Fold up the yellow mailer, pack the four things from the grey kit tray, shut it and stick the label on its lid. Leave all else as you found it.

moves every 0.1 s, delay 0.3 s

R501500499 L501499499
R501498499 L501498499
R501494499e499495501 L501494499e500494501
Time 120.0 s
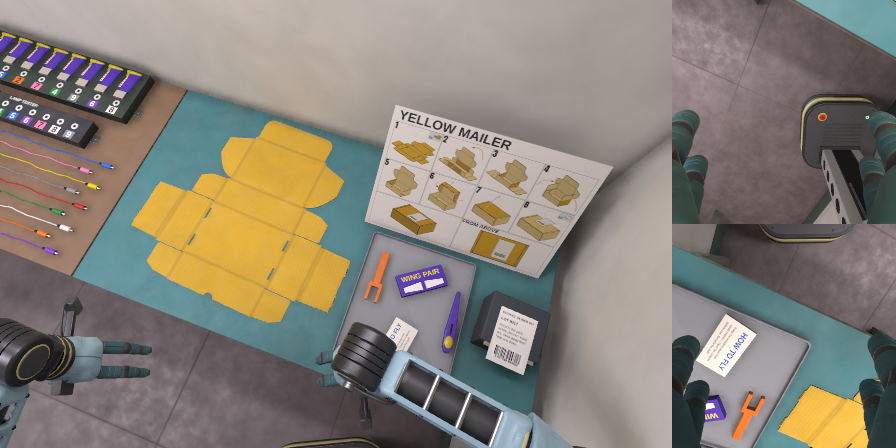C567 R508696262500600500400500491112t519434631i519566631m481566631r481434631e573645221 L400688262500600500600500509112t519566631i519434631m481434631r481566631e380657192

R501488499e500488501 L501488499e500488501
R501481499e500481501 L501480499e500480501
R501474499e499476501 L501474499e501475501
R501468499e499473500 L501468499e502472502
R501466499e498471500 L501466499e502470502
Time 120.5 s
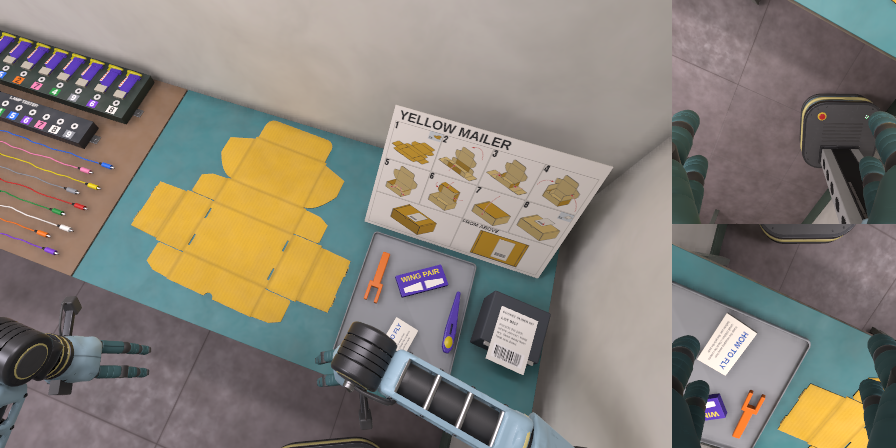C567 R508695262500600500400500491112t519434631i519566631m481566631r481434631e573644221 L400687262500600500600500509112t519566631i519434631m481434631r481566631e380656192

R501468499e499471500 L501467499e501470501
R500470499e499471501 L500470499e501471501
R500471499e499472501 L500471499e501471501
R501471499e499472501 L501471499e501472501
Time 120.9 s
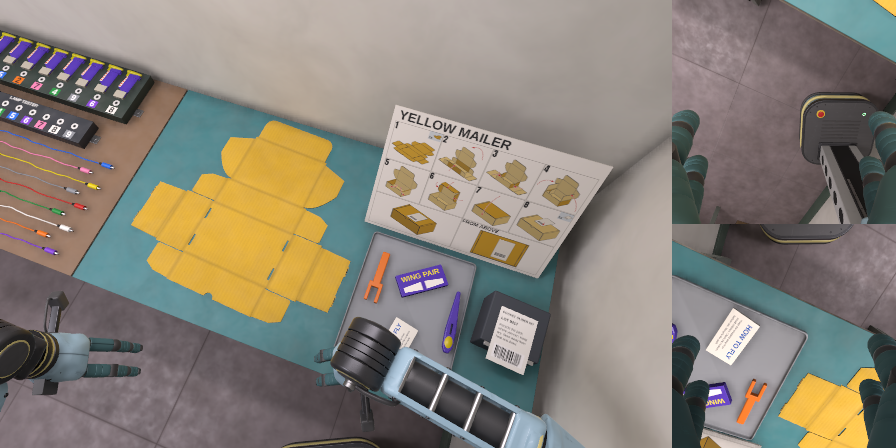C567 R509686262500600500400500491112t519434631i519566631m481566631r481434631e573636221 L400678262500600500600500509112t519566631i519434631m481434631r481566631e381648192

R501471499e500472500 L501470499e501472501
R501472499e500472501 L501472499e500472501
R501472499e500472501 L501472499e500472501
R501472499e500472501 L501472499e500472501
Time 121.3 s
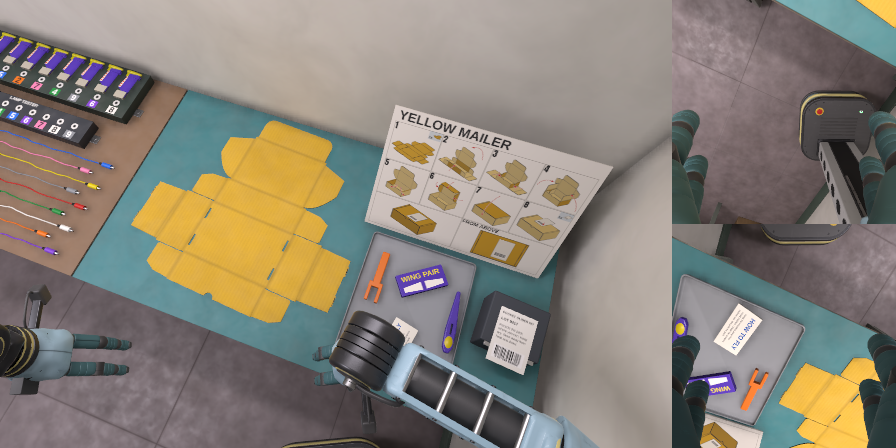C567 R508676262500600500400500491112t519434631i519566631m481566631r481434631e573626221 L400668262500600500600500509112t519566631i519434631m481434631r481566631e381638192

R501472499e500472501 L501471499e500472501
R501471499e500472501 L501470499e501471501
R501471499e499472501 L501470499e501471501
R501471499e499472500 L501471499e501471501
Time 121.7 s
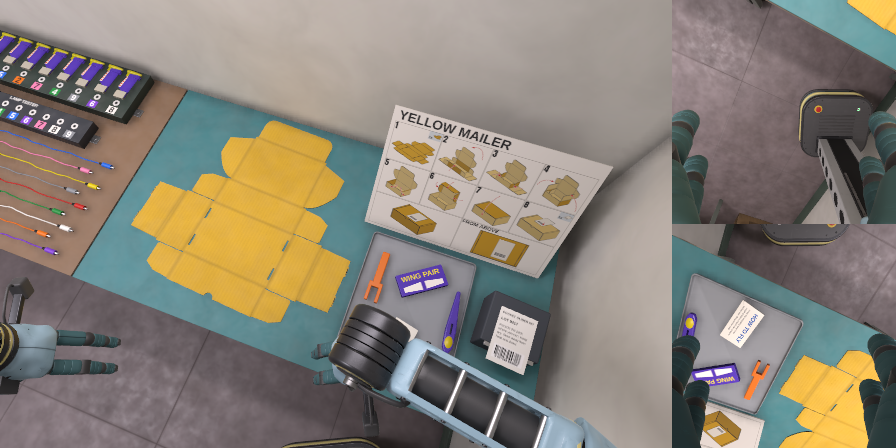C567 R508668262500600500400500491112t519434631i519566631m481566631r481434631e573617221 L400660262500600500600500509112t519566631i519434631m481434631r481566631e381629192

R501472499e499472500 L501471498e501472501
R501473499e500473501 L501473498e500473500
R501475499e500473501 L501474499e500473500
R501478499e501474502 L501478499e499474500
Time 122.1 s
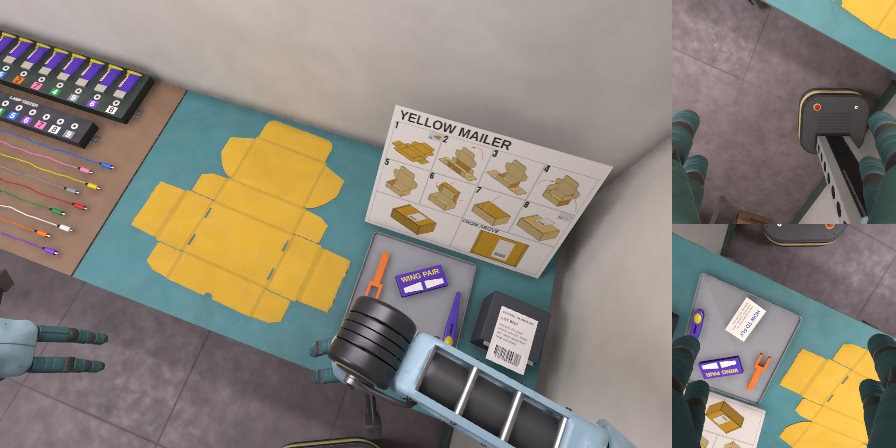C567 R508659262500600500400500491112t519434631i519566631m481566631r481434631e573608221 L400651262500600500600500509112t519566631i519434631m481434631r481566631e381620192

R501483499e500479502 L501483499e499479500
hold
hold
hold
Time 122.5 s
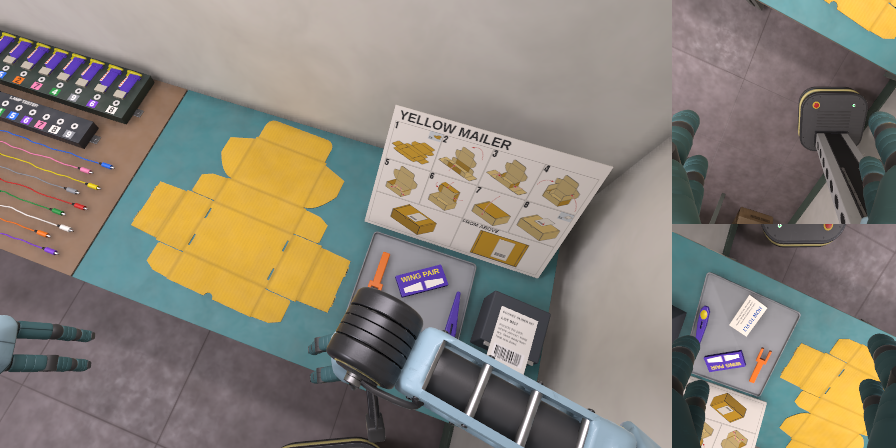C567 R508649262500600500400500491112t519434631i519566631m481566631r481434631e573599221 L400641262500600500600500509112t519566631i519434631m481434631r481566631e381611192

hold
hold
B501504498
B503511494
B506519489
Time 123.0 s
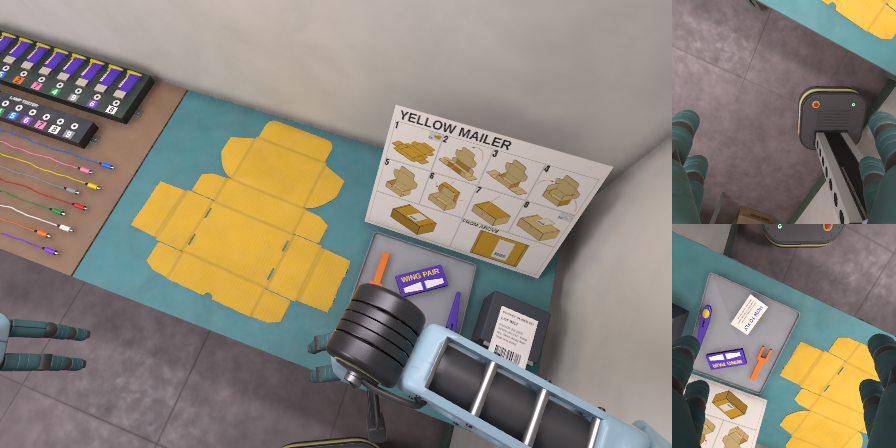C567 R508647262500600500400500491112t519434631i519566631m481566631r481434631e573596221 L400639262500600500600500509112t519566631i519434631m481434631r481566631e380608192

B508527484
B511534480
B513541476
B515547472
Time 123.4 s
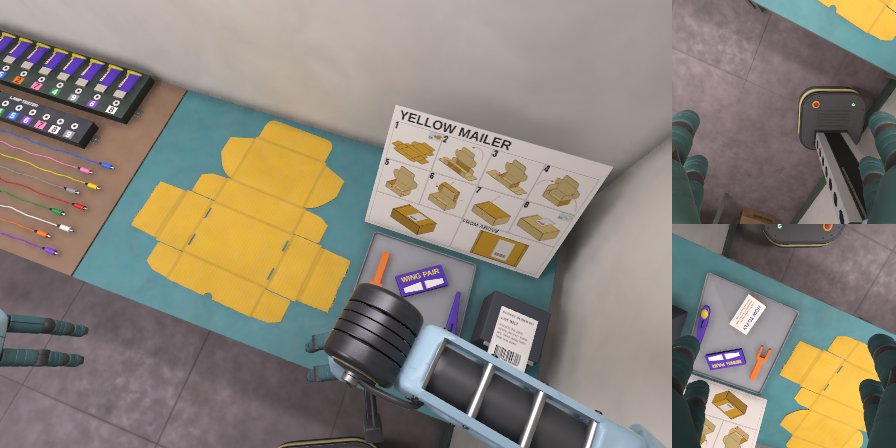C567 R508647262500600500400500492112t519434631i519566631m481566631r481434631e570596221 L399639263500600500600500508112t519566631i519434631m481434631r481566631e376608195

L499499499 B516553469
B518557466
B520560464
B520562463
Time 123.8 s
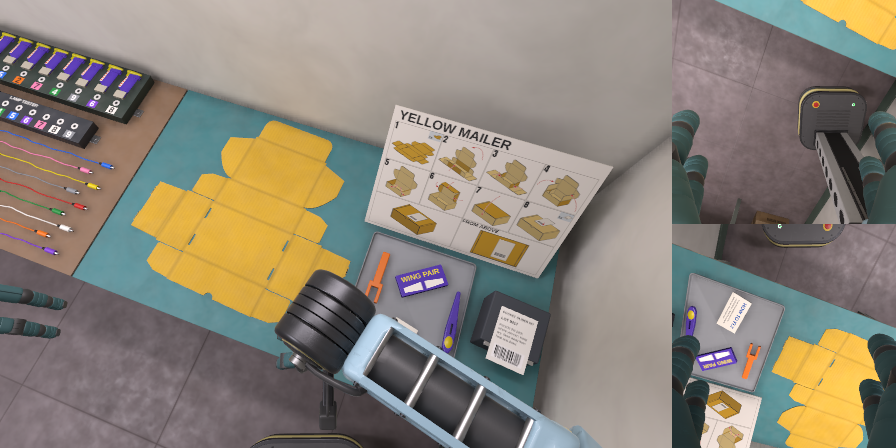C567 R496647266500600500400500500112t519434631i519566631m481566631r481434631e556596219 L388639275500600500600500500112t519566631i519434631m481434631r481566631e362608207

B520563463
B521563463
B521562463
B519560464
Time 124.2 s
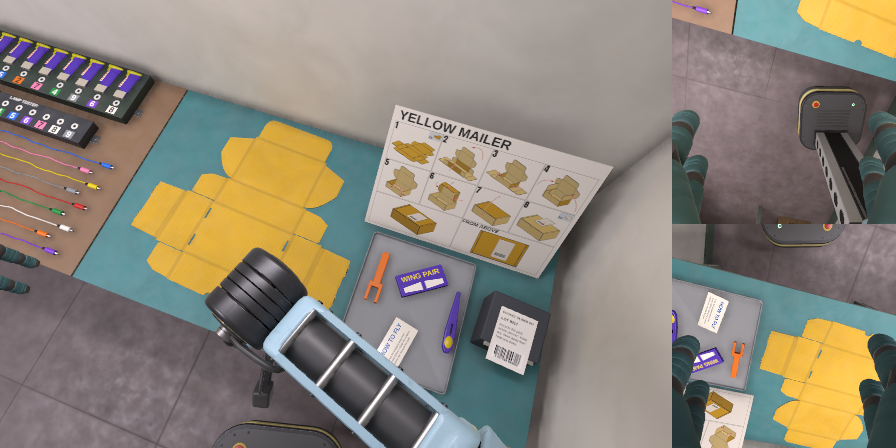C567 R480647271500600500401500510112t519434631i519566631m481566631r481434631e536596218 L374639292500600500599500490112t519566631i519434631m481434631r481566631e341608227

B518557466
B517553469
B515548471
B513542475
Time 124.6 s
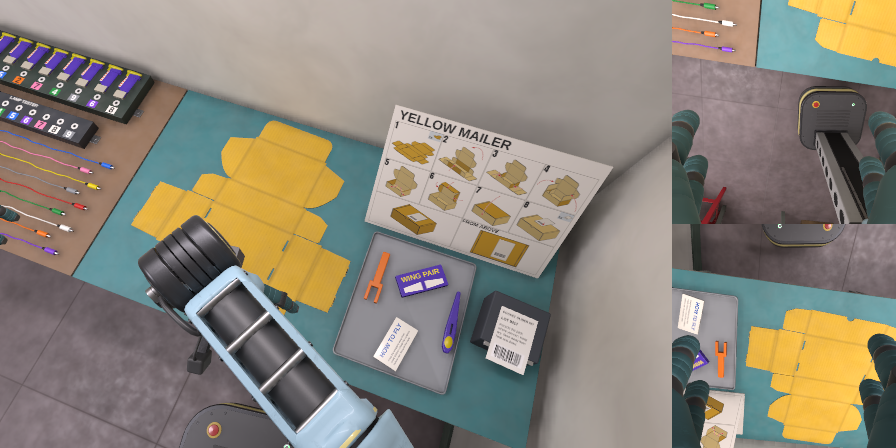C567 R465647279500600500402500521112t519434631i519566631m481566631r481434631e514596220 L361639312500600500598500479112t519566631i519434631m481434631r481566631e322608251

B511536479
B509529483
B507521488
B504512493
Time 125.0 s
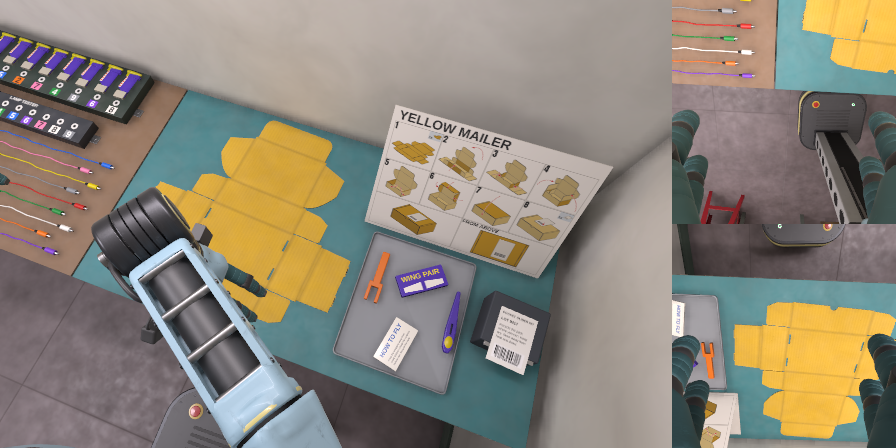C567 R454647286500600500405500530112t519434631i519566631m481566631r481434631e498596223 L353639328500600500595500470112t519566631i519434631m481434631r481566631e309608270

hold
hold
hold
hold
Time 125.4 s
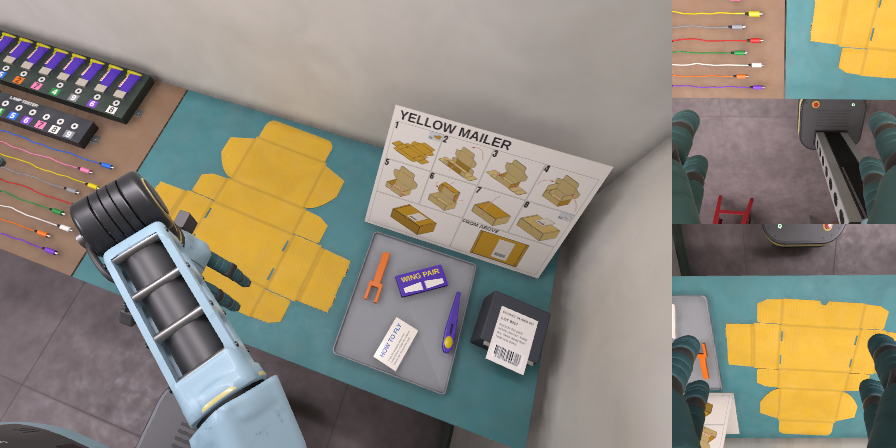C567 R449647290500600500406500533112t519434631i519566631m481566631r481434631e491596225 L350639335500600500594500466112t519566631i519434631m481434631r481566631e303608280

hold
hold
hold
hold
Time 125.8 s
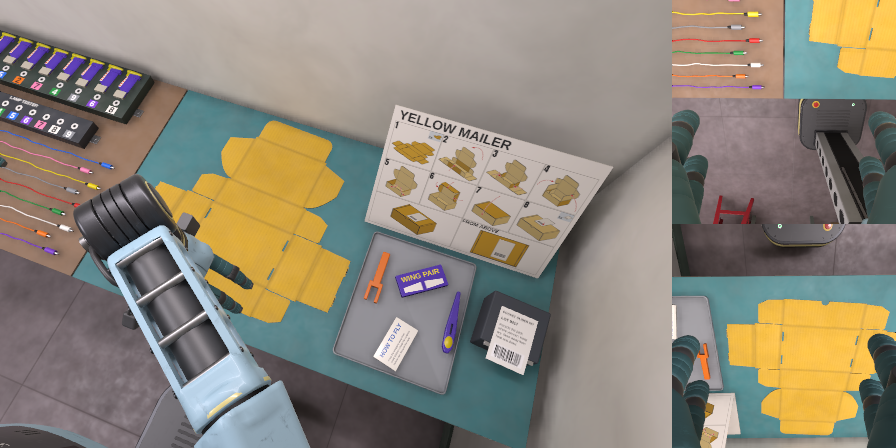C567 R450647289500600500406500534112t519434631i519566631m481566631r481434631e491596225 L351639334500600500594500466112t519566631i519434631m481434631r481566631e303608279

hold
L501500499
L504502501501502500500
L511505503502506501500
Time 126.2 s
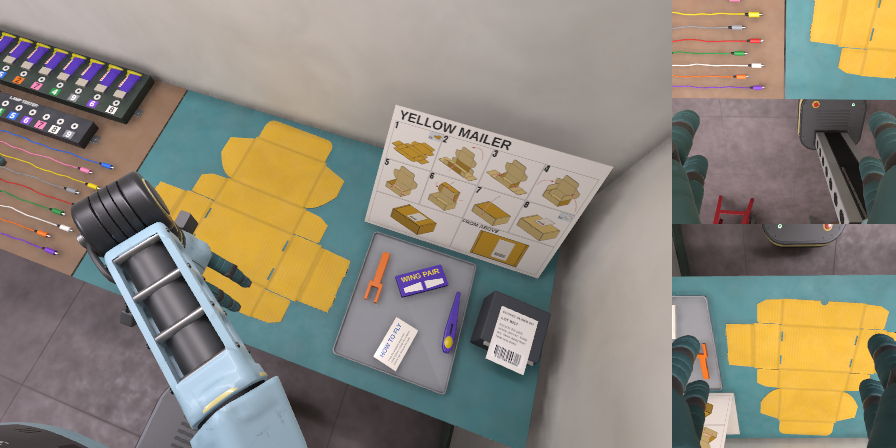C567 R449647289500600500406500534112t519434631i519566631m481566631r481434631e491596225 L350639335500600500594500466112t519566631i519434631m481434631r481566631e303608280

L520509506503510501500
L530515508505515502500e514502514
L541521510506520501500e518504518
L551528511507526501500e522507522
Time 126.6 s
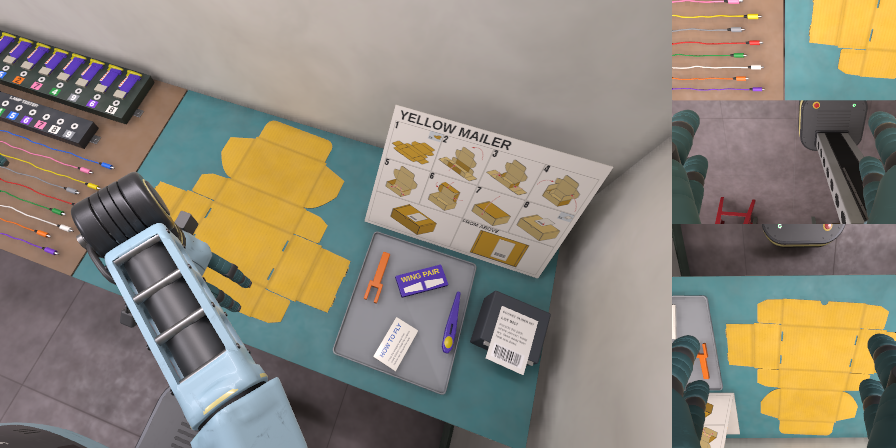C567 R449647289500600500406500534112t519434631i519566631m481566631r481434631e491596225 L351640336500600500593500464112t519566631i519434631m481434631r481566631e304608280

L563534510508532500500e526509525
L574541506509538498500e530513529
L587548499509544496500e534519532
L598554490509548492500e537526533
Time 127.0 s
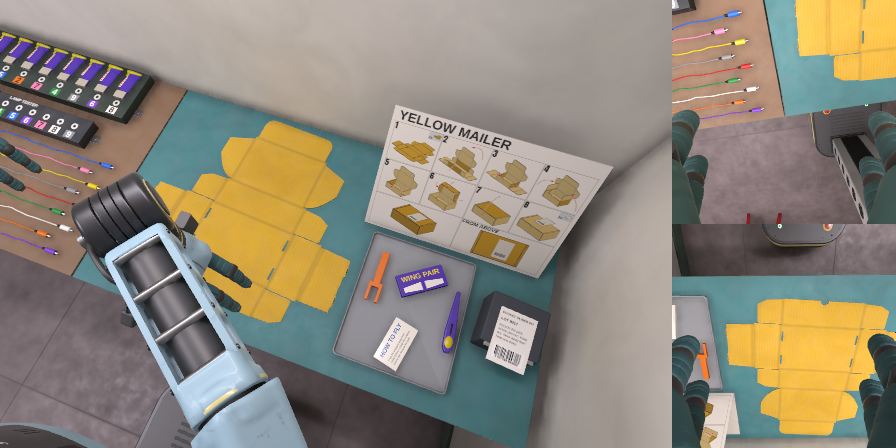C567 R449647289500600500406500534112t519434631i519566631m481566631r481434631e490596225 L363646339498600506584505447112t519566631i519434631m481434631r481566631e309609285

L607559487512550487500e538535534
L609560496518547479500e533544532
L601554513524539472500e523548527
L588545528529530466500e511551521
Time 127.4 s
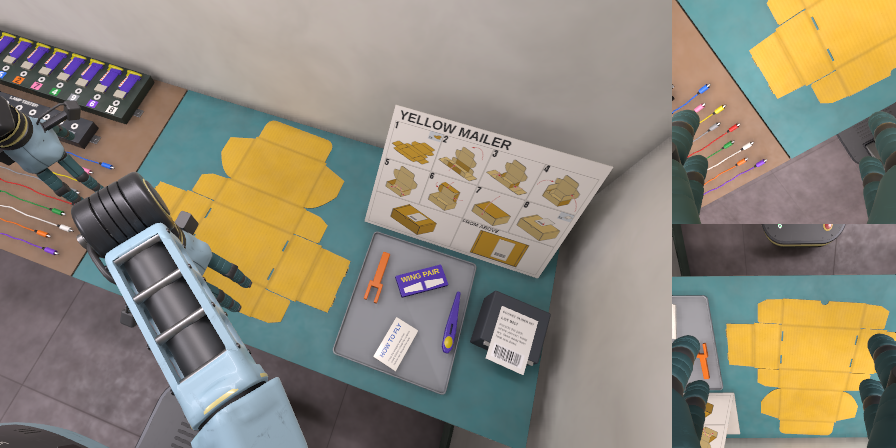C567 R449647289500600500406500534112t519434631i519566631m481566631r481434631e491596225 L389660341505599515553510416112t519566631i519434631m481434631r481566631e320613295

L575534533532526462500e503552516
L565525525534526460500
L556517509537531461500
L544505495544537466500
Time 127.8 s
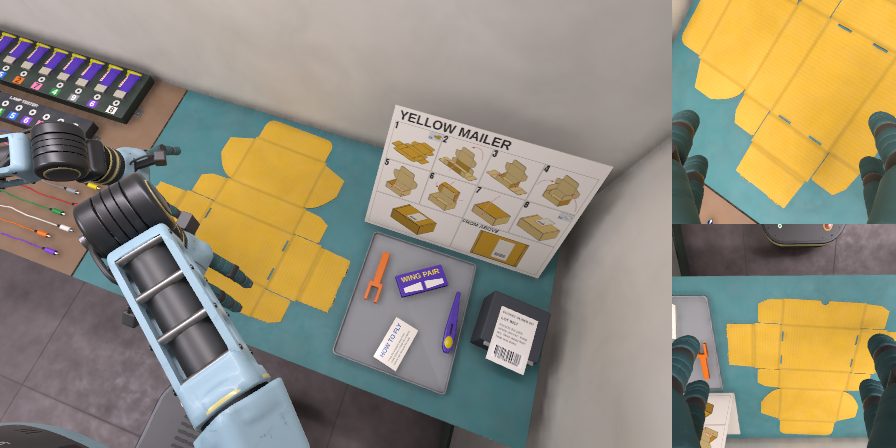C567 R450647289500600500406500534112t519434631i519566631m481566631r481434631e491596225 L423678344537589527514523404112t519566631i519434631m481434631r481566631e330627304

L527490488554541475500
L510476488566541487500
L496470490576539497500
L492470486583538504500e487498497
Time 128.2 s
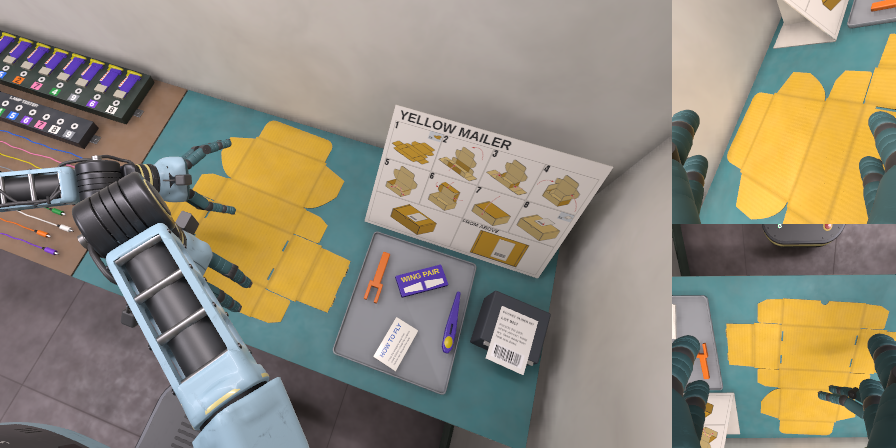C567 R449647289500600500406500534112t519434631i519566631m481566631r481434631e491596225 L443684351578552536501556417112t519566631i519434631m481434631r481566631e329643307

L494476475590542508500e492497498
L499485460597549511500e499499500
L501499448604557512500e507500502
L497515446606564512500e515500504
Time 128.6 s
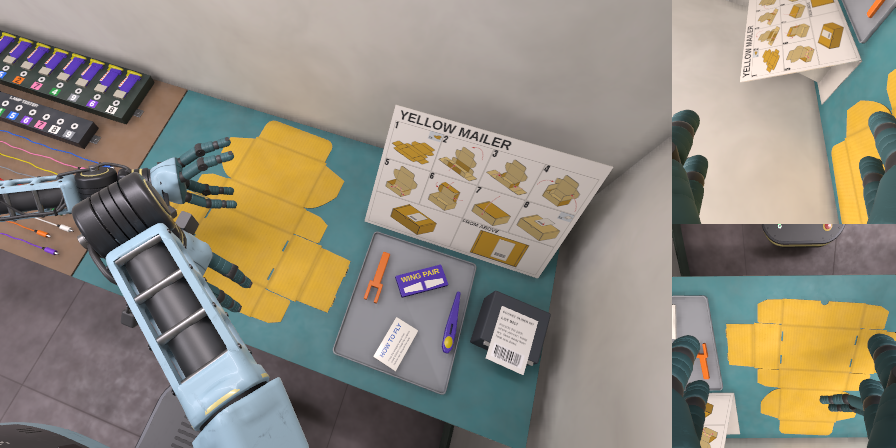C567 R449647289500600500406500534112t519434631i519566631m481566631r481434631e491596225 L446675348595520524483598486112t519566631i519434631m481434631r481566631e324647306

L487530455603568513500e520498505
L475541470596570514500e522496505
L465545488586569517500e521497504
L456544505575566519500e521496504
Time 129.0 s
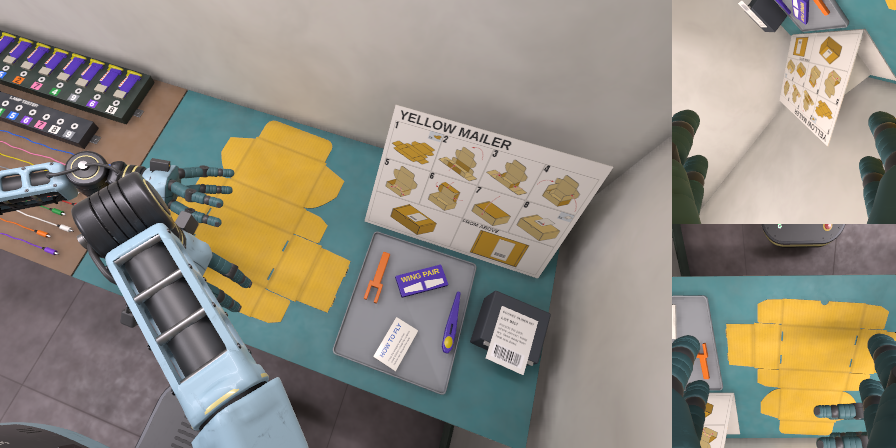C567 R449647289500600500406500534112t519434631i519566631m481566631r481434631e491596225 L446673332596525488498549587112t519566631i519434631m481434631r481566631e324647306

L451538519564562522500e519498503
L450530528553556524500e517498502
L450520533544550526500e517497502
L453512534535543526500e515496501
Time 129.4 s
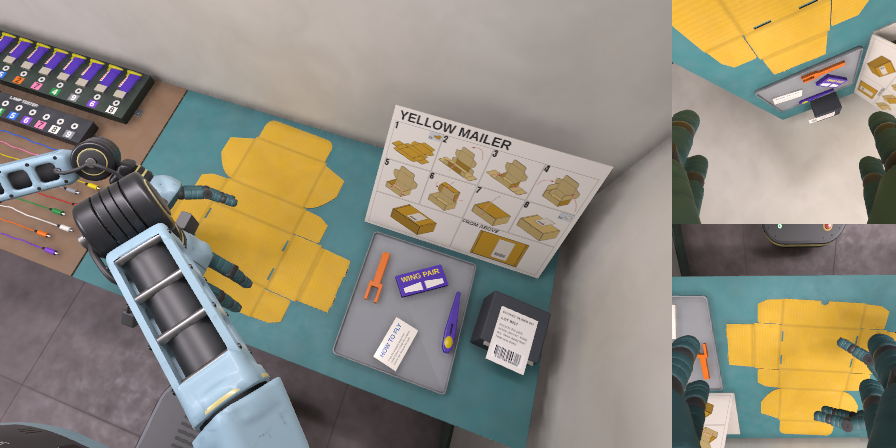C567 R449647289500600500406500534112t519434631i519566631m481566631r481434631e491596225 L438685325573560468558470576112t519566631i519434631m481434631r481566631e330646308

L457504532528537525500e514497501
L463499528521530523500e514496501
L469496523516523519500e510499501
L477495517511517515500e510498501
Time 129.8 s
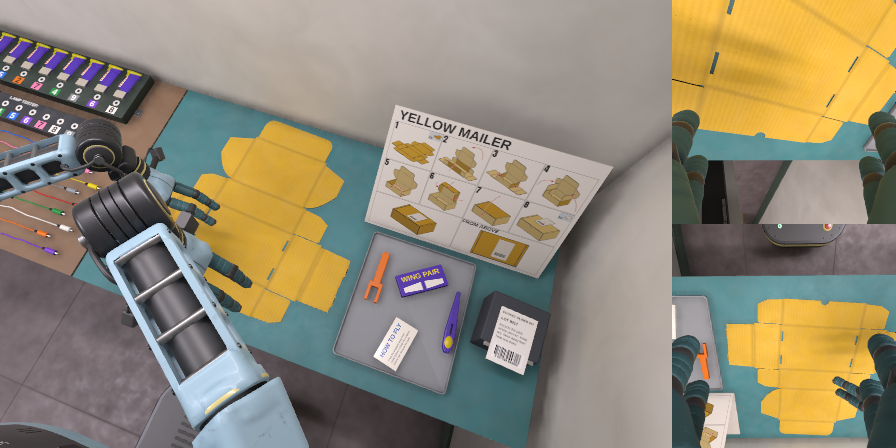C567 R449647289500600500406500534112t519434631i519566631m481566631r481434631e491596225 L419697335531593482595468498112t519566631i519434631m481434631r481566631e334645308

L484496511507511511500e506501500
L491497505504506506500e506500501
L496498501502503503500
hold
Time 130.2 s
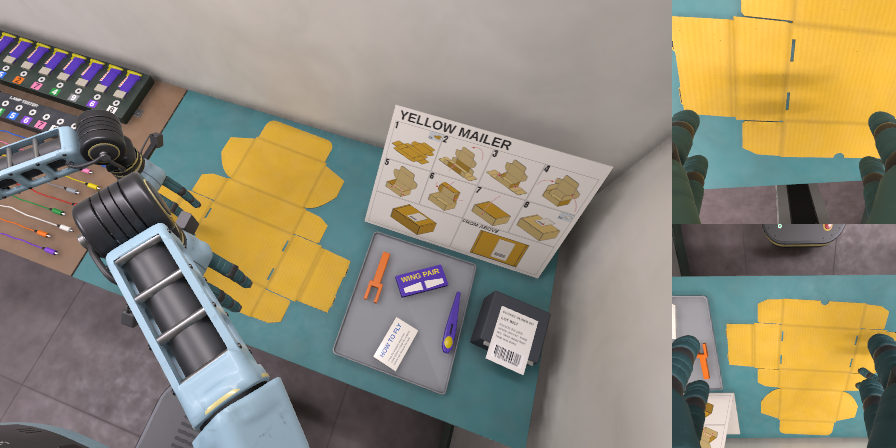C567 R449647289500600500406500534112t519434631i519566631m481566631r481434631e491596225 L407697344506600497594493465112t519566631i519434631m481434631r481566631e337645308

hold
L500499499
hold
R501503501500495500500t500508500i500492500m500492500r500508500 L500500499t500492500i500508500m500508500r500492500
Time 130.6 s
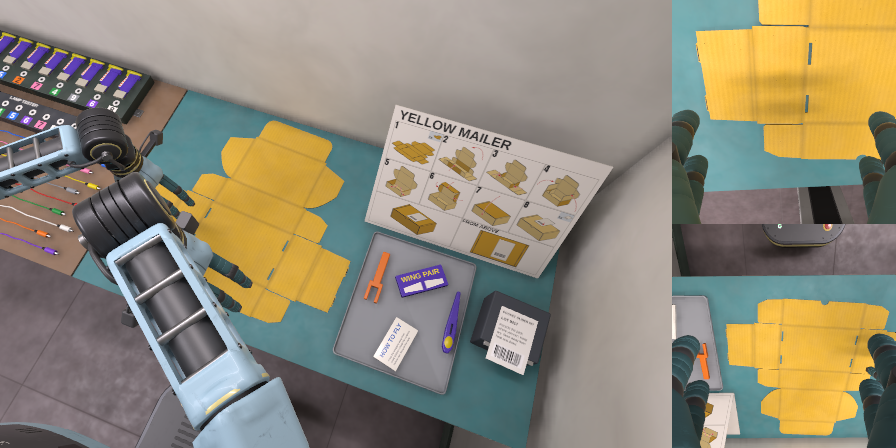C567 R449647289500600500406500534112t519434631i519566631m481566631r481434631e491596225 L405696346500600500592500460112t519566631i519434631m481434631r481566631e338645308

R506513506500481500500t500512500i500488500m500488500r500512500 L500504499t500488500i500512500m500512500r500488500
R511523511500467500500t500511500i500489500m500489500r500511500 L500508498t500489500i500512500m500512500r500488500
R515530515500457500500t500511499i500489499m500489499r500511499 L500512499t500489500i500511500m500511500r500489500
R517533517500452500500t500511500i500489500m500489500r500511500 L500512499t500489500i500511500m500511500r500489500
R517533517500451500500t500511500i500489500m500489500r500511500 L500512499t500489500i500511500m500511500r500489500
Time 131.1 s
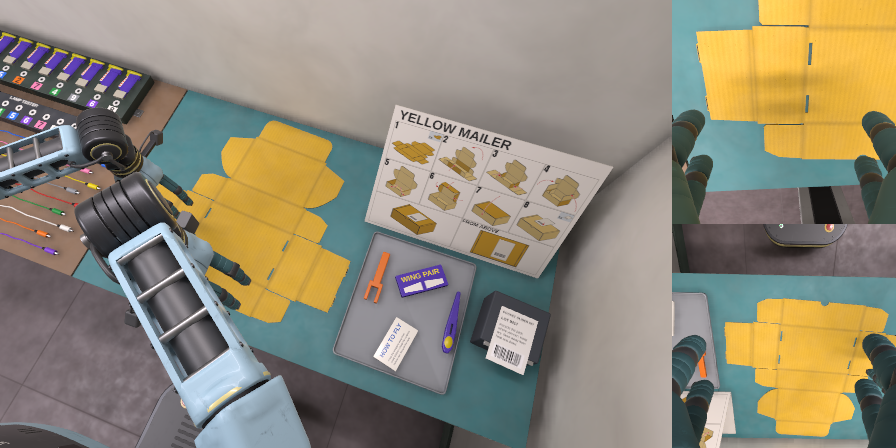C567 R449648290500600500405500531108t519438632i519562632m481562632r481438632e491597225 L405696346500600500592500460108t519562631i519438631m481438631r481562631e338645309

R517534516501450500500t500512500i500488500m500488500r500512500 L500512498t500489500i500511500m500511500r500489500
R517534516501450500500t500512500i500489500m500489500r500511500e511523515 L499512498t500489500i500511500m500511500r500489500
R517534517501450500500t500511500i500489500m500489500r500511500e509522514 L499512499t500489500i500511500m500511500r500489500
R517534517501451500500t500505500i500490500m500490500r500510500 L499512499t500495500i500510500m500510500r500490500
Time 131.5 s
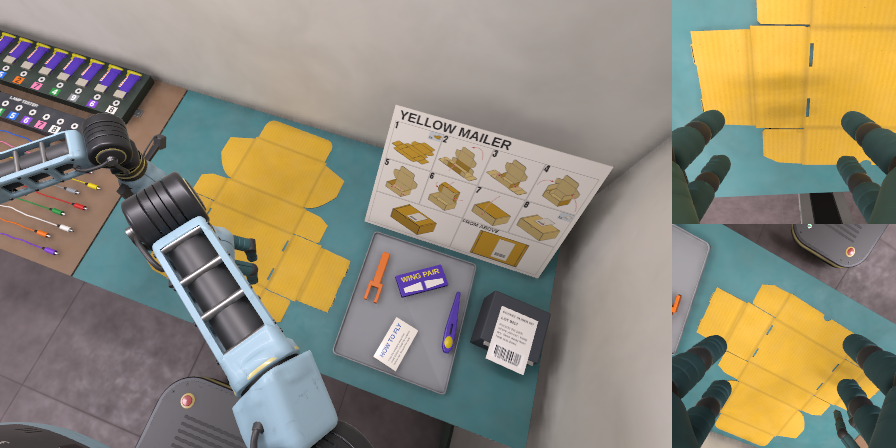C567 R455658296500600499402500478076t519455631i519547631m481547631r481453631e496604231 L405700346500600500592500460076t519545631i519453631m481453631r481547631e338646309

R517534517501450500500t500504500i500495500m500495500r500505500 L499512499t500495500i500505500m500505500r500495500
R517534517501450500500 L500512499t500498499
R517533517501450500500t500510498i500488497m500488497r500512497 L500512499t500489498i500514497m500514497r500486497
R517533517501450500500t500502499i500496499m500496499r500504499 L500512499t500497499i500505499m500505499r500495499
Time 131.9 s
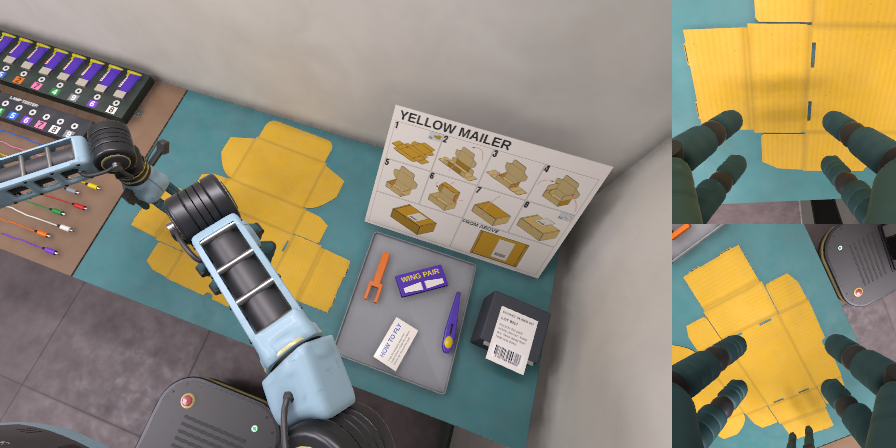C567 R461670301500600500429499430051t519467631i519535631m481535631r481465631e500612235 L405704346500600500592500460052t519533631i519465632m481465632r481535632e338648309

R516533517501450500500t500499500i500499500m500499500r500501500 L499512499t500501501i500501500m500501500r500499500
R516534517501450500500i500504501m500504501r500496501e500521514 L499512499t500504501i500495501m500495501r500505501
R516535516501450499500 L499512499
R514538514501450499500 L500512499t500501500i500498500m500498500
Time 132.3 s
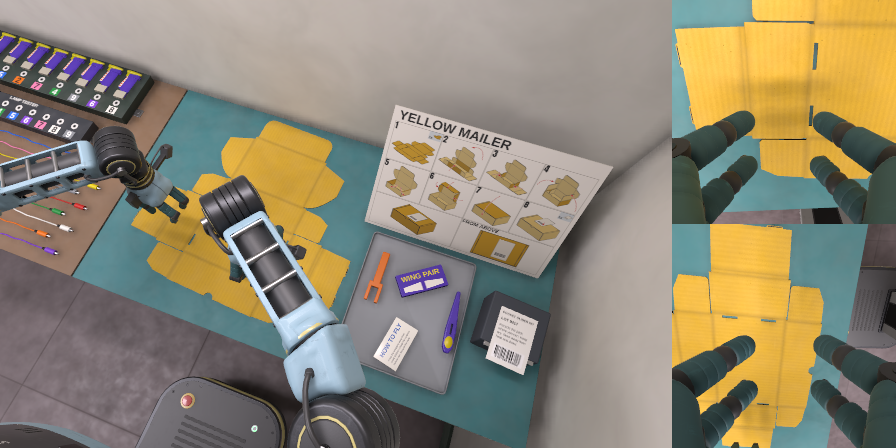C567 R465679307499600500470499405039t519473630i519528630m481528630r481472630e502620240 L405708346500600500592500460039t519527630i519472631m481472631r481528631e338650309

R512542512501450500500 L500512499
R508548508501450500500 L500512498
R505553505501450500500 L500512498
R502558502501450500500 L499512499
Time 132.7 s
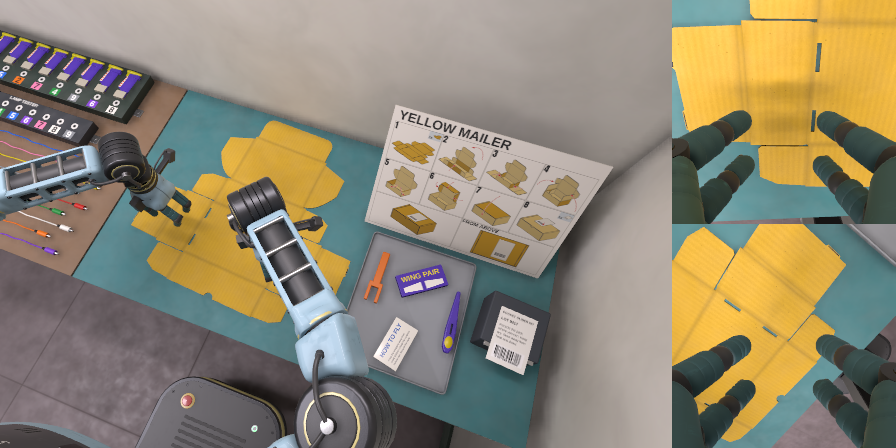C567 R471692313500600499532500405044t519470631i519530631m481530631r481470631e502627244 L405712346500600500592500460044t519530631i519470631m481470631r481530631e338652309

R500555500501455500500 L499511499
R500538499501469500500
R500520498501483500500
hold
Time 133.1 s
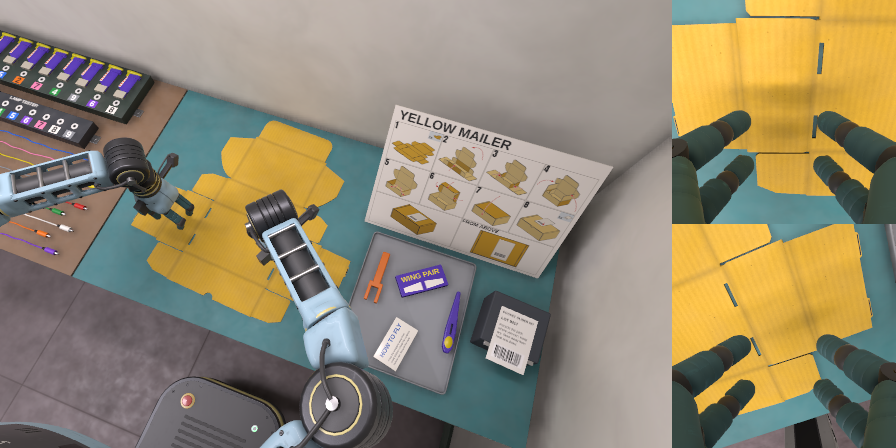C567 R474706316500600499573500431044t519470631i519530631m481530631r481470631e503636247 L405716346500600500592500460045t519530631i519470631m481470631r481530631e338653308

hold
hold
hold
hold
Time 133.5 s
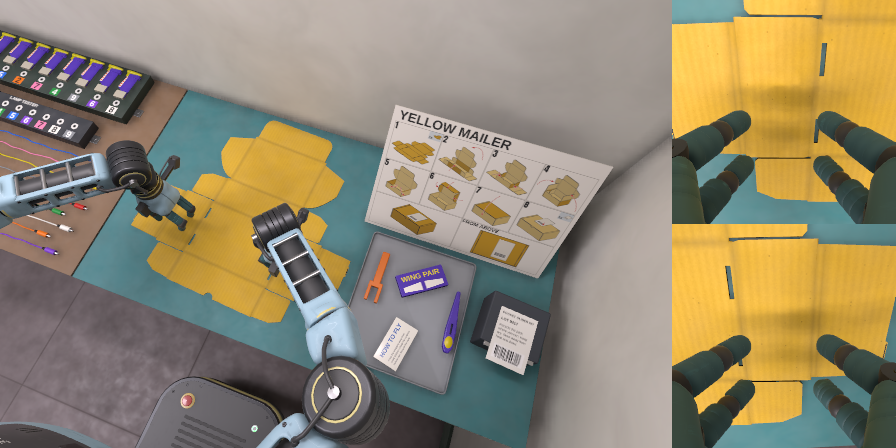C567 R474718316500600500591500460044t519470631i519530631m481530631r481470631e503641248 L405719346500600500592500460045t519530631i519470631m481470631r481530631e338654308

R499499499
R499498499 L499499498
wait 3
R508501512506501507500t500502500i500498500m500498500r500502500 L502501515502498489500t500498500i500502500m500502500r500497500
R517503525513502514500t500504499i500494499m500494499r500506499 L503502530504496479500t500496499i500506499m500506499r500494499
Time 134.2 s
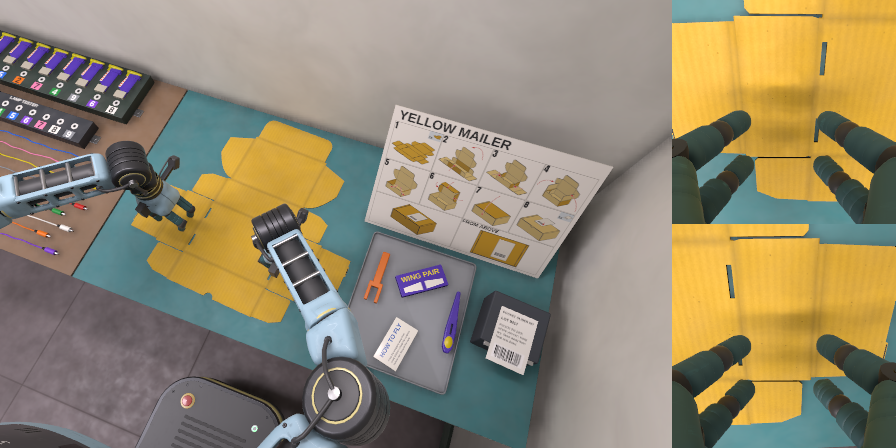C567 R474718316500600500592500460044t519470631i519530631m481530631r481470631e503641248 L405718345500600500592500460045t519530631i519470631m481470631r481530631e338654308

R525505535518503520500t500515496i500477493m500477493r500523493 L504503543505495471500t500485496i500522494m500522494r500477494
R529505539520503521500t500505499i500492498m500492498r500508498 L504504549506494467500t500494499i500508499m500508499r500492498
R530505540521504522500t500516496i500477492m500477492r500523492 L504504551507494466500t500483495i500524492m500524492r500476491
R530506541521504522500t500495502i500509503m500509503r500491503 L503505551507494466500t500505503i500492503m500492503r500509503
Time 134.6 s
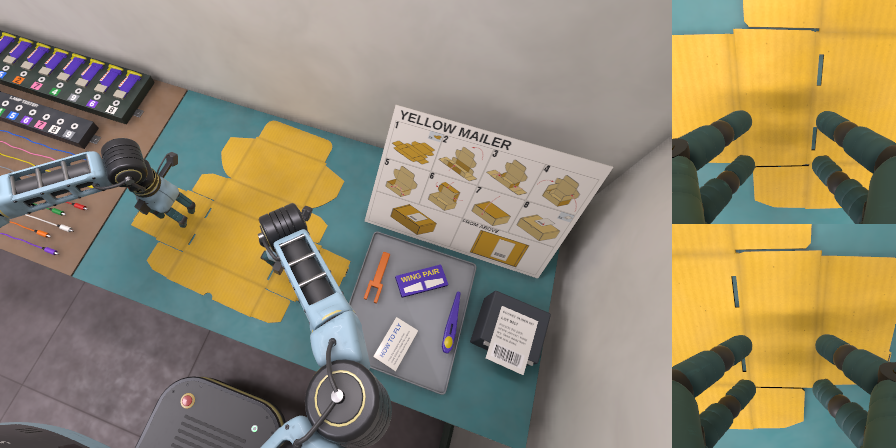C567 R475719319494600505591508460041t519471631i519529631m481529631r481471631e504643247 L406719349509600501592492461042t519529631i519471631m481471631r481529631e336655308

R529511538520504521500 L503509547507494468500t500507502i500490503m500490503
R525516533518504518500t500490503 L502515541506494471500
R517522521513503512500 L501521528505495480500
R509523511 L500523514
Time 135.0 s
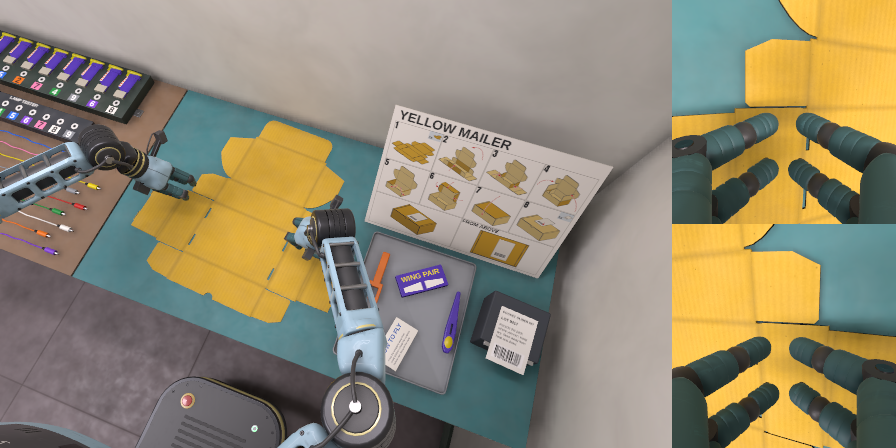C567 R484720332470592526584538462010t519484628i519511626m481511626r481489626e507652244 L409720365543590508586462465010t519515628i519489627m481489627r481510626e331662306

R503518503 L499517505
L499509500
hold
R500501498501500500500
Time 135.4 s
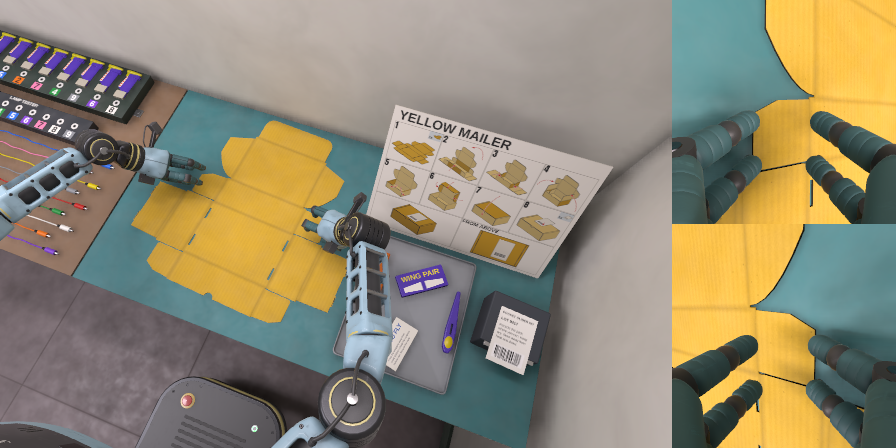C567 R490726342457581540575556466034t519475631i519525631m481525631r481475631e504662245 L410726376563576515576443467034t519526631i519475631m481475631r481525631e332670305

Rm500502501
Lm500497501
R499500499
R497499498m500504501 L501500496m500496501
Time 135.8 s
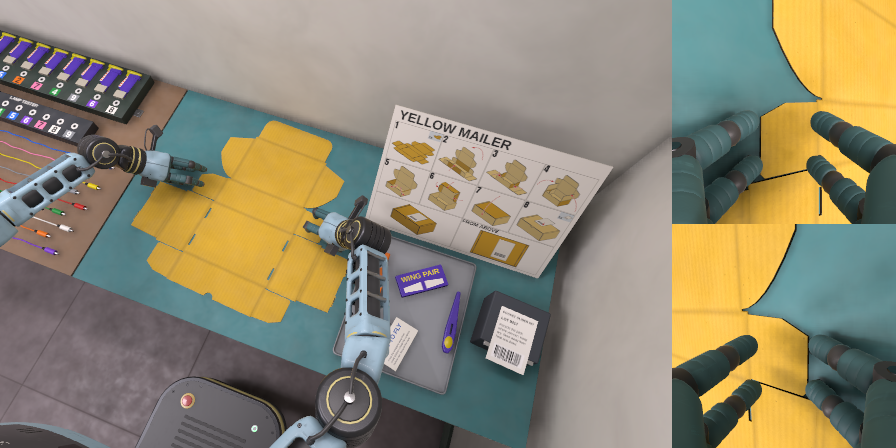C567 R490728342457580541575557467034t519474631i519525631m481524630r481475631e503663246 L410728376564575516575443467035t519526631i519475631m481476631r481525631e333671304

R493499497m500505501 L502500491
R489498493500499500500 L500499485500499500500m500496501
R486498488m500505501 L495499480m500495501
R485499484500498500500m500505501e510494490 L489499476500498500500
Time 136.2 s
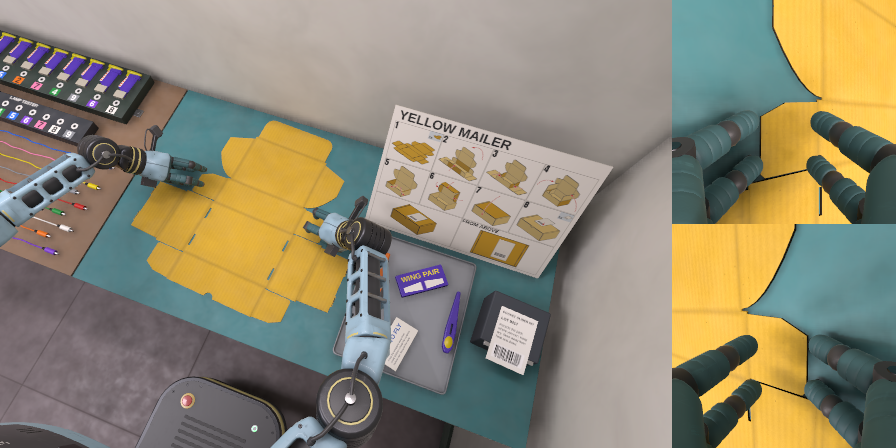C567 R490728342457580541575557467034t519474631i519525631m481523631r481475631e503663245 L410728376564575516575443467035t519526631i519475631m481476631r481525631e333671304

R486499482500497500500 L485500474500498500500m500495501
R486500481m500504501 L484500473499497499500m500495501
R485500481500497501500 L483500472499497499500
R485500481500497501500 L483500472m500495501
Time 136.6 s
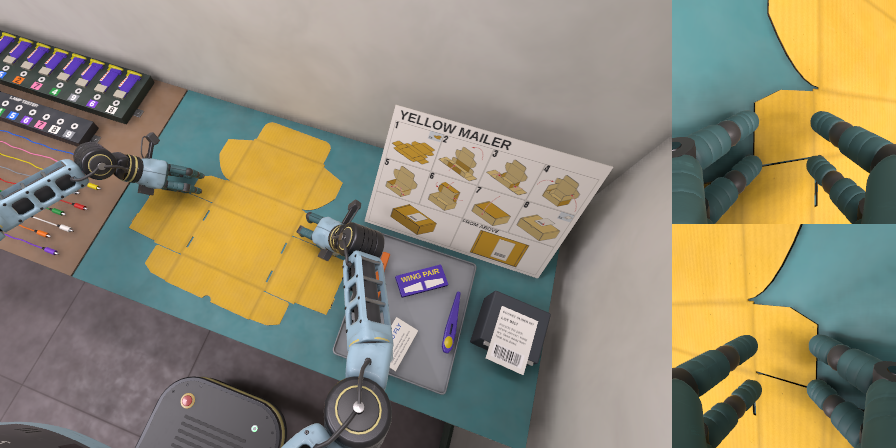C567 R486728338457580541576557468034t519474631i519525631m481526631r481475631e506662242 L408728370564575518576443468035t519526631i519475631m481476631r481525631e326671303

R485500482500497501500 L483500472500498500500
R485500482500497500500 L483501472500498500500
R485500482500497500500 L483501472500497500500
R486500481500497500500 L483501472499497500500m500495500
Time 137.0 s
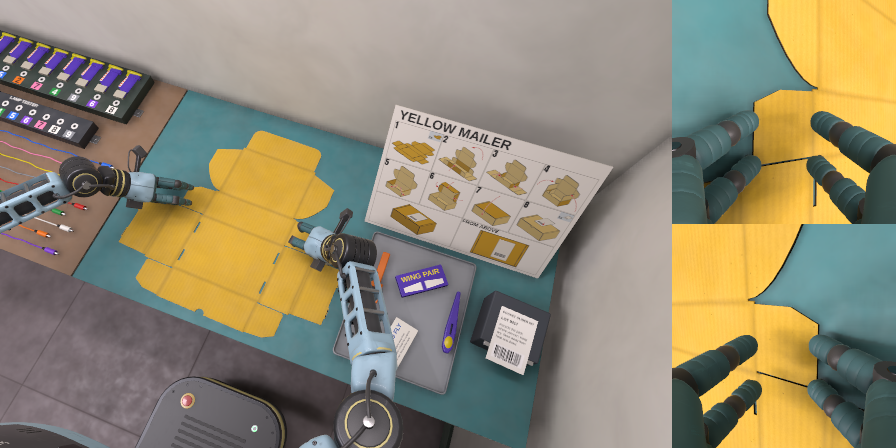C567 R481728333455580540577557471034t519474631i519525631m481526631r481475631e510660238 L403727362564575520576443471035t519526631i519475631m481475631r481525631e315670300

R486500481500497500500 L483501472499497500500
R489501485497496501500m500503501 L486501479496500501500
R495502491493494503500 L492502490490506503500
R501502498489493504500 L498503500485511505500m500495501
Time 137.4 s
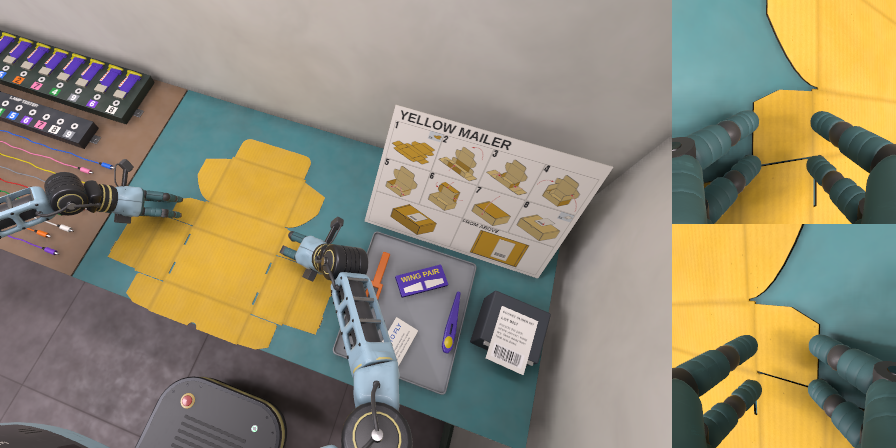C567 R477728327454580538578557473034t519474631i519525631m481526631r481475631e512659234 L398727354563575522577443473035t519526631i519475631m481475631r481525631e306668295

R505503502487492505500 L503503506482515506500
R505502502488493504500 L505503508481516507500m500494502
R503501501 L506502508481516506500m500493502
L506501506484514505500m500492502
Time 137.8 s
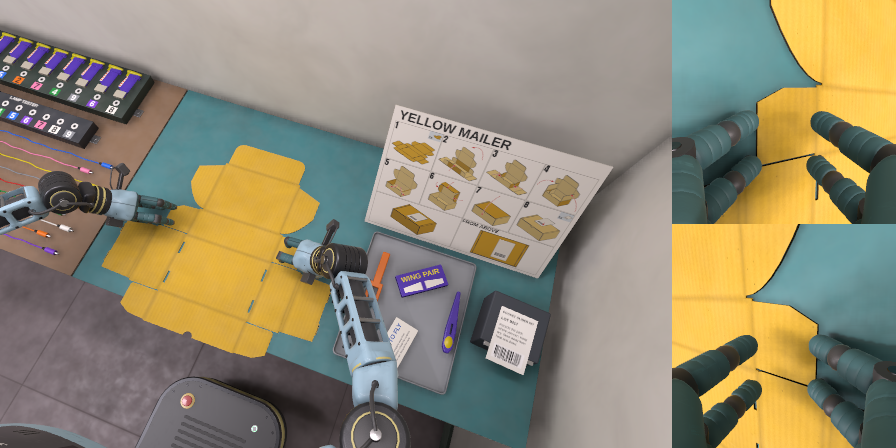C567 R475728324450582529578557473034t519474631i519525631m481525631r481475631e512659235 L395728351561579510578443474035t519526631i519475631m481476630r481525631e305667294

L504500503490509503500
Lm500492502
hold
Lm500493501
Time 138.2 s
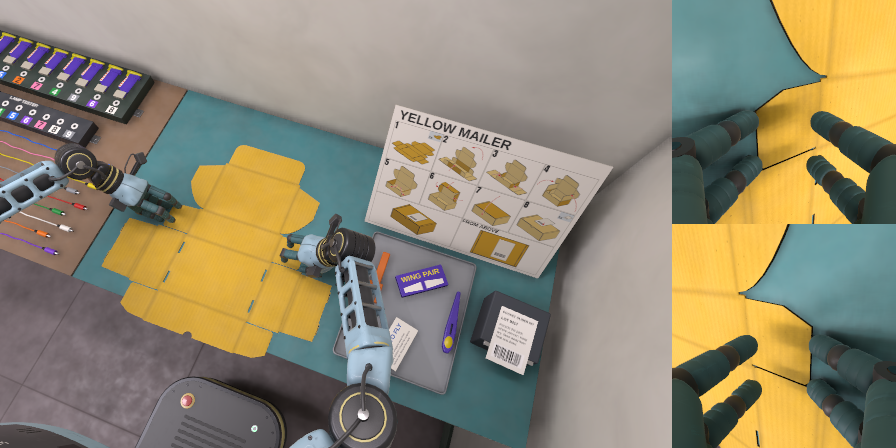C567 R476729324446582519577557472034t519474631i519525631m481525631r481475631e508661240 L396729353556582486577443473035t519526631i519475631m481476631r481525631e318669301

hold
Rm500504500 L499501499m500494501
R498500500500499500500 L499501496500499500500
R496500501500498500500 L500501493500498500500
R494500501m500504500 L501501493
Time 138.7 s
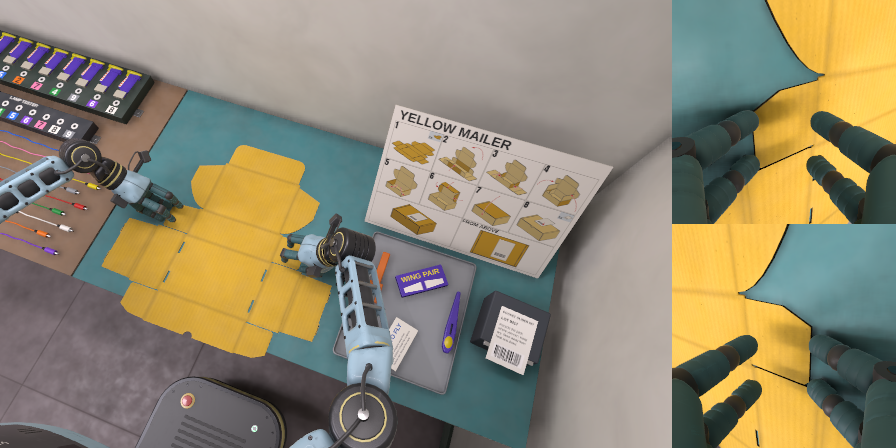C567 R476729324446582519577557472034t519474631i519525631m481525631r481475631e508661240 L397729353554582481577443473035t519526631i519475631m481474631r481525631e322669303

R493500501 L503501494
R493500501 L505501496m500495500
R493500501 L506501496
R495498501m500502501 L505499497m500496500
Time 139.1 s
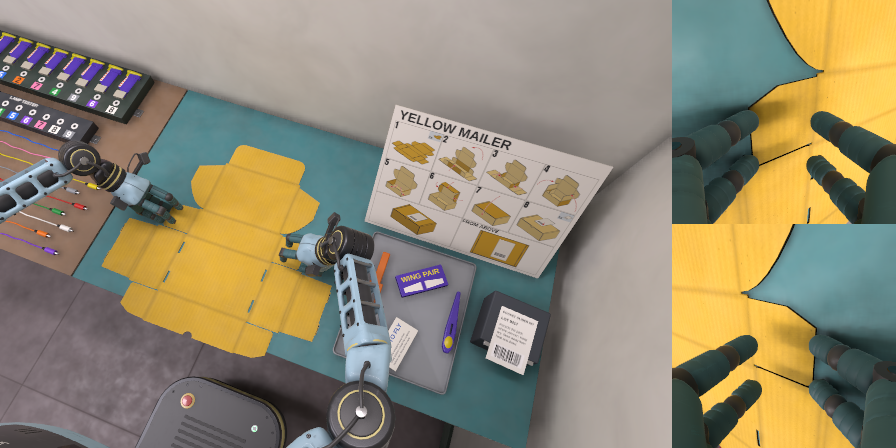C567 R475729325446582518578557474034t519474631i519525631m481527631r481475631e507661241 L397729352554582482578443474035t519526631i519475631m481473632r481525631e321669302

R496495501m500501501 L504496497m500498501
R496489501m500499501 L504490497m500500501
R495483501i500497500 L504484497500500501500i500504500
R492478501499500496500i500495500m500497500 L507479496502500504500i500506499m500503500
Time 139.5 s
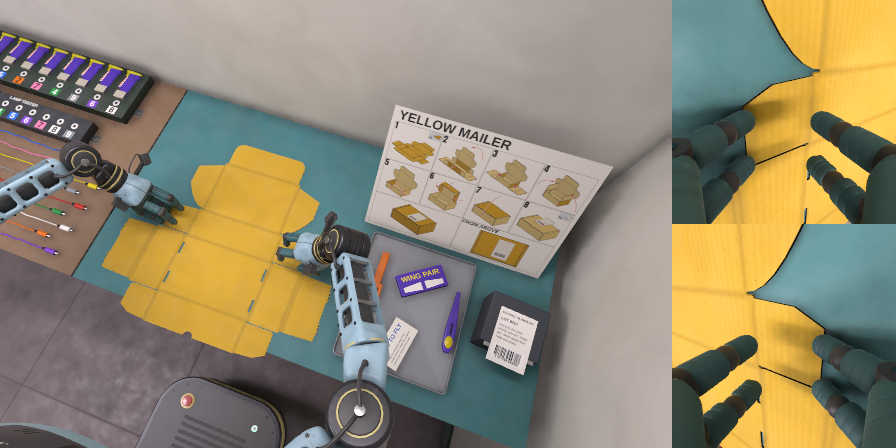C567 R474728325446582518578557473037t519474631i519528631m481529631r481475631e507661242 L398728351554582482578443474038t519526631i519472631m481470631r481525631e321669302

R488477502498500492500i500494499m500495499 L511477494503500508500i500508499m500504500e507483507
R483477504497500489500i500493499m500494499 L516477493504500511500m500505499
R479479505496500488500i500492499m500493499e488478519 L520479492505500512500i500510499m500506499
R476482507496500488500i500492499m500493499e484478522 L523482491505501513500i500511498m500507499
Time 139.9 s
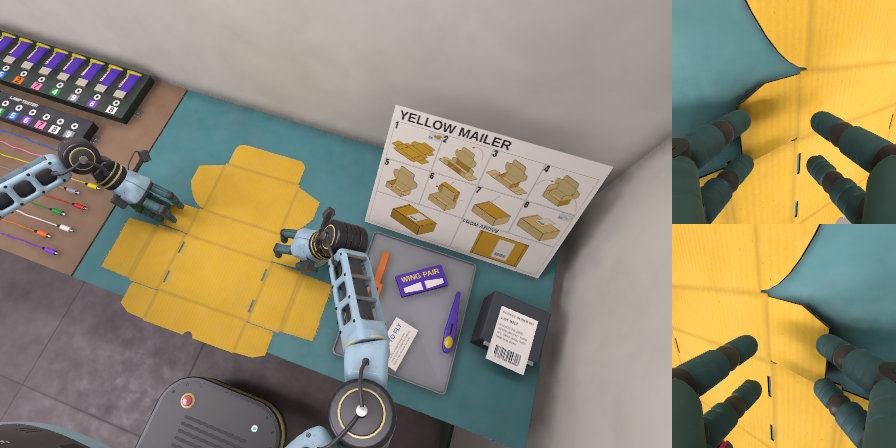C567 R473723326448584517579555473039t519474631i519530632m481530632r481475631e508659242 L399724351552584483580445474040t519526631i519469632m481469632r481525631e320667303

R477487506496500489500i500491499m500492499 L522486492504501511500i500511498m500508499
R495495500499500498500i500491499m500492499 L505495498501500502500i500511498m500508499
R515505493503500508500m500493499 L484505505497500492500i500510498
R526515485507501513500 L472516509495500486500
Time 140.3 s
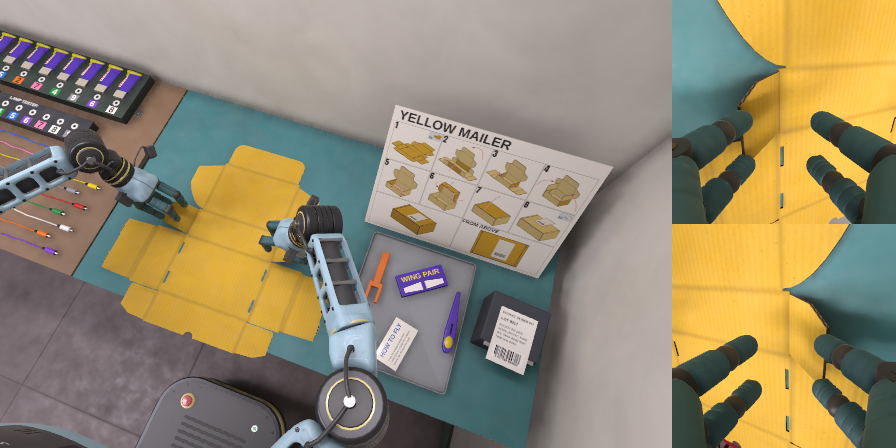C567 R468717327461591514586541471037t519474631i519528631m481529631r481475631e505651246 L404717349539591487586459471038t519526631i519471631m481471631r481525631e324661305

R524522480511503513500m500499500 L471522509495500485500i500504499m500501500
R515526475515506509500i500503500m500503500 L478527506496500487500i500496501m500498500
R506528473516508506500i500505500 L485529503497500490500i500493502m500497501
R501520480512507503500 L492523501
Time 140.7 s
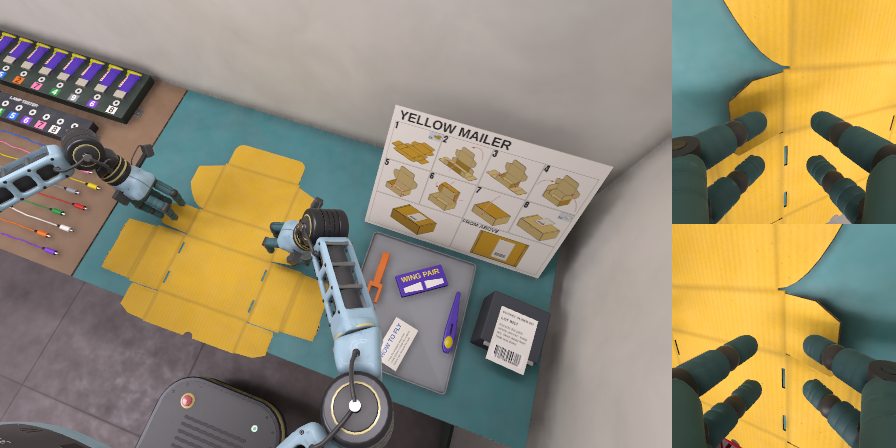C567 R470718326457589515584545471030t519474631i519521631m481522630r481475631e507651244 L402718350543589485585455472029t519526631i519481630m481478631r481525631e323661305

R499511488m500502500
R499504495 Li500498500m500499500
hold
L499500499
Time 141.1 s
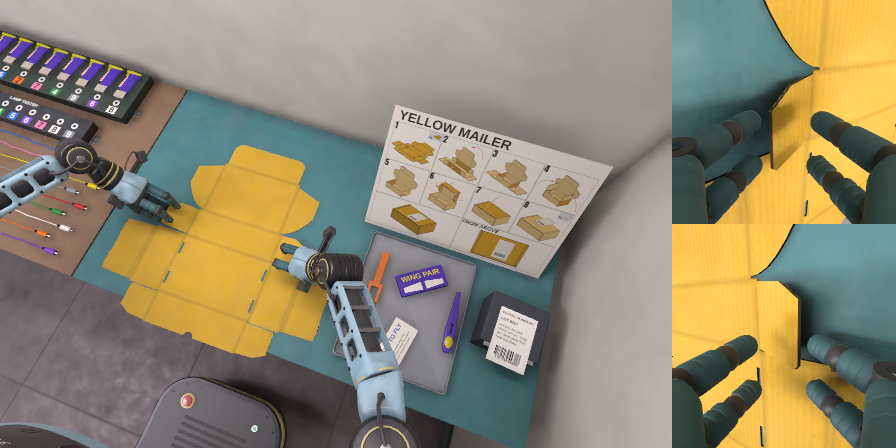C567 R474726319452581533578557474034t519474631i519524631m481524631r481475631e515657230 L396727351554582481578443474034t519526631i519476631m481476631r481525631e320667302

Lm500499500
R495500500 L503499497500499499500
R487503503 L511499494
R484507505500499500500 L515500492
R486513504 L515500493
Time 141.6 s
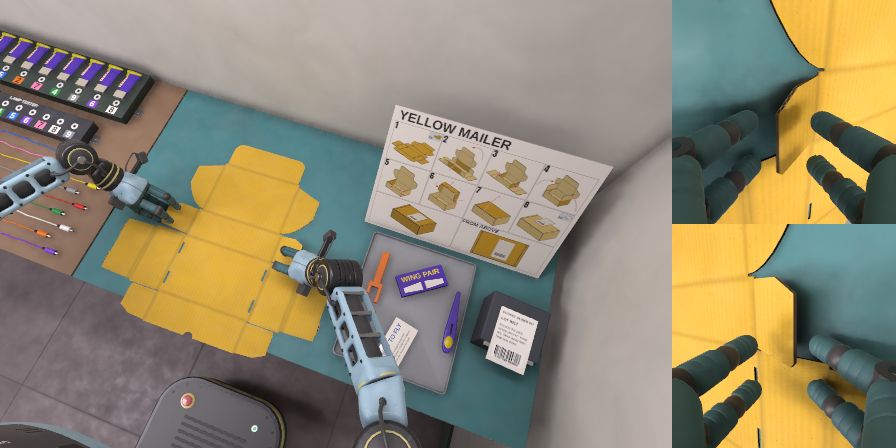C567 R474727318452581534578557474035t519474631i519525631m481525631r481475631e516657229 L396728352554582481578443474035t519526631i519475631m481475631r481525631e320668302

R492514502m500501501 L513494494
R496512500m500504502 L511484495
Rm500509504 L513477495t500498500i500505499m500505499r500495499
Ri500501501m500513505 L517475494t500489497i500517495m500518494r500482494
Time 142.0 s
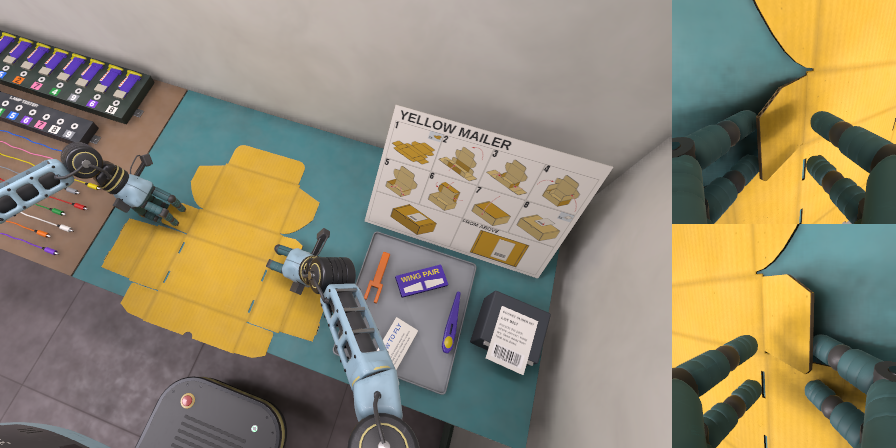C567 R470728320452581534578557474035t519474631i519525631m481522629r481475631e514658231 L400728350555582482578442474035t519526631i519475631m481475631r481525631e321668302

Ri500502501m500516505 L521478492500500499500t500481494i500529489m500530488r500470488
Rm500518506 L525483491499500496500t500474488i500539478m500539477r500462477
Ri500503501m500521506 L528489490497500493500t500482491i500528483m500529483r500473483
Rm500523506 L530496490496500490500t500512506i500483507m500484507r500515506
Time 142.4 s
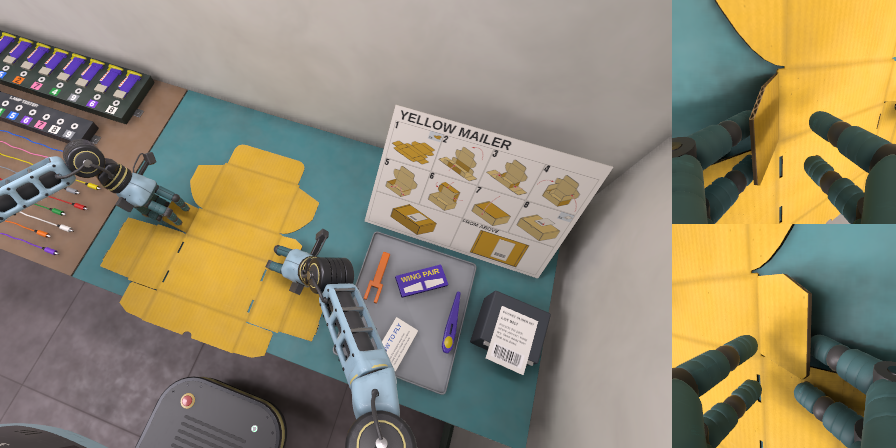C567 R470730320452581534578557474033t519474631i519524630m481515627r481475631e514659232 L404722348555582482578443474028t519523630i519478630m481479630r481520630e322666303

Ri500503501m500525506 L533504489496500488500t500514506i500480508m500481508r500517506
Rm500526505 L534512488496500487500t500514505i500477508m500479508r500518505
Rm500527505 L527518490496500487500t500507502i500484504m500485504r500510502
Rm500530505 L519521493496500487500t500499500i500498501r500500499
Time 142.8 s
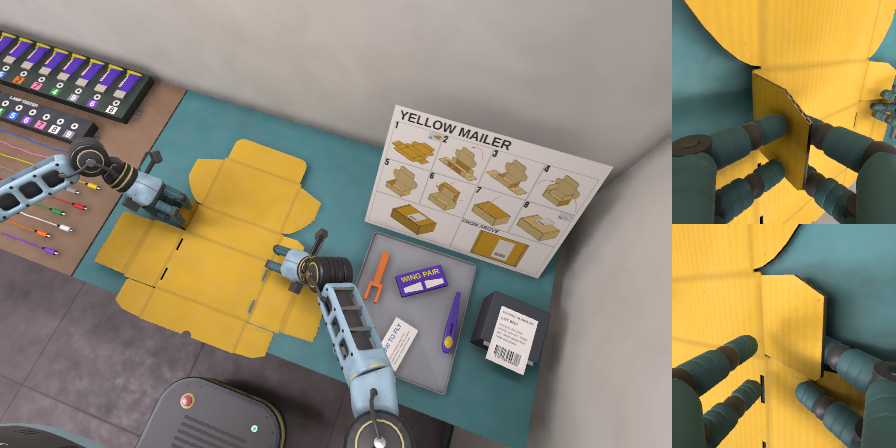C567 R469730320452581533578557474035t519474631i519525631m481516628r481475631e514659232 L411718346558579481575439476002t519512627i519493625m481492625r481510628e324666304

R498508499m500532505 L513523495497500489500i500505499m500495501r500496499
Rm500534504 L509522497t500496499i500508498m500499500r500495499
R498504500499499501500m500535504 L506518498t500498499m500502499
R497496503495496502500m500537503 Lm500501499
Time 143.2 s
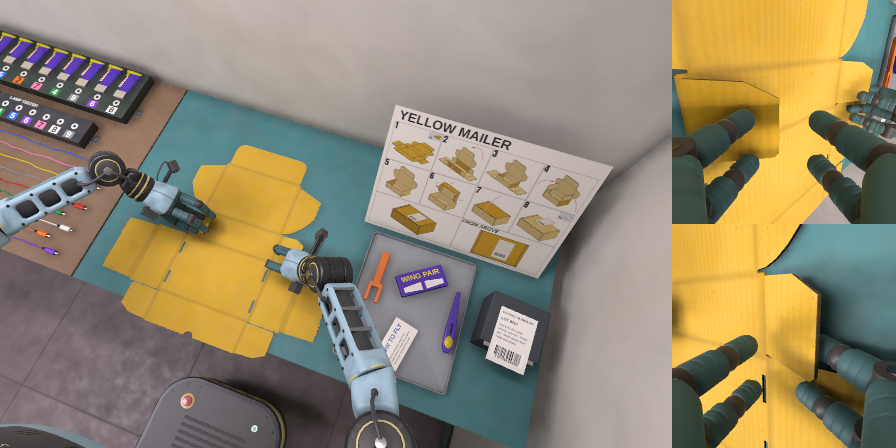C567 R469729320452581533578557474035t519474631i519525631m481516629r481475631e514659232 L421722342569569477566428478036t519524632i519472633m481472633r481526632e329672303

R496488505492494503500i500499500m500537503 L503508499m500498501
R495482506490492504500m500535501
R494478508491493503500t500503499i500495498m500501500r500503499 Li500497501m500493502
R488476511t500510497i500483495m500473493r500515496
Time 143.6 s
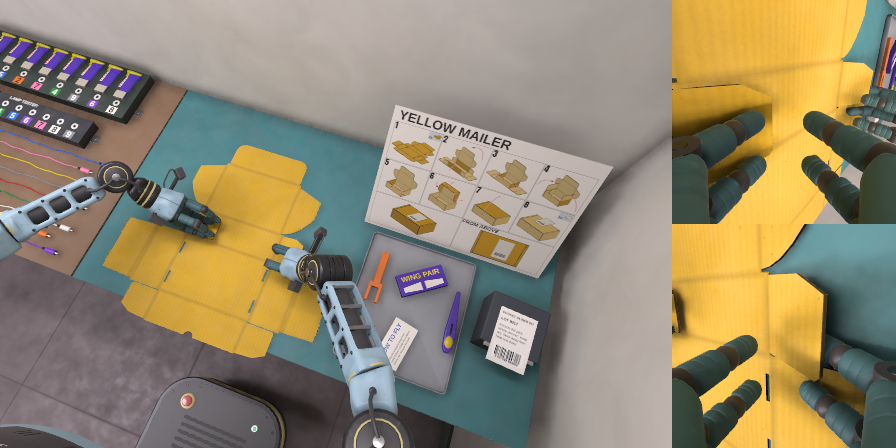C567 R469728320451581531578557474036t519474631i519527632m481521631r481475631e513658233 L423727342573565476561424479024t519521631i519480631m481480630r481521631e331676302

R482476515498497503500t500518494i500471489m500452485r500527490 Li500495502m500490503
R478481517501499505500t500525488i500460478m500449473r500537479 Li500494502m500489503
R475488518503499507500t500521489i500466478m500464475r500531480 Li500493502m500489503
R474496519504500510500t500488505i500517507m500516506r500485506e486508515 L500503498499500500500i500493502m500488503
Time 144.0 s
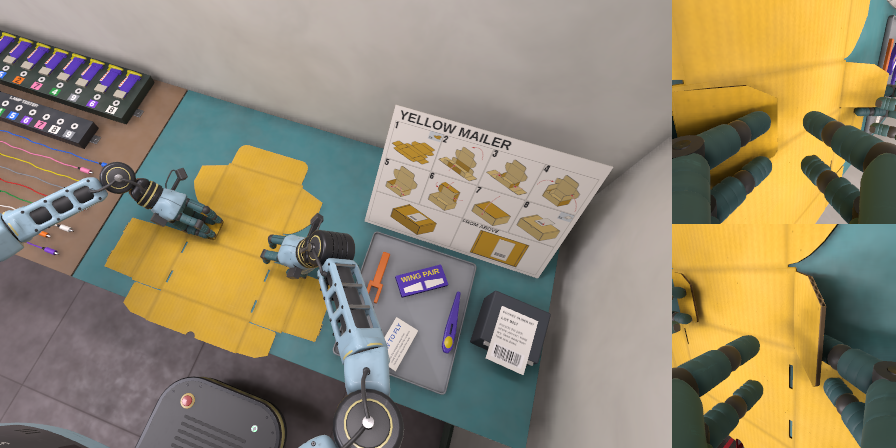C567 R467724322446582520578557474034t519476631i519526631m481538633r481476630e509657239 L424728342573564476561424480021t519520631i519483630m481483630r481521631e331677302

R473505518504500511500m500518507r500484507 Li500492502m500488503
R474512514504500512500i500525510 L500503498m500487503
R478522511504500512500t500495502i500526508m500516505r500491503 Li500492502
R484529508503500512500i500527508m500515505 Li500492502m500487502
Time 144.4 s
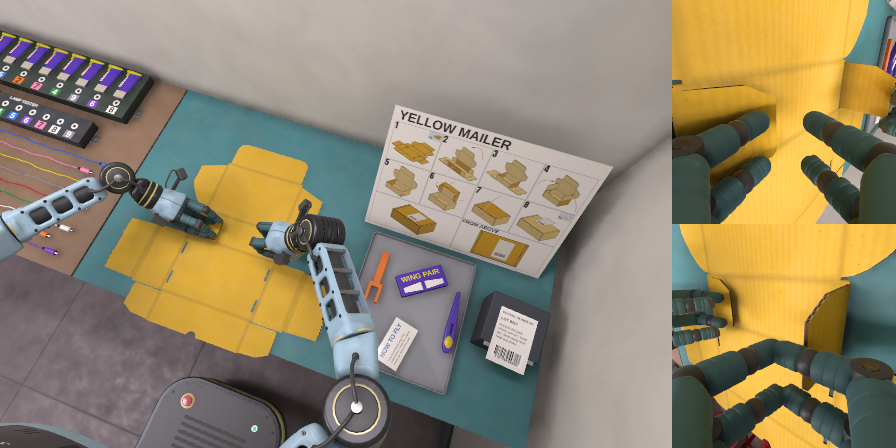C567 R460718328442579519575561475000t519492624i519500621m481504624r481494625e506658244 L424728342573564476561424479022t519520631i519482630m481483630r481521631e331676302

R491529506503501510500i500529507m500517504
R493521503m500508502 Li500491502m500486502
R494514501t500501500i500508501m500499500r500501500 Li500490502m500485502
Ri500505501m500495499
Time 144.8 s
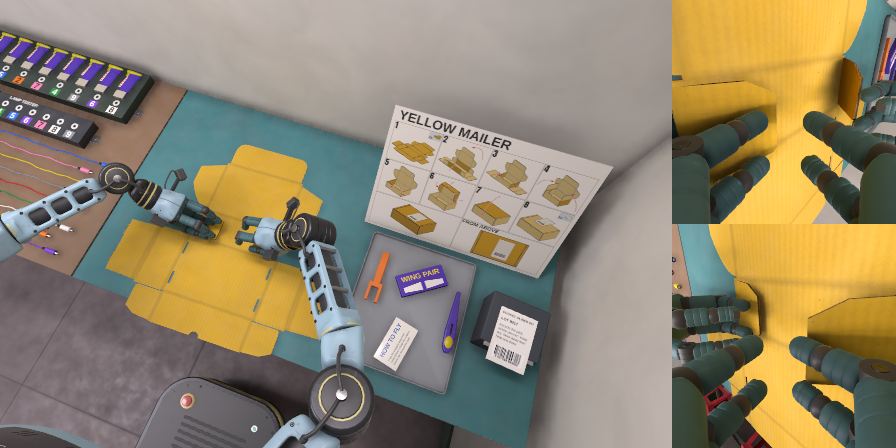C567 R451720332432570522567571479017t519478631i519511628m481514629r481479631e501664248 L424727342573564476561423480023t519521631i519481631m481482631r481521631e331677302

Ri500505501 Li500490502
Lm500486502
Ri500507502
hold
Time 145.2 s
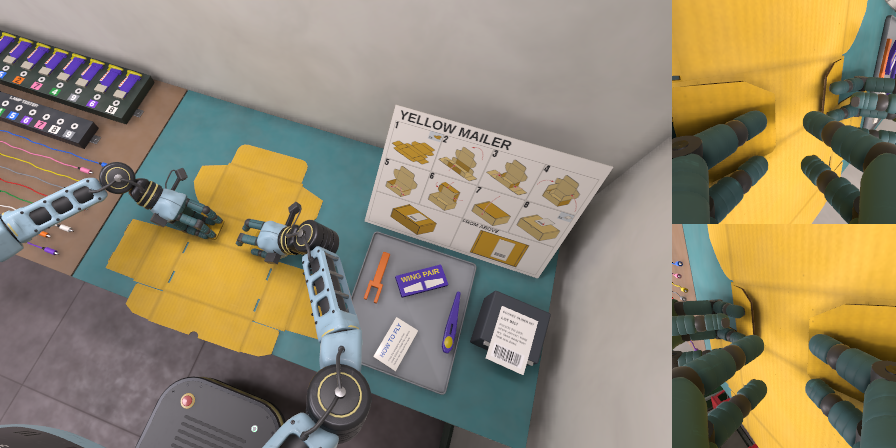C567 R449726333428565525562576480029t519479631i519524631m481523632r481479631e499668248 L424727342573564476561423480024t519521631i519480631m481480631r481521631e331676302

R499501499499499500500 L499501500500500501500m500485503
R510486499498499495500i500508503 L498486503502500506500i500490503
R523471498496498489500t500495500i500514502m500505500r500495500 L493469507504499512500t500505500i500484502m500480502r500505500
R538463493495499485500 L478461511506499515500i500486501m500482501e487463510
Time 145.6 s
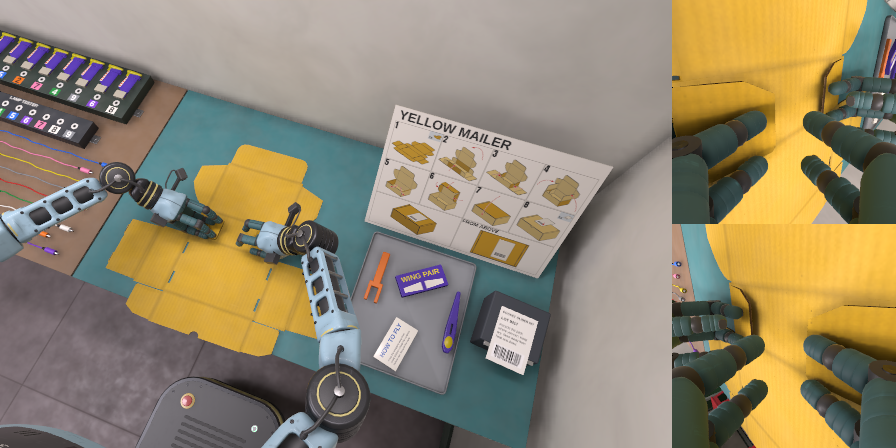C567 R449726334428565525562576480026t519479631i519521631m481520631r481480631e499668248 L424727342573564476561423480024t519521631i519480631m481480631r481521631e331676302

R548465484494499484500 L461463512506499516500i500499499e480464507
R552478474495500486500i500497499 L447477507505500514500i500506499m500505499
R552490466496500488500i500493499m500501500 L439490502504500512500m500511498
R548501457 L436501493502500508500i500505499m500512499
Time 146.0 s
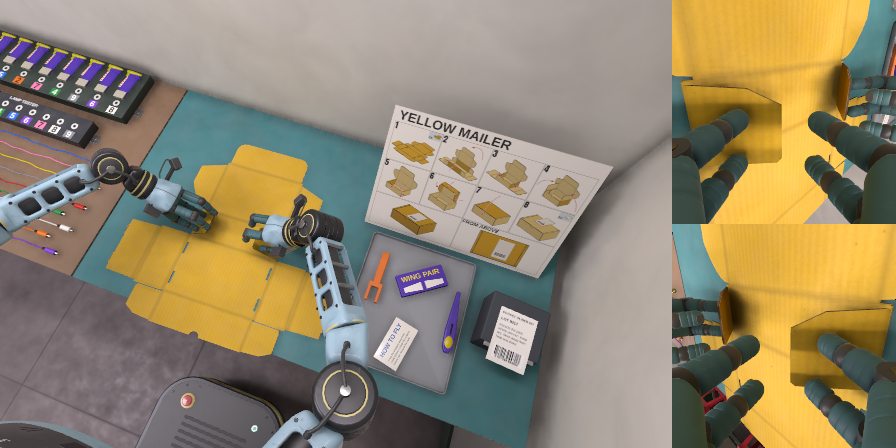C567 R457719333435573521570568478041t519475631i519533633m481524631r481476631e502662247 L420719345565573479570432478042t519525631i519467633m481463633r481525631e329670304

R544506450i500495499 L435507486m500508499
R541509445 L435509480
R540510443 L435510478
R540511443e519497451 L435510477
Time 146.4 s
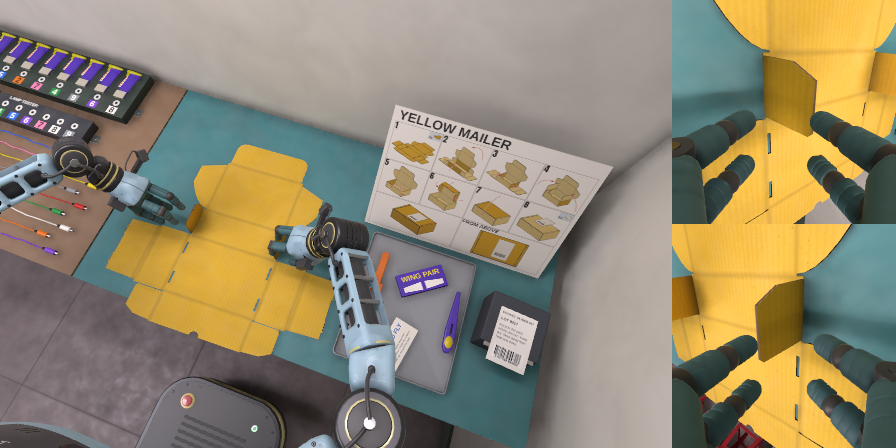C567 R473716322445581518577558476037t519474631i519528632m481525631r481475631e510655239 L401716345556581483578442475036t519525631i519473632m481471632r481526631e317663302

R538512446 L437511478
R530515457 L450515482
R519519470 L465519487
R509523483 L482523492
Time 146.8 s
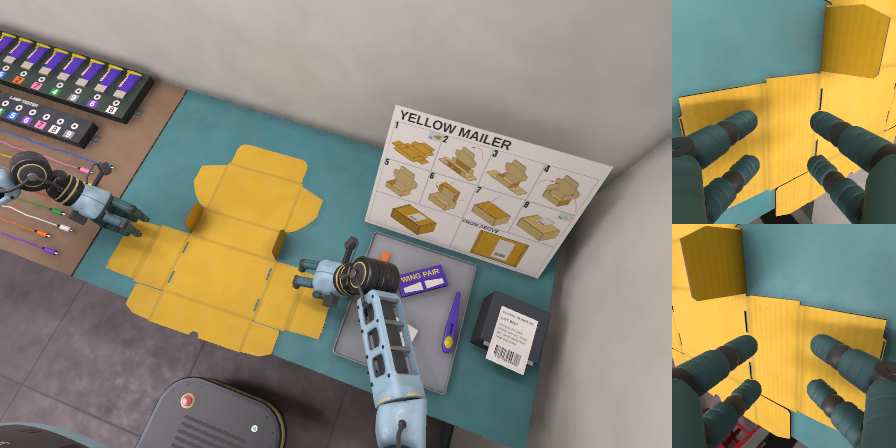C567 R487719305445582518578558475036t519474631i519526631m481525631r481475631e518655222 L381719339555582483578443475035t519525631i519474631m481474631r481526631e301662293

R502525492 L493525496
R496519498 L502519497
R492510501 L507511496
R489503499500501500500 L505504498500501500500
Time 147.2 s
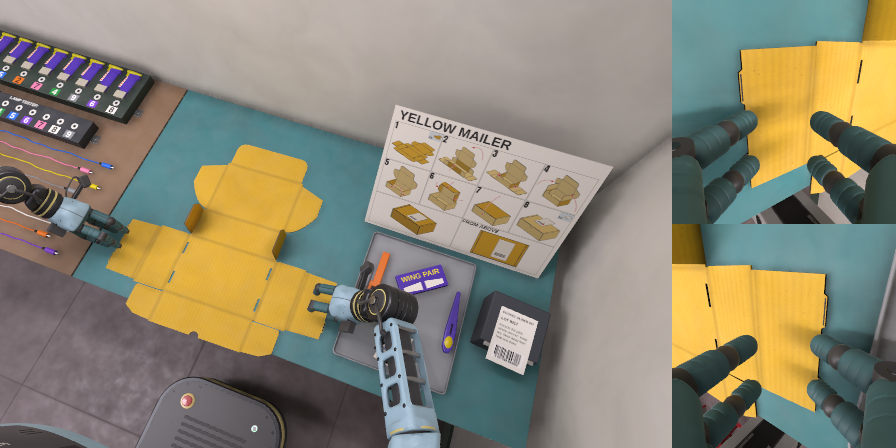C567 R493725296445582518578558475035t519474631i519526631m481525631r481475631e521655213 L370725335555582483578442475035t519525631i519474631m481474631r481526631e293661286

R488500496500502500500 L500501501500502500500
R487500494500503500500 L495500503500503500500
R487500493 L494500504500503500500
R489500495500502500500
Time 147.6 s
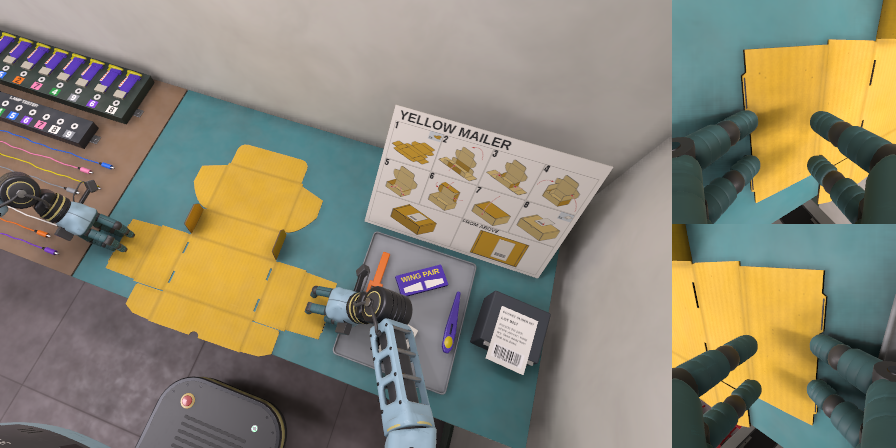C567 R491729296445582518578558475035t519474631i519526631m481525631r481475631e520657214 L371729334555582482578443475035t519525631i519474631m481474631r481526631e294663287

R492501497 L500500501
R494501499 L502500499m500501500
R494500500 L503500499i500501500
R495497500i500498500 L503497498
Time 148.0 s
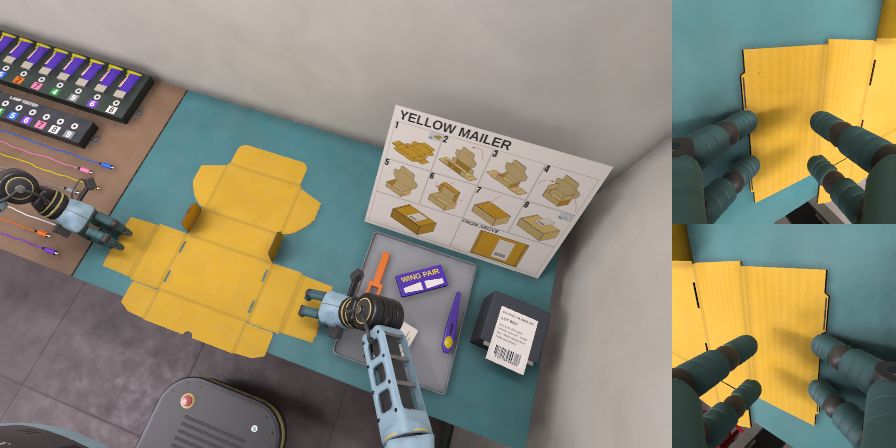C567 R487729294446582519577557473036t519474631i519526631m481526631r481475631e521656212 L369729335554582481577443473035t519525631i519474631m481474631r481526631e294663287

R495493500500500500500 L503493498500500500500e501495502
R494488501499500497500m500496500 L505487498502500503500i500503500
R493482502497500493500i500495499 L507482497503500507500
R489479503496499489500m500495500 L510478495504501511500i500505499m500505499
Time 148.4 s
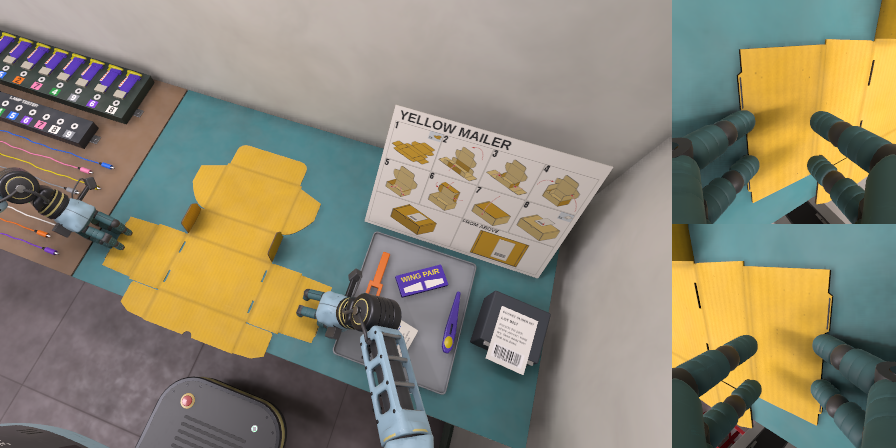C567 R487728294447582519578557472038t519474631i519528631m481528631r481475631e521656212 L370728335554582481578443473037t519525631i519472631m481473631r481526631e295663288

R485477504495499486500i500494499m500494500 L514477493505501514500
R482477506495500486500i500493499m500493500 L518477493505500514500i500507499m500507499
R479478507495500486500i500492499m500492499 L521478492505500514500
R477481508496500489500i500491499m500491499 L523480491504500511500i500508499m500508499
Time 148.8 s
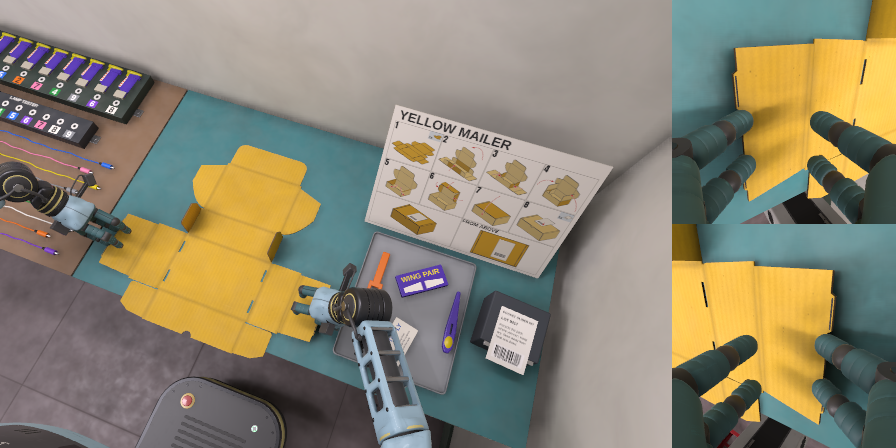C567 R485723294454587516582549471039t519474631i519529632m481529632r481475631e521653212 L371723335546587484582451471039t519525631i519471632m481471632r481526631e295660288

R477484507497500492500i500491498m500490498 L523483491503500508500i500509498m500509498
R487490504499500496500i500491498 L513489495i500509498
R501496498501500501500i500492498m500491498 L498496499500500499500i500509498m500508498
R519503485503500507500i500494499 L476504501498500493500m500506499
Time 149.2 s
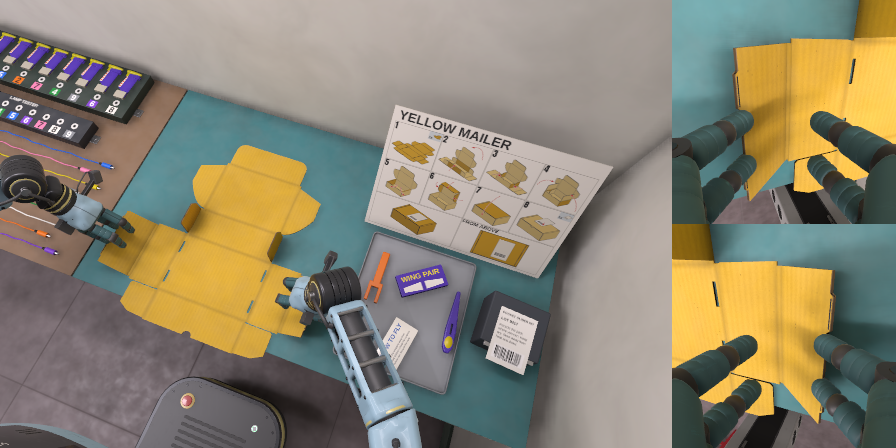C567 R479716296468594511589534468037t519474631i519528632m481528632r481475631e520649218 L377716333532594488589466469038t519525631i519472632m481472632r481526631e298658292

R529508472505500512500i500501500m500501500 L459508497496500488500i500499501m500499501
R515509458505500514500i500505501m500505501 L462509478495500485500i500495501m500496501
R492510451505500515500 L475509457495500485500m500495501
R470509449505500514500 L491509441495500486500
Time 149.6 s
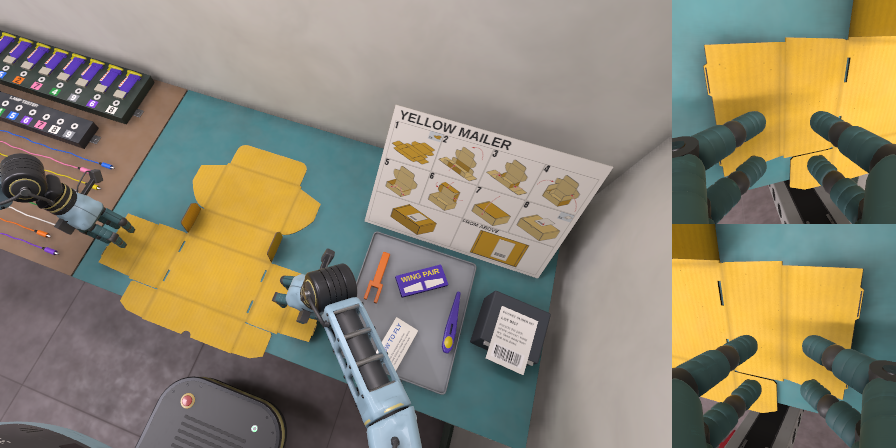C567 R481715295467593512588535469029t519474631i519520630m481520630r481475631e520649218 L375715333533594488588465469029t519525631i519480630m481480630r481526631e298657292

R457510453505500513500m500502500 L503510436495500487500
R447513469503500510500 L521514443496500490500
R444518486502500507500e500504509 L535518454
R455524499 L535524470
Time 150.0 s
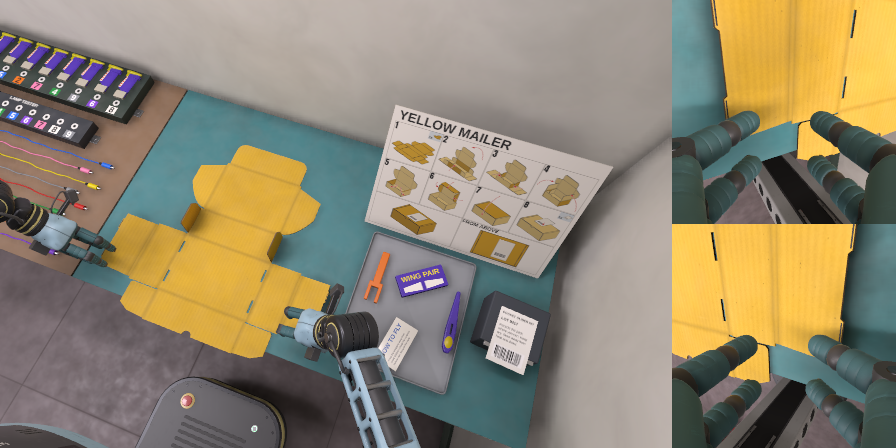C567 R478718280452586517581551471034t519474631i519525631m481524631r481475631e522652201 L368718320548586484581449471034t519525631i519475631m481475631r481526631e287656280

R470528505 L526527484499501498500
R485522504 L514521492
L506512496
hold
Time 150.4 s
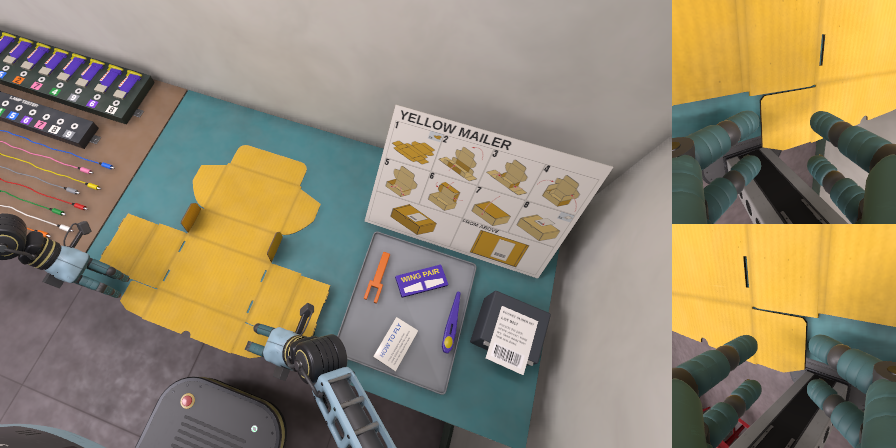C567 R462724276446582519577557473034t519474631i519525631m481525631r481475631e522653199 L377725306553582481578443473034t519525631i519475631m481475631r481526631e285656277

hold
hold
hold
hold
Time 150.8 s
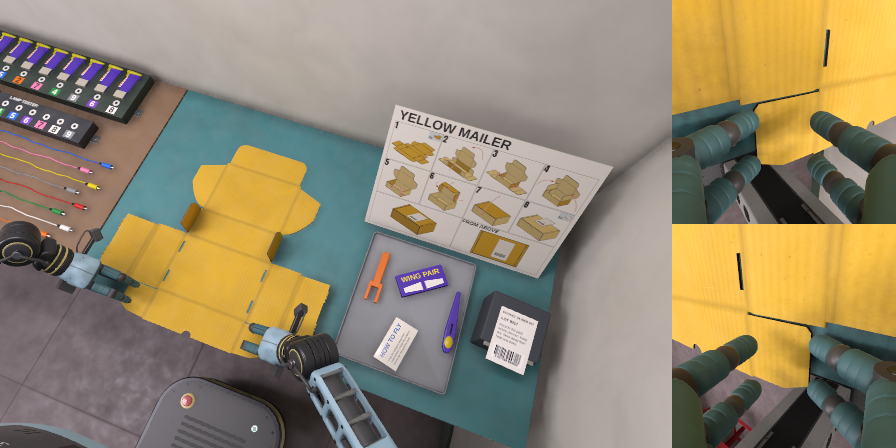C567 R460729276446582519577558473034t519474631i519525631m481525631r481475631e522654203 L380729305554582481577442472034t519525631i519475631m481475631r481526631e287659279

R498500500 L501499499
R497500502 L502500500
R495500502 L504500499
R495499503 L505500499
R494499502 L506499497
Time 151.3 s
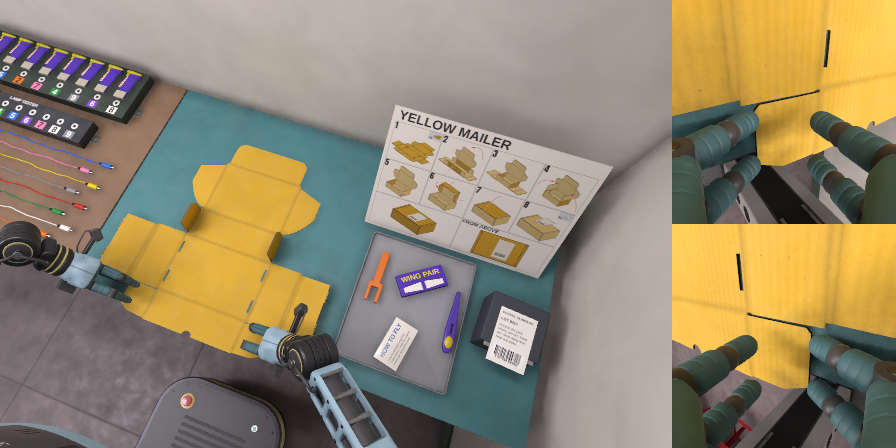C567 R459729276446582519577558473034t519474631i519525631m481525631r481475631e522655203 L380729305554582481577443472034t519525631i519475631m481475631r481526631e287659280

R494499502 L506499497
R495497502 L505497498
R496494502m500497500 L504495498
R496489501 L504489498
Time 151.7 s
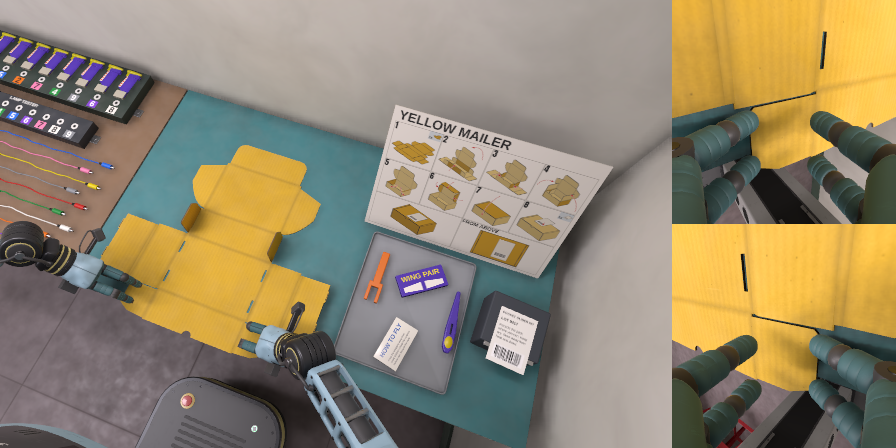C567 R458729277446582519577557472035t519474631i519526631m481527631r481475631e522655204 L381729305554582481577443472035t519525631i519474631m481474631r481526631e288660280

R495483501500499500500m500495500 L504483497500499500500i500503500m500503500
R491479501498499496500i500495500 L507479495501500504500i500505500m500505500
R487478503497500492500i500494500m500493499 L511478494503500508500i500506500m500506500e509495512
R483479505496500489500i500493500m500492499 L516479493504500511500i500507499m500507499
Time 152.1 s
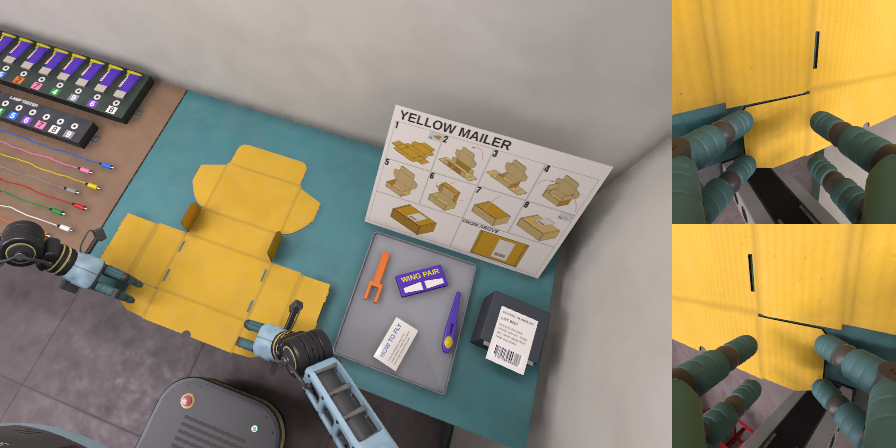C567 R457727278446582519577557472039t519474631i519529631m481529632r481475631e522654205 L382727305553582481577443472039t519525631i519471631m481471631r481526631e288660281

R481481507496500488500i500492499m500491498 L520480492504500512500i500508499m500508499
R477483507496500487500i500492499m500491498 L523483491504500512500i500509499m500509499
R479487507497500489500i500492499m500491498 L522487492504500510500i500509499m500509499
R496496501500500498500i500493499m500492499 L504496498501500501500i500509499m500509499
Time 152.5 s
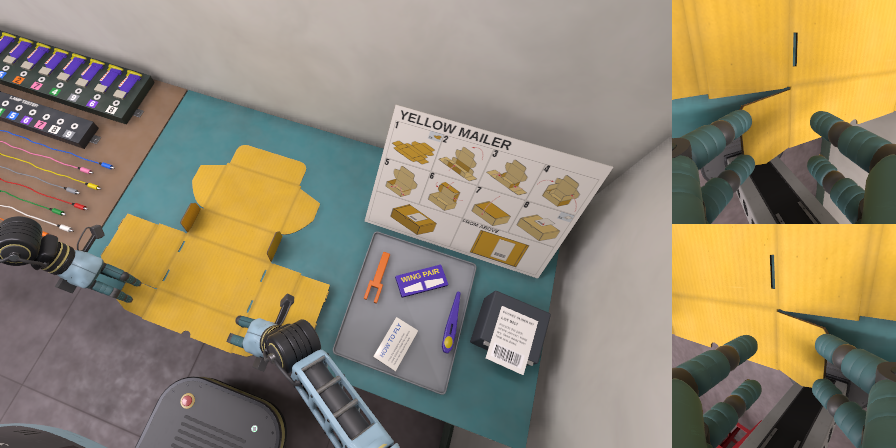C567 R455721279453587517581550471039t519474631i519529632m481529632r481475631e522652208 L384721303547587483582450471039t519525631i519470632m481470632r481526631e290658283

R516505494503500508500i500494499 L485506506497500492500
R528515489504500514500 L474515514492501487500m500505499
R529522488505500515500i500500501m500500501 L476521518489503487500i500501500m500501500
R522528490505500513500i500504501m500504501 L485526522486506491500i500496500m500496500
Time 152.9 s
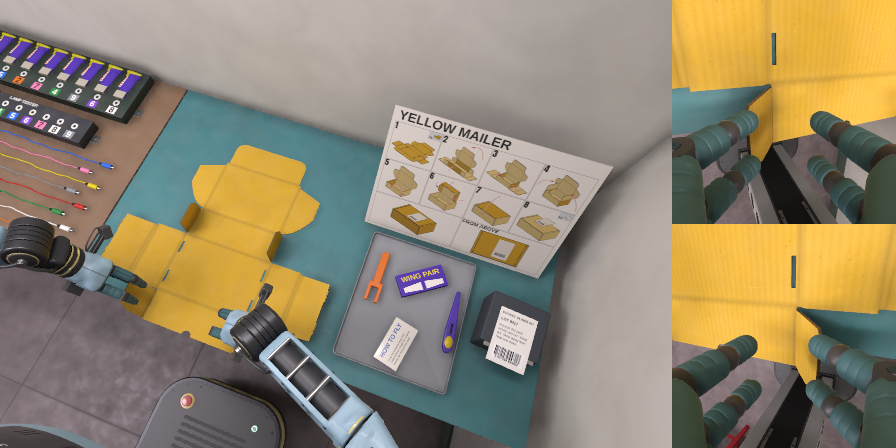C567 R450716280464592513587538469033t519474631i519524631m481523630r481475631e520649218 L389716302536592487587462469033t519525631i519476631m481476631r481526631e296658290

R515531494504500510500i500505501m500505501 L494528524485508494500i500495501m500495501
R508524497 L499522518489507497500
Rm500503500 L500512510
hold
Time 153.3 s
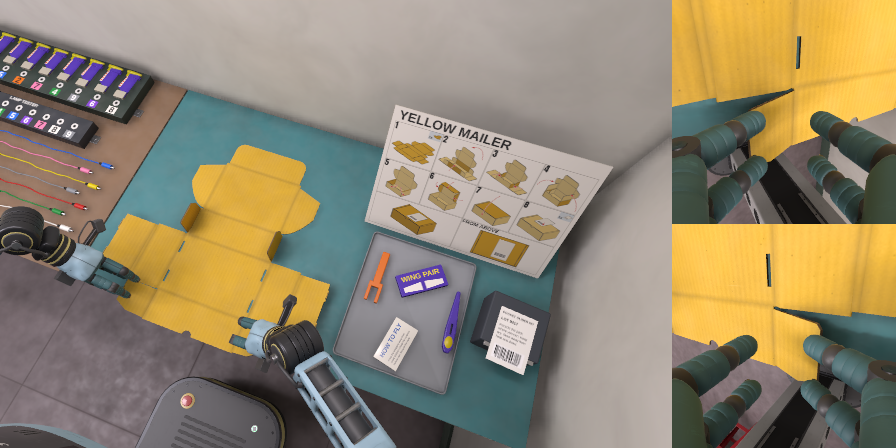C567 R458722277450585517580553472031t519474631i519522631m481521631r481475631e522653205 L382722307547585476580448472030t519525631i519479631m481479631r481526631e291659284

L499500499500500500500i500499500m500499500
hold
hold
R492500503 L509502496
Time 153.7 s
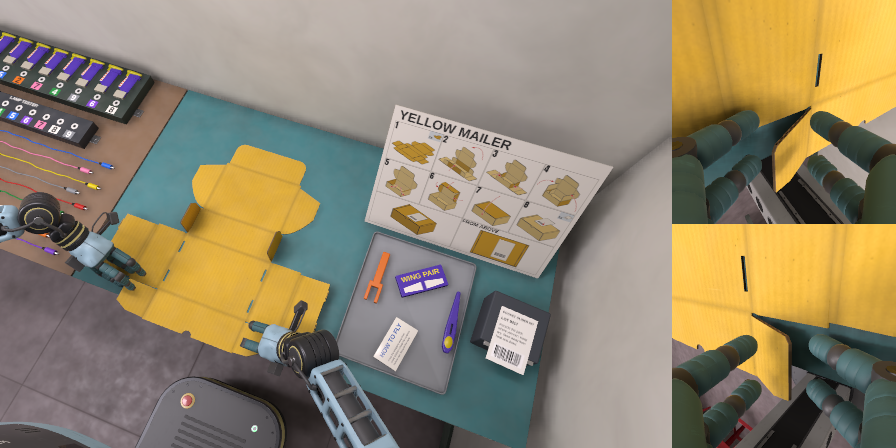C567 R460728277446582519577557473035t519474631i519525631m481525631r481475631e522655203 L382727311547581465577443472034t519525631i519475631m481475631r481526631e295662288

R486500505 L515505493
R483500505e499498517 L516510493
R486498504e499499513 L511514495
R488490504e500495509 L505514496
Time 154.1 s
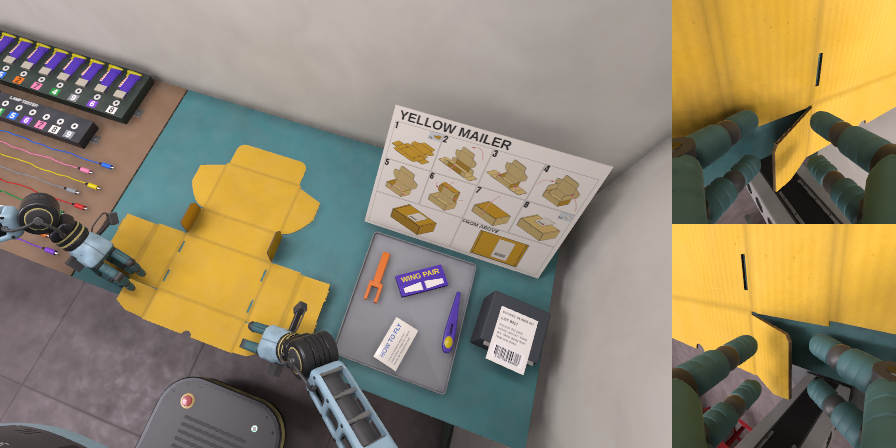C567 R460728277446582519577557473035t519474631i519525631m481526631r481475631e522655203 L382727311548581465577443473035t519525631i519475631m481475631r481526631e296663288

R488481504t500501500i500498500m500499500r500501500 Li500493502
R485476505t500507498i500489497m500490497r500510497 L502508497499500500500i500488504
R481475507500499501500t500514496i500478493m500478493r500521493 Li500485505m500497501
R477480508501499503500t500522491i500466483m500466484r500533484 Li500482505m500496501
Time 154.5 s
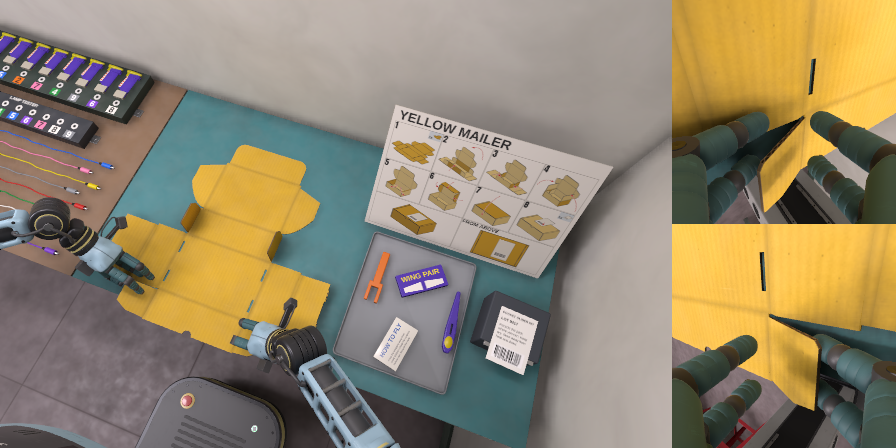C567 R454727279446582519577557473035t519474631i519525631m481526631r481475631e522654208 L386730310548581466577443472026t519525631i519484628m481475631r481526631e298664290

R474485509502500506500t500525487i500463476m500463477r500536477 Li500479506
R472493510503500509500t500492504i500513505m500513505r500487505 Li500477506m500495501
R470500511504500511500t500486506i500519507m500518507r500485506 Li500475506m500495501
R468509511505500513500t500486505i500521508m500521508r500485505 Li500473506m500495501
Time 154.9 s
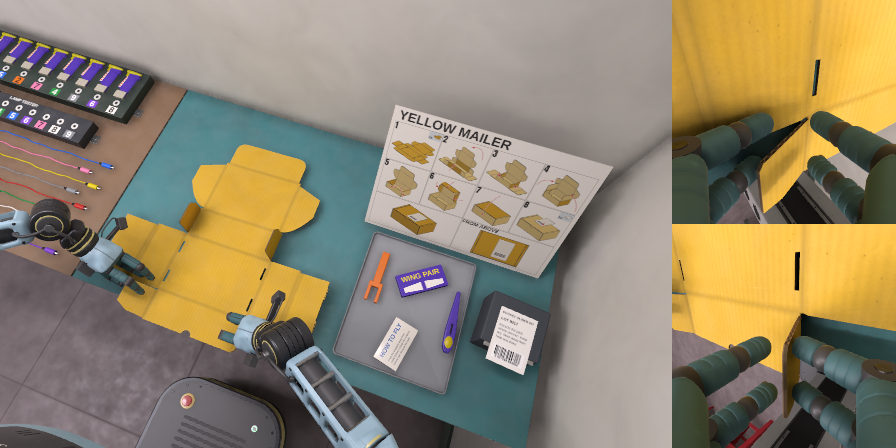C567 R450720280446582519577557473013t519484629i519513628m481513628r481487628e521652211 L386730310547581466578443473024t519525631i519485627m481477630r481526631e298664290

R471515510505500513500t500493502i500516505m500516505 L501507498i500472506m500495501
R479519507505500512500t500500501m500510503r500499500 Li500470506
R485521505504500511500t500503500m500498500 Li500467505
R489521504503500508500t500503499i500502500m500494498r500503499 Li500465505m500494501
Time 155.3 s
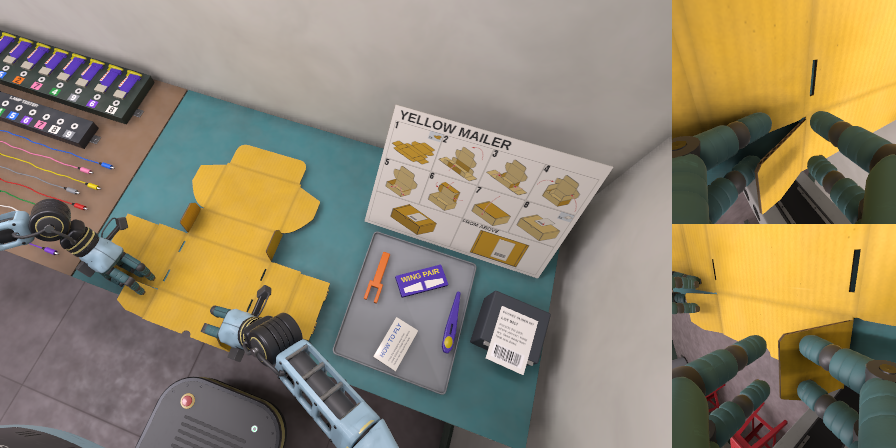C567 R439718284438575521571566475027t519479631i519521631m481521631r481479631e520655216 L387730310548581466578443472025t519525631i519484628m481476630r481526631e298664290

R492520503i500499500m500492498 L501506498499500500500i500464504
R495514502i500497500r500502500 L503499496502497499500i500463504m500495501
Ri500499500 L504491494505495498500i500463503
R497506501500500501500i500503501r500501500 L504484492508493496500i500464503m500498501
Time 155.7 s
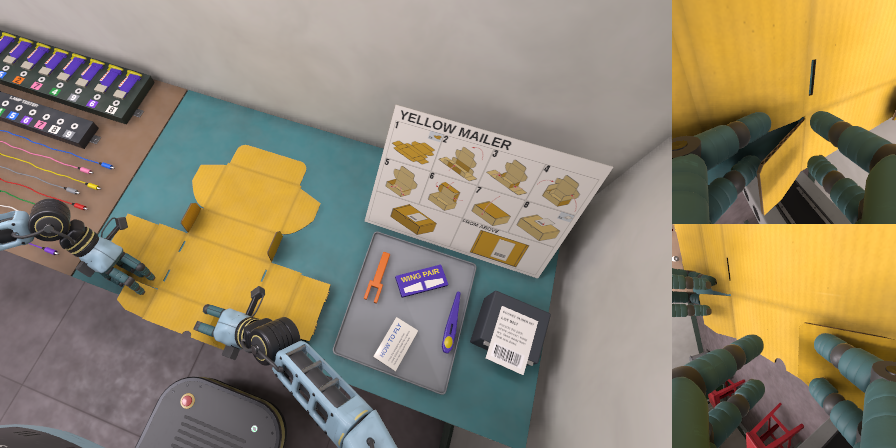C567 R433724286429566524562575479034t519479632i519529633m481525632r481478631e519661219 L387730310548581466577443472026t519525631i519483628m481475631r481526631e298664290

L504479491509492496500t500498500i500485503m500505500r500497500
Ri500507502m500504501 L507476488t500493498i500513497m500512497r500489497
Ri500509502 L513475484503496497500t500485495i500540488m500526491r500475491
Rm500506502 L519479481500499496500t500477490i500551477m500537482r500465482
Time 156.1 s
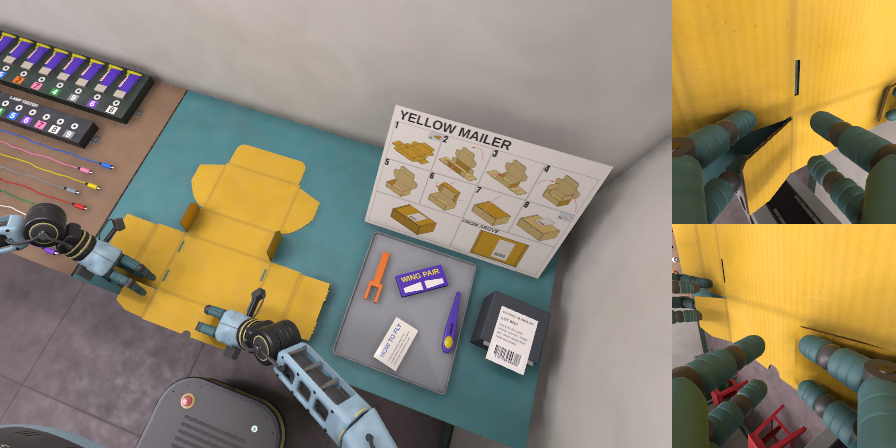C567 R433728287428564525561577479022t519480631i519517630m481517630r481479631e518663219 L388727309550582473578443472040t519525631i519469633m481470632r481526631e295663288

Ri500510503m500506502 L523485480498500494500t500476487i500545471m500539476r500464476
Ri500511503m500507502 L525493479497500491500t500510505i500486506m500489505r500515506
Ri500512503m500508502 L527499479496500489500i500480509m500486506r500518507
Ri500513503m500509502 L528507481496500488500i500480508m500486506r500519505e508508506
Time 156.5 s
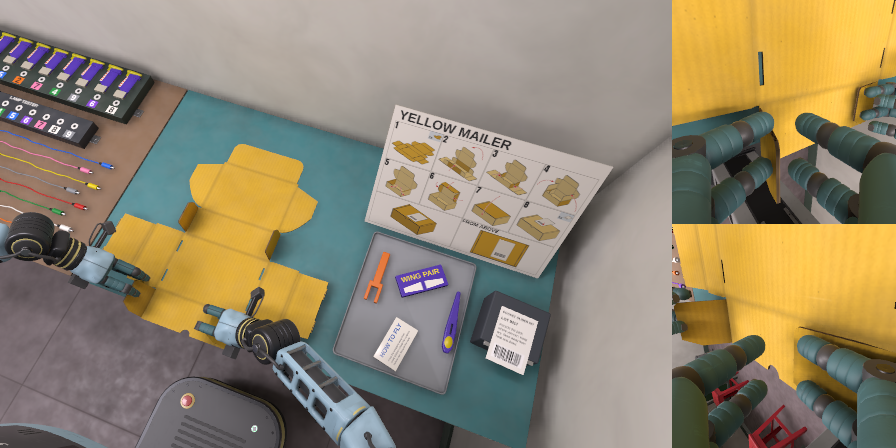C567 R432728287427564525561577479021t519480631i519517630m481517630r481479631e518663219 L391720305554582481577443473014t519515628i519485629m481484628r481511627e292660286

L525515485495500488500i500487504m500491504r500510503e509513505
Ri500513502m500509502 L520520490495500488500i500491502m500497501r500501500e508515503
Ri500514503m500510503 L515523492496500489500e505516500
L511521496497499492500i500499501m500501500r500497499
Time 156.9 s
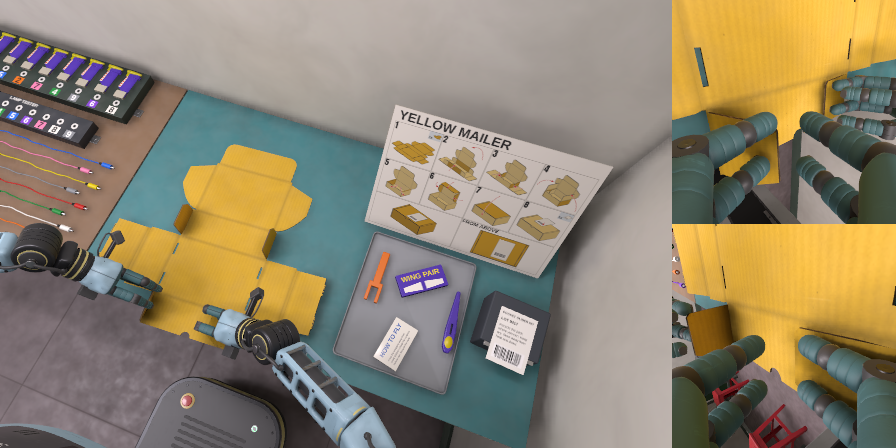C567 R432727287427564525560577479022t519480631i519518631m481518630r481479631e518663219 L400718298562575478571434475018t519520631i519485629m481480631r481520631e294662287

Ri500515502m500510503 L507518497i500501500m500501500
Ri500515502m500511503 L505511498i500502500m500501500
L502506499500500499500m500501500
Ri500515502 Lm500499500
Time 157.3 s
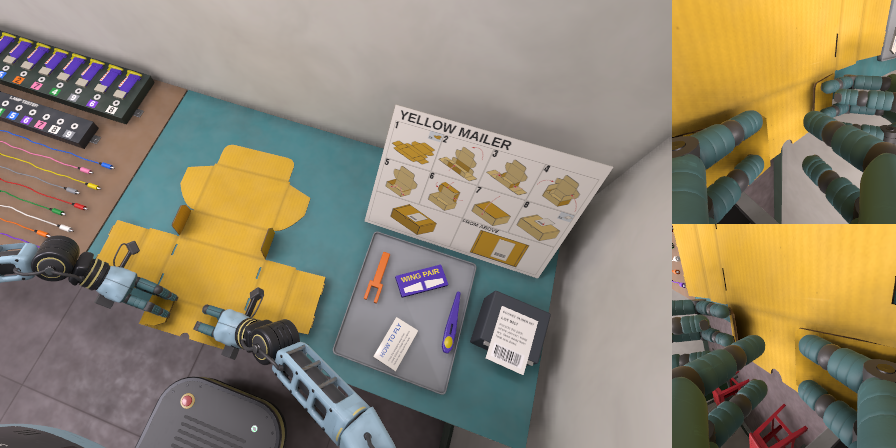C567 R432727287427564525560577479023t519480631i519518631m481518630r481479631e518663219 L406725296571566475562425478027t519521631i519477631m481477632r481522631e297667288

Ri500515502m500512503
Ri500516502
Li500497501
R499494501499499496500m500513503 Li500496501m500496501
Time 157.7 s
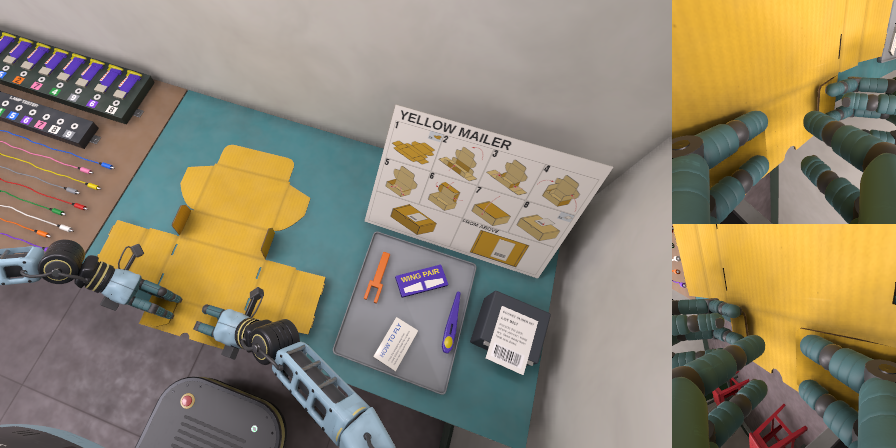C567 R432727287427564525560577479023t519480631i519519631m481519631r481479631e518663219 L407727295572564475561424479024t519521631i519481631m481481631r481521631e298668288

R497477505497497489500
R497466511495495483500t500488500i500528500m500526500r500488500e495466529 Li500495501m500495501
R499462516493495479500t500480500i500530497m500524498r500480500
R502471523493496477500i500515498m500512498 L501491496501499503500i500494502m500494501
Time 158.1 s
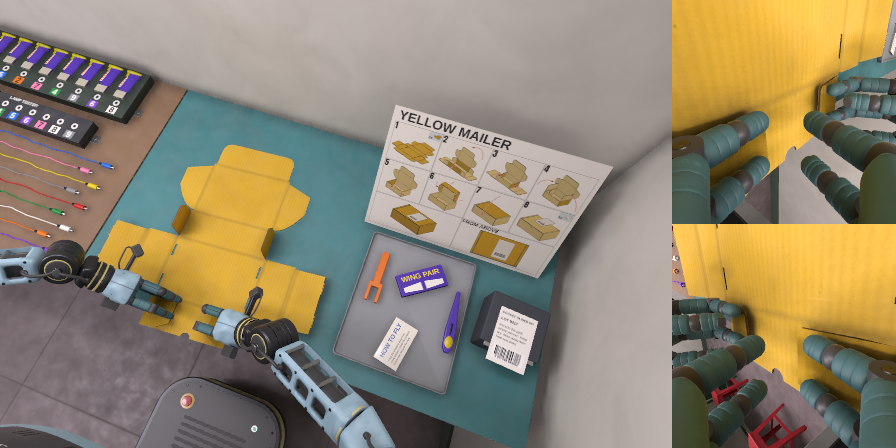C567 R432727287428564524561576479025t519480631i519521631m481520631r481479631e518663220 L407727295572564475561423479023t519521631i519482630m481482631r481521631e298669288

R506484530493498476500i500499499m500504498 L504472492503497510500i500494502m500494501
R509495536494499475500i500491500m500497499 L505458488505495516500t500511500i500481501m500484500r500511500
R511501539494500475500m500497500 L506455485507494520500t500512500i500481499m500488500r500512500
R511506539494500475500m500497500 L504465483509494521500i500489499m500492500
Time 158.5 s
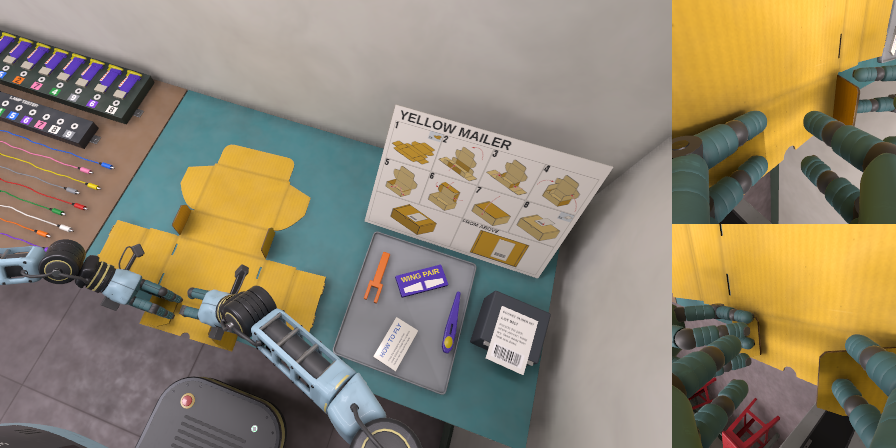C567 R432716292444581515578558478072t519462631i519550630m481545632r481463631e515652230 L407726295571566475562425479025t519521631i519479631m481479631r481521631e298668289

R511511538494500476500 L502480481510495521500i500499499
R510519536494500476500 L500493481511496520500
R511528534494500476500 L500501480512497520500i500503500
R509533528495500478500 L500504481513497519500
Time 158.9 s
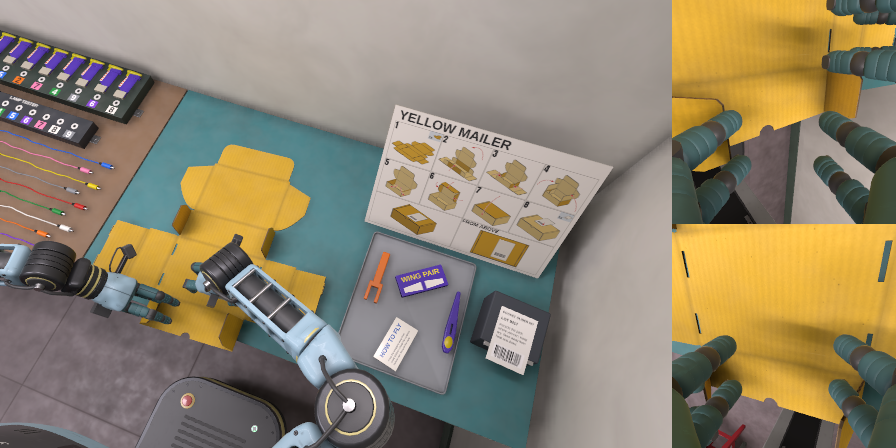C567 R435717305468594508591533475066t519460631i519542631m481542631r481460631e506646245 L409713290557581484578441478053t519532631i519463631m481467631r481531631e301662293

R508533520497500483500 L500506482514497518500e545497521
R505529512498500489500 L500508483515497517500e548498519
R503525505 L500511484517497515500e548498517
R502518501500500497500 L500513485518497513500
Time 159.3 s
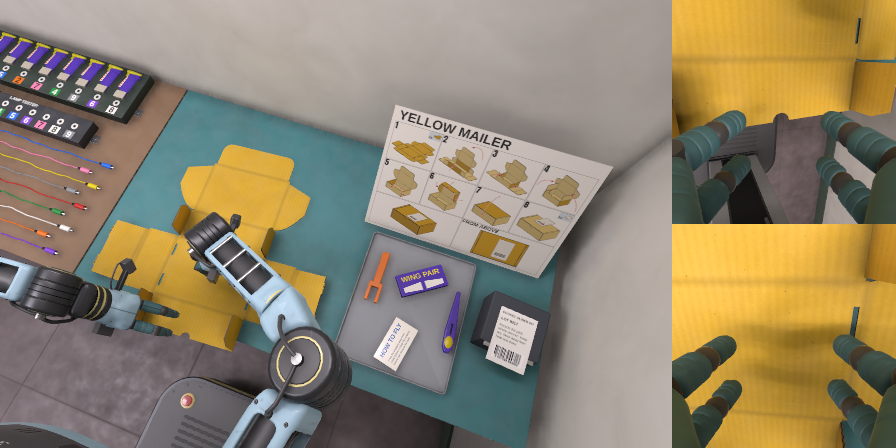C567 R439726316492600501596508474065t519460631i519541631m481541631r481460631e491646258 L408714285538593497589463475050t519533631i519466631m481467631r481533631e311661300

R501511499 L499515487520497511500
Ri500499501 L499517491521498510500
L500520494522498508500
L501523498522498505500
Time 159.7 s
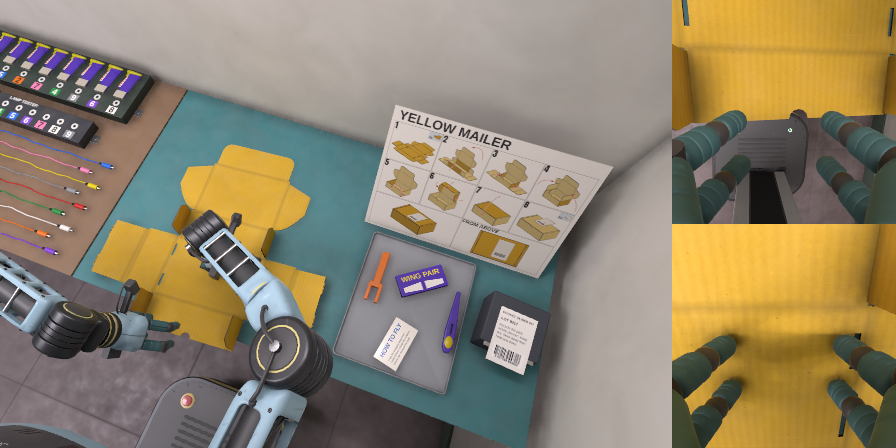C567 R440732318500600500596500474066t519460631i519541630m481541631r481460631e484649262 L408717281523596513594481473050t519533631i519467631m481467631r481533631e326660306

L502527502522498501500e540511497
Ri500499501 L503530507522499497500e536506496
Rt500500501m500499501 L503533510523500495500e538502495
L503528510519500495500e533500495
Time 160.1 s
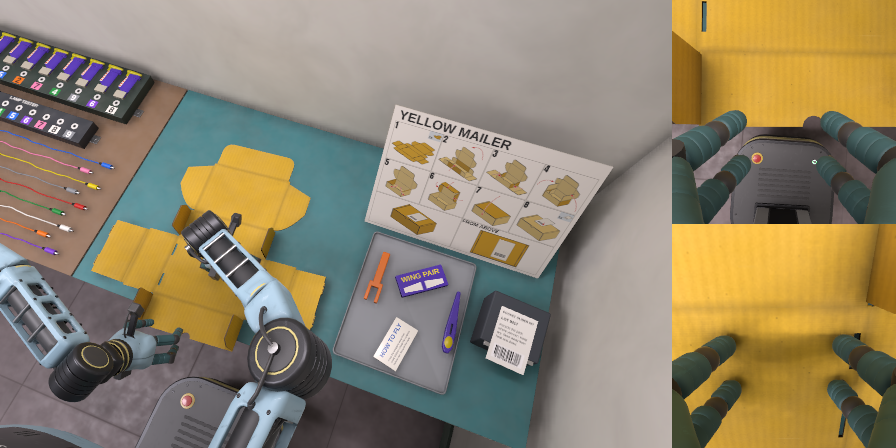C567 R440732318500600500596500474066t519459631i519541631m481541631r481459631e484649262 L407724279513591539596498473050t519533631i519467631m481467631r481533631e342663307

L502518507512501497500
Ri500499501
Ri500499501
Rm500500501 L500501501500500500500
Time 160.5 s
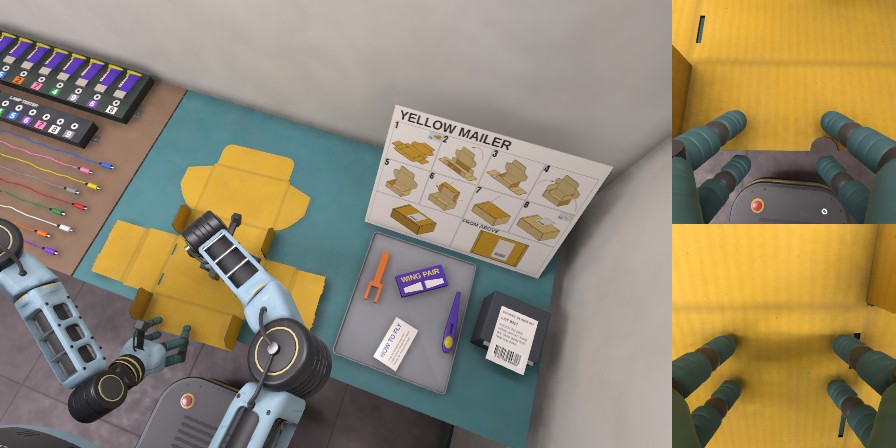C567 R440732318500600500596500474065t518459631i519541631m481541631r481459631e484649262 L408734282516578560596500474050t519533631i519467631m481467631r481533631e354665306

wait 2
L502502505
L503501508t500501500
L504495509
Ri500498500 L503487509
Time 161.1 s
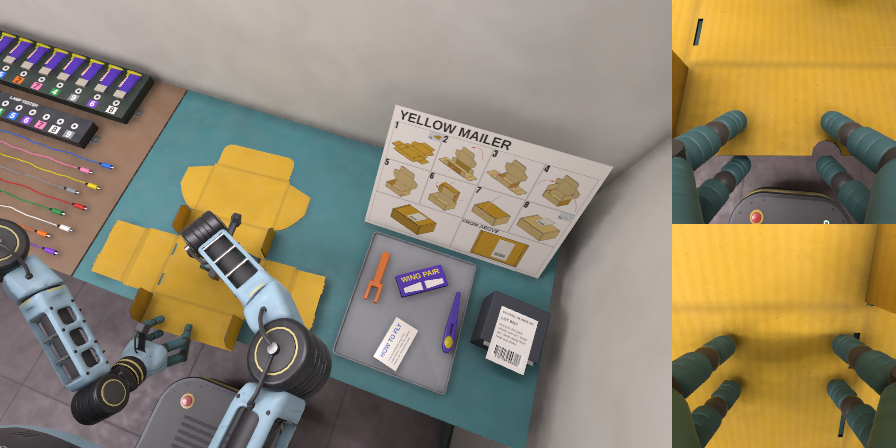C567 R440732318500600500596500473065t518459631i519541631m481541631r481459631e484649262 L408735282517576562596500473050t519533631i519467631m481467631r481533631e356665305

Rr500501501 L503478510498500500500
L504473512496500501500
L505472517491499503500r500501500
L507473522486499504500
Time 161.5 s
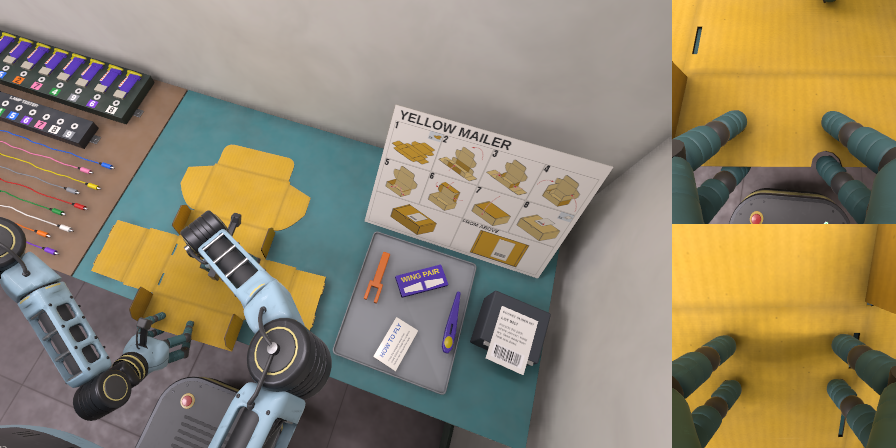C567 R440732318500600500596500473065t518459631i519541631m481541631r481459631e484649262 L409734284517577562596500473051t519533631i519467631m481467631r481532631e355663306

L508477525481499505500r500503501
Rt500501500 L509481527478500506500r500504501
L509486527477500506500
Rr500501500 L509490528477500506500r500505501
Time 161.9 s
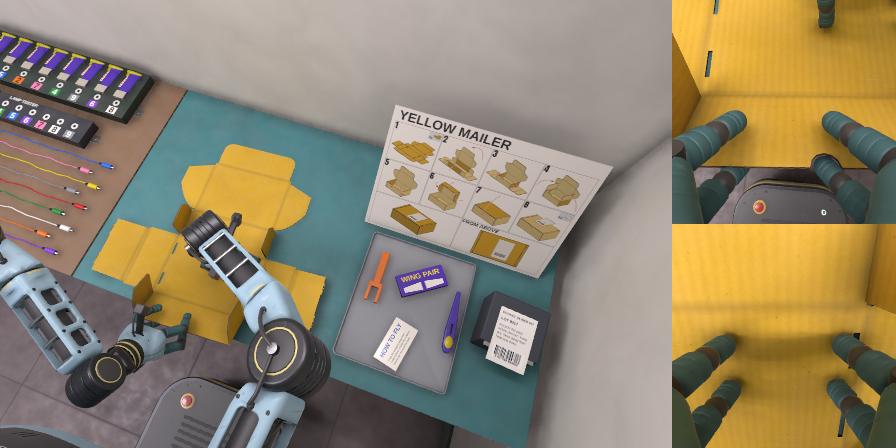C567 R440732318500600500596500473065t519459631i519541631m481540631r481459631e484649262 L410725288515582555596501473051t519534631i519467631m481467631r481531631e349657308

L509494526476499506500r500505501
L508499524476499506500r500505501
L506509518475499506500
L504521511475500506500m500501499r500504500
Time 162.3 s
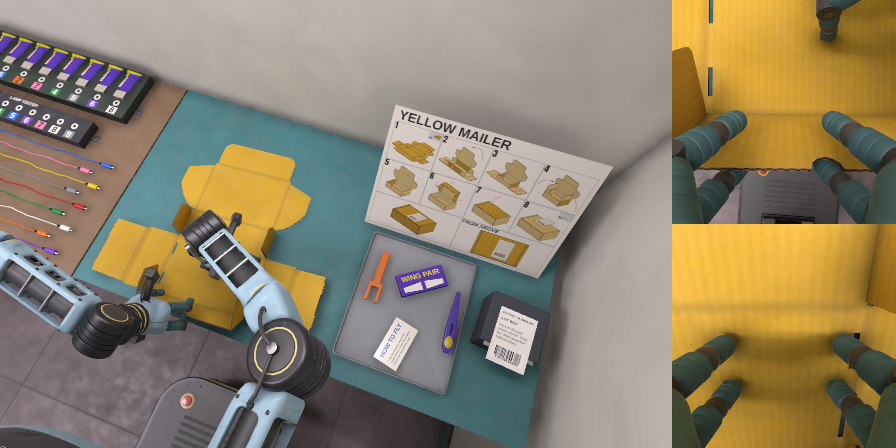C567 R440732318500600500596500473065t519459631i519541631m481541631r481459631e484649262 L412720295509594533596501473051t519534631i519467631m481467631r481531631e340652309

L502529504477500506500r500502500
L500533498481500505500
L500529495485499504500
L499524495489499502500r500499499
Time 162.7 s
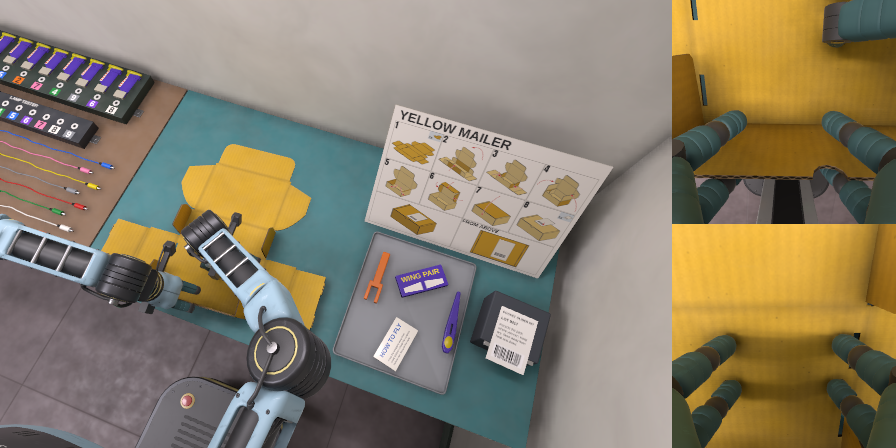C567 R440732318500600500596500473065t519459631i519541631m481541631r481459631e484649262 L413722300501600507596501473051t519534631i519467631m481467631r481535632e339654309

L499515497493500501500m500499501r500498500
Ri500497500 L499511498496500501500r500498499
Lr500498500
Lt500500501i500501501r500497500
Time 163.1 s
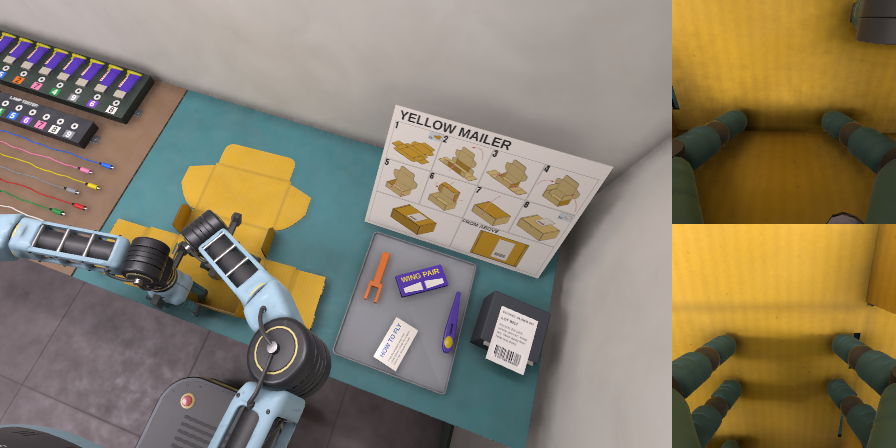C567 R440732318500600500596500473065t519459631i519541631m481541631r481459631e484649262 L413731299497599490596500473051t519534631i519467631m481468630r481536632e341659308

hold
Lr500498500
R504499498499503502500t500491500i500507500m500509500r500492500 Lm500501500
R510479496498509506500t500489500i500509500m500511500r500490500 Li500502502
R516457495497515510500t500488499i500511500m500513499r500490500
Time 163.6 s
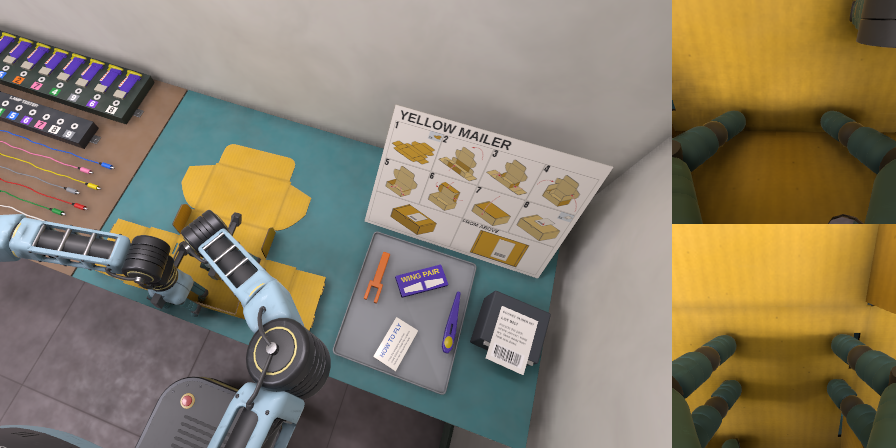C567 R440732318500600500596500473065t519459631i519540631m481541631r481459631e484649262 L413731299497599488596499473051t519533631i519466630m481466631r481533631e341660308

R520440495496518512500t500496500i500506500m500505500r500496500e530473480 Lt499501501i500503502
R519442498495522514500t500501500i500502500m500501500
R515456503493526516500m500498500
R512472510492532519500
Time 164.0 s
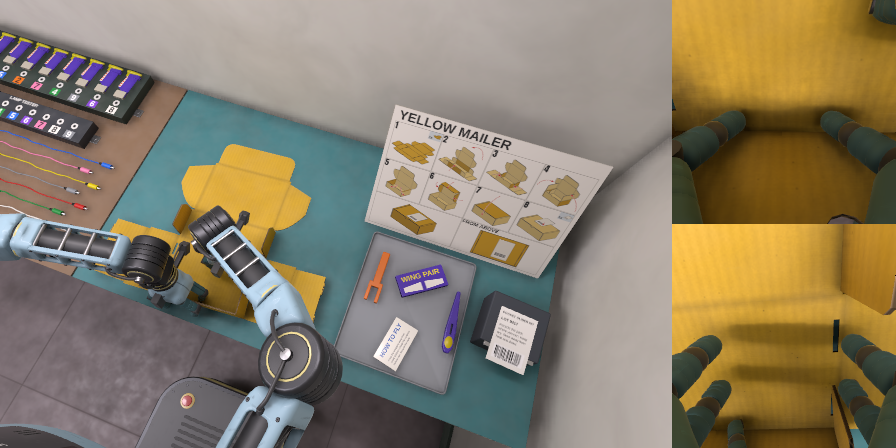C567 R443724317494600499593505463084t519449631i519549631m481551631r481451631e488647260 L413731299497599488596500473051t519533631i519466631m481467631r481533631e341660308

R509487515491536522500
R507497518490539524500
R505501520490540524500 Li500504502
R505504520491540524500
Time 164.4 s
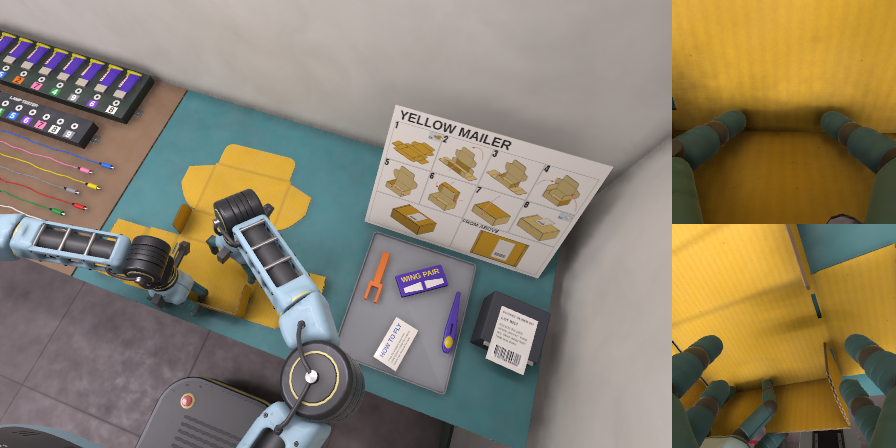C567 R447710318475597496576517437083t519450631i519550631m481550631r481450631e496642254 L413731299497599488596500473051t518533631i519466631m481467631r481533631e341659308

R505504520491540524500 Lr500501500
R505504520491541524500 Li500504501
R505504519491541524500
R504504519491541524500
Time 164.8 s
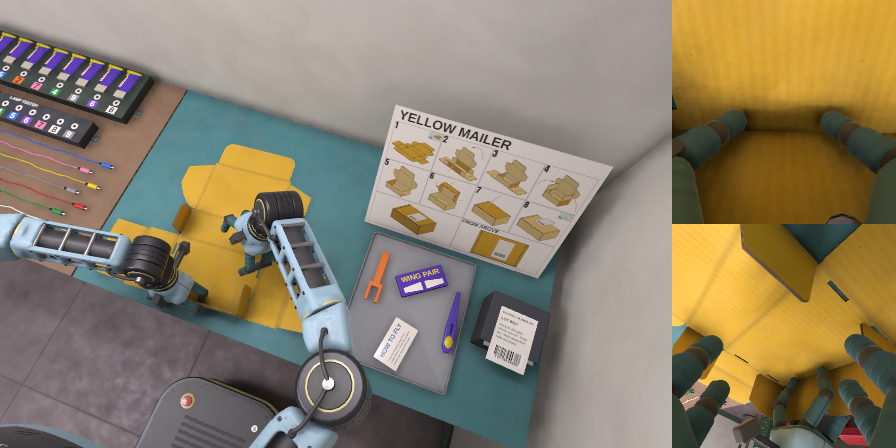C567 R448710324450586503535524409083t519450631i519550631m481549631r481450631e499648252 L413731299496599488596500474050t518533631i519466631m481467631r481533631e341659308

R504505519491540524500
R503508518492538523500
R503515516493533520500 Lt500501501
R502529512494525515500 Li500505500m500501499
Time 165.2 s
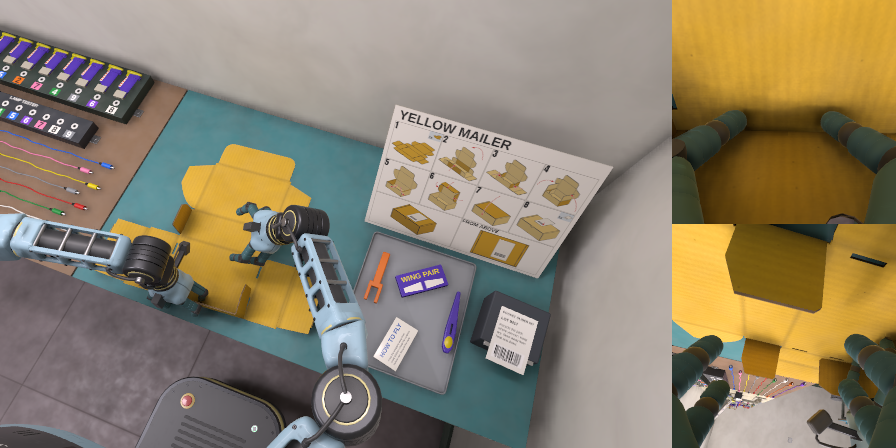C567 R449711331434572522485516402083t519450631i519550631m481549631r481450631e503655247 L413731299496599488596500474050t518533631i519466631m481467631r481533631e341659308

R501545507497515509500
R500546503
R500533500
hold
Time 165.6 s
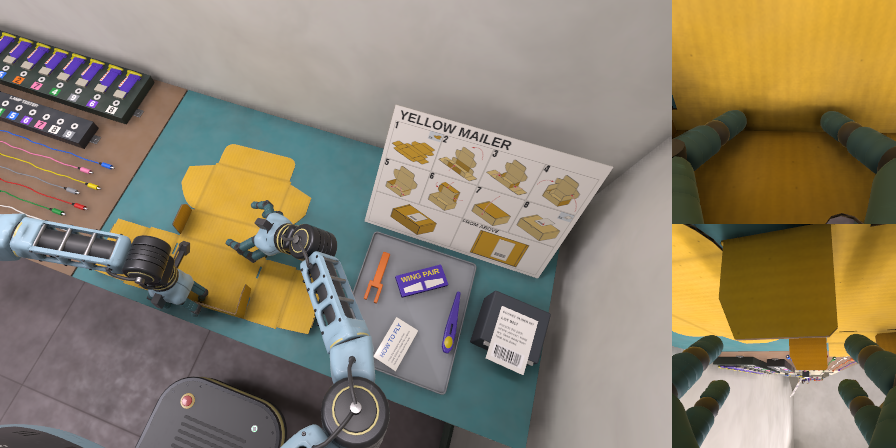C567 R450715336431561539453503412083t519450631i519550631m481549631r481450631e506661243 L413731299497599488596500473050t519533631i519466631m481467631r481533631e341659308

R500506499500500500500 Lt500502500m500499500
R500502500
Li500506501m500499501
Li500506501
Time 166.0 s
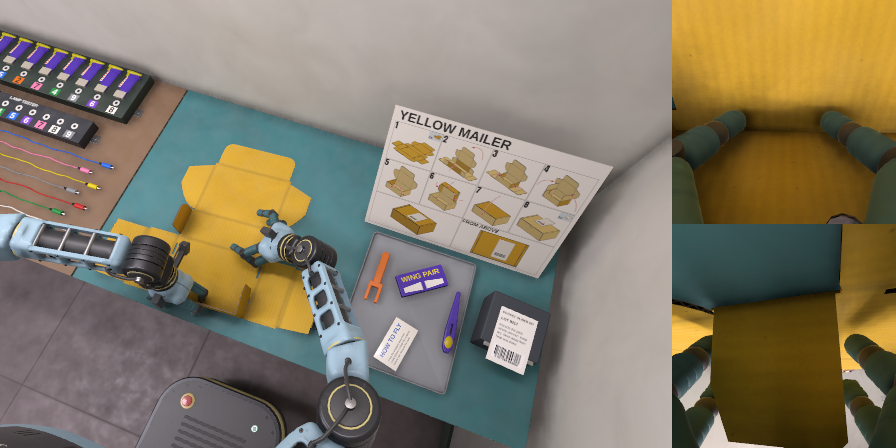C567 R450726337431559543447500415083t519450631i519550631m481549631r481450631e504668243 L413731299497599488596500473050t519533631i519466631m481468630r481533631e341659308

Lm500499501
hold
R500501501 Lt500501501
R500501502
Li500506501
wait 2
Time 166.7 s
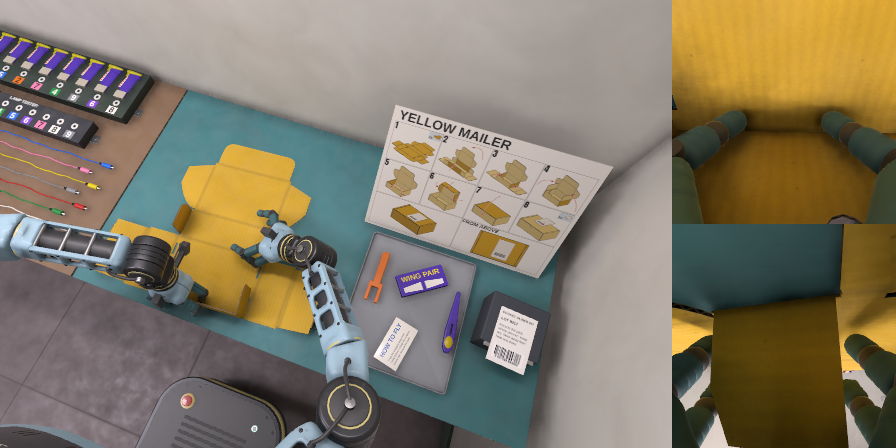C567 R450727337431559543447500415083t519450631i519550631m481549631r481450631e503668243 L413731299496599488596500473051t519533631i519466631m481466631r481533631e341659308

R498500494500500501500e505495495 Li500507501
R496498488501501502500e510496489 Lt499502501m500501499r500499500
R495491486503504507500
R496485487506507513500
R495481488508509518500t500502500 Lt500501502
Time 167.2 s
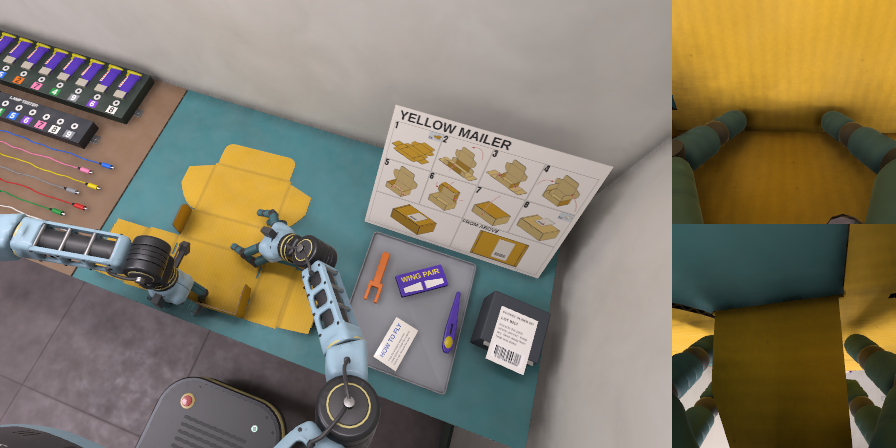C567 R450727337431558543447500415083t519450631i519550631m481549631r481450631e503668243 L413731299496599488596500473051t519533631i519466631m481466631r481533631e341659308

R495480487510509520500
R496480485511508521500t500506501
R497482482512507521500t500507501
R498483479511504521500t500508501
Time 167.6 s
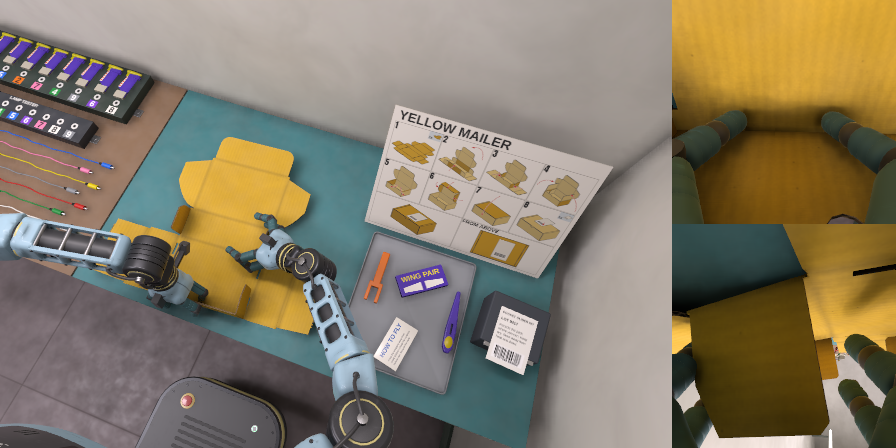C567 R449723333428548550443498418087t519447630i519550631m481549631r481450631e508670237 L413731299496599488596500474050t518533631i519467631m481468631r481533631e341660308

R498485477510502520500t500509501 Lt500502500
R499488475507498517500t501510502 Li500508500m500499501
R498491473504494513500
R499495472501488510500t501509501 Lr500501500
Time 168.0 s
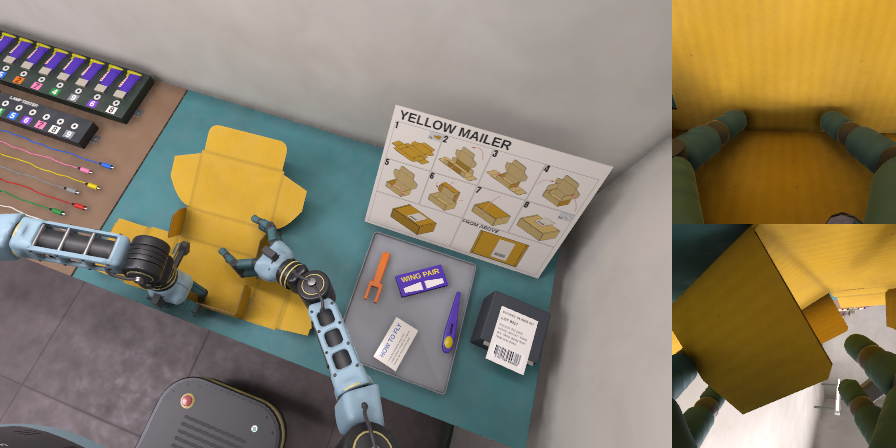C567 R447716330424528559438496422087t518446630i519550631m481549631r481450631e510679226 L413731299497599488596500473050t518533632i519466632m481467631r481533631e341660308

R501498472499482508500 L499511498
R502502474500479505500
R502505476501478502500 Lt501501501
R501509480503482499500
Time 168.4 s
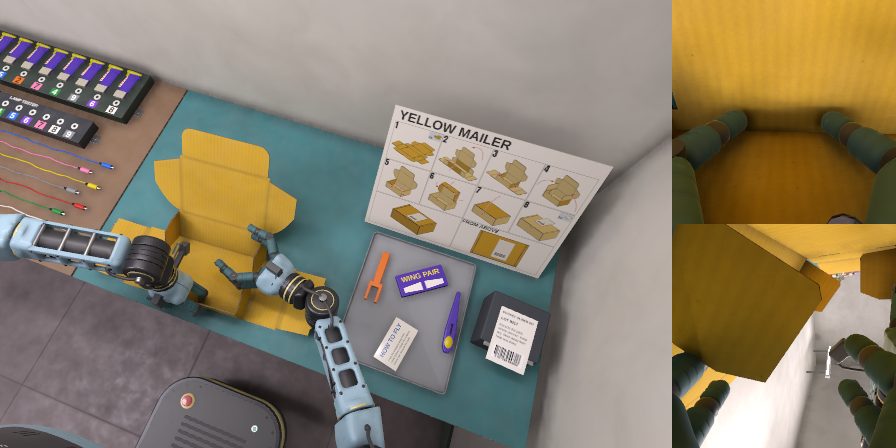C567 R447711321418509556443492418082t518451631i519550631m481549631r481450631e510683219 L413731299497599488596500473050t518533631i519467631m481466631r481533631e341660308

R500512485504486498500t501502500
R499514490504490497500t501501500 Lt501501500
R498515492504493497500t502499500
R499514495502495498500t502498500 Li500508499m500501499
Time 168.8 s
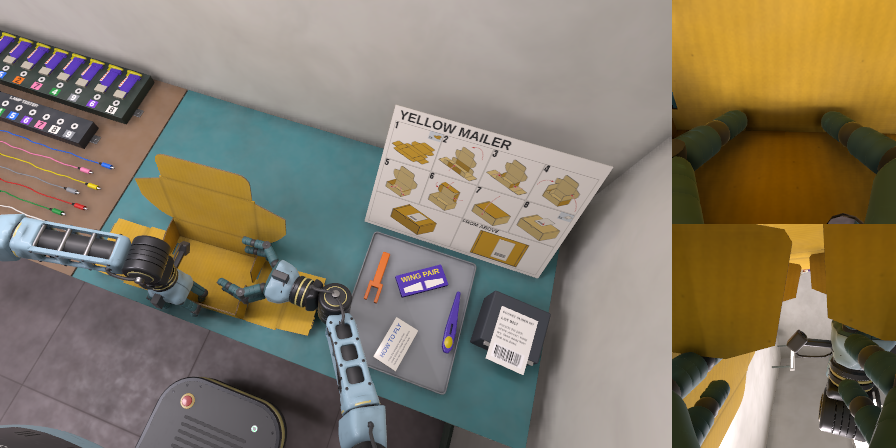C567 R447710314408506539461493408079t518455631i519550631m481549631r481450631e509683221 L413731299497599488596500473050t518533631i519467631m481466631r481533631e341660308

Rt502497500
Rt502497500 Li500507500
Ri500503499 Lt500500501
Rt502498500i500504499
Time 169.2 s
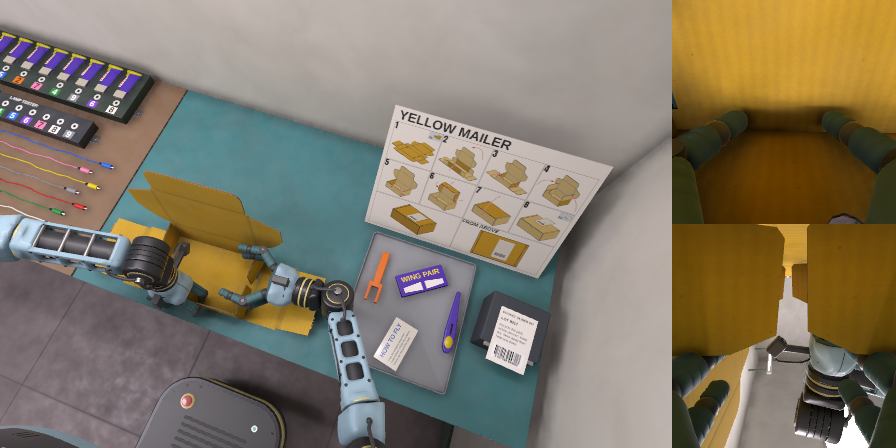C567 R447712310404508528472501404077t518455631i519548632m481549631r481450631e508683223 L413731299496599488596500473050t519534631i519467631m481467631r481533631e341660308

Ri500505499
Rt502498500i500506499
Ri500507499 Lt500502501i500505501m500498501r500501500
Ri500507499 L500503499500500500500t500504501i500503501m500496501r500503500
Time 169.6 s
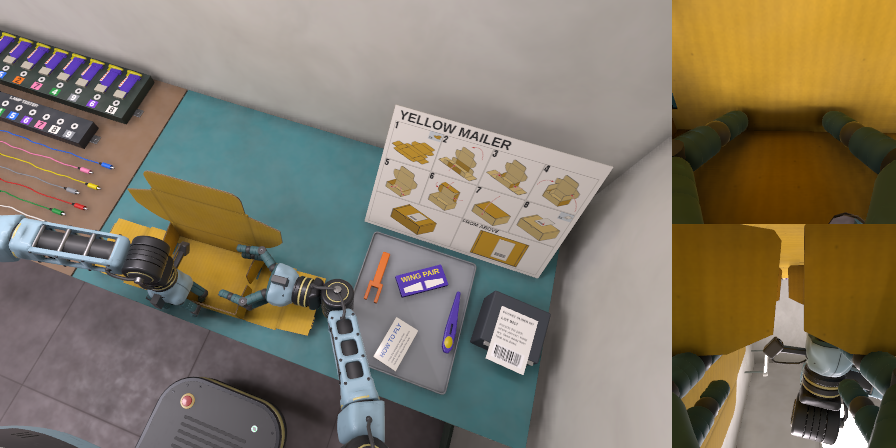C567 R447712309404509527473501404077t518452631i519545632m481549631r481450631e508683224 L413731299497599488596500473050t519534631i519468631m481467631r481533631e341660308

Ri500508499 L499492500505501499500t500500501i500506501m500501501r500499500
R501513499 L498474501508501498500t500488500i500513500m500512500r500488500
Ri500507499 L495452503509501497500t500488500i500513500m500512500r500488500
R500513497 L486445508507500496500t500487499i500513499m500513499r500488500
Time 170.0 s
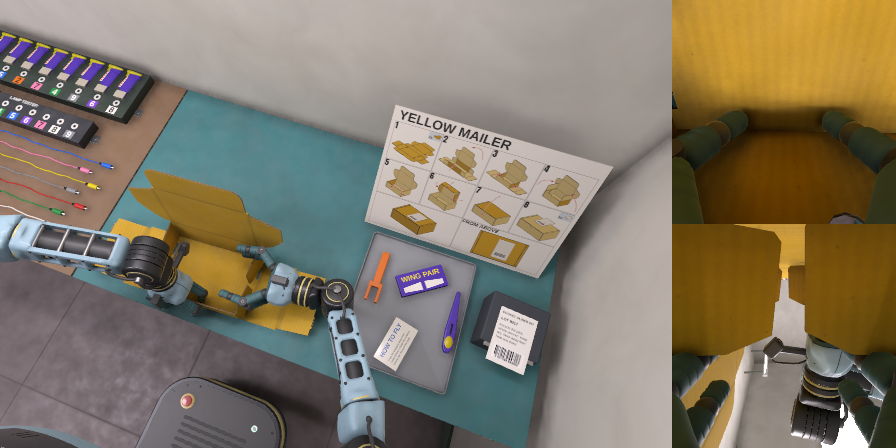C567 R447712310404509527473502404080t518450631i519546631m481549631r481450631e508683224 L413731299497599488596500473050t519534631i519468631m481466631r481534631e341660308

Rt502500499i500506499 L474452515504500494500t500489500i500506500m500512500r500488500
L460466523500500491500t500494500i500505500m500506500r500495500e439484489
L448479530497500488500t500495500m500505500r500495500e425491480
L440489534496500486500t500492497i500512496m500511496r500489496
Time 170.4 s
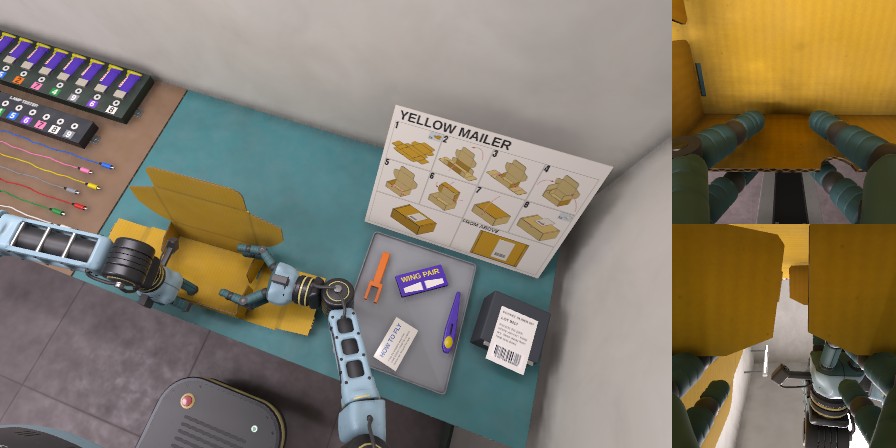C567 R447712310404509527473502404082t518450631i519549631m481549631r481450631e509683224 L412720300500600497596499472027t519523631i519481631m481476631r481524631e336654308

L437494537496500485500t500481491i500527486m500527486r500472486
Ri500507499 L440498541496500486500t500496500i500504500m500504500r500496500
L444503545496500487500t500501502i500498503m500498503r500502503
Rt502501501 L448508550496500489500t500501503i500497504m500497504r500503504
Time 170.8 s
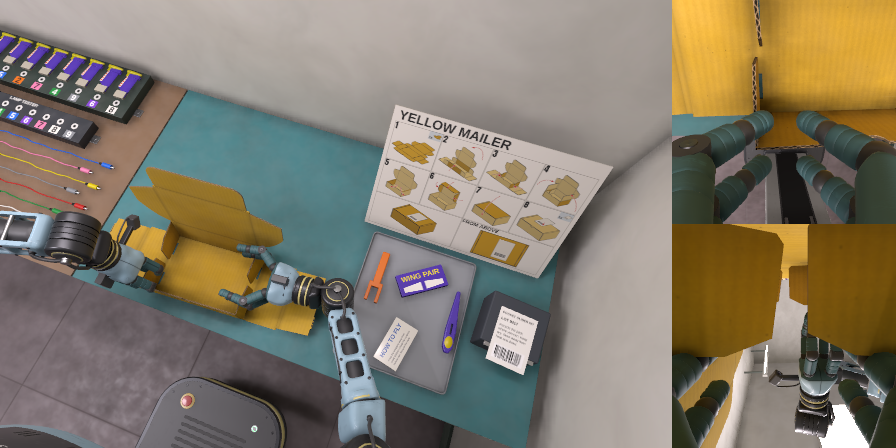C567 R447712310404509527473502404082t518451630i519549631m481549631r481450631e509683223 L397711308512599496595487472012t519515631i519487631m481485631r481516631e315650303

L452511554497500490500t500498501i500501502m500501502r500500502
L454514556497500491500t500497501i500503501m500503501r500497501
L456518554498500491500t500496500i500503500m500504500r500496500e496502496
L460527545499500493500t500496500m500504500r500495500e500506499
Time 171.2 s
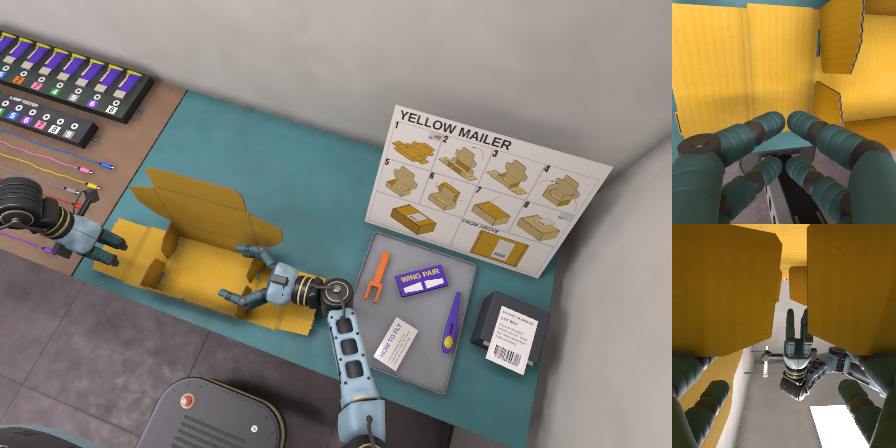C567 R446712310404509527473501404083t518450631i519549631m481549631r481450631e509683223 L378711322528596492592471473001t519510630i519493630m481491630r481510630e296652291

Rt503500500i500505499 L467539532t500489495i500518491m500517492r500484492e503508502
L479545518500500498500t500495498i500509497m500507497r500493497
L492544507i500507497r500495497
L500533501m500505498r500495498
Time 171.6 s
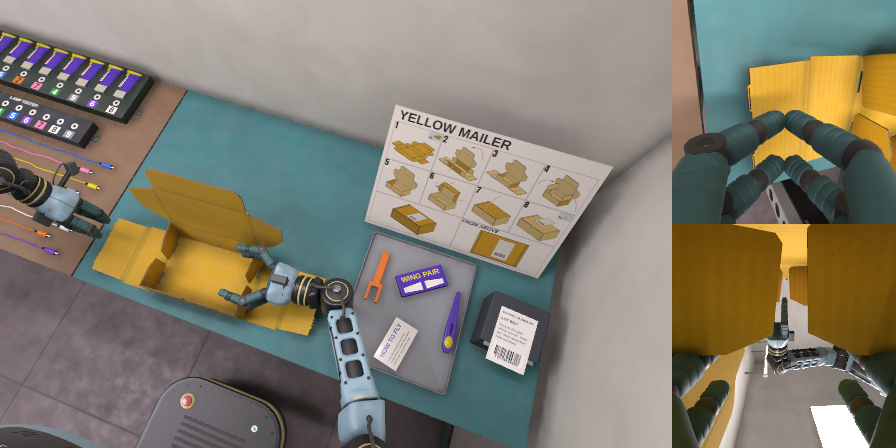C567 R446712310404509527473501404082t518451631i519550631m481549631r481450631e509683223 L364716339538592488588460475000t519507632i519493632m481493631r481507631e294653289

L503520499t500497498i500506497r500495498
Rt502499500 Lm500505498r500495498
hold
Ri500504499
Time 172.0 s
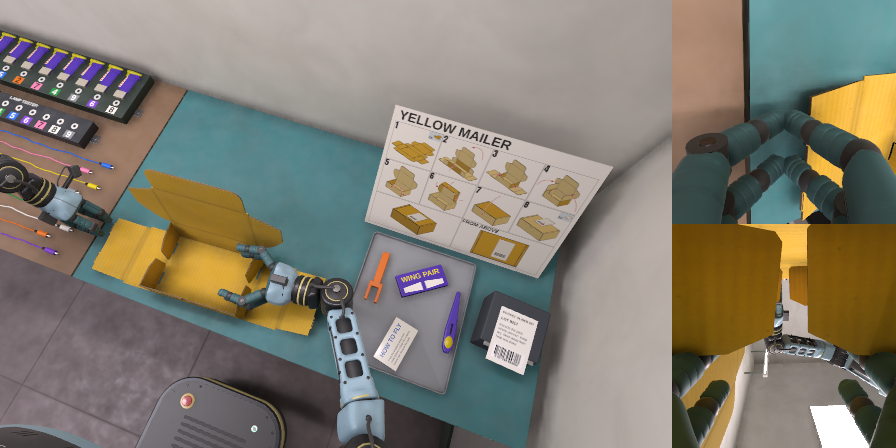C567 R446712310404509527473502404082t519451631i519550631m481549631r481450631e509683224 L359728343540591488587458475000t519506631i519494632m481494631r481507631e295657290

Rt501499500 Lm500504498r500496498
Rt501500499 Lt500497499i500505498
hold
L502501502
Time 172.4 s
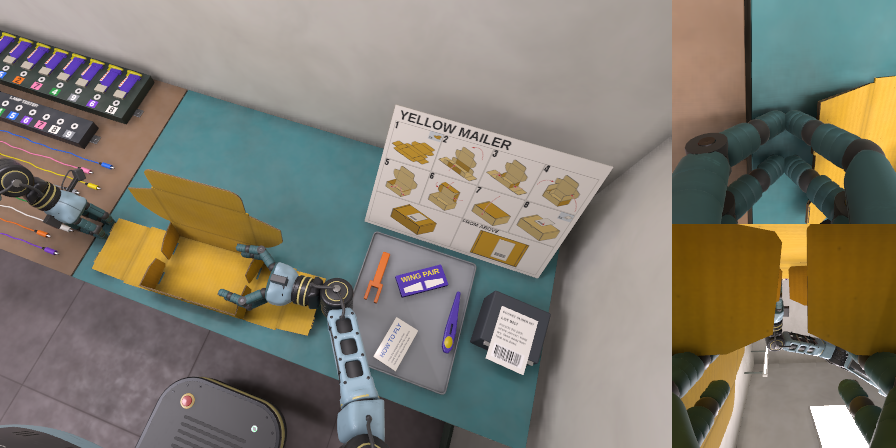C567 R446712310404509527473502404082t519451631i519550631m481549631r481450631e508683224 L359731343540591488587458475000t519507631i519495631m481494631r481507631e296657290

L503501502
Li500504498m500504498
Rt502499500
Lt500497499
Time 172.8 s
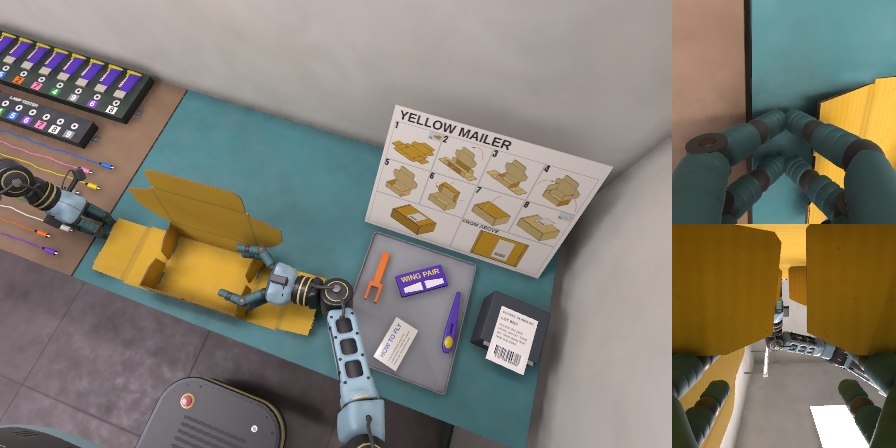C567 R446712310404509527473501404081t519452631i519549631m481549631r481450631e508683224 L359731343540591488587458475000t519507631i519495631m481494631r481507631e296657290

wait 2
Rt501499501 L503500500499500496500t500498499
L506499500498500491500
L507499499496500488500
Rt502499500 L508498498496500487500i500504498m500503498r500497498
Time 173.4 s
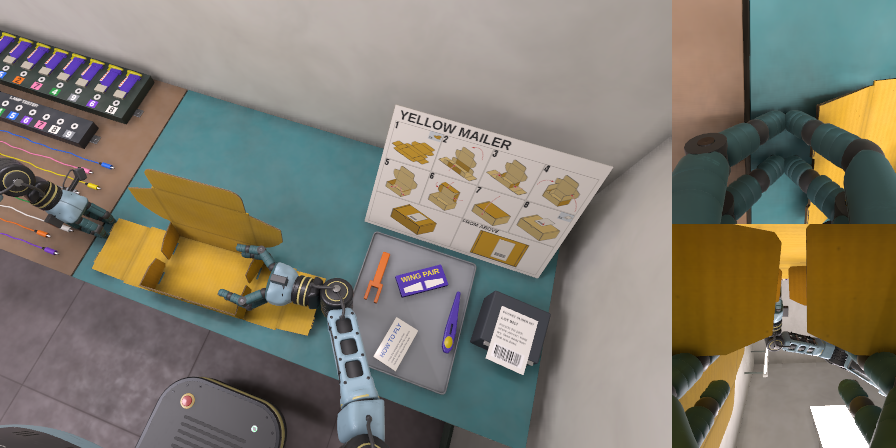C567 R446712310404509527473501404082t519451631i519549631m481549631r481450631e509683224 L359731343540591488587458475000t519507631i519494631m481494631r481507631e296658290

Rt501499500i500501500m500498500r500501500 L510492497497500489500t500502499i500499499m500500499r500500499
Rt501505500i500492501m500490501r500509501 L513486496498500492500t500508500i500492500m500493500r500507500
Rt501510500i500484500m500483500r500516500 L513485496t499513501i500488500m500489500r500512501
Rt501512500i500483500m500482500r500519500 L511488497499500497500t499514502i500489500m500490500r500513502
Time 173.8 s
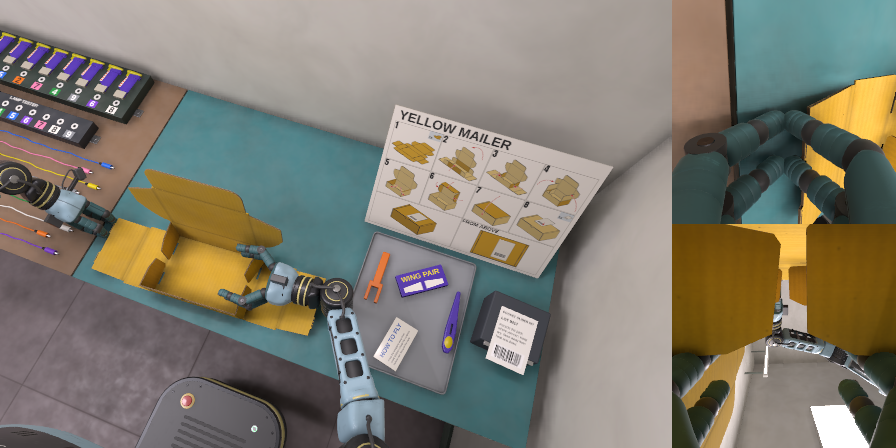C567 R446712310404509527473501404082t518450632i519549631m481549631r481450631e509683224 L361731343551585485581447476000t519506630i519494631m481494631r481506630e296659290

Rt501506500i500494500m500492500r500509500 L509493497t499513502r500513502
Rt501499500i500503500m500502500r500499500 L507495498499500498500t500512502i500494500m500494500r500512501
Rt501495500i500507500m500508500r500493500 L506495499i500497500r500509500
Rt501494500i500508500m500509500r500491500 L506494498500500498500t500510501i500494500m500494500r500510500
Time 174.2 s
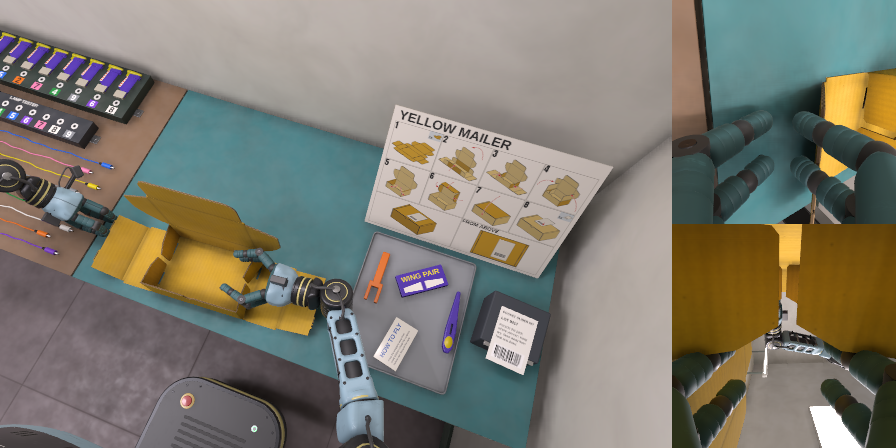C567 R446713309404509527473501404057t518461632i519534632m481534631r481465632e508683223 L364726342556581485578442477016t519515630i519483631m481484631r481515631e295658289

R502511499t501494500i500508500m500508500r500492500 L512490496502498497500
Rt501494500i500508500m500506500r500494500 L518486494505496496500i500497500
Ri500508500m500505500r500495500 L522482492508493496500t500501500i500501500m500501500r500501500
L523480492510492497500t500496499i500507499m500506499r500495499
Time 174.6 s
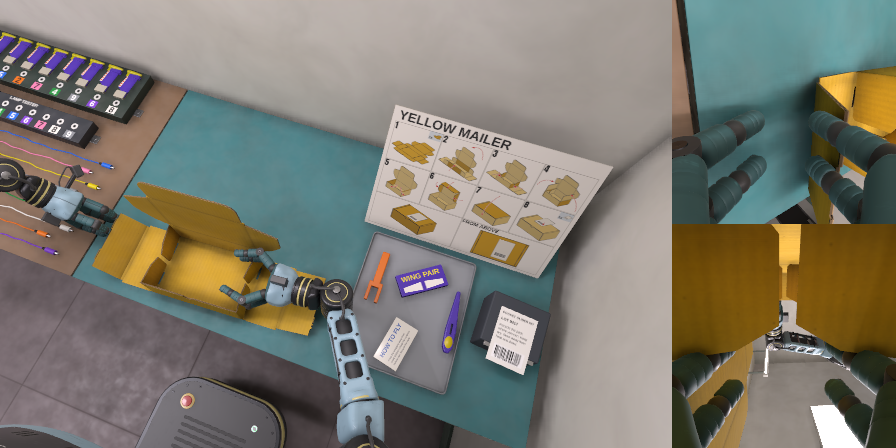C567 R446713309404509527473501404063t517459632i519537632m481540632r481460632e508683223 L366724341558580484577440478032t519526631i519478631m481478631r481525631e295658289

Rt502497499i500508499 L524478491511491497500i500504499m500504499r500496499
Rm500502499r500498499 L526478490512491496500t500499500i500498500m500498500r500500501
L528478489512490496500t500502500i500492500m500492500r500505501
L530480488512490496500t500505501i500490501m500490501r500509502
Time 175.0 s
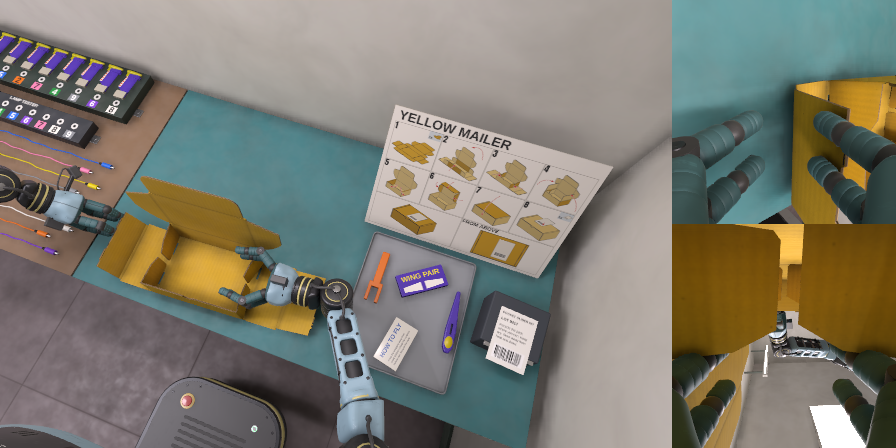C567 R446713310404509527473502404069t517455632i519540632m481545632r481455632e508683223 L372718339562578496576439478031t518527631i519479631m481479631r481524630e291656286

Rt501498500m500501500r500499500 L532484488512490496500t500504500i500493500r500510501
L534488487512490496500r500510501
L536493487512491497500r500508501
L537497487511492497500i500499500r500506501
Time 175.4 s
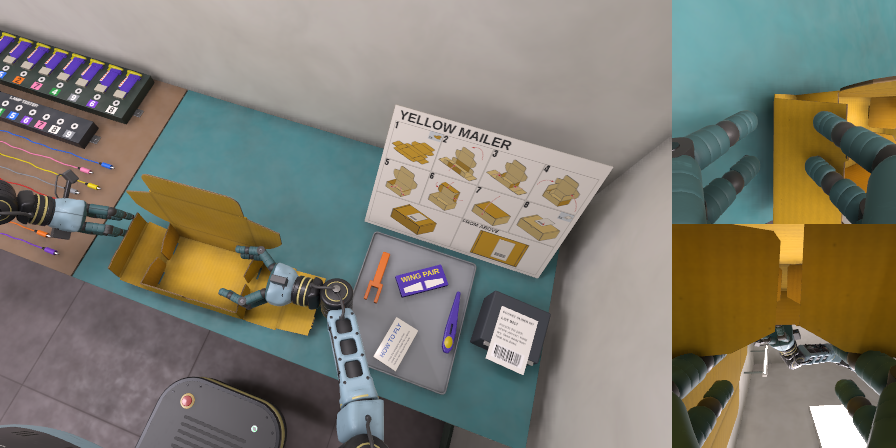C567 R446712310404509527473502404071t517454631i519541632m481547631r481453631e508683224 L379712337564576511576439478037t518528631i519474631m481474631r481524630e288654282

L537502487511493499500
L534505488510493500500e516508517
L525505491507495500500r500499500
hold
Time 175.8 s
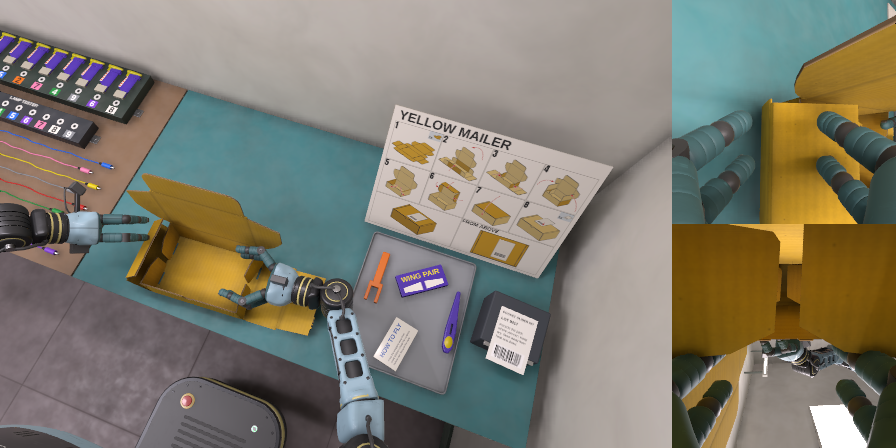C567 R446712310404509527473501404072t517453631i519541632m481547631r481452631e508683224 L391709333564571529577440478044t518530631i519470631m481470631r481533631e289655283

Ri500507500 Lr500496500
L502501501501499500500r500495499
Lr500495499
Lr500494499
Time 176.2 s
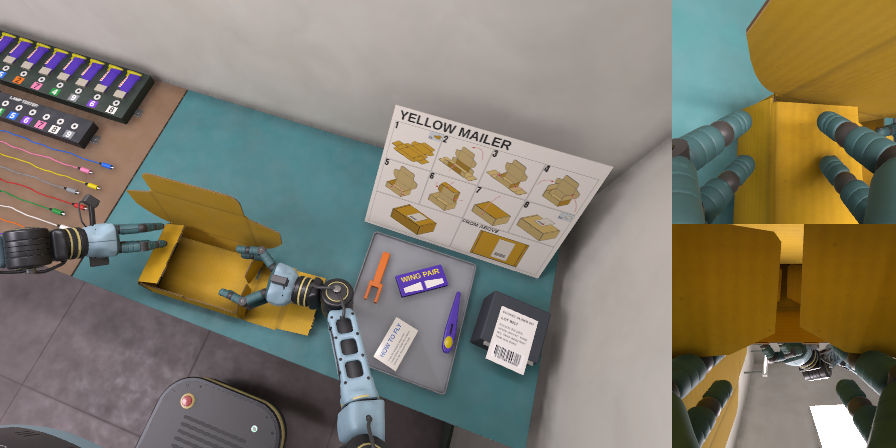C567 R446712310404509527473501404072t517453631i519541632m481547631r481452631e508683224 L398710330563568538578441478044t518530631i519470631m481470631r481535632e293657287

hold
Lr500495500
L505506499502500503500t500497500i500504500m500504500
L511514497504499507500t500490498i500515497m500516496r500486497
L515519495507498512500t500481495i500528491m500528491r500473492
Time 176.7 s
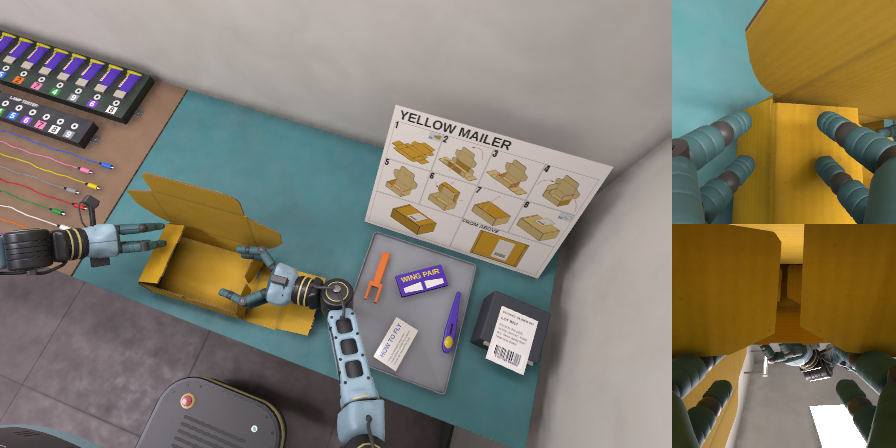C567 R446712310404509527473501404073t517453631i519542632m481547631r481452631e508683224 L398710330563568539578441478044t518530631i519470631m481470631r481531631e293657287

L515520496508498515500t500473489i500539481m500539480r500459481
L512518496509498516500t500483494i500525489m500526488r500471488
L512517495509498516500t500512505i500482507m500490505r500510505
L512518495509498517500m500486506r500516506
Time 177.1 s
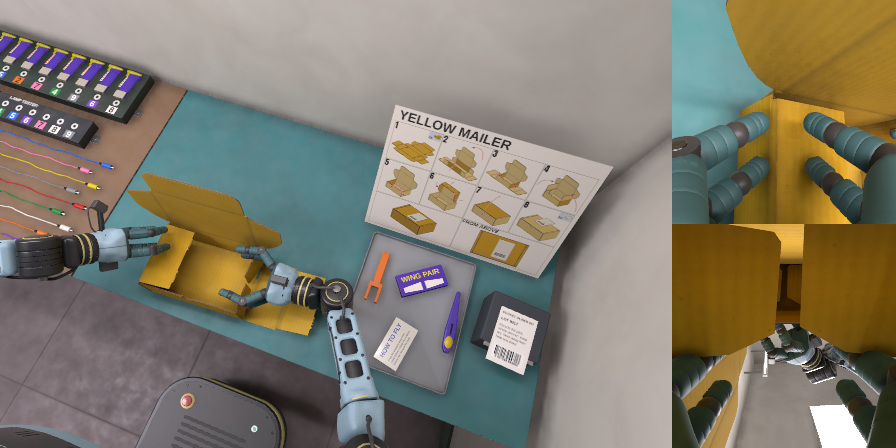C567 R446712310404509527473501404073t517453631i519542632m481547631r481452631e508683224 L401714329556571543582449476013t518517628i519488627m481483628r481519629e296659290

L511517496509498517500m500485507r500518507
L506511500510498516500t500501501i500492503m500496503r500508503
L500509500510498516500m500502502r500501502e524502513
L498509501510499515500t500496499i500505499m500508498r500492498
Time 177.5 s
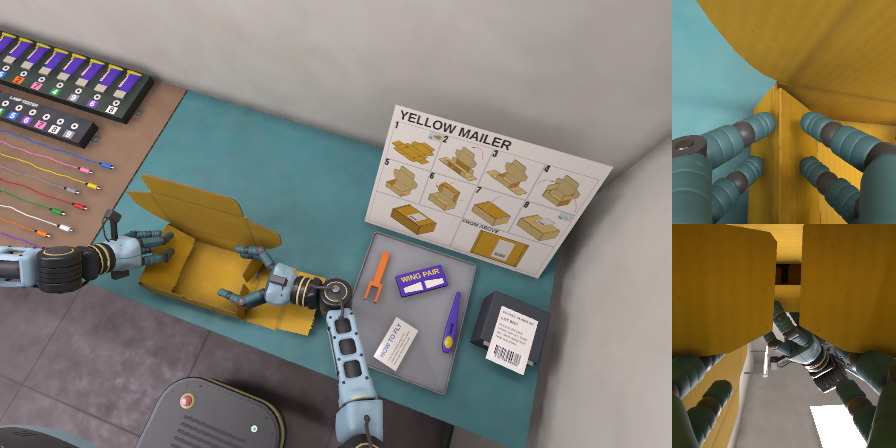C567 R446712310404509527473501404074t517453631i519543632m481547631r481452631e508683224 L403718328542575551591467473022t518521631i519483630m481475631r481523631e304662295

L497509501509499515500t500488495i500521492m500524491r500474491
L496509501508498514500t500479490i500534482m500537481r500461481
L496509501508497513500t500480490i500533481m500534480r500464480
L497508500506497511500t500509505i500493503m500496502r500502502
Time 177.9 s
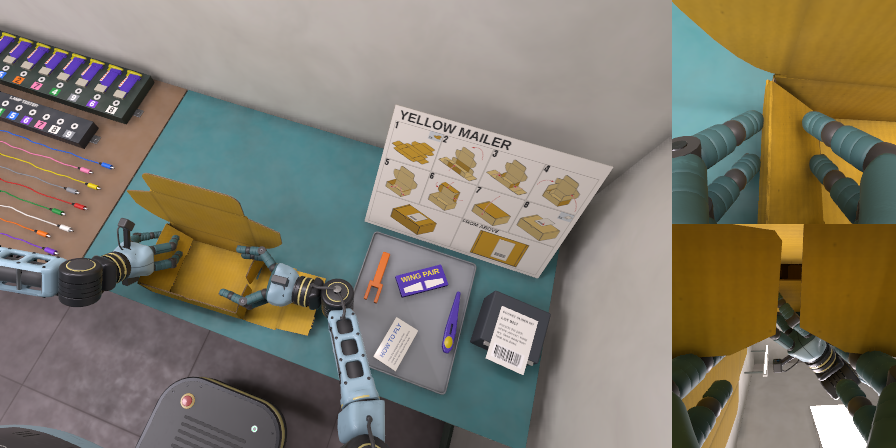C567 R447712310404509527473501404073t517453631i519543632m481547631r481452631e508683223 L403721328529575560595486472024t518519630i519480631m481476632r481526632e312664300

L498509499504498507500t500512505i500490504m500492503r500504502
L498510499502499504500t500513506i500489505m500490505r500505503
L499509502t500505502i500493502m500494502
L499506501501499500500t500499500i500499500m500499501r500499501
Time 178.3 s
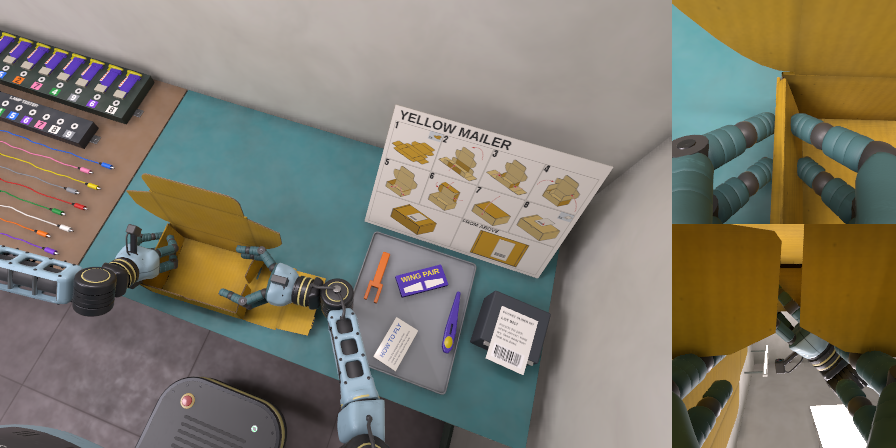C567 R447712310404509527473501404073t517453631i519543632m481547631r481452631e508683223 L401723329517573566597501474010t518513629i519487629m481486629r481517630e318665302

L500504501m500501499r500497500
Li500502499r500495499
L500502501r500494499
Lt500494500i500505500m500505500r500495499
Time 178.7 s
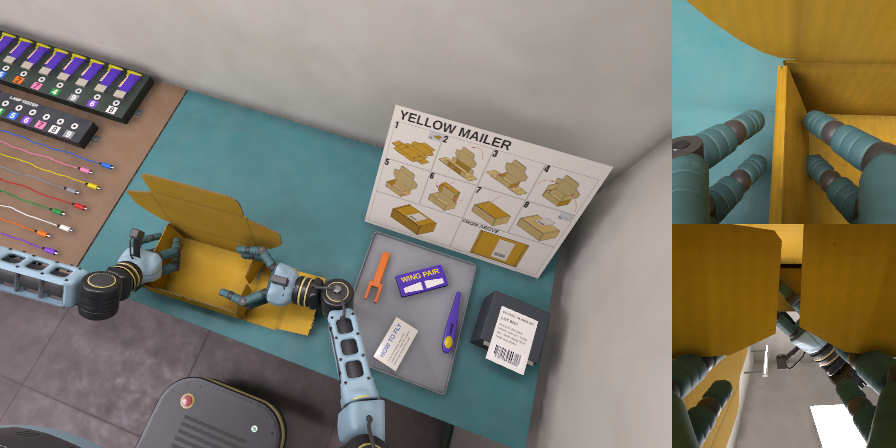C567 R447712310404509527473501404073t517453631i519542632m481547631r481452631e508683223 L401725329515572568597503475025t518521632i519479632m481480632r481524633e320666302

Lr500496499
Lt500494500i500505500
Lt500500499i500505500m500505500
Li500505500m500505500
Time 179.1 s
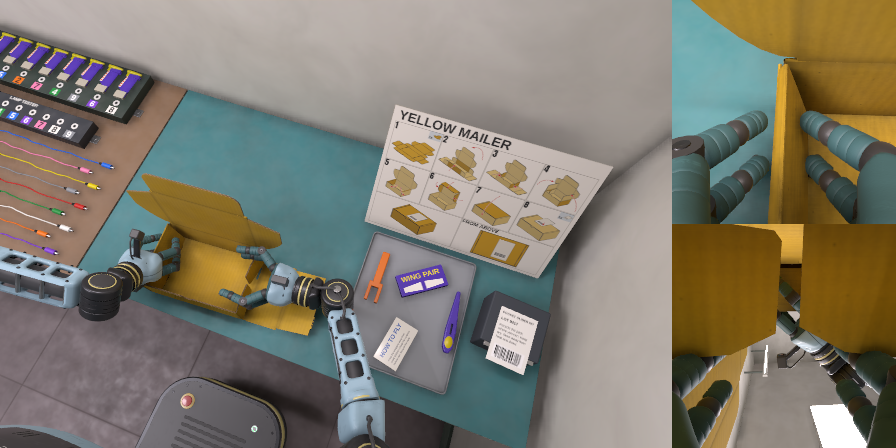C567 R447712310404509527473501404073t517453631i519542632m481547631r481452631e508683224 L401726329515572568597503476021t518518631i519481631m481481631r481523632e320667302

Li500505500m500505500
Li500505500m500505500
Lt500498499i500502499m500502499r500495498
Lt500486494i500519490m500519490r500476490
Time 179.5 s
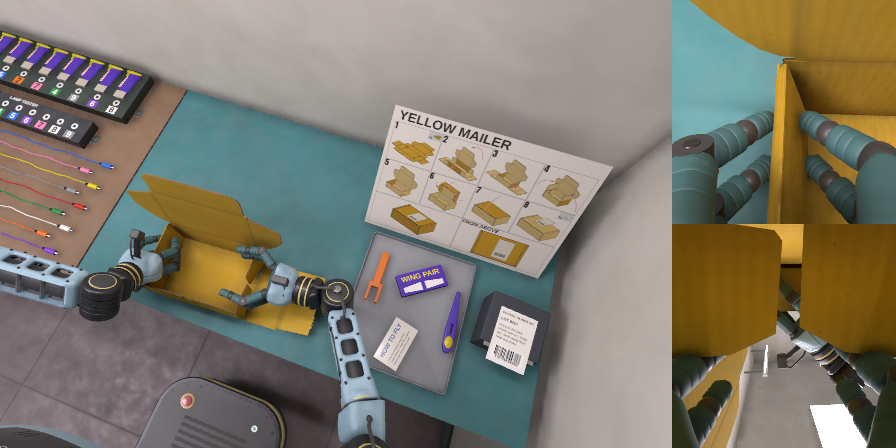C567 R447712310404509527473501404073t517454631i519542632m481547631r481452631e508683224 L401726329515572568597503476014t518517631i519488631m481487631r481523632e320667302

Lt500474487i500534476m500534476r500459477
Lt500468480i500542464m500542464r500452466
Lt500470482i500539466m500540466r500457469
L502499499500501500500i500538468m500538468r500461472
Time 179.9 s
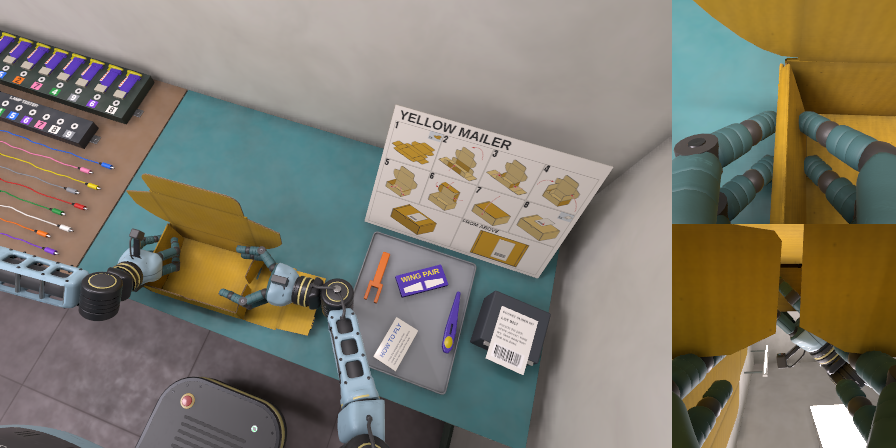C567 R446713310404509527473501404073t517454631i519542632m481547631r481452631e508683224 L401726329515572568597503476008t518515630i519491630m481491630r481520631e320667302

Li500537469
hold
hold
L502503499502500499500t501477487i500532476m500532476r500467479
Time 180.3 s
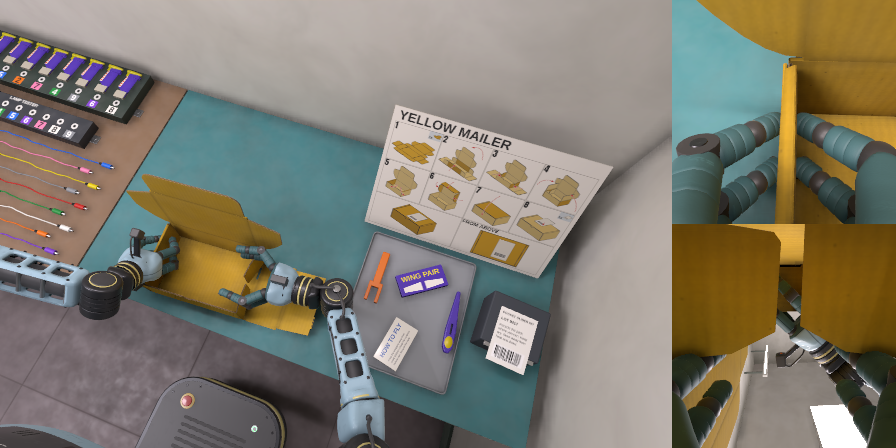C567 R446713310404509527473501404073t517454631i519543632m481547631r481452631e508683223 L400726329514572568597504476003t518513629i519494629m481494629r481514630e320667302

L502507499504500498500t501482491i500526483m500526483r500474486
L503510498505500497500t500485493i500522487m500522487r500479489e510490506
L502513499506500498500t500487495i500519490m500519490r500482492e517478511
L501513500t500488496i500517491m500517491e517479510
Lt500490496i500516492m500516492r500486493e512489506
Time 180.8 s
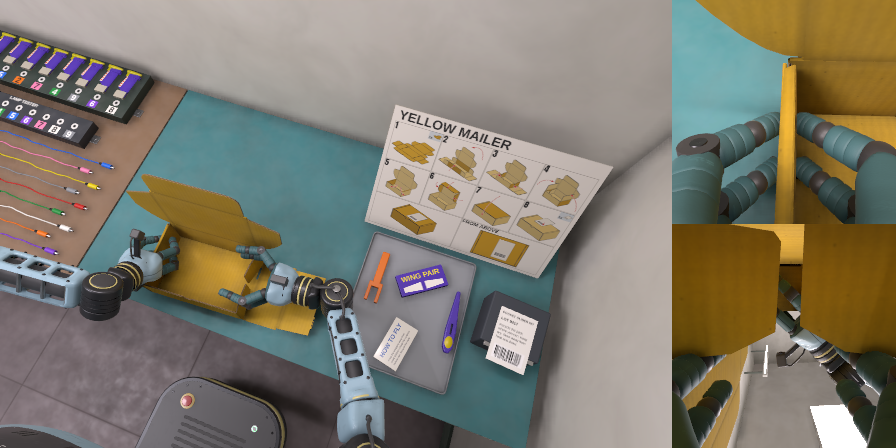C567 R446713310404509527473501404073t517454631i519543632m481547631r481452631e508683224 L400727329514571569597504476003t519513629i519494629m481494629r481514630e320667302

Li500515493m500515493r500487494
Lt500491496i500514493m500514493r500488494
Lt500492497i500513494m500513494r500489495
hold
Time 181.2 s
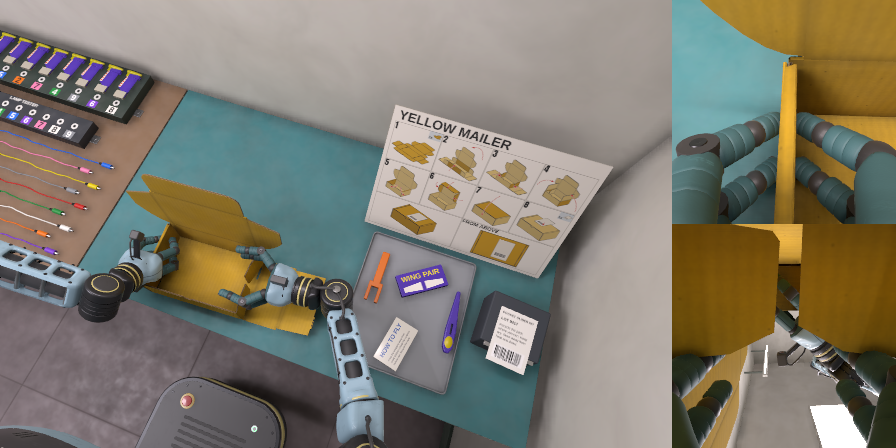C567 R446713309404509527473501404073t517453631i519542632m481547631r481452631e508683224 L400727329515570569597503476003t518513630i519493629m481493629r481513629e323659305

L501513501507500499500i500512494m500513494r500490495
Lt500493497
L501514501508500499500m500512494e509508501
hold
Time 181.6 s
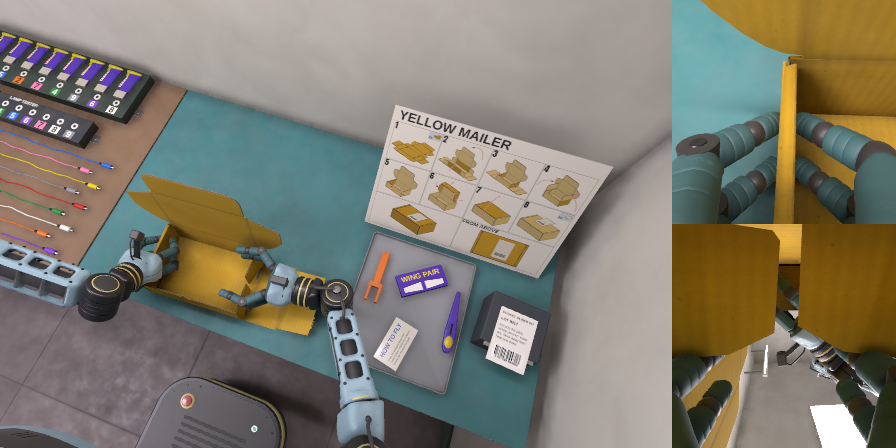C567 R446713309404509527473501404073t517453631i519542632m481547631r481452631e508683224 L400727329515571569597503476004t518513629i519493629m481493629r481513629e324658306

L501513501r500490496
hold
hold
R500507500
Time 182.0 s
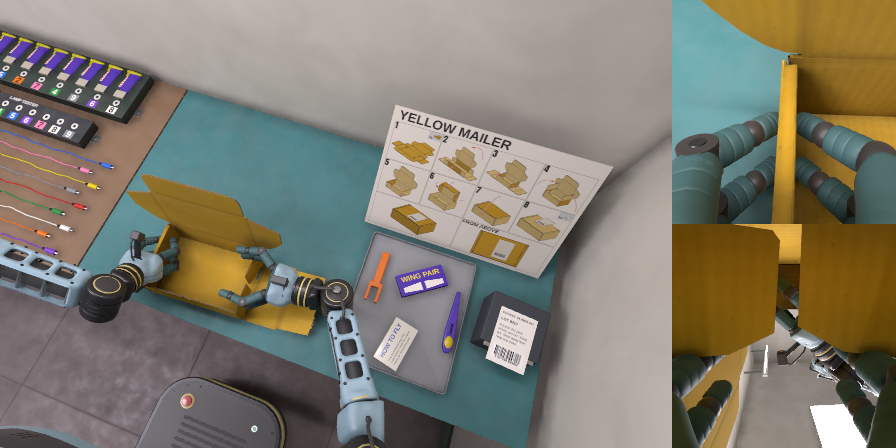C567 R446712309404509527473501404073t517453631i519542632m481547631r481452631e508683224 L400727329514570570597504476005t518513630i519492629m481492629r481513629e325658306

R499502500
R499497500
R501492500500500501500t502514499i500487498m500481499r500518499
R512484498504496497500t501526497i500468494m500464495r500535495
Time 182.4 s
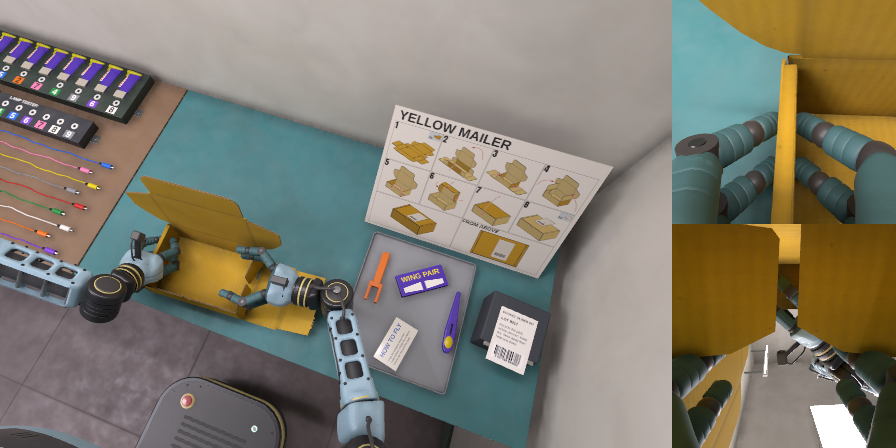C567 R446713309404509527473501404072t517453631i519542632m481547631r481452631e508683224 L400727329514570570597504477005t518513630i519492629m481492629r481513629e325658306

R525478495509492491500t501536492i500450484m500449485r500550485
R536482493516485482500t500536486i500449472m500449473r500551473
R541491492521480475500t500498502i500504503m500504503r500496503
R531497494518482479500t500493506i500512510m500510508r500491508
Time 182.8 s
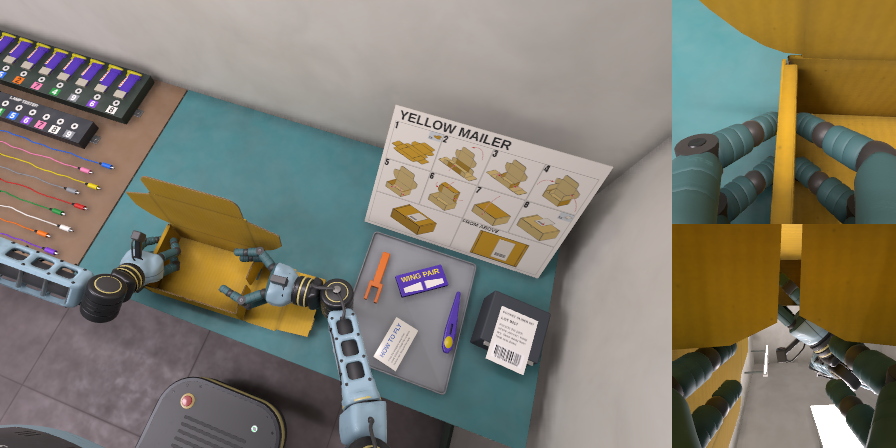C567 R447710309404509526474502403051t518465631i519533631m481533631r481466631e509682223 L401727329514570569597504476005t518513629i519492629m481492629r481513629e325658306

Rt500493506i500513511
Rm500503504
Rt500502501i500499501m500499501r500502501
Rt500504501i500496501m500497501r500503501
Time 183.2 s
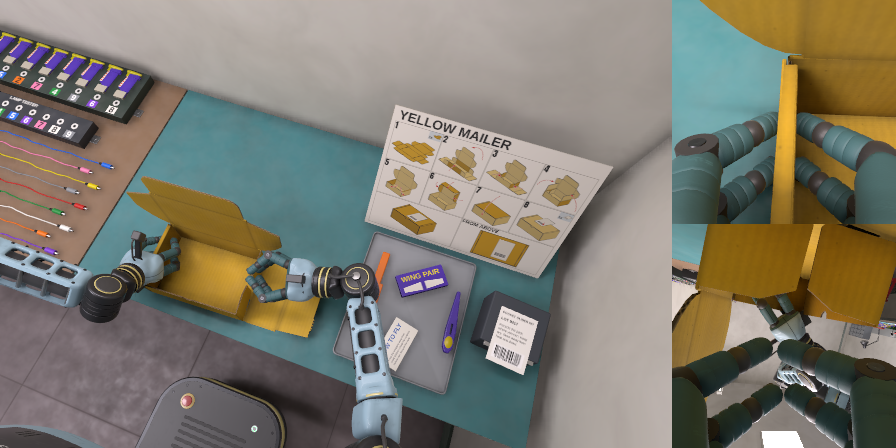C567 R458706306404526513494524403010t519482629i519508626m481511627r481488627e512675225 L401727329514570569597504476005t518513629i519492629m481492629r481513629e325658306

Rm500496500r500504500 L500500500500500500500
Rt500505500i500496500m500496500r500504500
Rt500506500i500495500m500495500r500505500
Rt500506500i500495500m500495500
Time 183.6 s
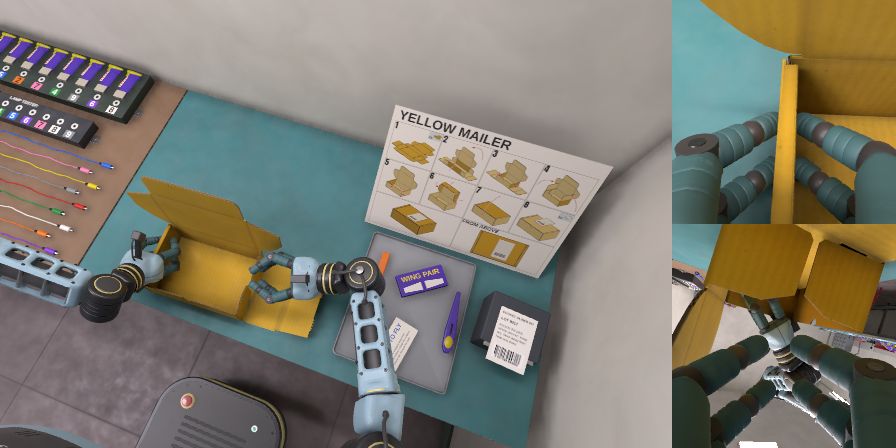C567 R460706306405530509499528404013t519483631i519511631m481513631r481487631e512674226 L401727329514570569597504476005t518513629i519492629m481492629r481513629e325658306

Rt500505500m500496500r500504500
Rt500506500m500496500r500505500
R504500498503497496500t500505498i500493497m500494498r500506498 L499503499503500499500
R511501497507493491500t500517490i500474484m500475485r500525485 L500505500504500499500
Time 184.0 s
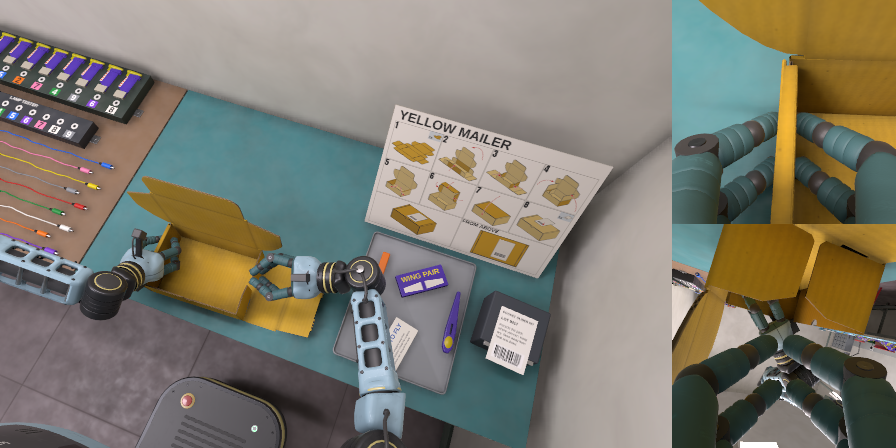C567 R460706306405530509499528404001t519489631i519506631m481508631r481491631e512674226 L401727329514572568597504476005t518513629i519493629m481492629r481513629e324657306

R516501496511490487500t500518490i500473483m500473484r500526484 L500508500506500499500
R519502495513488484500t500511495i500483491m500483491r500517491 L499510500507500498500
R525501494517484480500t500503499i500493497m500494497r500506497 L499511500507500498500
R532502493522480474500t500501499i500496498m500497498r500503498
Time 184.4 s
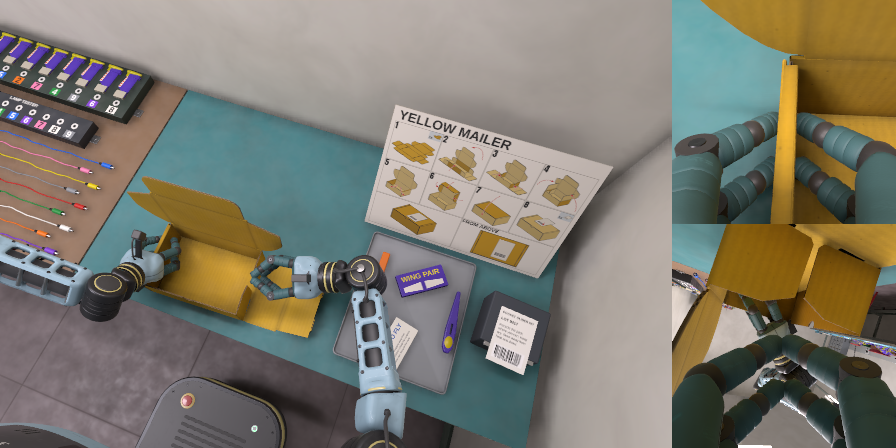C567 R461706306406532508501529404000t519493631i519505631m481506631r481494631e512673226 L401727329514571569597504476005t518513629i519493629m481492629r481513629e324657306

R538503493525476470500i500496498m500497498
R540504493527474467500t500502499i500496498
R540507496528473466500r500504498
R539511500528473466500
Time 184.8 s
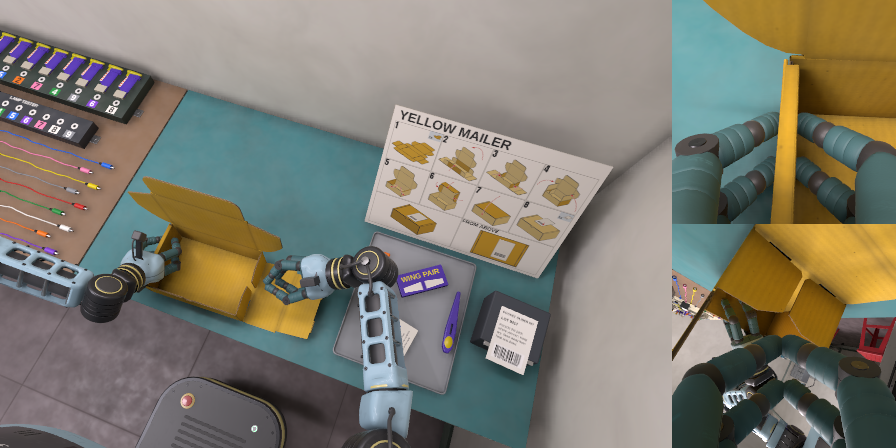C567 R470707304414551501526544414000t519492631i519505631m481506631r481494631e513669228 L401727329515570570597504476005t518514630i519493629m481492629r481513629e325658306

R538517503527474467500i500497498
R536522505525475469500
R533531503520481476500
R527541501513487485500t500502499m500497498r500503498
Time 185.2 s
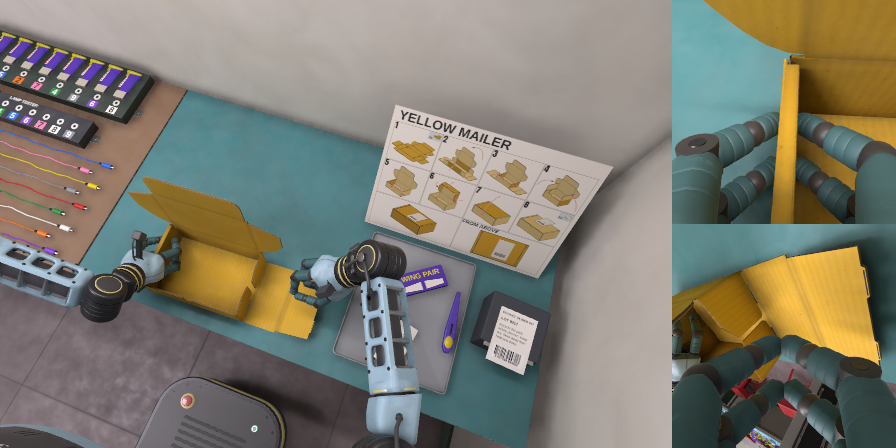C567 R483710302439579500565550443000t519492631i519505631m481506631r481493631e516663226 L401727329515570569597504476005t518514630i519493629m481492629r481513629e325658306

R517545499
R507543499
R500532500
hold
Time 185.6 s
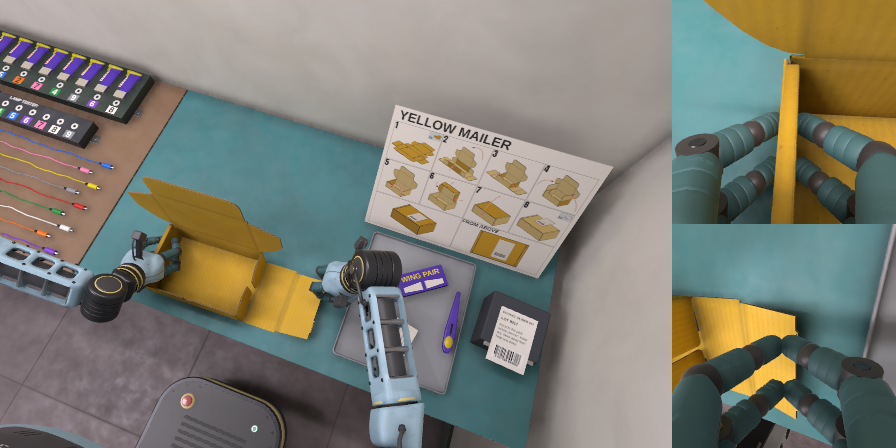C567 R495719303462592509588539472000t519492631i519505631m481506630r481493630e517663222 L401727329515570569597504476005t518514630i519493629m481492629r481513629e325658306

hold
hold
Rr500503499
hold
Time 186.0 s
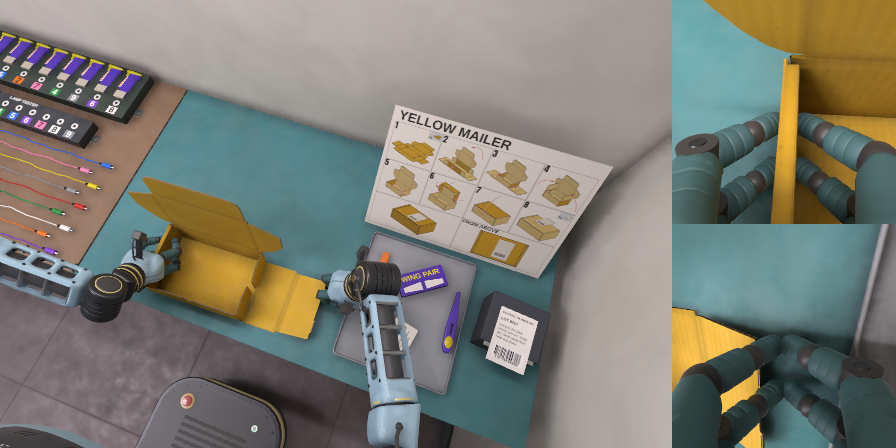C567 R497731303464593510589538475000t519492630i519505631m481506630r481493630e516667222 L401727329515570569597504476005t518514630i519493629m481492629r481513629e324658306

R499500500500501501500
R497499498502501506500
R495499497504502512500
R494499496505502516500
R493497496505502516500t500501499i500497498m500497499
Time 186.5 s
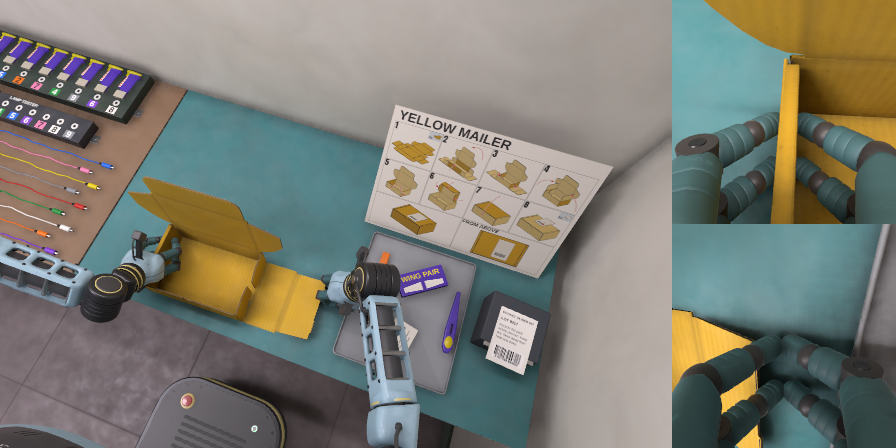C567 R497732303463592510589538474000t519492630i519505631m481506630r481493630e516667222 L401727329515570569597504476005t518514630i519493629m481492629r481513629e325658306

R490489499504501513500t500497500i500502499m500502500r500498500
R488484501t500491501i500510500m500509501r500492501
R488485502501500505500t500488501i500513500m500512501r500488501
R490489502501500503500t500488502i500511501
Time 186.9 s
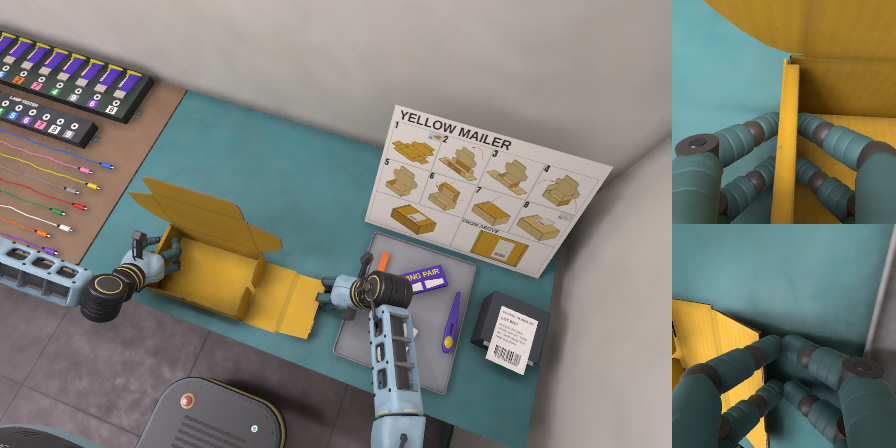C567 R495731302450585516581553475000t519493630i519506631m481506630r481493630e517668219 L401727329515570569597504476005t518514630i519493629m481492629r481513629e324658306

R492494502500500503500t500490502r500489501
R494495502500500502500t500490502i500505500m500505500r500489501
R494495501501500502500i500503500m500503500
R492493502502501501500t500490501i500506500m500506500r500489501
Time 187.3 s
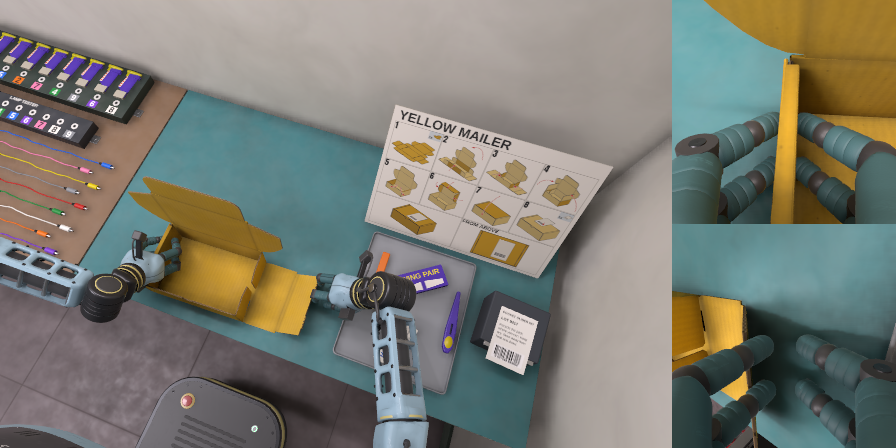C567 R492726302445581518577558476017t519484630i519517631m481517631r481485630e517668218 L401727329515570569597504476005t518514630i519493629m481492629r481513629e324658306

R487489503505503501500t499492500i500504500
R481485505507505500500m500503500e505492488
R477481505509507498500
R475478505510508497500t500499500i500498500m500498500r500499500
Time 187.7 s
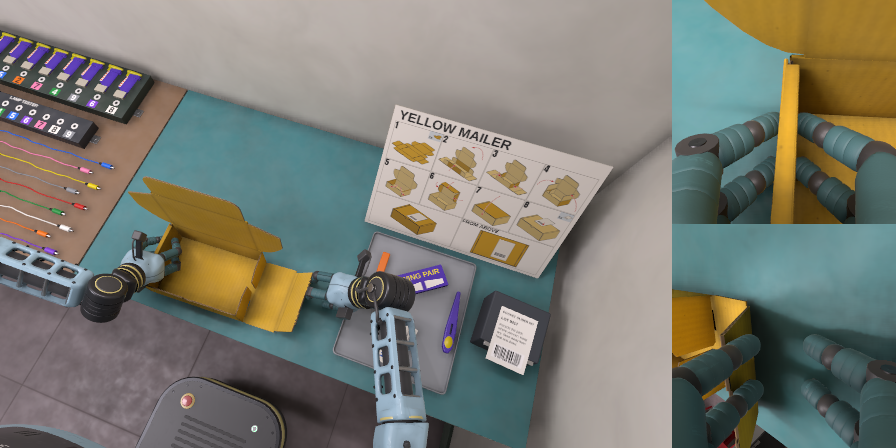C567 R490724303443580520576560476031t519475632i519522631m481522631r481475631e517668217 L401727329515570569597504476005t518514630i519493629m481492629r481513629e324658306

R474478505511509497500t500501500i500500499m500500499
R473478506512509496500i500503500m500503500
R471479507512510496500i500505500m500505500
R468480507512510496500t501499499i500506500m500506500r500496500
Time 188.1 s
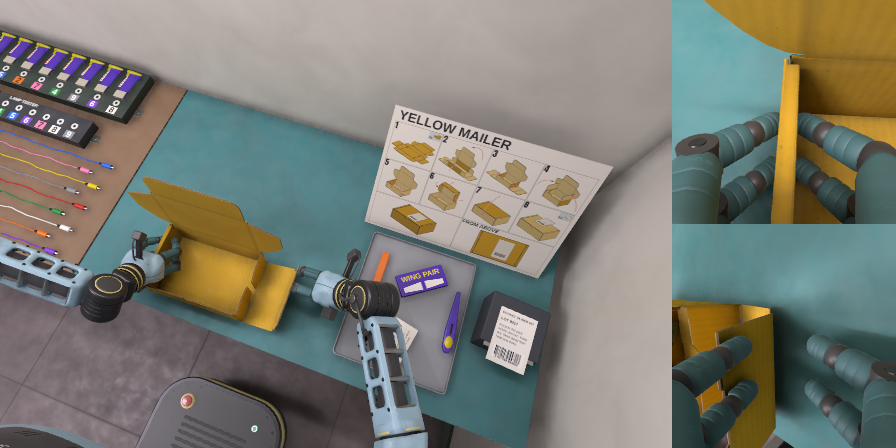C567 R485719304446578530575561476037t518470631i519524631m481524631r481472631e519665213 L401727329515570569597504476005t518514630i519493629m481492629r481513629e324658306

R466484508512510497500t501498500i500505500r500495500
R464489508512509497500m500503500r500494500
R463494508512509496500t500499500
R463498508511508496500r500495501
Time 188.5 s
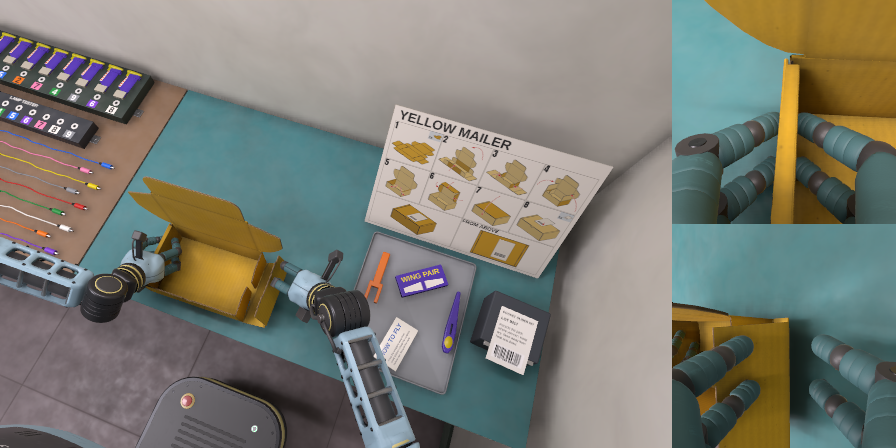C567 R475711307455575547576561476041t518471631i519528631m481528631r481473631e520662208 L401727329515570569597504476005t518514630i519493629m481492629r481513629e324658306

R463502509510508495500
R466504509508507495500r500498501
R477504506
R488503503503502497500r500501500
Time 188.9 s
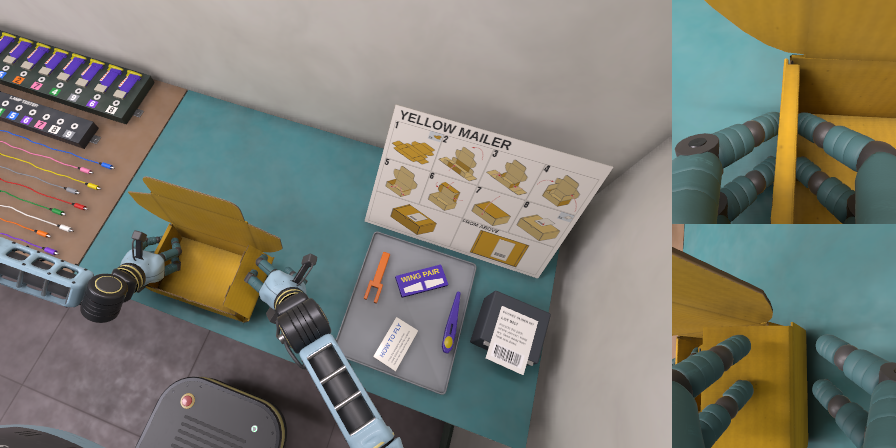C567 R464709310463570561576561476044t519470631i519530631m481530631r481468631e520663209 L401727329515570569597504476005t518514630i519493629m481492629r481513629e324658306

R495501502r500501500
hold
R498501501500500500500r500501500
Rt500502500i500498500m500499500r500502500
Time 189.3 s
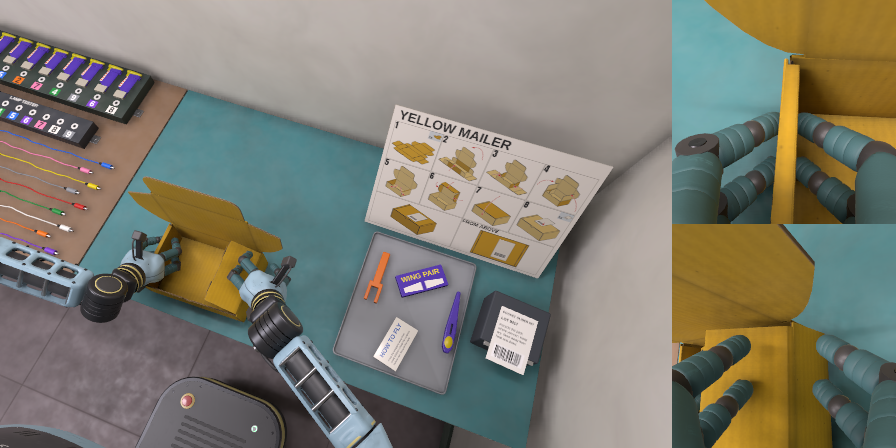C567 R457710311469568566577559476044t519470631i519530631m481530631r481468631e518667213 L401727329515570569597504476005t518514630i519493629m481492629r481513629e325658306

R494507502500501496500t500504499i500494499m500494499r500506499
R488515503499502490500t500512498i500482496m500482496r500518496
R485520504499502485500t500520494i500470489m500469489r500532489
R486521504499503482500t500525491i500464483m500464483r500540482
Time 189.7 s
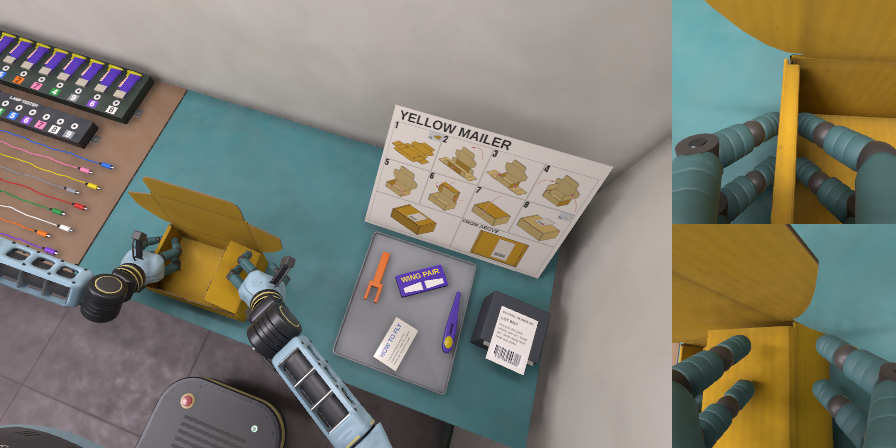C567 R457710312469568567577559476043t519470631i519529631m481529631r481470631e518667213 L401727329515570569597504476005t518514630i519493629m481492629r481513629e325658306

R489518503499502481500t500495502i500509503m500507503r500497502e488511526
R488517502498502481500i500520508m500513505r500488504
R489517502498502481500t500487505m500516507r500485506
R494511503499502481500t500498502i500507503r500492503
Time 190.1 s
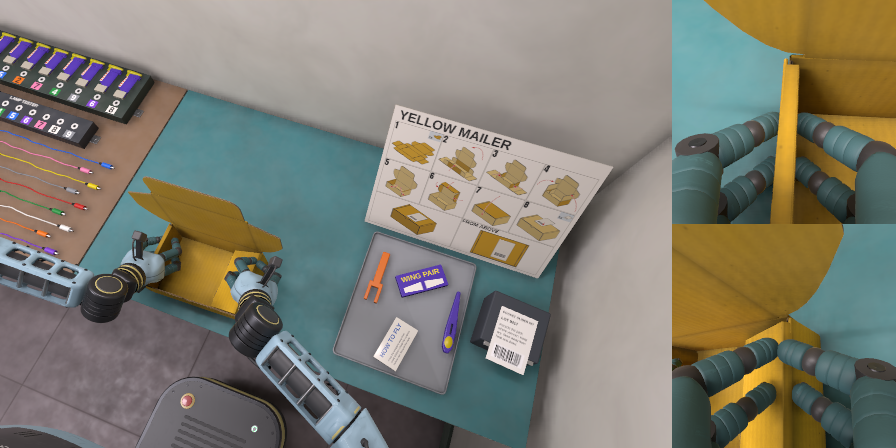C567 R455715312482572567585546474000t519491625i519502622m481512626r481488627e516671218 L401727329515570570597504476005t518514630i519493629m481492629r481513629e325658306

R498508500499502481500t500505499i500493499m500492499r500508499
R500507499499501481500t500516495i500475491m500472490r500528490
R501508498499501482500t500522490i500465482m500461481r500540481
R502508498499501483500t500521489i500465478m500463478r500539477
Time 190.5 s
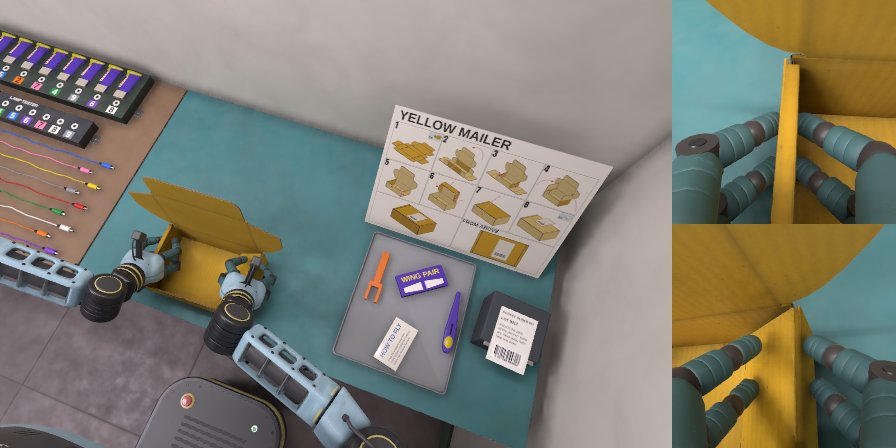C567 R452719313496575566591530472028t519477631i519521630m481527632r481473632e512674227 L401727329515570569597503476005t518514630i519493629m481492629r481513629e325658306

R501508498499502484500t500490504i500509503m500505502r500494502
R502509498499503485500t500488505i500512504m500507503r500493503
R502511498499503489500t500486506i500513504m500509504r500492504
R503510500500502493500t500494502i500508502r500496502
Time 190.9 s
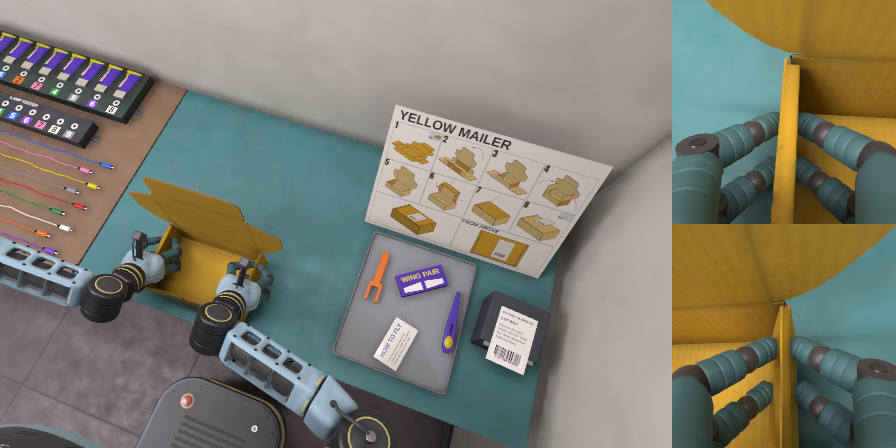C567 R454721312514575565595509470004t519490627i519510628m481513628r481487628e508675232 L401727329515570569597504476005t518514630i519493629m481492629r481513629e324658306

R502508500t500501500i500501500m500501501
R501507500501500498500i500498500m500499500r500502500
Rr500504499
Ri500498500r500506499
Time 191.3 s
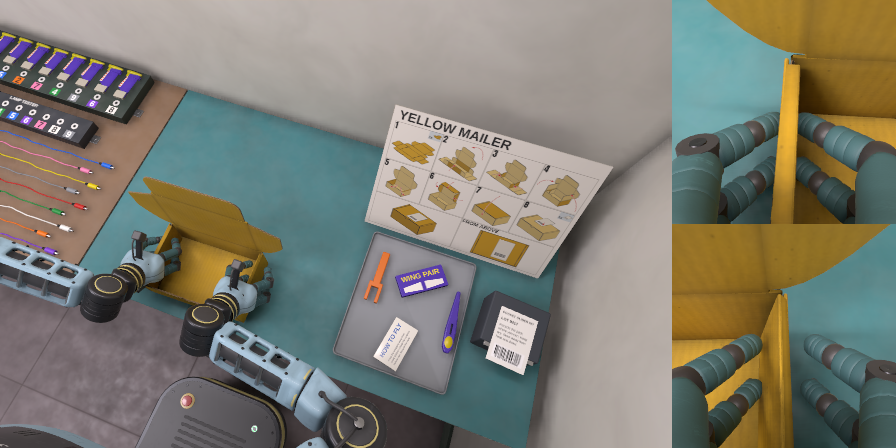C567 R454724312524573564594498467028t519478632i519521632m481520632r481476632e505677236 L401727329515570569597503476005t518514630i519493629m481492629r481513629e325658306

Rr500508498
Rt500504499i500496499m500496499r500506498
Rt500506500i500494500m500493500r500504499
Rt500501500
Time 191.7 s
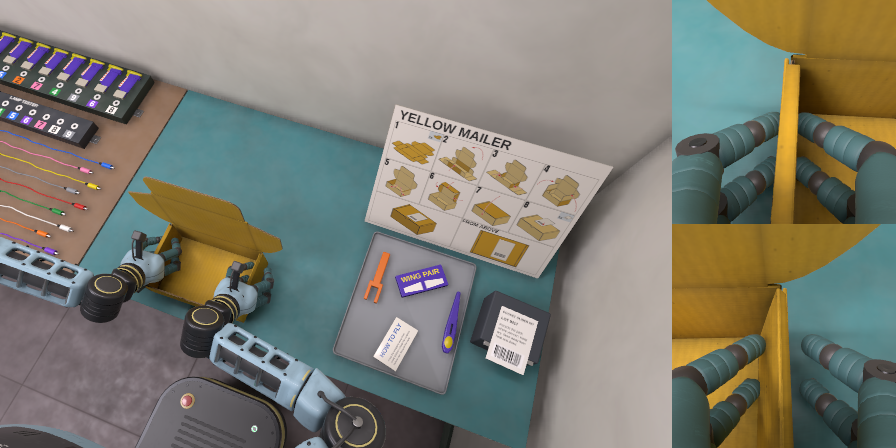C567 R454725312525572565594497467023t519480632i519520632m481520632r481475633e505678236 L401727329515570569597503476005t518514630i519493629m481492629r481513629e325658306

Ri500495500m500495500r500503499
Ri500494500m500494500
Ri500494499m500494499
Ri500494499m500494499r500502499
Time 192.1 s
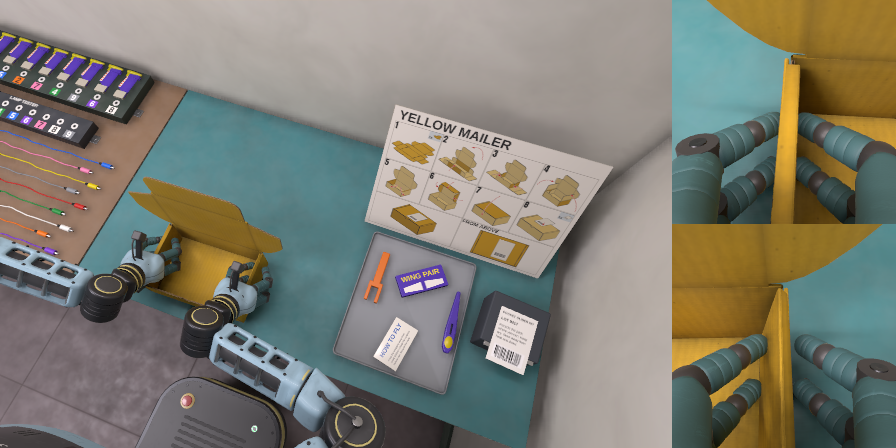C567 R454726312525572565594497467017t519482632i519515631m481514632r481476632e505678236 L401727329515570569597503476005t518514630i519493629m481492629r481513629e325658306

Ri500495500m500497500
Rt500510497i500489495m500488495r500515496
R500501500t500523490i500472483m500471482r500535485
Rt500533481i500460466m500460465r500548470
Rt500532480i500460464m500459463r500545469
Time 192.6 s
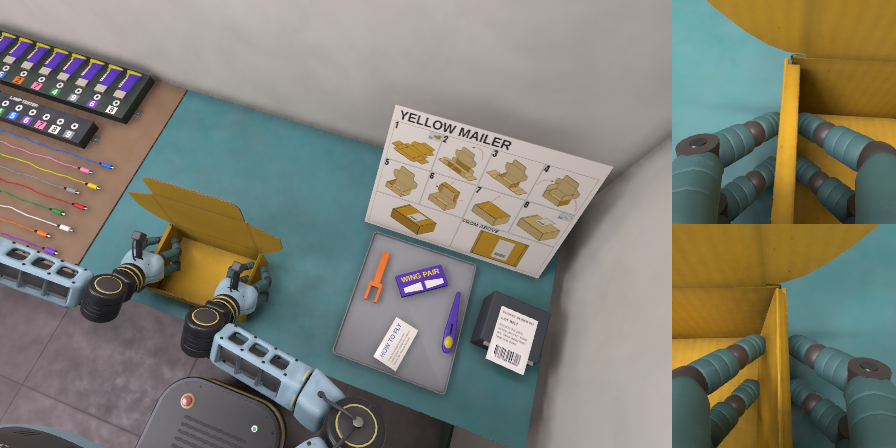C567 R455726312525572565594497467012t519481632i519509631m481509631r481474632e505678236 L401727329515570569597503476005t518514630i519493629m481492629r481513629e325658306

Ri500462466m500461465r500540472
Rt500529482i500463467m500462467
Rm500463467r500538473
L498510501507499499500
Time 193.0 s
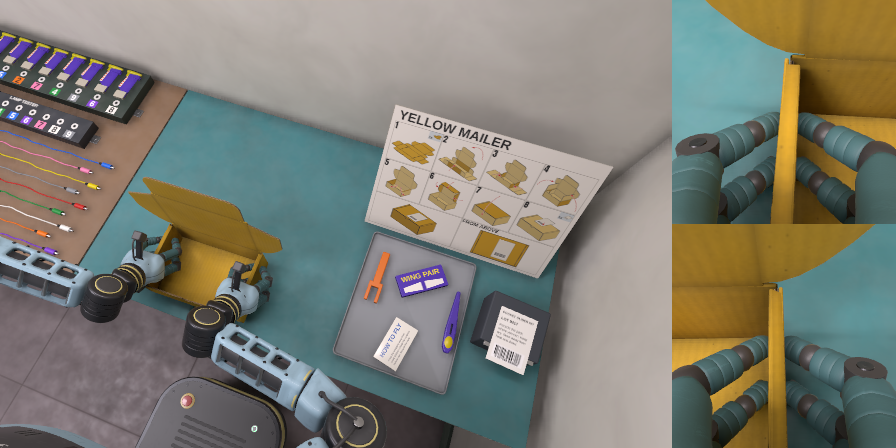C567 R455726312525572565594496467003t519485630i519505629m481505629r481484630e505678236 L401727329515570569597504476005t518514630i519493629m481492629r481513629e324658306

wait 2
R496503500502500500500e500488509
R497508500504501499500t500524487i500468475m500468475r500532480e500476517
R496512500505501498500t500519490i500474482m500474482r500525486e497466525
R498515501505502497500t500516493i500478487m500478487r500520490e494465527
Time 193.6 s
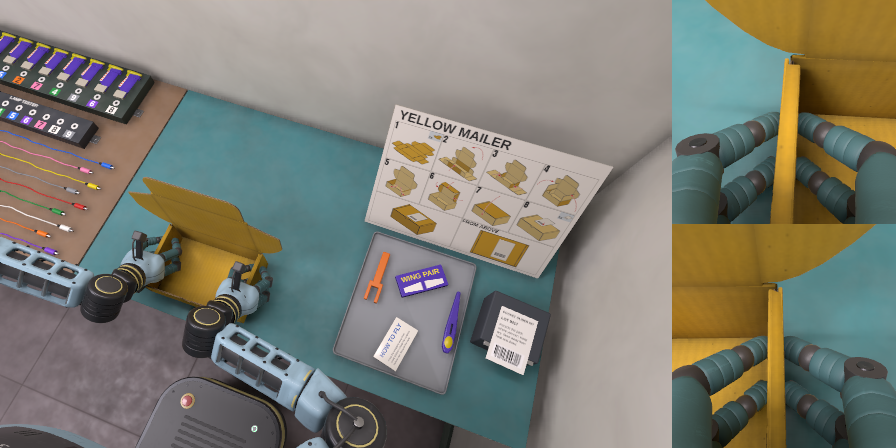C567 R455726312526572565594496467002t518486629i519504629m481504629r481485630e505678236 L401727329515570570597504475005t518514630i519493629m481492629r481513629e325658306

R499516501t500514494i500481488m500480488r500519490e493475521
Rt500513495i500483490m500482490r500516492
R500515501505502497500t500512495i500485491m500484491r500515493
Rt500511496i500486492m500485492r500513494
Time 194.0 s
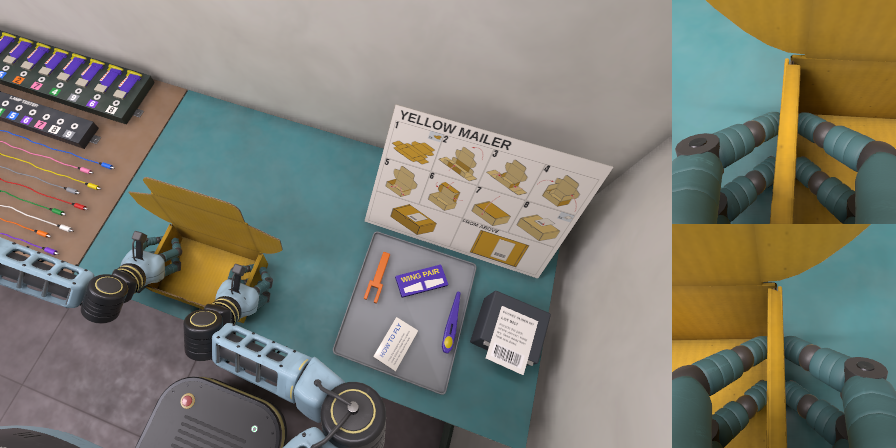C567 R455727312527570567594496466003t518485630i519504629m481504629r481485630e505667241 L401727329515570570597504476005t518514630i519493629m481492629r481513629e325658306

Rt500510496i500487493m500486493r500512495
Ri500487494m500487493
Rt500509497i500488495m500487494r500511496
hold
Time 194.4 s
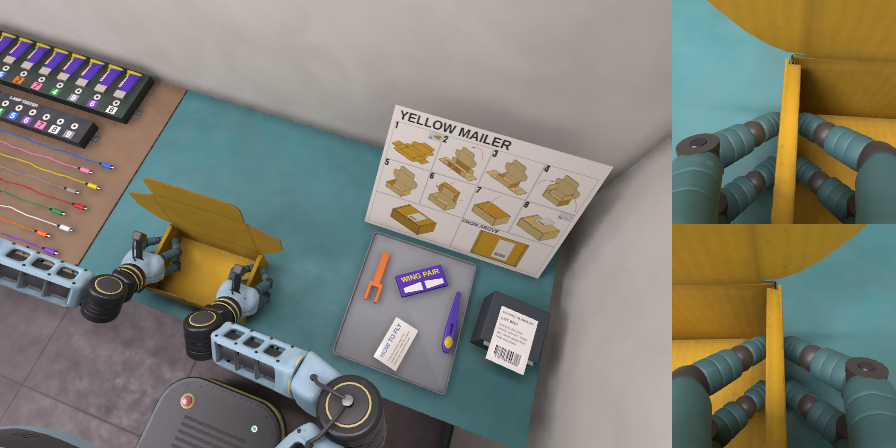C567 R455727312526570566594497466004t518485630i519505629m481505629r481485630e505663244 L401727329515570570597504476005t518514630i519493629m481492629r481513629e325658306

R500513501506502496500i500488494m500487494r500510496
Re492508506
Rm500487494
R500513501506501496500
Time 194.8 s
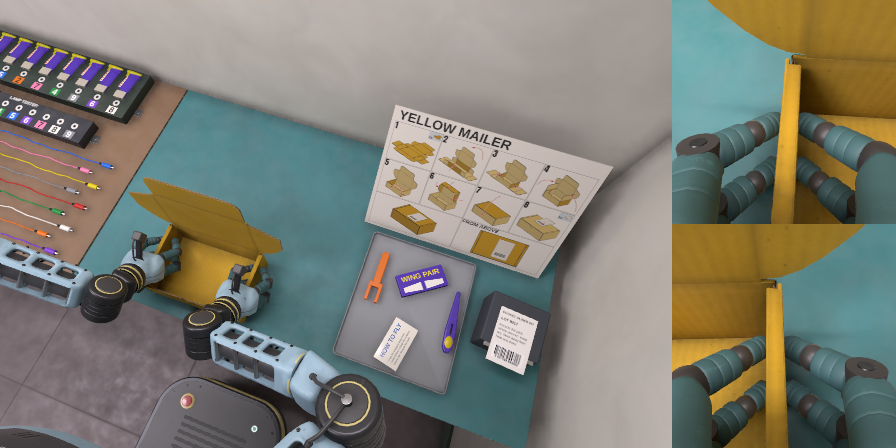C567 R455727312527570566594496466004t518485630i519505629m481505629r481485630e505663244 L401727329515570570597504476005t518514630i519493629m481492629r481513629e325658306

hold
hold
hold
R499506500503501498500t500506498i500493497m500493497r500506498 L499505501504500499500t500495498i500507497m500507497r500494497
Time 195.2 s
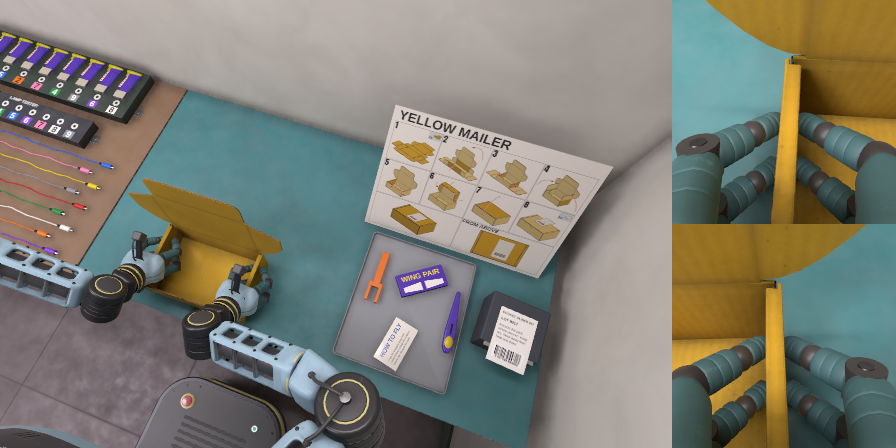C567 R455727312527570566594496465004t518485630i519505629m481505629r481485630e504662245 L401727329515570570597504476005t518514630i519493629m481492629r481513629e325658306

R499501500501500500500t500501500i500499500m500499500r500501500 L501500501501500500500t500499500i500501500m500501500r500499500
R499499500501500500500t500498500i500502500m500502500r500498500 L501499501501500500500t500502500i500498500m500498500r500502500
Rt500496500i500504500m500503500r500496500 Lt500504500i500496500m500496500r500504500
Rt500493500i500510500m500510500r500493500 L501499500t500507500i500489500m500490500r500507500
Rt500492500i500516500m500516500r500493500 Lt500507501i500487501m500488501r500508501
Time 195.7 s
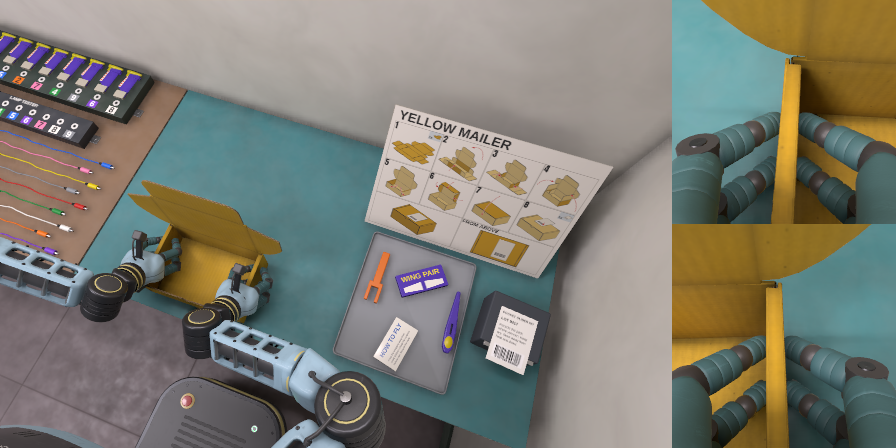C567 R455727312527571565594496465005t519484630i519505629m481506629r481484630e505662244 L401727329515571569597504476005t518514630i519493629m481492629r481513629e324658306

Rt500497501i500513501m500513501r500496501 Lt500504501r500505501
Ri500508501r500500501 Li500494501m500494501
Rr500501501 Li500497501m500497501
Rt500495500i500507501m500507501r500495501 L500500499500500500500t501506501i500493501m500493501r500506501
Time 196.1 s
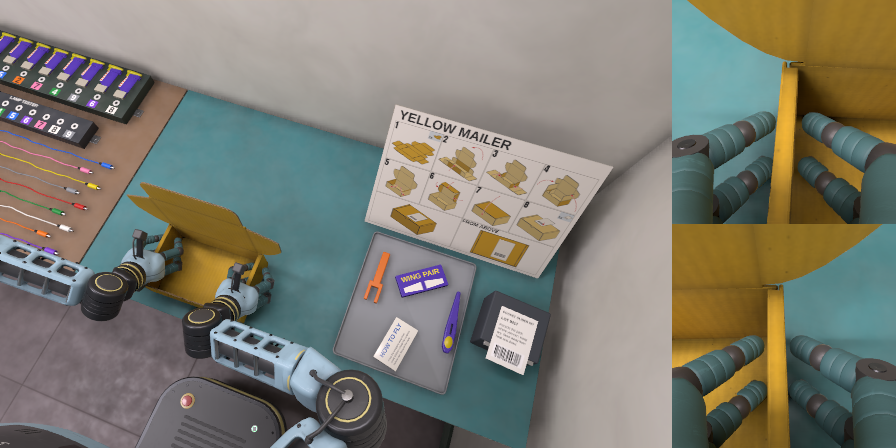C567 R455727312526571565594497466021t519478630i519514630m481514630r481478630e505662244 L401727329515571569597504476021t518521630i519484630m481484630r481520630e325658306

R498499500499499501500m500506500 L501498499498502499500t501506500
R496495499497497503500m500505500r500495500 L501493496495504499500
R493481490491496506500 L498481487490505500500i500497500r500503500
R491467478486496508500 L493468477485504502500
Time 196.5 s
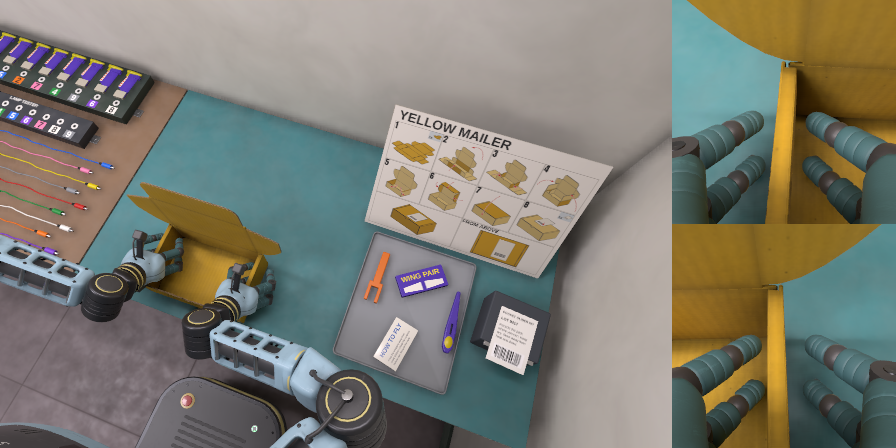C567 R455727312527571566594497466030t519476631i519523631m481523631r481477631e505662244 L402727329515571569597504476030t518523631i519477631m481477631r481523631e325658306

R491454469482498508500 L490456471481502503500
R496449466479499508500t500505500i500495500m500495500r500505500 L487451469479500504500t500506500i500494500m500493500r500506500
R516458468479500507500t500508498i500487497m500488497r500513497 L484458474478492502500t500508500i500492500m500491500r500508500
R539472471480500507500t500504500i500496500m500496500r500504500 L480470481478482498500e483482492
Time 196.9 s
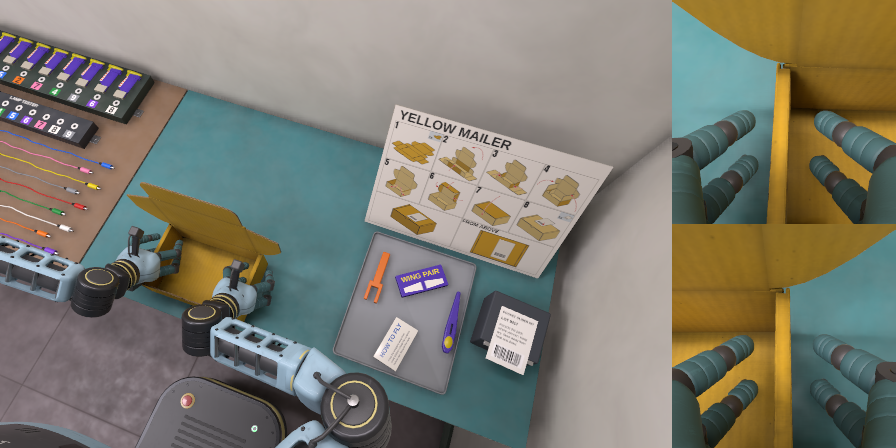C567 R453722309521577560595499469040t519472631i519528631m481528631r481472631e507658242 L401722326518577562596501471040t519528631i519472631m481473631r481528631e321654305

R560486478483501506500t500511497i500483495m500483495r500517495e527486448 L477483488479472494500e482490492
R572496488484501506500t500499501i500503501m500503501r500497501 L475490492480466492500
R577504503485501505500 L474494495480462491500
R577512516486501505500 L472498496480461491500
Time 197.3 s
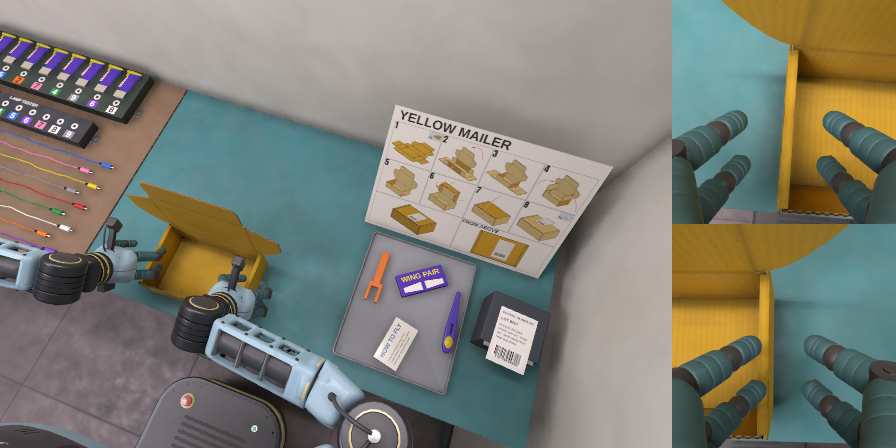C567 R457709299514590542595500470026t519478630i519520630m481520630r481480630e513650235 L396709318513589543597497478053t519535631i519466631m481466631r481534631e315646303

R577515527487501504500 L472498497480460491500
R577517533487502504500 L471498497481461491500
R577518535487502504500 L472498497481461491500
R576518535488501504500 L472498496481461491500
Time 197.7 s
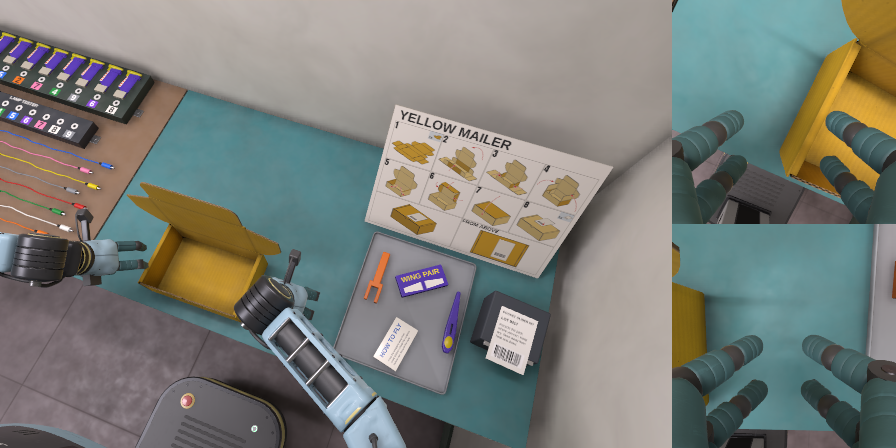C567 R480710298508596526595500469028t519478631i519521631m481522630r481479631e519648221 L388707315508596527597486519055t519536631i519465631m481464631r481536631e307646299

R572517534489501503500 L473498497482463491500
R568516532490501502500 L474499496483465491500
R552512524492501501500 L474498497483465491500
R530508513 L473499496482464491500
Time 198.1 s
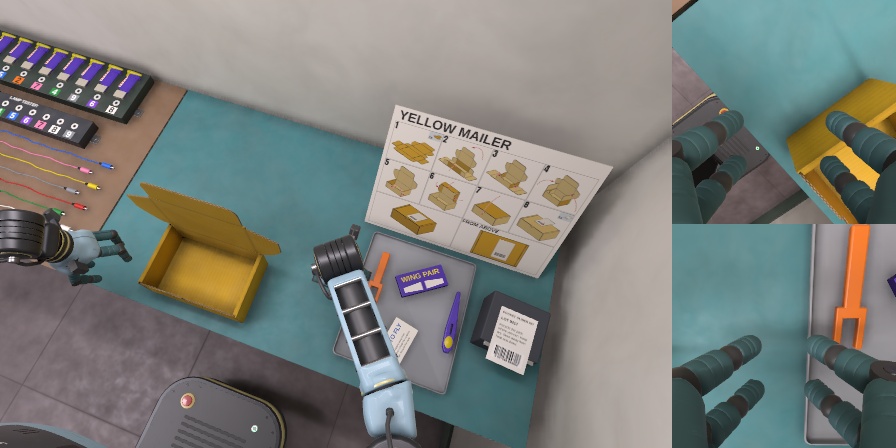C567 R505715309503599510595501467030t519477631i519523631m481523631r481477631e516650228 L379706314511599510578485561056t519536631i519464631m481464631r481536631e298647293

L478499496485470493500
R503500500500500499500 L486499497491481496500
R501500499 L494499498
hold
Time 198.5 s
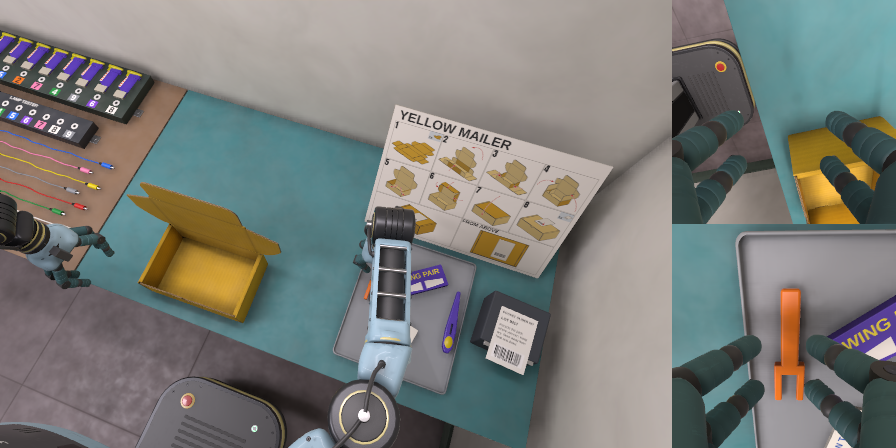C567 R523720318499600500594501466030t519477631i519523631m481523631r481477631e507653243 L371706313520598496546494589056t519536631i519464631m481464631r481536631e289648284

L500500499499499500500
hold
R499499499
R499502499
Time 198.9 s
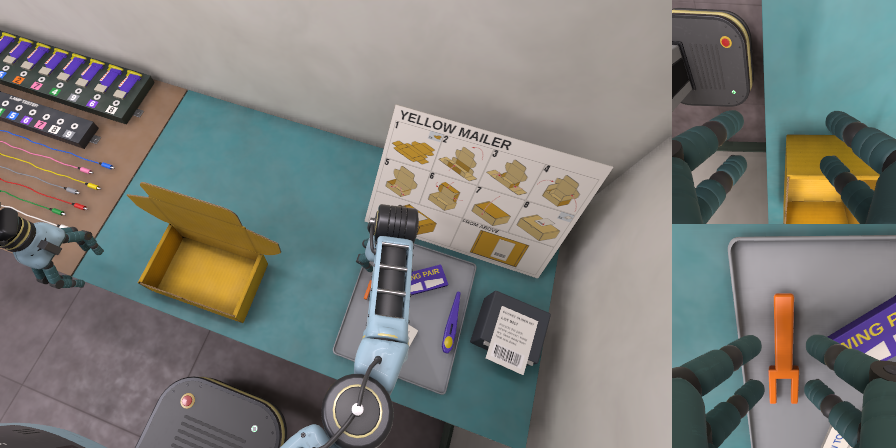C567 R524720318500600500594500466030t519477631i519523631m481523631r481477631e506654244 L368706312525597493530500595056t519536631i519464631m481464631r481536631e286649280

R499514500
R499526501
R499530500
R499527500
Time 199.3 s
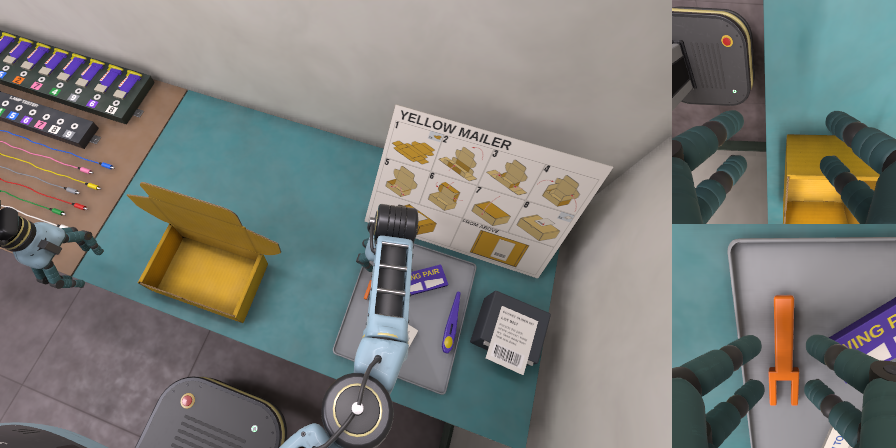C567 R524721318500600500594500466030t519477631i519523631m481523631r481477631e506654244 L367706312525597492530500595056t519536631i519464631m481464631r481536631e286649280

R499517499
hold
hold
Rt500505500i500495500m500496500r500505500
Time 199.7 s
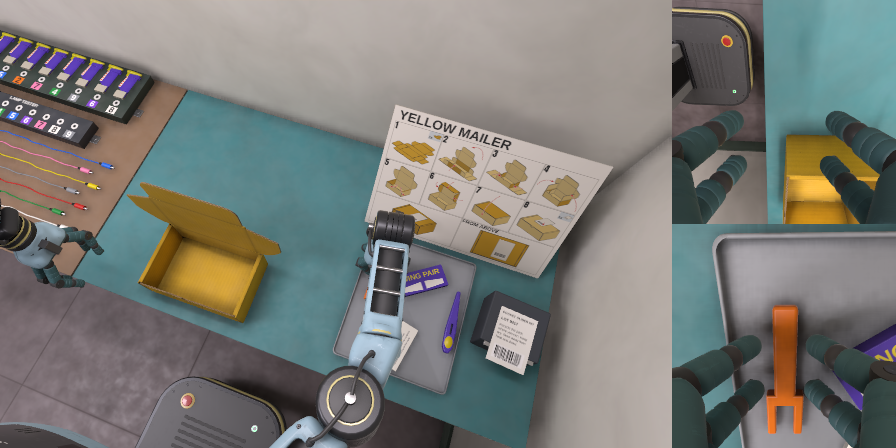C567 R524729318500600500594500466030t519477631i519523631m481523631r481477631e504658246 L368706312525597492530500595056t519536631i519464631m481464631r481536631e286649280

hold
Rt500505500
R500499498500501500500t500505500i500495500m500496500r500505500
Rt500505500i500495500m500496500r500505500
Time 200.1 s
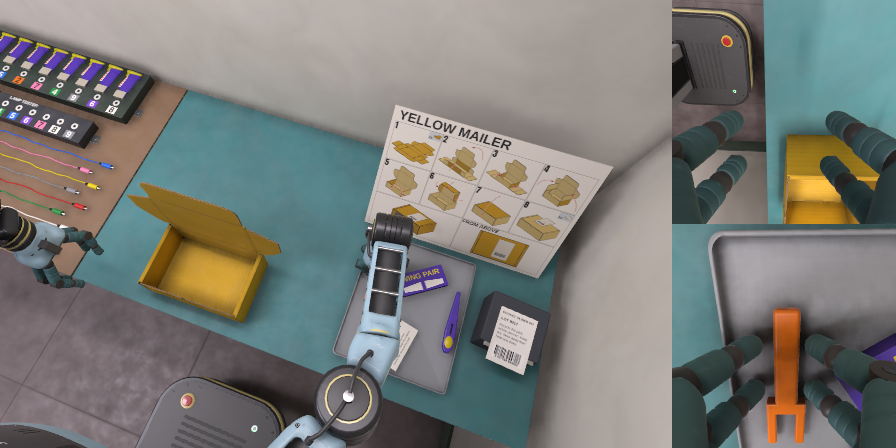C567 R524731319500600500594500466026t519479631i519521631m481522631r481479631e503659247 L368706312525597492530500595056t519536631i519464631m481464631r481536631e286649280

Rt500505500m500496500
Rt500500499i500501500m500496500r500505500
Rt500502499i500497499m500499500r500502499
Rt500506498i500490497m500493498r500508497
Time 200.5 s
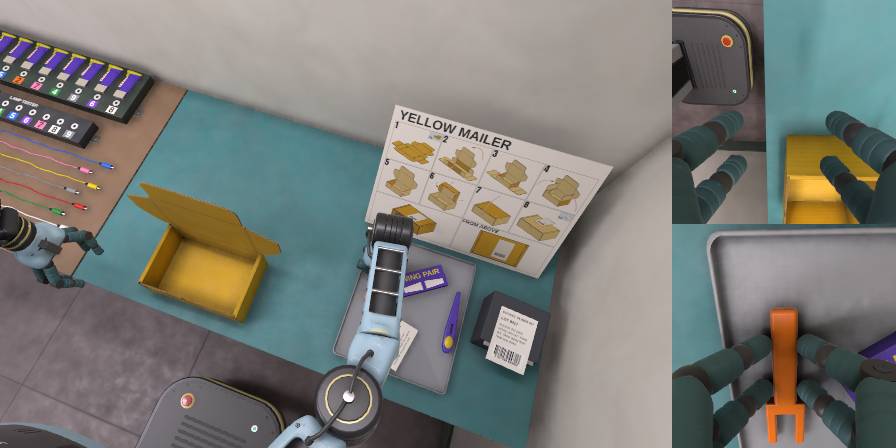C567 R524731318500600500594500466016t519485631i519516631m481517631r481484631e503659246 L368706312525597492530500595056t519536631i519464631m481464631r481536631e286649280

Rt500510497i500484494m500487495r500513494
Rt500511496i500482493m500484493r500515493
R499496499
R499489499
R500473499
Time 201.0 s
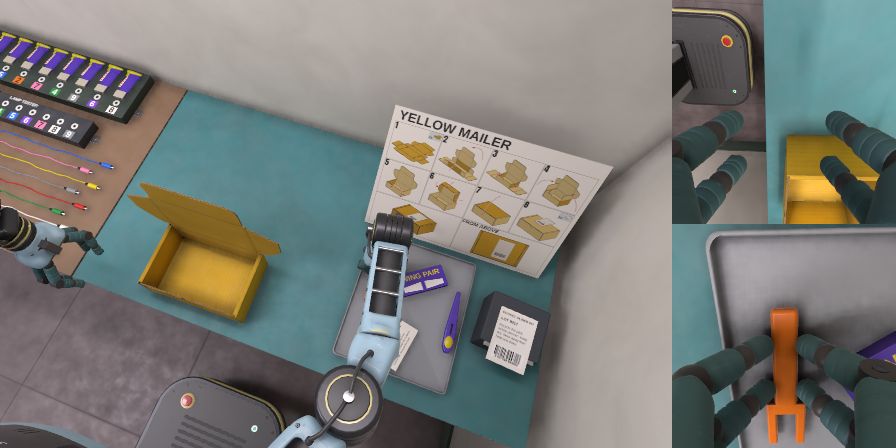C567 R524731318500600500594500466013t519486631i519516631m481516631r481486631e503659246 L368706312525597492530500595056t519536631i519464631m481464631r481536631e286649280

R500462499
R499467499
R499480498
hold
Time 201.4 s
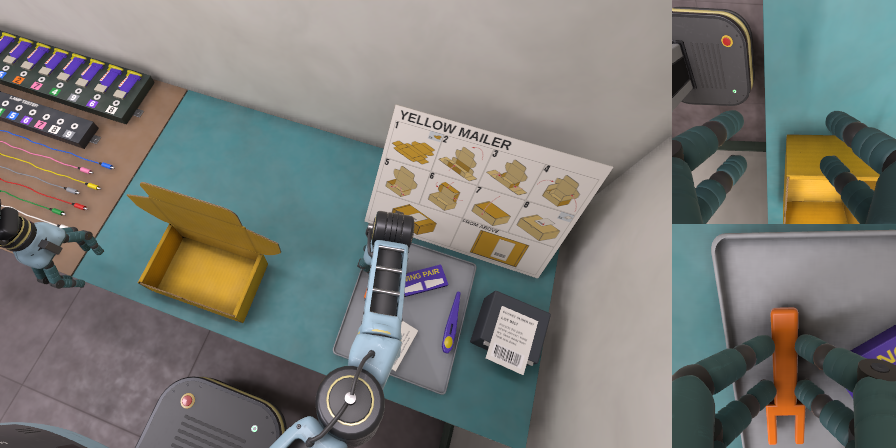C567 R524728319500600500594500466013t519486631i519515631m481515630r481487630e504657246 L368706312525597492530500595056t519536631i519464631m481464631r481536631e286649280

hold
hold
hold
hold
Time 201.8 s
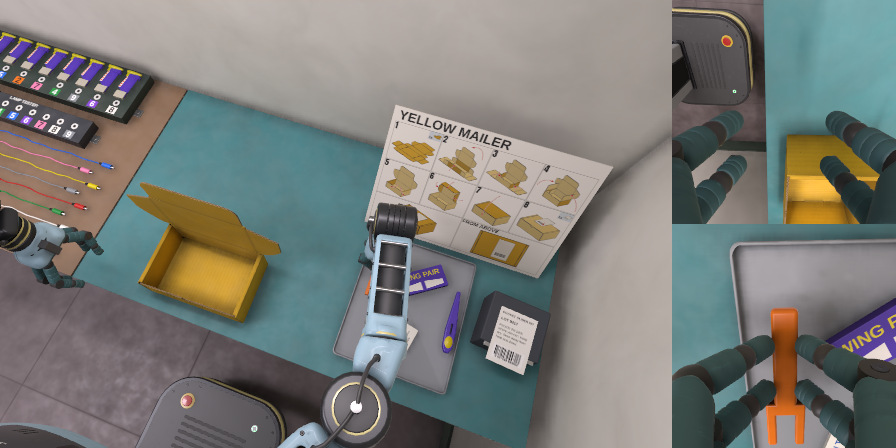C567 R524720318500600500594500466013t519486631i519515631m481515630r481487630e506654245 L367706312525597492530500595056t519536631i519464631m481464631r481536631e286649280

hold
R499499497
hold
hold
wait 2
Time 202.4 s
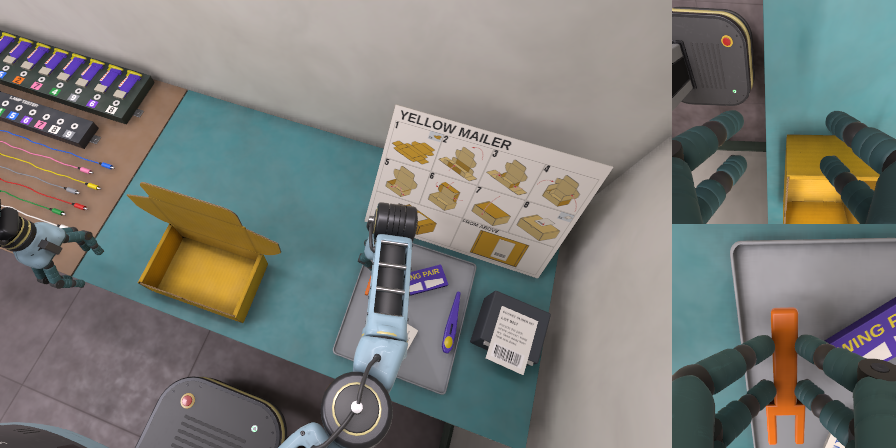C567 R524720318500600500594500466013t519486631i519515631m481515630r481487630e506654244 L368706312525597492530500595056t519536631i519464631m481464631r481536631e286649280

R482488490500514500500
R464477481500529500500
R449470472500541500500 L499499499
R442470468500546500500e519483469 Le501501501
R438477466500548500500e514485474
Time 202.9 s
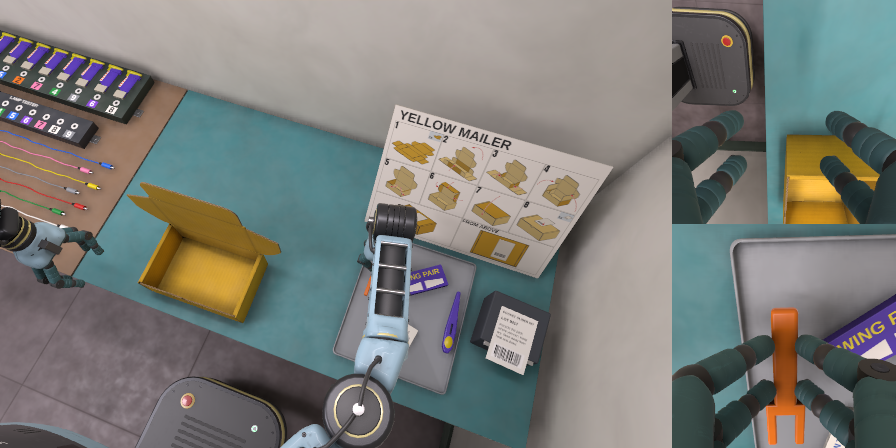C567 R523719318500600500593500463013t519486631i519515631m481515630r481487630e507653243 L368706312525597492530500595056t519536631i519464631m481464631r481536631e286649280

R436484465499548501500
R434491464499548501500
R433493464499548501500
R432495466499547501500
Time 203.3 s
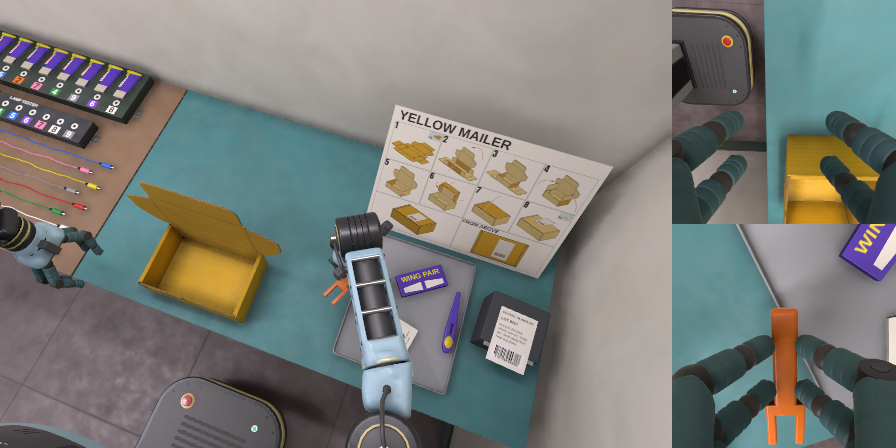C567 R508711310501600501571500429013t519486631i519515631m481515630r481487630e514648233 L367705312525597492530500595056t519536631i519464631m481464631r481536631e286649280

R431495471499544501500
R429496483499537501500
R426498496499529501500
R422499511499521501500e469498550
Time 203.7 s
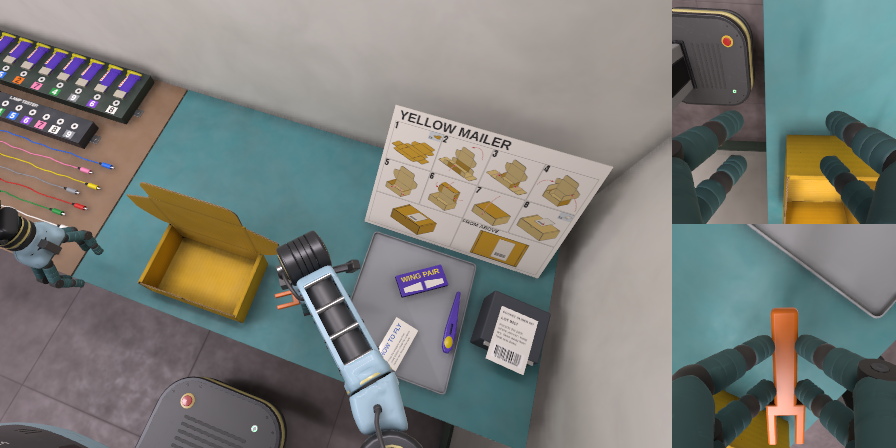C567 R485708298501600501519501402013t519486631i519515631m481515630r481487630e516646228 L367706312525597492530500595056t519536631i519464631m481464631r481536631e286649280

R419500521500514501500e458496557
R418500528500510501500 Le500497502
R418501530500508501500
R421504530501508501500
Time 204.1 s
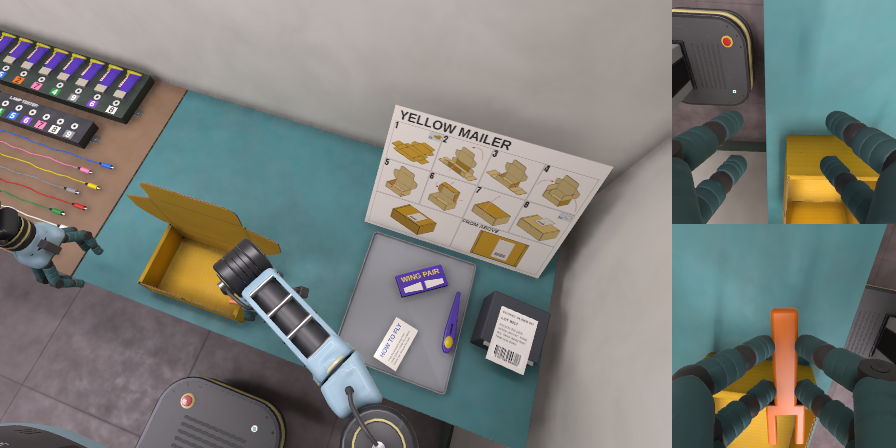C567 R462707295501600500483500401013t519486631i519515631m481515630r481487630e511646238 L367705312525597492530500595056t519536631i519464631m481464631r481536631e286649280

R428511527501507501500
R449528519
R471545510
R489553504
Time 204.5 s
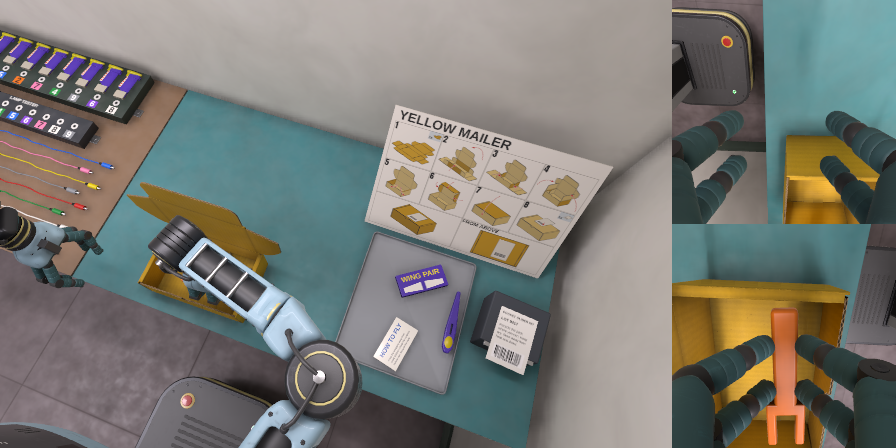C567 R436707305501600499472499404013t519486631i519515631m481515630r481487630e493645256 L367706312525597492530500595056t519536631i519464631m481464631r481536631e286649280

R497550500
R500540499
R500530499501500500500t500507497i500487494m500489495r500510496
R501518499t500502499i500495498m500496499r500504499
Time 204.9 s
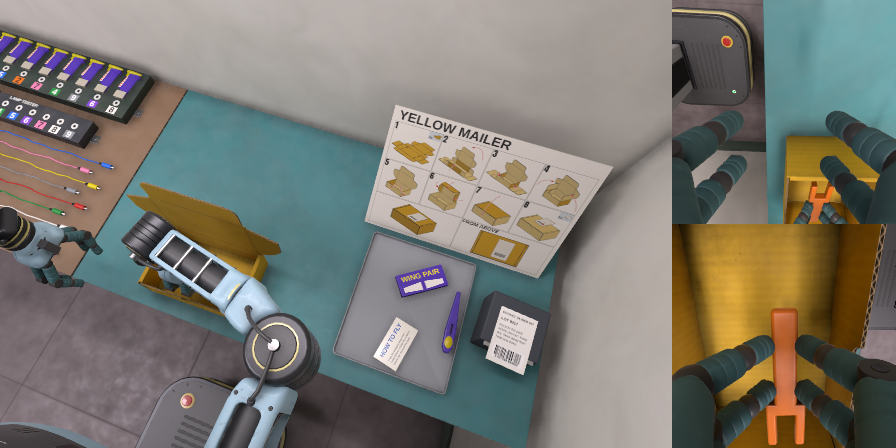C567 R422719310500600499468499405013t519486631i519515631m481515630r481487630e481651263 L367706312525597492530500595056t519536631i519464631m481464631r481536631e286649280

Rt500499500i500501500m500501500r500499500
R501503499t500497500i500503500m500503500r500497500
Rt500496500i500505500m500504500r500496500
hold
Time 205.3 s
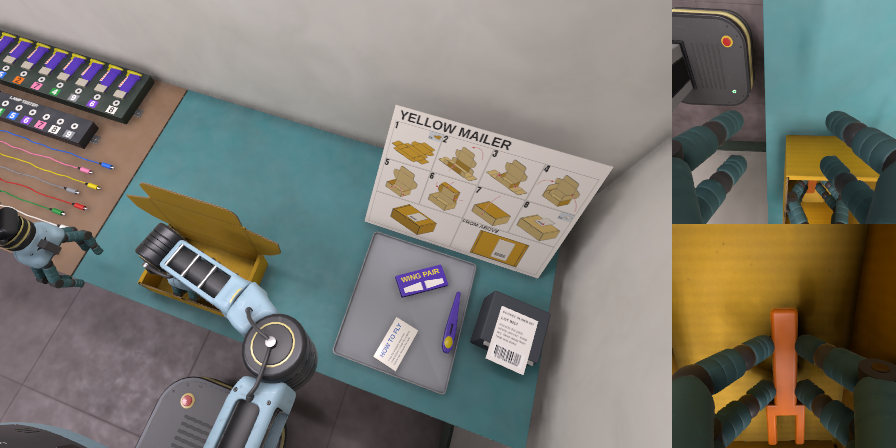C567 R422730310500600499468499405013t519486631i519515631m481516630r481486630e480656263 L367706312525597492530500595056t519536631i519464631m481464631r481536631e286648280

Rm500503500
Ri500501500
hold
hold
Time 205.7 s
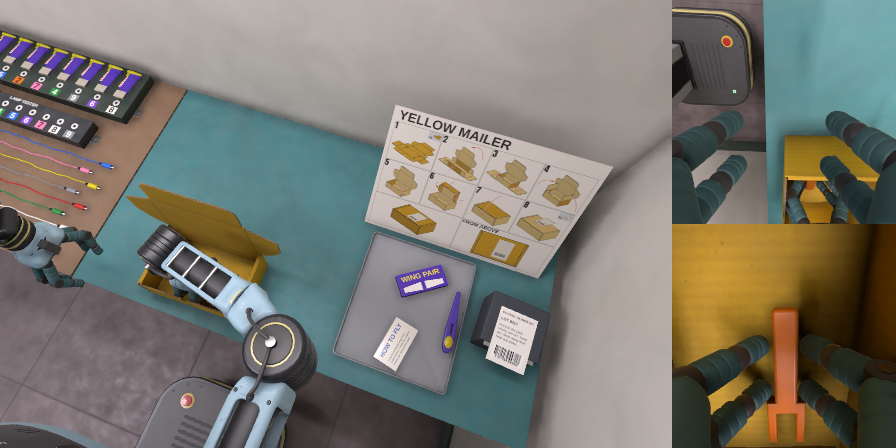C567 R422731310500600500468500405022t519482631i519520631m481519631r481482631e480657263 L367706312525597492530500595056t519536631i519464631m481464631r481536631e286649280

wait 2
R501499499
hold
R502499499
Rt500499500m500499500r500499500
hold
Rt500499500r500498500
Rt500499500
R500493499
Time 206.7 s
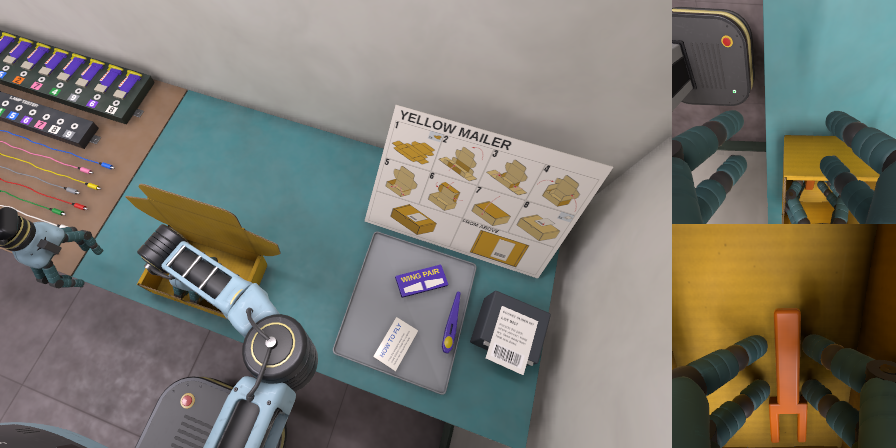C567 R422731310500600500468500405024t519481631i519521631m481521631r481481631e480657263 L367706312525597492530500595056t519536631i519464631m481464631r481536631e286649280

R500483498
R501468497m500501500
R503452495
R509443493t500494500i500506500m500506500r500494500
R516442490500498500500
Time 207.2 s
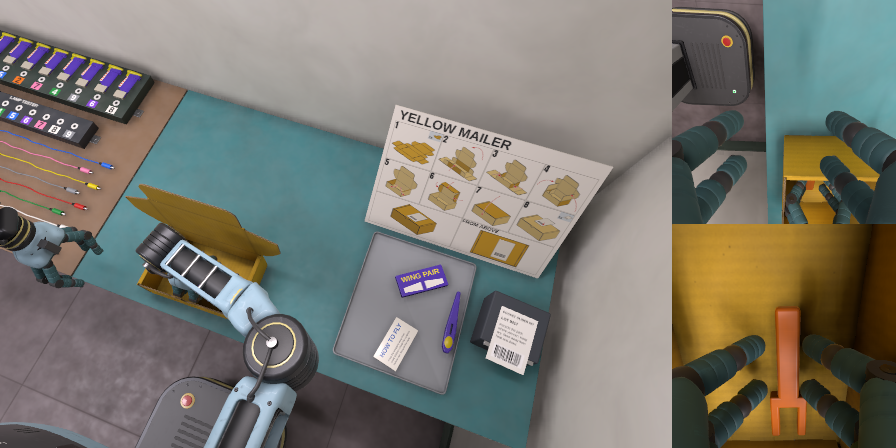C567 R422728310500600500468500405025t519480631i519521631m481520631r481480631e480656263 L367706312525597492530500595056t519536631i519464631m481464631r481536631e286649280

R532454485500496500500
R552472478499493500500
R570487473499490500500
R580496470499488500500
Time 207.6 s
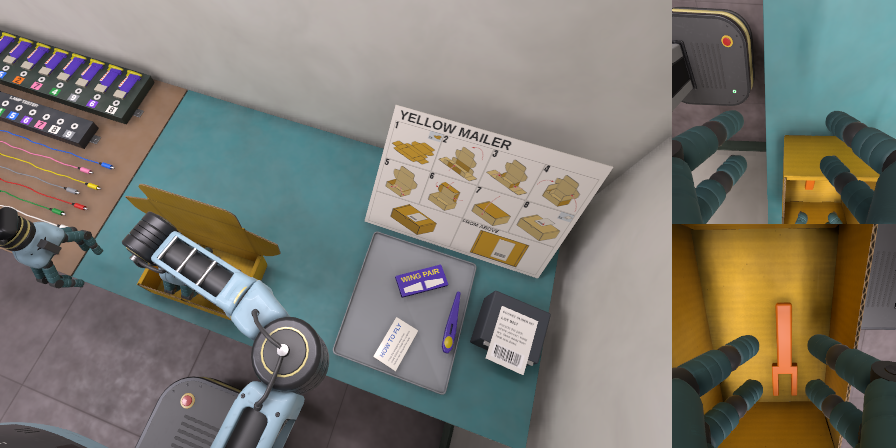C567 R425711308500600500469500405034t519475631i519525631m481525631r481475631e485648262 L367706312525597492530500595056t519536631i519464631m481464631r481536631e286649280

R584500468499487500500
R585501468499487500500
R585502470499483499500
R586502473499477499500
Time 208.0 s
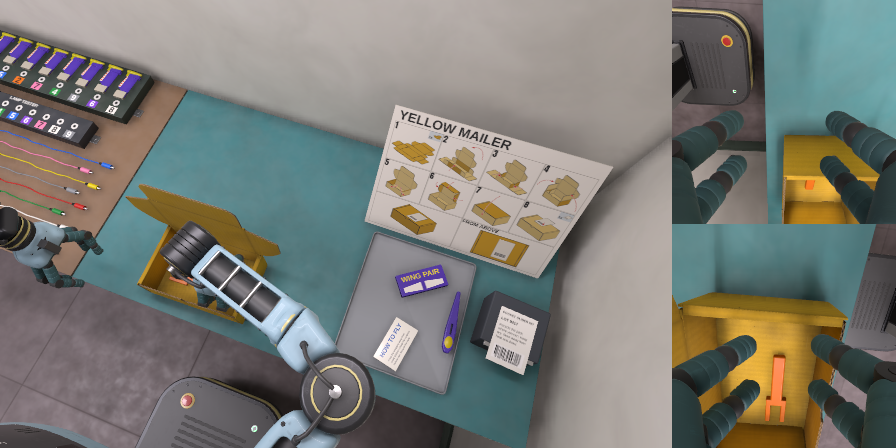C567 R447706301499600501479501402037t519474631i519526631m481526631r481474631e501645250 L367706312525597492530500595056t519536631i519464631m481464631r481536631e286649280

R587502476500470499500
R588501479500465499500
R589501481500461499500
R589501481500459499500
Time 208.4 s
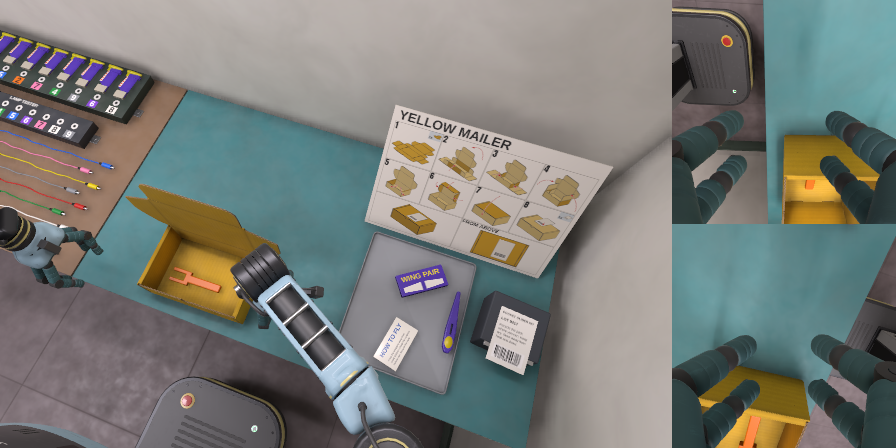C567 R474706292499600500500500400037t519474631i519526631m481526631r481474631e515646230 L367706312525597492530500595056t519536631i519464631m481464631r481536631e286649280

R589502482500458499500
R589502482500458499500
R589501482500459499500
R589501482500459499500
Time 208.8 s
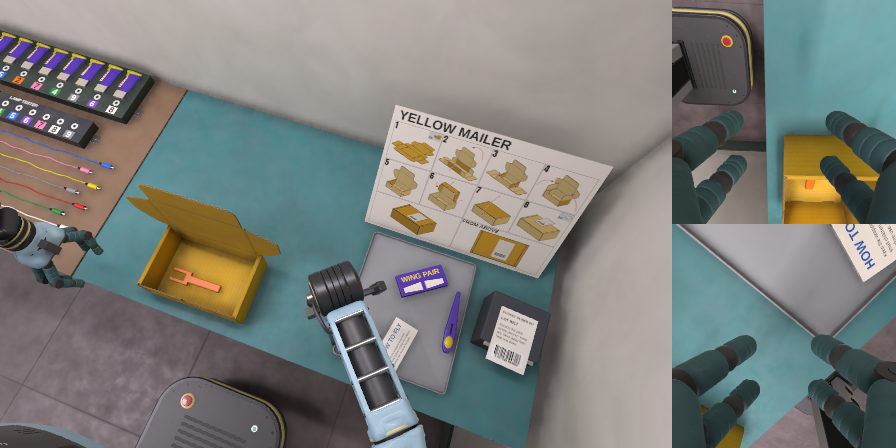C567 R502707287499600501541501409037t519474631i519526631m481526631r481474631e521647214 L367706312525597492530500595056t519536631i519464631m481464631r481536631e286649280

R589501482500458499500
R589501482500458499500e500498504 Le501501501
R574501484500465498500
R548500489500477498500
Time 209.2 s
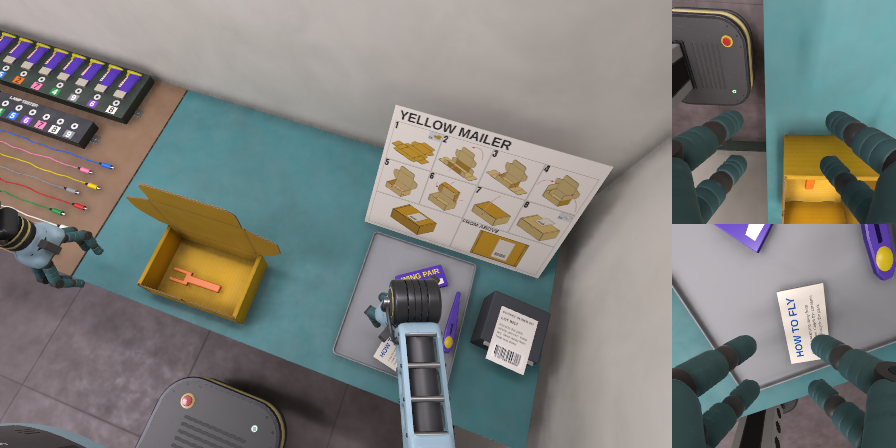C567 R530707282499600500577501436037t519474631i519526631m481526631r481474631e522648206 L367706312525597492530500595056t519536631i519464631m481464631r481536631e286649280

hold
hold
R502500498
hold
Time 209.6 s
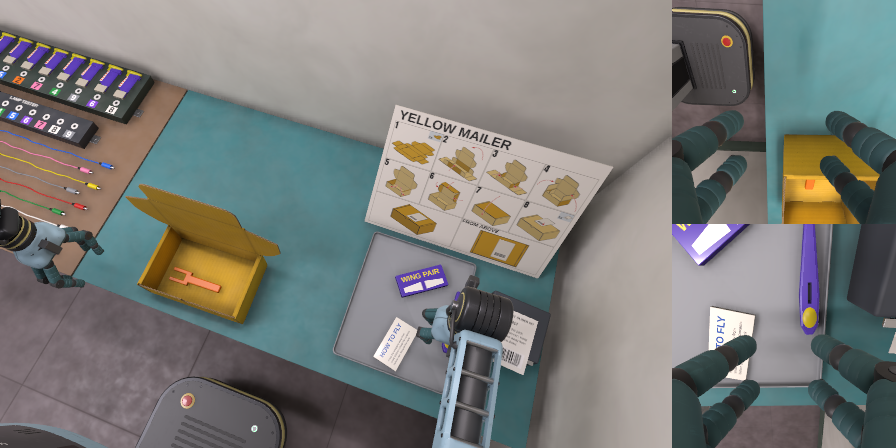C567 R552707278499600500594501467037t519474631i519526631m481526631r481474631e522648207 L368705312525597492530500595056t519536631i519464631m481464631r481536631e286649280

hold
hold
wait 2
R498499500
hold
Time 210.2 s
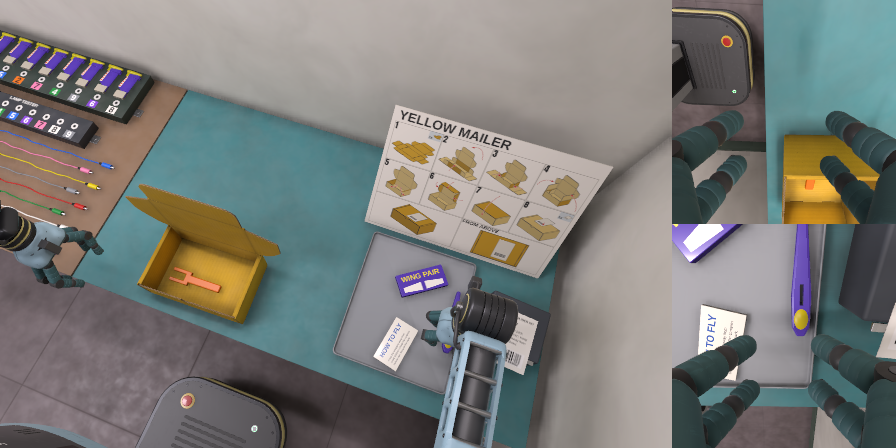C567 R553707277500600500595500469037t519474631i519526631m481526631r481474631e522648207 L367706312525597492530500595056t519536631i519464631m481464631r481536631e286649280

hold
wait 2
B504498500
B514494500
B525489500
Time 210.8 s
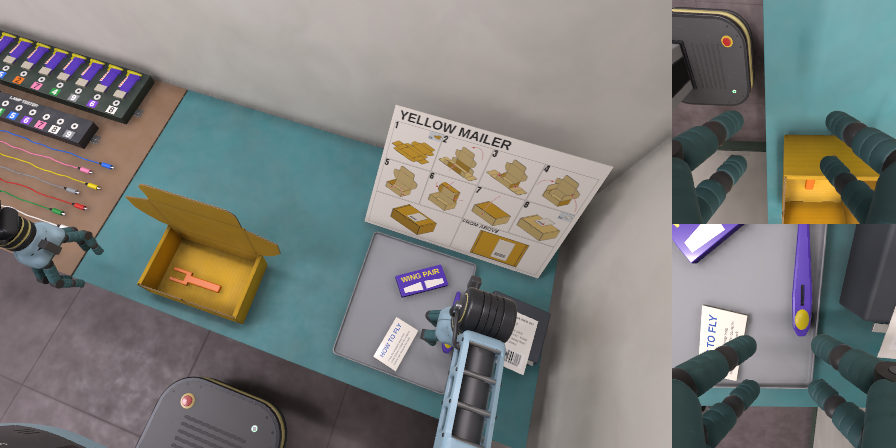C567 R553707277500600500595500469037t519474631i519526631m481526631r481474631e522648208 L367706312525597492530500595056t519536631i519464631m481464631r481536631e286649280

B529487500
B523489499
hold
hold
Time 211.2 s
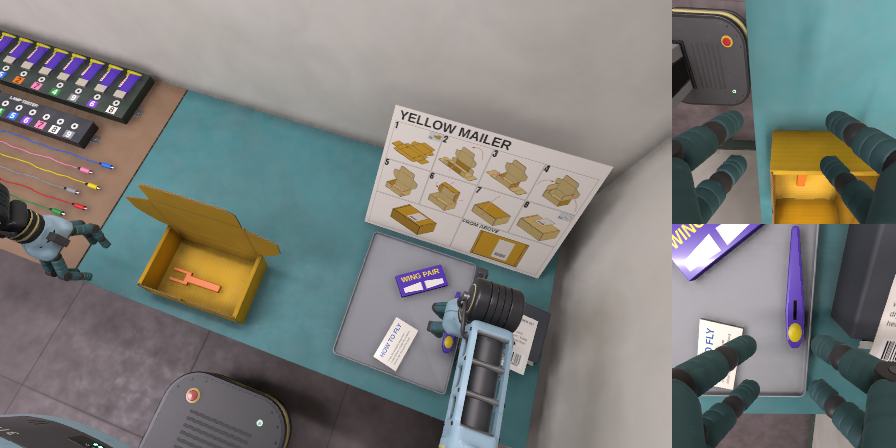C567 R558707283500600500595500469037t519474631i519526631m481526631r481474631e526648212 L372705317525597492530500595056t519536631i519464631m481464631r481536631e291649285

hold
hold
hold
hold
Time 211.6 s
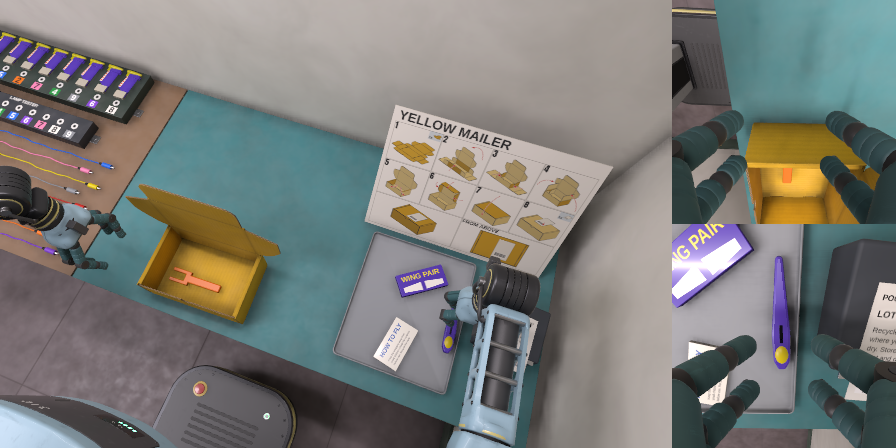C567 R562707286500600500595500469037t519474631i519526631m481526631r481474631e531647216 L376705321525597492530500595056t519536631i519464631m481464631r481536631e295649289

hold
hold
hold
hold
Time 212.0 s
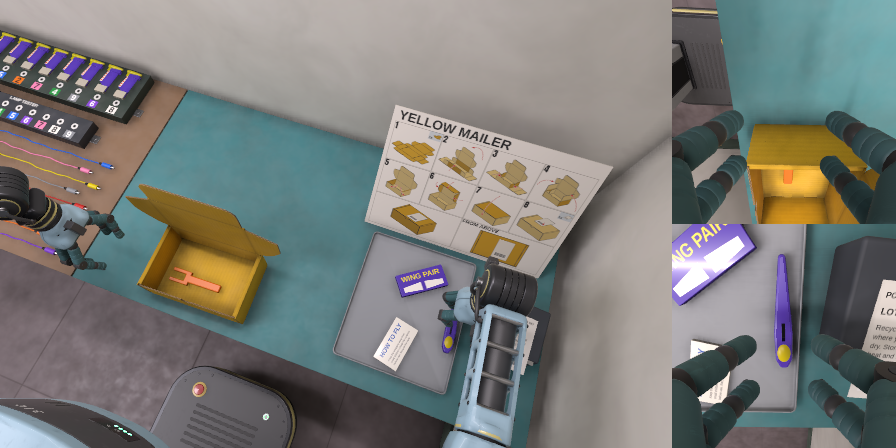C567 R562708287500600499595500469037t519474631i519526631m481526631r481474631e530648216 L377706321524597492530501595056t519536631i519464631m481464631r481536631e295649289

hold
hold
hold
R499501499
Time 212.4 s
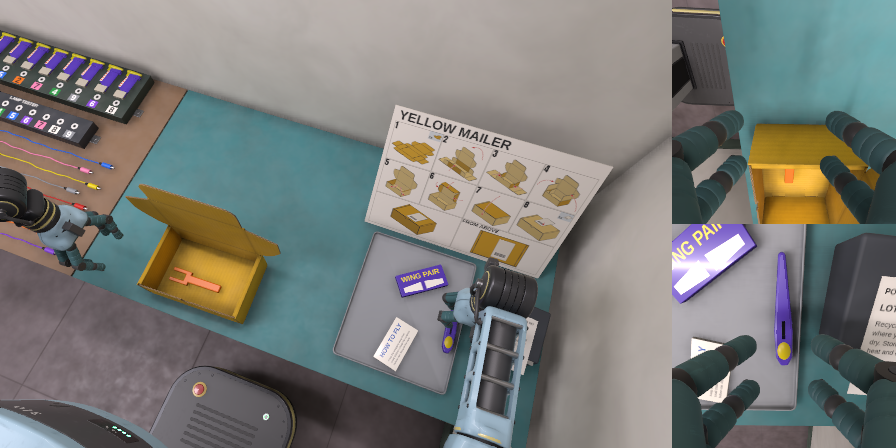C567 R562707286500600500595500469037t519474631i519526631m481526631r481474631e530648216 L376705321525597492530500595056t519536631i519464631m481464631r481536631e295649289

R499512500
R498525501
R498535502500499500500
R498539502
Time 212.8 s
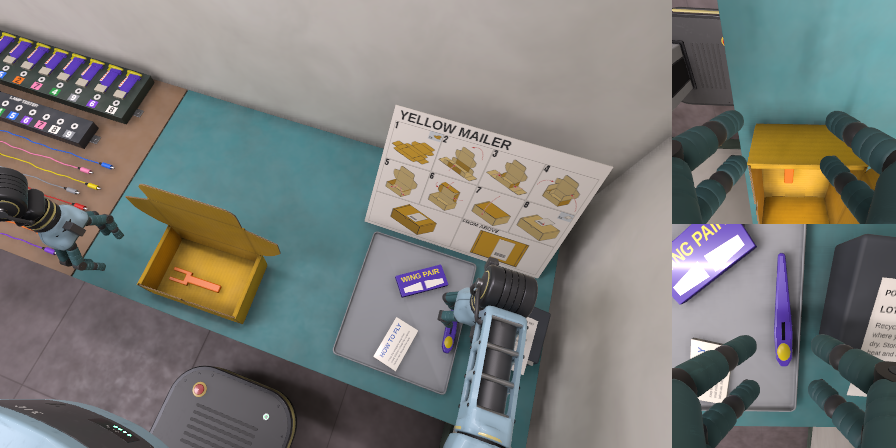C567 R562708286500600500595500469037t519474631i519526631m481526631r481474631e530648216 L376705321525597492530500595056t519536631i519464631m481464631r481536631e295649289

R498538501
R498536501501499500500
R498528501
R498521500
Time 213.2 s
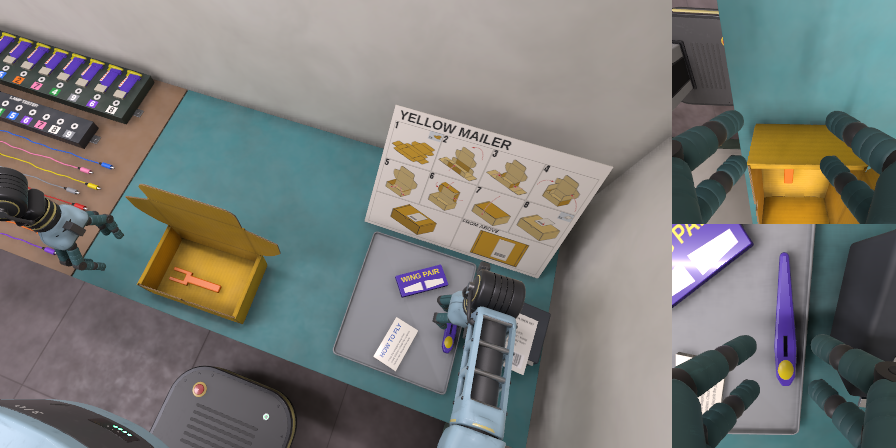C567 R562719287500600499595500469037t519474631i519526631m481526631r481474631e530650218 L376706321525597492530500595056t519536631i519464631m481464631r481536631e295649289

R496515500m500502501
R493510501
R490508502m500501501
R488501503
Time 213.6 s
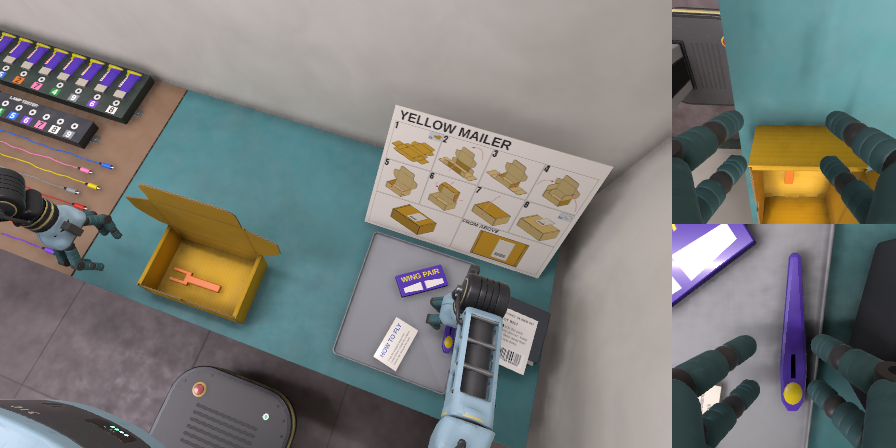C567 R560726288501600499595499470037t519474631i519526631m481526631r481474631e530653220 L375706321525597492530500595056t519536631i519464631m481464631r481536631e295649289

R491499501m500499500
R498499499m500499500
R502504498
R504508498
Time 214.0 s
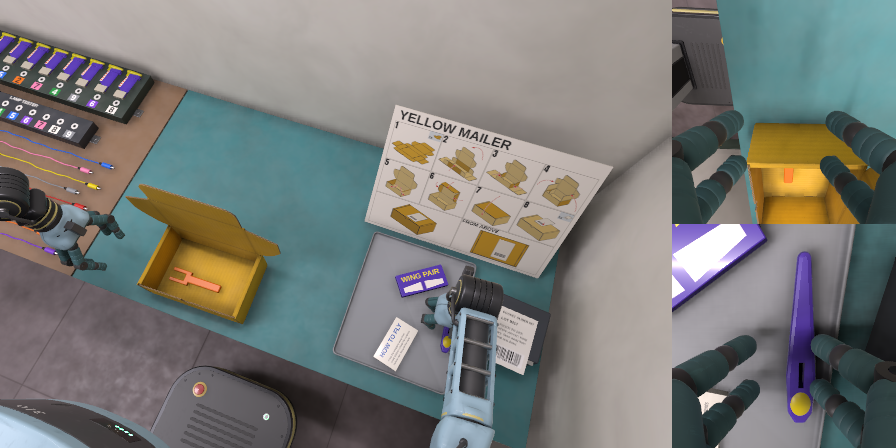C567 R558729289500600500595500470037t519474631i519526631m481528631r481474631e530654220 L377705321524597492530500595056t519536631i519464631m481464631r481536631e295649289

R502508499
hold
hold
Rt500505500i500495500m500494500r500505500
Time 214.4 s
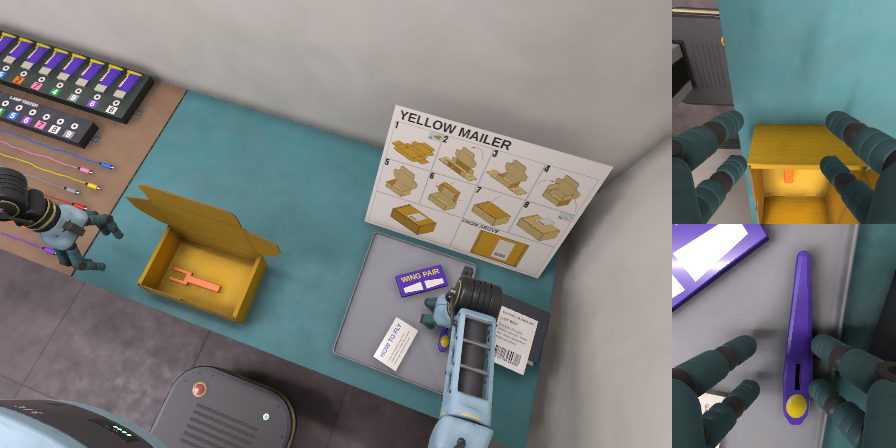C567 R558730288500600500595500470037t519474631i519526631m481527631r481474631e530654220 L376705321525597492530500595056t519536631i519464631m481464631r481536631e295649289

hold
Ri500495500
Rt500505500i500495500m500494500r500505500
Rt500505500i500495500m500494500r500505500
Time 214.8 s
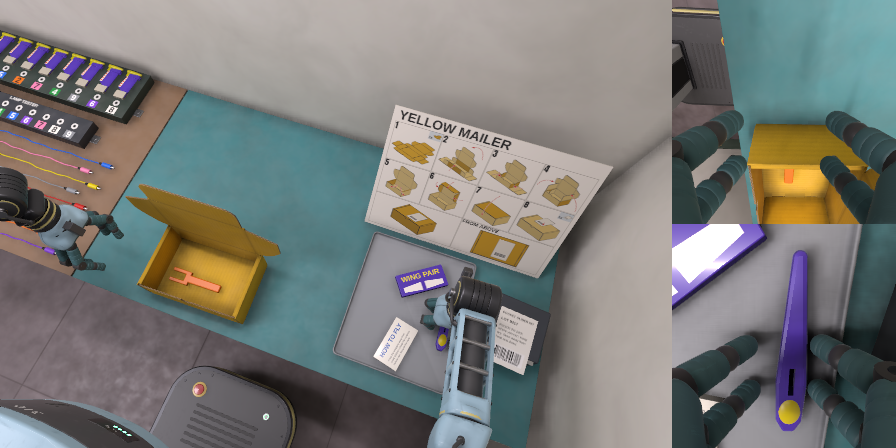C567 R558731289500600500595500470033t519476631i519525631m481525631r481475631e530654221 L376706321525597492530500595056t519536631i519464631m481464631r481536631e295649289

Ri500495500
Rt500505500i500495500m500494500r500505500
Rt500505500i500495500m500499499r500499500
Ri500498500m500500499
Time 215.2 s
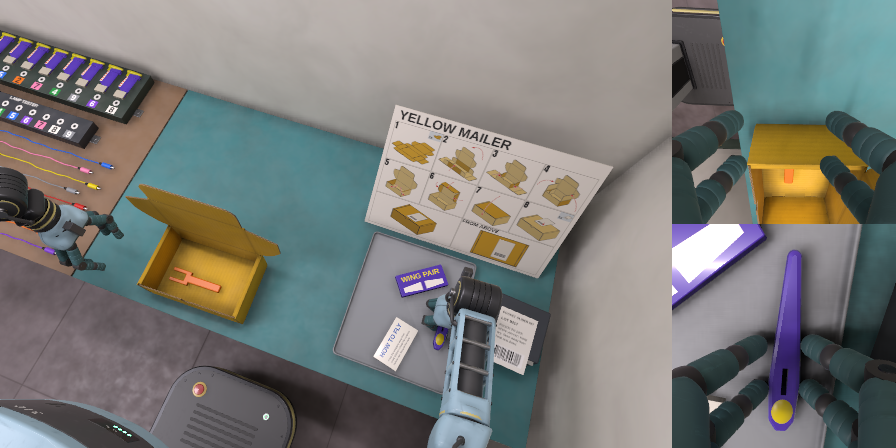C567 R558731289500600500595500470021t519482631i519519631m481519631r481481631e530654221 L376706321525597492530500595056t519536631i519464631m481464631r481536631e295649289

Rt500502499i500495498m500494498r500506498
Rt500505498i500489496m500487496r500513497
Rt500509496i500483493m500481493r500518494
R499499499t500510496i500483493
R499496499r500517493
R499490499
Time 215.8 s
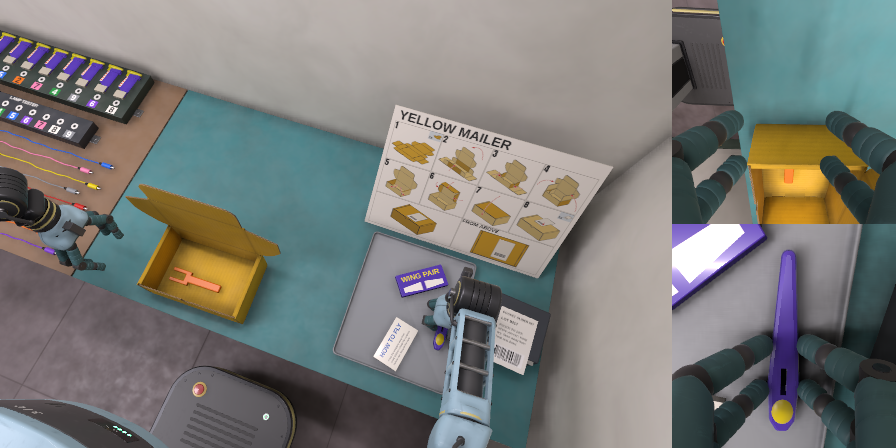C567 R558731289500600500595500470014t519485631i519516631m481517631r481482631e530654221 L376706321525597492530500595056t519536631i519464631m481464631r481536631e295649289

R500475499
R500462499
R499466499
R499478499
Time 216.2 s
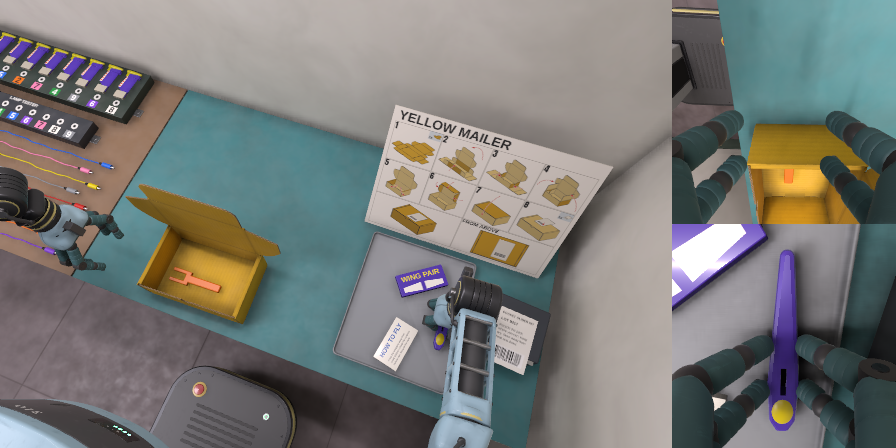C567 R558730288500600500595500470013t519486631i519515631m481516631r481482631e530654220 L376706321525597492530500595056t519536631i519464631m481464631r481536631e295649289

hold
hold
hold
hold
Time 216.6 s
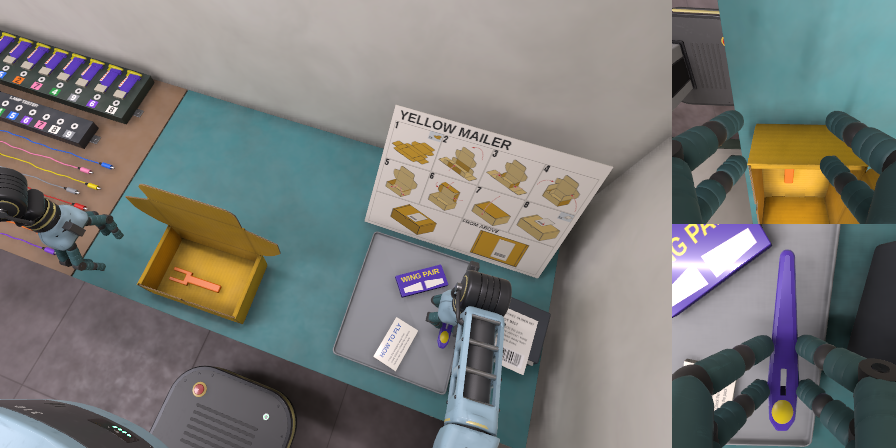C567 R558720288500600500595500470013t519486631i519515631m481516631r481482631e530651218 L376705321525597492530500595056t519536631i519464631m481464631r481536631e295649289

R474489500501513500500
R448480501501526501500
R428472501502537501500
R419472500502541501500
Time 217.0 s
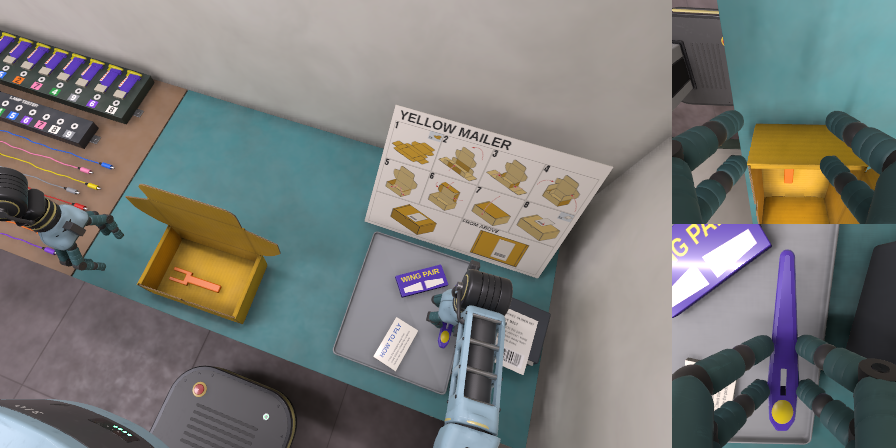C567 R558720288500600500595500470013t519486631i519515631m481516631r481482631e530651218 L376706321525597492530500595056t519536631i519464631m481464631r481536631e295649289

R416477500502541501500e501493492
R414484500502541502500e501495500
R413489500502540503500e500495508
R411493500502540503500e499498517
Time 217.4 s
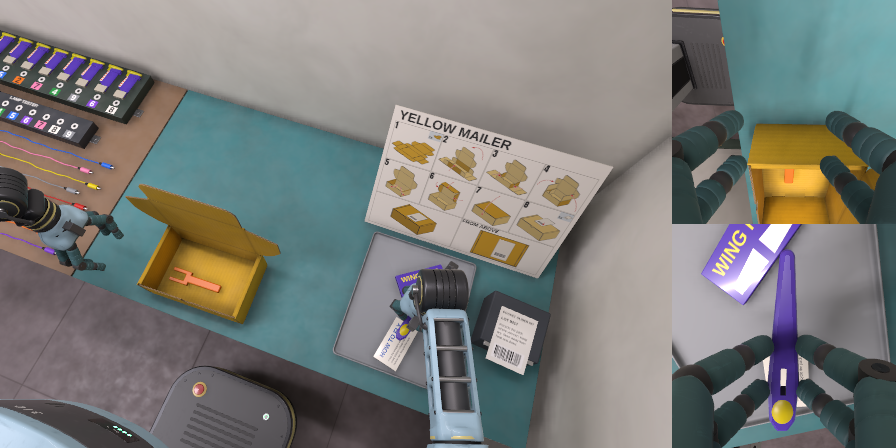C567 R536712289500600503577501436013t519486631i519515631m481516631r481482631e531650212 L376705321525597492530500595056t519536631i519464631m481464631r481536631e295649289

R411495500502540502500e498498526
R411496500502540502500e496499536
R411496501502539502500e493499545
R412496504502537502500e488498554
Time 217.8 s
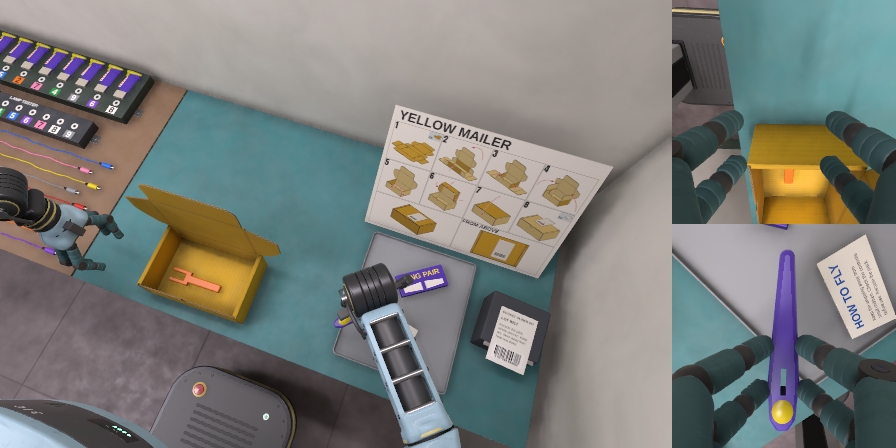C567 R508708290501600505542505409013t519486631i519515631m481516631r481482631e531648213 L376706321525597492530500595056t519536631i519464631m481464631r481536631e295649289

R413497510502532502500
R415498517501526502500
R418499527501520502500
R420500534501514502500
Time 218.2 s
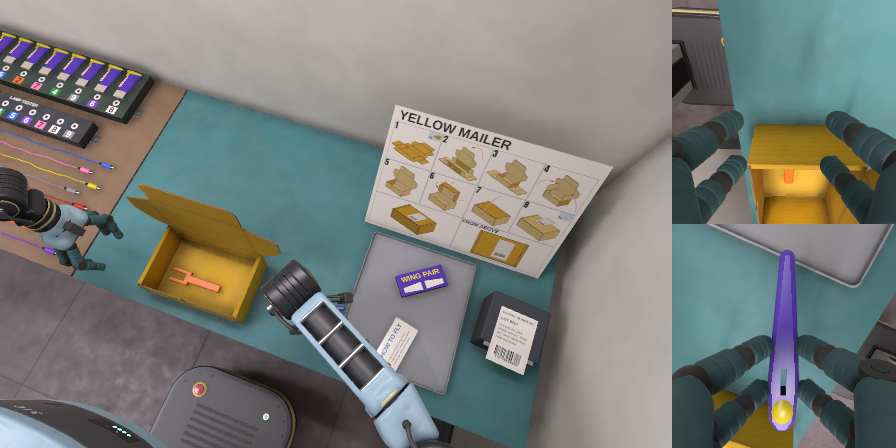C567 R480707291502600507501507400013t519486631i519515631m481516631r481482631e529647226 L376706321525597492530500595056t519536631i519464631m481464631r481536631e295649289

R421500539501511501500
R422501540501509501500e437500564
R425505539501508501500
R433511536501507501500
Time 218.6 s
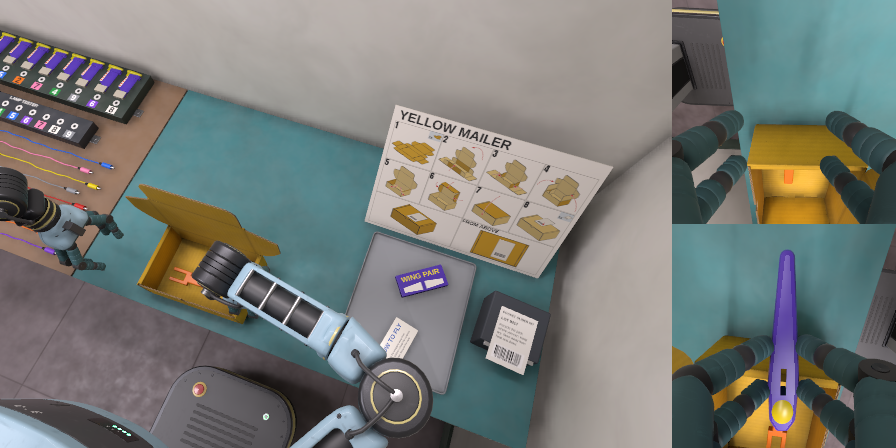C567 R458707298503600507480508402013t519486631i519515631m481516631r481482631e518648249 L376706321525597492530500595056t519536631i519464631m481464631r481536631e295649289

R454528528
R476544520
R492552513502501501500
R500549508
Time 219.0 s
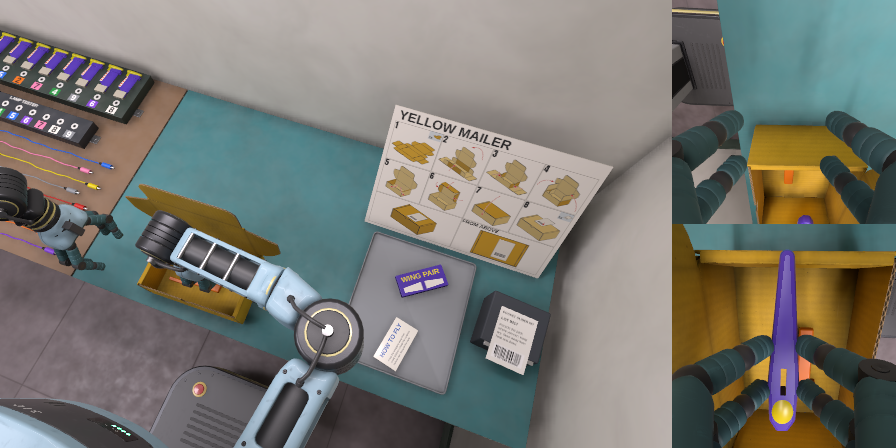C567 R432709312504600507470507405013t519486631i519515631m481516631r481482631e498648268 L376706321525597492530500595056t519536631i519464631m481464631r481536631e295649289

R501540504
R501530501t500507497i500488495m500487496r500513495
R500518500t500502499i500496499m500496499r500505499
Rt500499500i500501500m500501500r500499500
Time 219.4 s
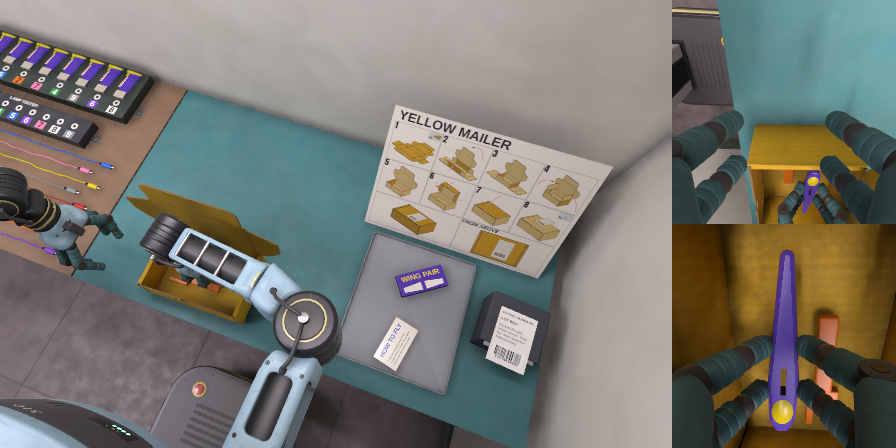C567 R428725317503600507469508405013t519486631i519515631m481516631r481482631e490655272 L376706321525597492530500595056t519536631i519464631m481464631r481536631e295649289

Rt500497500i500503500m500503500r500497500
Rt500495500i500505500m500505500r500495500
Rt500491500i500508499m500507499r500493499
Rt500493501i500506500r500492500
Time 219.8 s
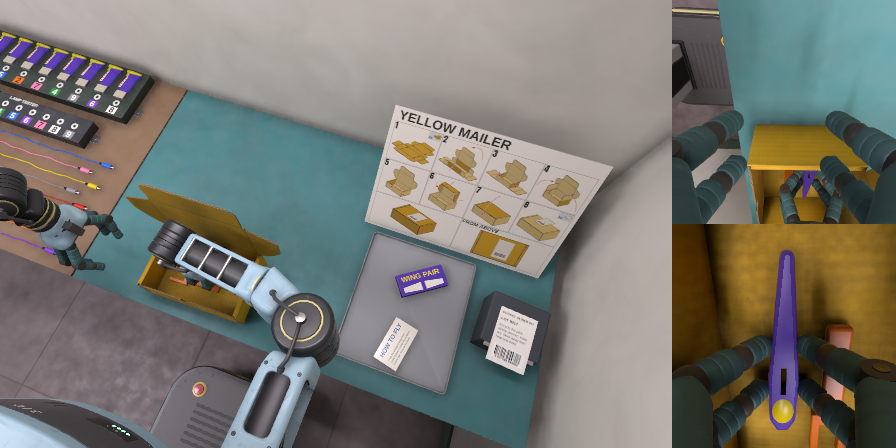C567 R428731318503600508469508405015t519485631i519516631m481518631r481481631e489659272 L376706321525597492530500595056t519536631i519464631m481464631r481536631e295649289

Rm500503500
Rt500499500r500495500
Rr500498500
Rm500499500r500501500
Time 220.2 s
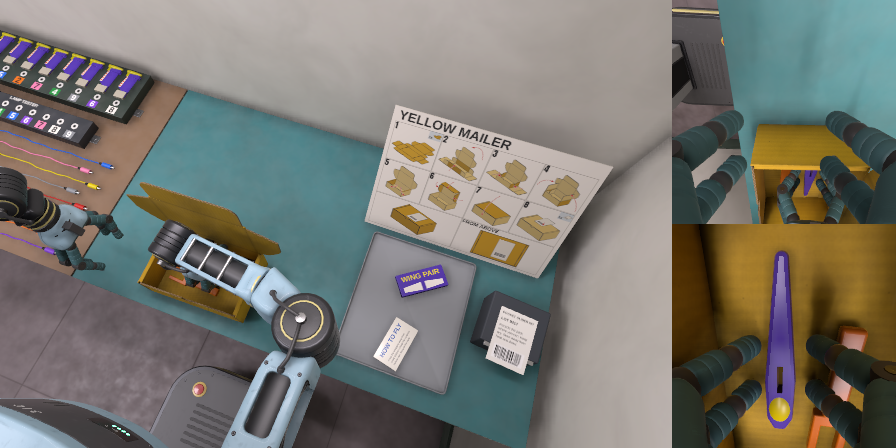C567 R428731318503600508469509405031t519476631i519523631m481524631r481474631e489659272 L376706321525597492530500595056t519536631i519464631m481464631r481536631e295649289

Rr500503500
hold
Rr500504500
hold
Rr500502500
hold
R502499498
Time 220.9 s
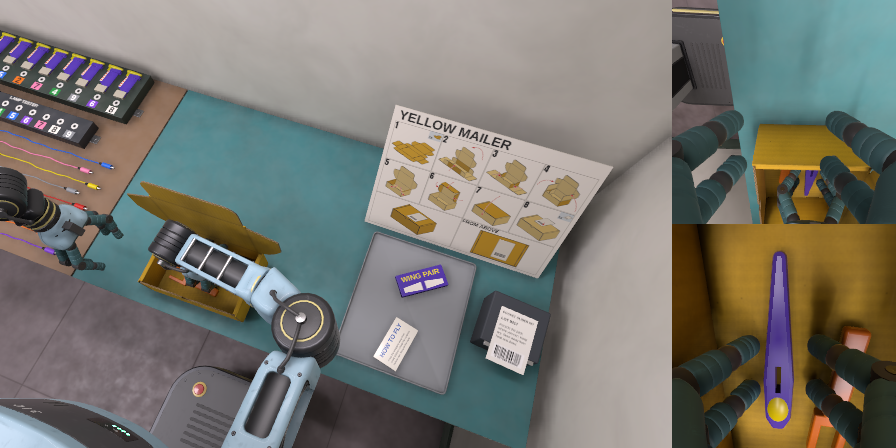C567 R428731318503600508469509405032t519476631i519524631m481524631r481475631e489659272 L376706321525597492530500595056t519536631i519464631m481464631r481536631e295649289

hold
hold
R501500499
hold
hold
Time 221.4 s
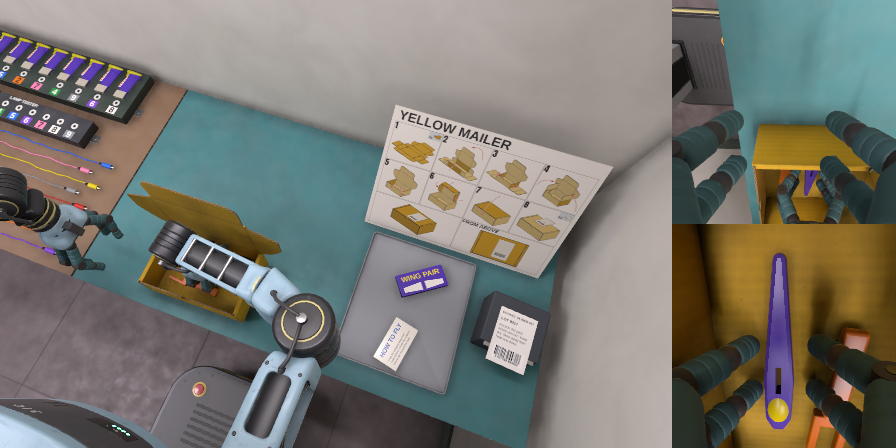C567 R428731318503600508469509405032t519476631i519524631m481524631r481476631e489659271 L376706321525597492530500595056t519536631i519464631m481464631r481536631e295649289

R500489499
R501476498
R501460494
R503449489t500494500i500506500m500506500r500494500
R507444483t500484500i500516500m500516500r500484500
R515447479499499500500
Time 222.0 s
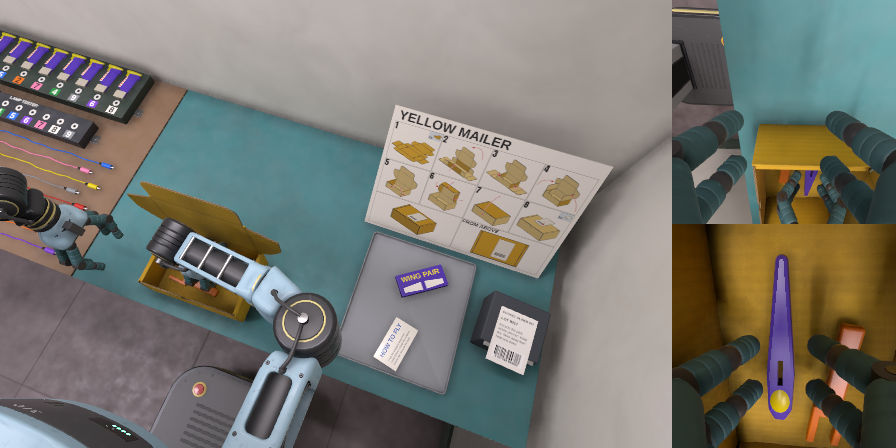C567 R428727317503600508469509405032t519476631i519524631m481524631r481476631e489658271 L376706321525597492530500595056t519536631i519464631m481464631r481536631e295649289

R534461473498498501500
R553478467496497501500
R568491462495496501500
R575498460495496501500
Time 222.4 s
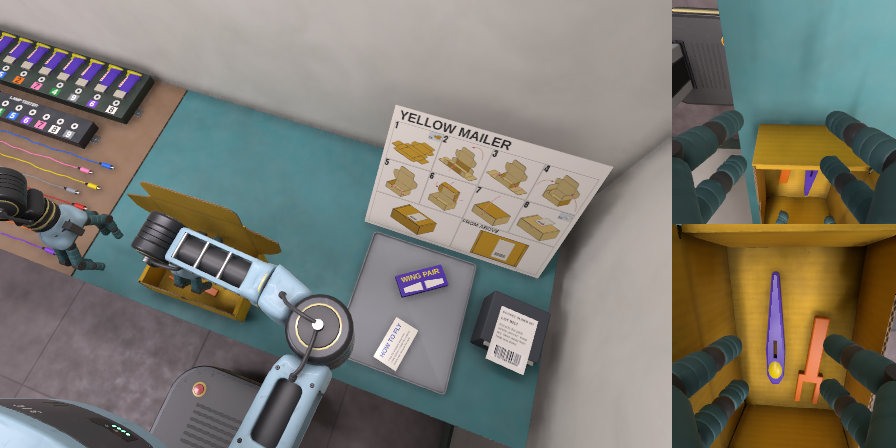C567 R431710313503600509469509405059t519462631i519537631m481537631r481463631e494650270 L376706321525597492530500595056t519536631i519464631m481464631r481536631e295649289

R577501461495495501500
R577503464495495501500
R578505475496493500500e537498439
R580508488497490500500
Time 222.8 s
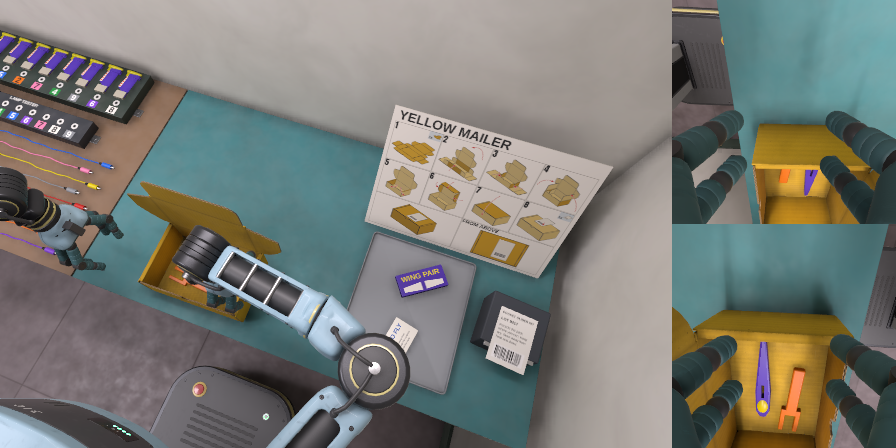C567 R449706303501600505473505404063t519460631i519539631m481540631r481460631e512648257 L376706321525597492530500595056t519536631i519464631m481464631r481536631e295649289

R581510502498488499500
R583512511498486499500
R583514517499486499500
R584515519500485499500
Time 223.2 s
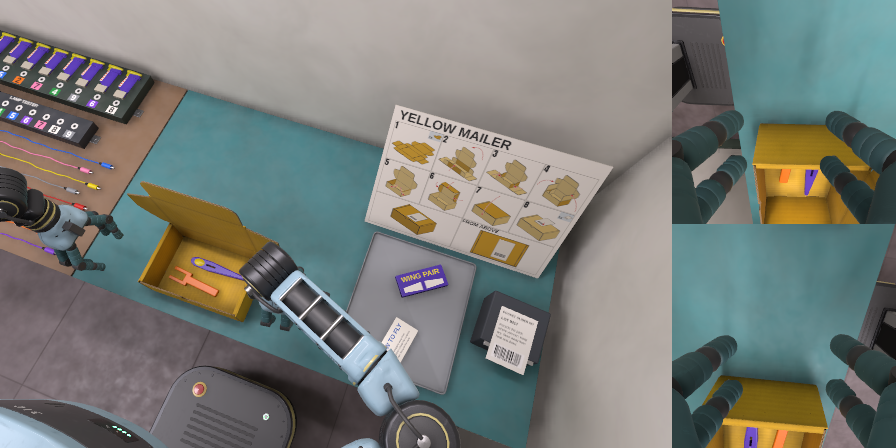C567 R477708295499600501482501402063t519460631i519540631m481540631r481460631e525648237 L376706321525597492530500595056t519536631i519464631m481464631r481536631e295649289

R584515520500485499500
R584515520500485499500
R584514520501485499500
R583514520501485499500
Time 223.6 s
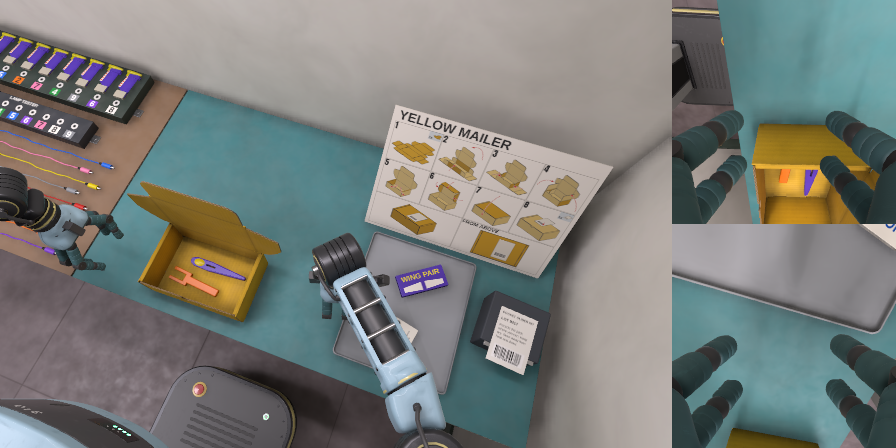C567 R500712300499600500495500400063t519460631i519540631m481540631r481460631e528650229 L376706321525597492530500595056t519536631i519464631m481464631r481536631e295649289

R583514520501484499500
R579514519501485498500
R557510513501489498500
R532506507
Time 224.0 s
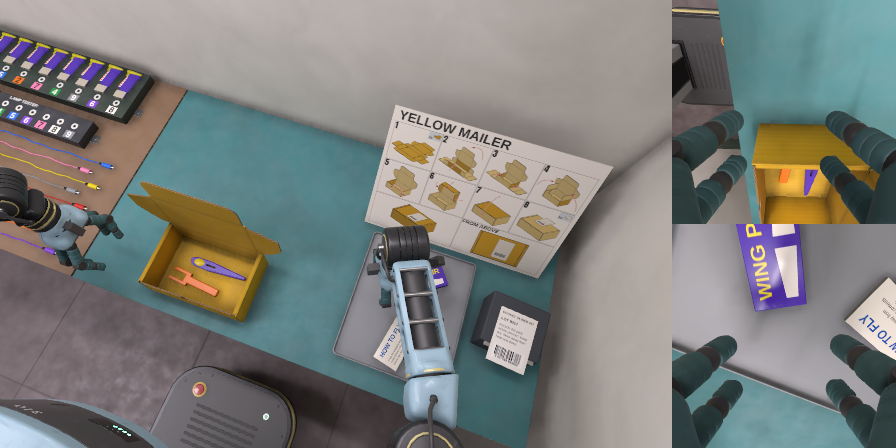C567 R530717308498600499514499401063t519460631i519540631m481540631r481460631e527651231 L376706321525597492530500595056t519536631i519464631m481464631r481536631e295649289

hold
hold
hold
R501500499
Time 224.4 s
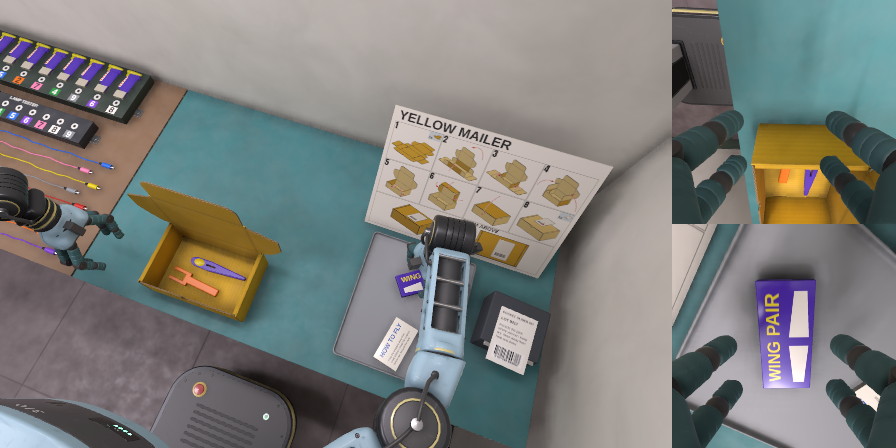C567 R547720312499600499526500403063t519460631i519540631m481540631r481460631e523654240 L376706321525597492530500595056t519536631i519464631m481464631r481536631e295649289

hold
hold
R499509498
R499518497
R498523497
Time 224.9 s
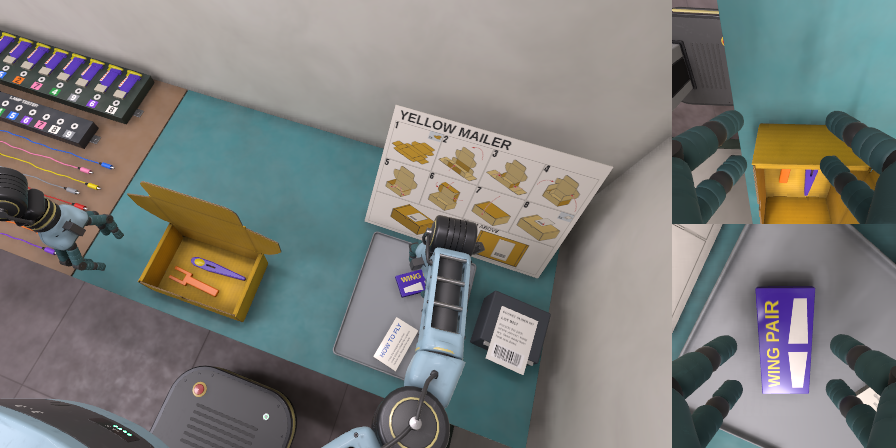C567 R548720312500600500526500403063t519460631i519540631m481540631r481460631e523654240 L376706321525597492530500595056t519536631i519464631m481464631r481536631e295649289

R499523498
R499520499
R499517499
R499511499
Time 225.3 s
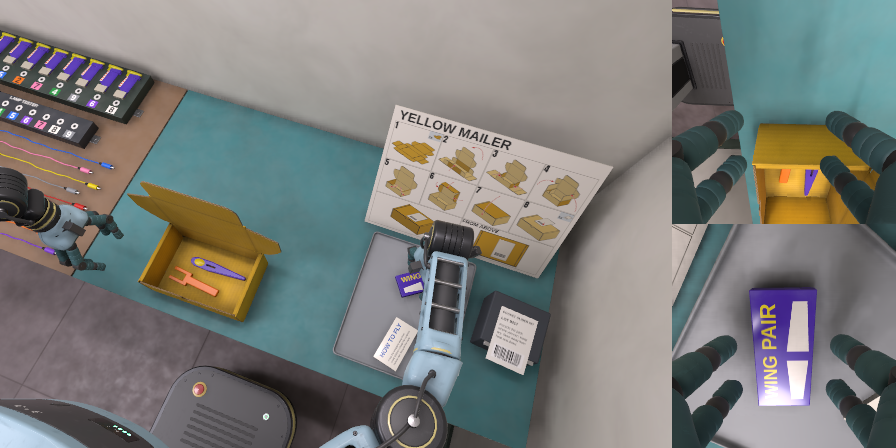C567 R548725312500600500526500403063t519460631i519540631m481540631r481460631e523656240 L376706321525597492530500595056t519536631i519464631m481464631r481536631e295649289

hold
hold
Rt500506500i500494500m500494500r500506500
Rt500512500i500488500m500488500r500512500
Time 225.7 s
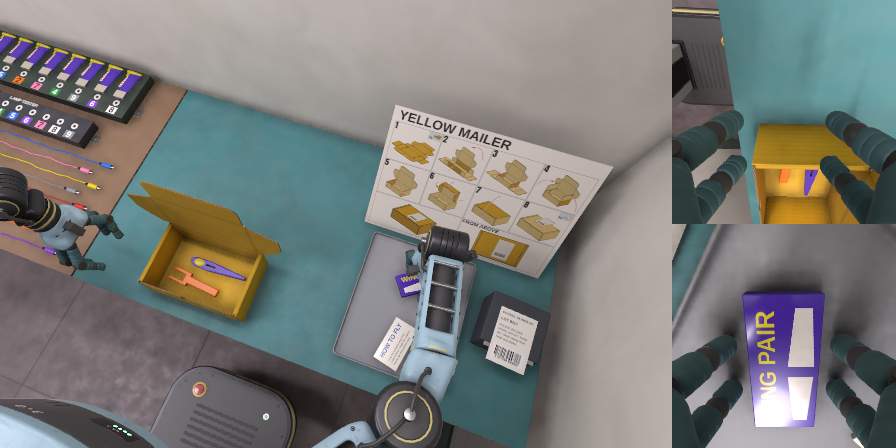C567 R547731312500600500526500403063t519460631i519540631m481540631r481460631e522658241 L376706321525597492530500595056t519536631i519464631m481464631r481536631e295649289

Rt500512500i500488500m500488500r500512500
Rt500503500i500495500m500495500r500505500
Rt500506499i500490498m500490498r500510498
Rt500510497i500483496m500484496r500516496
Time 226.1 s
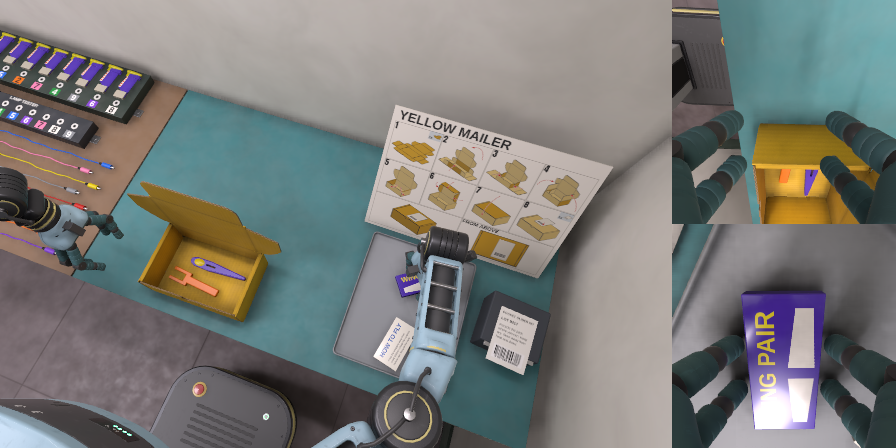C567 R547731312500600500526500403049t519468631i519533631m481533631r481467631e522658241 L376706321525597492530500595056t519536631i519464631m481464631r481536631e295649289

R500499499m500484496
R500496499t500510498
R499490499
R499475499e503487498
R499462499
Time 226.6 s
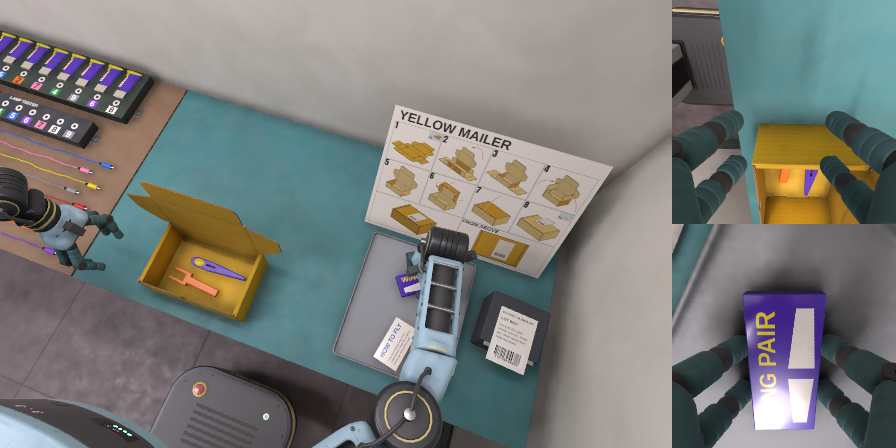C567 R547731312500600500526500403044t519470630i519531631m481530631r481470631e522658241 L376706321525597492530500595056t519536631i519464631m481464631r481536631e295649289

R500466498
R499479498
hold
hold
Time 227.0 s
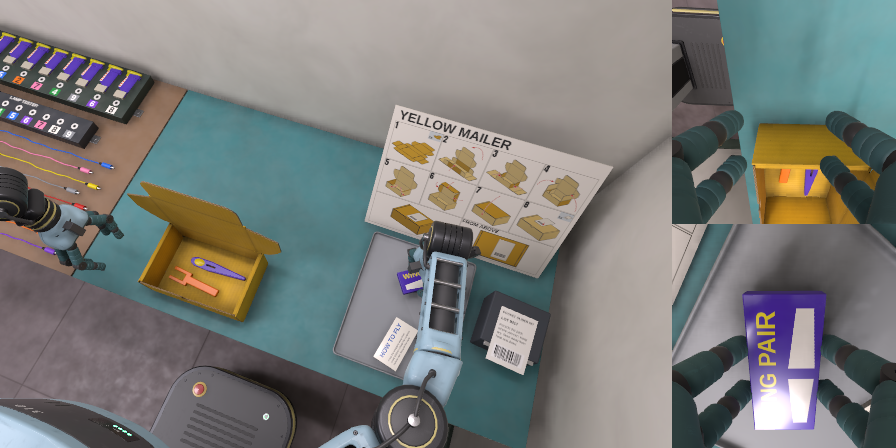C567 R547723312500600500526500403044t519470630i519531631m481530631r481470631e523655240 L376706321525597492530500595056t519536631i519464631m481464631r481536631e295649289

R500498499
hold
R486493496500503500500
R463483490500508500500
R440474483500513500500
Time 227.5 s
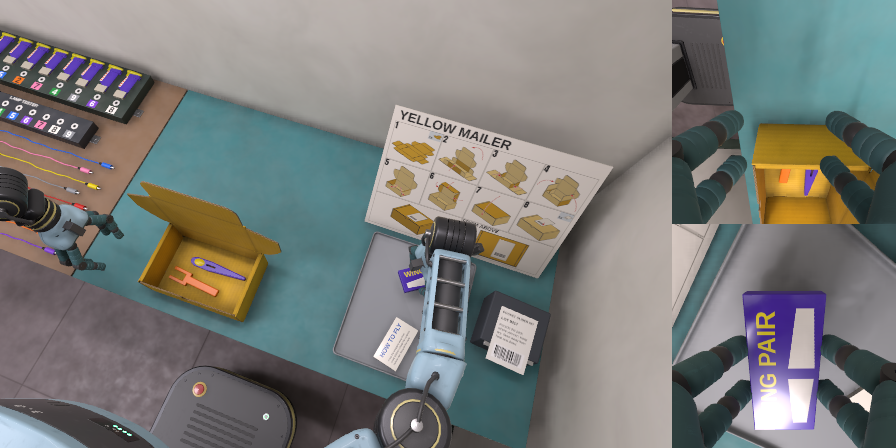C567 R547720312500600500526500403044t519470630i519531631m481530631r481470631e524653240 L376706321525597492530500595056t519536631i519464631m481464631r481536631e295649289

R426470479500516500500
R419474476500517501500
R416481476500517501500
R415488476499516501500
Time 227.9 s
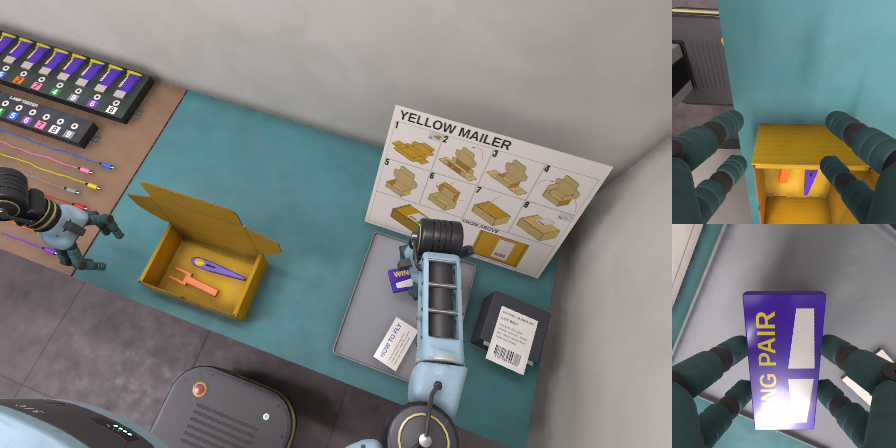C567 R539716310501600500519500402044t519470630i519531631m481530631r481470631e526651234 L376706321525597492530500595056t519536631i519464631m481464631r481536631e295649289

R414492476499516501500e500496502
R413494475499516501500e498496509
R413495475499516501500e495497517
R413495479499516501500e491498528
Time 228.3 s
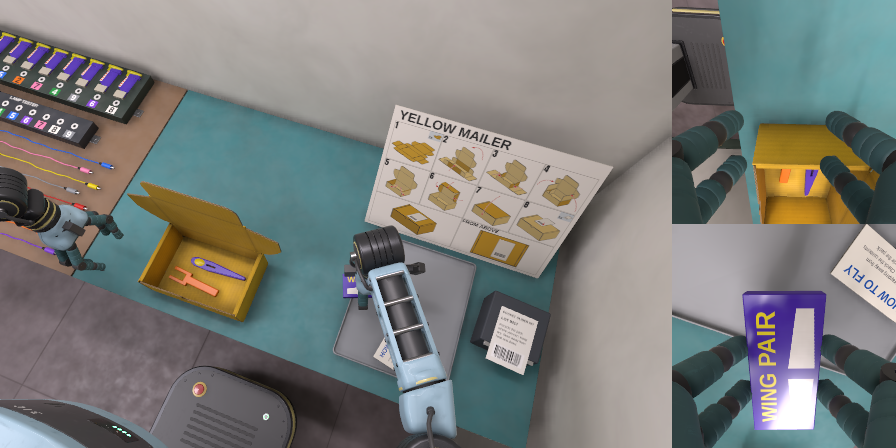C567 R513709303501600501501501400044t519470630i519531631m481530631r481470631e528649227 L376706321525597492530500595056t519536631i519464631m481464631r481536631e295649289

R414496487499514502500e484499540
R415498500500511502500e476500552
R417499514500508501500e465501563
R418500526500506501500e455502567
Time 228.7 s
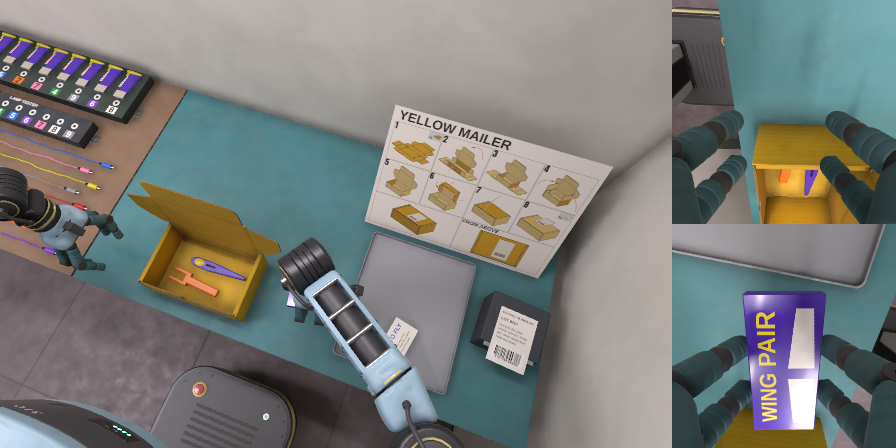C567 R489708296501600500485501401044t519470630i519531631m481530631r481470631e527648232 L376706321525597492530500595056t519536631i519464631m481464631r481536631e295649289

R418500534500504501500e445501567
R419501538500504501500
R419501539
R430511533501503501500
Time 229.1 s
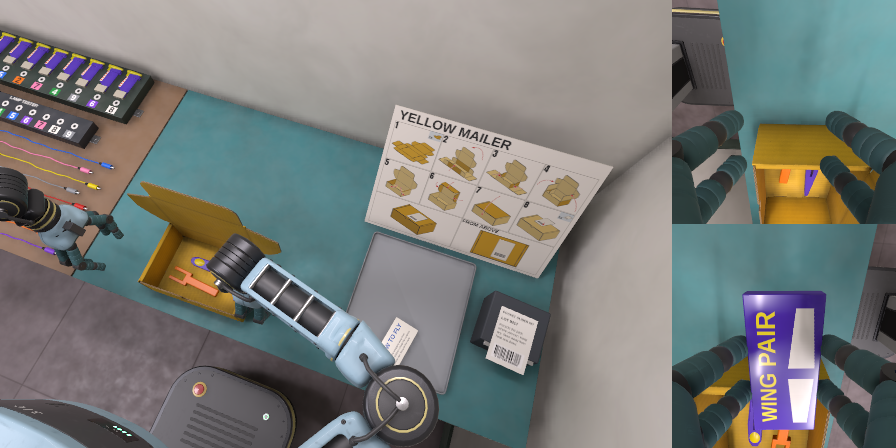C567 R462707297501600500473500404044t519470630i519531631m481530631r481470631e517648250 L376706321525597492530500595056t519536631i519464631m481464631r481536631e295649289

R448527524
R469541513
R486547506
R495543502
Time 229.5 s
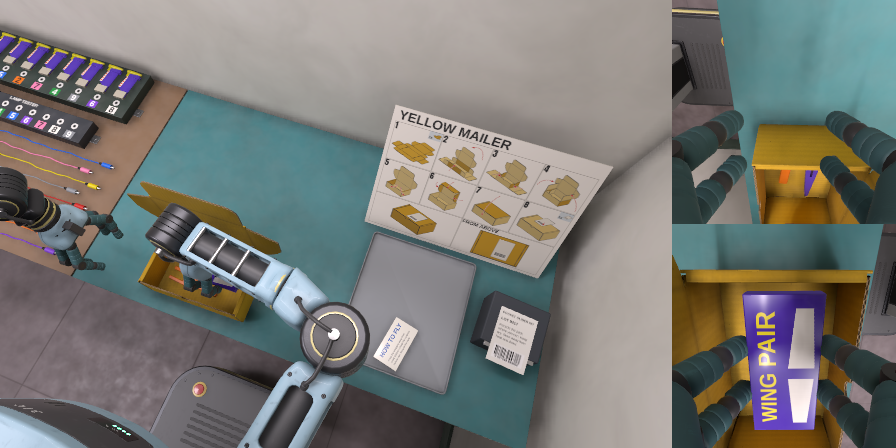C567 R434708311501600499469499405044t519470630i519531631m481530631r481470631e497648268 L376706321525597492530500595056t519536631i519464631m481464631r481536631e295649289

R499535500
R499524499t500504500i500492499m500492499r500507499
Rt500499500i500499500m500499500r500499500
Rt500498500i500502500m500502500r500498500
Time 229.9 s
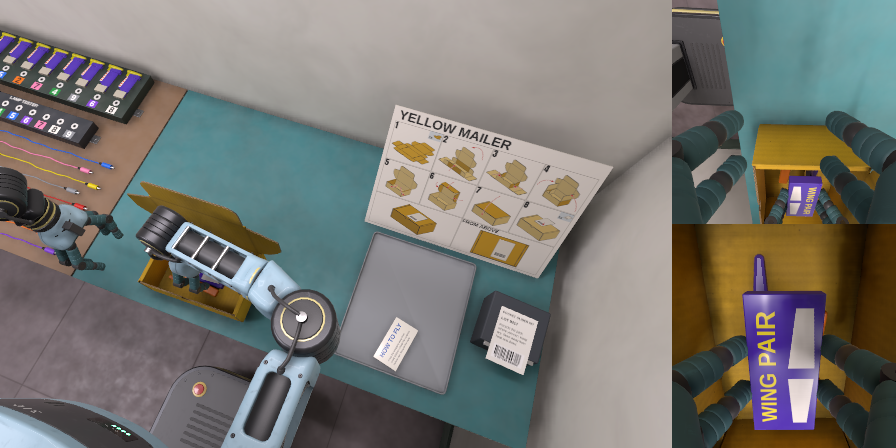C567 R426722314501600499468499405044t519470630i519531631m481530631r481470631e489655272 L376706321525597492530500595056t519536631i519464631m481464631r481536631e295649289

Rt500496500i500504500m500504500r500496500
Rt500495500i500506500m500507500r500495500
Rt500495500i500506500r500495500
Ri500504500m500504500
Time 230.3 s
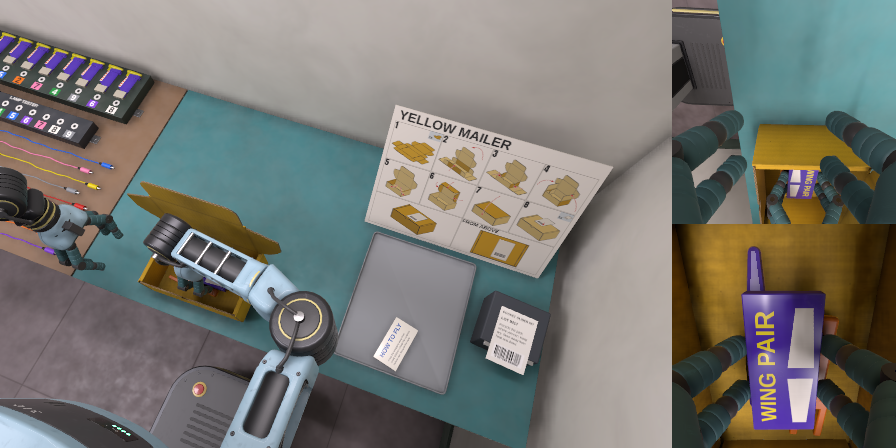C567 R426727314500600500468500405047t519469631i519531631m481531631r481468631e488658272 L376706321525597492530500595056t519536631i519464631m481464631r481536631e295649289

hold
hold
hold
R501490499
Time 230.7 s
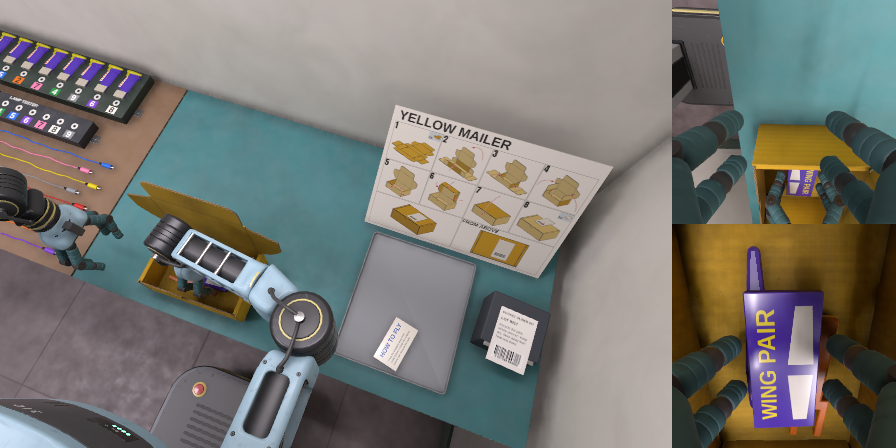C567 R426728314500600500468500405059t519463631i519538631m481538631r481463631e488658272 L376706321525597492530500595056t519536631i519464631m481464631r481536631e295649289

R501478498
R502464497
R505454494t500494500i500506500m500506500r500494500
R510451490t500482500i500517500m500518500r500482500
R517454485t500475501i500527500m500528500r500472500
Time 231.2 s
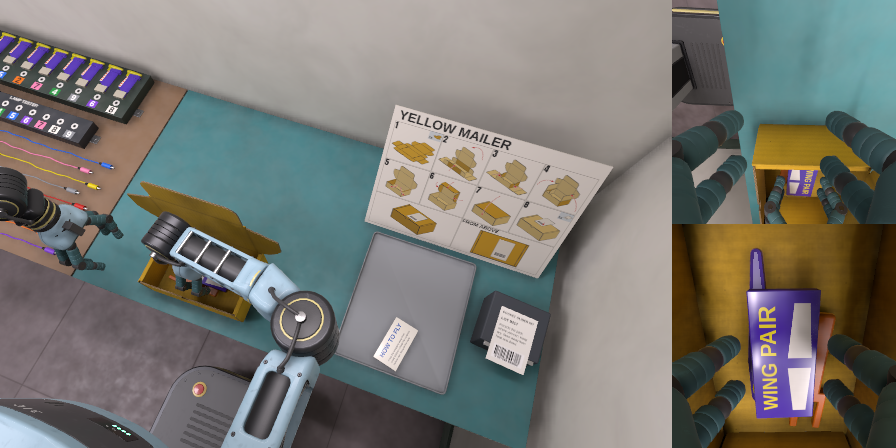C567 R426724314500600500468500405059t519463631i519538631m481538631r481463631e488657272 L376706321525597492530500595056t519536631i519464631m481464631r481536631e295649289

R528467476i500523500m500523500
R536482470t500487499
R531492475t500495499
hold
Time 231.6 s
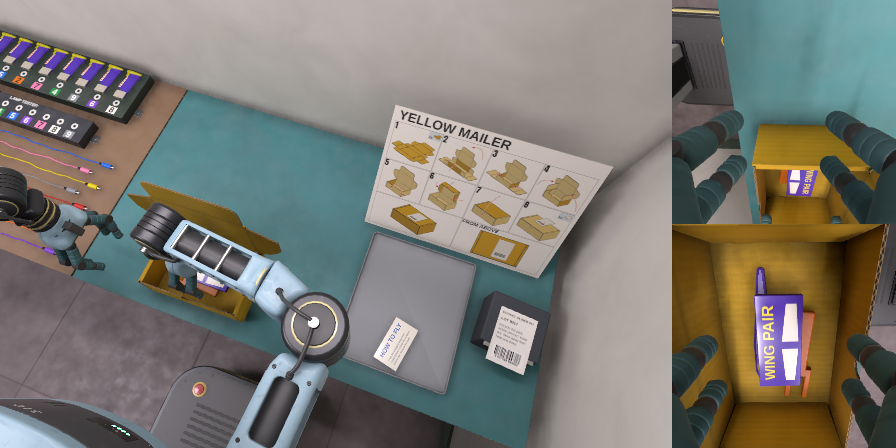C567 R428711312500600501468500405089t519447632i519551632m481552632r481448632e493650271 L376706321525597492530500595056t519536631i519464631m481464631r481536631e295649289

Rt500499500
hold
hold
R501500498
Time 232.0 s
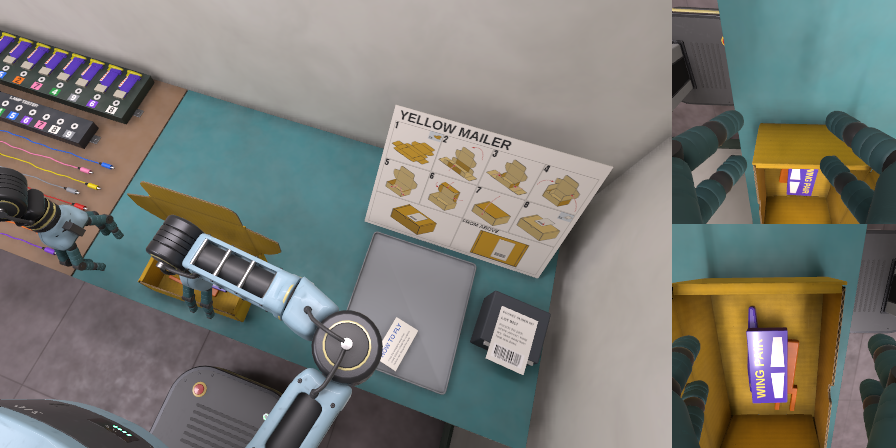C567 R438706304500600501468501405112t519434631i519566631m481566631r481434631e503648264 L376705321525597492530500595056t519536631i519464631m481464631r481536631e295649289

hold
hold
hold
hold
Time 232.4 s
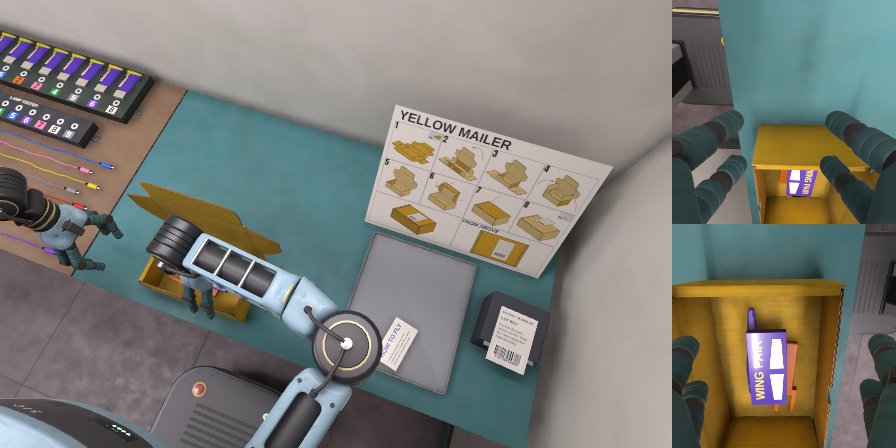C567 R438706304500600500468500405112t519434631i519566631m481566631r481434631e503648264 L376706321525597492530500595056t519536631i519464631m481464631r481536631e295649289

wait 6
R526500490500496500500t500512500i500488500m500488500r500512500
R552501480500491500500
R572501472500488500500t500511500i500489500r500512500
R580502469500486500500t500511499i500490499m500490499r500511499
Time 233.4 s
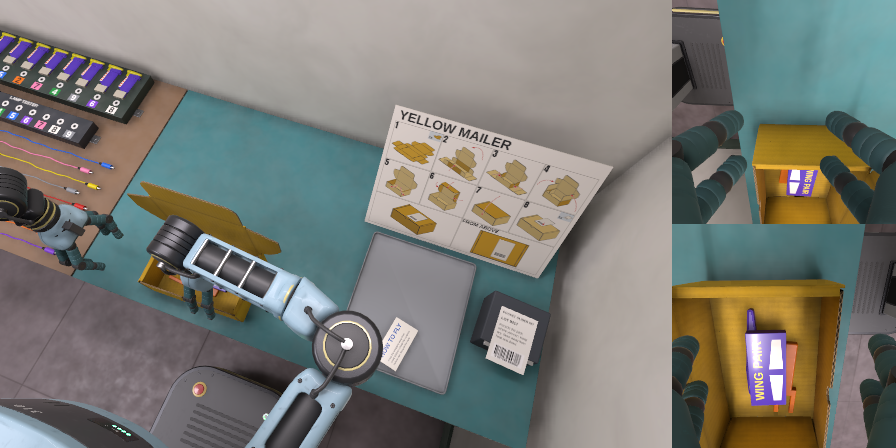C567 R438706304500600500468500405112t519434631i519566631m481566631r481434631e503648264 L376706321525597492530500595056t519536631i519464631m481464631r481536631e295649289

R581504469500482500500t500512498i500490500m500490500r500512500
R581507471499476500500t500512493i500490497m500489497r500512494
R581510473499469500500t500513487i500489490m500489491r500513488e530499430
R582514475500463499500t500505491i500487486m500487486r500506491
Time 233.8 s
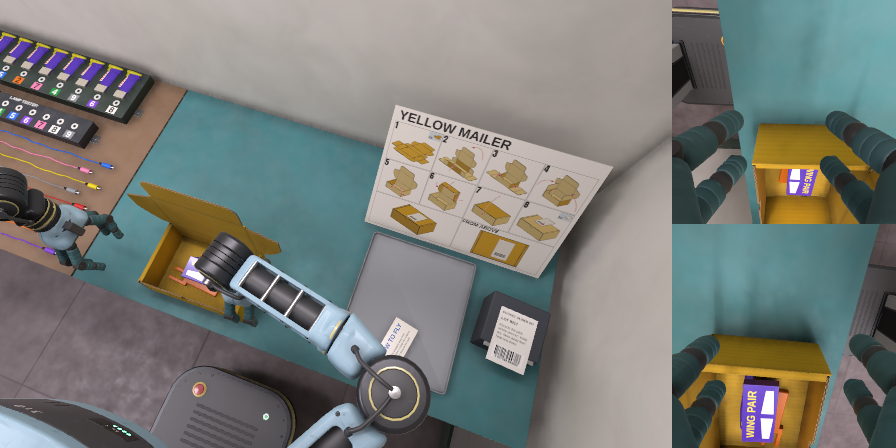C567 R457706298500600501479500402089t519448631i519553632m481553631r481447631e517648250 L376706321525597492530500595056t519536631i519464631m481464631r481536631e295649289

R583516477500459499500t500505493i500494491m500495491r500505492
R583517477500457499500t500502496i500495492m500495492r500504494
R583518477500456499500t500502499i500499501m500499501r500504499
R583518477500456499500t500501499i500498498m500498498r500502498
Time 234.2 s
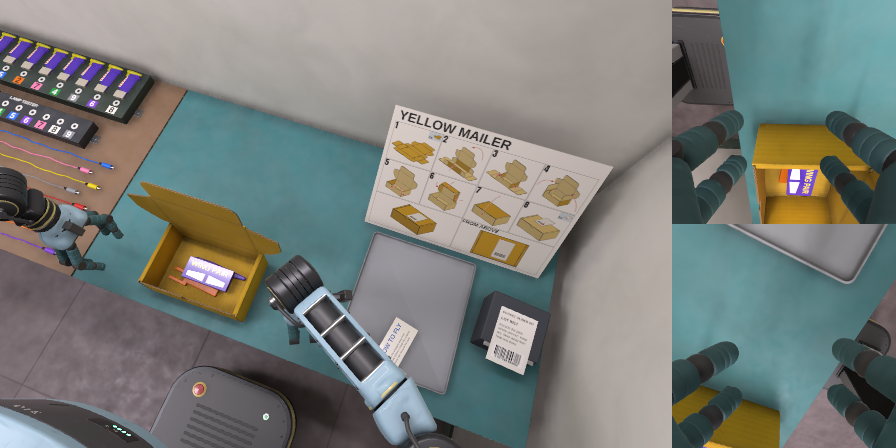C567 R486710288499600500515500401058t519463620i519537622m481537622r481462622e528648227 L376706321525597492530500595056t519536631i519464631m481464631r481536631e295649289

R583518477500456499500m500499498r500501498
R579517478500458499500
R557512484500470499500
R533506490500483499500i500500499
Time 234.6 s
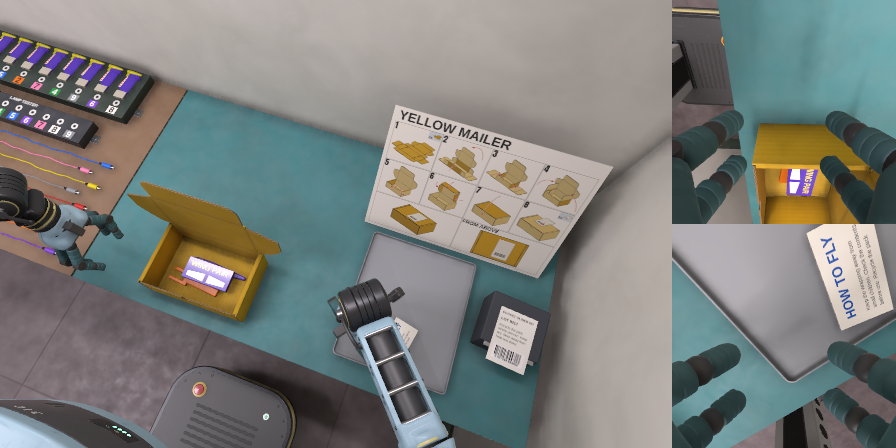C567 R513716282499600500559500420053t519466618i519535619m481535619r481466619e531650210 L376706321525597492530500595056t519536631i519464631m481464631r481536631e295649289

R513502496
hold
hold
hold
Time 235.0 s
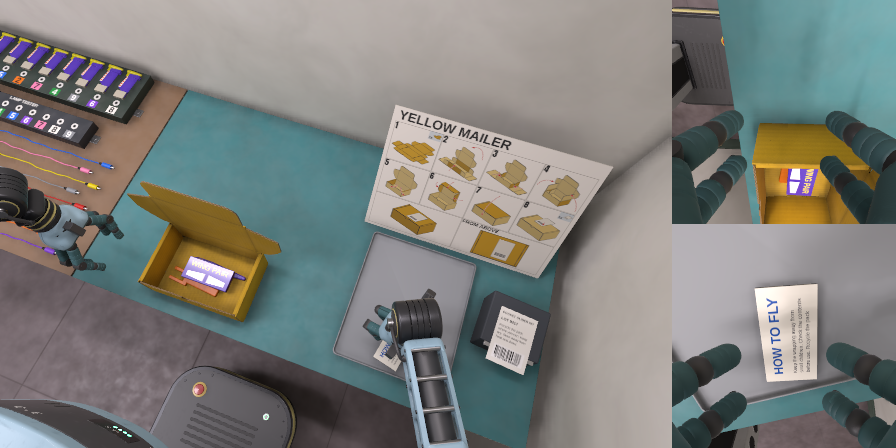C567 R530720277499600499582500442052t519466617i519534617m481534617r481466617e530650202 L376705321525597492530500595056t519536631i519464631m481464631r481536631e295649289

R500511499501498500500
R500522499501497500500
R500529499500497500500
R501529499500497500500
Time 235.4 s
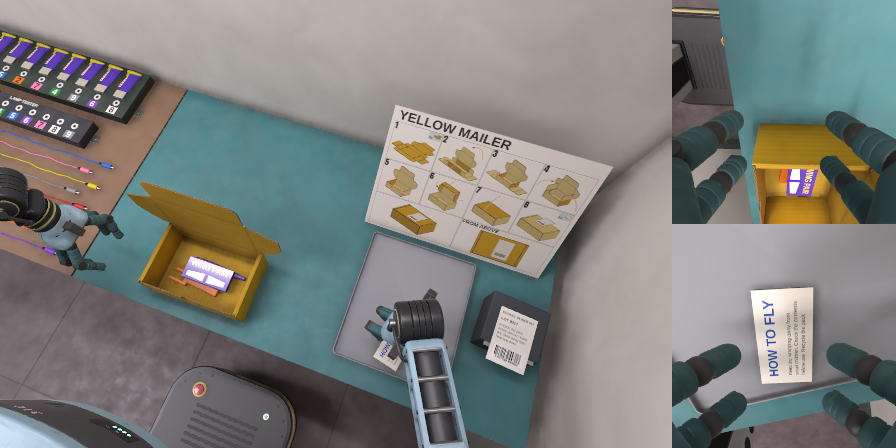C567 R531720277500600500582500443052t519466617i519534617m481534617r481466617e530650202 L376706321525597492530500595056t519536631i519464631m481464631r481536631e295649289

R500524499
R499518498
R500514498
R500511499
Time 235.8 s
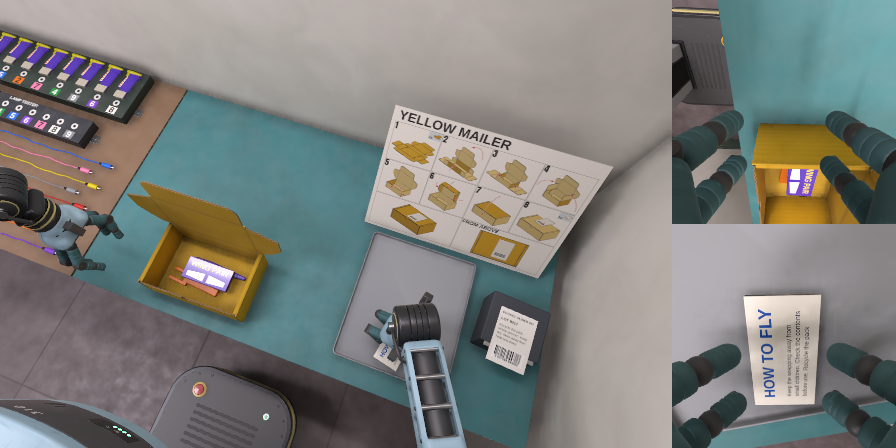C567 R531729277500600499584500446052t519466617i519534617m481534617r481466617e530651204 L376706321525597492530500595056t519536631i519464631m481464631r481536631e295649289

R500509499
R499506500t500507494i500493494m500493494r500507494
R499504500t500510492i500489492m500489492r500511492
R499503499t500501500i500499500m500499500r500501500
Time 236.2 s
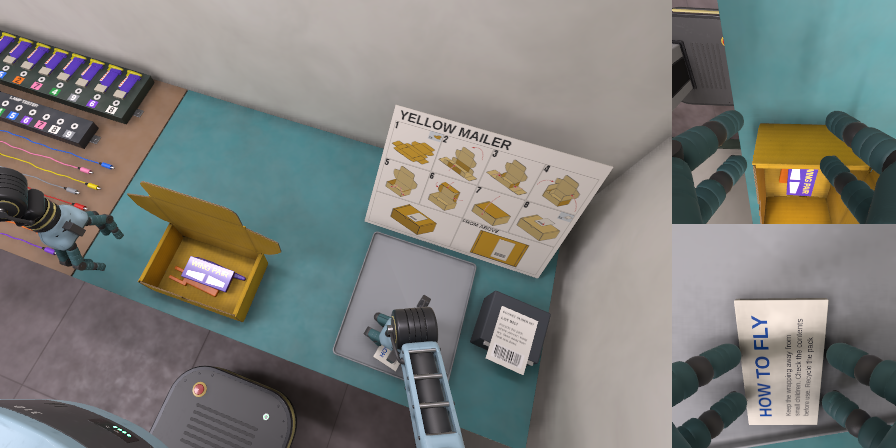C567 R531734277500600500584500446052t519466617i519534617m481534617r481466617e530653205 L376705321525597492530500595056t519536631i519464631m481464631r481536631e295649289

R499504499t500502499i500495498m500495498r500505498
Rt500503500i500495499m500495499r500505499
hold
Rr500505498
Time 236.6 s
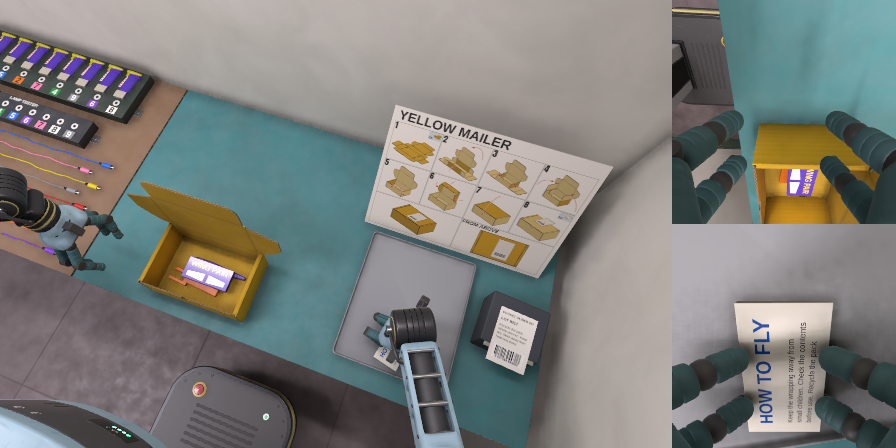C567 R531735277500600500584500446040t519472613i519528613m481528613r481472613e530653205 L376705321525597492530500595056t519536631i519464631m481464631r481536631e295649289

R500503499
hold
R500502499
hold
hold
R500501499
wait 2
R500500499
R500499499
R500498499
R499497499
R499492499
R499486499
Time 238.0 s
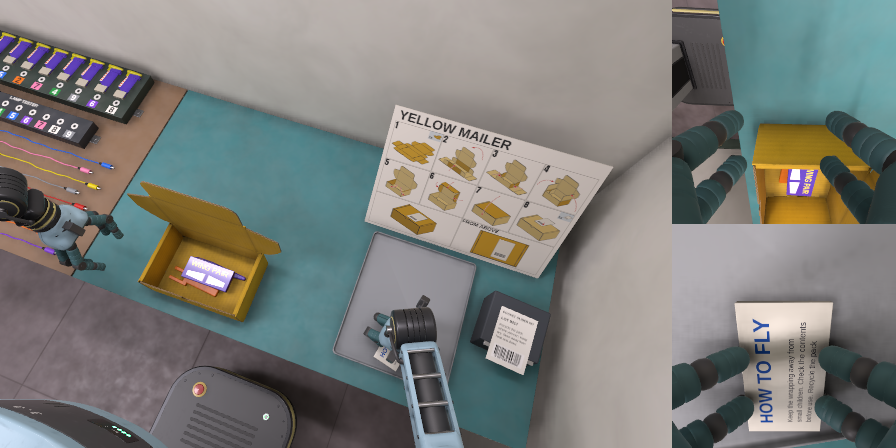C567 R531735277500600500584500446040t519472613i519528613m481528613r481472613e530653205 L376706321525597492530500595056t519536631i519464631m481464631r481536631e295649289

R499474499
R500465499
R500470499
hold
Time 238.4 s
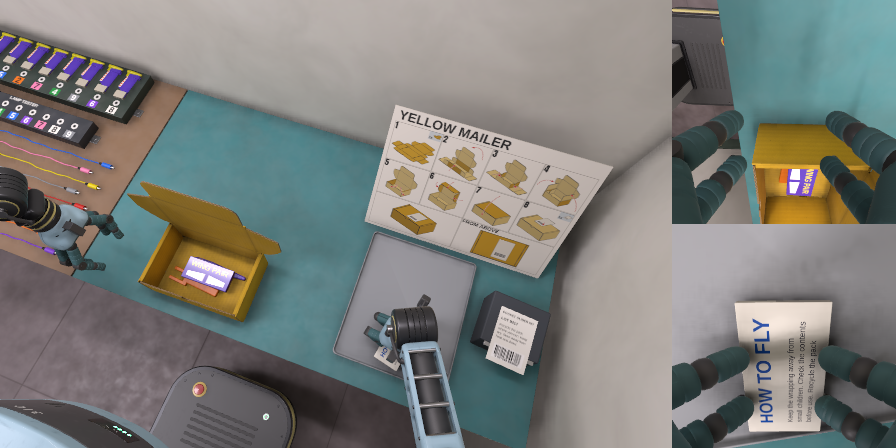C567 R531732277500600500584500446040t519472613i519528613m481528613r481472613e530653205 L376705321525597492530500595056t519536631i519464631m481464631r481536631e295649289

hold
R500497499
hold
hold
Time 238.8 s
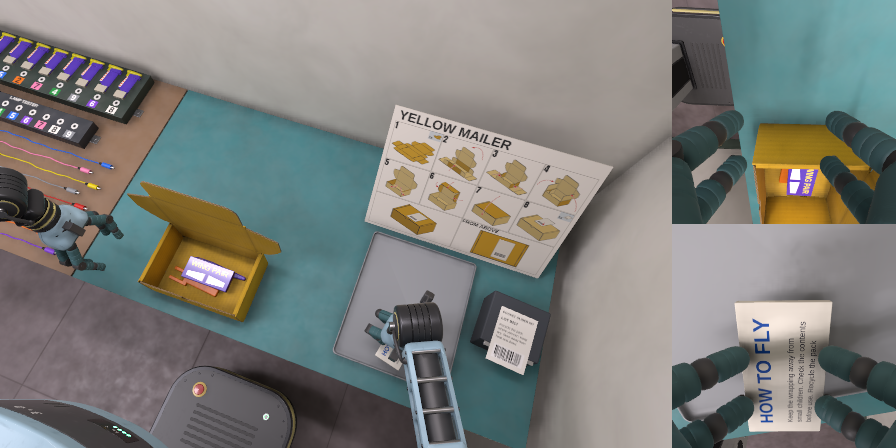C567 R531724277500600500584500446040t519472613i519528613m481528613r481472613e530651202 L376705321525597492530500595056t519536631i519464631m481464631r481536631e295649289

R477483505500514500500
R455468510500528500500
R436461515500539499500e502493519
R427463516500543499500e502492528
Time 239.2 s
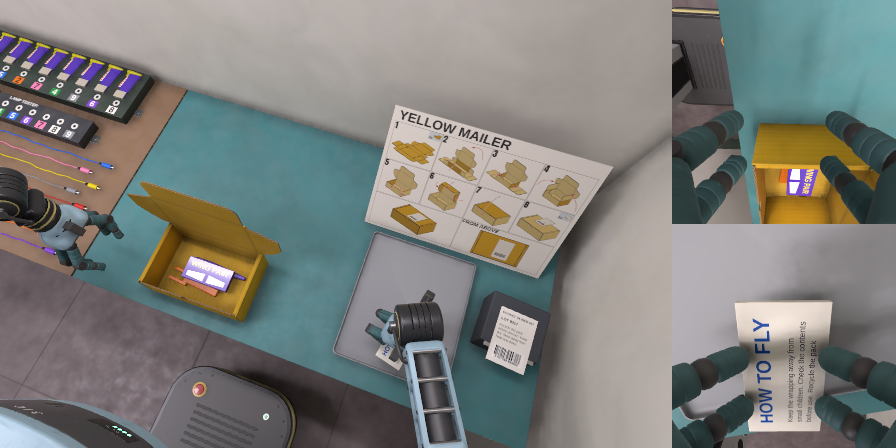C567 R531723277500600500584500446040t519472613i519528613m481528613r481472613e530651202 L376705321525597492530500595056t519536631i519464631m481464631r481536631e295649289

R421473517500545500500e501493539
R417482518500546501500e498495548
R415488518500547501500
R414491519500546501500
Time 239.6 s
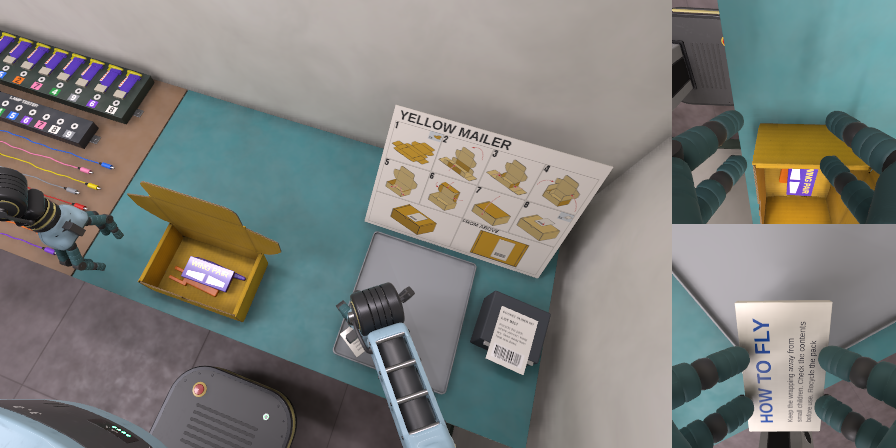C567 R512712282501600500556500417040t519472613i519528613m481528613r481472613e531649206 L376705321525597492530500595056t519536631i519464631m481464631r481536631e295648289

R414493521500542501500
R414495525500536501500
R416497529500526501500e465499577
R417499534500518501500e455498575
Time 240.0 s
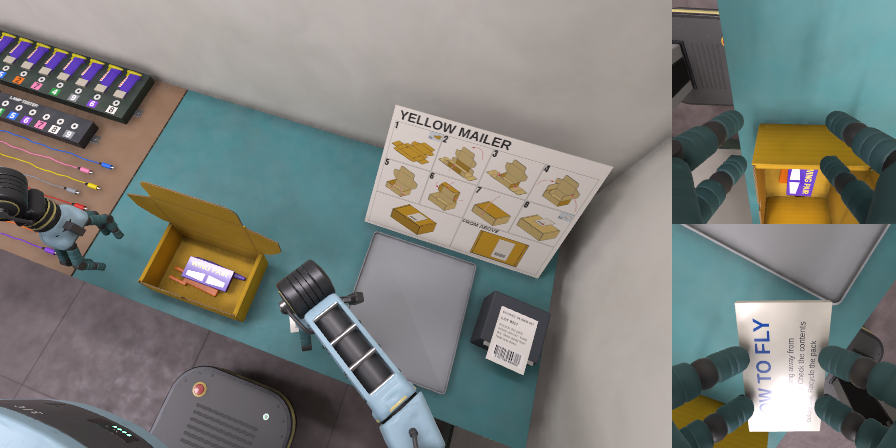C567 R488708287501600500514500401040t519472613i519528613m481528613r481472613e529648223 L376706321525597492530500595056t519536631i519464631m481464631r481536631e295649289

R419500537500512501500
R419501538500509501500
R420501539501508501500
R423504537501507501500
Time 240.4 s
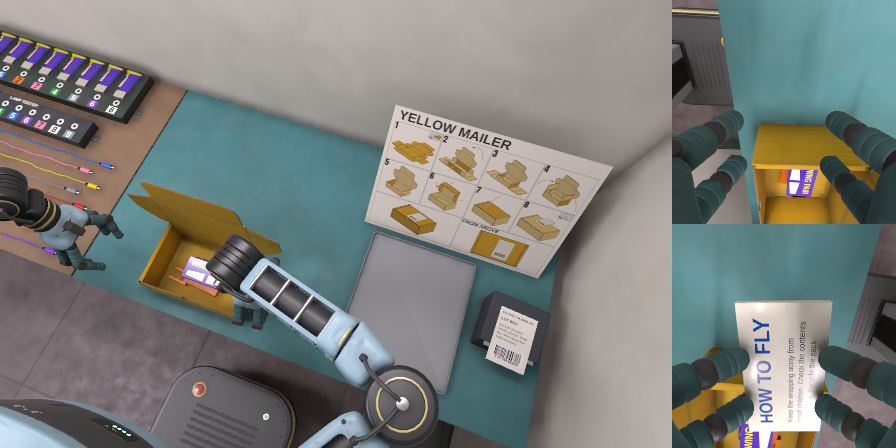C567 R458707298501600500478500402040t519472613i519528613m481528613r481472613e519648247 L376706321525597492530500595056t519536631i519464631m481464631r481536631e295649289

R440519528
R459535518501503501500
R479545509
R491546503
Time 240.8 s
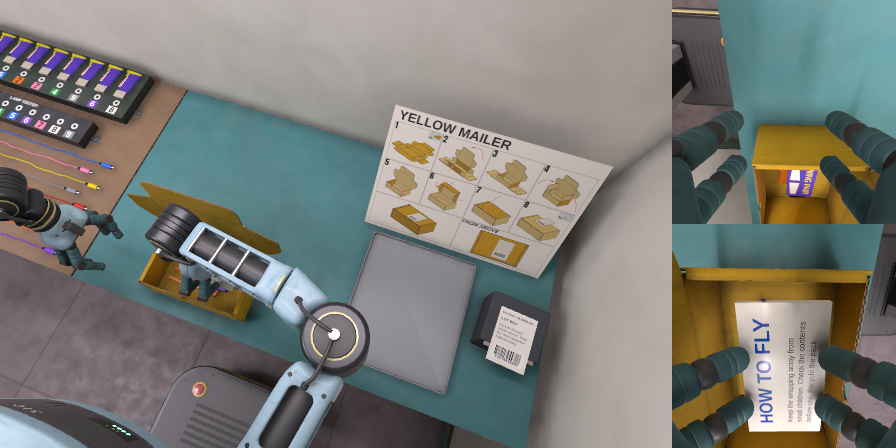C567 R434708311501600499470499405040t519472613i519528613m481528613r481472613e499648267 L376706321525597492530500595056t519536631i519464631m481464631r481536631e295649289

R497539500
R500530499t500502499i500496499m500496499r500504499
R500518499t500501500i500499500m500499500r500501500
Rt500498502i500502502m500502502r500498502
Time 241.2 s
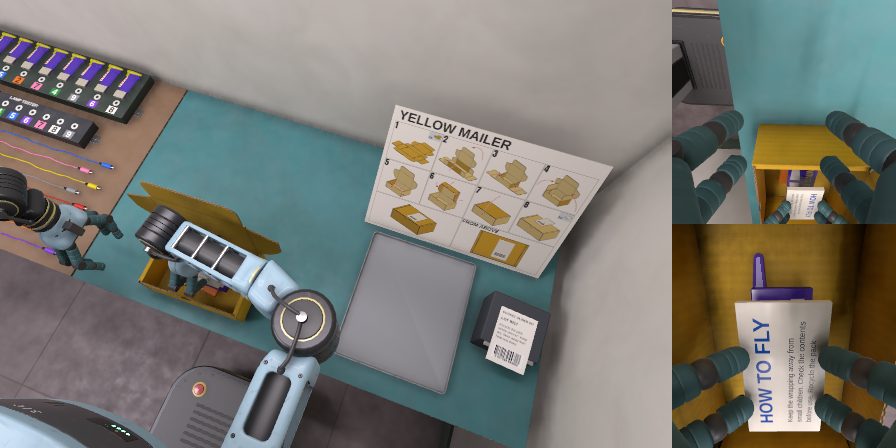C567 R426721314500600499468499405040t519472613i519528613m481528613r481472613e489654272 L376706321525597492530500595056t519536631i519464631m481464631r481536631e295649289

Rt500494504i500506504m500506504r500495504
Rt500491508i500510508m500510508r500490508
Rt500492506
hold
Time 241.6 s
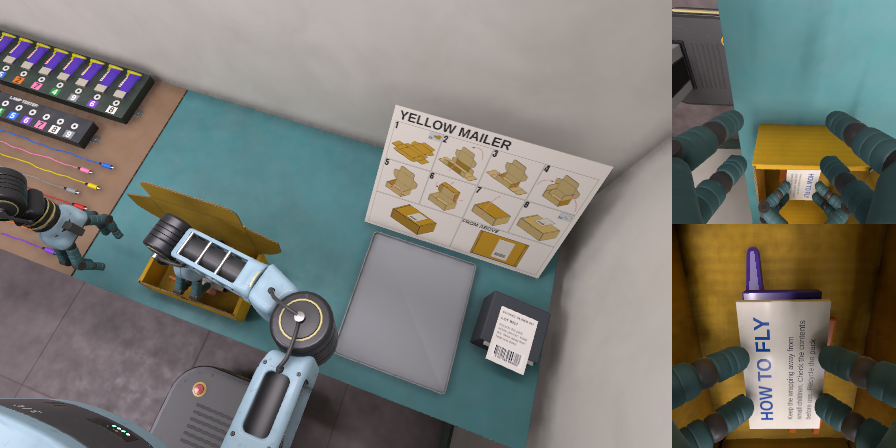C567 R426727314500600499468499405041t519471614i519529614m481529614r481471614e488658272 L376706321525597492530500595056t519536631i519464631m481464631r481536631e295649289

Rt500498501
hold
Rt500499500
hold
hold
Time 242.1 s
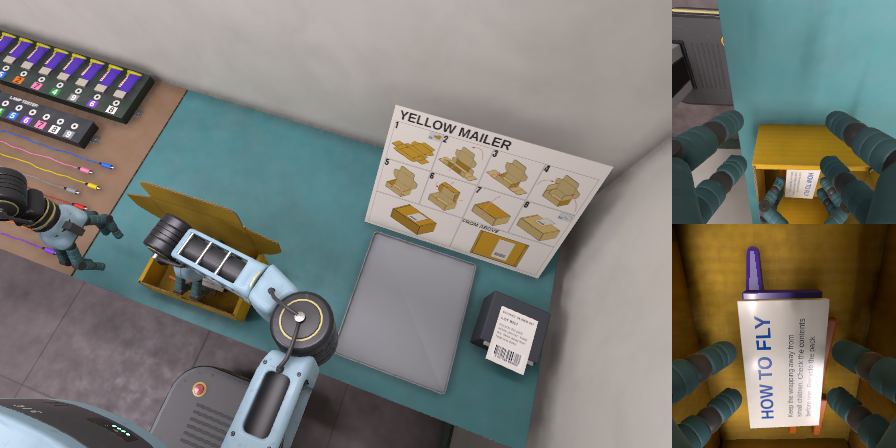C567 R426727314500600500468500405061t519462621i519538621m481538621r481462621e488658272 L376706321525597492530500595056t519536631i519464631m481464631r481536631e295649289

R501490499
R501478498
R502464497
R505455494t500497505i500504507m500504507r500495507
R511451490t500482510i500517510m500517510r500482510
R518455485t500476510i500527509m500527509r500473509
R528468476
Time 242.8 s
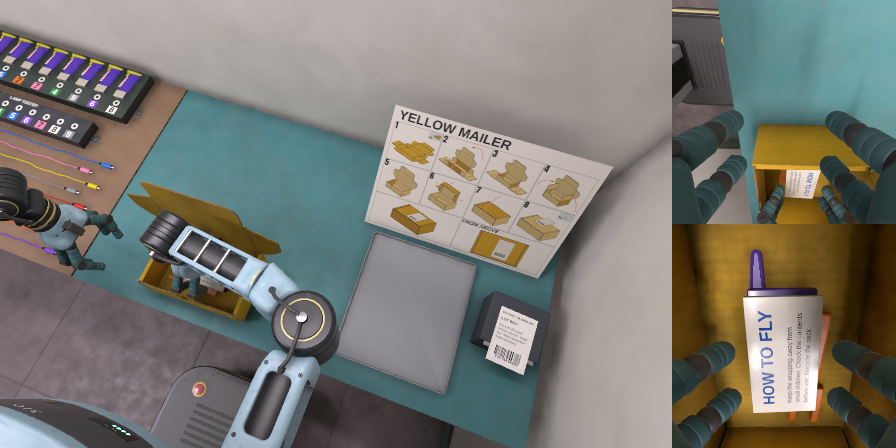C567 R426722314500600500468500405061t519461621i519538621m481538621r481462621e489656272 L376706321525597492530500595056t519536631i519464631m481464631r481536631e295649289

R536482470t500488501
R530492475
R519497484
hold
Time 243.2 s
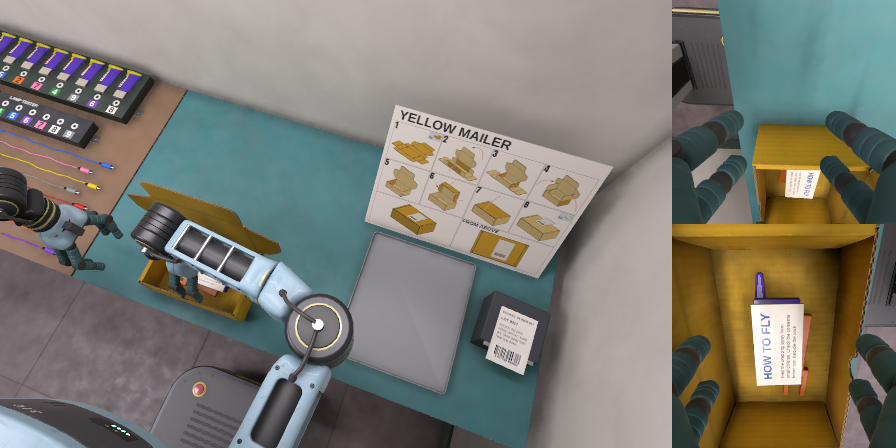C567 R429709311500600500468500405100t519441631i519558632m481558631r481442631e496649269 L376706321525597492530500595056t519536631i519464631m481464631r481536631e295649289

hold
hold
hold
hold
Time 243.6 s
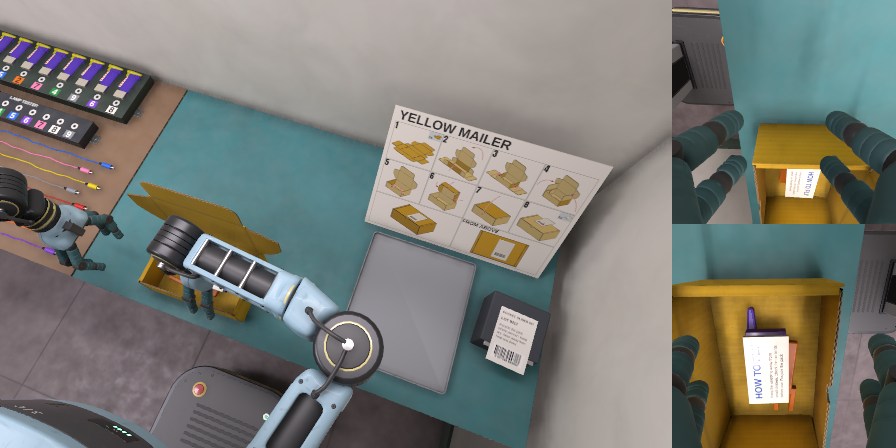C567 R438706304500600500468500405112t519434631i519566631m481566631r481434631e503648264 L376706321525597492530500595056t519536631i519464631m481464631r481536631e295649289

hold
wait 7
R509498498505500514500t500512500i500488500m500488500r500512500
R517497497510500529500
R525496496514500540500t500510499i500490499r500511499
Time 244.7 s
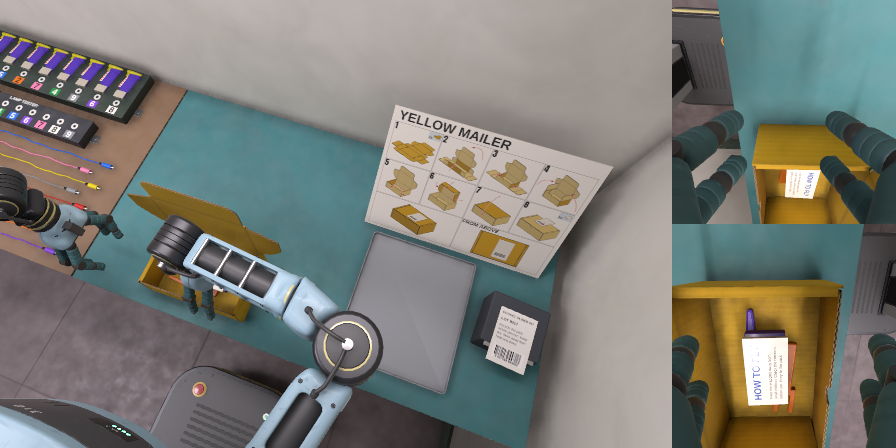C567 R438706304500600500468500405112t519433631i519566631m481566631r481434631e503648264 L376706321525597492530500595056t519536631i519464631m481464631r481536631e295649289

R528496494515500544500t500509499i500491499m500491499r500510499
R528495495516500545500t500510499i500490499m500490499r500511499
R528495496516501545500t500511500i500489500m500489500r500511500
R528496497516501545500t500505500i500495500m500496500r500506500
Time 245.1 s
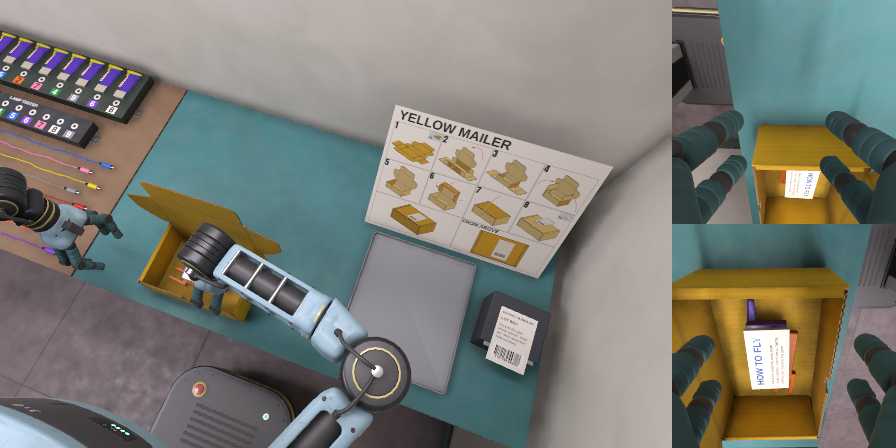C567 R441705304476597507468499405094t519445632i519555632m481555632r481445631e515653253 L376706321525597492530500595056t519536631i519464631m481464631r481536631e295649289

R528497497516502546500t500504500i500495500m500495500r500504500
R529498498516502546500t500508500i500488500m500488500r500512500
R528499499516502544500t500502500i500497500m500497500r500502500
R521499500512503532500
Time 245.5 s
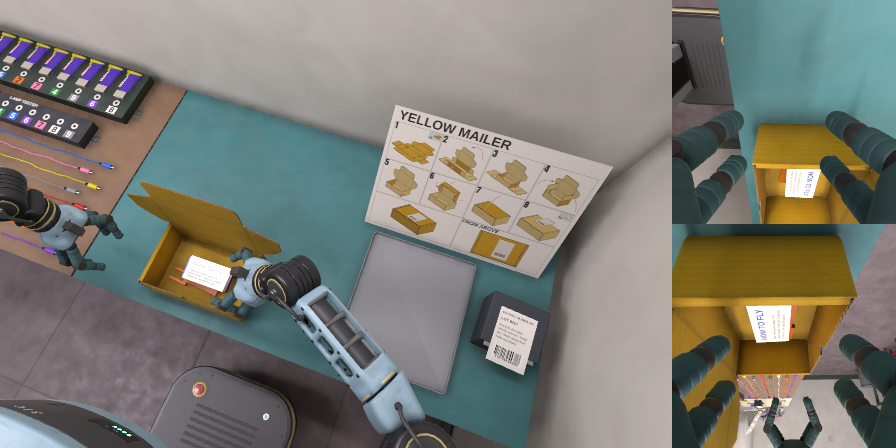C567 R448703302433571520470499405073t519456631i519545631m481545631r481456631e527661227 L376706321525597492530500595056t519536631i519464631m481464631r481536631e295649289

Rt500497500
R505499500
hold
R500499499501500501500
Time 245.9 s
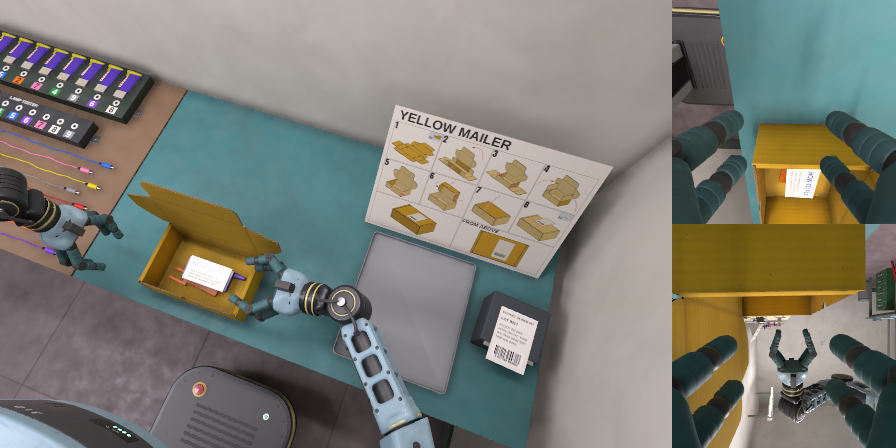C567 R456702302409530529470499405064t519460631i519540631m481540631r481460631e527669214 L376705321525597492530500595056t519536631i519464631m481464631r481536631e295649289

hold
hold
hold
B497502500
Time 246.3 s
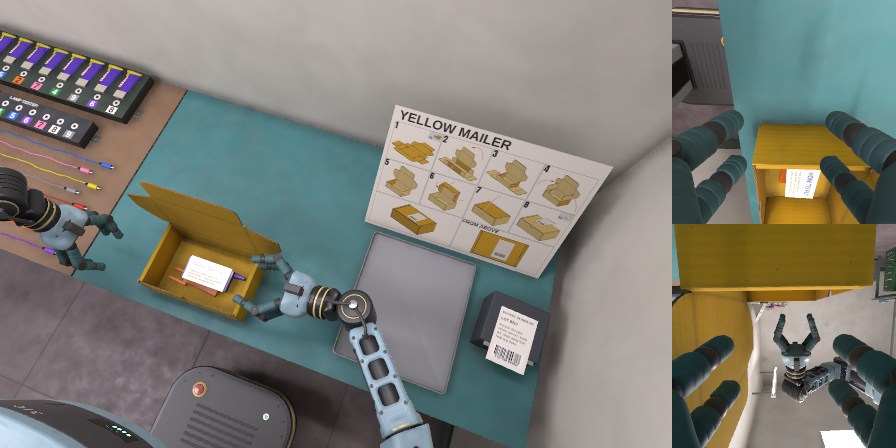C567 R457702302408523531468500405067t519458631i519542631m481542631r481459631e527671213 L376706321525597492530500595056t519536631i519464631m481464631r481536631e295649289

B487509500
B478516499
B476518499
B483512500
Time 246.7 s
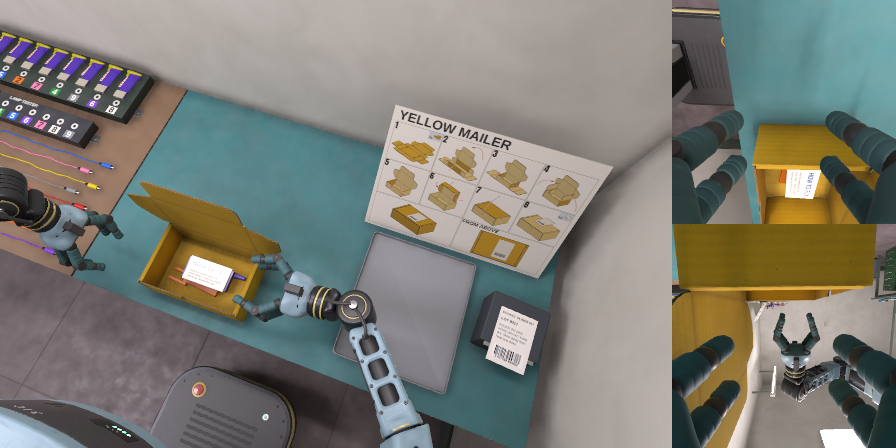C567 R457702302408522531468500405067t519458631i519542631m481542631r481459631e526671213 L376706321524597492530501595056t519536631i519464631m481464631r481536631e295649289

hold
hold
hold
hold
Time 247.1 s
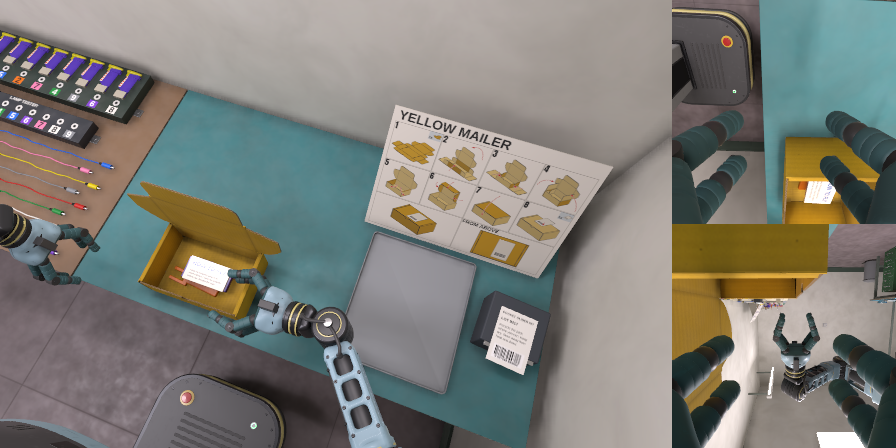C567 R447701294408523531468501405067t519458631i519542631m481542631r481459631e517671206 L366705313525596492530500595056t519536631i519464631m481464631r481536631e286649283

hold
hold
hold
hold
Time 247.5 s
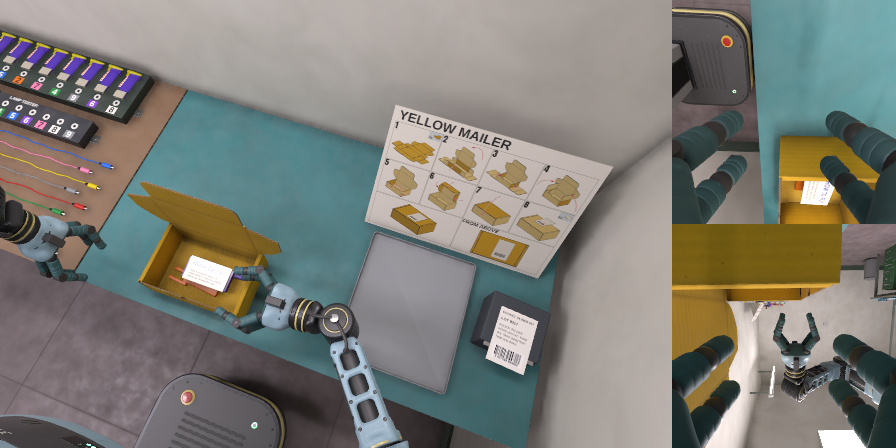C567 R449702296408522531468500405067t519458631i519542631m481542631r481459631e518671207 L368706315524597492530501595056t519536631i519464631m481464631r481536631e286649283

hold
hold
hold
R504504512 L504499511499498493500t500495500i500504500m500504500r500496500
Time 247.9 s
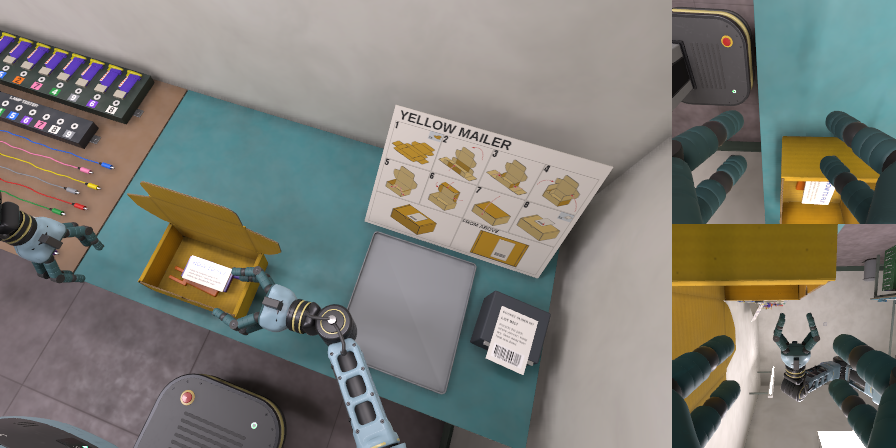C567 R448702296408523531468500405067t519458631i519542631m481542631r481459631e518671207 L367706315525597492530500595056t519536631i519464631m481464631r481536631e286649283

R508509524 L509500523497496485500t500491499i500514498m500514498r500486498
R507517524 L512500533496494480500t500496500i500504500m500504500r500496500
R504522515 L513500537496494477500t500488498i500518496m500518496r500482496
R501522505 L513499538496493477500t500502501i500496501m500497501r500504501
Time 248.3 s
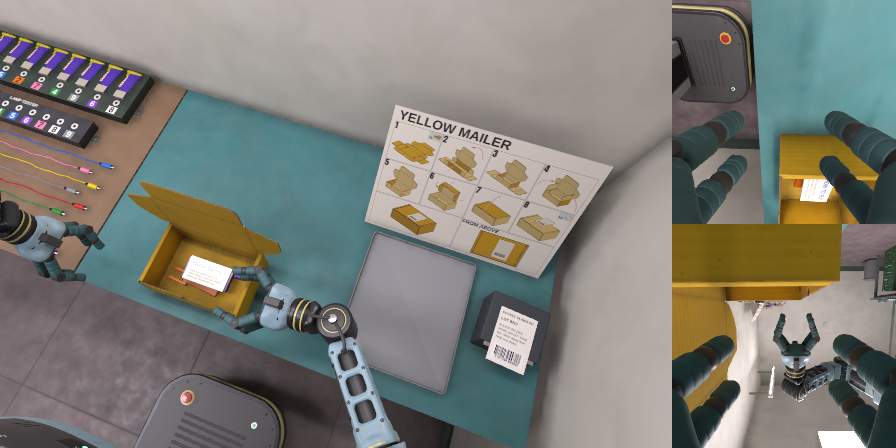C567 R449702297408523531468500405067t519458631i519542631m481542631r481459631e517671207 L368705316528596492529500596052t519534631i519466631m481465631r481534631e286649283

R500519500 L513499537496493476500
R500516498 L513499538496493476500
R500514499 L514500539497493476500
R500512499 L514500539497492476500i500498500r500502500
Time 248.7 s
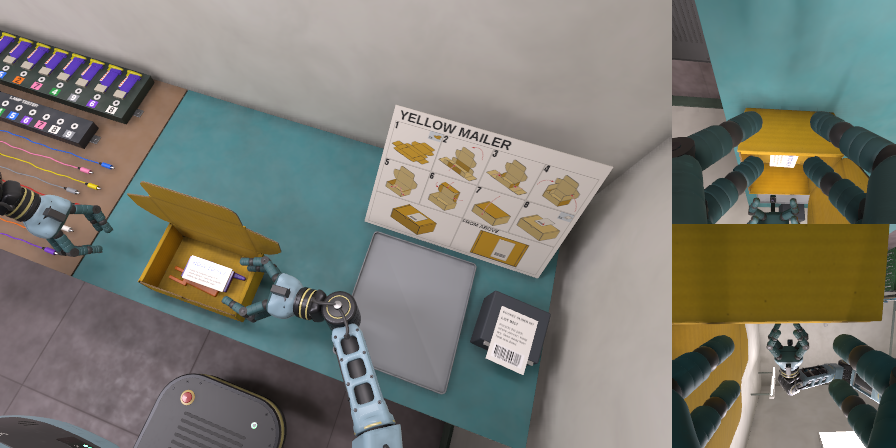C567 R450709303407522531469500405067t519458631i519542631m481542631r481459631e515676213 L373705328551585489523499597035t519527630i519476630m481475630r481524630e287650284

L515501539496492477500
Ri500501500 L516501540496493478500
L519501542497494480500
Rt502500500 L525500543498495485500
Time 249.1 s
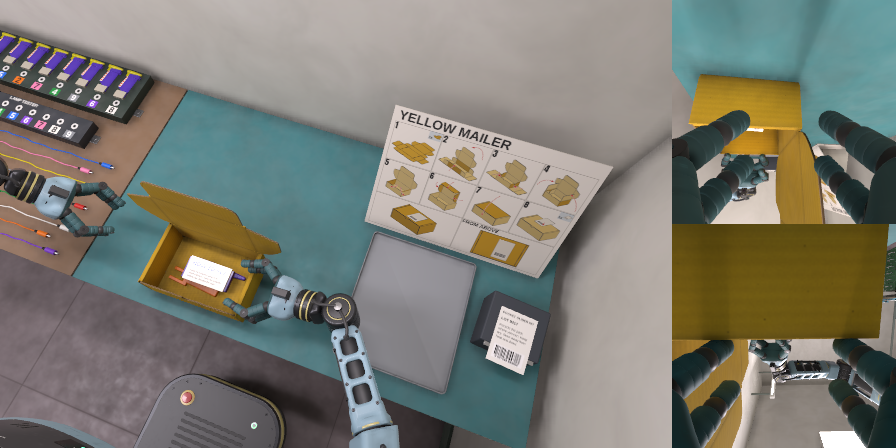C567 R450711303407522531468500405067t518458631i519541631m481542631r481459631e514677214 L377705340572569490515499599047t519531631i519469631m481469631r481531631e290653287

L531500541e536512527
L537498526e531506522
L538497508e521500515
Rt503500500 L529496498
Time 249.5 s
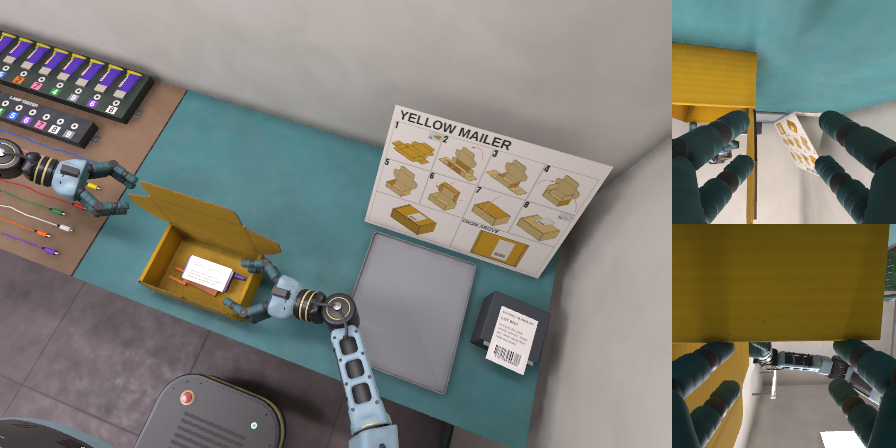C567 R450711303407522531468499405067t517458631i519542631m481542631r481459631e514677214 L384705353585552492509500600047t519531631i519468631m481469631r481532631e297658293

Rt503499500
hold
hold
Ri500501501
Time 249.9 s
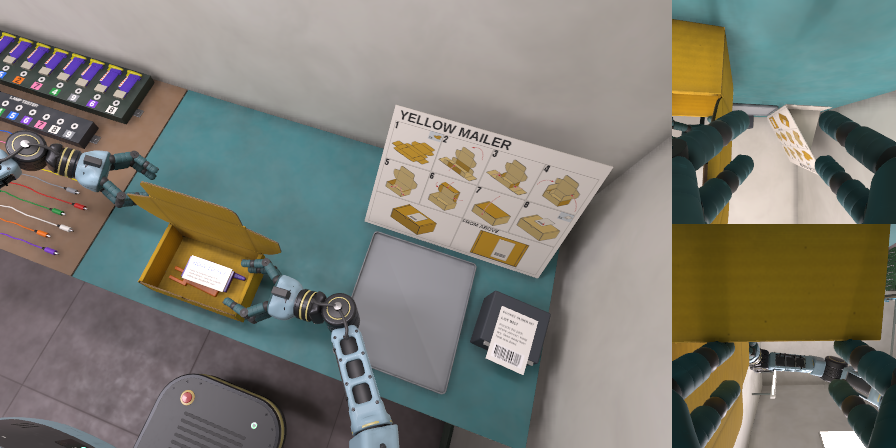C567 R450711303407522531468500405068t518458631i519542631m481542631r481459631e514677214 L393704357586550493508500600047t519531631i519468631m481469631r481532631e305660299

Lm500499500
L498500494500502500500
L493500485500505500500
L491501476500508500500
L494501469500510500500m500499499
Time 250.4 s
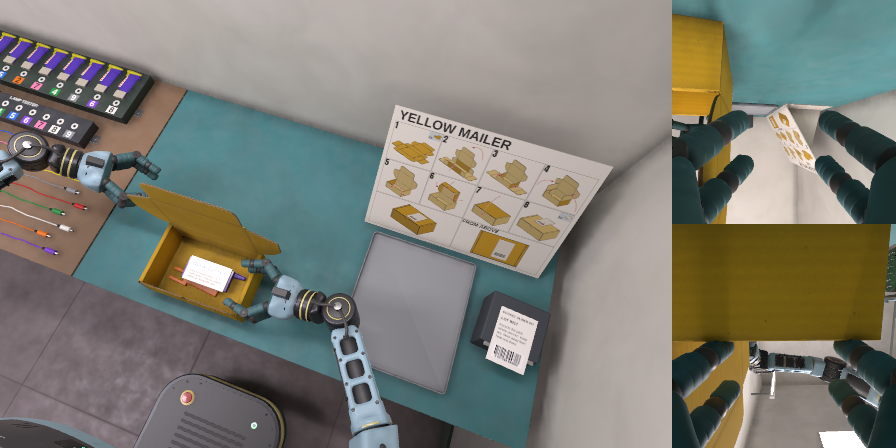C567 R450711303407522531468500405068t518458631i519542631m481542631r481459631e514677214 L395704357586550493508500600047t519531631i519468631m481469631r481532631e305660300

Rt503499501 L501501467500511500500
Ri500501500 L510501467500511500500
L518501470499511500500m500496500
L524501474499511500500
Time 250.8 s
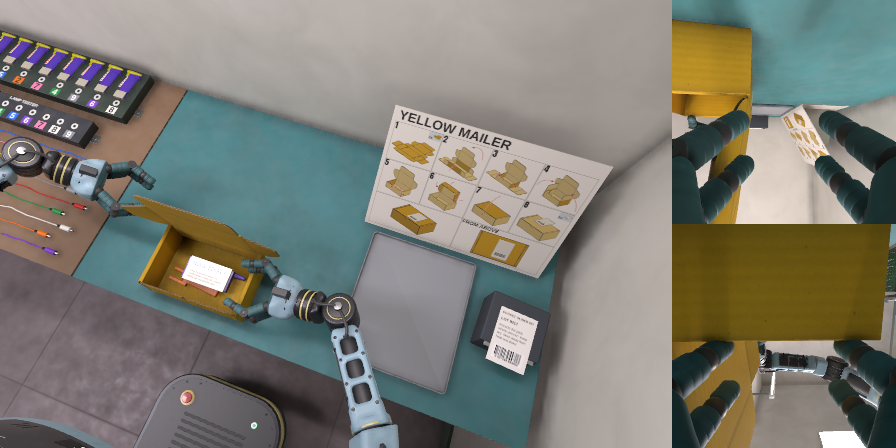C567 R450711303407522531468500405068t518458631i519542631m481542631r481459631e514677214 L393704351586550488515500599047t519531631i519468631m481470631r481532631e302659298

L529501480500509500500t500495500i500505500m500503501r500495500
Rt502499499 L531501485500506500500
L529501491t500495500i500505500m500503501r500495500
L524501496t500494500i500505500m500503501r500494500
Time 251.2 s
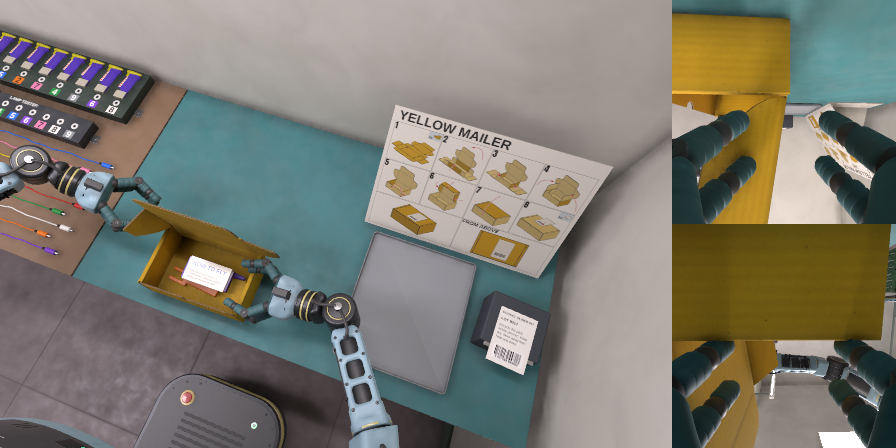C567 R450711303407522531468501405068t519458632i519542631m481542631r481459631e514677214 L397704340583550476528500596047t519531631i519468631m481471630r481532631e302660297

L519501500t500494500i500505500m500504501r500494500
L515501502t500494500i500506500r500494500
Rt502499500 L512501503t500494500i500505500m500498500r500494500
L510501502t500494500i500505500m500497500r500494500
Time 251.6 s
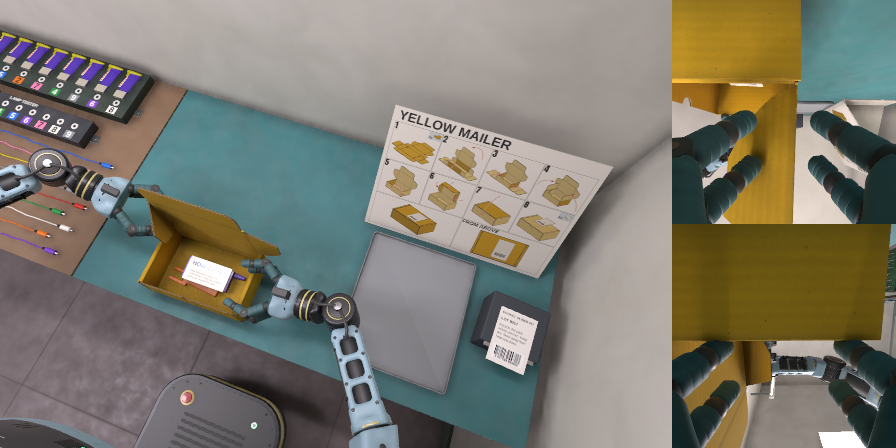C567 R450711303407522531468500405068t519458631i519542631m481542631r481459631e514677214 L406705337582550472532500595034t519524631i519474631m481475631r481525631e307661300

L508501501500500499500t500494500i500505500r500494500
L506501500t500494500i500505500r500494500
L506501500t500494500i500505500r500494500
L506501500499499499500t500494500i500505500r500494500
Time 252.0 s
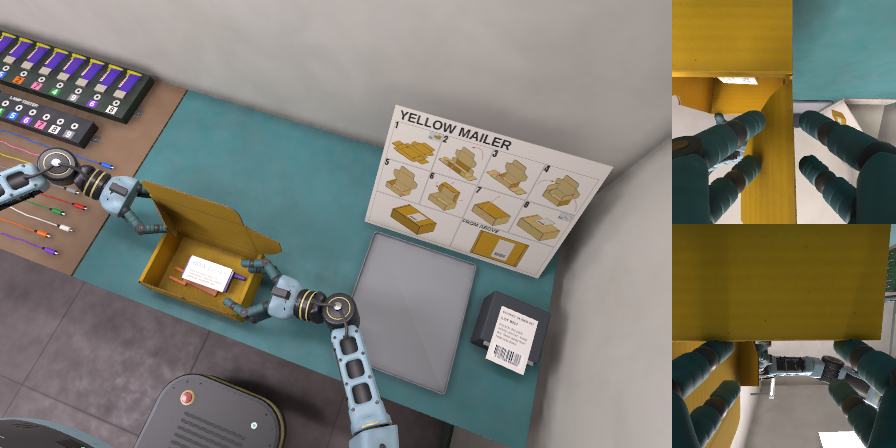C567 R450711303407522531468500405068t519458631i519542631m481542631r481459631e514677214 L409705338582550472532500595021t519517631i519480631m481475631r481518631e310661302

L506500500t500494500i500505500r500494500
Rt502499501 L505500499499500499500t500500499i500501500r500497500
L506500499500500499500t500488494i500519491m500520494r500482491
L506501499500500499500t500477485i500536477m500538482r500467477
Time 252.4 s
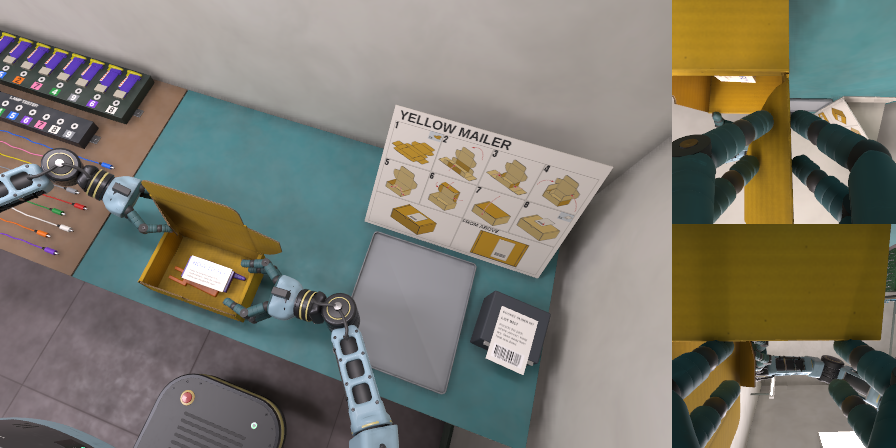C567 R450711303407522531468500405068t519458631i519542631m481542631r481459631e514677214 L410705338583549472532500595009t519511632i519485631m481474631r481512632e311662302

L506500500t500469478i500544463m500546470r500459464
L503500500500500499500t499474482i500541465m500534478r500467471
Rt502498500 Lt499476483
hold
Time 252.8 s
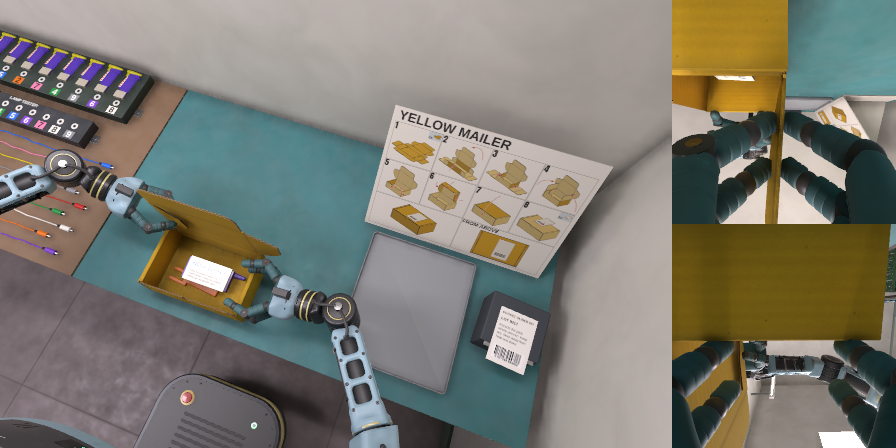C567 R450711303407522531468500405068t519458632i519542631m481542631r481459631e514677214 L412705337583548472532500595000t519505629i519490630m481485628r481503628e311663302

Rt502498499 Lt500476483r500468472
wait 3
L501500500t500481488i500534476m500526486r500474481
L499499500500500500500t500493497i500513494m500509496r500490495
L498499500500500501500t500501500i500499500m500499500r500501500
L497499500t500503500i500497500m500497500r500503500
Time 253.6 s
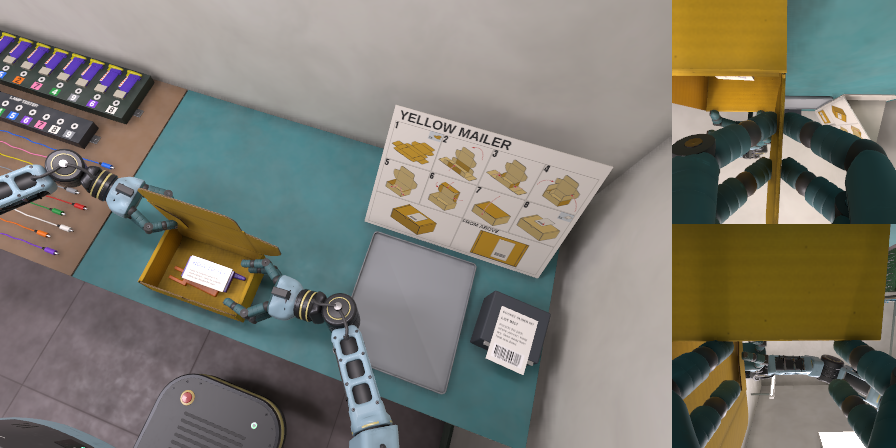C567 R450711303407522531468500405068t519458631i519542631m481542631r481459631e514677214 L412705338584547472532500595000t519504628i519490629m481486628r481503628e312663302

L496499500t500505500i500495500m500496500r500505500
L496499500501500501500t500522501i500482500m500480502r500523501
Rt502499501 L496499500t500528501i500479500m500475502r500529501
L496500500t500521502i500485501m500473501r500526501
L497500500500500502500t500508501m500479500r500511501
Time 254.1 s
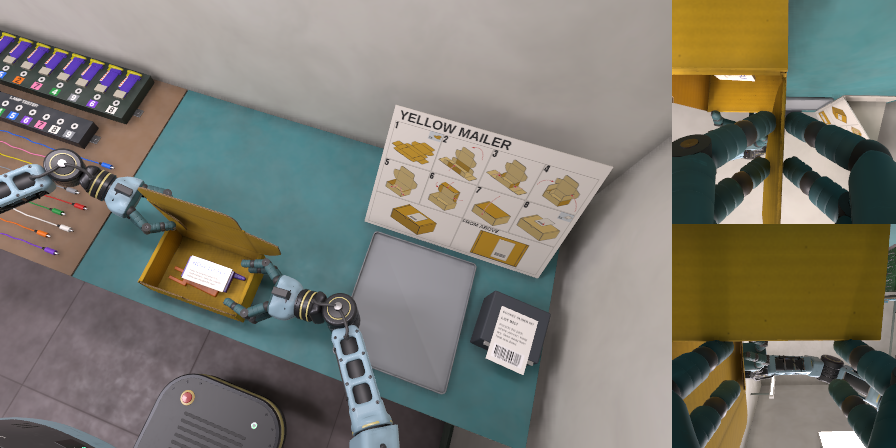C567 R450711303407522531469500405068t519458631i519542631m481542631r481459631e514677214 L411705337583548472532500595006t519508629i519486630m481482629r481507629e311662302

L496500500t500500501m500486499r500502501
L494500499m500493499
L491500499m500499500r500498500
L489500498m500507501
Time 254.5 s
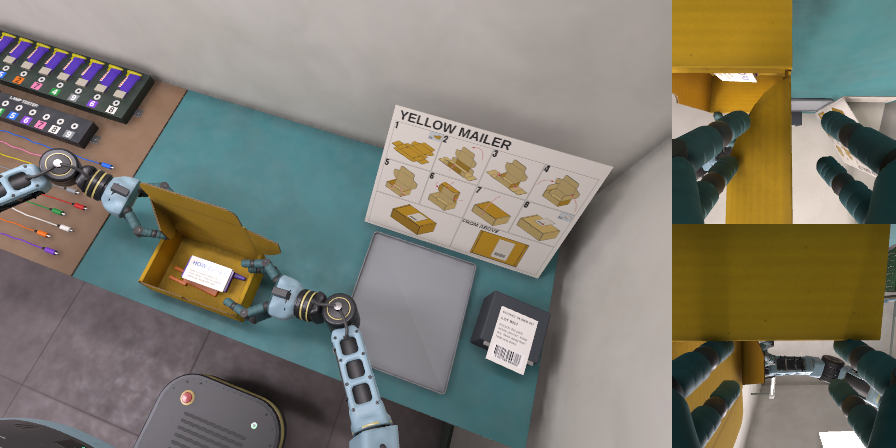C567 R450711303407522531468500405068t519458632i519542631m481542631r481459631e514677214 L410705337583549472532500595048t519533631i519469631m481455631r481534630e310662302

R501508499t502496499i500504500m500502500r500497500 L487500499m500511501r500499500
R501500499 L482500502500499500500m500510501
R502491498 L477500503500498499500t500507500i500493500m500500501r500507500
R506485497499501497500t502496500i500505500r500499500 L475500490498498494500m500496500
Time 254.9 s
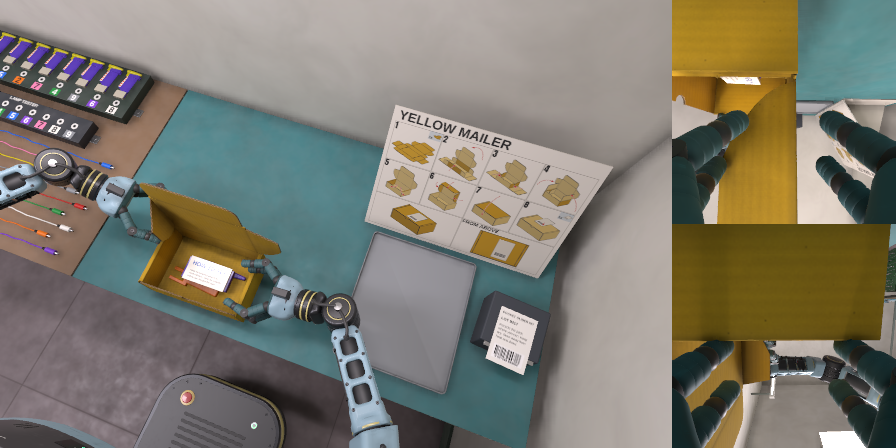C567 R450711303407522531468500405068t519458632i519542631m481542631r481459631e514677214 L407705337582550472532500595048t519532631i519468631m481449630r481532631e308661301

R513480495498503495500 L474500472496499487500m500497500
R524481492496506490500t499500500i500501500 L474500455494501482500m500502500
R535487490494509487500t498506500i500494500m500494500r500506500 L478501447493502479500m500506500
R543492495494511485500t498512500i500488500m500488500r500512500 L495507452494502482500m500507500
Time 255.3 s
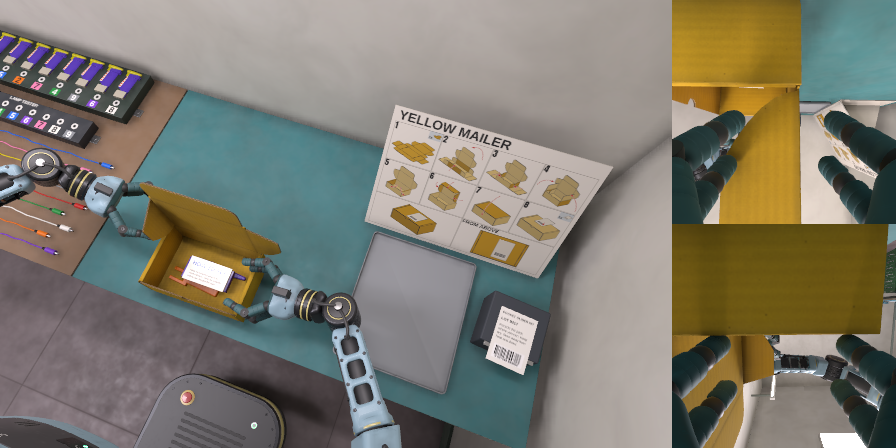C567 R451710303408523531468500405072t520456631i519544631m481543631r481456631e515676213 L401705338583549473531500595053t519535631i519466631m481456631r481534631e303661298

R547496504494511486500t499512500i500488500 L513514461496501487500m500505500e497511493
R548498520495510489500t500505500i500490500m500495500r500505500 L518518476
R547499533496509492500t500505500i500495500m500497500r500504500 L513519487
R544500543497508494500i500495499m500494499r500505499 L505519494
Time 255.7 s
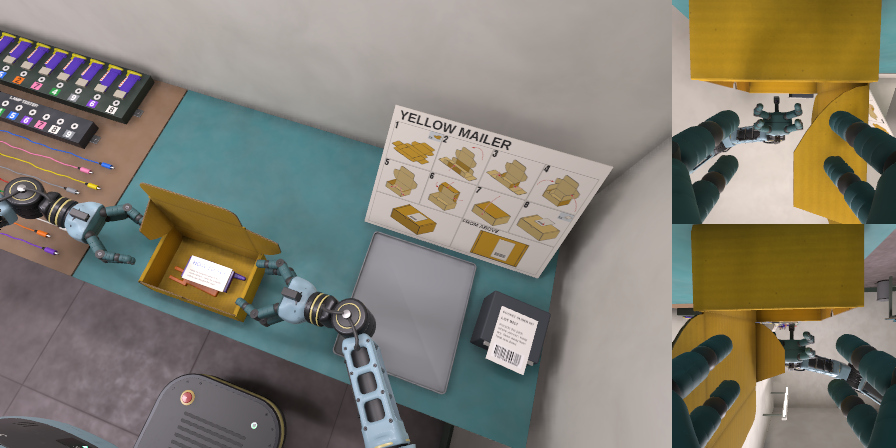C567 R459705301413534536461500408070t519457631i519544631m481541631r481458631e519667206 L394705324590531470531500595061t519539631i519462631m481457631r481538631e293663288

R539499548497508495500t500513498i500483497m500481496r500519497 L501517498
R526499552t500505499i500491499m500492499r500508499 L500513499
R512500552t500498501i500503501m500504501r500497501 L499511499
R491500543t500494501
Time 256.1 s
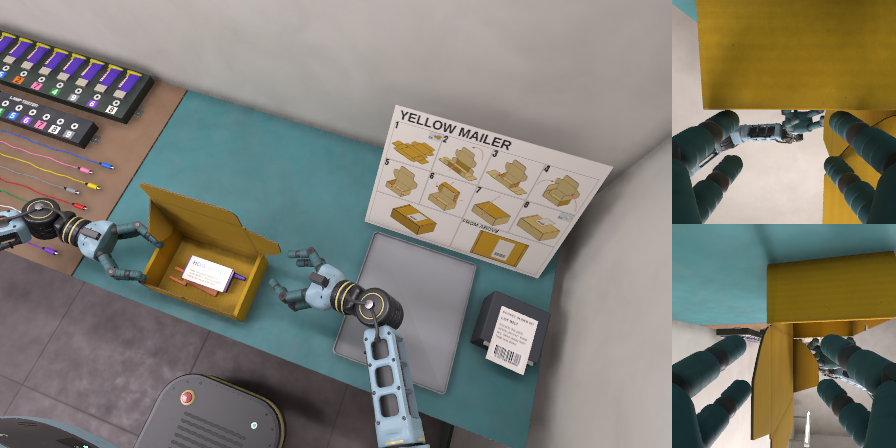C567 R477705310423547543451500413049t519467631i519532631m481532631r481468631e519666210 L399710317592523469532500595061t519539631i519461631m481461631r481539631e294666289

R477498529m500508501 Li500498500
R476498515i500503500
hold
hold
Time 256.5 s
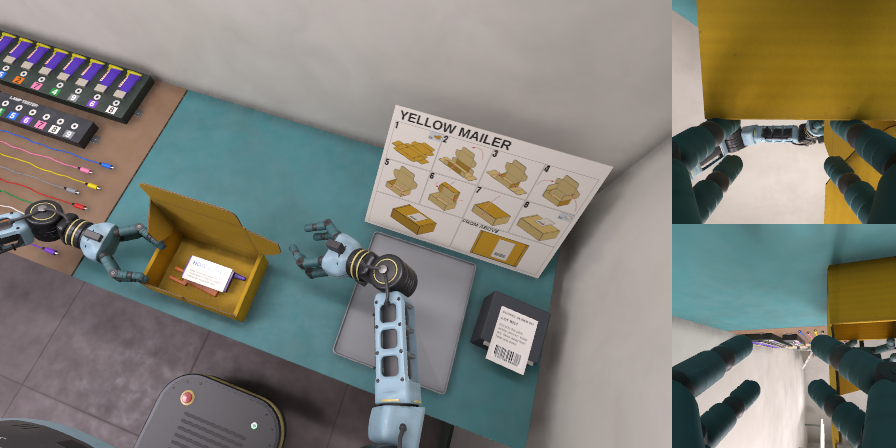C567 R483704325426549546447499415042t519470631i519528631m481528631r481472631e515668225 L399711316593522469532500595061t518539631i519462631m481461631r481539631e295667289

Li500497501
Lt502499500
hold
Lr500501500
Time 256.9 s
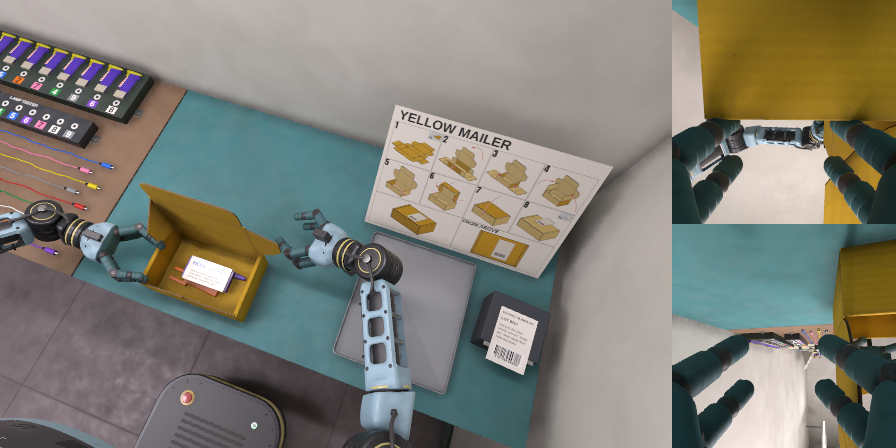C567 R477704329427550546447500415047t519468631i519531631m481531631r481469631e513669228 L399711316593522469531500595061t518539631i519462631m481461631r481538631e295667289

R499500501 Li500497500
R498500502 Lt502500500
hold
R498500502 Lt503500500i500496500r500502500
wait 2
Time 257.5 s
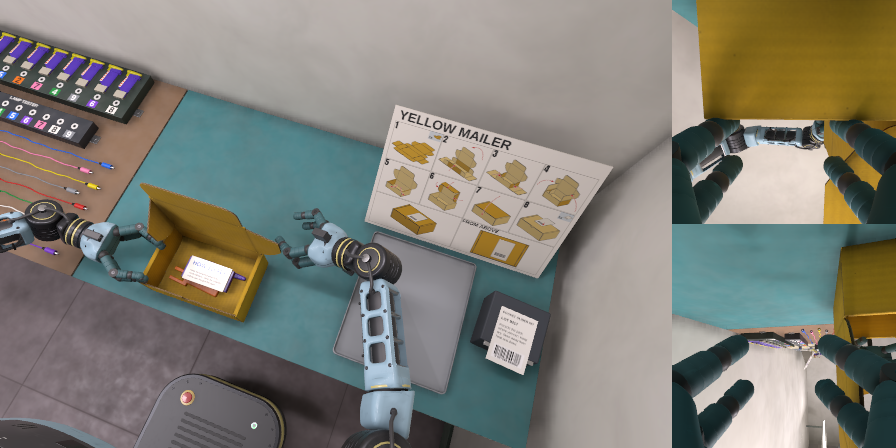C567 R477704329427550546447500415047t519468631i519531631m481531631r481469631e513669228 L399711317592522469532500595061t518539631i519462631m481461631r481538631e295667289

hold
R497500490500497500500 Lr500502501
R495501479500493500500
R489501472500490500500m500501500
R483501472500489499500 Lr500502500
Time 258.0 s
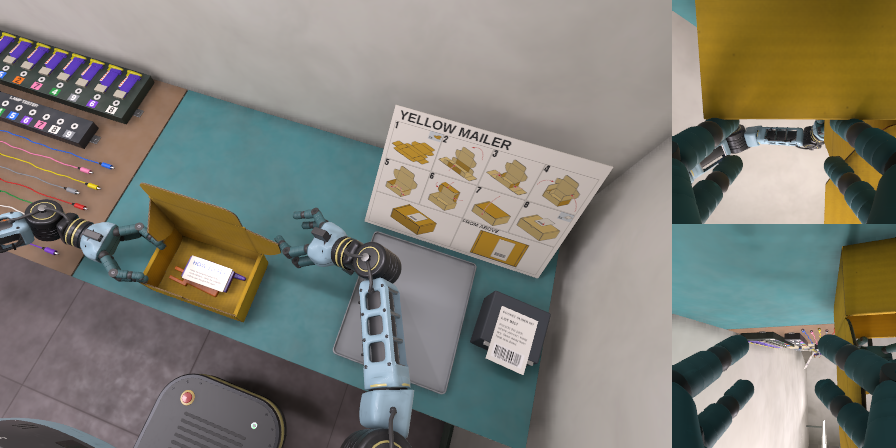C567 R477704329427550546447500415047t519468631i519531631m481531631r481469631e513669228 L399711317592522469532500595062t519539631i519461631m481461631r481539631e295667289

R475501477500489500500
R470501483500489500500m500503500e501498499
R466501491500489500500 Lt502499501i500496501
R464501498500490500500t500505500i500495500m500496501r500505500
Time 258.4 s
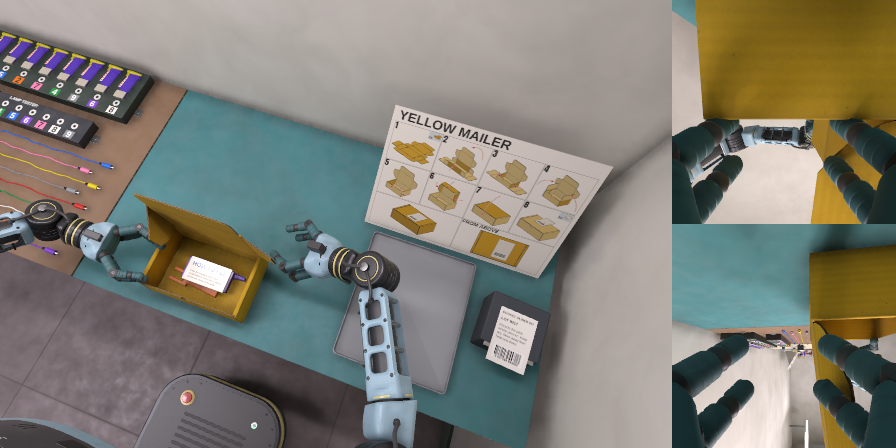C567 R473704321423550539455500411047t519468631i519531631m481530631r481469631e515669224 L399711316592522469532499595062t519539631i519461631m481461631r481539632e295667289

R465501504500492500500m500496501
R468501509t500505500i500495500r500505500
R476501512t500505500i500495500m500495500r500506500 Lt502500500i500496500r500499500
R483501512t500505500i500495500m500495500r500505500
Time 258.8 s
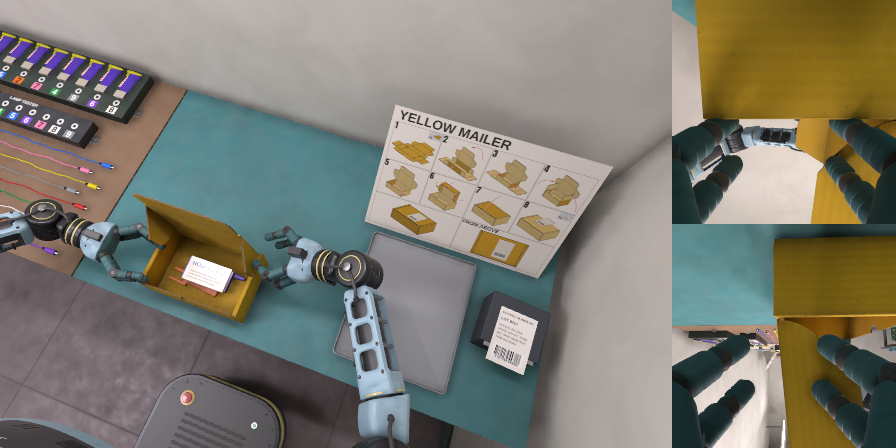C567 R463705317418550530466500406043t519471631i519529631m481528631r481471631e514669225 L399711317592522469532499595061t519539632i519461631m481461631r481540631e295667289

R488501511t500505500i500495500m500495500r500506500
R491501509t500505500i500495500m500501500r500506500 Lt502500499
R492501507t500505500i500495500m500502500r500506500
R494501506t500505500i500495500r500506500 Lt501500499
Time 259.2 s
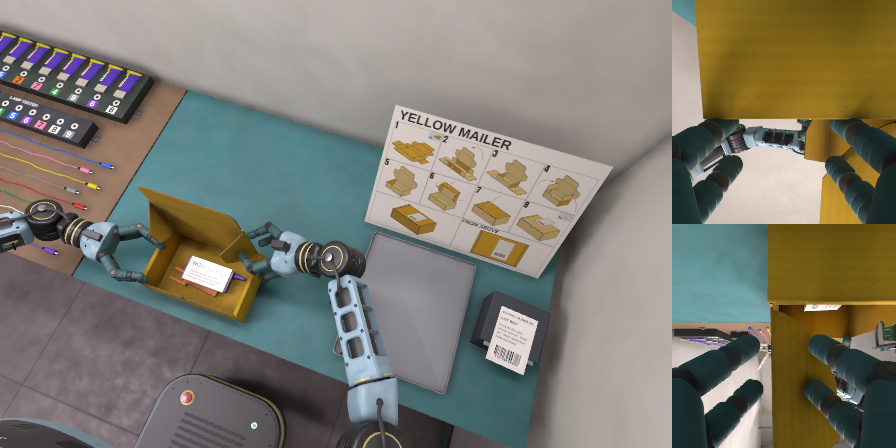C567 R456705320417550527469500405031t519477631i519524631m481522631r481477631e512670230 L399711317592522469532499595062t519539632i519461631m481461631r481540631e295667289

R495501505500501501500t500505500i500495500r500506500
R495501504t500505500i500495500r500506500 Li500495500
R495501503t500505500i500495500r500506500
R495500503500500501500t500505500i500495500m500501500r500500499 Lt502500501
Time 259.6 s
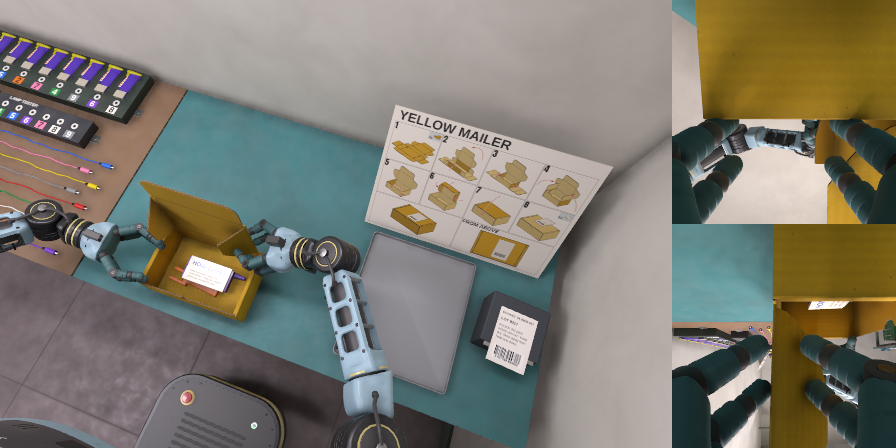C567 R454705322417549527469500405019t519483631i519518631m481524631r481483631e511670233 L399711317592522469532500595061t519539631i519461631m481461631r481539631e295667289

R495500503t500505500i500495500r500499499
R495500502500500501500t500499500i500495500
R495501502501500501500t500506497i500491496m500490498r500511496
R494501503t500519490i500473484m500470488r500529485
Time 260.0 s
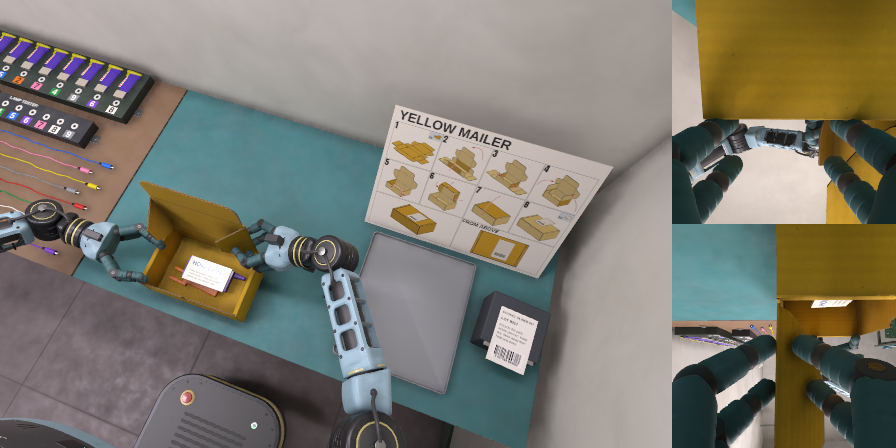C567 R453705323417549528468500405010t519488631i519513631m481525631r481487632e510671233 L399711317592522469532500595062t518539631i519461631m481461631r481539631e295667289

Rt500530481i500461470m500457476r500542470 Lr500501499
R496500502500500501500t500528480i500459464m500462475r500539468
R498500500t500525483i500459464m500469479r500534472
Rt500524484
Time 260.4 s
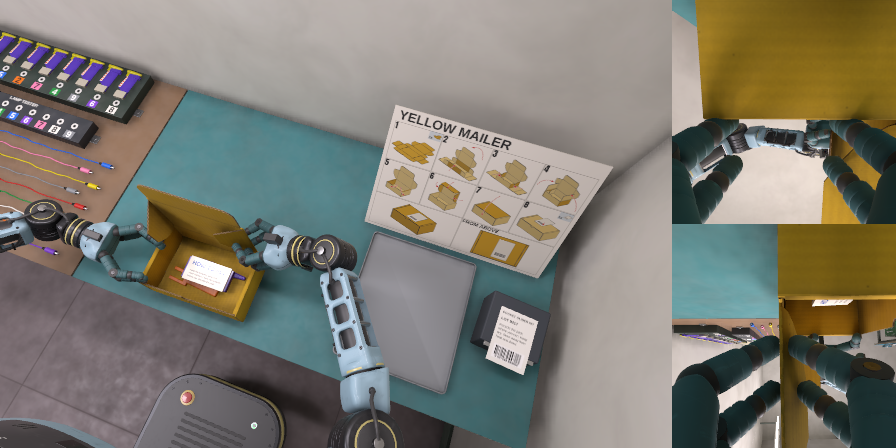C567 R451705324416547528469500405000t519494628i519509630m481513628r481495628e509671234 L399711317592522469532500595062t519539631i519461631m481461631r481538631e295667289

Lt502501500
Lr500503500
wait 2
L493495498502500507500t500488500i500511501m500512500r500488501
L487481497505500515500i500512500
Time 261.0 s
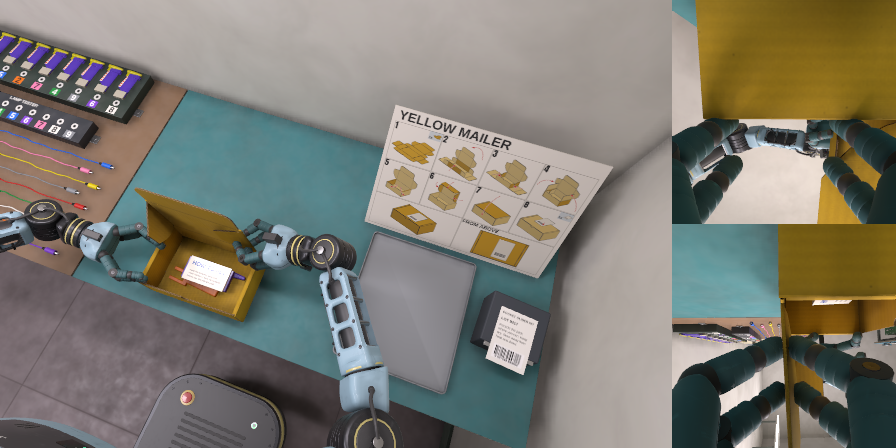C567 R451705324416547528469500405000t519495628i519508630m481512628r481496628e509671234 L399711317592522469532500595062t519539631i519461631m481461631r481538630e295667289

L482467495507500520500t500488500i500512500m500512500
Rt500520488i500464471m500475486r500528480 L482456495509499522500t500494499i500510498m500511498r500490498
Rt500516491i500468477m500481490r500523485 L489454495510498522500t500480494i500530490m500531489r500470489
L498456497511498522500t500497500i500503500m500502500r500498500
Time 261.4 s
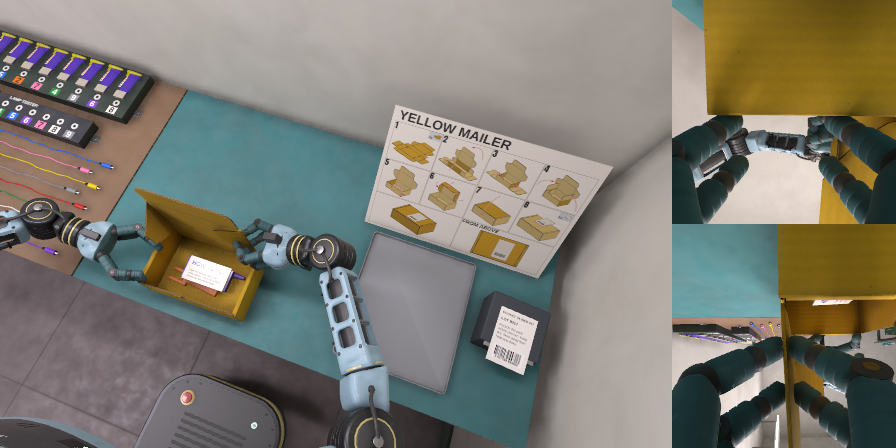C567 R451705325416547527469500405000t519495628i519508630m481512628r481496628e509672234 L398710316591529469532500595049t519532631i519467632m481468631r481532631e293664288

L505459500512497521500t500490497i500514496m500513496r500487496
L510461503514497520500t500508503i500488504m500487504r500513504
L512461503515496520500
L513461502515495520500t500507502
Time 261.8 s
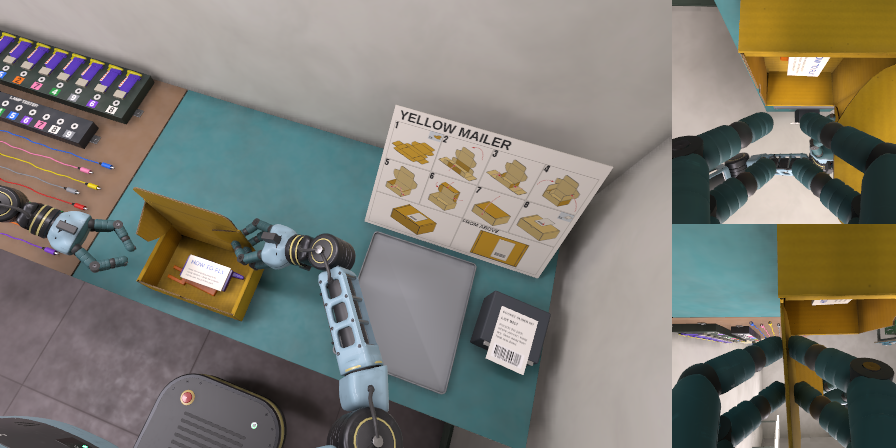C567 R451705324416547528469500405000t519494628i519508630m481513628r481496628e509671234 L393698315583550474531499595017t519518629i519485628m481487628r481514628e288654284

L514461502515495520500
L514462502514495519500e529476526
L514462502514495519500i500499500
L514462502514495519500
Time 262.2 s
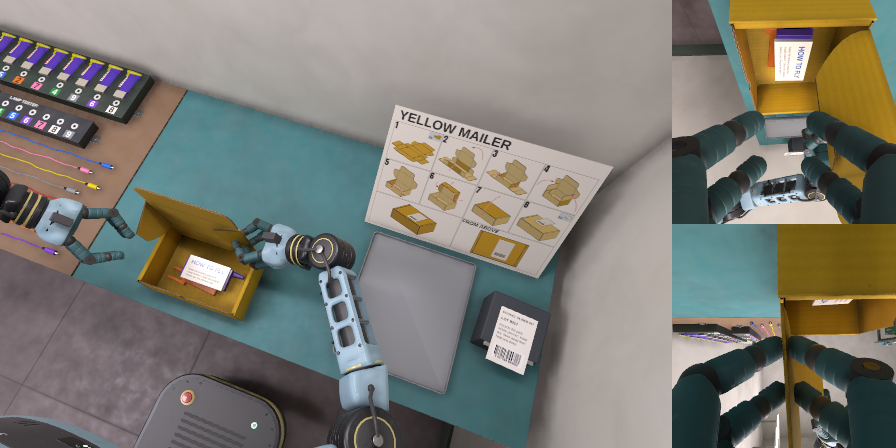C567 R451705325416547528469500405000t519494628i519508630m481513628r481496628e509671234 L396685317567573487529490595030t519524631i519478631m481478630r481522630e291649289

L516463503514496520500
L520465506514496519500
L529471514513497517500
Ri500467476m500481491 L539476522512497515500
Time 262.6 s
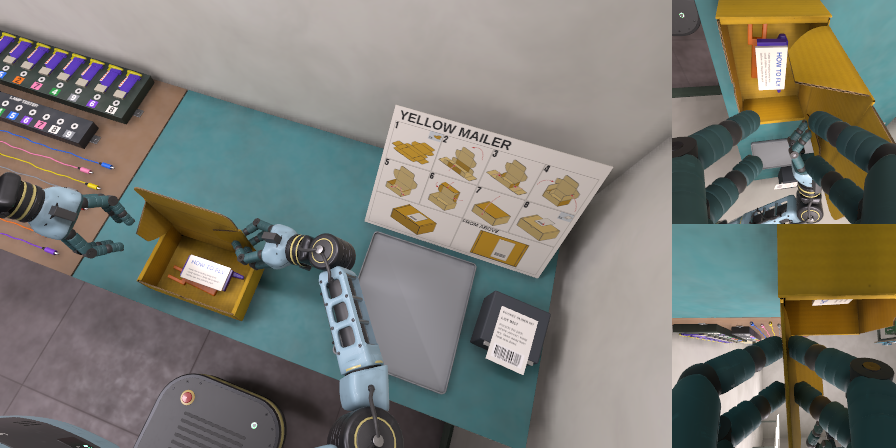C567 R451705325416547528469500405000t519494628i519508630m481513628r481496628e509672234 L400673318550587503527482595033t519524631i519476631m481476631r481524631e301641297

L548482530510497513500
L553485534509497512500
Rt500517490i500466473m500478489r500525483 L556487537509497511500
Rt500520488i500462469m500474486r500528480 L555489537509498510500
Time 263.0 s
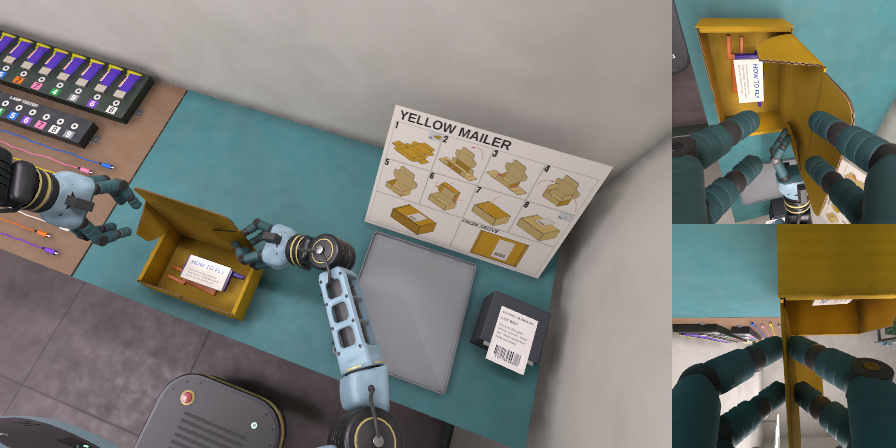C567 R451705324416547528469500405000t519494628i519508630m481513628r481496628e509672234 L406664321533593516528475593033t519524631i519476631m481476631r481524631e318631305

Rt500523485i500460463m500470481r500532475 L548497533508498509500
Rt500524484i500459461m500469480r500533473 L538508527507499507500
L524521520
L512530511
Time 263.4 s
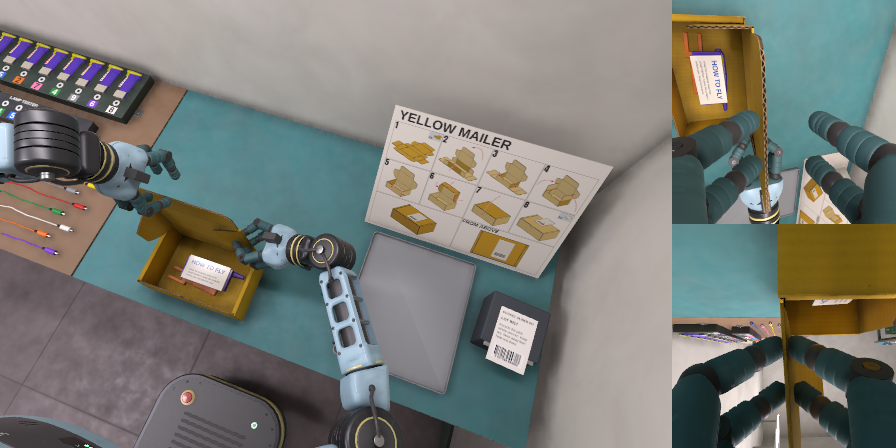C567 R451705325416547528469500405000t519494628i519508630m481513628r481496628e509672234 L425658335517595526529470591033t519524631i519476631m481476631r481524631e343624307

L500523497
L492510482
L488501469499500500500
L486500462496500501500e485494501
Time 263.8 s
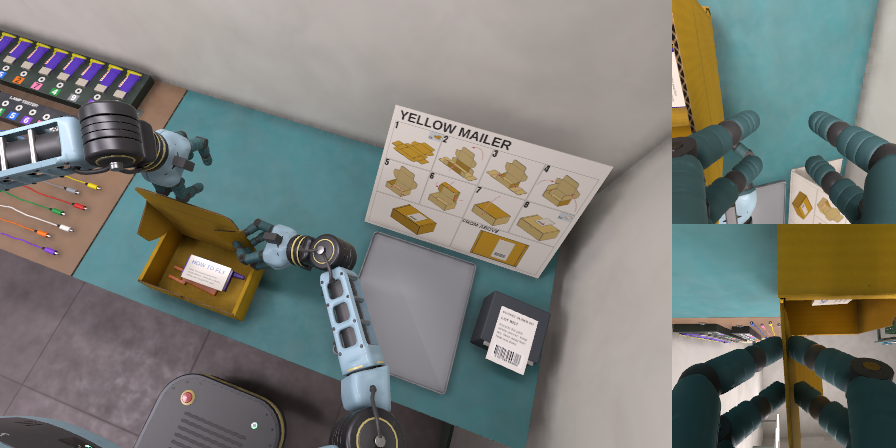C567 R451705324416546528469500405000t519495628i519508629m481512628r481496628e509672234 L436663342510594532530467589033t519524631i519476631m481476631r481524631e357625306

L485507459494500502500
Rm500467479r500531475 L485513460492500503500
Rt500524485m500466478r500529477 L487520465490500503500m500498500
Rm500464477 L490525473489500504500i500497500m500497501
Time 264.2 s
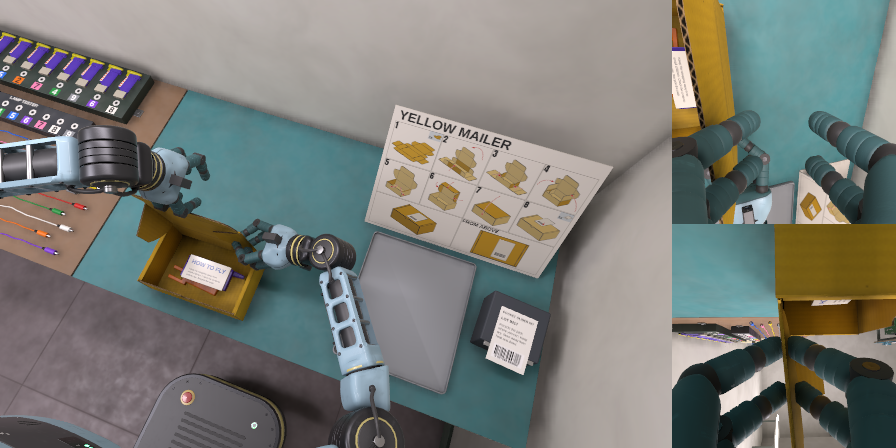C567 R451705324416547528469500405000t519494628i519508629m481514628r481497627e510672234 L433665335511594531530467589032t519524631i519476631m481477631r481524631e352625307

L493529484488500504500m500496501
L497530494488500504500m500495501
L501530505488500504500i500494501m500493501
L503528513488500504500m500493502
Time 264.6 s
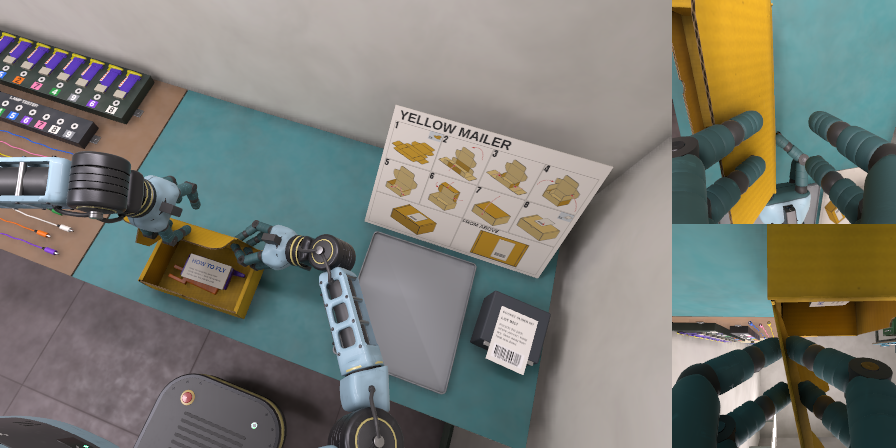C567 R451705324416547527470501405000t518493628i519507629m481516629r481499627e509672234 L429671323508597522531476592030t519524631i519478631m481478630r481524631e349626307

L505524518489500504500i500495501m500494502
L505520518491500503500
L503514513494500502500i500500501m500497501
Li500502500m500499500
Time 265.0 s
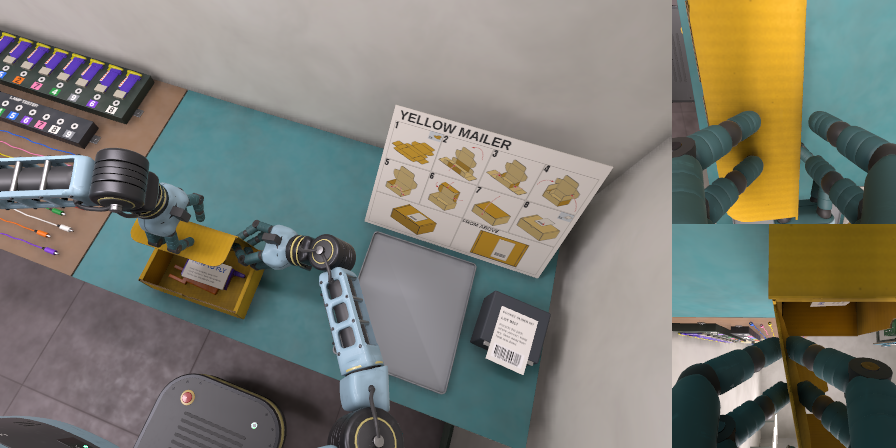C567 R451706324416547528469501405000t518494628i519507629m481515629r481499628e509672234 L429679323503600509532491594033t519524631i519475631m481476631r481524631e352631309

Rt501523486i500462465m500469481r500527479 Li500503500m500501500
Rt501518490i500467473m500477488r500521486 Li500504500m500502500
Rt500517491i500468475m500479489r500519487 Lm500502500
Li500504500m500503500
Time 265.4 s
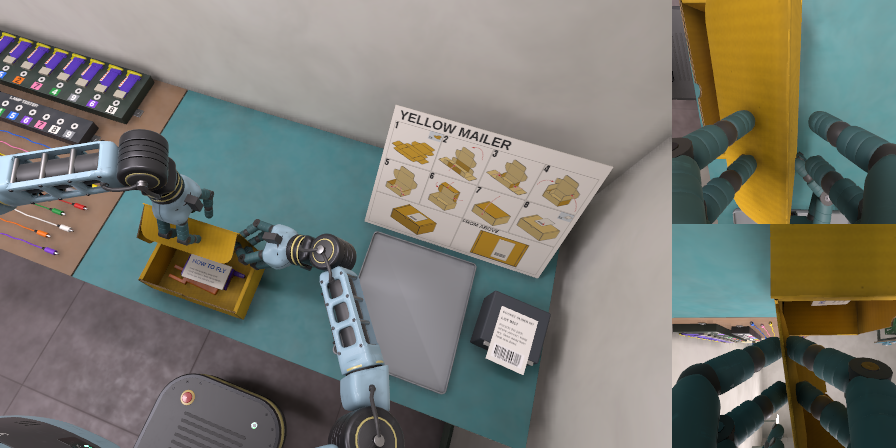C567 R451705325416547528469500405000t518494628i519507629m481514628r481498628e509671234 L431684327500600499532501595036t519524631i519472631m481471632r481524631e356635309

Rr500520487
L499502501i500503500m500503500
Rt500518490i500466473m500477488r500523485 Li500503500
Rt500520489i500465470m500475486r500525483
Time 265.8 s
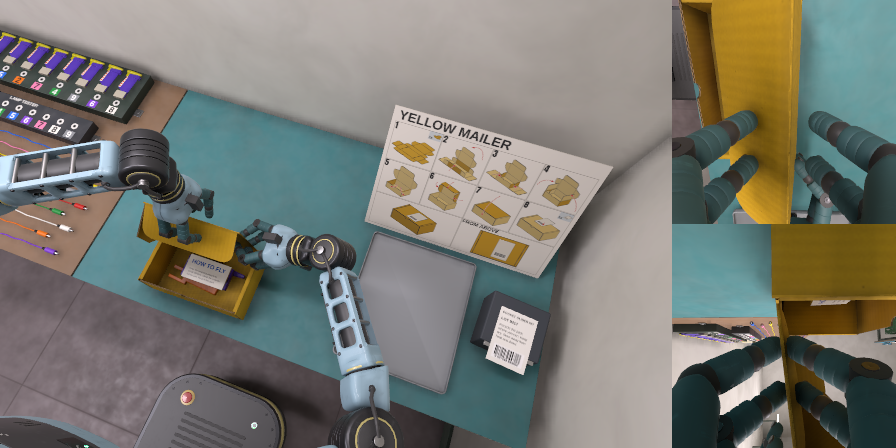C567 R451705324416546528469500405000t518493629i519507629m481514628r481497628e509671234 L431684327500600499532501595034t519524631i519474631m481473632r481524631e356635309

Rt500522486i500462465m500471482r500528478 Lm500502500
Rt500525484i500460461m500467479r500531475
Rt500515492i500473482m500480490r500519488 Lm500502499
R500499498500500499500t500501500i500497499m500498500r500502500
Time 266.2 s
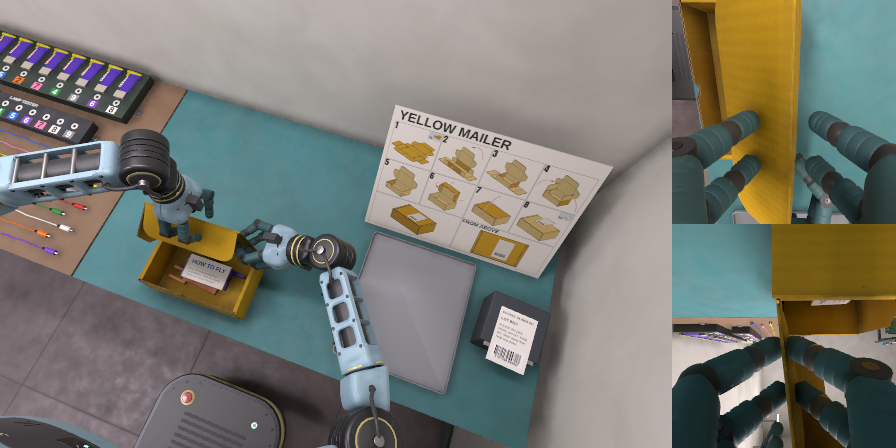C567 R451705324416547528468500405000t518493629i519507629m481513628r481497628e509671234 L431684327500600499532501595033t519524631i519476631m481475631r481524631e356635309

R501499498t500498500i500502500m500502500r500498500
R502499498500500498500t500496500i500504500m500504500r500496500
R502499498t500489501i500510500m500510501r500487501 L499501501m500501500
R502499497499501498500t500476501i500523500m500524501r500473500 Li500499500
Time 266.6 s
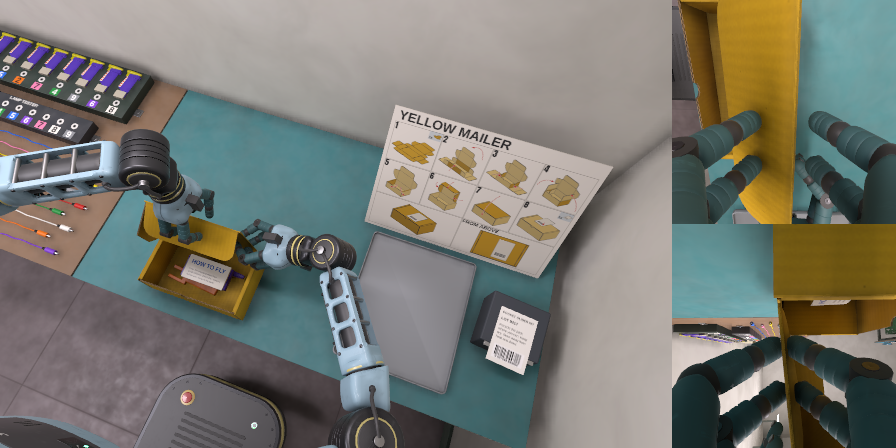C567 R451705324416547528469500405000t518493629i519509630m481514629r481495629e509671234 L431684327500600499532501595031t519524631i519477631m481476631r481524631e356635309

R502499498t500479502i500520501m500526501r500474501
R502500498t500488501i500513501m500525500r500484501 Lm500499500
R502500498500500499500m500514500r500495501 Li500498500
R502500497500500499500m500497500
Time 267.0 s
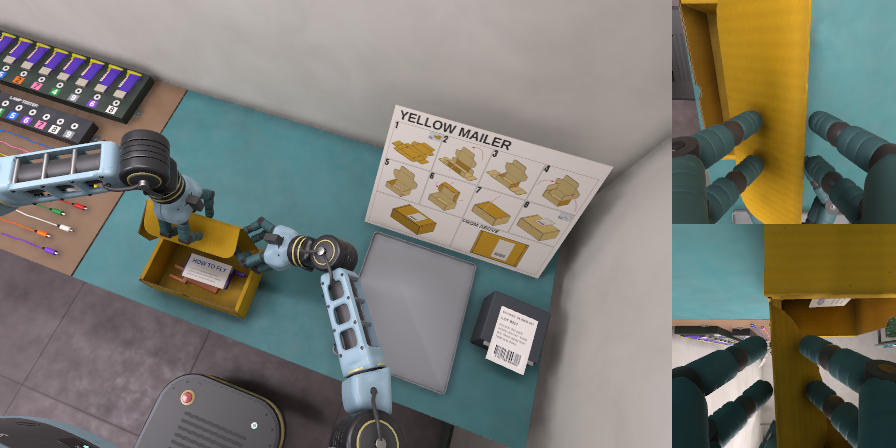C567 R452705324417548528468500405031t518476630i519523631m481529630r481478630e510671233 L431684327500600499532501595031t519524631i519477631m481477631r481524631e356635309

R503499496m500488501 Lm500499501
R505499494m500486501
R507499492500500499500
R507499491t500499500 Li500499501
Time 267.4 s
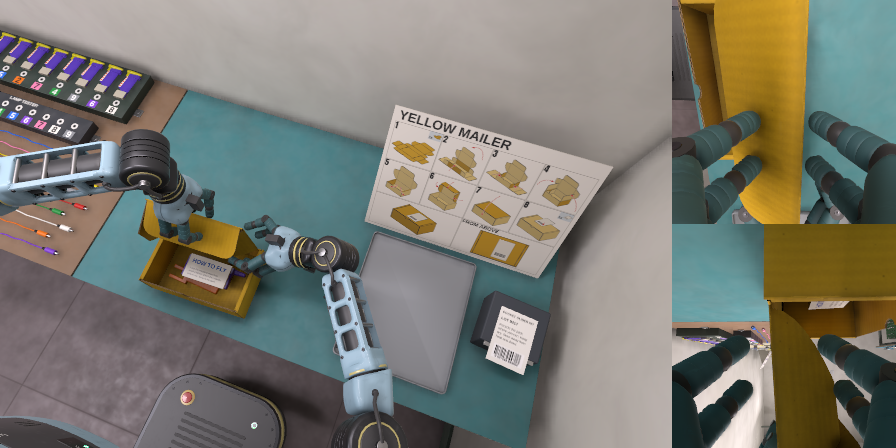C567 R453705323418549528468500405046t518469631i519531631m481543630r481468631e511670232 L431685327500600499532501595032t519524631i519476631m481476631r481524631e356635309

R511499490500501499500 L497503496500500500500
R517499489500502500500 L494508488497501501500
R524498484500505500500t500505500i500495500m500495500r500505500 L490513479498501501500m500501500
R532497473500511500500m500495500 L488517472502501499500
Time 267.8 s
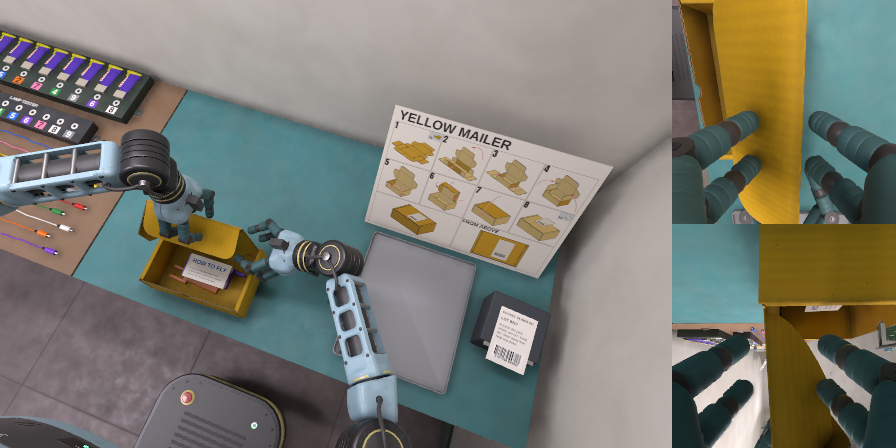C567 R456705321418550528468500405046t518469631i519531631m481532631r481469631e512670230 L431685327500600499532501595033t519524631i519475631m481475631r481524631e356635309

R538495463500516499500t500505500i500495500m500495500r500505500 L487519469509500497500
R541495455501519498500t500505500i500495500m500494500r500505500 L487520470516500495500
R543495454502518494500i500494499m500494499r500506499 L488521472519500493500i500501500
R544495459504515489500t500514496i500478493m500478493r500521493 L489522475521500492500
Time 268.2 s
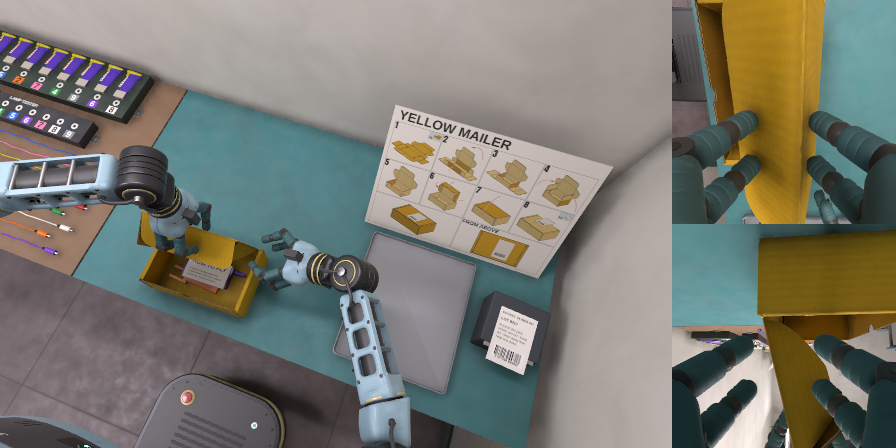C567 R463705317420550533463500407041t518472631i519528631m481529631r481471631e515668223 L429687322499600498533502595034t519524631i519475631m481475631r481525631e353636309

R545496465506512484500t500505499i500491498m500491498r500508498 L490523478522500492500m500502499
R546496470507510480500t500498501i500503501m500503501r500497501 L491523480523500492500i500502500r500498500
R546496472507508478500 L492523482523501492500i500503500
R547496473507508477500m500508502 L493523483522501492500m500503499
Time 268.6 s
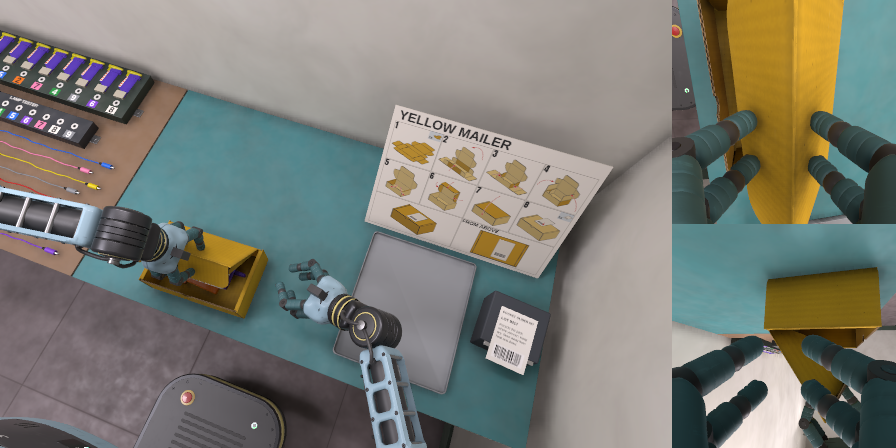C567 R479703301433554551443507418017t518482629i519515629m481516629r481484629e520660201 L425695312507598520532479592035t519525631i519474631m481474632r481526631e346636310

R546496473507507477500 L494523485520501492500r500497500
R546496473508508477500 L495521487516500493500t500498500i500504499m500503499e514503499
R546496473508508477500 L495518489512500495500t500504500i500498499m500497500r500502500
R547496473508508477500 L496515490t500505500m500496500r500503500
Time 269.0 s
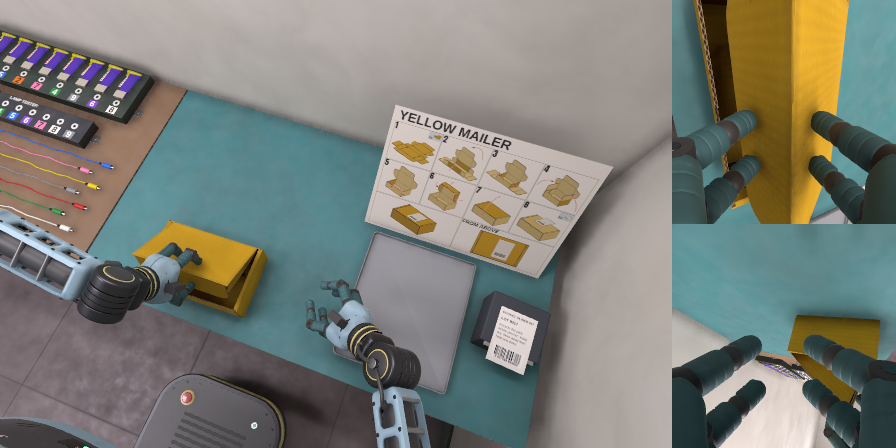C567 R493702294450562561439525425028t518477631i519521631m481522631r481478631e520649186 L423701307513590542529456585036t519526631i519473632m481474631r481526631e345635310

R548497472507508477500e484480472 L496512491501500500500t500505500i500497499m500495500r500503500
R549499472507508478500 L496508492496500501500
R551501472507507478500 L496506492492500502500t500500499r500500499
R553504471507507479500 L496505492490500503500i500499500m500499500
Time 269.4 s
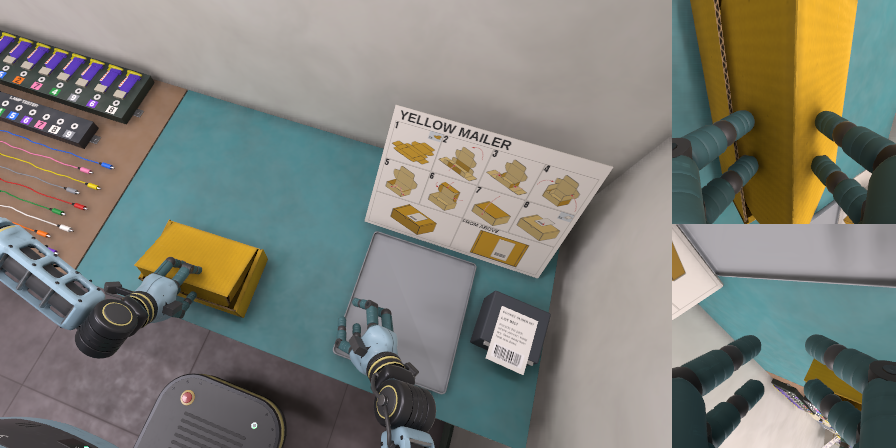C567 R511702284476566571443549434030t518477631i519522631m481523631r481477631e515640175 L422707303519581555526442577042t519530631i519472631m481472631r481530632e349637310

R556507470507507480500 L496507492488500504500i500501500m500501500r500498499
R559510469506507481500 L497510493486500505500t500494500i500509499m500509499r500490499
R561513468506507481500 L497512494485501505500
R562513468506507481500 L498513495486501505500r500490499
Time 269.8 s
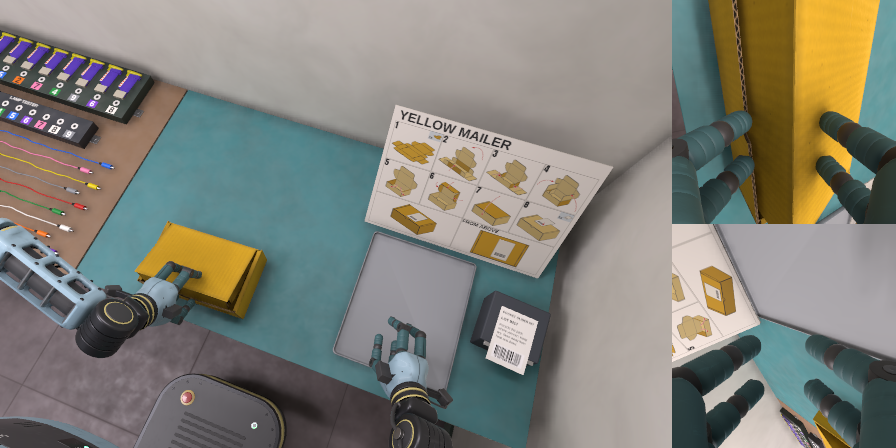C567 R526702277494564577451565442030t518477631i519523631m481523631r481477631e510636167 L421709301517585550527447580045t519532631i519470631m481470631r481532631e349638310

R563514468506507481500 L498512497488500504500t500494499i500507499m500507499r500492499
R562514469506507481500 L499511498490500503500t500494499m500506499r500492499
R562514469506507481500 L498510499492500503500i500505499m500505499r500492498
R562514470506507481500 Li500503500m500503500r500493499
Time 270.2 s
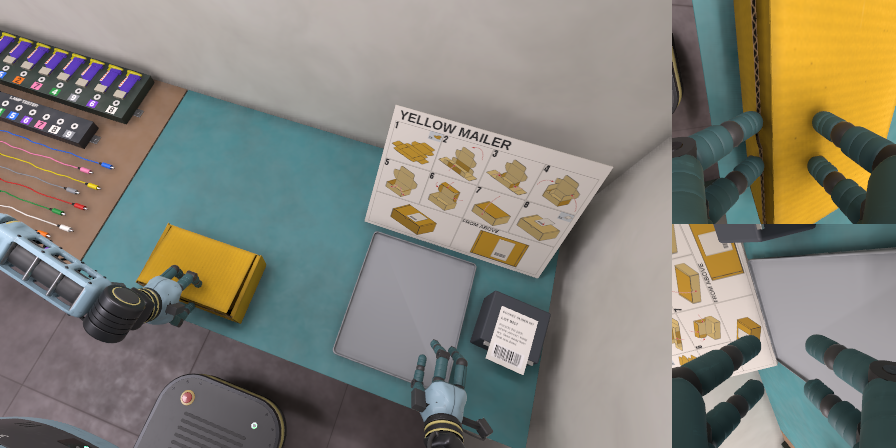C567 R546705268513557581462578451030t518477631i519523631m481523631r481477631e507641161 L420713299512592536530462587033t519527631i519478630m481477630r481526631e347641311

R552513475505506483500 L499501500496500501500t500499500i500501500m500501500r500496499
R533509484 L499491500495500502500i500499501m500499501r500498500
L498483505493500502500t500501501i500498501m500498501r500500501
L497477514491500503500t500508501i500488501m500488501r500509501
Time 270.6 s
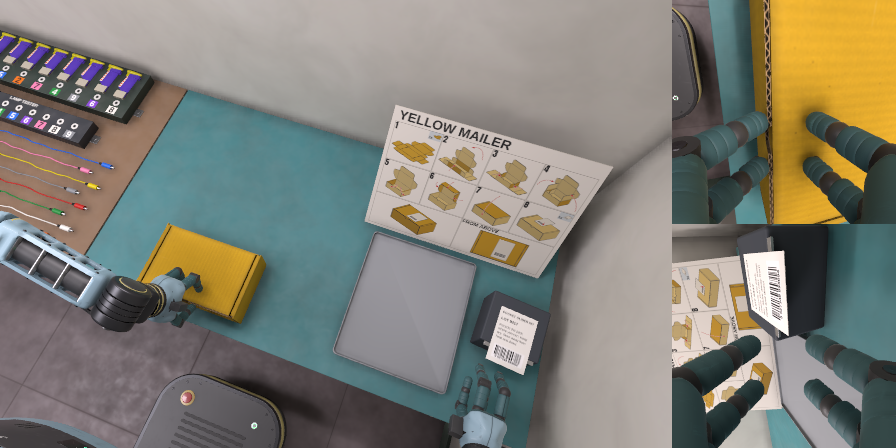C567 R570710256532545583478589460030t518477631i519523631m481523631r481477631e504656158 L420716298509596527532472591024t519522630i519482629m481482629r481522630e347643311

L494476527489500504500i500489501m500489501
L492476542486500505500
L489479553486500505500t500495500i500504500m500504500r500496500
L485481558487500504500t500495500i500504500m500504500r500496500
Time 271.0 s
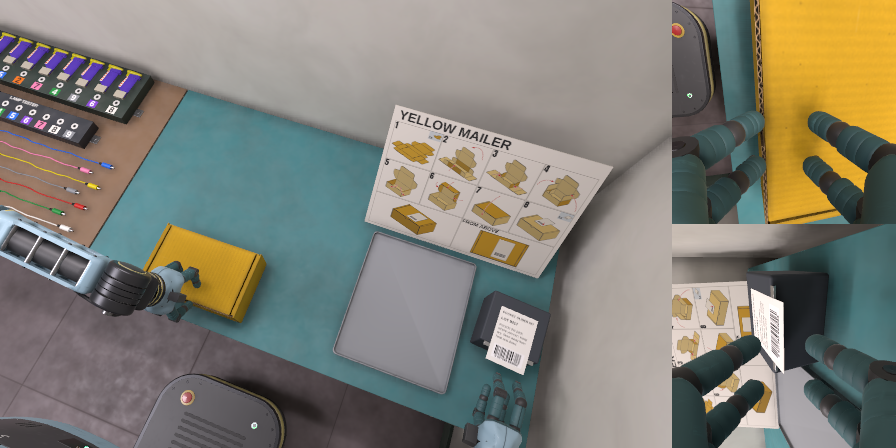C567 R576712254537541583483591463030t518477631i519523631m481523631r481477631e503664158 L420711300507598519532480593033t519526631i519476630m481476630r481524631e345642311

L480483559490500503500t500495500i500505500m500505500r500496500
L475486558t500495500i500504500m500505500r500496500
L475489548t500495500i500504500r500496500
L482493531t500495500i500504500m500504500r500496500
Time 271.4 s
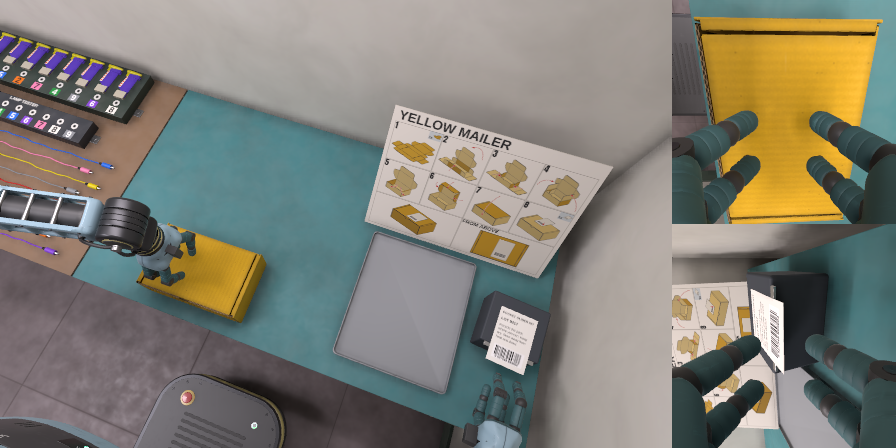C567 R576712254537541583483591462030t518477631i519523631m481523631r481477631e503664158 L416704317501600503533496594033t519524631i519475631m481475631r481525631e340641311

Lt500495500i500504500m500504500r500496500
Lt500495500i500504500m500504500r500496500
Lt500495500i500504500m500504500r500496500
Lt500495500i500504500m500504500r500496500
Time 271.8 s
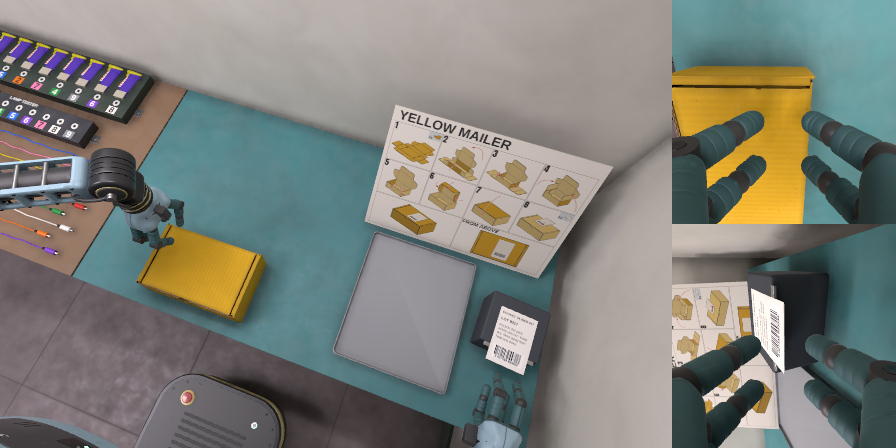C567 R576712254537541583483591462030t518477631i519523631m481523631r481477631e503664158 L410701331500600499533501594024t519519631i519479631m481479631r481521631e336641311

Lt500495500i500504500m500504500r500496500
Lt500495500i500504500m500504500r500496500
L498500499t500495500i500499500m500504500r500496500
R499498499 L497499498t500495500m500504500r500496500
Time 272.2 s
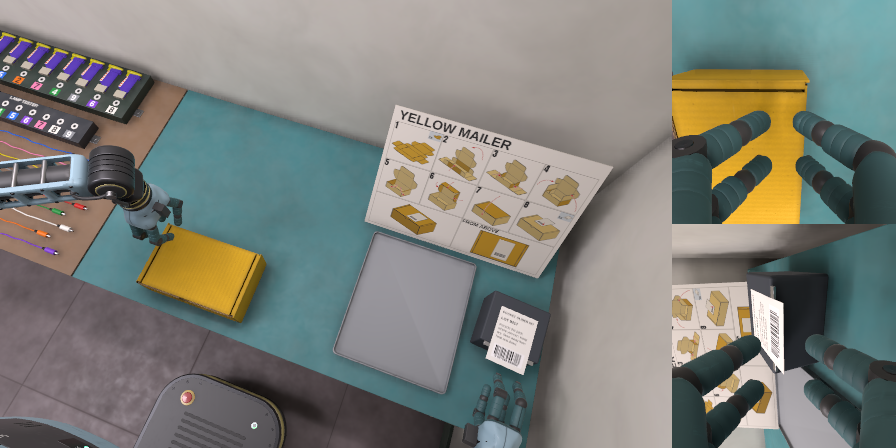C567 R576712254537541583483591463030t518477631i519523631m481523631r481477631e503664158 L410701332500600500533500594014t519514631i519483631m481483631r481517631e336641311

Re498503499 L496499498t500495500m500504500r500496500
R498497499 Lt500497499i500506499m500504499r500496499
R498498499 Lt500488494i500522491m500519491r500482491
Lt500499500i500504500m500504500r500496500
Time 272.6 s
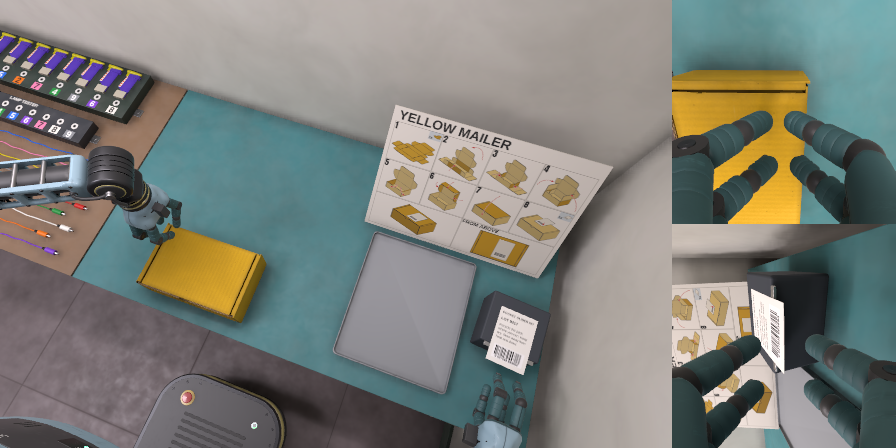C567 R576712254537541583483591463030t518477631i519523631m481523631r481477631e503664158 L409701332500600500533500594007t519507631i519484631m481488631r481512631e335641311

Li500501502m500501502r500499502
L499500500i500501502m500501502
R501502504502501499500t500502500i500498500m500498500r500502500 Li500503501m500503501r500497501
R506508514504501498500t500506498i500493498m500493498r500507498 Li500505500m500503500
R510513523506500497500t500502500i500498500m500499500r500501500 Lt500496498i500507497m500507497r500493497
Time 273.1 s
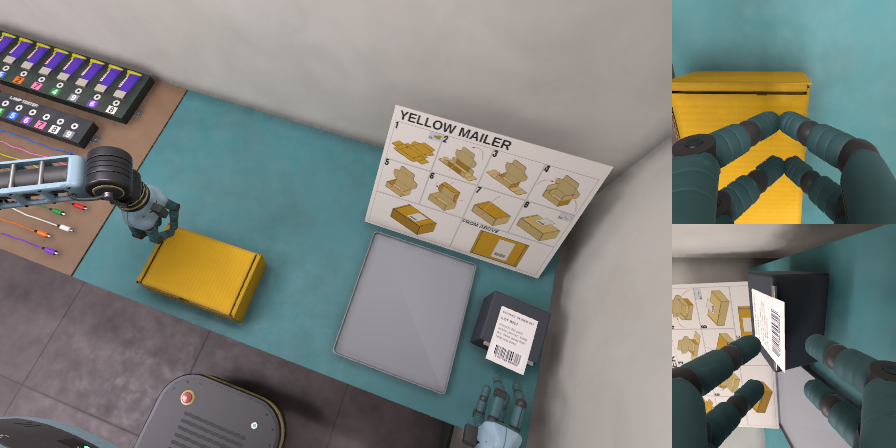C567 R576711253537541583483591462030t518477631i519523631m481523631r481477631e502665158 L409701331500600500533500594000t519503630i519490630m481494630r481507630e335641311

R513511525505500497500t500504499i500494499m500494499r500506499e504536526 Lt500484491i500525486m500526485r500475485
R512508525504499498500t500500501i500500501m500500501r500500501e494552531 Lt500487493i500520489m500521488r500479488
R509506523502500499500t500504499i500494499m500495499r500506499e487559536 Lt500493497i500511495m500512494r500489494
R506505520t500500501i500502501m500501501r500499501e487550534 Lt500499499i500503498m500504497r500495497
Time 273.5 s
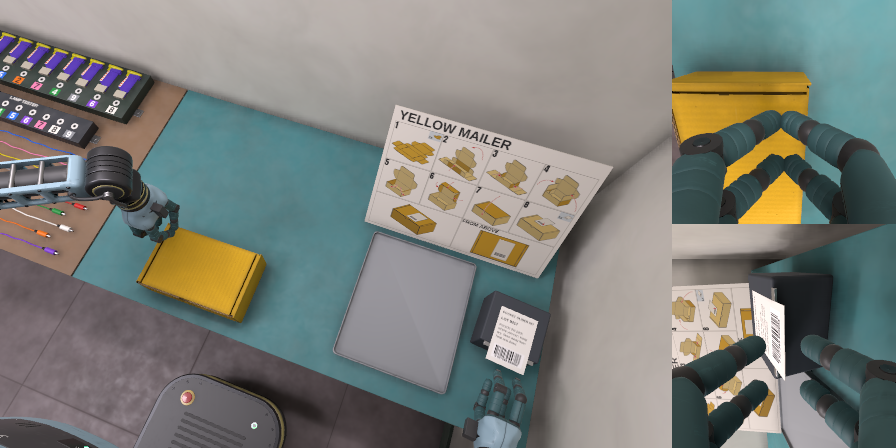C567 R578714257538538585484593466022t518481630i519519630m481519630r481481630e503669161 L409701331500600500533500594000t519505631i519492632m481494632r481507632e335641311

R503504514e493530525 Lr500496497
Re498514514 Lr500496498
R500500502t500499500 Lt500498499
Rt500506500i500495500m500495500r500505500 Lm500504498
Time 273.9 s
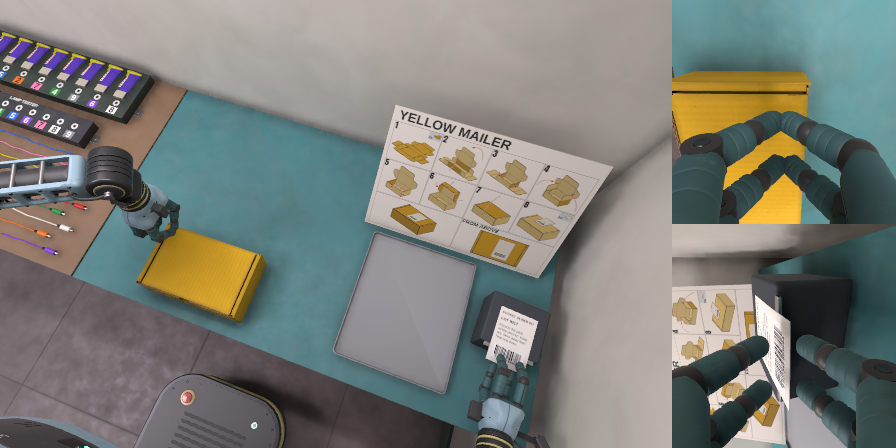C567 R582716264538534586486594469017t518483631i519516630m481517630r481484630e500686171 L409701331500600500533500594000t519504631i519492631m481495631r481506631e335641311

hold
Rt500506500i500494500m500495500r500505500
Rt500506500i500495500m500495500r500505500 Li500503498
Rt500506500i500495500m500495500r500505500
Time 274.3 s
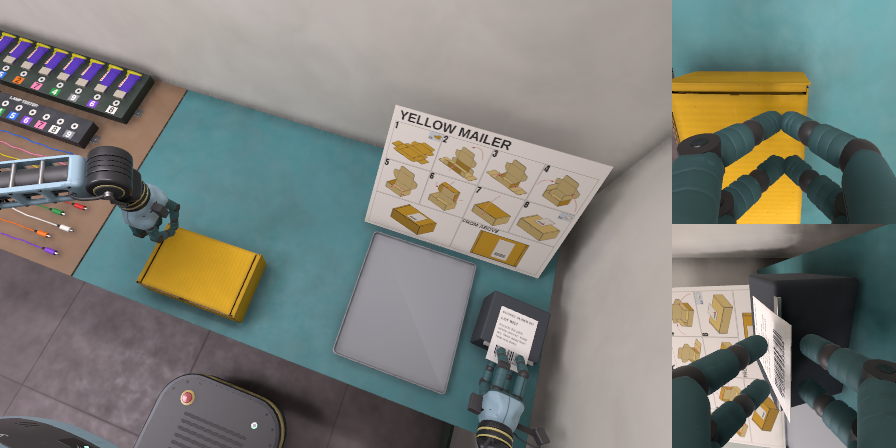C567 R582717266538534586486594469020t518482631i519518631m481518631r481482631e500689174 L409701332500600500533500594000t519504630i519492631m481494631r481507631e335641311

Rt500506500i500495500m500495500r500505500 Lr500496498
Rt500506500i500495500m500495500r500505500
Rt500501499i500495500m500495500r500505500
R499498499t500503498i500498499m500499499r500501499
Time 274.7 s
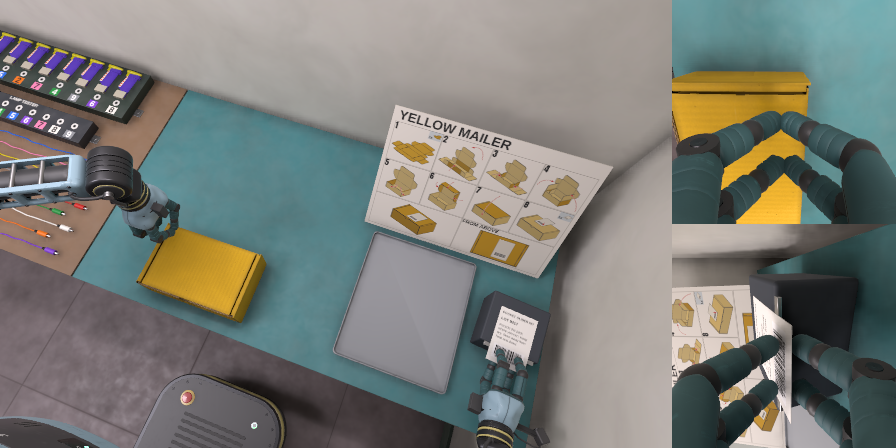C567 R582717266538534586486594469005t518490632i519512631m481511631r481488631e500689174 L409701332500600500533500594000t519504630i519491630m481494631r481507631e335641311

R499494500t500506497i500494497m500495497r500505497
R499489500t500509496i500490495m500490495r500510495 Lm500504498
R499485499t500510496i500488494m500488494r500512494
R498482499i500488494 Li500504499
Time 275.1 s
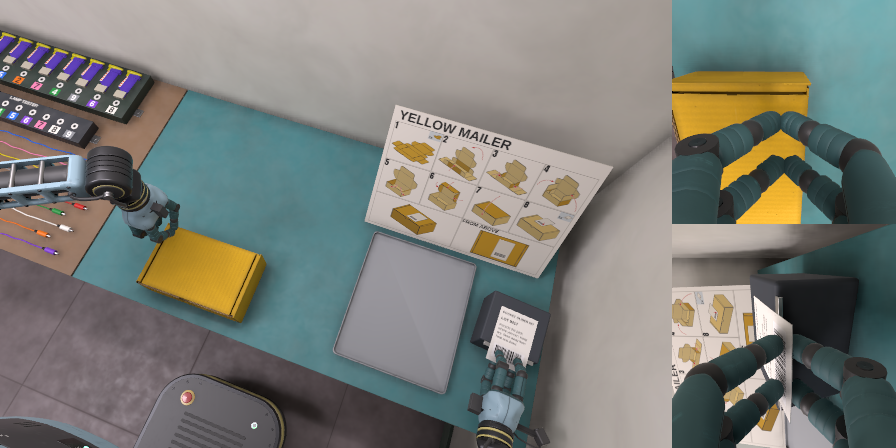C567 R582717266538534586486594469000t518492632i519508632m481508631r481492631e500689174 L409701331500600500533500594000t519504630i519491630m481494631r481507631e335641311

R498478497r500510495
R498474497
R498472497e504487492 Lr500497498
R498470498e504487492
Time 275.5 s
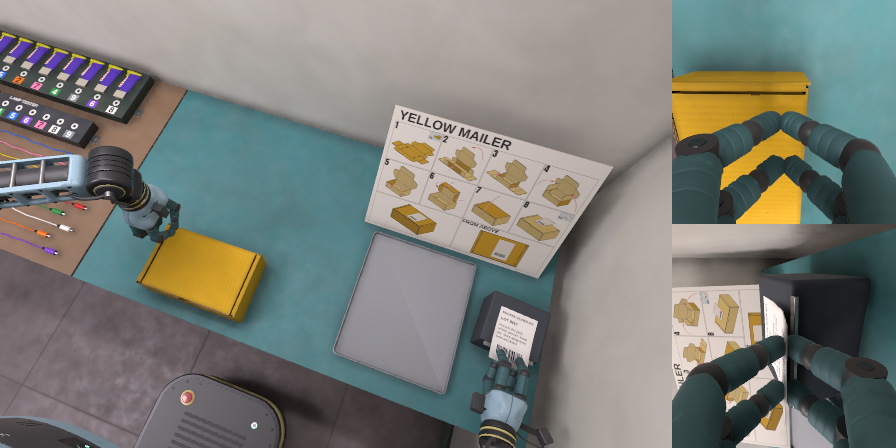C567 R583713267538534586486594469000t518495631i519507631m481506630r481494630e501687173 L409701332500600500533500594000t519504630i519491630m481494631r481507631e335641311

R497469498e504488493
R497473497e503489494 Lm500503498
R497481498e502493496
hold
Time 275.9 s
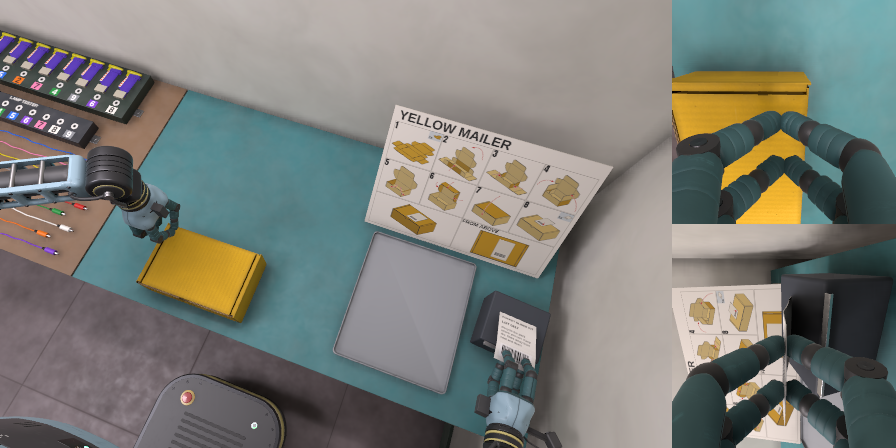C567 R582706266538534586486594469000t518495631i519507631m481506630r481494630e502683170 L409701331500600500533500594000t519504630i519491631m481494631r481507630e335641311

hold
hold
hold
R477494513496498501500
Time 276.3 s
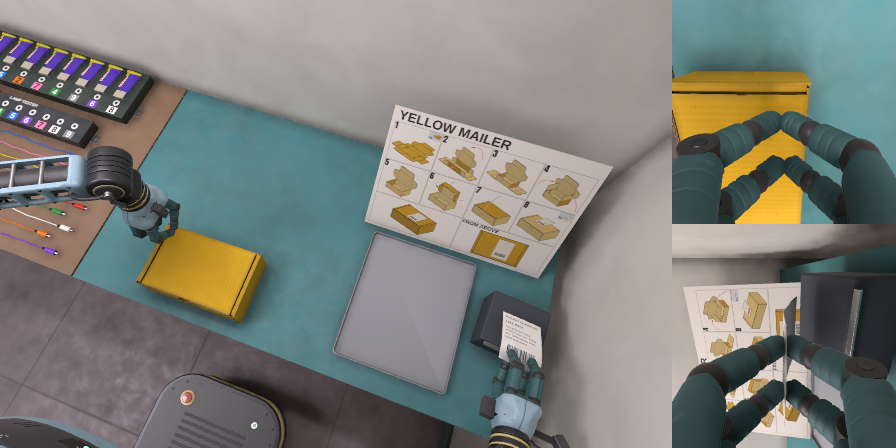C567 R582698265538534586486594469000t518495631i519507631m481506630r481494630e503680168 L409701331500600500533500594000t519504630i519491631m481494630r481507630e335641311

R454489527493496503500e507474490
R435485539490494504500e511468492
R429484543489494505500e516463499
R427486545487495505500e522456507
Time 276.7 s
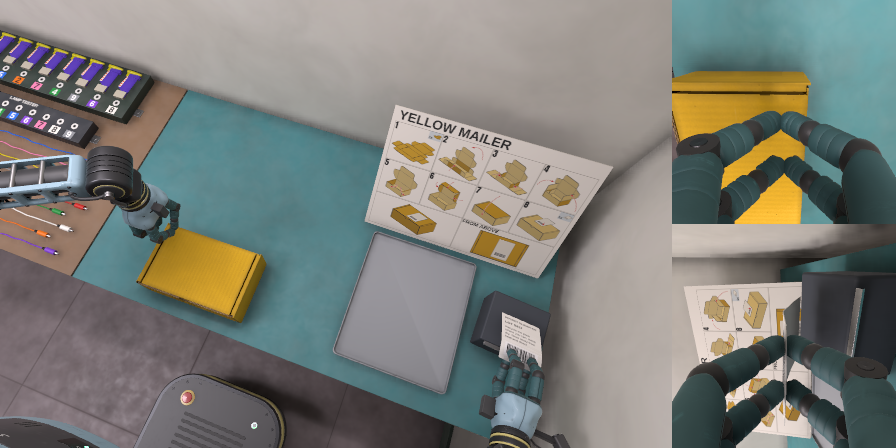C567 R582698265538534586486594469000t518495631i519507631m481506630r481494630e503679167 L409701332500600500533500594000t519504630i519491631m481494630r481507630e335641311

R426488547487496506500e526456518
R426489547487498506500e528457529
R425490547487499506500
R425491545488500505500 Lt500499499
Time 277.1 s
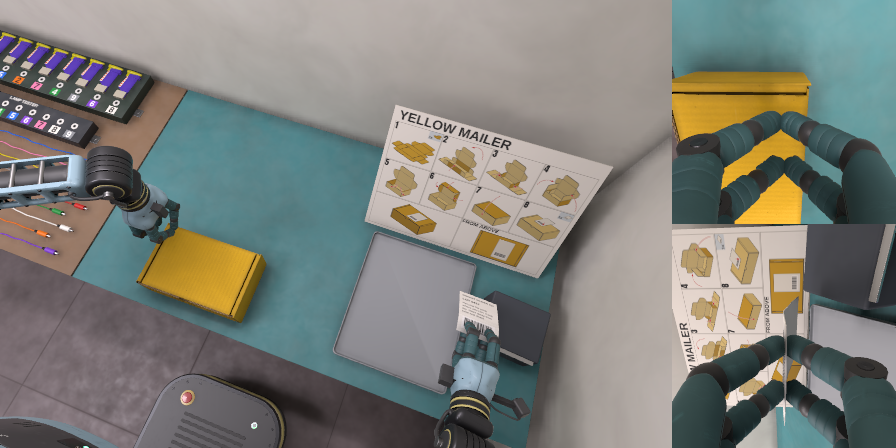C567 R563694277532545583484589458000t518495631i519507631m481506630r481494630e507667165 L409701332500600500533500594000t519504630i519491631m481494630r481507630e335641311

R424491543489500504500t500507497i500487494
R423492539491500504500
R421492536492500503500
R420494534493499503500
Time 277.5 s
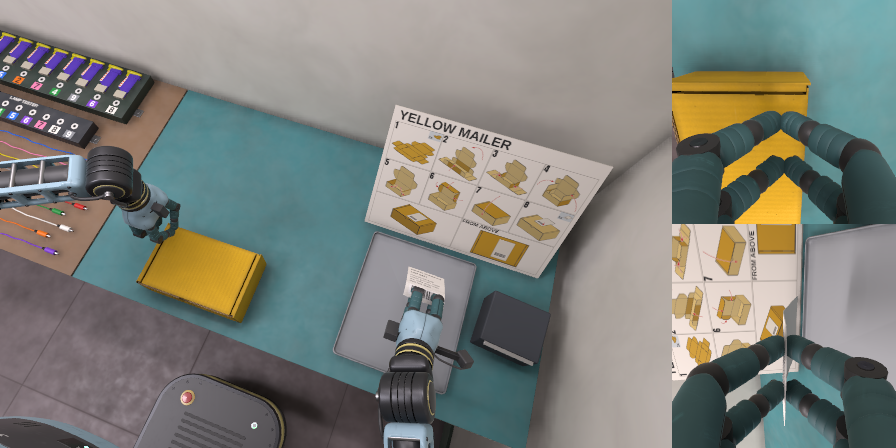C567 R536691294527561575480580443000t518495631i519507631m481506630r481494630e516654176 L409701332500600500533500594000t519504630i519491631m481494630r481507630e335641311

R419494532494499502500e500463573
R418495528e493466573
R417496524499500500500e487471572
R416497518503500499500e481476569
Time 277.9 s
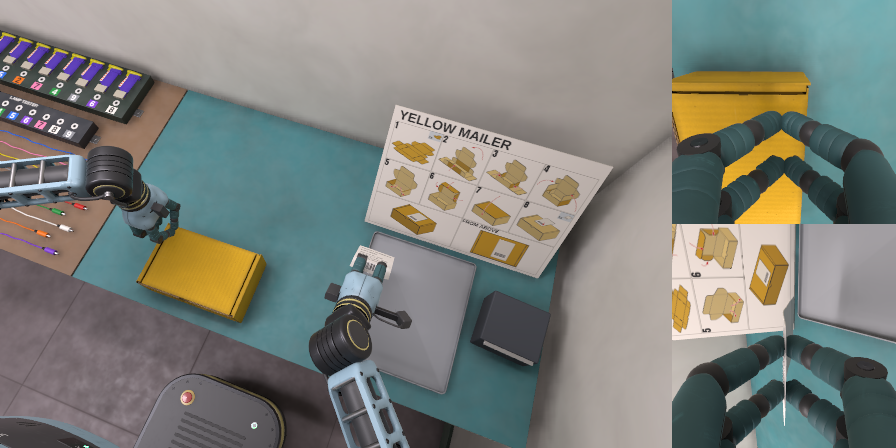C567 R511689306525569568477573435000t518495631i519507631m481506630r481494630e521643196 L409701332500600500533500594000t519505630i519492631m481494630r481507630e335641311

R415499513506499499500e475482568 Lt500498500
R416501508509499498500e470488567
R418504502511499497500e463494567
R423509495513499496500e458496564
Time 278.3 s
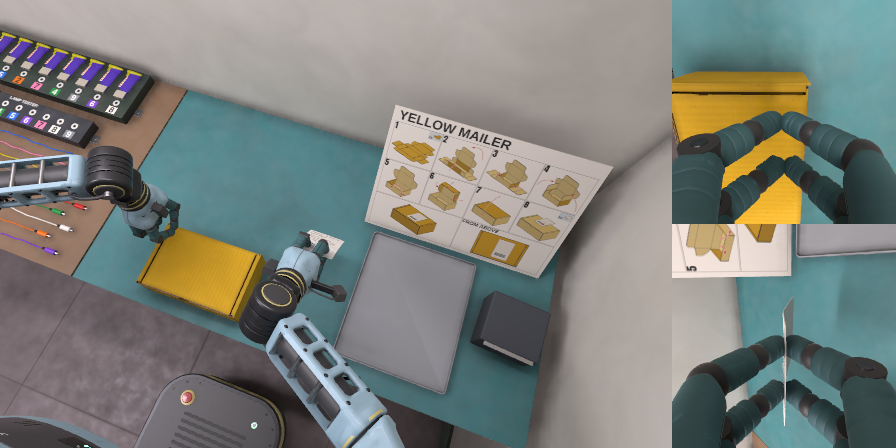C567 R485687315525570567477571434000t518495631i519507631m481506630r481494630e518633219 L409701332500600500533500594000t519505630i519492631m481494630r481507630e335641311

R427513487514499496500e453502561 Lt500498499
R432517481515499496500e449509558
R435519478516499495500e440516557
R436521476516499495500e427513554
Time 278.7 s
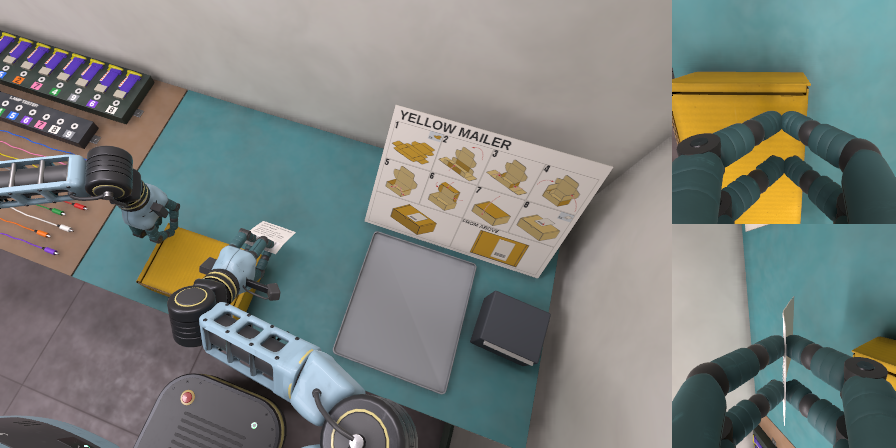C567 R459688317527562574480579441000t518495631i519507631m481506630r481494630e507629241 L409701332500600500533500594000t519505631i519492631m481494630r481507630e335641311

R440520477515500495500e417507547
R456514482511500497500e434502530
R475507489507499498500 Le502498500
hold
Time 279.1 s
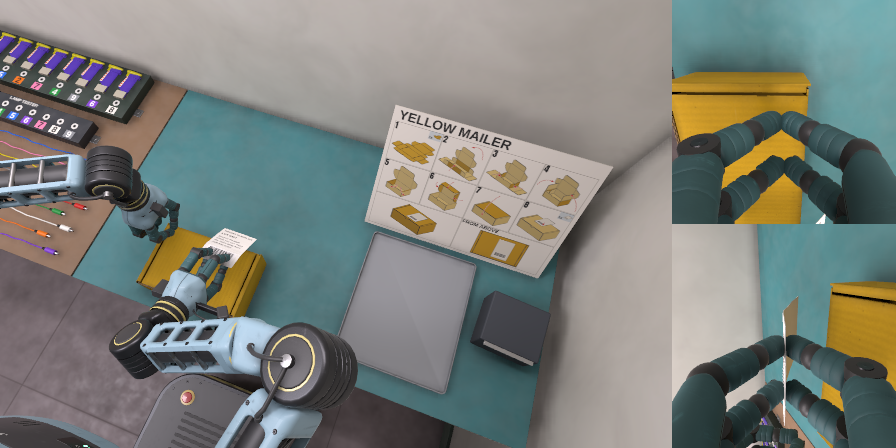C567 R440693312529549582484587454000t518495631i519507631m481506630r481494630e488633260 L409701332500600500533500594000t519505630i519492631m481494630r481507630e335641311

R499500498
hold
hold
R499506497501501500500e492499502
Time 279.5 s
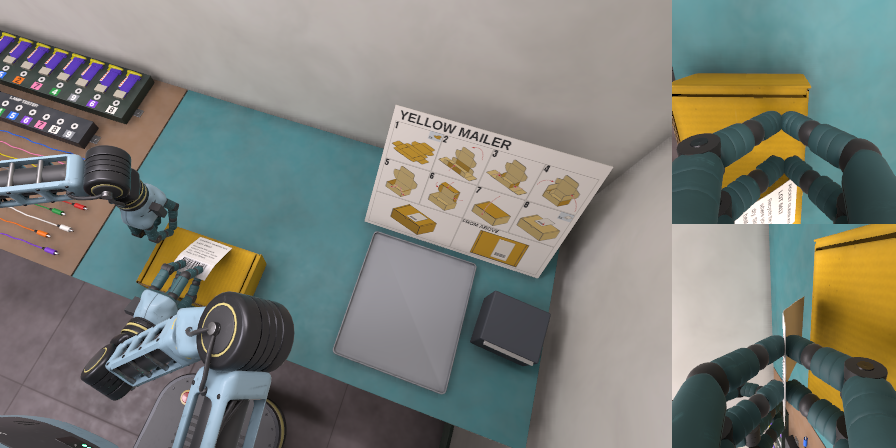C567 R427698307531537588488593465000t518495631i519507631m481506630r481494630e472633267 L408701332500600500533500594000t519505630i519492631m481494630r481507630e335640311

R498512495e484499504
R498517493502501499500e482503506
R498518493e484508505 L503500497
R498518493498500501500 L521502490
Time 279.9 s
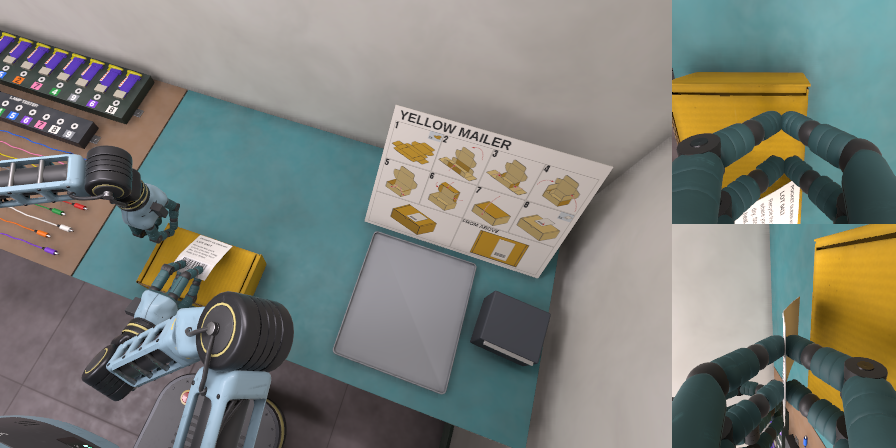C567 R427698307530537588488593465000t518495631i519507631m481506630r481494630e471633267 L408701332500600500533500594000t519505630i519492631m481494630r481507630e335640311

R498516493494500503500 L541504483
R498516493491500504500 L558505477500501500500
R499515493490500504500 L562507474
R499511495492500503500 L550513478
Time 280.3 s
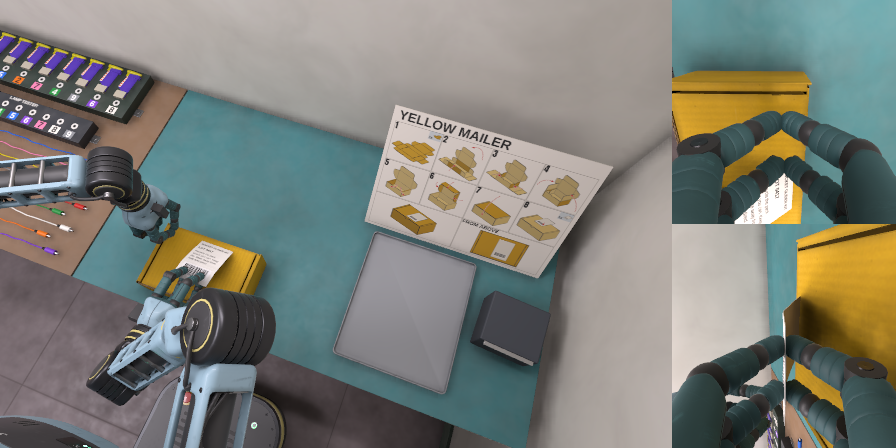C567 R426703305531535588488594467000t518495631i519507631m481506630r481494630e465635269 L409701331500600500533500595000t519505630i519492631m481494630r481507630e336640311

Ri500487493m500491496r500509496 L533520485
L516526492
R499500499 L507528496
L502526498
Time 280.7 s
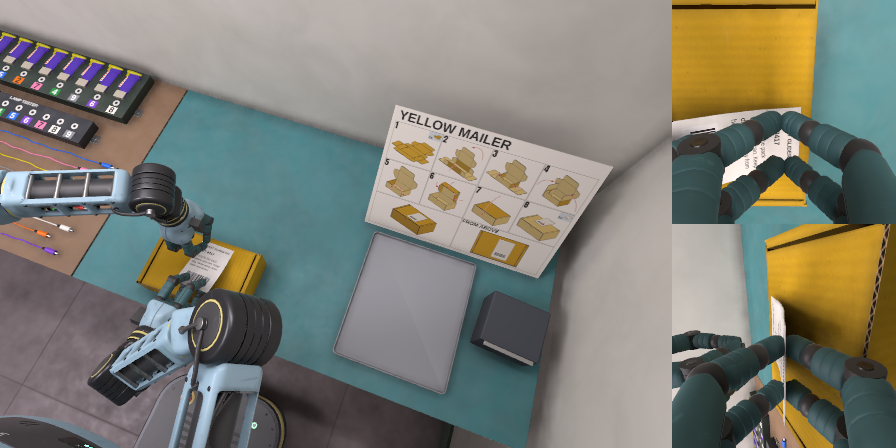C567 R425709303530545584484589457000t518495631i519507631m481506630r481494630e467637269 L428704324500600500533501594000t519505630i519492631m481494630r481507630e353642310

L500522498
L500514499
Lt500493497i500512495m500512495r500488495
Lt500481489i500529482m500529481r500472482
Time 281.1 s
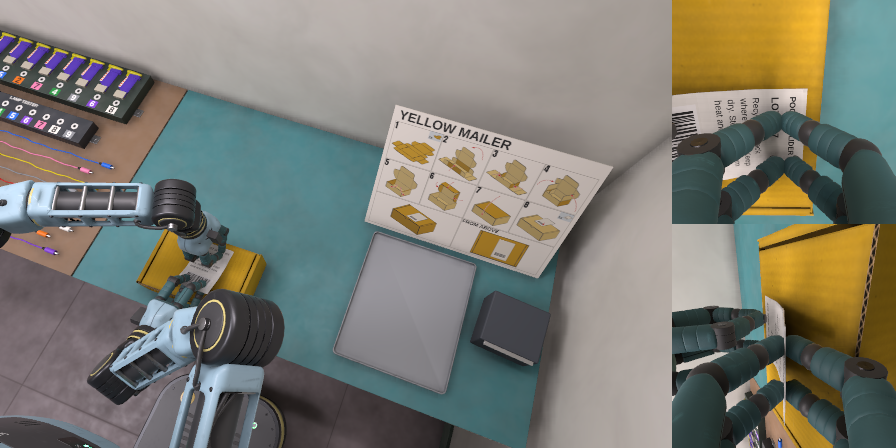C567 R425710303529547583484588456000t518495631i519506630m481506630r481494630e468637269 L432712322500600500533500594000t519505630i519492631m481494630r481507630e358646309

Lt500472480i500541466m500540465r500460466
Lt500472479i500541464m500541463r500459464
hold
R501500500
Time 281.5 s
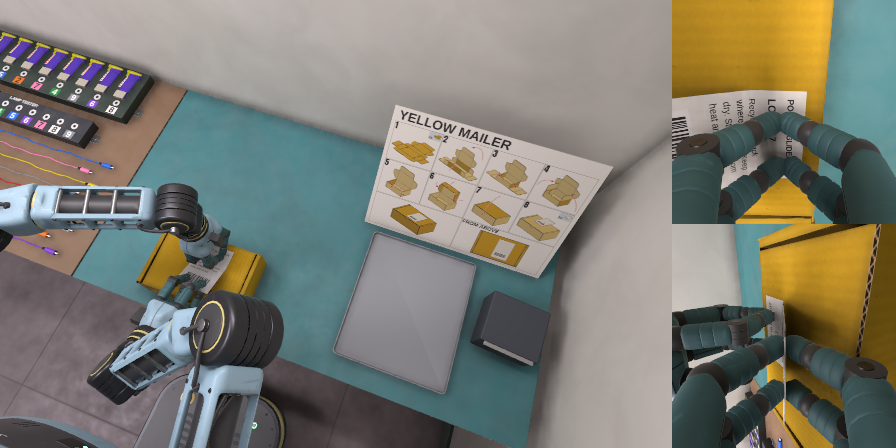C567 R425710303530547583484588456000t518495631i519506630m481506630r481494630e468637269 L432714322500600500533500594000t519503629i519492630m481495630r481506629e358647309

hold
Lm500541463
Lt500472480i500542465r500459464
Rt500505498i500492496m500494497r500506497
Rt500501500i500499500m500499500r500501500
Rt500498500i500502500m500502500r500498500 Lt500476483i500537471m500537469r500463470
Rt500496500i500504500m500504500r500496500 Lt500482488i500530479m500530478r500470478
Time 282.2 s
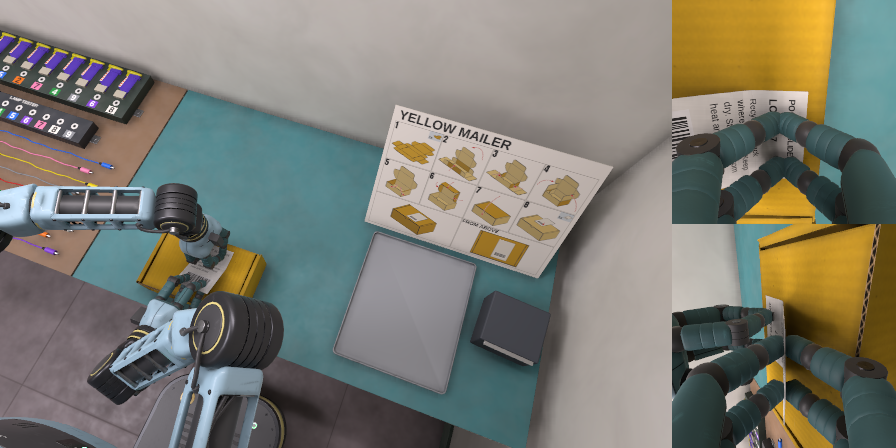C567 R425710303530547583484588456000t518495631i519506630m481506630r481494630e468637269 L432714322500600500533500594000t519502629i519493629m481496629r481505629e358647309

Rt500491500i500508500m500508500r500492500 Lt500488492i500523486m500523485r500478486
Ri500509500m500508500r500492500 Lt500494496i500514493m500514492r500487493
Ri500509501m500504501r500495501 Lt500487492i500523486m500523485r500477486
Ri500507500 Lt500476483i500536471m500537469r500464470
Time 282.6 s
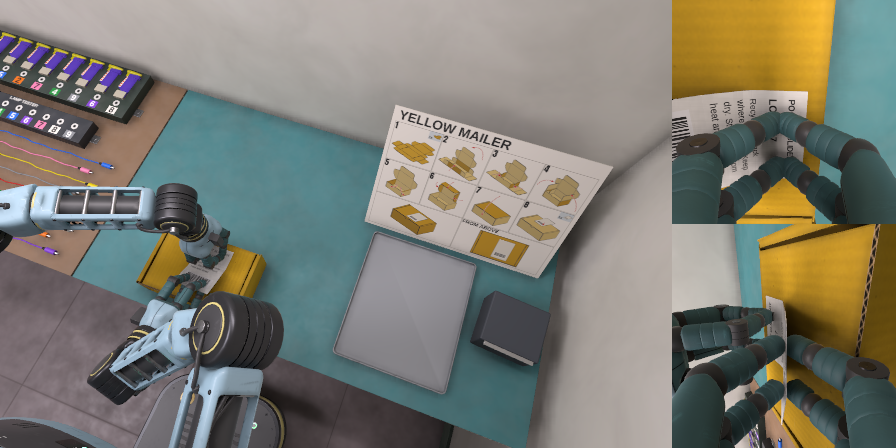C567 R425710303530547583484588456000t518493631i519508631m481509630r481492630e468637269 L432714322500600500533500594000t519502629i519493629m481496629r481505629e358647309

Lt500472480i500540465m500540463r500460464
Ri500503500 Lm500541463
Lr500460464
Ri500500501 Li500540465
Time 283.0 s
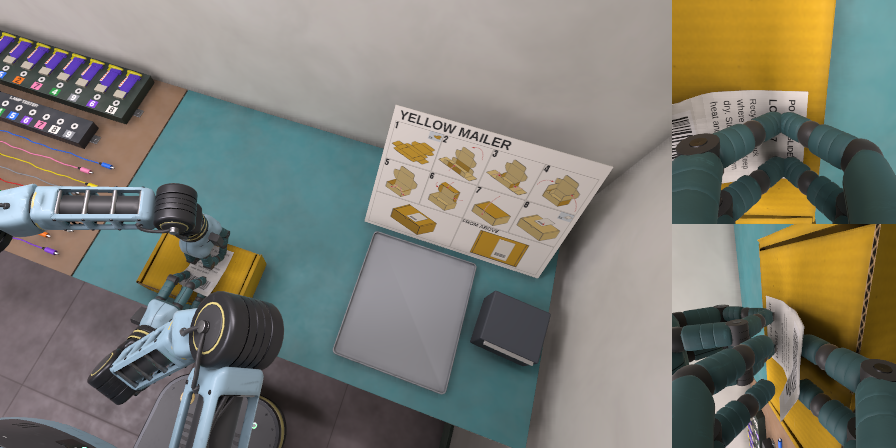C567 R425710303530547583484588456015t518485631i519517631m481515631r481485631e468637269 L432714322501600500533500594000t519503629i519493629m481495629r481505629e358647309

hold
Ri500499500m500500499
Ri500499500 Lt500472480i500541465m500541463r500459464
Ri500498500 Lt500476484i500536471m500537469r500464470
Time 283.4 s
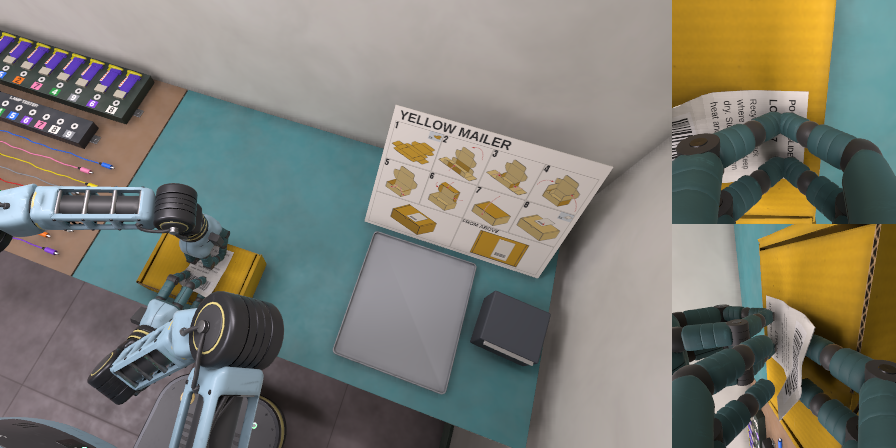C567 R425710303529547583484588456018t518485631i519519631m481515632r481485631e468637269 L432714322501600500534500594000t519502628i519493629m481496629r481505629e358647309

Lt500482489i500530480m500530478r500470479
R502501500i500498500 Lt500487493i500522487m500523486r500478486
Lt500494497i500513494m500514493r500487493
Lt500492496i500515492m500516491r500485492
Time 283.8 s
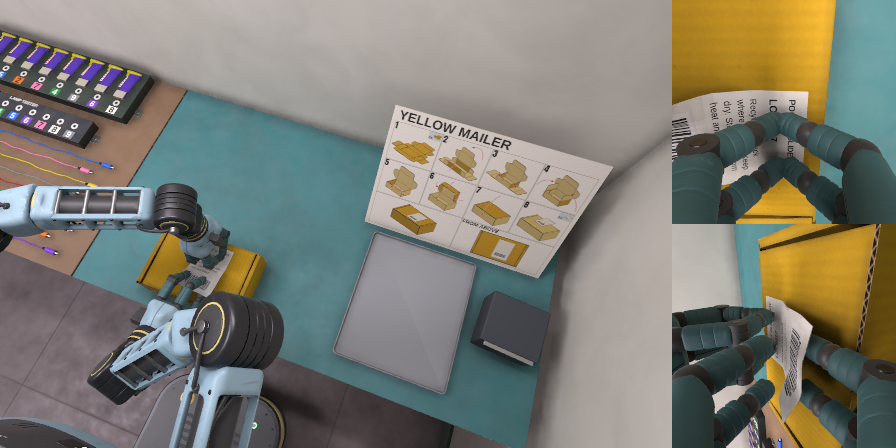C567 R425710303530547583484588456017t518485631i519518631m481515631r481485631e468637269 L432714322501600500534500594000t519502628i519493629m481495629r481504629e358647309

R502501500 Lt500480487i500531478m500532476r500469477
Lt500472480i500540465m500540463r500460464
Lm500541463
hold
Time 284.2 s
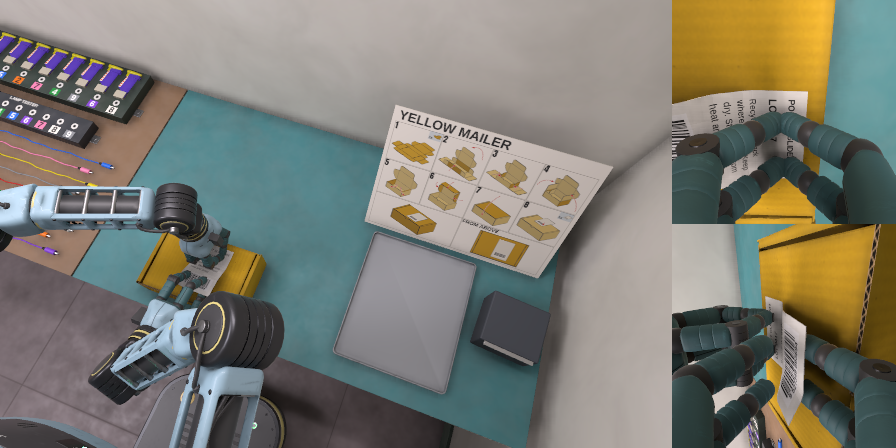C567 R425710303530547583484588456015t518485631i519516631m481515631r481485631e468637269 L432714322501600500534500594000t519503629i519493629m481495629r481505629e358647309

R499499496 Li500540465r500460464
R497498489
R494497482
R493496478i500499500 Lt500472480i500541465m500541463r500459464
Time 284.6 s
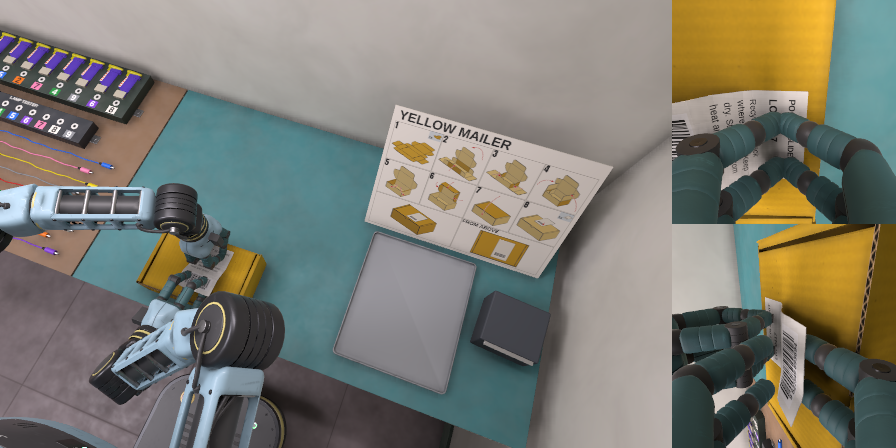C567 R426710303530547583484588456015t518485631i519516631m481515631r481485631e468637269 L432714322501600500533500594000t519502628i519493629m481496629r481505629e358647309

R500496478497500501500
R513494481490500503500 Lt500477485i500535473m500536471r500465472
R526493485484501505500t500488500i500511500m500512501r500488500 L499501499t500483489i500529481m500529479r500472480
R535492489479501507500t500485500i500515500m500515501r500484500 L499491499t500489493i500520488m500521487r500480487
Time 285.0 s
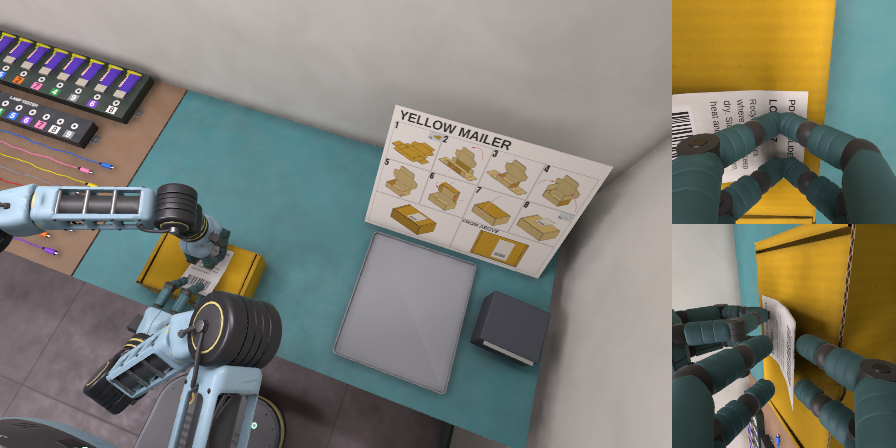C567 R424709299529547583484588456015t518485631i519516631m481515631r481485631e467638269 L432714322501600500534500594000t519502628i519493629m481496629r481504629e358647309

R539492493477500508500m500514500e566474461 L498485496t500492495i500517490m500518489r500483490
R540492495476500509500e566475453 L496482490t500503499i500504496m500504496r500497496
R539491495477500509500 L494486483t500516502i500489501m500487501r500512501
R539491497478500509500 L492491479t500519502i500483502m500482502r500518502
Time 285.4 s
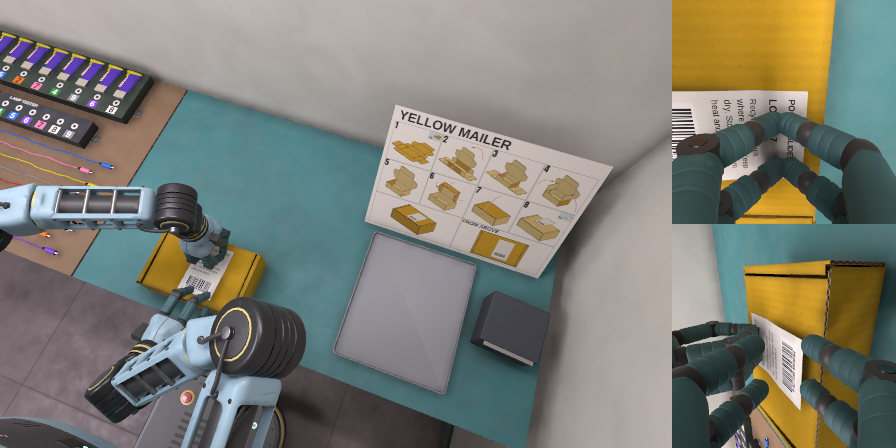C567 R430708293528560575480580443030t518476632i519523631m481523631r481477632e478634265 L432714322500600500534500594000t519503629i519493629m481495629r481505629e358647310

R538491499480500509500 L492495478t500515502i500485503
R539491501481500508500 L492497478t500506501i500492502m500490501r500510501
R540491501483500507500 L492498479m500497501r500503501
R540491502485500506500 L491498479t500499500i500501500
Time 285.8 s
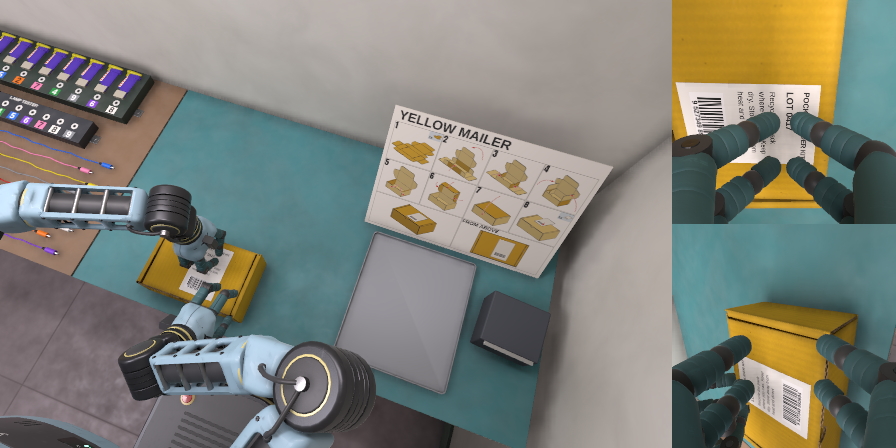C567 R443706292521580557474560425044t518470631i519530631m481531631r481469631e499626249 L431709318500600500533500594013t519516630i519486629m481487630r481513630e355644310

R541491502487500505500 L492501481i500501500m500501500r500499500
R541492502487500504500 L494506486t500499500m500502500r500498500
R541492502487500504500e511503475 L496511492t500499500i500501500
R541492502487500504500 L498515496t500499500i500501500
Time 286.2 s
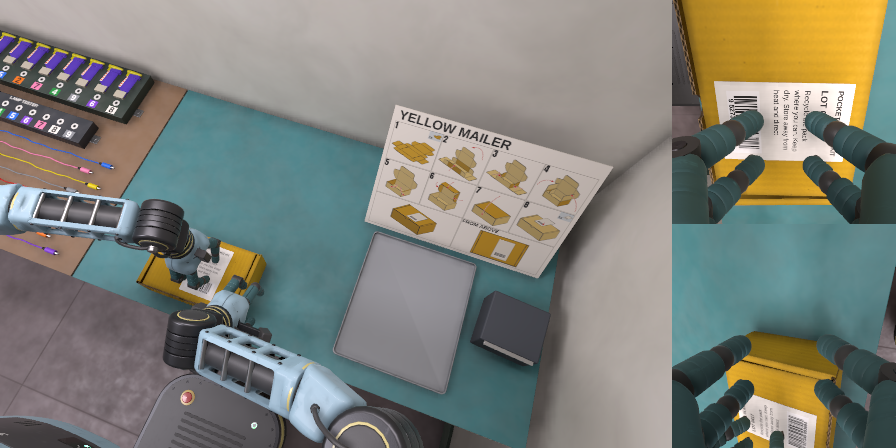C567 R455703292514590541470544415044t518470631i519530631m481531631r481469631e510626234 L429708312500600500533500594027t519522631i519478631m481478631r481522631e352643310

R534493502489500504500 L499517498t500499500i500501500r500499500
R521495501 L499517499m500501500
R509497500 L499514499t500499500i500501500r500499500
L498510499m500501500r500499500
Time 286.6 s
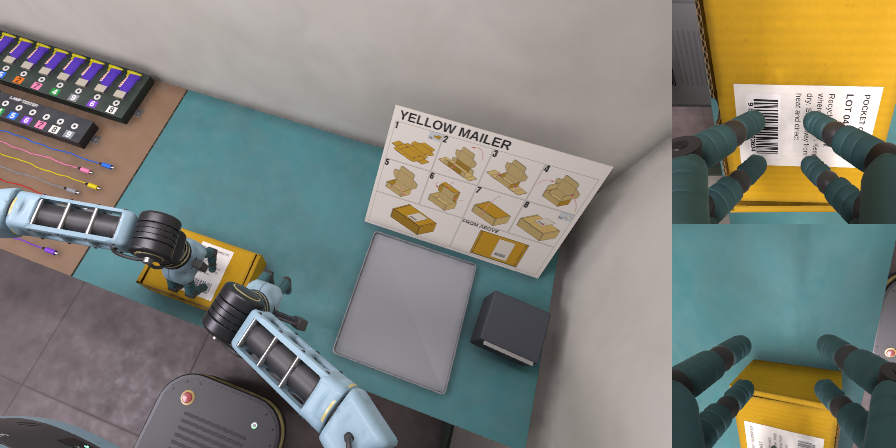C567 R470701292509596525468527409044t518470631i519530631m481531631r481469631e515628224 L427711308500600500533500594025t519521631i519479631m481479631r481521631e351644311

Lt500498499i500506498m500506498r500495499
Lt500493498i500513496m500513495r500488496
Lt500488496i500519492m500520492r500481493
Lt500486495i500519491m500520491r500479491
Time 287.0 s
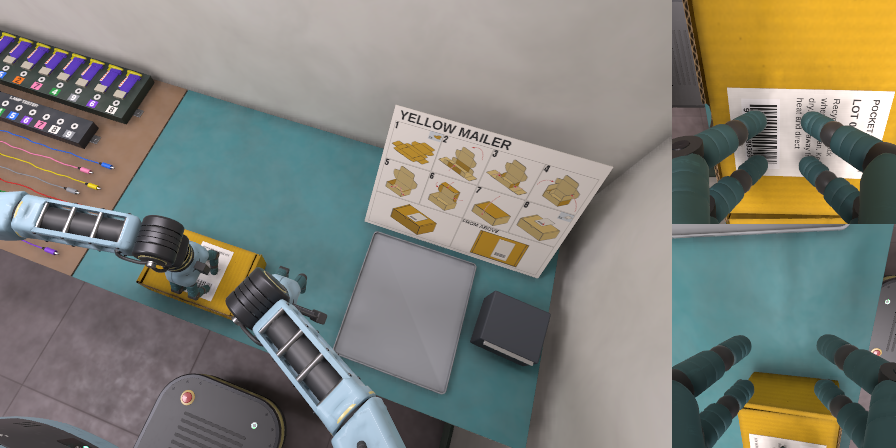C567 R475699292506598520467521408044t518470631i519530631m481531631r481469631e516629222 L427714308501600501533499594023t519519630i519480631m481480631r481519630e352646311

Lt500504503i500490503m500490503r500508503
Lt500511506
R498499499 Lt500513507m500487505
R498499499 Lt500513505i500491503m500490503r500511504
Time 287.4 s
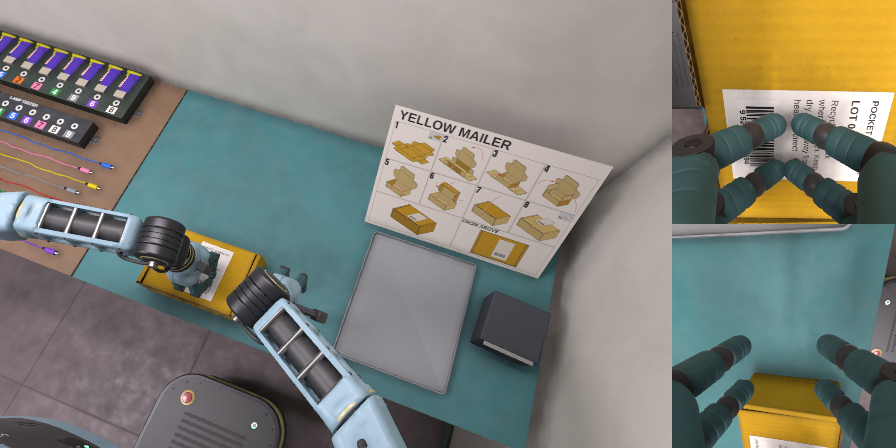C567 R476700293506598520467521408044t518470631i519530631m481531631r481469631e516629222 L428715309500600501534499594000t519510626i519496625m481495626r481506626e352646311

R498499501 Lt500513504i500494502m500493502r500510503
Lt500514504i500495502m500494502r500509503
Lt500514504m500494502r500510503
Lt500515504i500495502r500510503
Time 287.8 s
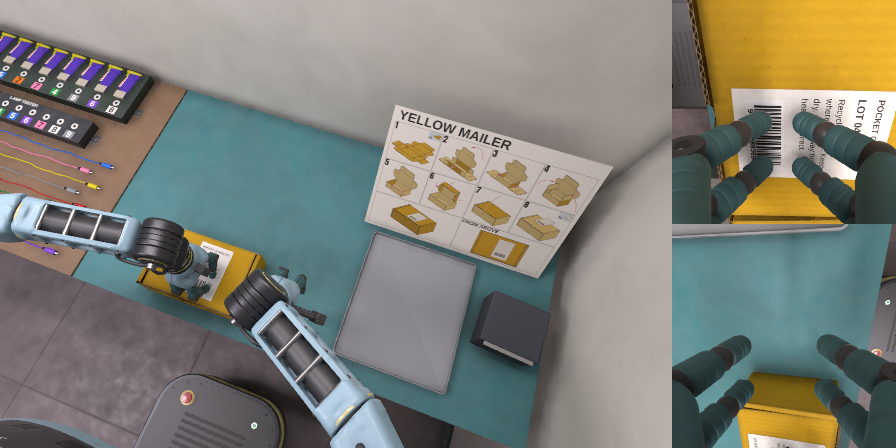C567 R475699292507598520467521408044t518470631i519530631m481531631r481469631e516629222 L427714308500600501534499594013t519513629i519484630m481484630r481514629e352646311

Lt500516504r500510503
Lt500516504r500510503
L499501502t500516504r500510503
L499492503t500518504i500495501m500496501r500512503
L494483505t500531501i500485500m500487500r500525501
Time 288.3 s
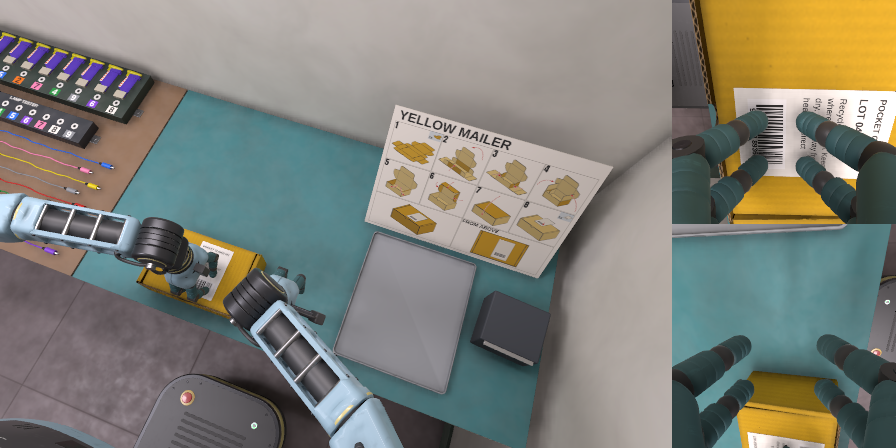C567 R475699292507598520467521408044t518470631i519530631m481531631r481469631e516628222 L427714307500600501533499594019t519516630i519481631m481480631r481517630e352646311

R499500500 L485475505t500533496i500483499m500484499r500522498
L471470506t500512497i500487499m500487499r500511498
L457470509t500495498r500501498
L448472513t500488500
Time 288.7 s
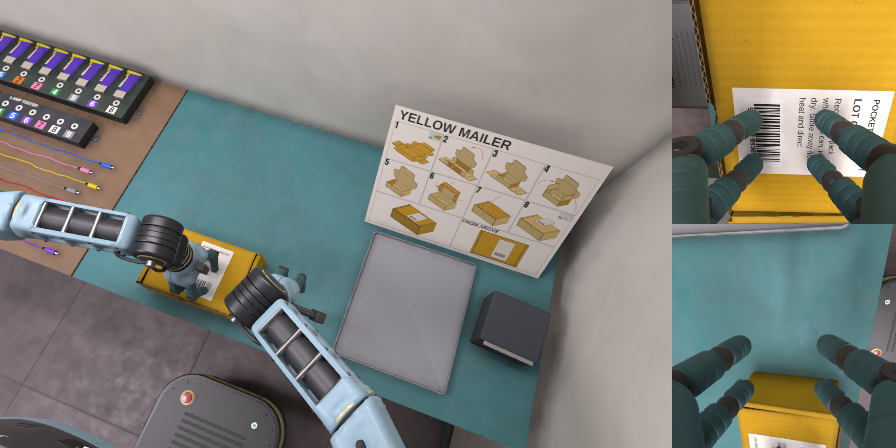C567 R475700293506598520467521408044t518470631i519530631m481531631r481469631e516629222 L427712309500600500533500594043t519534634i519475632m481475632r481529633e351645311

L444474515t500491500
L442474516
L442474515
L442473515
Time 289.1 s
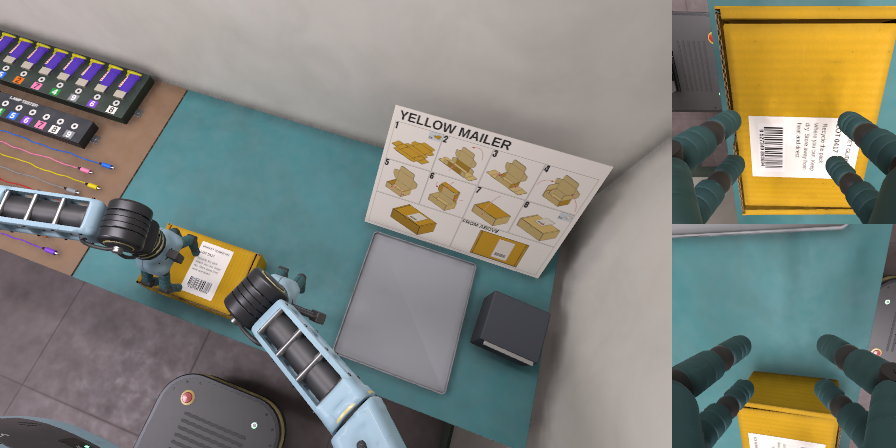C567 R475699292506598520467521408044t518470631i519530631m481531631r481469631e516629222 L418704311501600500534500594066t519545631i519463632m481462631r481540631e339641311

L442474514
L454480511
L472488507
hold
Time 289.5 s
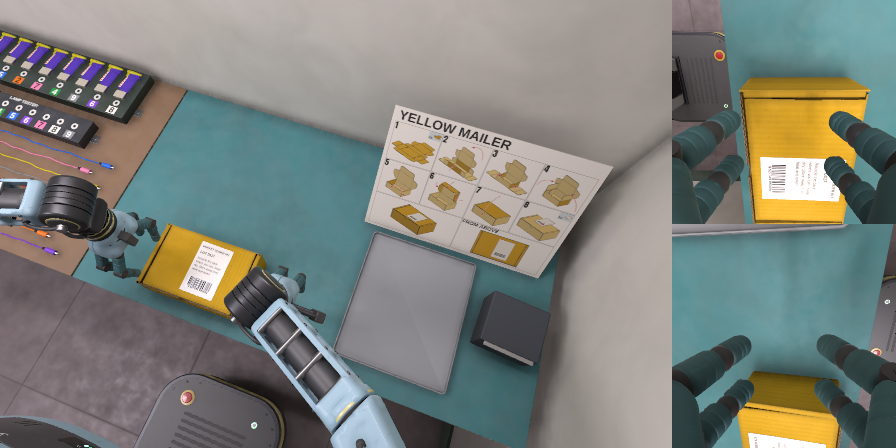C567 R475699293506598520467521408044t518470631i519530631m481531631r481469631e516629222 L400696316501600500533499594060t519539631i519462631m481462631r481539631e321639307

hold
L499499499
hold
hold
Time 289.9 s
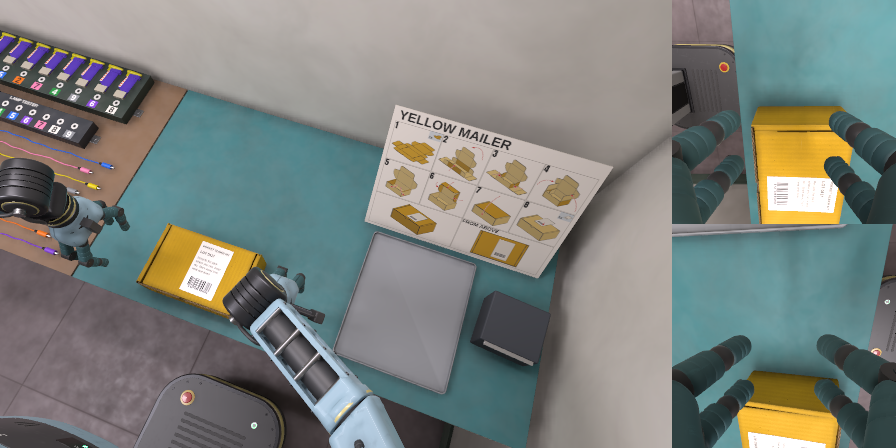C567 R475699293507598520467521408044t518470631i519530631m481531631r481469631e516629222 L386690319501600500534500594060t519538631i519462631m481462631r481539631e311638303

hold
hold
hold
hold
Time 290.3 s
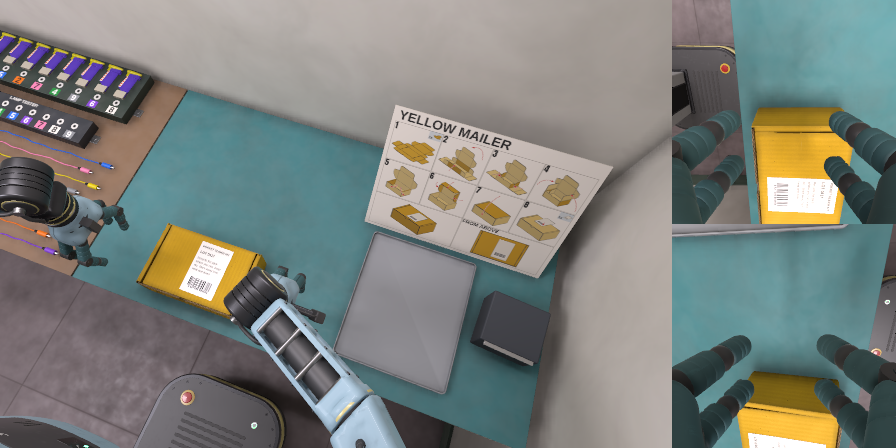C567 R475699293507598520467521408044t518470631i519530631m481531631r481469631e516629222 L386690319500600500534500594060t519538631i519462631m481462631r481539631e311638303

hold
hold
hold
hold
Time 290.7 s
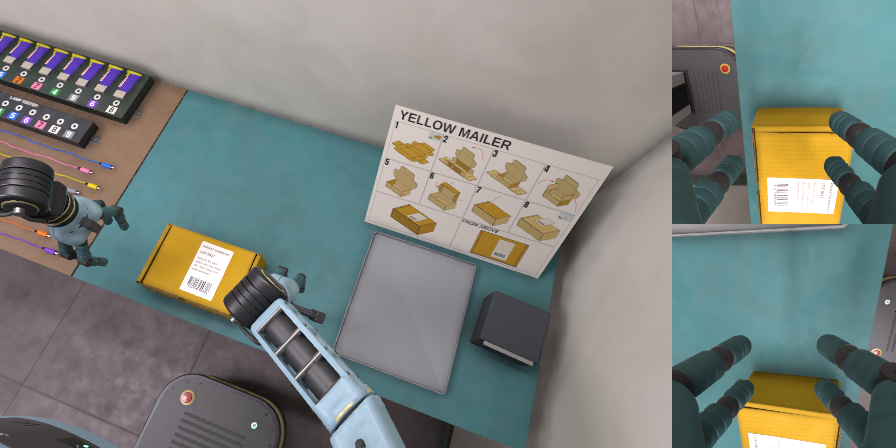C567 R475699293507598520467521408044t518470631i519530631m481531631r481469631e516629222 L386690319500600500533500594060t519538631i519462631m481462631r481539631e311638303

hold
hold
hold
hold
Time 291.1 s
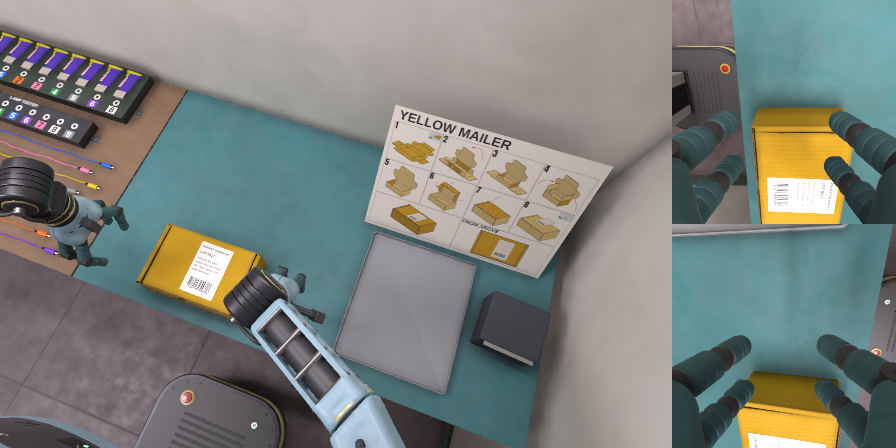C567 R475699293507598520467521408044t518470631i519530631m481531631r481469631e516629222 L386690319500600500534500594060t519538631i519462631m481462631r481539631e311638303

done
